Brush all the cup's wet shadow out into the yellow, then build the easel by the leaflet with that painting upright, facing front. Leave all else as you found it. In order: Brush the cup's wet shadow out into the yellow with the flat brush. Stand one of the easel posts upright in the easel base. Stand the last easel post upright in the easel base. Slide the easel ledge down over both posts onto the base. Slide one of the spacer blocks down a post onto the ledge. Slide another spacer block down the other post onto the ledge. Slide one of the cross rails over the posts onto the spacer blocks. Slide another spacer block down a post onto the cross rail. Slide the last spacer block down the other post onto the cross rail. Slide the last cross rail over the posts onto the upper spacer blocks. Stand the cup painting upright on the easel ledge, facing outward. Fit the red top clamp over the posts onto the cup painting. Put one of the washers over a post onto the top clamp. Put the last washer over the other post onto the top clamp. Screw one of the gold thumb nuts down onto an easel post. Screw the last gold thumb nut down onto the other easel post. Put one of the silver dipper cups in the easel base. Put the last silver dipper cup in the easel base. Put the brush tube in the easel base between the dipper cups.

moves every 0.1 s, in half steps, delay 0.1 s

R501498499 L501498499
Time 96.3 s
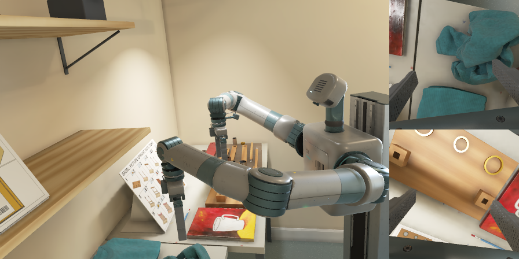C516 R515642597500600500512500401128e544588676 L473648481500600500512500401128e534592423

R501496499 L501496499
R501490499e497494497 L501490499e497496503
R503482500e497486497 L503482500e497488503
R503474500e499476499 L503474500e499478501
R503464500e497466500 L504464499e499468501
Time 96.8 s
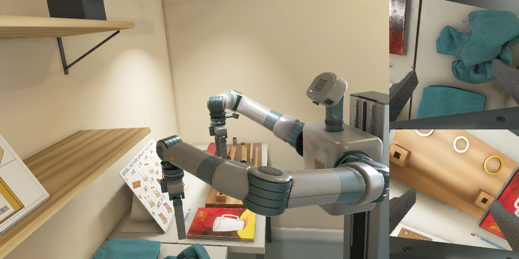C516 R515640597500600500512500401128e544586676 L473646481500600500512500401128e534590423

R501456499e496458498 L503456497e499458501
R501446499e496450498 L501446499e497450503
R503438497e497444497 L501440499e497444503
R503430497e497440497 L501432499e498440504
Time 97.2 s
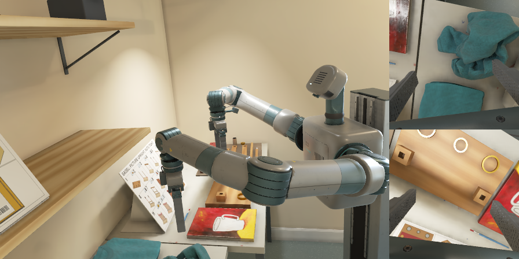C516 R515633597500600500512500401128e544578676 L473638481500600500512500401128e534582423

R501432499e497440497 L503432500e498442504
R501434499e497440497 L503434500e498442504
R503440500e497442497 L503438500e497446503
R503438500e497442497 L501438499e497444503
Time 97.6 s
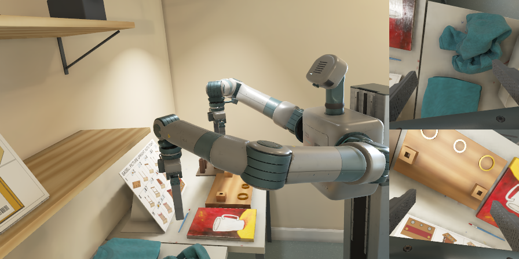C516 R515622597500600500512500401128e544569676 L473628481500600500512500401128e534572423

R504438499e497442497 L501438499e497444503
R503438497e497442497 L503438497e497444503
R503442497e497444497 L504442499e497446503
R501444499e496446498 L503444500e497448503
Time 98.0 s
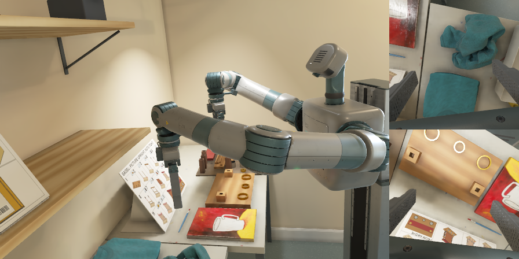C516 R515612597500600500512500401128e544559676 L473618481500600500512500401128e534563423

R501444499e496446498 L501444499e497446503
R503440500e496444498 L501440499e497444503
R503436500e497440497 L501436499e497442503
R504438499e497440497 L504438499e497442503
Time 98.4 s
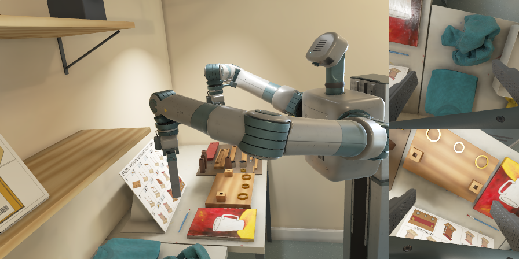C516 R515603597500600500512500401128e544550676 L473609481500600500512500401128e534554423

R503438497e497440497 L504438499e497442503
R503440497e497442497 L503442497e497444503
R501442499e496444498 L501442499e497446503
R501440499e496444498 L501440499e497444503
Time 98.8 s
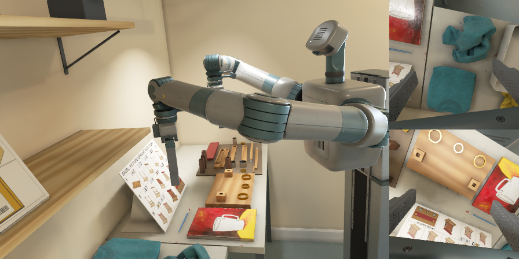C516 R515594597500600500512500401128e544540676 L473600481500600500512500401128e534544423

R501438499e496442498 L503438500e497442503
R503436500e497440497 L503436500e497440503
R504436499e497440497 L504436499e497442503
R504438499e497440497 L503438497e498442504
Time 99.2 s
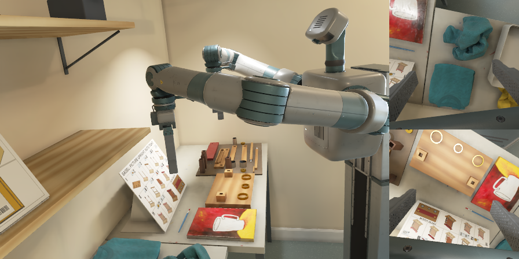C516 R515584597500600500512500401128e544531676 L473590481500600500512500401128e534534423

R503442497e497444497 L503442497e497446503
R501442499e497446497 L501444499e497448503
R501444499e494446497 L501444499e496448504
R501440499e496444498 L501440499e496446504
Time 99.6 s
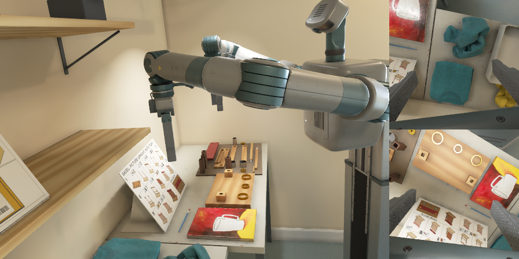C516 R515575597500600500512500401128e544522676 L473581481500600500512500401128e534525423

R503440497e496442498 L503438500e497444503
R504438499e497440497 L504436499e497442503
R504440499e497442497 L504440499e497444503
R504440499e497444497 L503442497e497444503
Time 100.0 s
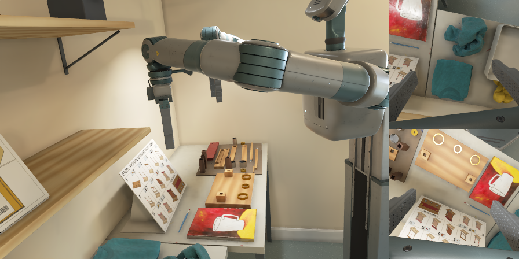C516 R515566597500600500512500401128e544512676 L473571481500600500512500401128e534516423

R501442499e496446498 L501444499e497446503
R501444499e496444498 L501444499e497446503
R501446499e496444498 L503446500e497446503
R503452497e496448498 L504454499e497452503
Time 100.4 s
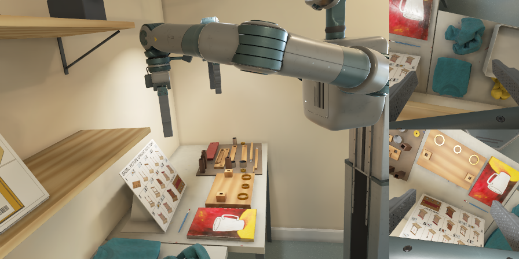C516 R515557597500600500512500401128e544503676 L473563481500600500512500401128e534507423

R504460499e496458498 L504462499e497460503
R504472499e496470498 L503472497e497474503
R501480499 L503480497
hold
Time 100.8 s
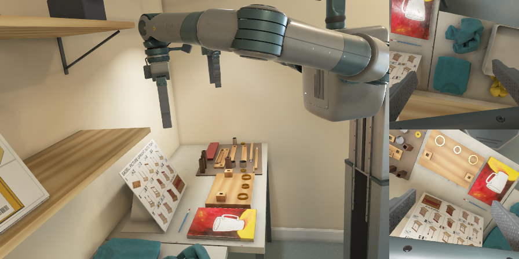C516 R516552597500600500512500401128e544497676 L473558481500600500512500401128e534501422

R501494499
hold
R504496499
hold
hold
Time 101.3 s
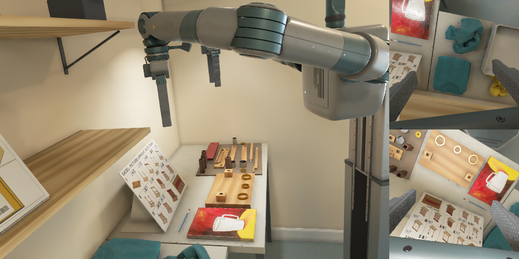C516 R515551597500600500512500401128e544497676 L473557481500600500512500401128e534501422

hold
B496493497
B488480491
B480467485
B475458481
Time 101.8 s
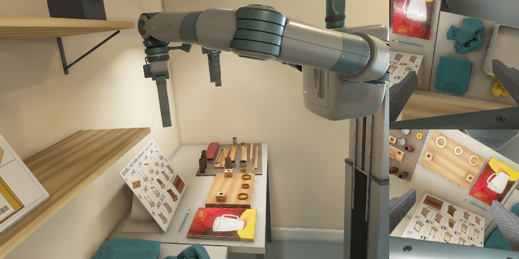C516 R518551601501600501511501401128e550497685 L473558486501600501511501401128e535501432

B473456480
B476461482
B483472487
B493487493
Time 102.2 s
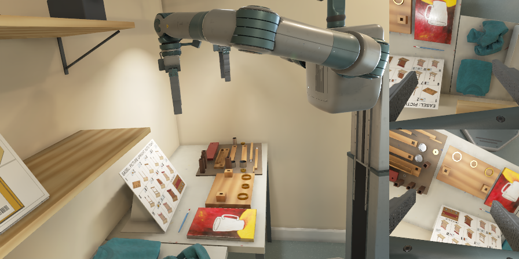C516 R532552631500600499505499400128e566497707 L481556518500600499505499400128e537501455

B498494489
B499491475
B496482457
B494474443
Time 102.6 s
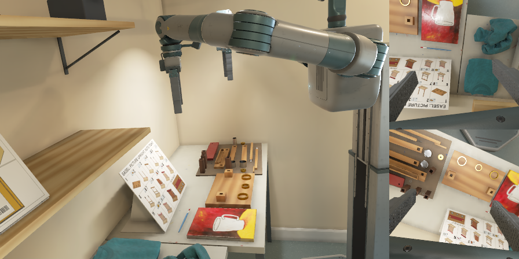C516 R534551634501600501500501400128e576497715 L478559524501600501500501400128e531501466

B493470437
B493470439
B494476450
B496485467
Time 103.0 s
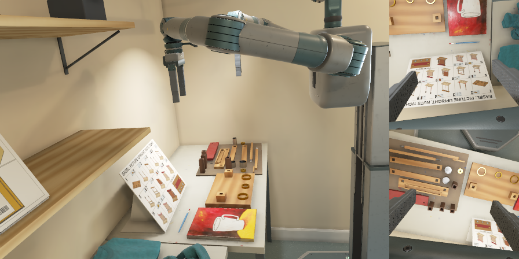C516 R554552671500600499482499402128e607497737 L479557573500600499482499402128e519501499

hold
hold
hold
L504498507
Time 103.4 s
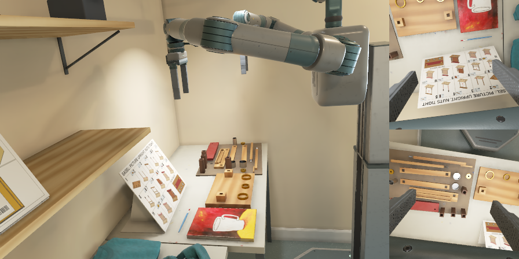C516 R557551672500600500479500402128e610497738 L479558576500600500479500402128e518501502

hold
hold
hold
hold
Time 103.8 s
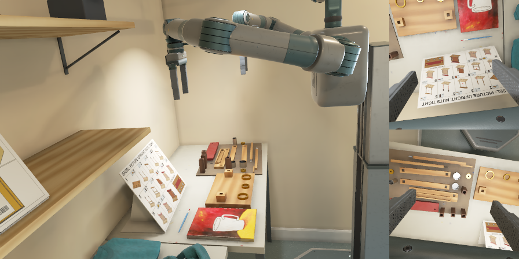C516 R558552675500600500479500402128e611497739 L480557579500600500479500402128e518501503

hold
hold
hold
hold
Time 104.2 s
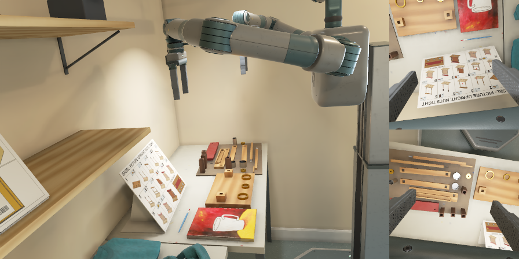C516 R557551673500600500479500402128e610497739 L479557578500600500479500402128e518501503

R504498496499500499500 L504500499500502500460
R507500475493504495500 L502518493500508500460
R510502448484508488500 L497542484500518500460
R516506410471516480500 L493576474500532500460
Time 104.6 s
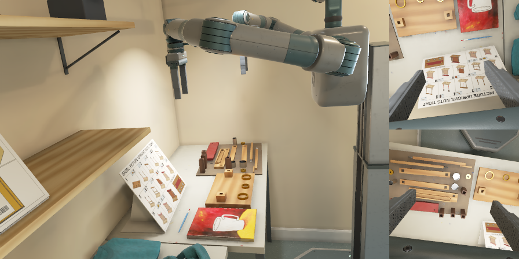C516 R558552672501600498478499402128e609497738 L479558578500600500477500403088e518502502

R521506379460522471500e453508483 L489604464500544500460
R526502356454528464500e444512480 L488624460500552500478
R527496344450532459500e443516479 L488636457500558500500
R527486344450536453500e440524478 L488642457501560501500
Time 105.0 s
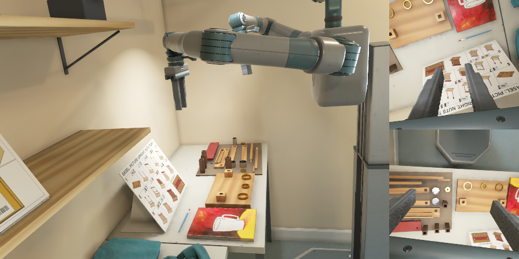C516 R561553654515596477465483408128e601498736 L477575573500600500455500411036e517513497

R523476350453538451500e442524477 L490644456501562501500
R517466358456538448500e442526477 L490642456501562501500
R511460363460540447500e445528477 L490642456500562500500
R504456370462540446500e446530476 L487642455500560500500
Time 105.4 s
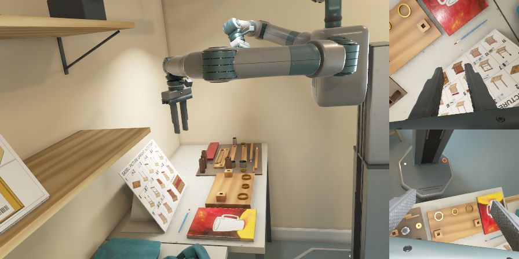C516 R564549630531580449442474423128e593501732 L475598566500600500427500431036e517526492

R497452377465542443500e449530476 L487644455500560500500
R486450386469542442500 L487644455500560503500
R482448393472542439500 L488644457500562503500
R473450401475540439500 L488642457501562501500e507572499
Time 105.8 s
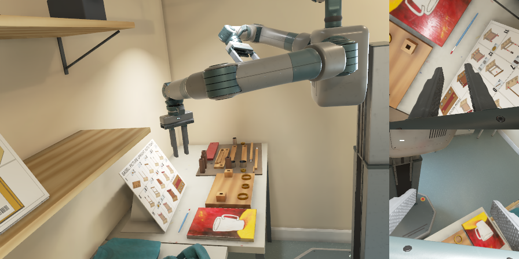C516 R563542611539558429419484443128e585505728 L472622559500600500409500459036e518538489

R465452405476540438500 L488642457501562501500e507570505
R455454411481540437500 L488642457501562501500
R449458417483540437500e459532475 L488640460500560503500
R442464423485540435500e462530475 L489628461500554503500
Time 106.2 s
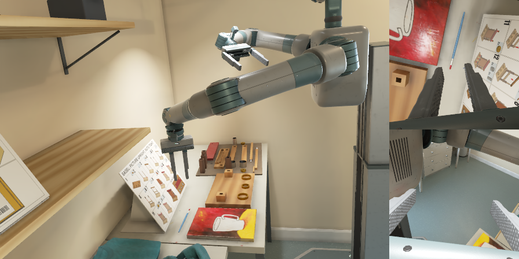C516 R557535596538535414408509463128e578511724 L470645553500600500400500493036e520550489

R436472429485540435500e463530474 L490608466500548503500
R431480433488538436500e463532474 L494582473499536501500
R427486440489538434500e465532473 L497558481500526500500
R422494444492538434500e466536474 L499534490500516500500
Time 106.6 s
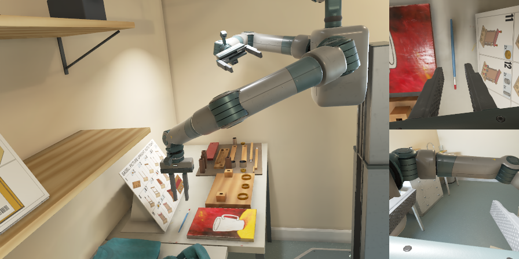C516 R546530584528517405410540481128e572515720 L468662547500600500402500518036e521558491

R418504448494538433500e466534471
R416514452496538433500
R415524456496538433500
R413534460498538435500
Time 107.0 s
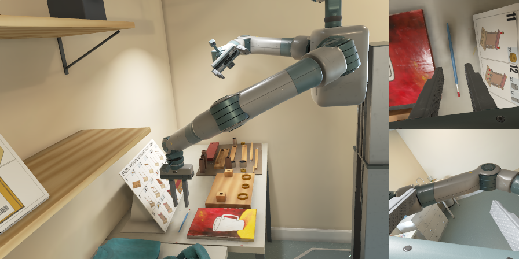C516 R533531576512506401429570496128e567519716 L468666547500600500403500523036e521559492

R413544466499538433500
R414554470501538435500
R415564474502538434500
R419574479505538434500
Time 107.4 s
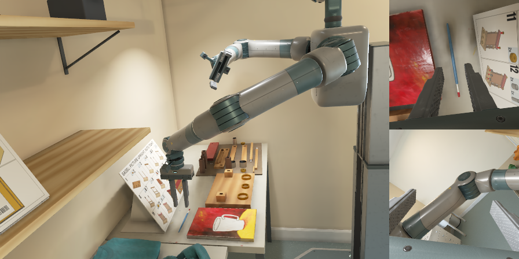C516 R518539570493505400460591507128e562524711 L468666547500600500403500523036e521559492

R423584483506538435500
R428592489509540435500
R435600494509540435500
R442610501510540437500
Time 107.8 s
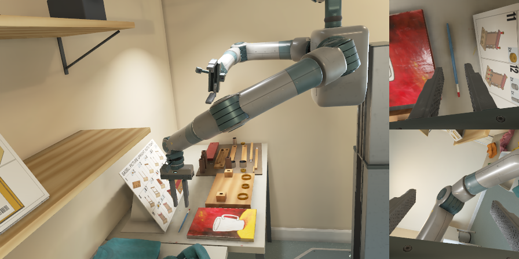C516 R505552567475514404498599515128e559527707 L468666547500600500403500523036e521559492

R449618506512540435500
R457626512513542437500
R464630519516542437500
R476634524517542439500e479512468
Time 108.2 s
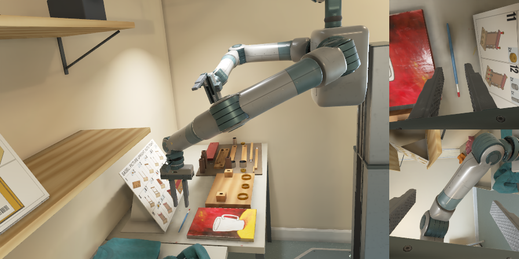C516 R496571568463530412536592517128e555530702 L468666547500600500403500523036e521559492

R484638530520542439500e479508468
R498640537523542442500
R508642544526542442500
R521640551527540441500
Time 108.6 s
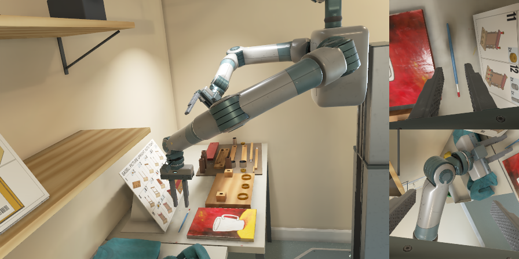C516 R494594573458553426568572513128e552533698 L468666547500600500403500523036e521559492

R534638556530540441500
R554634557532536439500
R574628555533532438500
R592620552533526438500e472480445
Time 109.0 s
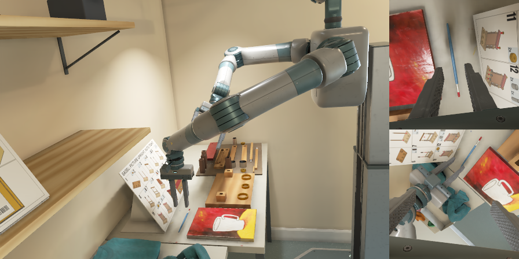C516 R499616582466576445589544505128e549531692 L468666546500600500403500523036e521559492

R603616539533522438500e471492438
R594616509530518444500e467520422
R572618475524514452500e465554405
R541604450516508467500e468568399
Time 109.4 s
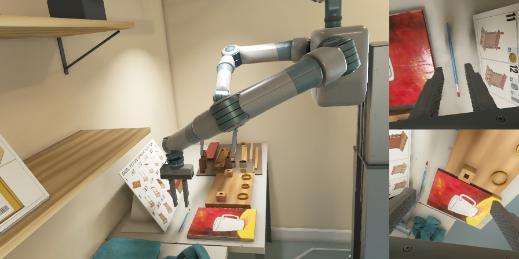C516 R513635587488592462599512498128e544532680 L468666547500600500403500523036e521559492

R515584438510504481500e474564402
R499560445505502490500e483556421
R495540456
R496520474
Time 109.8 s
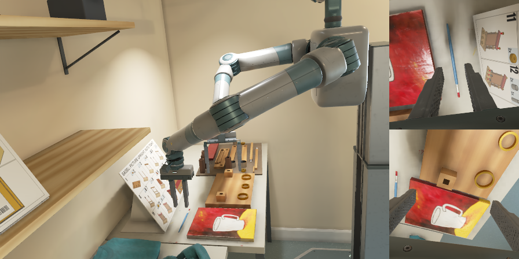C516 R516649577498595467600500496128e541541667 L468666546500600500403500523036e521559492

R499508487
hold
hold
hold
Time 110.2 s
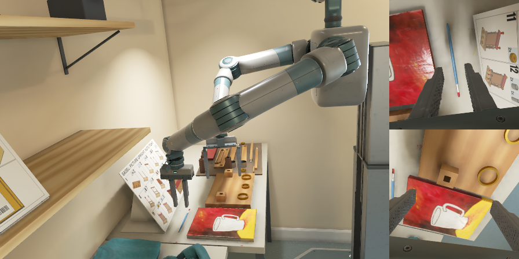C516 R515651575498594467600500495128e540542666 L468666546500600500403500523036e521559492

hold
hold
R504496502 L504496502
R506496503 L504494502
L504494502
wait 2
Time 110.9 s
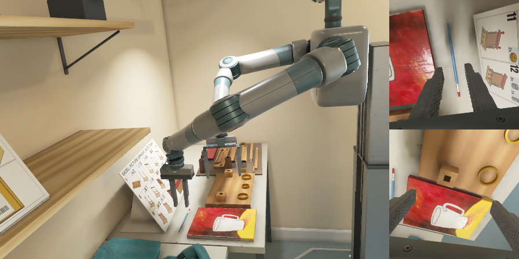C516 R515651575498594467600500495128e540542666 L468665547500600500403500523036e521559492

hold
R503498500500500500460 L504514502
R503498500500500500460 L504532502
R503498500500500500460 L504556502
R504498502500500500464 L504570502
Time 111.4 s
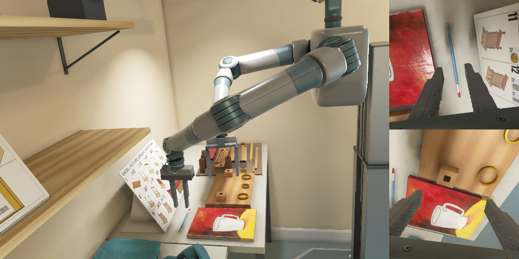C516 R515651575498594467600500495088e540542666 L468668547500600500403500523036e522562493

L503574500500498503500
L504572502
L503554500
L503538500
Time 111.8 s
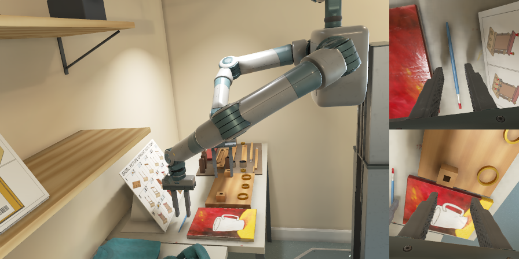C516 R516651575499595467600500495056e540542666 L468680547500600500402500522036e523569497

R501498501
hold
hold
hold
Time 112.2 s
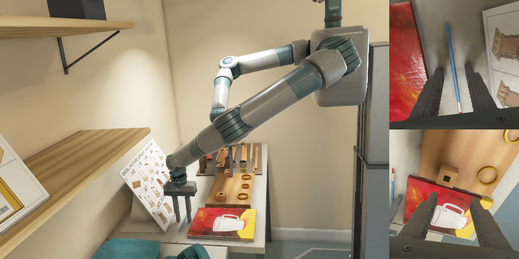C516 R515651575499595467600500495056e540542666 L468684547499600500402499522036e524571498

L503498500500500500464
hold
hold
hold
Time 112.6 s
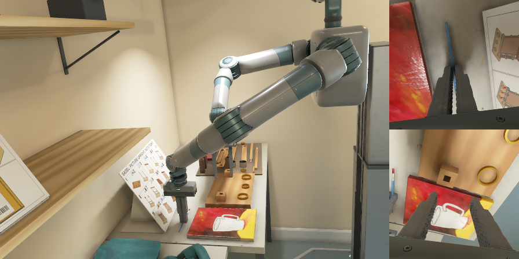C516 R515651575499595467600500495056e540542666 L468684546499600500402499522006e524571498

L503494503
L503480503e493486504
L506458500
L517434492
L535420485504498499500
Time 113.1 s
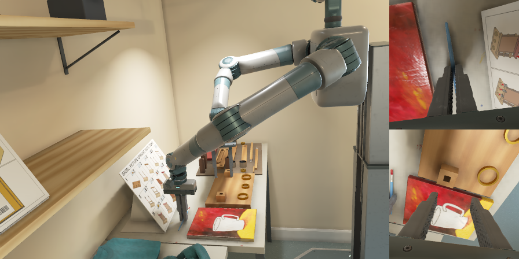C516 R515651575499594467600500495056e540542666 L469679546499600500402499522006e523567496

L564424472507494499500
R501498499 L588436461511490498500
R495506491499498501500 L605448452513490496500
R484518479496498501500 L612456448514488495500e554470384
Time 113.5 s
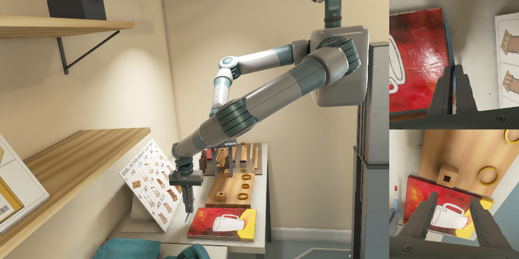C516 R515651574499594467600500496056e540543665 L480669541499600505402498518006e527560478

R468536462490496501500 L615458448514488495500e561468386
R455548447486494499500 L615460448514488495500e567470392
R445558436484494501500 L615460448514488495500e572470395
R438564432482494500500 L613462449513490496500
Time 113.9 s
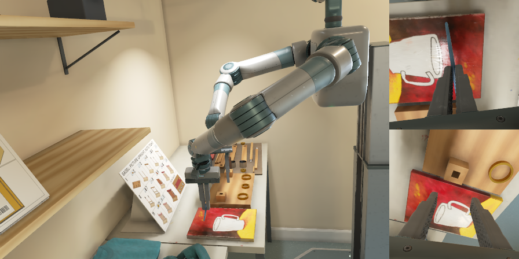C516 R508658567500592462600499499056e541553660 L498662532500599513401499511006e538555460

R437566427480492502500 L604464454513490496500
R437568430481492503500 L588468461511492498500
R450568445484494503500 L568474471509494498500
R467568460489498502500 L549482480506496497500
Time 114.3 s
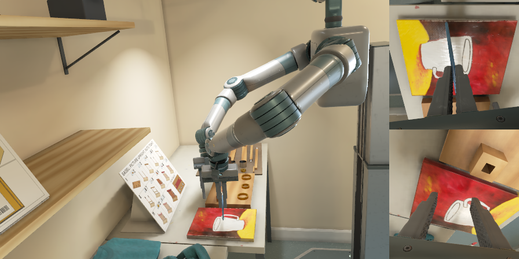C516 R498669556502588453600499503056e545571647 L512657525500598519400499506006e549551447

R484558479 L530488489
R495546491 L516494497501498499500
R499532499
R501522501 L504498502
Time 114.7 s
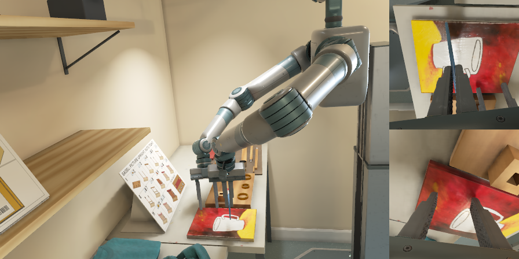C516 R496677553502587450600500503056e549579640 L516656523501598521400500505006e552550444

R501516501
R501512501
hold
hold
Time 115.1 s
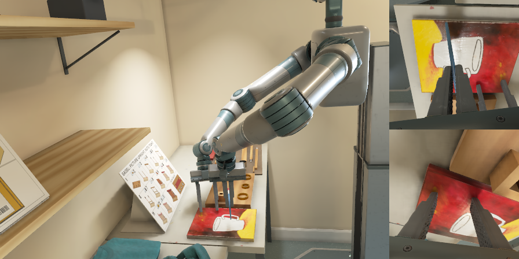C516 R496679553502587450600500503056e550581638 L516656523501598521400500505006e552550444

hold
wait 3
L499500501
hold
hold
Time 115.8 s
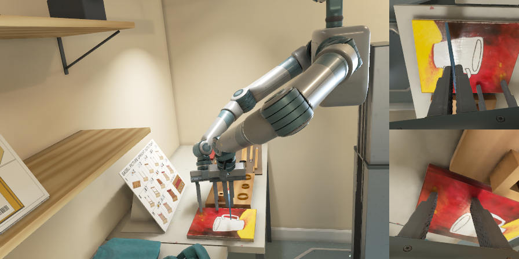C516 R496679553502587450600500503056e550581638 L516656523501598521400500505006e552550444

L500498500
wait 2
L503496500500510506500
R503508503 L504494502499520511500
L508492503499536520500
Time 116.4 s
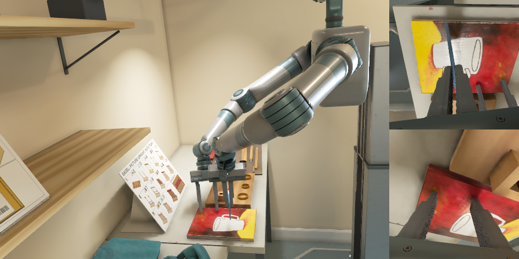C516 R496679553502587450600500503056e550581638 L516656523499598521400498509006e552550444

L512490505497548527500
L512488505497558532500
L514488506495562537500
L512486508497564538500
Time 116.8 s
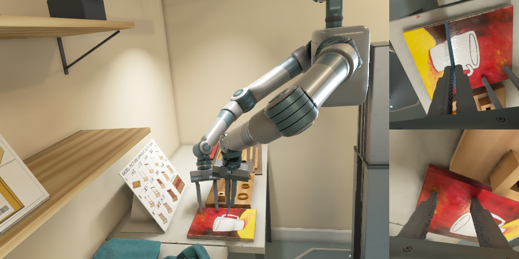C516 R496679553502587450600500503056e550581638 L517655524490597521409482537006e555549441

L514486509498564542500
L512486511499562547500
L514486512500560548500
L514486512500556551500
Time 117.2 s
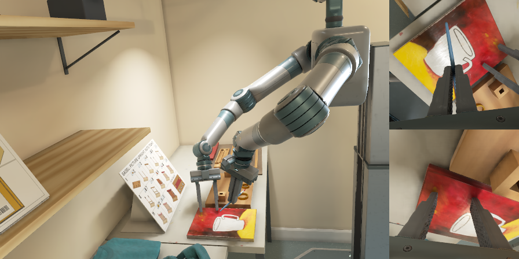C516 R496679553502586450600500503056e550581638 L519653525474593526434463565006e561549437

L514486512503554554500
L514486512501552558500
L515486514501548561500
L515486514500544562500
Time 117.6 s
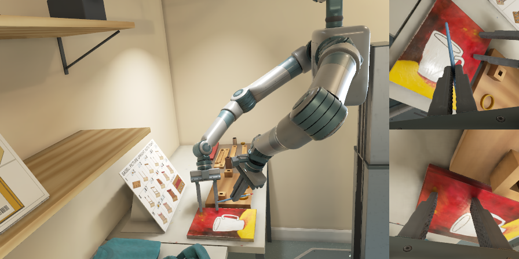C516 R496679553502586450600500503056e550581638 L521651526456582537469448580006e570551432

L515488514498540561500e540520485
L514488512495536563500e533526492
L515490514494532565500
L516492512491528567500
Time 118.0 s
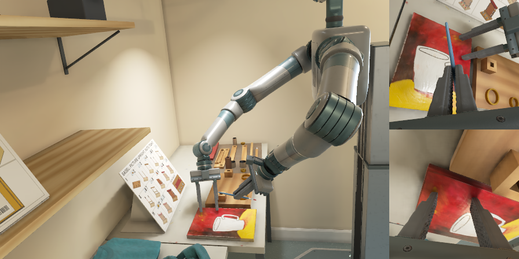C516 R496679553502586450600500503056e550581638 L523650528439565546505445584006e576555430

L518492514488526570500
L519494512485522573500
L519494512481518574500
L521498511476514572500
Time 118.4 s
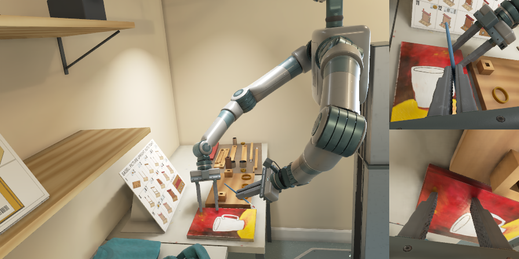C516 R496679553502586450600500503056e550581638 L526649529425542551535460585006e579564432

L521500508471512572500
L522504507465508569500e500576535
L522506507461506567500
L522508507457504563500
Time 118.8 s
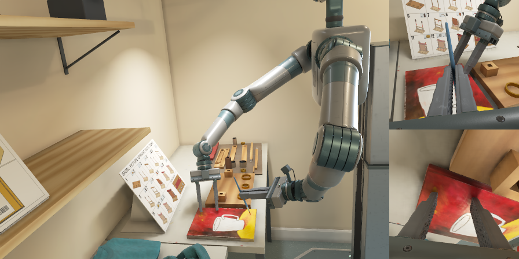C516 R496679553502586450600500503056e550581638 L529650530416520550549492587006e579576437

L522512507453504561500
L522514507449504557500
L522516507446504554500
L519518507449504548500
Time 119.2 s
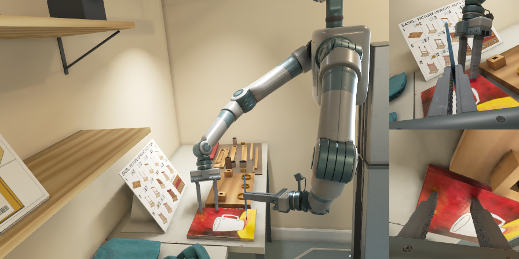C516 R496679553502586450600500503056e550581638 L532652531413504549548531582006e581586443

L518524505454502541500e500538527
L512530505467502529500
L508536503481500517500
L504530504
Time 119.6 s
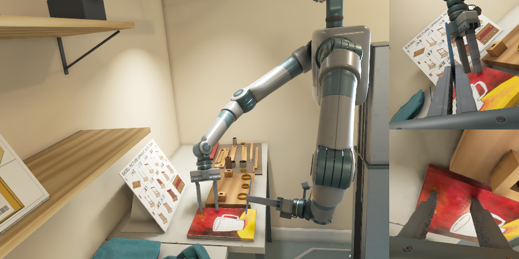C516 R496679553502586450600500503056e550581638 L534657532413498550540556573006e581592447

hold
hold
hold
hold
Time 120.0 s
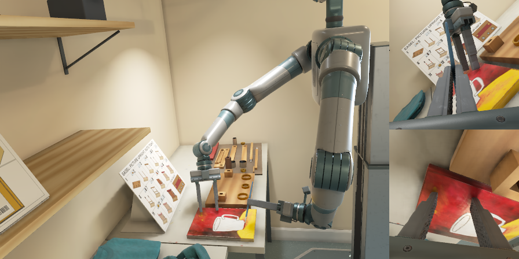C516 R496679553502586450600500503056e550581638 L535659532413497550540557572006e581594448

L500504500
L500510500
hold
hold
L501504499499500499500
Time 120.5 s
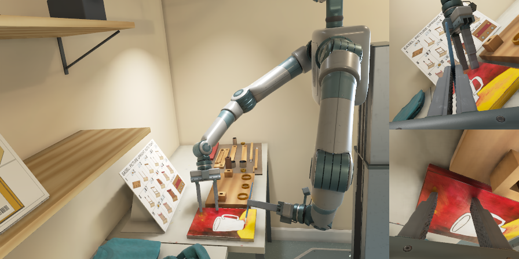C516 R496679553502586450600500503056e550581638 L535660532413497550539557572006e581595449

hold
hold
L505502509
L510502518
L518502529500498497500
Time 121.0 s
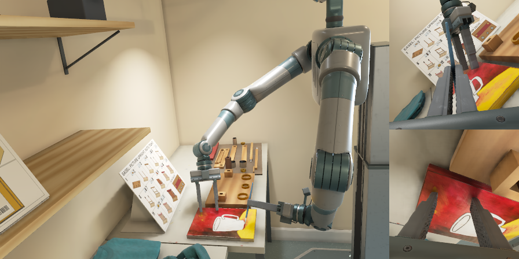C516 R496679553502586450600500503056e550581638 L535660532413497550539559571006e581595449

L525502540503498497500
L529502547503498497500
L527502548
L525500542
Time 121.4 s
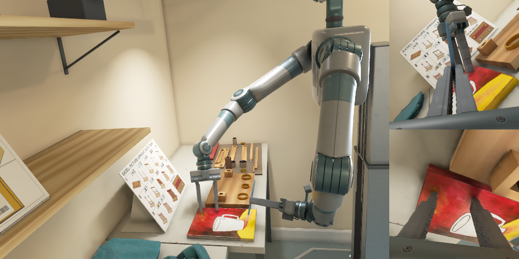C516 R496679553502586450600500503056e550581638 L538660538412497548537559572006e583599452

L521500535
L517494528
L512490519503500497500
L489488488503492497500e493492495
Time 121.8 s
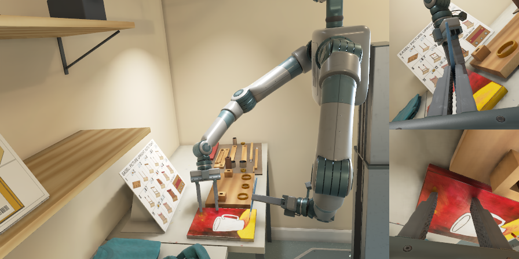C516 R496679553502586450600500503056e550581638 L541660543413497548538557572006e584601454

L463488453500484500500
L443496425499476499500
L438502419499474499500
L455508441499478499500
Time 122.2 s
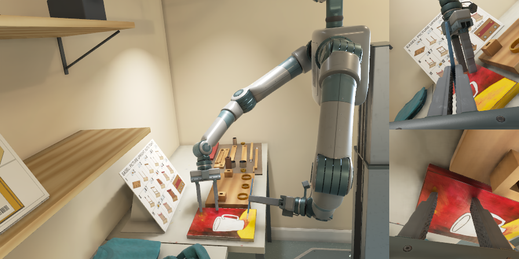C516 R496679553502586450600500503056e550581638 L534659534408498539531557576006e583598451

L476510473500486500500
L495508507500488500500
L504504526500490500500
L511502542
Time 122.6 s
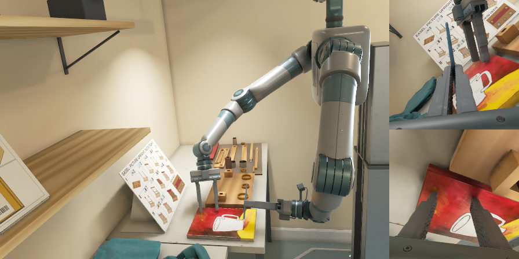C516 R496679553502586450600500503056e550581638 L531660532405498532525558578006e584601453

L517502552501500499500e496526528
L528502555501520499500
L540502553501540499500
L547502549501546499500
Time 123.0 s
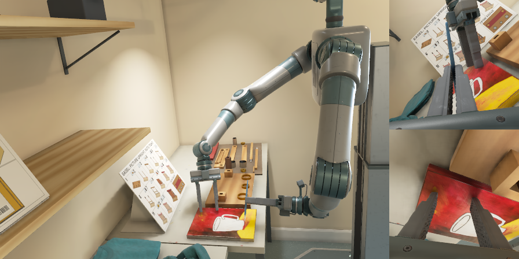C516 R496679553502586450600500503056e550581638 L534660539407497537529558576006e583603455

L550502547503542497500
L543502542502528496500
L533500537
L525494531
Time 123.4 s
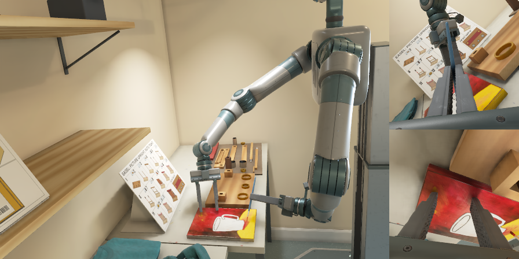C516 R496679553502587450600500503056e550581638 L540660545415498553542559569006e582600454

L516490523503500497500
L500488508501488499500
L482488495501474501500e507522520
L470492484501462501500e511530528
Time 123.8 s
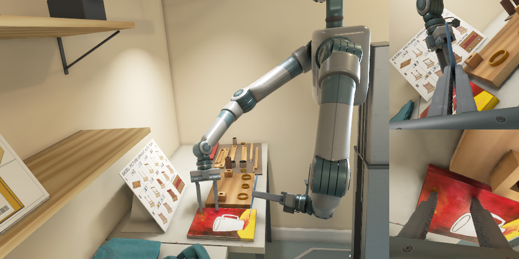C516 R496679553502586450600500503056e550581638 L541659547413498549540557572006e583602455

L464494478501456501500e512536535
L464500475500454500500
L464502475500454500500
L464504475500454500500
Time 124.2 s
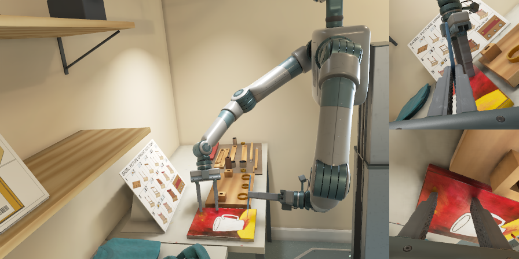C516 R496679553502586450600500503056e550581638 L535659544404497527521557580006e585608461

L469506477500458500500
L482508486499476501500
L499510501500498500500
L513508515500526500500
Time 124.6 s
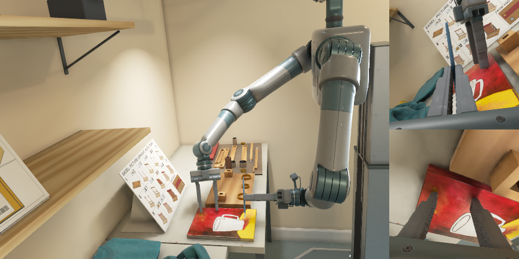C516 R496679553502586450600500503056e550581638 L531660541401497511507557582006e587613466

L527504527500546500500
L541502536500558500500e471450453
L549502542501560499500e470452457
L546502542501546499500
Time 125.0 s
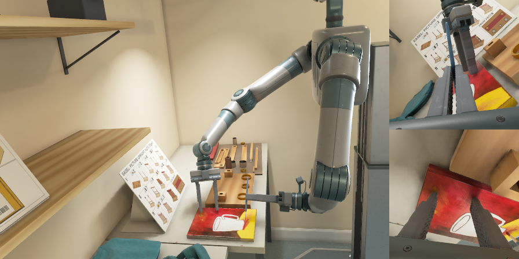C516 R496679553502587450600500503056e550581638 L536660545407496536527558577006e584607460

L535502536
L523502525
L512502516502506496500
L508502509
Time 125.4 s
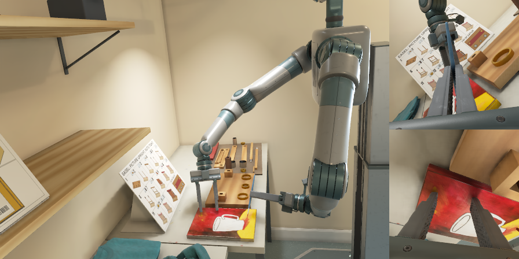C516 R496679553502586450600500503056e550581638 L540660549412496546536558573006e583605459

hold
hold
L507496507
L508490512503498497500
L497488506503486500500
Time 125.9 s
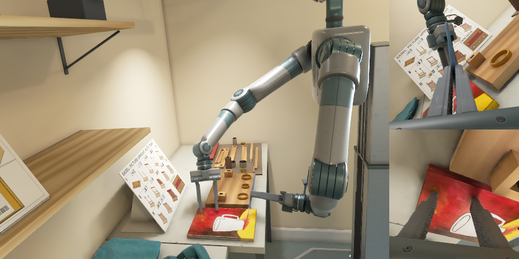C516 R496679553502586450600500503056e550581638 L541660550412497547537558573006e583605458

L482488495501472501500
L470492484501462501500
L466494480501456501500
L466498477501454501500e515540546
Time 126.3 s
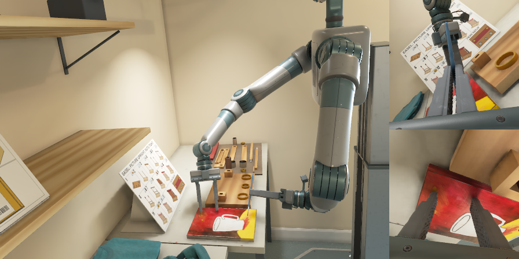C516 R496679553502586450600500503056e550581638 L538659549406496534526557578006e585610462

L467502476500454500500e513542550
L469504477500454500500e511540554
L470506479500456500500e511538552
L484508488500476500500
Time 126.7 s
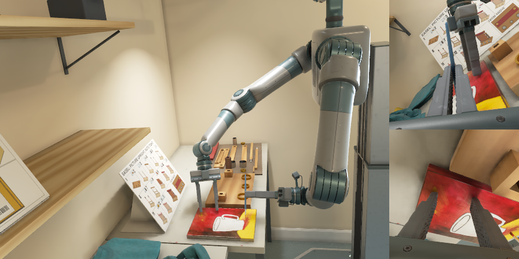C516 R496679553502586450600500503056e550581638 L532659545401496510505557582006e588616470

L499510501500500500500
L512508513500526500500
L520504519500544500500
L533504527500558500500
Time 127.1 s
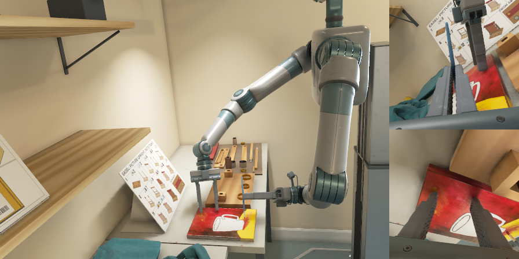C516 R496679553502586450600500503056e550581638 L531660545401495509504557582006e587615469

L542504532501566499500
L542502532501552499500
L532502530502534496500e481476479
L524496527e488492495
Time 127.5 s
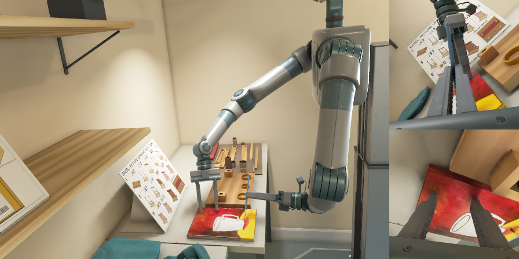C516 R496679553502587450600500503056e550581638 L537660549408494538528558576006e584608461

L512490519502506496500
L490492492503500497500
L471496464500494500500
L471504464
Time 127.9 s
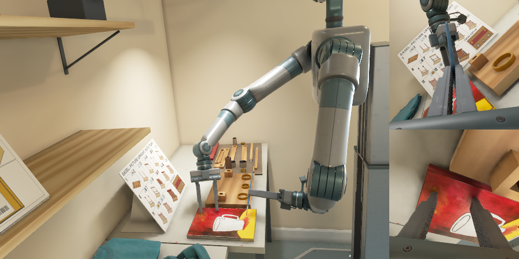C516 R496679553502586450600500503056e550581638 L537659551409496541532557576006e583607460

L484508482
L500506508
L510504523
L514502530
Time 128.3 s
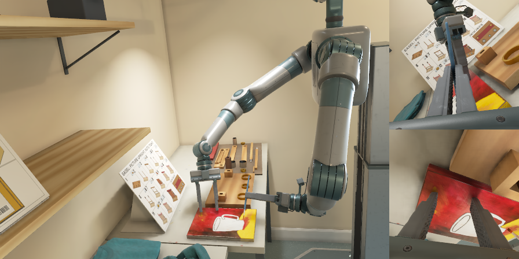C516 R496679553502586450600500503056e550581638 L535660548408495539529558576006e583607461

L517502533
L515496529
L513490523503502497500
L503488503503508497500
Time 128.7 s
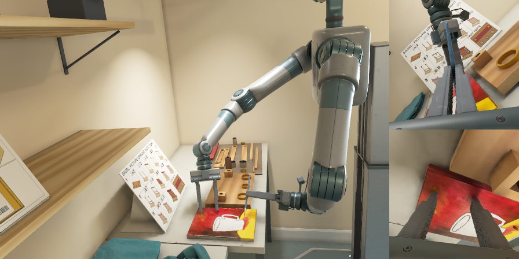C516 R496679553502586450600500503056e550581638 L537660552408495539529558576006e584609463

L491488481500516497500e475458466
L482496462499524499500
L480504456497526497500
L487510471
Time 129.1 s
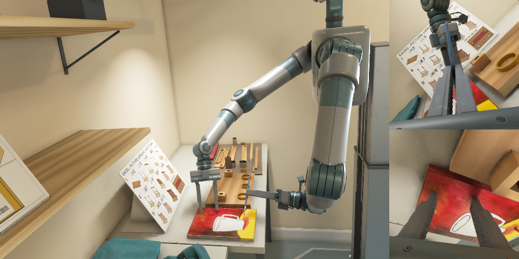C516 R496679553502586450600500503056e550581638 L535659549412497547537557574006e580602457

L498510491499510499500
L508508512
L514504525
L524504535
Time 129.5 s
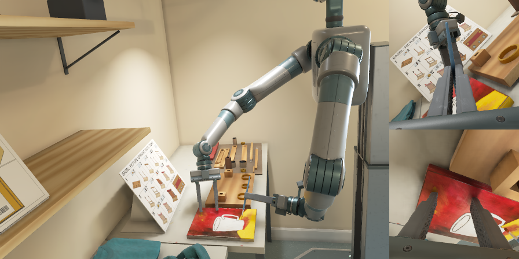C516 R496679553502587450600500503056e550581638 L534660547415497552541558570006e579601456

L529502544
L533502548
L534502553
L534502553e503528530
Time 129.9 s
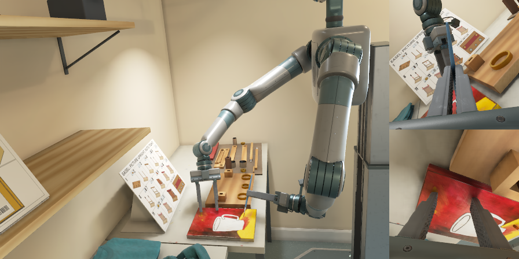C516 R496679553502586450600500503056e550581638 L538660553414497552541558570006e581605459

L534502553
L530502545
L525502537
L516502523
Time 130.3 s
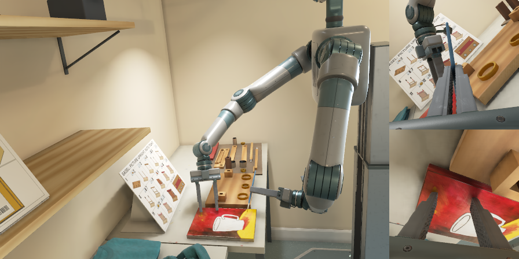C516 R496679553502586450600500503056e550581638 L543660561415497552541558570006e581609464

hold
hold
hold
L508496509
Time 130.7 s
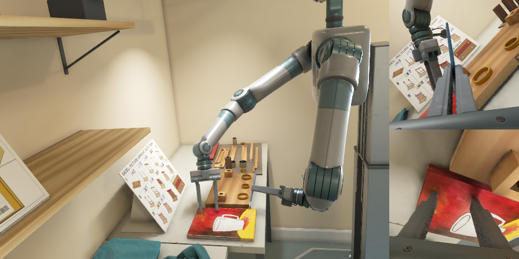C516 R496679553502586450600500503056e550581638 L544660562415497552541558570006e582610464

L507490507501502499500
L488488478
L464488439501500501500
L445496406e480444445
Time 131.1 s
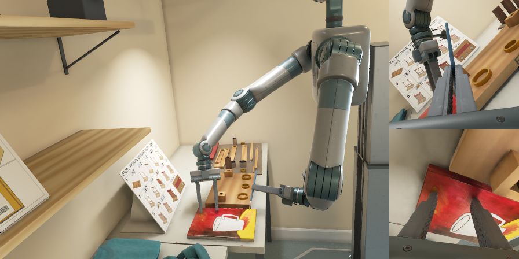C516 R496679553502586450600500503056e550581638 L542659560415497552542557571006e581607462

L443504398e482442447
L460508426
L481510466
L501508501
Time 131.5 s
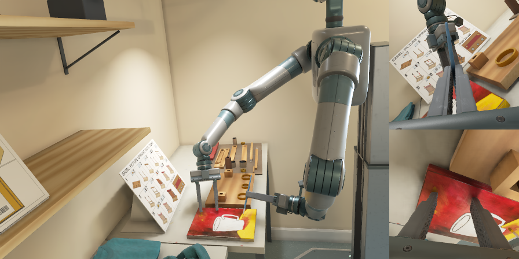C516 R496679553502587450600500503056e550581638 L535660547415497553542557571006e579600455

L513504521
L522504534
L529502544
L533502551
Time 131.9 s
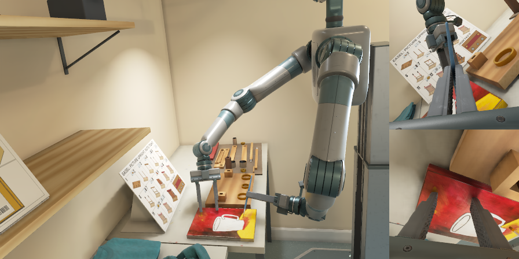C516 R496679553502586450600500503056e550581638 L537660551415496552540559570006e580603458

L534502553
L535502554
L535502554e504528531
L532502547
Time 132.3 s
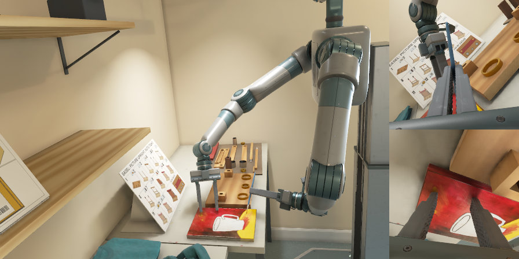C516 R496679553502586450600500503056e550581638 L542660558415496552540559570006e582608462

L526500538
L521496529
L513490518
L491488481
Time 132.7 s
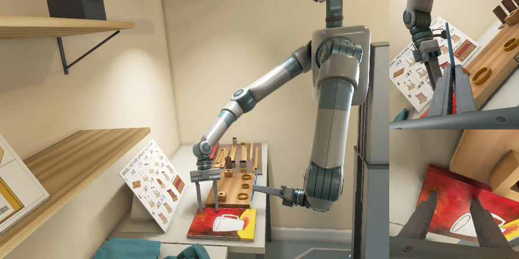C516 R496679553502586450600500503056e550581638 L545660563415497552541558571006e582610465

L464488439
L446496404e479440441
L440502395e479438444
L459508424
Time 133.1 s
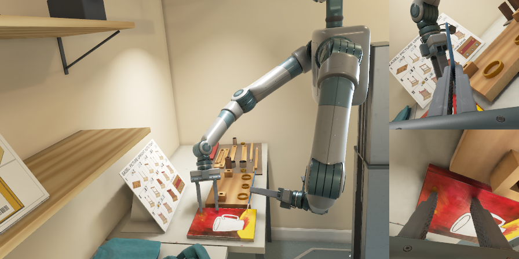C516 R496679553502586450600500503056e550581638 L539659551415497553542557571006e580603457

L479510465
L501510501
L514506522
L524504535
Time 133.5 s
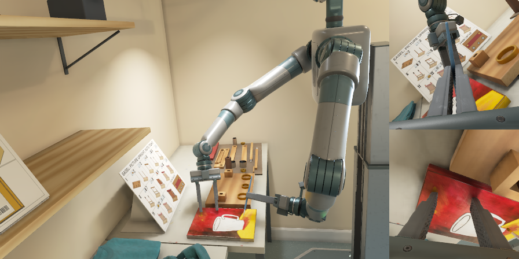C516 R496679553502586450600500503056e550581638 L536660548415496552540558570006e580602456

L529502544
L533502551
L534502553
L535502554
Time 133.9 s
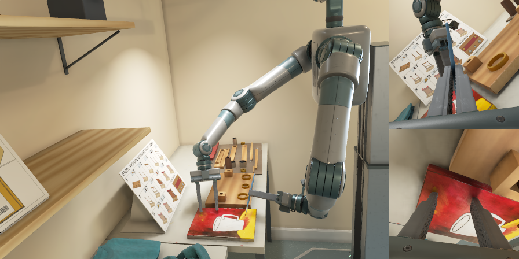C516 R496679553502586450600500503056e550581638 L540660554415496552540559570006e581606460

L534502553
L530502545e503522527
L526500538
L521496529
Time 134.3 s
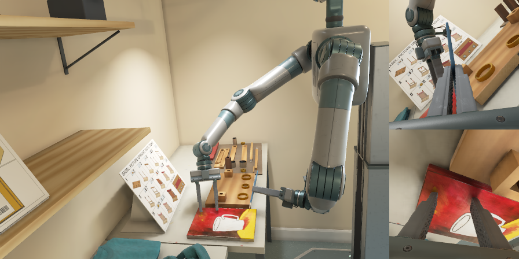C516 R496679553502586450600500503056e550581638 L545660561415496552540559571006e583609464

L515490519
L491488481
L465488437
L444496402e478440439
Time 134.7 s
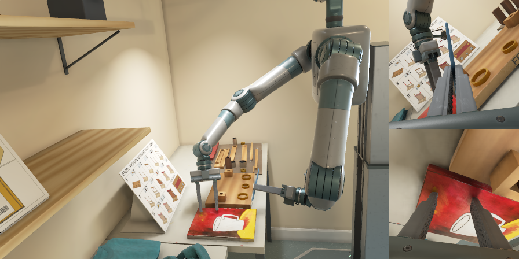C516 R496679553502586450600500503056e550581638 L544659560415497552541557571006e582608462

L439502393e478438442
L456508424
L479510462
L495508491
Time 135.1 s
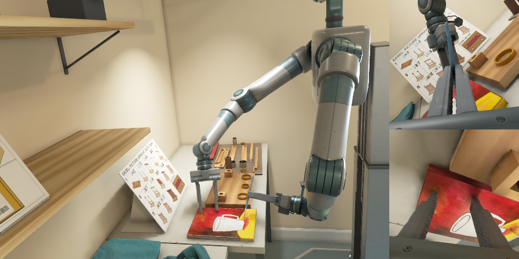C516 R496679553502587450600500503056e550581638 L536660546415497553541557571006e579600455

hold
L501504501
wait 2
L508504509499500496500
L513504521
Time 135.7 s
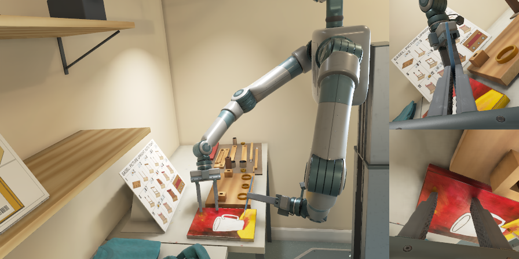C516 R496679553502586450600500503056e550581638 L536660546415496552541558571006e580601455

L524504535
L530502545
L534502553
L535502554
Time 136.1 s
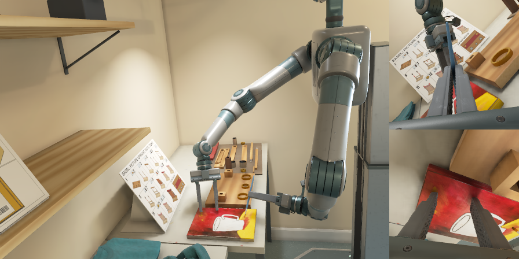C516 R496679553502587450600500503056e550581638 L539660551415497552541559570006e581604458

L535502554
L535502554
L532502547e504524529
L528500540
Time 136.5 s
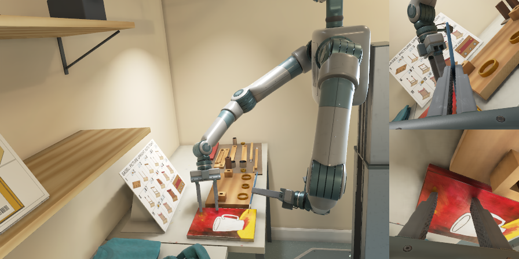C516 R496679553502586450600500503056e550581638 L544660559415497552541558570006e583609462

L522496531
L513490518
L490488480
L462490434
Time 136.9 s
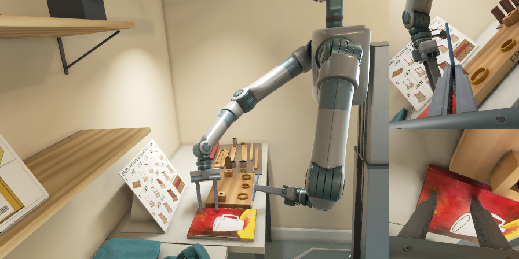C516 R496679553502586450600500503056e550581638 L547660563415498552542557570006e583609463

L440496398e478438439
L435504389e479436441
L455508420e485458462
L479510462
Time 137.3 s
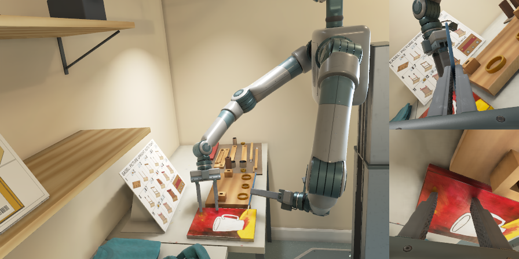C516 R496679553502587450600500503056e550581638 L538659548415498553542557570006e580600454

L503508500
L514506522
L525504537
L530504548
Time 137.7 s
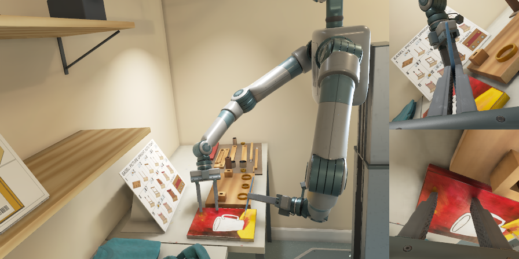C516 R496679553502586450600500503056e550581638 L538660547415497552541559570006e581601455

L535502554502500496500
L537502559
L538502557e505530533
L537502556
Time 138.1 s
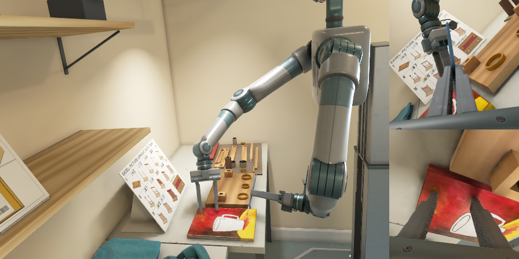C516 R496679553502586450600500503056e550581638 L542660554414497552540559570006e582606460

L531502550
L528500543
L522496534
L516490521
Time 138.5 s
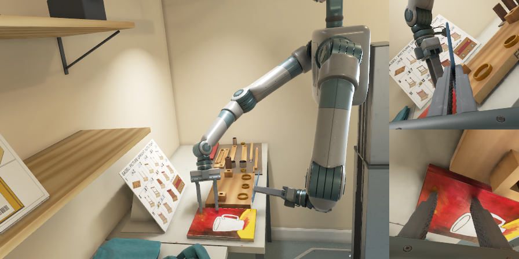C516 R496679553502586450600500503056e550581638 L547660561414497552541559570006e583610464

L498488491
L477488456
L460494428
L452498417e481448452
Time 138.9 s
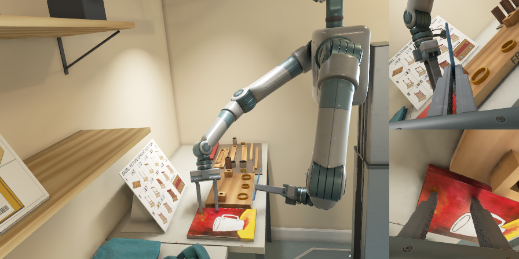C516 R496679553502586450600500503056e550581638 L546659559415498552542557570006e583606460

L451502412e481450455
L453504418
L469508445
L486510475
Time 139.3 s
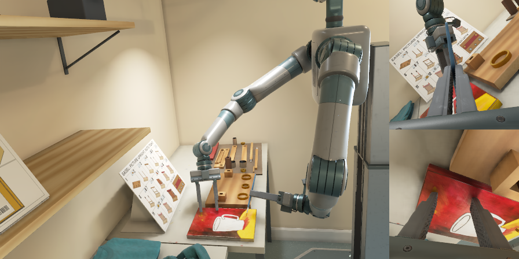C516 R496679553502586450600500503056e550581638 L538659545415498552542557570006e580599453

L504508504
L513506521
L521504532
L526504541
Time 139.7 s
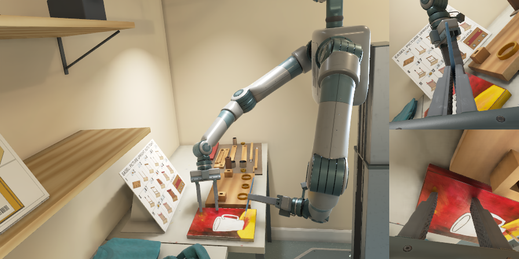C516 R496679553502586450600500503056e550581638 L538660545414497552541559570006e581601454

L532502547
L533502548
L534502550
L533502551e503526530
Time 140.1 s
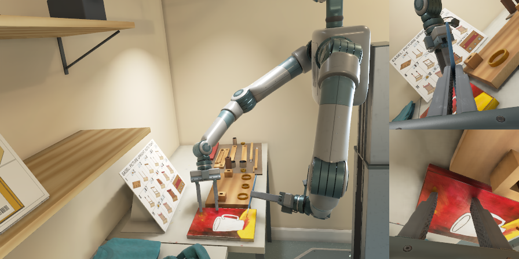C516 R496679553502586450600500503056e550581638 L542660551414497552541559570006e582605458

L531502550
L531502550
L528502543
L524502535
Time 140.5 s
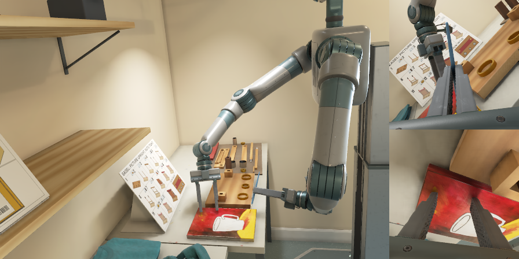C516 R496679553502586450600500503056e550581638 L546660558414497552540559570006e583609462

L516502523
L511502515
hold
hold
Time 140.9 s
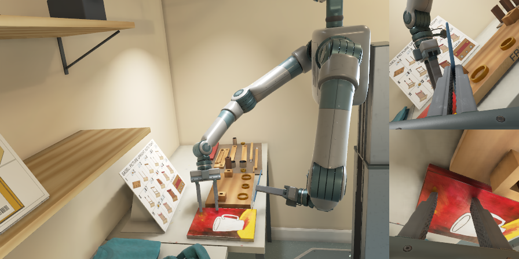C516 R496679553502586450600500503056e550581638 L548660561414497552541559570006e584610464

hold
L508496509502500496500
L508490509
L494488484
L473488452500500497500
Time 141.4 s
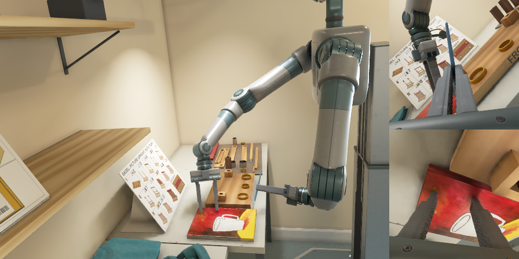C516 R496679553502586450600500503056e550581638 L549660562414499552542557571006e584610463

L456494424e480448451
L451498412e477444448
L448502409
L451504415
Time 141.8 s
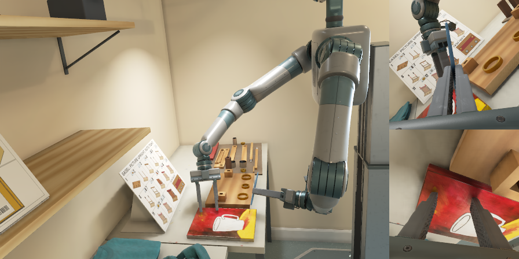C516 R496679553502587450600500503056e550581638 L541659549415499552542557570006e581602455

L466508442
L487510474
L503508503
L513506521
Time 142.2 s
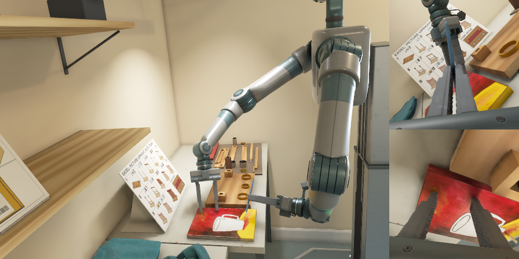C516 R496679553502586450600500503056e550581638 L537660542414499552542558570006e581598452

L521504532
L528504543
L533502548
L533502551e503528527
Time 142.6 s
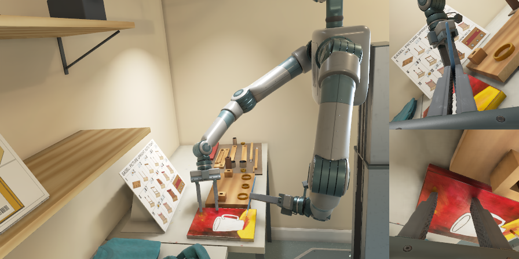C516 R496679553502586450600500503056e550581638 L540660547414498551541559570006e582602455

L533502551e501526528
L533502551
L533502551
L533502551
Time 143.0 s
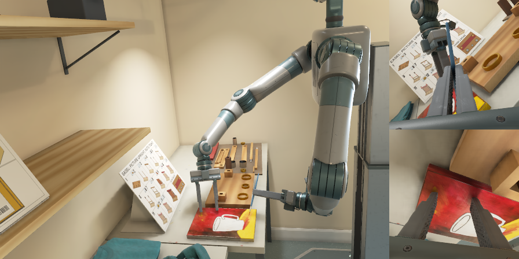C516 R496679553502586450600500503056e550581638 L545660554414498551541559570006e583606459

L530502545
L525502537
L521496529
L515490519
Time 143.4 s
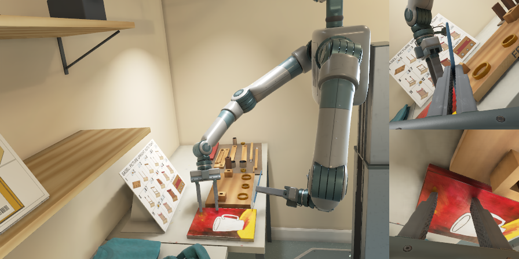C516 R496679553502586450600500503056e550581638 L548660560414499551541559570006e584609463

L495488488
L473488452e482464465
L456492421
L448498409
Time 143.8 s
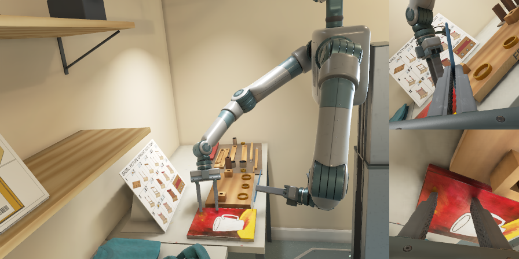C516 R496679553502586450600500503056e550581638 L546659555414499552542557570006e583605459

L447502405
L449506411
L466508439
L485510471
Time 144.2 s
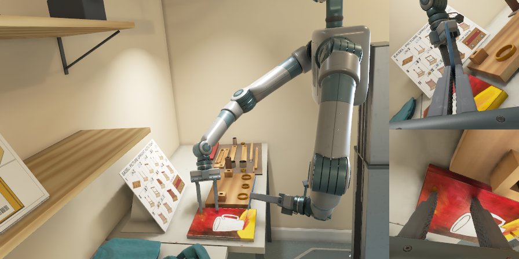C516 R496679553502587450600500503056e550581638 L537660541415499552542557570006e581597451

L497508494
L501506501
hold
hold
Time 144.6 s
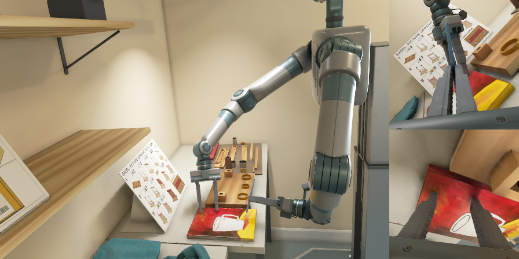C516 R496679553502586450600500503056e550581638 L537660540415498552541558570006e581598451

L505504509499500496500
L512504519496498493500e494502505
L520504531
L528502543
L532502547
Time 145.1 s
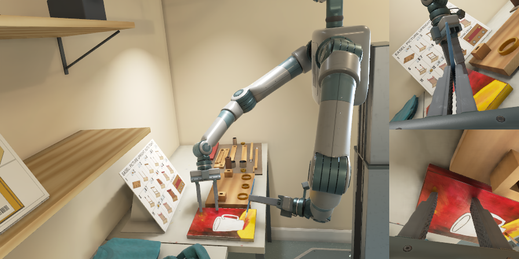C516 R496679553502587450600500503056e550581638 L538660543414501551541559569006e581599453

L534502550
L534502550
L534502550
L531502550
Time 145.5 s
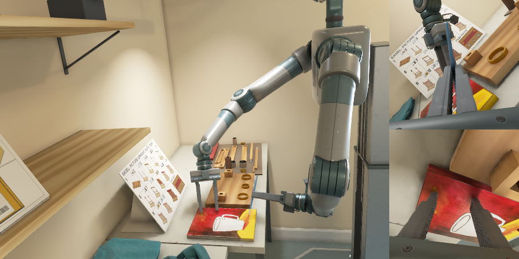C516 R496679553502586450600500503056e550581638 L543660550414501551541559569006e583603456

L531502550
L528502543
L524502535
L520496528e496510514
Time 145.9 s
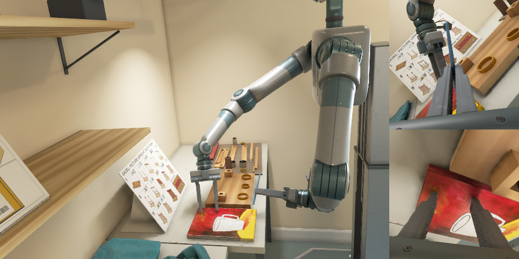C516 R496679553502586450600500503056e550581638 L547660556414501551541559569006e584607460

L513490518
L495488488
L473488452
L457494423500502500500
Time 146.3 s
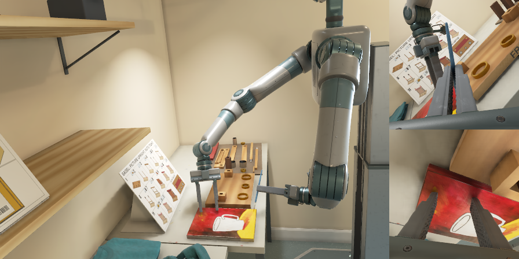C516 R496679553502586450600500503056e550581638 L548659558414502551543558570006e583606459

L449498411
L445502406e481442452
L448506412
L466508439
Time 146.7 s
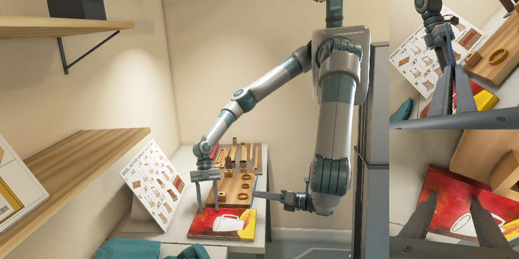C516 R496679553502587450600500503056e550581638 L540659544415502552543557569006e581597451

L487510474
L505508506
L516504523
L525504537
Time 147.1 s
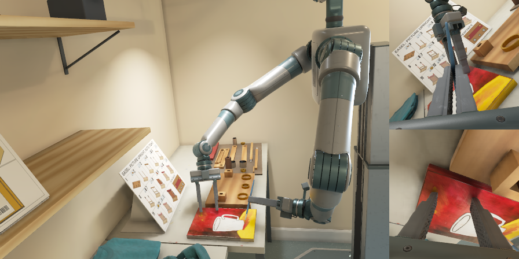C516 R496679553502586450600500503056e550581638 L537660539414501552542558569006e581596450

L532504547
L535502554
L538502560
L539502562e504534531
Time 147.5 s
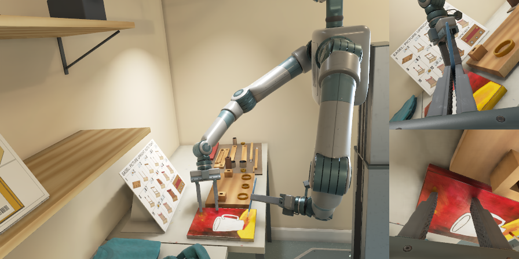C516 R496679553502586450600500503056e550581638 L541660545414501551542559569006e582601454

L538502560
L533502551
L528502543
L522496531
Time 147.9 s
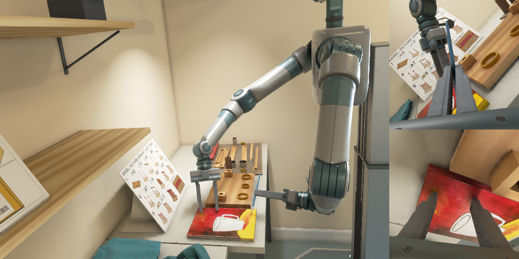C516 R496679553502586450600500503056e550581638 L546660553414501551542559569006e583605458

L516490521
L496488487
L473490449501502499500
L455494420e480442451
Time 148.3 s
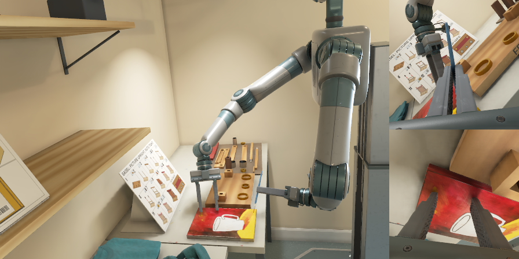C516 R496679553502586450600500503056e550581638 L547659555414502552543557569006e583604457

L447498405e479436449
L446502404500502500500
L450506408
L465508437
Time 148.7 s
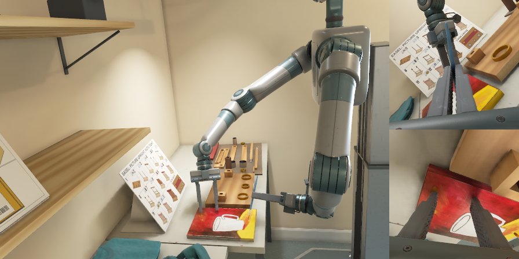C516 R496679553502587450600500503056e550581638 L539659540415502553545557569006e581594449

L485510471
L504506504
L514506522
L525506537
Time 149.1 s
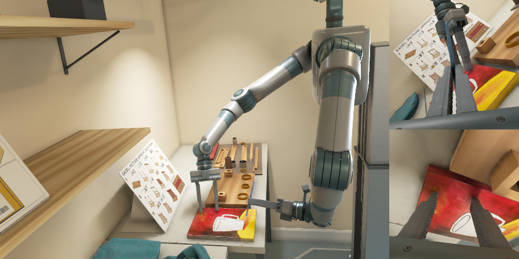C516 R496679553502586450600500503056e550581638 L536660535415501553544558569006e581594448

L533504548
L538504554
L538502557e501530526
L541502557
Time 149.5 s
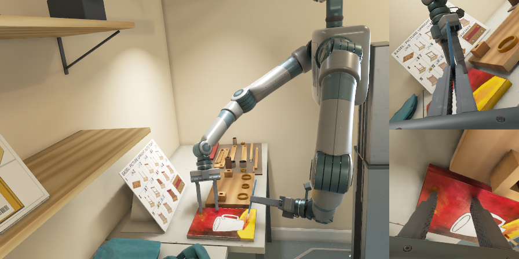C516 R496679553502586450600500503056e550581638 L540660541415501552543559569006e582598451

L540502556
L534502550
L528502540
L520502528
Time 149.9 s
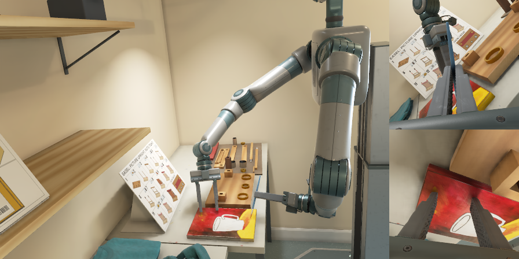C516 R496679553502586450600500503056e550581638 L545660549415501552543559569006e583603455

hold
hold
hold
hold
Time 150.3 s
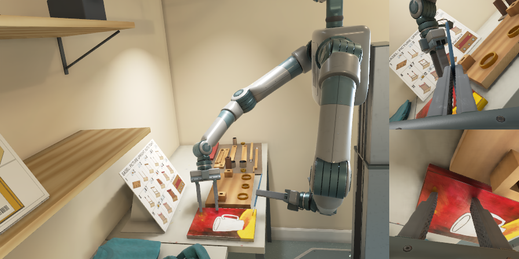C516 R496679553502586450600500503056e550581638 L547660551415501553543559569006e584603456

L509496510501502499500
L508492509503502500500
L492488483503504500500
L470488446503504500500
L453492415500506500500e478436452
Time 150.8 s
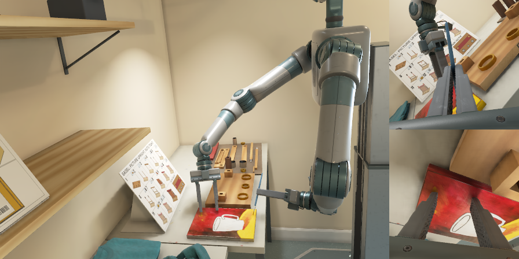C516 R496679553502586450600500503056e550581638 L547659550416501554544558569006e583601454

L446498401500506500500e477432451
L443502398500506500500
L446506404500506500500
L464508436
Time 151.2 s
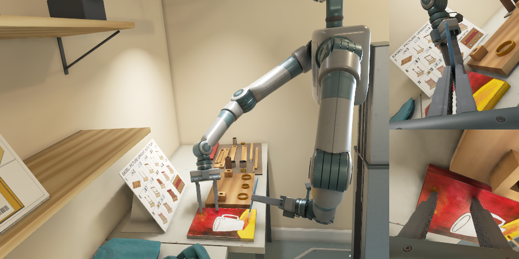C516 R496679553502586450600500503056e550581638 L538659535418500557547557567006e580591446

L485510471
L506508503
L515506519
L525506534499498499500
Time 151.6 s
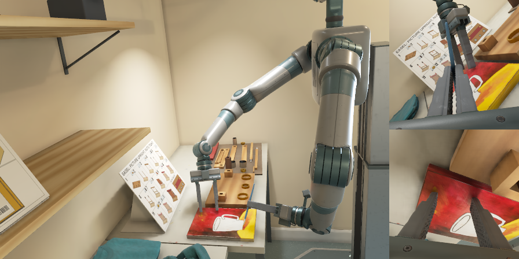C516 R496679553502586450600500503056e550581638 L535660530418500558547558567006e580590446

L533504546
L538504552
L541502555
L542502556e502528523
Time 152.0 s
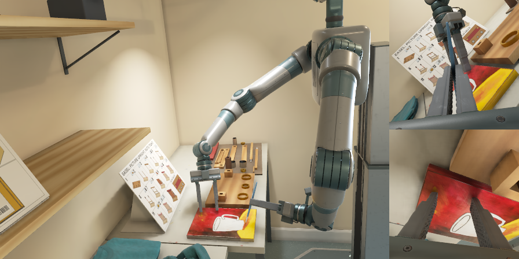C516 R496679553502586450600500503056e550581638 L539661536418500557546559566006e581594448

L541502555
L534502547
L529502538
L520502525
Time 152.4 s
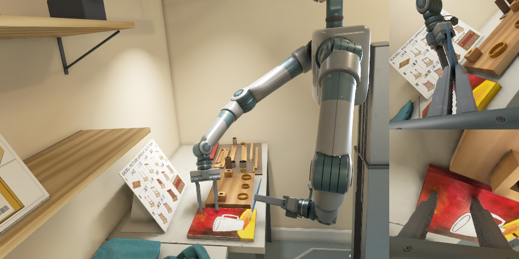C516 R496679553502586450600500503056e550581638 L544660543418500557546559567006e582598451

hold
hold
hold
hold
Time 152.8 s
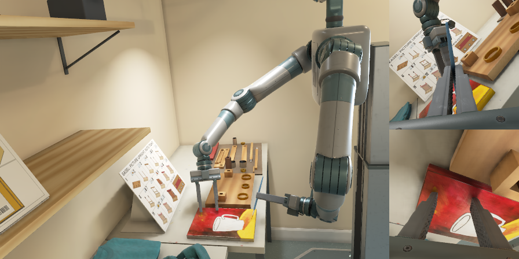C516 R496679553502586450600500503056e550581638 L546660545418500557546559567006e582599452

L505482506
R504508502 L500460503503500494500
R513508499e499498499 L475438490512494489500
R524508497501498501500 L443428476521488484500
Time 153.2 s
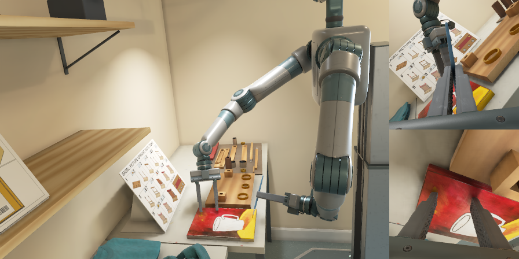C516 R496679553502586450600500503056e550581638 L546657545418501557547557567006e582596449

R543506494 L421434463531478475500
R559506490500496500500 L412446459536468465500e480456475
R566506489500496500500 L420464459539460457500e482468486
R569506489500496500500 L430478464539456454500
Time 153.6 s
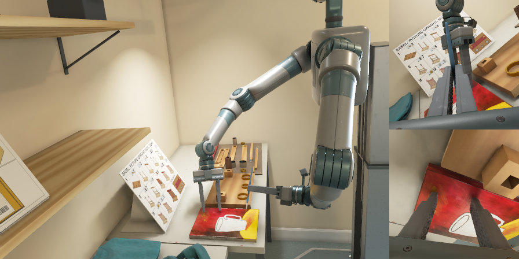C516 R501679552502587450600500504056e549579642 L534648540412506547545538581006e579588445

R569506489500496500500 L444490467538454452500
R569506489 L452498471537452451500
R569506489500496500500e495490512 L459502472535452452500
R567506488 L464506475535452452500
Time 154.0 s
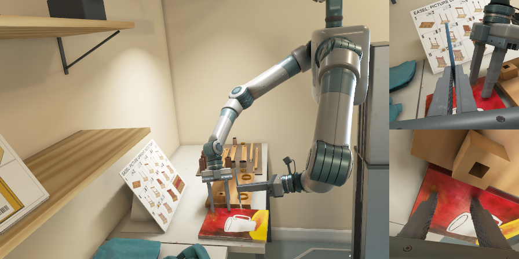C516 R511679549503586450600500506056e548577646 L524646534406523526529509595006e578587445

R559506490501496501500 L470510479535452452500
R547502493 L473512479534450451500
R533486497 L477514480534450451500
R518464502 L481514482534450451500
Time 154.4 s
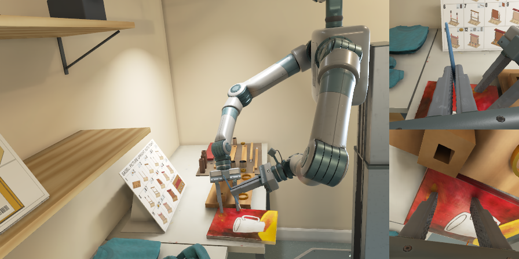C516 R519679548503587450600501507056e547575647 L518648530411544508502486599006e574587447

R510432518501506499500 L484514485535450452500e463488512
R509410540503514497500 L488514487535450452500
R512408573507528496500e471396569 L488514487534450454500
R516418601510538493500e479396584 L489516488532450452500
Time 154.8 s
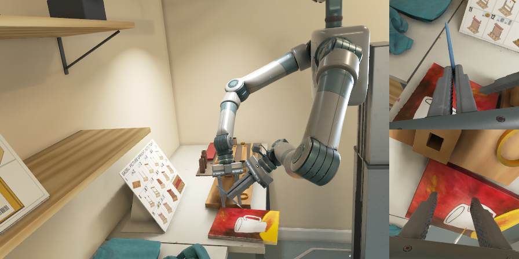C516 R520669551502587451600500503056e543563654 L515650527425566496469471591006e569585449

R519428620512546492500 L491516490534450451500
R519432628513548491500 L492516491535450452500
R520432630513550491500 L493514493535450452500
R519432631515550492500 L492512494534450454500
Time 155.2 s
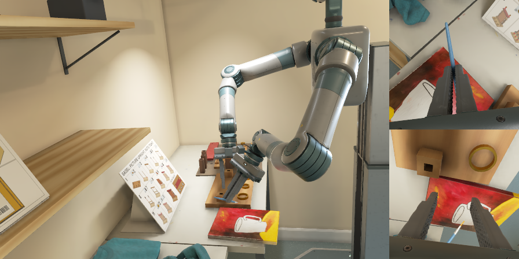C516 R523657569493590458598497479056e543550671 L513653525447585492438468572006e565582449

R520432630515550492500e526446603 L493512495535450452500
R520434633515550492500e530444599 L493512498535450452500
R520434633515550492500e533442594 L490512501536450454500
R520434633515550492500e539444594 L484512506535450455500
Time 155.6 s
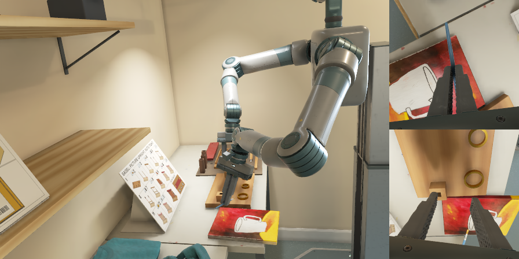C516 R525647590487594467588496452056e548541688 L511656524473596498414477545006e562579449

R520434633515550492500e542446589 L461520519529454458500
R523434633515550492500e546444587 L432528535525460462500
R521434634513550491500e551440583 L407538552514472471500
R521434634512550489500e555436582 L391544561505486482500
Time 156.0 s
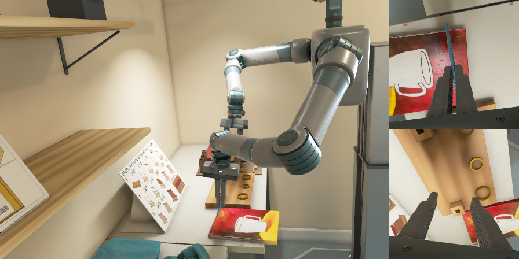C516 R529636611482596479571498430056e555532702 L504660527496599510402494520006e556581456

R523434633512552489500e559436581 L383546568498498491500
R526432633511550488500e567438580 L379546569493506498500
R527432632509550489500e572440577 L379546569490510504500
R526432630508550488500 L383548565488510505500
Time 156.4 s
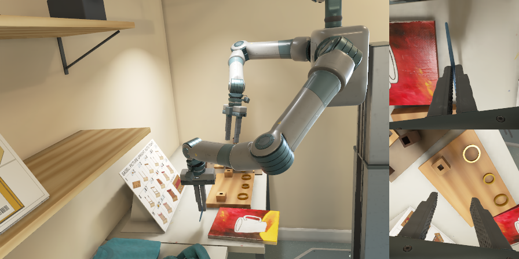C516 R532625632483598489549499413056e566522715 L485667538503599510402501517006e543587476

R526436630506552486500 L404556554490508507500
R527440632505552485500 L430564539491508505500
R528446633504552483500 L462562521
R528454636502552485500e597474566 L483554508
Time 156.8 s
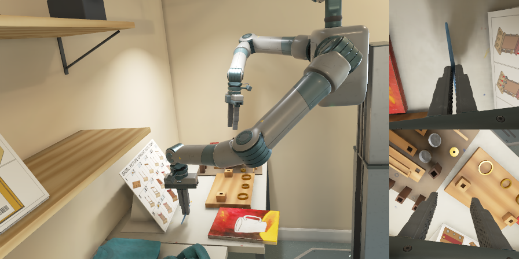C516 R535615653489599496522499402056e581515728 L470677547502600505402501521006e535589495

R530462638502552485500 L496538501
R530472638501550486500 L500526497
R528482639499550484500 L501514499
R528490639499550484500e588508544
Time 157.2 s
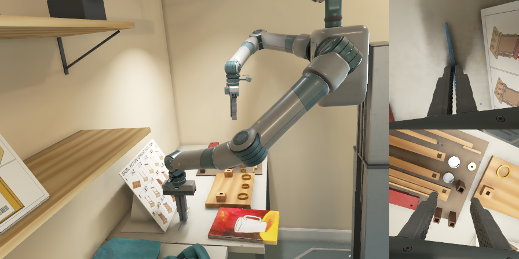C516 R540610675496600499493498400056e598514738 L468683547500600504403499523006e535591498

R528494639498550483500e582510537
R528496636498550486500e576512531
R528498623498546486500e567514526
R523498606499540490500e551512518
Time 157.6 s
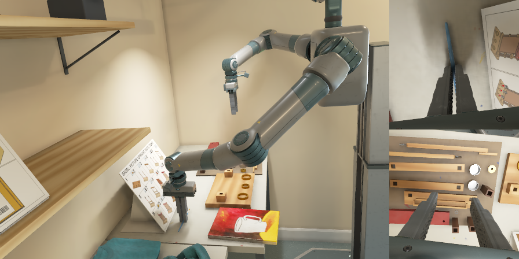C516 R544609698504600497466498406056e612515744 L468684547500600504403499523006e535591498

R517498582500530492500
R512498559500522494500
R508496533
hold
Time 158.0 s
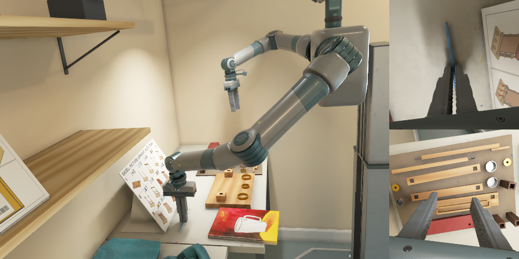C516 R547609711508600495451499413056e618517746 L468684547500600504403499523006e535591498

hold
R501498499
hold
hold
hold
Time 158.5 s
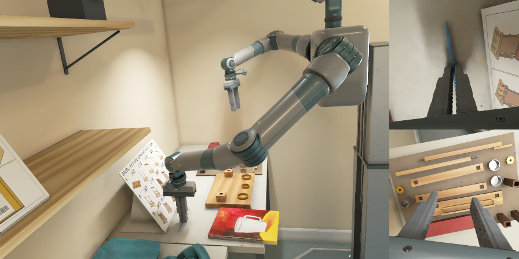C516 R547609712509599495449500414056e618517746 L468684547500600504403499523006e535591498

hold
R500498494 L503498497
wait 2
L503498497
hold
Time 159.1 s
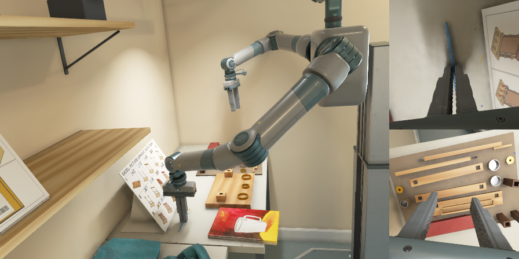C516 R547609712509599495449500414056e617517745 L468684547500600504403499523006e536591498

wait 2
R503498497500500500540 L501498499500500500524
R503498497500500500540
R503498497500500500540
R501498499500500500539
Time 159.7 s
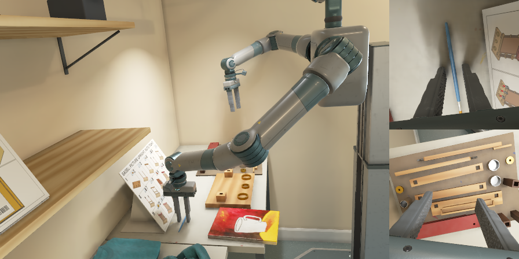C516 R547609712509599495449500414096e617517746 L468684547500600504403499523030e536591498

hold
hold
hold
hold
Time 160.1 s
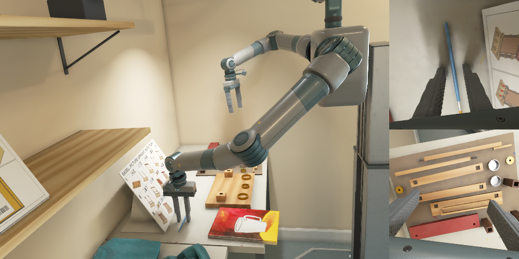C516 R547609712509599495449500414128e617517746 L468684547500600504403499523030e535591498

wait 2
R492498485501490501460 L503478497
R480500472501478501460 L503454497
R467504454501462504460 L510420496503498500500
R462512443503448506460 L520396495504496499500
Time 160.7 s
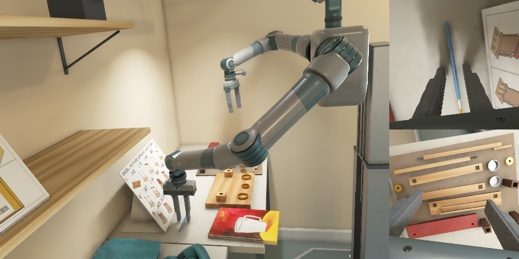C516 R545609710508600495455500411083e613516744 L468680547500600504403499523030e535590495

R468526437501436507460e432500475 L540380491507492499500
R481540437501430507466 L556372490510490499500
R500556443501428507500 L569370487513490499500
R518572449500428508500 L572370487513490499500e523458412
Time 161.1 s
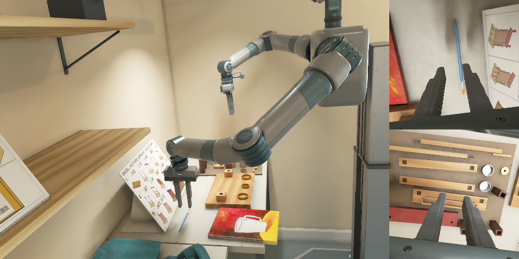C516 R540614701506600499488500401020e605517741 L474661546500600508402498519030e538584481

R533586456500426508500 L574370487513488496500
R545594460497426508500e503560506 L574370490513488496500
R550598463497426508500 L574370490513488496500
R553600463495428507500 L573368488514488498500
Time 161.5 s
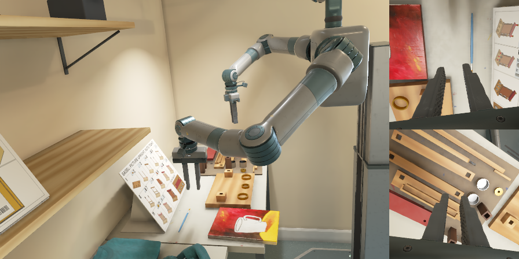C516 R544628693502600500529499404020e604525742 L485641544499599515401497512030e542578468

R554598465495428507500 L574368487514488498500
R554600462495426507500e503562500 L574368487514488498500
R556600460495426507500e506566500 L573368488513488496500
R556600460495426507500e502568496 L573368488513488496500
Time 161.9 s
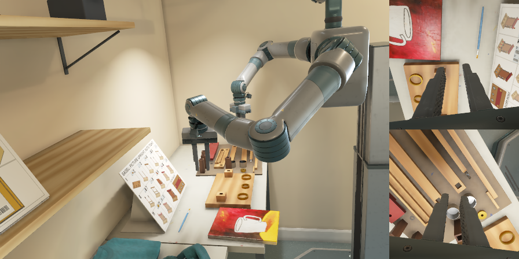C516 R553644688499600498564499424020e605535742 L497620542498598522400497505030e546570457

R554600462494428505500e495564491 L571368490513490496500
R553598463494428505500e500568492 L573370488513490496500
R550588466494434505500e503564492 L571368490514488498500
R544576471496444504500 L573368488514488498500
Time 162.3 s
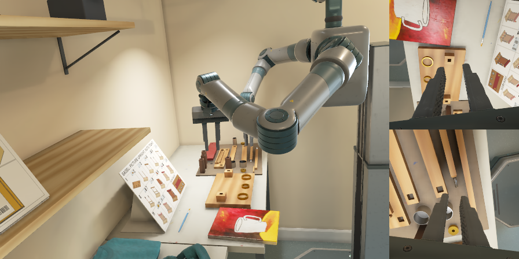C516 R561660681498600494589499455020e605545741 L508599540497596528400497499030e549561450

R534558478496458504500 L574368490514488498500
R526542484497470503500 L573368488514490498500
R516524491499482501500 L571368490514488498500
L571370490511488498500
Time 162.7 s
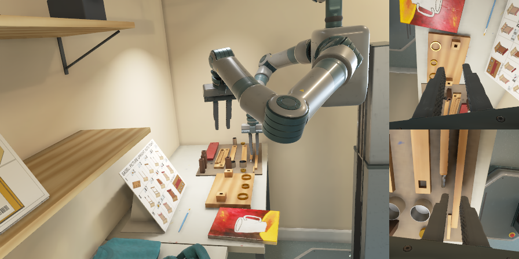C516 R566670678498600492598500478020e604551740 L519579538495594535400498492030e553551444

L564380491511490498500
L557396492510492499500
L544420495509494498500
L531442496507496499500
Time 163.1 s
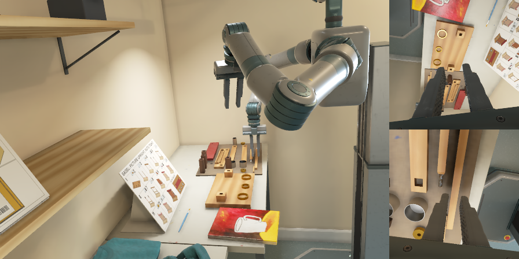C516 R567671678498600492598500480020e604551740 L529560536493592540401498486030e554543441

L520464498
hold
L506492500501500499500
hold
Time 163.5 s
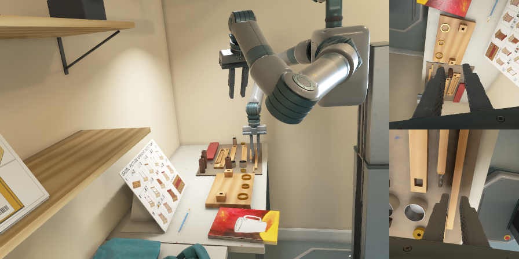C516 R567671678498600492598500480020e604551740 L532555536493591542401499484030e555541440

hold
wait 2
R501500501 L504498502
R503500503
hold
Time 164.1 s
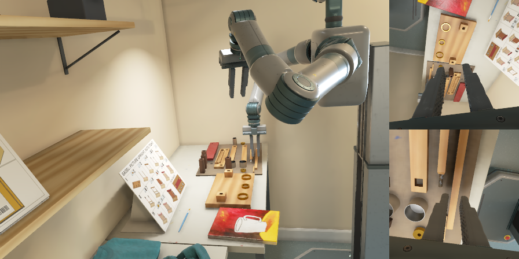C516 R567671678498600492598500480020e604551740 L532555536493590542401500484030e555541440

hold
L503500500
R501498499
hold
L503498500500500500540
L503498500500500500540
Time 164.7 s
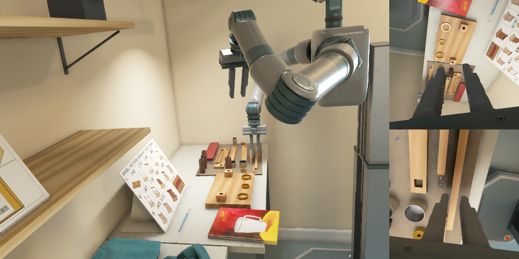C516 R567671678498600492598500480020e604551740 L532555536493591542401500484030e555541440

L503498500500500500540
L503498500500500500540
L503498500500500500540
L503498500500500500527
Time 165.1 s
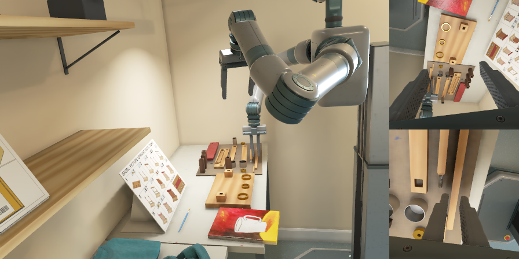C516 R567671678498600492598500480020e604551740 L532555536493591542401500484112e555541440

hold
hold
R503504500
R503514497500498500500
R503526497
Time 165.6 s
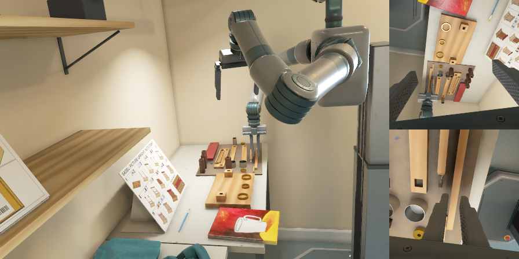C516 R567671678498600492598500480020e604551739 L532555536493591542401500484128e554541440

R503534494
R502534496
R502526496
R501518499
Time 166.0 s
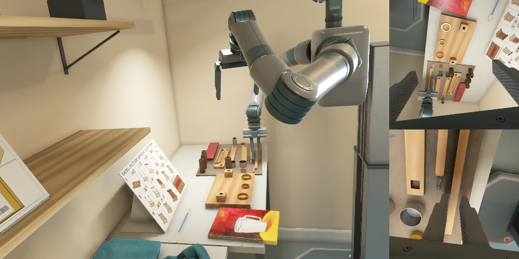C516 R567676677498600492598500481020e602555738 L532555536493591542401500484128e554541440

hold
hold
hold
hold
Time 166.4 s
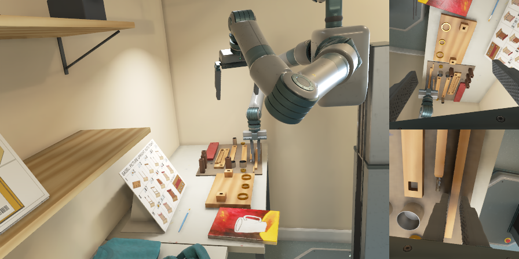C516 R567678677498600492598500481020e602555738 L532555536493591542401500484128e554541440

hold
R501502501
R501504501
R503508500
R501512499
R501514499
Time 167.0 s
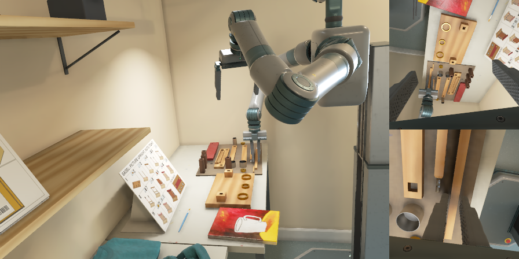C516 R567679677498600492598500481020e602556737 L532555536493591542401500484128e554541440

R501514499
R501512499
hold
R501502499500500503500
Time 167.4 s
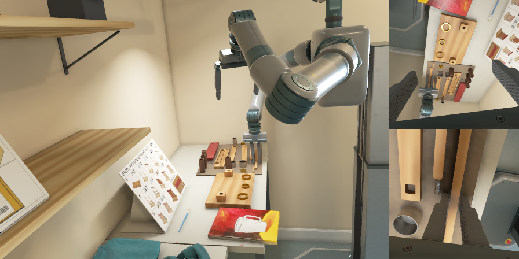C516 R567682677498600492598500481020e601558737 L532555536493591542401500484128e554541440

hold
hold
hold
R501500501500500500480
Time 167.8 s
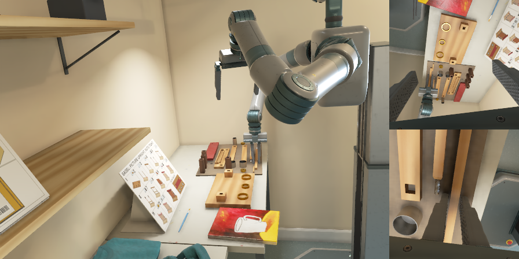C516 R567682677497600492598501481020e602558737 L532555536493591542401500484128e554541440

hold
hold
hold
R501498501
R501482501
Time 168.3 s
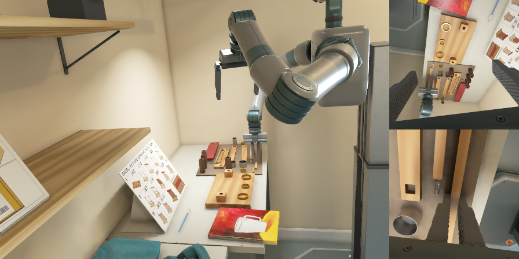C516 R567682677498600492598501481013e602558737 L532555536493591542401500484128e554541440

R503460500
R501428489497502500500e508458515
R497406473492506500500e510448518
R488414436480512499500e497460508
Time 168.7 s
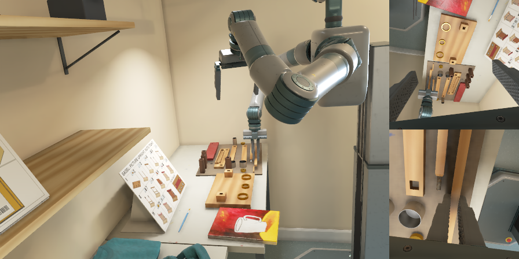C516 R566673676497599490598501480013e604553739 L532555536493591542401500484128e554541440

R479438393468522497500
R471462360458528495500
R466472345452532495500
R467472341451534493500
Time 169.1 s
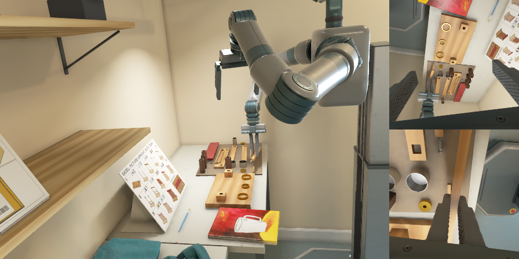C516 R562665657497596472594494467013e600553737 L532555536493591542401500484128e554541440

R467466341451536493500e469544471
R467462341449536492500e466546468
R466456342450536489500
R464452344447536486500
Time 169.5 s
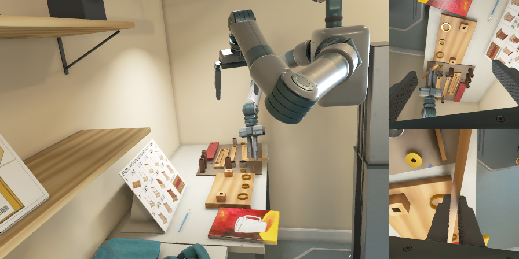C516 R557659632493585448586479453013e595560733 L532555536493591542401500484128e554541440

R466446345447538483500
R464442347444538480500
R464438349443538479500
R461434355442540477500e483570451
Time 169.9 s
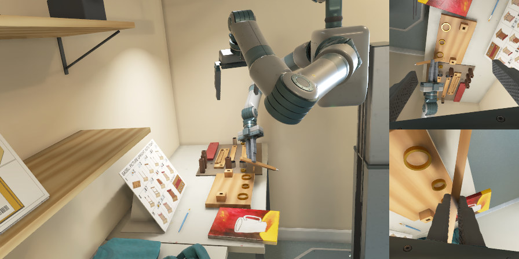C516 R550651607488568427572455447013e592570727 L532555536493591542401500484128e554541440

R458430360441540473500e487576447
R457426366439540471500e492580443
R454426374438538470500e500588441
R454426386439538468500e508592437
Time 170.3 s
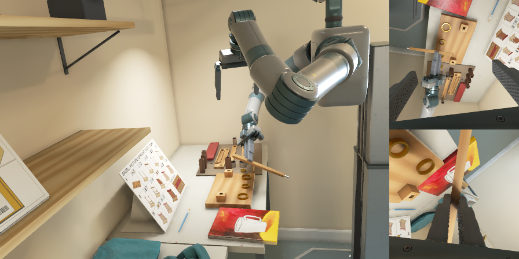C516 R543640585480544412552429452013e590583718 L532555536493591542401500484128e555541440

R452428398439538468500e515596433
R451432410439538466500e521594430
R449436419439538466500e527596425
R446442431439536466500e527588422
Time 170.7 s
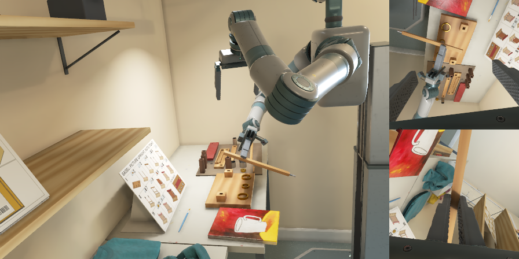C516 R535629570467519407529409471013e593598707 L532555536493591542401500484128e554541440

R442448442441536464500e527584419
R442456453441538464500e523574420
R442462463441538464500e524570419
R443470473441538464500e524564416
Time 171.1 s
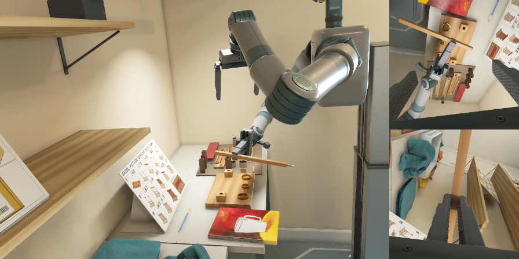C516 R525621561451497413506400500013e596610695 L532555536493591542401500484128e554541440

R443478481441536464500e529562415
R445486490440534463500e532560412
R448492496441534464500e533558411
R452500503441536464500e537554410
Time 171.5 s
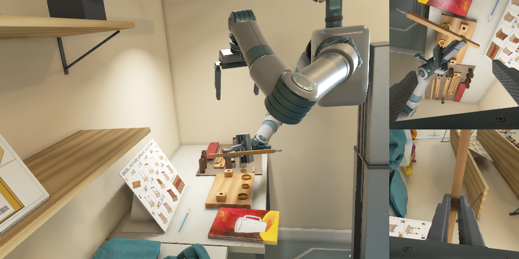C516 R516618558433482428490406533013e601620681 L532555536493591542401500484128e554541440

R456508510439536466500
R459516518439538466500
R465524521441538467500
R470532527441538467500
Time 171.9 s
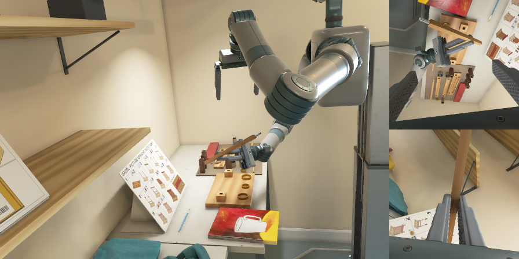C516 R508620560417476450483425564013e608627667 L532555536493591542401500484128e554541440

R477540531441538470500
R484546536441540470500
R489552539442542469500
R499556538442542469500
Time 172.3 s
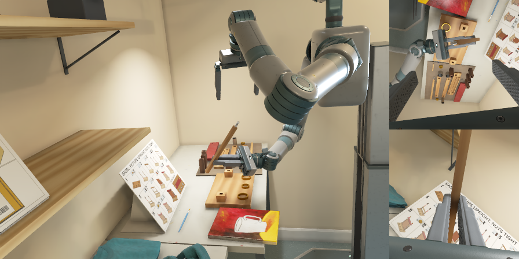C516 R504627565405479477489453588013e616633651 L532555536493591542401500484128e554541440

R508556539444544467500e552514397
R518554538445546469500
R524548535446546467500
R528548531452542471500
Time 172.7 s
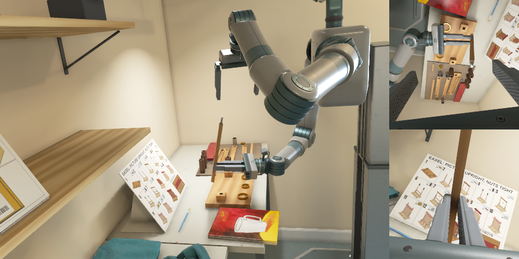C516 R506636571400494505506483598013e625635635 L532555536493591542401500484128e554541441

R526550525462536475500e531498427
R520550519474524483500e511496455
R512546511485514489500e497496476
R507534507
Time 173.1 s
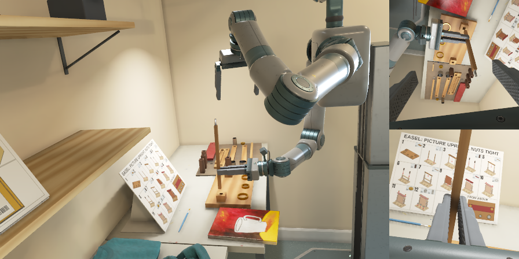C516 R509644574403507521521499598013e629634626 L532555536493590542401500484128e554541441

hold
hold
hold
R503498500
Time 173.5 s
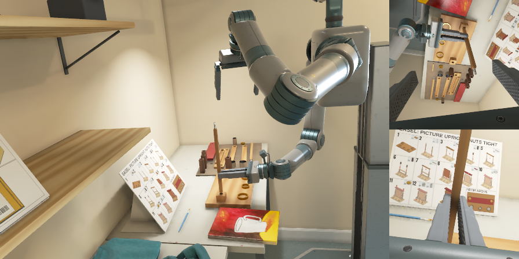C516 R509647574403509522522500598013e629634625 L532555536493591542401500484128e554541441

hold
R501498499
R500500497
R499504496500498500500
R499508499
R500510500
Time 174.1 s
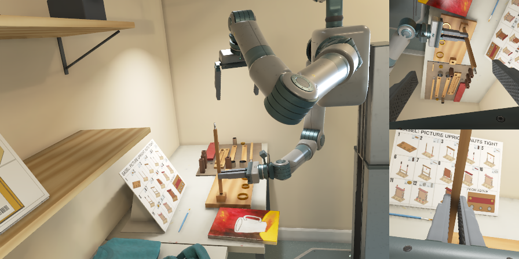C516 R509647574403509521521500598013e629634625 L532555536493591542401500484128e554541441

R501512501
R501512501
R501512501
R501512501e486500502
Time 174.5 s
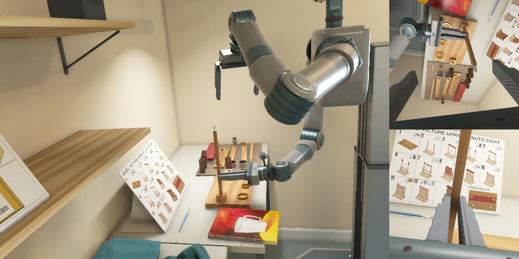C516 R509650574403509521521500598013e628634625 L532555536493591542401500484128e554541441

R501514501e483500505
R501514501e481498506
R501514501
R501514501
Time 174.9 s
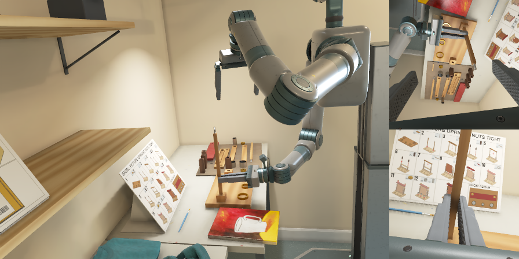C516 R509652573403509521521500598013e626634626 L532555536493591542401500484128e554541441

R501514501
R501514501
R501512501
R501514501
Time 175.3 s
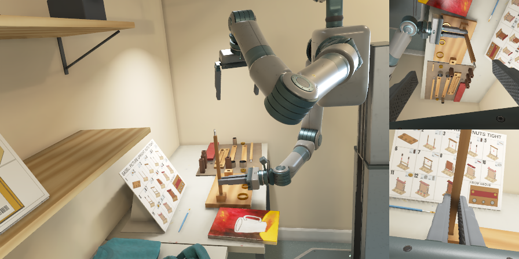C516 R509655574403509521521500598013e626634626 L532555536493590542401500484128e554541441

R501512501
R501510501
R501510501
R501498501500500500500
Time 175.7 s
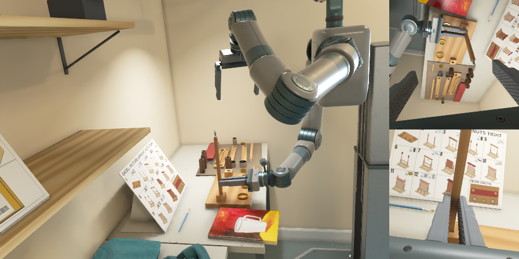C516 R509656574403508521521500598013e625634626 L532555536493591542401500484128e554541441

hold
hold
hold
hold
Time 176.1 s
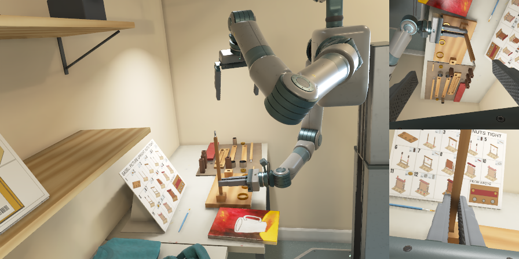C516 R509656574403508521521499598013e626634626 L531555536493591542401500484128e554541441

hold
R501498501500500500511
hold
hold
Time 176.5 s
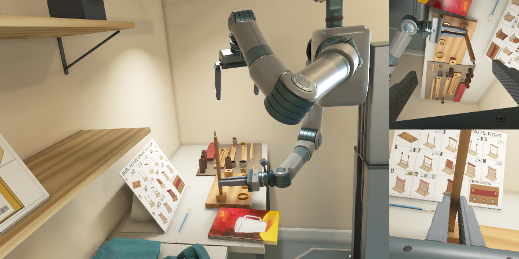C516 R509656574403508521521499598024e626634626 L532555536493591542401500484128e554541441

R517498498
R537496493
R567494494499492499500
R588492499500484497500
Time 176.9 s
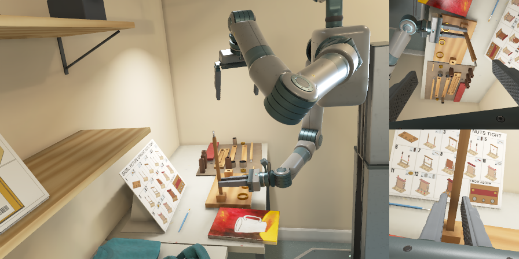C516 R511656573403509521521499598024e629634626 L532555536493590542401500484128e554541441

R581496521502466493500e565516614
R560500543505448490500e545508672
R539506562506434486500e515494720
R529506568506426486500e490472740
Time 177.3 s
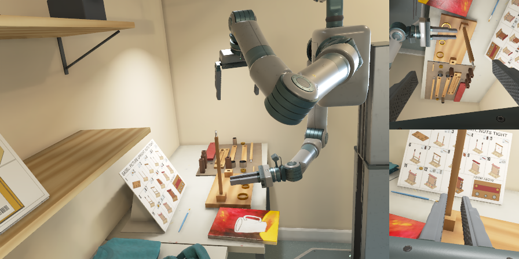C516 R523656576401513502502498600024e639636649 L532555536493590542401500484128e554541441

R529504571506424486500e467446745
R529504571506424486500e446422739
R533504573508424485500
R536506576508424485500
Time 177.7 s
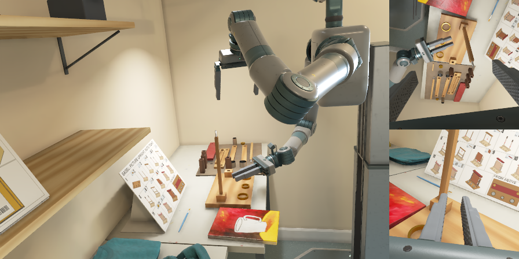C516 R528657587409522463462496592024e633626687 L532555536493590542401500484128e554541440

R536506578508422485500
R537506583509422486500
R537506585512422486500
R539506588513424488500
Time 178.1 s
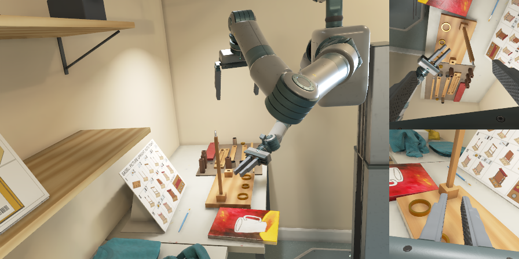C516 R533659598434530431427496568024e622607714 L532555536493590542401500484128e554541440

R541506590516424491500
R542508591516422494500
R543508593517422495500
R540508596517422495500
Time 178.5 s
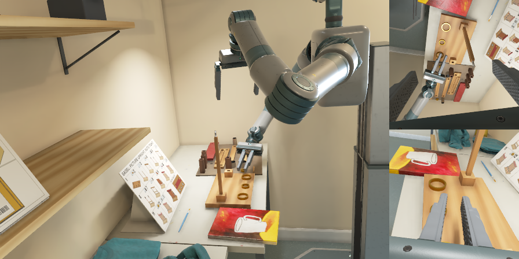C516 R540660612469539413405495532024e613591724 L532555536493591542401500484128e555541440

R542508597519422497500
R540508598520422498500
R540508601520422501500e417456486
R539508603518424502500e416460479
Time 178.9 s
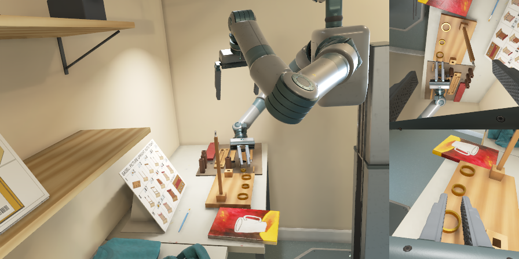C516 R547661627507548412401495490024e602583725 L532555536493591542401500484128e555541440

R537508604518424505500
R536508605518422505500
R536508605518422508500
R533508608517422509500
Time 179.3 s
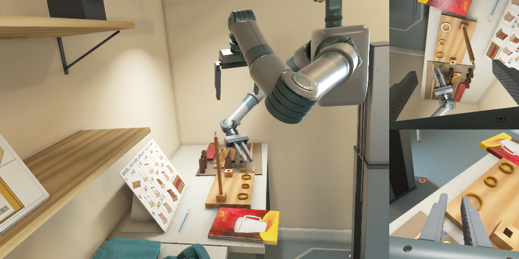C516 R553663643539556427413495450024e591578722 L532555536493591542401500484128e555541440

R531508609514422512500
R530508611512422513500e445472474
R527508610511422515500
R525508612512422516500
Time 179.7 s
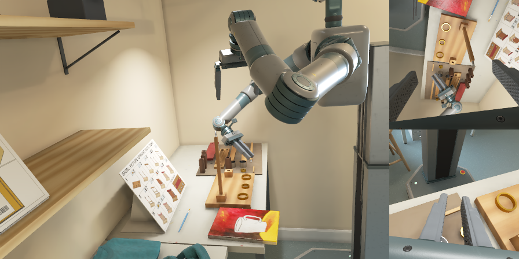C516 R559664660561563452442495419024e584574719 L532555536493591542401500484128e555541440

R522508612510422518500
R522508612508422517500
R521508610506422516500e490468507
R520506611505422517500e496468514
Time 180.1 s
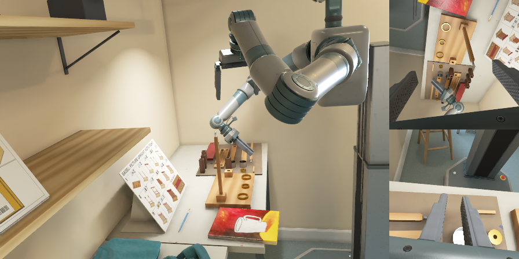C516 R563666678569571483481495402024e581569719 L532555536493591542401500484128e555541440

R517506609502422517500e505466520
R517506609499424517500e513468526
R516506607498424515500
R514506606495424515500
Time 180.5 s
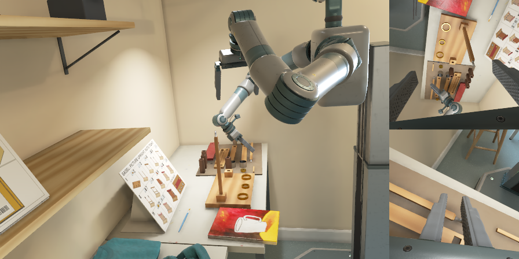C516 R565667695562577512523496403024e583564724 L532555536493591542401500484128e555541440

R513506604492424515500
R513506601491424514500
R515506600491424514500
R513504598488424514500
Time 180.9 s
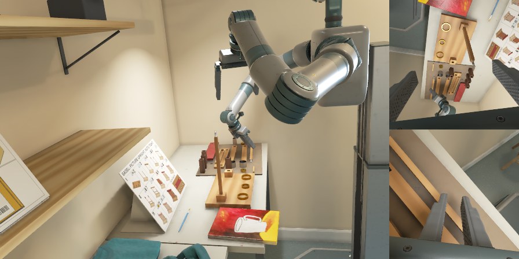C516 R568668712546583532562496421024e592559731 L532555536493591542401500484128e555541440

R512504597488424514500e577460552
R511504595488426514500
R510506585489430512500
R509504576491438511500
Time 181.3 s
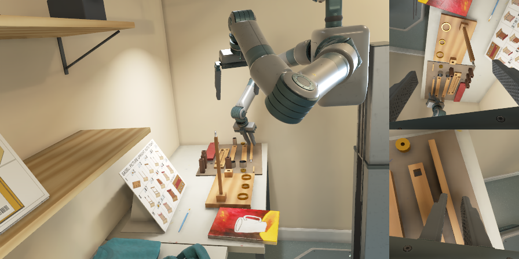C516 R569669727525588541588497453024e605552740 L532555536493591542401500484128e555541440

R507502558492450510500
R506500543495464507500
R504500526496478504500
R504500513499488501500
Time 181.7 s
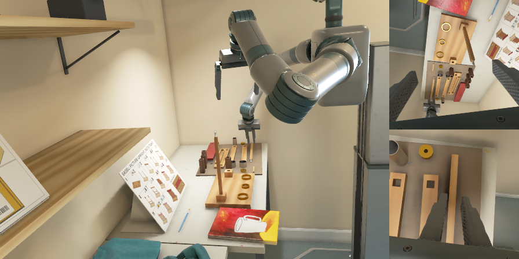C516 R570670737509590542598500479024e615549744 L532555536493591542401500484128e555541440

R501498504
hold
hold
R503514503
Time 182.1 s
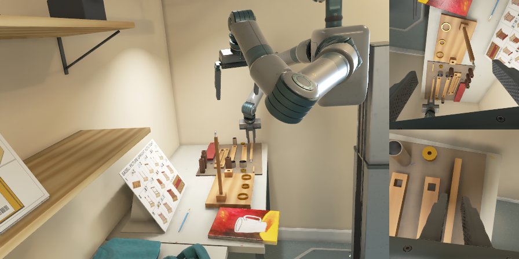C516 R570670738507591542598500483024e616549744 L532555536493591542401500484128e555541440

R501530507
R502546511
R502552511
R502546511
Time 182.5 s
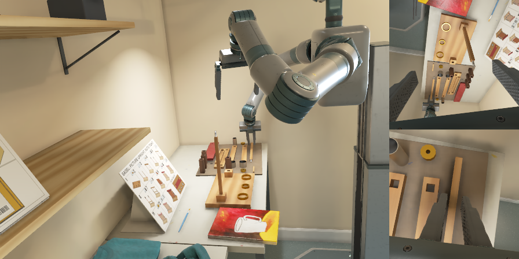C516 R570676739508591542598500482024e614552743 L532555536493591542401500484128e555541440

R504534507
R503518506
R503508500
hold
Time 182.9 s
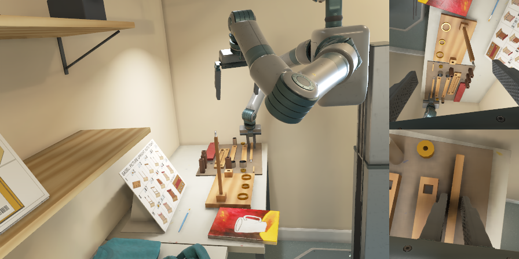C516 R571681741508591542598500482024e613555742 L532555536493591542401500484128e555541440

hold
hold
R500498500499502501476
hold
hold
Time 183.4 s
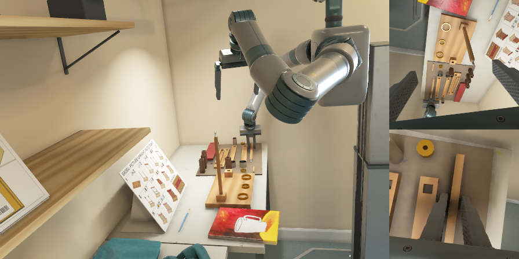C516 R571681740507591542598500482013e613555742 L532555536493591542401500484128e555541440

R503498500500500500500
R501496499
R503478497e497486503
R500456492
R498426477496500501500
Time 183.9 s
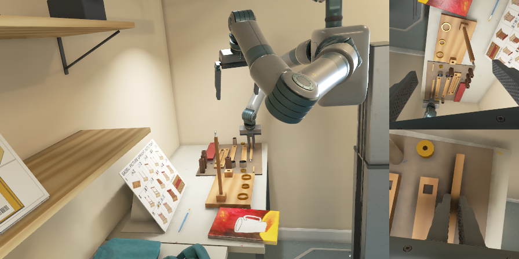C516 R570679740507591541598500482013e613553742 L532555536493591542401500484128e555541440

R495412456487500504500
R486428416470500506500
R475456380456502508500
R462478354444502510500e503486503
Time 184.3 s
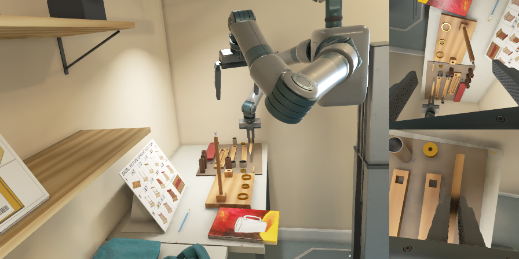C516 R569668732505594533598501482013e619547745 L532555536493591542401500484128e555541440

R456486343440502511500e494494500
R449482342436502512500e490496498
R443476341436500512500e489504497
R436468345435500515500e485506495
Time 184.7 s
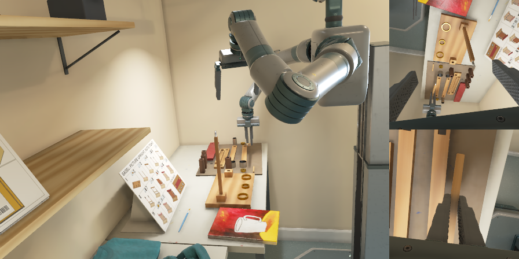C516 R562665708500600502598500481013e618546745 L532555536493591542401500484128e554541440

R431462349435502515500e479510492
R427458353437502514500
R426454354437502514500
R425452357437502514500
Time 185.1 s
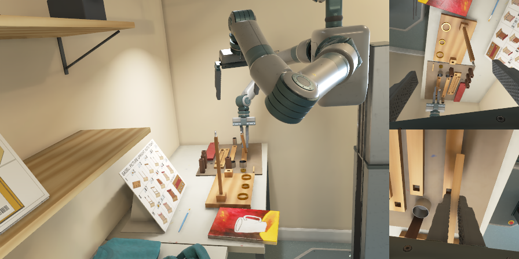C516 R551660684493594468598500480013e614548744 L532555536493591542401500484128e555541440

R424450359437502514500
R427448359437502514500
R425448360437502514500e470574470
R427446362435502515500e472586463
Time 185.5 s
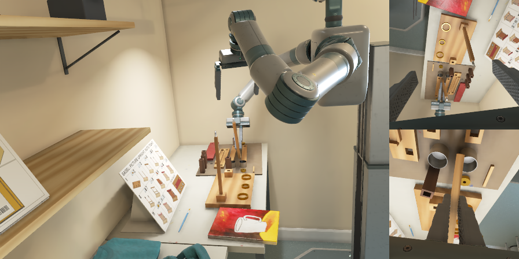C516 R539652662487578438598500480013e610557740 L532555536493591542401500484128e555541440

R428448366438504515500
R435462380444504513500
R447480400453504510500
R465504432467502508500
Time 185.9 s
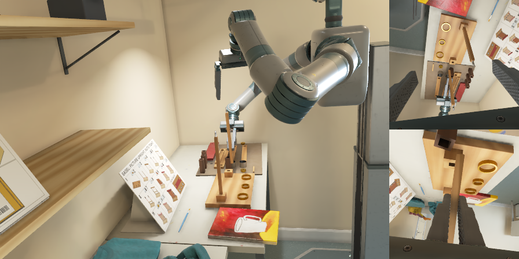C516 R527645641482553417598500479013e606572733 L532555536493591542401500484128e555541440

R481520461
R492520483
hold
hold
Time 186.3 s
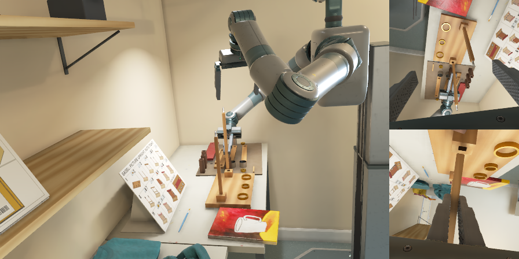C516 R524647634480543412598500478013e605580729 L532555536493591542401500484128e555541440

hold
hold
R504500502
R507502502497502500500
R507506502497504500500e503504500
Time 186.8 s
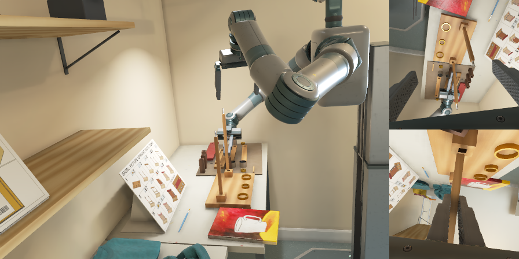C516 R524648634480543412597500478013e605580729 L532555536493591542401500484128e555541440

R506510500
R504512502500502500500
R503514500
R503514500
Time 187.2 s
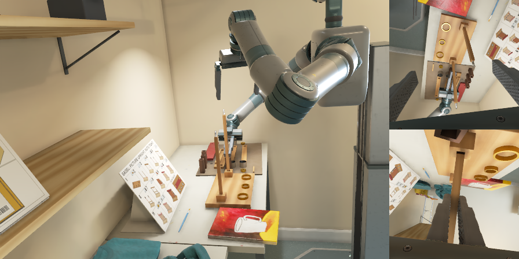C516 R524649634478542412597500476013e606581728 L532555536493591542401500484128e555541440

R503514500
R503514500
R503514500
R501514499
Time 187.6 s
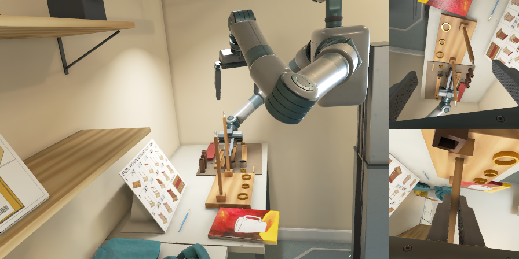C516 R524652634478542412597500476013e606582728 L532555536493591542401500484128e555541440

R501514499
R501514499
R501514501
R501514501
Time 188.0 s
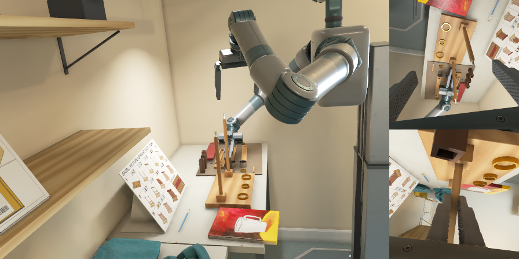C516 R524655634478542412597500476013e606584726 L532555536493591542401500484128e555541440

R501514501
R503514500
R503514500
R503510500
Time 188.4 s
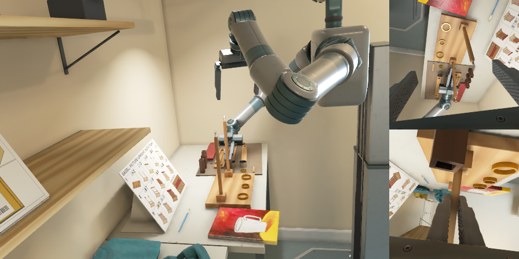C516 R524657634478542412597500476013e606586725 L532555536493591542401500484128e555541440

hold
hold
hold
R500500500500500500500
hold
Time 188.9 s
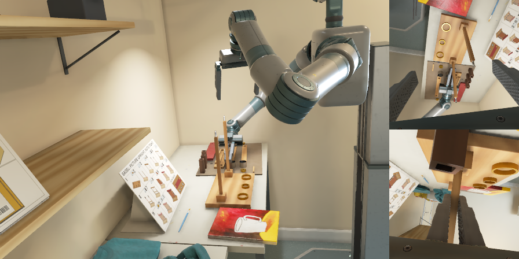C516 R524657634478541412597500476013e606586725 L532555536493591542401500484128e554541440

hold
hold
R503500500
hold
R503500500501500501511
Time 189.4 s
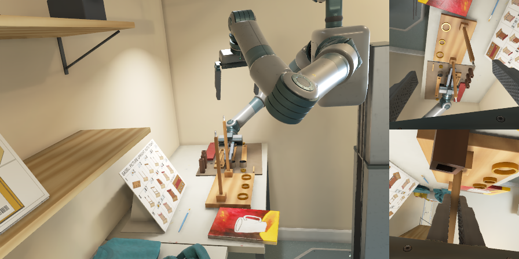C516 R524657634479541412597500476013e606586725 L532555536493591542401500484128e554541440

hold
hold
R503498497
R504496502
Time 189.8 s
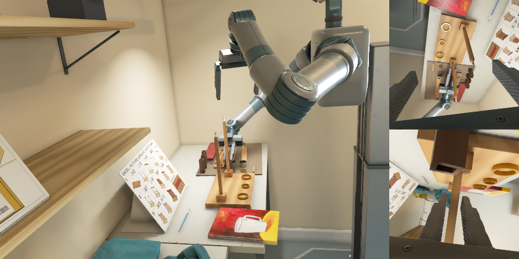C516 R524657634478542412597500476024e606586725 L532555536493591542401500484128e554541440

R509488519
R513478542503500500500
R523466568510500499500
R531460580520500495500e524422554
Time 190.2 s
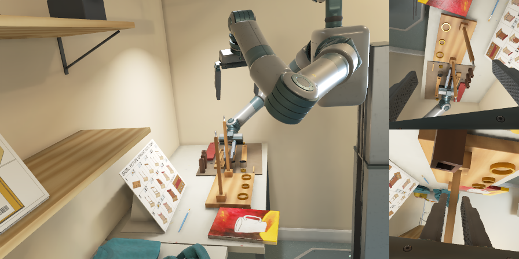C516 R526655639479543412597500476024e608583728 L532555536493591542401500484128e555541440

R539466570537500491500
R543474550550498487500
R542482535560498486500
R542482529563498486500
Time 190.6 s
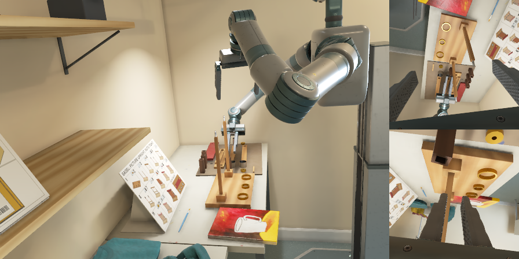C516 R532650649482564425597500477024e608565737 L532555536493591542401500484128e555541440

R545482529565500485500
R548480532569500484500
R548480535572500484500
R548478538574500484500e419424473
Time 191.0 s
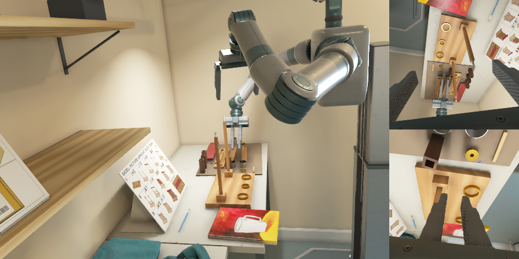C516 R540648653489588453597500478024e600547738 L532555536493591542401500484128e555541440

R545476538572500484500
R541476536566500486500
R534478532556500487500
R527484524542500489500
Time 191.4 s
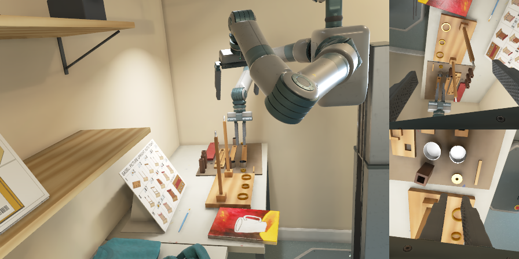C516 R546644659496599487597501478024e588539733 L532555536493591542401500484128e554541440

R519488515529500493500
hold
hold
hold
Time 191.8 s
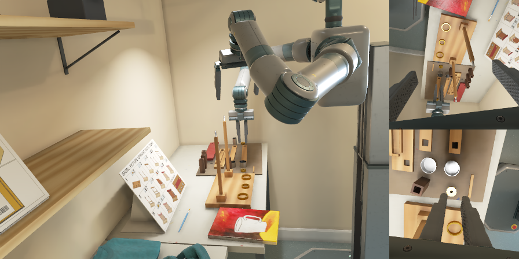C516 R548643661499600499597501478024e582537730 L532555536493591542401500484128e555541440

R503500503501500499500
hold
hold
R503498500
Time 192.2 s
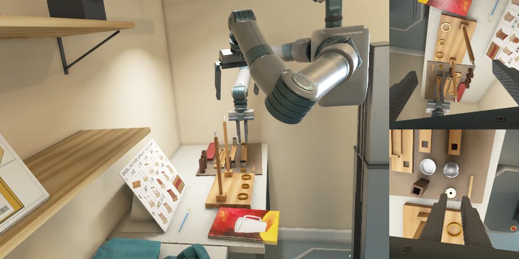C516 R548643661500600500597500478024e582537729 L532555536493591542401500484128e555541440

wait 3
R503498500
hold
hold
R500502506500510500521
R495504512500522500500
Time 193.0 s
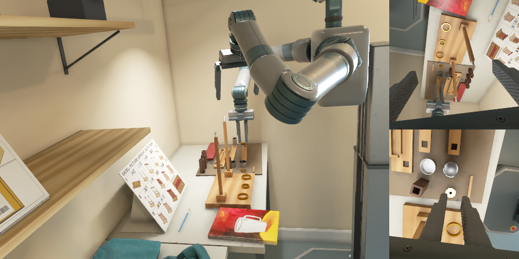C516 R548643661500600500597500477035e582537729 L532555536493591542401500484128e555541440

R489508523500540500500
R486512532500552500500
R482514537500562500500e518514511
R479516540500568500500e518514511
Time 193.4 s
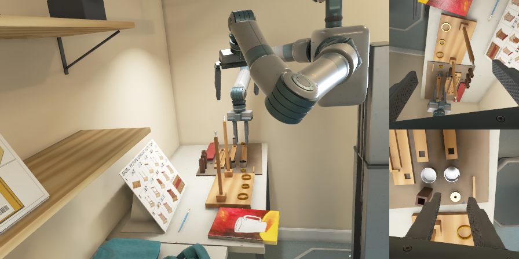C516 R546645665500600500588500453045e585539731 L532555536493591542401500484128e555541440

R478516541499572501500e517510509
R478518541499574501500e515512508
R477516540501574501500e515516508
R477516540501574501500e514518506
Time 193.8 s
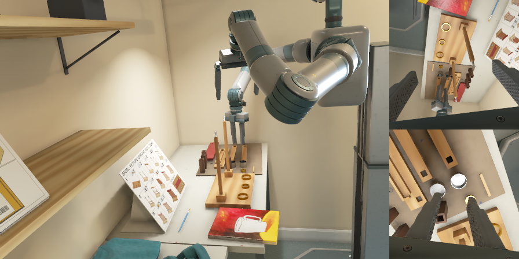C516 R542648672500600500563500422045e588541733 L532555536493591542401500484128e555541440

R477516543500574500500e514516506
R478518544500574500500
R477516543500572500500
R478516541500572500500
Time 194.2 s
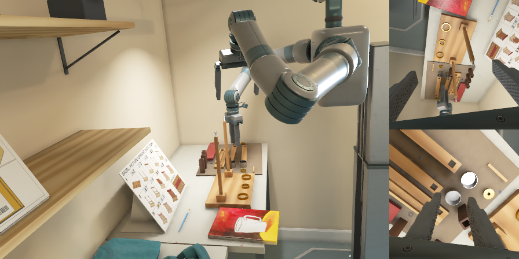C516 R538650678500600500527500404045e590544734 L532555536493591542401500484128e555541440

R478518541501572501500
R478516541501574501500
R478516541501574501500
R478516541499574501500e501512499
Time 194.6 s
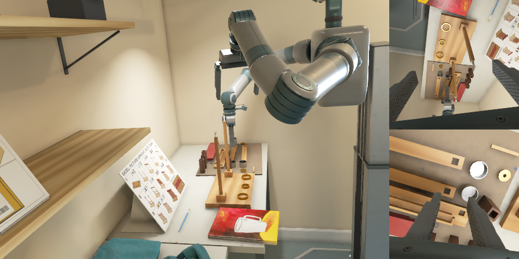C516 R534653685500600500486500401045e592547734 L532555536493591542401500484128e555541440

R477516543499572501500
R477516543499572501500
R477516543500572500500
R478518541500574500500
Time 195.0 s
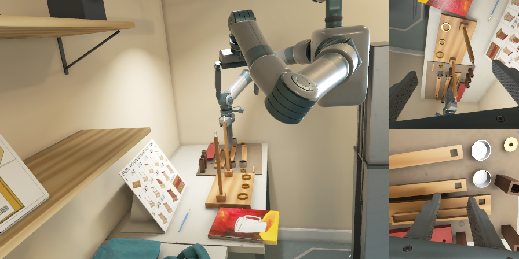C516 R530656692500600500448500415045e593548735 L532555536493591542401500484128e555541440

R477518540500574500500
R477518540501574501500
R477516540501574501500e493514493
R478516541501572501500e495510494
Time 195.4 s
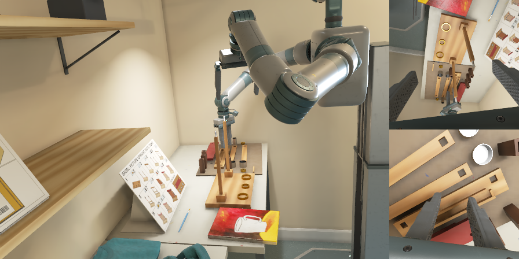C516 R526659698500600500418500443045e593551734 L532555536493591542401500484128e555541440

R478516541500572500500e493512493
R478516541500572500500e492514491
R478516541500574500500e491516490
R477516540501572501500
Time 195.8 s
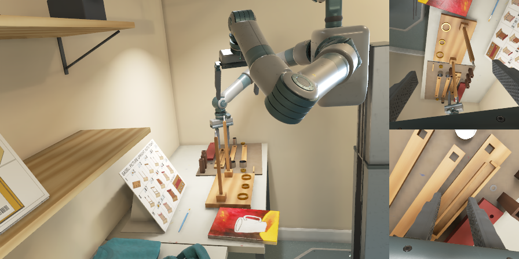C516 R523662705500600500402500480045e592553733 L532555536493591542401500484128e555541440

R480514537501566501500
R483512532501556501500
R487508525500544500500
R492506518500532500500
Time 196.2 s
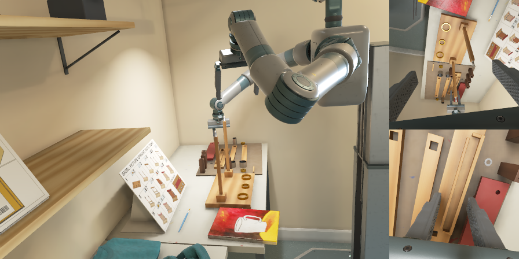C516 R519665710500600500401500513045e591556732 L532555536493591542401500484128e555541440

R495502510
hold
hold
hold
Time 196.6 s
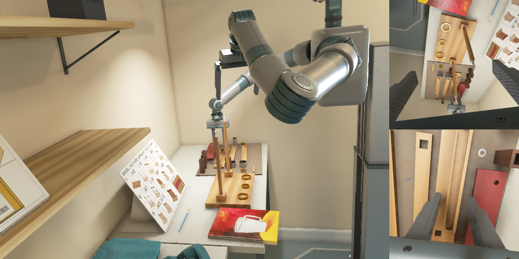C516 R519665712500600500402500521045e591556731 L532555536493591542401500484128e555541440

hold
Re486482496
Re476468495
Re472460493
Re469456490
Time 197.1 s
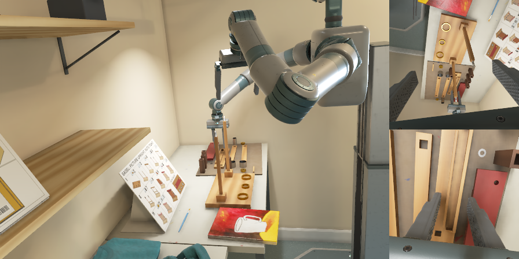C516 R519665712500600500402500521045e588552731 L532555536493591542401500484128e555541440

Re467456487
Re465454485
R503498500e467456484
Re463454480
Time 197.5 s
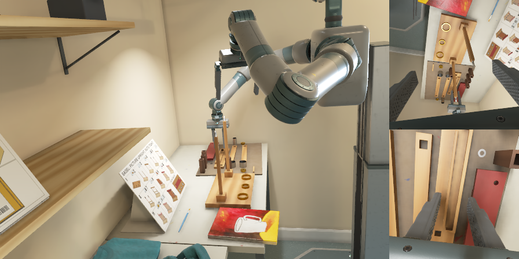C516 R519665711500600500402500521045e584545729 L532555536493591542401500484128e555541440

Re464458478
R501498501
hold
hold
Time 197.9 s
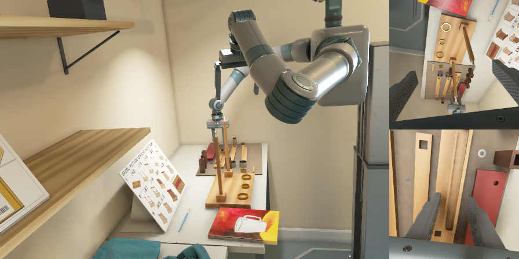C516 R518665712500600500402500521045e579540727 L532555536493591542401500484128e555541440

R503498500
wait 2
R501516499
R500536497500500503500e500542494
R500556497e505568493
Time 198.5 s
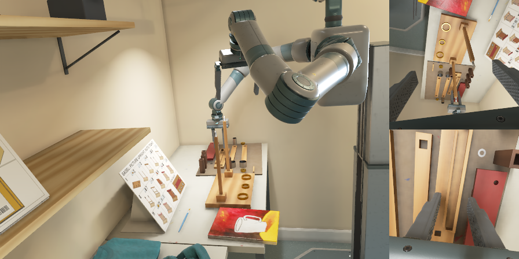C516 R519666712500600500402500521045e579541727 L532555536493591542401500484128e555541440

R501564499e505576490
R503558500
R503542500
R501524499
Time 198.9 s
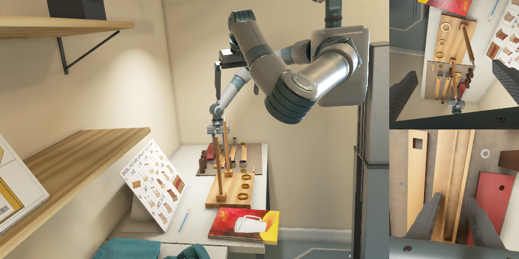C516 R518676711500600500402500521045e580551725 L532555536493591542401500484128e555541440

hold
R503502500500500500500
hold
R501498501
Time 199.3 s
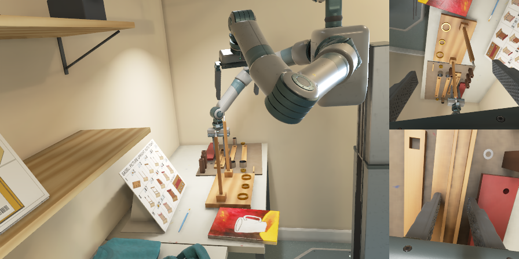C516 R518678711500600500402500521045e580552725 L532555536493591542401500484128e555541440

hold
R501498499500500500474
hold
R503498500
hold
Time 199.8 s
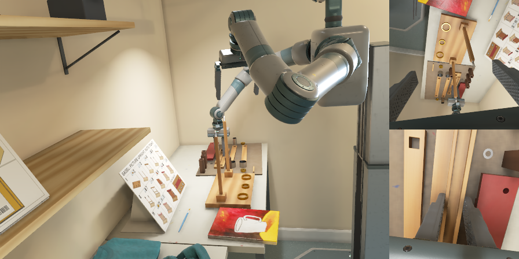C516 R518678711500600500402500521030e580552725 L532555536493591542401500484128e555541440

R503486500
R503466500
R501434499500494500500
R502404493500486500500
R501376486500470500500e516426526
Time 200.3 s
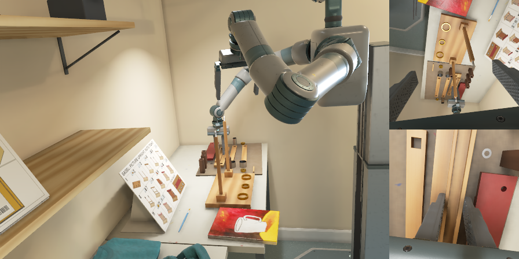C516 R518673711500600500402500520030e582547728 L532555536493591542401500484128e555541440

R503360479500452500500e518416526
R503352473500438500500e517412522
R506352471500430500500e522416521
R506350471499426499500e523420517
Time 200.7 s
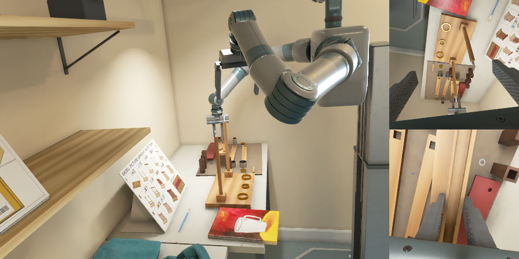C516 R518651708499600500400499494030e586533732 L532555536493591542401500484128e555541440

R506350471499424499500e523424514
R504350469499424499500e518428508
R504350469501426499500e518428505
R503350468501426499500e515434502
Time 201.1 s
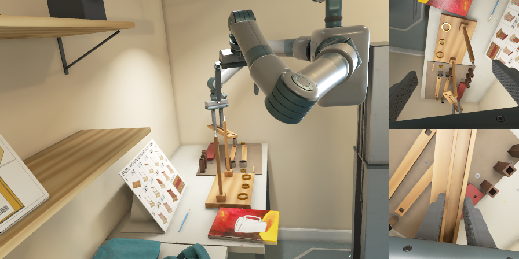C516 R519628704499600500411499454030e590521735 L532555536493591542401500484128e555541440

R503350468501426499500e513436499
R505354466500424500500e510440496
R505360461499424499500e506440492
R505374449500424500500e495446486
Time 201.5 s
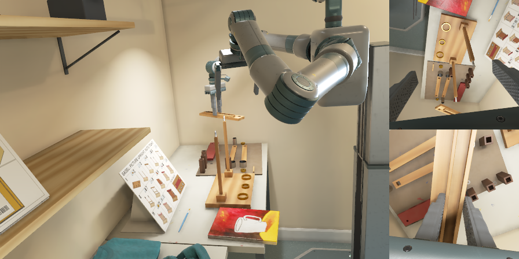C516 R519605698499600500438500422030e593511735 L532555536493591542401500484128e555541440

R505390434500424500500e484452479
R507412415500424500500e472458472
R507434397500424500500
R509454382501424499500
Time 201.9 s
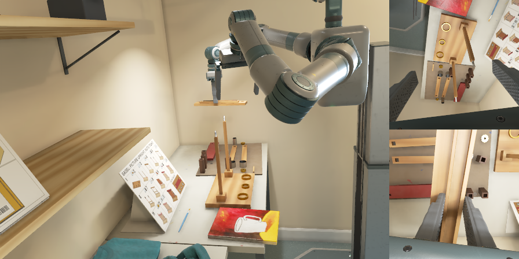C516 R519588688499600500475500403030e590503731 L532555536493591542401500484128e555541440

R508470369500426500500
R510484359500426500500e427482440
R511494353500426500500e421486434
R511496350500426500500e418484423
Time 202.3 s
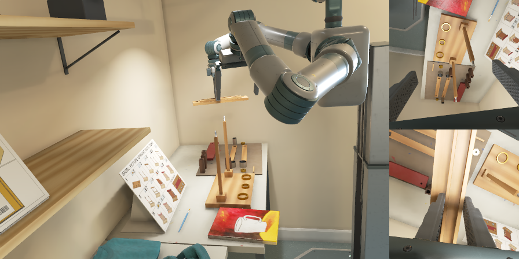C516 R520583667500600500517500401030e580500723 L532555536493591542401500484128e554541440

R509498349500426500500e416492419
R509498349499426499500e415496412
R511498350499426499500e419496407
R509498352500426500500
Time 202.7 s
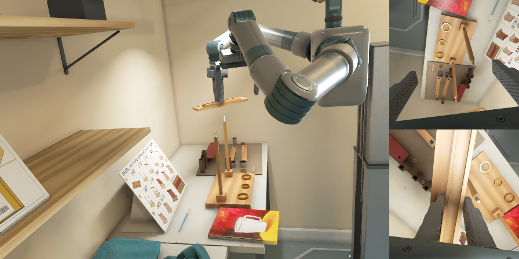C516 R521583643500600501555500417030e567498710 L532555536493591542401500484128e555541440

R509496352499426501500
R511498350499426501500
R511498350499426501500e432508389
R511504363499432501500e439512391
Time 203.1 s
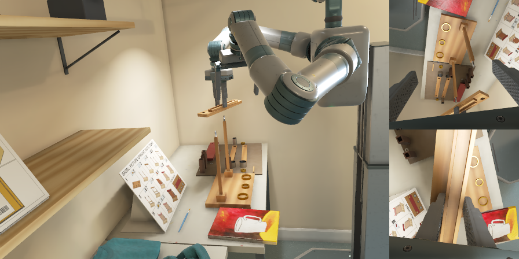C516 R522583619500600500584500446030e555499692 L532555536493591542401500484128e554541440

R509514384500442500500e450514402
R507524418500458500500
R505532452500474500500
R504530480
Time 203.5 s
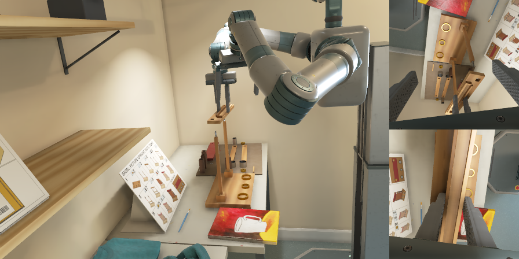C516 R523586600500600501597500475030e548501679 L532555536493591542401500484128e554541440

hold
R504508502
hold
hold
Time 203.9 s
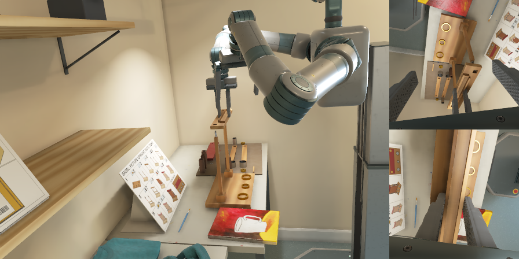C516 R523590599500600500598500478030e547503678 L532555536493591542401500484128e554541440

R503506500
R501514501
R500522503
R501528504
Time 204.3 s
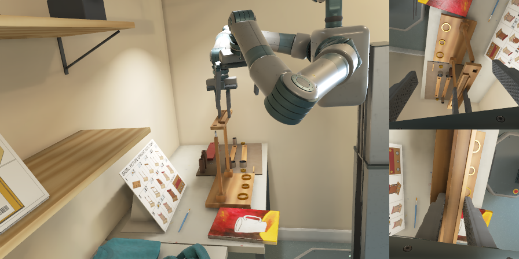C516 R523591599500600501598500478030e546504678 L532555536493590542401500484128e554541440

R503532503
R504536502
R504536502
R504538502
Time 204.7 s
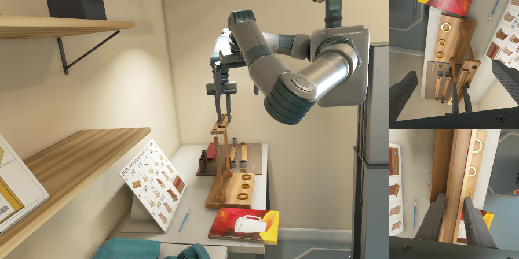C516 R522597599500600500598500478030e545508678 L532555536493591542401500484128e554541440

R503546503e492530494
R503558503e492532494
R503584503
R507616505
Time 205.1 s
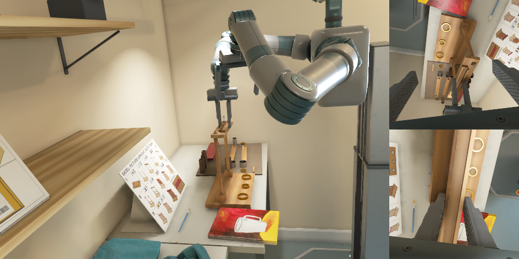C516 R522602599498600500597502478031e545510678 L532555536493590542401500484128e554541440

R508656506
R490502501500500500500
hold
hold
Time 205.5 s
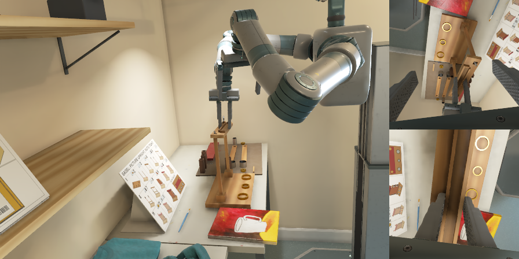C516 R521602599494600499597506477031e545510678 L532555536493591542401500484128e554541440

hold
hold
hold
hold
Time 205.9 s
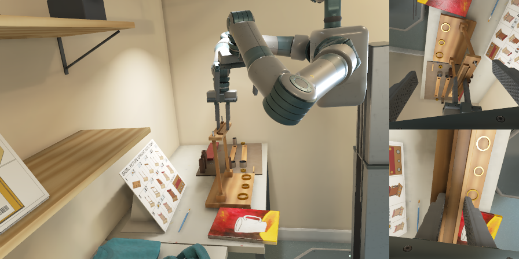C516 R520603598495600499597505478031e545511678 L531555536493590542401500484128e554541440

hold
hold
hold
hold
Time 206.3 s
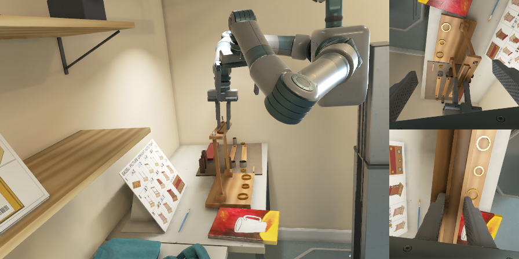C516 R520603599494600499597505478030e545511678 L532555536493591542401500484128e554541440

hold
hold
hold
hold
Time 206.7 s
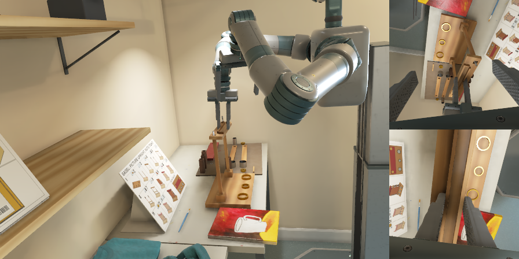C516 R520603599494600499597505478030e545511678 L532555536493591542401500484128e554541440

hold
hold
R504500502501500499500
R507502502504500496500
R508504500506500495500
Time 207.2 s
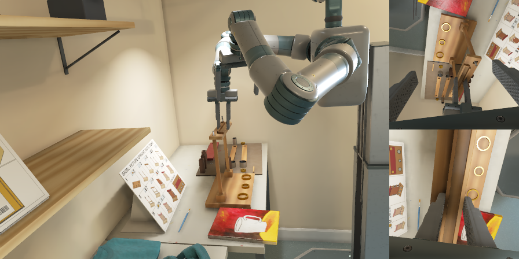C516 R521603599495600500597505478030e545511677 L532555536493591542401500484128e554541440

R508504500506500495500
R508504500506500495500
R508504503506500495500
R508504503507500493500
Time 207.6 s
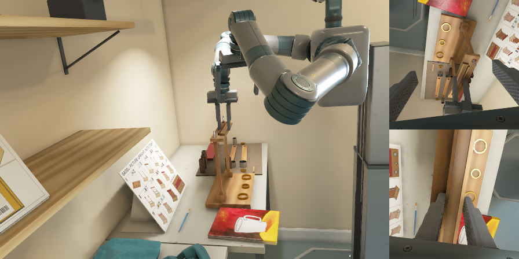C516 R521604598498600504598502478030e544511675 L532555536493591542401500484128e554541440

R508504503506500495500
R507506502504500496500
R504510502
R504512502
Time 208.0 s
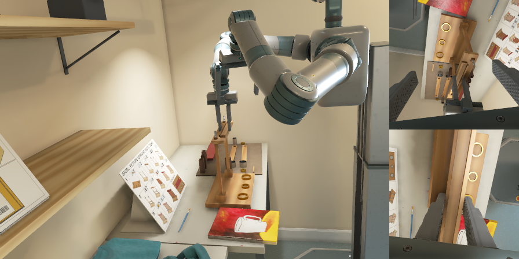C516 R522606599501600506598500478030e543512673 L532555536493591542401500484128e554541440

R503514503
R503512503
R503512503
R503512503
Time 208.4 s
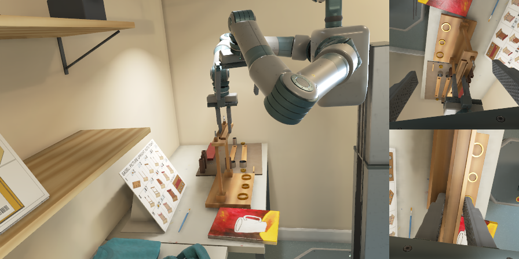C516 R522608599501600506598500478030e543514673 L532555536493591542401500484128e554541440

hold
R503504500
hold
hold
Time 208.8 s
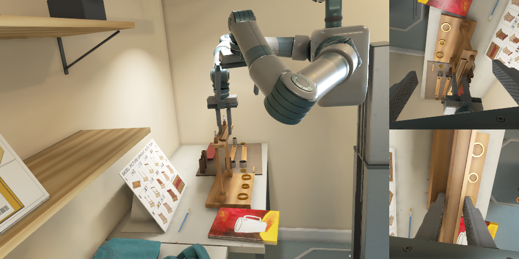C516 R522610599501600506598500478030e542515672 L532555536493591542401500484128e554541440

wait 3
R503498503
R501498504
hold
hold
R503496503
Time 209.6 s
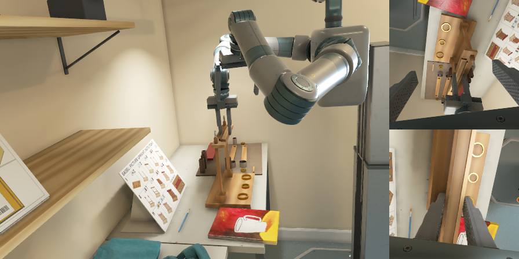C516 R522610599501600506598500478030e542515673 L532555536493591542401500484128e554541440

hold
hold
R504516502
R504538502e493526490
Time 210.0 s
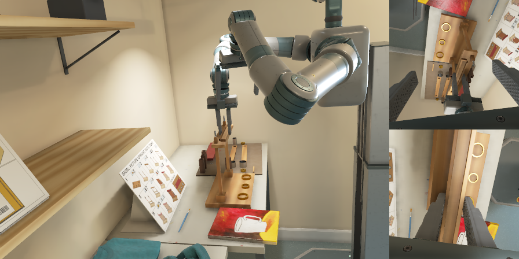C516 R522610599501600506598500478030e542515673 L532555536493591542401500484128e554541440

R506568500e491546487
R503588500e491556487
R504602502e491566484
R503606500
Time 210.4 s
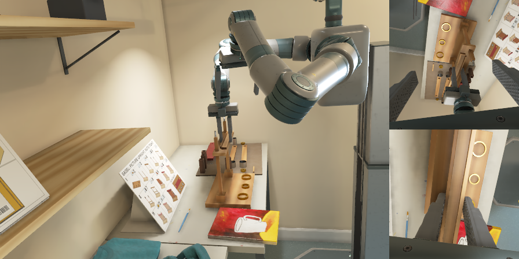C516 R522623599501600506598500478030e541523671 L532555536493591542401500484128e555541440

R504606502
R501606501
R503606503
R501606501e501578480
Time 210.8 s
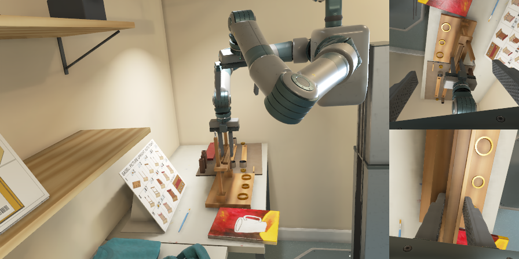C516 R522640599502600506598500478030e540535669 L532555536493591542401500484128e555541440

R501606501e501572475
R501604501
R501596501
R501584501
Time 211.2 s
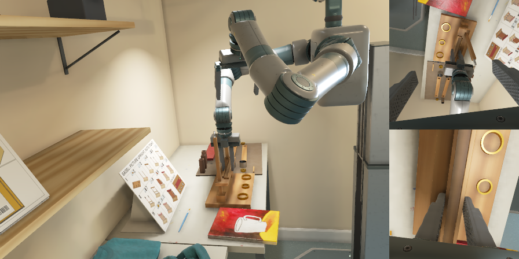C516 R522657599502600506598500478030e541547665 L532555536493591542401500484128e555541440

R503562500
R503542500
R501522499
hold
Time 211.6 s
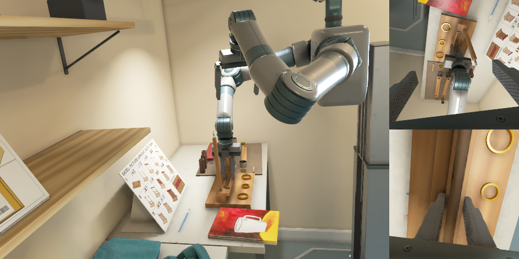C516 R522666599501600506598500478030e542553664 L532555536493591542401500484128e555541440

R501502499
hold
hold
R501498501
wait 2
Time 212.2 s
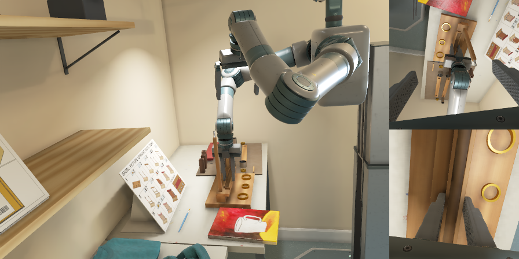C516 R522666599501600506598500478030e542553664 L532555536493591542401500484128e555541440

hold
R500498500500500500518
hold
hold
R504498502
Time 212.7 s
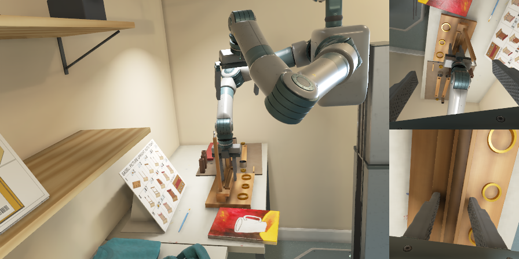C516 R522666599501600507598500478048e542553664 L532555536493591542401500484128e555541440

R504492502
R504474499
R506450503
R518424516
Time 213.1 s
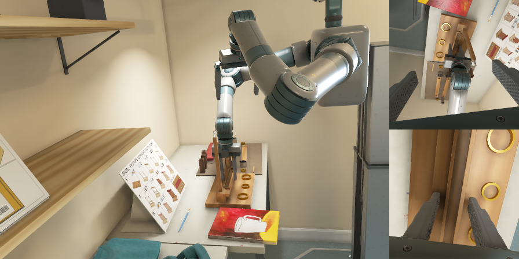C516 R522664599501600507598500478048e542551664 L532555536493591542401500484128e554541440

R533410537
R553406562e509426576
R568410581e518424592
R577414592e527426602
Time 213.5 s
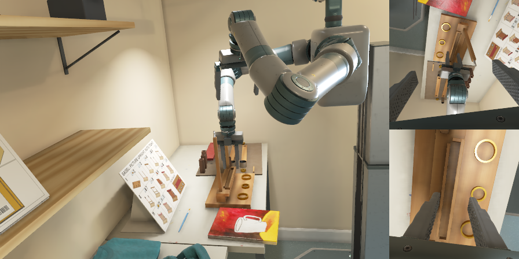C516 R529650606501600506598501478048e543540675 L532555536493590542401500484128e554541440

R580418595499502499500e536430605
R581418593496502498500
R573428596490504501500
R553452600476508506500
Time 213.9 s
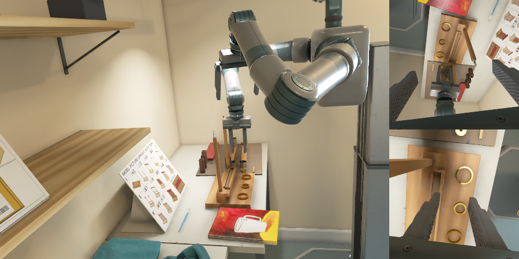C516 R541637621500600504597501477048e550530693 L532555536493590542401500484128e555541440

R524486605464512511500
R496524606455516513500
R472550606452516516500
R456566604451516517500e649560627
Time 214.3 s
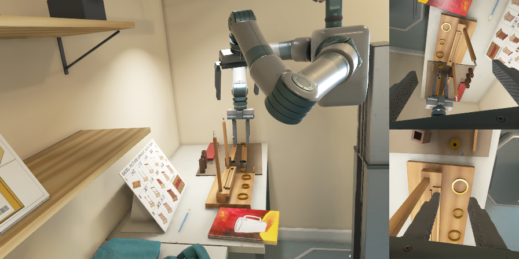C516 R542638637493598483595501470048e571533721 L532555536493590542401500484128e555541440

R448572601452516519500e635556599
R446574602452518519500e618552574
R448572598455518519500
R450562591459516518500
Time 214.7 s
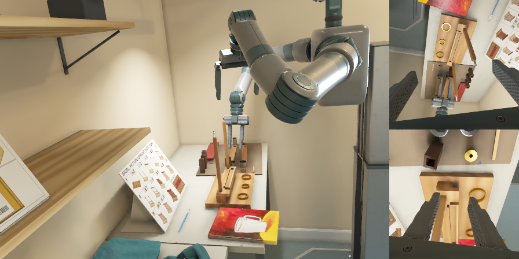C516 R534649653483589458592500461048e592542735 L532555536493590542401500484128e555541440

R456550577467514517500
R466538561477510513500
R478526541484508509500
R489512523
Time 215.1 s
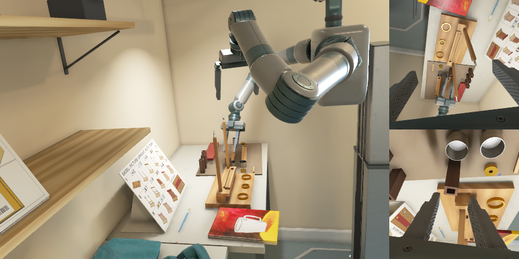C516 R528657664474580446589500455048e602551738 L532555536493591542401500484128e555541440

R497504508496502504500
hold
hold
hold
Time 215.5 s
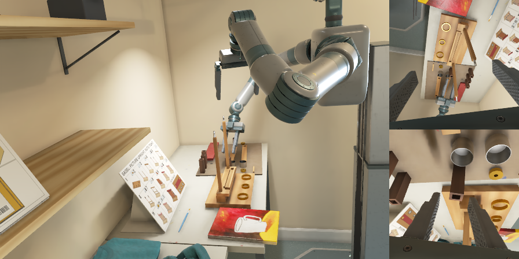C516 R527658665472579445589500454048e603553739 L532555536493591542401500484128e555541440

R501514489500498500500
R500530482
R496548471503496500500
R494556470
R493550474e465534473
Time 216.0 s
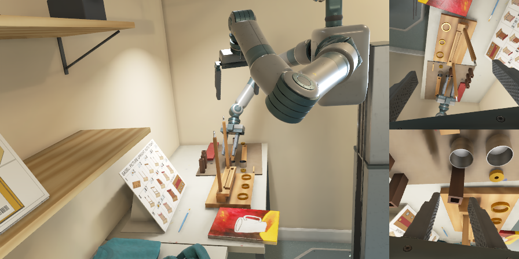C516 R527663662473579445590500456048e600557736 L532555536493591542401500484128e555541440

R495538483500500500500e477528480
R498522491
hold
hold
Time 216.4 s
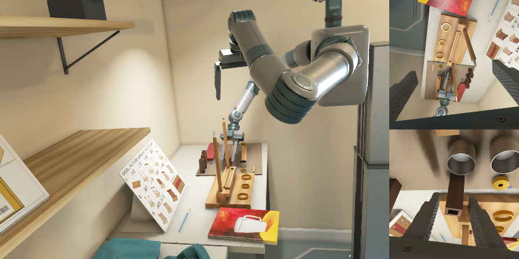C516 R526669659473579445590500456048e597560734 L532555536493591542401500484128e555541440

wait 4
R501496499
hold
hold
R501498499
hold
hold
R503498500500500500466
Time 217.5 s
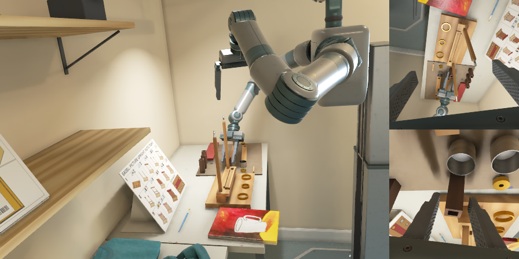C516 R525669659473579445590500456048e597560734 L532555536493591542401500484128e555541440

hold
hold
hold
R501488499
R501466499
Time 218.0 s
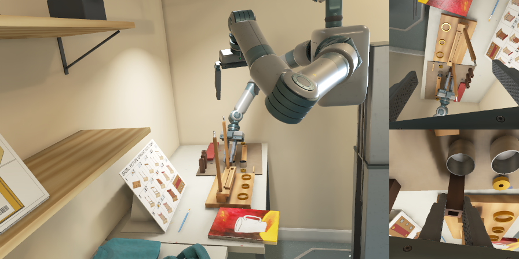C516 R526669659473579445590500456025e597560734 L532555536493591542401500484128e555541440

R497436494500502500500
R491404487500508500500e488426514
R483390475500514500500e475408509
R474390465500520500500e473416503
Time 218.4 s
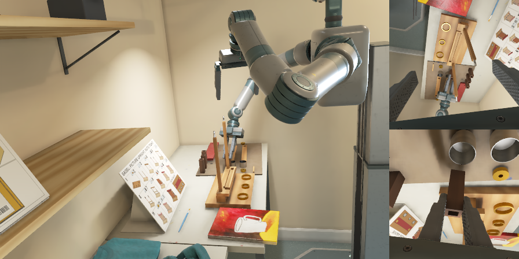C516 R524659658471579446589500454025e596550736 L532555536493591542401500484128e555541440

R470396457500524500500e484450501
R466394450499528499500e500482503
R457384447497534500500
R453376445499538501500
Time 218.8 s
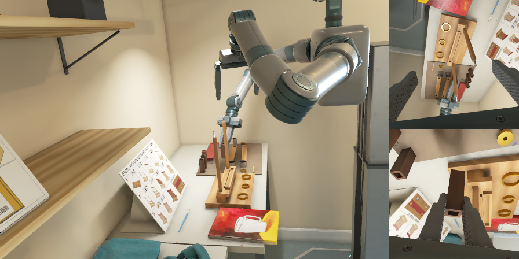C516 R519642651465579450582500443025e595544736 L532555536493591542401500484128e555541440

R449370444499540501500
R449368441499540501500
R449366441499540501500
R451368439500540500500e433468461
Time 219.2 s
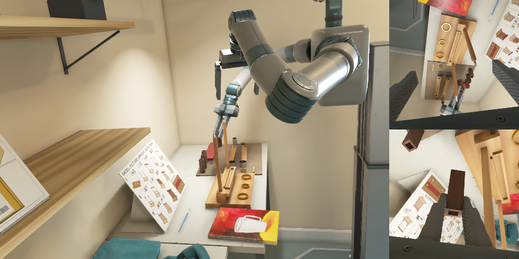C516 R511622643455579459568500427025e590542734 L532555536493591542401500484128e555541440

R452368441500540500500e423456453
R452368441500540500500e416444446
R453368442499538501500
R455368438499538501500
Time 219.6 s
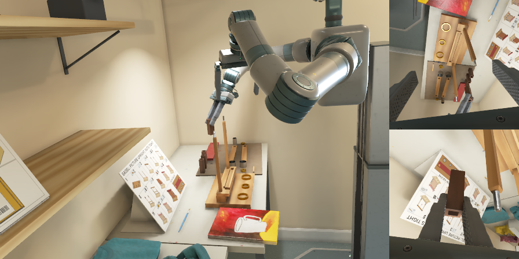C516 R503601633447579470550500414025e578534726 L532555536493591542401500484128e555541440

R457370437500540500500
R469384423500542500500e403430399
R484404404500544500500e396436376
R505432383500544500500e393448354
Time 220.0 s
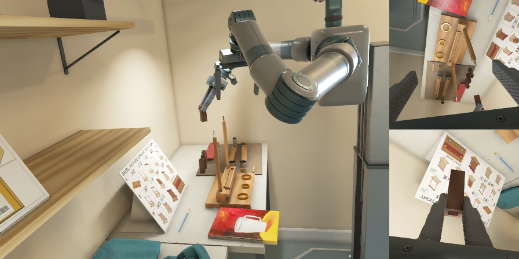C516 R496581622442579482530500405025e563523712 L532555536493591542401500484128e555541440

R520456369500544500500e395464339
R533474363500542500500e404472328
R540486362499540501500e419462317
R544494364499540501500e432468308
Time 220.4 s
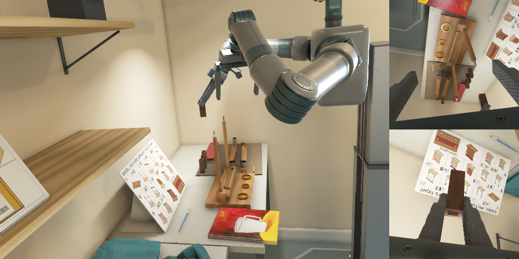C516 R498574602439579496506500400025e547517685 L532555536493591542401500484128e555541440

R545496365500538503500e447476303
R542506376500534500500
R538518396500528500500
R528528426499520501500
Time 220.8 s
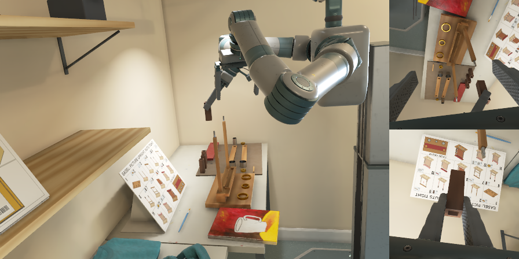C516 R504575580440579509485500401025e539515656 L532555536493591542401500484128e554541440

R519534459499512501500
R509530483
hold
R503506500
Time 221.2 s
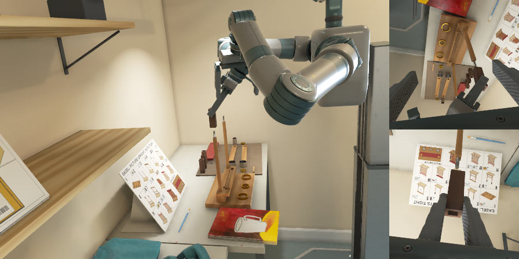C516 R507580573440579513478500402025e538518648 L532555536493591542401500484128e554541441

L504498502
hold
hold
R504504504501502499500
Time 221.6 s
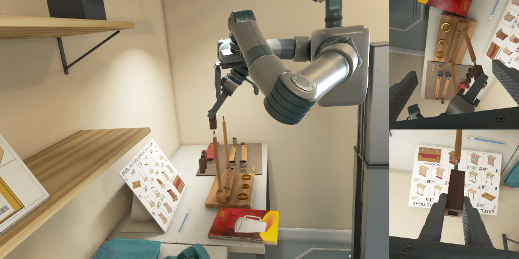C516 R507580572440579513478500402025e538519648 L532555536493591542401500484128e554541440

R507512507
R507522507
R507528505
R506532503
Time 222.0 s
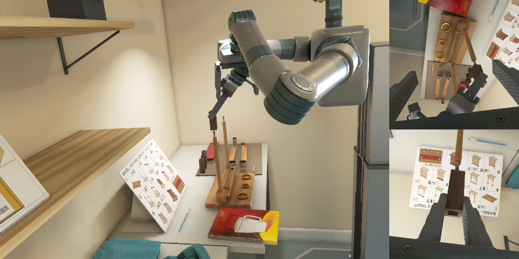C516 R507583573441579514478500403025e537521648 L532555536493591542401500484128e554541440

R504536502
R504536502e499520493
R504540502
R506550503
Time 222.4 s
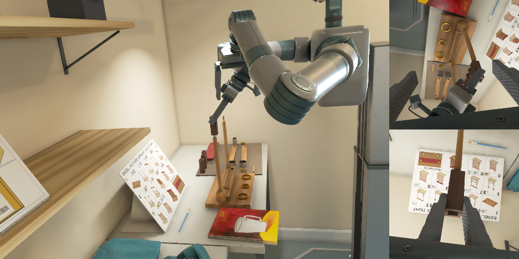C516 R507589573441579514477501403025e537524647 L532555536493591542401500484128e554541440

R506566503
R508594503
R508618503e502576493
R508636503e505586490
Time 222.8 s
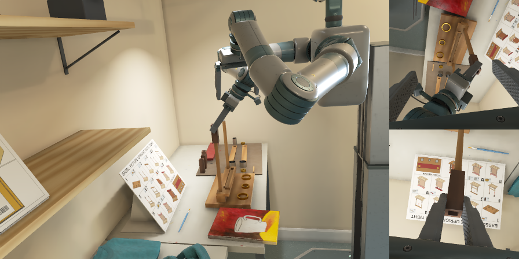C516 R508600573441579514477501403025e537533647 L532555536493591542401500484128e554541440

R507644502e508590490
R506648503e512596489
R504648502e515596489
R504644502e518590490
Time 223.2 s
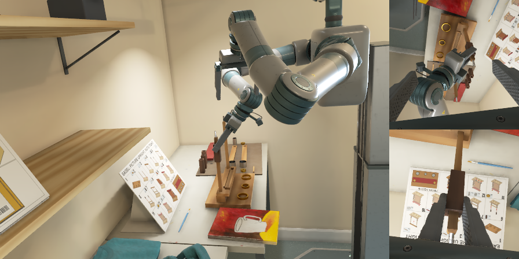C516 R508624573441579514477501403025e539548645 L532555536493591542401500484128e554541440

R504636502e521588487
R504620502e521578487
R504598502e519564488
R504572502e515546492
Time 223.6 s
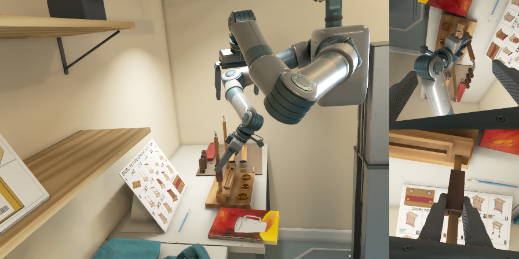C516 R508645574441579514477501403025e542561642 L532555536493591542401500484128e554541440

R503546500
R503526500
hold
hold
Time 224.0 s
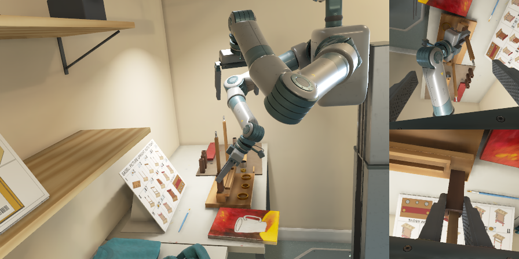C516 R508653574441579514478501403025e543565641 L532555536493591542401500484128e554541440

hold
R504498499497500500523
hold
hold
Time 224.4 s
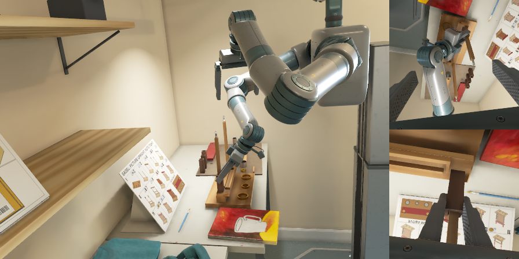C516 R509653573441579514478500403049e543565641 L532555536493591542401500484128e554541440

R503498503
R504496502
R514482501
R527464497
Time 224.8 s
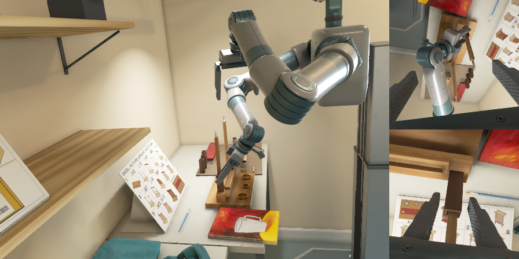C516 R509653573441579513478500403048e543565642 L532555536493591542401500484128e554541440

R547436493e490472495
R564416488e488462489
R573394485e485450484
R573382485e485446484
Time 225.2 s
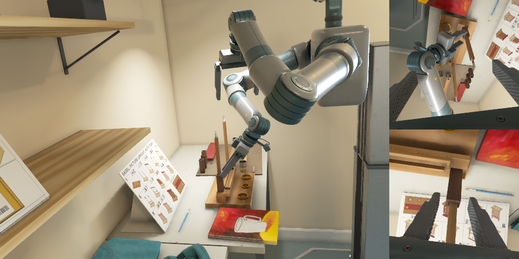C516 R517642571441579513478499403048e541559641 L532555536493590542401500484128e554541440

R556370490e484436488
R537364499501498501500e483426499
R512362519e484414518
R495368542e482384540
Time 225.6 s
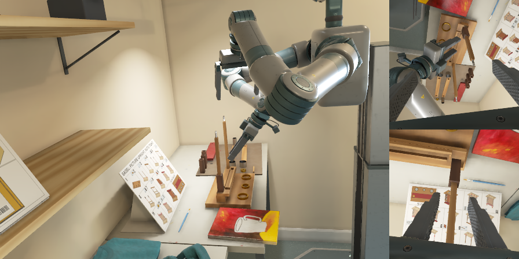C516 R524621571440579513479499402048e539548641 L532555536493590542401500484128e554541440

R481390574e488382570
R469414600500498500500e497396605
R461446621
R456468634
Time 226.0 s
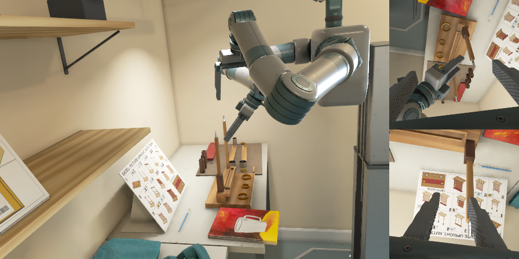C516 R520606584440579512480500402048e538532655 L532555536493590542401500484128e554541440

R455486638
R456494639e539478648
R456498639501498501500e549490650
R456498639e558494645
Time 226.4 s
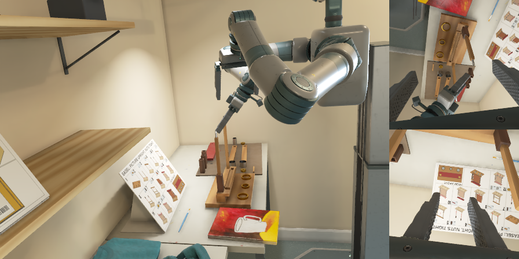C516 R512604606440579512480499402048e544528679 L532555536493590542401500484128e555541440

R456498639e566496645
R456498639e571492633
R456498639e576486626
R456500639500498500500e582488618
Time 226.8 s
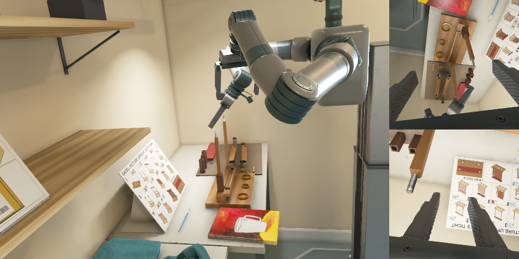C516 R505604628440579512481500402048e555527701 L532555536493590542401500484128e555541440

R456502639e584492608
R457510638e583496598
R459532631e575512583
R463558620501498501500e563528564
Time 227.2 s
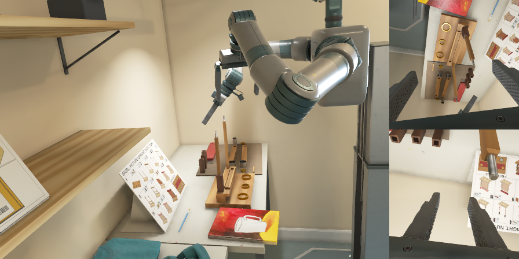C516 R498606650440579511482500402048e568526718 L532555536493590542401500484128e555541440

R471588596e546550545
R479612570e527566524
R488628540e510580505
R495638521500498500500e499588490
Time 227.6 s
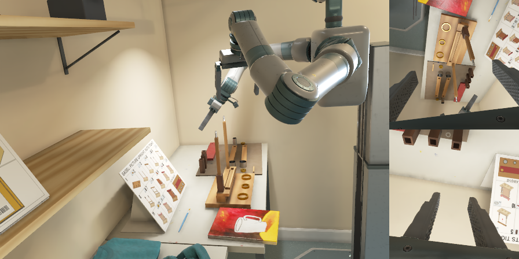C516 R493622663440579510483500401048e574535723 L532555536493591542401500484128e555541440

R501644507e494592481
R504642502e494596476
R504628499e496588474
R506610500e497576476
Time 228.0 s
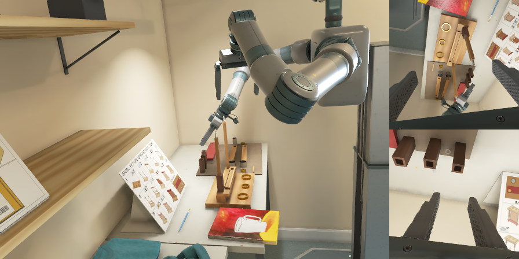C516 R493645664440579510484500401048e573549720 L532555536493591542401500484128e555541440

R504584502e498556480
R503560500e497538484
R503534500
hold
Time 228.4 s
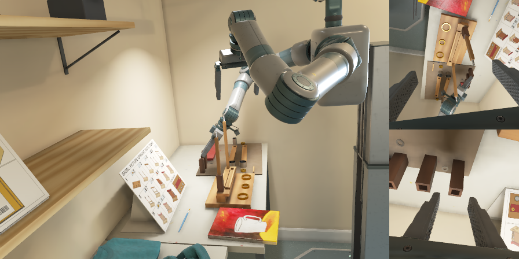C516 R493657664440579510484500401048e573557717 L532555536493591542401500484128e555541440

R503504500
hold
hold
R496514501
R487532501500500503500
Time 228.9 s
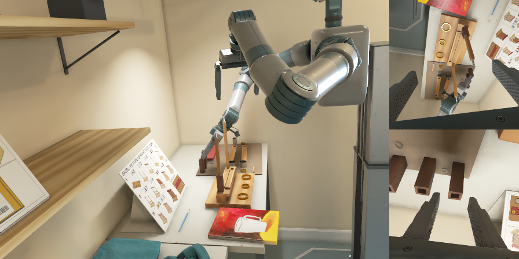C516 R493657664440579510484500401048e573558717 L532555536493591542401500484128e555541440

R480550502
R476556503501502501500
R480550502e487532471
R486536502e486520475
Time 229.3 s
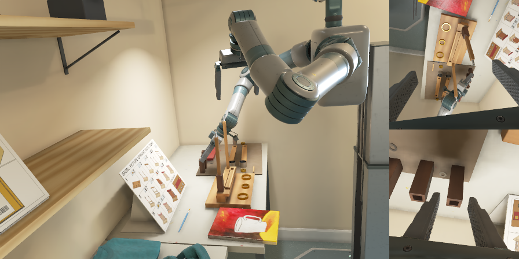C516 R490665664439579510483500401048e572564713 L532555536493591542401500484128e555541440

R494520503
hold
hold
hold
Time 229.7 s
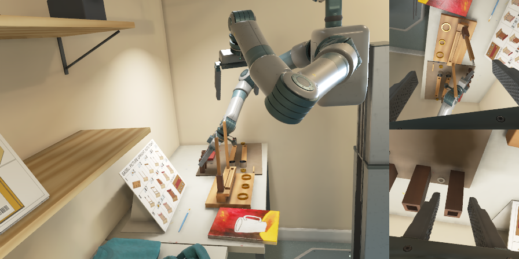C516 R488669664439579511483500401048e571565712 L532555536493591542401500484128e555541440

hold
hold
R500498500499500501466
hold
hold
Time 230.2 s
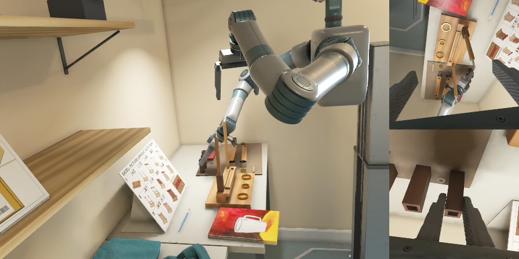C516 R488669664439579510483500401025e571565712 L532555536493591542401500484128e555541440

R503498500500500500500
R503488500
R503468500
R501436501
R501402501e497438524
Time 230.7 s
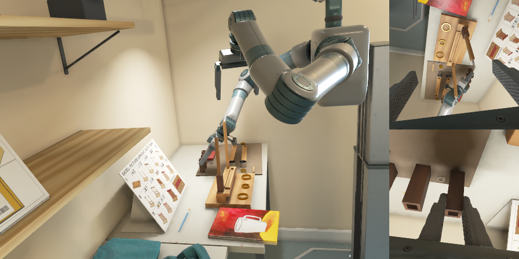C516 R488666664439579511483500401025e571563713 L532555536493591542401500484128e555541440

R504376499500496500500e500416533
R506360495500488500500e504402537
R510352491500476500500e513388545
R515350484500460500500e524380548
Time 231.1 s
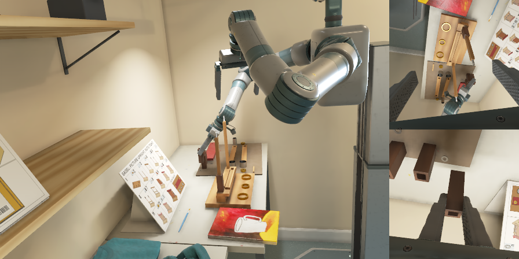C516 R488648663439578509486500401025e572548719 L532555536493590542401500484128e555541440

R518348478500448500500
R523348474500438500500
R524348473500436500500e545360538
R526350472500434500500e545362529
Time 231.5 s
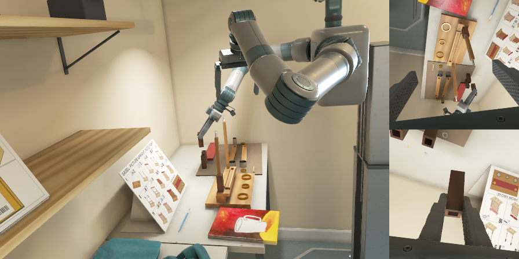C516 R491624660439578492514501401025e579528727 L532555536493590542401500484128e555541440

R526356472499436499500e543370518
R523368474499442499500e538374506
R521376476497446500500
R520384477499450501500e530402494
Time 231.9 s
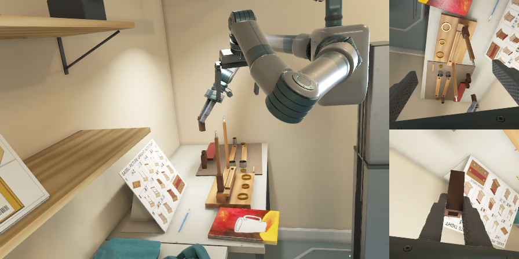C516 R495602656446579472546500411025e586508730 L532555536493591542401500484128e555541440

R521390478499452501500e532446506
R524396479499454501500e534496520
R544406463499446501500e533522527
R570416443499436501500
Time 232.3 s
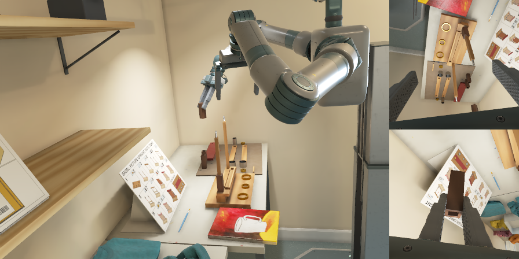C516 R498585653455579458568500426025e591502732 L532555536493590542401500484128e555541440

R596434421499428501500
R613454407500426500500
R614482408500432500500e483524496
R600506420500444500500e476524492
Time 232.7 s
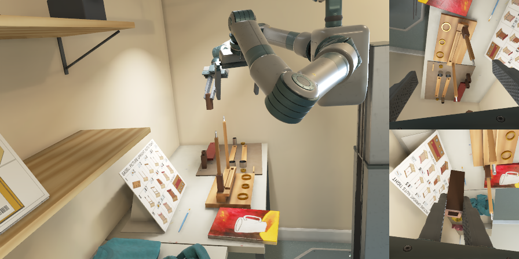C516 R512575641473579445590501456025e593506734 L532555536493591542401500484128e555541440

R572526443499460499500e476524492
R544536466e481524493
R523532484
R512520495500496500500
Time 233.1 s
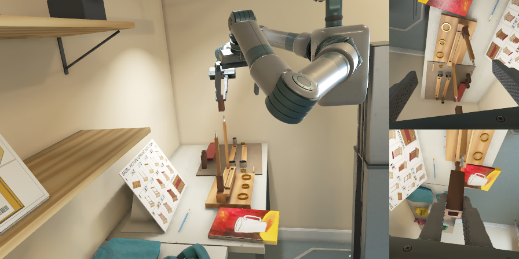C516 R523578631486579440597500477025e590509733 L532555536493591542401500484128e555541440

hold
hold
hold
R501498501
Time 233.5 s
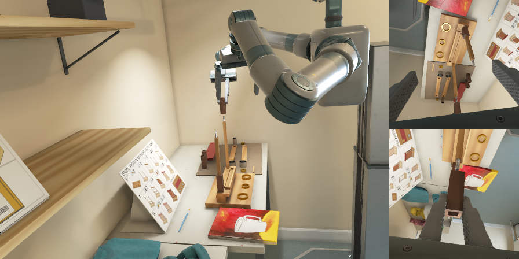C516 R524580631486579440598500478025e590509733 L532555536493591542401500484128e555541440

R501500504
R501506507
R504514510501500501500
R504522507
R504528504
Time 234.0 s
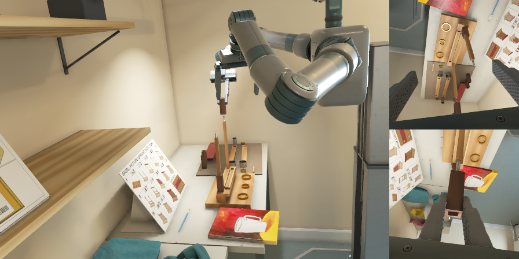C516 R523582632486579440598500478025e590510733 L532555536493591542401500484128e555541440

R503534503
R501538501
R501540501e489516497
R503542500
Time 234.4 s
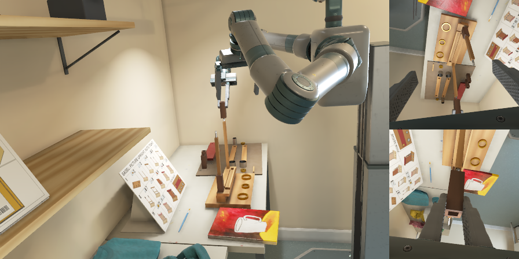C516 R523587632486579440598500478025e589513733 L532555536493591542401500484128e555541440

R504552502
R506572503
R504598502e482550495
R504622502e474560489
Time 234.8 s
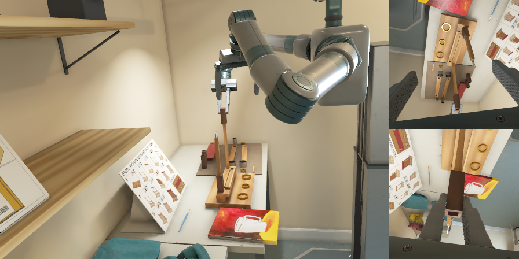C516 R524597632486579440598500478025e587518733 L532555536493591542401500484128e555541440

R504638502e471568486
R504646502e470578481
R504650502500502500500e470584479
R504648502
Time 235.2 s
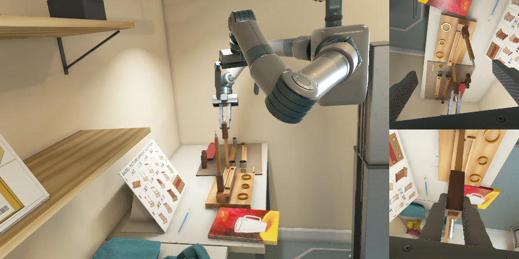C516 R524619633486579440598500478025e583530730 L532555536493591542401500484128e555541440

R504644502
R504636502
R503616500e483578475
R503594500e484560477
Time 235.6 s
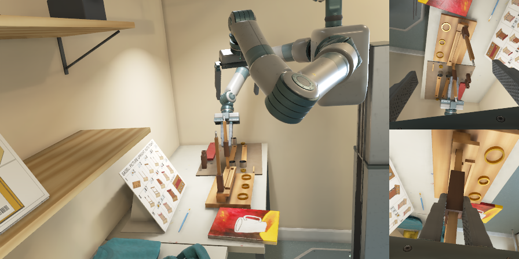C516 R524642633486579440597500478025e580544727 L532555536493591542401500484128e555541440

R501566501e490544482
R503542500
R501520501
hold
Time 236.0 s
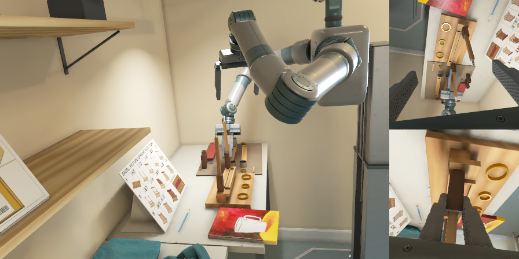C516 R524653633486579440597500478025e579550725 L532555536493591542401500484128e555541440

hold
hold
R503498500500500500525
hold
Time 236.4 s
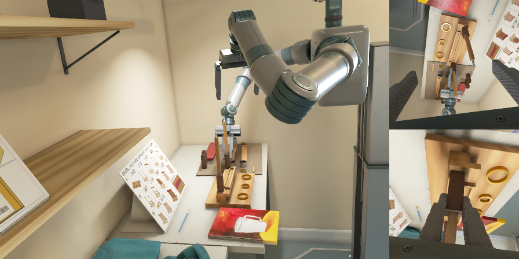C516 R524653633486579440597500477036e579550725 L532555536493591542401500484128e555541440

hold
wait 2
R505486509
R506470522
R513452547503500500500
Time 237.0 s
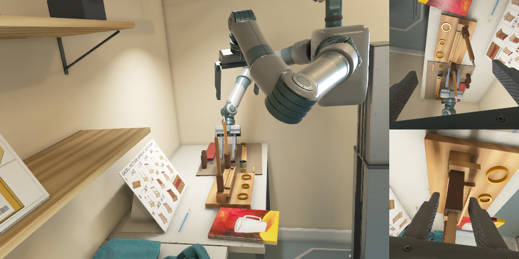C516 R524653633486579440597500477050e580549726 L532555536493591542401500484128e555541440

R522442572507498499500
R536462600514498498500e550448544
R548496619523498496500
R555528630532496493500
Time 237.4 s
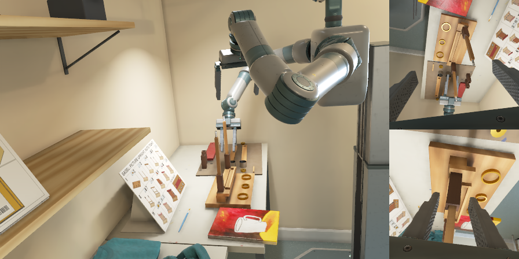C516 R527646645487582444598501478050e588542733 L532555536493590542401500484128e555541440

R559544638536496492500e548490529
R558548642537496491500e550498528
R559550643539496492500e555508528
R559548643539496492500e551510524
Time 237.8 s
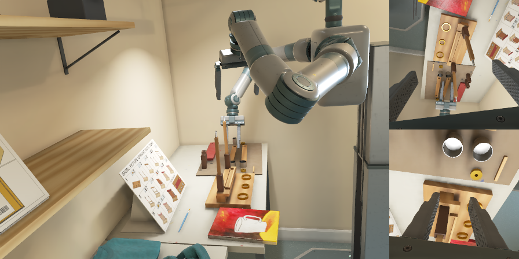C516 R536652667491591460598500480050e597540738 L532555536493591542401500484128e555541440

R559548643539496492500
R559548643539498492500e550516520
R560548645539498492500e549516518
R555544633537498493500e539514513
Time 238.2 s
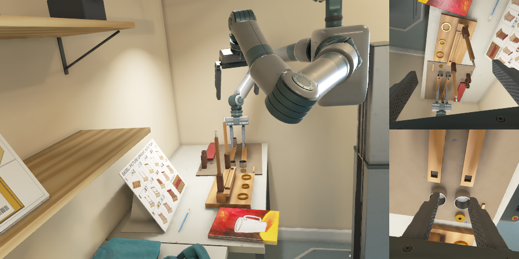C516 R546660689496598479598500482050e606542742 L532555536493591542401500484128e555541440

R549536617533496495500e528506510
R538528593526498496500e515504505
R529520568519498497500e508500503
R518512543e504500502
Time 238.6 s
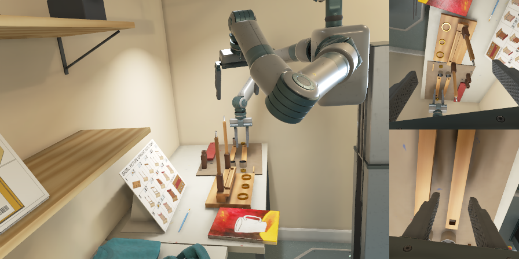C516 R553666708499600496599500483050e610543743 L532555536493591542401500484128e555541440

R509504522507500499500e500500500
R505500509
hold
hold
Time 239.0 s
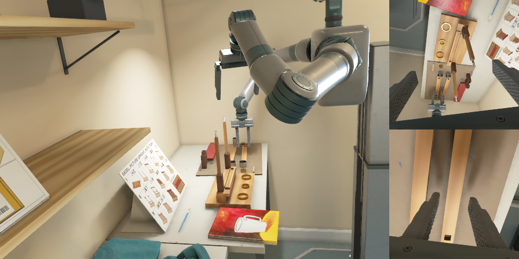C516 R555667712500600500599500484050e610543743 L532555536493591542401500484128e555541440

hold
hold
R501512499
R502526496500498500500
R502544496
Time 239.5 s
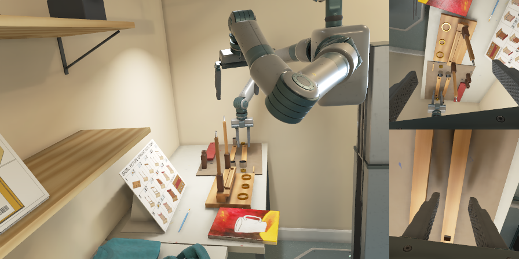C516 R555668712500600500599500484050e610544743 L532555536493591542401500484128e555541440

R502554496
R500558497
R501554499e491546487
R500542500
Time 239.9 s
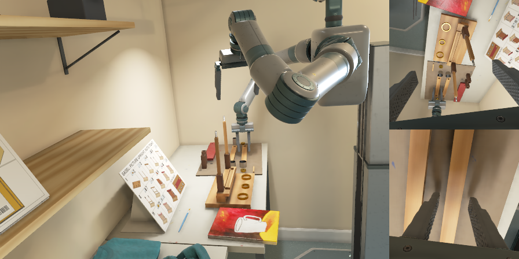C516 R555677711500600500599500484050e607549741 L532555536493591542401500484128e555541440

R503530500
hold
R503506500
hold
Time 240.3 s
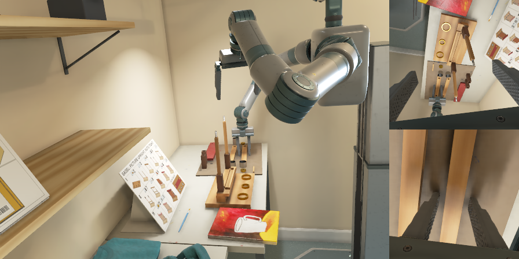C516 R555682711500600500599500484050e607553740 L532555536493591542401500484128e555541440

hold
R501498499500500500468
hold
hold
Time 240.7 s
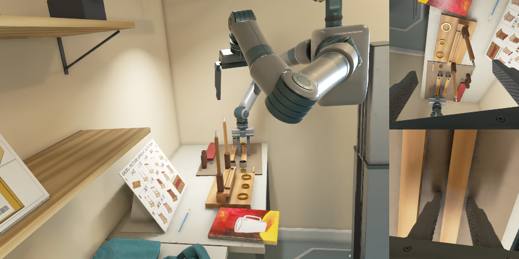C516 R555682711500600500599500484029e607553740 L532555536493591542401500484128e555541440

hold
R501488499
R501468499
R501436501
R501406501
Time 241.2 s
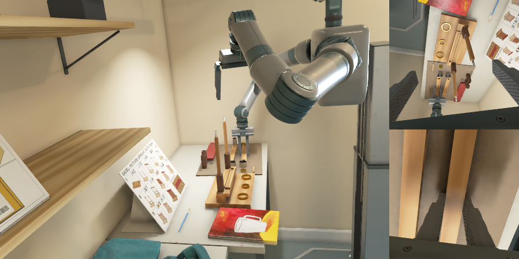C516 R555678711500600500599500484029e608551741 L532555536493591542401500484128e555541440

R502382490
R503370476
R503374449e518446514
R503390419e491458502
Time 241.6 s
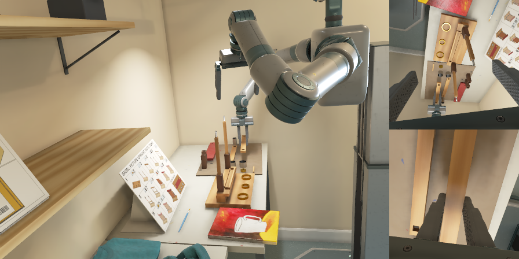C516 R555659709500600500599500484029e614542745 L532555536493591542401500484128e555541440

R503406393500502500500e471470494
R504418378e453478486
R504422373
R504424373
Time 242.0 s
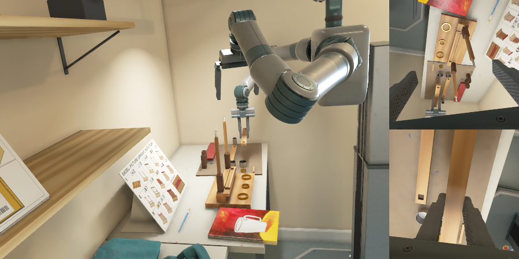C516 R555645691499600500599501483029e609538743 L532555536493591542401500484128e555541440

R505424371
R504426373499502499500
R501424373e405478454
R495424372e395474444
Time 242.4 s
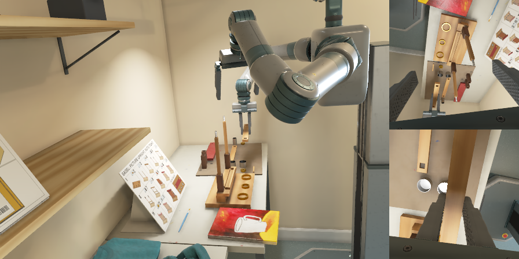C516 R555633671500600500598500482029e597535738 L532555536493591542401500484128e555541440

R488424373e391472436
R478424374e389468428
R467424379500502500500e389466422
R457424383e394460412
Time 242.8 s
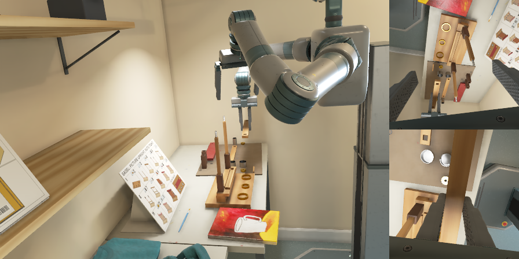C516 R551621651500600500598500482029e579530727 L532555536493591542401500484128e555541440

R446426387e400458407
R439426391e410458409
R432428392497502500500e419458407
R429428394
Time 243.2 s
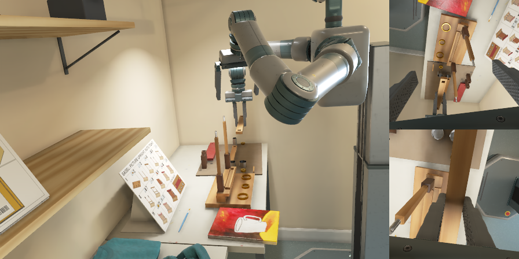C516 R541610633500600501598500481029e563524713 L532555536493591542401500484128e554541440

R428428396499502501500
R428428396
R428428396500502500500
R428428396
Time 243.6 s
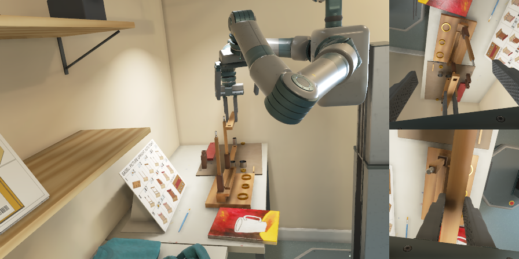C516 R529599616500600500598500480029e552517696 L532555536493591542401500484128e555541440

R431436403499502501500
R438454413e462476407
R454478434
R472506460
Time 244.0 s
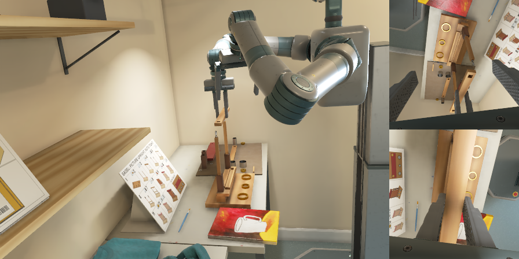C516 R518591601501600500598499479029e546513681 L532555536493591542401500484128e554541440

R488518481
R496516496
hold
hold
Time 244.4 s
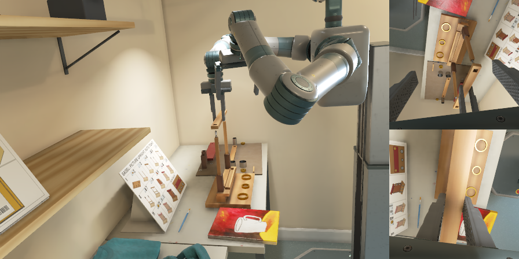C516 R516593599500600500598500479029e544514679 L532555536493591542401500484128e554541440

hold
hold
R504502502
R504508504
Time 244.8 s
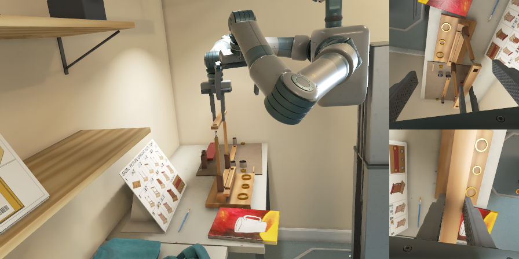C516 R516593599500600500598500479029e544514679 L532555536493590542401500484128e554541440

R505512506503500500500
R504512504
R503512503
R504512502
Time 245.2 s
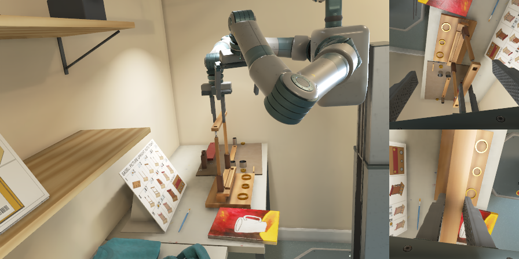C516 R517595599500600501598500479029e544516678 L532555536493591542401500484128e554541440

R504514502
R504514502
R503514503
R503514503
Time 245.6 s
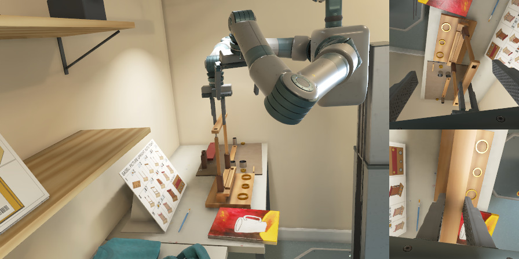C516 R517598599500600501598500479029e544517678 L532555536493591542401500484128e554541440

R503514503
R503514503
R503512503
R503512503
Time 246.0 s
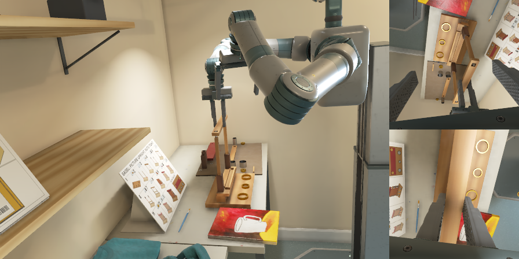C516 R517601599500600501598500479029e544519678 L532555536493591542401500484128e554541440

R503512500
R503514500
R503514500
R503514503
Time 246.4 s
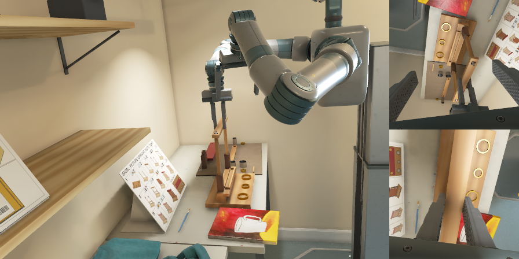C516 R517603599500600501598500479029e543521678 L532555536493591542401500484128e554541440

hold
R503504503499502501500
R503502500
hold
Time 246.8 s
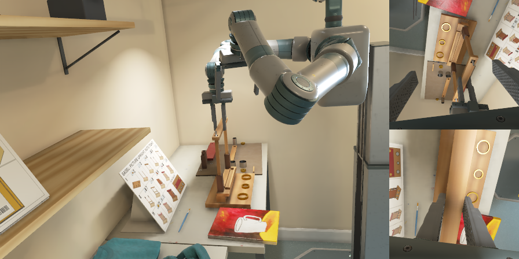C516 R517604599500600502598500479029e543521678 L532555536493590542401500484128e554541440

hold
hold
R501520501
R503544503e497526497
R503576503
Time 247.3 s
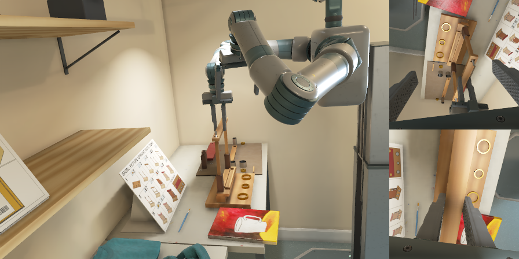C516 R517607599500600502598500478029e543523678 L532555536493590542401500484128e554541440

R503600503
R503614506
R503620506
R504618504e501574489
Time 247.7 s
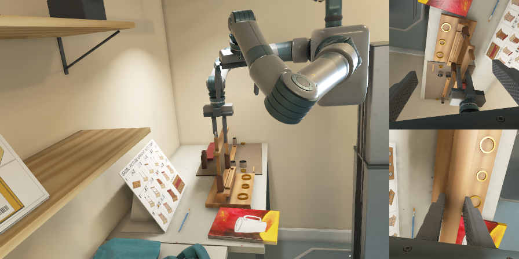C516 R516624600500600501598500478029e543534677 L532555536493591542401500484128e555541440

R504616504
R503600503
R503582503
R503558503499502501500
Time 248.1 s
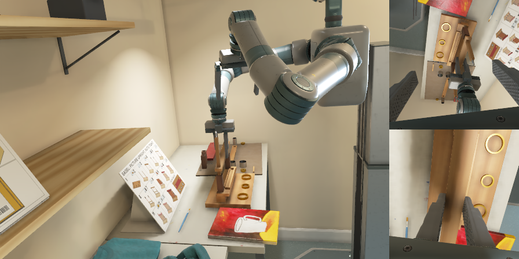C516 R517641600500600501598500479029e543544675 L532555536493591542401500484128e555541440

R503538503
R503520503
hold
hold
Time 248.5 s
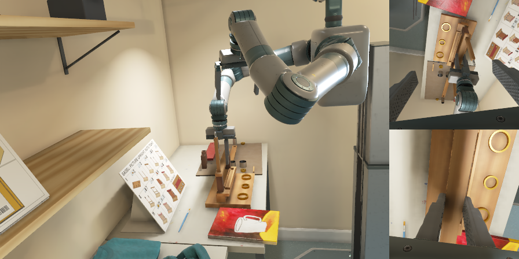C516 R517646600500600499598500478029e544548676 L532555536493591542401500484128e554541440

hold
hold
hold
R501500501501500499519
hold
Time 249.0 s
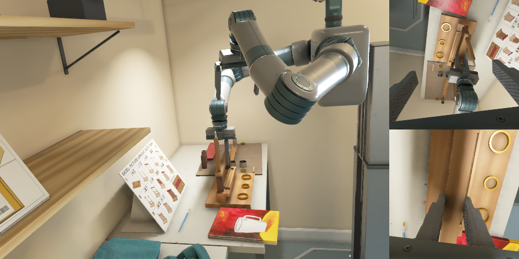C516 R517646600500600500598500478048e544548675 L532555536493591542401500484128e554541440

hold
hold
R504492502
R504476502
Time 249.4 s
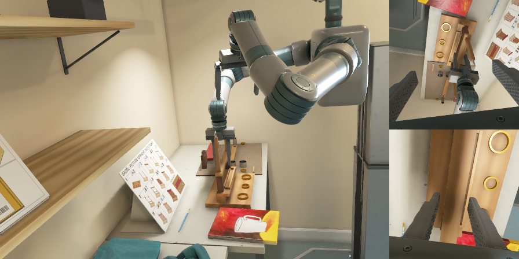C516 R517646600500600500598500478048e544548675 L532555536493591542401500484128e554541440

R501456507500504500500
R493444528500514500500
R484442557500530500500e512462549
R475460592500546500500e522470569
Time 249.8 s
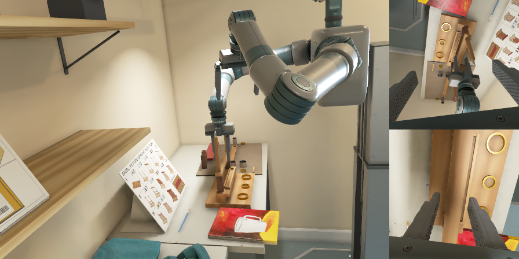C516 R516639603500600500596500472048e544544679 L532555536493590542401500484128e554541440

R468482617500560500500e532480584
R462502631500568500500
R462514637500572500500
R462528634500572500500
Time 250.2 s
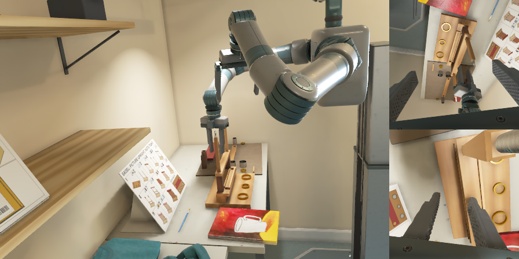C516 R510638623500600500580500441048e550541692 L532555536493590542401500484128e554541440

R463538633500572500500
R462544631501572501500
R462548631501572501500e539530549
R462550631501572501500e533526540
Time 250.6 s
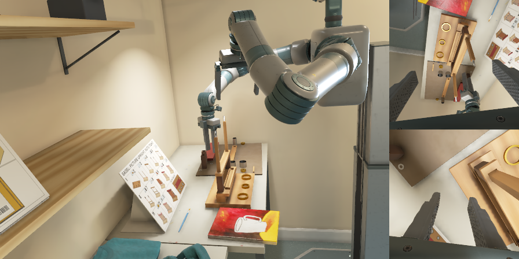C516 R503645643500600500551500414048e557546702 L532555536493590542401500484128e555541440

R465550631500572500500e529528533
R463552630500572500500e526530525
R465550628500570500500
R468544614501562501500
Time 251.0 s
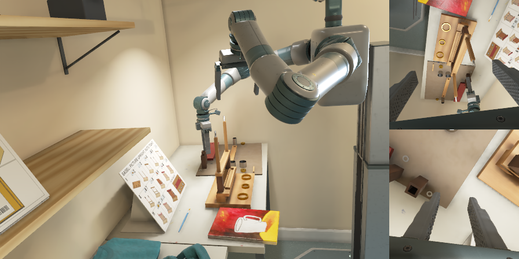C516 R497653664501600499513499401048e562550708 L532555536493591542401500484128e555541440

R474538599501554501500
R481528574501540501500
R487520552501530501500
R491510529
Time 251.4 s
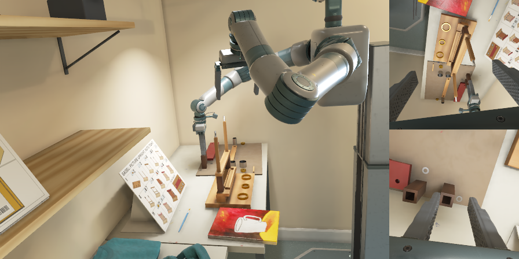C516 R493659678501600500487500401048e564554709 L532555536493591542401500484128e555541440

hold
R500500506
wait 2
R503510500
R503522500
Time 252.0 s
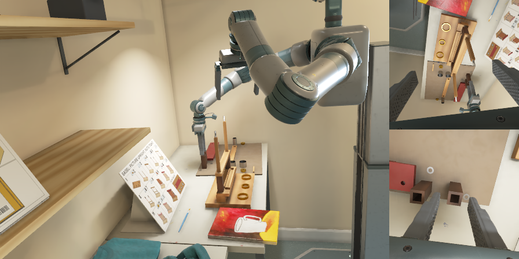C516 R493659679500600500484500401048e564555709 L532555536493591542401500484128e555541440

R504536499
R501540499500500503500
R503534500
R503526500
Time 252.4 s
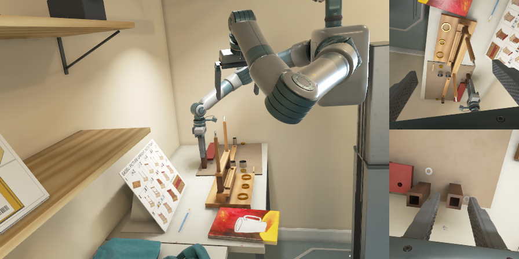C516 R493665679500600500484500401048e564559707 L532555536493591542401500484128e555541440

hold
hold
hold
hold
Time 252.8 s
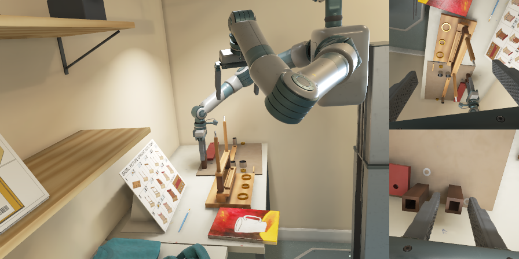C516 R493667679499600500484500401048e564560707 L532555536493591542401500484128e555541440

R503500500500500500466
hold
hold
hold
R503488500e494490497
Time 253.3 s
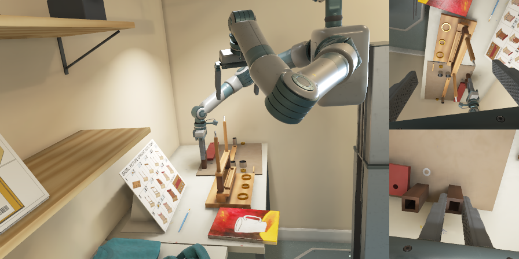C516 R493668679499600500484500401025e564560707 L532555536493591542401500484128e555541440

R503466500
R503438492500496500500
R507410475500490500500
R511396447500478500500
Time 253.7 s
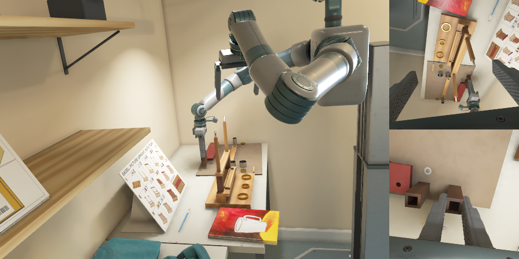C516 R493660678499600500486500401025e564555709 L532555536493591542401500484128e555541440

R516394419500468500500e484442501
R521400398499458499500e474442486
R522404386500454497500
R523406382499452499500
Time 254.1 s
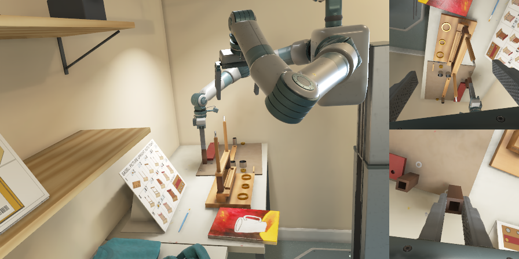C516 R495644664499600500506500400025e562545709 L532555536493591542401500484128e555541440

R522404381499452499500
R523404382500452500500
R523406382500452500500e460450450
R525406384500452500500e460446447
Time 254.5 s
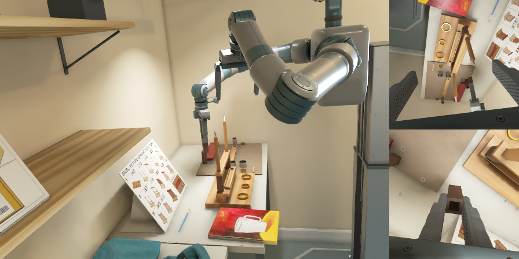C516 R498629644499600500532500405025e556538703 L532555536493591542401500484128e555541440

R523406382499452499500
R523406382499452499500
R523404382499452499500
R523404385500452500500
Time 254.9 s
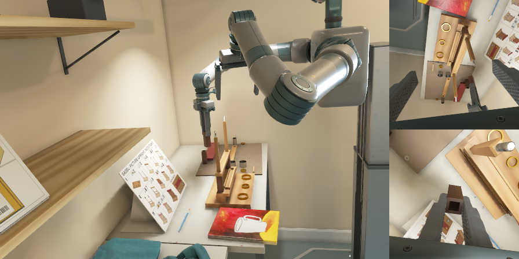C516 R501614625500600500556500417025e550529694 L532555536493590542401500484128e554541440

R525406384500452500500e464450422
R525406384500452500500e467446419
R523406382500452500500e469444412
R523406382500452500500
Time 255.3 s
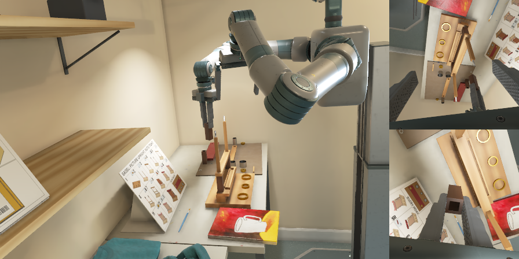C516 R504599607500600500576500435025e545520681 L532555536493591542401500484128e555541440

R523406382500452500500
R525406384500452500500
R525406384499452499500
R523414391497454500500
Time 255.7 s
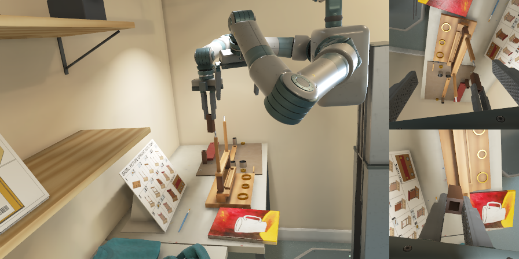C516 R507585587500600500590500457025e541512666 L532555536493591542401500484128e554541440

R521432401499458501500e491466409
R517462423499468501500
R512494451500478500500
R508512476
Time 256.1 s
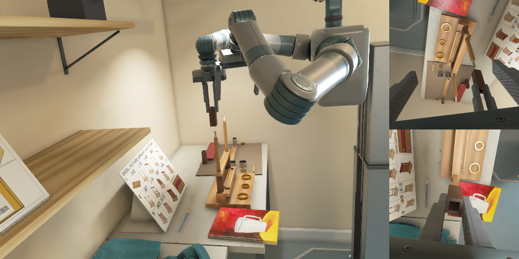C516 R510577573500600500597500476025e540508654 L532555536493590542401500484128e554541440

R505514493
hold
R504502502499500501500
hold
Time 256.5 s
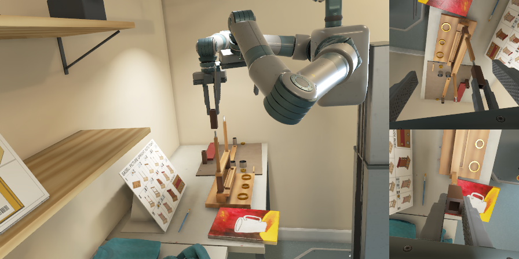C516 R510579572500600500598500478025e539509653 L532555536493591542401500484128e554541440

hold
R503506503
R503514506
R504524507
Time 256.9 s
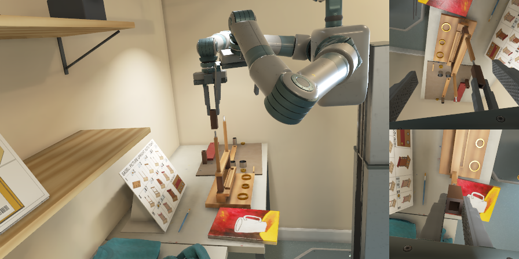C516 R510580572500600499598500478025e539510653 L532555536493590542401500484128e554541440

R503528506
R504532504
R503534503
R504538502
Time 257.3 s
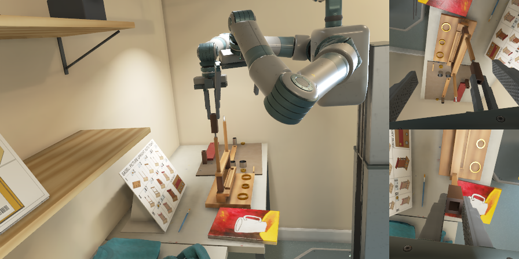C516 R510585573500600499598500478025e539513654 L532555536493591542401500484128e554541440

R504540502
R503550503
R504566504e495540494
R506594503e495554494
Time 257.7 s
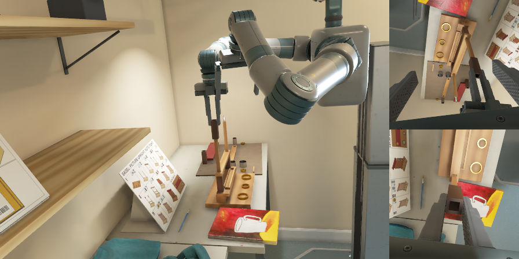C516 R510593573500600499597500478025e538518654 L532555536493591542401500484128e554541440

R506618503e495566491
R506636503
R504636504
R503622503
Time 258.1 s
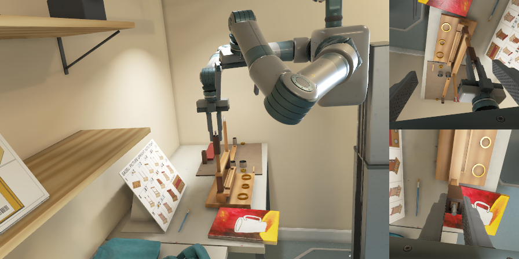C516 R511613573500600500598500478025e538530653 L532555536493591542401500484128e554541440

R503600503
R504572502
R504546502
R503526503
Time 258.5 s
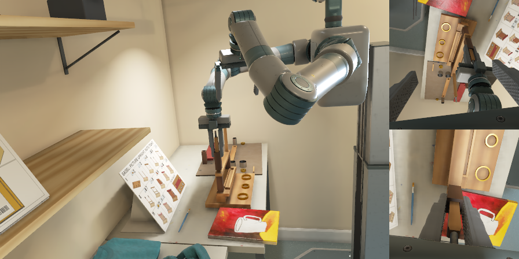C516 R511627573500600499598500478025e538539652 L532555536493591542401500484128e554541440

hold
R501502501
hold
hold
R503498500500500500523
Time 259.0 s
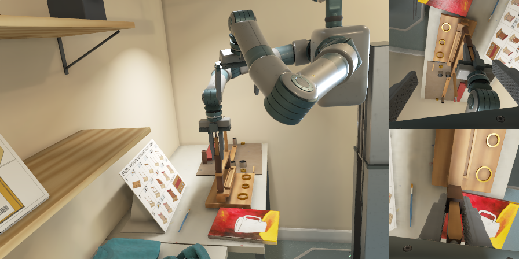C516 R511629573500600499598500478025e538540652 L532555536493591542401500484128e554541440

hold
hold
hold
R503486503
R503468503
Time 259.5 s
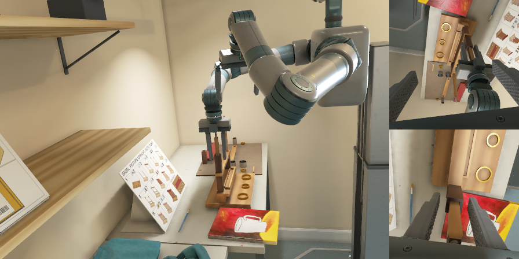C516 R511629573500600499598500478048e538540652 L532555536493591542401500484128e554541440

R501444510500502500500e498466507
R500426524500508500500e498450518
R496438552500518500500 Le501500499
R491476586500530500500
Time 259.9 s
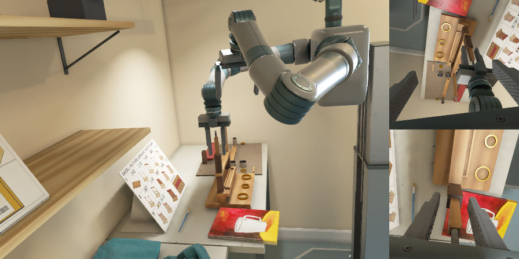C516 R510620575500600499597500476048e538533656 L532555536493590542401500484128e554541440

R485512615500540500500
R485536632500546500500
R484546638500548500500
R484548638501548499500
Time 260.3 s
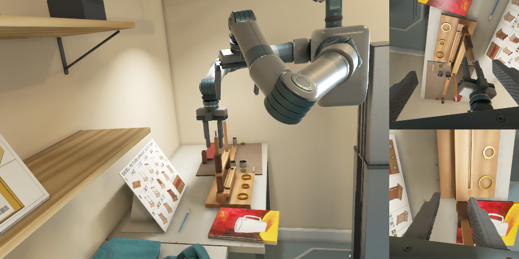C516 R508622592500600499590500456048e541535672 L532555536493590542401500484128e554541440

R484548638501548499500e535526595
R483546636500548500500e538520593
R484548638500548500500
R484548638500548500500
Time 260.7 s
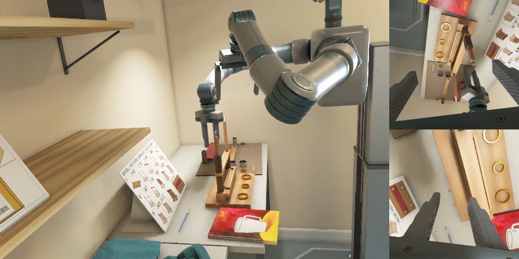C516 R505629614500600499575500433048e547538687 L532555536493590542401500484128e555541440

R484548638500548500500
R483546639501548501500
R484548638501548501500e543522566
R484548638501548501500
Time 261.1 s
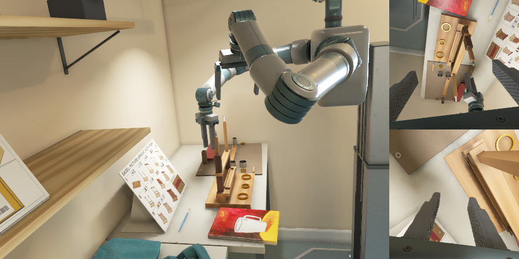C516 R502637636500600499554499416048e555543700 L532555536493590542401500484128e555541440

R483546636500546500500
R484548638500546500500
R484548638500548500500
R484548638500548500500e535526536
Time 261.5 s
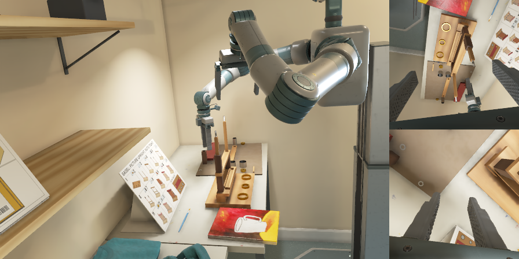C516 R499645658500600499531499405048e562547709 L532555536493590542401500484128e555541440

R484548638501548501500e528522528
R483546639503548500500e523524520
R485544629501546501500
R487538617501540501500
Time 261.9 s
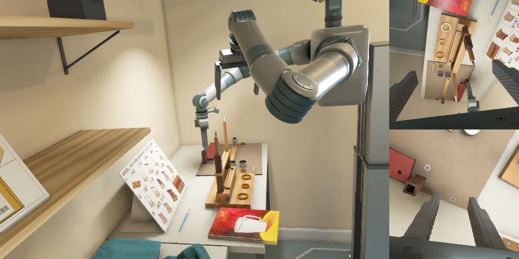C516 R496653680500600500504500400048e567551714 L532555536493591542401500484128e555541440

R489530593501532501500
R492524569500524500500
R495514545500516500500
R500508524
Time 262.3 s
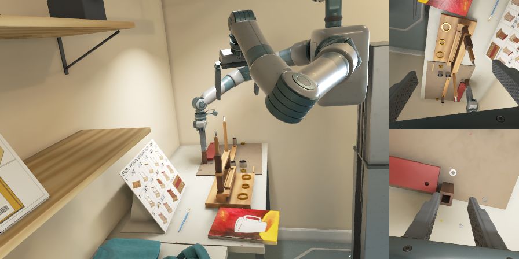C516 R494658694500600500486500401048e569554715 L532555536493591542401500484128e555541440

R501502510501504501500
hold
hold
hold
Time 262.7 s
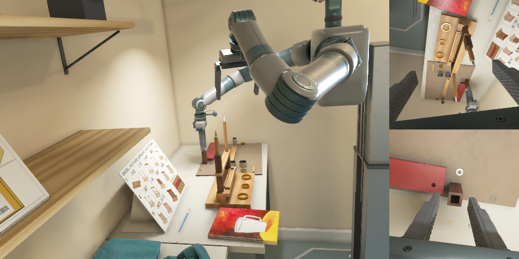C516 R494659696500600500484500401048e569555715 L532555536493591542401500484128e555541440

R501508499500498500500
R500520497500496500500
R500534497
R500540497501496501500
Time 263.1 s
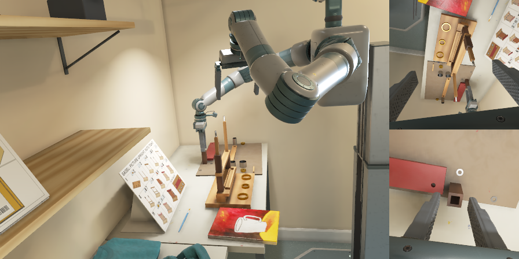C516 R494662696500600500485500401048e569556714 L532555536493591542401500484128e555541440

R501536499
R501526499
hold
R503506500500500500500
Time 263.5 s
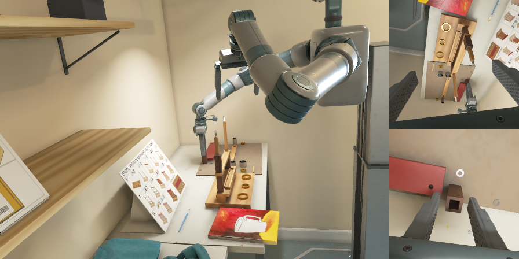C516 R494667696500600500486500401048e568560712 L532555536493591542401500484128e555541440

hold
hold
hold
hold
R503498500500500500466
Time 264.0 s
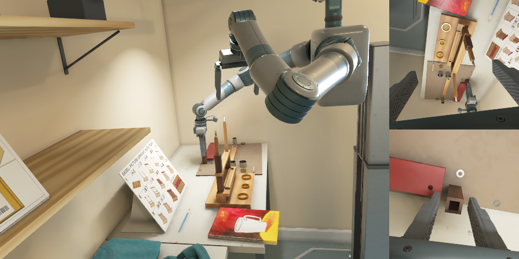C516 R494668696500600500486500401048e568560711 L532555536493591542401500484128e555541440

hold
hold
hold
R503486500
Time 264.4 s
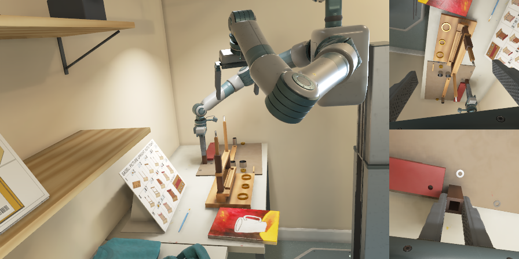C516 R494668696500600500486500401025e568560711 L532555536493591542401500484128e555541440

R503466500e497478506
R501434501e498458515
R503402500e506440527
R506378495500496500500e507430532
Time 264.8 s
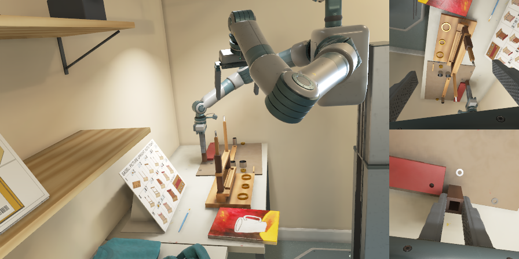C516 R494660696500600501486501401025e569554714 L532555536493591542401500484128e555540440

R512364481500488500500e511424533
R522364461499474499500e514424530
R533370441499458499500e511428525
R542380422499446499500e508434517
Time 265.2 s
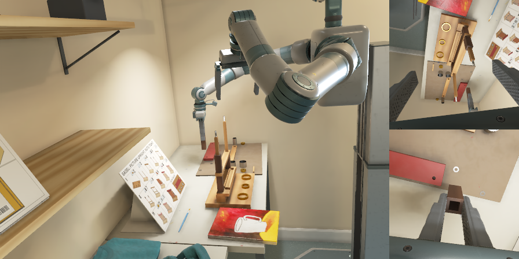C516 R496639691499600500497500400025e572542720 L532555536493591542401500484128e555541440

R547386412499440499500
R549390405499436499500
R550390404499434499500
R550392404500434497500
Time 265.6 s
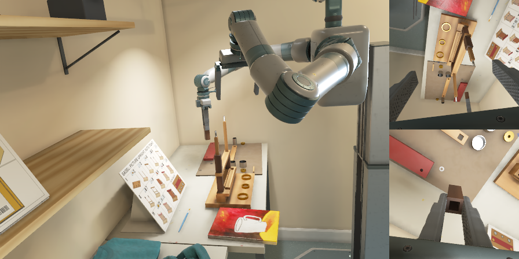C516 R503621677499600500531500405025e573532722 L532555536493591542401500484128e555541440

R550392404500434497500e484444485
R550392404499434499500e483440481 Le496504504
R549390402500434500500
R552392402500434500500
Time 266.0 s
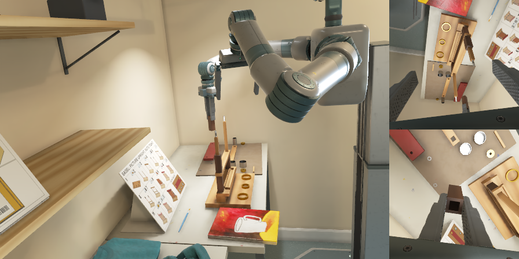C516 R510604661499600500563501422025e571522720 L532555536493591542401500484128e555541440

R550390404500434500500
R552392405499434499500
R550392404499434499500
R549402411499438499500e472446457
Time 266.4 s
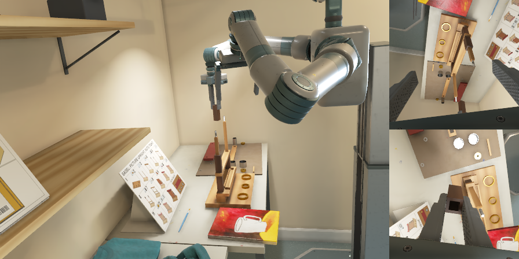C516 R518586646499600500587501450025e567513715 L532555536493591542401500484128e555541440

R543418419499444499500e473448455
R534450437499456499500e478470466
R523488460500472500500e483492478
R515510481500484500500
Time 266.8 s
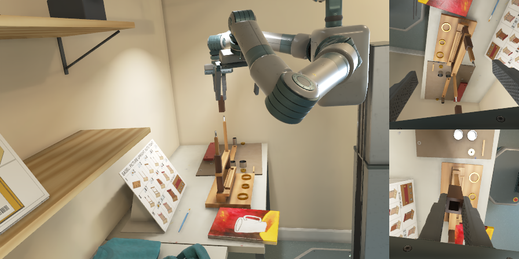C516 R523577634500600500597500475025e564507710 L532555536493590542401500484128e555541440

R509514495
R504508499
hold
R503500500
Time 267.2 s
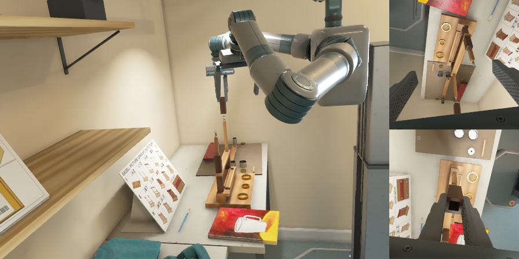C516 R524579633500600500598500478025e563508709 L532555536493591542401500484128e555541440

hold
hold
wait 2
R504500504
hold
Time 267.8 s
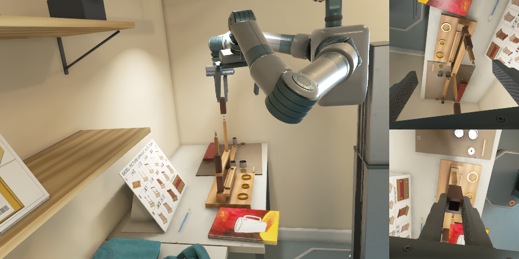C516 R524579633500600500598500478025e563508709 L532555536493591542401500484128e555541440

hold
hold
R503504503
R503512503
R503522503
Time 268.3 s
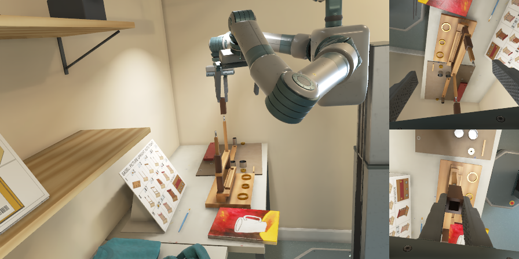C516 R524580633500600500598500478025e563509709 L532555536493590542401500484128e555541440

R501528501
R501534501
R503536503
R504538502
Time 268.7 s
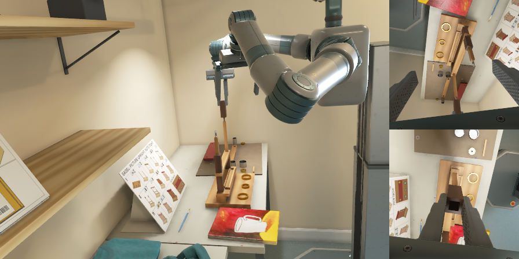C516 R524585633500600500598500478025e562512709 L532555536493591542401500484128e555541440

R504540502
R506550503
R504566504
R505596506e492554497
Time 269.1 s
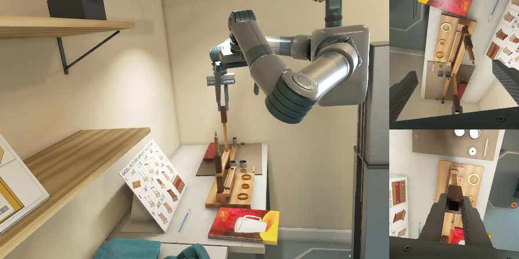C516 R524593634500600500598500478025e562517710 L532555536493590542401500484128e555541440

R504620507
R505636506
R504636504
R504622504
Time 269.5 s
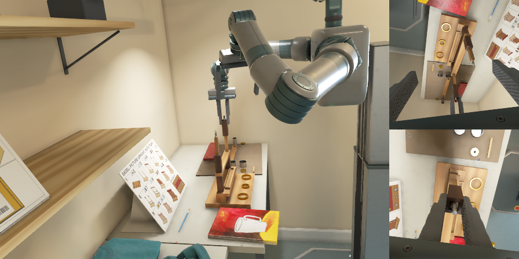C516 R524613634500600500598500478025e561528710 L532555536493591542401500484128e555541440

R503600503
R504572502
R504548502e496524493
R503526500e496514493
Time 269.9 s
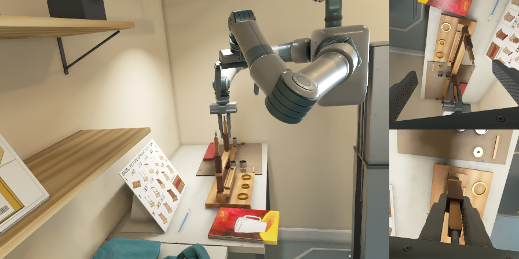C516 R524627634500600500598500478025e560537709 L532555536493591542401500484128e555541440

Re497502497
hold
hold
hold
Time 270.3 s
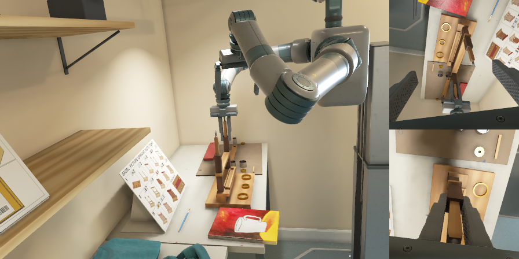C516 R524629634500600500598500478025e560537708 L532555536493591542401500484128e555541440

R503498503
R503498503500500500525
hold
hold
hold
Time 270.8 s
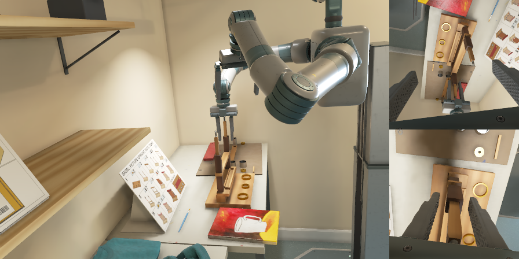C516 R525629635500600500598500478050e560537708 L532555536493591542401500484128e555541440

R503488500
R503468500
R504448507
R506432522
R509452549
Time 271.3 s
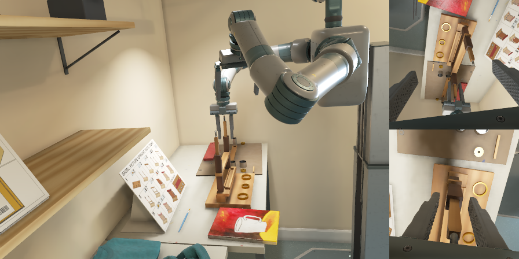C516 R525624635500600500598500478050e561534710 L532555536493590542401500484128e555541440

R516494580
R517538606
R521566619
R522576623500498500500e572530565
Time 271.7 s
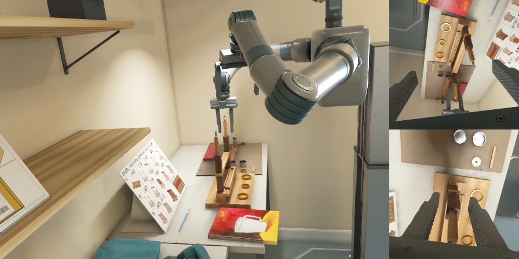C516 R526623647500600500598500478050e570535720 L532555536493590542401500484128e555541440

R522580623
R521578621
R522578623
R521576621
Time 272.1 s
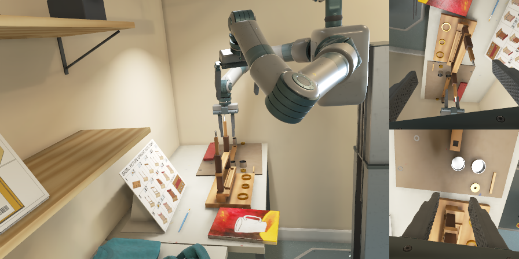C516 R529636666500600499598500479050e582539729 L532555536493590542401500484128e555541440

R522578623
R522578623e559526533
R522578623e555524528
R521576621501498501500e547522522
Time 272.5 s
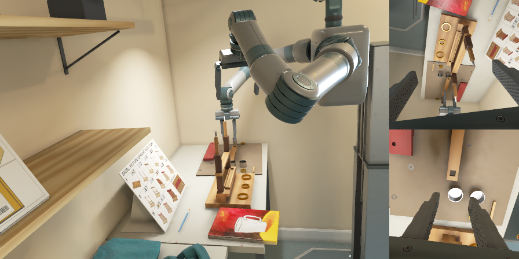C516 R533648686500600499598500479050e593544735 L532555536493591542401500484128e555541440

R521576621
R519572614
R517564603
R515552583
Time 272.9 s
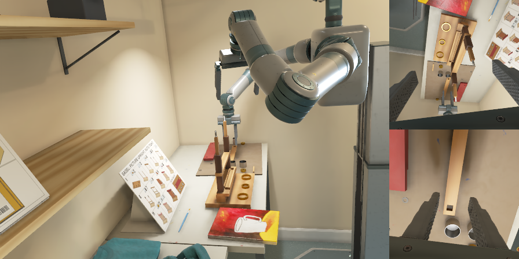C516 R536661705500600499598500480050e600548738 L532555536493591542401500484128e555541440

R510536561
R509524540
hold
hold
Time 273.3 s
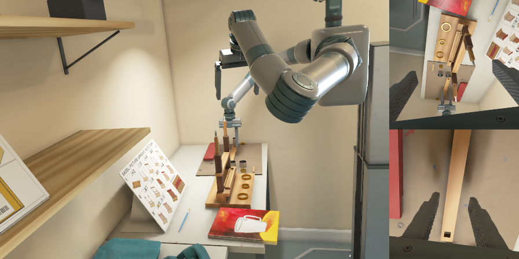C516 R537667714500600499598500480050e603550739 L532555536493591542401500484128e555541440

hold
hold
R500498500
hold
R500504500
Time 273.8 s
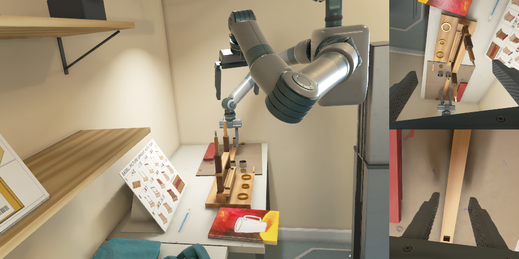C516 R537667715500600500598500480050e603550739 L532555536493591542401500484128e555541440

R500516497
R500532497
R499548496
R499556496e474530480
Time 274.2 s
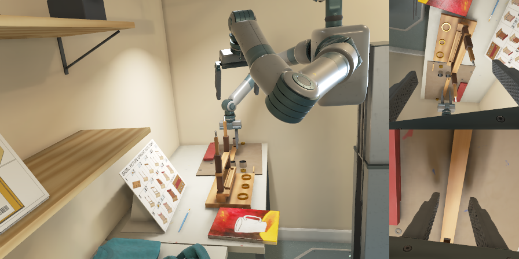C516 R537672715500600500598500480050e601553738 L532555536493591542401500484128e555541440

R500558497
R501550499501498501500
R503538500
R501522499
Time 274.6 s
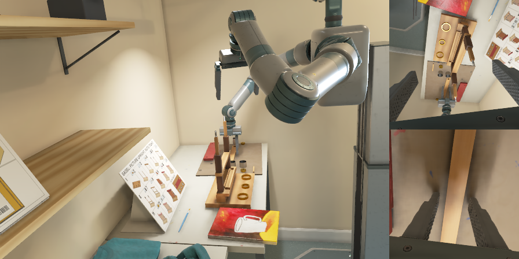C516 R537681714500600500598500481050e598557735 L532555536493591542401500484128e555541440

hold
hold
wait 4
R503498497
R502498496
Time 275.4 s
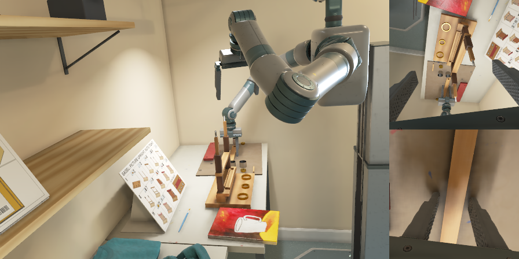C516 R537682714500600500598500481050e598558735 L532555536493591542401500484128e555541440

hold
hold
hold
hold
R503498500500500500468
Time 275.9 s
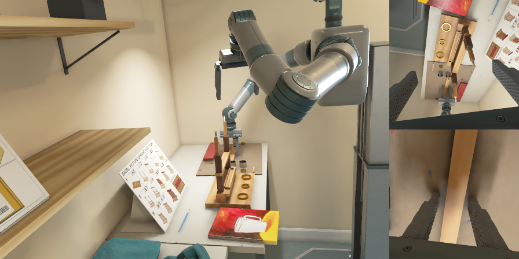C516 R537682714500600500598500481050e598558735 L532555536493591542401500484128e555541440

hold
hold
hold
R500486500
R500468500
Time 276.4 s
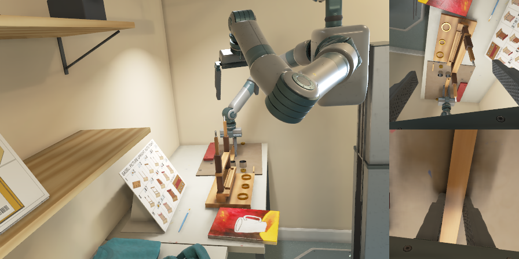C516 R537682714500600500598500481029e598558735 L532555536493591542401500484128e555541440

R495440491
R486416478
R467402457
R448404434e455460486
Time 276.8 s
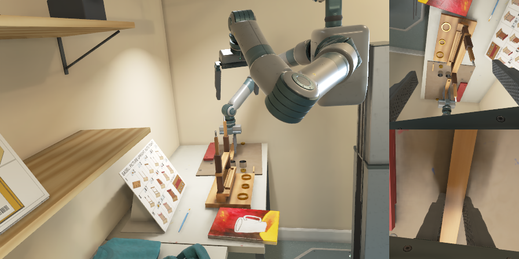C516 R535673712499600500598501481029e599552737 L532555537493591542401500484128e555541440

R435410416e435468473
R426416405499502499500e424470463
R424418404e423470459
R424418404
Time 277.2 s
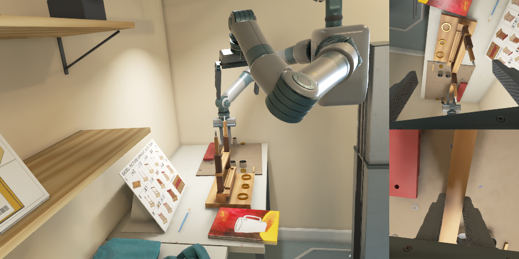C516 R525659700500600500598500480029e589547733 L532555536493591542401500484128e555541440

R426418403
R426420403
R426420403
R429418403
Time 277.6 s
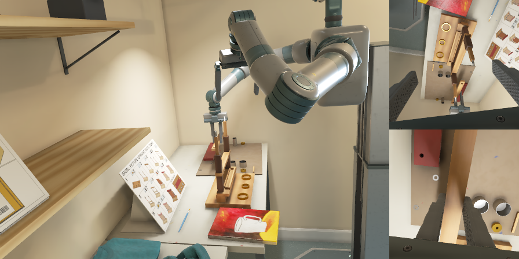C516 R512646684500600500598500480029e577543725 L532555536493591542401500484128e555541440

R434416400e426468435
R446414395e430464434
R460414390e434458436 Le497504503
R478414386500502500500
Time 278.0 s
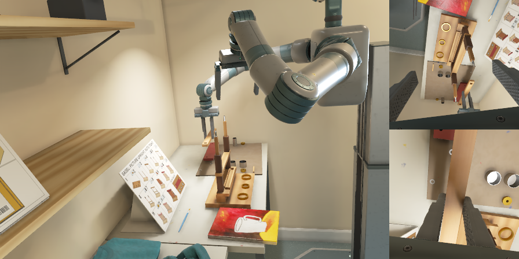C516 R502633668500600500598500480029e566537715 L532555536493591542401500484128e555540440

R496414382
R512416382
R526418382
R536420384e462454446
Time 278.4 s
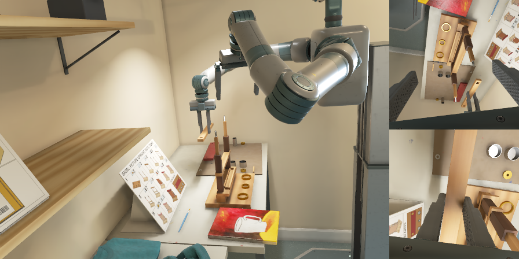C516 R500620650500600500598500479029e559530707 L532555536493591542401500484128e555541440

R540420383 Le497502503
R543420383
R543420383
R546422383
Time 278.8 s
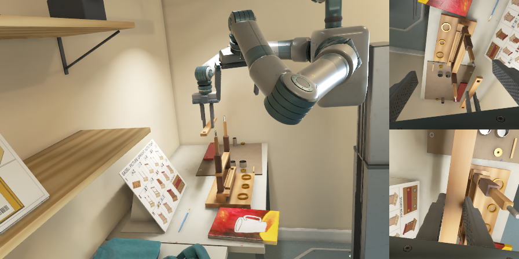C516 R506607631500600500598500479029e553521698 L532555536493590542401500484128e555541440

R544422385500502500500
R544422385
R543430392
R541448402
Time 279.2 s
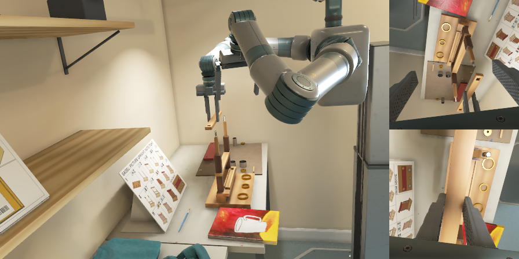C516 R512595612500600501598501478029e548514686 L532555536493591542401500484128e555541440

R529474425
R519502453
R511516477
R507516493
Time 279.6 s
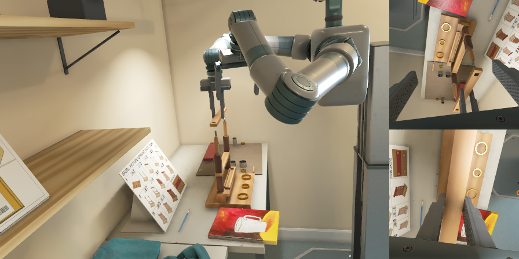C516 R516591600500600501598500478029e545513679 L532555536493590542401500484128e555541440

hold
hold
hold
hold
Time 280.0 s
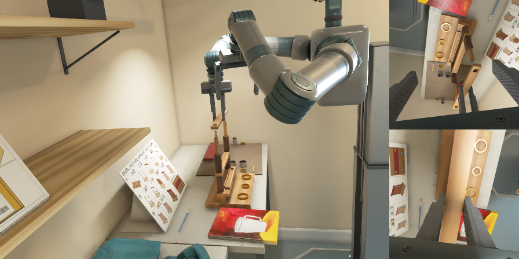C516 R517593599500600500598500478029e544514679 L532555536493591542401500484128e555541440

hold
hold
R501498504
hold
hold
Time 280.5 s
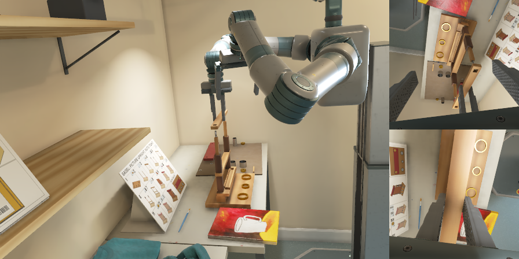C516 R517593599500600500598500478029e545514679 L532555536493591542401500484128e555541440

hold
R503498503
R504502504
R504506504
R504510504
R504512504
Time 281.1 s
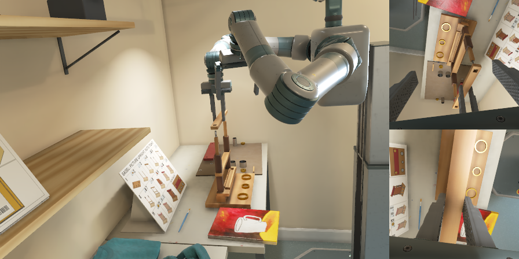C516 R517594600500600500598500478029e545515679 L532555536493591542401500484128e555541440

R503514503
R504514502
R504514502
R504514502
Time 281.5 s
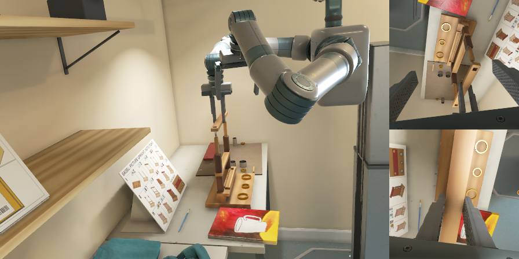C516 R517596600500600500598500478029e544517680 L532555536493591542401500484128e555541440

R504514502
R504514502
R501512501
R501512501
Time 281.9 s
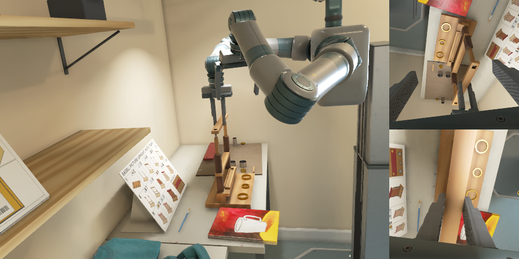C516 R517599600500600500598500478029e544518680 L532555536493591542401500484128e555541440

R501512501
R504514502
R504514502e497506494
R504514502
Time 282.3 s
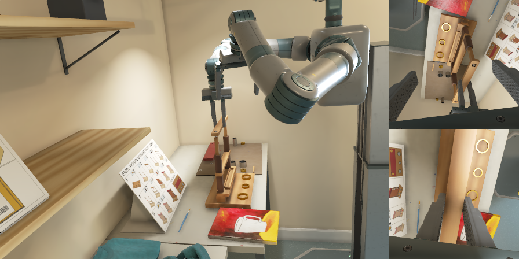C516 R517601600500600500598500478029e544520679 L532555536493591542401500484128e555541440

R503514503
R503512503
hold
R501504501
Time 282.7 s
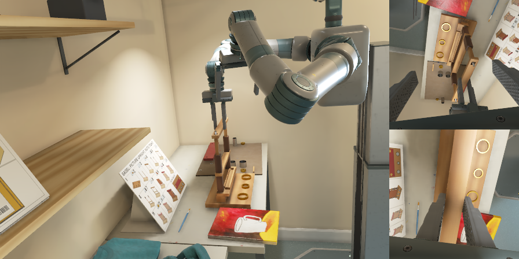C516 R517604600500600500598500478029e544520679 L532555536493591542401500484128e555541440

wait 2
R504498502
hold
R504506502
R503522503
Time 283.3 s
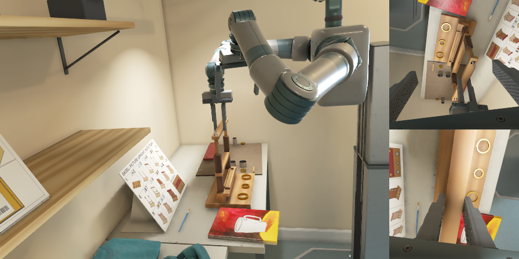C516 R517604600500600500598500478029e544521679 L532555536493590542401500484128e555541440

R503544503
R501566504
R501578504
R501574504
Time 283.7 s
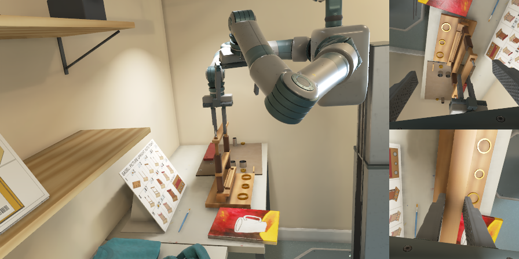C516 R517612600500600500598500478029e543527679 L532555536493591542401500484128e555541440

R503560503e499538496
R504542504e499522496
R504526502
hold
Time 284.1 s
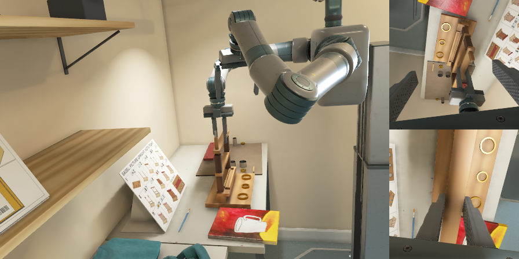C516 R517622600500600500598500478029e543532678 L532555536493591542401500484128e555541440

hold
hold
hold
R503498503500500500515 L486504515507498502460
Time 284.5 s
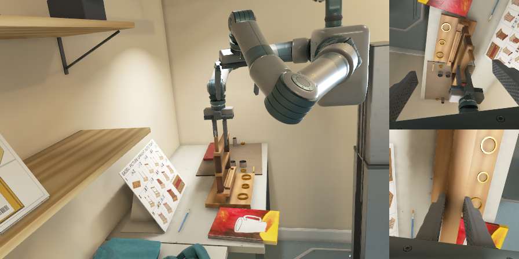C516 R517623600500600500598500478029e543532678 L532555536493591542401500484128e555541440

R503494503 L467512527514498504460
R503478503 L438524545525496507460
R504456499 L416534556534494507460
R518430484497500500500 L395544560539490513466
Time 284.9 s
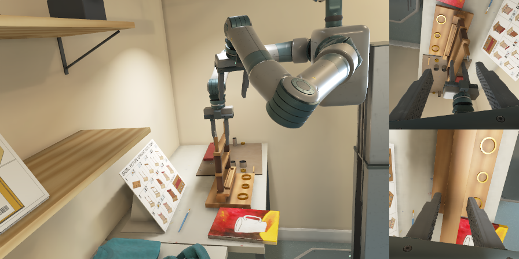C516 R517620600500600500598500478044e543531678 L524558542491585552402500483047e556546440

R534414464493500501500 L382552555540488518500
R557410441489500502500 L376560542536486525500
R575414422487500504500 L374566527531484529500
R585420410484500503500e492458467 L376574512525484534500
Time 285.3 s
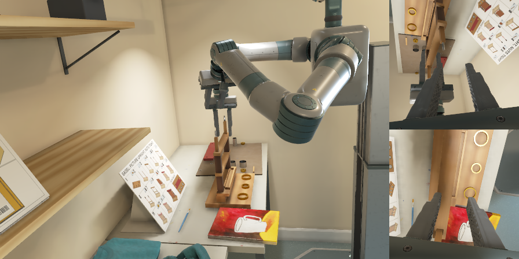C516 R523607593499600496597500478044e543524677 L504567549479572567403494476040e559556440

R590424403484500503500 L380580498521484538500
R590424403483500502500 L385588483516486542500
R590424403483500502500 L393594470510486544500
R591424404483500502500 L405600457503486548500
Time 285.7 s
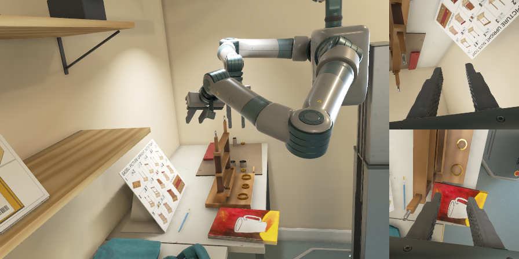C516 R537595577496599487597501478044e541517670 L485581548461558572408478468040e566566439

R590424406483500502500 L416606449497488551500
R582430415483500502500 L434610438492490553500
R572440427486500502500 L448612431486492556500
R557454444489498502500 L467612425480496558500
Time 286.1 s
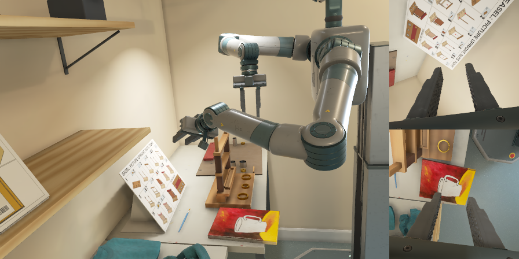C516 R550584562494597478597500477044e540511661 L473598539443546568420453464040e575573438

R542466460 L486612421477498561500
R525480477494500500500 L507608418473504562500
L530604417468506563500
L557592419467512562500
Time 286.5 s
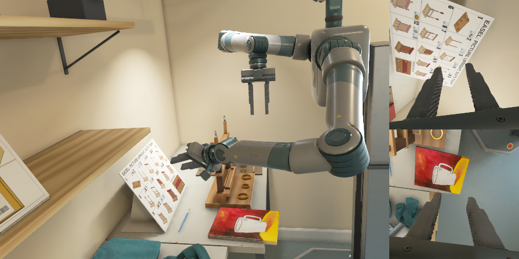C516 R555580557494597475597500478044e540509656 L471616526430533563440424473040e586575434

L580580425470516559500
L601564433473524554500
L618554440479528548500
L630540447484532542500
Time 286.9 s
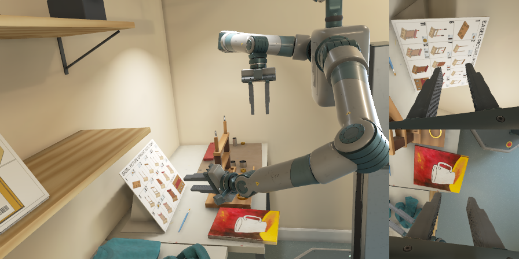C516 R555580557494597475597500477044e540509657 L485629514428520567465407491040e594570429

L638532453487534536500e521448476
L644520459490534531500e515448478
L646514462493534525500
L648506461496534522500
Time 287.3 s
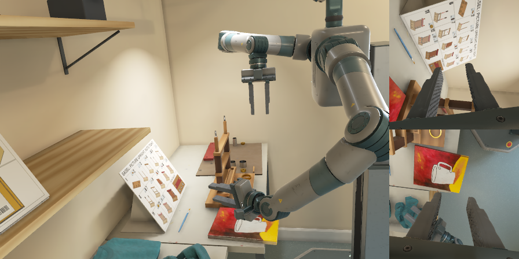C516 R555580557494597475597500477044e540509657 L507634506439513578483402503040e597561425

L647498460498536518500
L647490457501536516500
L645482455504534513500
L641474451507532510500
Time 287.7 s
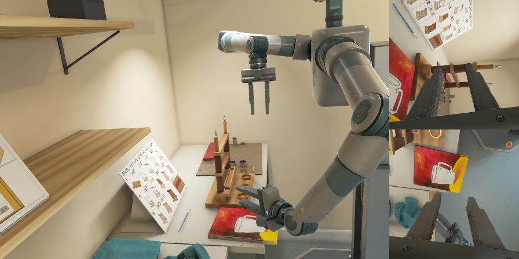C516 R555580557494597475597500477044e540509657 L530633499453508588493400506040e599553423

L639470448508530509500
L633484445510528508500
L626508446510526508500
L602550454508522506500
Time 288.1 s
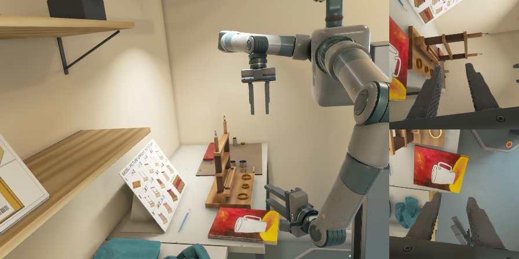C516 R555580557494597475597500477044e540510657 L552631490467503594498400502040e599548421

L573590467506516503500
L543622482
L522638494
L510642502
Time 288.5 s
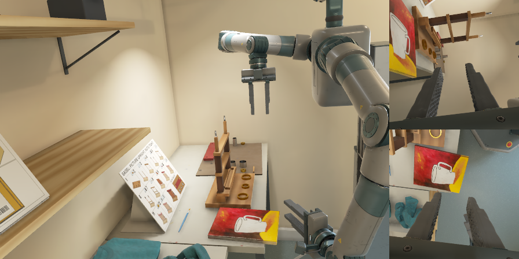C516 R555580557494597475597500477044e540509657 L561648485474500597500400500040e607567426

L504642504500500500500e507662583
L501636504e491654594
L500628506
L492610515
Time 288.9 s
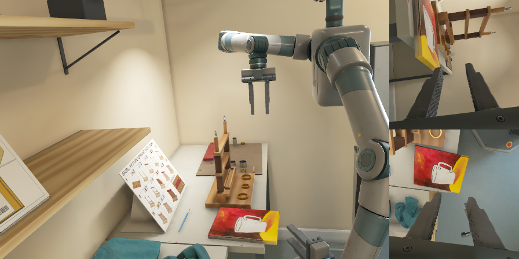C516 R555580557494597475597500477044e540509657 L562670485474499597500400499040e607592439

L480586532
L472558544
L469532544
L477514534
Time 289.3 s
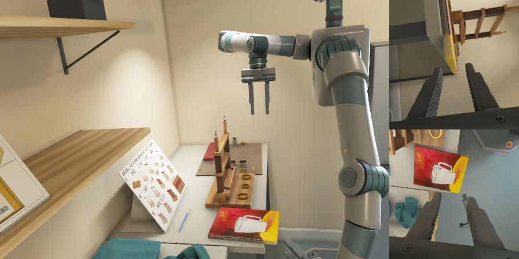C516 R555580557494597475597500477044e540509657 L558682490474499597500400499040e603606452

L486502521
hold
hold
L501498501
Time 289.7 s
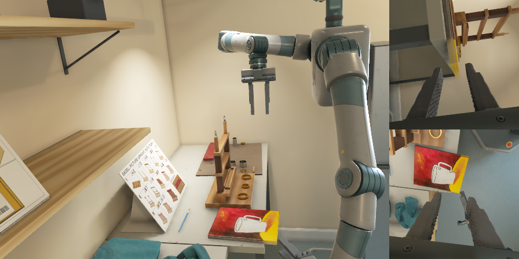C516 R555580557494597475597500477044e540509657 L556682493474500597499400499040e602606453

hold
L503494500
L502480496
L503460489499502501500
L504432480499504501500
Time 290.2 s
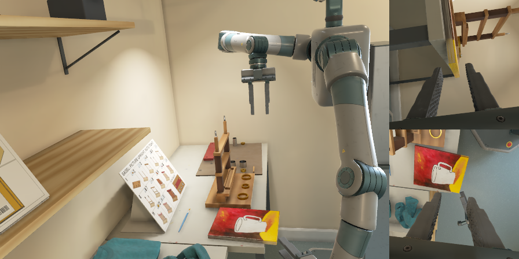C516 R555580557494597475597500477044e540509657 L556680492474500597500400500040e603604450

L504414472500508500500
L508426461500510500500
L508456455500510500500
L506498465501508501500
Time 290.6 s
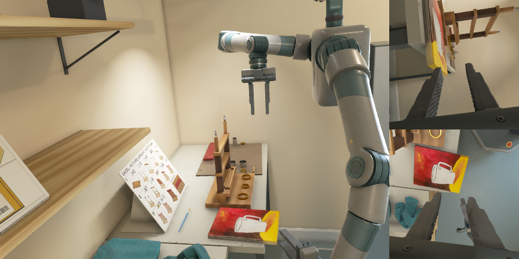C516 R555580557494597475597500477044e540509657 L557669486479500598500400500040e604593440

L504530480
L502552496
L500558506
L490554522
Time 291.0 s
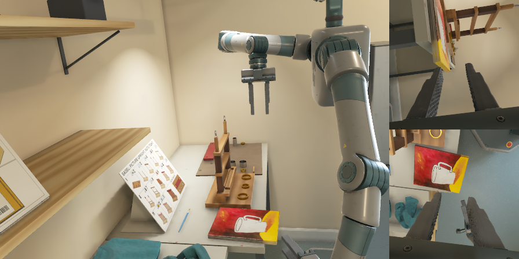C516 R555580557494597475597500477044e540509657 L557676483481500598500400500040e599603450

L479544540
L475530547
L478514541
L487504528
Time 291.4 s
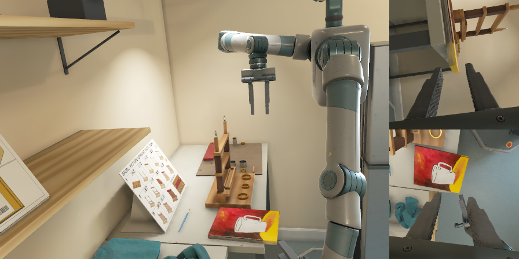C516 R555580557494597475597500477044e540509657 L554682489481499598500400499040e593612462

hold
hold
hold
hold
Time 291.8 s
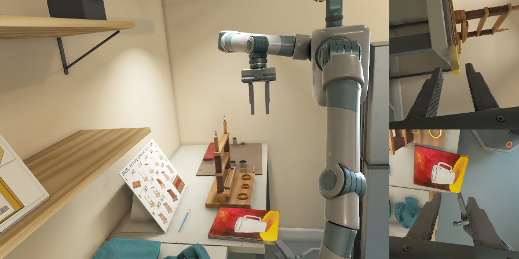C516 R555580557494597475597500477044e540509657 L553683491481499598500400499040e594611461

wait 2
L501494504
hold
L501494504
hold
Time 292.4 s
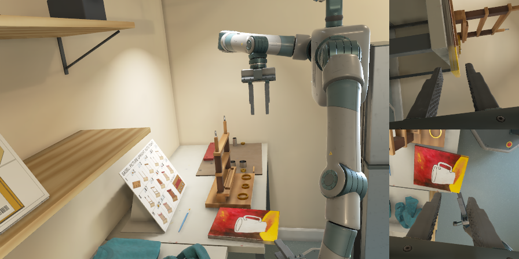C516 R555580557494597475597500477044e540509657 L552682491481500598500400500040e594610460

hold
hold
L499496520
L495496542
L490496563
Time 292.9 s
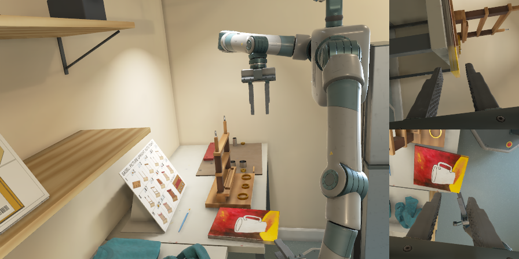C516 R555580557494597475597500477044e540509657 L552682492481499598500400499040e596609458

L488496573
L489496566
L492496551
L497496530
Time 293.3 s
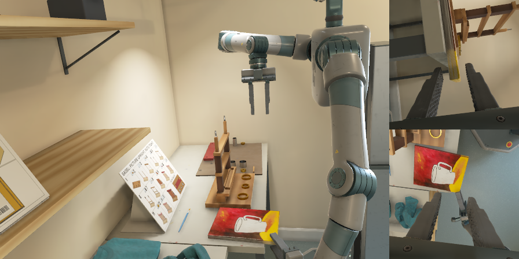C516 R555580557494597475597500477044e540509657 L550682503481499598500400499040e598606454

hold
hold
hold
hold
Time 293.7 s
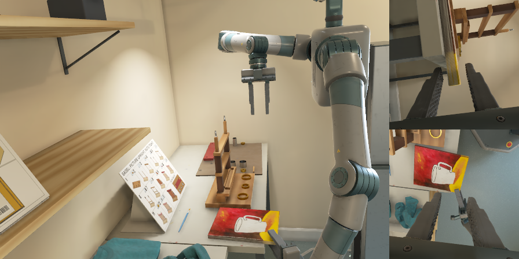C516 R555580557494597475597500477044e540509657 L550682505481500598500400500040e599606453

hold
L503498503499500499460
hold
hold
L501498501
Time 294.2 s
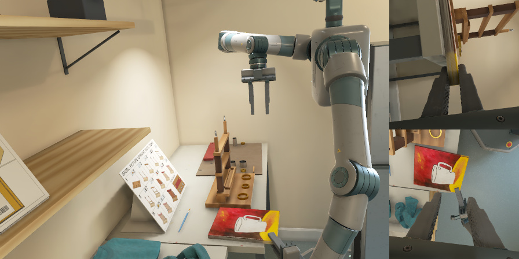C516 R555580557494597475597500477044e540509657 L550682505481500598500400500016e599606453

L501494501
L500478500e495480480
L501456501501500501500
L503422500501502507500
L504396502502502514500
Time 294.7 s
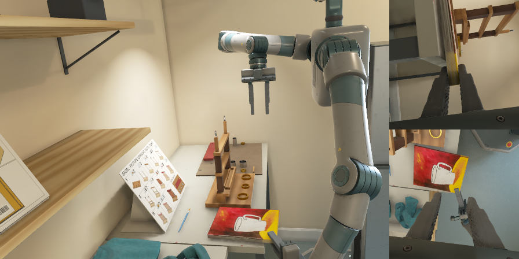C516 R555580557494597475597500477044e540509657 L549679505480501598499400501016e599600447

L504384502503504530500
L506386503505506544500
L505402506507508558500
L504422510506508567500
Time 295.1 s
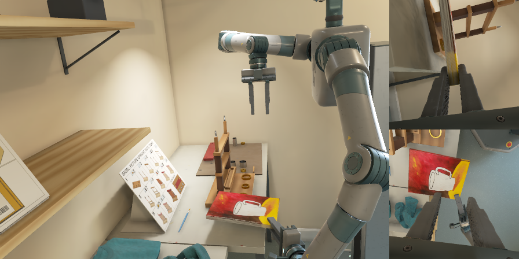C516 R555580557494597475597500477044e540509657 L550662505483497598515401500016e602588437

L500440518506508570500
L499452525508508571500
L497466535509508570500
L493474544509508570500e483538529
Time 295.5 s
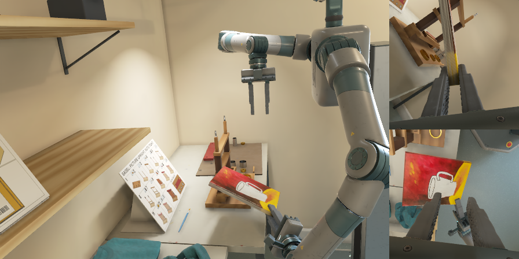C516 R555580557494597475597500477044e540509657 L550652508491489599551414495016e602589438

L493474549511508569500e480538532
L493472549511506569500e477532529
L495464545513506569500e480526526
L496460541513506569500e482522522
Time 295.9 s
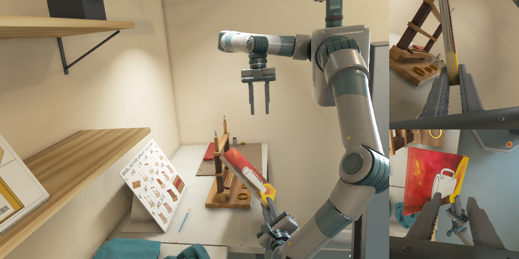C516 R555580557494597475597500477044e540509657 L549649515501482598579440488016e599593442

L498452537513508569500e482516516
L500450535512508567500e484512512
L500452530512506562500
L500458524511506552500
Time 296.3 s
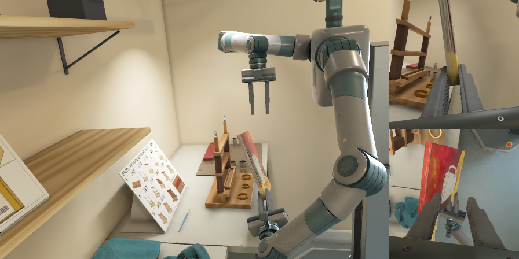C516 R555580557494597475597500477044e540509657 L548642521513478597595475481016e596595444

L500466518509504540500
L501474513507502529500
L502482509505502517500
L503490506
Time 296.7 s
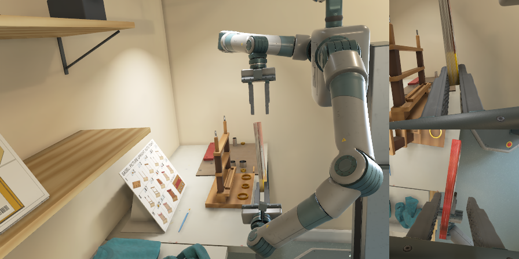C516 R555580557494597475597500477044e540509657 L548637524521477595598498478016e595595444

hold
hold
hold
R503510497
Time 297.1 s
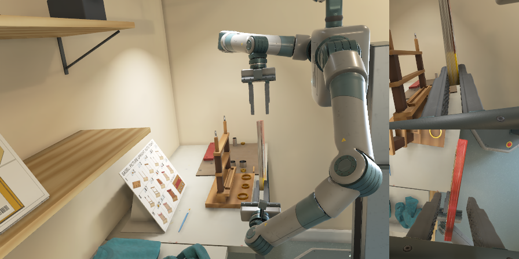C516 R555580557494597475597500477044e540509657 L548636524522477595597500478016e595595444

R502524493
R501544486
R500554482
R500560482501498499500
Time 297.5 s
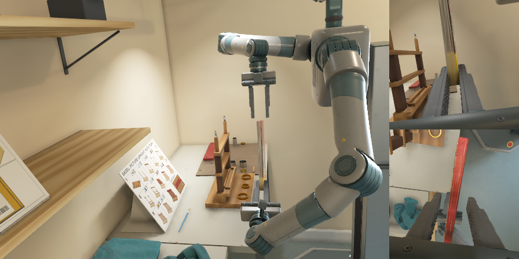C516 R555585555494597475597500477044e539513654 L548636524522477595597500478016e595595444

R499556484
R501544489e495524483
R502530493e496518490
R503516497e499506490
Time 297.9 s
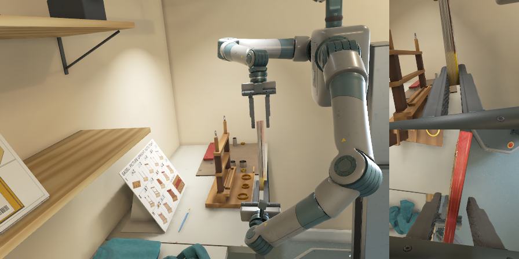C516 R554593552495597476598499478044e538518651 L548636524522477595597500478016e595595444

Re499506496
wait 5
R504498502
hold
hold
R504498502499502501460
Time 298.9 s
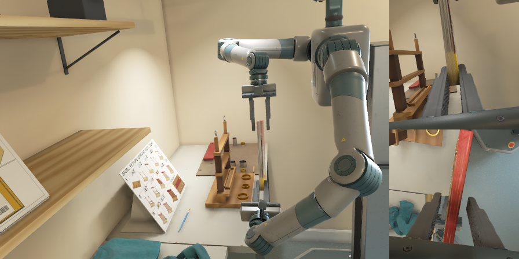C516 R554594552495597475598499478044e538519651 L548636524522477595597500478016e595595444

R504498502499502501460
R504498502500500500467
R503498503500500500500
hold
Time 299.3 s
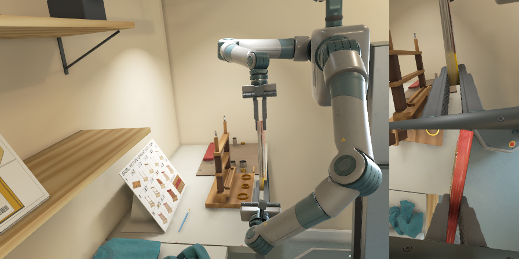C516 R554594552495597475597500478015e538518651 L548636524522477595597500477016e595595444

hold
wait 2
L503498500500500500540
L503498500500500500540
L503498500500500500540
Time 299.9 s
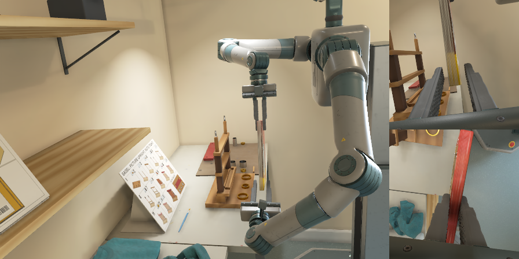C516 R554595552495597475597499478015e538519651 L548636524522477595597500477056e595595444

R503496500 L501498501500500500540
L503498503500500500540
L503498503500500500532
hold
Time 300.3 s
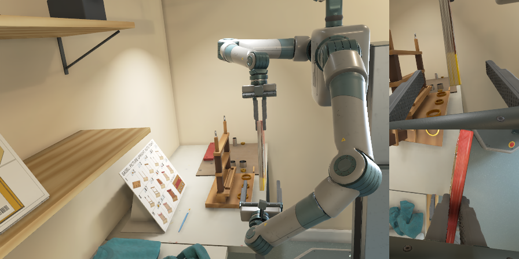C516 R554595552495597475597499478015e538519651 L548636524522477595597500477128e595595444

hold
L500500492
L497504473
L489508446
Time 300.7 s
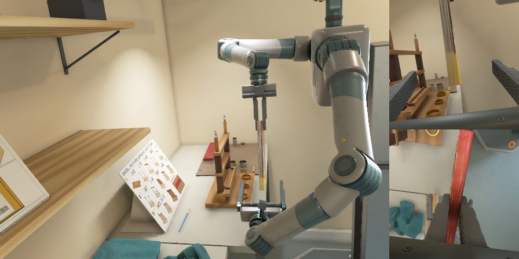C516 R554594552495597475597500478015e538518651 L547637523522477595597500477128e595595445

L482510417499498501500
L474488421493496501500
L471446450483490502500
R499500511501500501500 L471404491476488500500e513384419
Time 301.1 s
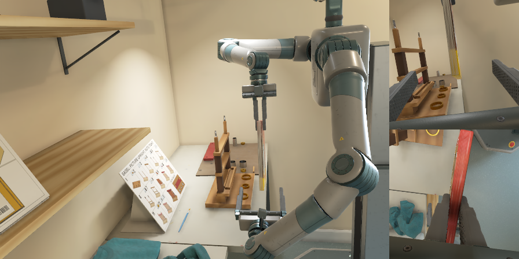C516 R554595552495597475597499478015e538519651 L543636511520480596598499480128e594592442

R493504531504500502500 L475380520472484501500
R481510557508500500500 L475370536472484501500
R467516586513500499500 L475368541472484501500
R456520607514500498500 L474366543470484500500
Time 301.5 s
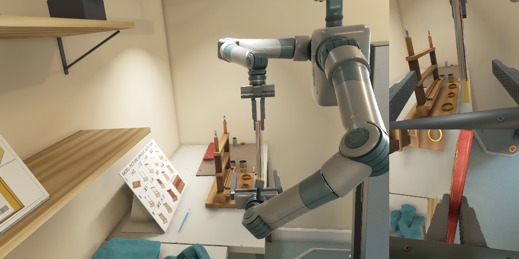C516 R552596559495598479598500478015e538518656 L539617515512496599599498488128e596568428

R448524622517500498500 L474368543470484500500
R446524629520500498500 L477368543470484500500
R446526632521500500500 L477368543472484501500
R445526633521500500500 L478370541472484501500e451264514
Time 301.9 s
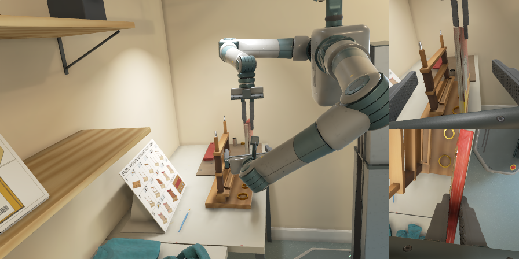C516 R543600578496599489598501478015e541519670 L534596521503513599600497498128e590533422

R444526632520500498500e523494573 L478370541472484501500e466282531
R440524619517500498500 L478370539470484500500
R434520591513500499500 L478368536470484500500
R439518561 L481376533473484500500
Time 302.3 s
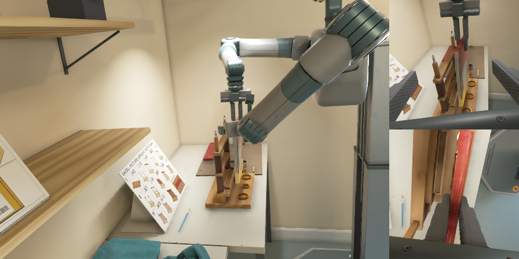C516 R533605598498600499598502478015e545518681 L530575528494529596600497507128e586498428

R446514535504500502500 L483390529477486502500e524362551
R461508519 L486412523482488500500
L489432518486492502500
L494454514
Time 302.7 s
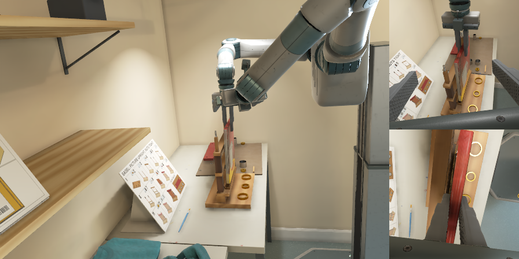C516 R526607602497600501598503479015e545520683 L527560531487540591599499514128e591478435

L498474507496498501500
L501488504
hold
hold
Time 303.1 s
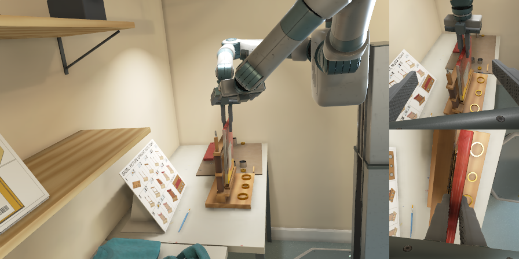C516 R525607602497600501598503478015e545520683 L526557532486542590599500515128e592474437

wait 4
L504498502
hold
hold
R503500503 L504498502
R500504503
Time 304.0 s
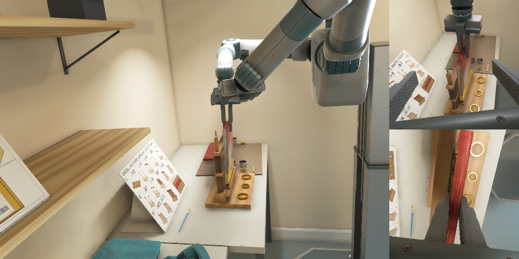C516 R525607602497600501598503478015e545520683 L526557532486542590599500515128e592474437

R500510503
R500512503
R501512501
R501512501
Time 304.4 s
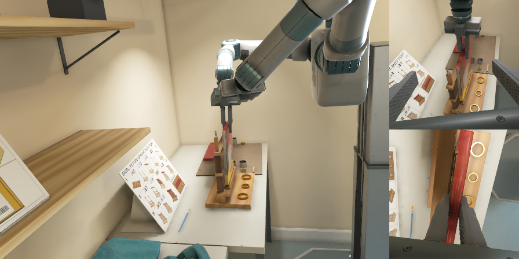C516 R525609602497600501598503478015e545521683 L526557532486542590599500515128e592474437

R501512501
R500512503
R499512501500500497500
R497512503
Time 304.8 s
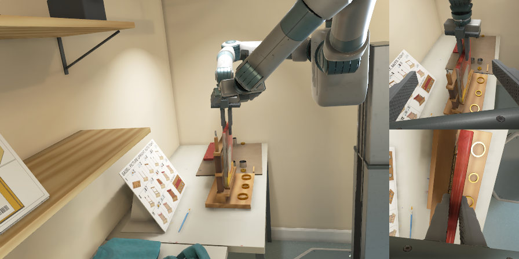C516 R524611602497600501598503478015e545523682 L526557532486542590599500515128e592474437

R497512503500500497500
R497508503500500497500
hold
R501502501
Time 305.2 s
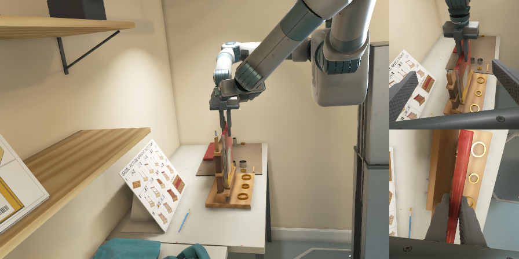C516 R523613602499600501598501478015e545524682 L526557532486542590599500515128e592474437

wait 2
R503502500500500500540
R503502500500500500540
R503502500500500500540
R503502500500500500540
R503502500500500500540
R503500500500500500540
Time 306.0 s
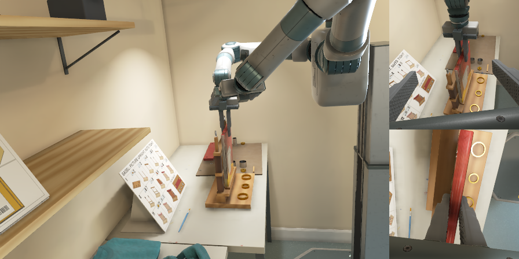C516 R523613602499600501598501478042e545525682 L526557532486542590599500515128e592475437

R503498503500500500525
hold
hold
hold
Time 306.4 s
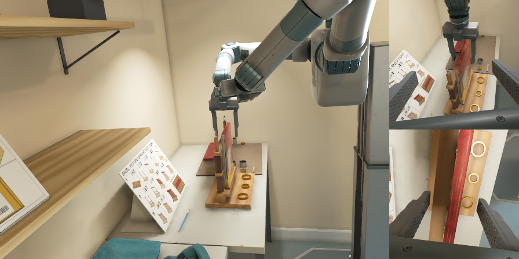C516 R523613602500600501598501478080e545525682 L526557532486542590599500515128e592474437

R503488500
R503468500
R505444509e505460506
R509426525
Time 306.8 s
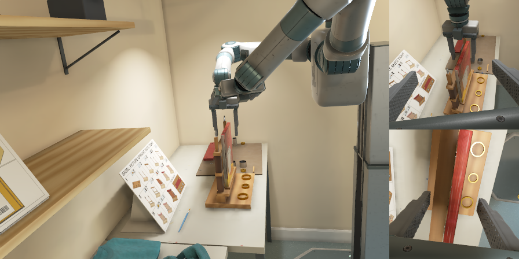C516 R523610602500600501598501478080e545522682 L526557532486542590599500515128e592474437

R514430555
R521456592
R521486621500498500500
R518510637
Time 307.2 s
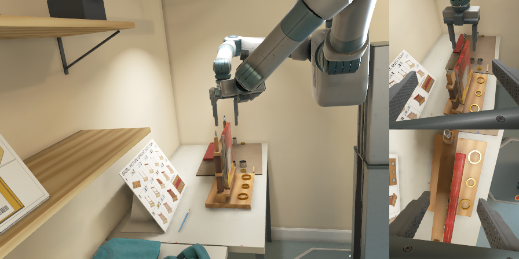C516 R526602614499600501598501479080e551517694 L526557532486542590599500515128e592474437

R511524641e567514607
R506536638e568518600
R496546633
R489556628
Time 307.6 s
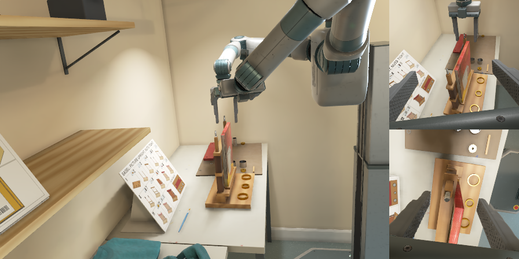C516 R527607636499600500598501479080e562519711 L526557532486542590599500515128e592475437

R485562627
R479568626
R477572623500498500500
R475572622e548536548
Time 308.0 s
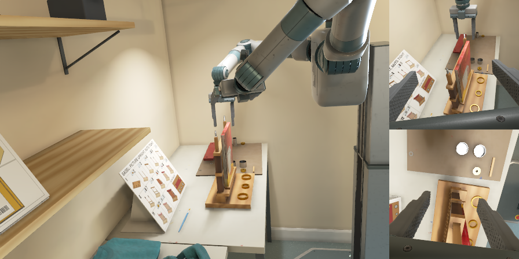C516 R523617655500600500598500480080e572526722 L526557532486542590599500515128e592475437

R475572622e542532538
R475572622
R474572620
R474572620
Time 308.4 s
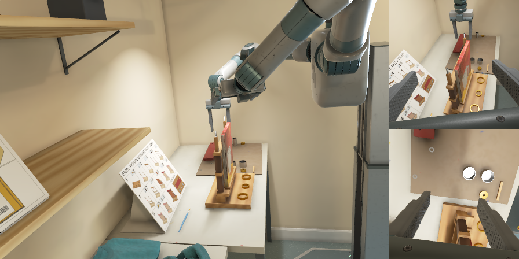C516 R519629675500600500598500480080e579532728 L526557532486542590599500515128e592475437

R475570622
R477572621e522536512
R475570622501498501500
R474572620
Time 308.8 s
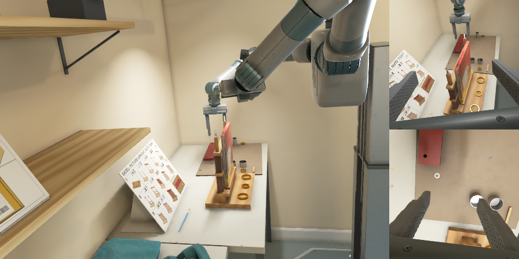C516 R515641694500600500598500481080e583538730 L526557532486542590599500515128e592474437

R475572619
R474572618
R474572620
R474572620e483552478
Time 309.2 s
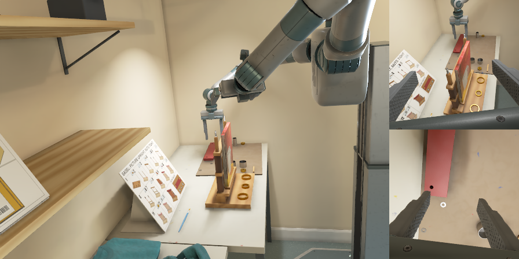C516 R510653713501600500598499481080e584545730 L526557532486542590599500515128e592474437

R476568613e477552472
R479558599
R483546580501498501500
R487534560
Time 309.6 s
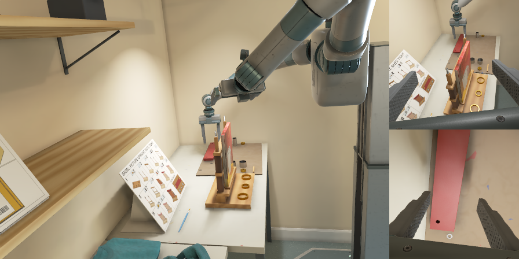C516 R507663730501600499598499482080e581553726 L526557532486542590599500515128e592474437

R492522539
hold
hold
hold
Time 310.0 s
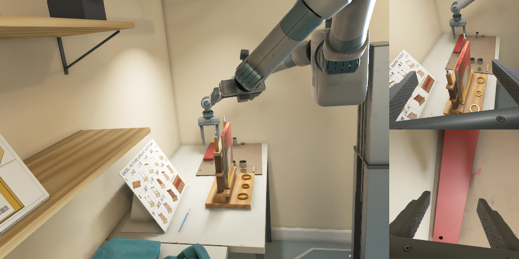C516 R506666735500600500598500482080e579557723 L526557532486542590599500515128e592474437

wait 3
R501498499
R500498497
hold
hold
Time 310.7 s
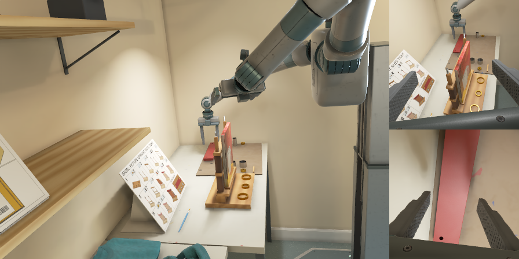C516 R505666735500600500598500482080e579557723 L526557532486542590599500515128e592475437

hold
R501518499
R501538499
R501560499
R501568499
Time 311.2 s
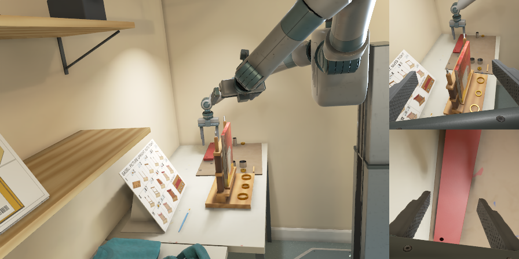C516 R505670734500600500598500482080e578560721 L526557532486542590599500515128e592475437

R501560499
R501546499
R503526500
hold
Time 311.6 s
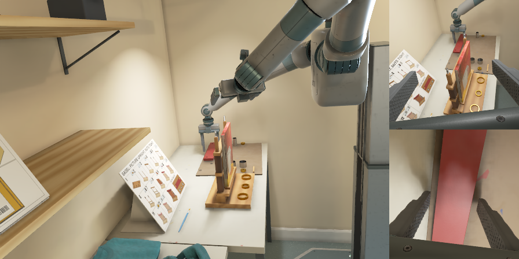C516 R505679734500600500598500482080e575568715 L526557532486542590599500515128e592474437

hold
hold
hold
R501498499501500501468
hold
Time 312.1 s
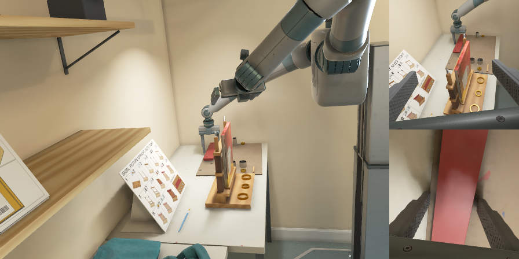C516 R505680734500600500598500482080e575568715 L526557532486542590599500515128e592474437

R503496500
hold
R503486500
R503466500e501474513
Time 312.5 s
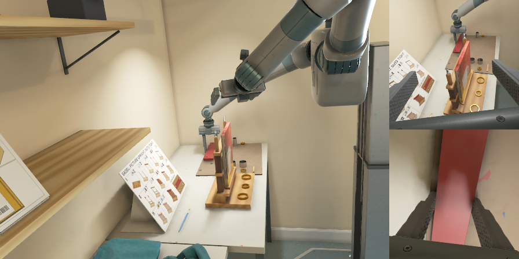C516 R505680734500600500598500482059e576568716 L526557532486542590599500515128e592475437

R503438492e510450532
R505410476e517428546
R508396452e521418551
R511392426499502499500e520418544
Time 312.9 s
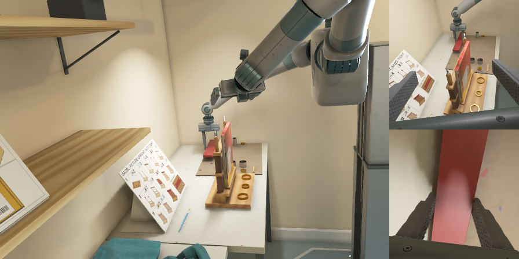C516 R505671733499600501598501482059e579557723 L526557532486542590599500515128e592474437

R514396404e518424535
R516400392e511432525
R516400389e505436517
R516402389e501440510
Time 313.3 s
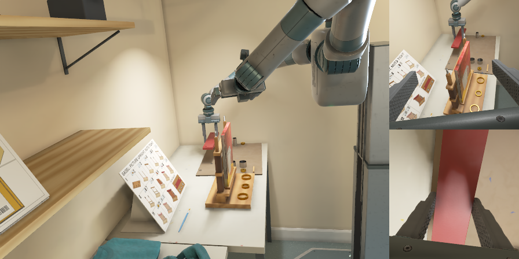C516 R507655718499600501598501481059e582545728 L526557532486542590599500515128e592475437

R516402389e496444504
R517402388499502499500e492446500
R516402389e482448492
R514402387e478450488
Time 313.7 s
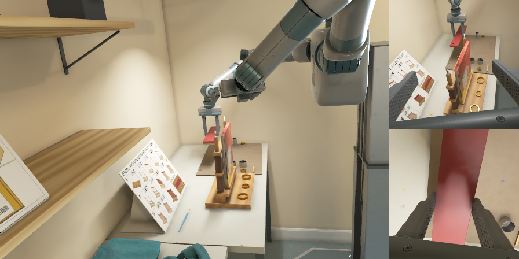C516 R509639700499600501598501481059e582536729 L526557532486542590599500515128e592475437

R514402387e478452485
R514402387e473454479
R514402387e470452476
R516404389499502499500e465450470
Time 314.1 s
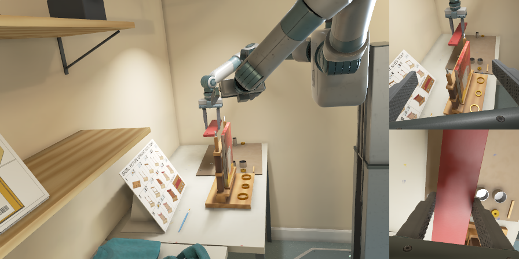C516 R510624683499600501598501480059e578528727 L526557532486542590599500515128e592474437

R517404390e465448467
R516402389e458450460
R516404389e457450455
R516404389e455448449
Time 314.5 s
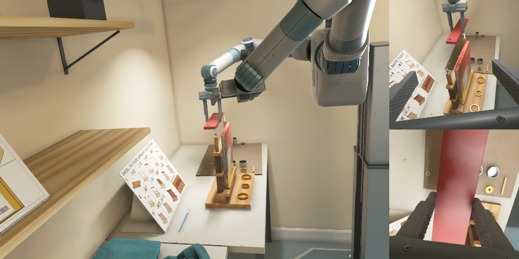C516 R513609665500600500598500479059e572520721 L526557532486542590599500515128e592474437

R517412385e453450445
R518418382500502500500e451450437
R516428375e446458428 L504498502
R518440371e443460419
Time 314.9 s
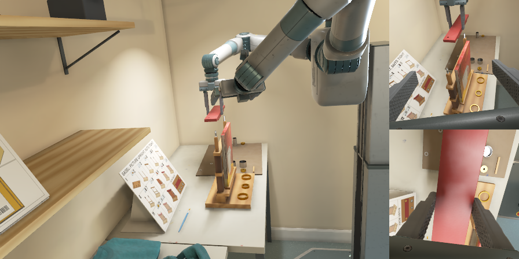C516 R514595646500600500598500479059e564511712 L526557532486542590599500515128e592475437

R520452364e440468409
R520466361e440474403
R520478358e440484398
R520488358497502500500e442488391
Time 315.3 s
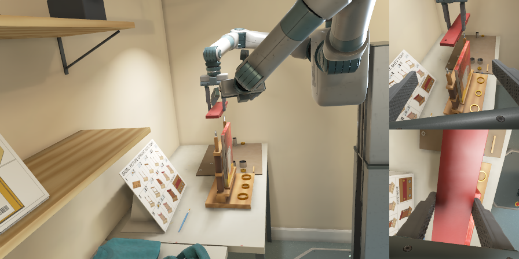C516 R517588624500600501598500478059e554507697 L526557532486542590599500515128e592474437

R518500368
R517514388
R514526417
R510532451
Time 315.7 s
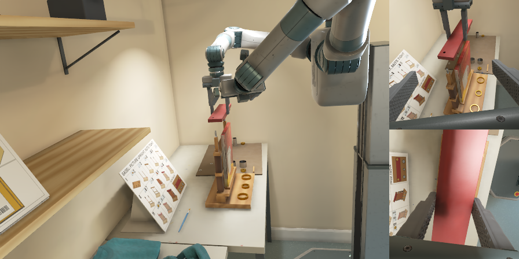C516 R519589603500600500597500477059e547507682 L526557532486542590599500515128e592474437

R507530478
hold
hold
R503500500
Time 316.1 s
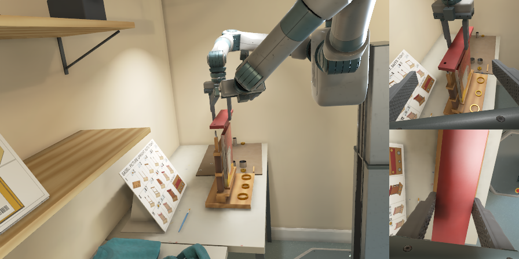C516 R520593599500600500597500477059e545509679 L526557532486542590599500515128e592474437

hold
hold
hold
R503502503501500501500
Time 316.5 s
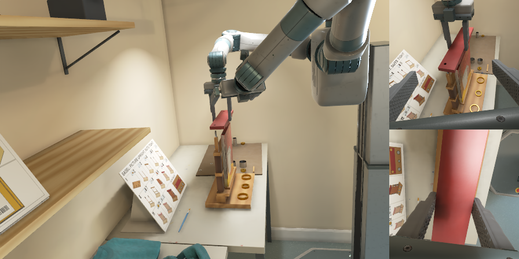C516 R520594599500600500597500477059e545509679 L526557532486542590599500515128e592474437

R501506504
R503510503504498502500
R503512503
R503512503
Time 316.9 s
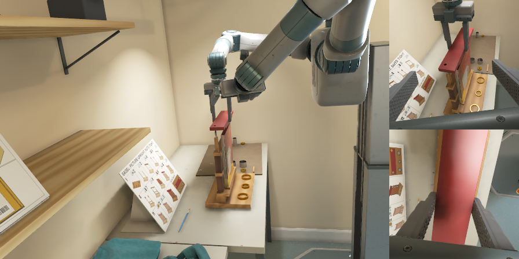C516 R519595599499600501597501478059e545510678 L526557532486542590599500515128e592474437

R503514503500500500500
R503514503
R504514504
R504498502
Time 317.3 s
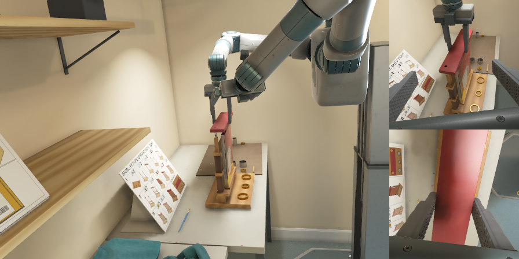C516 R519596599499600501598501478059e545511678 L526557532486542590599500515128e592474437

hold
hold
hold
hold
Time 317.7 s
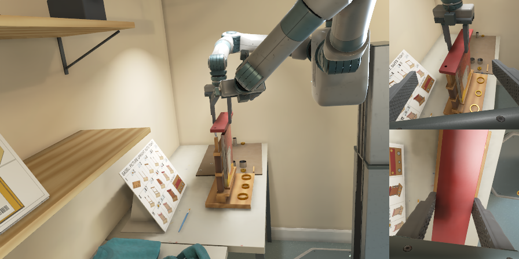C516 R519596599499600501598501478059e545511678 L526557532486542590599500515128e592474437

hold
R506488500
R504480499500502500500
R503472500
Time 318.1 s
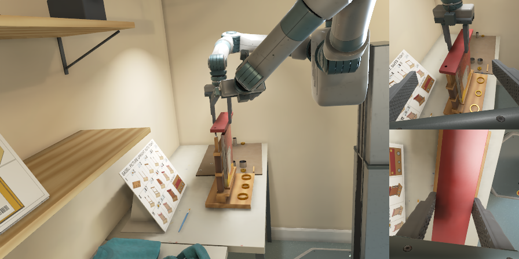C516 R520596599499600501598501478059e545511678 L526557532486542590599500515128e592474437

R503472500
R503478500
hold
hold
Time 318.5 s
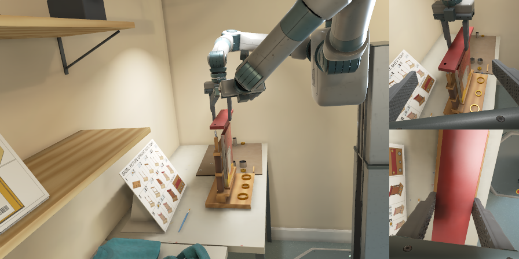C516 R520592598499600501597501477059e545509678 L526557532486542590599500515128e592474437

hold
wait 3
R504498504
hold
hold
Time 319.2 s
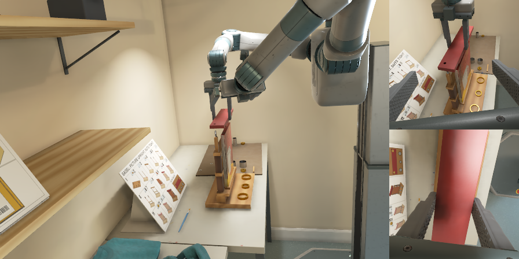C516 R520592599499600501597501477059e545509678 L526557532486542590599500515128e592474437

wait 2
R504498502
R503504503
R503508503
R503512503
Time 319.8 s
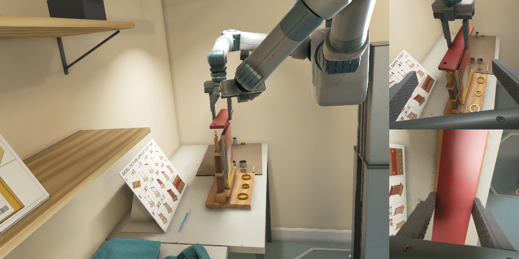C516 R520593599499600501597501477059e545509678 L526557532486542590599500515128e592474437

R503512503
R503512503500498500500
R503512503
R504512502
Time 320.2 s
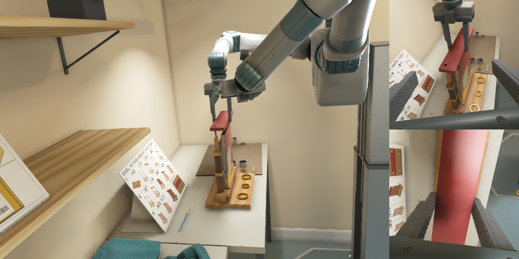C516 R520595599499600501598501478059e545511678 L526557532486542590599500515128e592474437

R504512502
R504512502
R504498502
hold
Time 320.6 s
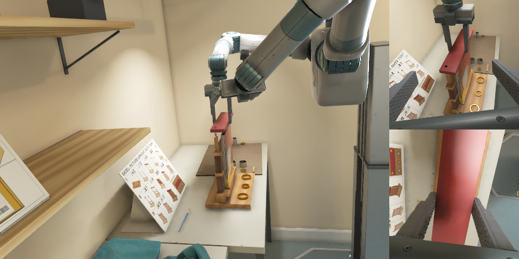C516 R520596599499600501598501478059e545512678 L526557532486542590599500515128e592474437

R501498501
hold
hold
hold
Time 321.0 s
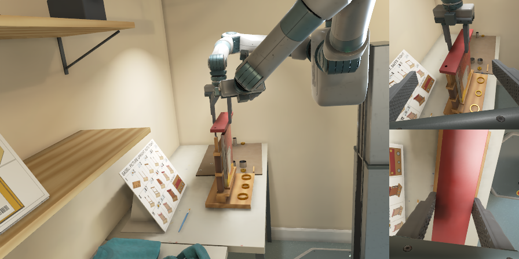C516 R520596599499600501598501478059e545512678 L526557532486542590599500515128e592474437

R504488499
R503478497500502500500
R503470497
R503470500
hold
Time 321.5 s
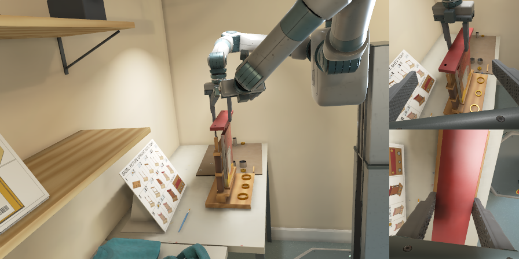C516 R520593598500600501597501477059e545510678 L526557532486542590599500515128e592474437

hold
hold
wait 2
R503500503
R503506503
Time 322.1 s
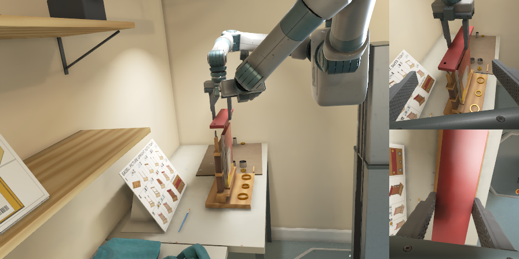C516 R520592598500600501597501477059e545509678 L526557532486542590599500515128e592474437

R503510506
R503512506
R503512506
R504512504
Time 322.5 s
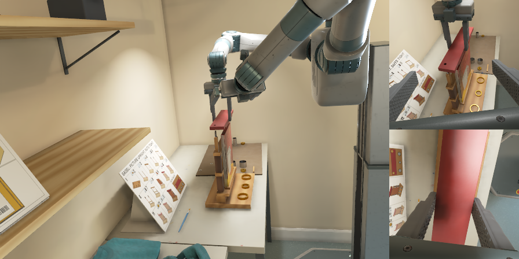C516 R520594599500600501597501477059e545511679 L526557532486542590599500515128e592474437

R503512503
R503512503
R503514503
R503514503
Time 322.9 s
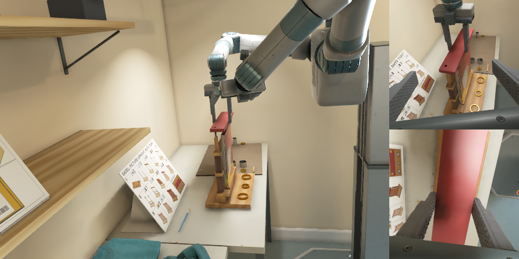C516 R520596599499600501597501477059e545512679 L526557532486542590599500515128e592474437

R503516503499498501500
R503498500500500500500
hold
hold
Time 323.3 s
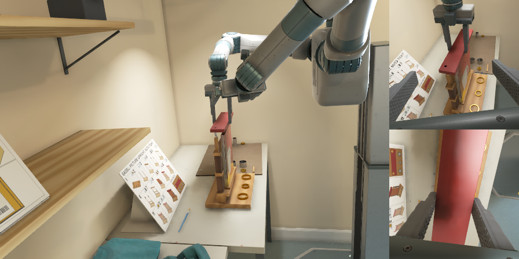C516 R520596599499600501597501477059e545512679 L526557532486542590599500515128e592475437

hold
hold
hold
R504488499
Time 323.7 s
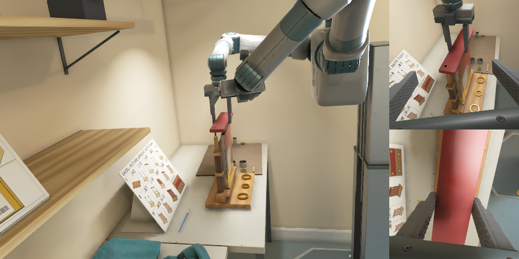C516 R520596599499600501597501477059e545512679 L526557532486542590599500515128e592474437

R504478496
R504470496
R503470497
hold
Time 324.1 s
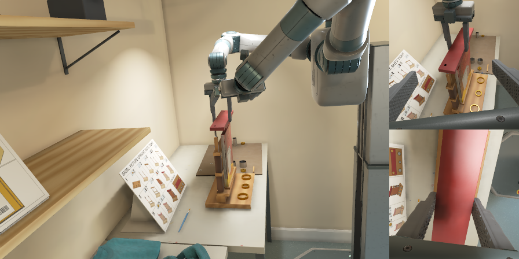C516 R520593598499600501597501477059e545510678 L526557532486542590599500515128e592474437

hold
R504494502
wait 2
R503500503
R503504503
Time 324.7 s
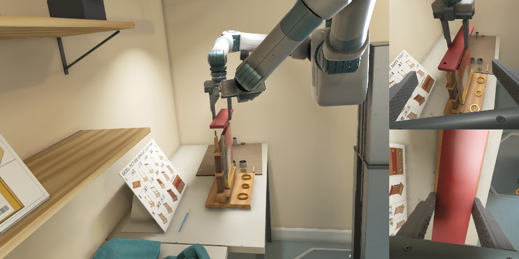C516 R520592598499600501597501477059e545510678 L526557532486542590599500515128e592474437

R503508503
R501512504
R501512504499500499500
R501512504
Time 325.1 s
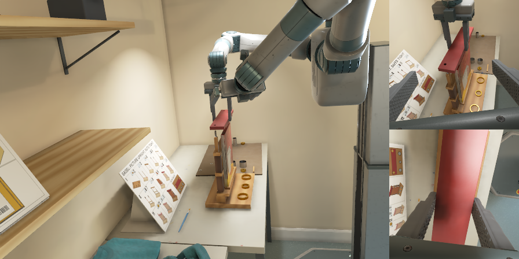C516 R520594598499600501597501477059e545511678 L526557532486542590599500515128e592474437

R503512503
R503512503
R504514502
R504514502
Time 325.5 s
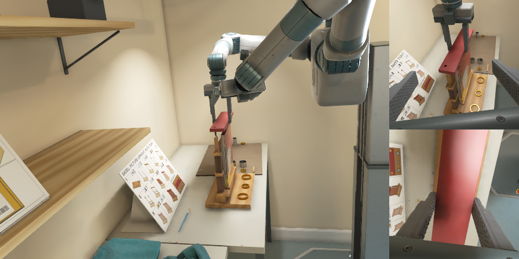C516 R519596599500600501597500477059e545513679 L526557532486542590599500515128e592474437

R506514503
R503498503
R503498500
hold
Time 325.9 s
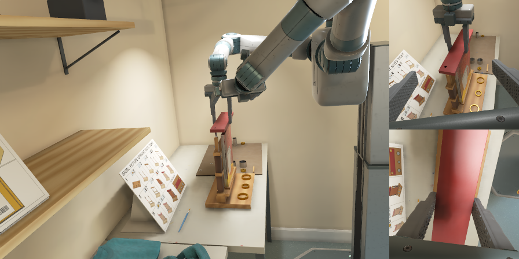C516 R520596599500600501597501477059e544513678 L526557532486542590599500515128e592474437

hold
R504498502
hold
hold
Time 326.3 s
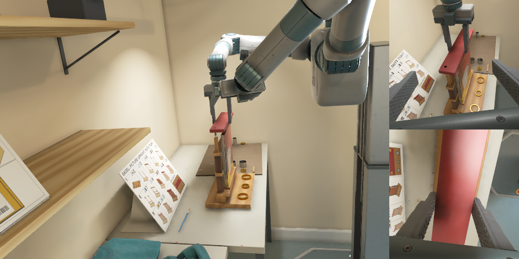C516 R520596598500600501597500477059e544513678 L526557532486542590599500515128e592474437

R503488497
R502480496
R502472496
R503472497
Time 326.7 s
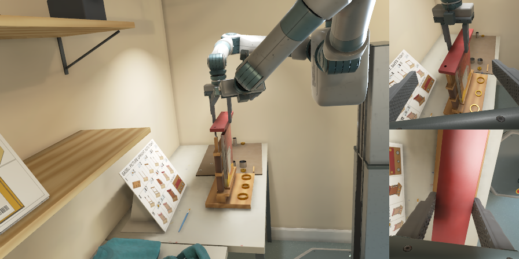C516 R519595598500600501597500477059e544512678 L526557532486542590599500515128e592474437

R503478500
R504486502
R503492503
hold
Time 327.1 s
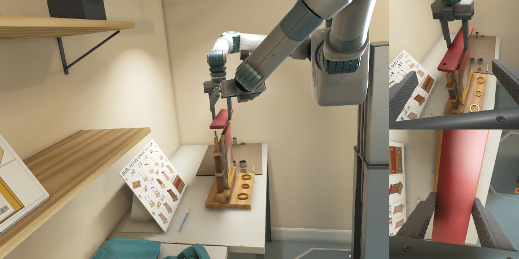C516 R520592598500600501597500477059e545511678 L526557532486542590599500515128e592474437

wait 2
R503502503
R503506506500500503500
R502510509
R502512509
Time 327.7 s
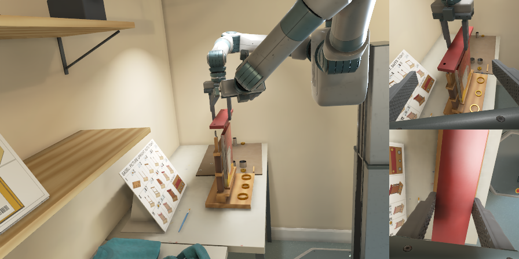C516 R519593598499600501597501477059e545511678 L526557532486542590599500515128e592474437

R502512509
R503512506
R501512504
R503512503
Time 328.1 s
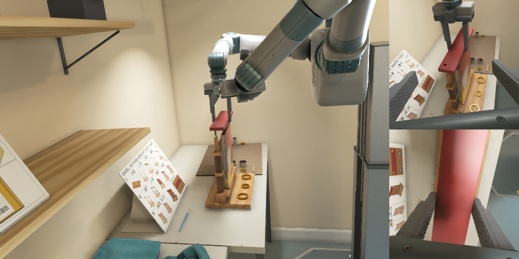C516 R519595599499600500597501477059e545513679 L526557532486542590599500515128e592474437

R504512502
R504512502
R504514502500498500500
R503498503500500500500
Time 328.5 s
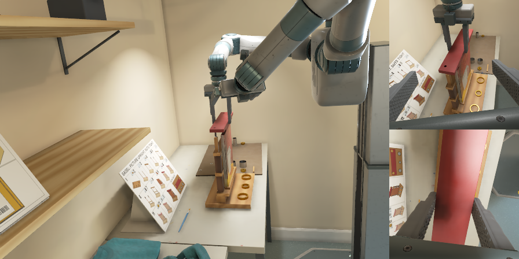C516 R519596599498600501597502477059e545514679 L526557532486542590599500515128e592474437

R501498501
hold
hold
hold
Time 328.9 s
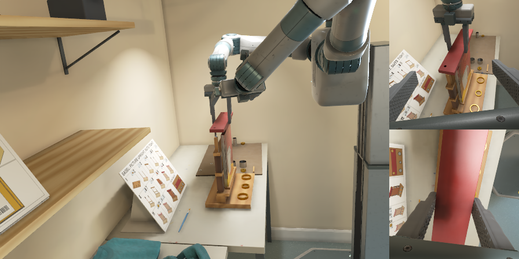C516 R519596599499600501597502477059e545514679 L526557532486542590599500515128e592474437

hold
hold
hold
R504488496
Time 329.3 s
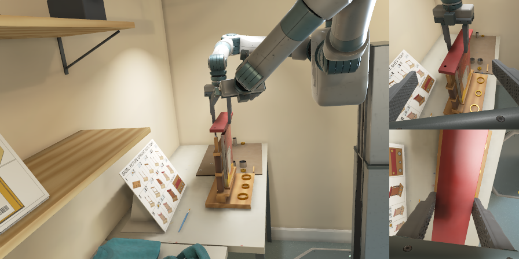C516 R519596599499600501597502477059e545514679 L526557532486542590599500515128e592474437

R505478490499500499500
R505470490
R503470494
R503478500
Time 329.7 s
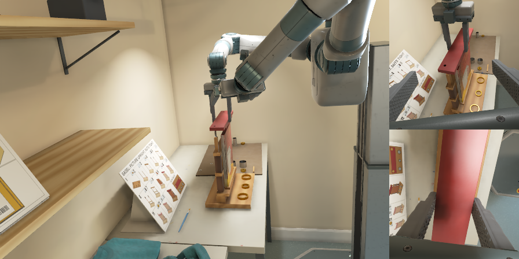C516 R519593597499600500597501477059e544512678 L526557532486542590599500515128e592474437

hold
hold
hold
hold
hold
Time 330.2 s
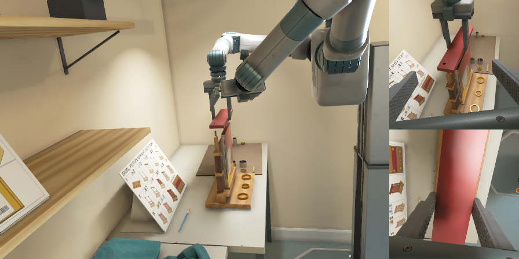C516 R519592597499600500597501477059e545512678 L526557532486542590599500515128e592474437

R504502502
R505506506
R507510507
R505512509
R505512509
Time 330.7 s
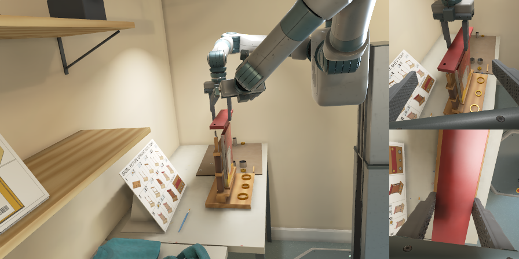C516 R520593598499600500597501477059e545513679 L526557532486542590599500515128e592474437

R504512507
R504512504
R506512503
R504512502
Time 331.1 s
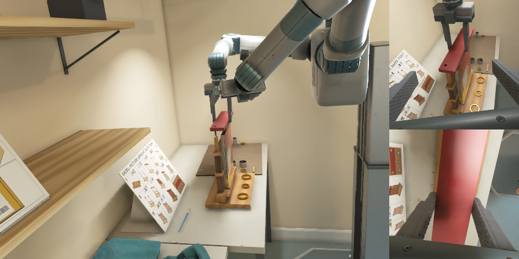C516 R520596599499600500597501477059e545514679 L526557532486542590599500515128e592474437

R504512502
R503512503
R503498503
R503498500
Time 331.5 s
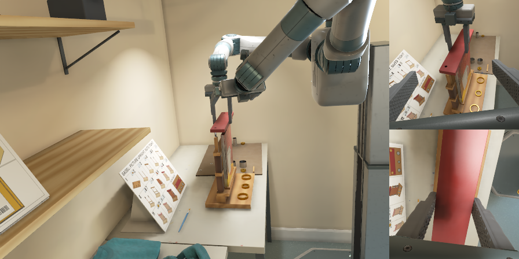C516 R520597599499600500597502477059e545514679 L526557532486542590599500515128e592474437

hold
hold
hold
hold
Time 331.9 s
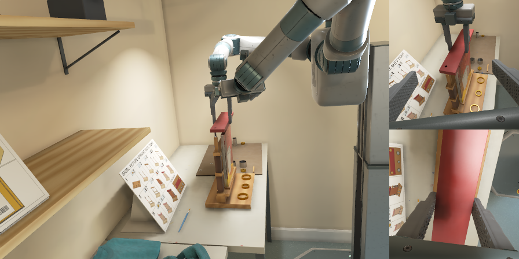C516 R520596599499600500597501477059e545515679 L526557532486542590599500515128e592474437

R504488496
R500480492
R500472492
R502470496
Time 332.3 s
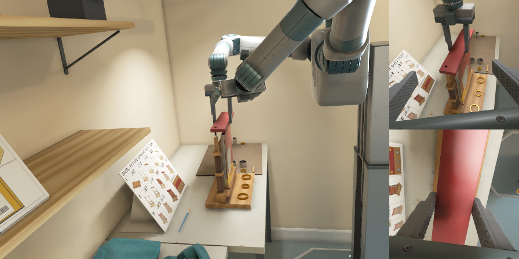C516 R520595598499600500597501477059e544514678 L526557532486542590599500515128e592474437

R503478500
hold
hold
hold
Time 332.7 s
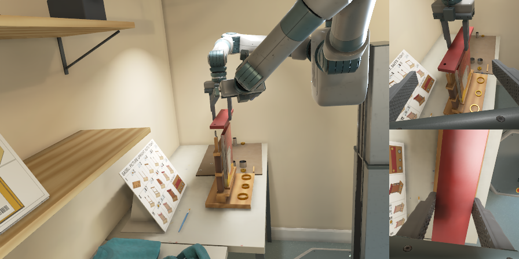C516 R520592597499600500597501477059e545512678 L526557532486542590599500515128e592474437

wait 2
R503500503
R504504507
R504508510
R504510510
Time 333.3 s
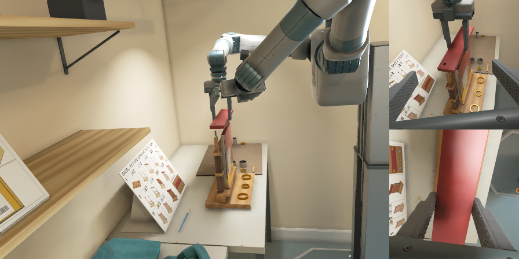C516 R520593598499600500597501477059e545513679 L526557532486542590599500515128e592474437

R502512511
R504512510
R502512509
R504512504
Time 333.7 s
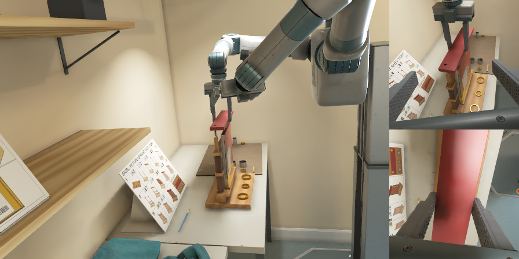C516 R520595599499600500597501477059e545514680 L526557532486542590599500515128e592474437

R503512503
R503512503
R503512503
R503498503
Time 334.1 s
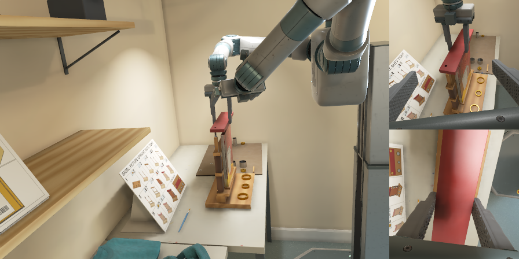C516 R520596599499600500597501477059e545515680 L526557532486542590599500515128e592474437

R504498502
hold
hold
hold
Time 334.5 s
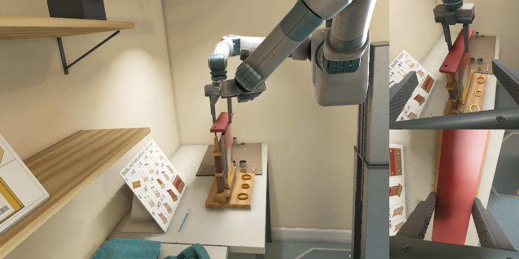C516 R520596599499600500597501477059e545515680 L526557532486542590599500515128e592474437

hold
R503488492
R504478486
R501470486
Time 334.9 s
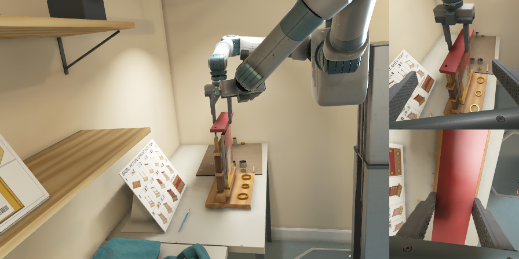C516 R520596599499600500597501477059e544515679 L526557532486542590599500515128e592474437

R503470492
R503478497
hold
hold
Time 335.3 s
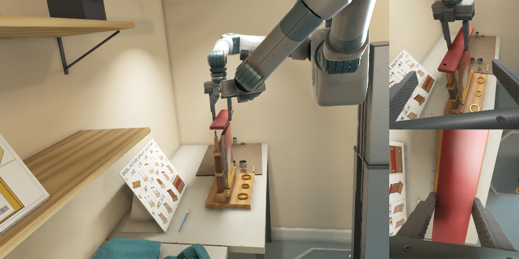C516 R520592597499600500597501477059e544513678 L526557532486542590599500515128e592474437

hold
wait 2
R503500503
R503504506
R503508506
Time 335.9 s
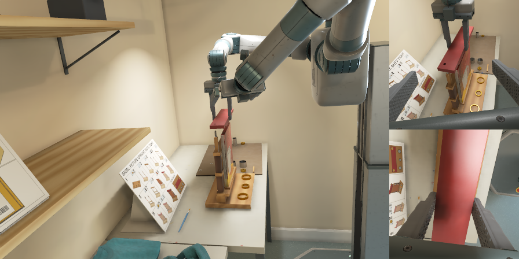C516 R520592597499600500597501477059e544513678 L526557532486542590599500515128e592474437

R501510507
R501512507
R501512507
R503512506
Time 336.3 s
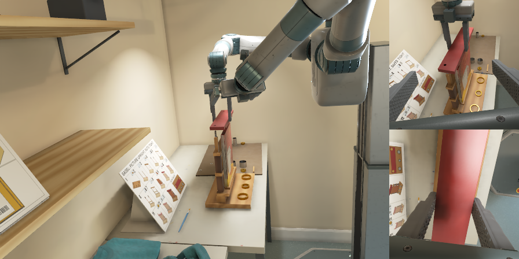C516 R519594598499600500597501477059e544515679 L526557532486542590599500515128e592474437

R504512504
R503512503
R503512503
R503512503
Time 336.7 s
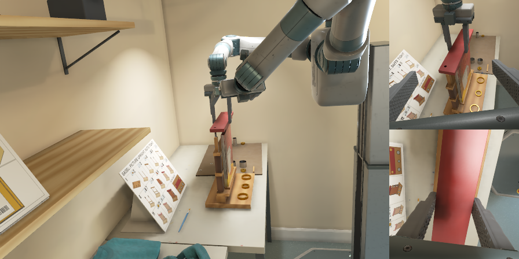C516 R519596598499600500597501477059e544516679 L526557532486542590599500515128e592474437

R503498503
R503498500
hold
hold
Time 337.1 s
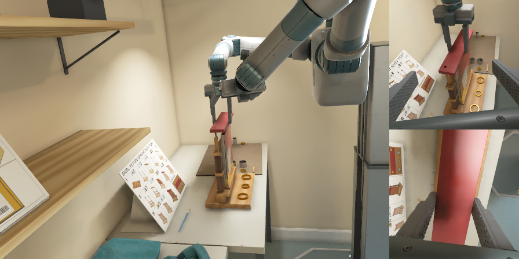C516 R519596598499600500597501477059e544516679 L526557532486542590599500515128e592474437

hold
hold
R504496499
R504490496
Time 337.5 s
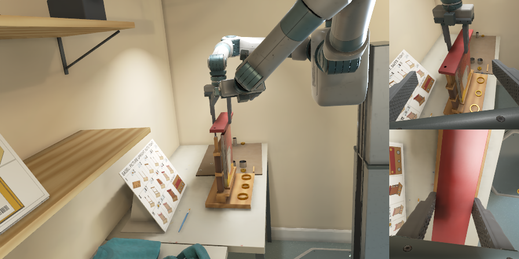C516 R519596598499600500597501477059e544516679 L526557532486542590599500515128e592474437

R505480490
R503472492
R504470496
R504478499
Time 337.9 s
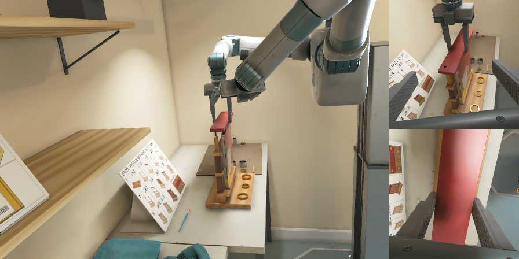C516 R520594597499600500597501477059e544514678 L526557532486542590599500515128e592474437

R504486502
hold
hold
hold
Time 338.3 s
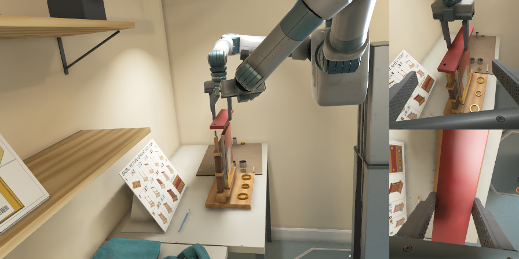C516 R520592597499600500597501477059e544513678 L526557532486542590599500515128e592474437

R474496513
R448496523
R423496534500498500500
R420496534
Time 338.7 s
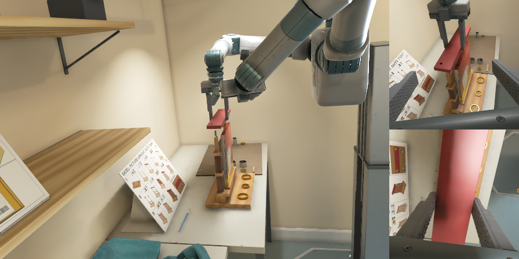C516 R513592599500600500597500478059e544515678 L526557532486542590599500515128e592474437

R441496527
R468496515
hold
hold
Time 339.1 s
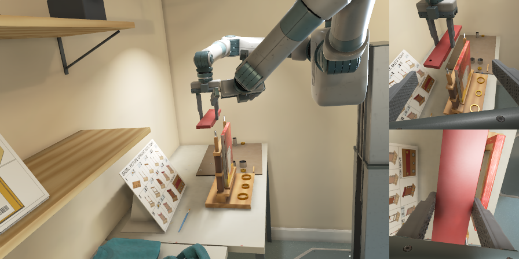C516 R505592602500600500598500478059e544516678 L526557532486542590599500515128e592474437

hold
hold
R514498501e501496501
R527500497e501494501
R546500494e501492501
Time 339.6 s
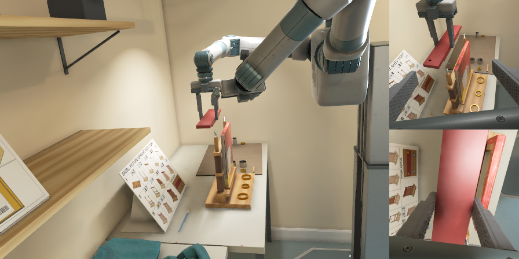C516 R506592602499600500598501478059e544515679 L526557532486542590599500515128e592474437

R559500490501500499500e501494501
R564500491503500497500e501494501
R564502491
R550506493
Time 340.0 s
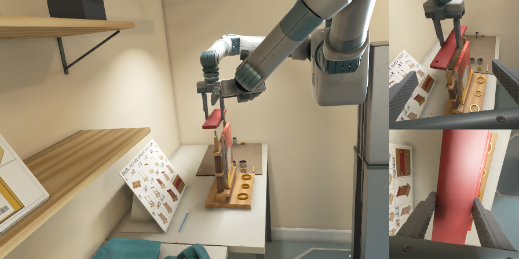C516 R514592601500600501598501478059e545514679 L526557532486542590599500515128e592474437

R534510496501500499500
R518508500
R508504500
hold
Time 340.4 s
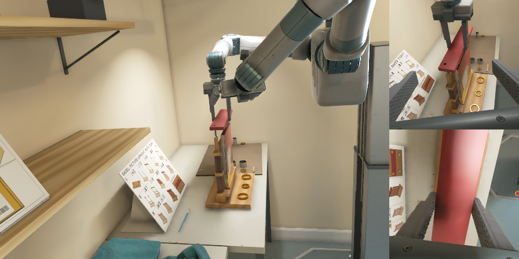C516 R519594600500600502598500478059e545514679 L526557532486542590599500515128e592474437

hold
hold
R504500502
R503504503501500501500
R503508503
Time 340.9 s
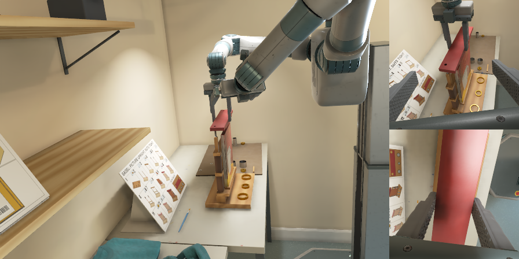C516 R520595600500600502598500478059e544515679 L526557532486542590599500515128e592474437

R503510503
R504510502
R504508502
R503504503
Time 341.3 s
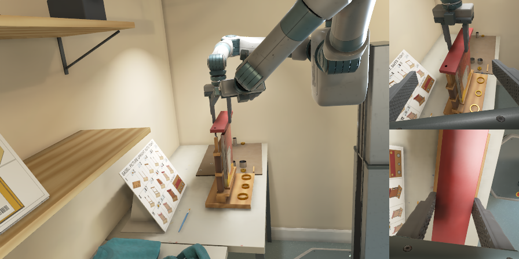C516 R520597600500600502598501478059e544516679 L526557532486542590599500515128e592474437

R503504503497500500500
R503506503496500501500
R503510503
R504512502
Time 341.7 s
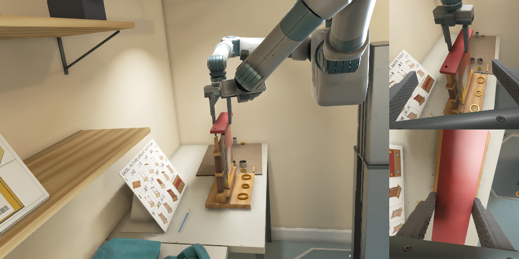C516 R520598600500600501598500478059e545517680 L526557532486542590599500515128e592474437

R503514500
R503512500
R503512500
R504512502
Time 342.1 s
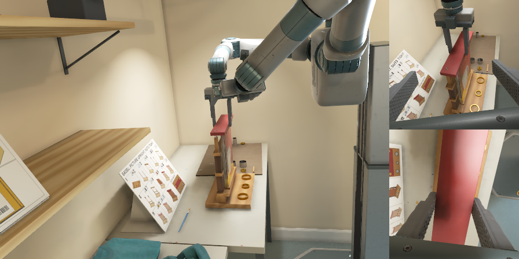C516 R519600600500600500598500478059e544519680 L526557532486542590599500515128e592474437

R504514502
R504514502
R504512502
hold
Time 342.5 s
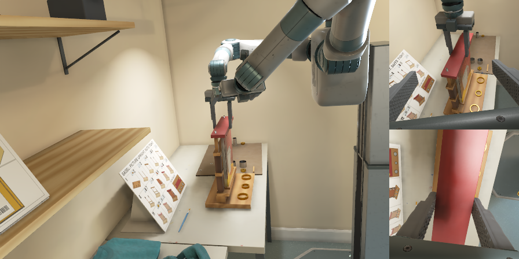C516 R520603600500600500598501478059e544520680 L526557532486542590599500515128e592474437

hold
R503502503500500500500
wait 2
R501498501
hold
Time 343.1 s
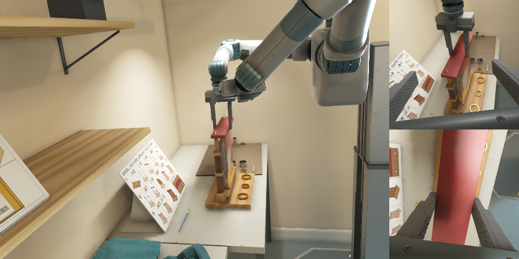C516 R520603600499600500598501478059e544521680 L526557532486542590599500515128e592474437

hold
R504498502
hold
hold
R501498501
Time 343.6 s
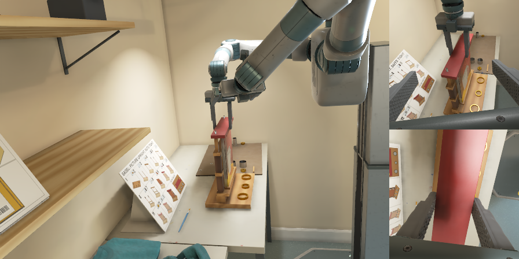C516 R520603600499600500598501478059e544521680 L526557532486542590599500515128e592474437

hold
R501498501500500500511
hold
hold
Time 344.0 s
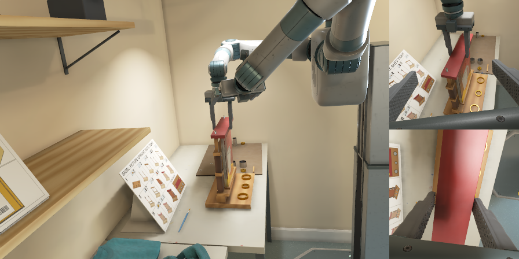C516 R520603600499600500598501478070e544521680 L526557532486542590599500515128e592474437

hold
R504496502
R504480502
R503462506
R490448528
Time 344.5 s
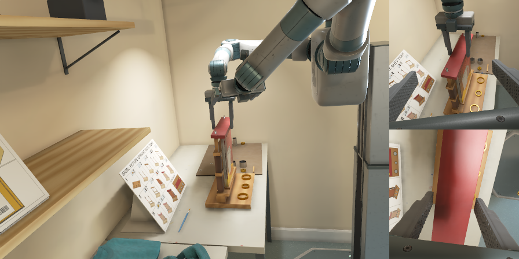C516 R520601600499600500598501478070e544519680 L526557532486542590599500515128e592474437

R479446557
R463458590
R450476615500498500500
R445500630e538506578
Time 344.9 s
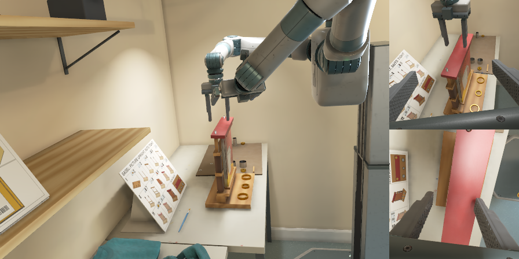C516 R515594611499600500598501478070e548516689 L526557532486542590599500515128e592474437

R442516633500496500500e540516577
R444538629e536524567
R447556620
R453578609501498501500
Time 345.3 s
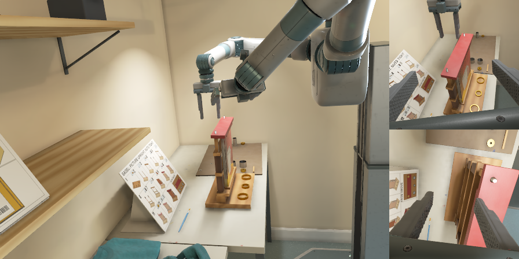C516 R505599631500600500598500480070e555520700 L526557532486542590599500515128e592474437

R459596598501496501500
R466612585
R471622575
R473628565501498501500e508576506
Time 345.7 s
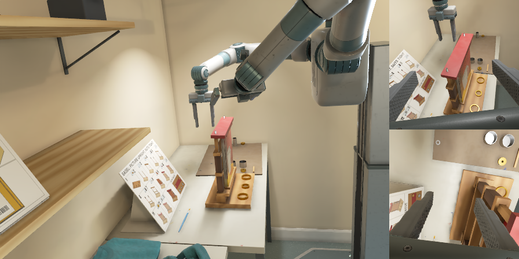C516 R499616646500600500598500482070e557530705 L526557532486542590599500515128e592474437

R474630564e504572499
R474630561500496503500e503572494
R475632562e502576490
R474630561e504580486
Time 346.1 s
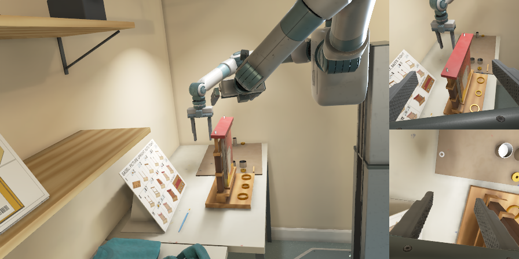C516 R494637655500600500599500483070e558542705 L526557532486542590599500515128e592474437

R475630562500498500500e501580477
R475632562e499582469
R474628561501496501500e498582462
R477616555e498578459
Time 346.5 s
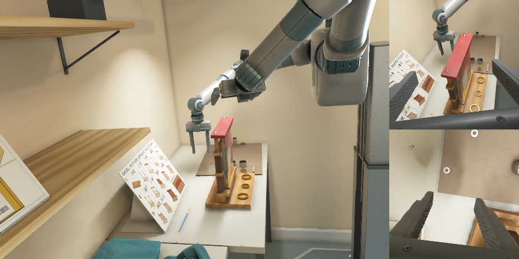C516 R490658665501600500599499485070e558555701 L526557532486542590599500515128e592474437

R481600547e498568459
R485576535
R490554525
R495530515
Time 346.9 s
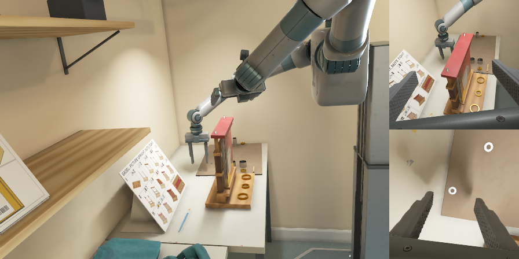C516 R487672672500600500599499486070e558564696 L526557532486542590599500515128e592474437

hold
hold
hold
hold
R503498500500500500468
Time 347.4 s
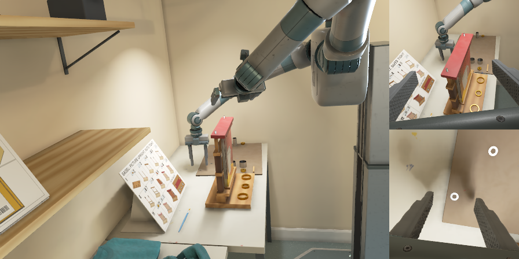C516 R486674673500600500599500486070e558565695 L526557532486542590599500515128e592474437

hold
hold
hold
R503504500
R504516499
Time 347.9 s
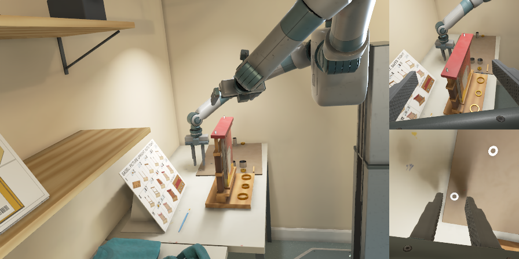C516 R486674672500600500599500486038e558565695 L526557532486542590599500515128e592474437

R503528497499498501500
R503538497
R501538499
R504532499
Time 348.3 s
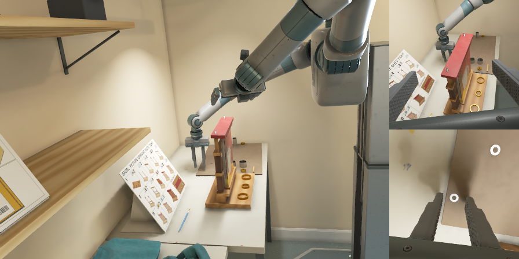C516 R486679672500600500599500486038e558569692 L526557532486542590599500515128e592474437

R503520500
hold
hold
hold
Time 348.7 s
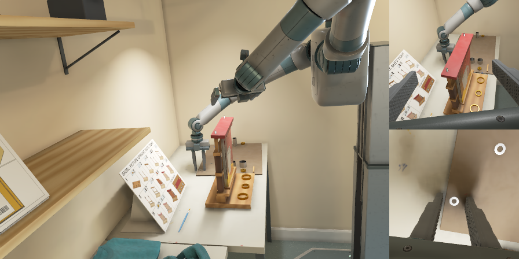C516 R487682672500600500599500487038e558571691 L526557532486542590599500515128e592474437

hold
R503502500500500500471
hold
hold
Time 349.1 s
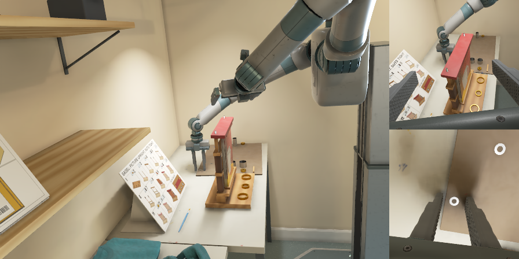C516 R486682672500600500599500487039e558571690 L526557532486542590599500515128e592474437

hold
hold
hold
hold
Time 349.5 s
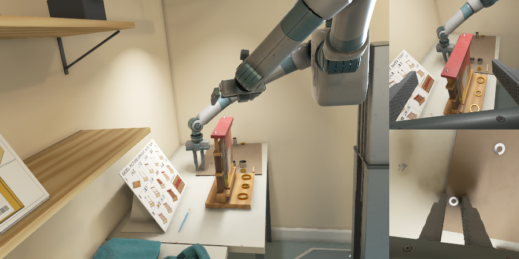C516 R487682672500600500599500487014e558571690 L526557532486542590599500515128e592474437

hold
hold
R504502502500500500495
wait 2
R503482500
R504458499
R505424490e497448535
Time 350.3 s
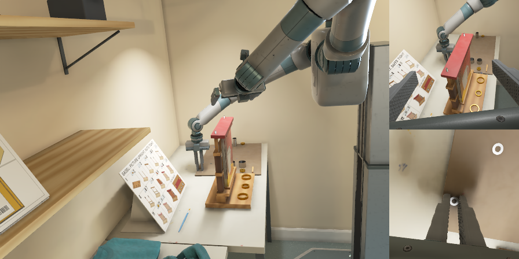C516 R487682672500600500599500487014e558570691 L526557532486542590599500515128e592474437

R510398475499498501500e496432544
R515386451500496500500e491422535
R521384430499494499500
R524386416499494499500
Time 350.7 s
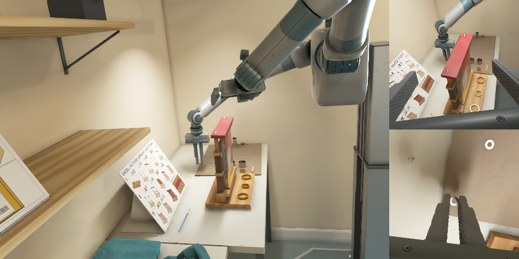C516 R488666667499600500599501488014e558558698 L526557532486542590599500515128e592474437

R526388412499494499500
R526388409499494499500
R526388409499494499500
R526388409499494499500e474436480
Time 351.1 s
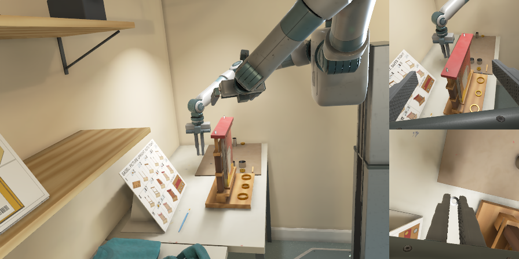C516 R491649653499600500600501491014e556548700 L526557532486542590599500515128e592474437

R526390409499494499500
R526388409500494500500
R526390409500494500500
R526388409500494500500
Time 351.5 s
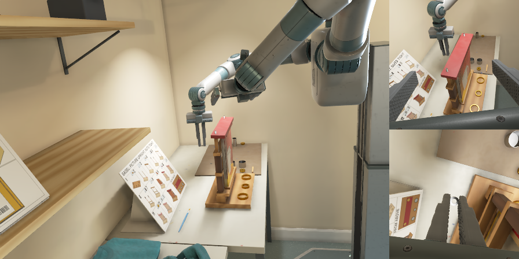C516 R494631638499600500600501494014e552538696 L526557532486542590599500515128e592474437

R526388409500494497500
R526388409500492497500e473438452
R526390409e474436448
R525392408500492500500e475434442
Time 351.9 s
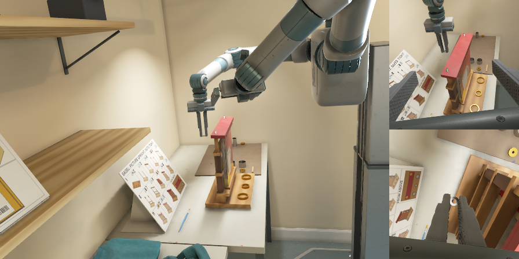C516 R498613623500600500600500498014e548528690 L526557532486542590599500515128e592474437

R528396405
R529402398500494500500
R531412391499492499500
R533428381499492499500
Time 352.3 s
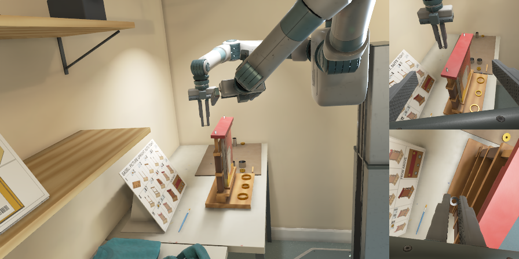C516 R502597608500600500600500501014e544518679 L526557532486542590599500515128e592474437

R534442373499492499500e475464401
R535458369500494500500
R537474367499494501500
R533498381499494501500
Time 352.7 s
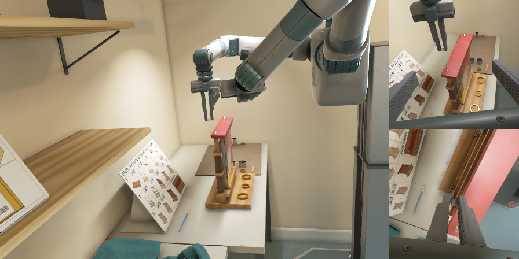C516 R507588587500600500600500505014e540513663 L526557532486542590599500515128e592474437

R526516404
R519530437
R512534468
R506526489
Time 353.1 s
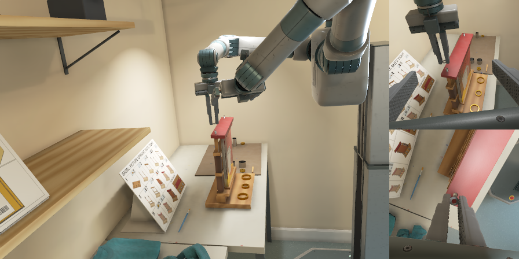C516 R510591572500600500600500508014e538516652 L526557532486542590599500515128e592474437

hold
hold
hold
hold
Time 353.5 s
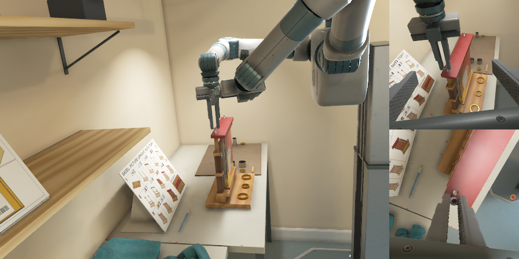C516 R510593571500600500600500508014e538517652 L526557532486542590599500515128e592474437

R503500503
R503504506
R504508510500498500500
R502510511
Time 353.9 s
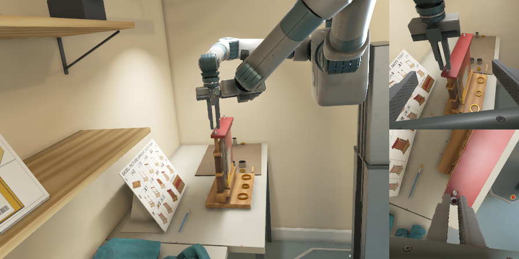C516 R510594572500600500600500508014e538518653 L526557532486542590599500515128e592474437

R502510511
R504510510
R504512507
R504512504
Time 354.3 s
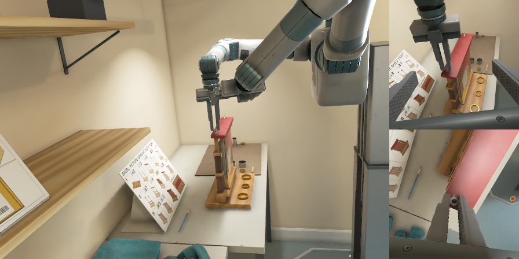C516 R510596573500600500600500508014e538519654 L526557532486542590599500515128e592474437

R504514502
R503514500
R503514500
R503512503
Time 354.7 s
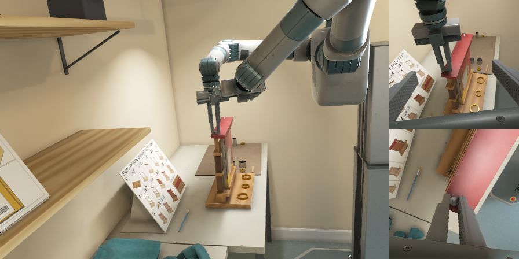C516 R510599573500600500600500508014e538521654 L526557532486542590599500515128e592474437

R503508503
R503504503
hold
hold
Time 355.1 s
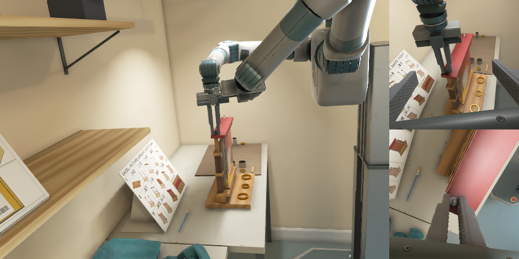C516 R510600573500600500600500508014e538521654 L526557532486542590599500515128e592474437

R504500502500500500512
hold
hold
hold
R501492501e499490490
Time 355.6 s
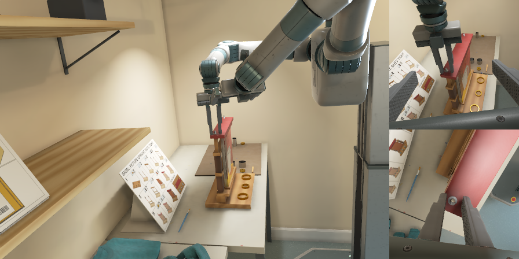C516 R511600573500600500600500508026e538521654 L526557532486542590599500515128e592474437

R501472501
R502452514
R502440541
R499446576
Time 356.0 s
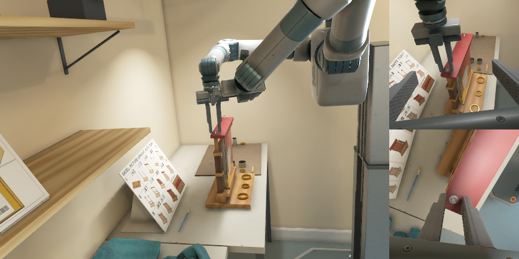C516 R510596574500600500600500508026e538517655 L526557532486542590599500515128e592474437

R496462612
R494482634500498500500e525490612
R494494646e532496619
R494498648e536496615
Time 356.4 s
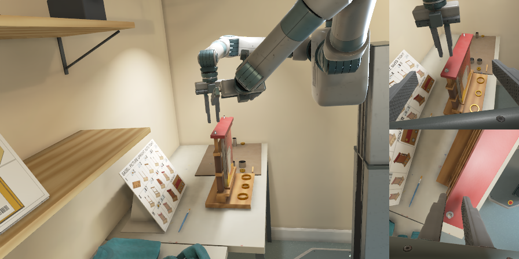C516 R509590591499600500600501509026e542515673 L526557532486542590599500515128e592474437

R494500648
R494504648
R494514646
R494530643
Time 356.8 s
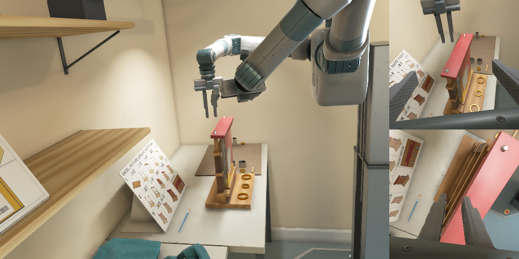C516 R508591614500600500600500509026e550516692 L526557532486542590599500515128e592474437

R494548640e550534592
R495566631501498499500e547538579
R495584620e543548569
R494598607e540554556
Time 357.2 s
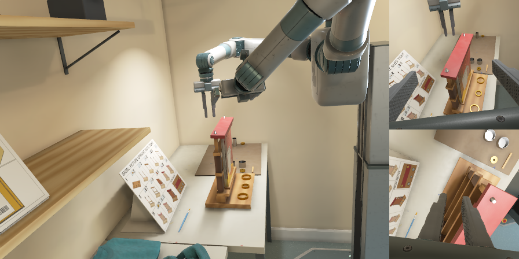C516 R507598636500600500600500510026e558521706 L526557532486542590599500515128e592474437

R498608599
R497614592
R497614589
R498618588501498501500
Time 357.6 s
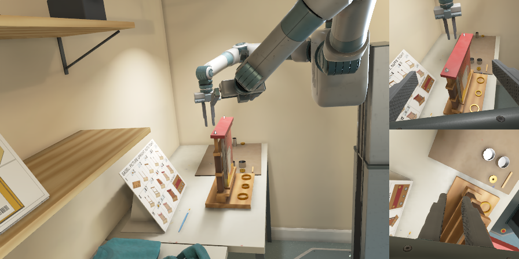C516 R506616651501600500599499510026e564531713 L526557532486542590599500515128e592475437

R498620588e527562524
R498620588e526560520
R495618588e525558515
R497618589e525562513
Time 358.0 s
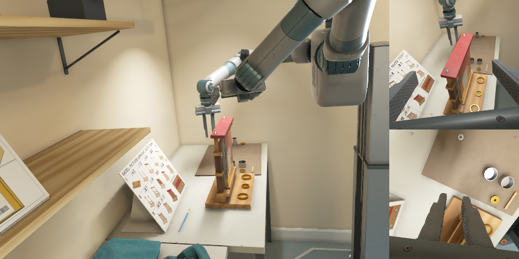C516 R505635665501600500599499511026e568541717 L526557532486542590599500515128e592474437

R497618586e522566507
R498618588e517564501
R498618588
R497612583500498503500
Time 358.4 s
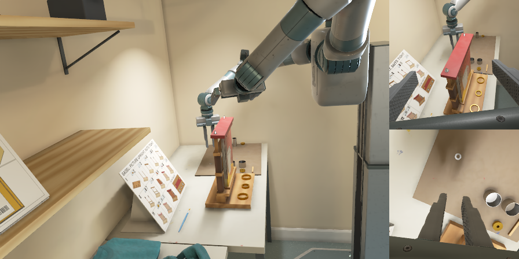C516 R504654679501600500599499511026e571551718 L526557532486542590599500515128e592474437

R497600575
R498582561
R499560547
R500540530
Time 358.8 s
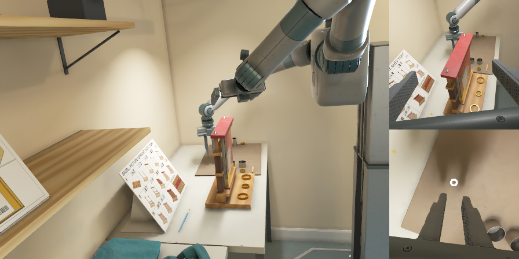C516 R504670690500600500599500512026e573560716 L526557532486542590599500515128e592474437

R499520517
R501508507
hold
hold
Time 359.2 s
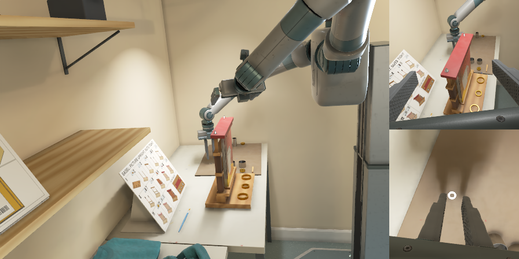C516 R503674693500600500599500512026e573562716 L526557532486542590599500515128e592474437

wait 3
R501498499
hold
hold
R499510499500500500512
R497522497
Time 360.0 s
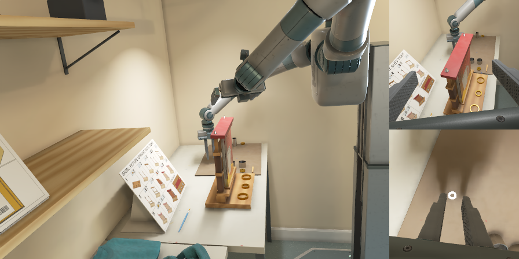C516 R503674693500600500599500512038e573562715 L526557532486542590599500515128e592474437

R497534497
R496540498
R500536500e486520475
R500528500e488516478
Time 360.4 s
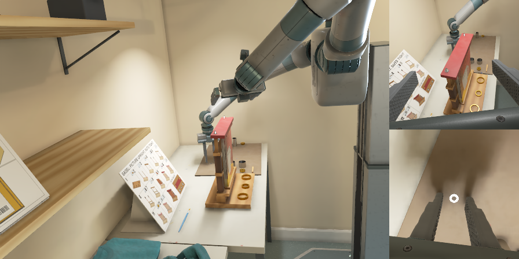C516 R502681693500600500599500512038e572566712 L526557532486542590599500515128e592474437

hold
hold
R503500500
hold
hold
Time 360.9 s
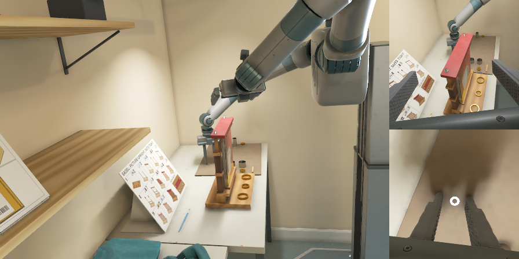C516 R502682693500600500599500512038e571567711 L526557532486542590599500515128e592474437

R503500500500500500471
hold
hold
hold
hold
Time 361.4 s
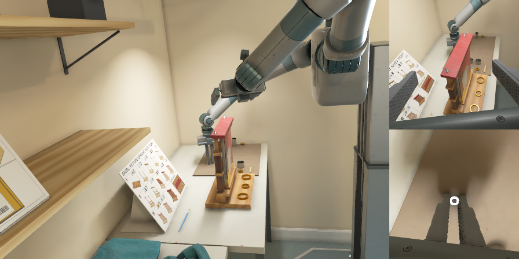C516 R502682693500600500599500512014e571567711 L526557532486542590599500515128e592474437

hold
R503482500
R503458500
R503424494
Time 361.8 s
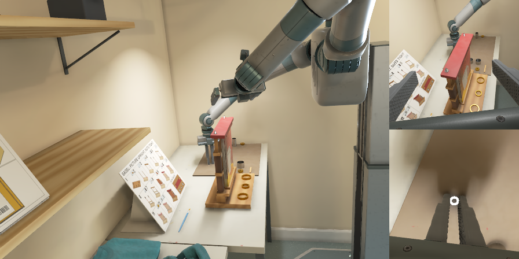C516 R502681692500600500599500512014e571566712 L526557532486542590599500515128e592474437

R508398485
R514384468
R521376454e507426534
R524376443499502499500e503426527
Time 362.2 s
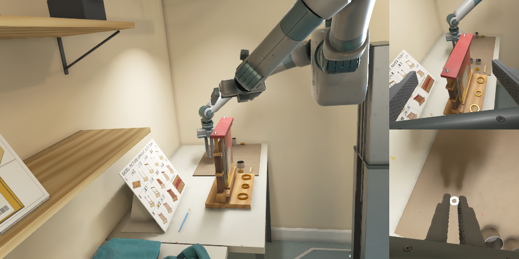C516 R503666690499600500599501512014e573556718 L526557532486542590599500515128e592474437

R526374442e502428523
R527376441e498432515
R527376441
R527376438499502499500
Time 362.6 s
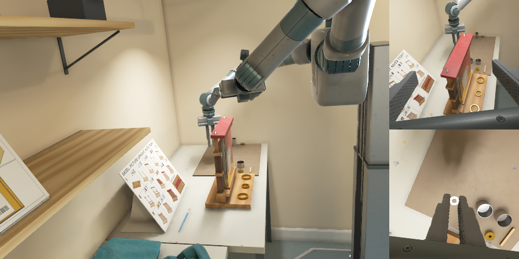C516 R507646680499600500599501511014e574544722 L526557532486542590599500515128e592474437

R527374438
R526374439
R526374439e489436494 Le494504500
R526376439e485434492
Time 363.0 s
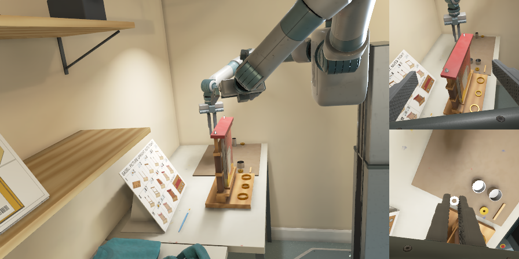C516 R511626670499600500599501510014e574534723 L526557532486542590599500515128e592474437

R527376438499502499500e485432486 Le494502500
R529378436
R530380435
R532386425501502499500
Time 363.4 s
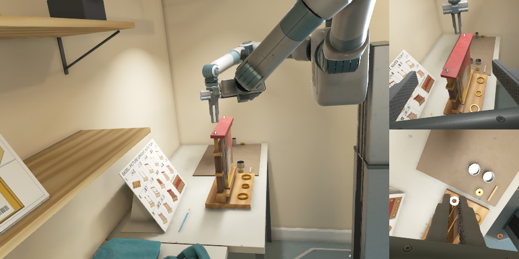C516 R514607660499600500600501510014e572523722 L526557532486542590599500515128e592475437

R536396417
R541414402
R544436393499502499500e459456448
R542470400
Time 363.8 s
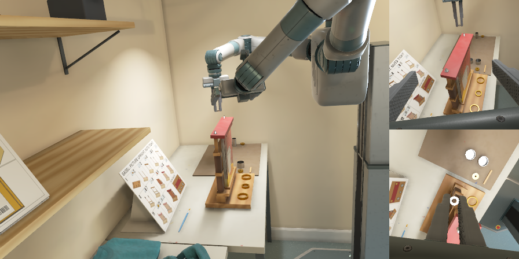C516 R520591646500600501600500509014e567515715 L526557532486542590599500515128e592475437

R536502417
R525526448
R516534472
R508526490
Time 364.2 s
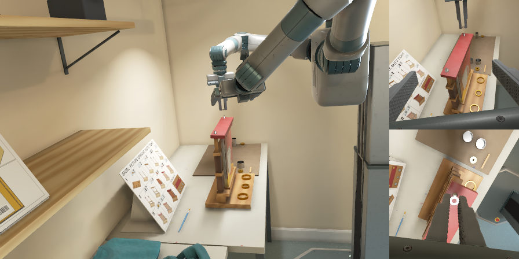C516 R524591633500600500600500508014e562515709 L526557532486542590599500515128e592475437

hold
hold
hold
hold
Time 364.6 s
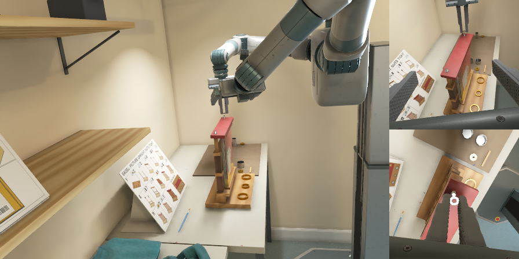C516 R525593633500600500600500508014e561516709 L526557532486542590599500515128e592475437

hold
R501500504
R501504507
R499506511
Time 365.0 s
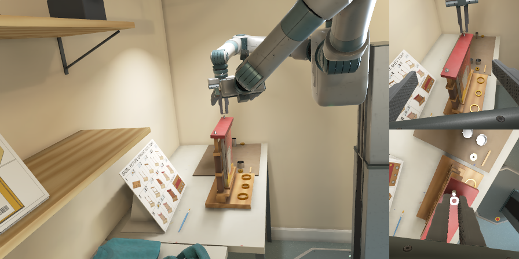C516 R525593633500600500600500508014e561516709 L526557532486542590599500515128e592475437

R501508513501500501500
R499508514
R501510513
R499510511
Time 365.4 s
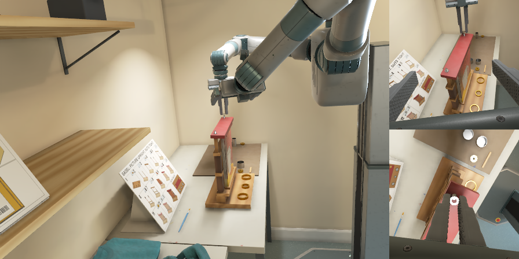C516 R524595634500600500600500508014e562517710 L526557532486542590599500515128e592475437

R502512509
R503514506
R503514503
R504516502
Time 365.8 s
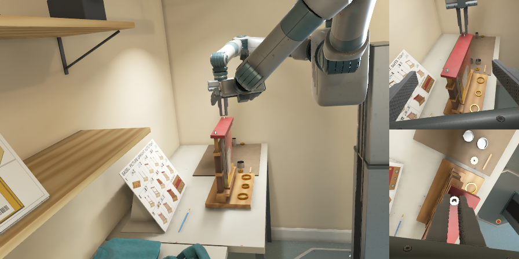C516 R524597635500600500600500508014e562518711 L526557532486542590599500515128e592475437

R503498503
hold
hold
hold
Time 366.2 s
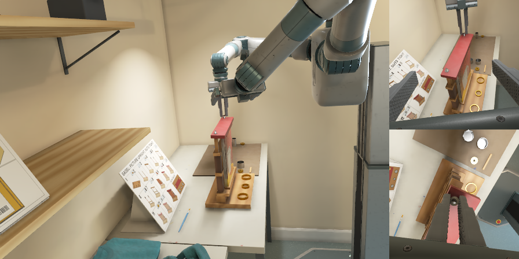C516 R524597635500600500600500508014e562518711 L526557532486542590599500515128e592475437

hold
hold
hold
R503496500
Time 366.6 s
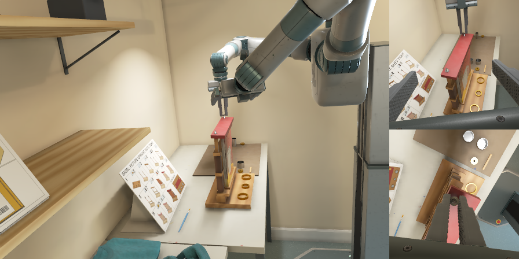C516 R524597635500600500600500508014e562518711 L526557532486542590599500515128e592475437

R503494500
R504498499
R504504499
R504512502
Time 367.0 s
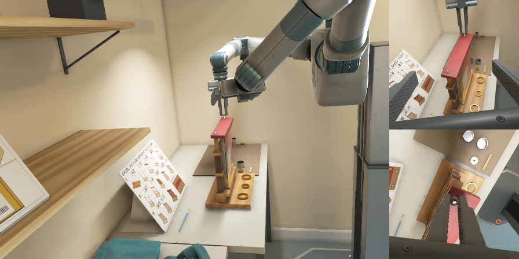C516 R524597635500600500600500508014e562518710 L526557532486542590599500515128e592475437

R504514502
R503514503
R503498503
hold
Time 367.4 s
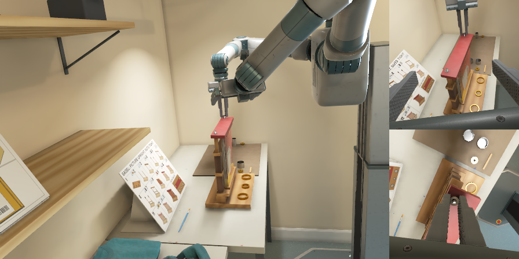C516 R524598635500600500600500508009e562519711 L526557532486542590599500515128e592475437

hold
hold
hold
hold
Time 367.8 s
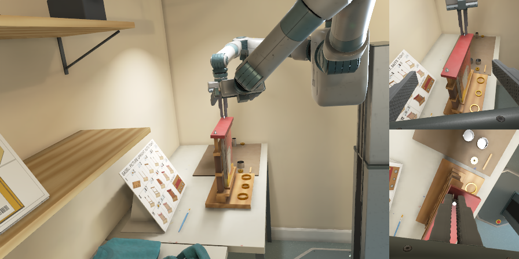C516 R524598635500600500600500508009e562519711 L526557532486542590599500515128e592475437

hold
R503486497
R503476494
R505470488
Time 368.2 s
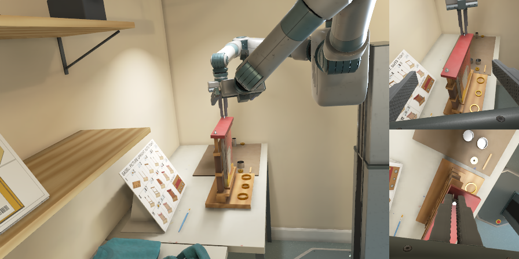C516 R524596635500600500600500508009e562518710 L526557532486542590599500515128e592475437

R508474485
R508482488
hold
hold
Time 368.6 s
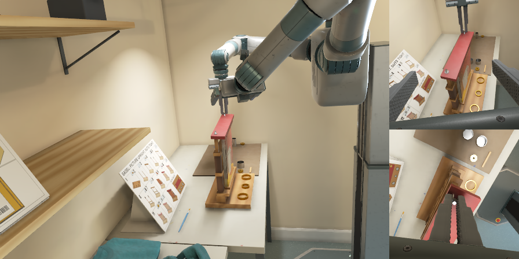C516 R525593633500600501600500508009e561516709 L526557532486542590599500515128e592475437

hold
hold
hold
hold
R503502503
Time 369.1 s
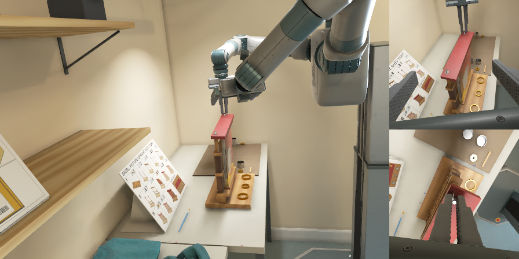C516 R525593633500600500600500508009e561516709 L526557532486542590599500515128e592475437

R504506507497500500500
R504510510
R505510512
R505510512
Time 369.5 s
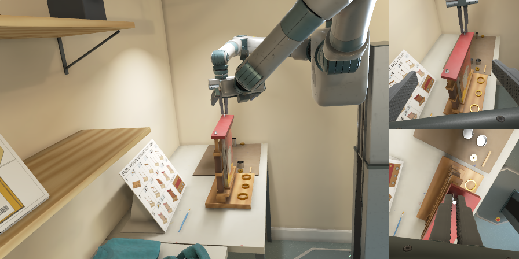C516 R525595634500600499600500508009e562518710 L526557532486542590599500515128e592475437

R504510510
R504512507
R503514503
R503514503
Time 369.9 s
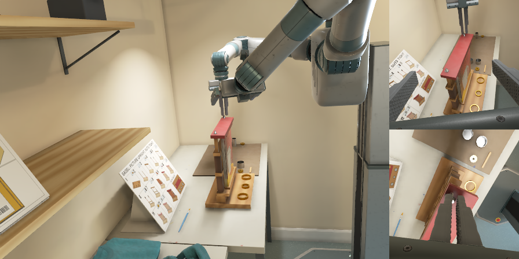C516 R525596635500600499600500508008e563519711 L526557532486542590599500515128e592475437

R503516503
R503498503
hold
hold
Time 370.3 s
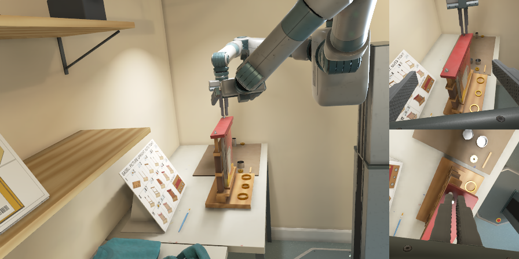C516 R525596635500600499600500508008e563519711 L526557532486542590599500515128e592475437

hold
hold
hold
hold
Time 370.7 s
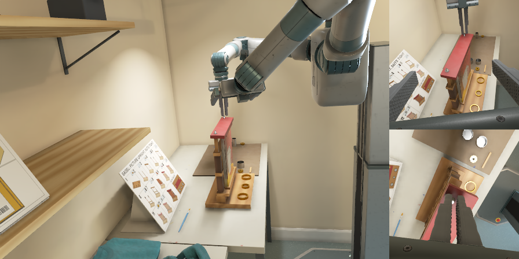C516 R525596635500600499600500508008e563519711 L526557532486542590599500515128e592475437

hold
hold
hold
R504504502
R504508502
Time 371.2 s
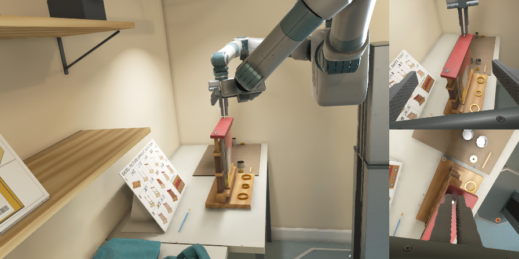C516 R525596635500600499600500508008e563519711 L526557532486542590599500515128e592475437

R504512502
R503498503
R503498503
hold
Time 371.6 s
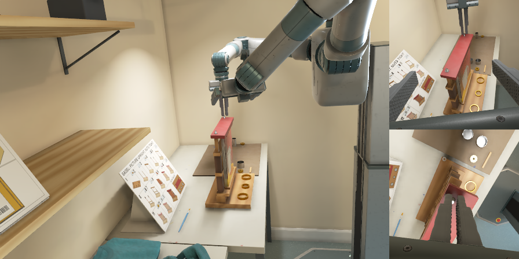C516 R525597635500600499600500508008e563519711 L526557532486542590599500515128e592475437

hold
hold
hold
R503490497501500501500
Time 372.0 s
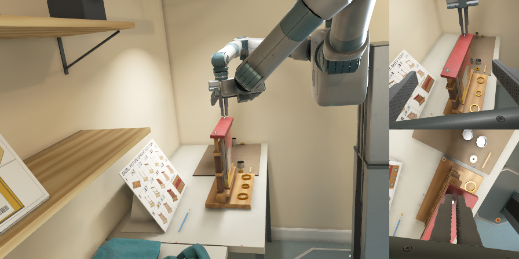C516 R525596635500600499600500508008e563519711 L526557532486542590599500515128e592475437

R502484496
R500480492
R500482492
hold
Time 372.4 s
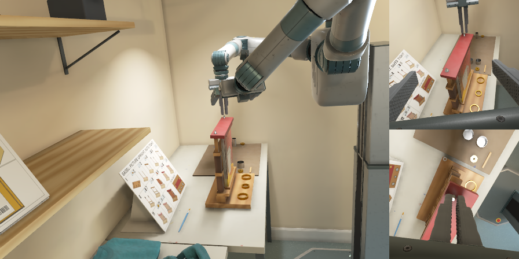C516 R525594633499600500600501508008e562518710 L526557532486542590599500515128e592475437

hold
hold
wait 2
R484498509500494500530
R461498516499488499500
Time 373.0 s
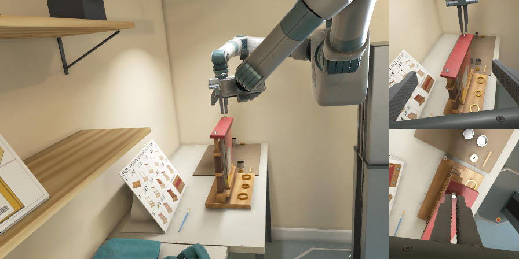C516 R525593633499600500600501508008e562517710 L526557532486542590599500515128e592475437

R426500529499476499500
R402506540496466498500
R387522548494456500500e483524481
R388544549494448500500
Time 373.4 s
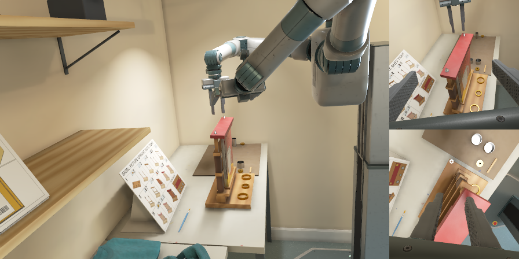C516 R513594637501600499598499521038e560520708 L526557532486542590599500515128e592475437

R421580541494446500500
R462612529494446500500
R499634517496450501500
R519646510496452501500e503584500
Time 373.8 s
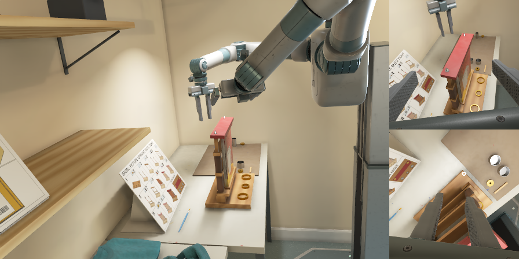C516 R501607643504600496587499548038e558530707 L526557532486542590599500515128e592475437

R531648504497454500500e503580497
R534648505496454498500e503582492
R535648503497456497500e503582489
R534646505497456497500
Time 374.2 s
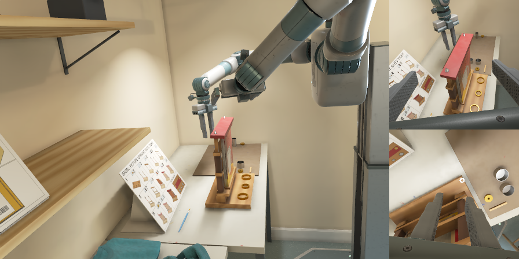C516 R505631644506600495572499569038e559543706 L526557532486542590599500515128e592474437

R537648505497456497500
R535644506497458497500
R532630506496462498500
R528612504496466498500e505564476
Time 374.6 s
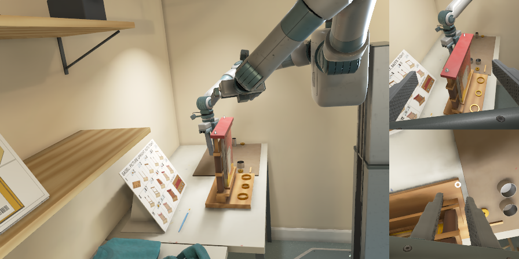C516 R510654645510599495553499585038e560557703 L526557532486542590599500515128e592475437

R521586503497474500500
R517562501500482500500
R510536502500490500500
hold
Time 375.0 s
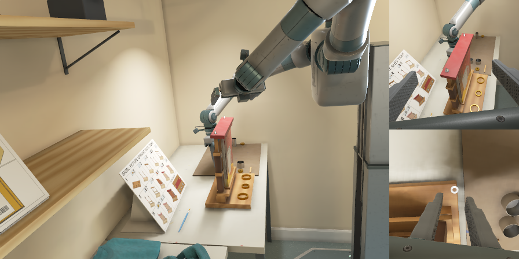C516 R513668645511599495541500591038e561563700 L526557532486542590599500515128e592475437

hold
hold
hold
R504508499
R506520497
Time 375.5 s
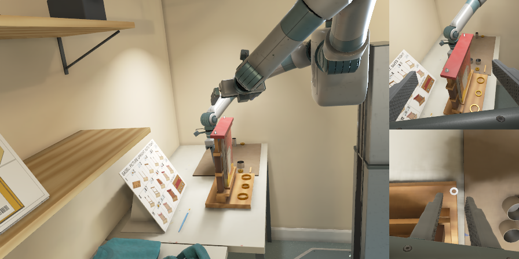C516 R513670645511599495539500592038e561564700 L526557532486542590599500515128e592475437

R509534498
R507542499499498501500
R507538499
R504528499
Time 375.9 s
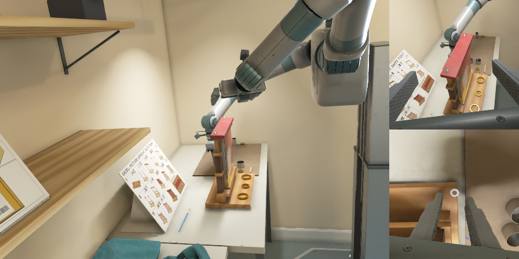C516 R514675644511599495539500592038e561567699 L526557532486542590599500515128e592475437

hold
hold
hold
hold
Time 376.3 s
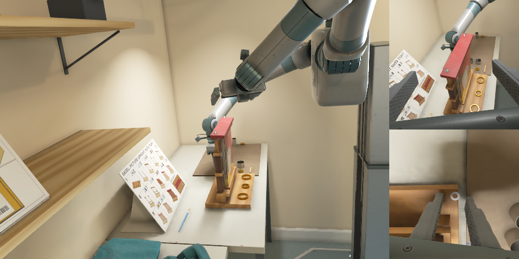C516 R514677644511599495539501592038e562568698 L526557532486542590599500515128e592475437

R503504503501500499472
hold
hold
hold
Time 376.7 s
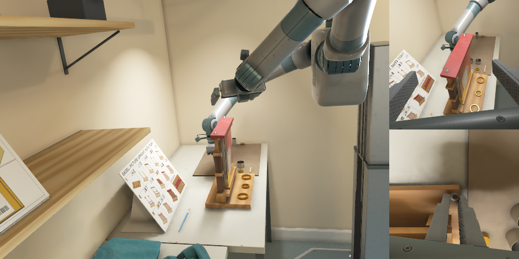C516 R514677644511599495538500592014e561568698 L526557532486542590599500515128e592475437

hold
R506504503500500500495
hold
hold
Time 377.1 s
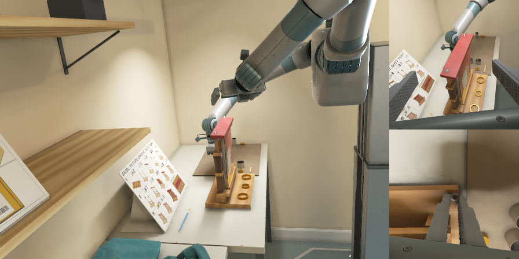C516 R514677644511599495538500592014e561568698 L526557532486542590599500515128e592475437

hold
R506484503
R504460502
R499424501e493454519
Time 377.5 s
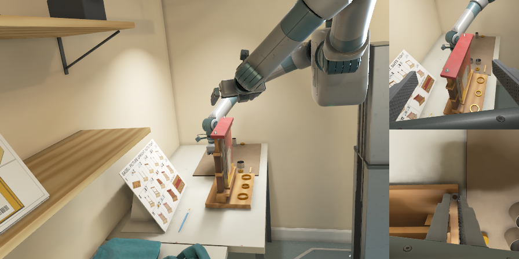C516 R514676644511599495538500592014e562567699 L526557532486542590599500515128e592475437

R494394500e489434523
R489374499
R486364499
R480360499
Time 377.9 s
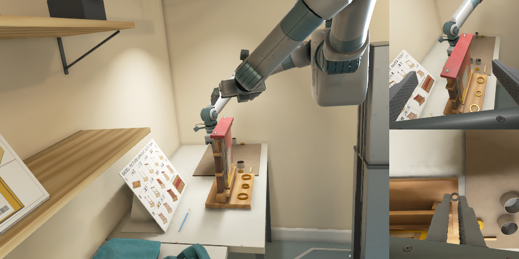C516 R513658644510599496539500592014e560556703 L526557532486542590599500515128e592475437

R477358499
R477358499e487420506
R477358499e487418504
R477358499
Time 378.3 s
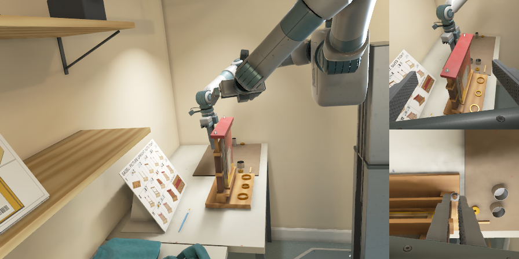C516 R508635644510599495539500592014e559544705 L526557532486542590599500515128e592474437

R477358499
R477358499
R482358498e490424492
R489360494e495422491
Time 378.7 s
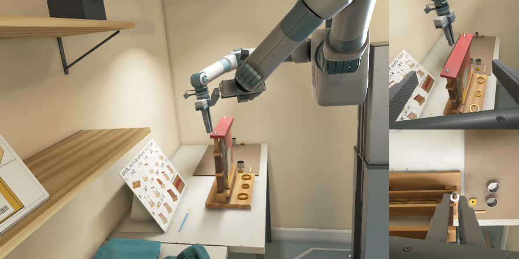C516 R504613643511599495539500592014e558532706 L526557532486542590599500515128e592475437

R506362489e497422494
R535376479
R567390470
R600424461
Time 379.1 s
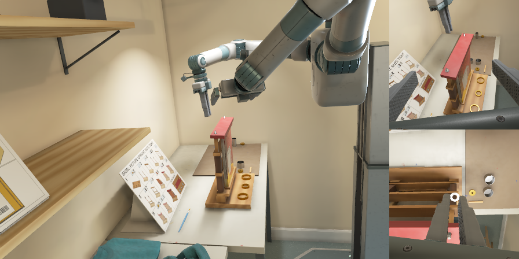C516 R507593640510599496539500592014e559520706 L526557532486542590599500515128e592474437

R617456457e520472522
R613490461e515486516
R595514468499502499500
R565532479
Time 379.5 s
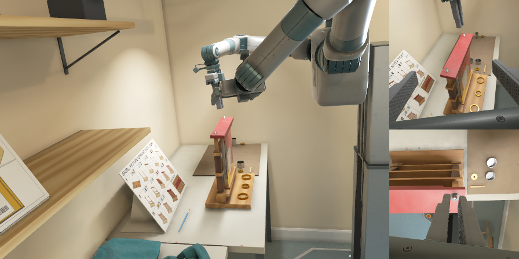C516 R524588634510599496539500592014e562516710 L526557532486542590599500515128e592475437

R537536488
R517528498
hold
R504504502
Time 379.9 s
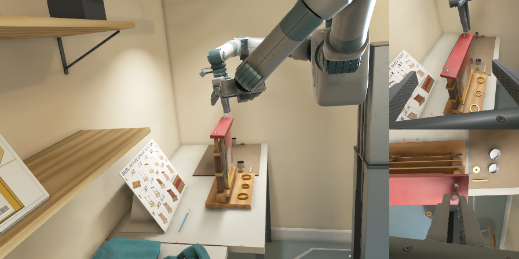C516 R529593632511599495539500592014e562519710 L526557532486542590599500515128e592475437

hold
hold
R501500501
R498504504
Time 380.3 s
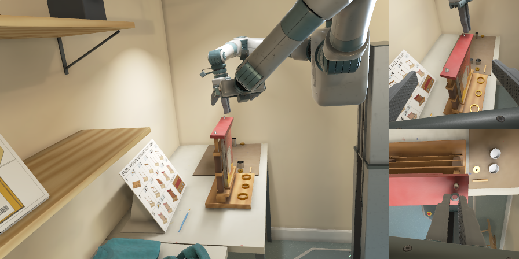C516 R529593632511599495539500592014e562519710 L526557532486542590599500515128e592475437

R494508505
R493508507
R493508507500498500500
R494508505
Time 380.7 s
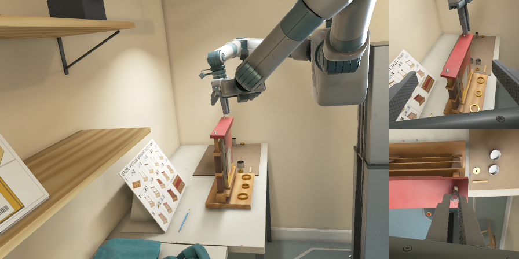C516 R527594633511599495539500592014e562520710 L526557532486542590599500515128e592475437

R496512504
R498512504
R500514503500500500500
R503514503
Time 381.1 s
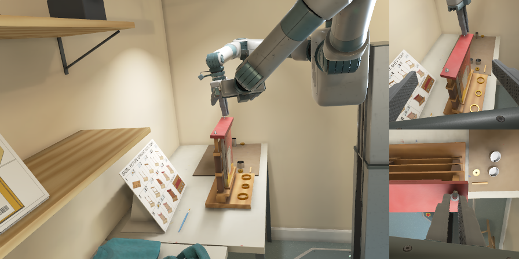C516 R526596633511599495539500592014e561521710 L526557532486542590599500515128e592475437

R504514502
R504514502
R504512502
R503510503
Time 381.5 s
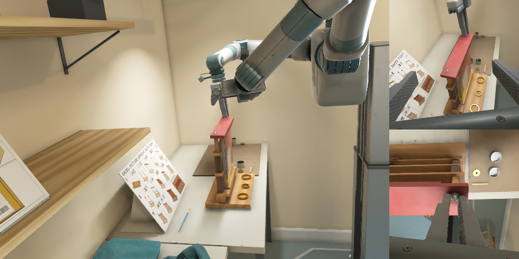C516 R527599633511599495539500592014e561523710 L526557532486542590599500515128e592475437

hold
hold
hold
R503502500500500500512
hold
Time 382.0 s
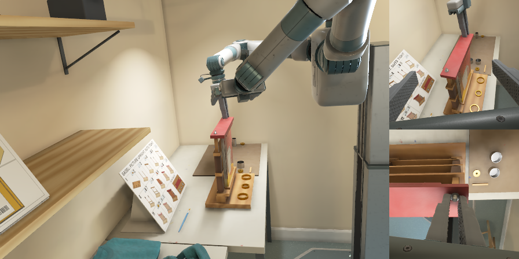C516 R527599633511599495539500592014e561523710 L526557532486542590599500515128e592475437

hold
hold
R503490503
R501472504
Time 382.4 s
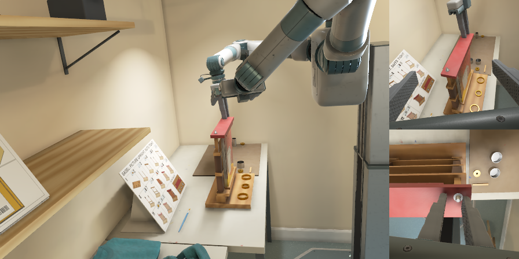C516 R526599633511599496539500592026e561523710 L526557532486542590599500515128e592475437

R505452517
R516438539500498500500e527460527
R533442567500494503500
R553458595501492504500
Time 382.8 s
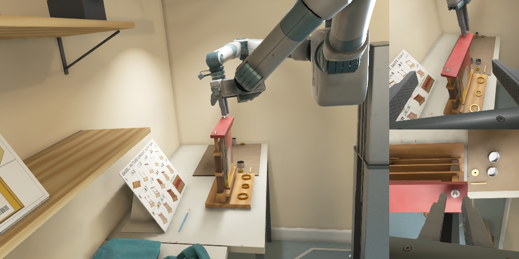C516 R527593636511599496538500592026e565518714 L526557532486542590599500515128e592475437

R566480613501490504500
R572498621501490504500
R570522617501488504500
R565548608504486504500e598526573
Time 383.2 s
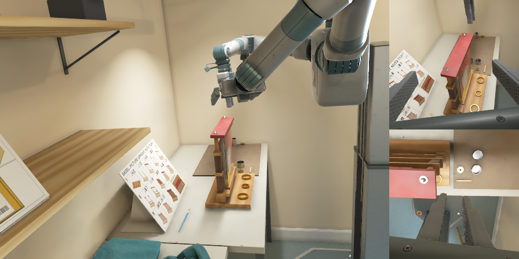C516 R537589653508600496533501594026e581519728 L526557532486542590599500515128e592475437

R553578589504486504500
R539606564504488504500
R525624540501488504500
R513634521501490504500
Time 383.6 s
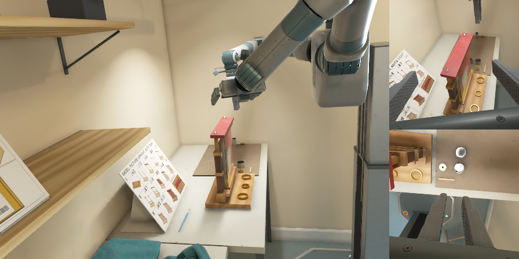C516 R545602667506600499526500596026e592526736 L526557532486542590599500515128e592475437

R507638510501490504500e497566497
R501640504503490506500
R500640500501490507500
R500642494501492507500
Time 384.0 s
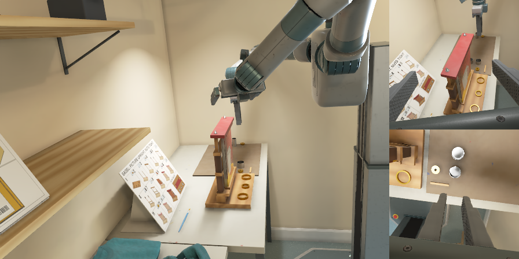C516 R546624669504600500521500598026e592537735 L526557532486542590599500515128e592475437

R499640484500492506500
R497638476501492504500
R493632463501494504500
R490628447501494504500
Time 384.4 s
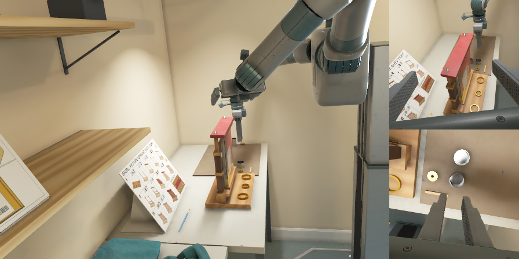C516 R545647666502600500516500599026e588550731 L526557532486542590599500515128e592475437

R488614438
R488598436e451568439
R490574444e457552447
R492552456
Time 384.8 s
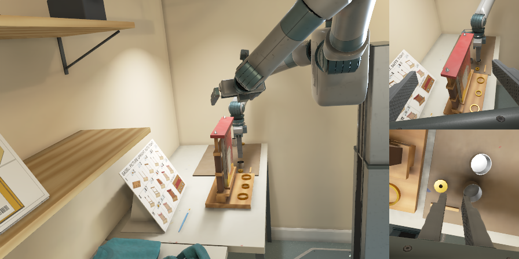C516 R543665657501600501514499599026e580562722 L526557532486542590599500515128e592475437

R494532470
hold
R500506494
hold
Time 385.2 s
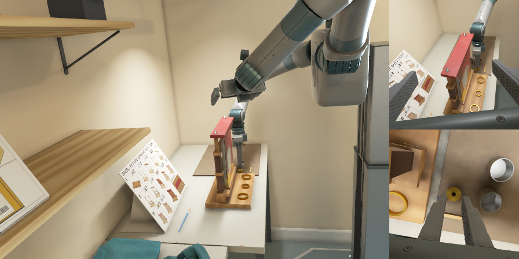C516 R542671652500600501514499599026e578565718 L526557532486542590599500515128e592475437

hold
R501500501500500500526
hold
hold
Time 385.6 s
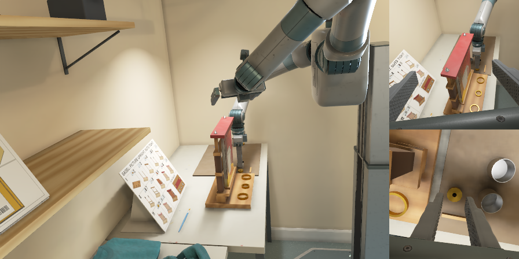C516 R541671652500600500514500599052e578565718 L526557532486542590599500515128e592475437

R503498500
R503500500
R501512501
R501528501499498501500
R500544503
R500552503
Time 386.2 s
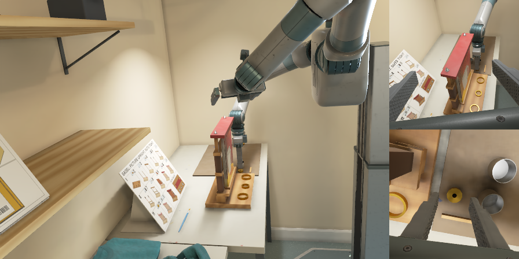C516 R541674652500600500514500599052e578567718 L526557532486542590599500515128e592475437

R501548501
R501536501
hold
hold
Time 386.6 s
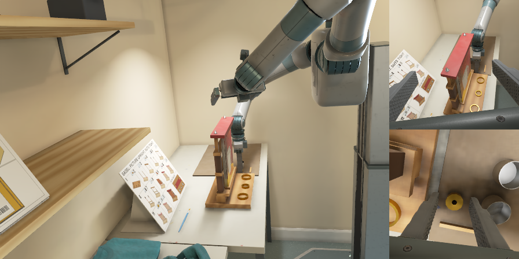C516 R541681652500600500513500599052e578571716 L526557532486542590599500515128e592475437

R503502500
hold
hold
R501498501
R501498501500500500466
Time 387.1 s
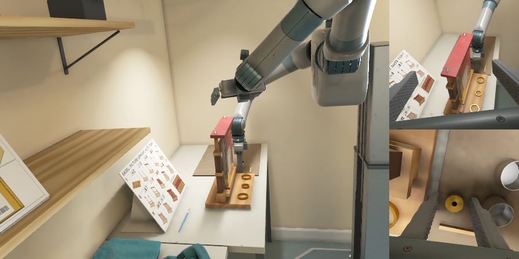C516 R541682652500600500513500599052e578571716 L526557532486542590599500515128e592475437

hold
hold
hold
R501486501
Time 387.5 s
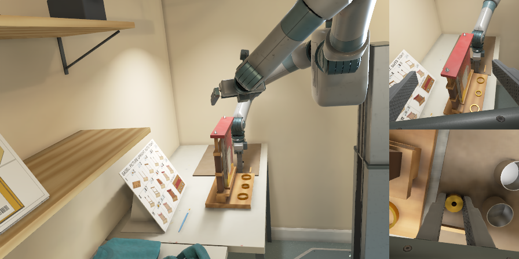C516 R541682652500600500513500599029e578571716 L526557532486542590599500515128e592475437

R501466501
R501436501
R503406500
R517386498
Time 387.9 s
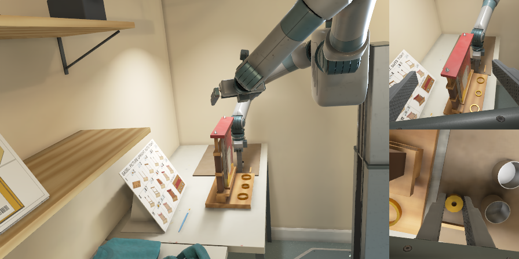C516 R541676652500600500513500599029e578567718 L526557532486542590599500515128e592475437

R541382492
R573402485
R607436476
R626458467
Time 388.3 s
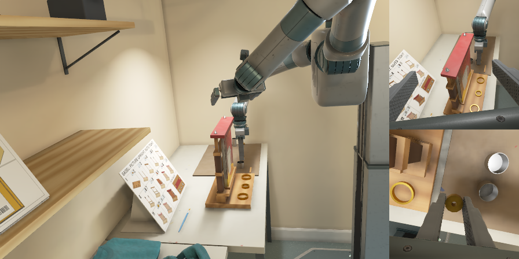C516 R548659650499600500513500599029e581559723 L526557532486542590599500515128e592475437

R633460456e511508506
R610442446
R576414435
R536392430
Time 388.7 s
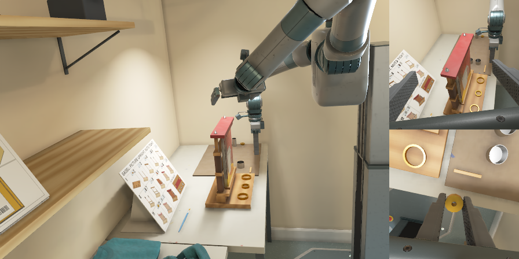C516 R567651643499600500513500599029e581560723 L526557532486542590599500515128e592475437

R505378428499496499500
R488372430500490500500
R480370430500484500500
R471374426500476500500
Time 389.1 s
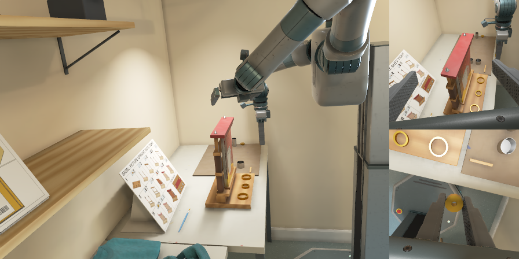C516 R568632632499600500511500599029e568551715 L526557532486542590599500515128e592475437

R459384421501470499500
R442398418501466499500
R425414411499464499500
R413426409499464499500
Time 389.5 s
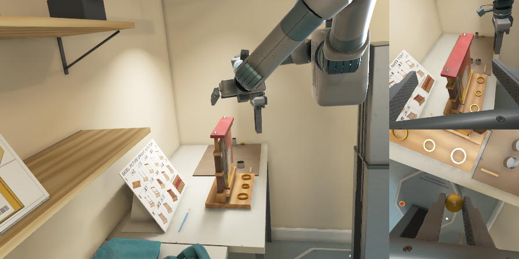C516 R561614619500600501495499600029e555538701 L526557532486542590599500515128e592475437

R406434407497464500500
R401438408499464501500
R400442407499464501500
R400442407499464501500
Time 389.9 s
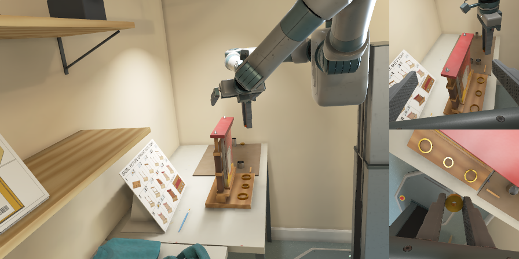C516 R545604604501600500475500597029e547530687 L526557532486542590599500515128e592475437

R400442407500464503500
R401440408500464503500
R401442408500464503500
R407450414499466501500
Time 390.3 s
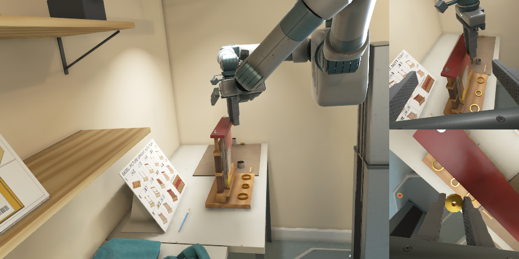C516 R528595589501600501456500590029e541525671 L526557532486542590599500515128e592474437

R418466423499470501500
R438488443497478503500
R462512464498486504500e492506456
R481522485e496510474
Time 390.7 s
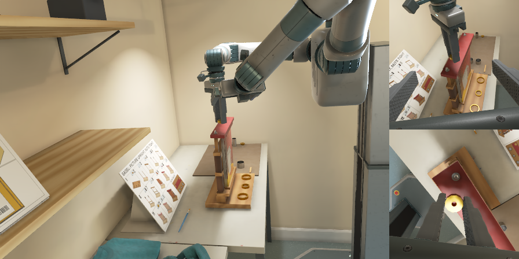C516 R515590577501600500442500582029e538524659 L526557532486542590599500515128e592474437

R494518497
hold
R503500503500500500500
hold
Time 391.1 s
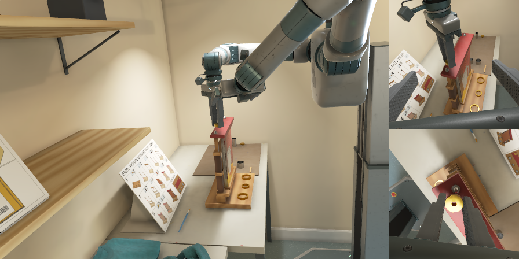C516 R514593576499600500441500580029e538524658 L526557532486542590599500515128e592475437

hold
hold
R500500500
R497504497
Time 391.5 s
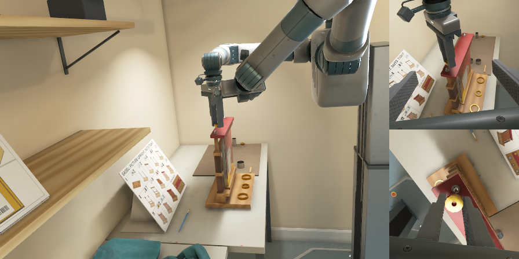C516 R514593576500600500441500580029e538524658 L526557532486542590599500515128e592475437

R493506495
R492506494
R492506494
R492506494
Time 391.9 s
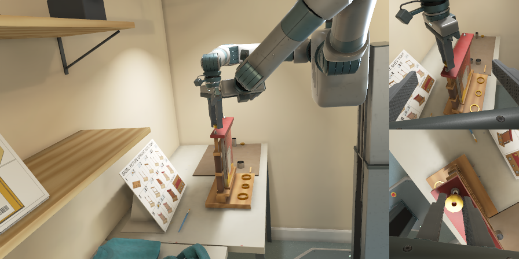C516 R512594575500600500441500580029e538525656 L526557532486542590599500515128e592475437

R493506495
R494508497
R497510500
R501512501
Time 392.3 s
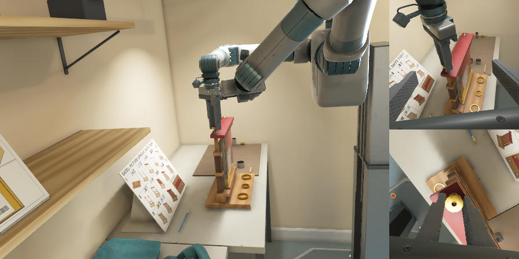C516 R511596574500600500441500580029e538526655 L526557532486542590599500515128e592475437

R503512500
R504512502
R503510500
R503506503
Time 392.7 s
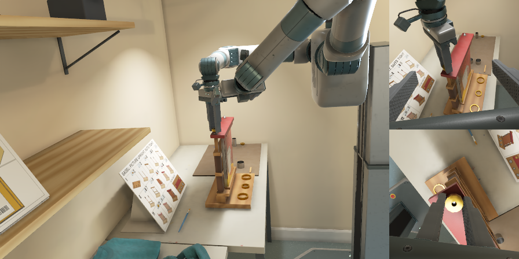C516 R510598574500600500441500580029e538528655 L526557532486542590599500515128e592475437

R503498503
hold
hold
hold
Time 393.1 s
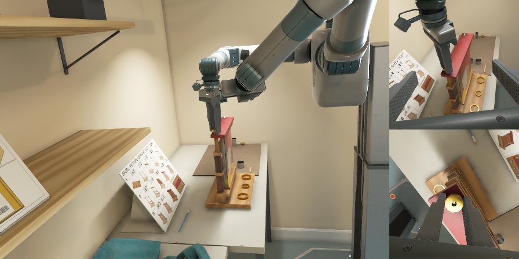C516 R511598574500600500441500580029e538528655 L526557532486542590599500515128e592475437

hold
hold
R503498503500544500500
R501498501500590500500
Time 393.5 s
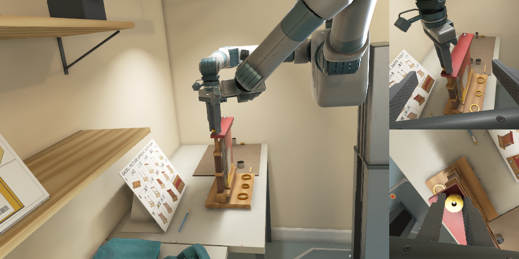C516 R511598574500600500444500583029e538528655 L526557532486542590599500515128e592475437

R501498501500626500500e500502497
R501498501500640500500
R504498502500644500500e500494497
R504498502500646500500
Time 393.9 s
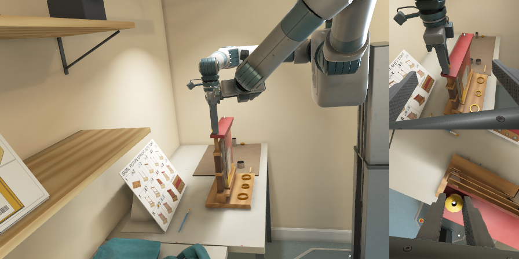C516 R510598574500600500512500599029e538528655 L526557532486542590599500515128e592475437

R504498502500646500500
R503498503500646500500
R503498503500646500500e500496497
R503498503500648500500
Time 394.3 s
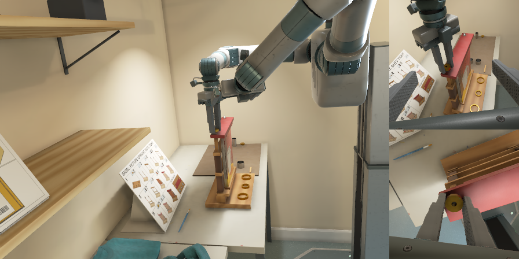C516 R510598574500600500580500560029e538528655 L526557532486542590599500515128e592475437

R504498502500648497500
R504498502500648497500
R504498502500646500500e499496493
R504498502501646499500
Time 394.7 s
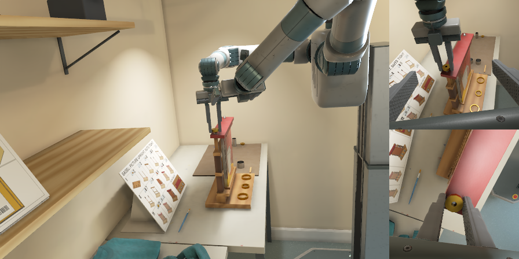C516 R510598574500600500599500483029e538527655 L526557532486542590599500515128e592475437

R504498502500646497500
R504498502499648499500e499498496
R504498502499648499500
R504498502499648499500
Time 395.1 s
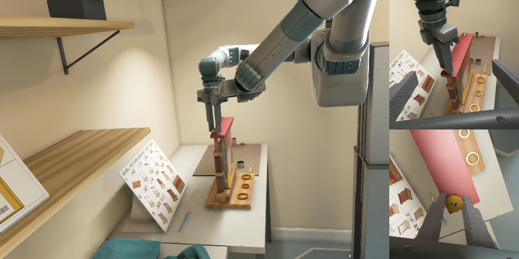C516 R510598574500600500556500417029e538526655 L526557532486542590599500515128e592474437

R503498503499646499500e500494497
R501498501499646499500
R501498501500646500500
R503498500500648500500
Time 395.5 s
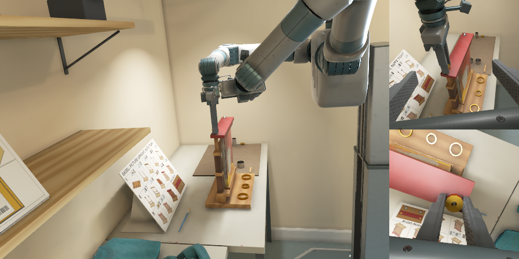C516 R510598574500600500478500402029e538525655 L526557532486542590599500515128e592475437

R504498502501648499500
R504498502500648500500e499496496
R504498502500646500500
R503498503501640499500
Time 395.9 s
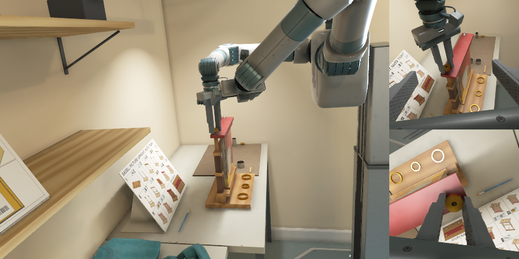C516 R510598574500600500414500449029e538524655 L526557532486542590599500515128e592474437

R503498503501602499500e500492494
hold
hold
R504498502500508500500
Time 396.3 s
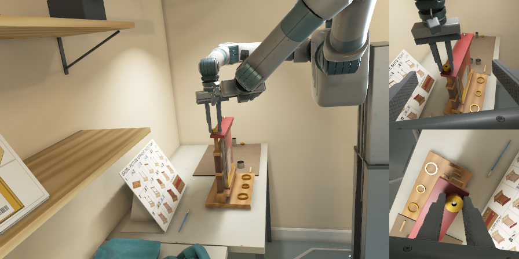C516 R510598574500600500400500490029e538523655 L526557532486542590599500515128e592475437

hold
hold
hold
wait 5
R506498503500500500510
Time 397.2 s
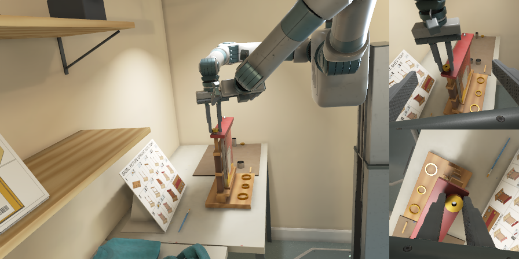C516 R510598574500600500400500492029e538523655 L526557532486542590599500515128e592475437

R506498503500500500509
hold
R503498503
R501498501500476500500
R501498501500432500500
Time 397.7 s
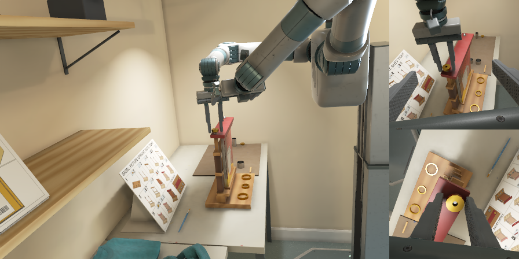C516 R511598574500600500400500491038e538523655 L526557532486542590599500515128e592475437

R501498501500390500500
R504498502500364500500
R503498503499354501500e499506496
R503498503499350501500
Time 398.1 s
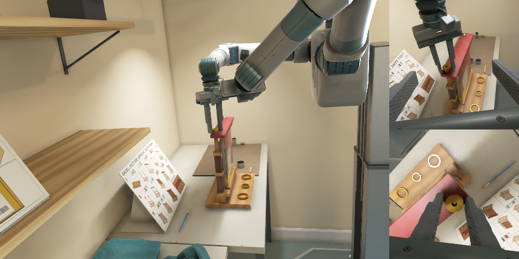C516 R511598574500600500421500439038e538525655 L526557532486542590599500515128e592475437

R503498503499350501500
R504498502500350500500
R503498503500350500500e498508491
R501498501500350500500
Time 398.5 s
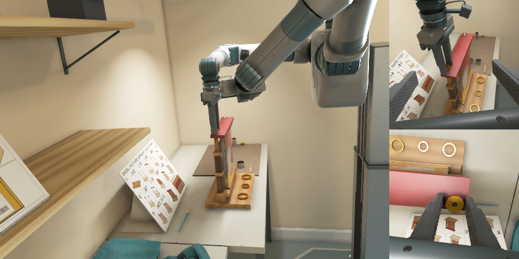C516 R511598574500600500492500400038e538526655 L526557532486542590599500515128e592475437

R501498501499350501500
R504500502499350501500e500504497
R504498502499350501500
R503498503501350501500
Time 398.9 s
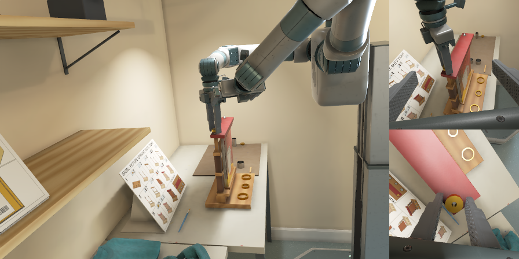C516 R511598574500600500568499426038e538527655 L526557532486542590599500515128e592475437

R504496502501350501500e499504493
R501498501501350501500
R503500500500350500500
R503500500500350500500e500502497
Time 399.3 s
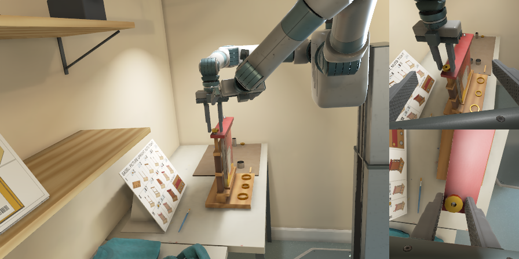C516 R511598574500600500600500500038e538527655 L526557532486542590599500515128e592475437

R503498503499350501500
R503496503499350501500
R503498503499350501500
R504498502500350500500e499504493
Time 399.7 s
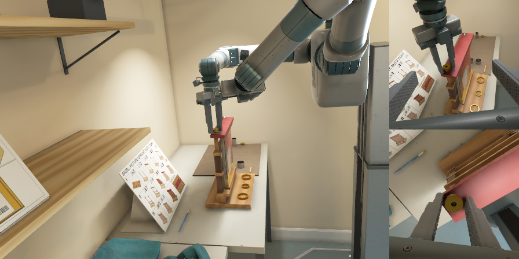C516 R511598574500600500567500574038e538528655 L526557532486542590599500515128e592475437

R501498501500350500500
R503498500500350500500
R503498500499350501500e499504496
R504498502499350501500
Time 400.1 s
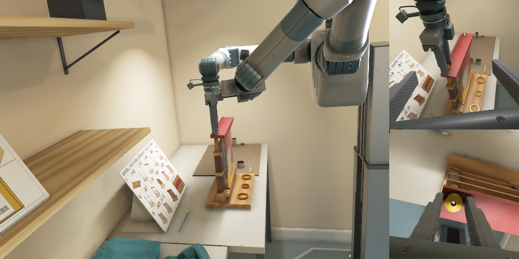C516 R511598574500600500491500600038e538528655 L526557532486542590599500515128e592475437

R503498503499350501500
R503498503500350500500
R503498503500376500500e499500496 Le496502501
R504498502500420500500
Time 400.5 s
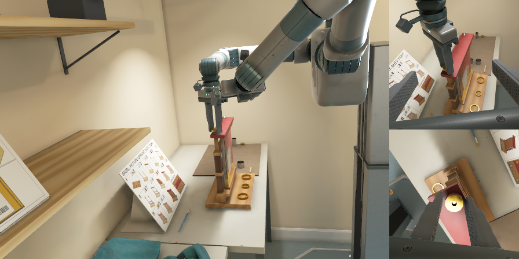C516 R511598574500600500421500561038e538529655 L526557532486542590599500515128e592474437

hold
R504498502500486500500
hold
hold
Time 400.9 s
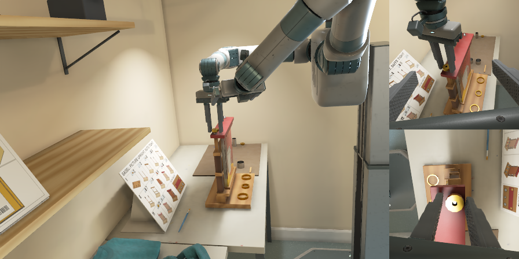C516 R511598574500600500408500539038e538528655 L526557532486542590599500515128e592474437

R501498501
R501498501500500500480
hold
hold
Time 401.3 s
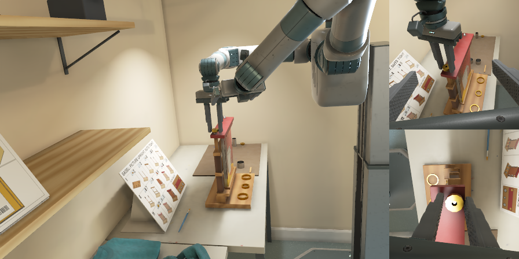C516 R511598574500600500408500539027e538528655 L526557532486542590599500515128e592474437

hold
R504498502500508500500
R504498502500546500500
R504498502500592500500
R503498503500626500500e500500497
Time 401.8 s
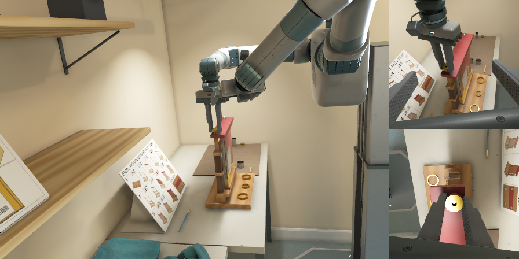C516 R511598574500600500413500549027e538528655 L526557532486542590599500515128e592474437

R503498503500642500500
R503498503500648500500
R503498503500650500500e499500496
R503498503500650500500
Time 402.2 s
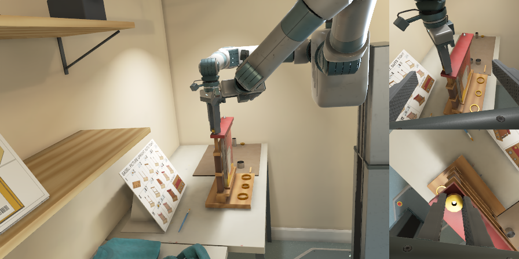C516 R511598574500600500472500596027e538528655 L526557532486542590599500515128e592474437

R503498503500650500500e499496493
R504498502500650500500
R504498502501650499500
R503498503501650499500e499498493
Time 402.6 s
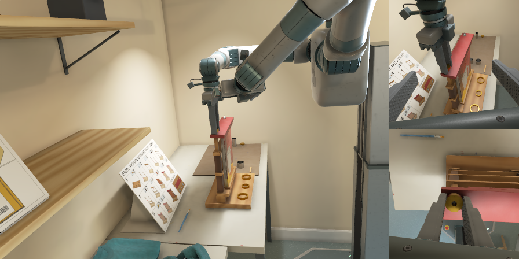C516 R511598574500600500552500586027e538528655 L526557532486542590599500515128e592474437

R503498503501650499500
R503498503501650499500e500492494
R504498502501652499500
R504498502501652499500
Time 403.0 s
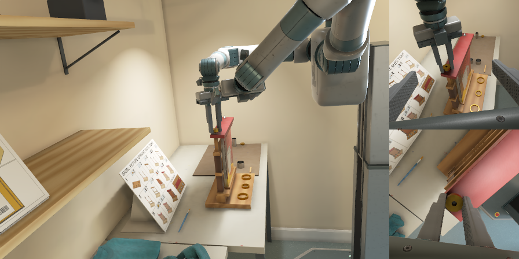C516 R510598574500600500598500520027e538527655 L526557532486542590599500515128e592475437

R504498502501650499500
R503498503500650497500e500496497
R503498503499650499500
R504498502500650500500
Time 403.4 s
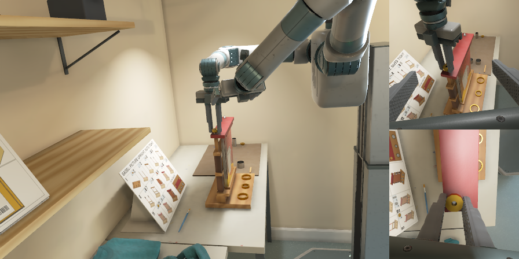C516 R510598574500600500581500441027e538527655 L526557532486542590599500515128e592474437

R504498502500650500500
R504498502500650500500e499498493
R504498502499650499500
R504498502499650499500e500492497
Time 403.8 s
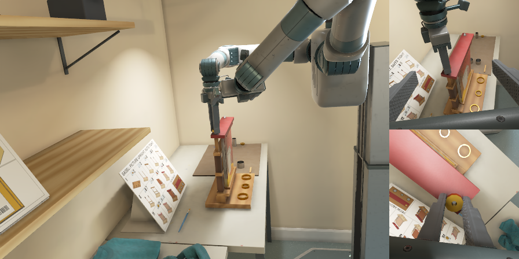C516 R510598574500600500511500401027e538526655 L526557532486542590599500515128e592474437

R504498502499650499500
R504498502499650499500
R504498502500650500500
R503498503500650500500e499496493
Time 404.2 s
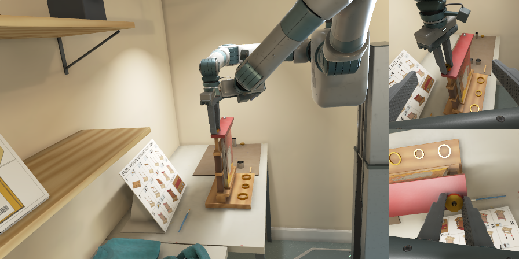C516 R511598574500600500434500424027e538525655 L526557532486542590599500515128e592475437

R501498501500644500500
R501498501500606500500
hold
R504498502500524500500
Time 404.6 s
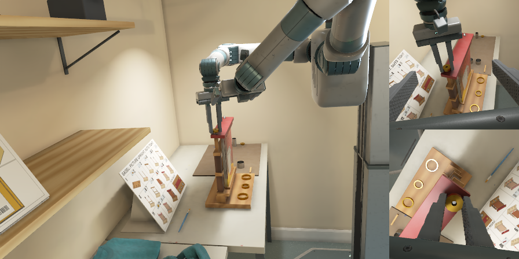C516 R511598574500600500401500486027e538525655 L526557532486542590599500515128e592475437

hold
hold
hold
R503498503500500500511
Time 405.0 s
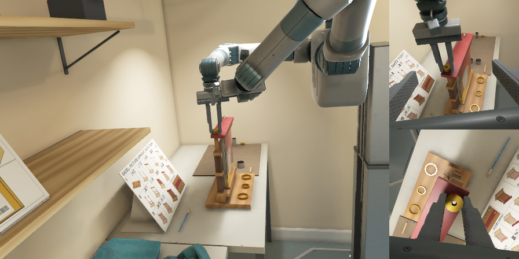C516 R511598574500600500400500492027e538524655 L526557532486542590599500515128e592474437

hold
hold
hold
R501498501500476500500
R503498500500432500500e499502493
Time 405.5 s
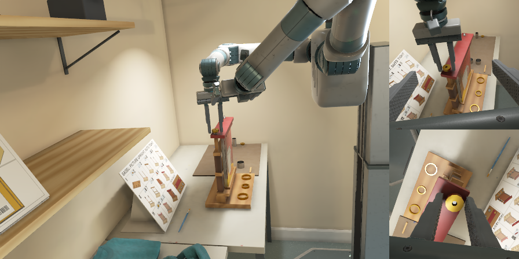C516 R511598574500600500400500492038e538525655 L526557532486542590599500515128e592474437

R503498500500388500500
R504498502500362500500
R503498503500354500500e499508496
R503498503500352500500
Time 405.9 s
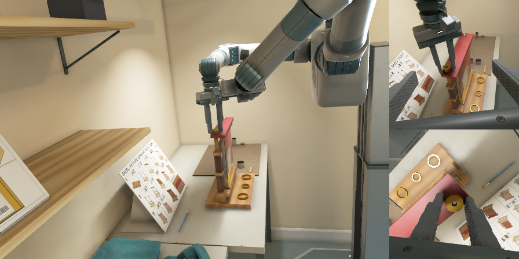C516 R511598574500600500421500439038e538525655 L526557532486542590599500515128e592474437

R503498503500350500500
R504500502500350500500e500504497
R504498502500350500500
R503498500499350501500
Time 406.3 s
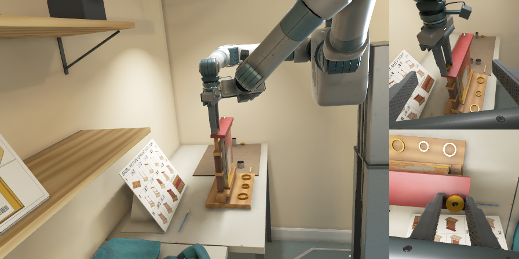C516 R511599574500600500491500400038e538526655 L526557532486542590599500515128e592475437

R503496500500350500500
R503498503500350500500e500502497
R503498503500350500500
R503498503500350500500
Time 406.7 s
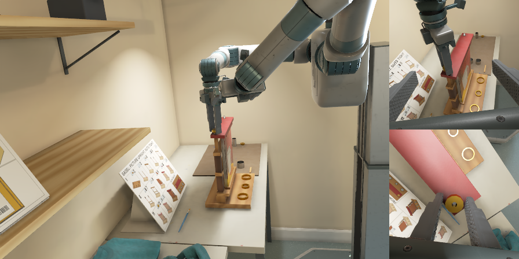C516 R511598574500600500567500426038e538527655 L526557532486542590599500515128e592475437

R503498500499350501500
R504498502499350501500e499504496
R504498502499350501500
R503498503500350500500
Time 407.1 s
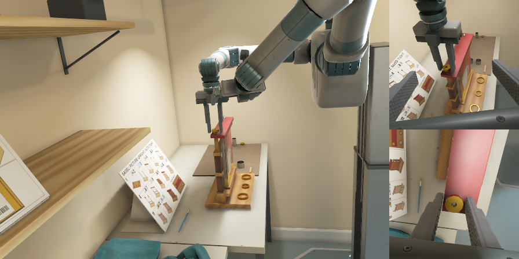C516 R511598574500600500600500500038e538527655 L526557532486542590599500515128e592475437

R503498503500350500500
R501498501500350500500e499504493
R501498501499350501500
R503498500499348501500
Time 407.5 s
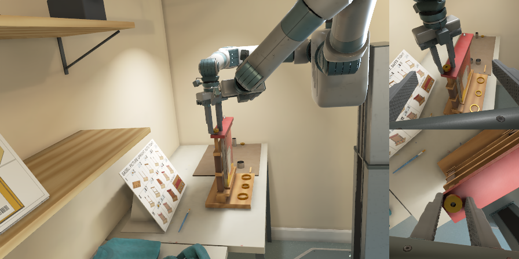C516 R511598574501600500568499574038e538528655 L526557532486542590599500515128e592474437

R504498502499348501500e500504497
R504498502499350501500
R503498503499350501500e499500496
R501498501499350501500
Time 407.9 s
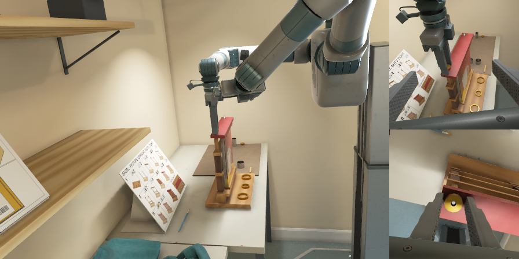C516 R511599574500600500491500600038e538529655 L526557532486542590599500515128e592475437

R501498501499350501500
R503500500500350500500
R504498502500374500500e499500496 Le496502501
R504498502500418500500
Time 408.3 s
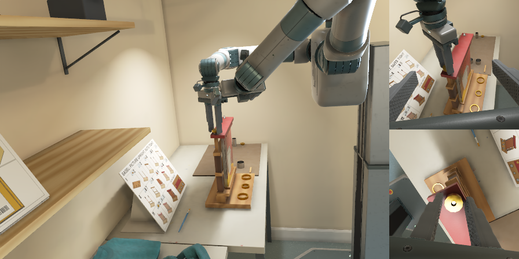C516 R510599574500600500421500561038e538529655 L526557532486542590599500515128e592474437

hold
hold
hold
hold
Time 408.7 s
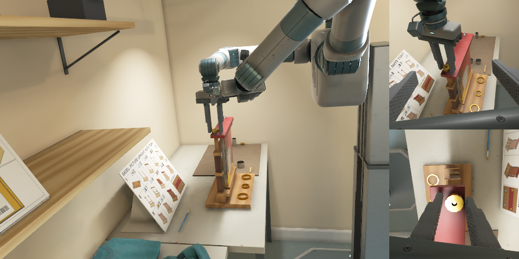C516 R511599574500600500408500539038e538528655 L526557532486542590599500515128e592474437

R501498501500500500480
hold
hold
hold
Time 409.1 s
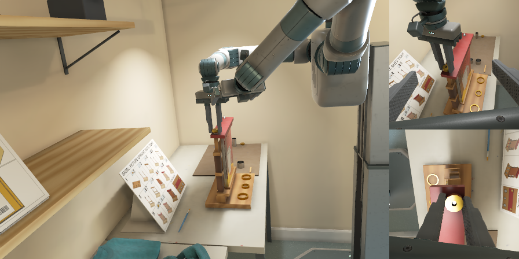C516 R510599574501600500408500539029e538528655 L526557532486542590599500515128e592474437

R504498502499508501500
R504498502500546500500
R503498503500592500500
R503498503500626500500e499502496
R503498503500642500500
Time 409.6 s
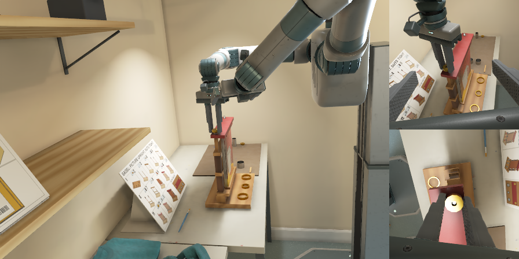C516 R511599574500600500422500563029e538529655 L526557532486542590599500515128e592474437

R503498503500648500500e500496494
R504498502500650500500
R504498502501650499500
R503498503501650499500e499498493
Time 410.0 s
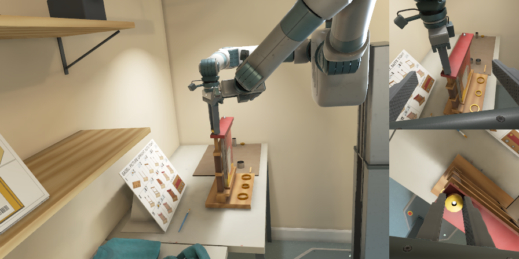C516 R511599574500600500492500600029e538528655 L526557532486542590599500515128e592474437

R503498503501650499500
R503498503501650499500
R503498503501650499500e499498493
R503498503501652499500
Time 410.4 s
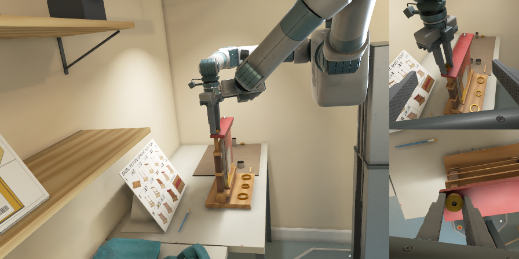C516 R511599574500600499568500573029e538528655 L526557532486542590599500515128e592474437

R503498503501652499500
R503498503501650499500e499494493 Le496502501
R504498502501650499500
R504498502501650499500
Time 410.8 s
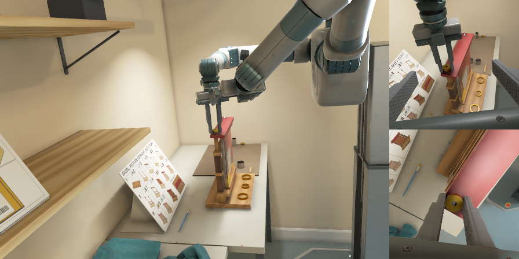C516 R510599574500600499600500499029e538527655 L526557532486542590599500515128e592474437

R504498502501650499500
R504498502501646499500e500494494
R504498502500620500500
R504498502500590500500
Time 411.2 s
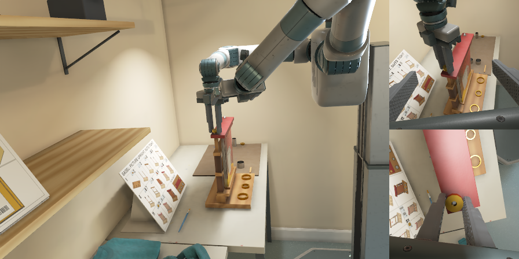C516 R510599574500600500568500427029e538527655 L526557532486542590599500515128e592474437

R504498502500566500500
R503498503499556499500
R503498503499552499500
R503498503500554500500
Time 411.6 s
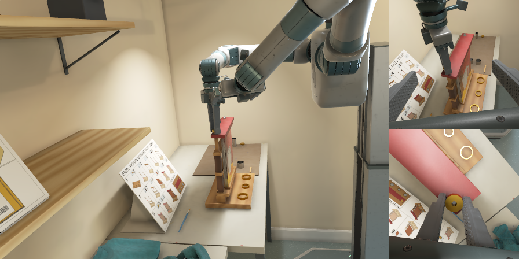C516 R510599574500600500535500406029e538527655 L526557532486542590599500515128e592474437

R504498502500580500500
R504498502500610500500e500494497
R504498502500634500500
R504498502500644500500
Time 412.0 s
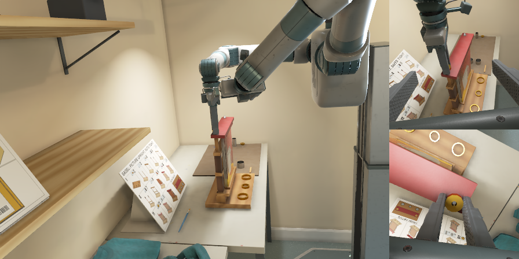C516 R511599574500600500489500401029e538526655 L526557532486542590599500515128e592474437

R503498503500648500500
R503498503500650500500e499494493
R503498503500650500500
R503498503500644500500
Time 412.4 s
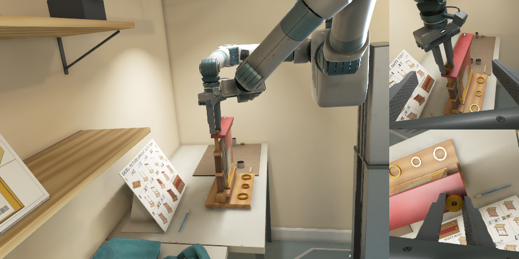C516 R511599574500600500420500440029e538525655 L526557532486542590599500515128e592474437

R504498502500604500500
R503498500500560500500
hold
hold
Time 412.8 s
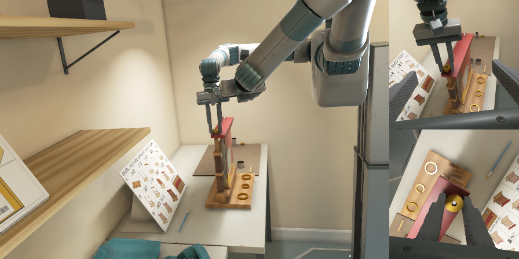C516 R511599574500600500400500490029e538525655 L526557532486542590599500515128e592474437

R503498503
hold
R503498503500500500510
R503498503500500500509
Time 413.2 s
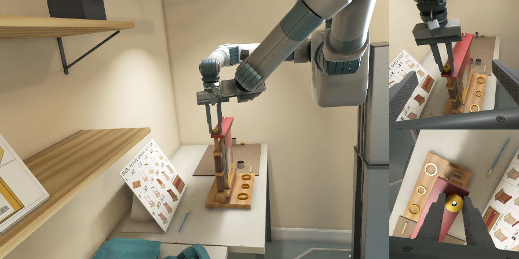C516 R511599574500600500400500492031e538525655 L526557532486542590599500515128e592474437

hold
hold
R503498500500476500500
R503498500500432500500
R504498502500388500500e500500497
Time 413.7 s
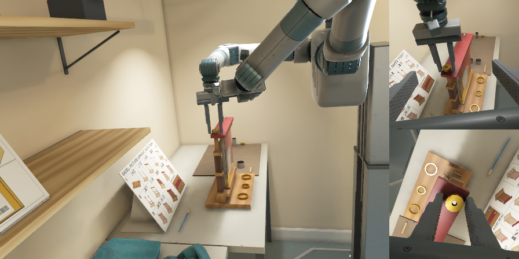C516 R511599574500600500401500486038e538525655 L526557532486542590599500515128e592474437

R504498502500364500500
R503498503500354500500
R503498503500352500500
R503498503500350500500e499508496
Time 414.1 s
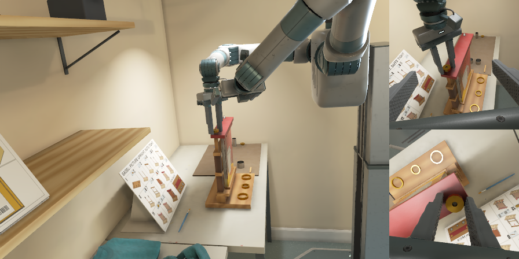C516 R511599574500600500435500424038e538526655 L526557532486542590599500515128e592474437

R503498500500350500500
R503498500500350500500
R503498500500350500500e500506497
R504498502499350501500
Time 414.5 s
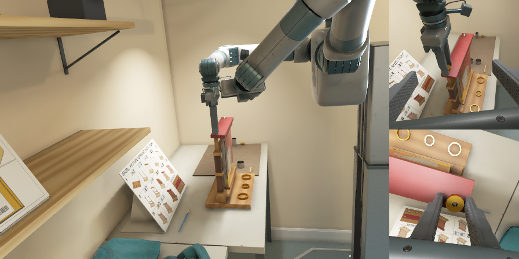C516 R511599574500600500512500401038e538527655 L526557532486542590599500515128e592474437

R503496503499350501500
R503498503500350500500e500504497
R503498503500350500500
R501498501500350500500
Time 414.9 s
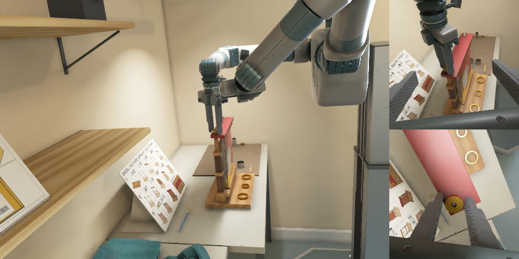C516 R511599574500600500581500441038e538527655 L526557532486542590599500515128e592474437

R503498500499348501500e499502493
R504498502499348501500
R503498503499350501500
R503496503499350501500e499504496
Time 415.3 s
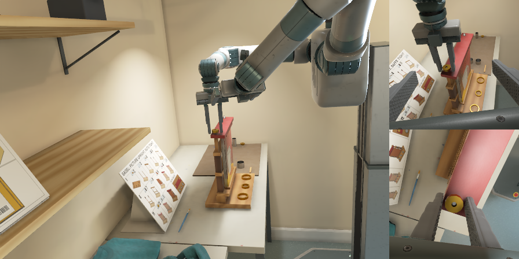C516 R511599574500600500598500521038e538528655 L526557532486542590599500515128e592474438

R503498503500350500500
R504498502499350501500
R503500500499350501500e499502493
R503498500499350501500
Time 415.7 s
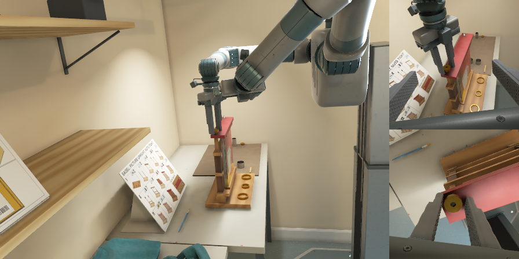C516 R511599574501600500551500586038e538529655 L526557532486542590599500515128e592474437

R501498501499350501500
R503498503499350501500
R503498503499350501500e499502496
R503498503499350501500
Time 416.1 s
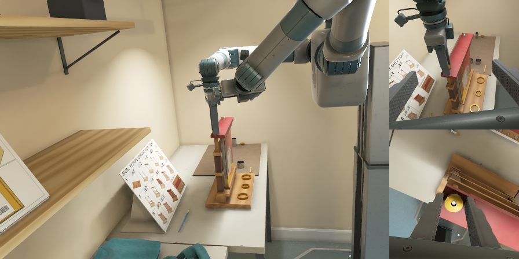C516 R511599574501600500471500596038e538529655 L526557532486542590599500515128e592474437

R504498502499350501500
R504500502500374500500
R504498502500418500500
hold
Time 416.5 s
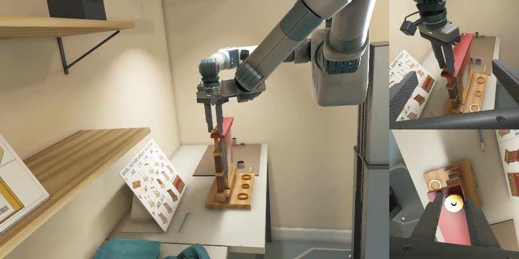C516 R511599574500600500412500548038e538529655 L526557532486542590599500515128e592474437

hold
hold
hold
R501498501500500500480
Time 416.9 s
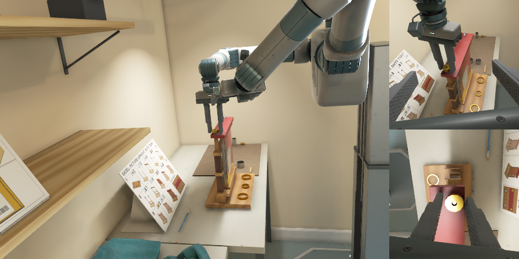C516 R511599574501600500408501539038e538529655 L526557532486542590599500515128e592474437

hold
hold
hold
R504498502500508503500
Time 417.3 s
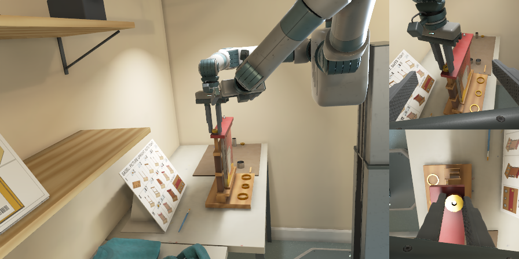C516 R510599574501600500408501539028e538529655 L526557532486542590599500515128e592474437

R504498502501546501500e499496499
R504498502500590500500
R501498501500626500500e499494496 Le496502501
R501498501500642500500
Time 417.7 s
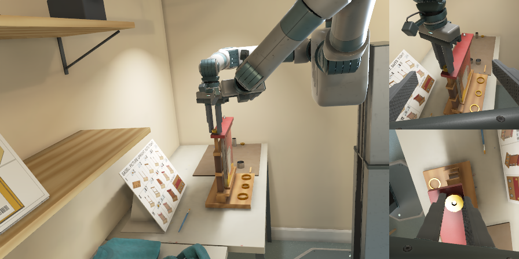C516 R511599574500600500428500570028e538529655 L526557532486542590599500515128e592474437

R501498501500648500500
R503498503500650500500
R503498503500650500500e499496493
R503498503501650499500
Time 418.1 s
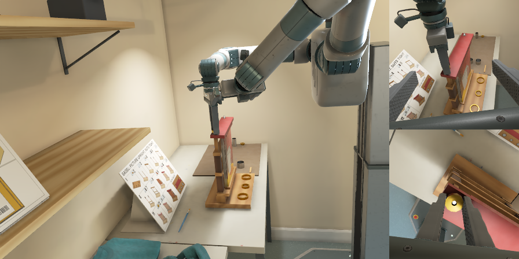C516 R511599574500600499502501600028e538529655 L526557532486542590599500515128e592474437

R504498502501650499500
R504498502501652499500
R503498503501652499500e499498493
R503498503501650499500
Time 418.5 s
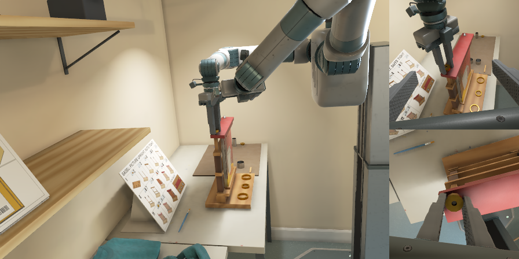C516 R511599574500600499575500566028e538529655 L526557532486542590599500515128e592474437

R503498503501650499500
R503498503501650499500e499496493 Le496504501
R504498502501650499500
R504498502501650499500
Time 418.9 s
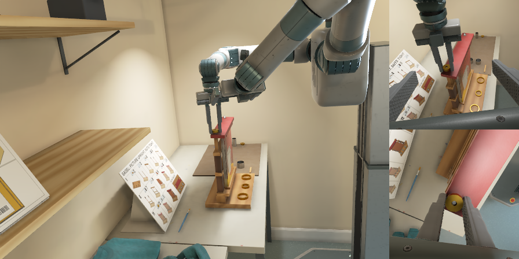C516 R510599574500600500599500489028e538528655 L526557532486542590599500515128e592474437

R504498502500650500500e499498493
R503498503500650500500
R503498503500650500500
R503498503500652500500e500494497
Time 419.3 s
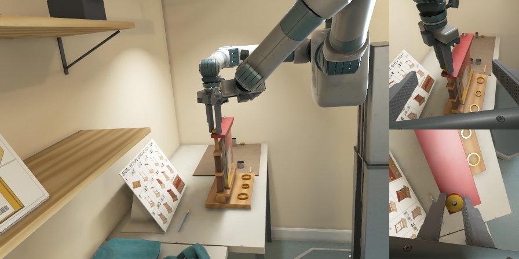C516 R510599574500600500559500419028e538527655 L526557532486542590599500515128e592474437

R504498502500652500500
R504498502500650500500
R504498502500650500500
R504498502500650500500e500496497
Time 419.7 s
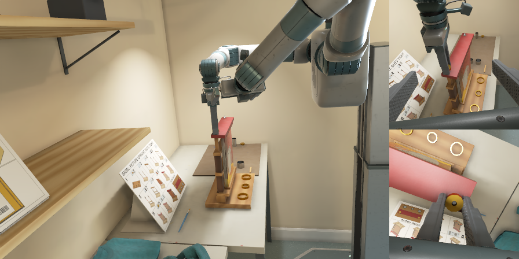C516 R511599574500600500480500402028e538527655 L526557532486542590599500515128e592474438

R503498503499650499500
R503498503499650499500
R503498503500650497500e499498493
R504498502501644499500
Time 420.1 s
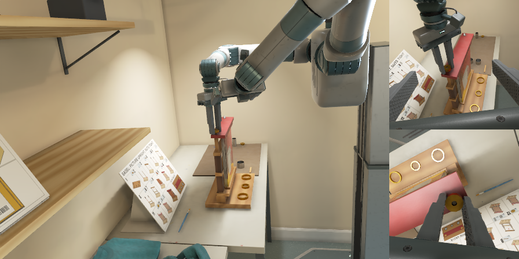C516 R510599574500600500415500448028e538526655 L526557532486542590599500515128e592474437

R504498502501606499500
hold
R504498502500524500500
hold
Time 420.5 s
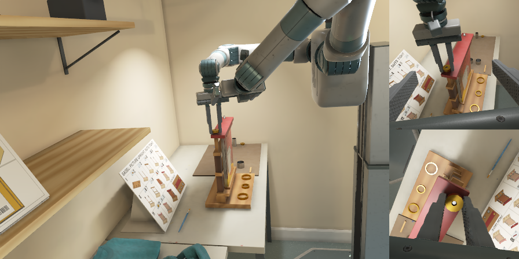C516 R511599574500600500400500491028e538525655 L526557532486542590599500515128e592474437

hold
hold
hold
R501498501500500500510
hold
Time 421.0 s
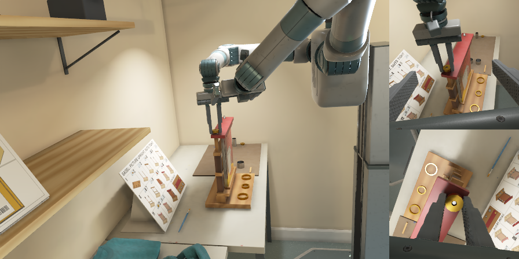C516 R511599574500600500400500492030e538525655 L526557532486542590599500515128e592474437

hold
hold
R504498502500476500500
R504498502500436500500e500498497
R504498502499396501500
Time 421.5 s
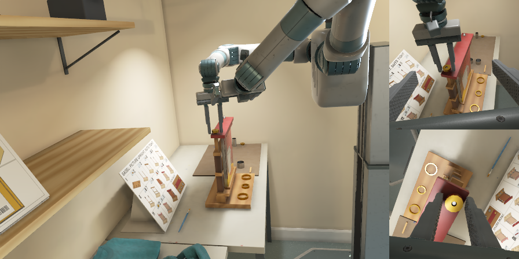C516 R510599574500600500401500487038e538526655 L526557532486542590599500515128e592474437

R504498502499374501500
R503498503500364500500
R503498503500362500500
R501498501500360500500e499502493
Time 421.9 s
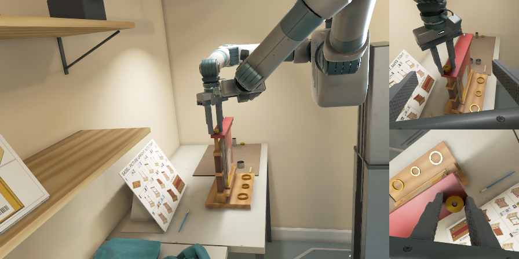C516 R511599574500600500431500428038e538526655 L526557532486542590599500515128e592474437

R503498500500360500500
R503498500500360500500
R504498502500360500500
R504498502500360500500
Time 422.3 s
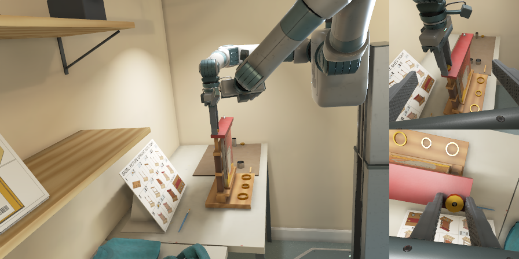C516 R511599574500600500501500400038e538527655 L526557532486542590599500515128e592474437

R503498503499360501500e499504496
R503498503499360501500
R503498503499360501500
R503498503500360500500
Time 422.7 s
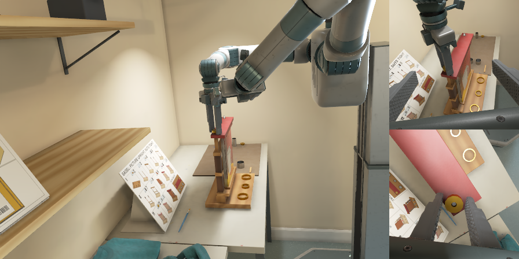C516 R511599574500600500571500429038e538528655 L526557532486542590599500515128e592474437

R501498501500360500500e499504493
R501498501500360500500
R503498500499360501500
R504500502499360501500e500502497
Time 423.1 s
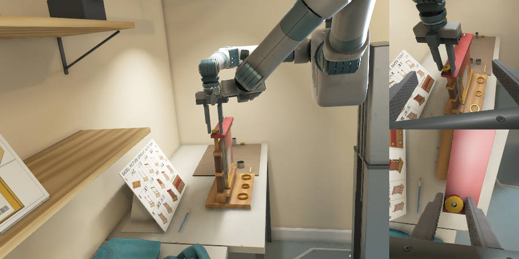C516 R510599574501600500600499499038e538528655 L526557532486542590599500515128e592474437

R504498502499360501500
R503498503500384503500
R503496503501424501500
hold
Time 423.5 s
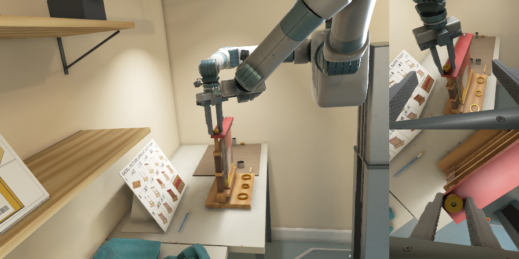C516 R511599574500600500576500565038e538528655 L526557532486542590599500515128e592474438

R501498501500488500500
hold
hold
R504498502500500500480
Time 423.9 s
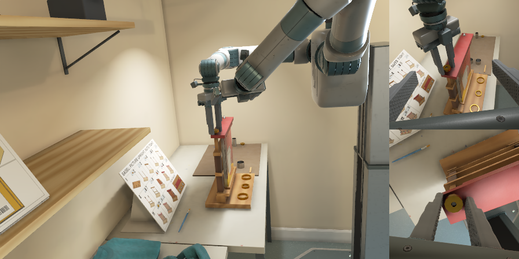C516 R510599574500600500569500572038e538528655 L526557532486542590599500515128e592474438

hold
R504498502
hold
R504498502500506500500
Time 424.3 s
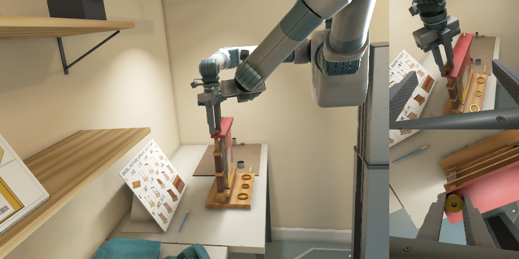C516 R511599574500600500569500572029e538528655 L526557532486542590599500515128e592474438

R503498503500538500500
R503498503500574500500e499500496
R503498503500602500500
R504498502500616500500e499494496 Le493500498
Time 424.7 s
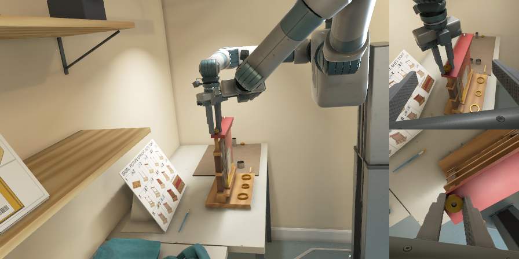C516 R511599574500600500588500548029e538528655 L526557532486542590599500515128e592474437

R504498502500620500500
R504498502500618500500
R501498501500596500500
R501498501500572500500
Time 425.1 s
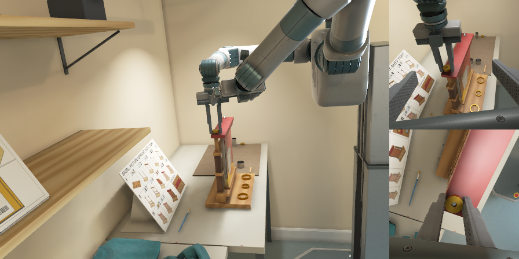C516 R511599574500600500599500486029e538528655 L526557532486542590599500515128e592474437

R501498501500554500500
R504498502500544500500
R504498502500542500500e500496497
R504498502500544500500
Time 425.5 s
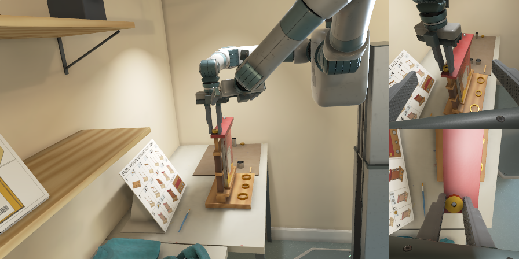C516 R511599574500600500591500459029e538528655 L526557532486542590599500515128e592474437

R503498503500566500500
R503498503500586500500
R503498503500592500500
R503498503500584500500e499496493
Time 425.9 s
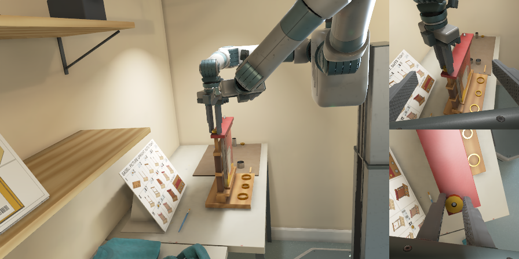C516 R511599574500600500568500426029e538528655 L526557532486542590599500515128e592474437

R503498503501574499500
R503498503501568499500
R503498500500566500500
R503498500500564500500
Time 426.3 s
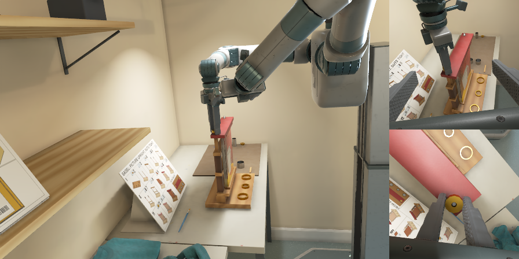C516 R511599574500600500534500406029e538527655 L526557532486542590599500515128e592474438

R504498502500564500500
R503498503500566500500
R503498503500566500500
R503498503500566500500e499494493
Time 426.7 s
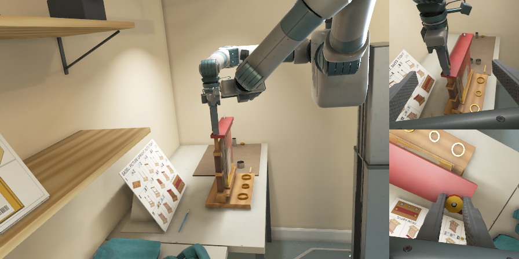C516 R511599574500600500498500400029e538527655 L526557532486542590599500515128e592474438

R503498503500566500500
R503498503500500500500
hold
R503498503
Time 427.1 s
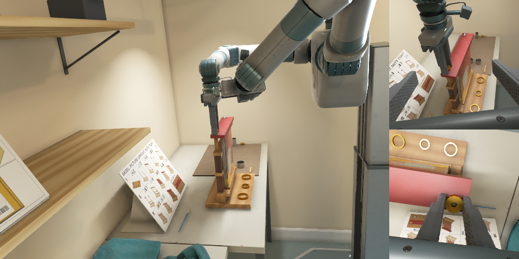C516 R511599574500600500485500401029e538527655 L526557532486542590599500515128e592474438

hold
hold
hold
R504498502500522500500
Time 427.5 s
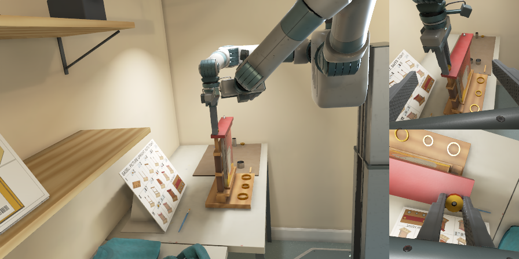C516 R510599574500600500490500401028e538527655 L526557532486542590599500515128e592474438

R504498502500542500500
R503498503500562500500
R503498503500566500500
R503498503500550500500
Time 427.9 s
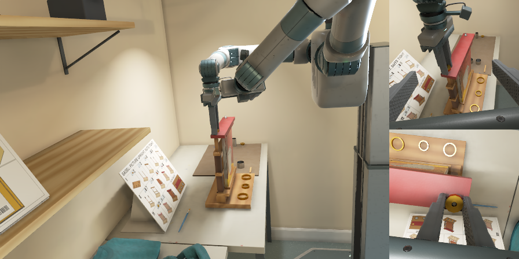C516 R511599574500600500465500406029e538527655 L526557532486542590599500515128e592474438

R503498503500530500500
hold
hold
hold
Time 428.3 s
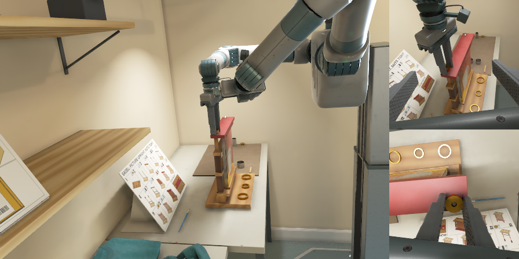C516 R510599574500600500453500411029e538527655 L526557532486542590599500515128e592474438

hold
R503498503500500500511
hold
hold
hold
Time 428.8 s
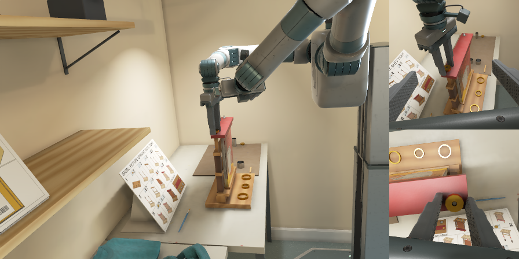C516 R510599574500600500454500411040e538527655 L526557532486542590599500515128e592474438

hold
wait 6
R504498504 L504498504
R504498507 L504498507 B500502500
R506498513 L506498513 B500505500
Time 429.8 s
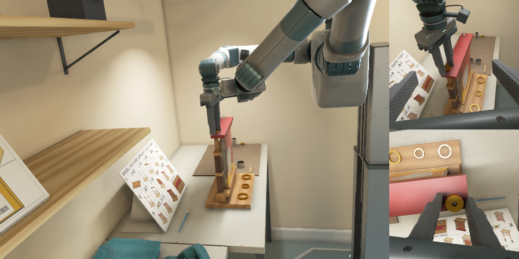C516 R511599574500600500453500411040e538527655 L526557532486542590599500515128e592474438

R506498519 L508498517 B500509500
R507498523 L509498522 B500511500
R508498527 L508498527 B500513500
R511498533 L510498534 B500514500
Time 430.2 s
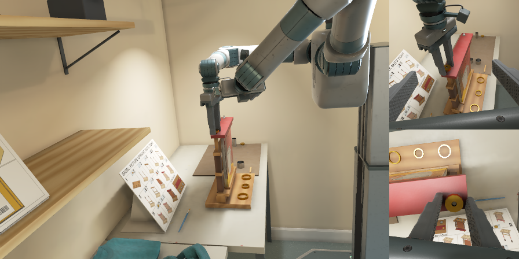C516 R510599573500600500453500412040e537527654 L526557531486542590599500515128e590475433

R512498540 L512498540 B500515500
R511498542 L513498542 B500515500
R511498542 L513498542e477508502 B500515500
R512498540 L512496540 B500515500
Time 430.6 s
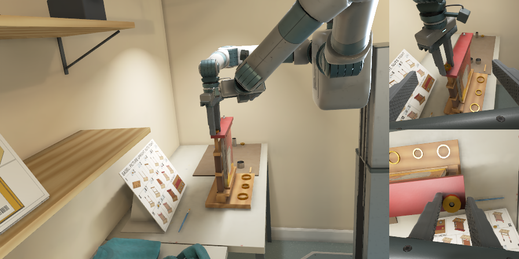C516 R510599573500600500453500412040e537527654 L526557531486542590599500515128e587477427

R512498537 L509498537 B500514500
R510498534 L510498534 B500513500
R510498529 L510498529 B500511500
R507498526 L509498525 B501508500
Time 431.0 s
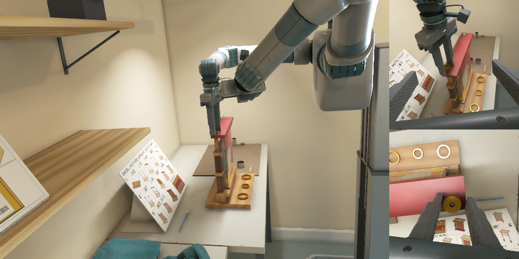C516 R510599573500600500453500411040e537527654 L526557531486542590599500515128e583478422

R506498519 L509498519 B501505500
R505498514
hold
hold
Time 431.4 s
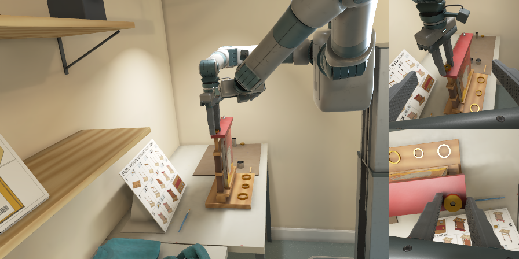C516 R510599574500600500453500411040e537527655 L526557532486542590599500515128e581479420

hold
L503498500
hold
hold
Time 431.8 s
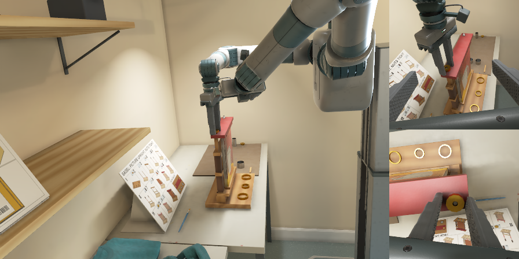C516 R510599574500600500453500412040e537527655 L526557532486542590599500515128e581479420

hold
hold
hold
hold
R504478502
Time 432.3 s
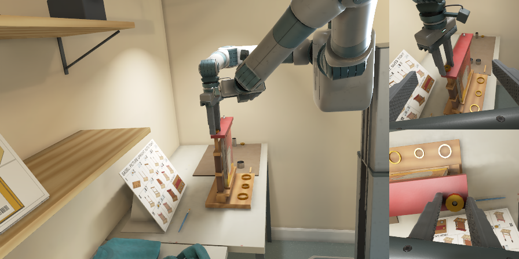C516 R510599574500600500453500412040e537527655 L526557532486542590599500515128e581479420

R505458506500502500500
R510442529500508500500
R518442562500514500500
R526456598500522500500
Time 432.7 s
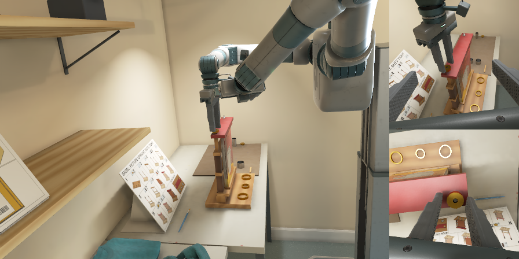C516 R511593576500600500451500413040e539523659 L526557532486542590599500515128e581479420

R533474624500528500500
R538490641500532500500e556496622
R539496645500532500500e567496628
R539498645500532500500e573500623
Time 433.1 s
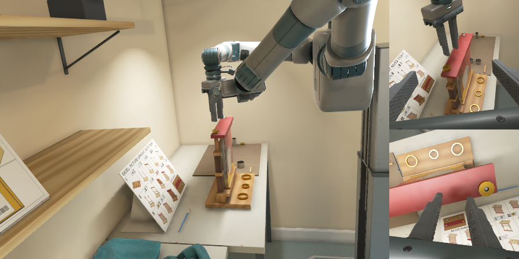C516 R516589595500600499439499421040e547522678 L526557532486542590599500515128e581479420

R541500644501532499500e579498617
R541500644501534499500
R540500647501534499500
R540498647500534500500
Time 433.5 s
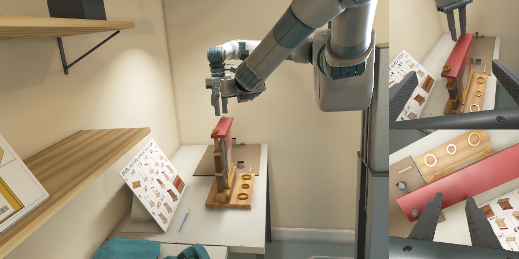C516 R522589618500600500426500433040e561522697 L526557532486542590599500515128e582479420

R540498647500534500500
R540500647500534500500
R539502645501534499500
R539508645501534499500e615506577
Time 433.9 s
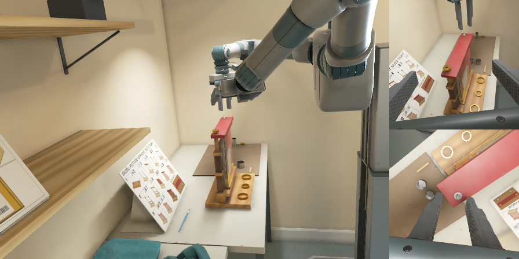C516 R528589641499600499414499449040e579523713 L526557532486542590599500515128e582479420

R539516642501534499500
R539528639501534499500
R537542636500534500500
R536558632500536500500
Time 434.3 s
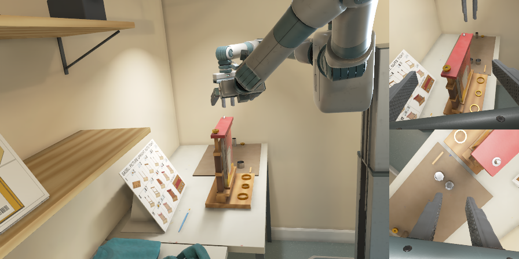C516 R534592664500600499406500466040e598526724 L526557532486542590599500515128e582479420

R536570627500536500500e594528536
R533580621501534499500
R531586615503534500500
R531592612503534500500
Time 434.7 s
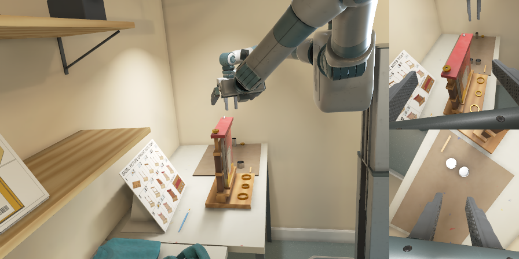C516 R539604684500600499401500484040e613531729 L526557533486542590599500515128e581479420

R530592611501534501500
R532594611501534501500
R532594611501534501500
R531594612503532500500
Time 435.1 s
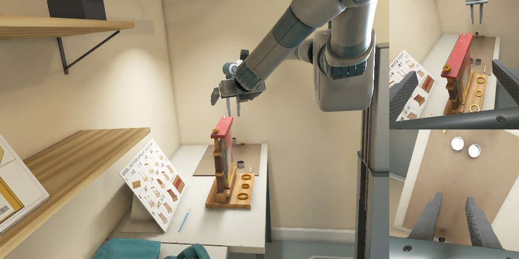C516 R544619702500600499400500503040e623535731 L526557533486542590599500515128e581479420

R530594611501532501500
R530594611501532501500e521514503
R531594609501534501500e514516501
R531594609503534500500
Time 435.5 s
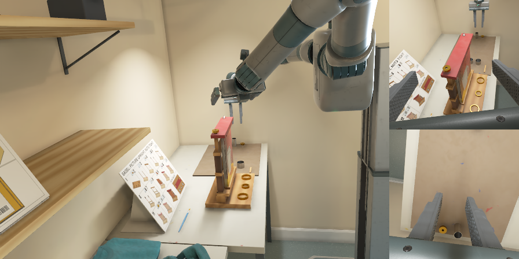C516 R548635719500600499402500521040e628538732 L526557533486542590599500515128e581479420

R531592609503534500500
R531594609501534501500
R530592611501534501500
R530592611501534501500
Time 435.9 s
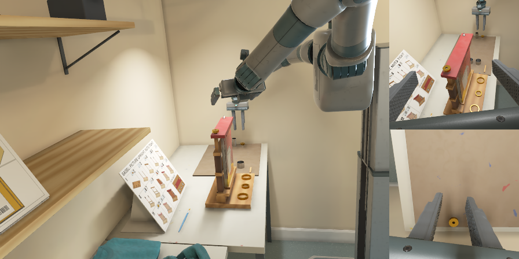C516 R553650737500600499408500539040e628543731 L526557533486542590599500515128e581479420

R527590608501532501500
R526582598503530500500
R524572583503526500500
R518554562503520500500
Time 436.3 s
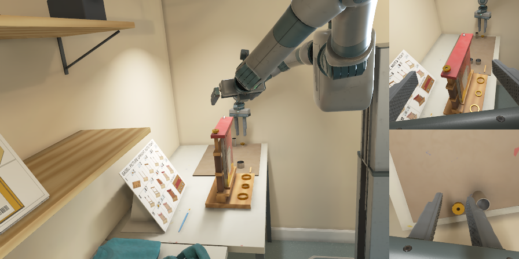C516 R557665754500600499417501555040e623550729 L526557533486542590599500515128e581479420

R513538545501514501500
R507520526
hold
hold
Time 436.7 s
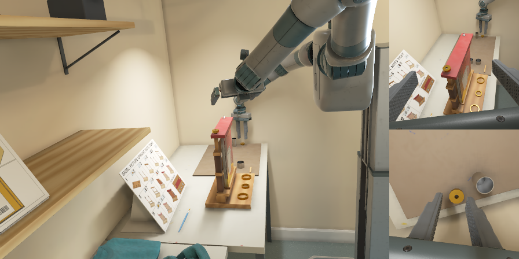C516 R559671761500600499421500561040e621554728 L526557533486542590599500515128e581479420

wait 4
R500496497
hold
hold
R500498497
hold
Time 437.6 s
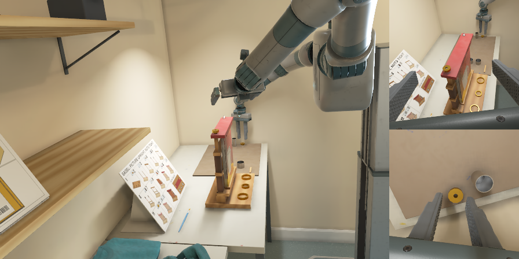C516 R559671761500600500421500562040e621554728 L526557533486542590599500515128e581479420

hold
R503498497500500500512
hold
hold
R501496499
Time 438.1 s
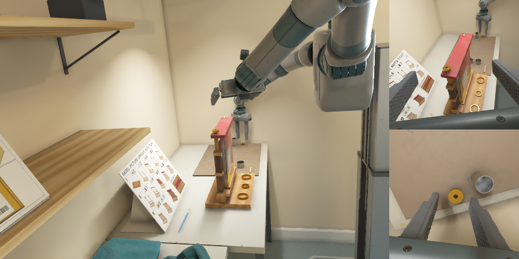C516 R559671761500600500421500562052e621554728 L526557533486542590599500515128e581479420

R500504500
R499518501
R499536501e468524488
R499548501
R499548501
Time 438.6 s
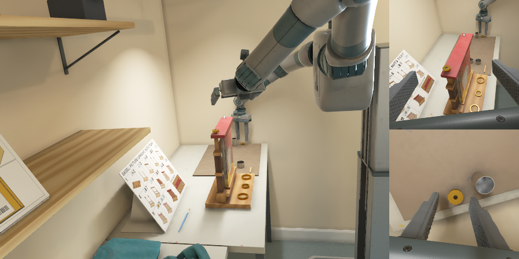C516 R559675761500600499421500562052e617557727 L526557533486542590599500515128e581479420

R500540500
R501526501
hold
R501502499
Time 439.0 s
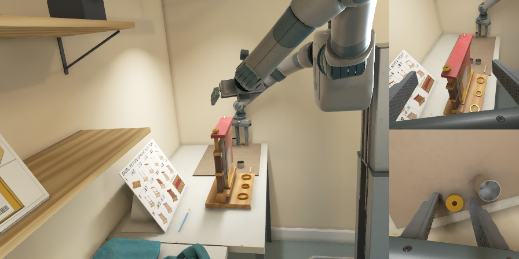C516 R559681762500600500421500562052e615561725 L526557533486542590599500515128e581479420

hold
R501498499501500499500
R501498499
hold
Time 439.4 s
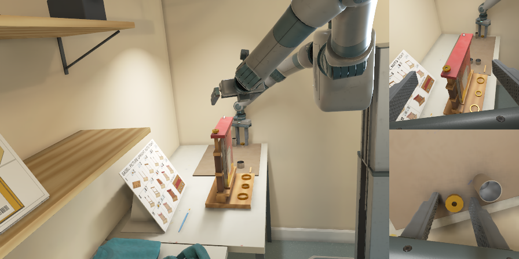C516 R559682762500600500421500562052e614561725 L526557533486542590599500515128e581479420

hold
R501498499500500500466
hold
hold
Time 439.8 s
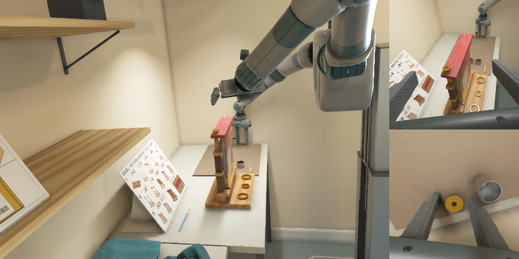C516 R558682762501600500421500562027e614561725 L526557533486542590599500515128e581479420

hold
R501494499
R501476499
R502454496500498500500
R498428486500484500500
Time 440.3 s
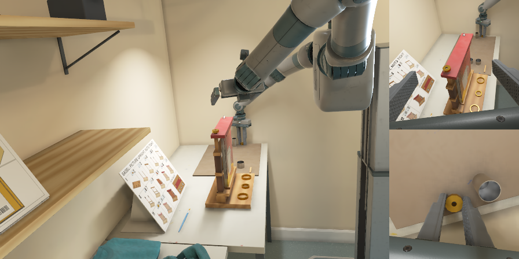C516 R558679761501600500421500561027e615559726 L526557533486542590599500515128e581479420

R496412471500468500500
R492418456500448500500
R492434446499434501500
R489448440499426501500
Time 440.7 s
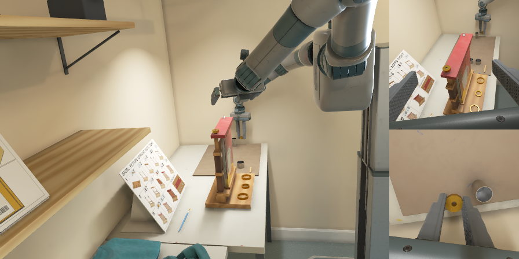C516 R557667756500600501409500541027e622551729 L526557533486542590599500515128e581479420

R488454438500424500500
R486456437500422500500e511474506
R486456437500422500500e510474505
R486456437499422499500e506478503
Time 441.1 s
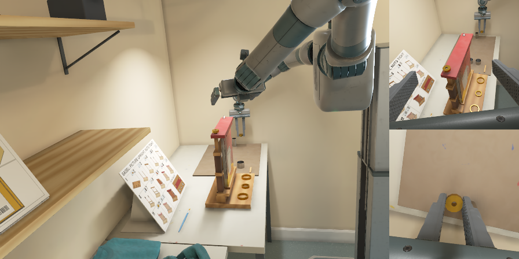C516 R555660747500600501400500500027e625547730 L526557533486542590599500515128e581479420

R488456436499424499500e503484503
R488456436500424500500e503484503
R486456437500424500500
R488458438500422500500
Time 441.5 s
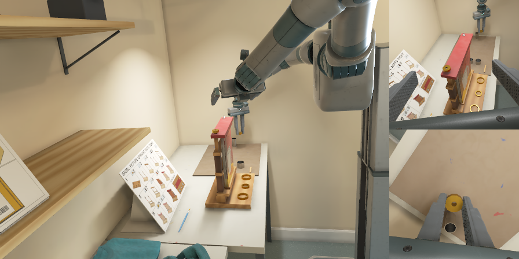C516 R553654736500600501409500458027e627544731 L526557533486542590599500515128e581479420

R486456437500422500500
R489458437499422499500
R488456436500424500500
R486456437500424500500
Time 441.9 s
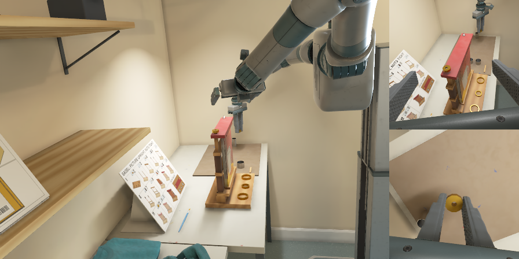C516 R550647727500600500435500424027e627542731 L526557533486542590599500515128e581479420

R486456437500424500500
R486458437500422500500e483486499
R488458438499422499500
R489458437499422499500
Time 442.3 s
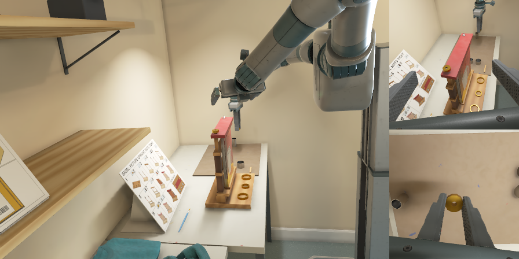C516 R548641717500600501473500404027e625540731 L526557533486542590599500515128e581479420

R489456437499424499500
R489456437500424500500
R488456438500424500500
R486456437500422500500
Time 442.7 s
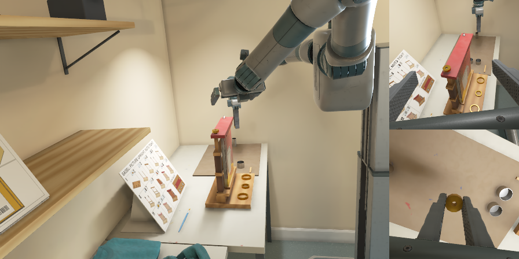C516 R546634707500600500515500401027e623538731 L526557533486542590599500515128e581479420

R486456437500422500500
R488456436499422501500e468486494
R489458437500422500500
R489458437500424500500
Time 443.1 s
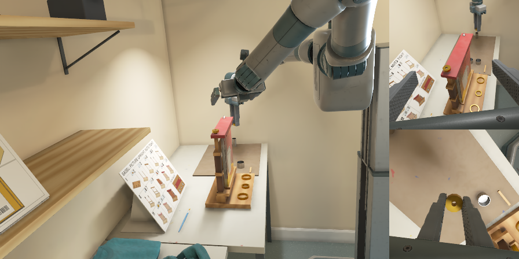C516 R543627697500600500556500417027e619537730 L526557533486542590599500515128e581479420

R489456437500424500500
R488456438500424500500
R488456438500422500500
R486456437500422500500
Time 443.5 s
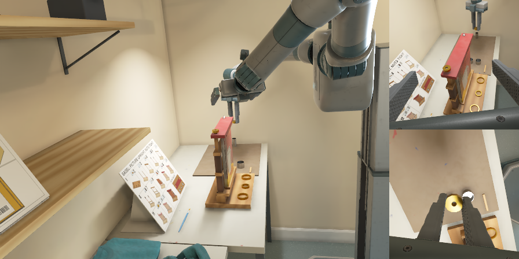C516 R541621687500600500585500448027e613535729 L526557533486542590599500515128e581479420

R488458438499422499500e453482486
R489458437499422499500e451480485
R488458438500424500500e455480486
R489456437499424501500e453482483
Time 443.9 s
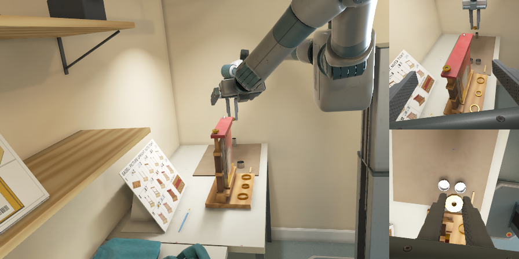C516 R538614677500600500599500488027e606532727 L526557533486542590599500515128e581479420

R488456438499424501500
R488456438500422500500
R488458438500422500500
R489458437500422500500
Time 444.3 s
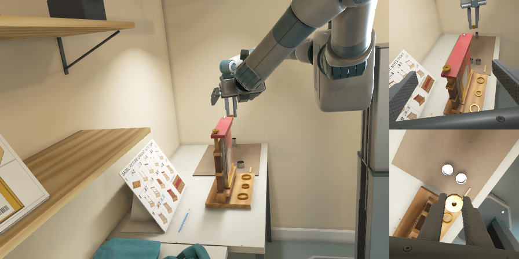C516 R536607668500600500595500531027e599529724 L526557533486542590599500515128e581479420

R489458437500422500500
R489456437500424500500e446476473
R488456438500424500500e448474472 Le494500500
R488456438499424501500e449474470
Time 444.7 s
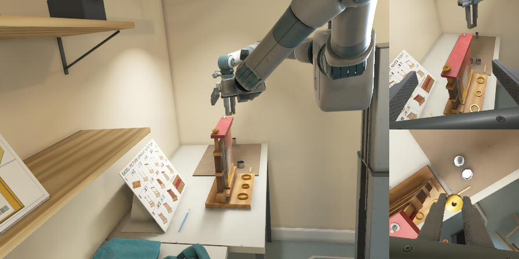C516 R534601658500600500574500568027e591526720 L526557533486542590599500515128e581479420

R488458438499422501500e452476471
R488456438499422501500e451480469
R489456440500422500500e448480466
R490458439500424500500e448480463
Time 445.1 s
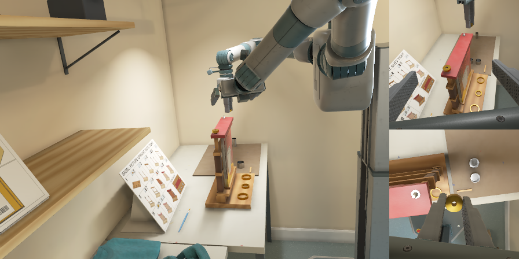C516 R531594648500600500538500592027e583522716 L526557533486542590599500515128e581479420

R489462440500424500500
R490472444500432500500
R491486454500442500500
R496508469500460500500
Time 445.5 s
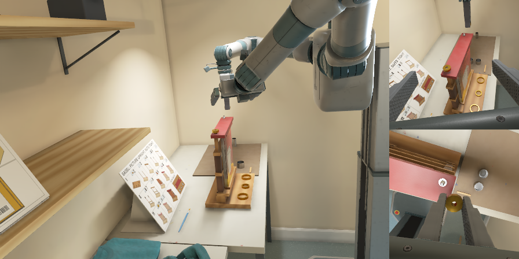C516 R529589639500600500500500600027e575520710 L526557532486542590599500515128e581479420

R500522482499476501500
R502522493499488501500
hold
R503504500
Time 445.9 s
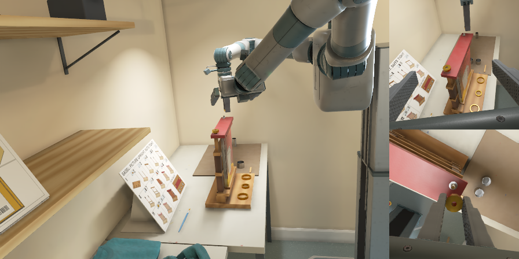C516 R529592636500600500489500599027e574522709 L526557532486542590599500515128e581479420

hold
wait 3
R503500503
hold
R504500504
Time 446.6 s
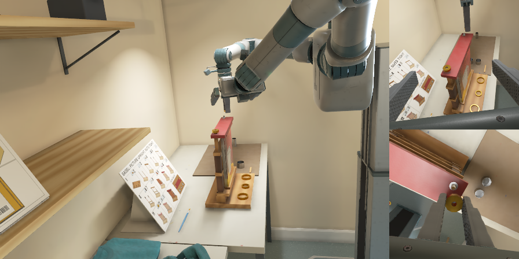C516 R529593636500600500489500599027e574522709 L526557532486542590599500515128e581479420

hold
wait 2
R501498501
R499500499
R494502497
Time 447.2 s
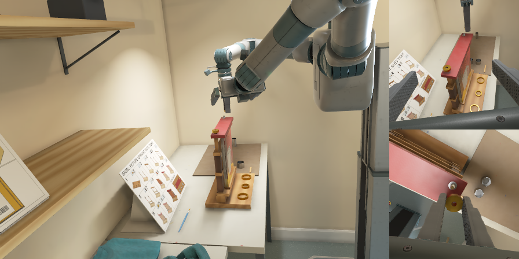C516 R529593637500600500489500599027e574522709 L526557532486542590599500515128e581479420

R490504495
R490504495
R490504495500498500500
R490504495
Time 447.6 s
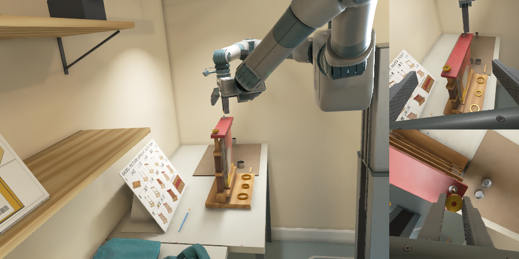C516 R527594636500600500489500599027e572523708 L526557532486542590599500515128e581479420

R489506497
R489506497
R489506497
R494508497
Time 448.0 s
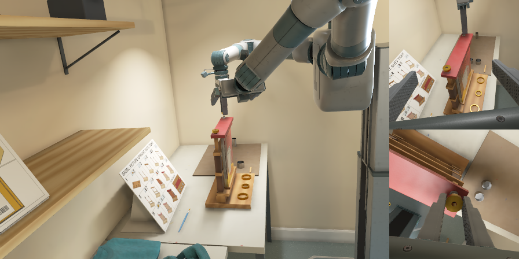C516 R525595635500600500488500599027e571523707 L526557532486542590599500515128e581479420

R499510499
R503512500
R503512500
R503514500
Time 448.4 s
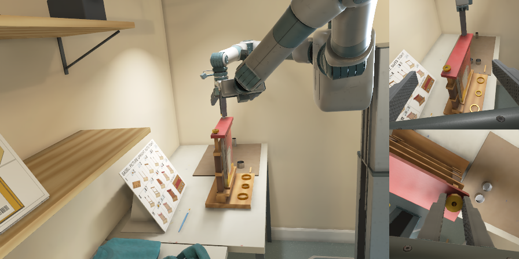C516 R524597635500600500488500599027e570525706 L526557532486542590599500515128e581479420

hold
R503498500
hold
hold
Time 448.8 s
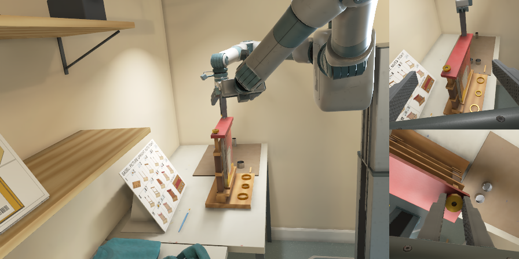C516 R524598635500600500488500599027e570525706 L526557532486542590599500515128e581479420

hold
hold
hold
R501498501500508500500
R501498501500546500500
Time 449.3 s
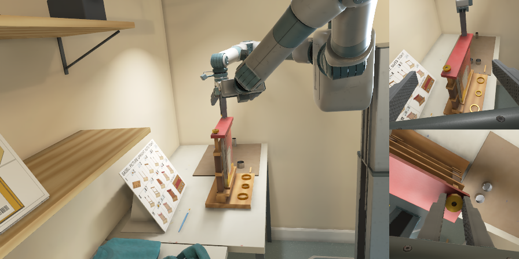C516 R524598635500600500489500599027e570525706 L526557532486542590599500515128e581479420

R501498501500590500500
R503498500500626500500e497496497
R503498500500642500500
R503498500500648500500
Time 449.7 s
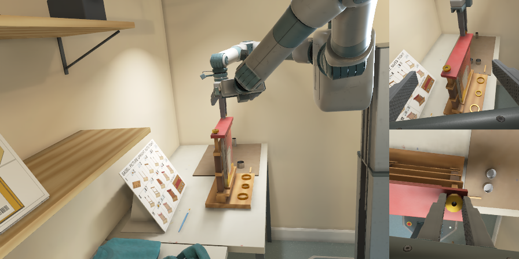C516 R524598635500600500544500590027e570525706 L526557532486542590599500515128e581479420

R503498500500650500500
R503498500500652500500e497496497
R503498500500646500500
R503498500500620500500
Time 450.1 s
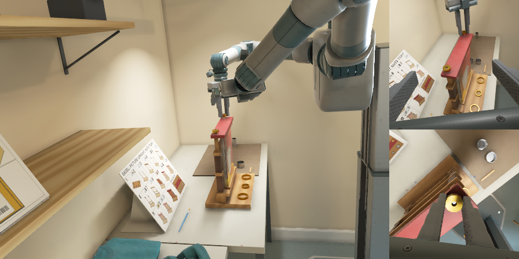C516 R524598635500600500596500528027e570524706 L526557532486542590599500515128e581479420

R503498500500590500500
R503498500500566500500
R503498500499556499500
R503498500499552499500
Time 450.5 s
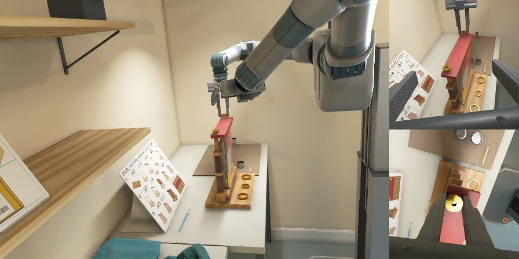C516 R524598635500600500599500484027e570524706 L526557532486542590599500515128e581479420

R504498502499556499500
R504498502500580500500e499498499
R504498502500610500500
R503498500499634499500e499496499
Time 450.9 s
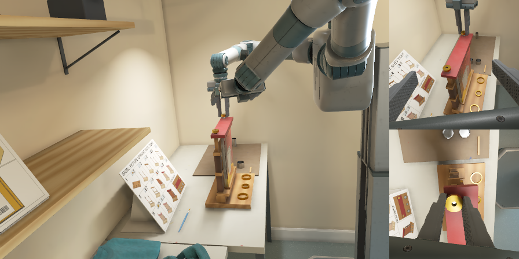C516 R524598635500600500584500446027e570524706 L526557532486542590599500515128e581479420

R503498500499646499500
R503498500500650497500
R503498500500646497500e496492496
R503498500499620499500
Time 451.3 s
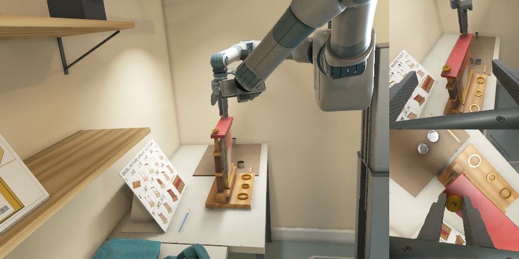C516 R524598635500600500519500402027e570524706 L526557532486542590599500515128e581479420

R503498500499590499500
R504498502499566499500
R503498500499554499500
R503498500500552500500
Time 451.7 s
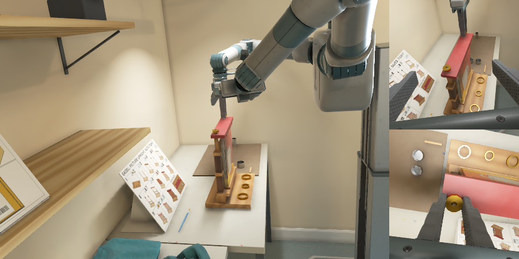C516 R524598635501600500474500403027e570523706 L526557532486542590599500515128e582479420

R501498501500556500500
R503498500500580500500
R501498501500610500500
R504500502500634500500e500498500
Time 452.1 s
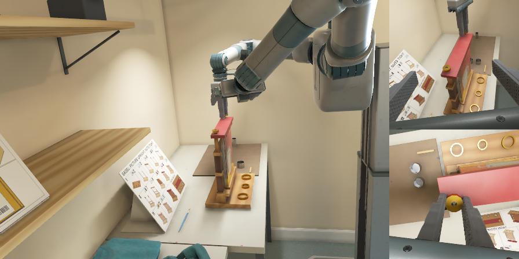C516 R524598635501600500438500422027e570523706 L526557532486542590599500515128e581479420

R504500502500646500500
R504500502500650500500
R503500500501642499500e496492496
R503500500501604499500
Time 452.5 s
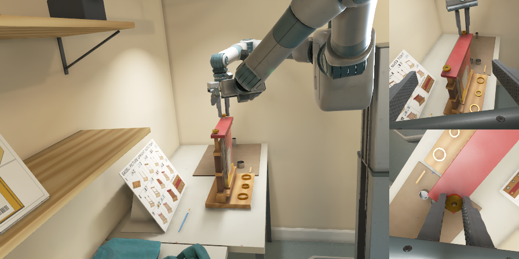C516 R524598635500600500400500490027e570523706 L526557532486542590599500515128e581479420

R503498500501560499500
hold
hold
hold
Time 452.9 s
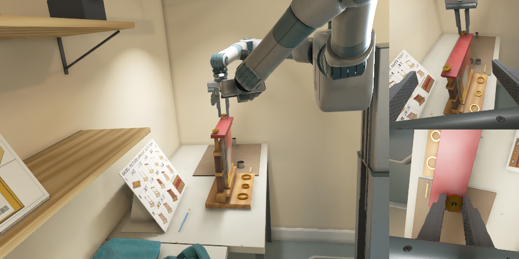C516 R524598635500600500401500516027e570522706 L526557532486542590599500515128e582479420

hold
R503500503500500500511
hold
hold
hold
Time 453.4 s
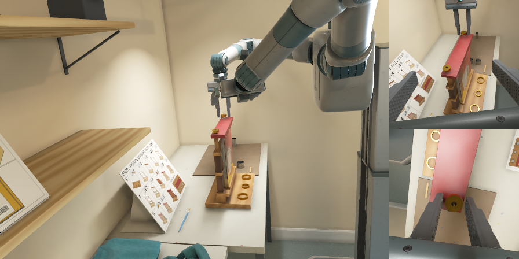C516 R524598635500600500401500516038e570522706 L526557532486542590599500515128e582479420

R503498500500476500500
R503498500500432500500
R503498500500390500500
R503498500500364500500
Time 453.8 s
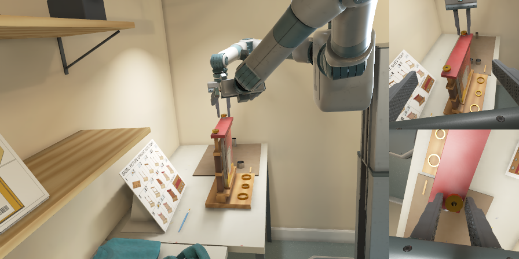C516 R524598635500600500401500488038e570522706 L526557532486542590599500515128e582479420

R504498502500354500500e497502497
R504498502500350500500
R503498503500350500500
R503500500500350500500
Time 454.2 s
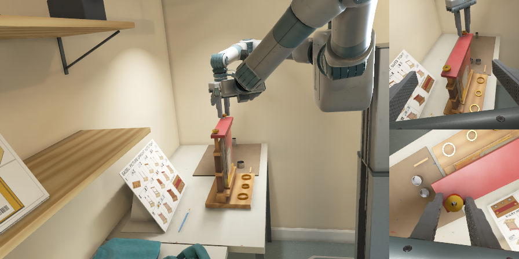C516 R524598635500600500440500420038e570523706 L526557532486542590599500515128e582479420

R501500501500350500500e497502497
R503500500500350500500
R501498501500350500500
R503498500500350500500
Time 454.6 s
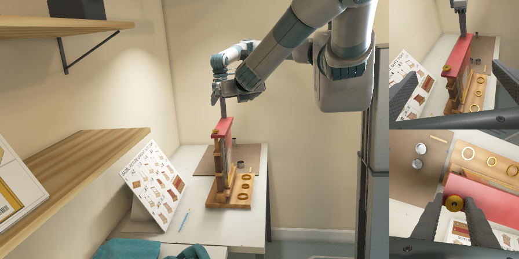C516 R524598635500600500518500402038e570524706 L526557532486542590599500515128e582479420

R503498500500350500500e499504501
R504498502500350500500
R503498503500350500500
R504500502500350500500
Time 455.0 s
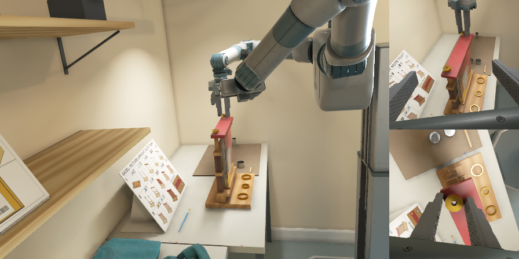C516 R524598635500600500585500447038e570524706 L526557532486542590599500515128e581479420

R501500501500350500500e497504497
R501498501499350501500
R501498501499350501500
R503496500499350501500e500502500
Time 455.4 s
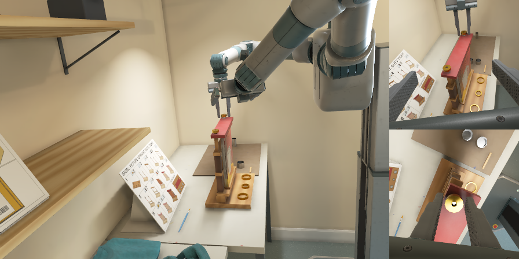C516 R524598635500600500596500527038e570525706 L526557532486542590599500515128e581479420

R503498500500350500500
R503498500500350500500
R503500500500350500500e496498496
R501498501500350500500
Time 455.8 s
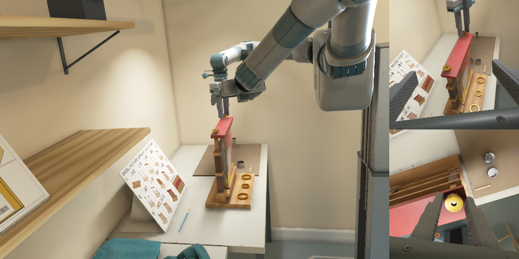C516 R524598635501600500545500589038e570525706 L526557532486542590599500515128e581479420

R501498501499350501500
R504498502499350501500
R504500502499350501500e501506501
R504500502500350500500
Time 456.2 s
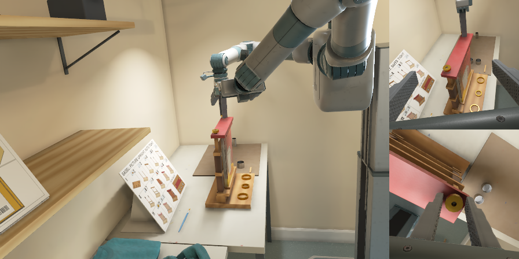C516 R524598635500600500465500594038e570526706 L526557532486542590599500515128e581479420

R501498501500374500500
R503498500500418500500
hold
hold
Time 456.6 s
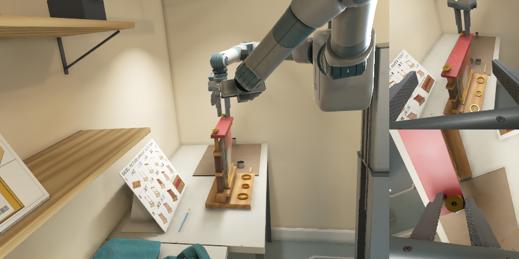C516 R524598635500600500421500561038e570526706 L526557532486542590599500515128e581479420

hold
hold
R501498501500500500480
hold
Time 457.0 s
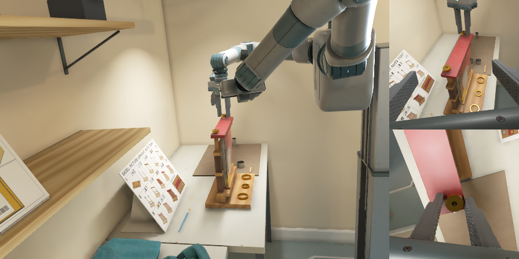C516 R524598635500600500420500560030e570526706 L526557532486542590599500515128e581479420

hold
hold
R503498500500508500500
R503498500500546500500
R503500500500590500500e497496497
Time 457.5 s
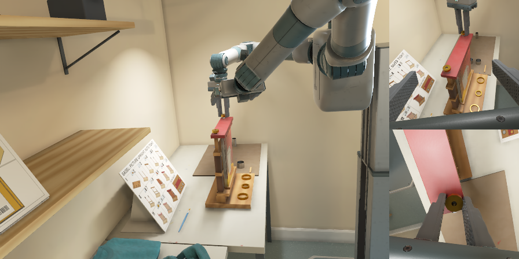C516 R524598635501600500421500562029e570526706 L526557532486542590599500515128e581479420

R503500500500626500500
R504500502500642500500
R504500502500648500500e500498500
R501500501500650500500
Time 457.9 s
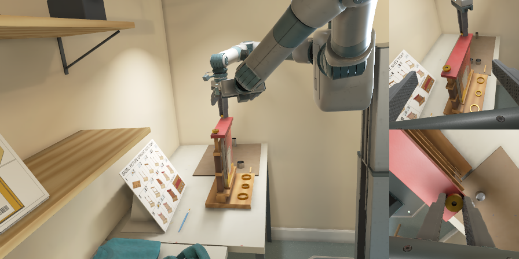C516 R524598635500600500476500597029e570526706 L526557532486542590599500515128e581479420

R501500501500650500500
R501500501500650500500e497496497
R503500500500650500500
R504500502500650500500
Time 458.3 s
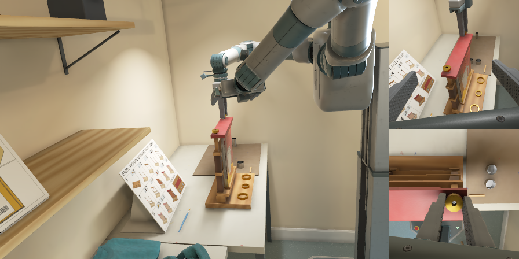C516 R524598635500600500555500584029e570525706 L526557532486542590599500515128e581479420

R504500502500650500500
R504500502500650500500e499498499
R503500500499650499500
R503500500499650499500
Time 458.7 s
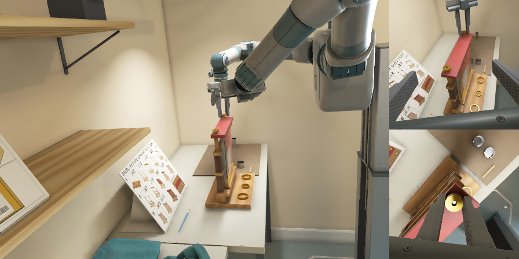C516 R524598635500600500599500516029e570525706 L526557532486542590599500515128e581479420

R501500501499652499500e497496497
R503500503500646500500
R504500502501620499500
R504500502501590499500
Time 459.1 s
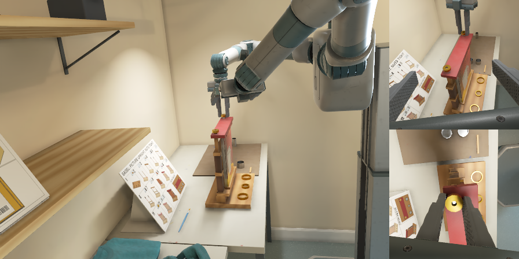C516 R524598635500600500579500439029e570524706 L526557532486542590599500515128e581479420

R503500500499566499500
R501500501499556499500
R503500500499552499500
R504500502500554500500
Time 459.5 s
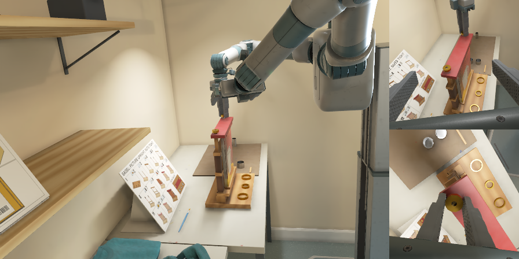C516 R524598635500600500550500413029e570524706 L526557532486542590599500515128e581479420

R504500502500580500500e500496500
R503500500500610500500
R503500500500634500500
R503500500500644500500e497496497
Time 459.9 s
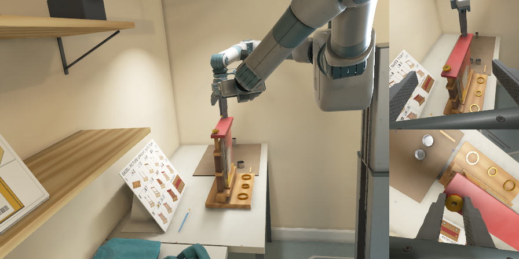C516 R524598635500600501506501400029e570524706 L526557532486542590599500515128e581479420

R501500501500648500500
R501500501500650500500
R501500501500650500500
R503500500500650500500e499494499
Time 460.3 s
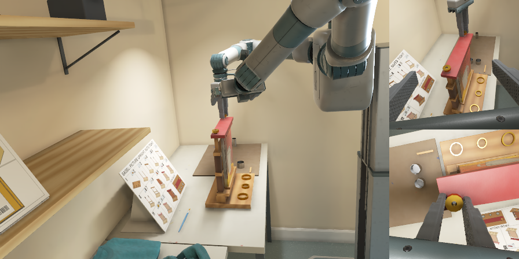C516 R524598635500600501431501427029e570523706 L526557532486542590599500515128e581479420

R503500500500650500500
R503500500500642500500
R503500500500604500500
R503500500500560500500
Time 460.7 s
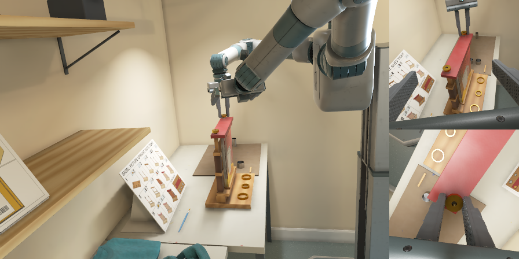C516 R524598635500600500400500499029e570522706 L526557532486542590599500515128e581479420

hold
hold
hold
hold
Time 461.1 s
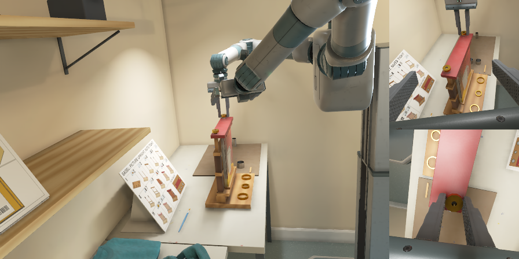C516 R524598635500600500401500516029e570523706 L526557532486542590599500515128e581479420

R503500500500500500510
R503500500500500500509
hold
R503498503
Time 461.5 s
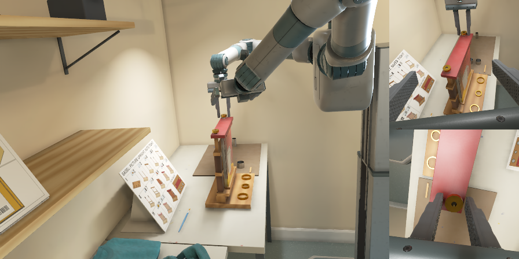C516 R524598634500600501401500516038e570523706 L526557532486542590599500515128e581479420

R503498503499476501500
R503498503499432501500
R503498500500390500500e499500499
R503498500500364500500
R503498500500354500500
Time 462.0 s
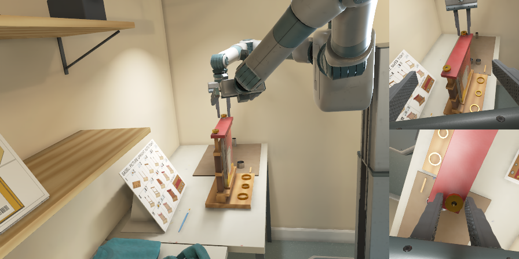C516 R524598635500600500402500479038e570523706 L526557532486542590599500515128e582479420

R501498501500350500500e497504500
R503498503500350500500
R501498501500350500500
R503500500500350500500
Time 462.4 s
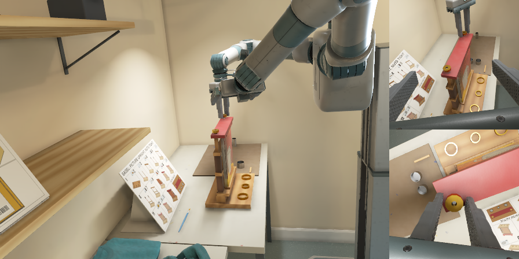C516 R524598635500600500449500414038e570524706 L526557532486542590599500515128e581479420

R503500500500350500500e497504497
R504498502500350500500
R503498503500350500500
R503496503500350500500e499502499
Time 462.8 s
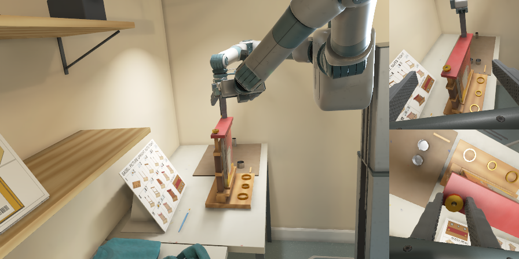C516 R524598635500600500529500404038e570524706 L526557532486542590599500515128e581479420

R501498501500350500500
R503500500499350501500e500502500
R503500500499350501500
R503498500499350501500
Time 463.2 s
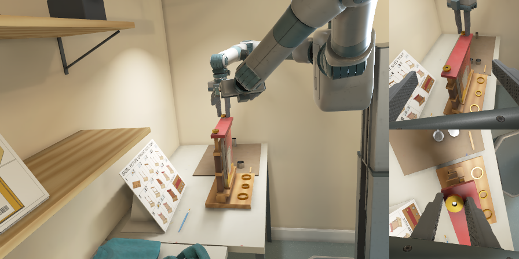C516 R524598635500600500590500456038e570525706 L526557532486542590599500515128e581479420

R504498502500350500500e497498497
R504498502500350500500
R503498500500350500500
R503498500500350500500
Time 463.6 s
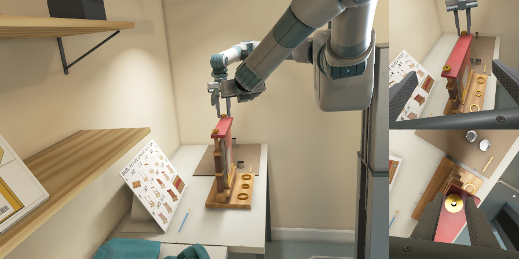C516 R524598635501600500593499537038e570525706 L526557532486542590599500515128e582479420

R501498501499350501500e499504499
R501500501499350501500
R501500501499350501500
R503500500499350501500e499502499
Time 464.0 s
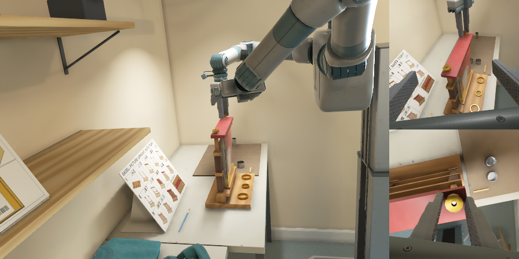C516 R524598635501600500536500593038e570526706 L526557532486542590599500515128e581479420

R503498500500350500500
R503498500500350500500
R503498500500350500500
R503498503499374501500e501504501
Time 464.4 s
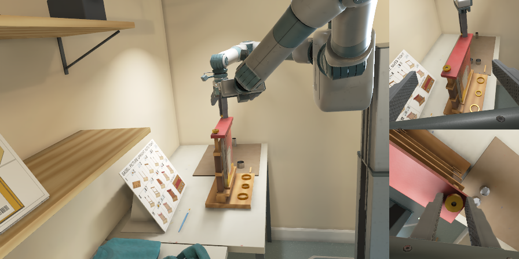C516 R524598635501600500455500590038e570526706 L526557532486542590599500515128e581479420

R503498503499418501500
hold
hold
hold
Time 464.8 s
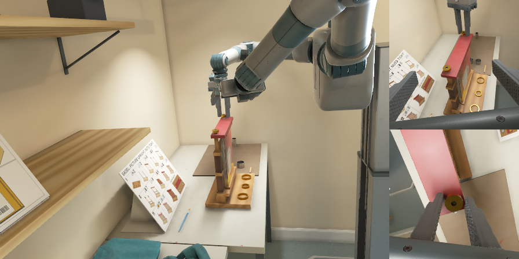C516 R524598635500600500421500561038e570526706 L526557532486542590599500515128e581479420

hold
R503498500500500500480
hold
hold
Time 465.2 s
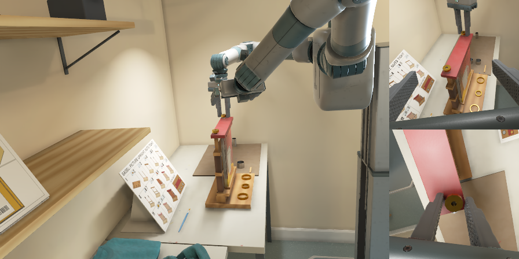C516 R524598635500600500420500560028e570526706 L526557532486542590599500515128e581479420

hold
R503498500500508500500
R503498500500546500500
R503498500500590500500e499498499
R501498501500626500500
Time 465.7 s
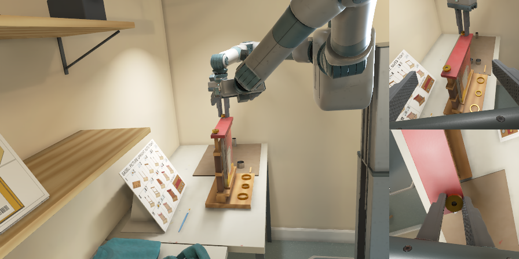C516 R524598635500600500428500569028e570526706 L526557532486542590599500515128e581479420

R501498501500642500500
R501498501500648500500e497496497
R503498500500650500500
R504498502500650500500
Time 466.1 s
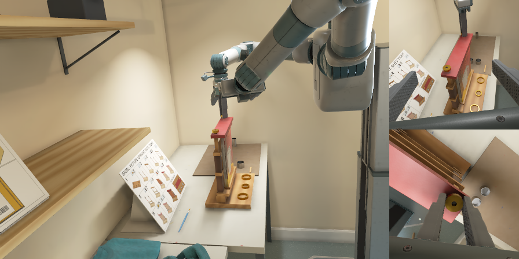C516 R524598635500600500496500600028e570525706 L526557532486542590599500515128e581479420

R504498502500650500500
R504498502500650500500e499500499
R501498501500652500500
R501498501500652500500e497492497
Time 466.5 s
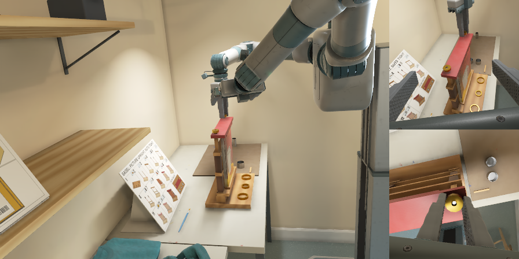C516 R524598635500600500571500571028e570525706 L526557532486542590599500515128e581479420

R503498500500650500500
R503498500500650500500
R504498502499646499500
R504498502499620499500e499500499
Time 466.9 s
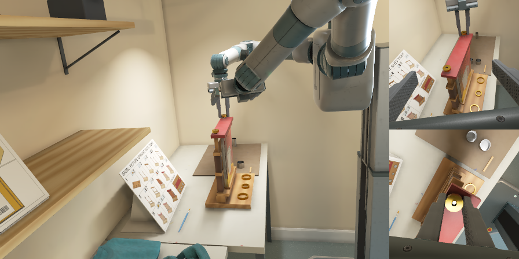C516 R524598635500600500600500495028e570525706 L526557532486542590599500515128e581479420

R504498502499590499500
R503498500500566500500
R503498500500554500500
R503498500500552500500
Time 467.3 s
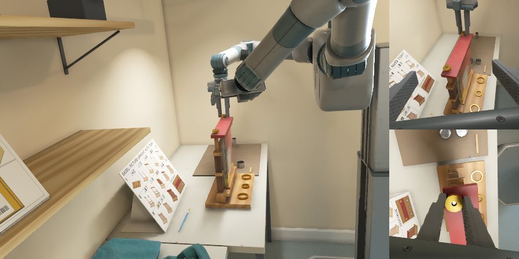C516 R524598635500600500585500447028e570525706 L526557532486542590599500515128e581479420

R501500501500554500500
R501500501500580500500e497496497
R503500500500610500500
R504500502500634500500
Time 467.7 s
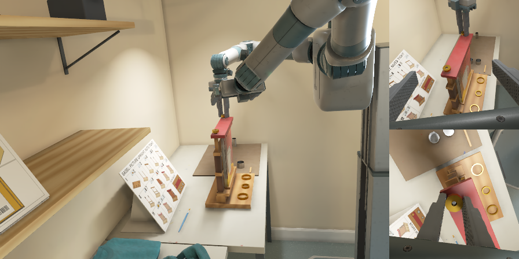C516 R524598635500600500561500420028e570524706 L526557532486542590599500515128e581479420

R504500502500646500500e499498499
R503500503499648499500
R501500501499650499500
R503500500499650499500e497496497
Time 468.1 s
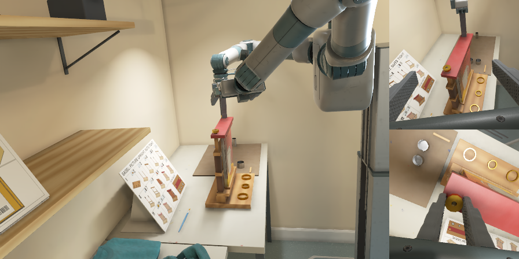C516 R524598635500600500486500401028e570524706 L526557532486542590599500515128e581479420

R503500500500650500500
R503500500500650500500
R503500500500650500500
R503500500500650500500e499496499
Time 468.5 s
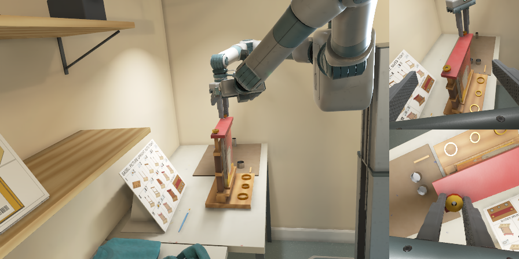C516 R524598635500600500418500443028e570524706 L526557532486542590599500515128e581479420

R503500500500644500500
R503500500500604500500
R503500500500560500500
hold
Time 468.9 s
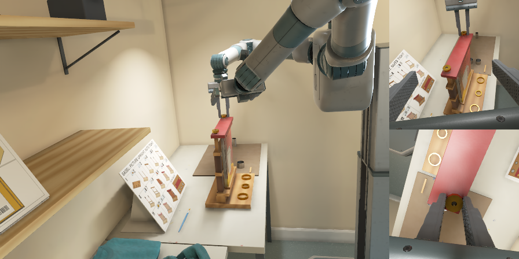C516 R524599635500600500401500511028e570523706 L526557532486542590599500515128e582479420

hold
hold
hold
R503498503500500500510
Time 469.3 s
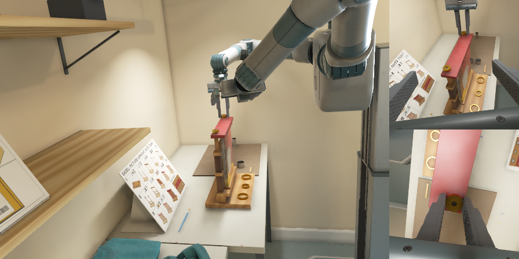C516 R524599635500600500401500517028e570523706 L526557532486542590599500515128e582479420

hold
hold
R503498500
R503498500500476500500
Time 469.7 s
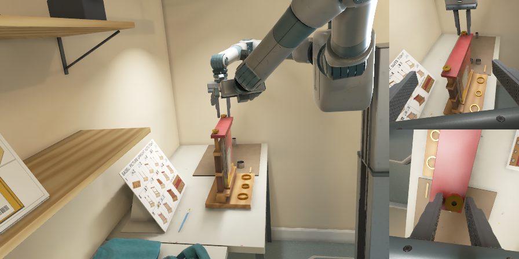C516 R524599635500600500401500517038e570523706 L526557532486542590599500515128e582479420

R503498500500432500500
R503500500500390500500e497500497
R501500501500364500500
R501498501500354500500
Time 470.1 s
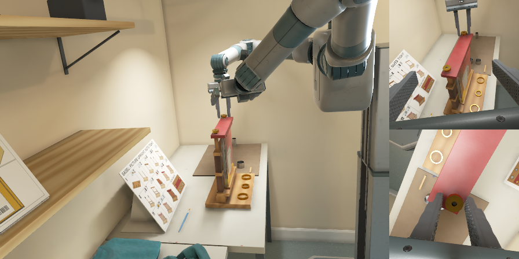C516 R524599635500600501405500470038e570523706 L526557532486542590599500515128e582479420

R503498500499350499500
R504498502499350499500e499502499
R504500502500350500500
R503498503499350501500
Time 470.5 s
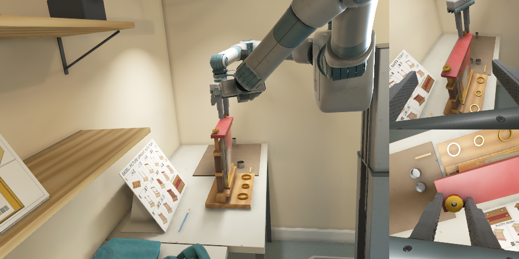C516 R524599635501600500457501410038e570524706 L526557532486542590599500515128e582479420

R501498501499350501500
R501498501500350500500e499504501
R501498501500350500500
R503498500500350500500
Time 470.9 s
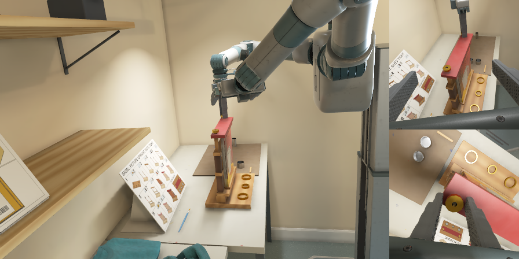C516 R524598635500600500538500407038e570524706 L526557532486542590599500515128e581479420

R503500500500350500500e497500497
R503500500499350501500
R504498502499350501500
R504498502499350501500
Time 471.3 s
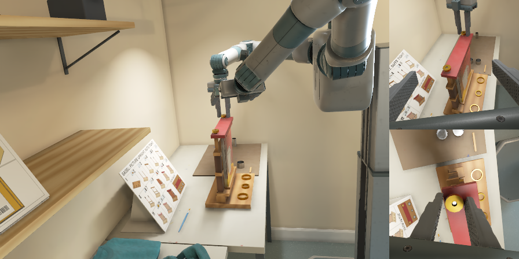C516 R524599635501600500594499465038e570525706 L526557532486542590599500515128e582479420

R504498502500350500500e497498497
R501500501500350500500
R501498501500350500500
R501498501499350501500
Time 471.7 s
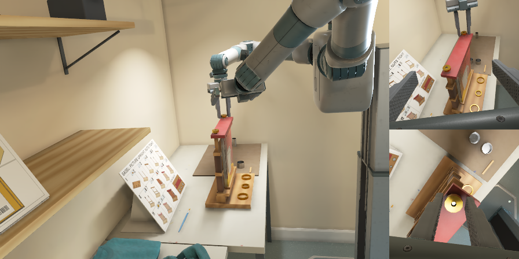C516 R524599635501600500589499546038e570525706 L526557532486542590599500515128e582479421

R503498500499350501500e499502501
R503498500499350501500
R503498500499348501500
R503500500499348501500
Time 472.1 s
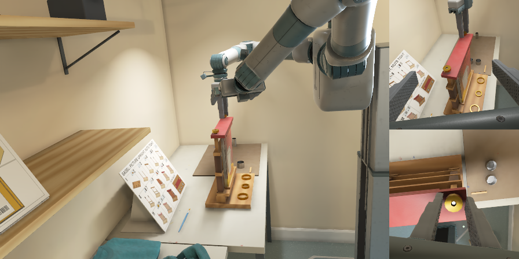C516 R524599635501600500526500596038e570525706 L526557532486542590599500515128e581479420

R501500501499350501500e501504501
R503498503499350501500
R503498503500350500500
R503498500500374500500e496498496
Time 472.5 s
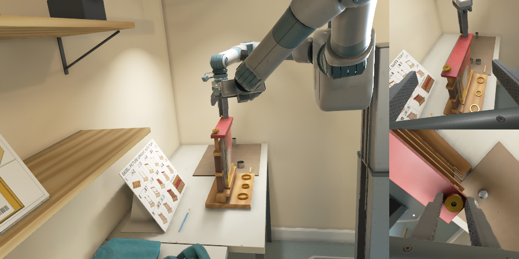C516 R524599635501600500446500584038e570526706 L526557532486542590599500515128e581479420

R503498500500418500500
hold
hold
hold
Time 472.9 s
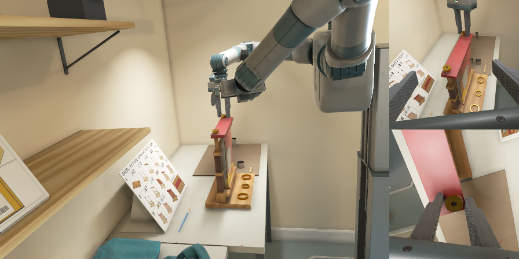C516 R524599635501600500420500560038e570526706 L526557532486542590599500515128e582479420

hold
R501498501500500500480
hold
hold
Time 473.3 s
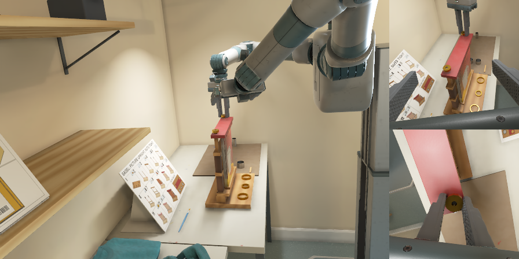C516 R524599635501600500420501560027e570526706 L526557532486542590599500515128e582479420

R503500500
R503500500499508501500
R503500500500546500500
R503500500500592500500
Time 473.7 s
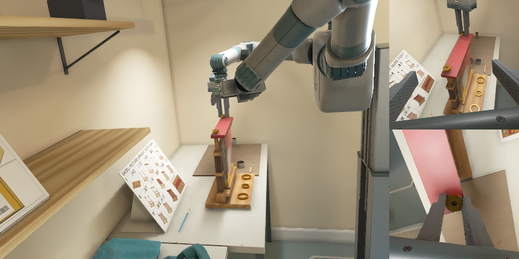C516 R524599635501600500424500565027e570526706 L526557532486542590599500515128e582479420

R503500500500626500500
R503500500500642500500e499496499
R504500502500648500500
R504500502500650500500
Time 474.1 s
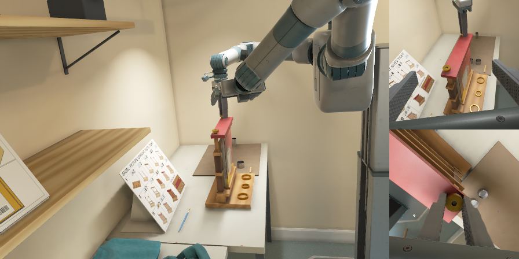C516 R524599635500600500486500599027e570525706 L526557532486542590599500515128e582479420

R504500502500650500500
R501500501500650500500
R501500501500650500500e496496496
R501500501500650500500
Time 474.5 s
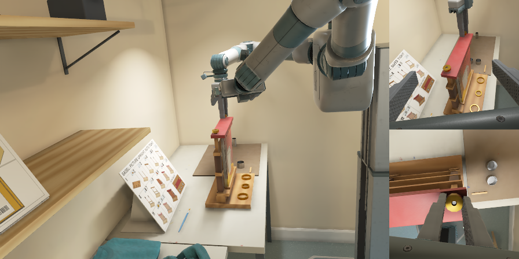C516 R524599635500600500563500578027e570526706 L526557532486542590599500515128e582479420

R504500502500650500500
R504500502500646500500
R504500502500620500500
R503500503499590499500e499498499
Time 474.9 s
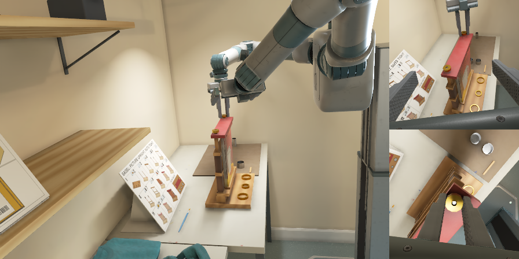C516 R524599634500600500600500509027e570525706 L526557532486542590599500515128e582479420

R503500503499566499500
R503500503499556499500
R504500502500552500500
R504500502500556500500
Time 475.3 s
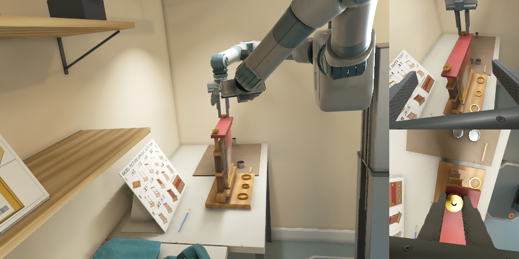C516 R524599635500600500597500475027e570525706 L526557532486542590599500515128e581479420

R504500502499580499500
R503500503499610499500e499498499
R503500503499634499500
R504500502499644499500
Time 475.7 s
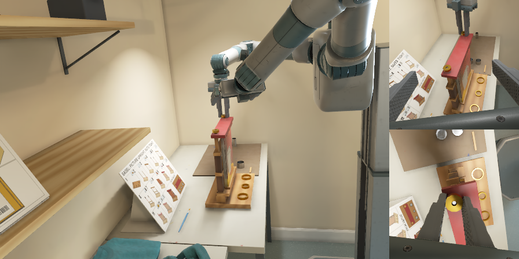C516 R524599635500600500571500429027e570524706 L526557532486542590599500515128e581479420

R504500502499648499500
R504500502499650499500e497498497
R504500502499650499500
R503500500499646499500
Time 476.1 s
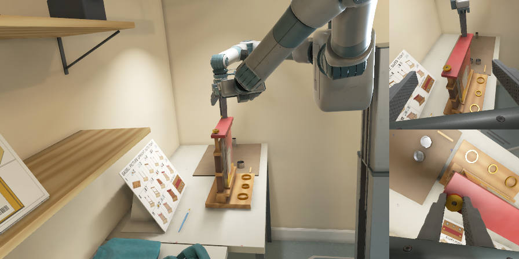C516 R524599635500600500497500400027e570524706 L526557532486542590599500515128e581479420

R503500500499620499500
R503500500500590500500
R503500500500566500500
R503500500500554500500e497496497
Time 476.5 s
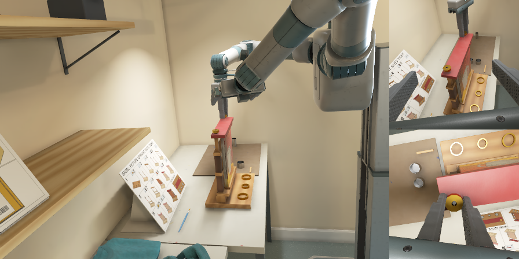C516 R524599635500600500442500418027e570524706 L526557532486542590599500515128e581479420

R503500500500552500500
R503500500500556500500
R501500501500580500500
R501500501500610500500
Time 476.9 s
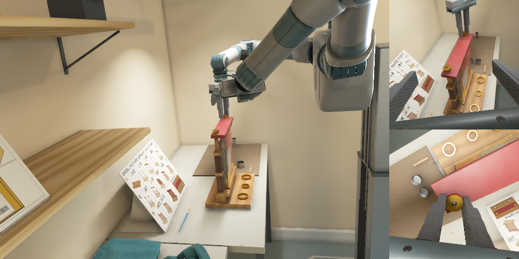C516 R524599635500600500419500441027e570524706 L526557532486542590599500515128e581479420

R501500501500634500500e497494497
R503500500500638500500
R503500500500602500500
R503500500500558500500
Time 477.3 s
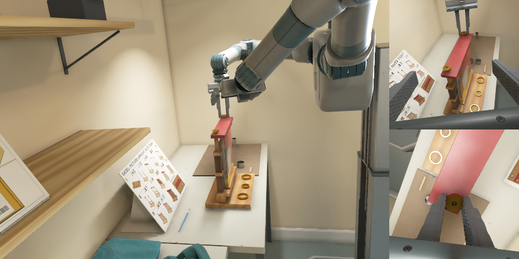C516 R524599635500600500400500507027e570523706 L526557532486542590599500515128e581479420

hold
hold
hold
hold
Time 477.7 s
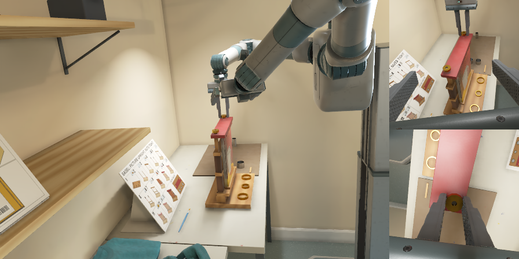C516 R524599635500600500401500516027e570523706 L526557532486542590599500515128e581479420

R503500500499500499511
hold
hold
hold
R503498503500478500500
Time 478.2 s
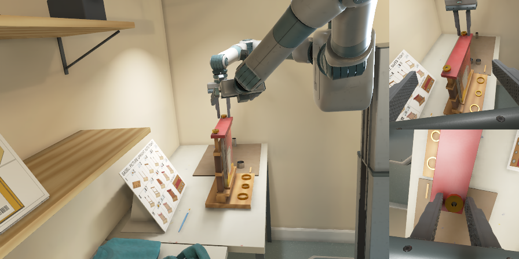C516 R524599635501600500401501516038e570523706 L526557532486542590599500515128e581479420

R503498503501436501500
R503498503499398501500
R503498500499374501500e499502499
R503498500500364500500
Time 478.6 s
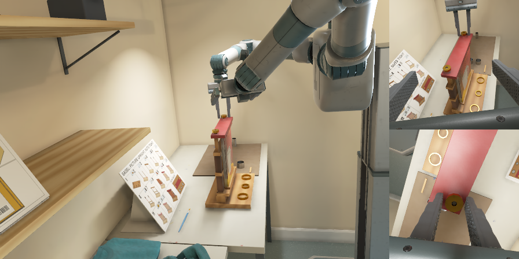C516 R524599635501600500402501482038e570524706 L526557532486542590599500515128e581479420

R503498500500362500500
R503498500500360500500
R501498501499360501500e500504500
R501498501499360501500
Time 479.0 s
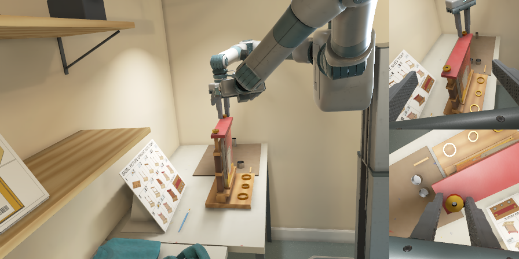C516 R524599635501600500441500419038e570524706 L526557532486542590599500515128e581479420

R503498503500360500500
R504498502500360500500e496498496
R503500500500360500500
R503500500500362500500
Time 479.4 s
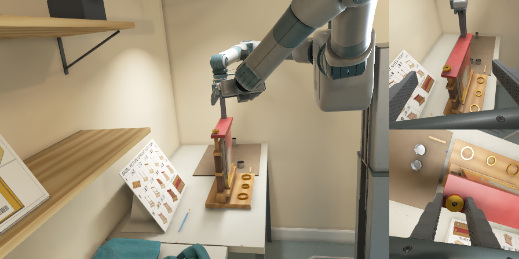C516 R524599635501600500515500401038e570524706 L526557532486542590599500515128e581479420

R503498500499362501500
R503498503499362501500e501504501
R503498503499360501500
R504500502500360500500
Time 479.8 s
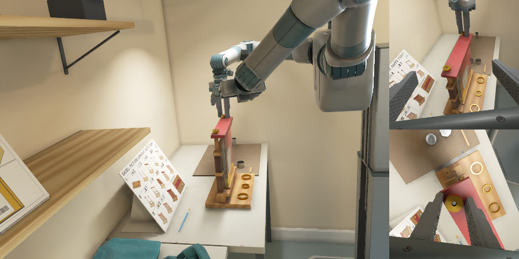C516 R524599635501600500579499439038e570525706 L526557532486542590599500515128e581479420

R503500500500360500500e496498496
R503500500501360501500
R501498501499360501500
R503496500499360501500
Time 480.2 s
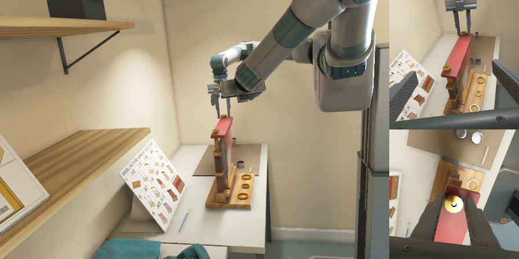C516 R524599635501600500599499512038e570525706 L526557532486542590599500515128e582479420

R503496503499360501500e499502499
R504498502500384500500
R503500500500424500500
hold
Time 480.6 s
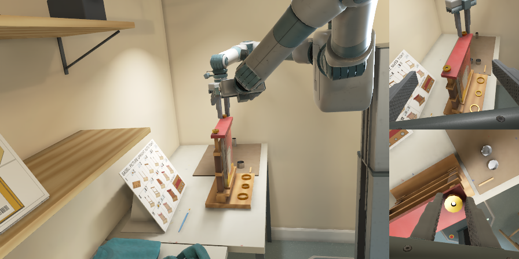C516 R524599635501600500567500574038e570525706 L526557532486542590599500515128e581479420

hold
R501498501
hold
hold
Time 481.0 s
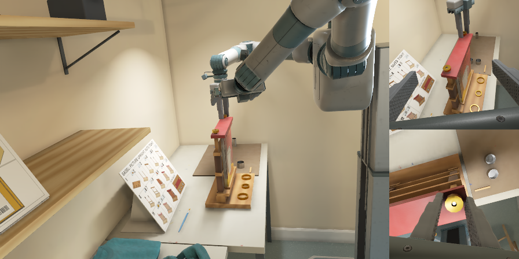C516 R524599635501600500559499580038e570525706 L526557532486542590599500515128e581479420

R503498503500500500480
hold
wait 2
R503498500500508500500
R503498500501546501500
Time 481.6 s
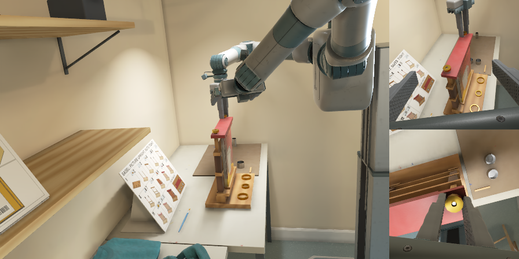C516 R524599635501600500559499580029e570525706 L526557532486542590599500515128e581479420

R503498500501590501500
R503498500500626500500e499498499
R501498501500642500500
R501498501500648500500
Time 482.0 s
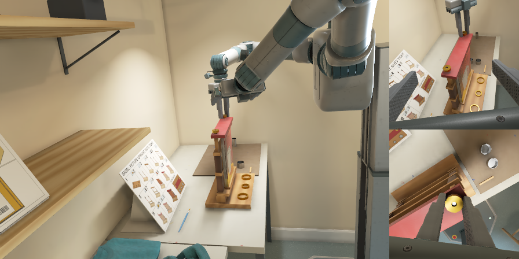C516 R524599635500600500590500544029e570525706 L526557532486542590599500515128e581479420

R503498500500648500500e499498499
R504498502500650500500
R504498502500650500500
R504498502500650500500e499498499
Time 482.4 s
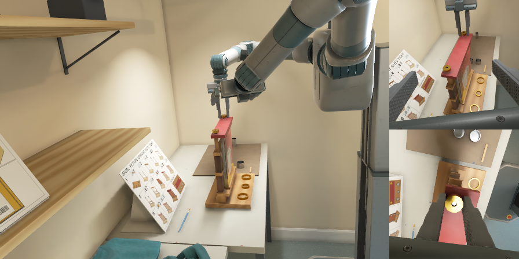C516 R524599635500600500594500465029e570525706 L526557532486542590599500515128e581479420

R503498500500644500500
R503498500500624500500
R503498500500598500500
R503498500499580499500e499496499
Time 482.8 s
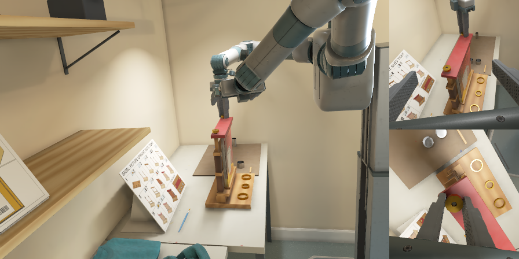C516 R524599635500600500544500410029e570525706 L526557532486542590599500515128e581479420

R503498500499570499500
R503498500499568499500
R503498500500566500500
R501498501500566500500
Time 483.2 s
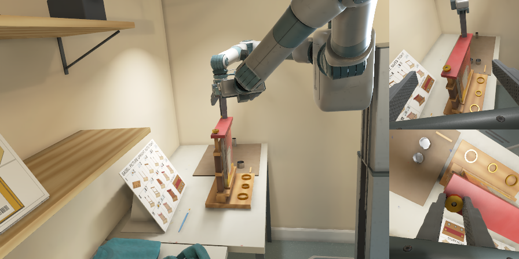C516 R524599635500600500505500400029e570524706 L526557532486542590599500515128e581479420

R501498501500564500500
R501498501500566500500
R503498500500566500500
R504498502500566500500e500496500
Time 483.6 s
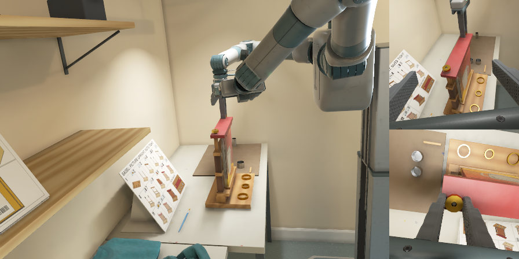C516 R524599635500600500469500405029e570525706 L526557532486542590599500515128e581479420

R504498502500564500500
R503498500500552500500
R503498500500538500500
R503498500500528500500
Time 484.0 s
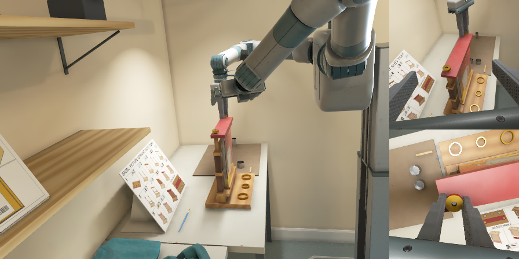C516 R524599635500600500440500420027e570524706 L526557532486542590599500515128e581479420

R503498500500524500500
R503498500500496500500
hold
hold
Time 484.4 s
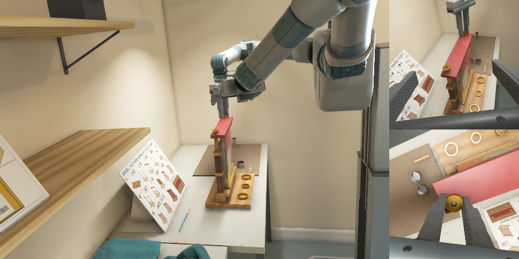C516 R524599635500600500434500425027e570524706 L526557532486542590599500515128e581479420

hold
hold
R503498500500520500500
R503498500500542500500
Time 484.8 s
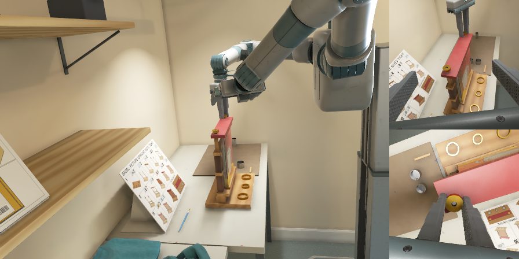C516 R524599635500600500436500423027e570524706 L526557532486542590599500515128e581479420

R503498500500560500500
R503498500500564500500
R503498500500550500500
hold
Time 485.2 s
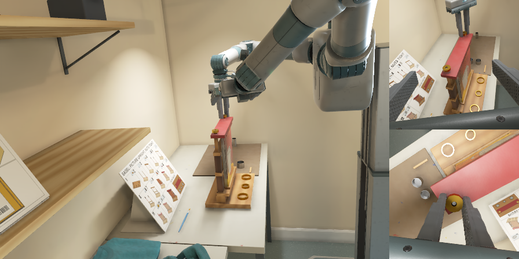C516 R524599635500600500417500444027e570525706 L526557532486542590599500515128e581479420

hold
hold
hold
hold
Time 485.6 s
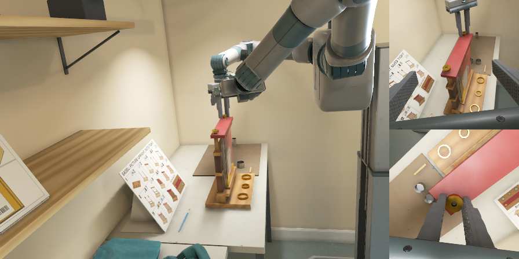C516 R524599635500600500413500450027e570525706 L526557532486542590599500515128e581479420

R501498501500504500513
hold
hold
hold
hold
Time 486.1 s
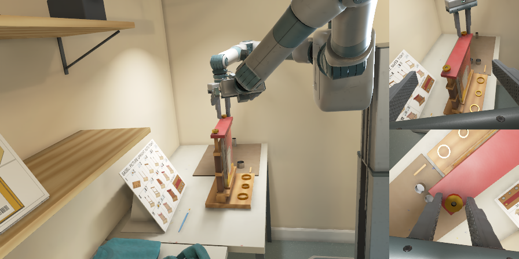C516 R524599635501600500412501452040e570525706 L526557532486542590599500515128e581479420

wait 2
R503496500
R503480500
R506460503500498500500e503474500
R519446521501494501500e519462512
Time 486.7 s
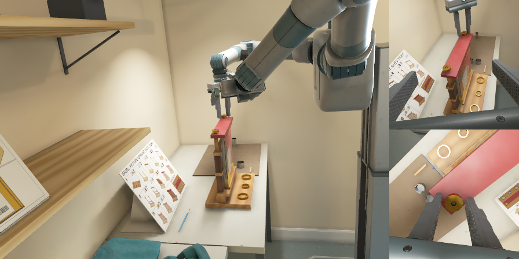C516 R524597635501600500412501452040e570524706 L526557532486542590599500515128e581479420

R533446543504488504500e540466529
R552476569507482507500e564484547
R562512587510476508500e578512559
R565554590511472509500e583530560
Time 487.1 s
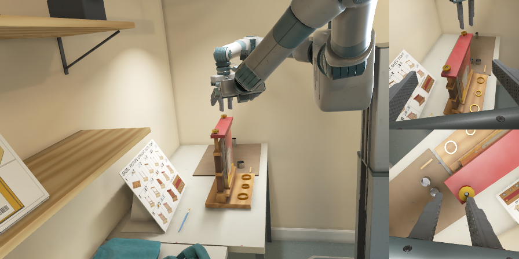C516 R530592643497600503417499445040e579520713 L526557532486542590599500515128e582479420

R557584581511470509500
R545608565509468510500
R534618550509470510500
R528626540509472510500
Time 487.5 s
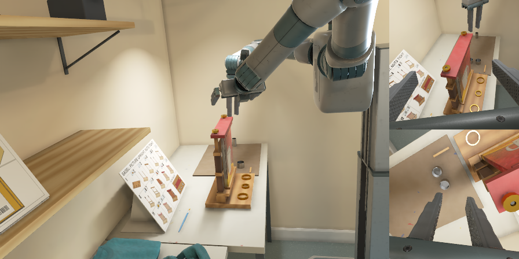C516 R538607655491599508427499431040e590528720 L526557533486542590599500515128e582479421

R522630534509472510500e532564514
R522632531509474510500e530566513
R521632529508474512500e527564506
R521632529507474510500e531566507
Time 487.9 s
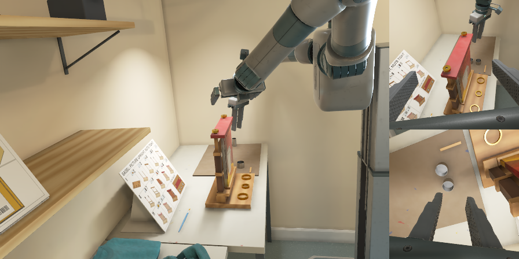C516 R541628660484598511439499421040e595539722 L526557532486542590599500515128e581479420

R521630529507472510500e528562504
R521630529508472512500e527560503
R520630528508474512500
R517616525507476510500
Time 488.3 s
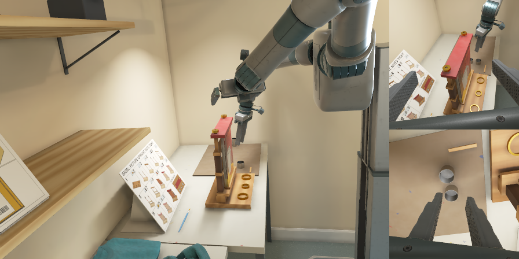C516 R544650665477597512451499413040e600549723 L526557533486542590599500515128e581479420

R514600522507480507500
R513576518505484506500
R511554512504488504500
R507532507
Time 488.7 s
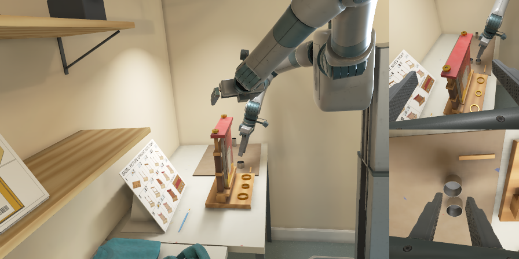C516 R546664668472595512460500408040e602556722 L526557533486542590599500515128e581479420

hold
R503504500
hold
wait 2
R503498500500500500522
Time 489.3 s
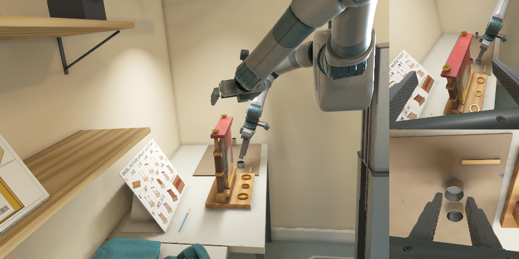C516 R546666668472595512462500408040e603557722 L526557533486542590599500515128e581479420

hold
hold
hold
R500500500
R497514503
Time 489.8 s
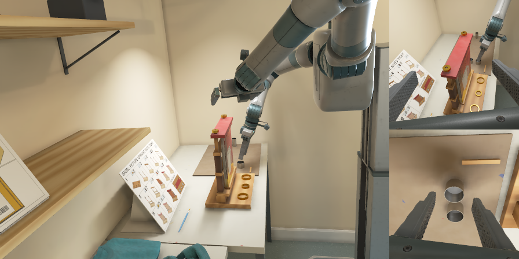C516 R546666668472595512462500408062e603557722 L526557533486542590599500515128e581479420

R491532505500502503500
R487550506e481524485
R484560506
R487554506
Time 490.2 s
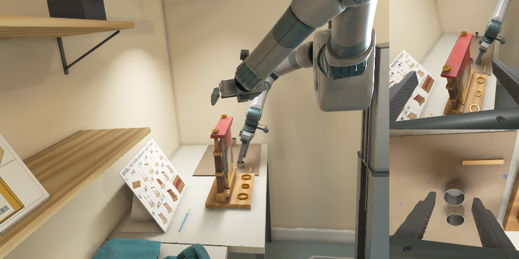C516 R544673669471595512461500408062e601560720 L526557533486542590599500515128e581479420

R491540505500500500500
hold
R499508501
hold
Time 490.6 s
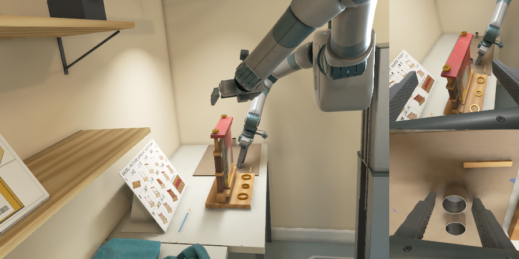C516 R543678670471595512461500408062e599563719 L526557533486542590599500515128e581479420

hold
hold
hold
R503498500500500500473
hold
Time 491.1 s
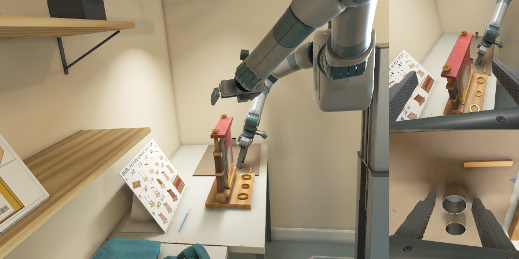C516 R543678670471595512461500408045e599563719 L526557533486542590599500515128e581479420

hold
hold
R501496499
R501478499500500500496
R503456494
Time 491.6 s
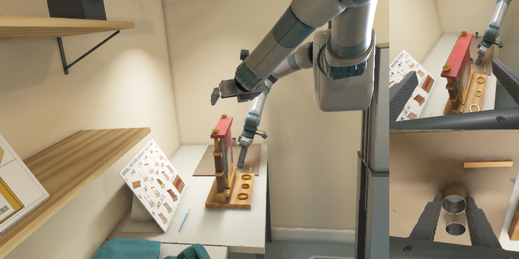C516 R543677669471595512461500408039e599563719 L526557533486542590599500515128e581479420

R508436474
R517432444e482482498
R526446406e459506478
R533466379e438532459
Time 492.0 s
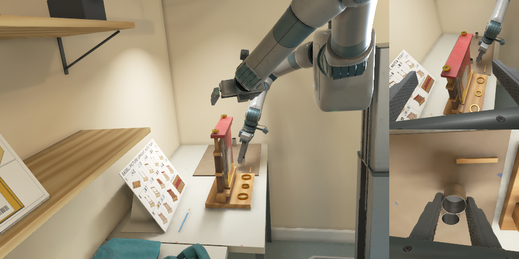C516 R545667662471595512461500408039e598560719 L526557533486542590599500515128e581479420

R538482360e427556440
R539490355e419566425
R533490352e414570413
R528492351e410570400
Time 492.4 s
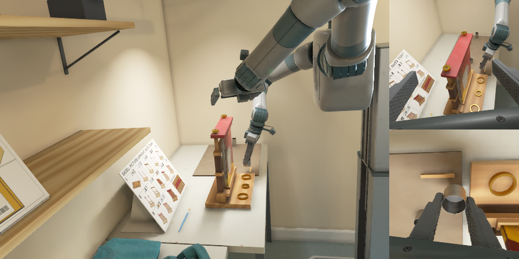C516 R550665640471595513461500408039e586569709 L526557532486542590599500515128e581479420

R515492349e410568388
R499490350e409562378
R481490353e410552371
R465490357e415540367
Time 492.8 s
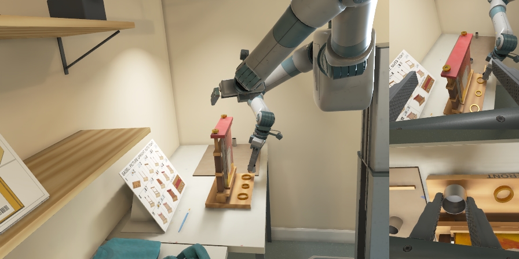C516 R551664616471595513461500408039e571580690 L526557532486542590599500515128e581479420

R448490361e422528368
R438490365e429518370
R429490367e436512372
R429492373e444506375
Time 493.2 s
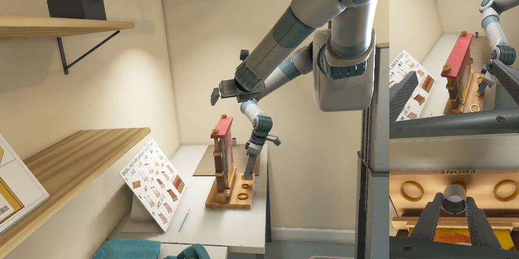C516 R541663594472595513461501408039e558584669 L526557532486542590599500515128e581479420

R437502388e458506390
R448514409499500501500e471508408
R465526440
R481532466
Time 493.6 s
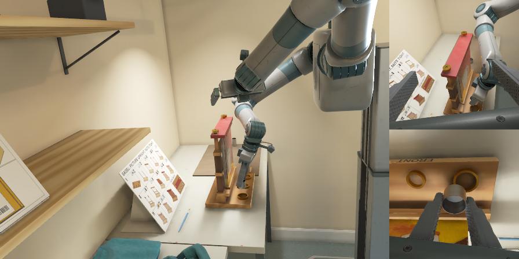C516 R531665578472595513460501408039e553585653 L526557532486542590599500515128e581479420

R494524487
R500514497
hold
hold
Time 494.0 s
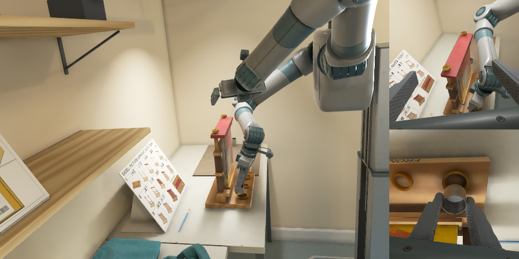C516 R530668576471595512461500408039e553587651 L526557532486542590599500515128e581479420

hold
hold
R506500500
R510504499
R514506498
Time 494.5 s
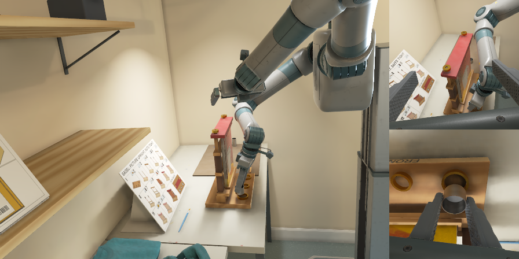C516 R530668576471595512461500408039e553587651 L526557532486542590599500515128e581479420

R514506498499502499500
R516506497
R514506498
R510510499
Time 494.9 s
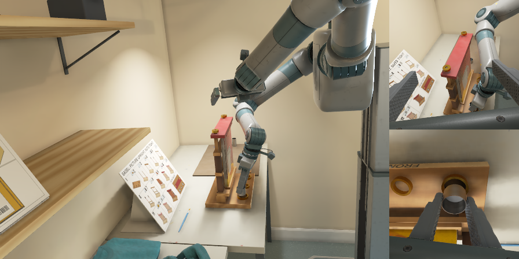C516 R532669575472595512460500408039e554589650 L526557532486542590599500515128e581479420

R506512500
R503514500
R503514500
R501514501
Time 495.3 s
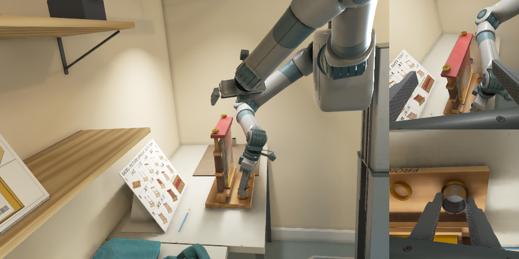C516 R533672575472595512460500408039e555590650 L526557532486542590599500515128e581479420

R501512501
hold
hold
R503502503500500500523
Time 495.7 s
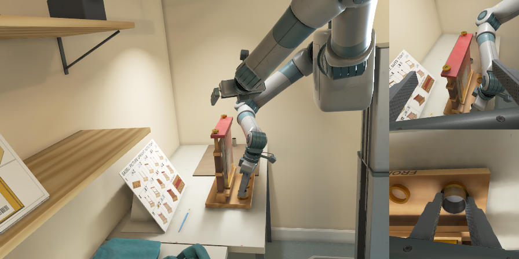C516 R533673575472595512460500408039e555591650 L526557532486542590599500515128e581479420

hold
hold
R503498500
hold
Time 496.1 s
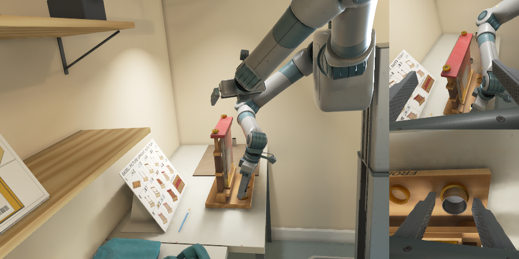C516 R533674575472595512460500408062e556591650 L526557532486542590599500515128e581479420

R507484499
R511466498e487484498
R522450512e488476514
R536444537
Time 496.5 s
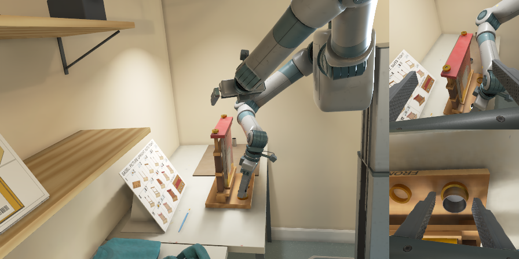C516 R535670575472595512460500408062e554589650 L526557532486542590599500515128e581479420

R550454573
R558470606e527482602
R561486628e540480620
R559494638e550478627
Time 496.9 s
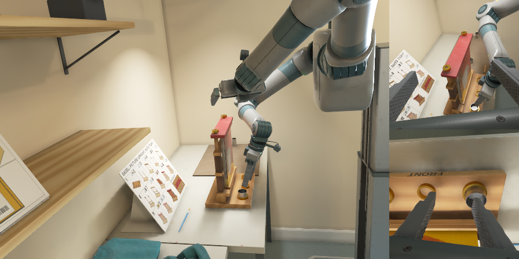C516 R543664589472595512460500408062e558586665 L526557532486542590599500515128e581479420

R555498642e560472632
R543500644e567464634
R529500649e572452634
R512502651e578444632
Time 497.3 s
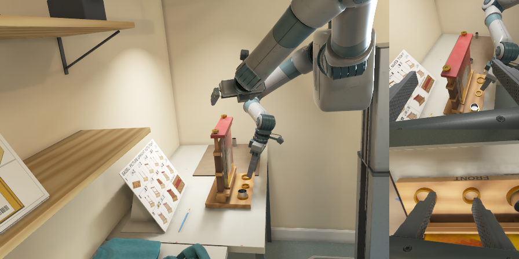C516 R550664611472595512460500408062e568581686 L526557532486542590599500515128e581479420

R492502650501498501500e579434623
R474500647e576428612
R461502645e571426597
R447500642
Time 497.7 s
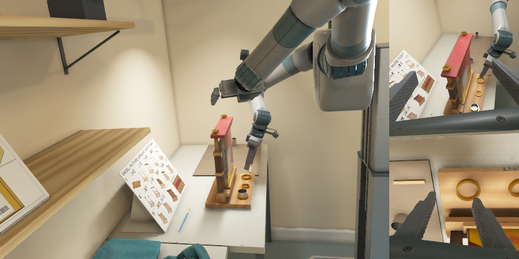C516 R547665635471595512461500408062e581570705 L526557532486542590599500515128e581479420

R443502640
R439500638
R442500630
R449500616e538454536
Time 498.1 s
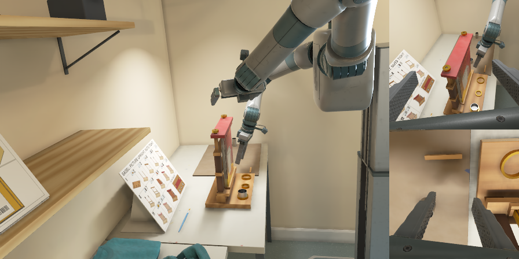C516 R538665657472595512461500408062e591561716 L526557532486542590599500515128e581479420

R460500593
R471500569
R482500543
R492498524
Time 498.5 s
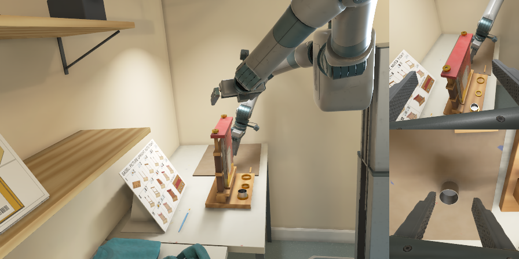C516 R532666670471595512461500408062e595556719 L526557533486542590599500515128e581479420

hold
hold
hold
R499516501
R493534504
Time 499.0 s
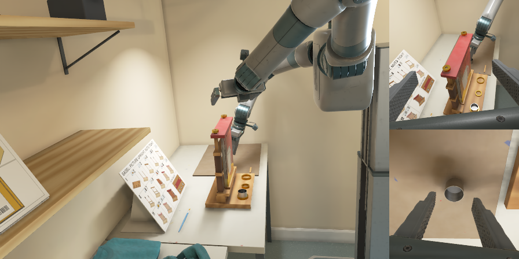C516 R531666671471595512461500408062e595556719 L526557533486542590599500515128e581479420

R487554506
R485562508500498500500
R487554506
R491540505e482520484
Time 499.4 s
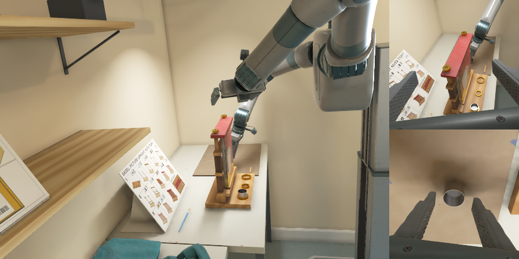C516 R529674672472595512461500408062e593561717 L526557533486542590599500515128e581479420

R496522504
hold
hold
hold
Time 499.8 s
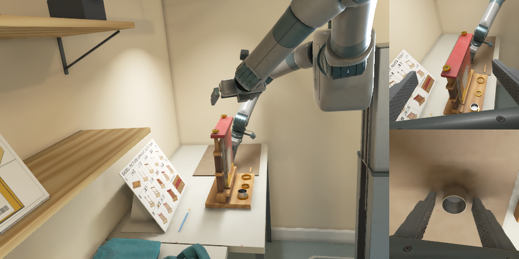C516 R528678673471595512461500408062e592562716 L526557532486542590599500515128e581479420

R501498499
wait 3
R501498499
hold
R501498499
hold
hold
R501498499500500500473
hold
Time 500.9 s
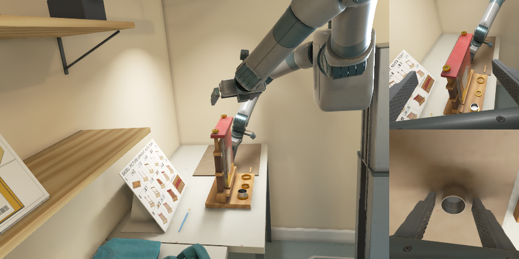C516 R528678672471595512461500408060e592562716 L526557532486542590599500515128e581479420

hold
hold
R501488501
R501470501
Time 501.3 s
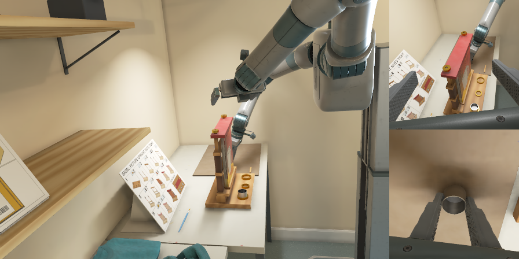C516 R528678672472595512461500408039e592562716 L526557533486542590599500515128e581479420

R509448492
R524432476
R546434453e507478510
R570452429500502500500e501498501
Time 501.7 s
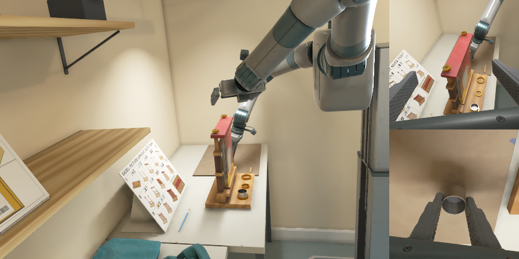C516 R531669669471595512461500408039e594558718 L526557533486542590599500515128e581479420

R583472409e491518490
R585484397e481534479
R574486388e465544464
R559486380e447550451
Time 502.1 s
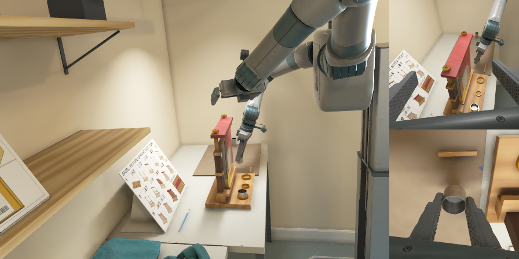C516 R543665654471595512461500408039e592562715 L526557533486542590599500515128e581479420

R532486374e428552433
R503484371e412548418
R479492381e411542413
R467504401e424536418
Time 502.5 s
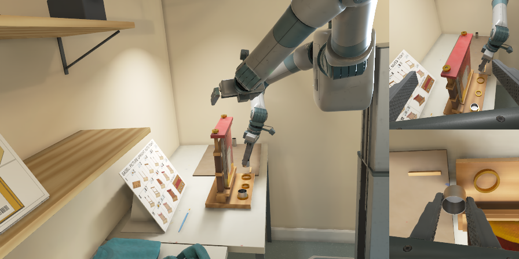C516 R546663634471595513460500408039e579570704 L526557532486542590599500515128e581479420

R470520430
R479528459
R491528481
hold
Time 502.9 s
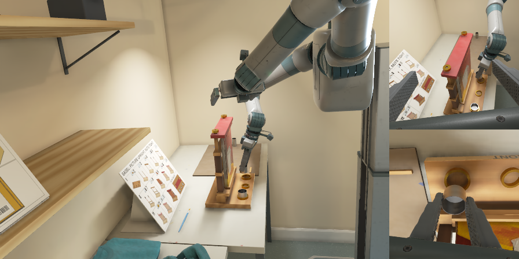C516 R541667625472595513460500408039e573575696 L526557532486542590599500515128e581479420

R501508499
hold
hold
R501500501500502500500
hold
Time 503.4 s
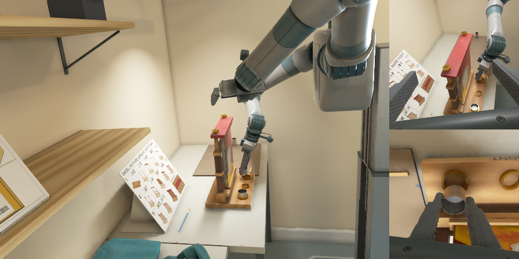C516 R541668624472595512460500408039e573576695 L526557532486542590599500515128e581479420

hold
hold
R506500500
R510502499
R514504498
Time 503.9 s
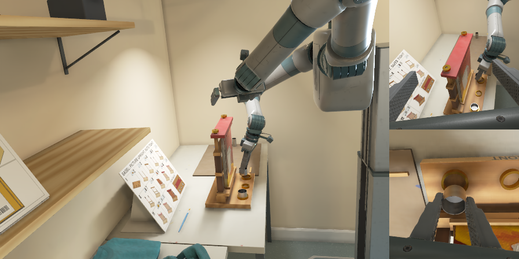C516 R541668625472595513460500408039e573576695 L526557532486542590599500515128e581479420

R516506497
R517506498
R516508499
R513508499
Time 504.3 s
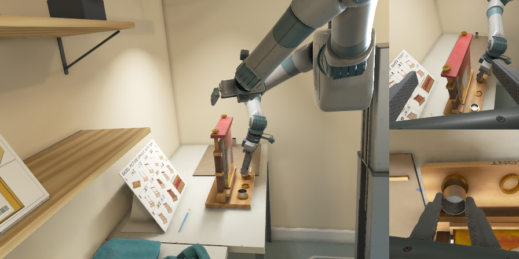C516 R544669624472595513460500408039e574578695 L526557532486542590599500515128e581479420

R508512500
R504512502
R501514501
R501514501
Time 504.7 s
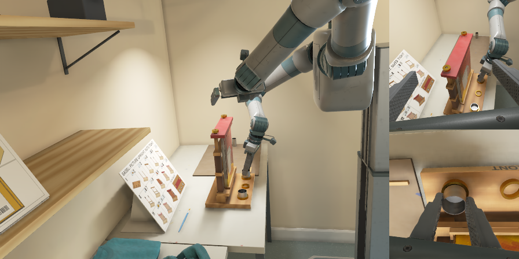C516 R545671624472595513460500408039e575579695 L526557532486542590599500515128e581479420

R503514500
R503512500e496500496
Re494498497
R501502501
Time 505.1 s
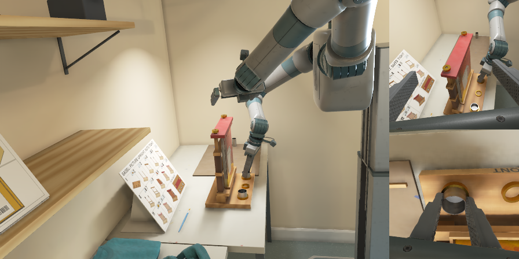C516 R545673624472595513460500408039e575579694 L526557532486542590599500515128e581479420

hold
hold
R501498501
hold
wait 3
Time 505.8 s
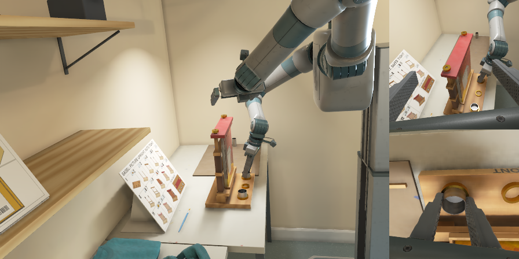C516 R544673624472595513460500408039e574579694 L526557532486542590599500515128e581479420

R501500501500500500512
hold
hold
R503498500
R506490500
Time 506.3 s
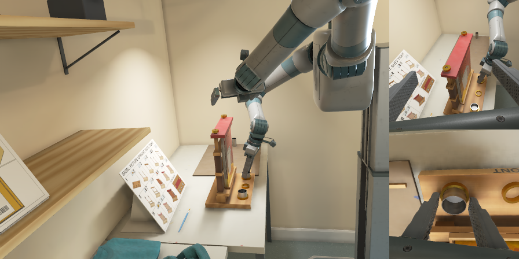C516 R544674624472595513460500408051e574579694 L526557532486542590599500515128e581479420

R511472498
R514450504
R518430516500504500500e501462528
R516426548500508500500e517450546
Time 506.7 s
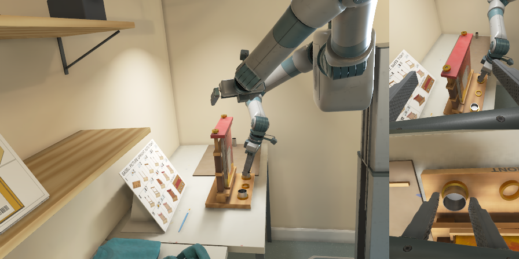C516 R546667624472595513460500409051e574577696 L526557532486542590599500515128e581479420

R511442587500512500500e543440572
R506466621500516500500e570440587
R503484640500516500500e589442592
R501492647500516500500e596442589
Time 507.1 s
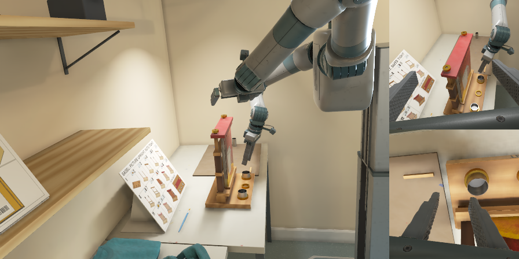C516 R547660640473595515453500412051e583568708 L526557532486542590599500515128e581479420

R501496650500516500500e599440583
R502498649500516500500e597442572
R502498649500516500500e596446562
R502498649500516500500e594450553
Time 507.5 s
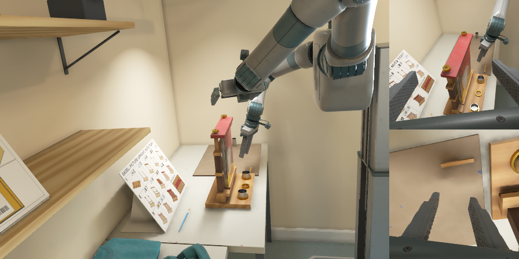C516 R547660664475595517445500416051e599558720 L526557532486542590599500515128e581479420

R499498649501516501500e588456544
R499498649501516501500e580454538
R499498649501516501500
R502498649500516500500
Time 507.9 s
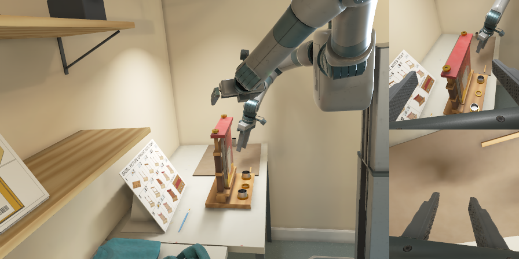C516 R547660687476595519438500421051e613551727 L526557533486542590599500515128e581479420

R502496649500516500500
R502496649500516500500
R502496649501516501500
R501498647501516501500e535480509
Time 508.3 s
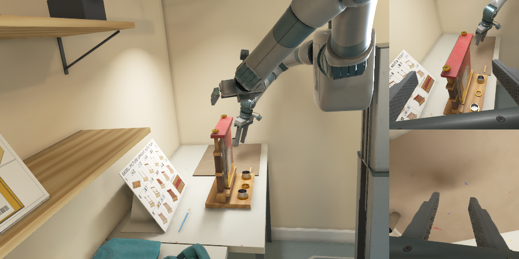C516 R547660711478595521431500427051e624546730 L526557533486542590599500515128e581479420

R501498647501516501500e525480507
R501498647501516501500
R501496647501516501500
R501496642501516501500
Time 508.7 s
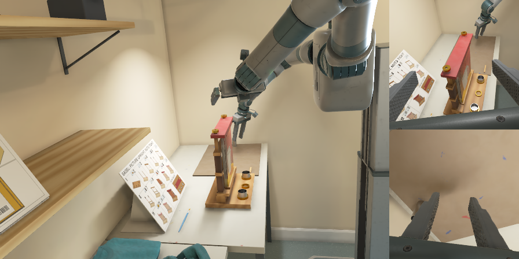C516 R547660735479595523425500433051e628544731 L526557533486542590599500515128e581479420

R500496626500514500500
R500496602500512500500
R500496575
R502496550503506500500
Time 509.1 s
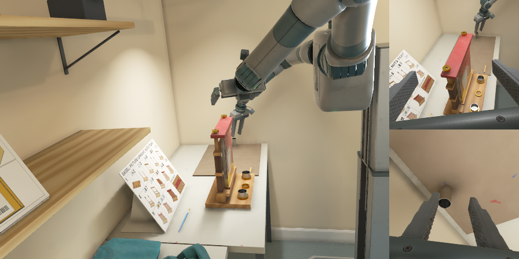C516 R547660753481595523421499439051e628544731 L526557533486542590599500515128e581479420

R503498527
hold
hold
R500498500
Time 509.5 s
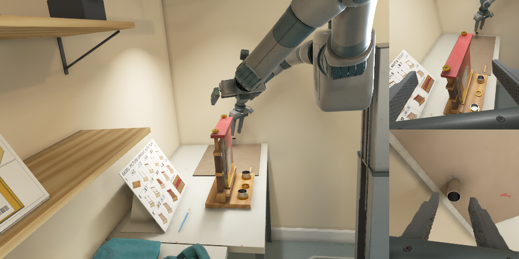C516 R547660757482595525420500440051e627544731 L526557533486542590599500515128e581479420

hold
hold
R499508501
R497520506
R492538510e468514491
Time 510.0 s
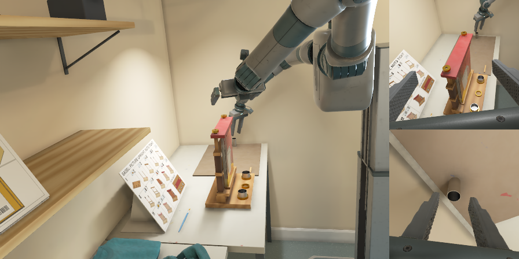C516 R547661757481595525420500440051e626545731 L526557533486542590599500515128e581479420

R491550514
R489556515
R491554514
R495544510
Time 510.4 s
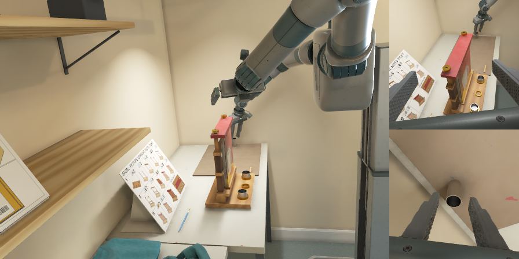C516 R545670759482595525420500440051e620549729 L526557533486542590599500515128e581479420

R495528507
R499514501
hold
R501500499
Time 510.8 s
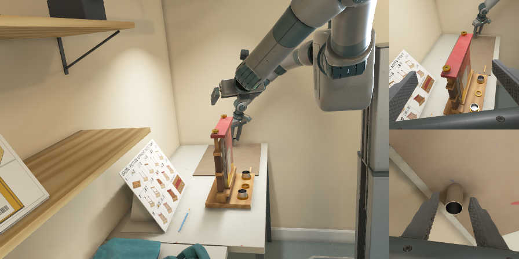C516 R544674760482595525420500440051e618552728 L526557533486542590599500515128e581479420

hold
hold
R501498499500498500473
hold
hold
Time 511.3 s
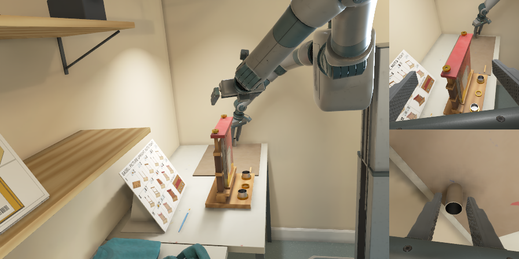C516 R544674760481595525420500439027e618552728 L526557533486542590599500515128e581479420

hold
R501488499
R501470499500500500496
R503448489
R509432465
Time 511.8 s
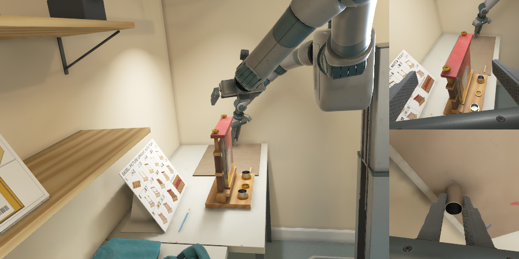C516 R544672760481595525421500439027e619550729 L526557533486542590599500515128e581479420

R515434433
R522452399
R525474375e525482507
R528488364e517492504
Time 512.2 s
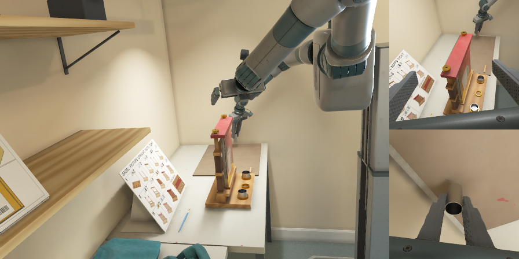C516 R547663750481595525420500439027e626545731 L526557533486542590599500515128e581479420

R529492358e507496502
R532494359e500502500
R532494359499502501500
R532494359
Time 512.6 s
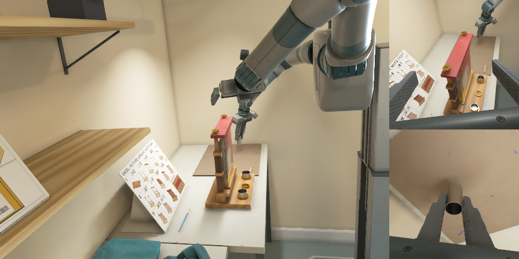C516 R551662728481595525420500439027e627545731 L526557533486542590599500515128e581479420

R532494359
R529494358
R529496358499500499500e450526486
R525494357
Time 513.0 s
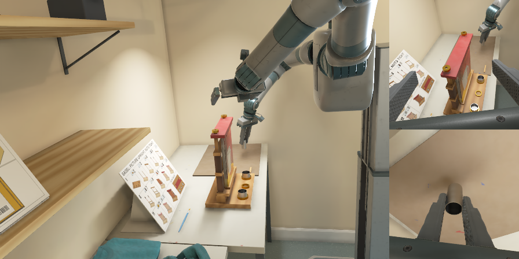C516 R555661705481595525420500440027e623549730 L526557533486542590599500515128e581479420

R520494358
R515494358
R503494357e404552460
R495494357e392554449
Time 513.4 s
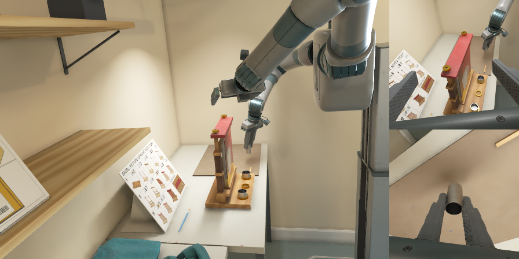C516 R558660682481595525420500440027e611556725 L526557533486542590599500515128e581479420

R485494358e383554439
R478494359
R471494360
R466494361e382554407
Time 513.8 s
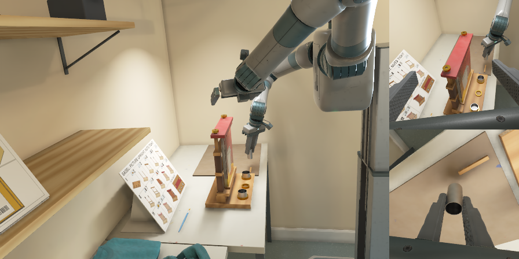C516 R555660660481595525420500440027e593565715 L526557533486542590599500515128e581479420

R465494362e385550399
R462494362e390546392
R462494362e398546387
R462494362e404540382
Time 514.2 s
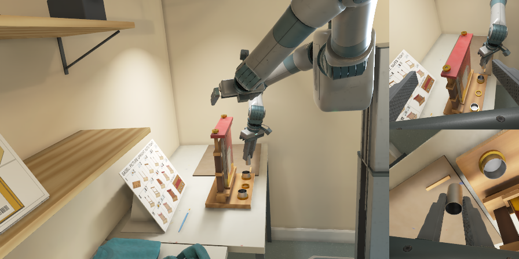C516 R549659638481595525420500440027e575573699 L526557532486542590599500515128e581479420

R463494364e413538376
R463494364500502500500e422536374
R466500372e434532379
R470510389e450530394
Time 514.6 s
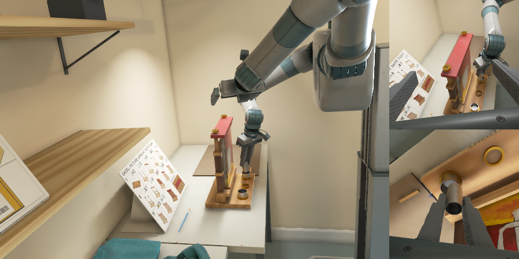C516 R542658616482595525420500441027e561579679 L526557532486542590599500515128e581479420

R479522417499500501500e467526419
R487532450
R494530476
R500520492
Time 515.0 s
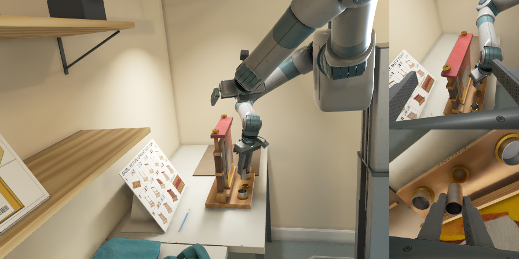C516 R538662602482595526419500441027e557583668 L526557532486542590599500515128e581479420

hold
hold
R501500501
hold
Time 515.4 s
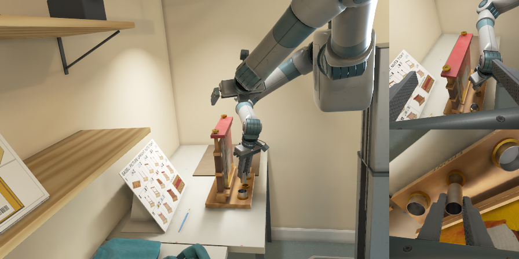C516 R538664602482595525419500441027e558583668 L526557532486542590599500515128e581479420

hold
hold
R503498503
R504498504
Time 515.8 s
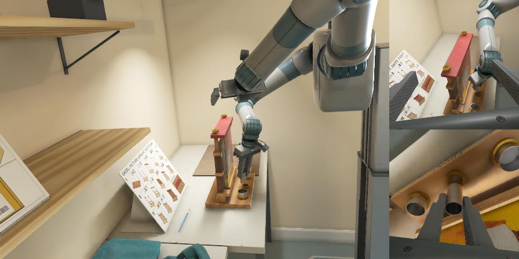C516 R538664602482595525419500441027e558583668 L526557532486542590599500515128e581479420

hold
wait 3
R503500500
R504502496
R507504493
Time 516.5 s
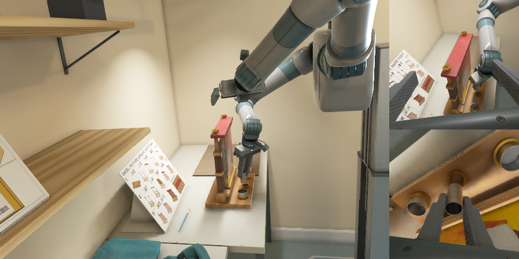C516 R538664602482595525419500441027e558584668 L526557532486542590599500515128e581479420

R509506492
R510508491499500499500
R510508491
R509510492
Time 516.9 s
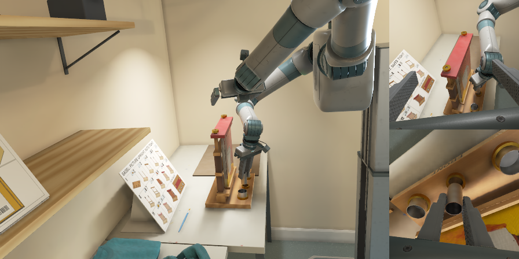C516 R539665601482595525419500441027e558585667 L526557532486542590599500515128e581479420

R504510496
R503512500
R501514501
R503514500
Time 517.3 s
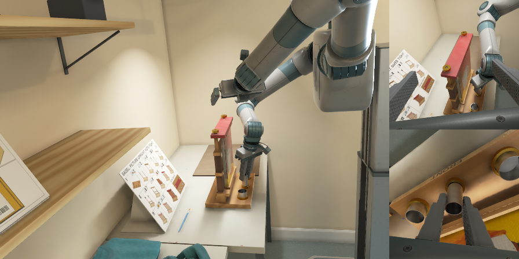C516 R540667600482595524419500441027e558586666 L526557532486542590599500515128e581479420

R503514500
R503510500
hold
R501502501
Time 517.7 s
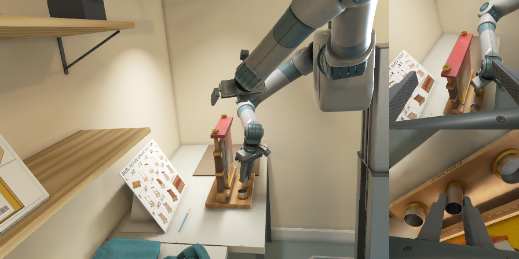C516 R540669600482595525419500441027e559587666 L526557532486542590599500515128e581479420

hold
hold
R501498501
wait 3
R501498501500500500521
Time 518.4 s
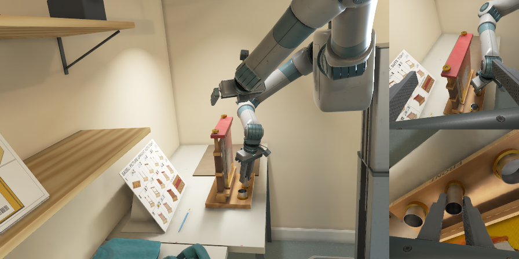C516 R540669600482595524419500441027e559587666 L526557532486542590599500515128e581479420

hold
hold
hold
R504494499
R507480496
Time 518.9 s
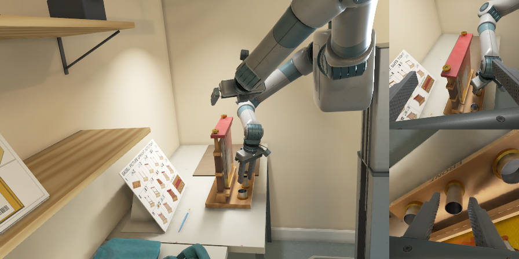C516 R540669600483595525419500441048e559587666 L526557532486542590599500515128e581479420

R512460489
R515432484
R518410478e474470486
R523394474e467462481
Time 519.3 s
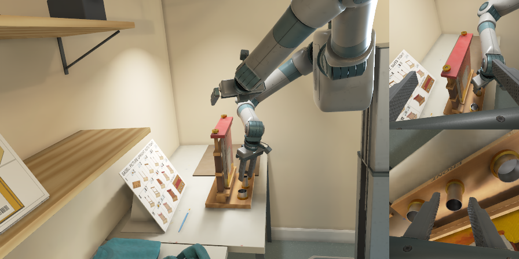C516 R541663598482595524419500441048e557585665 L526557532486542590599500515128e581479420

R523392474e464460475
R521400476e460450474
R518416481e457438474
R515434487e464444478
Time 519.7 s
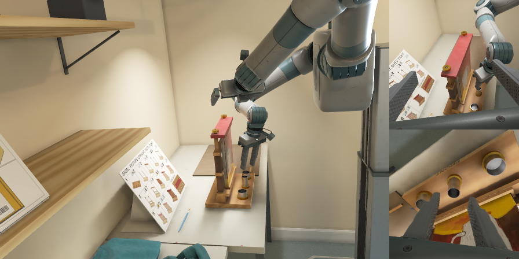C516 R544646593482595524420500441048e551577661 L526557532486542590599500515128e581479420

R512454492
hold
R504488499500500500500
hold
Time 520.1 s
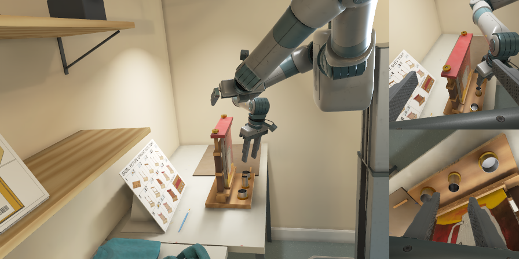C516 R546639592482595524419500441048e548573660 L526557532486542590599500515128e581479420

hold
R501498501500500500540
R501498501500500500540
R501498501500500500540
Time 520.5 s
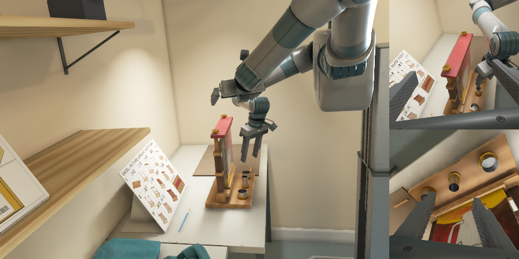C516 R546639592482595524419500441088e548573660 L526557532486542590599500515128e581479420

R504498502500500500540
hold
hold
R501500501
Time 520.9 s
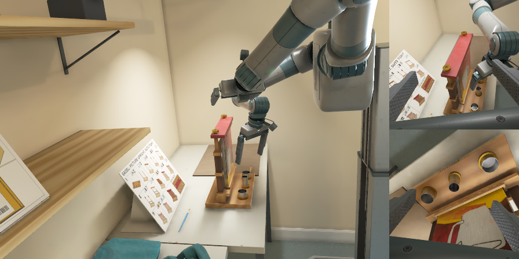C516 R546639592482595525419500441128e548573659 L526557532486542590599500515128e581479420

R501500501
hold
hold
R518498514
R534498529
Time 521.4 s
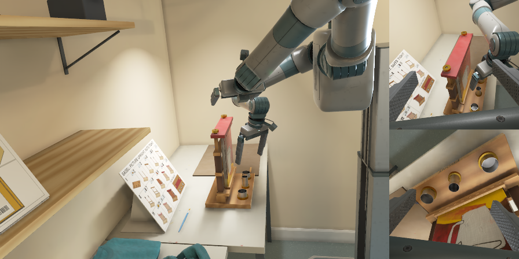C516 R546639592482595525419500441128e548573660 L526557532486542590599500515128e581479420

R558498550
R576498563
R581498569e531512555
R576498563e528508552
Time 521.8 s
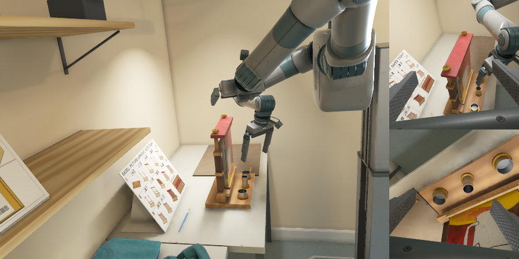C516 R556639600482595524420500441128e553575667 L526557532486542590599500515128e581479420

R561500553e523506541
R545500538e518506529
R529500523e510504518
hold
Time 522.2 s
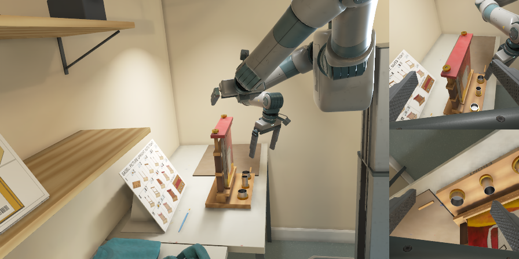C516 R564639607482595524420500441128e556576673 L526557532486542590599500515128e581479420

hold
hold
hold
hold
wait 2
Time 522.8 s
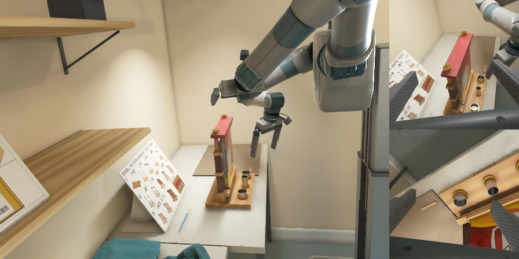C516 R565639608482595525419500441128e556576673 L526557532486542590599500515128e581479420

hold
hold
hold
hold
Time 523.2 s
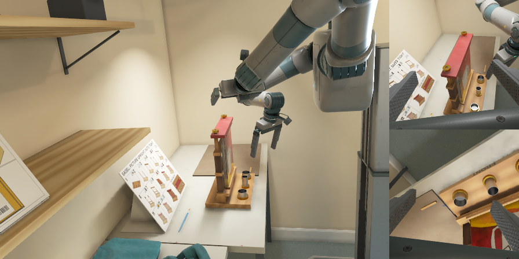C516 R565639608482595525419500441128e556576673 L526557532486542590599500515128e581479420

hold
hold
hold
hold
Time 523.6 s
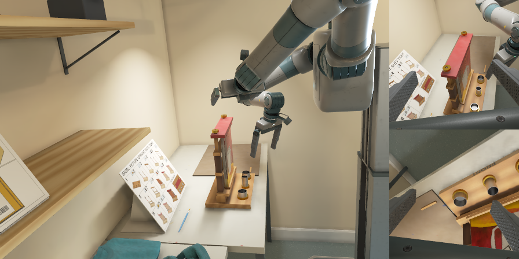C516 R565639608482595525419500441128e556576673 L526557532486542590599500515128e581479420

hold
hold
hold
hold
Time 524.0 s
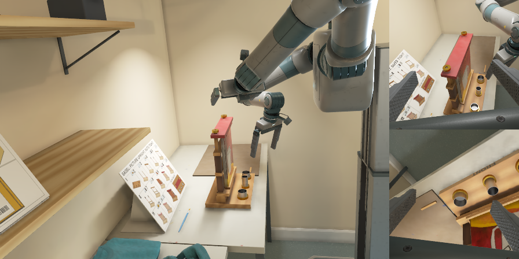C516 R565639608482595525419500441128e556576673 L526557532486542590599500515128e581479420

done
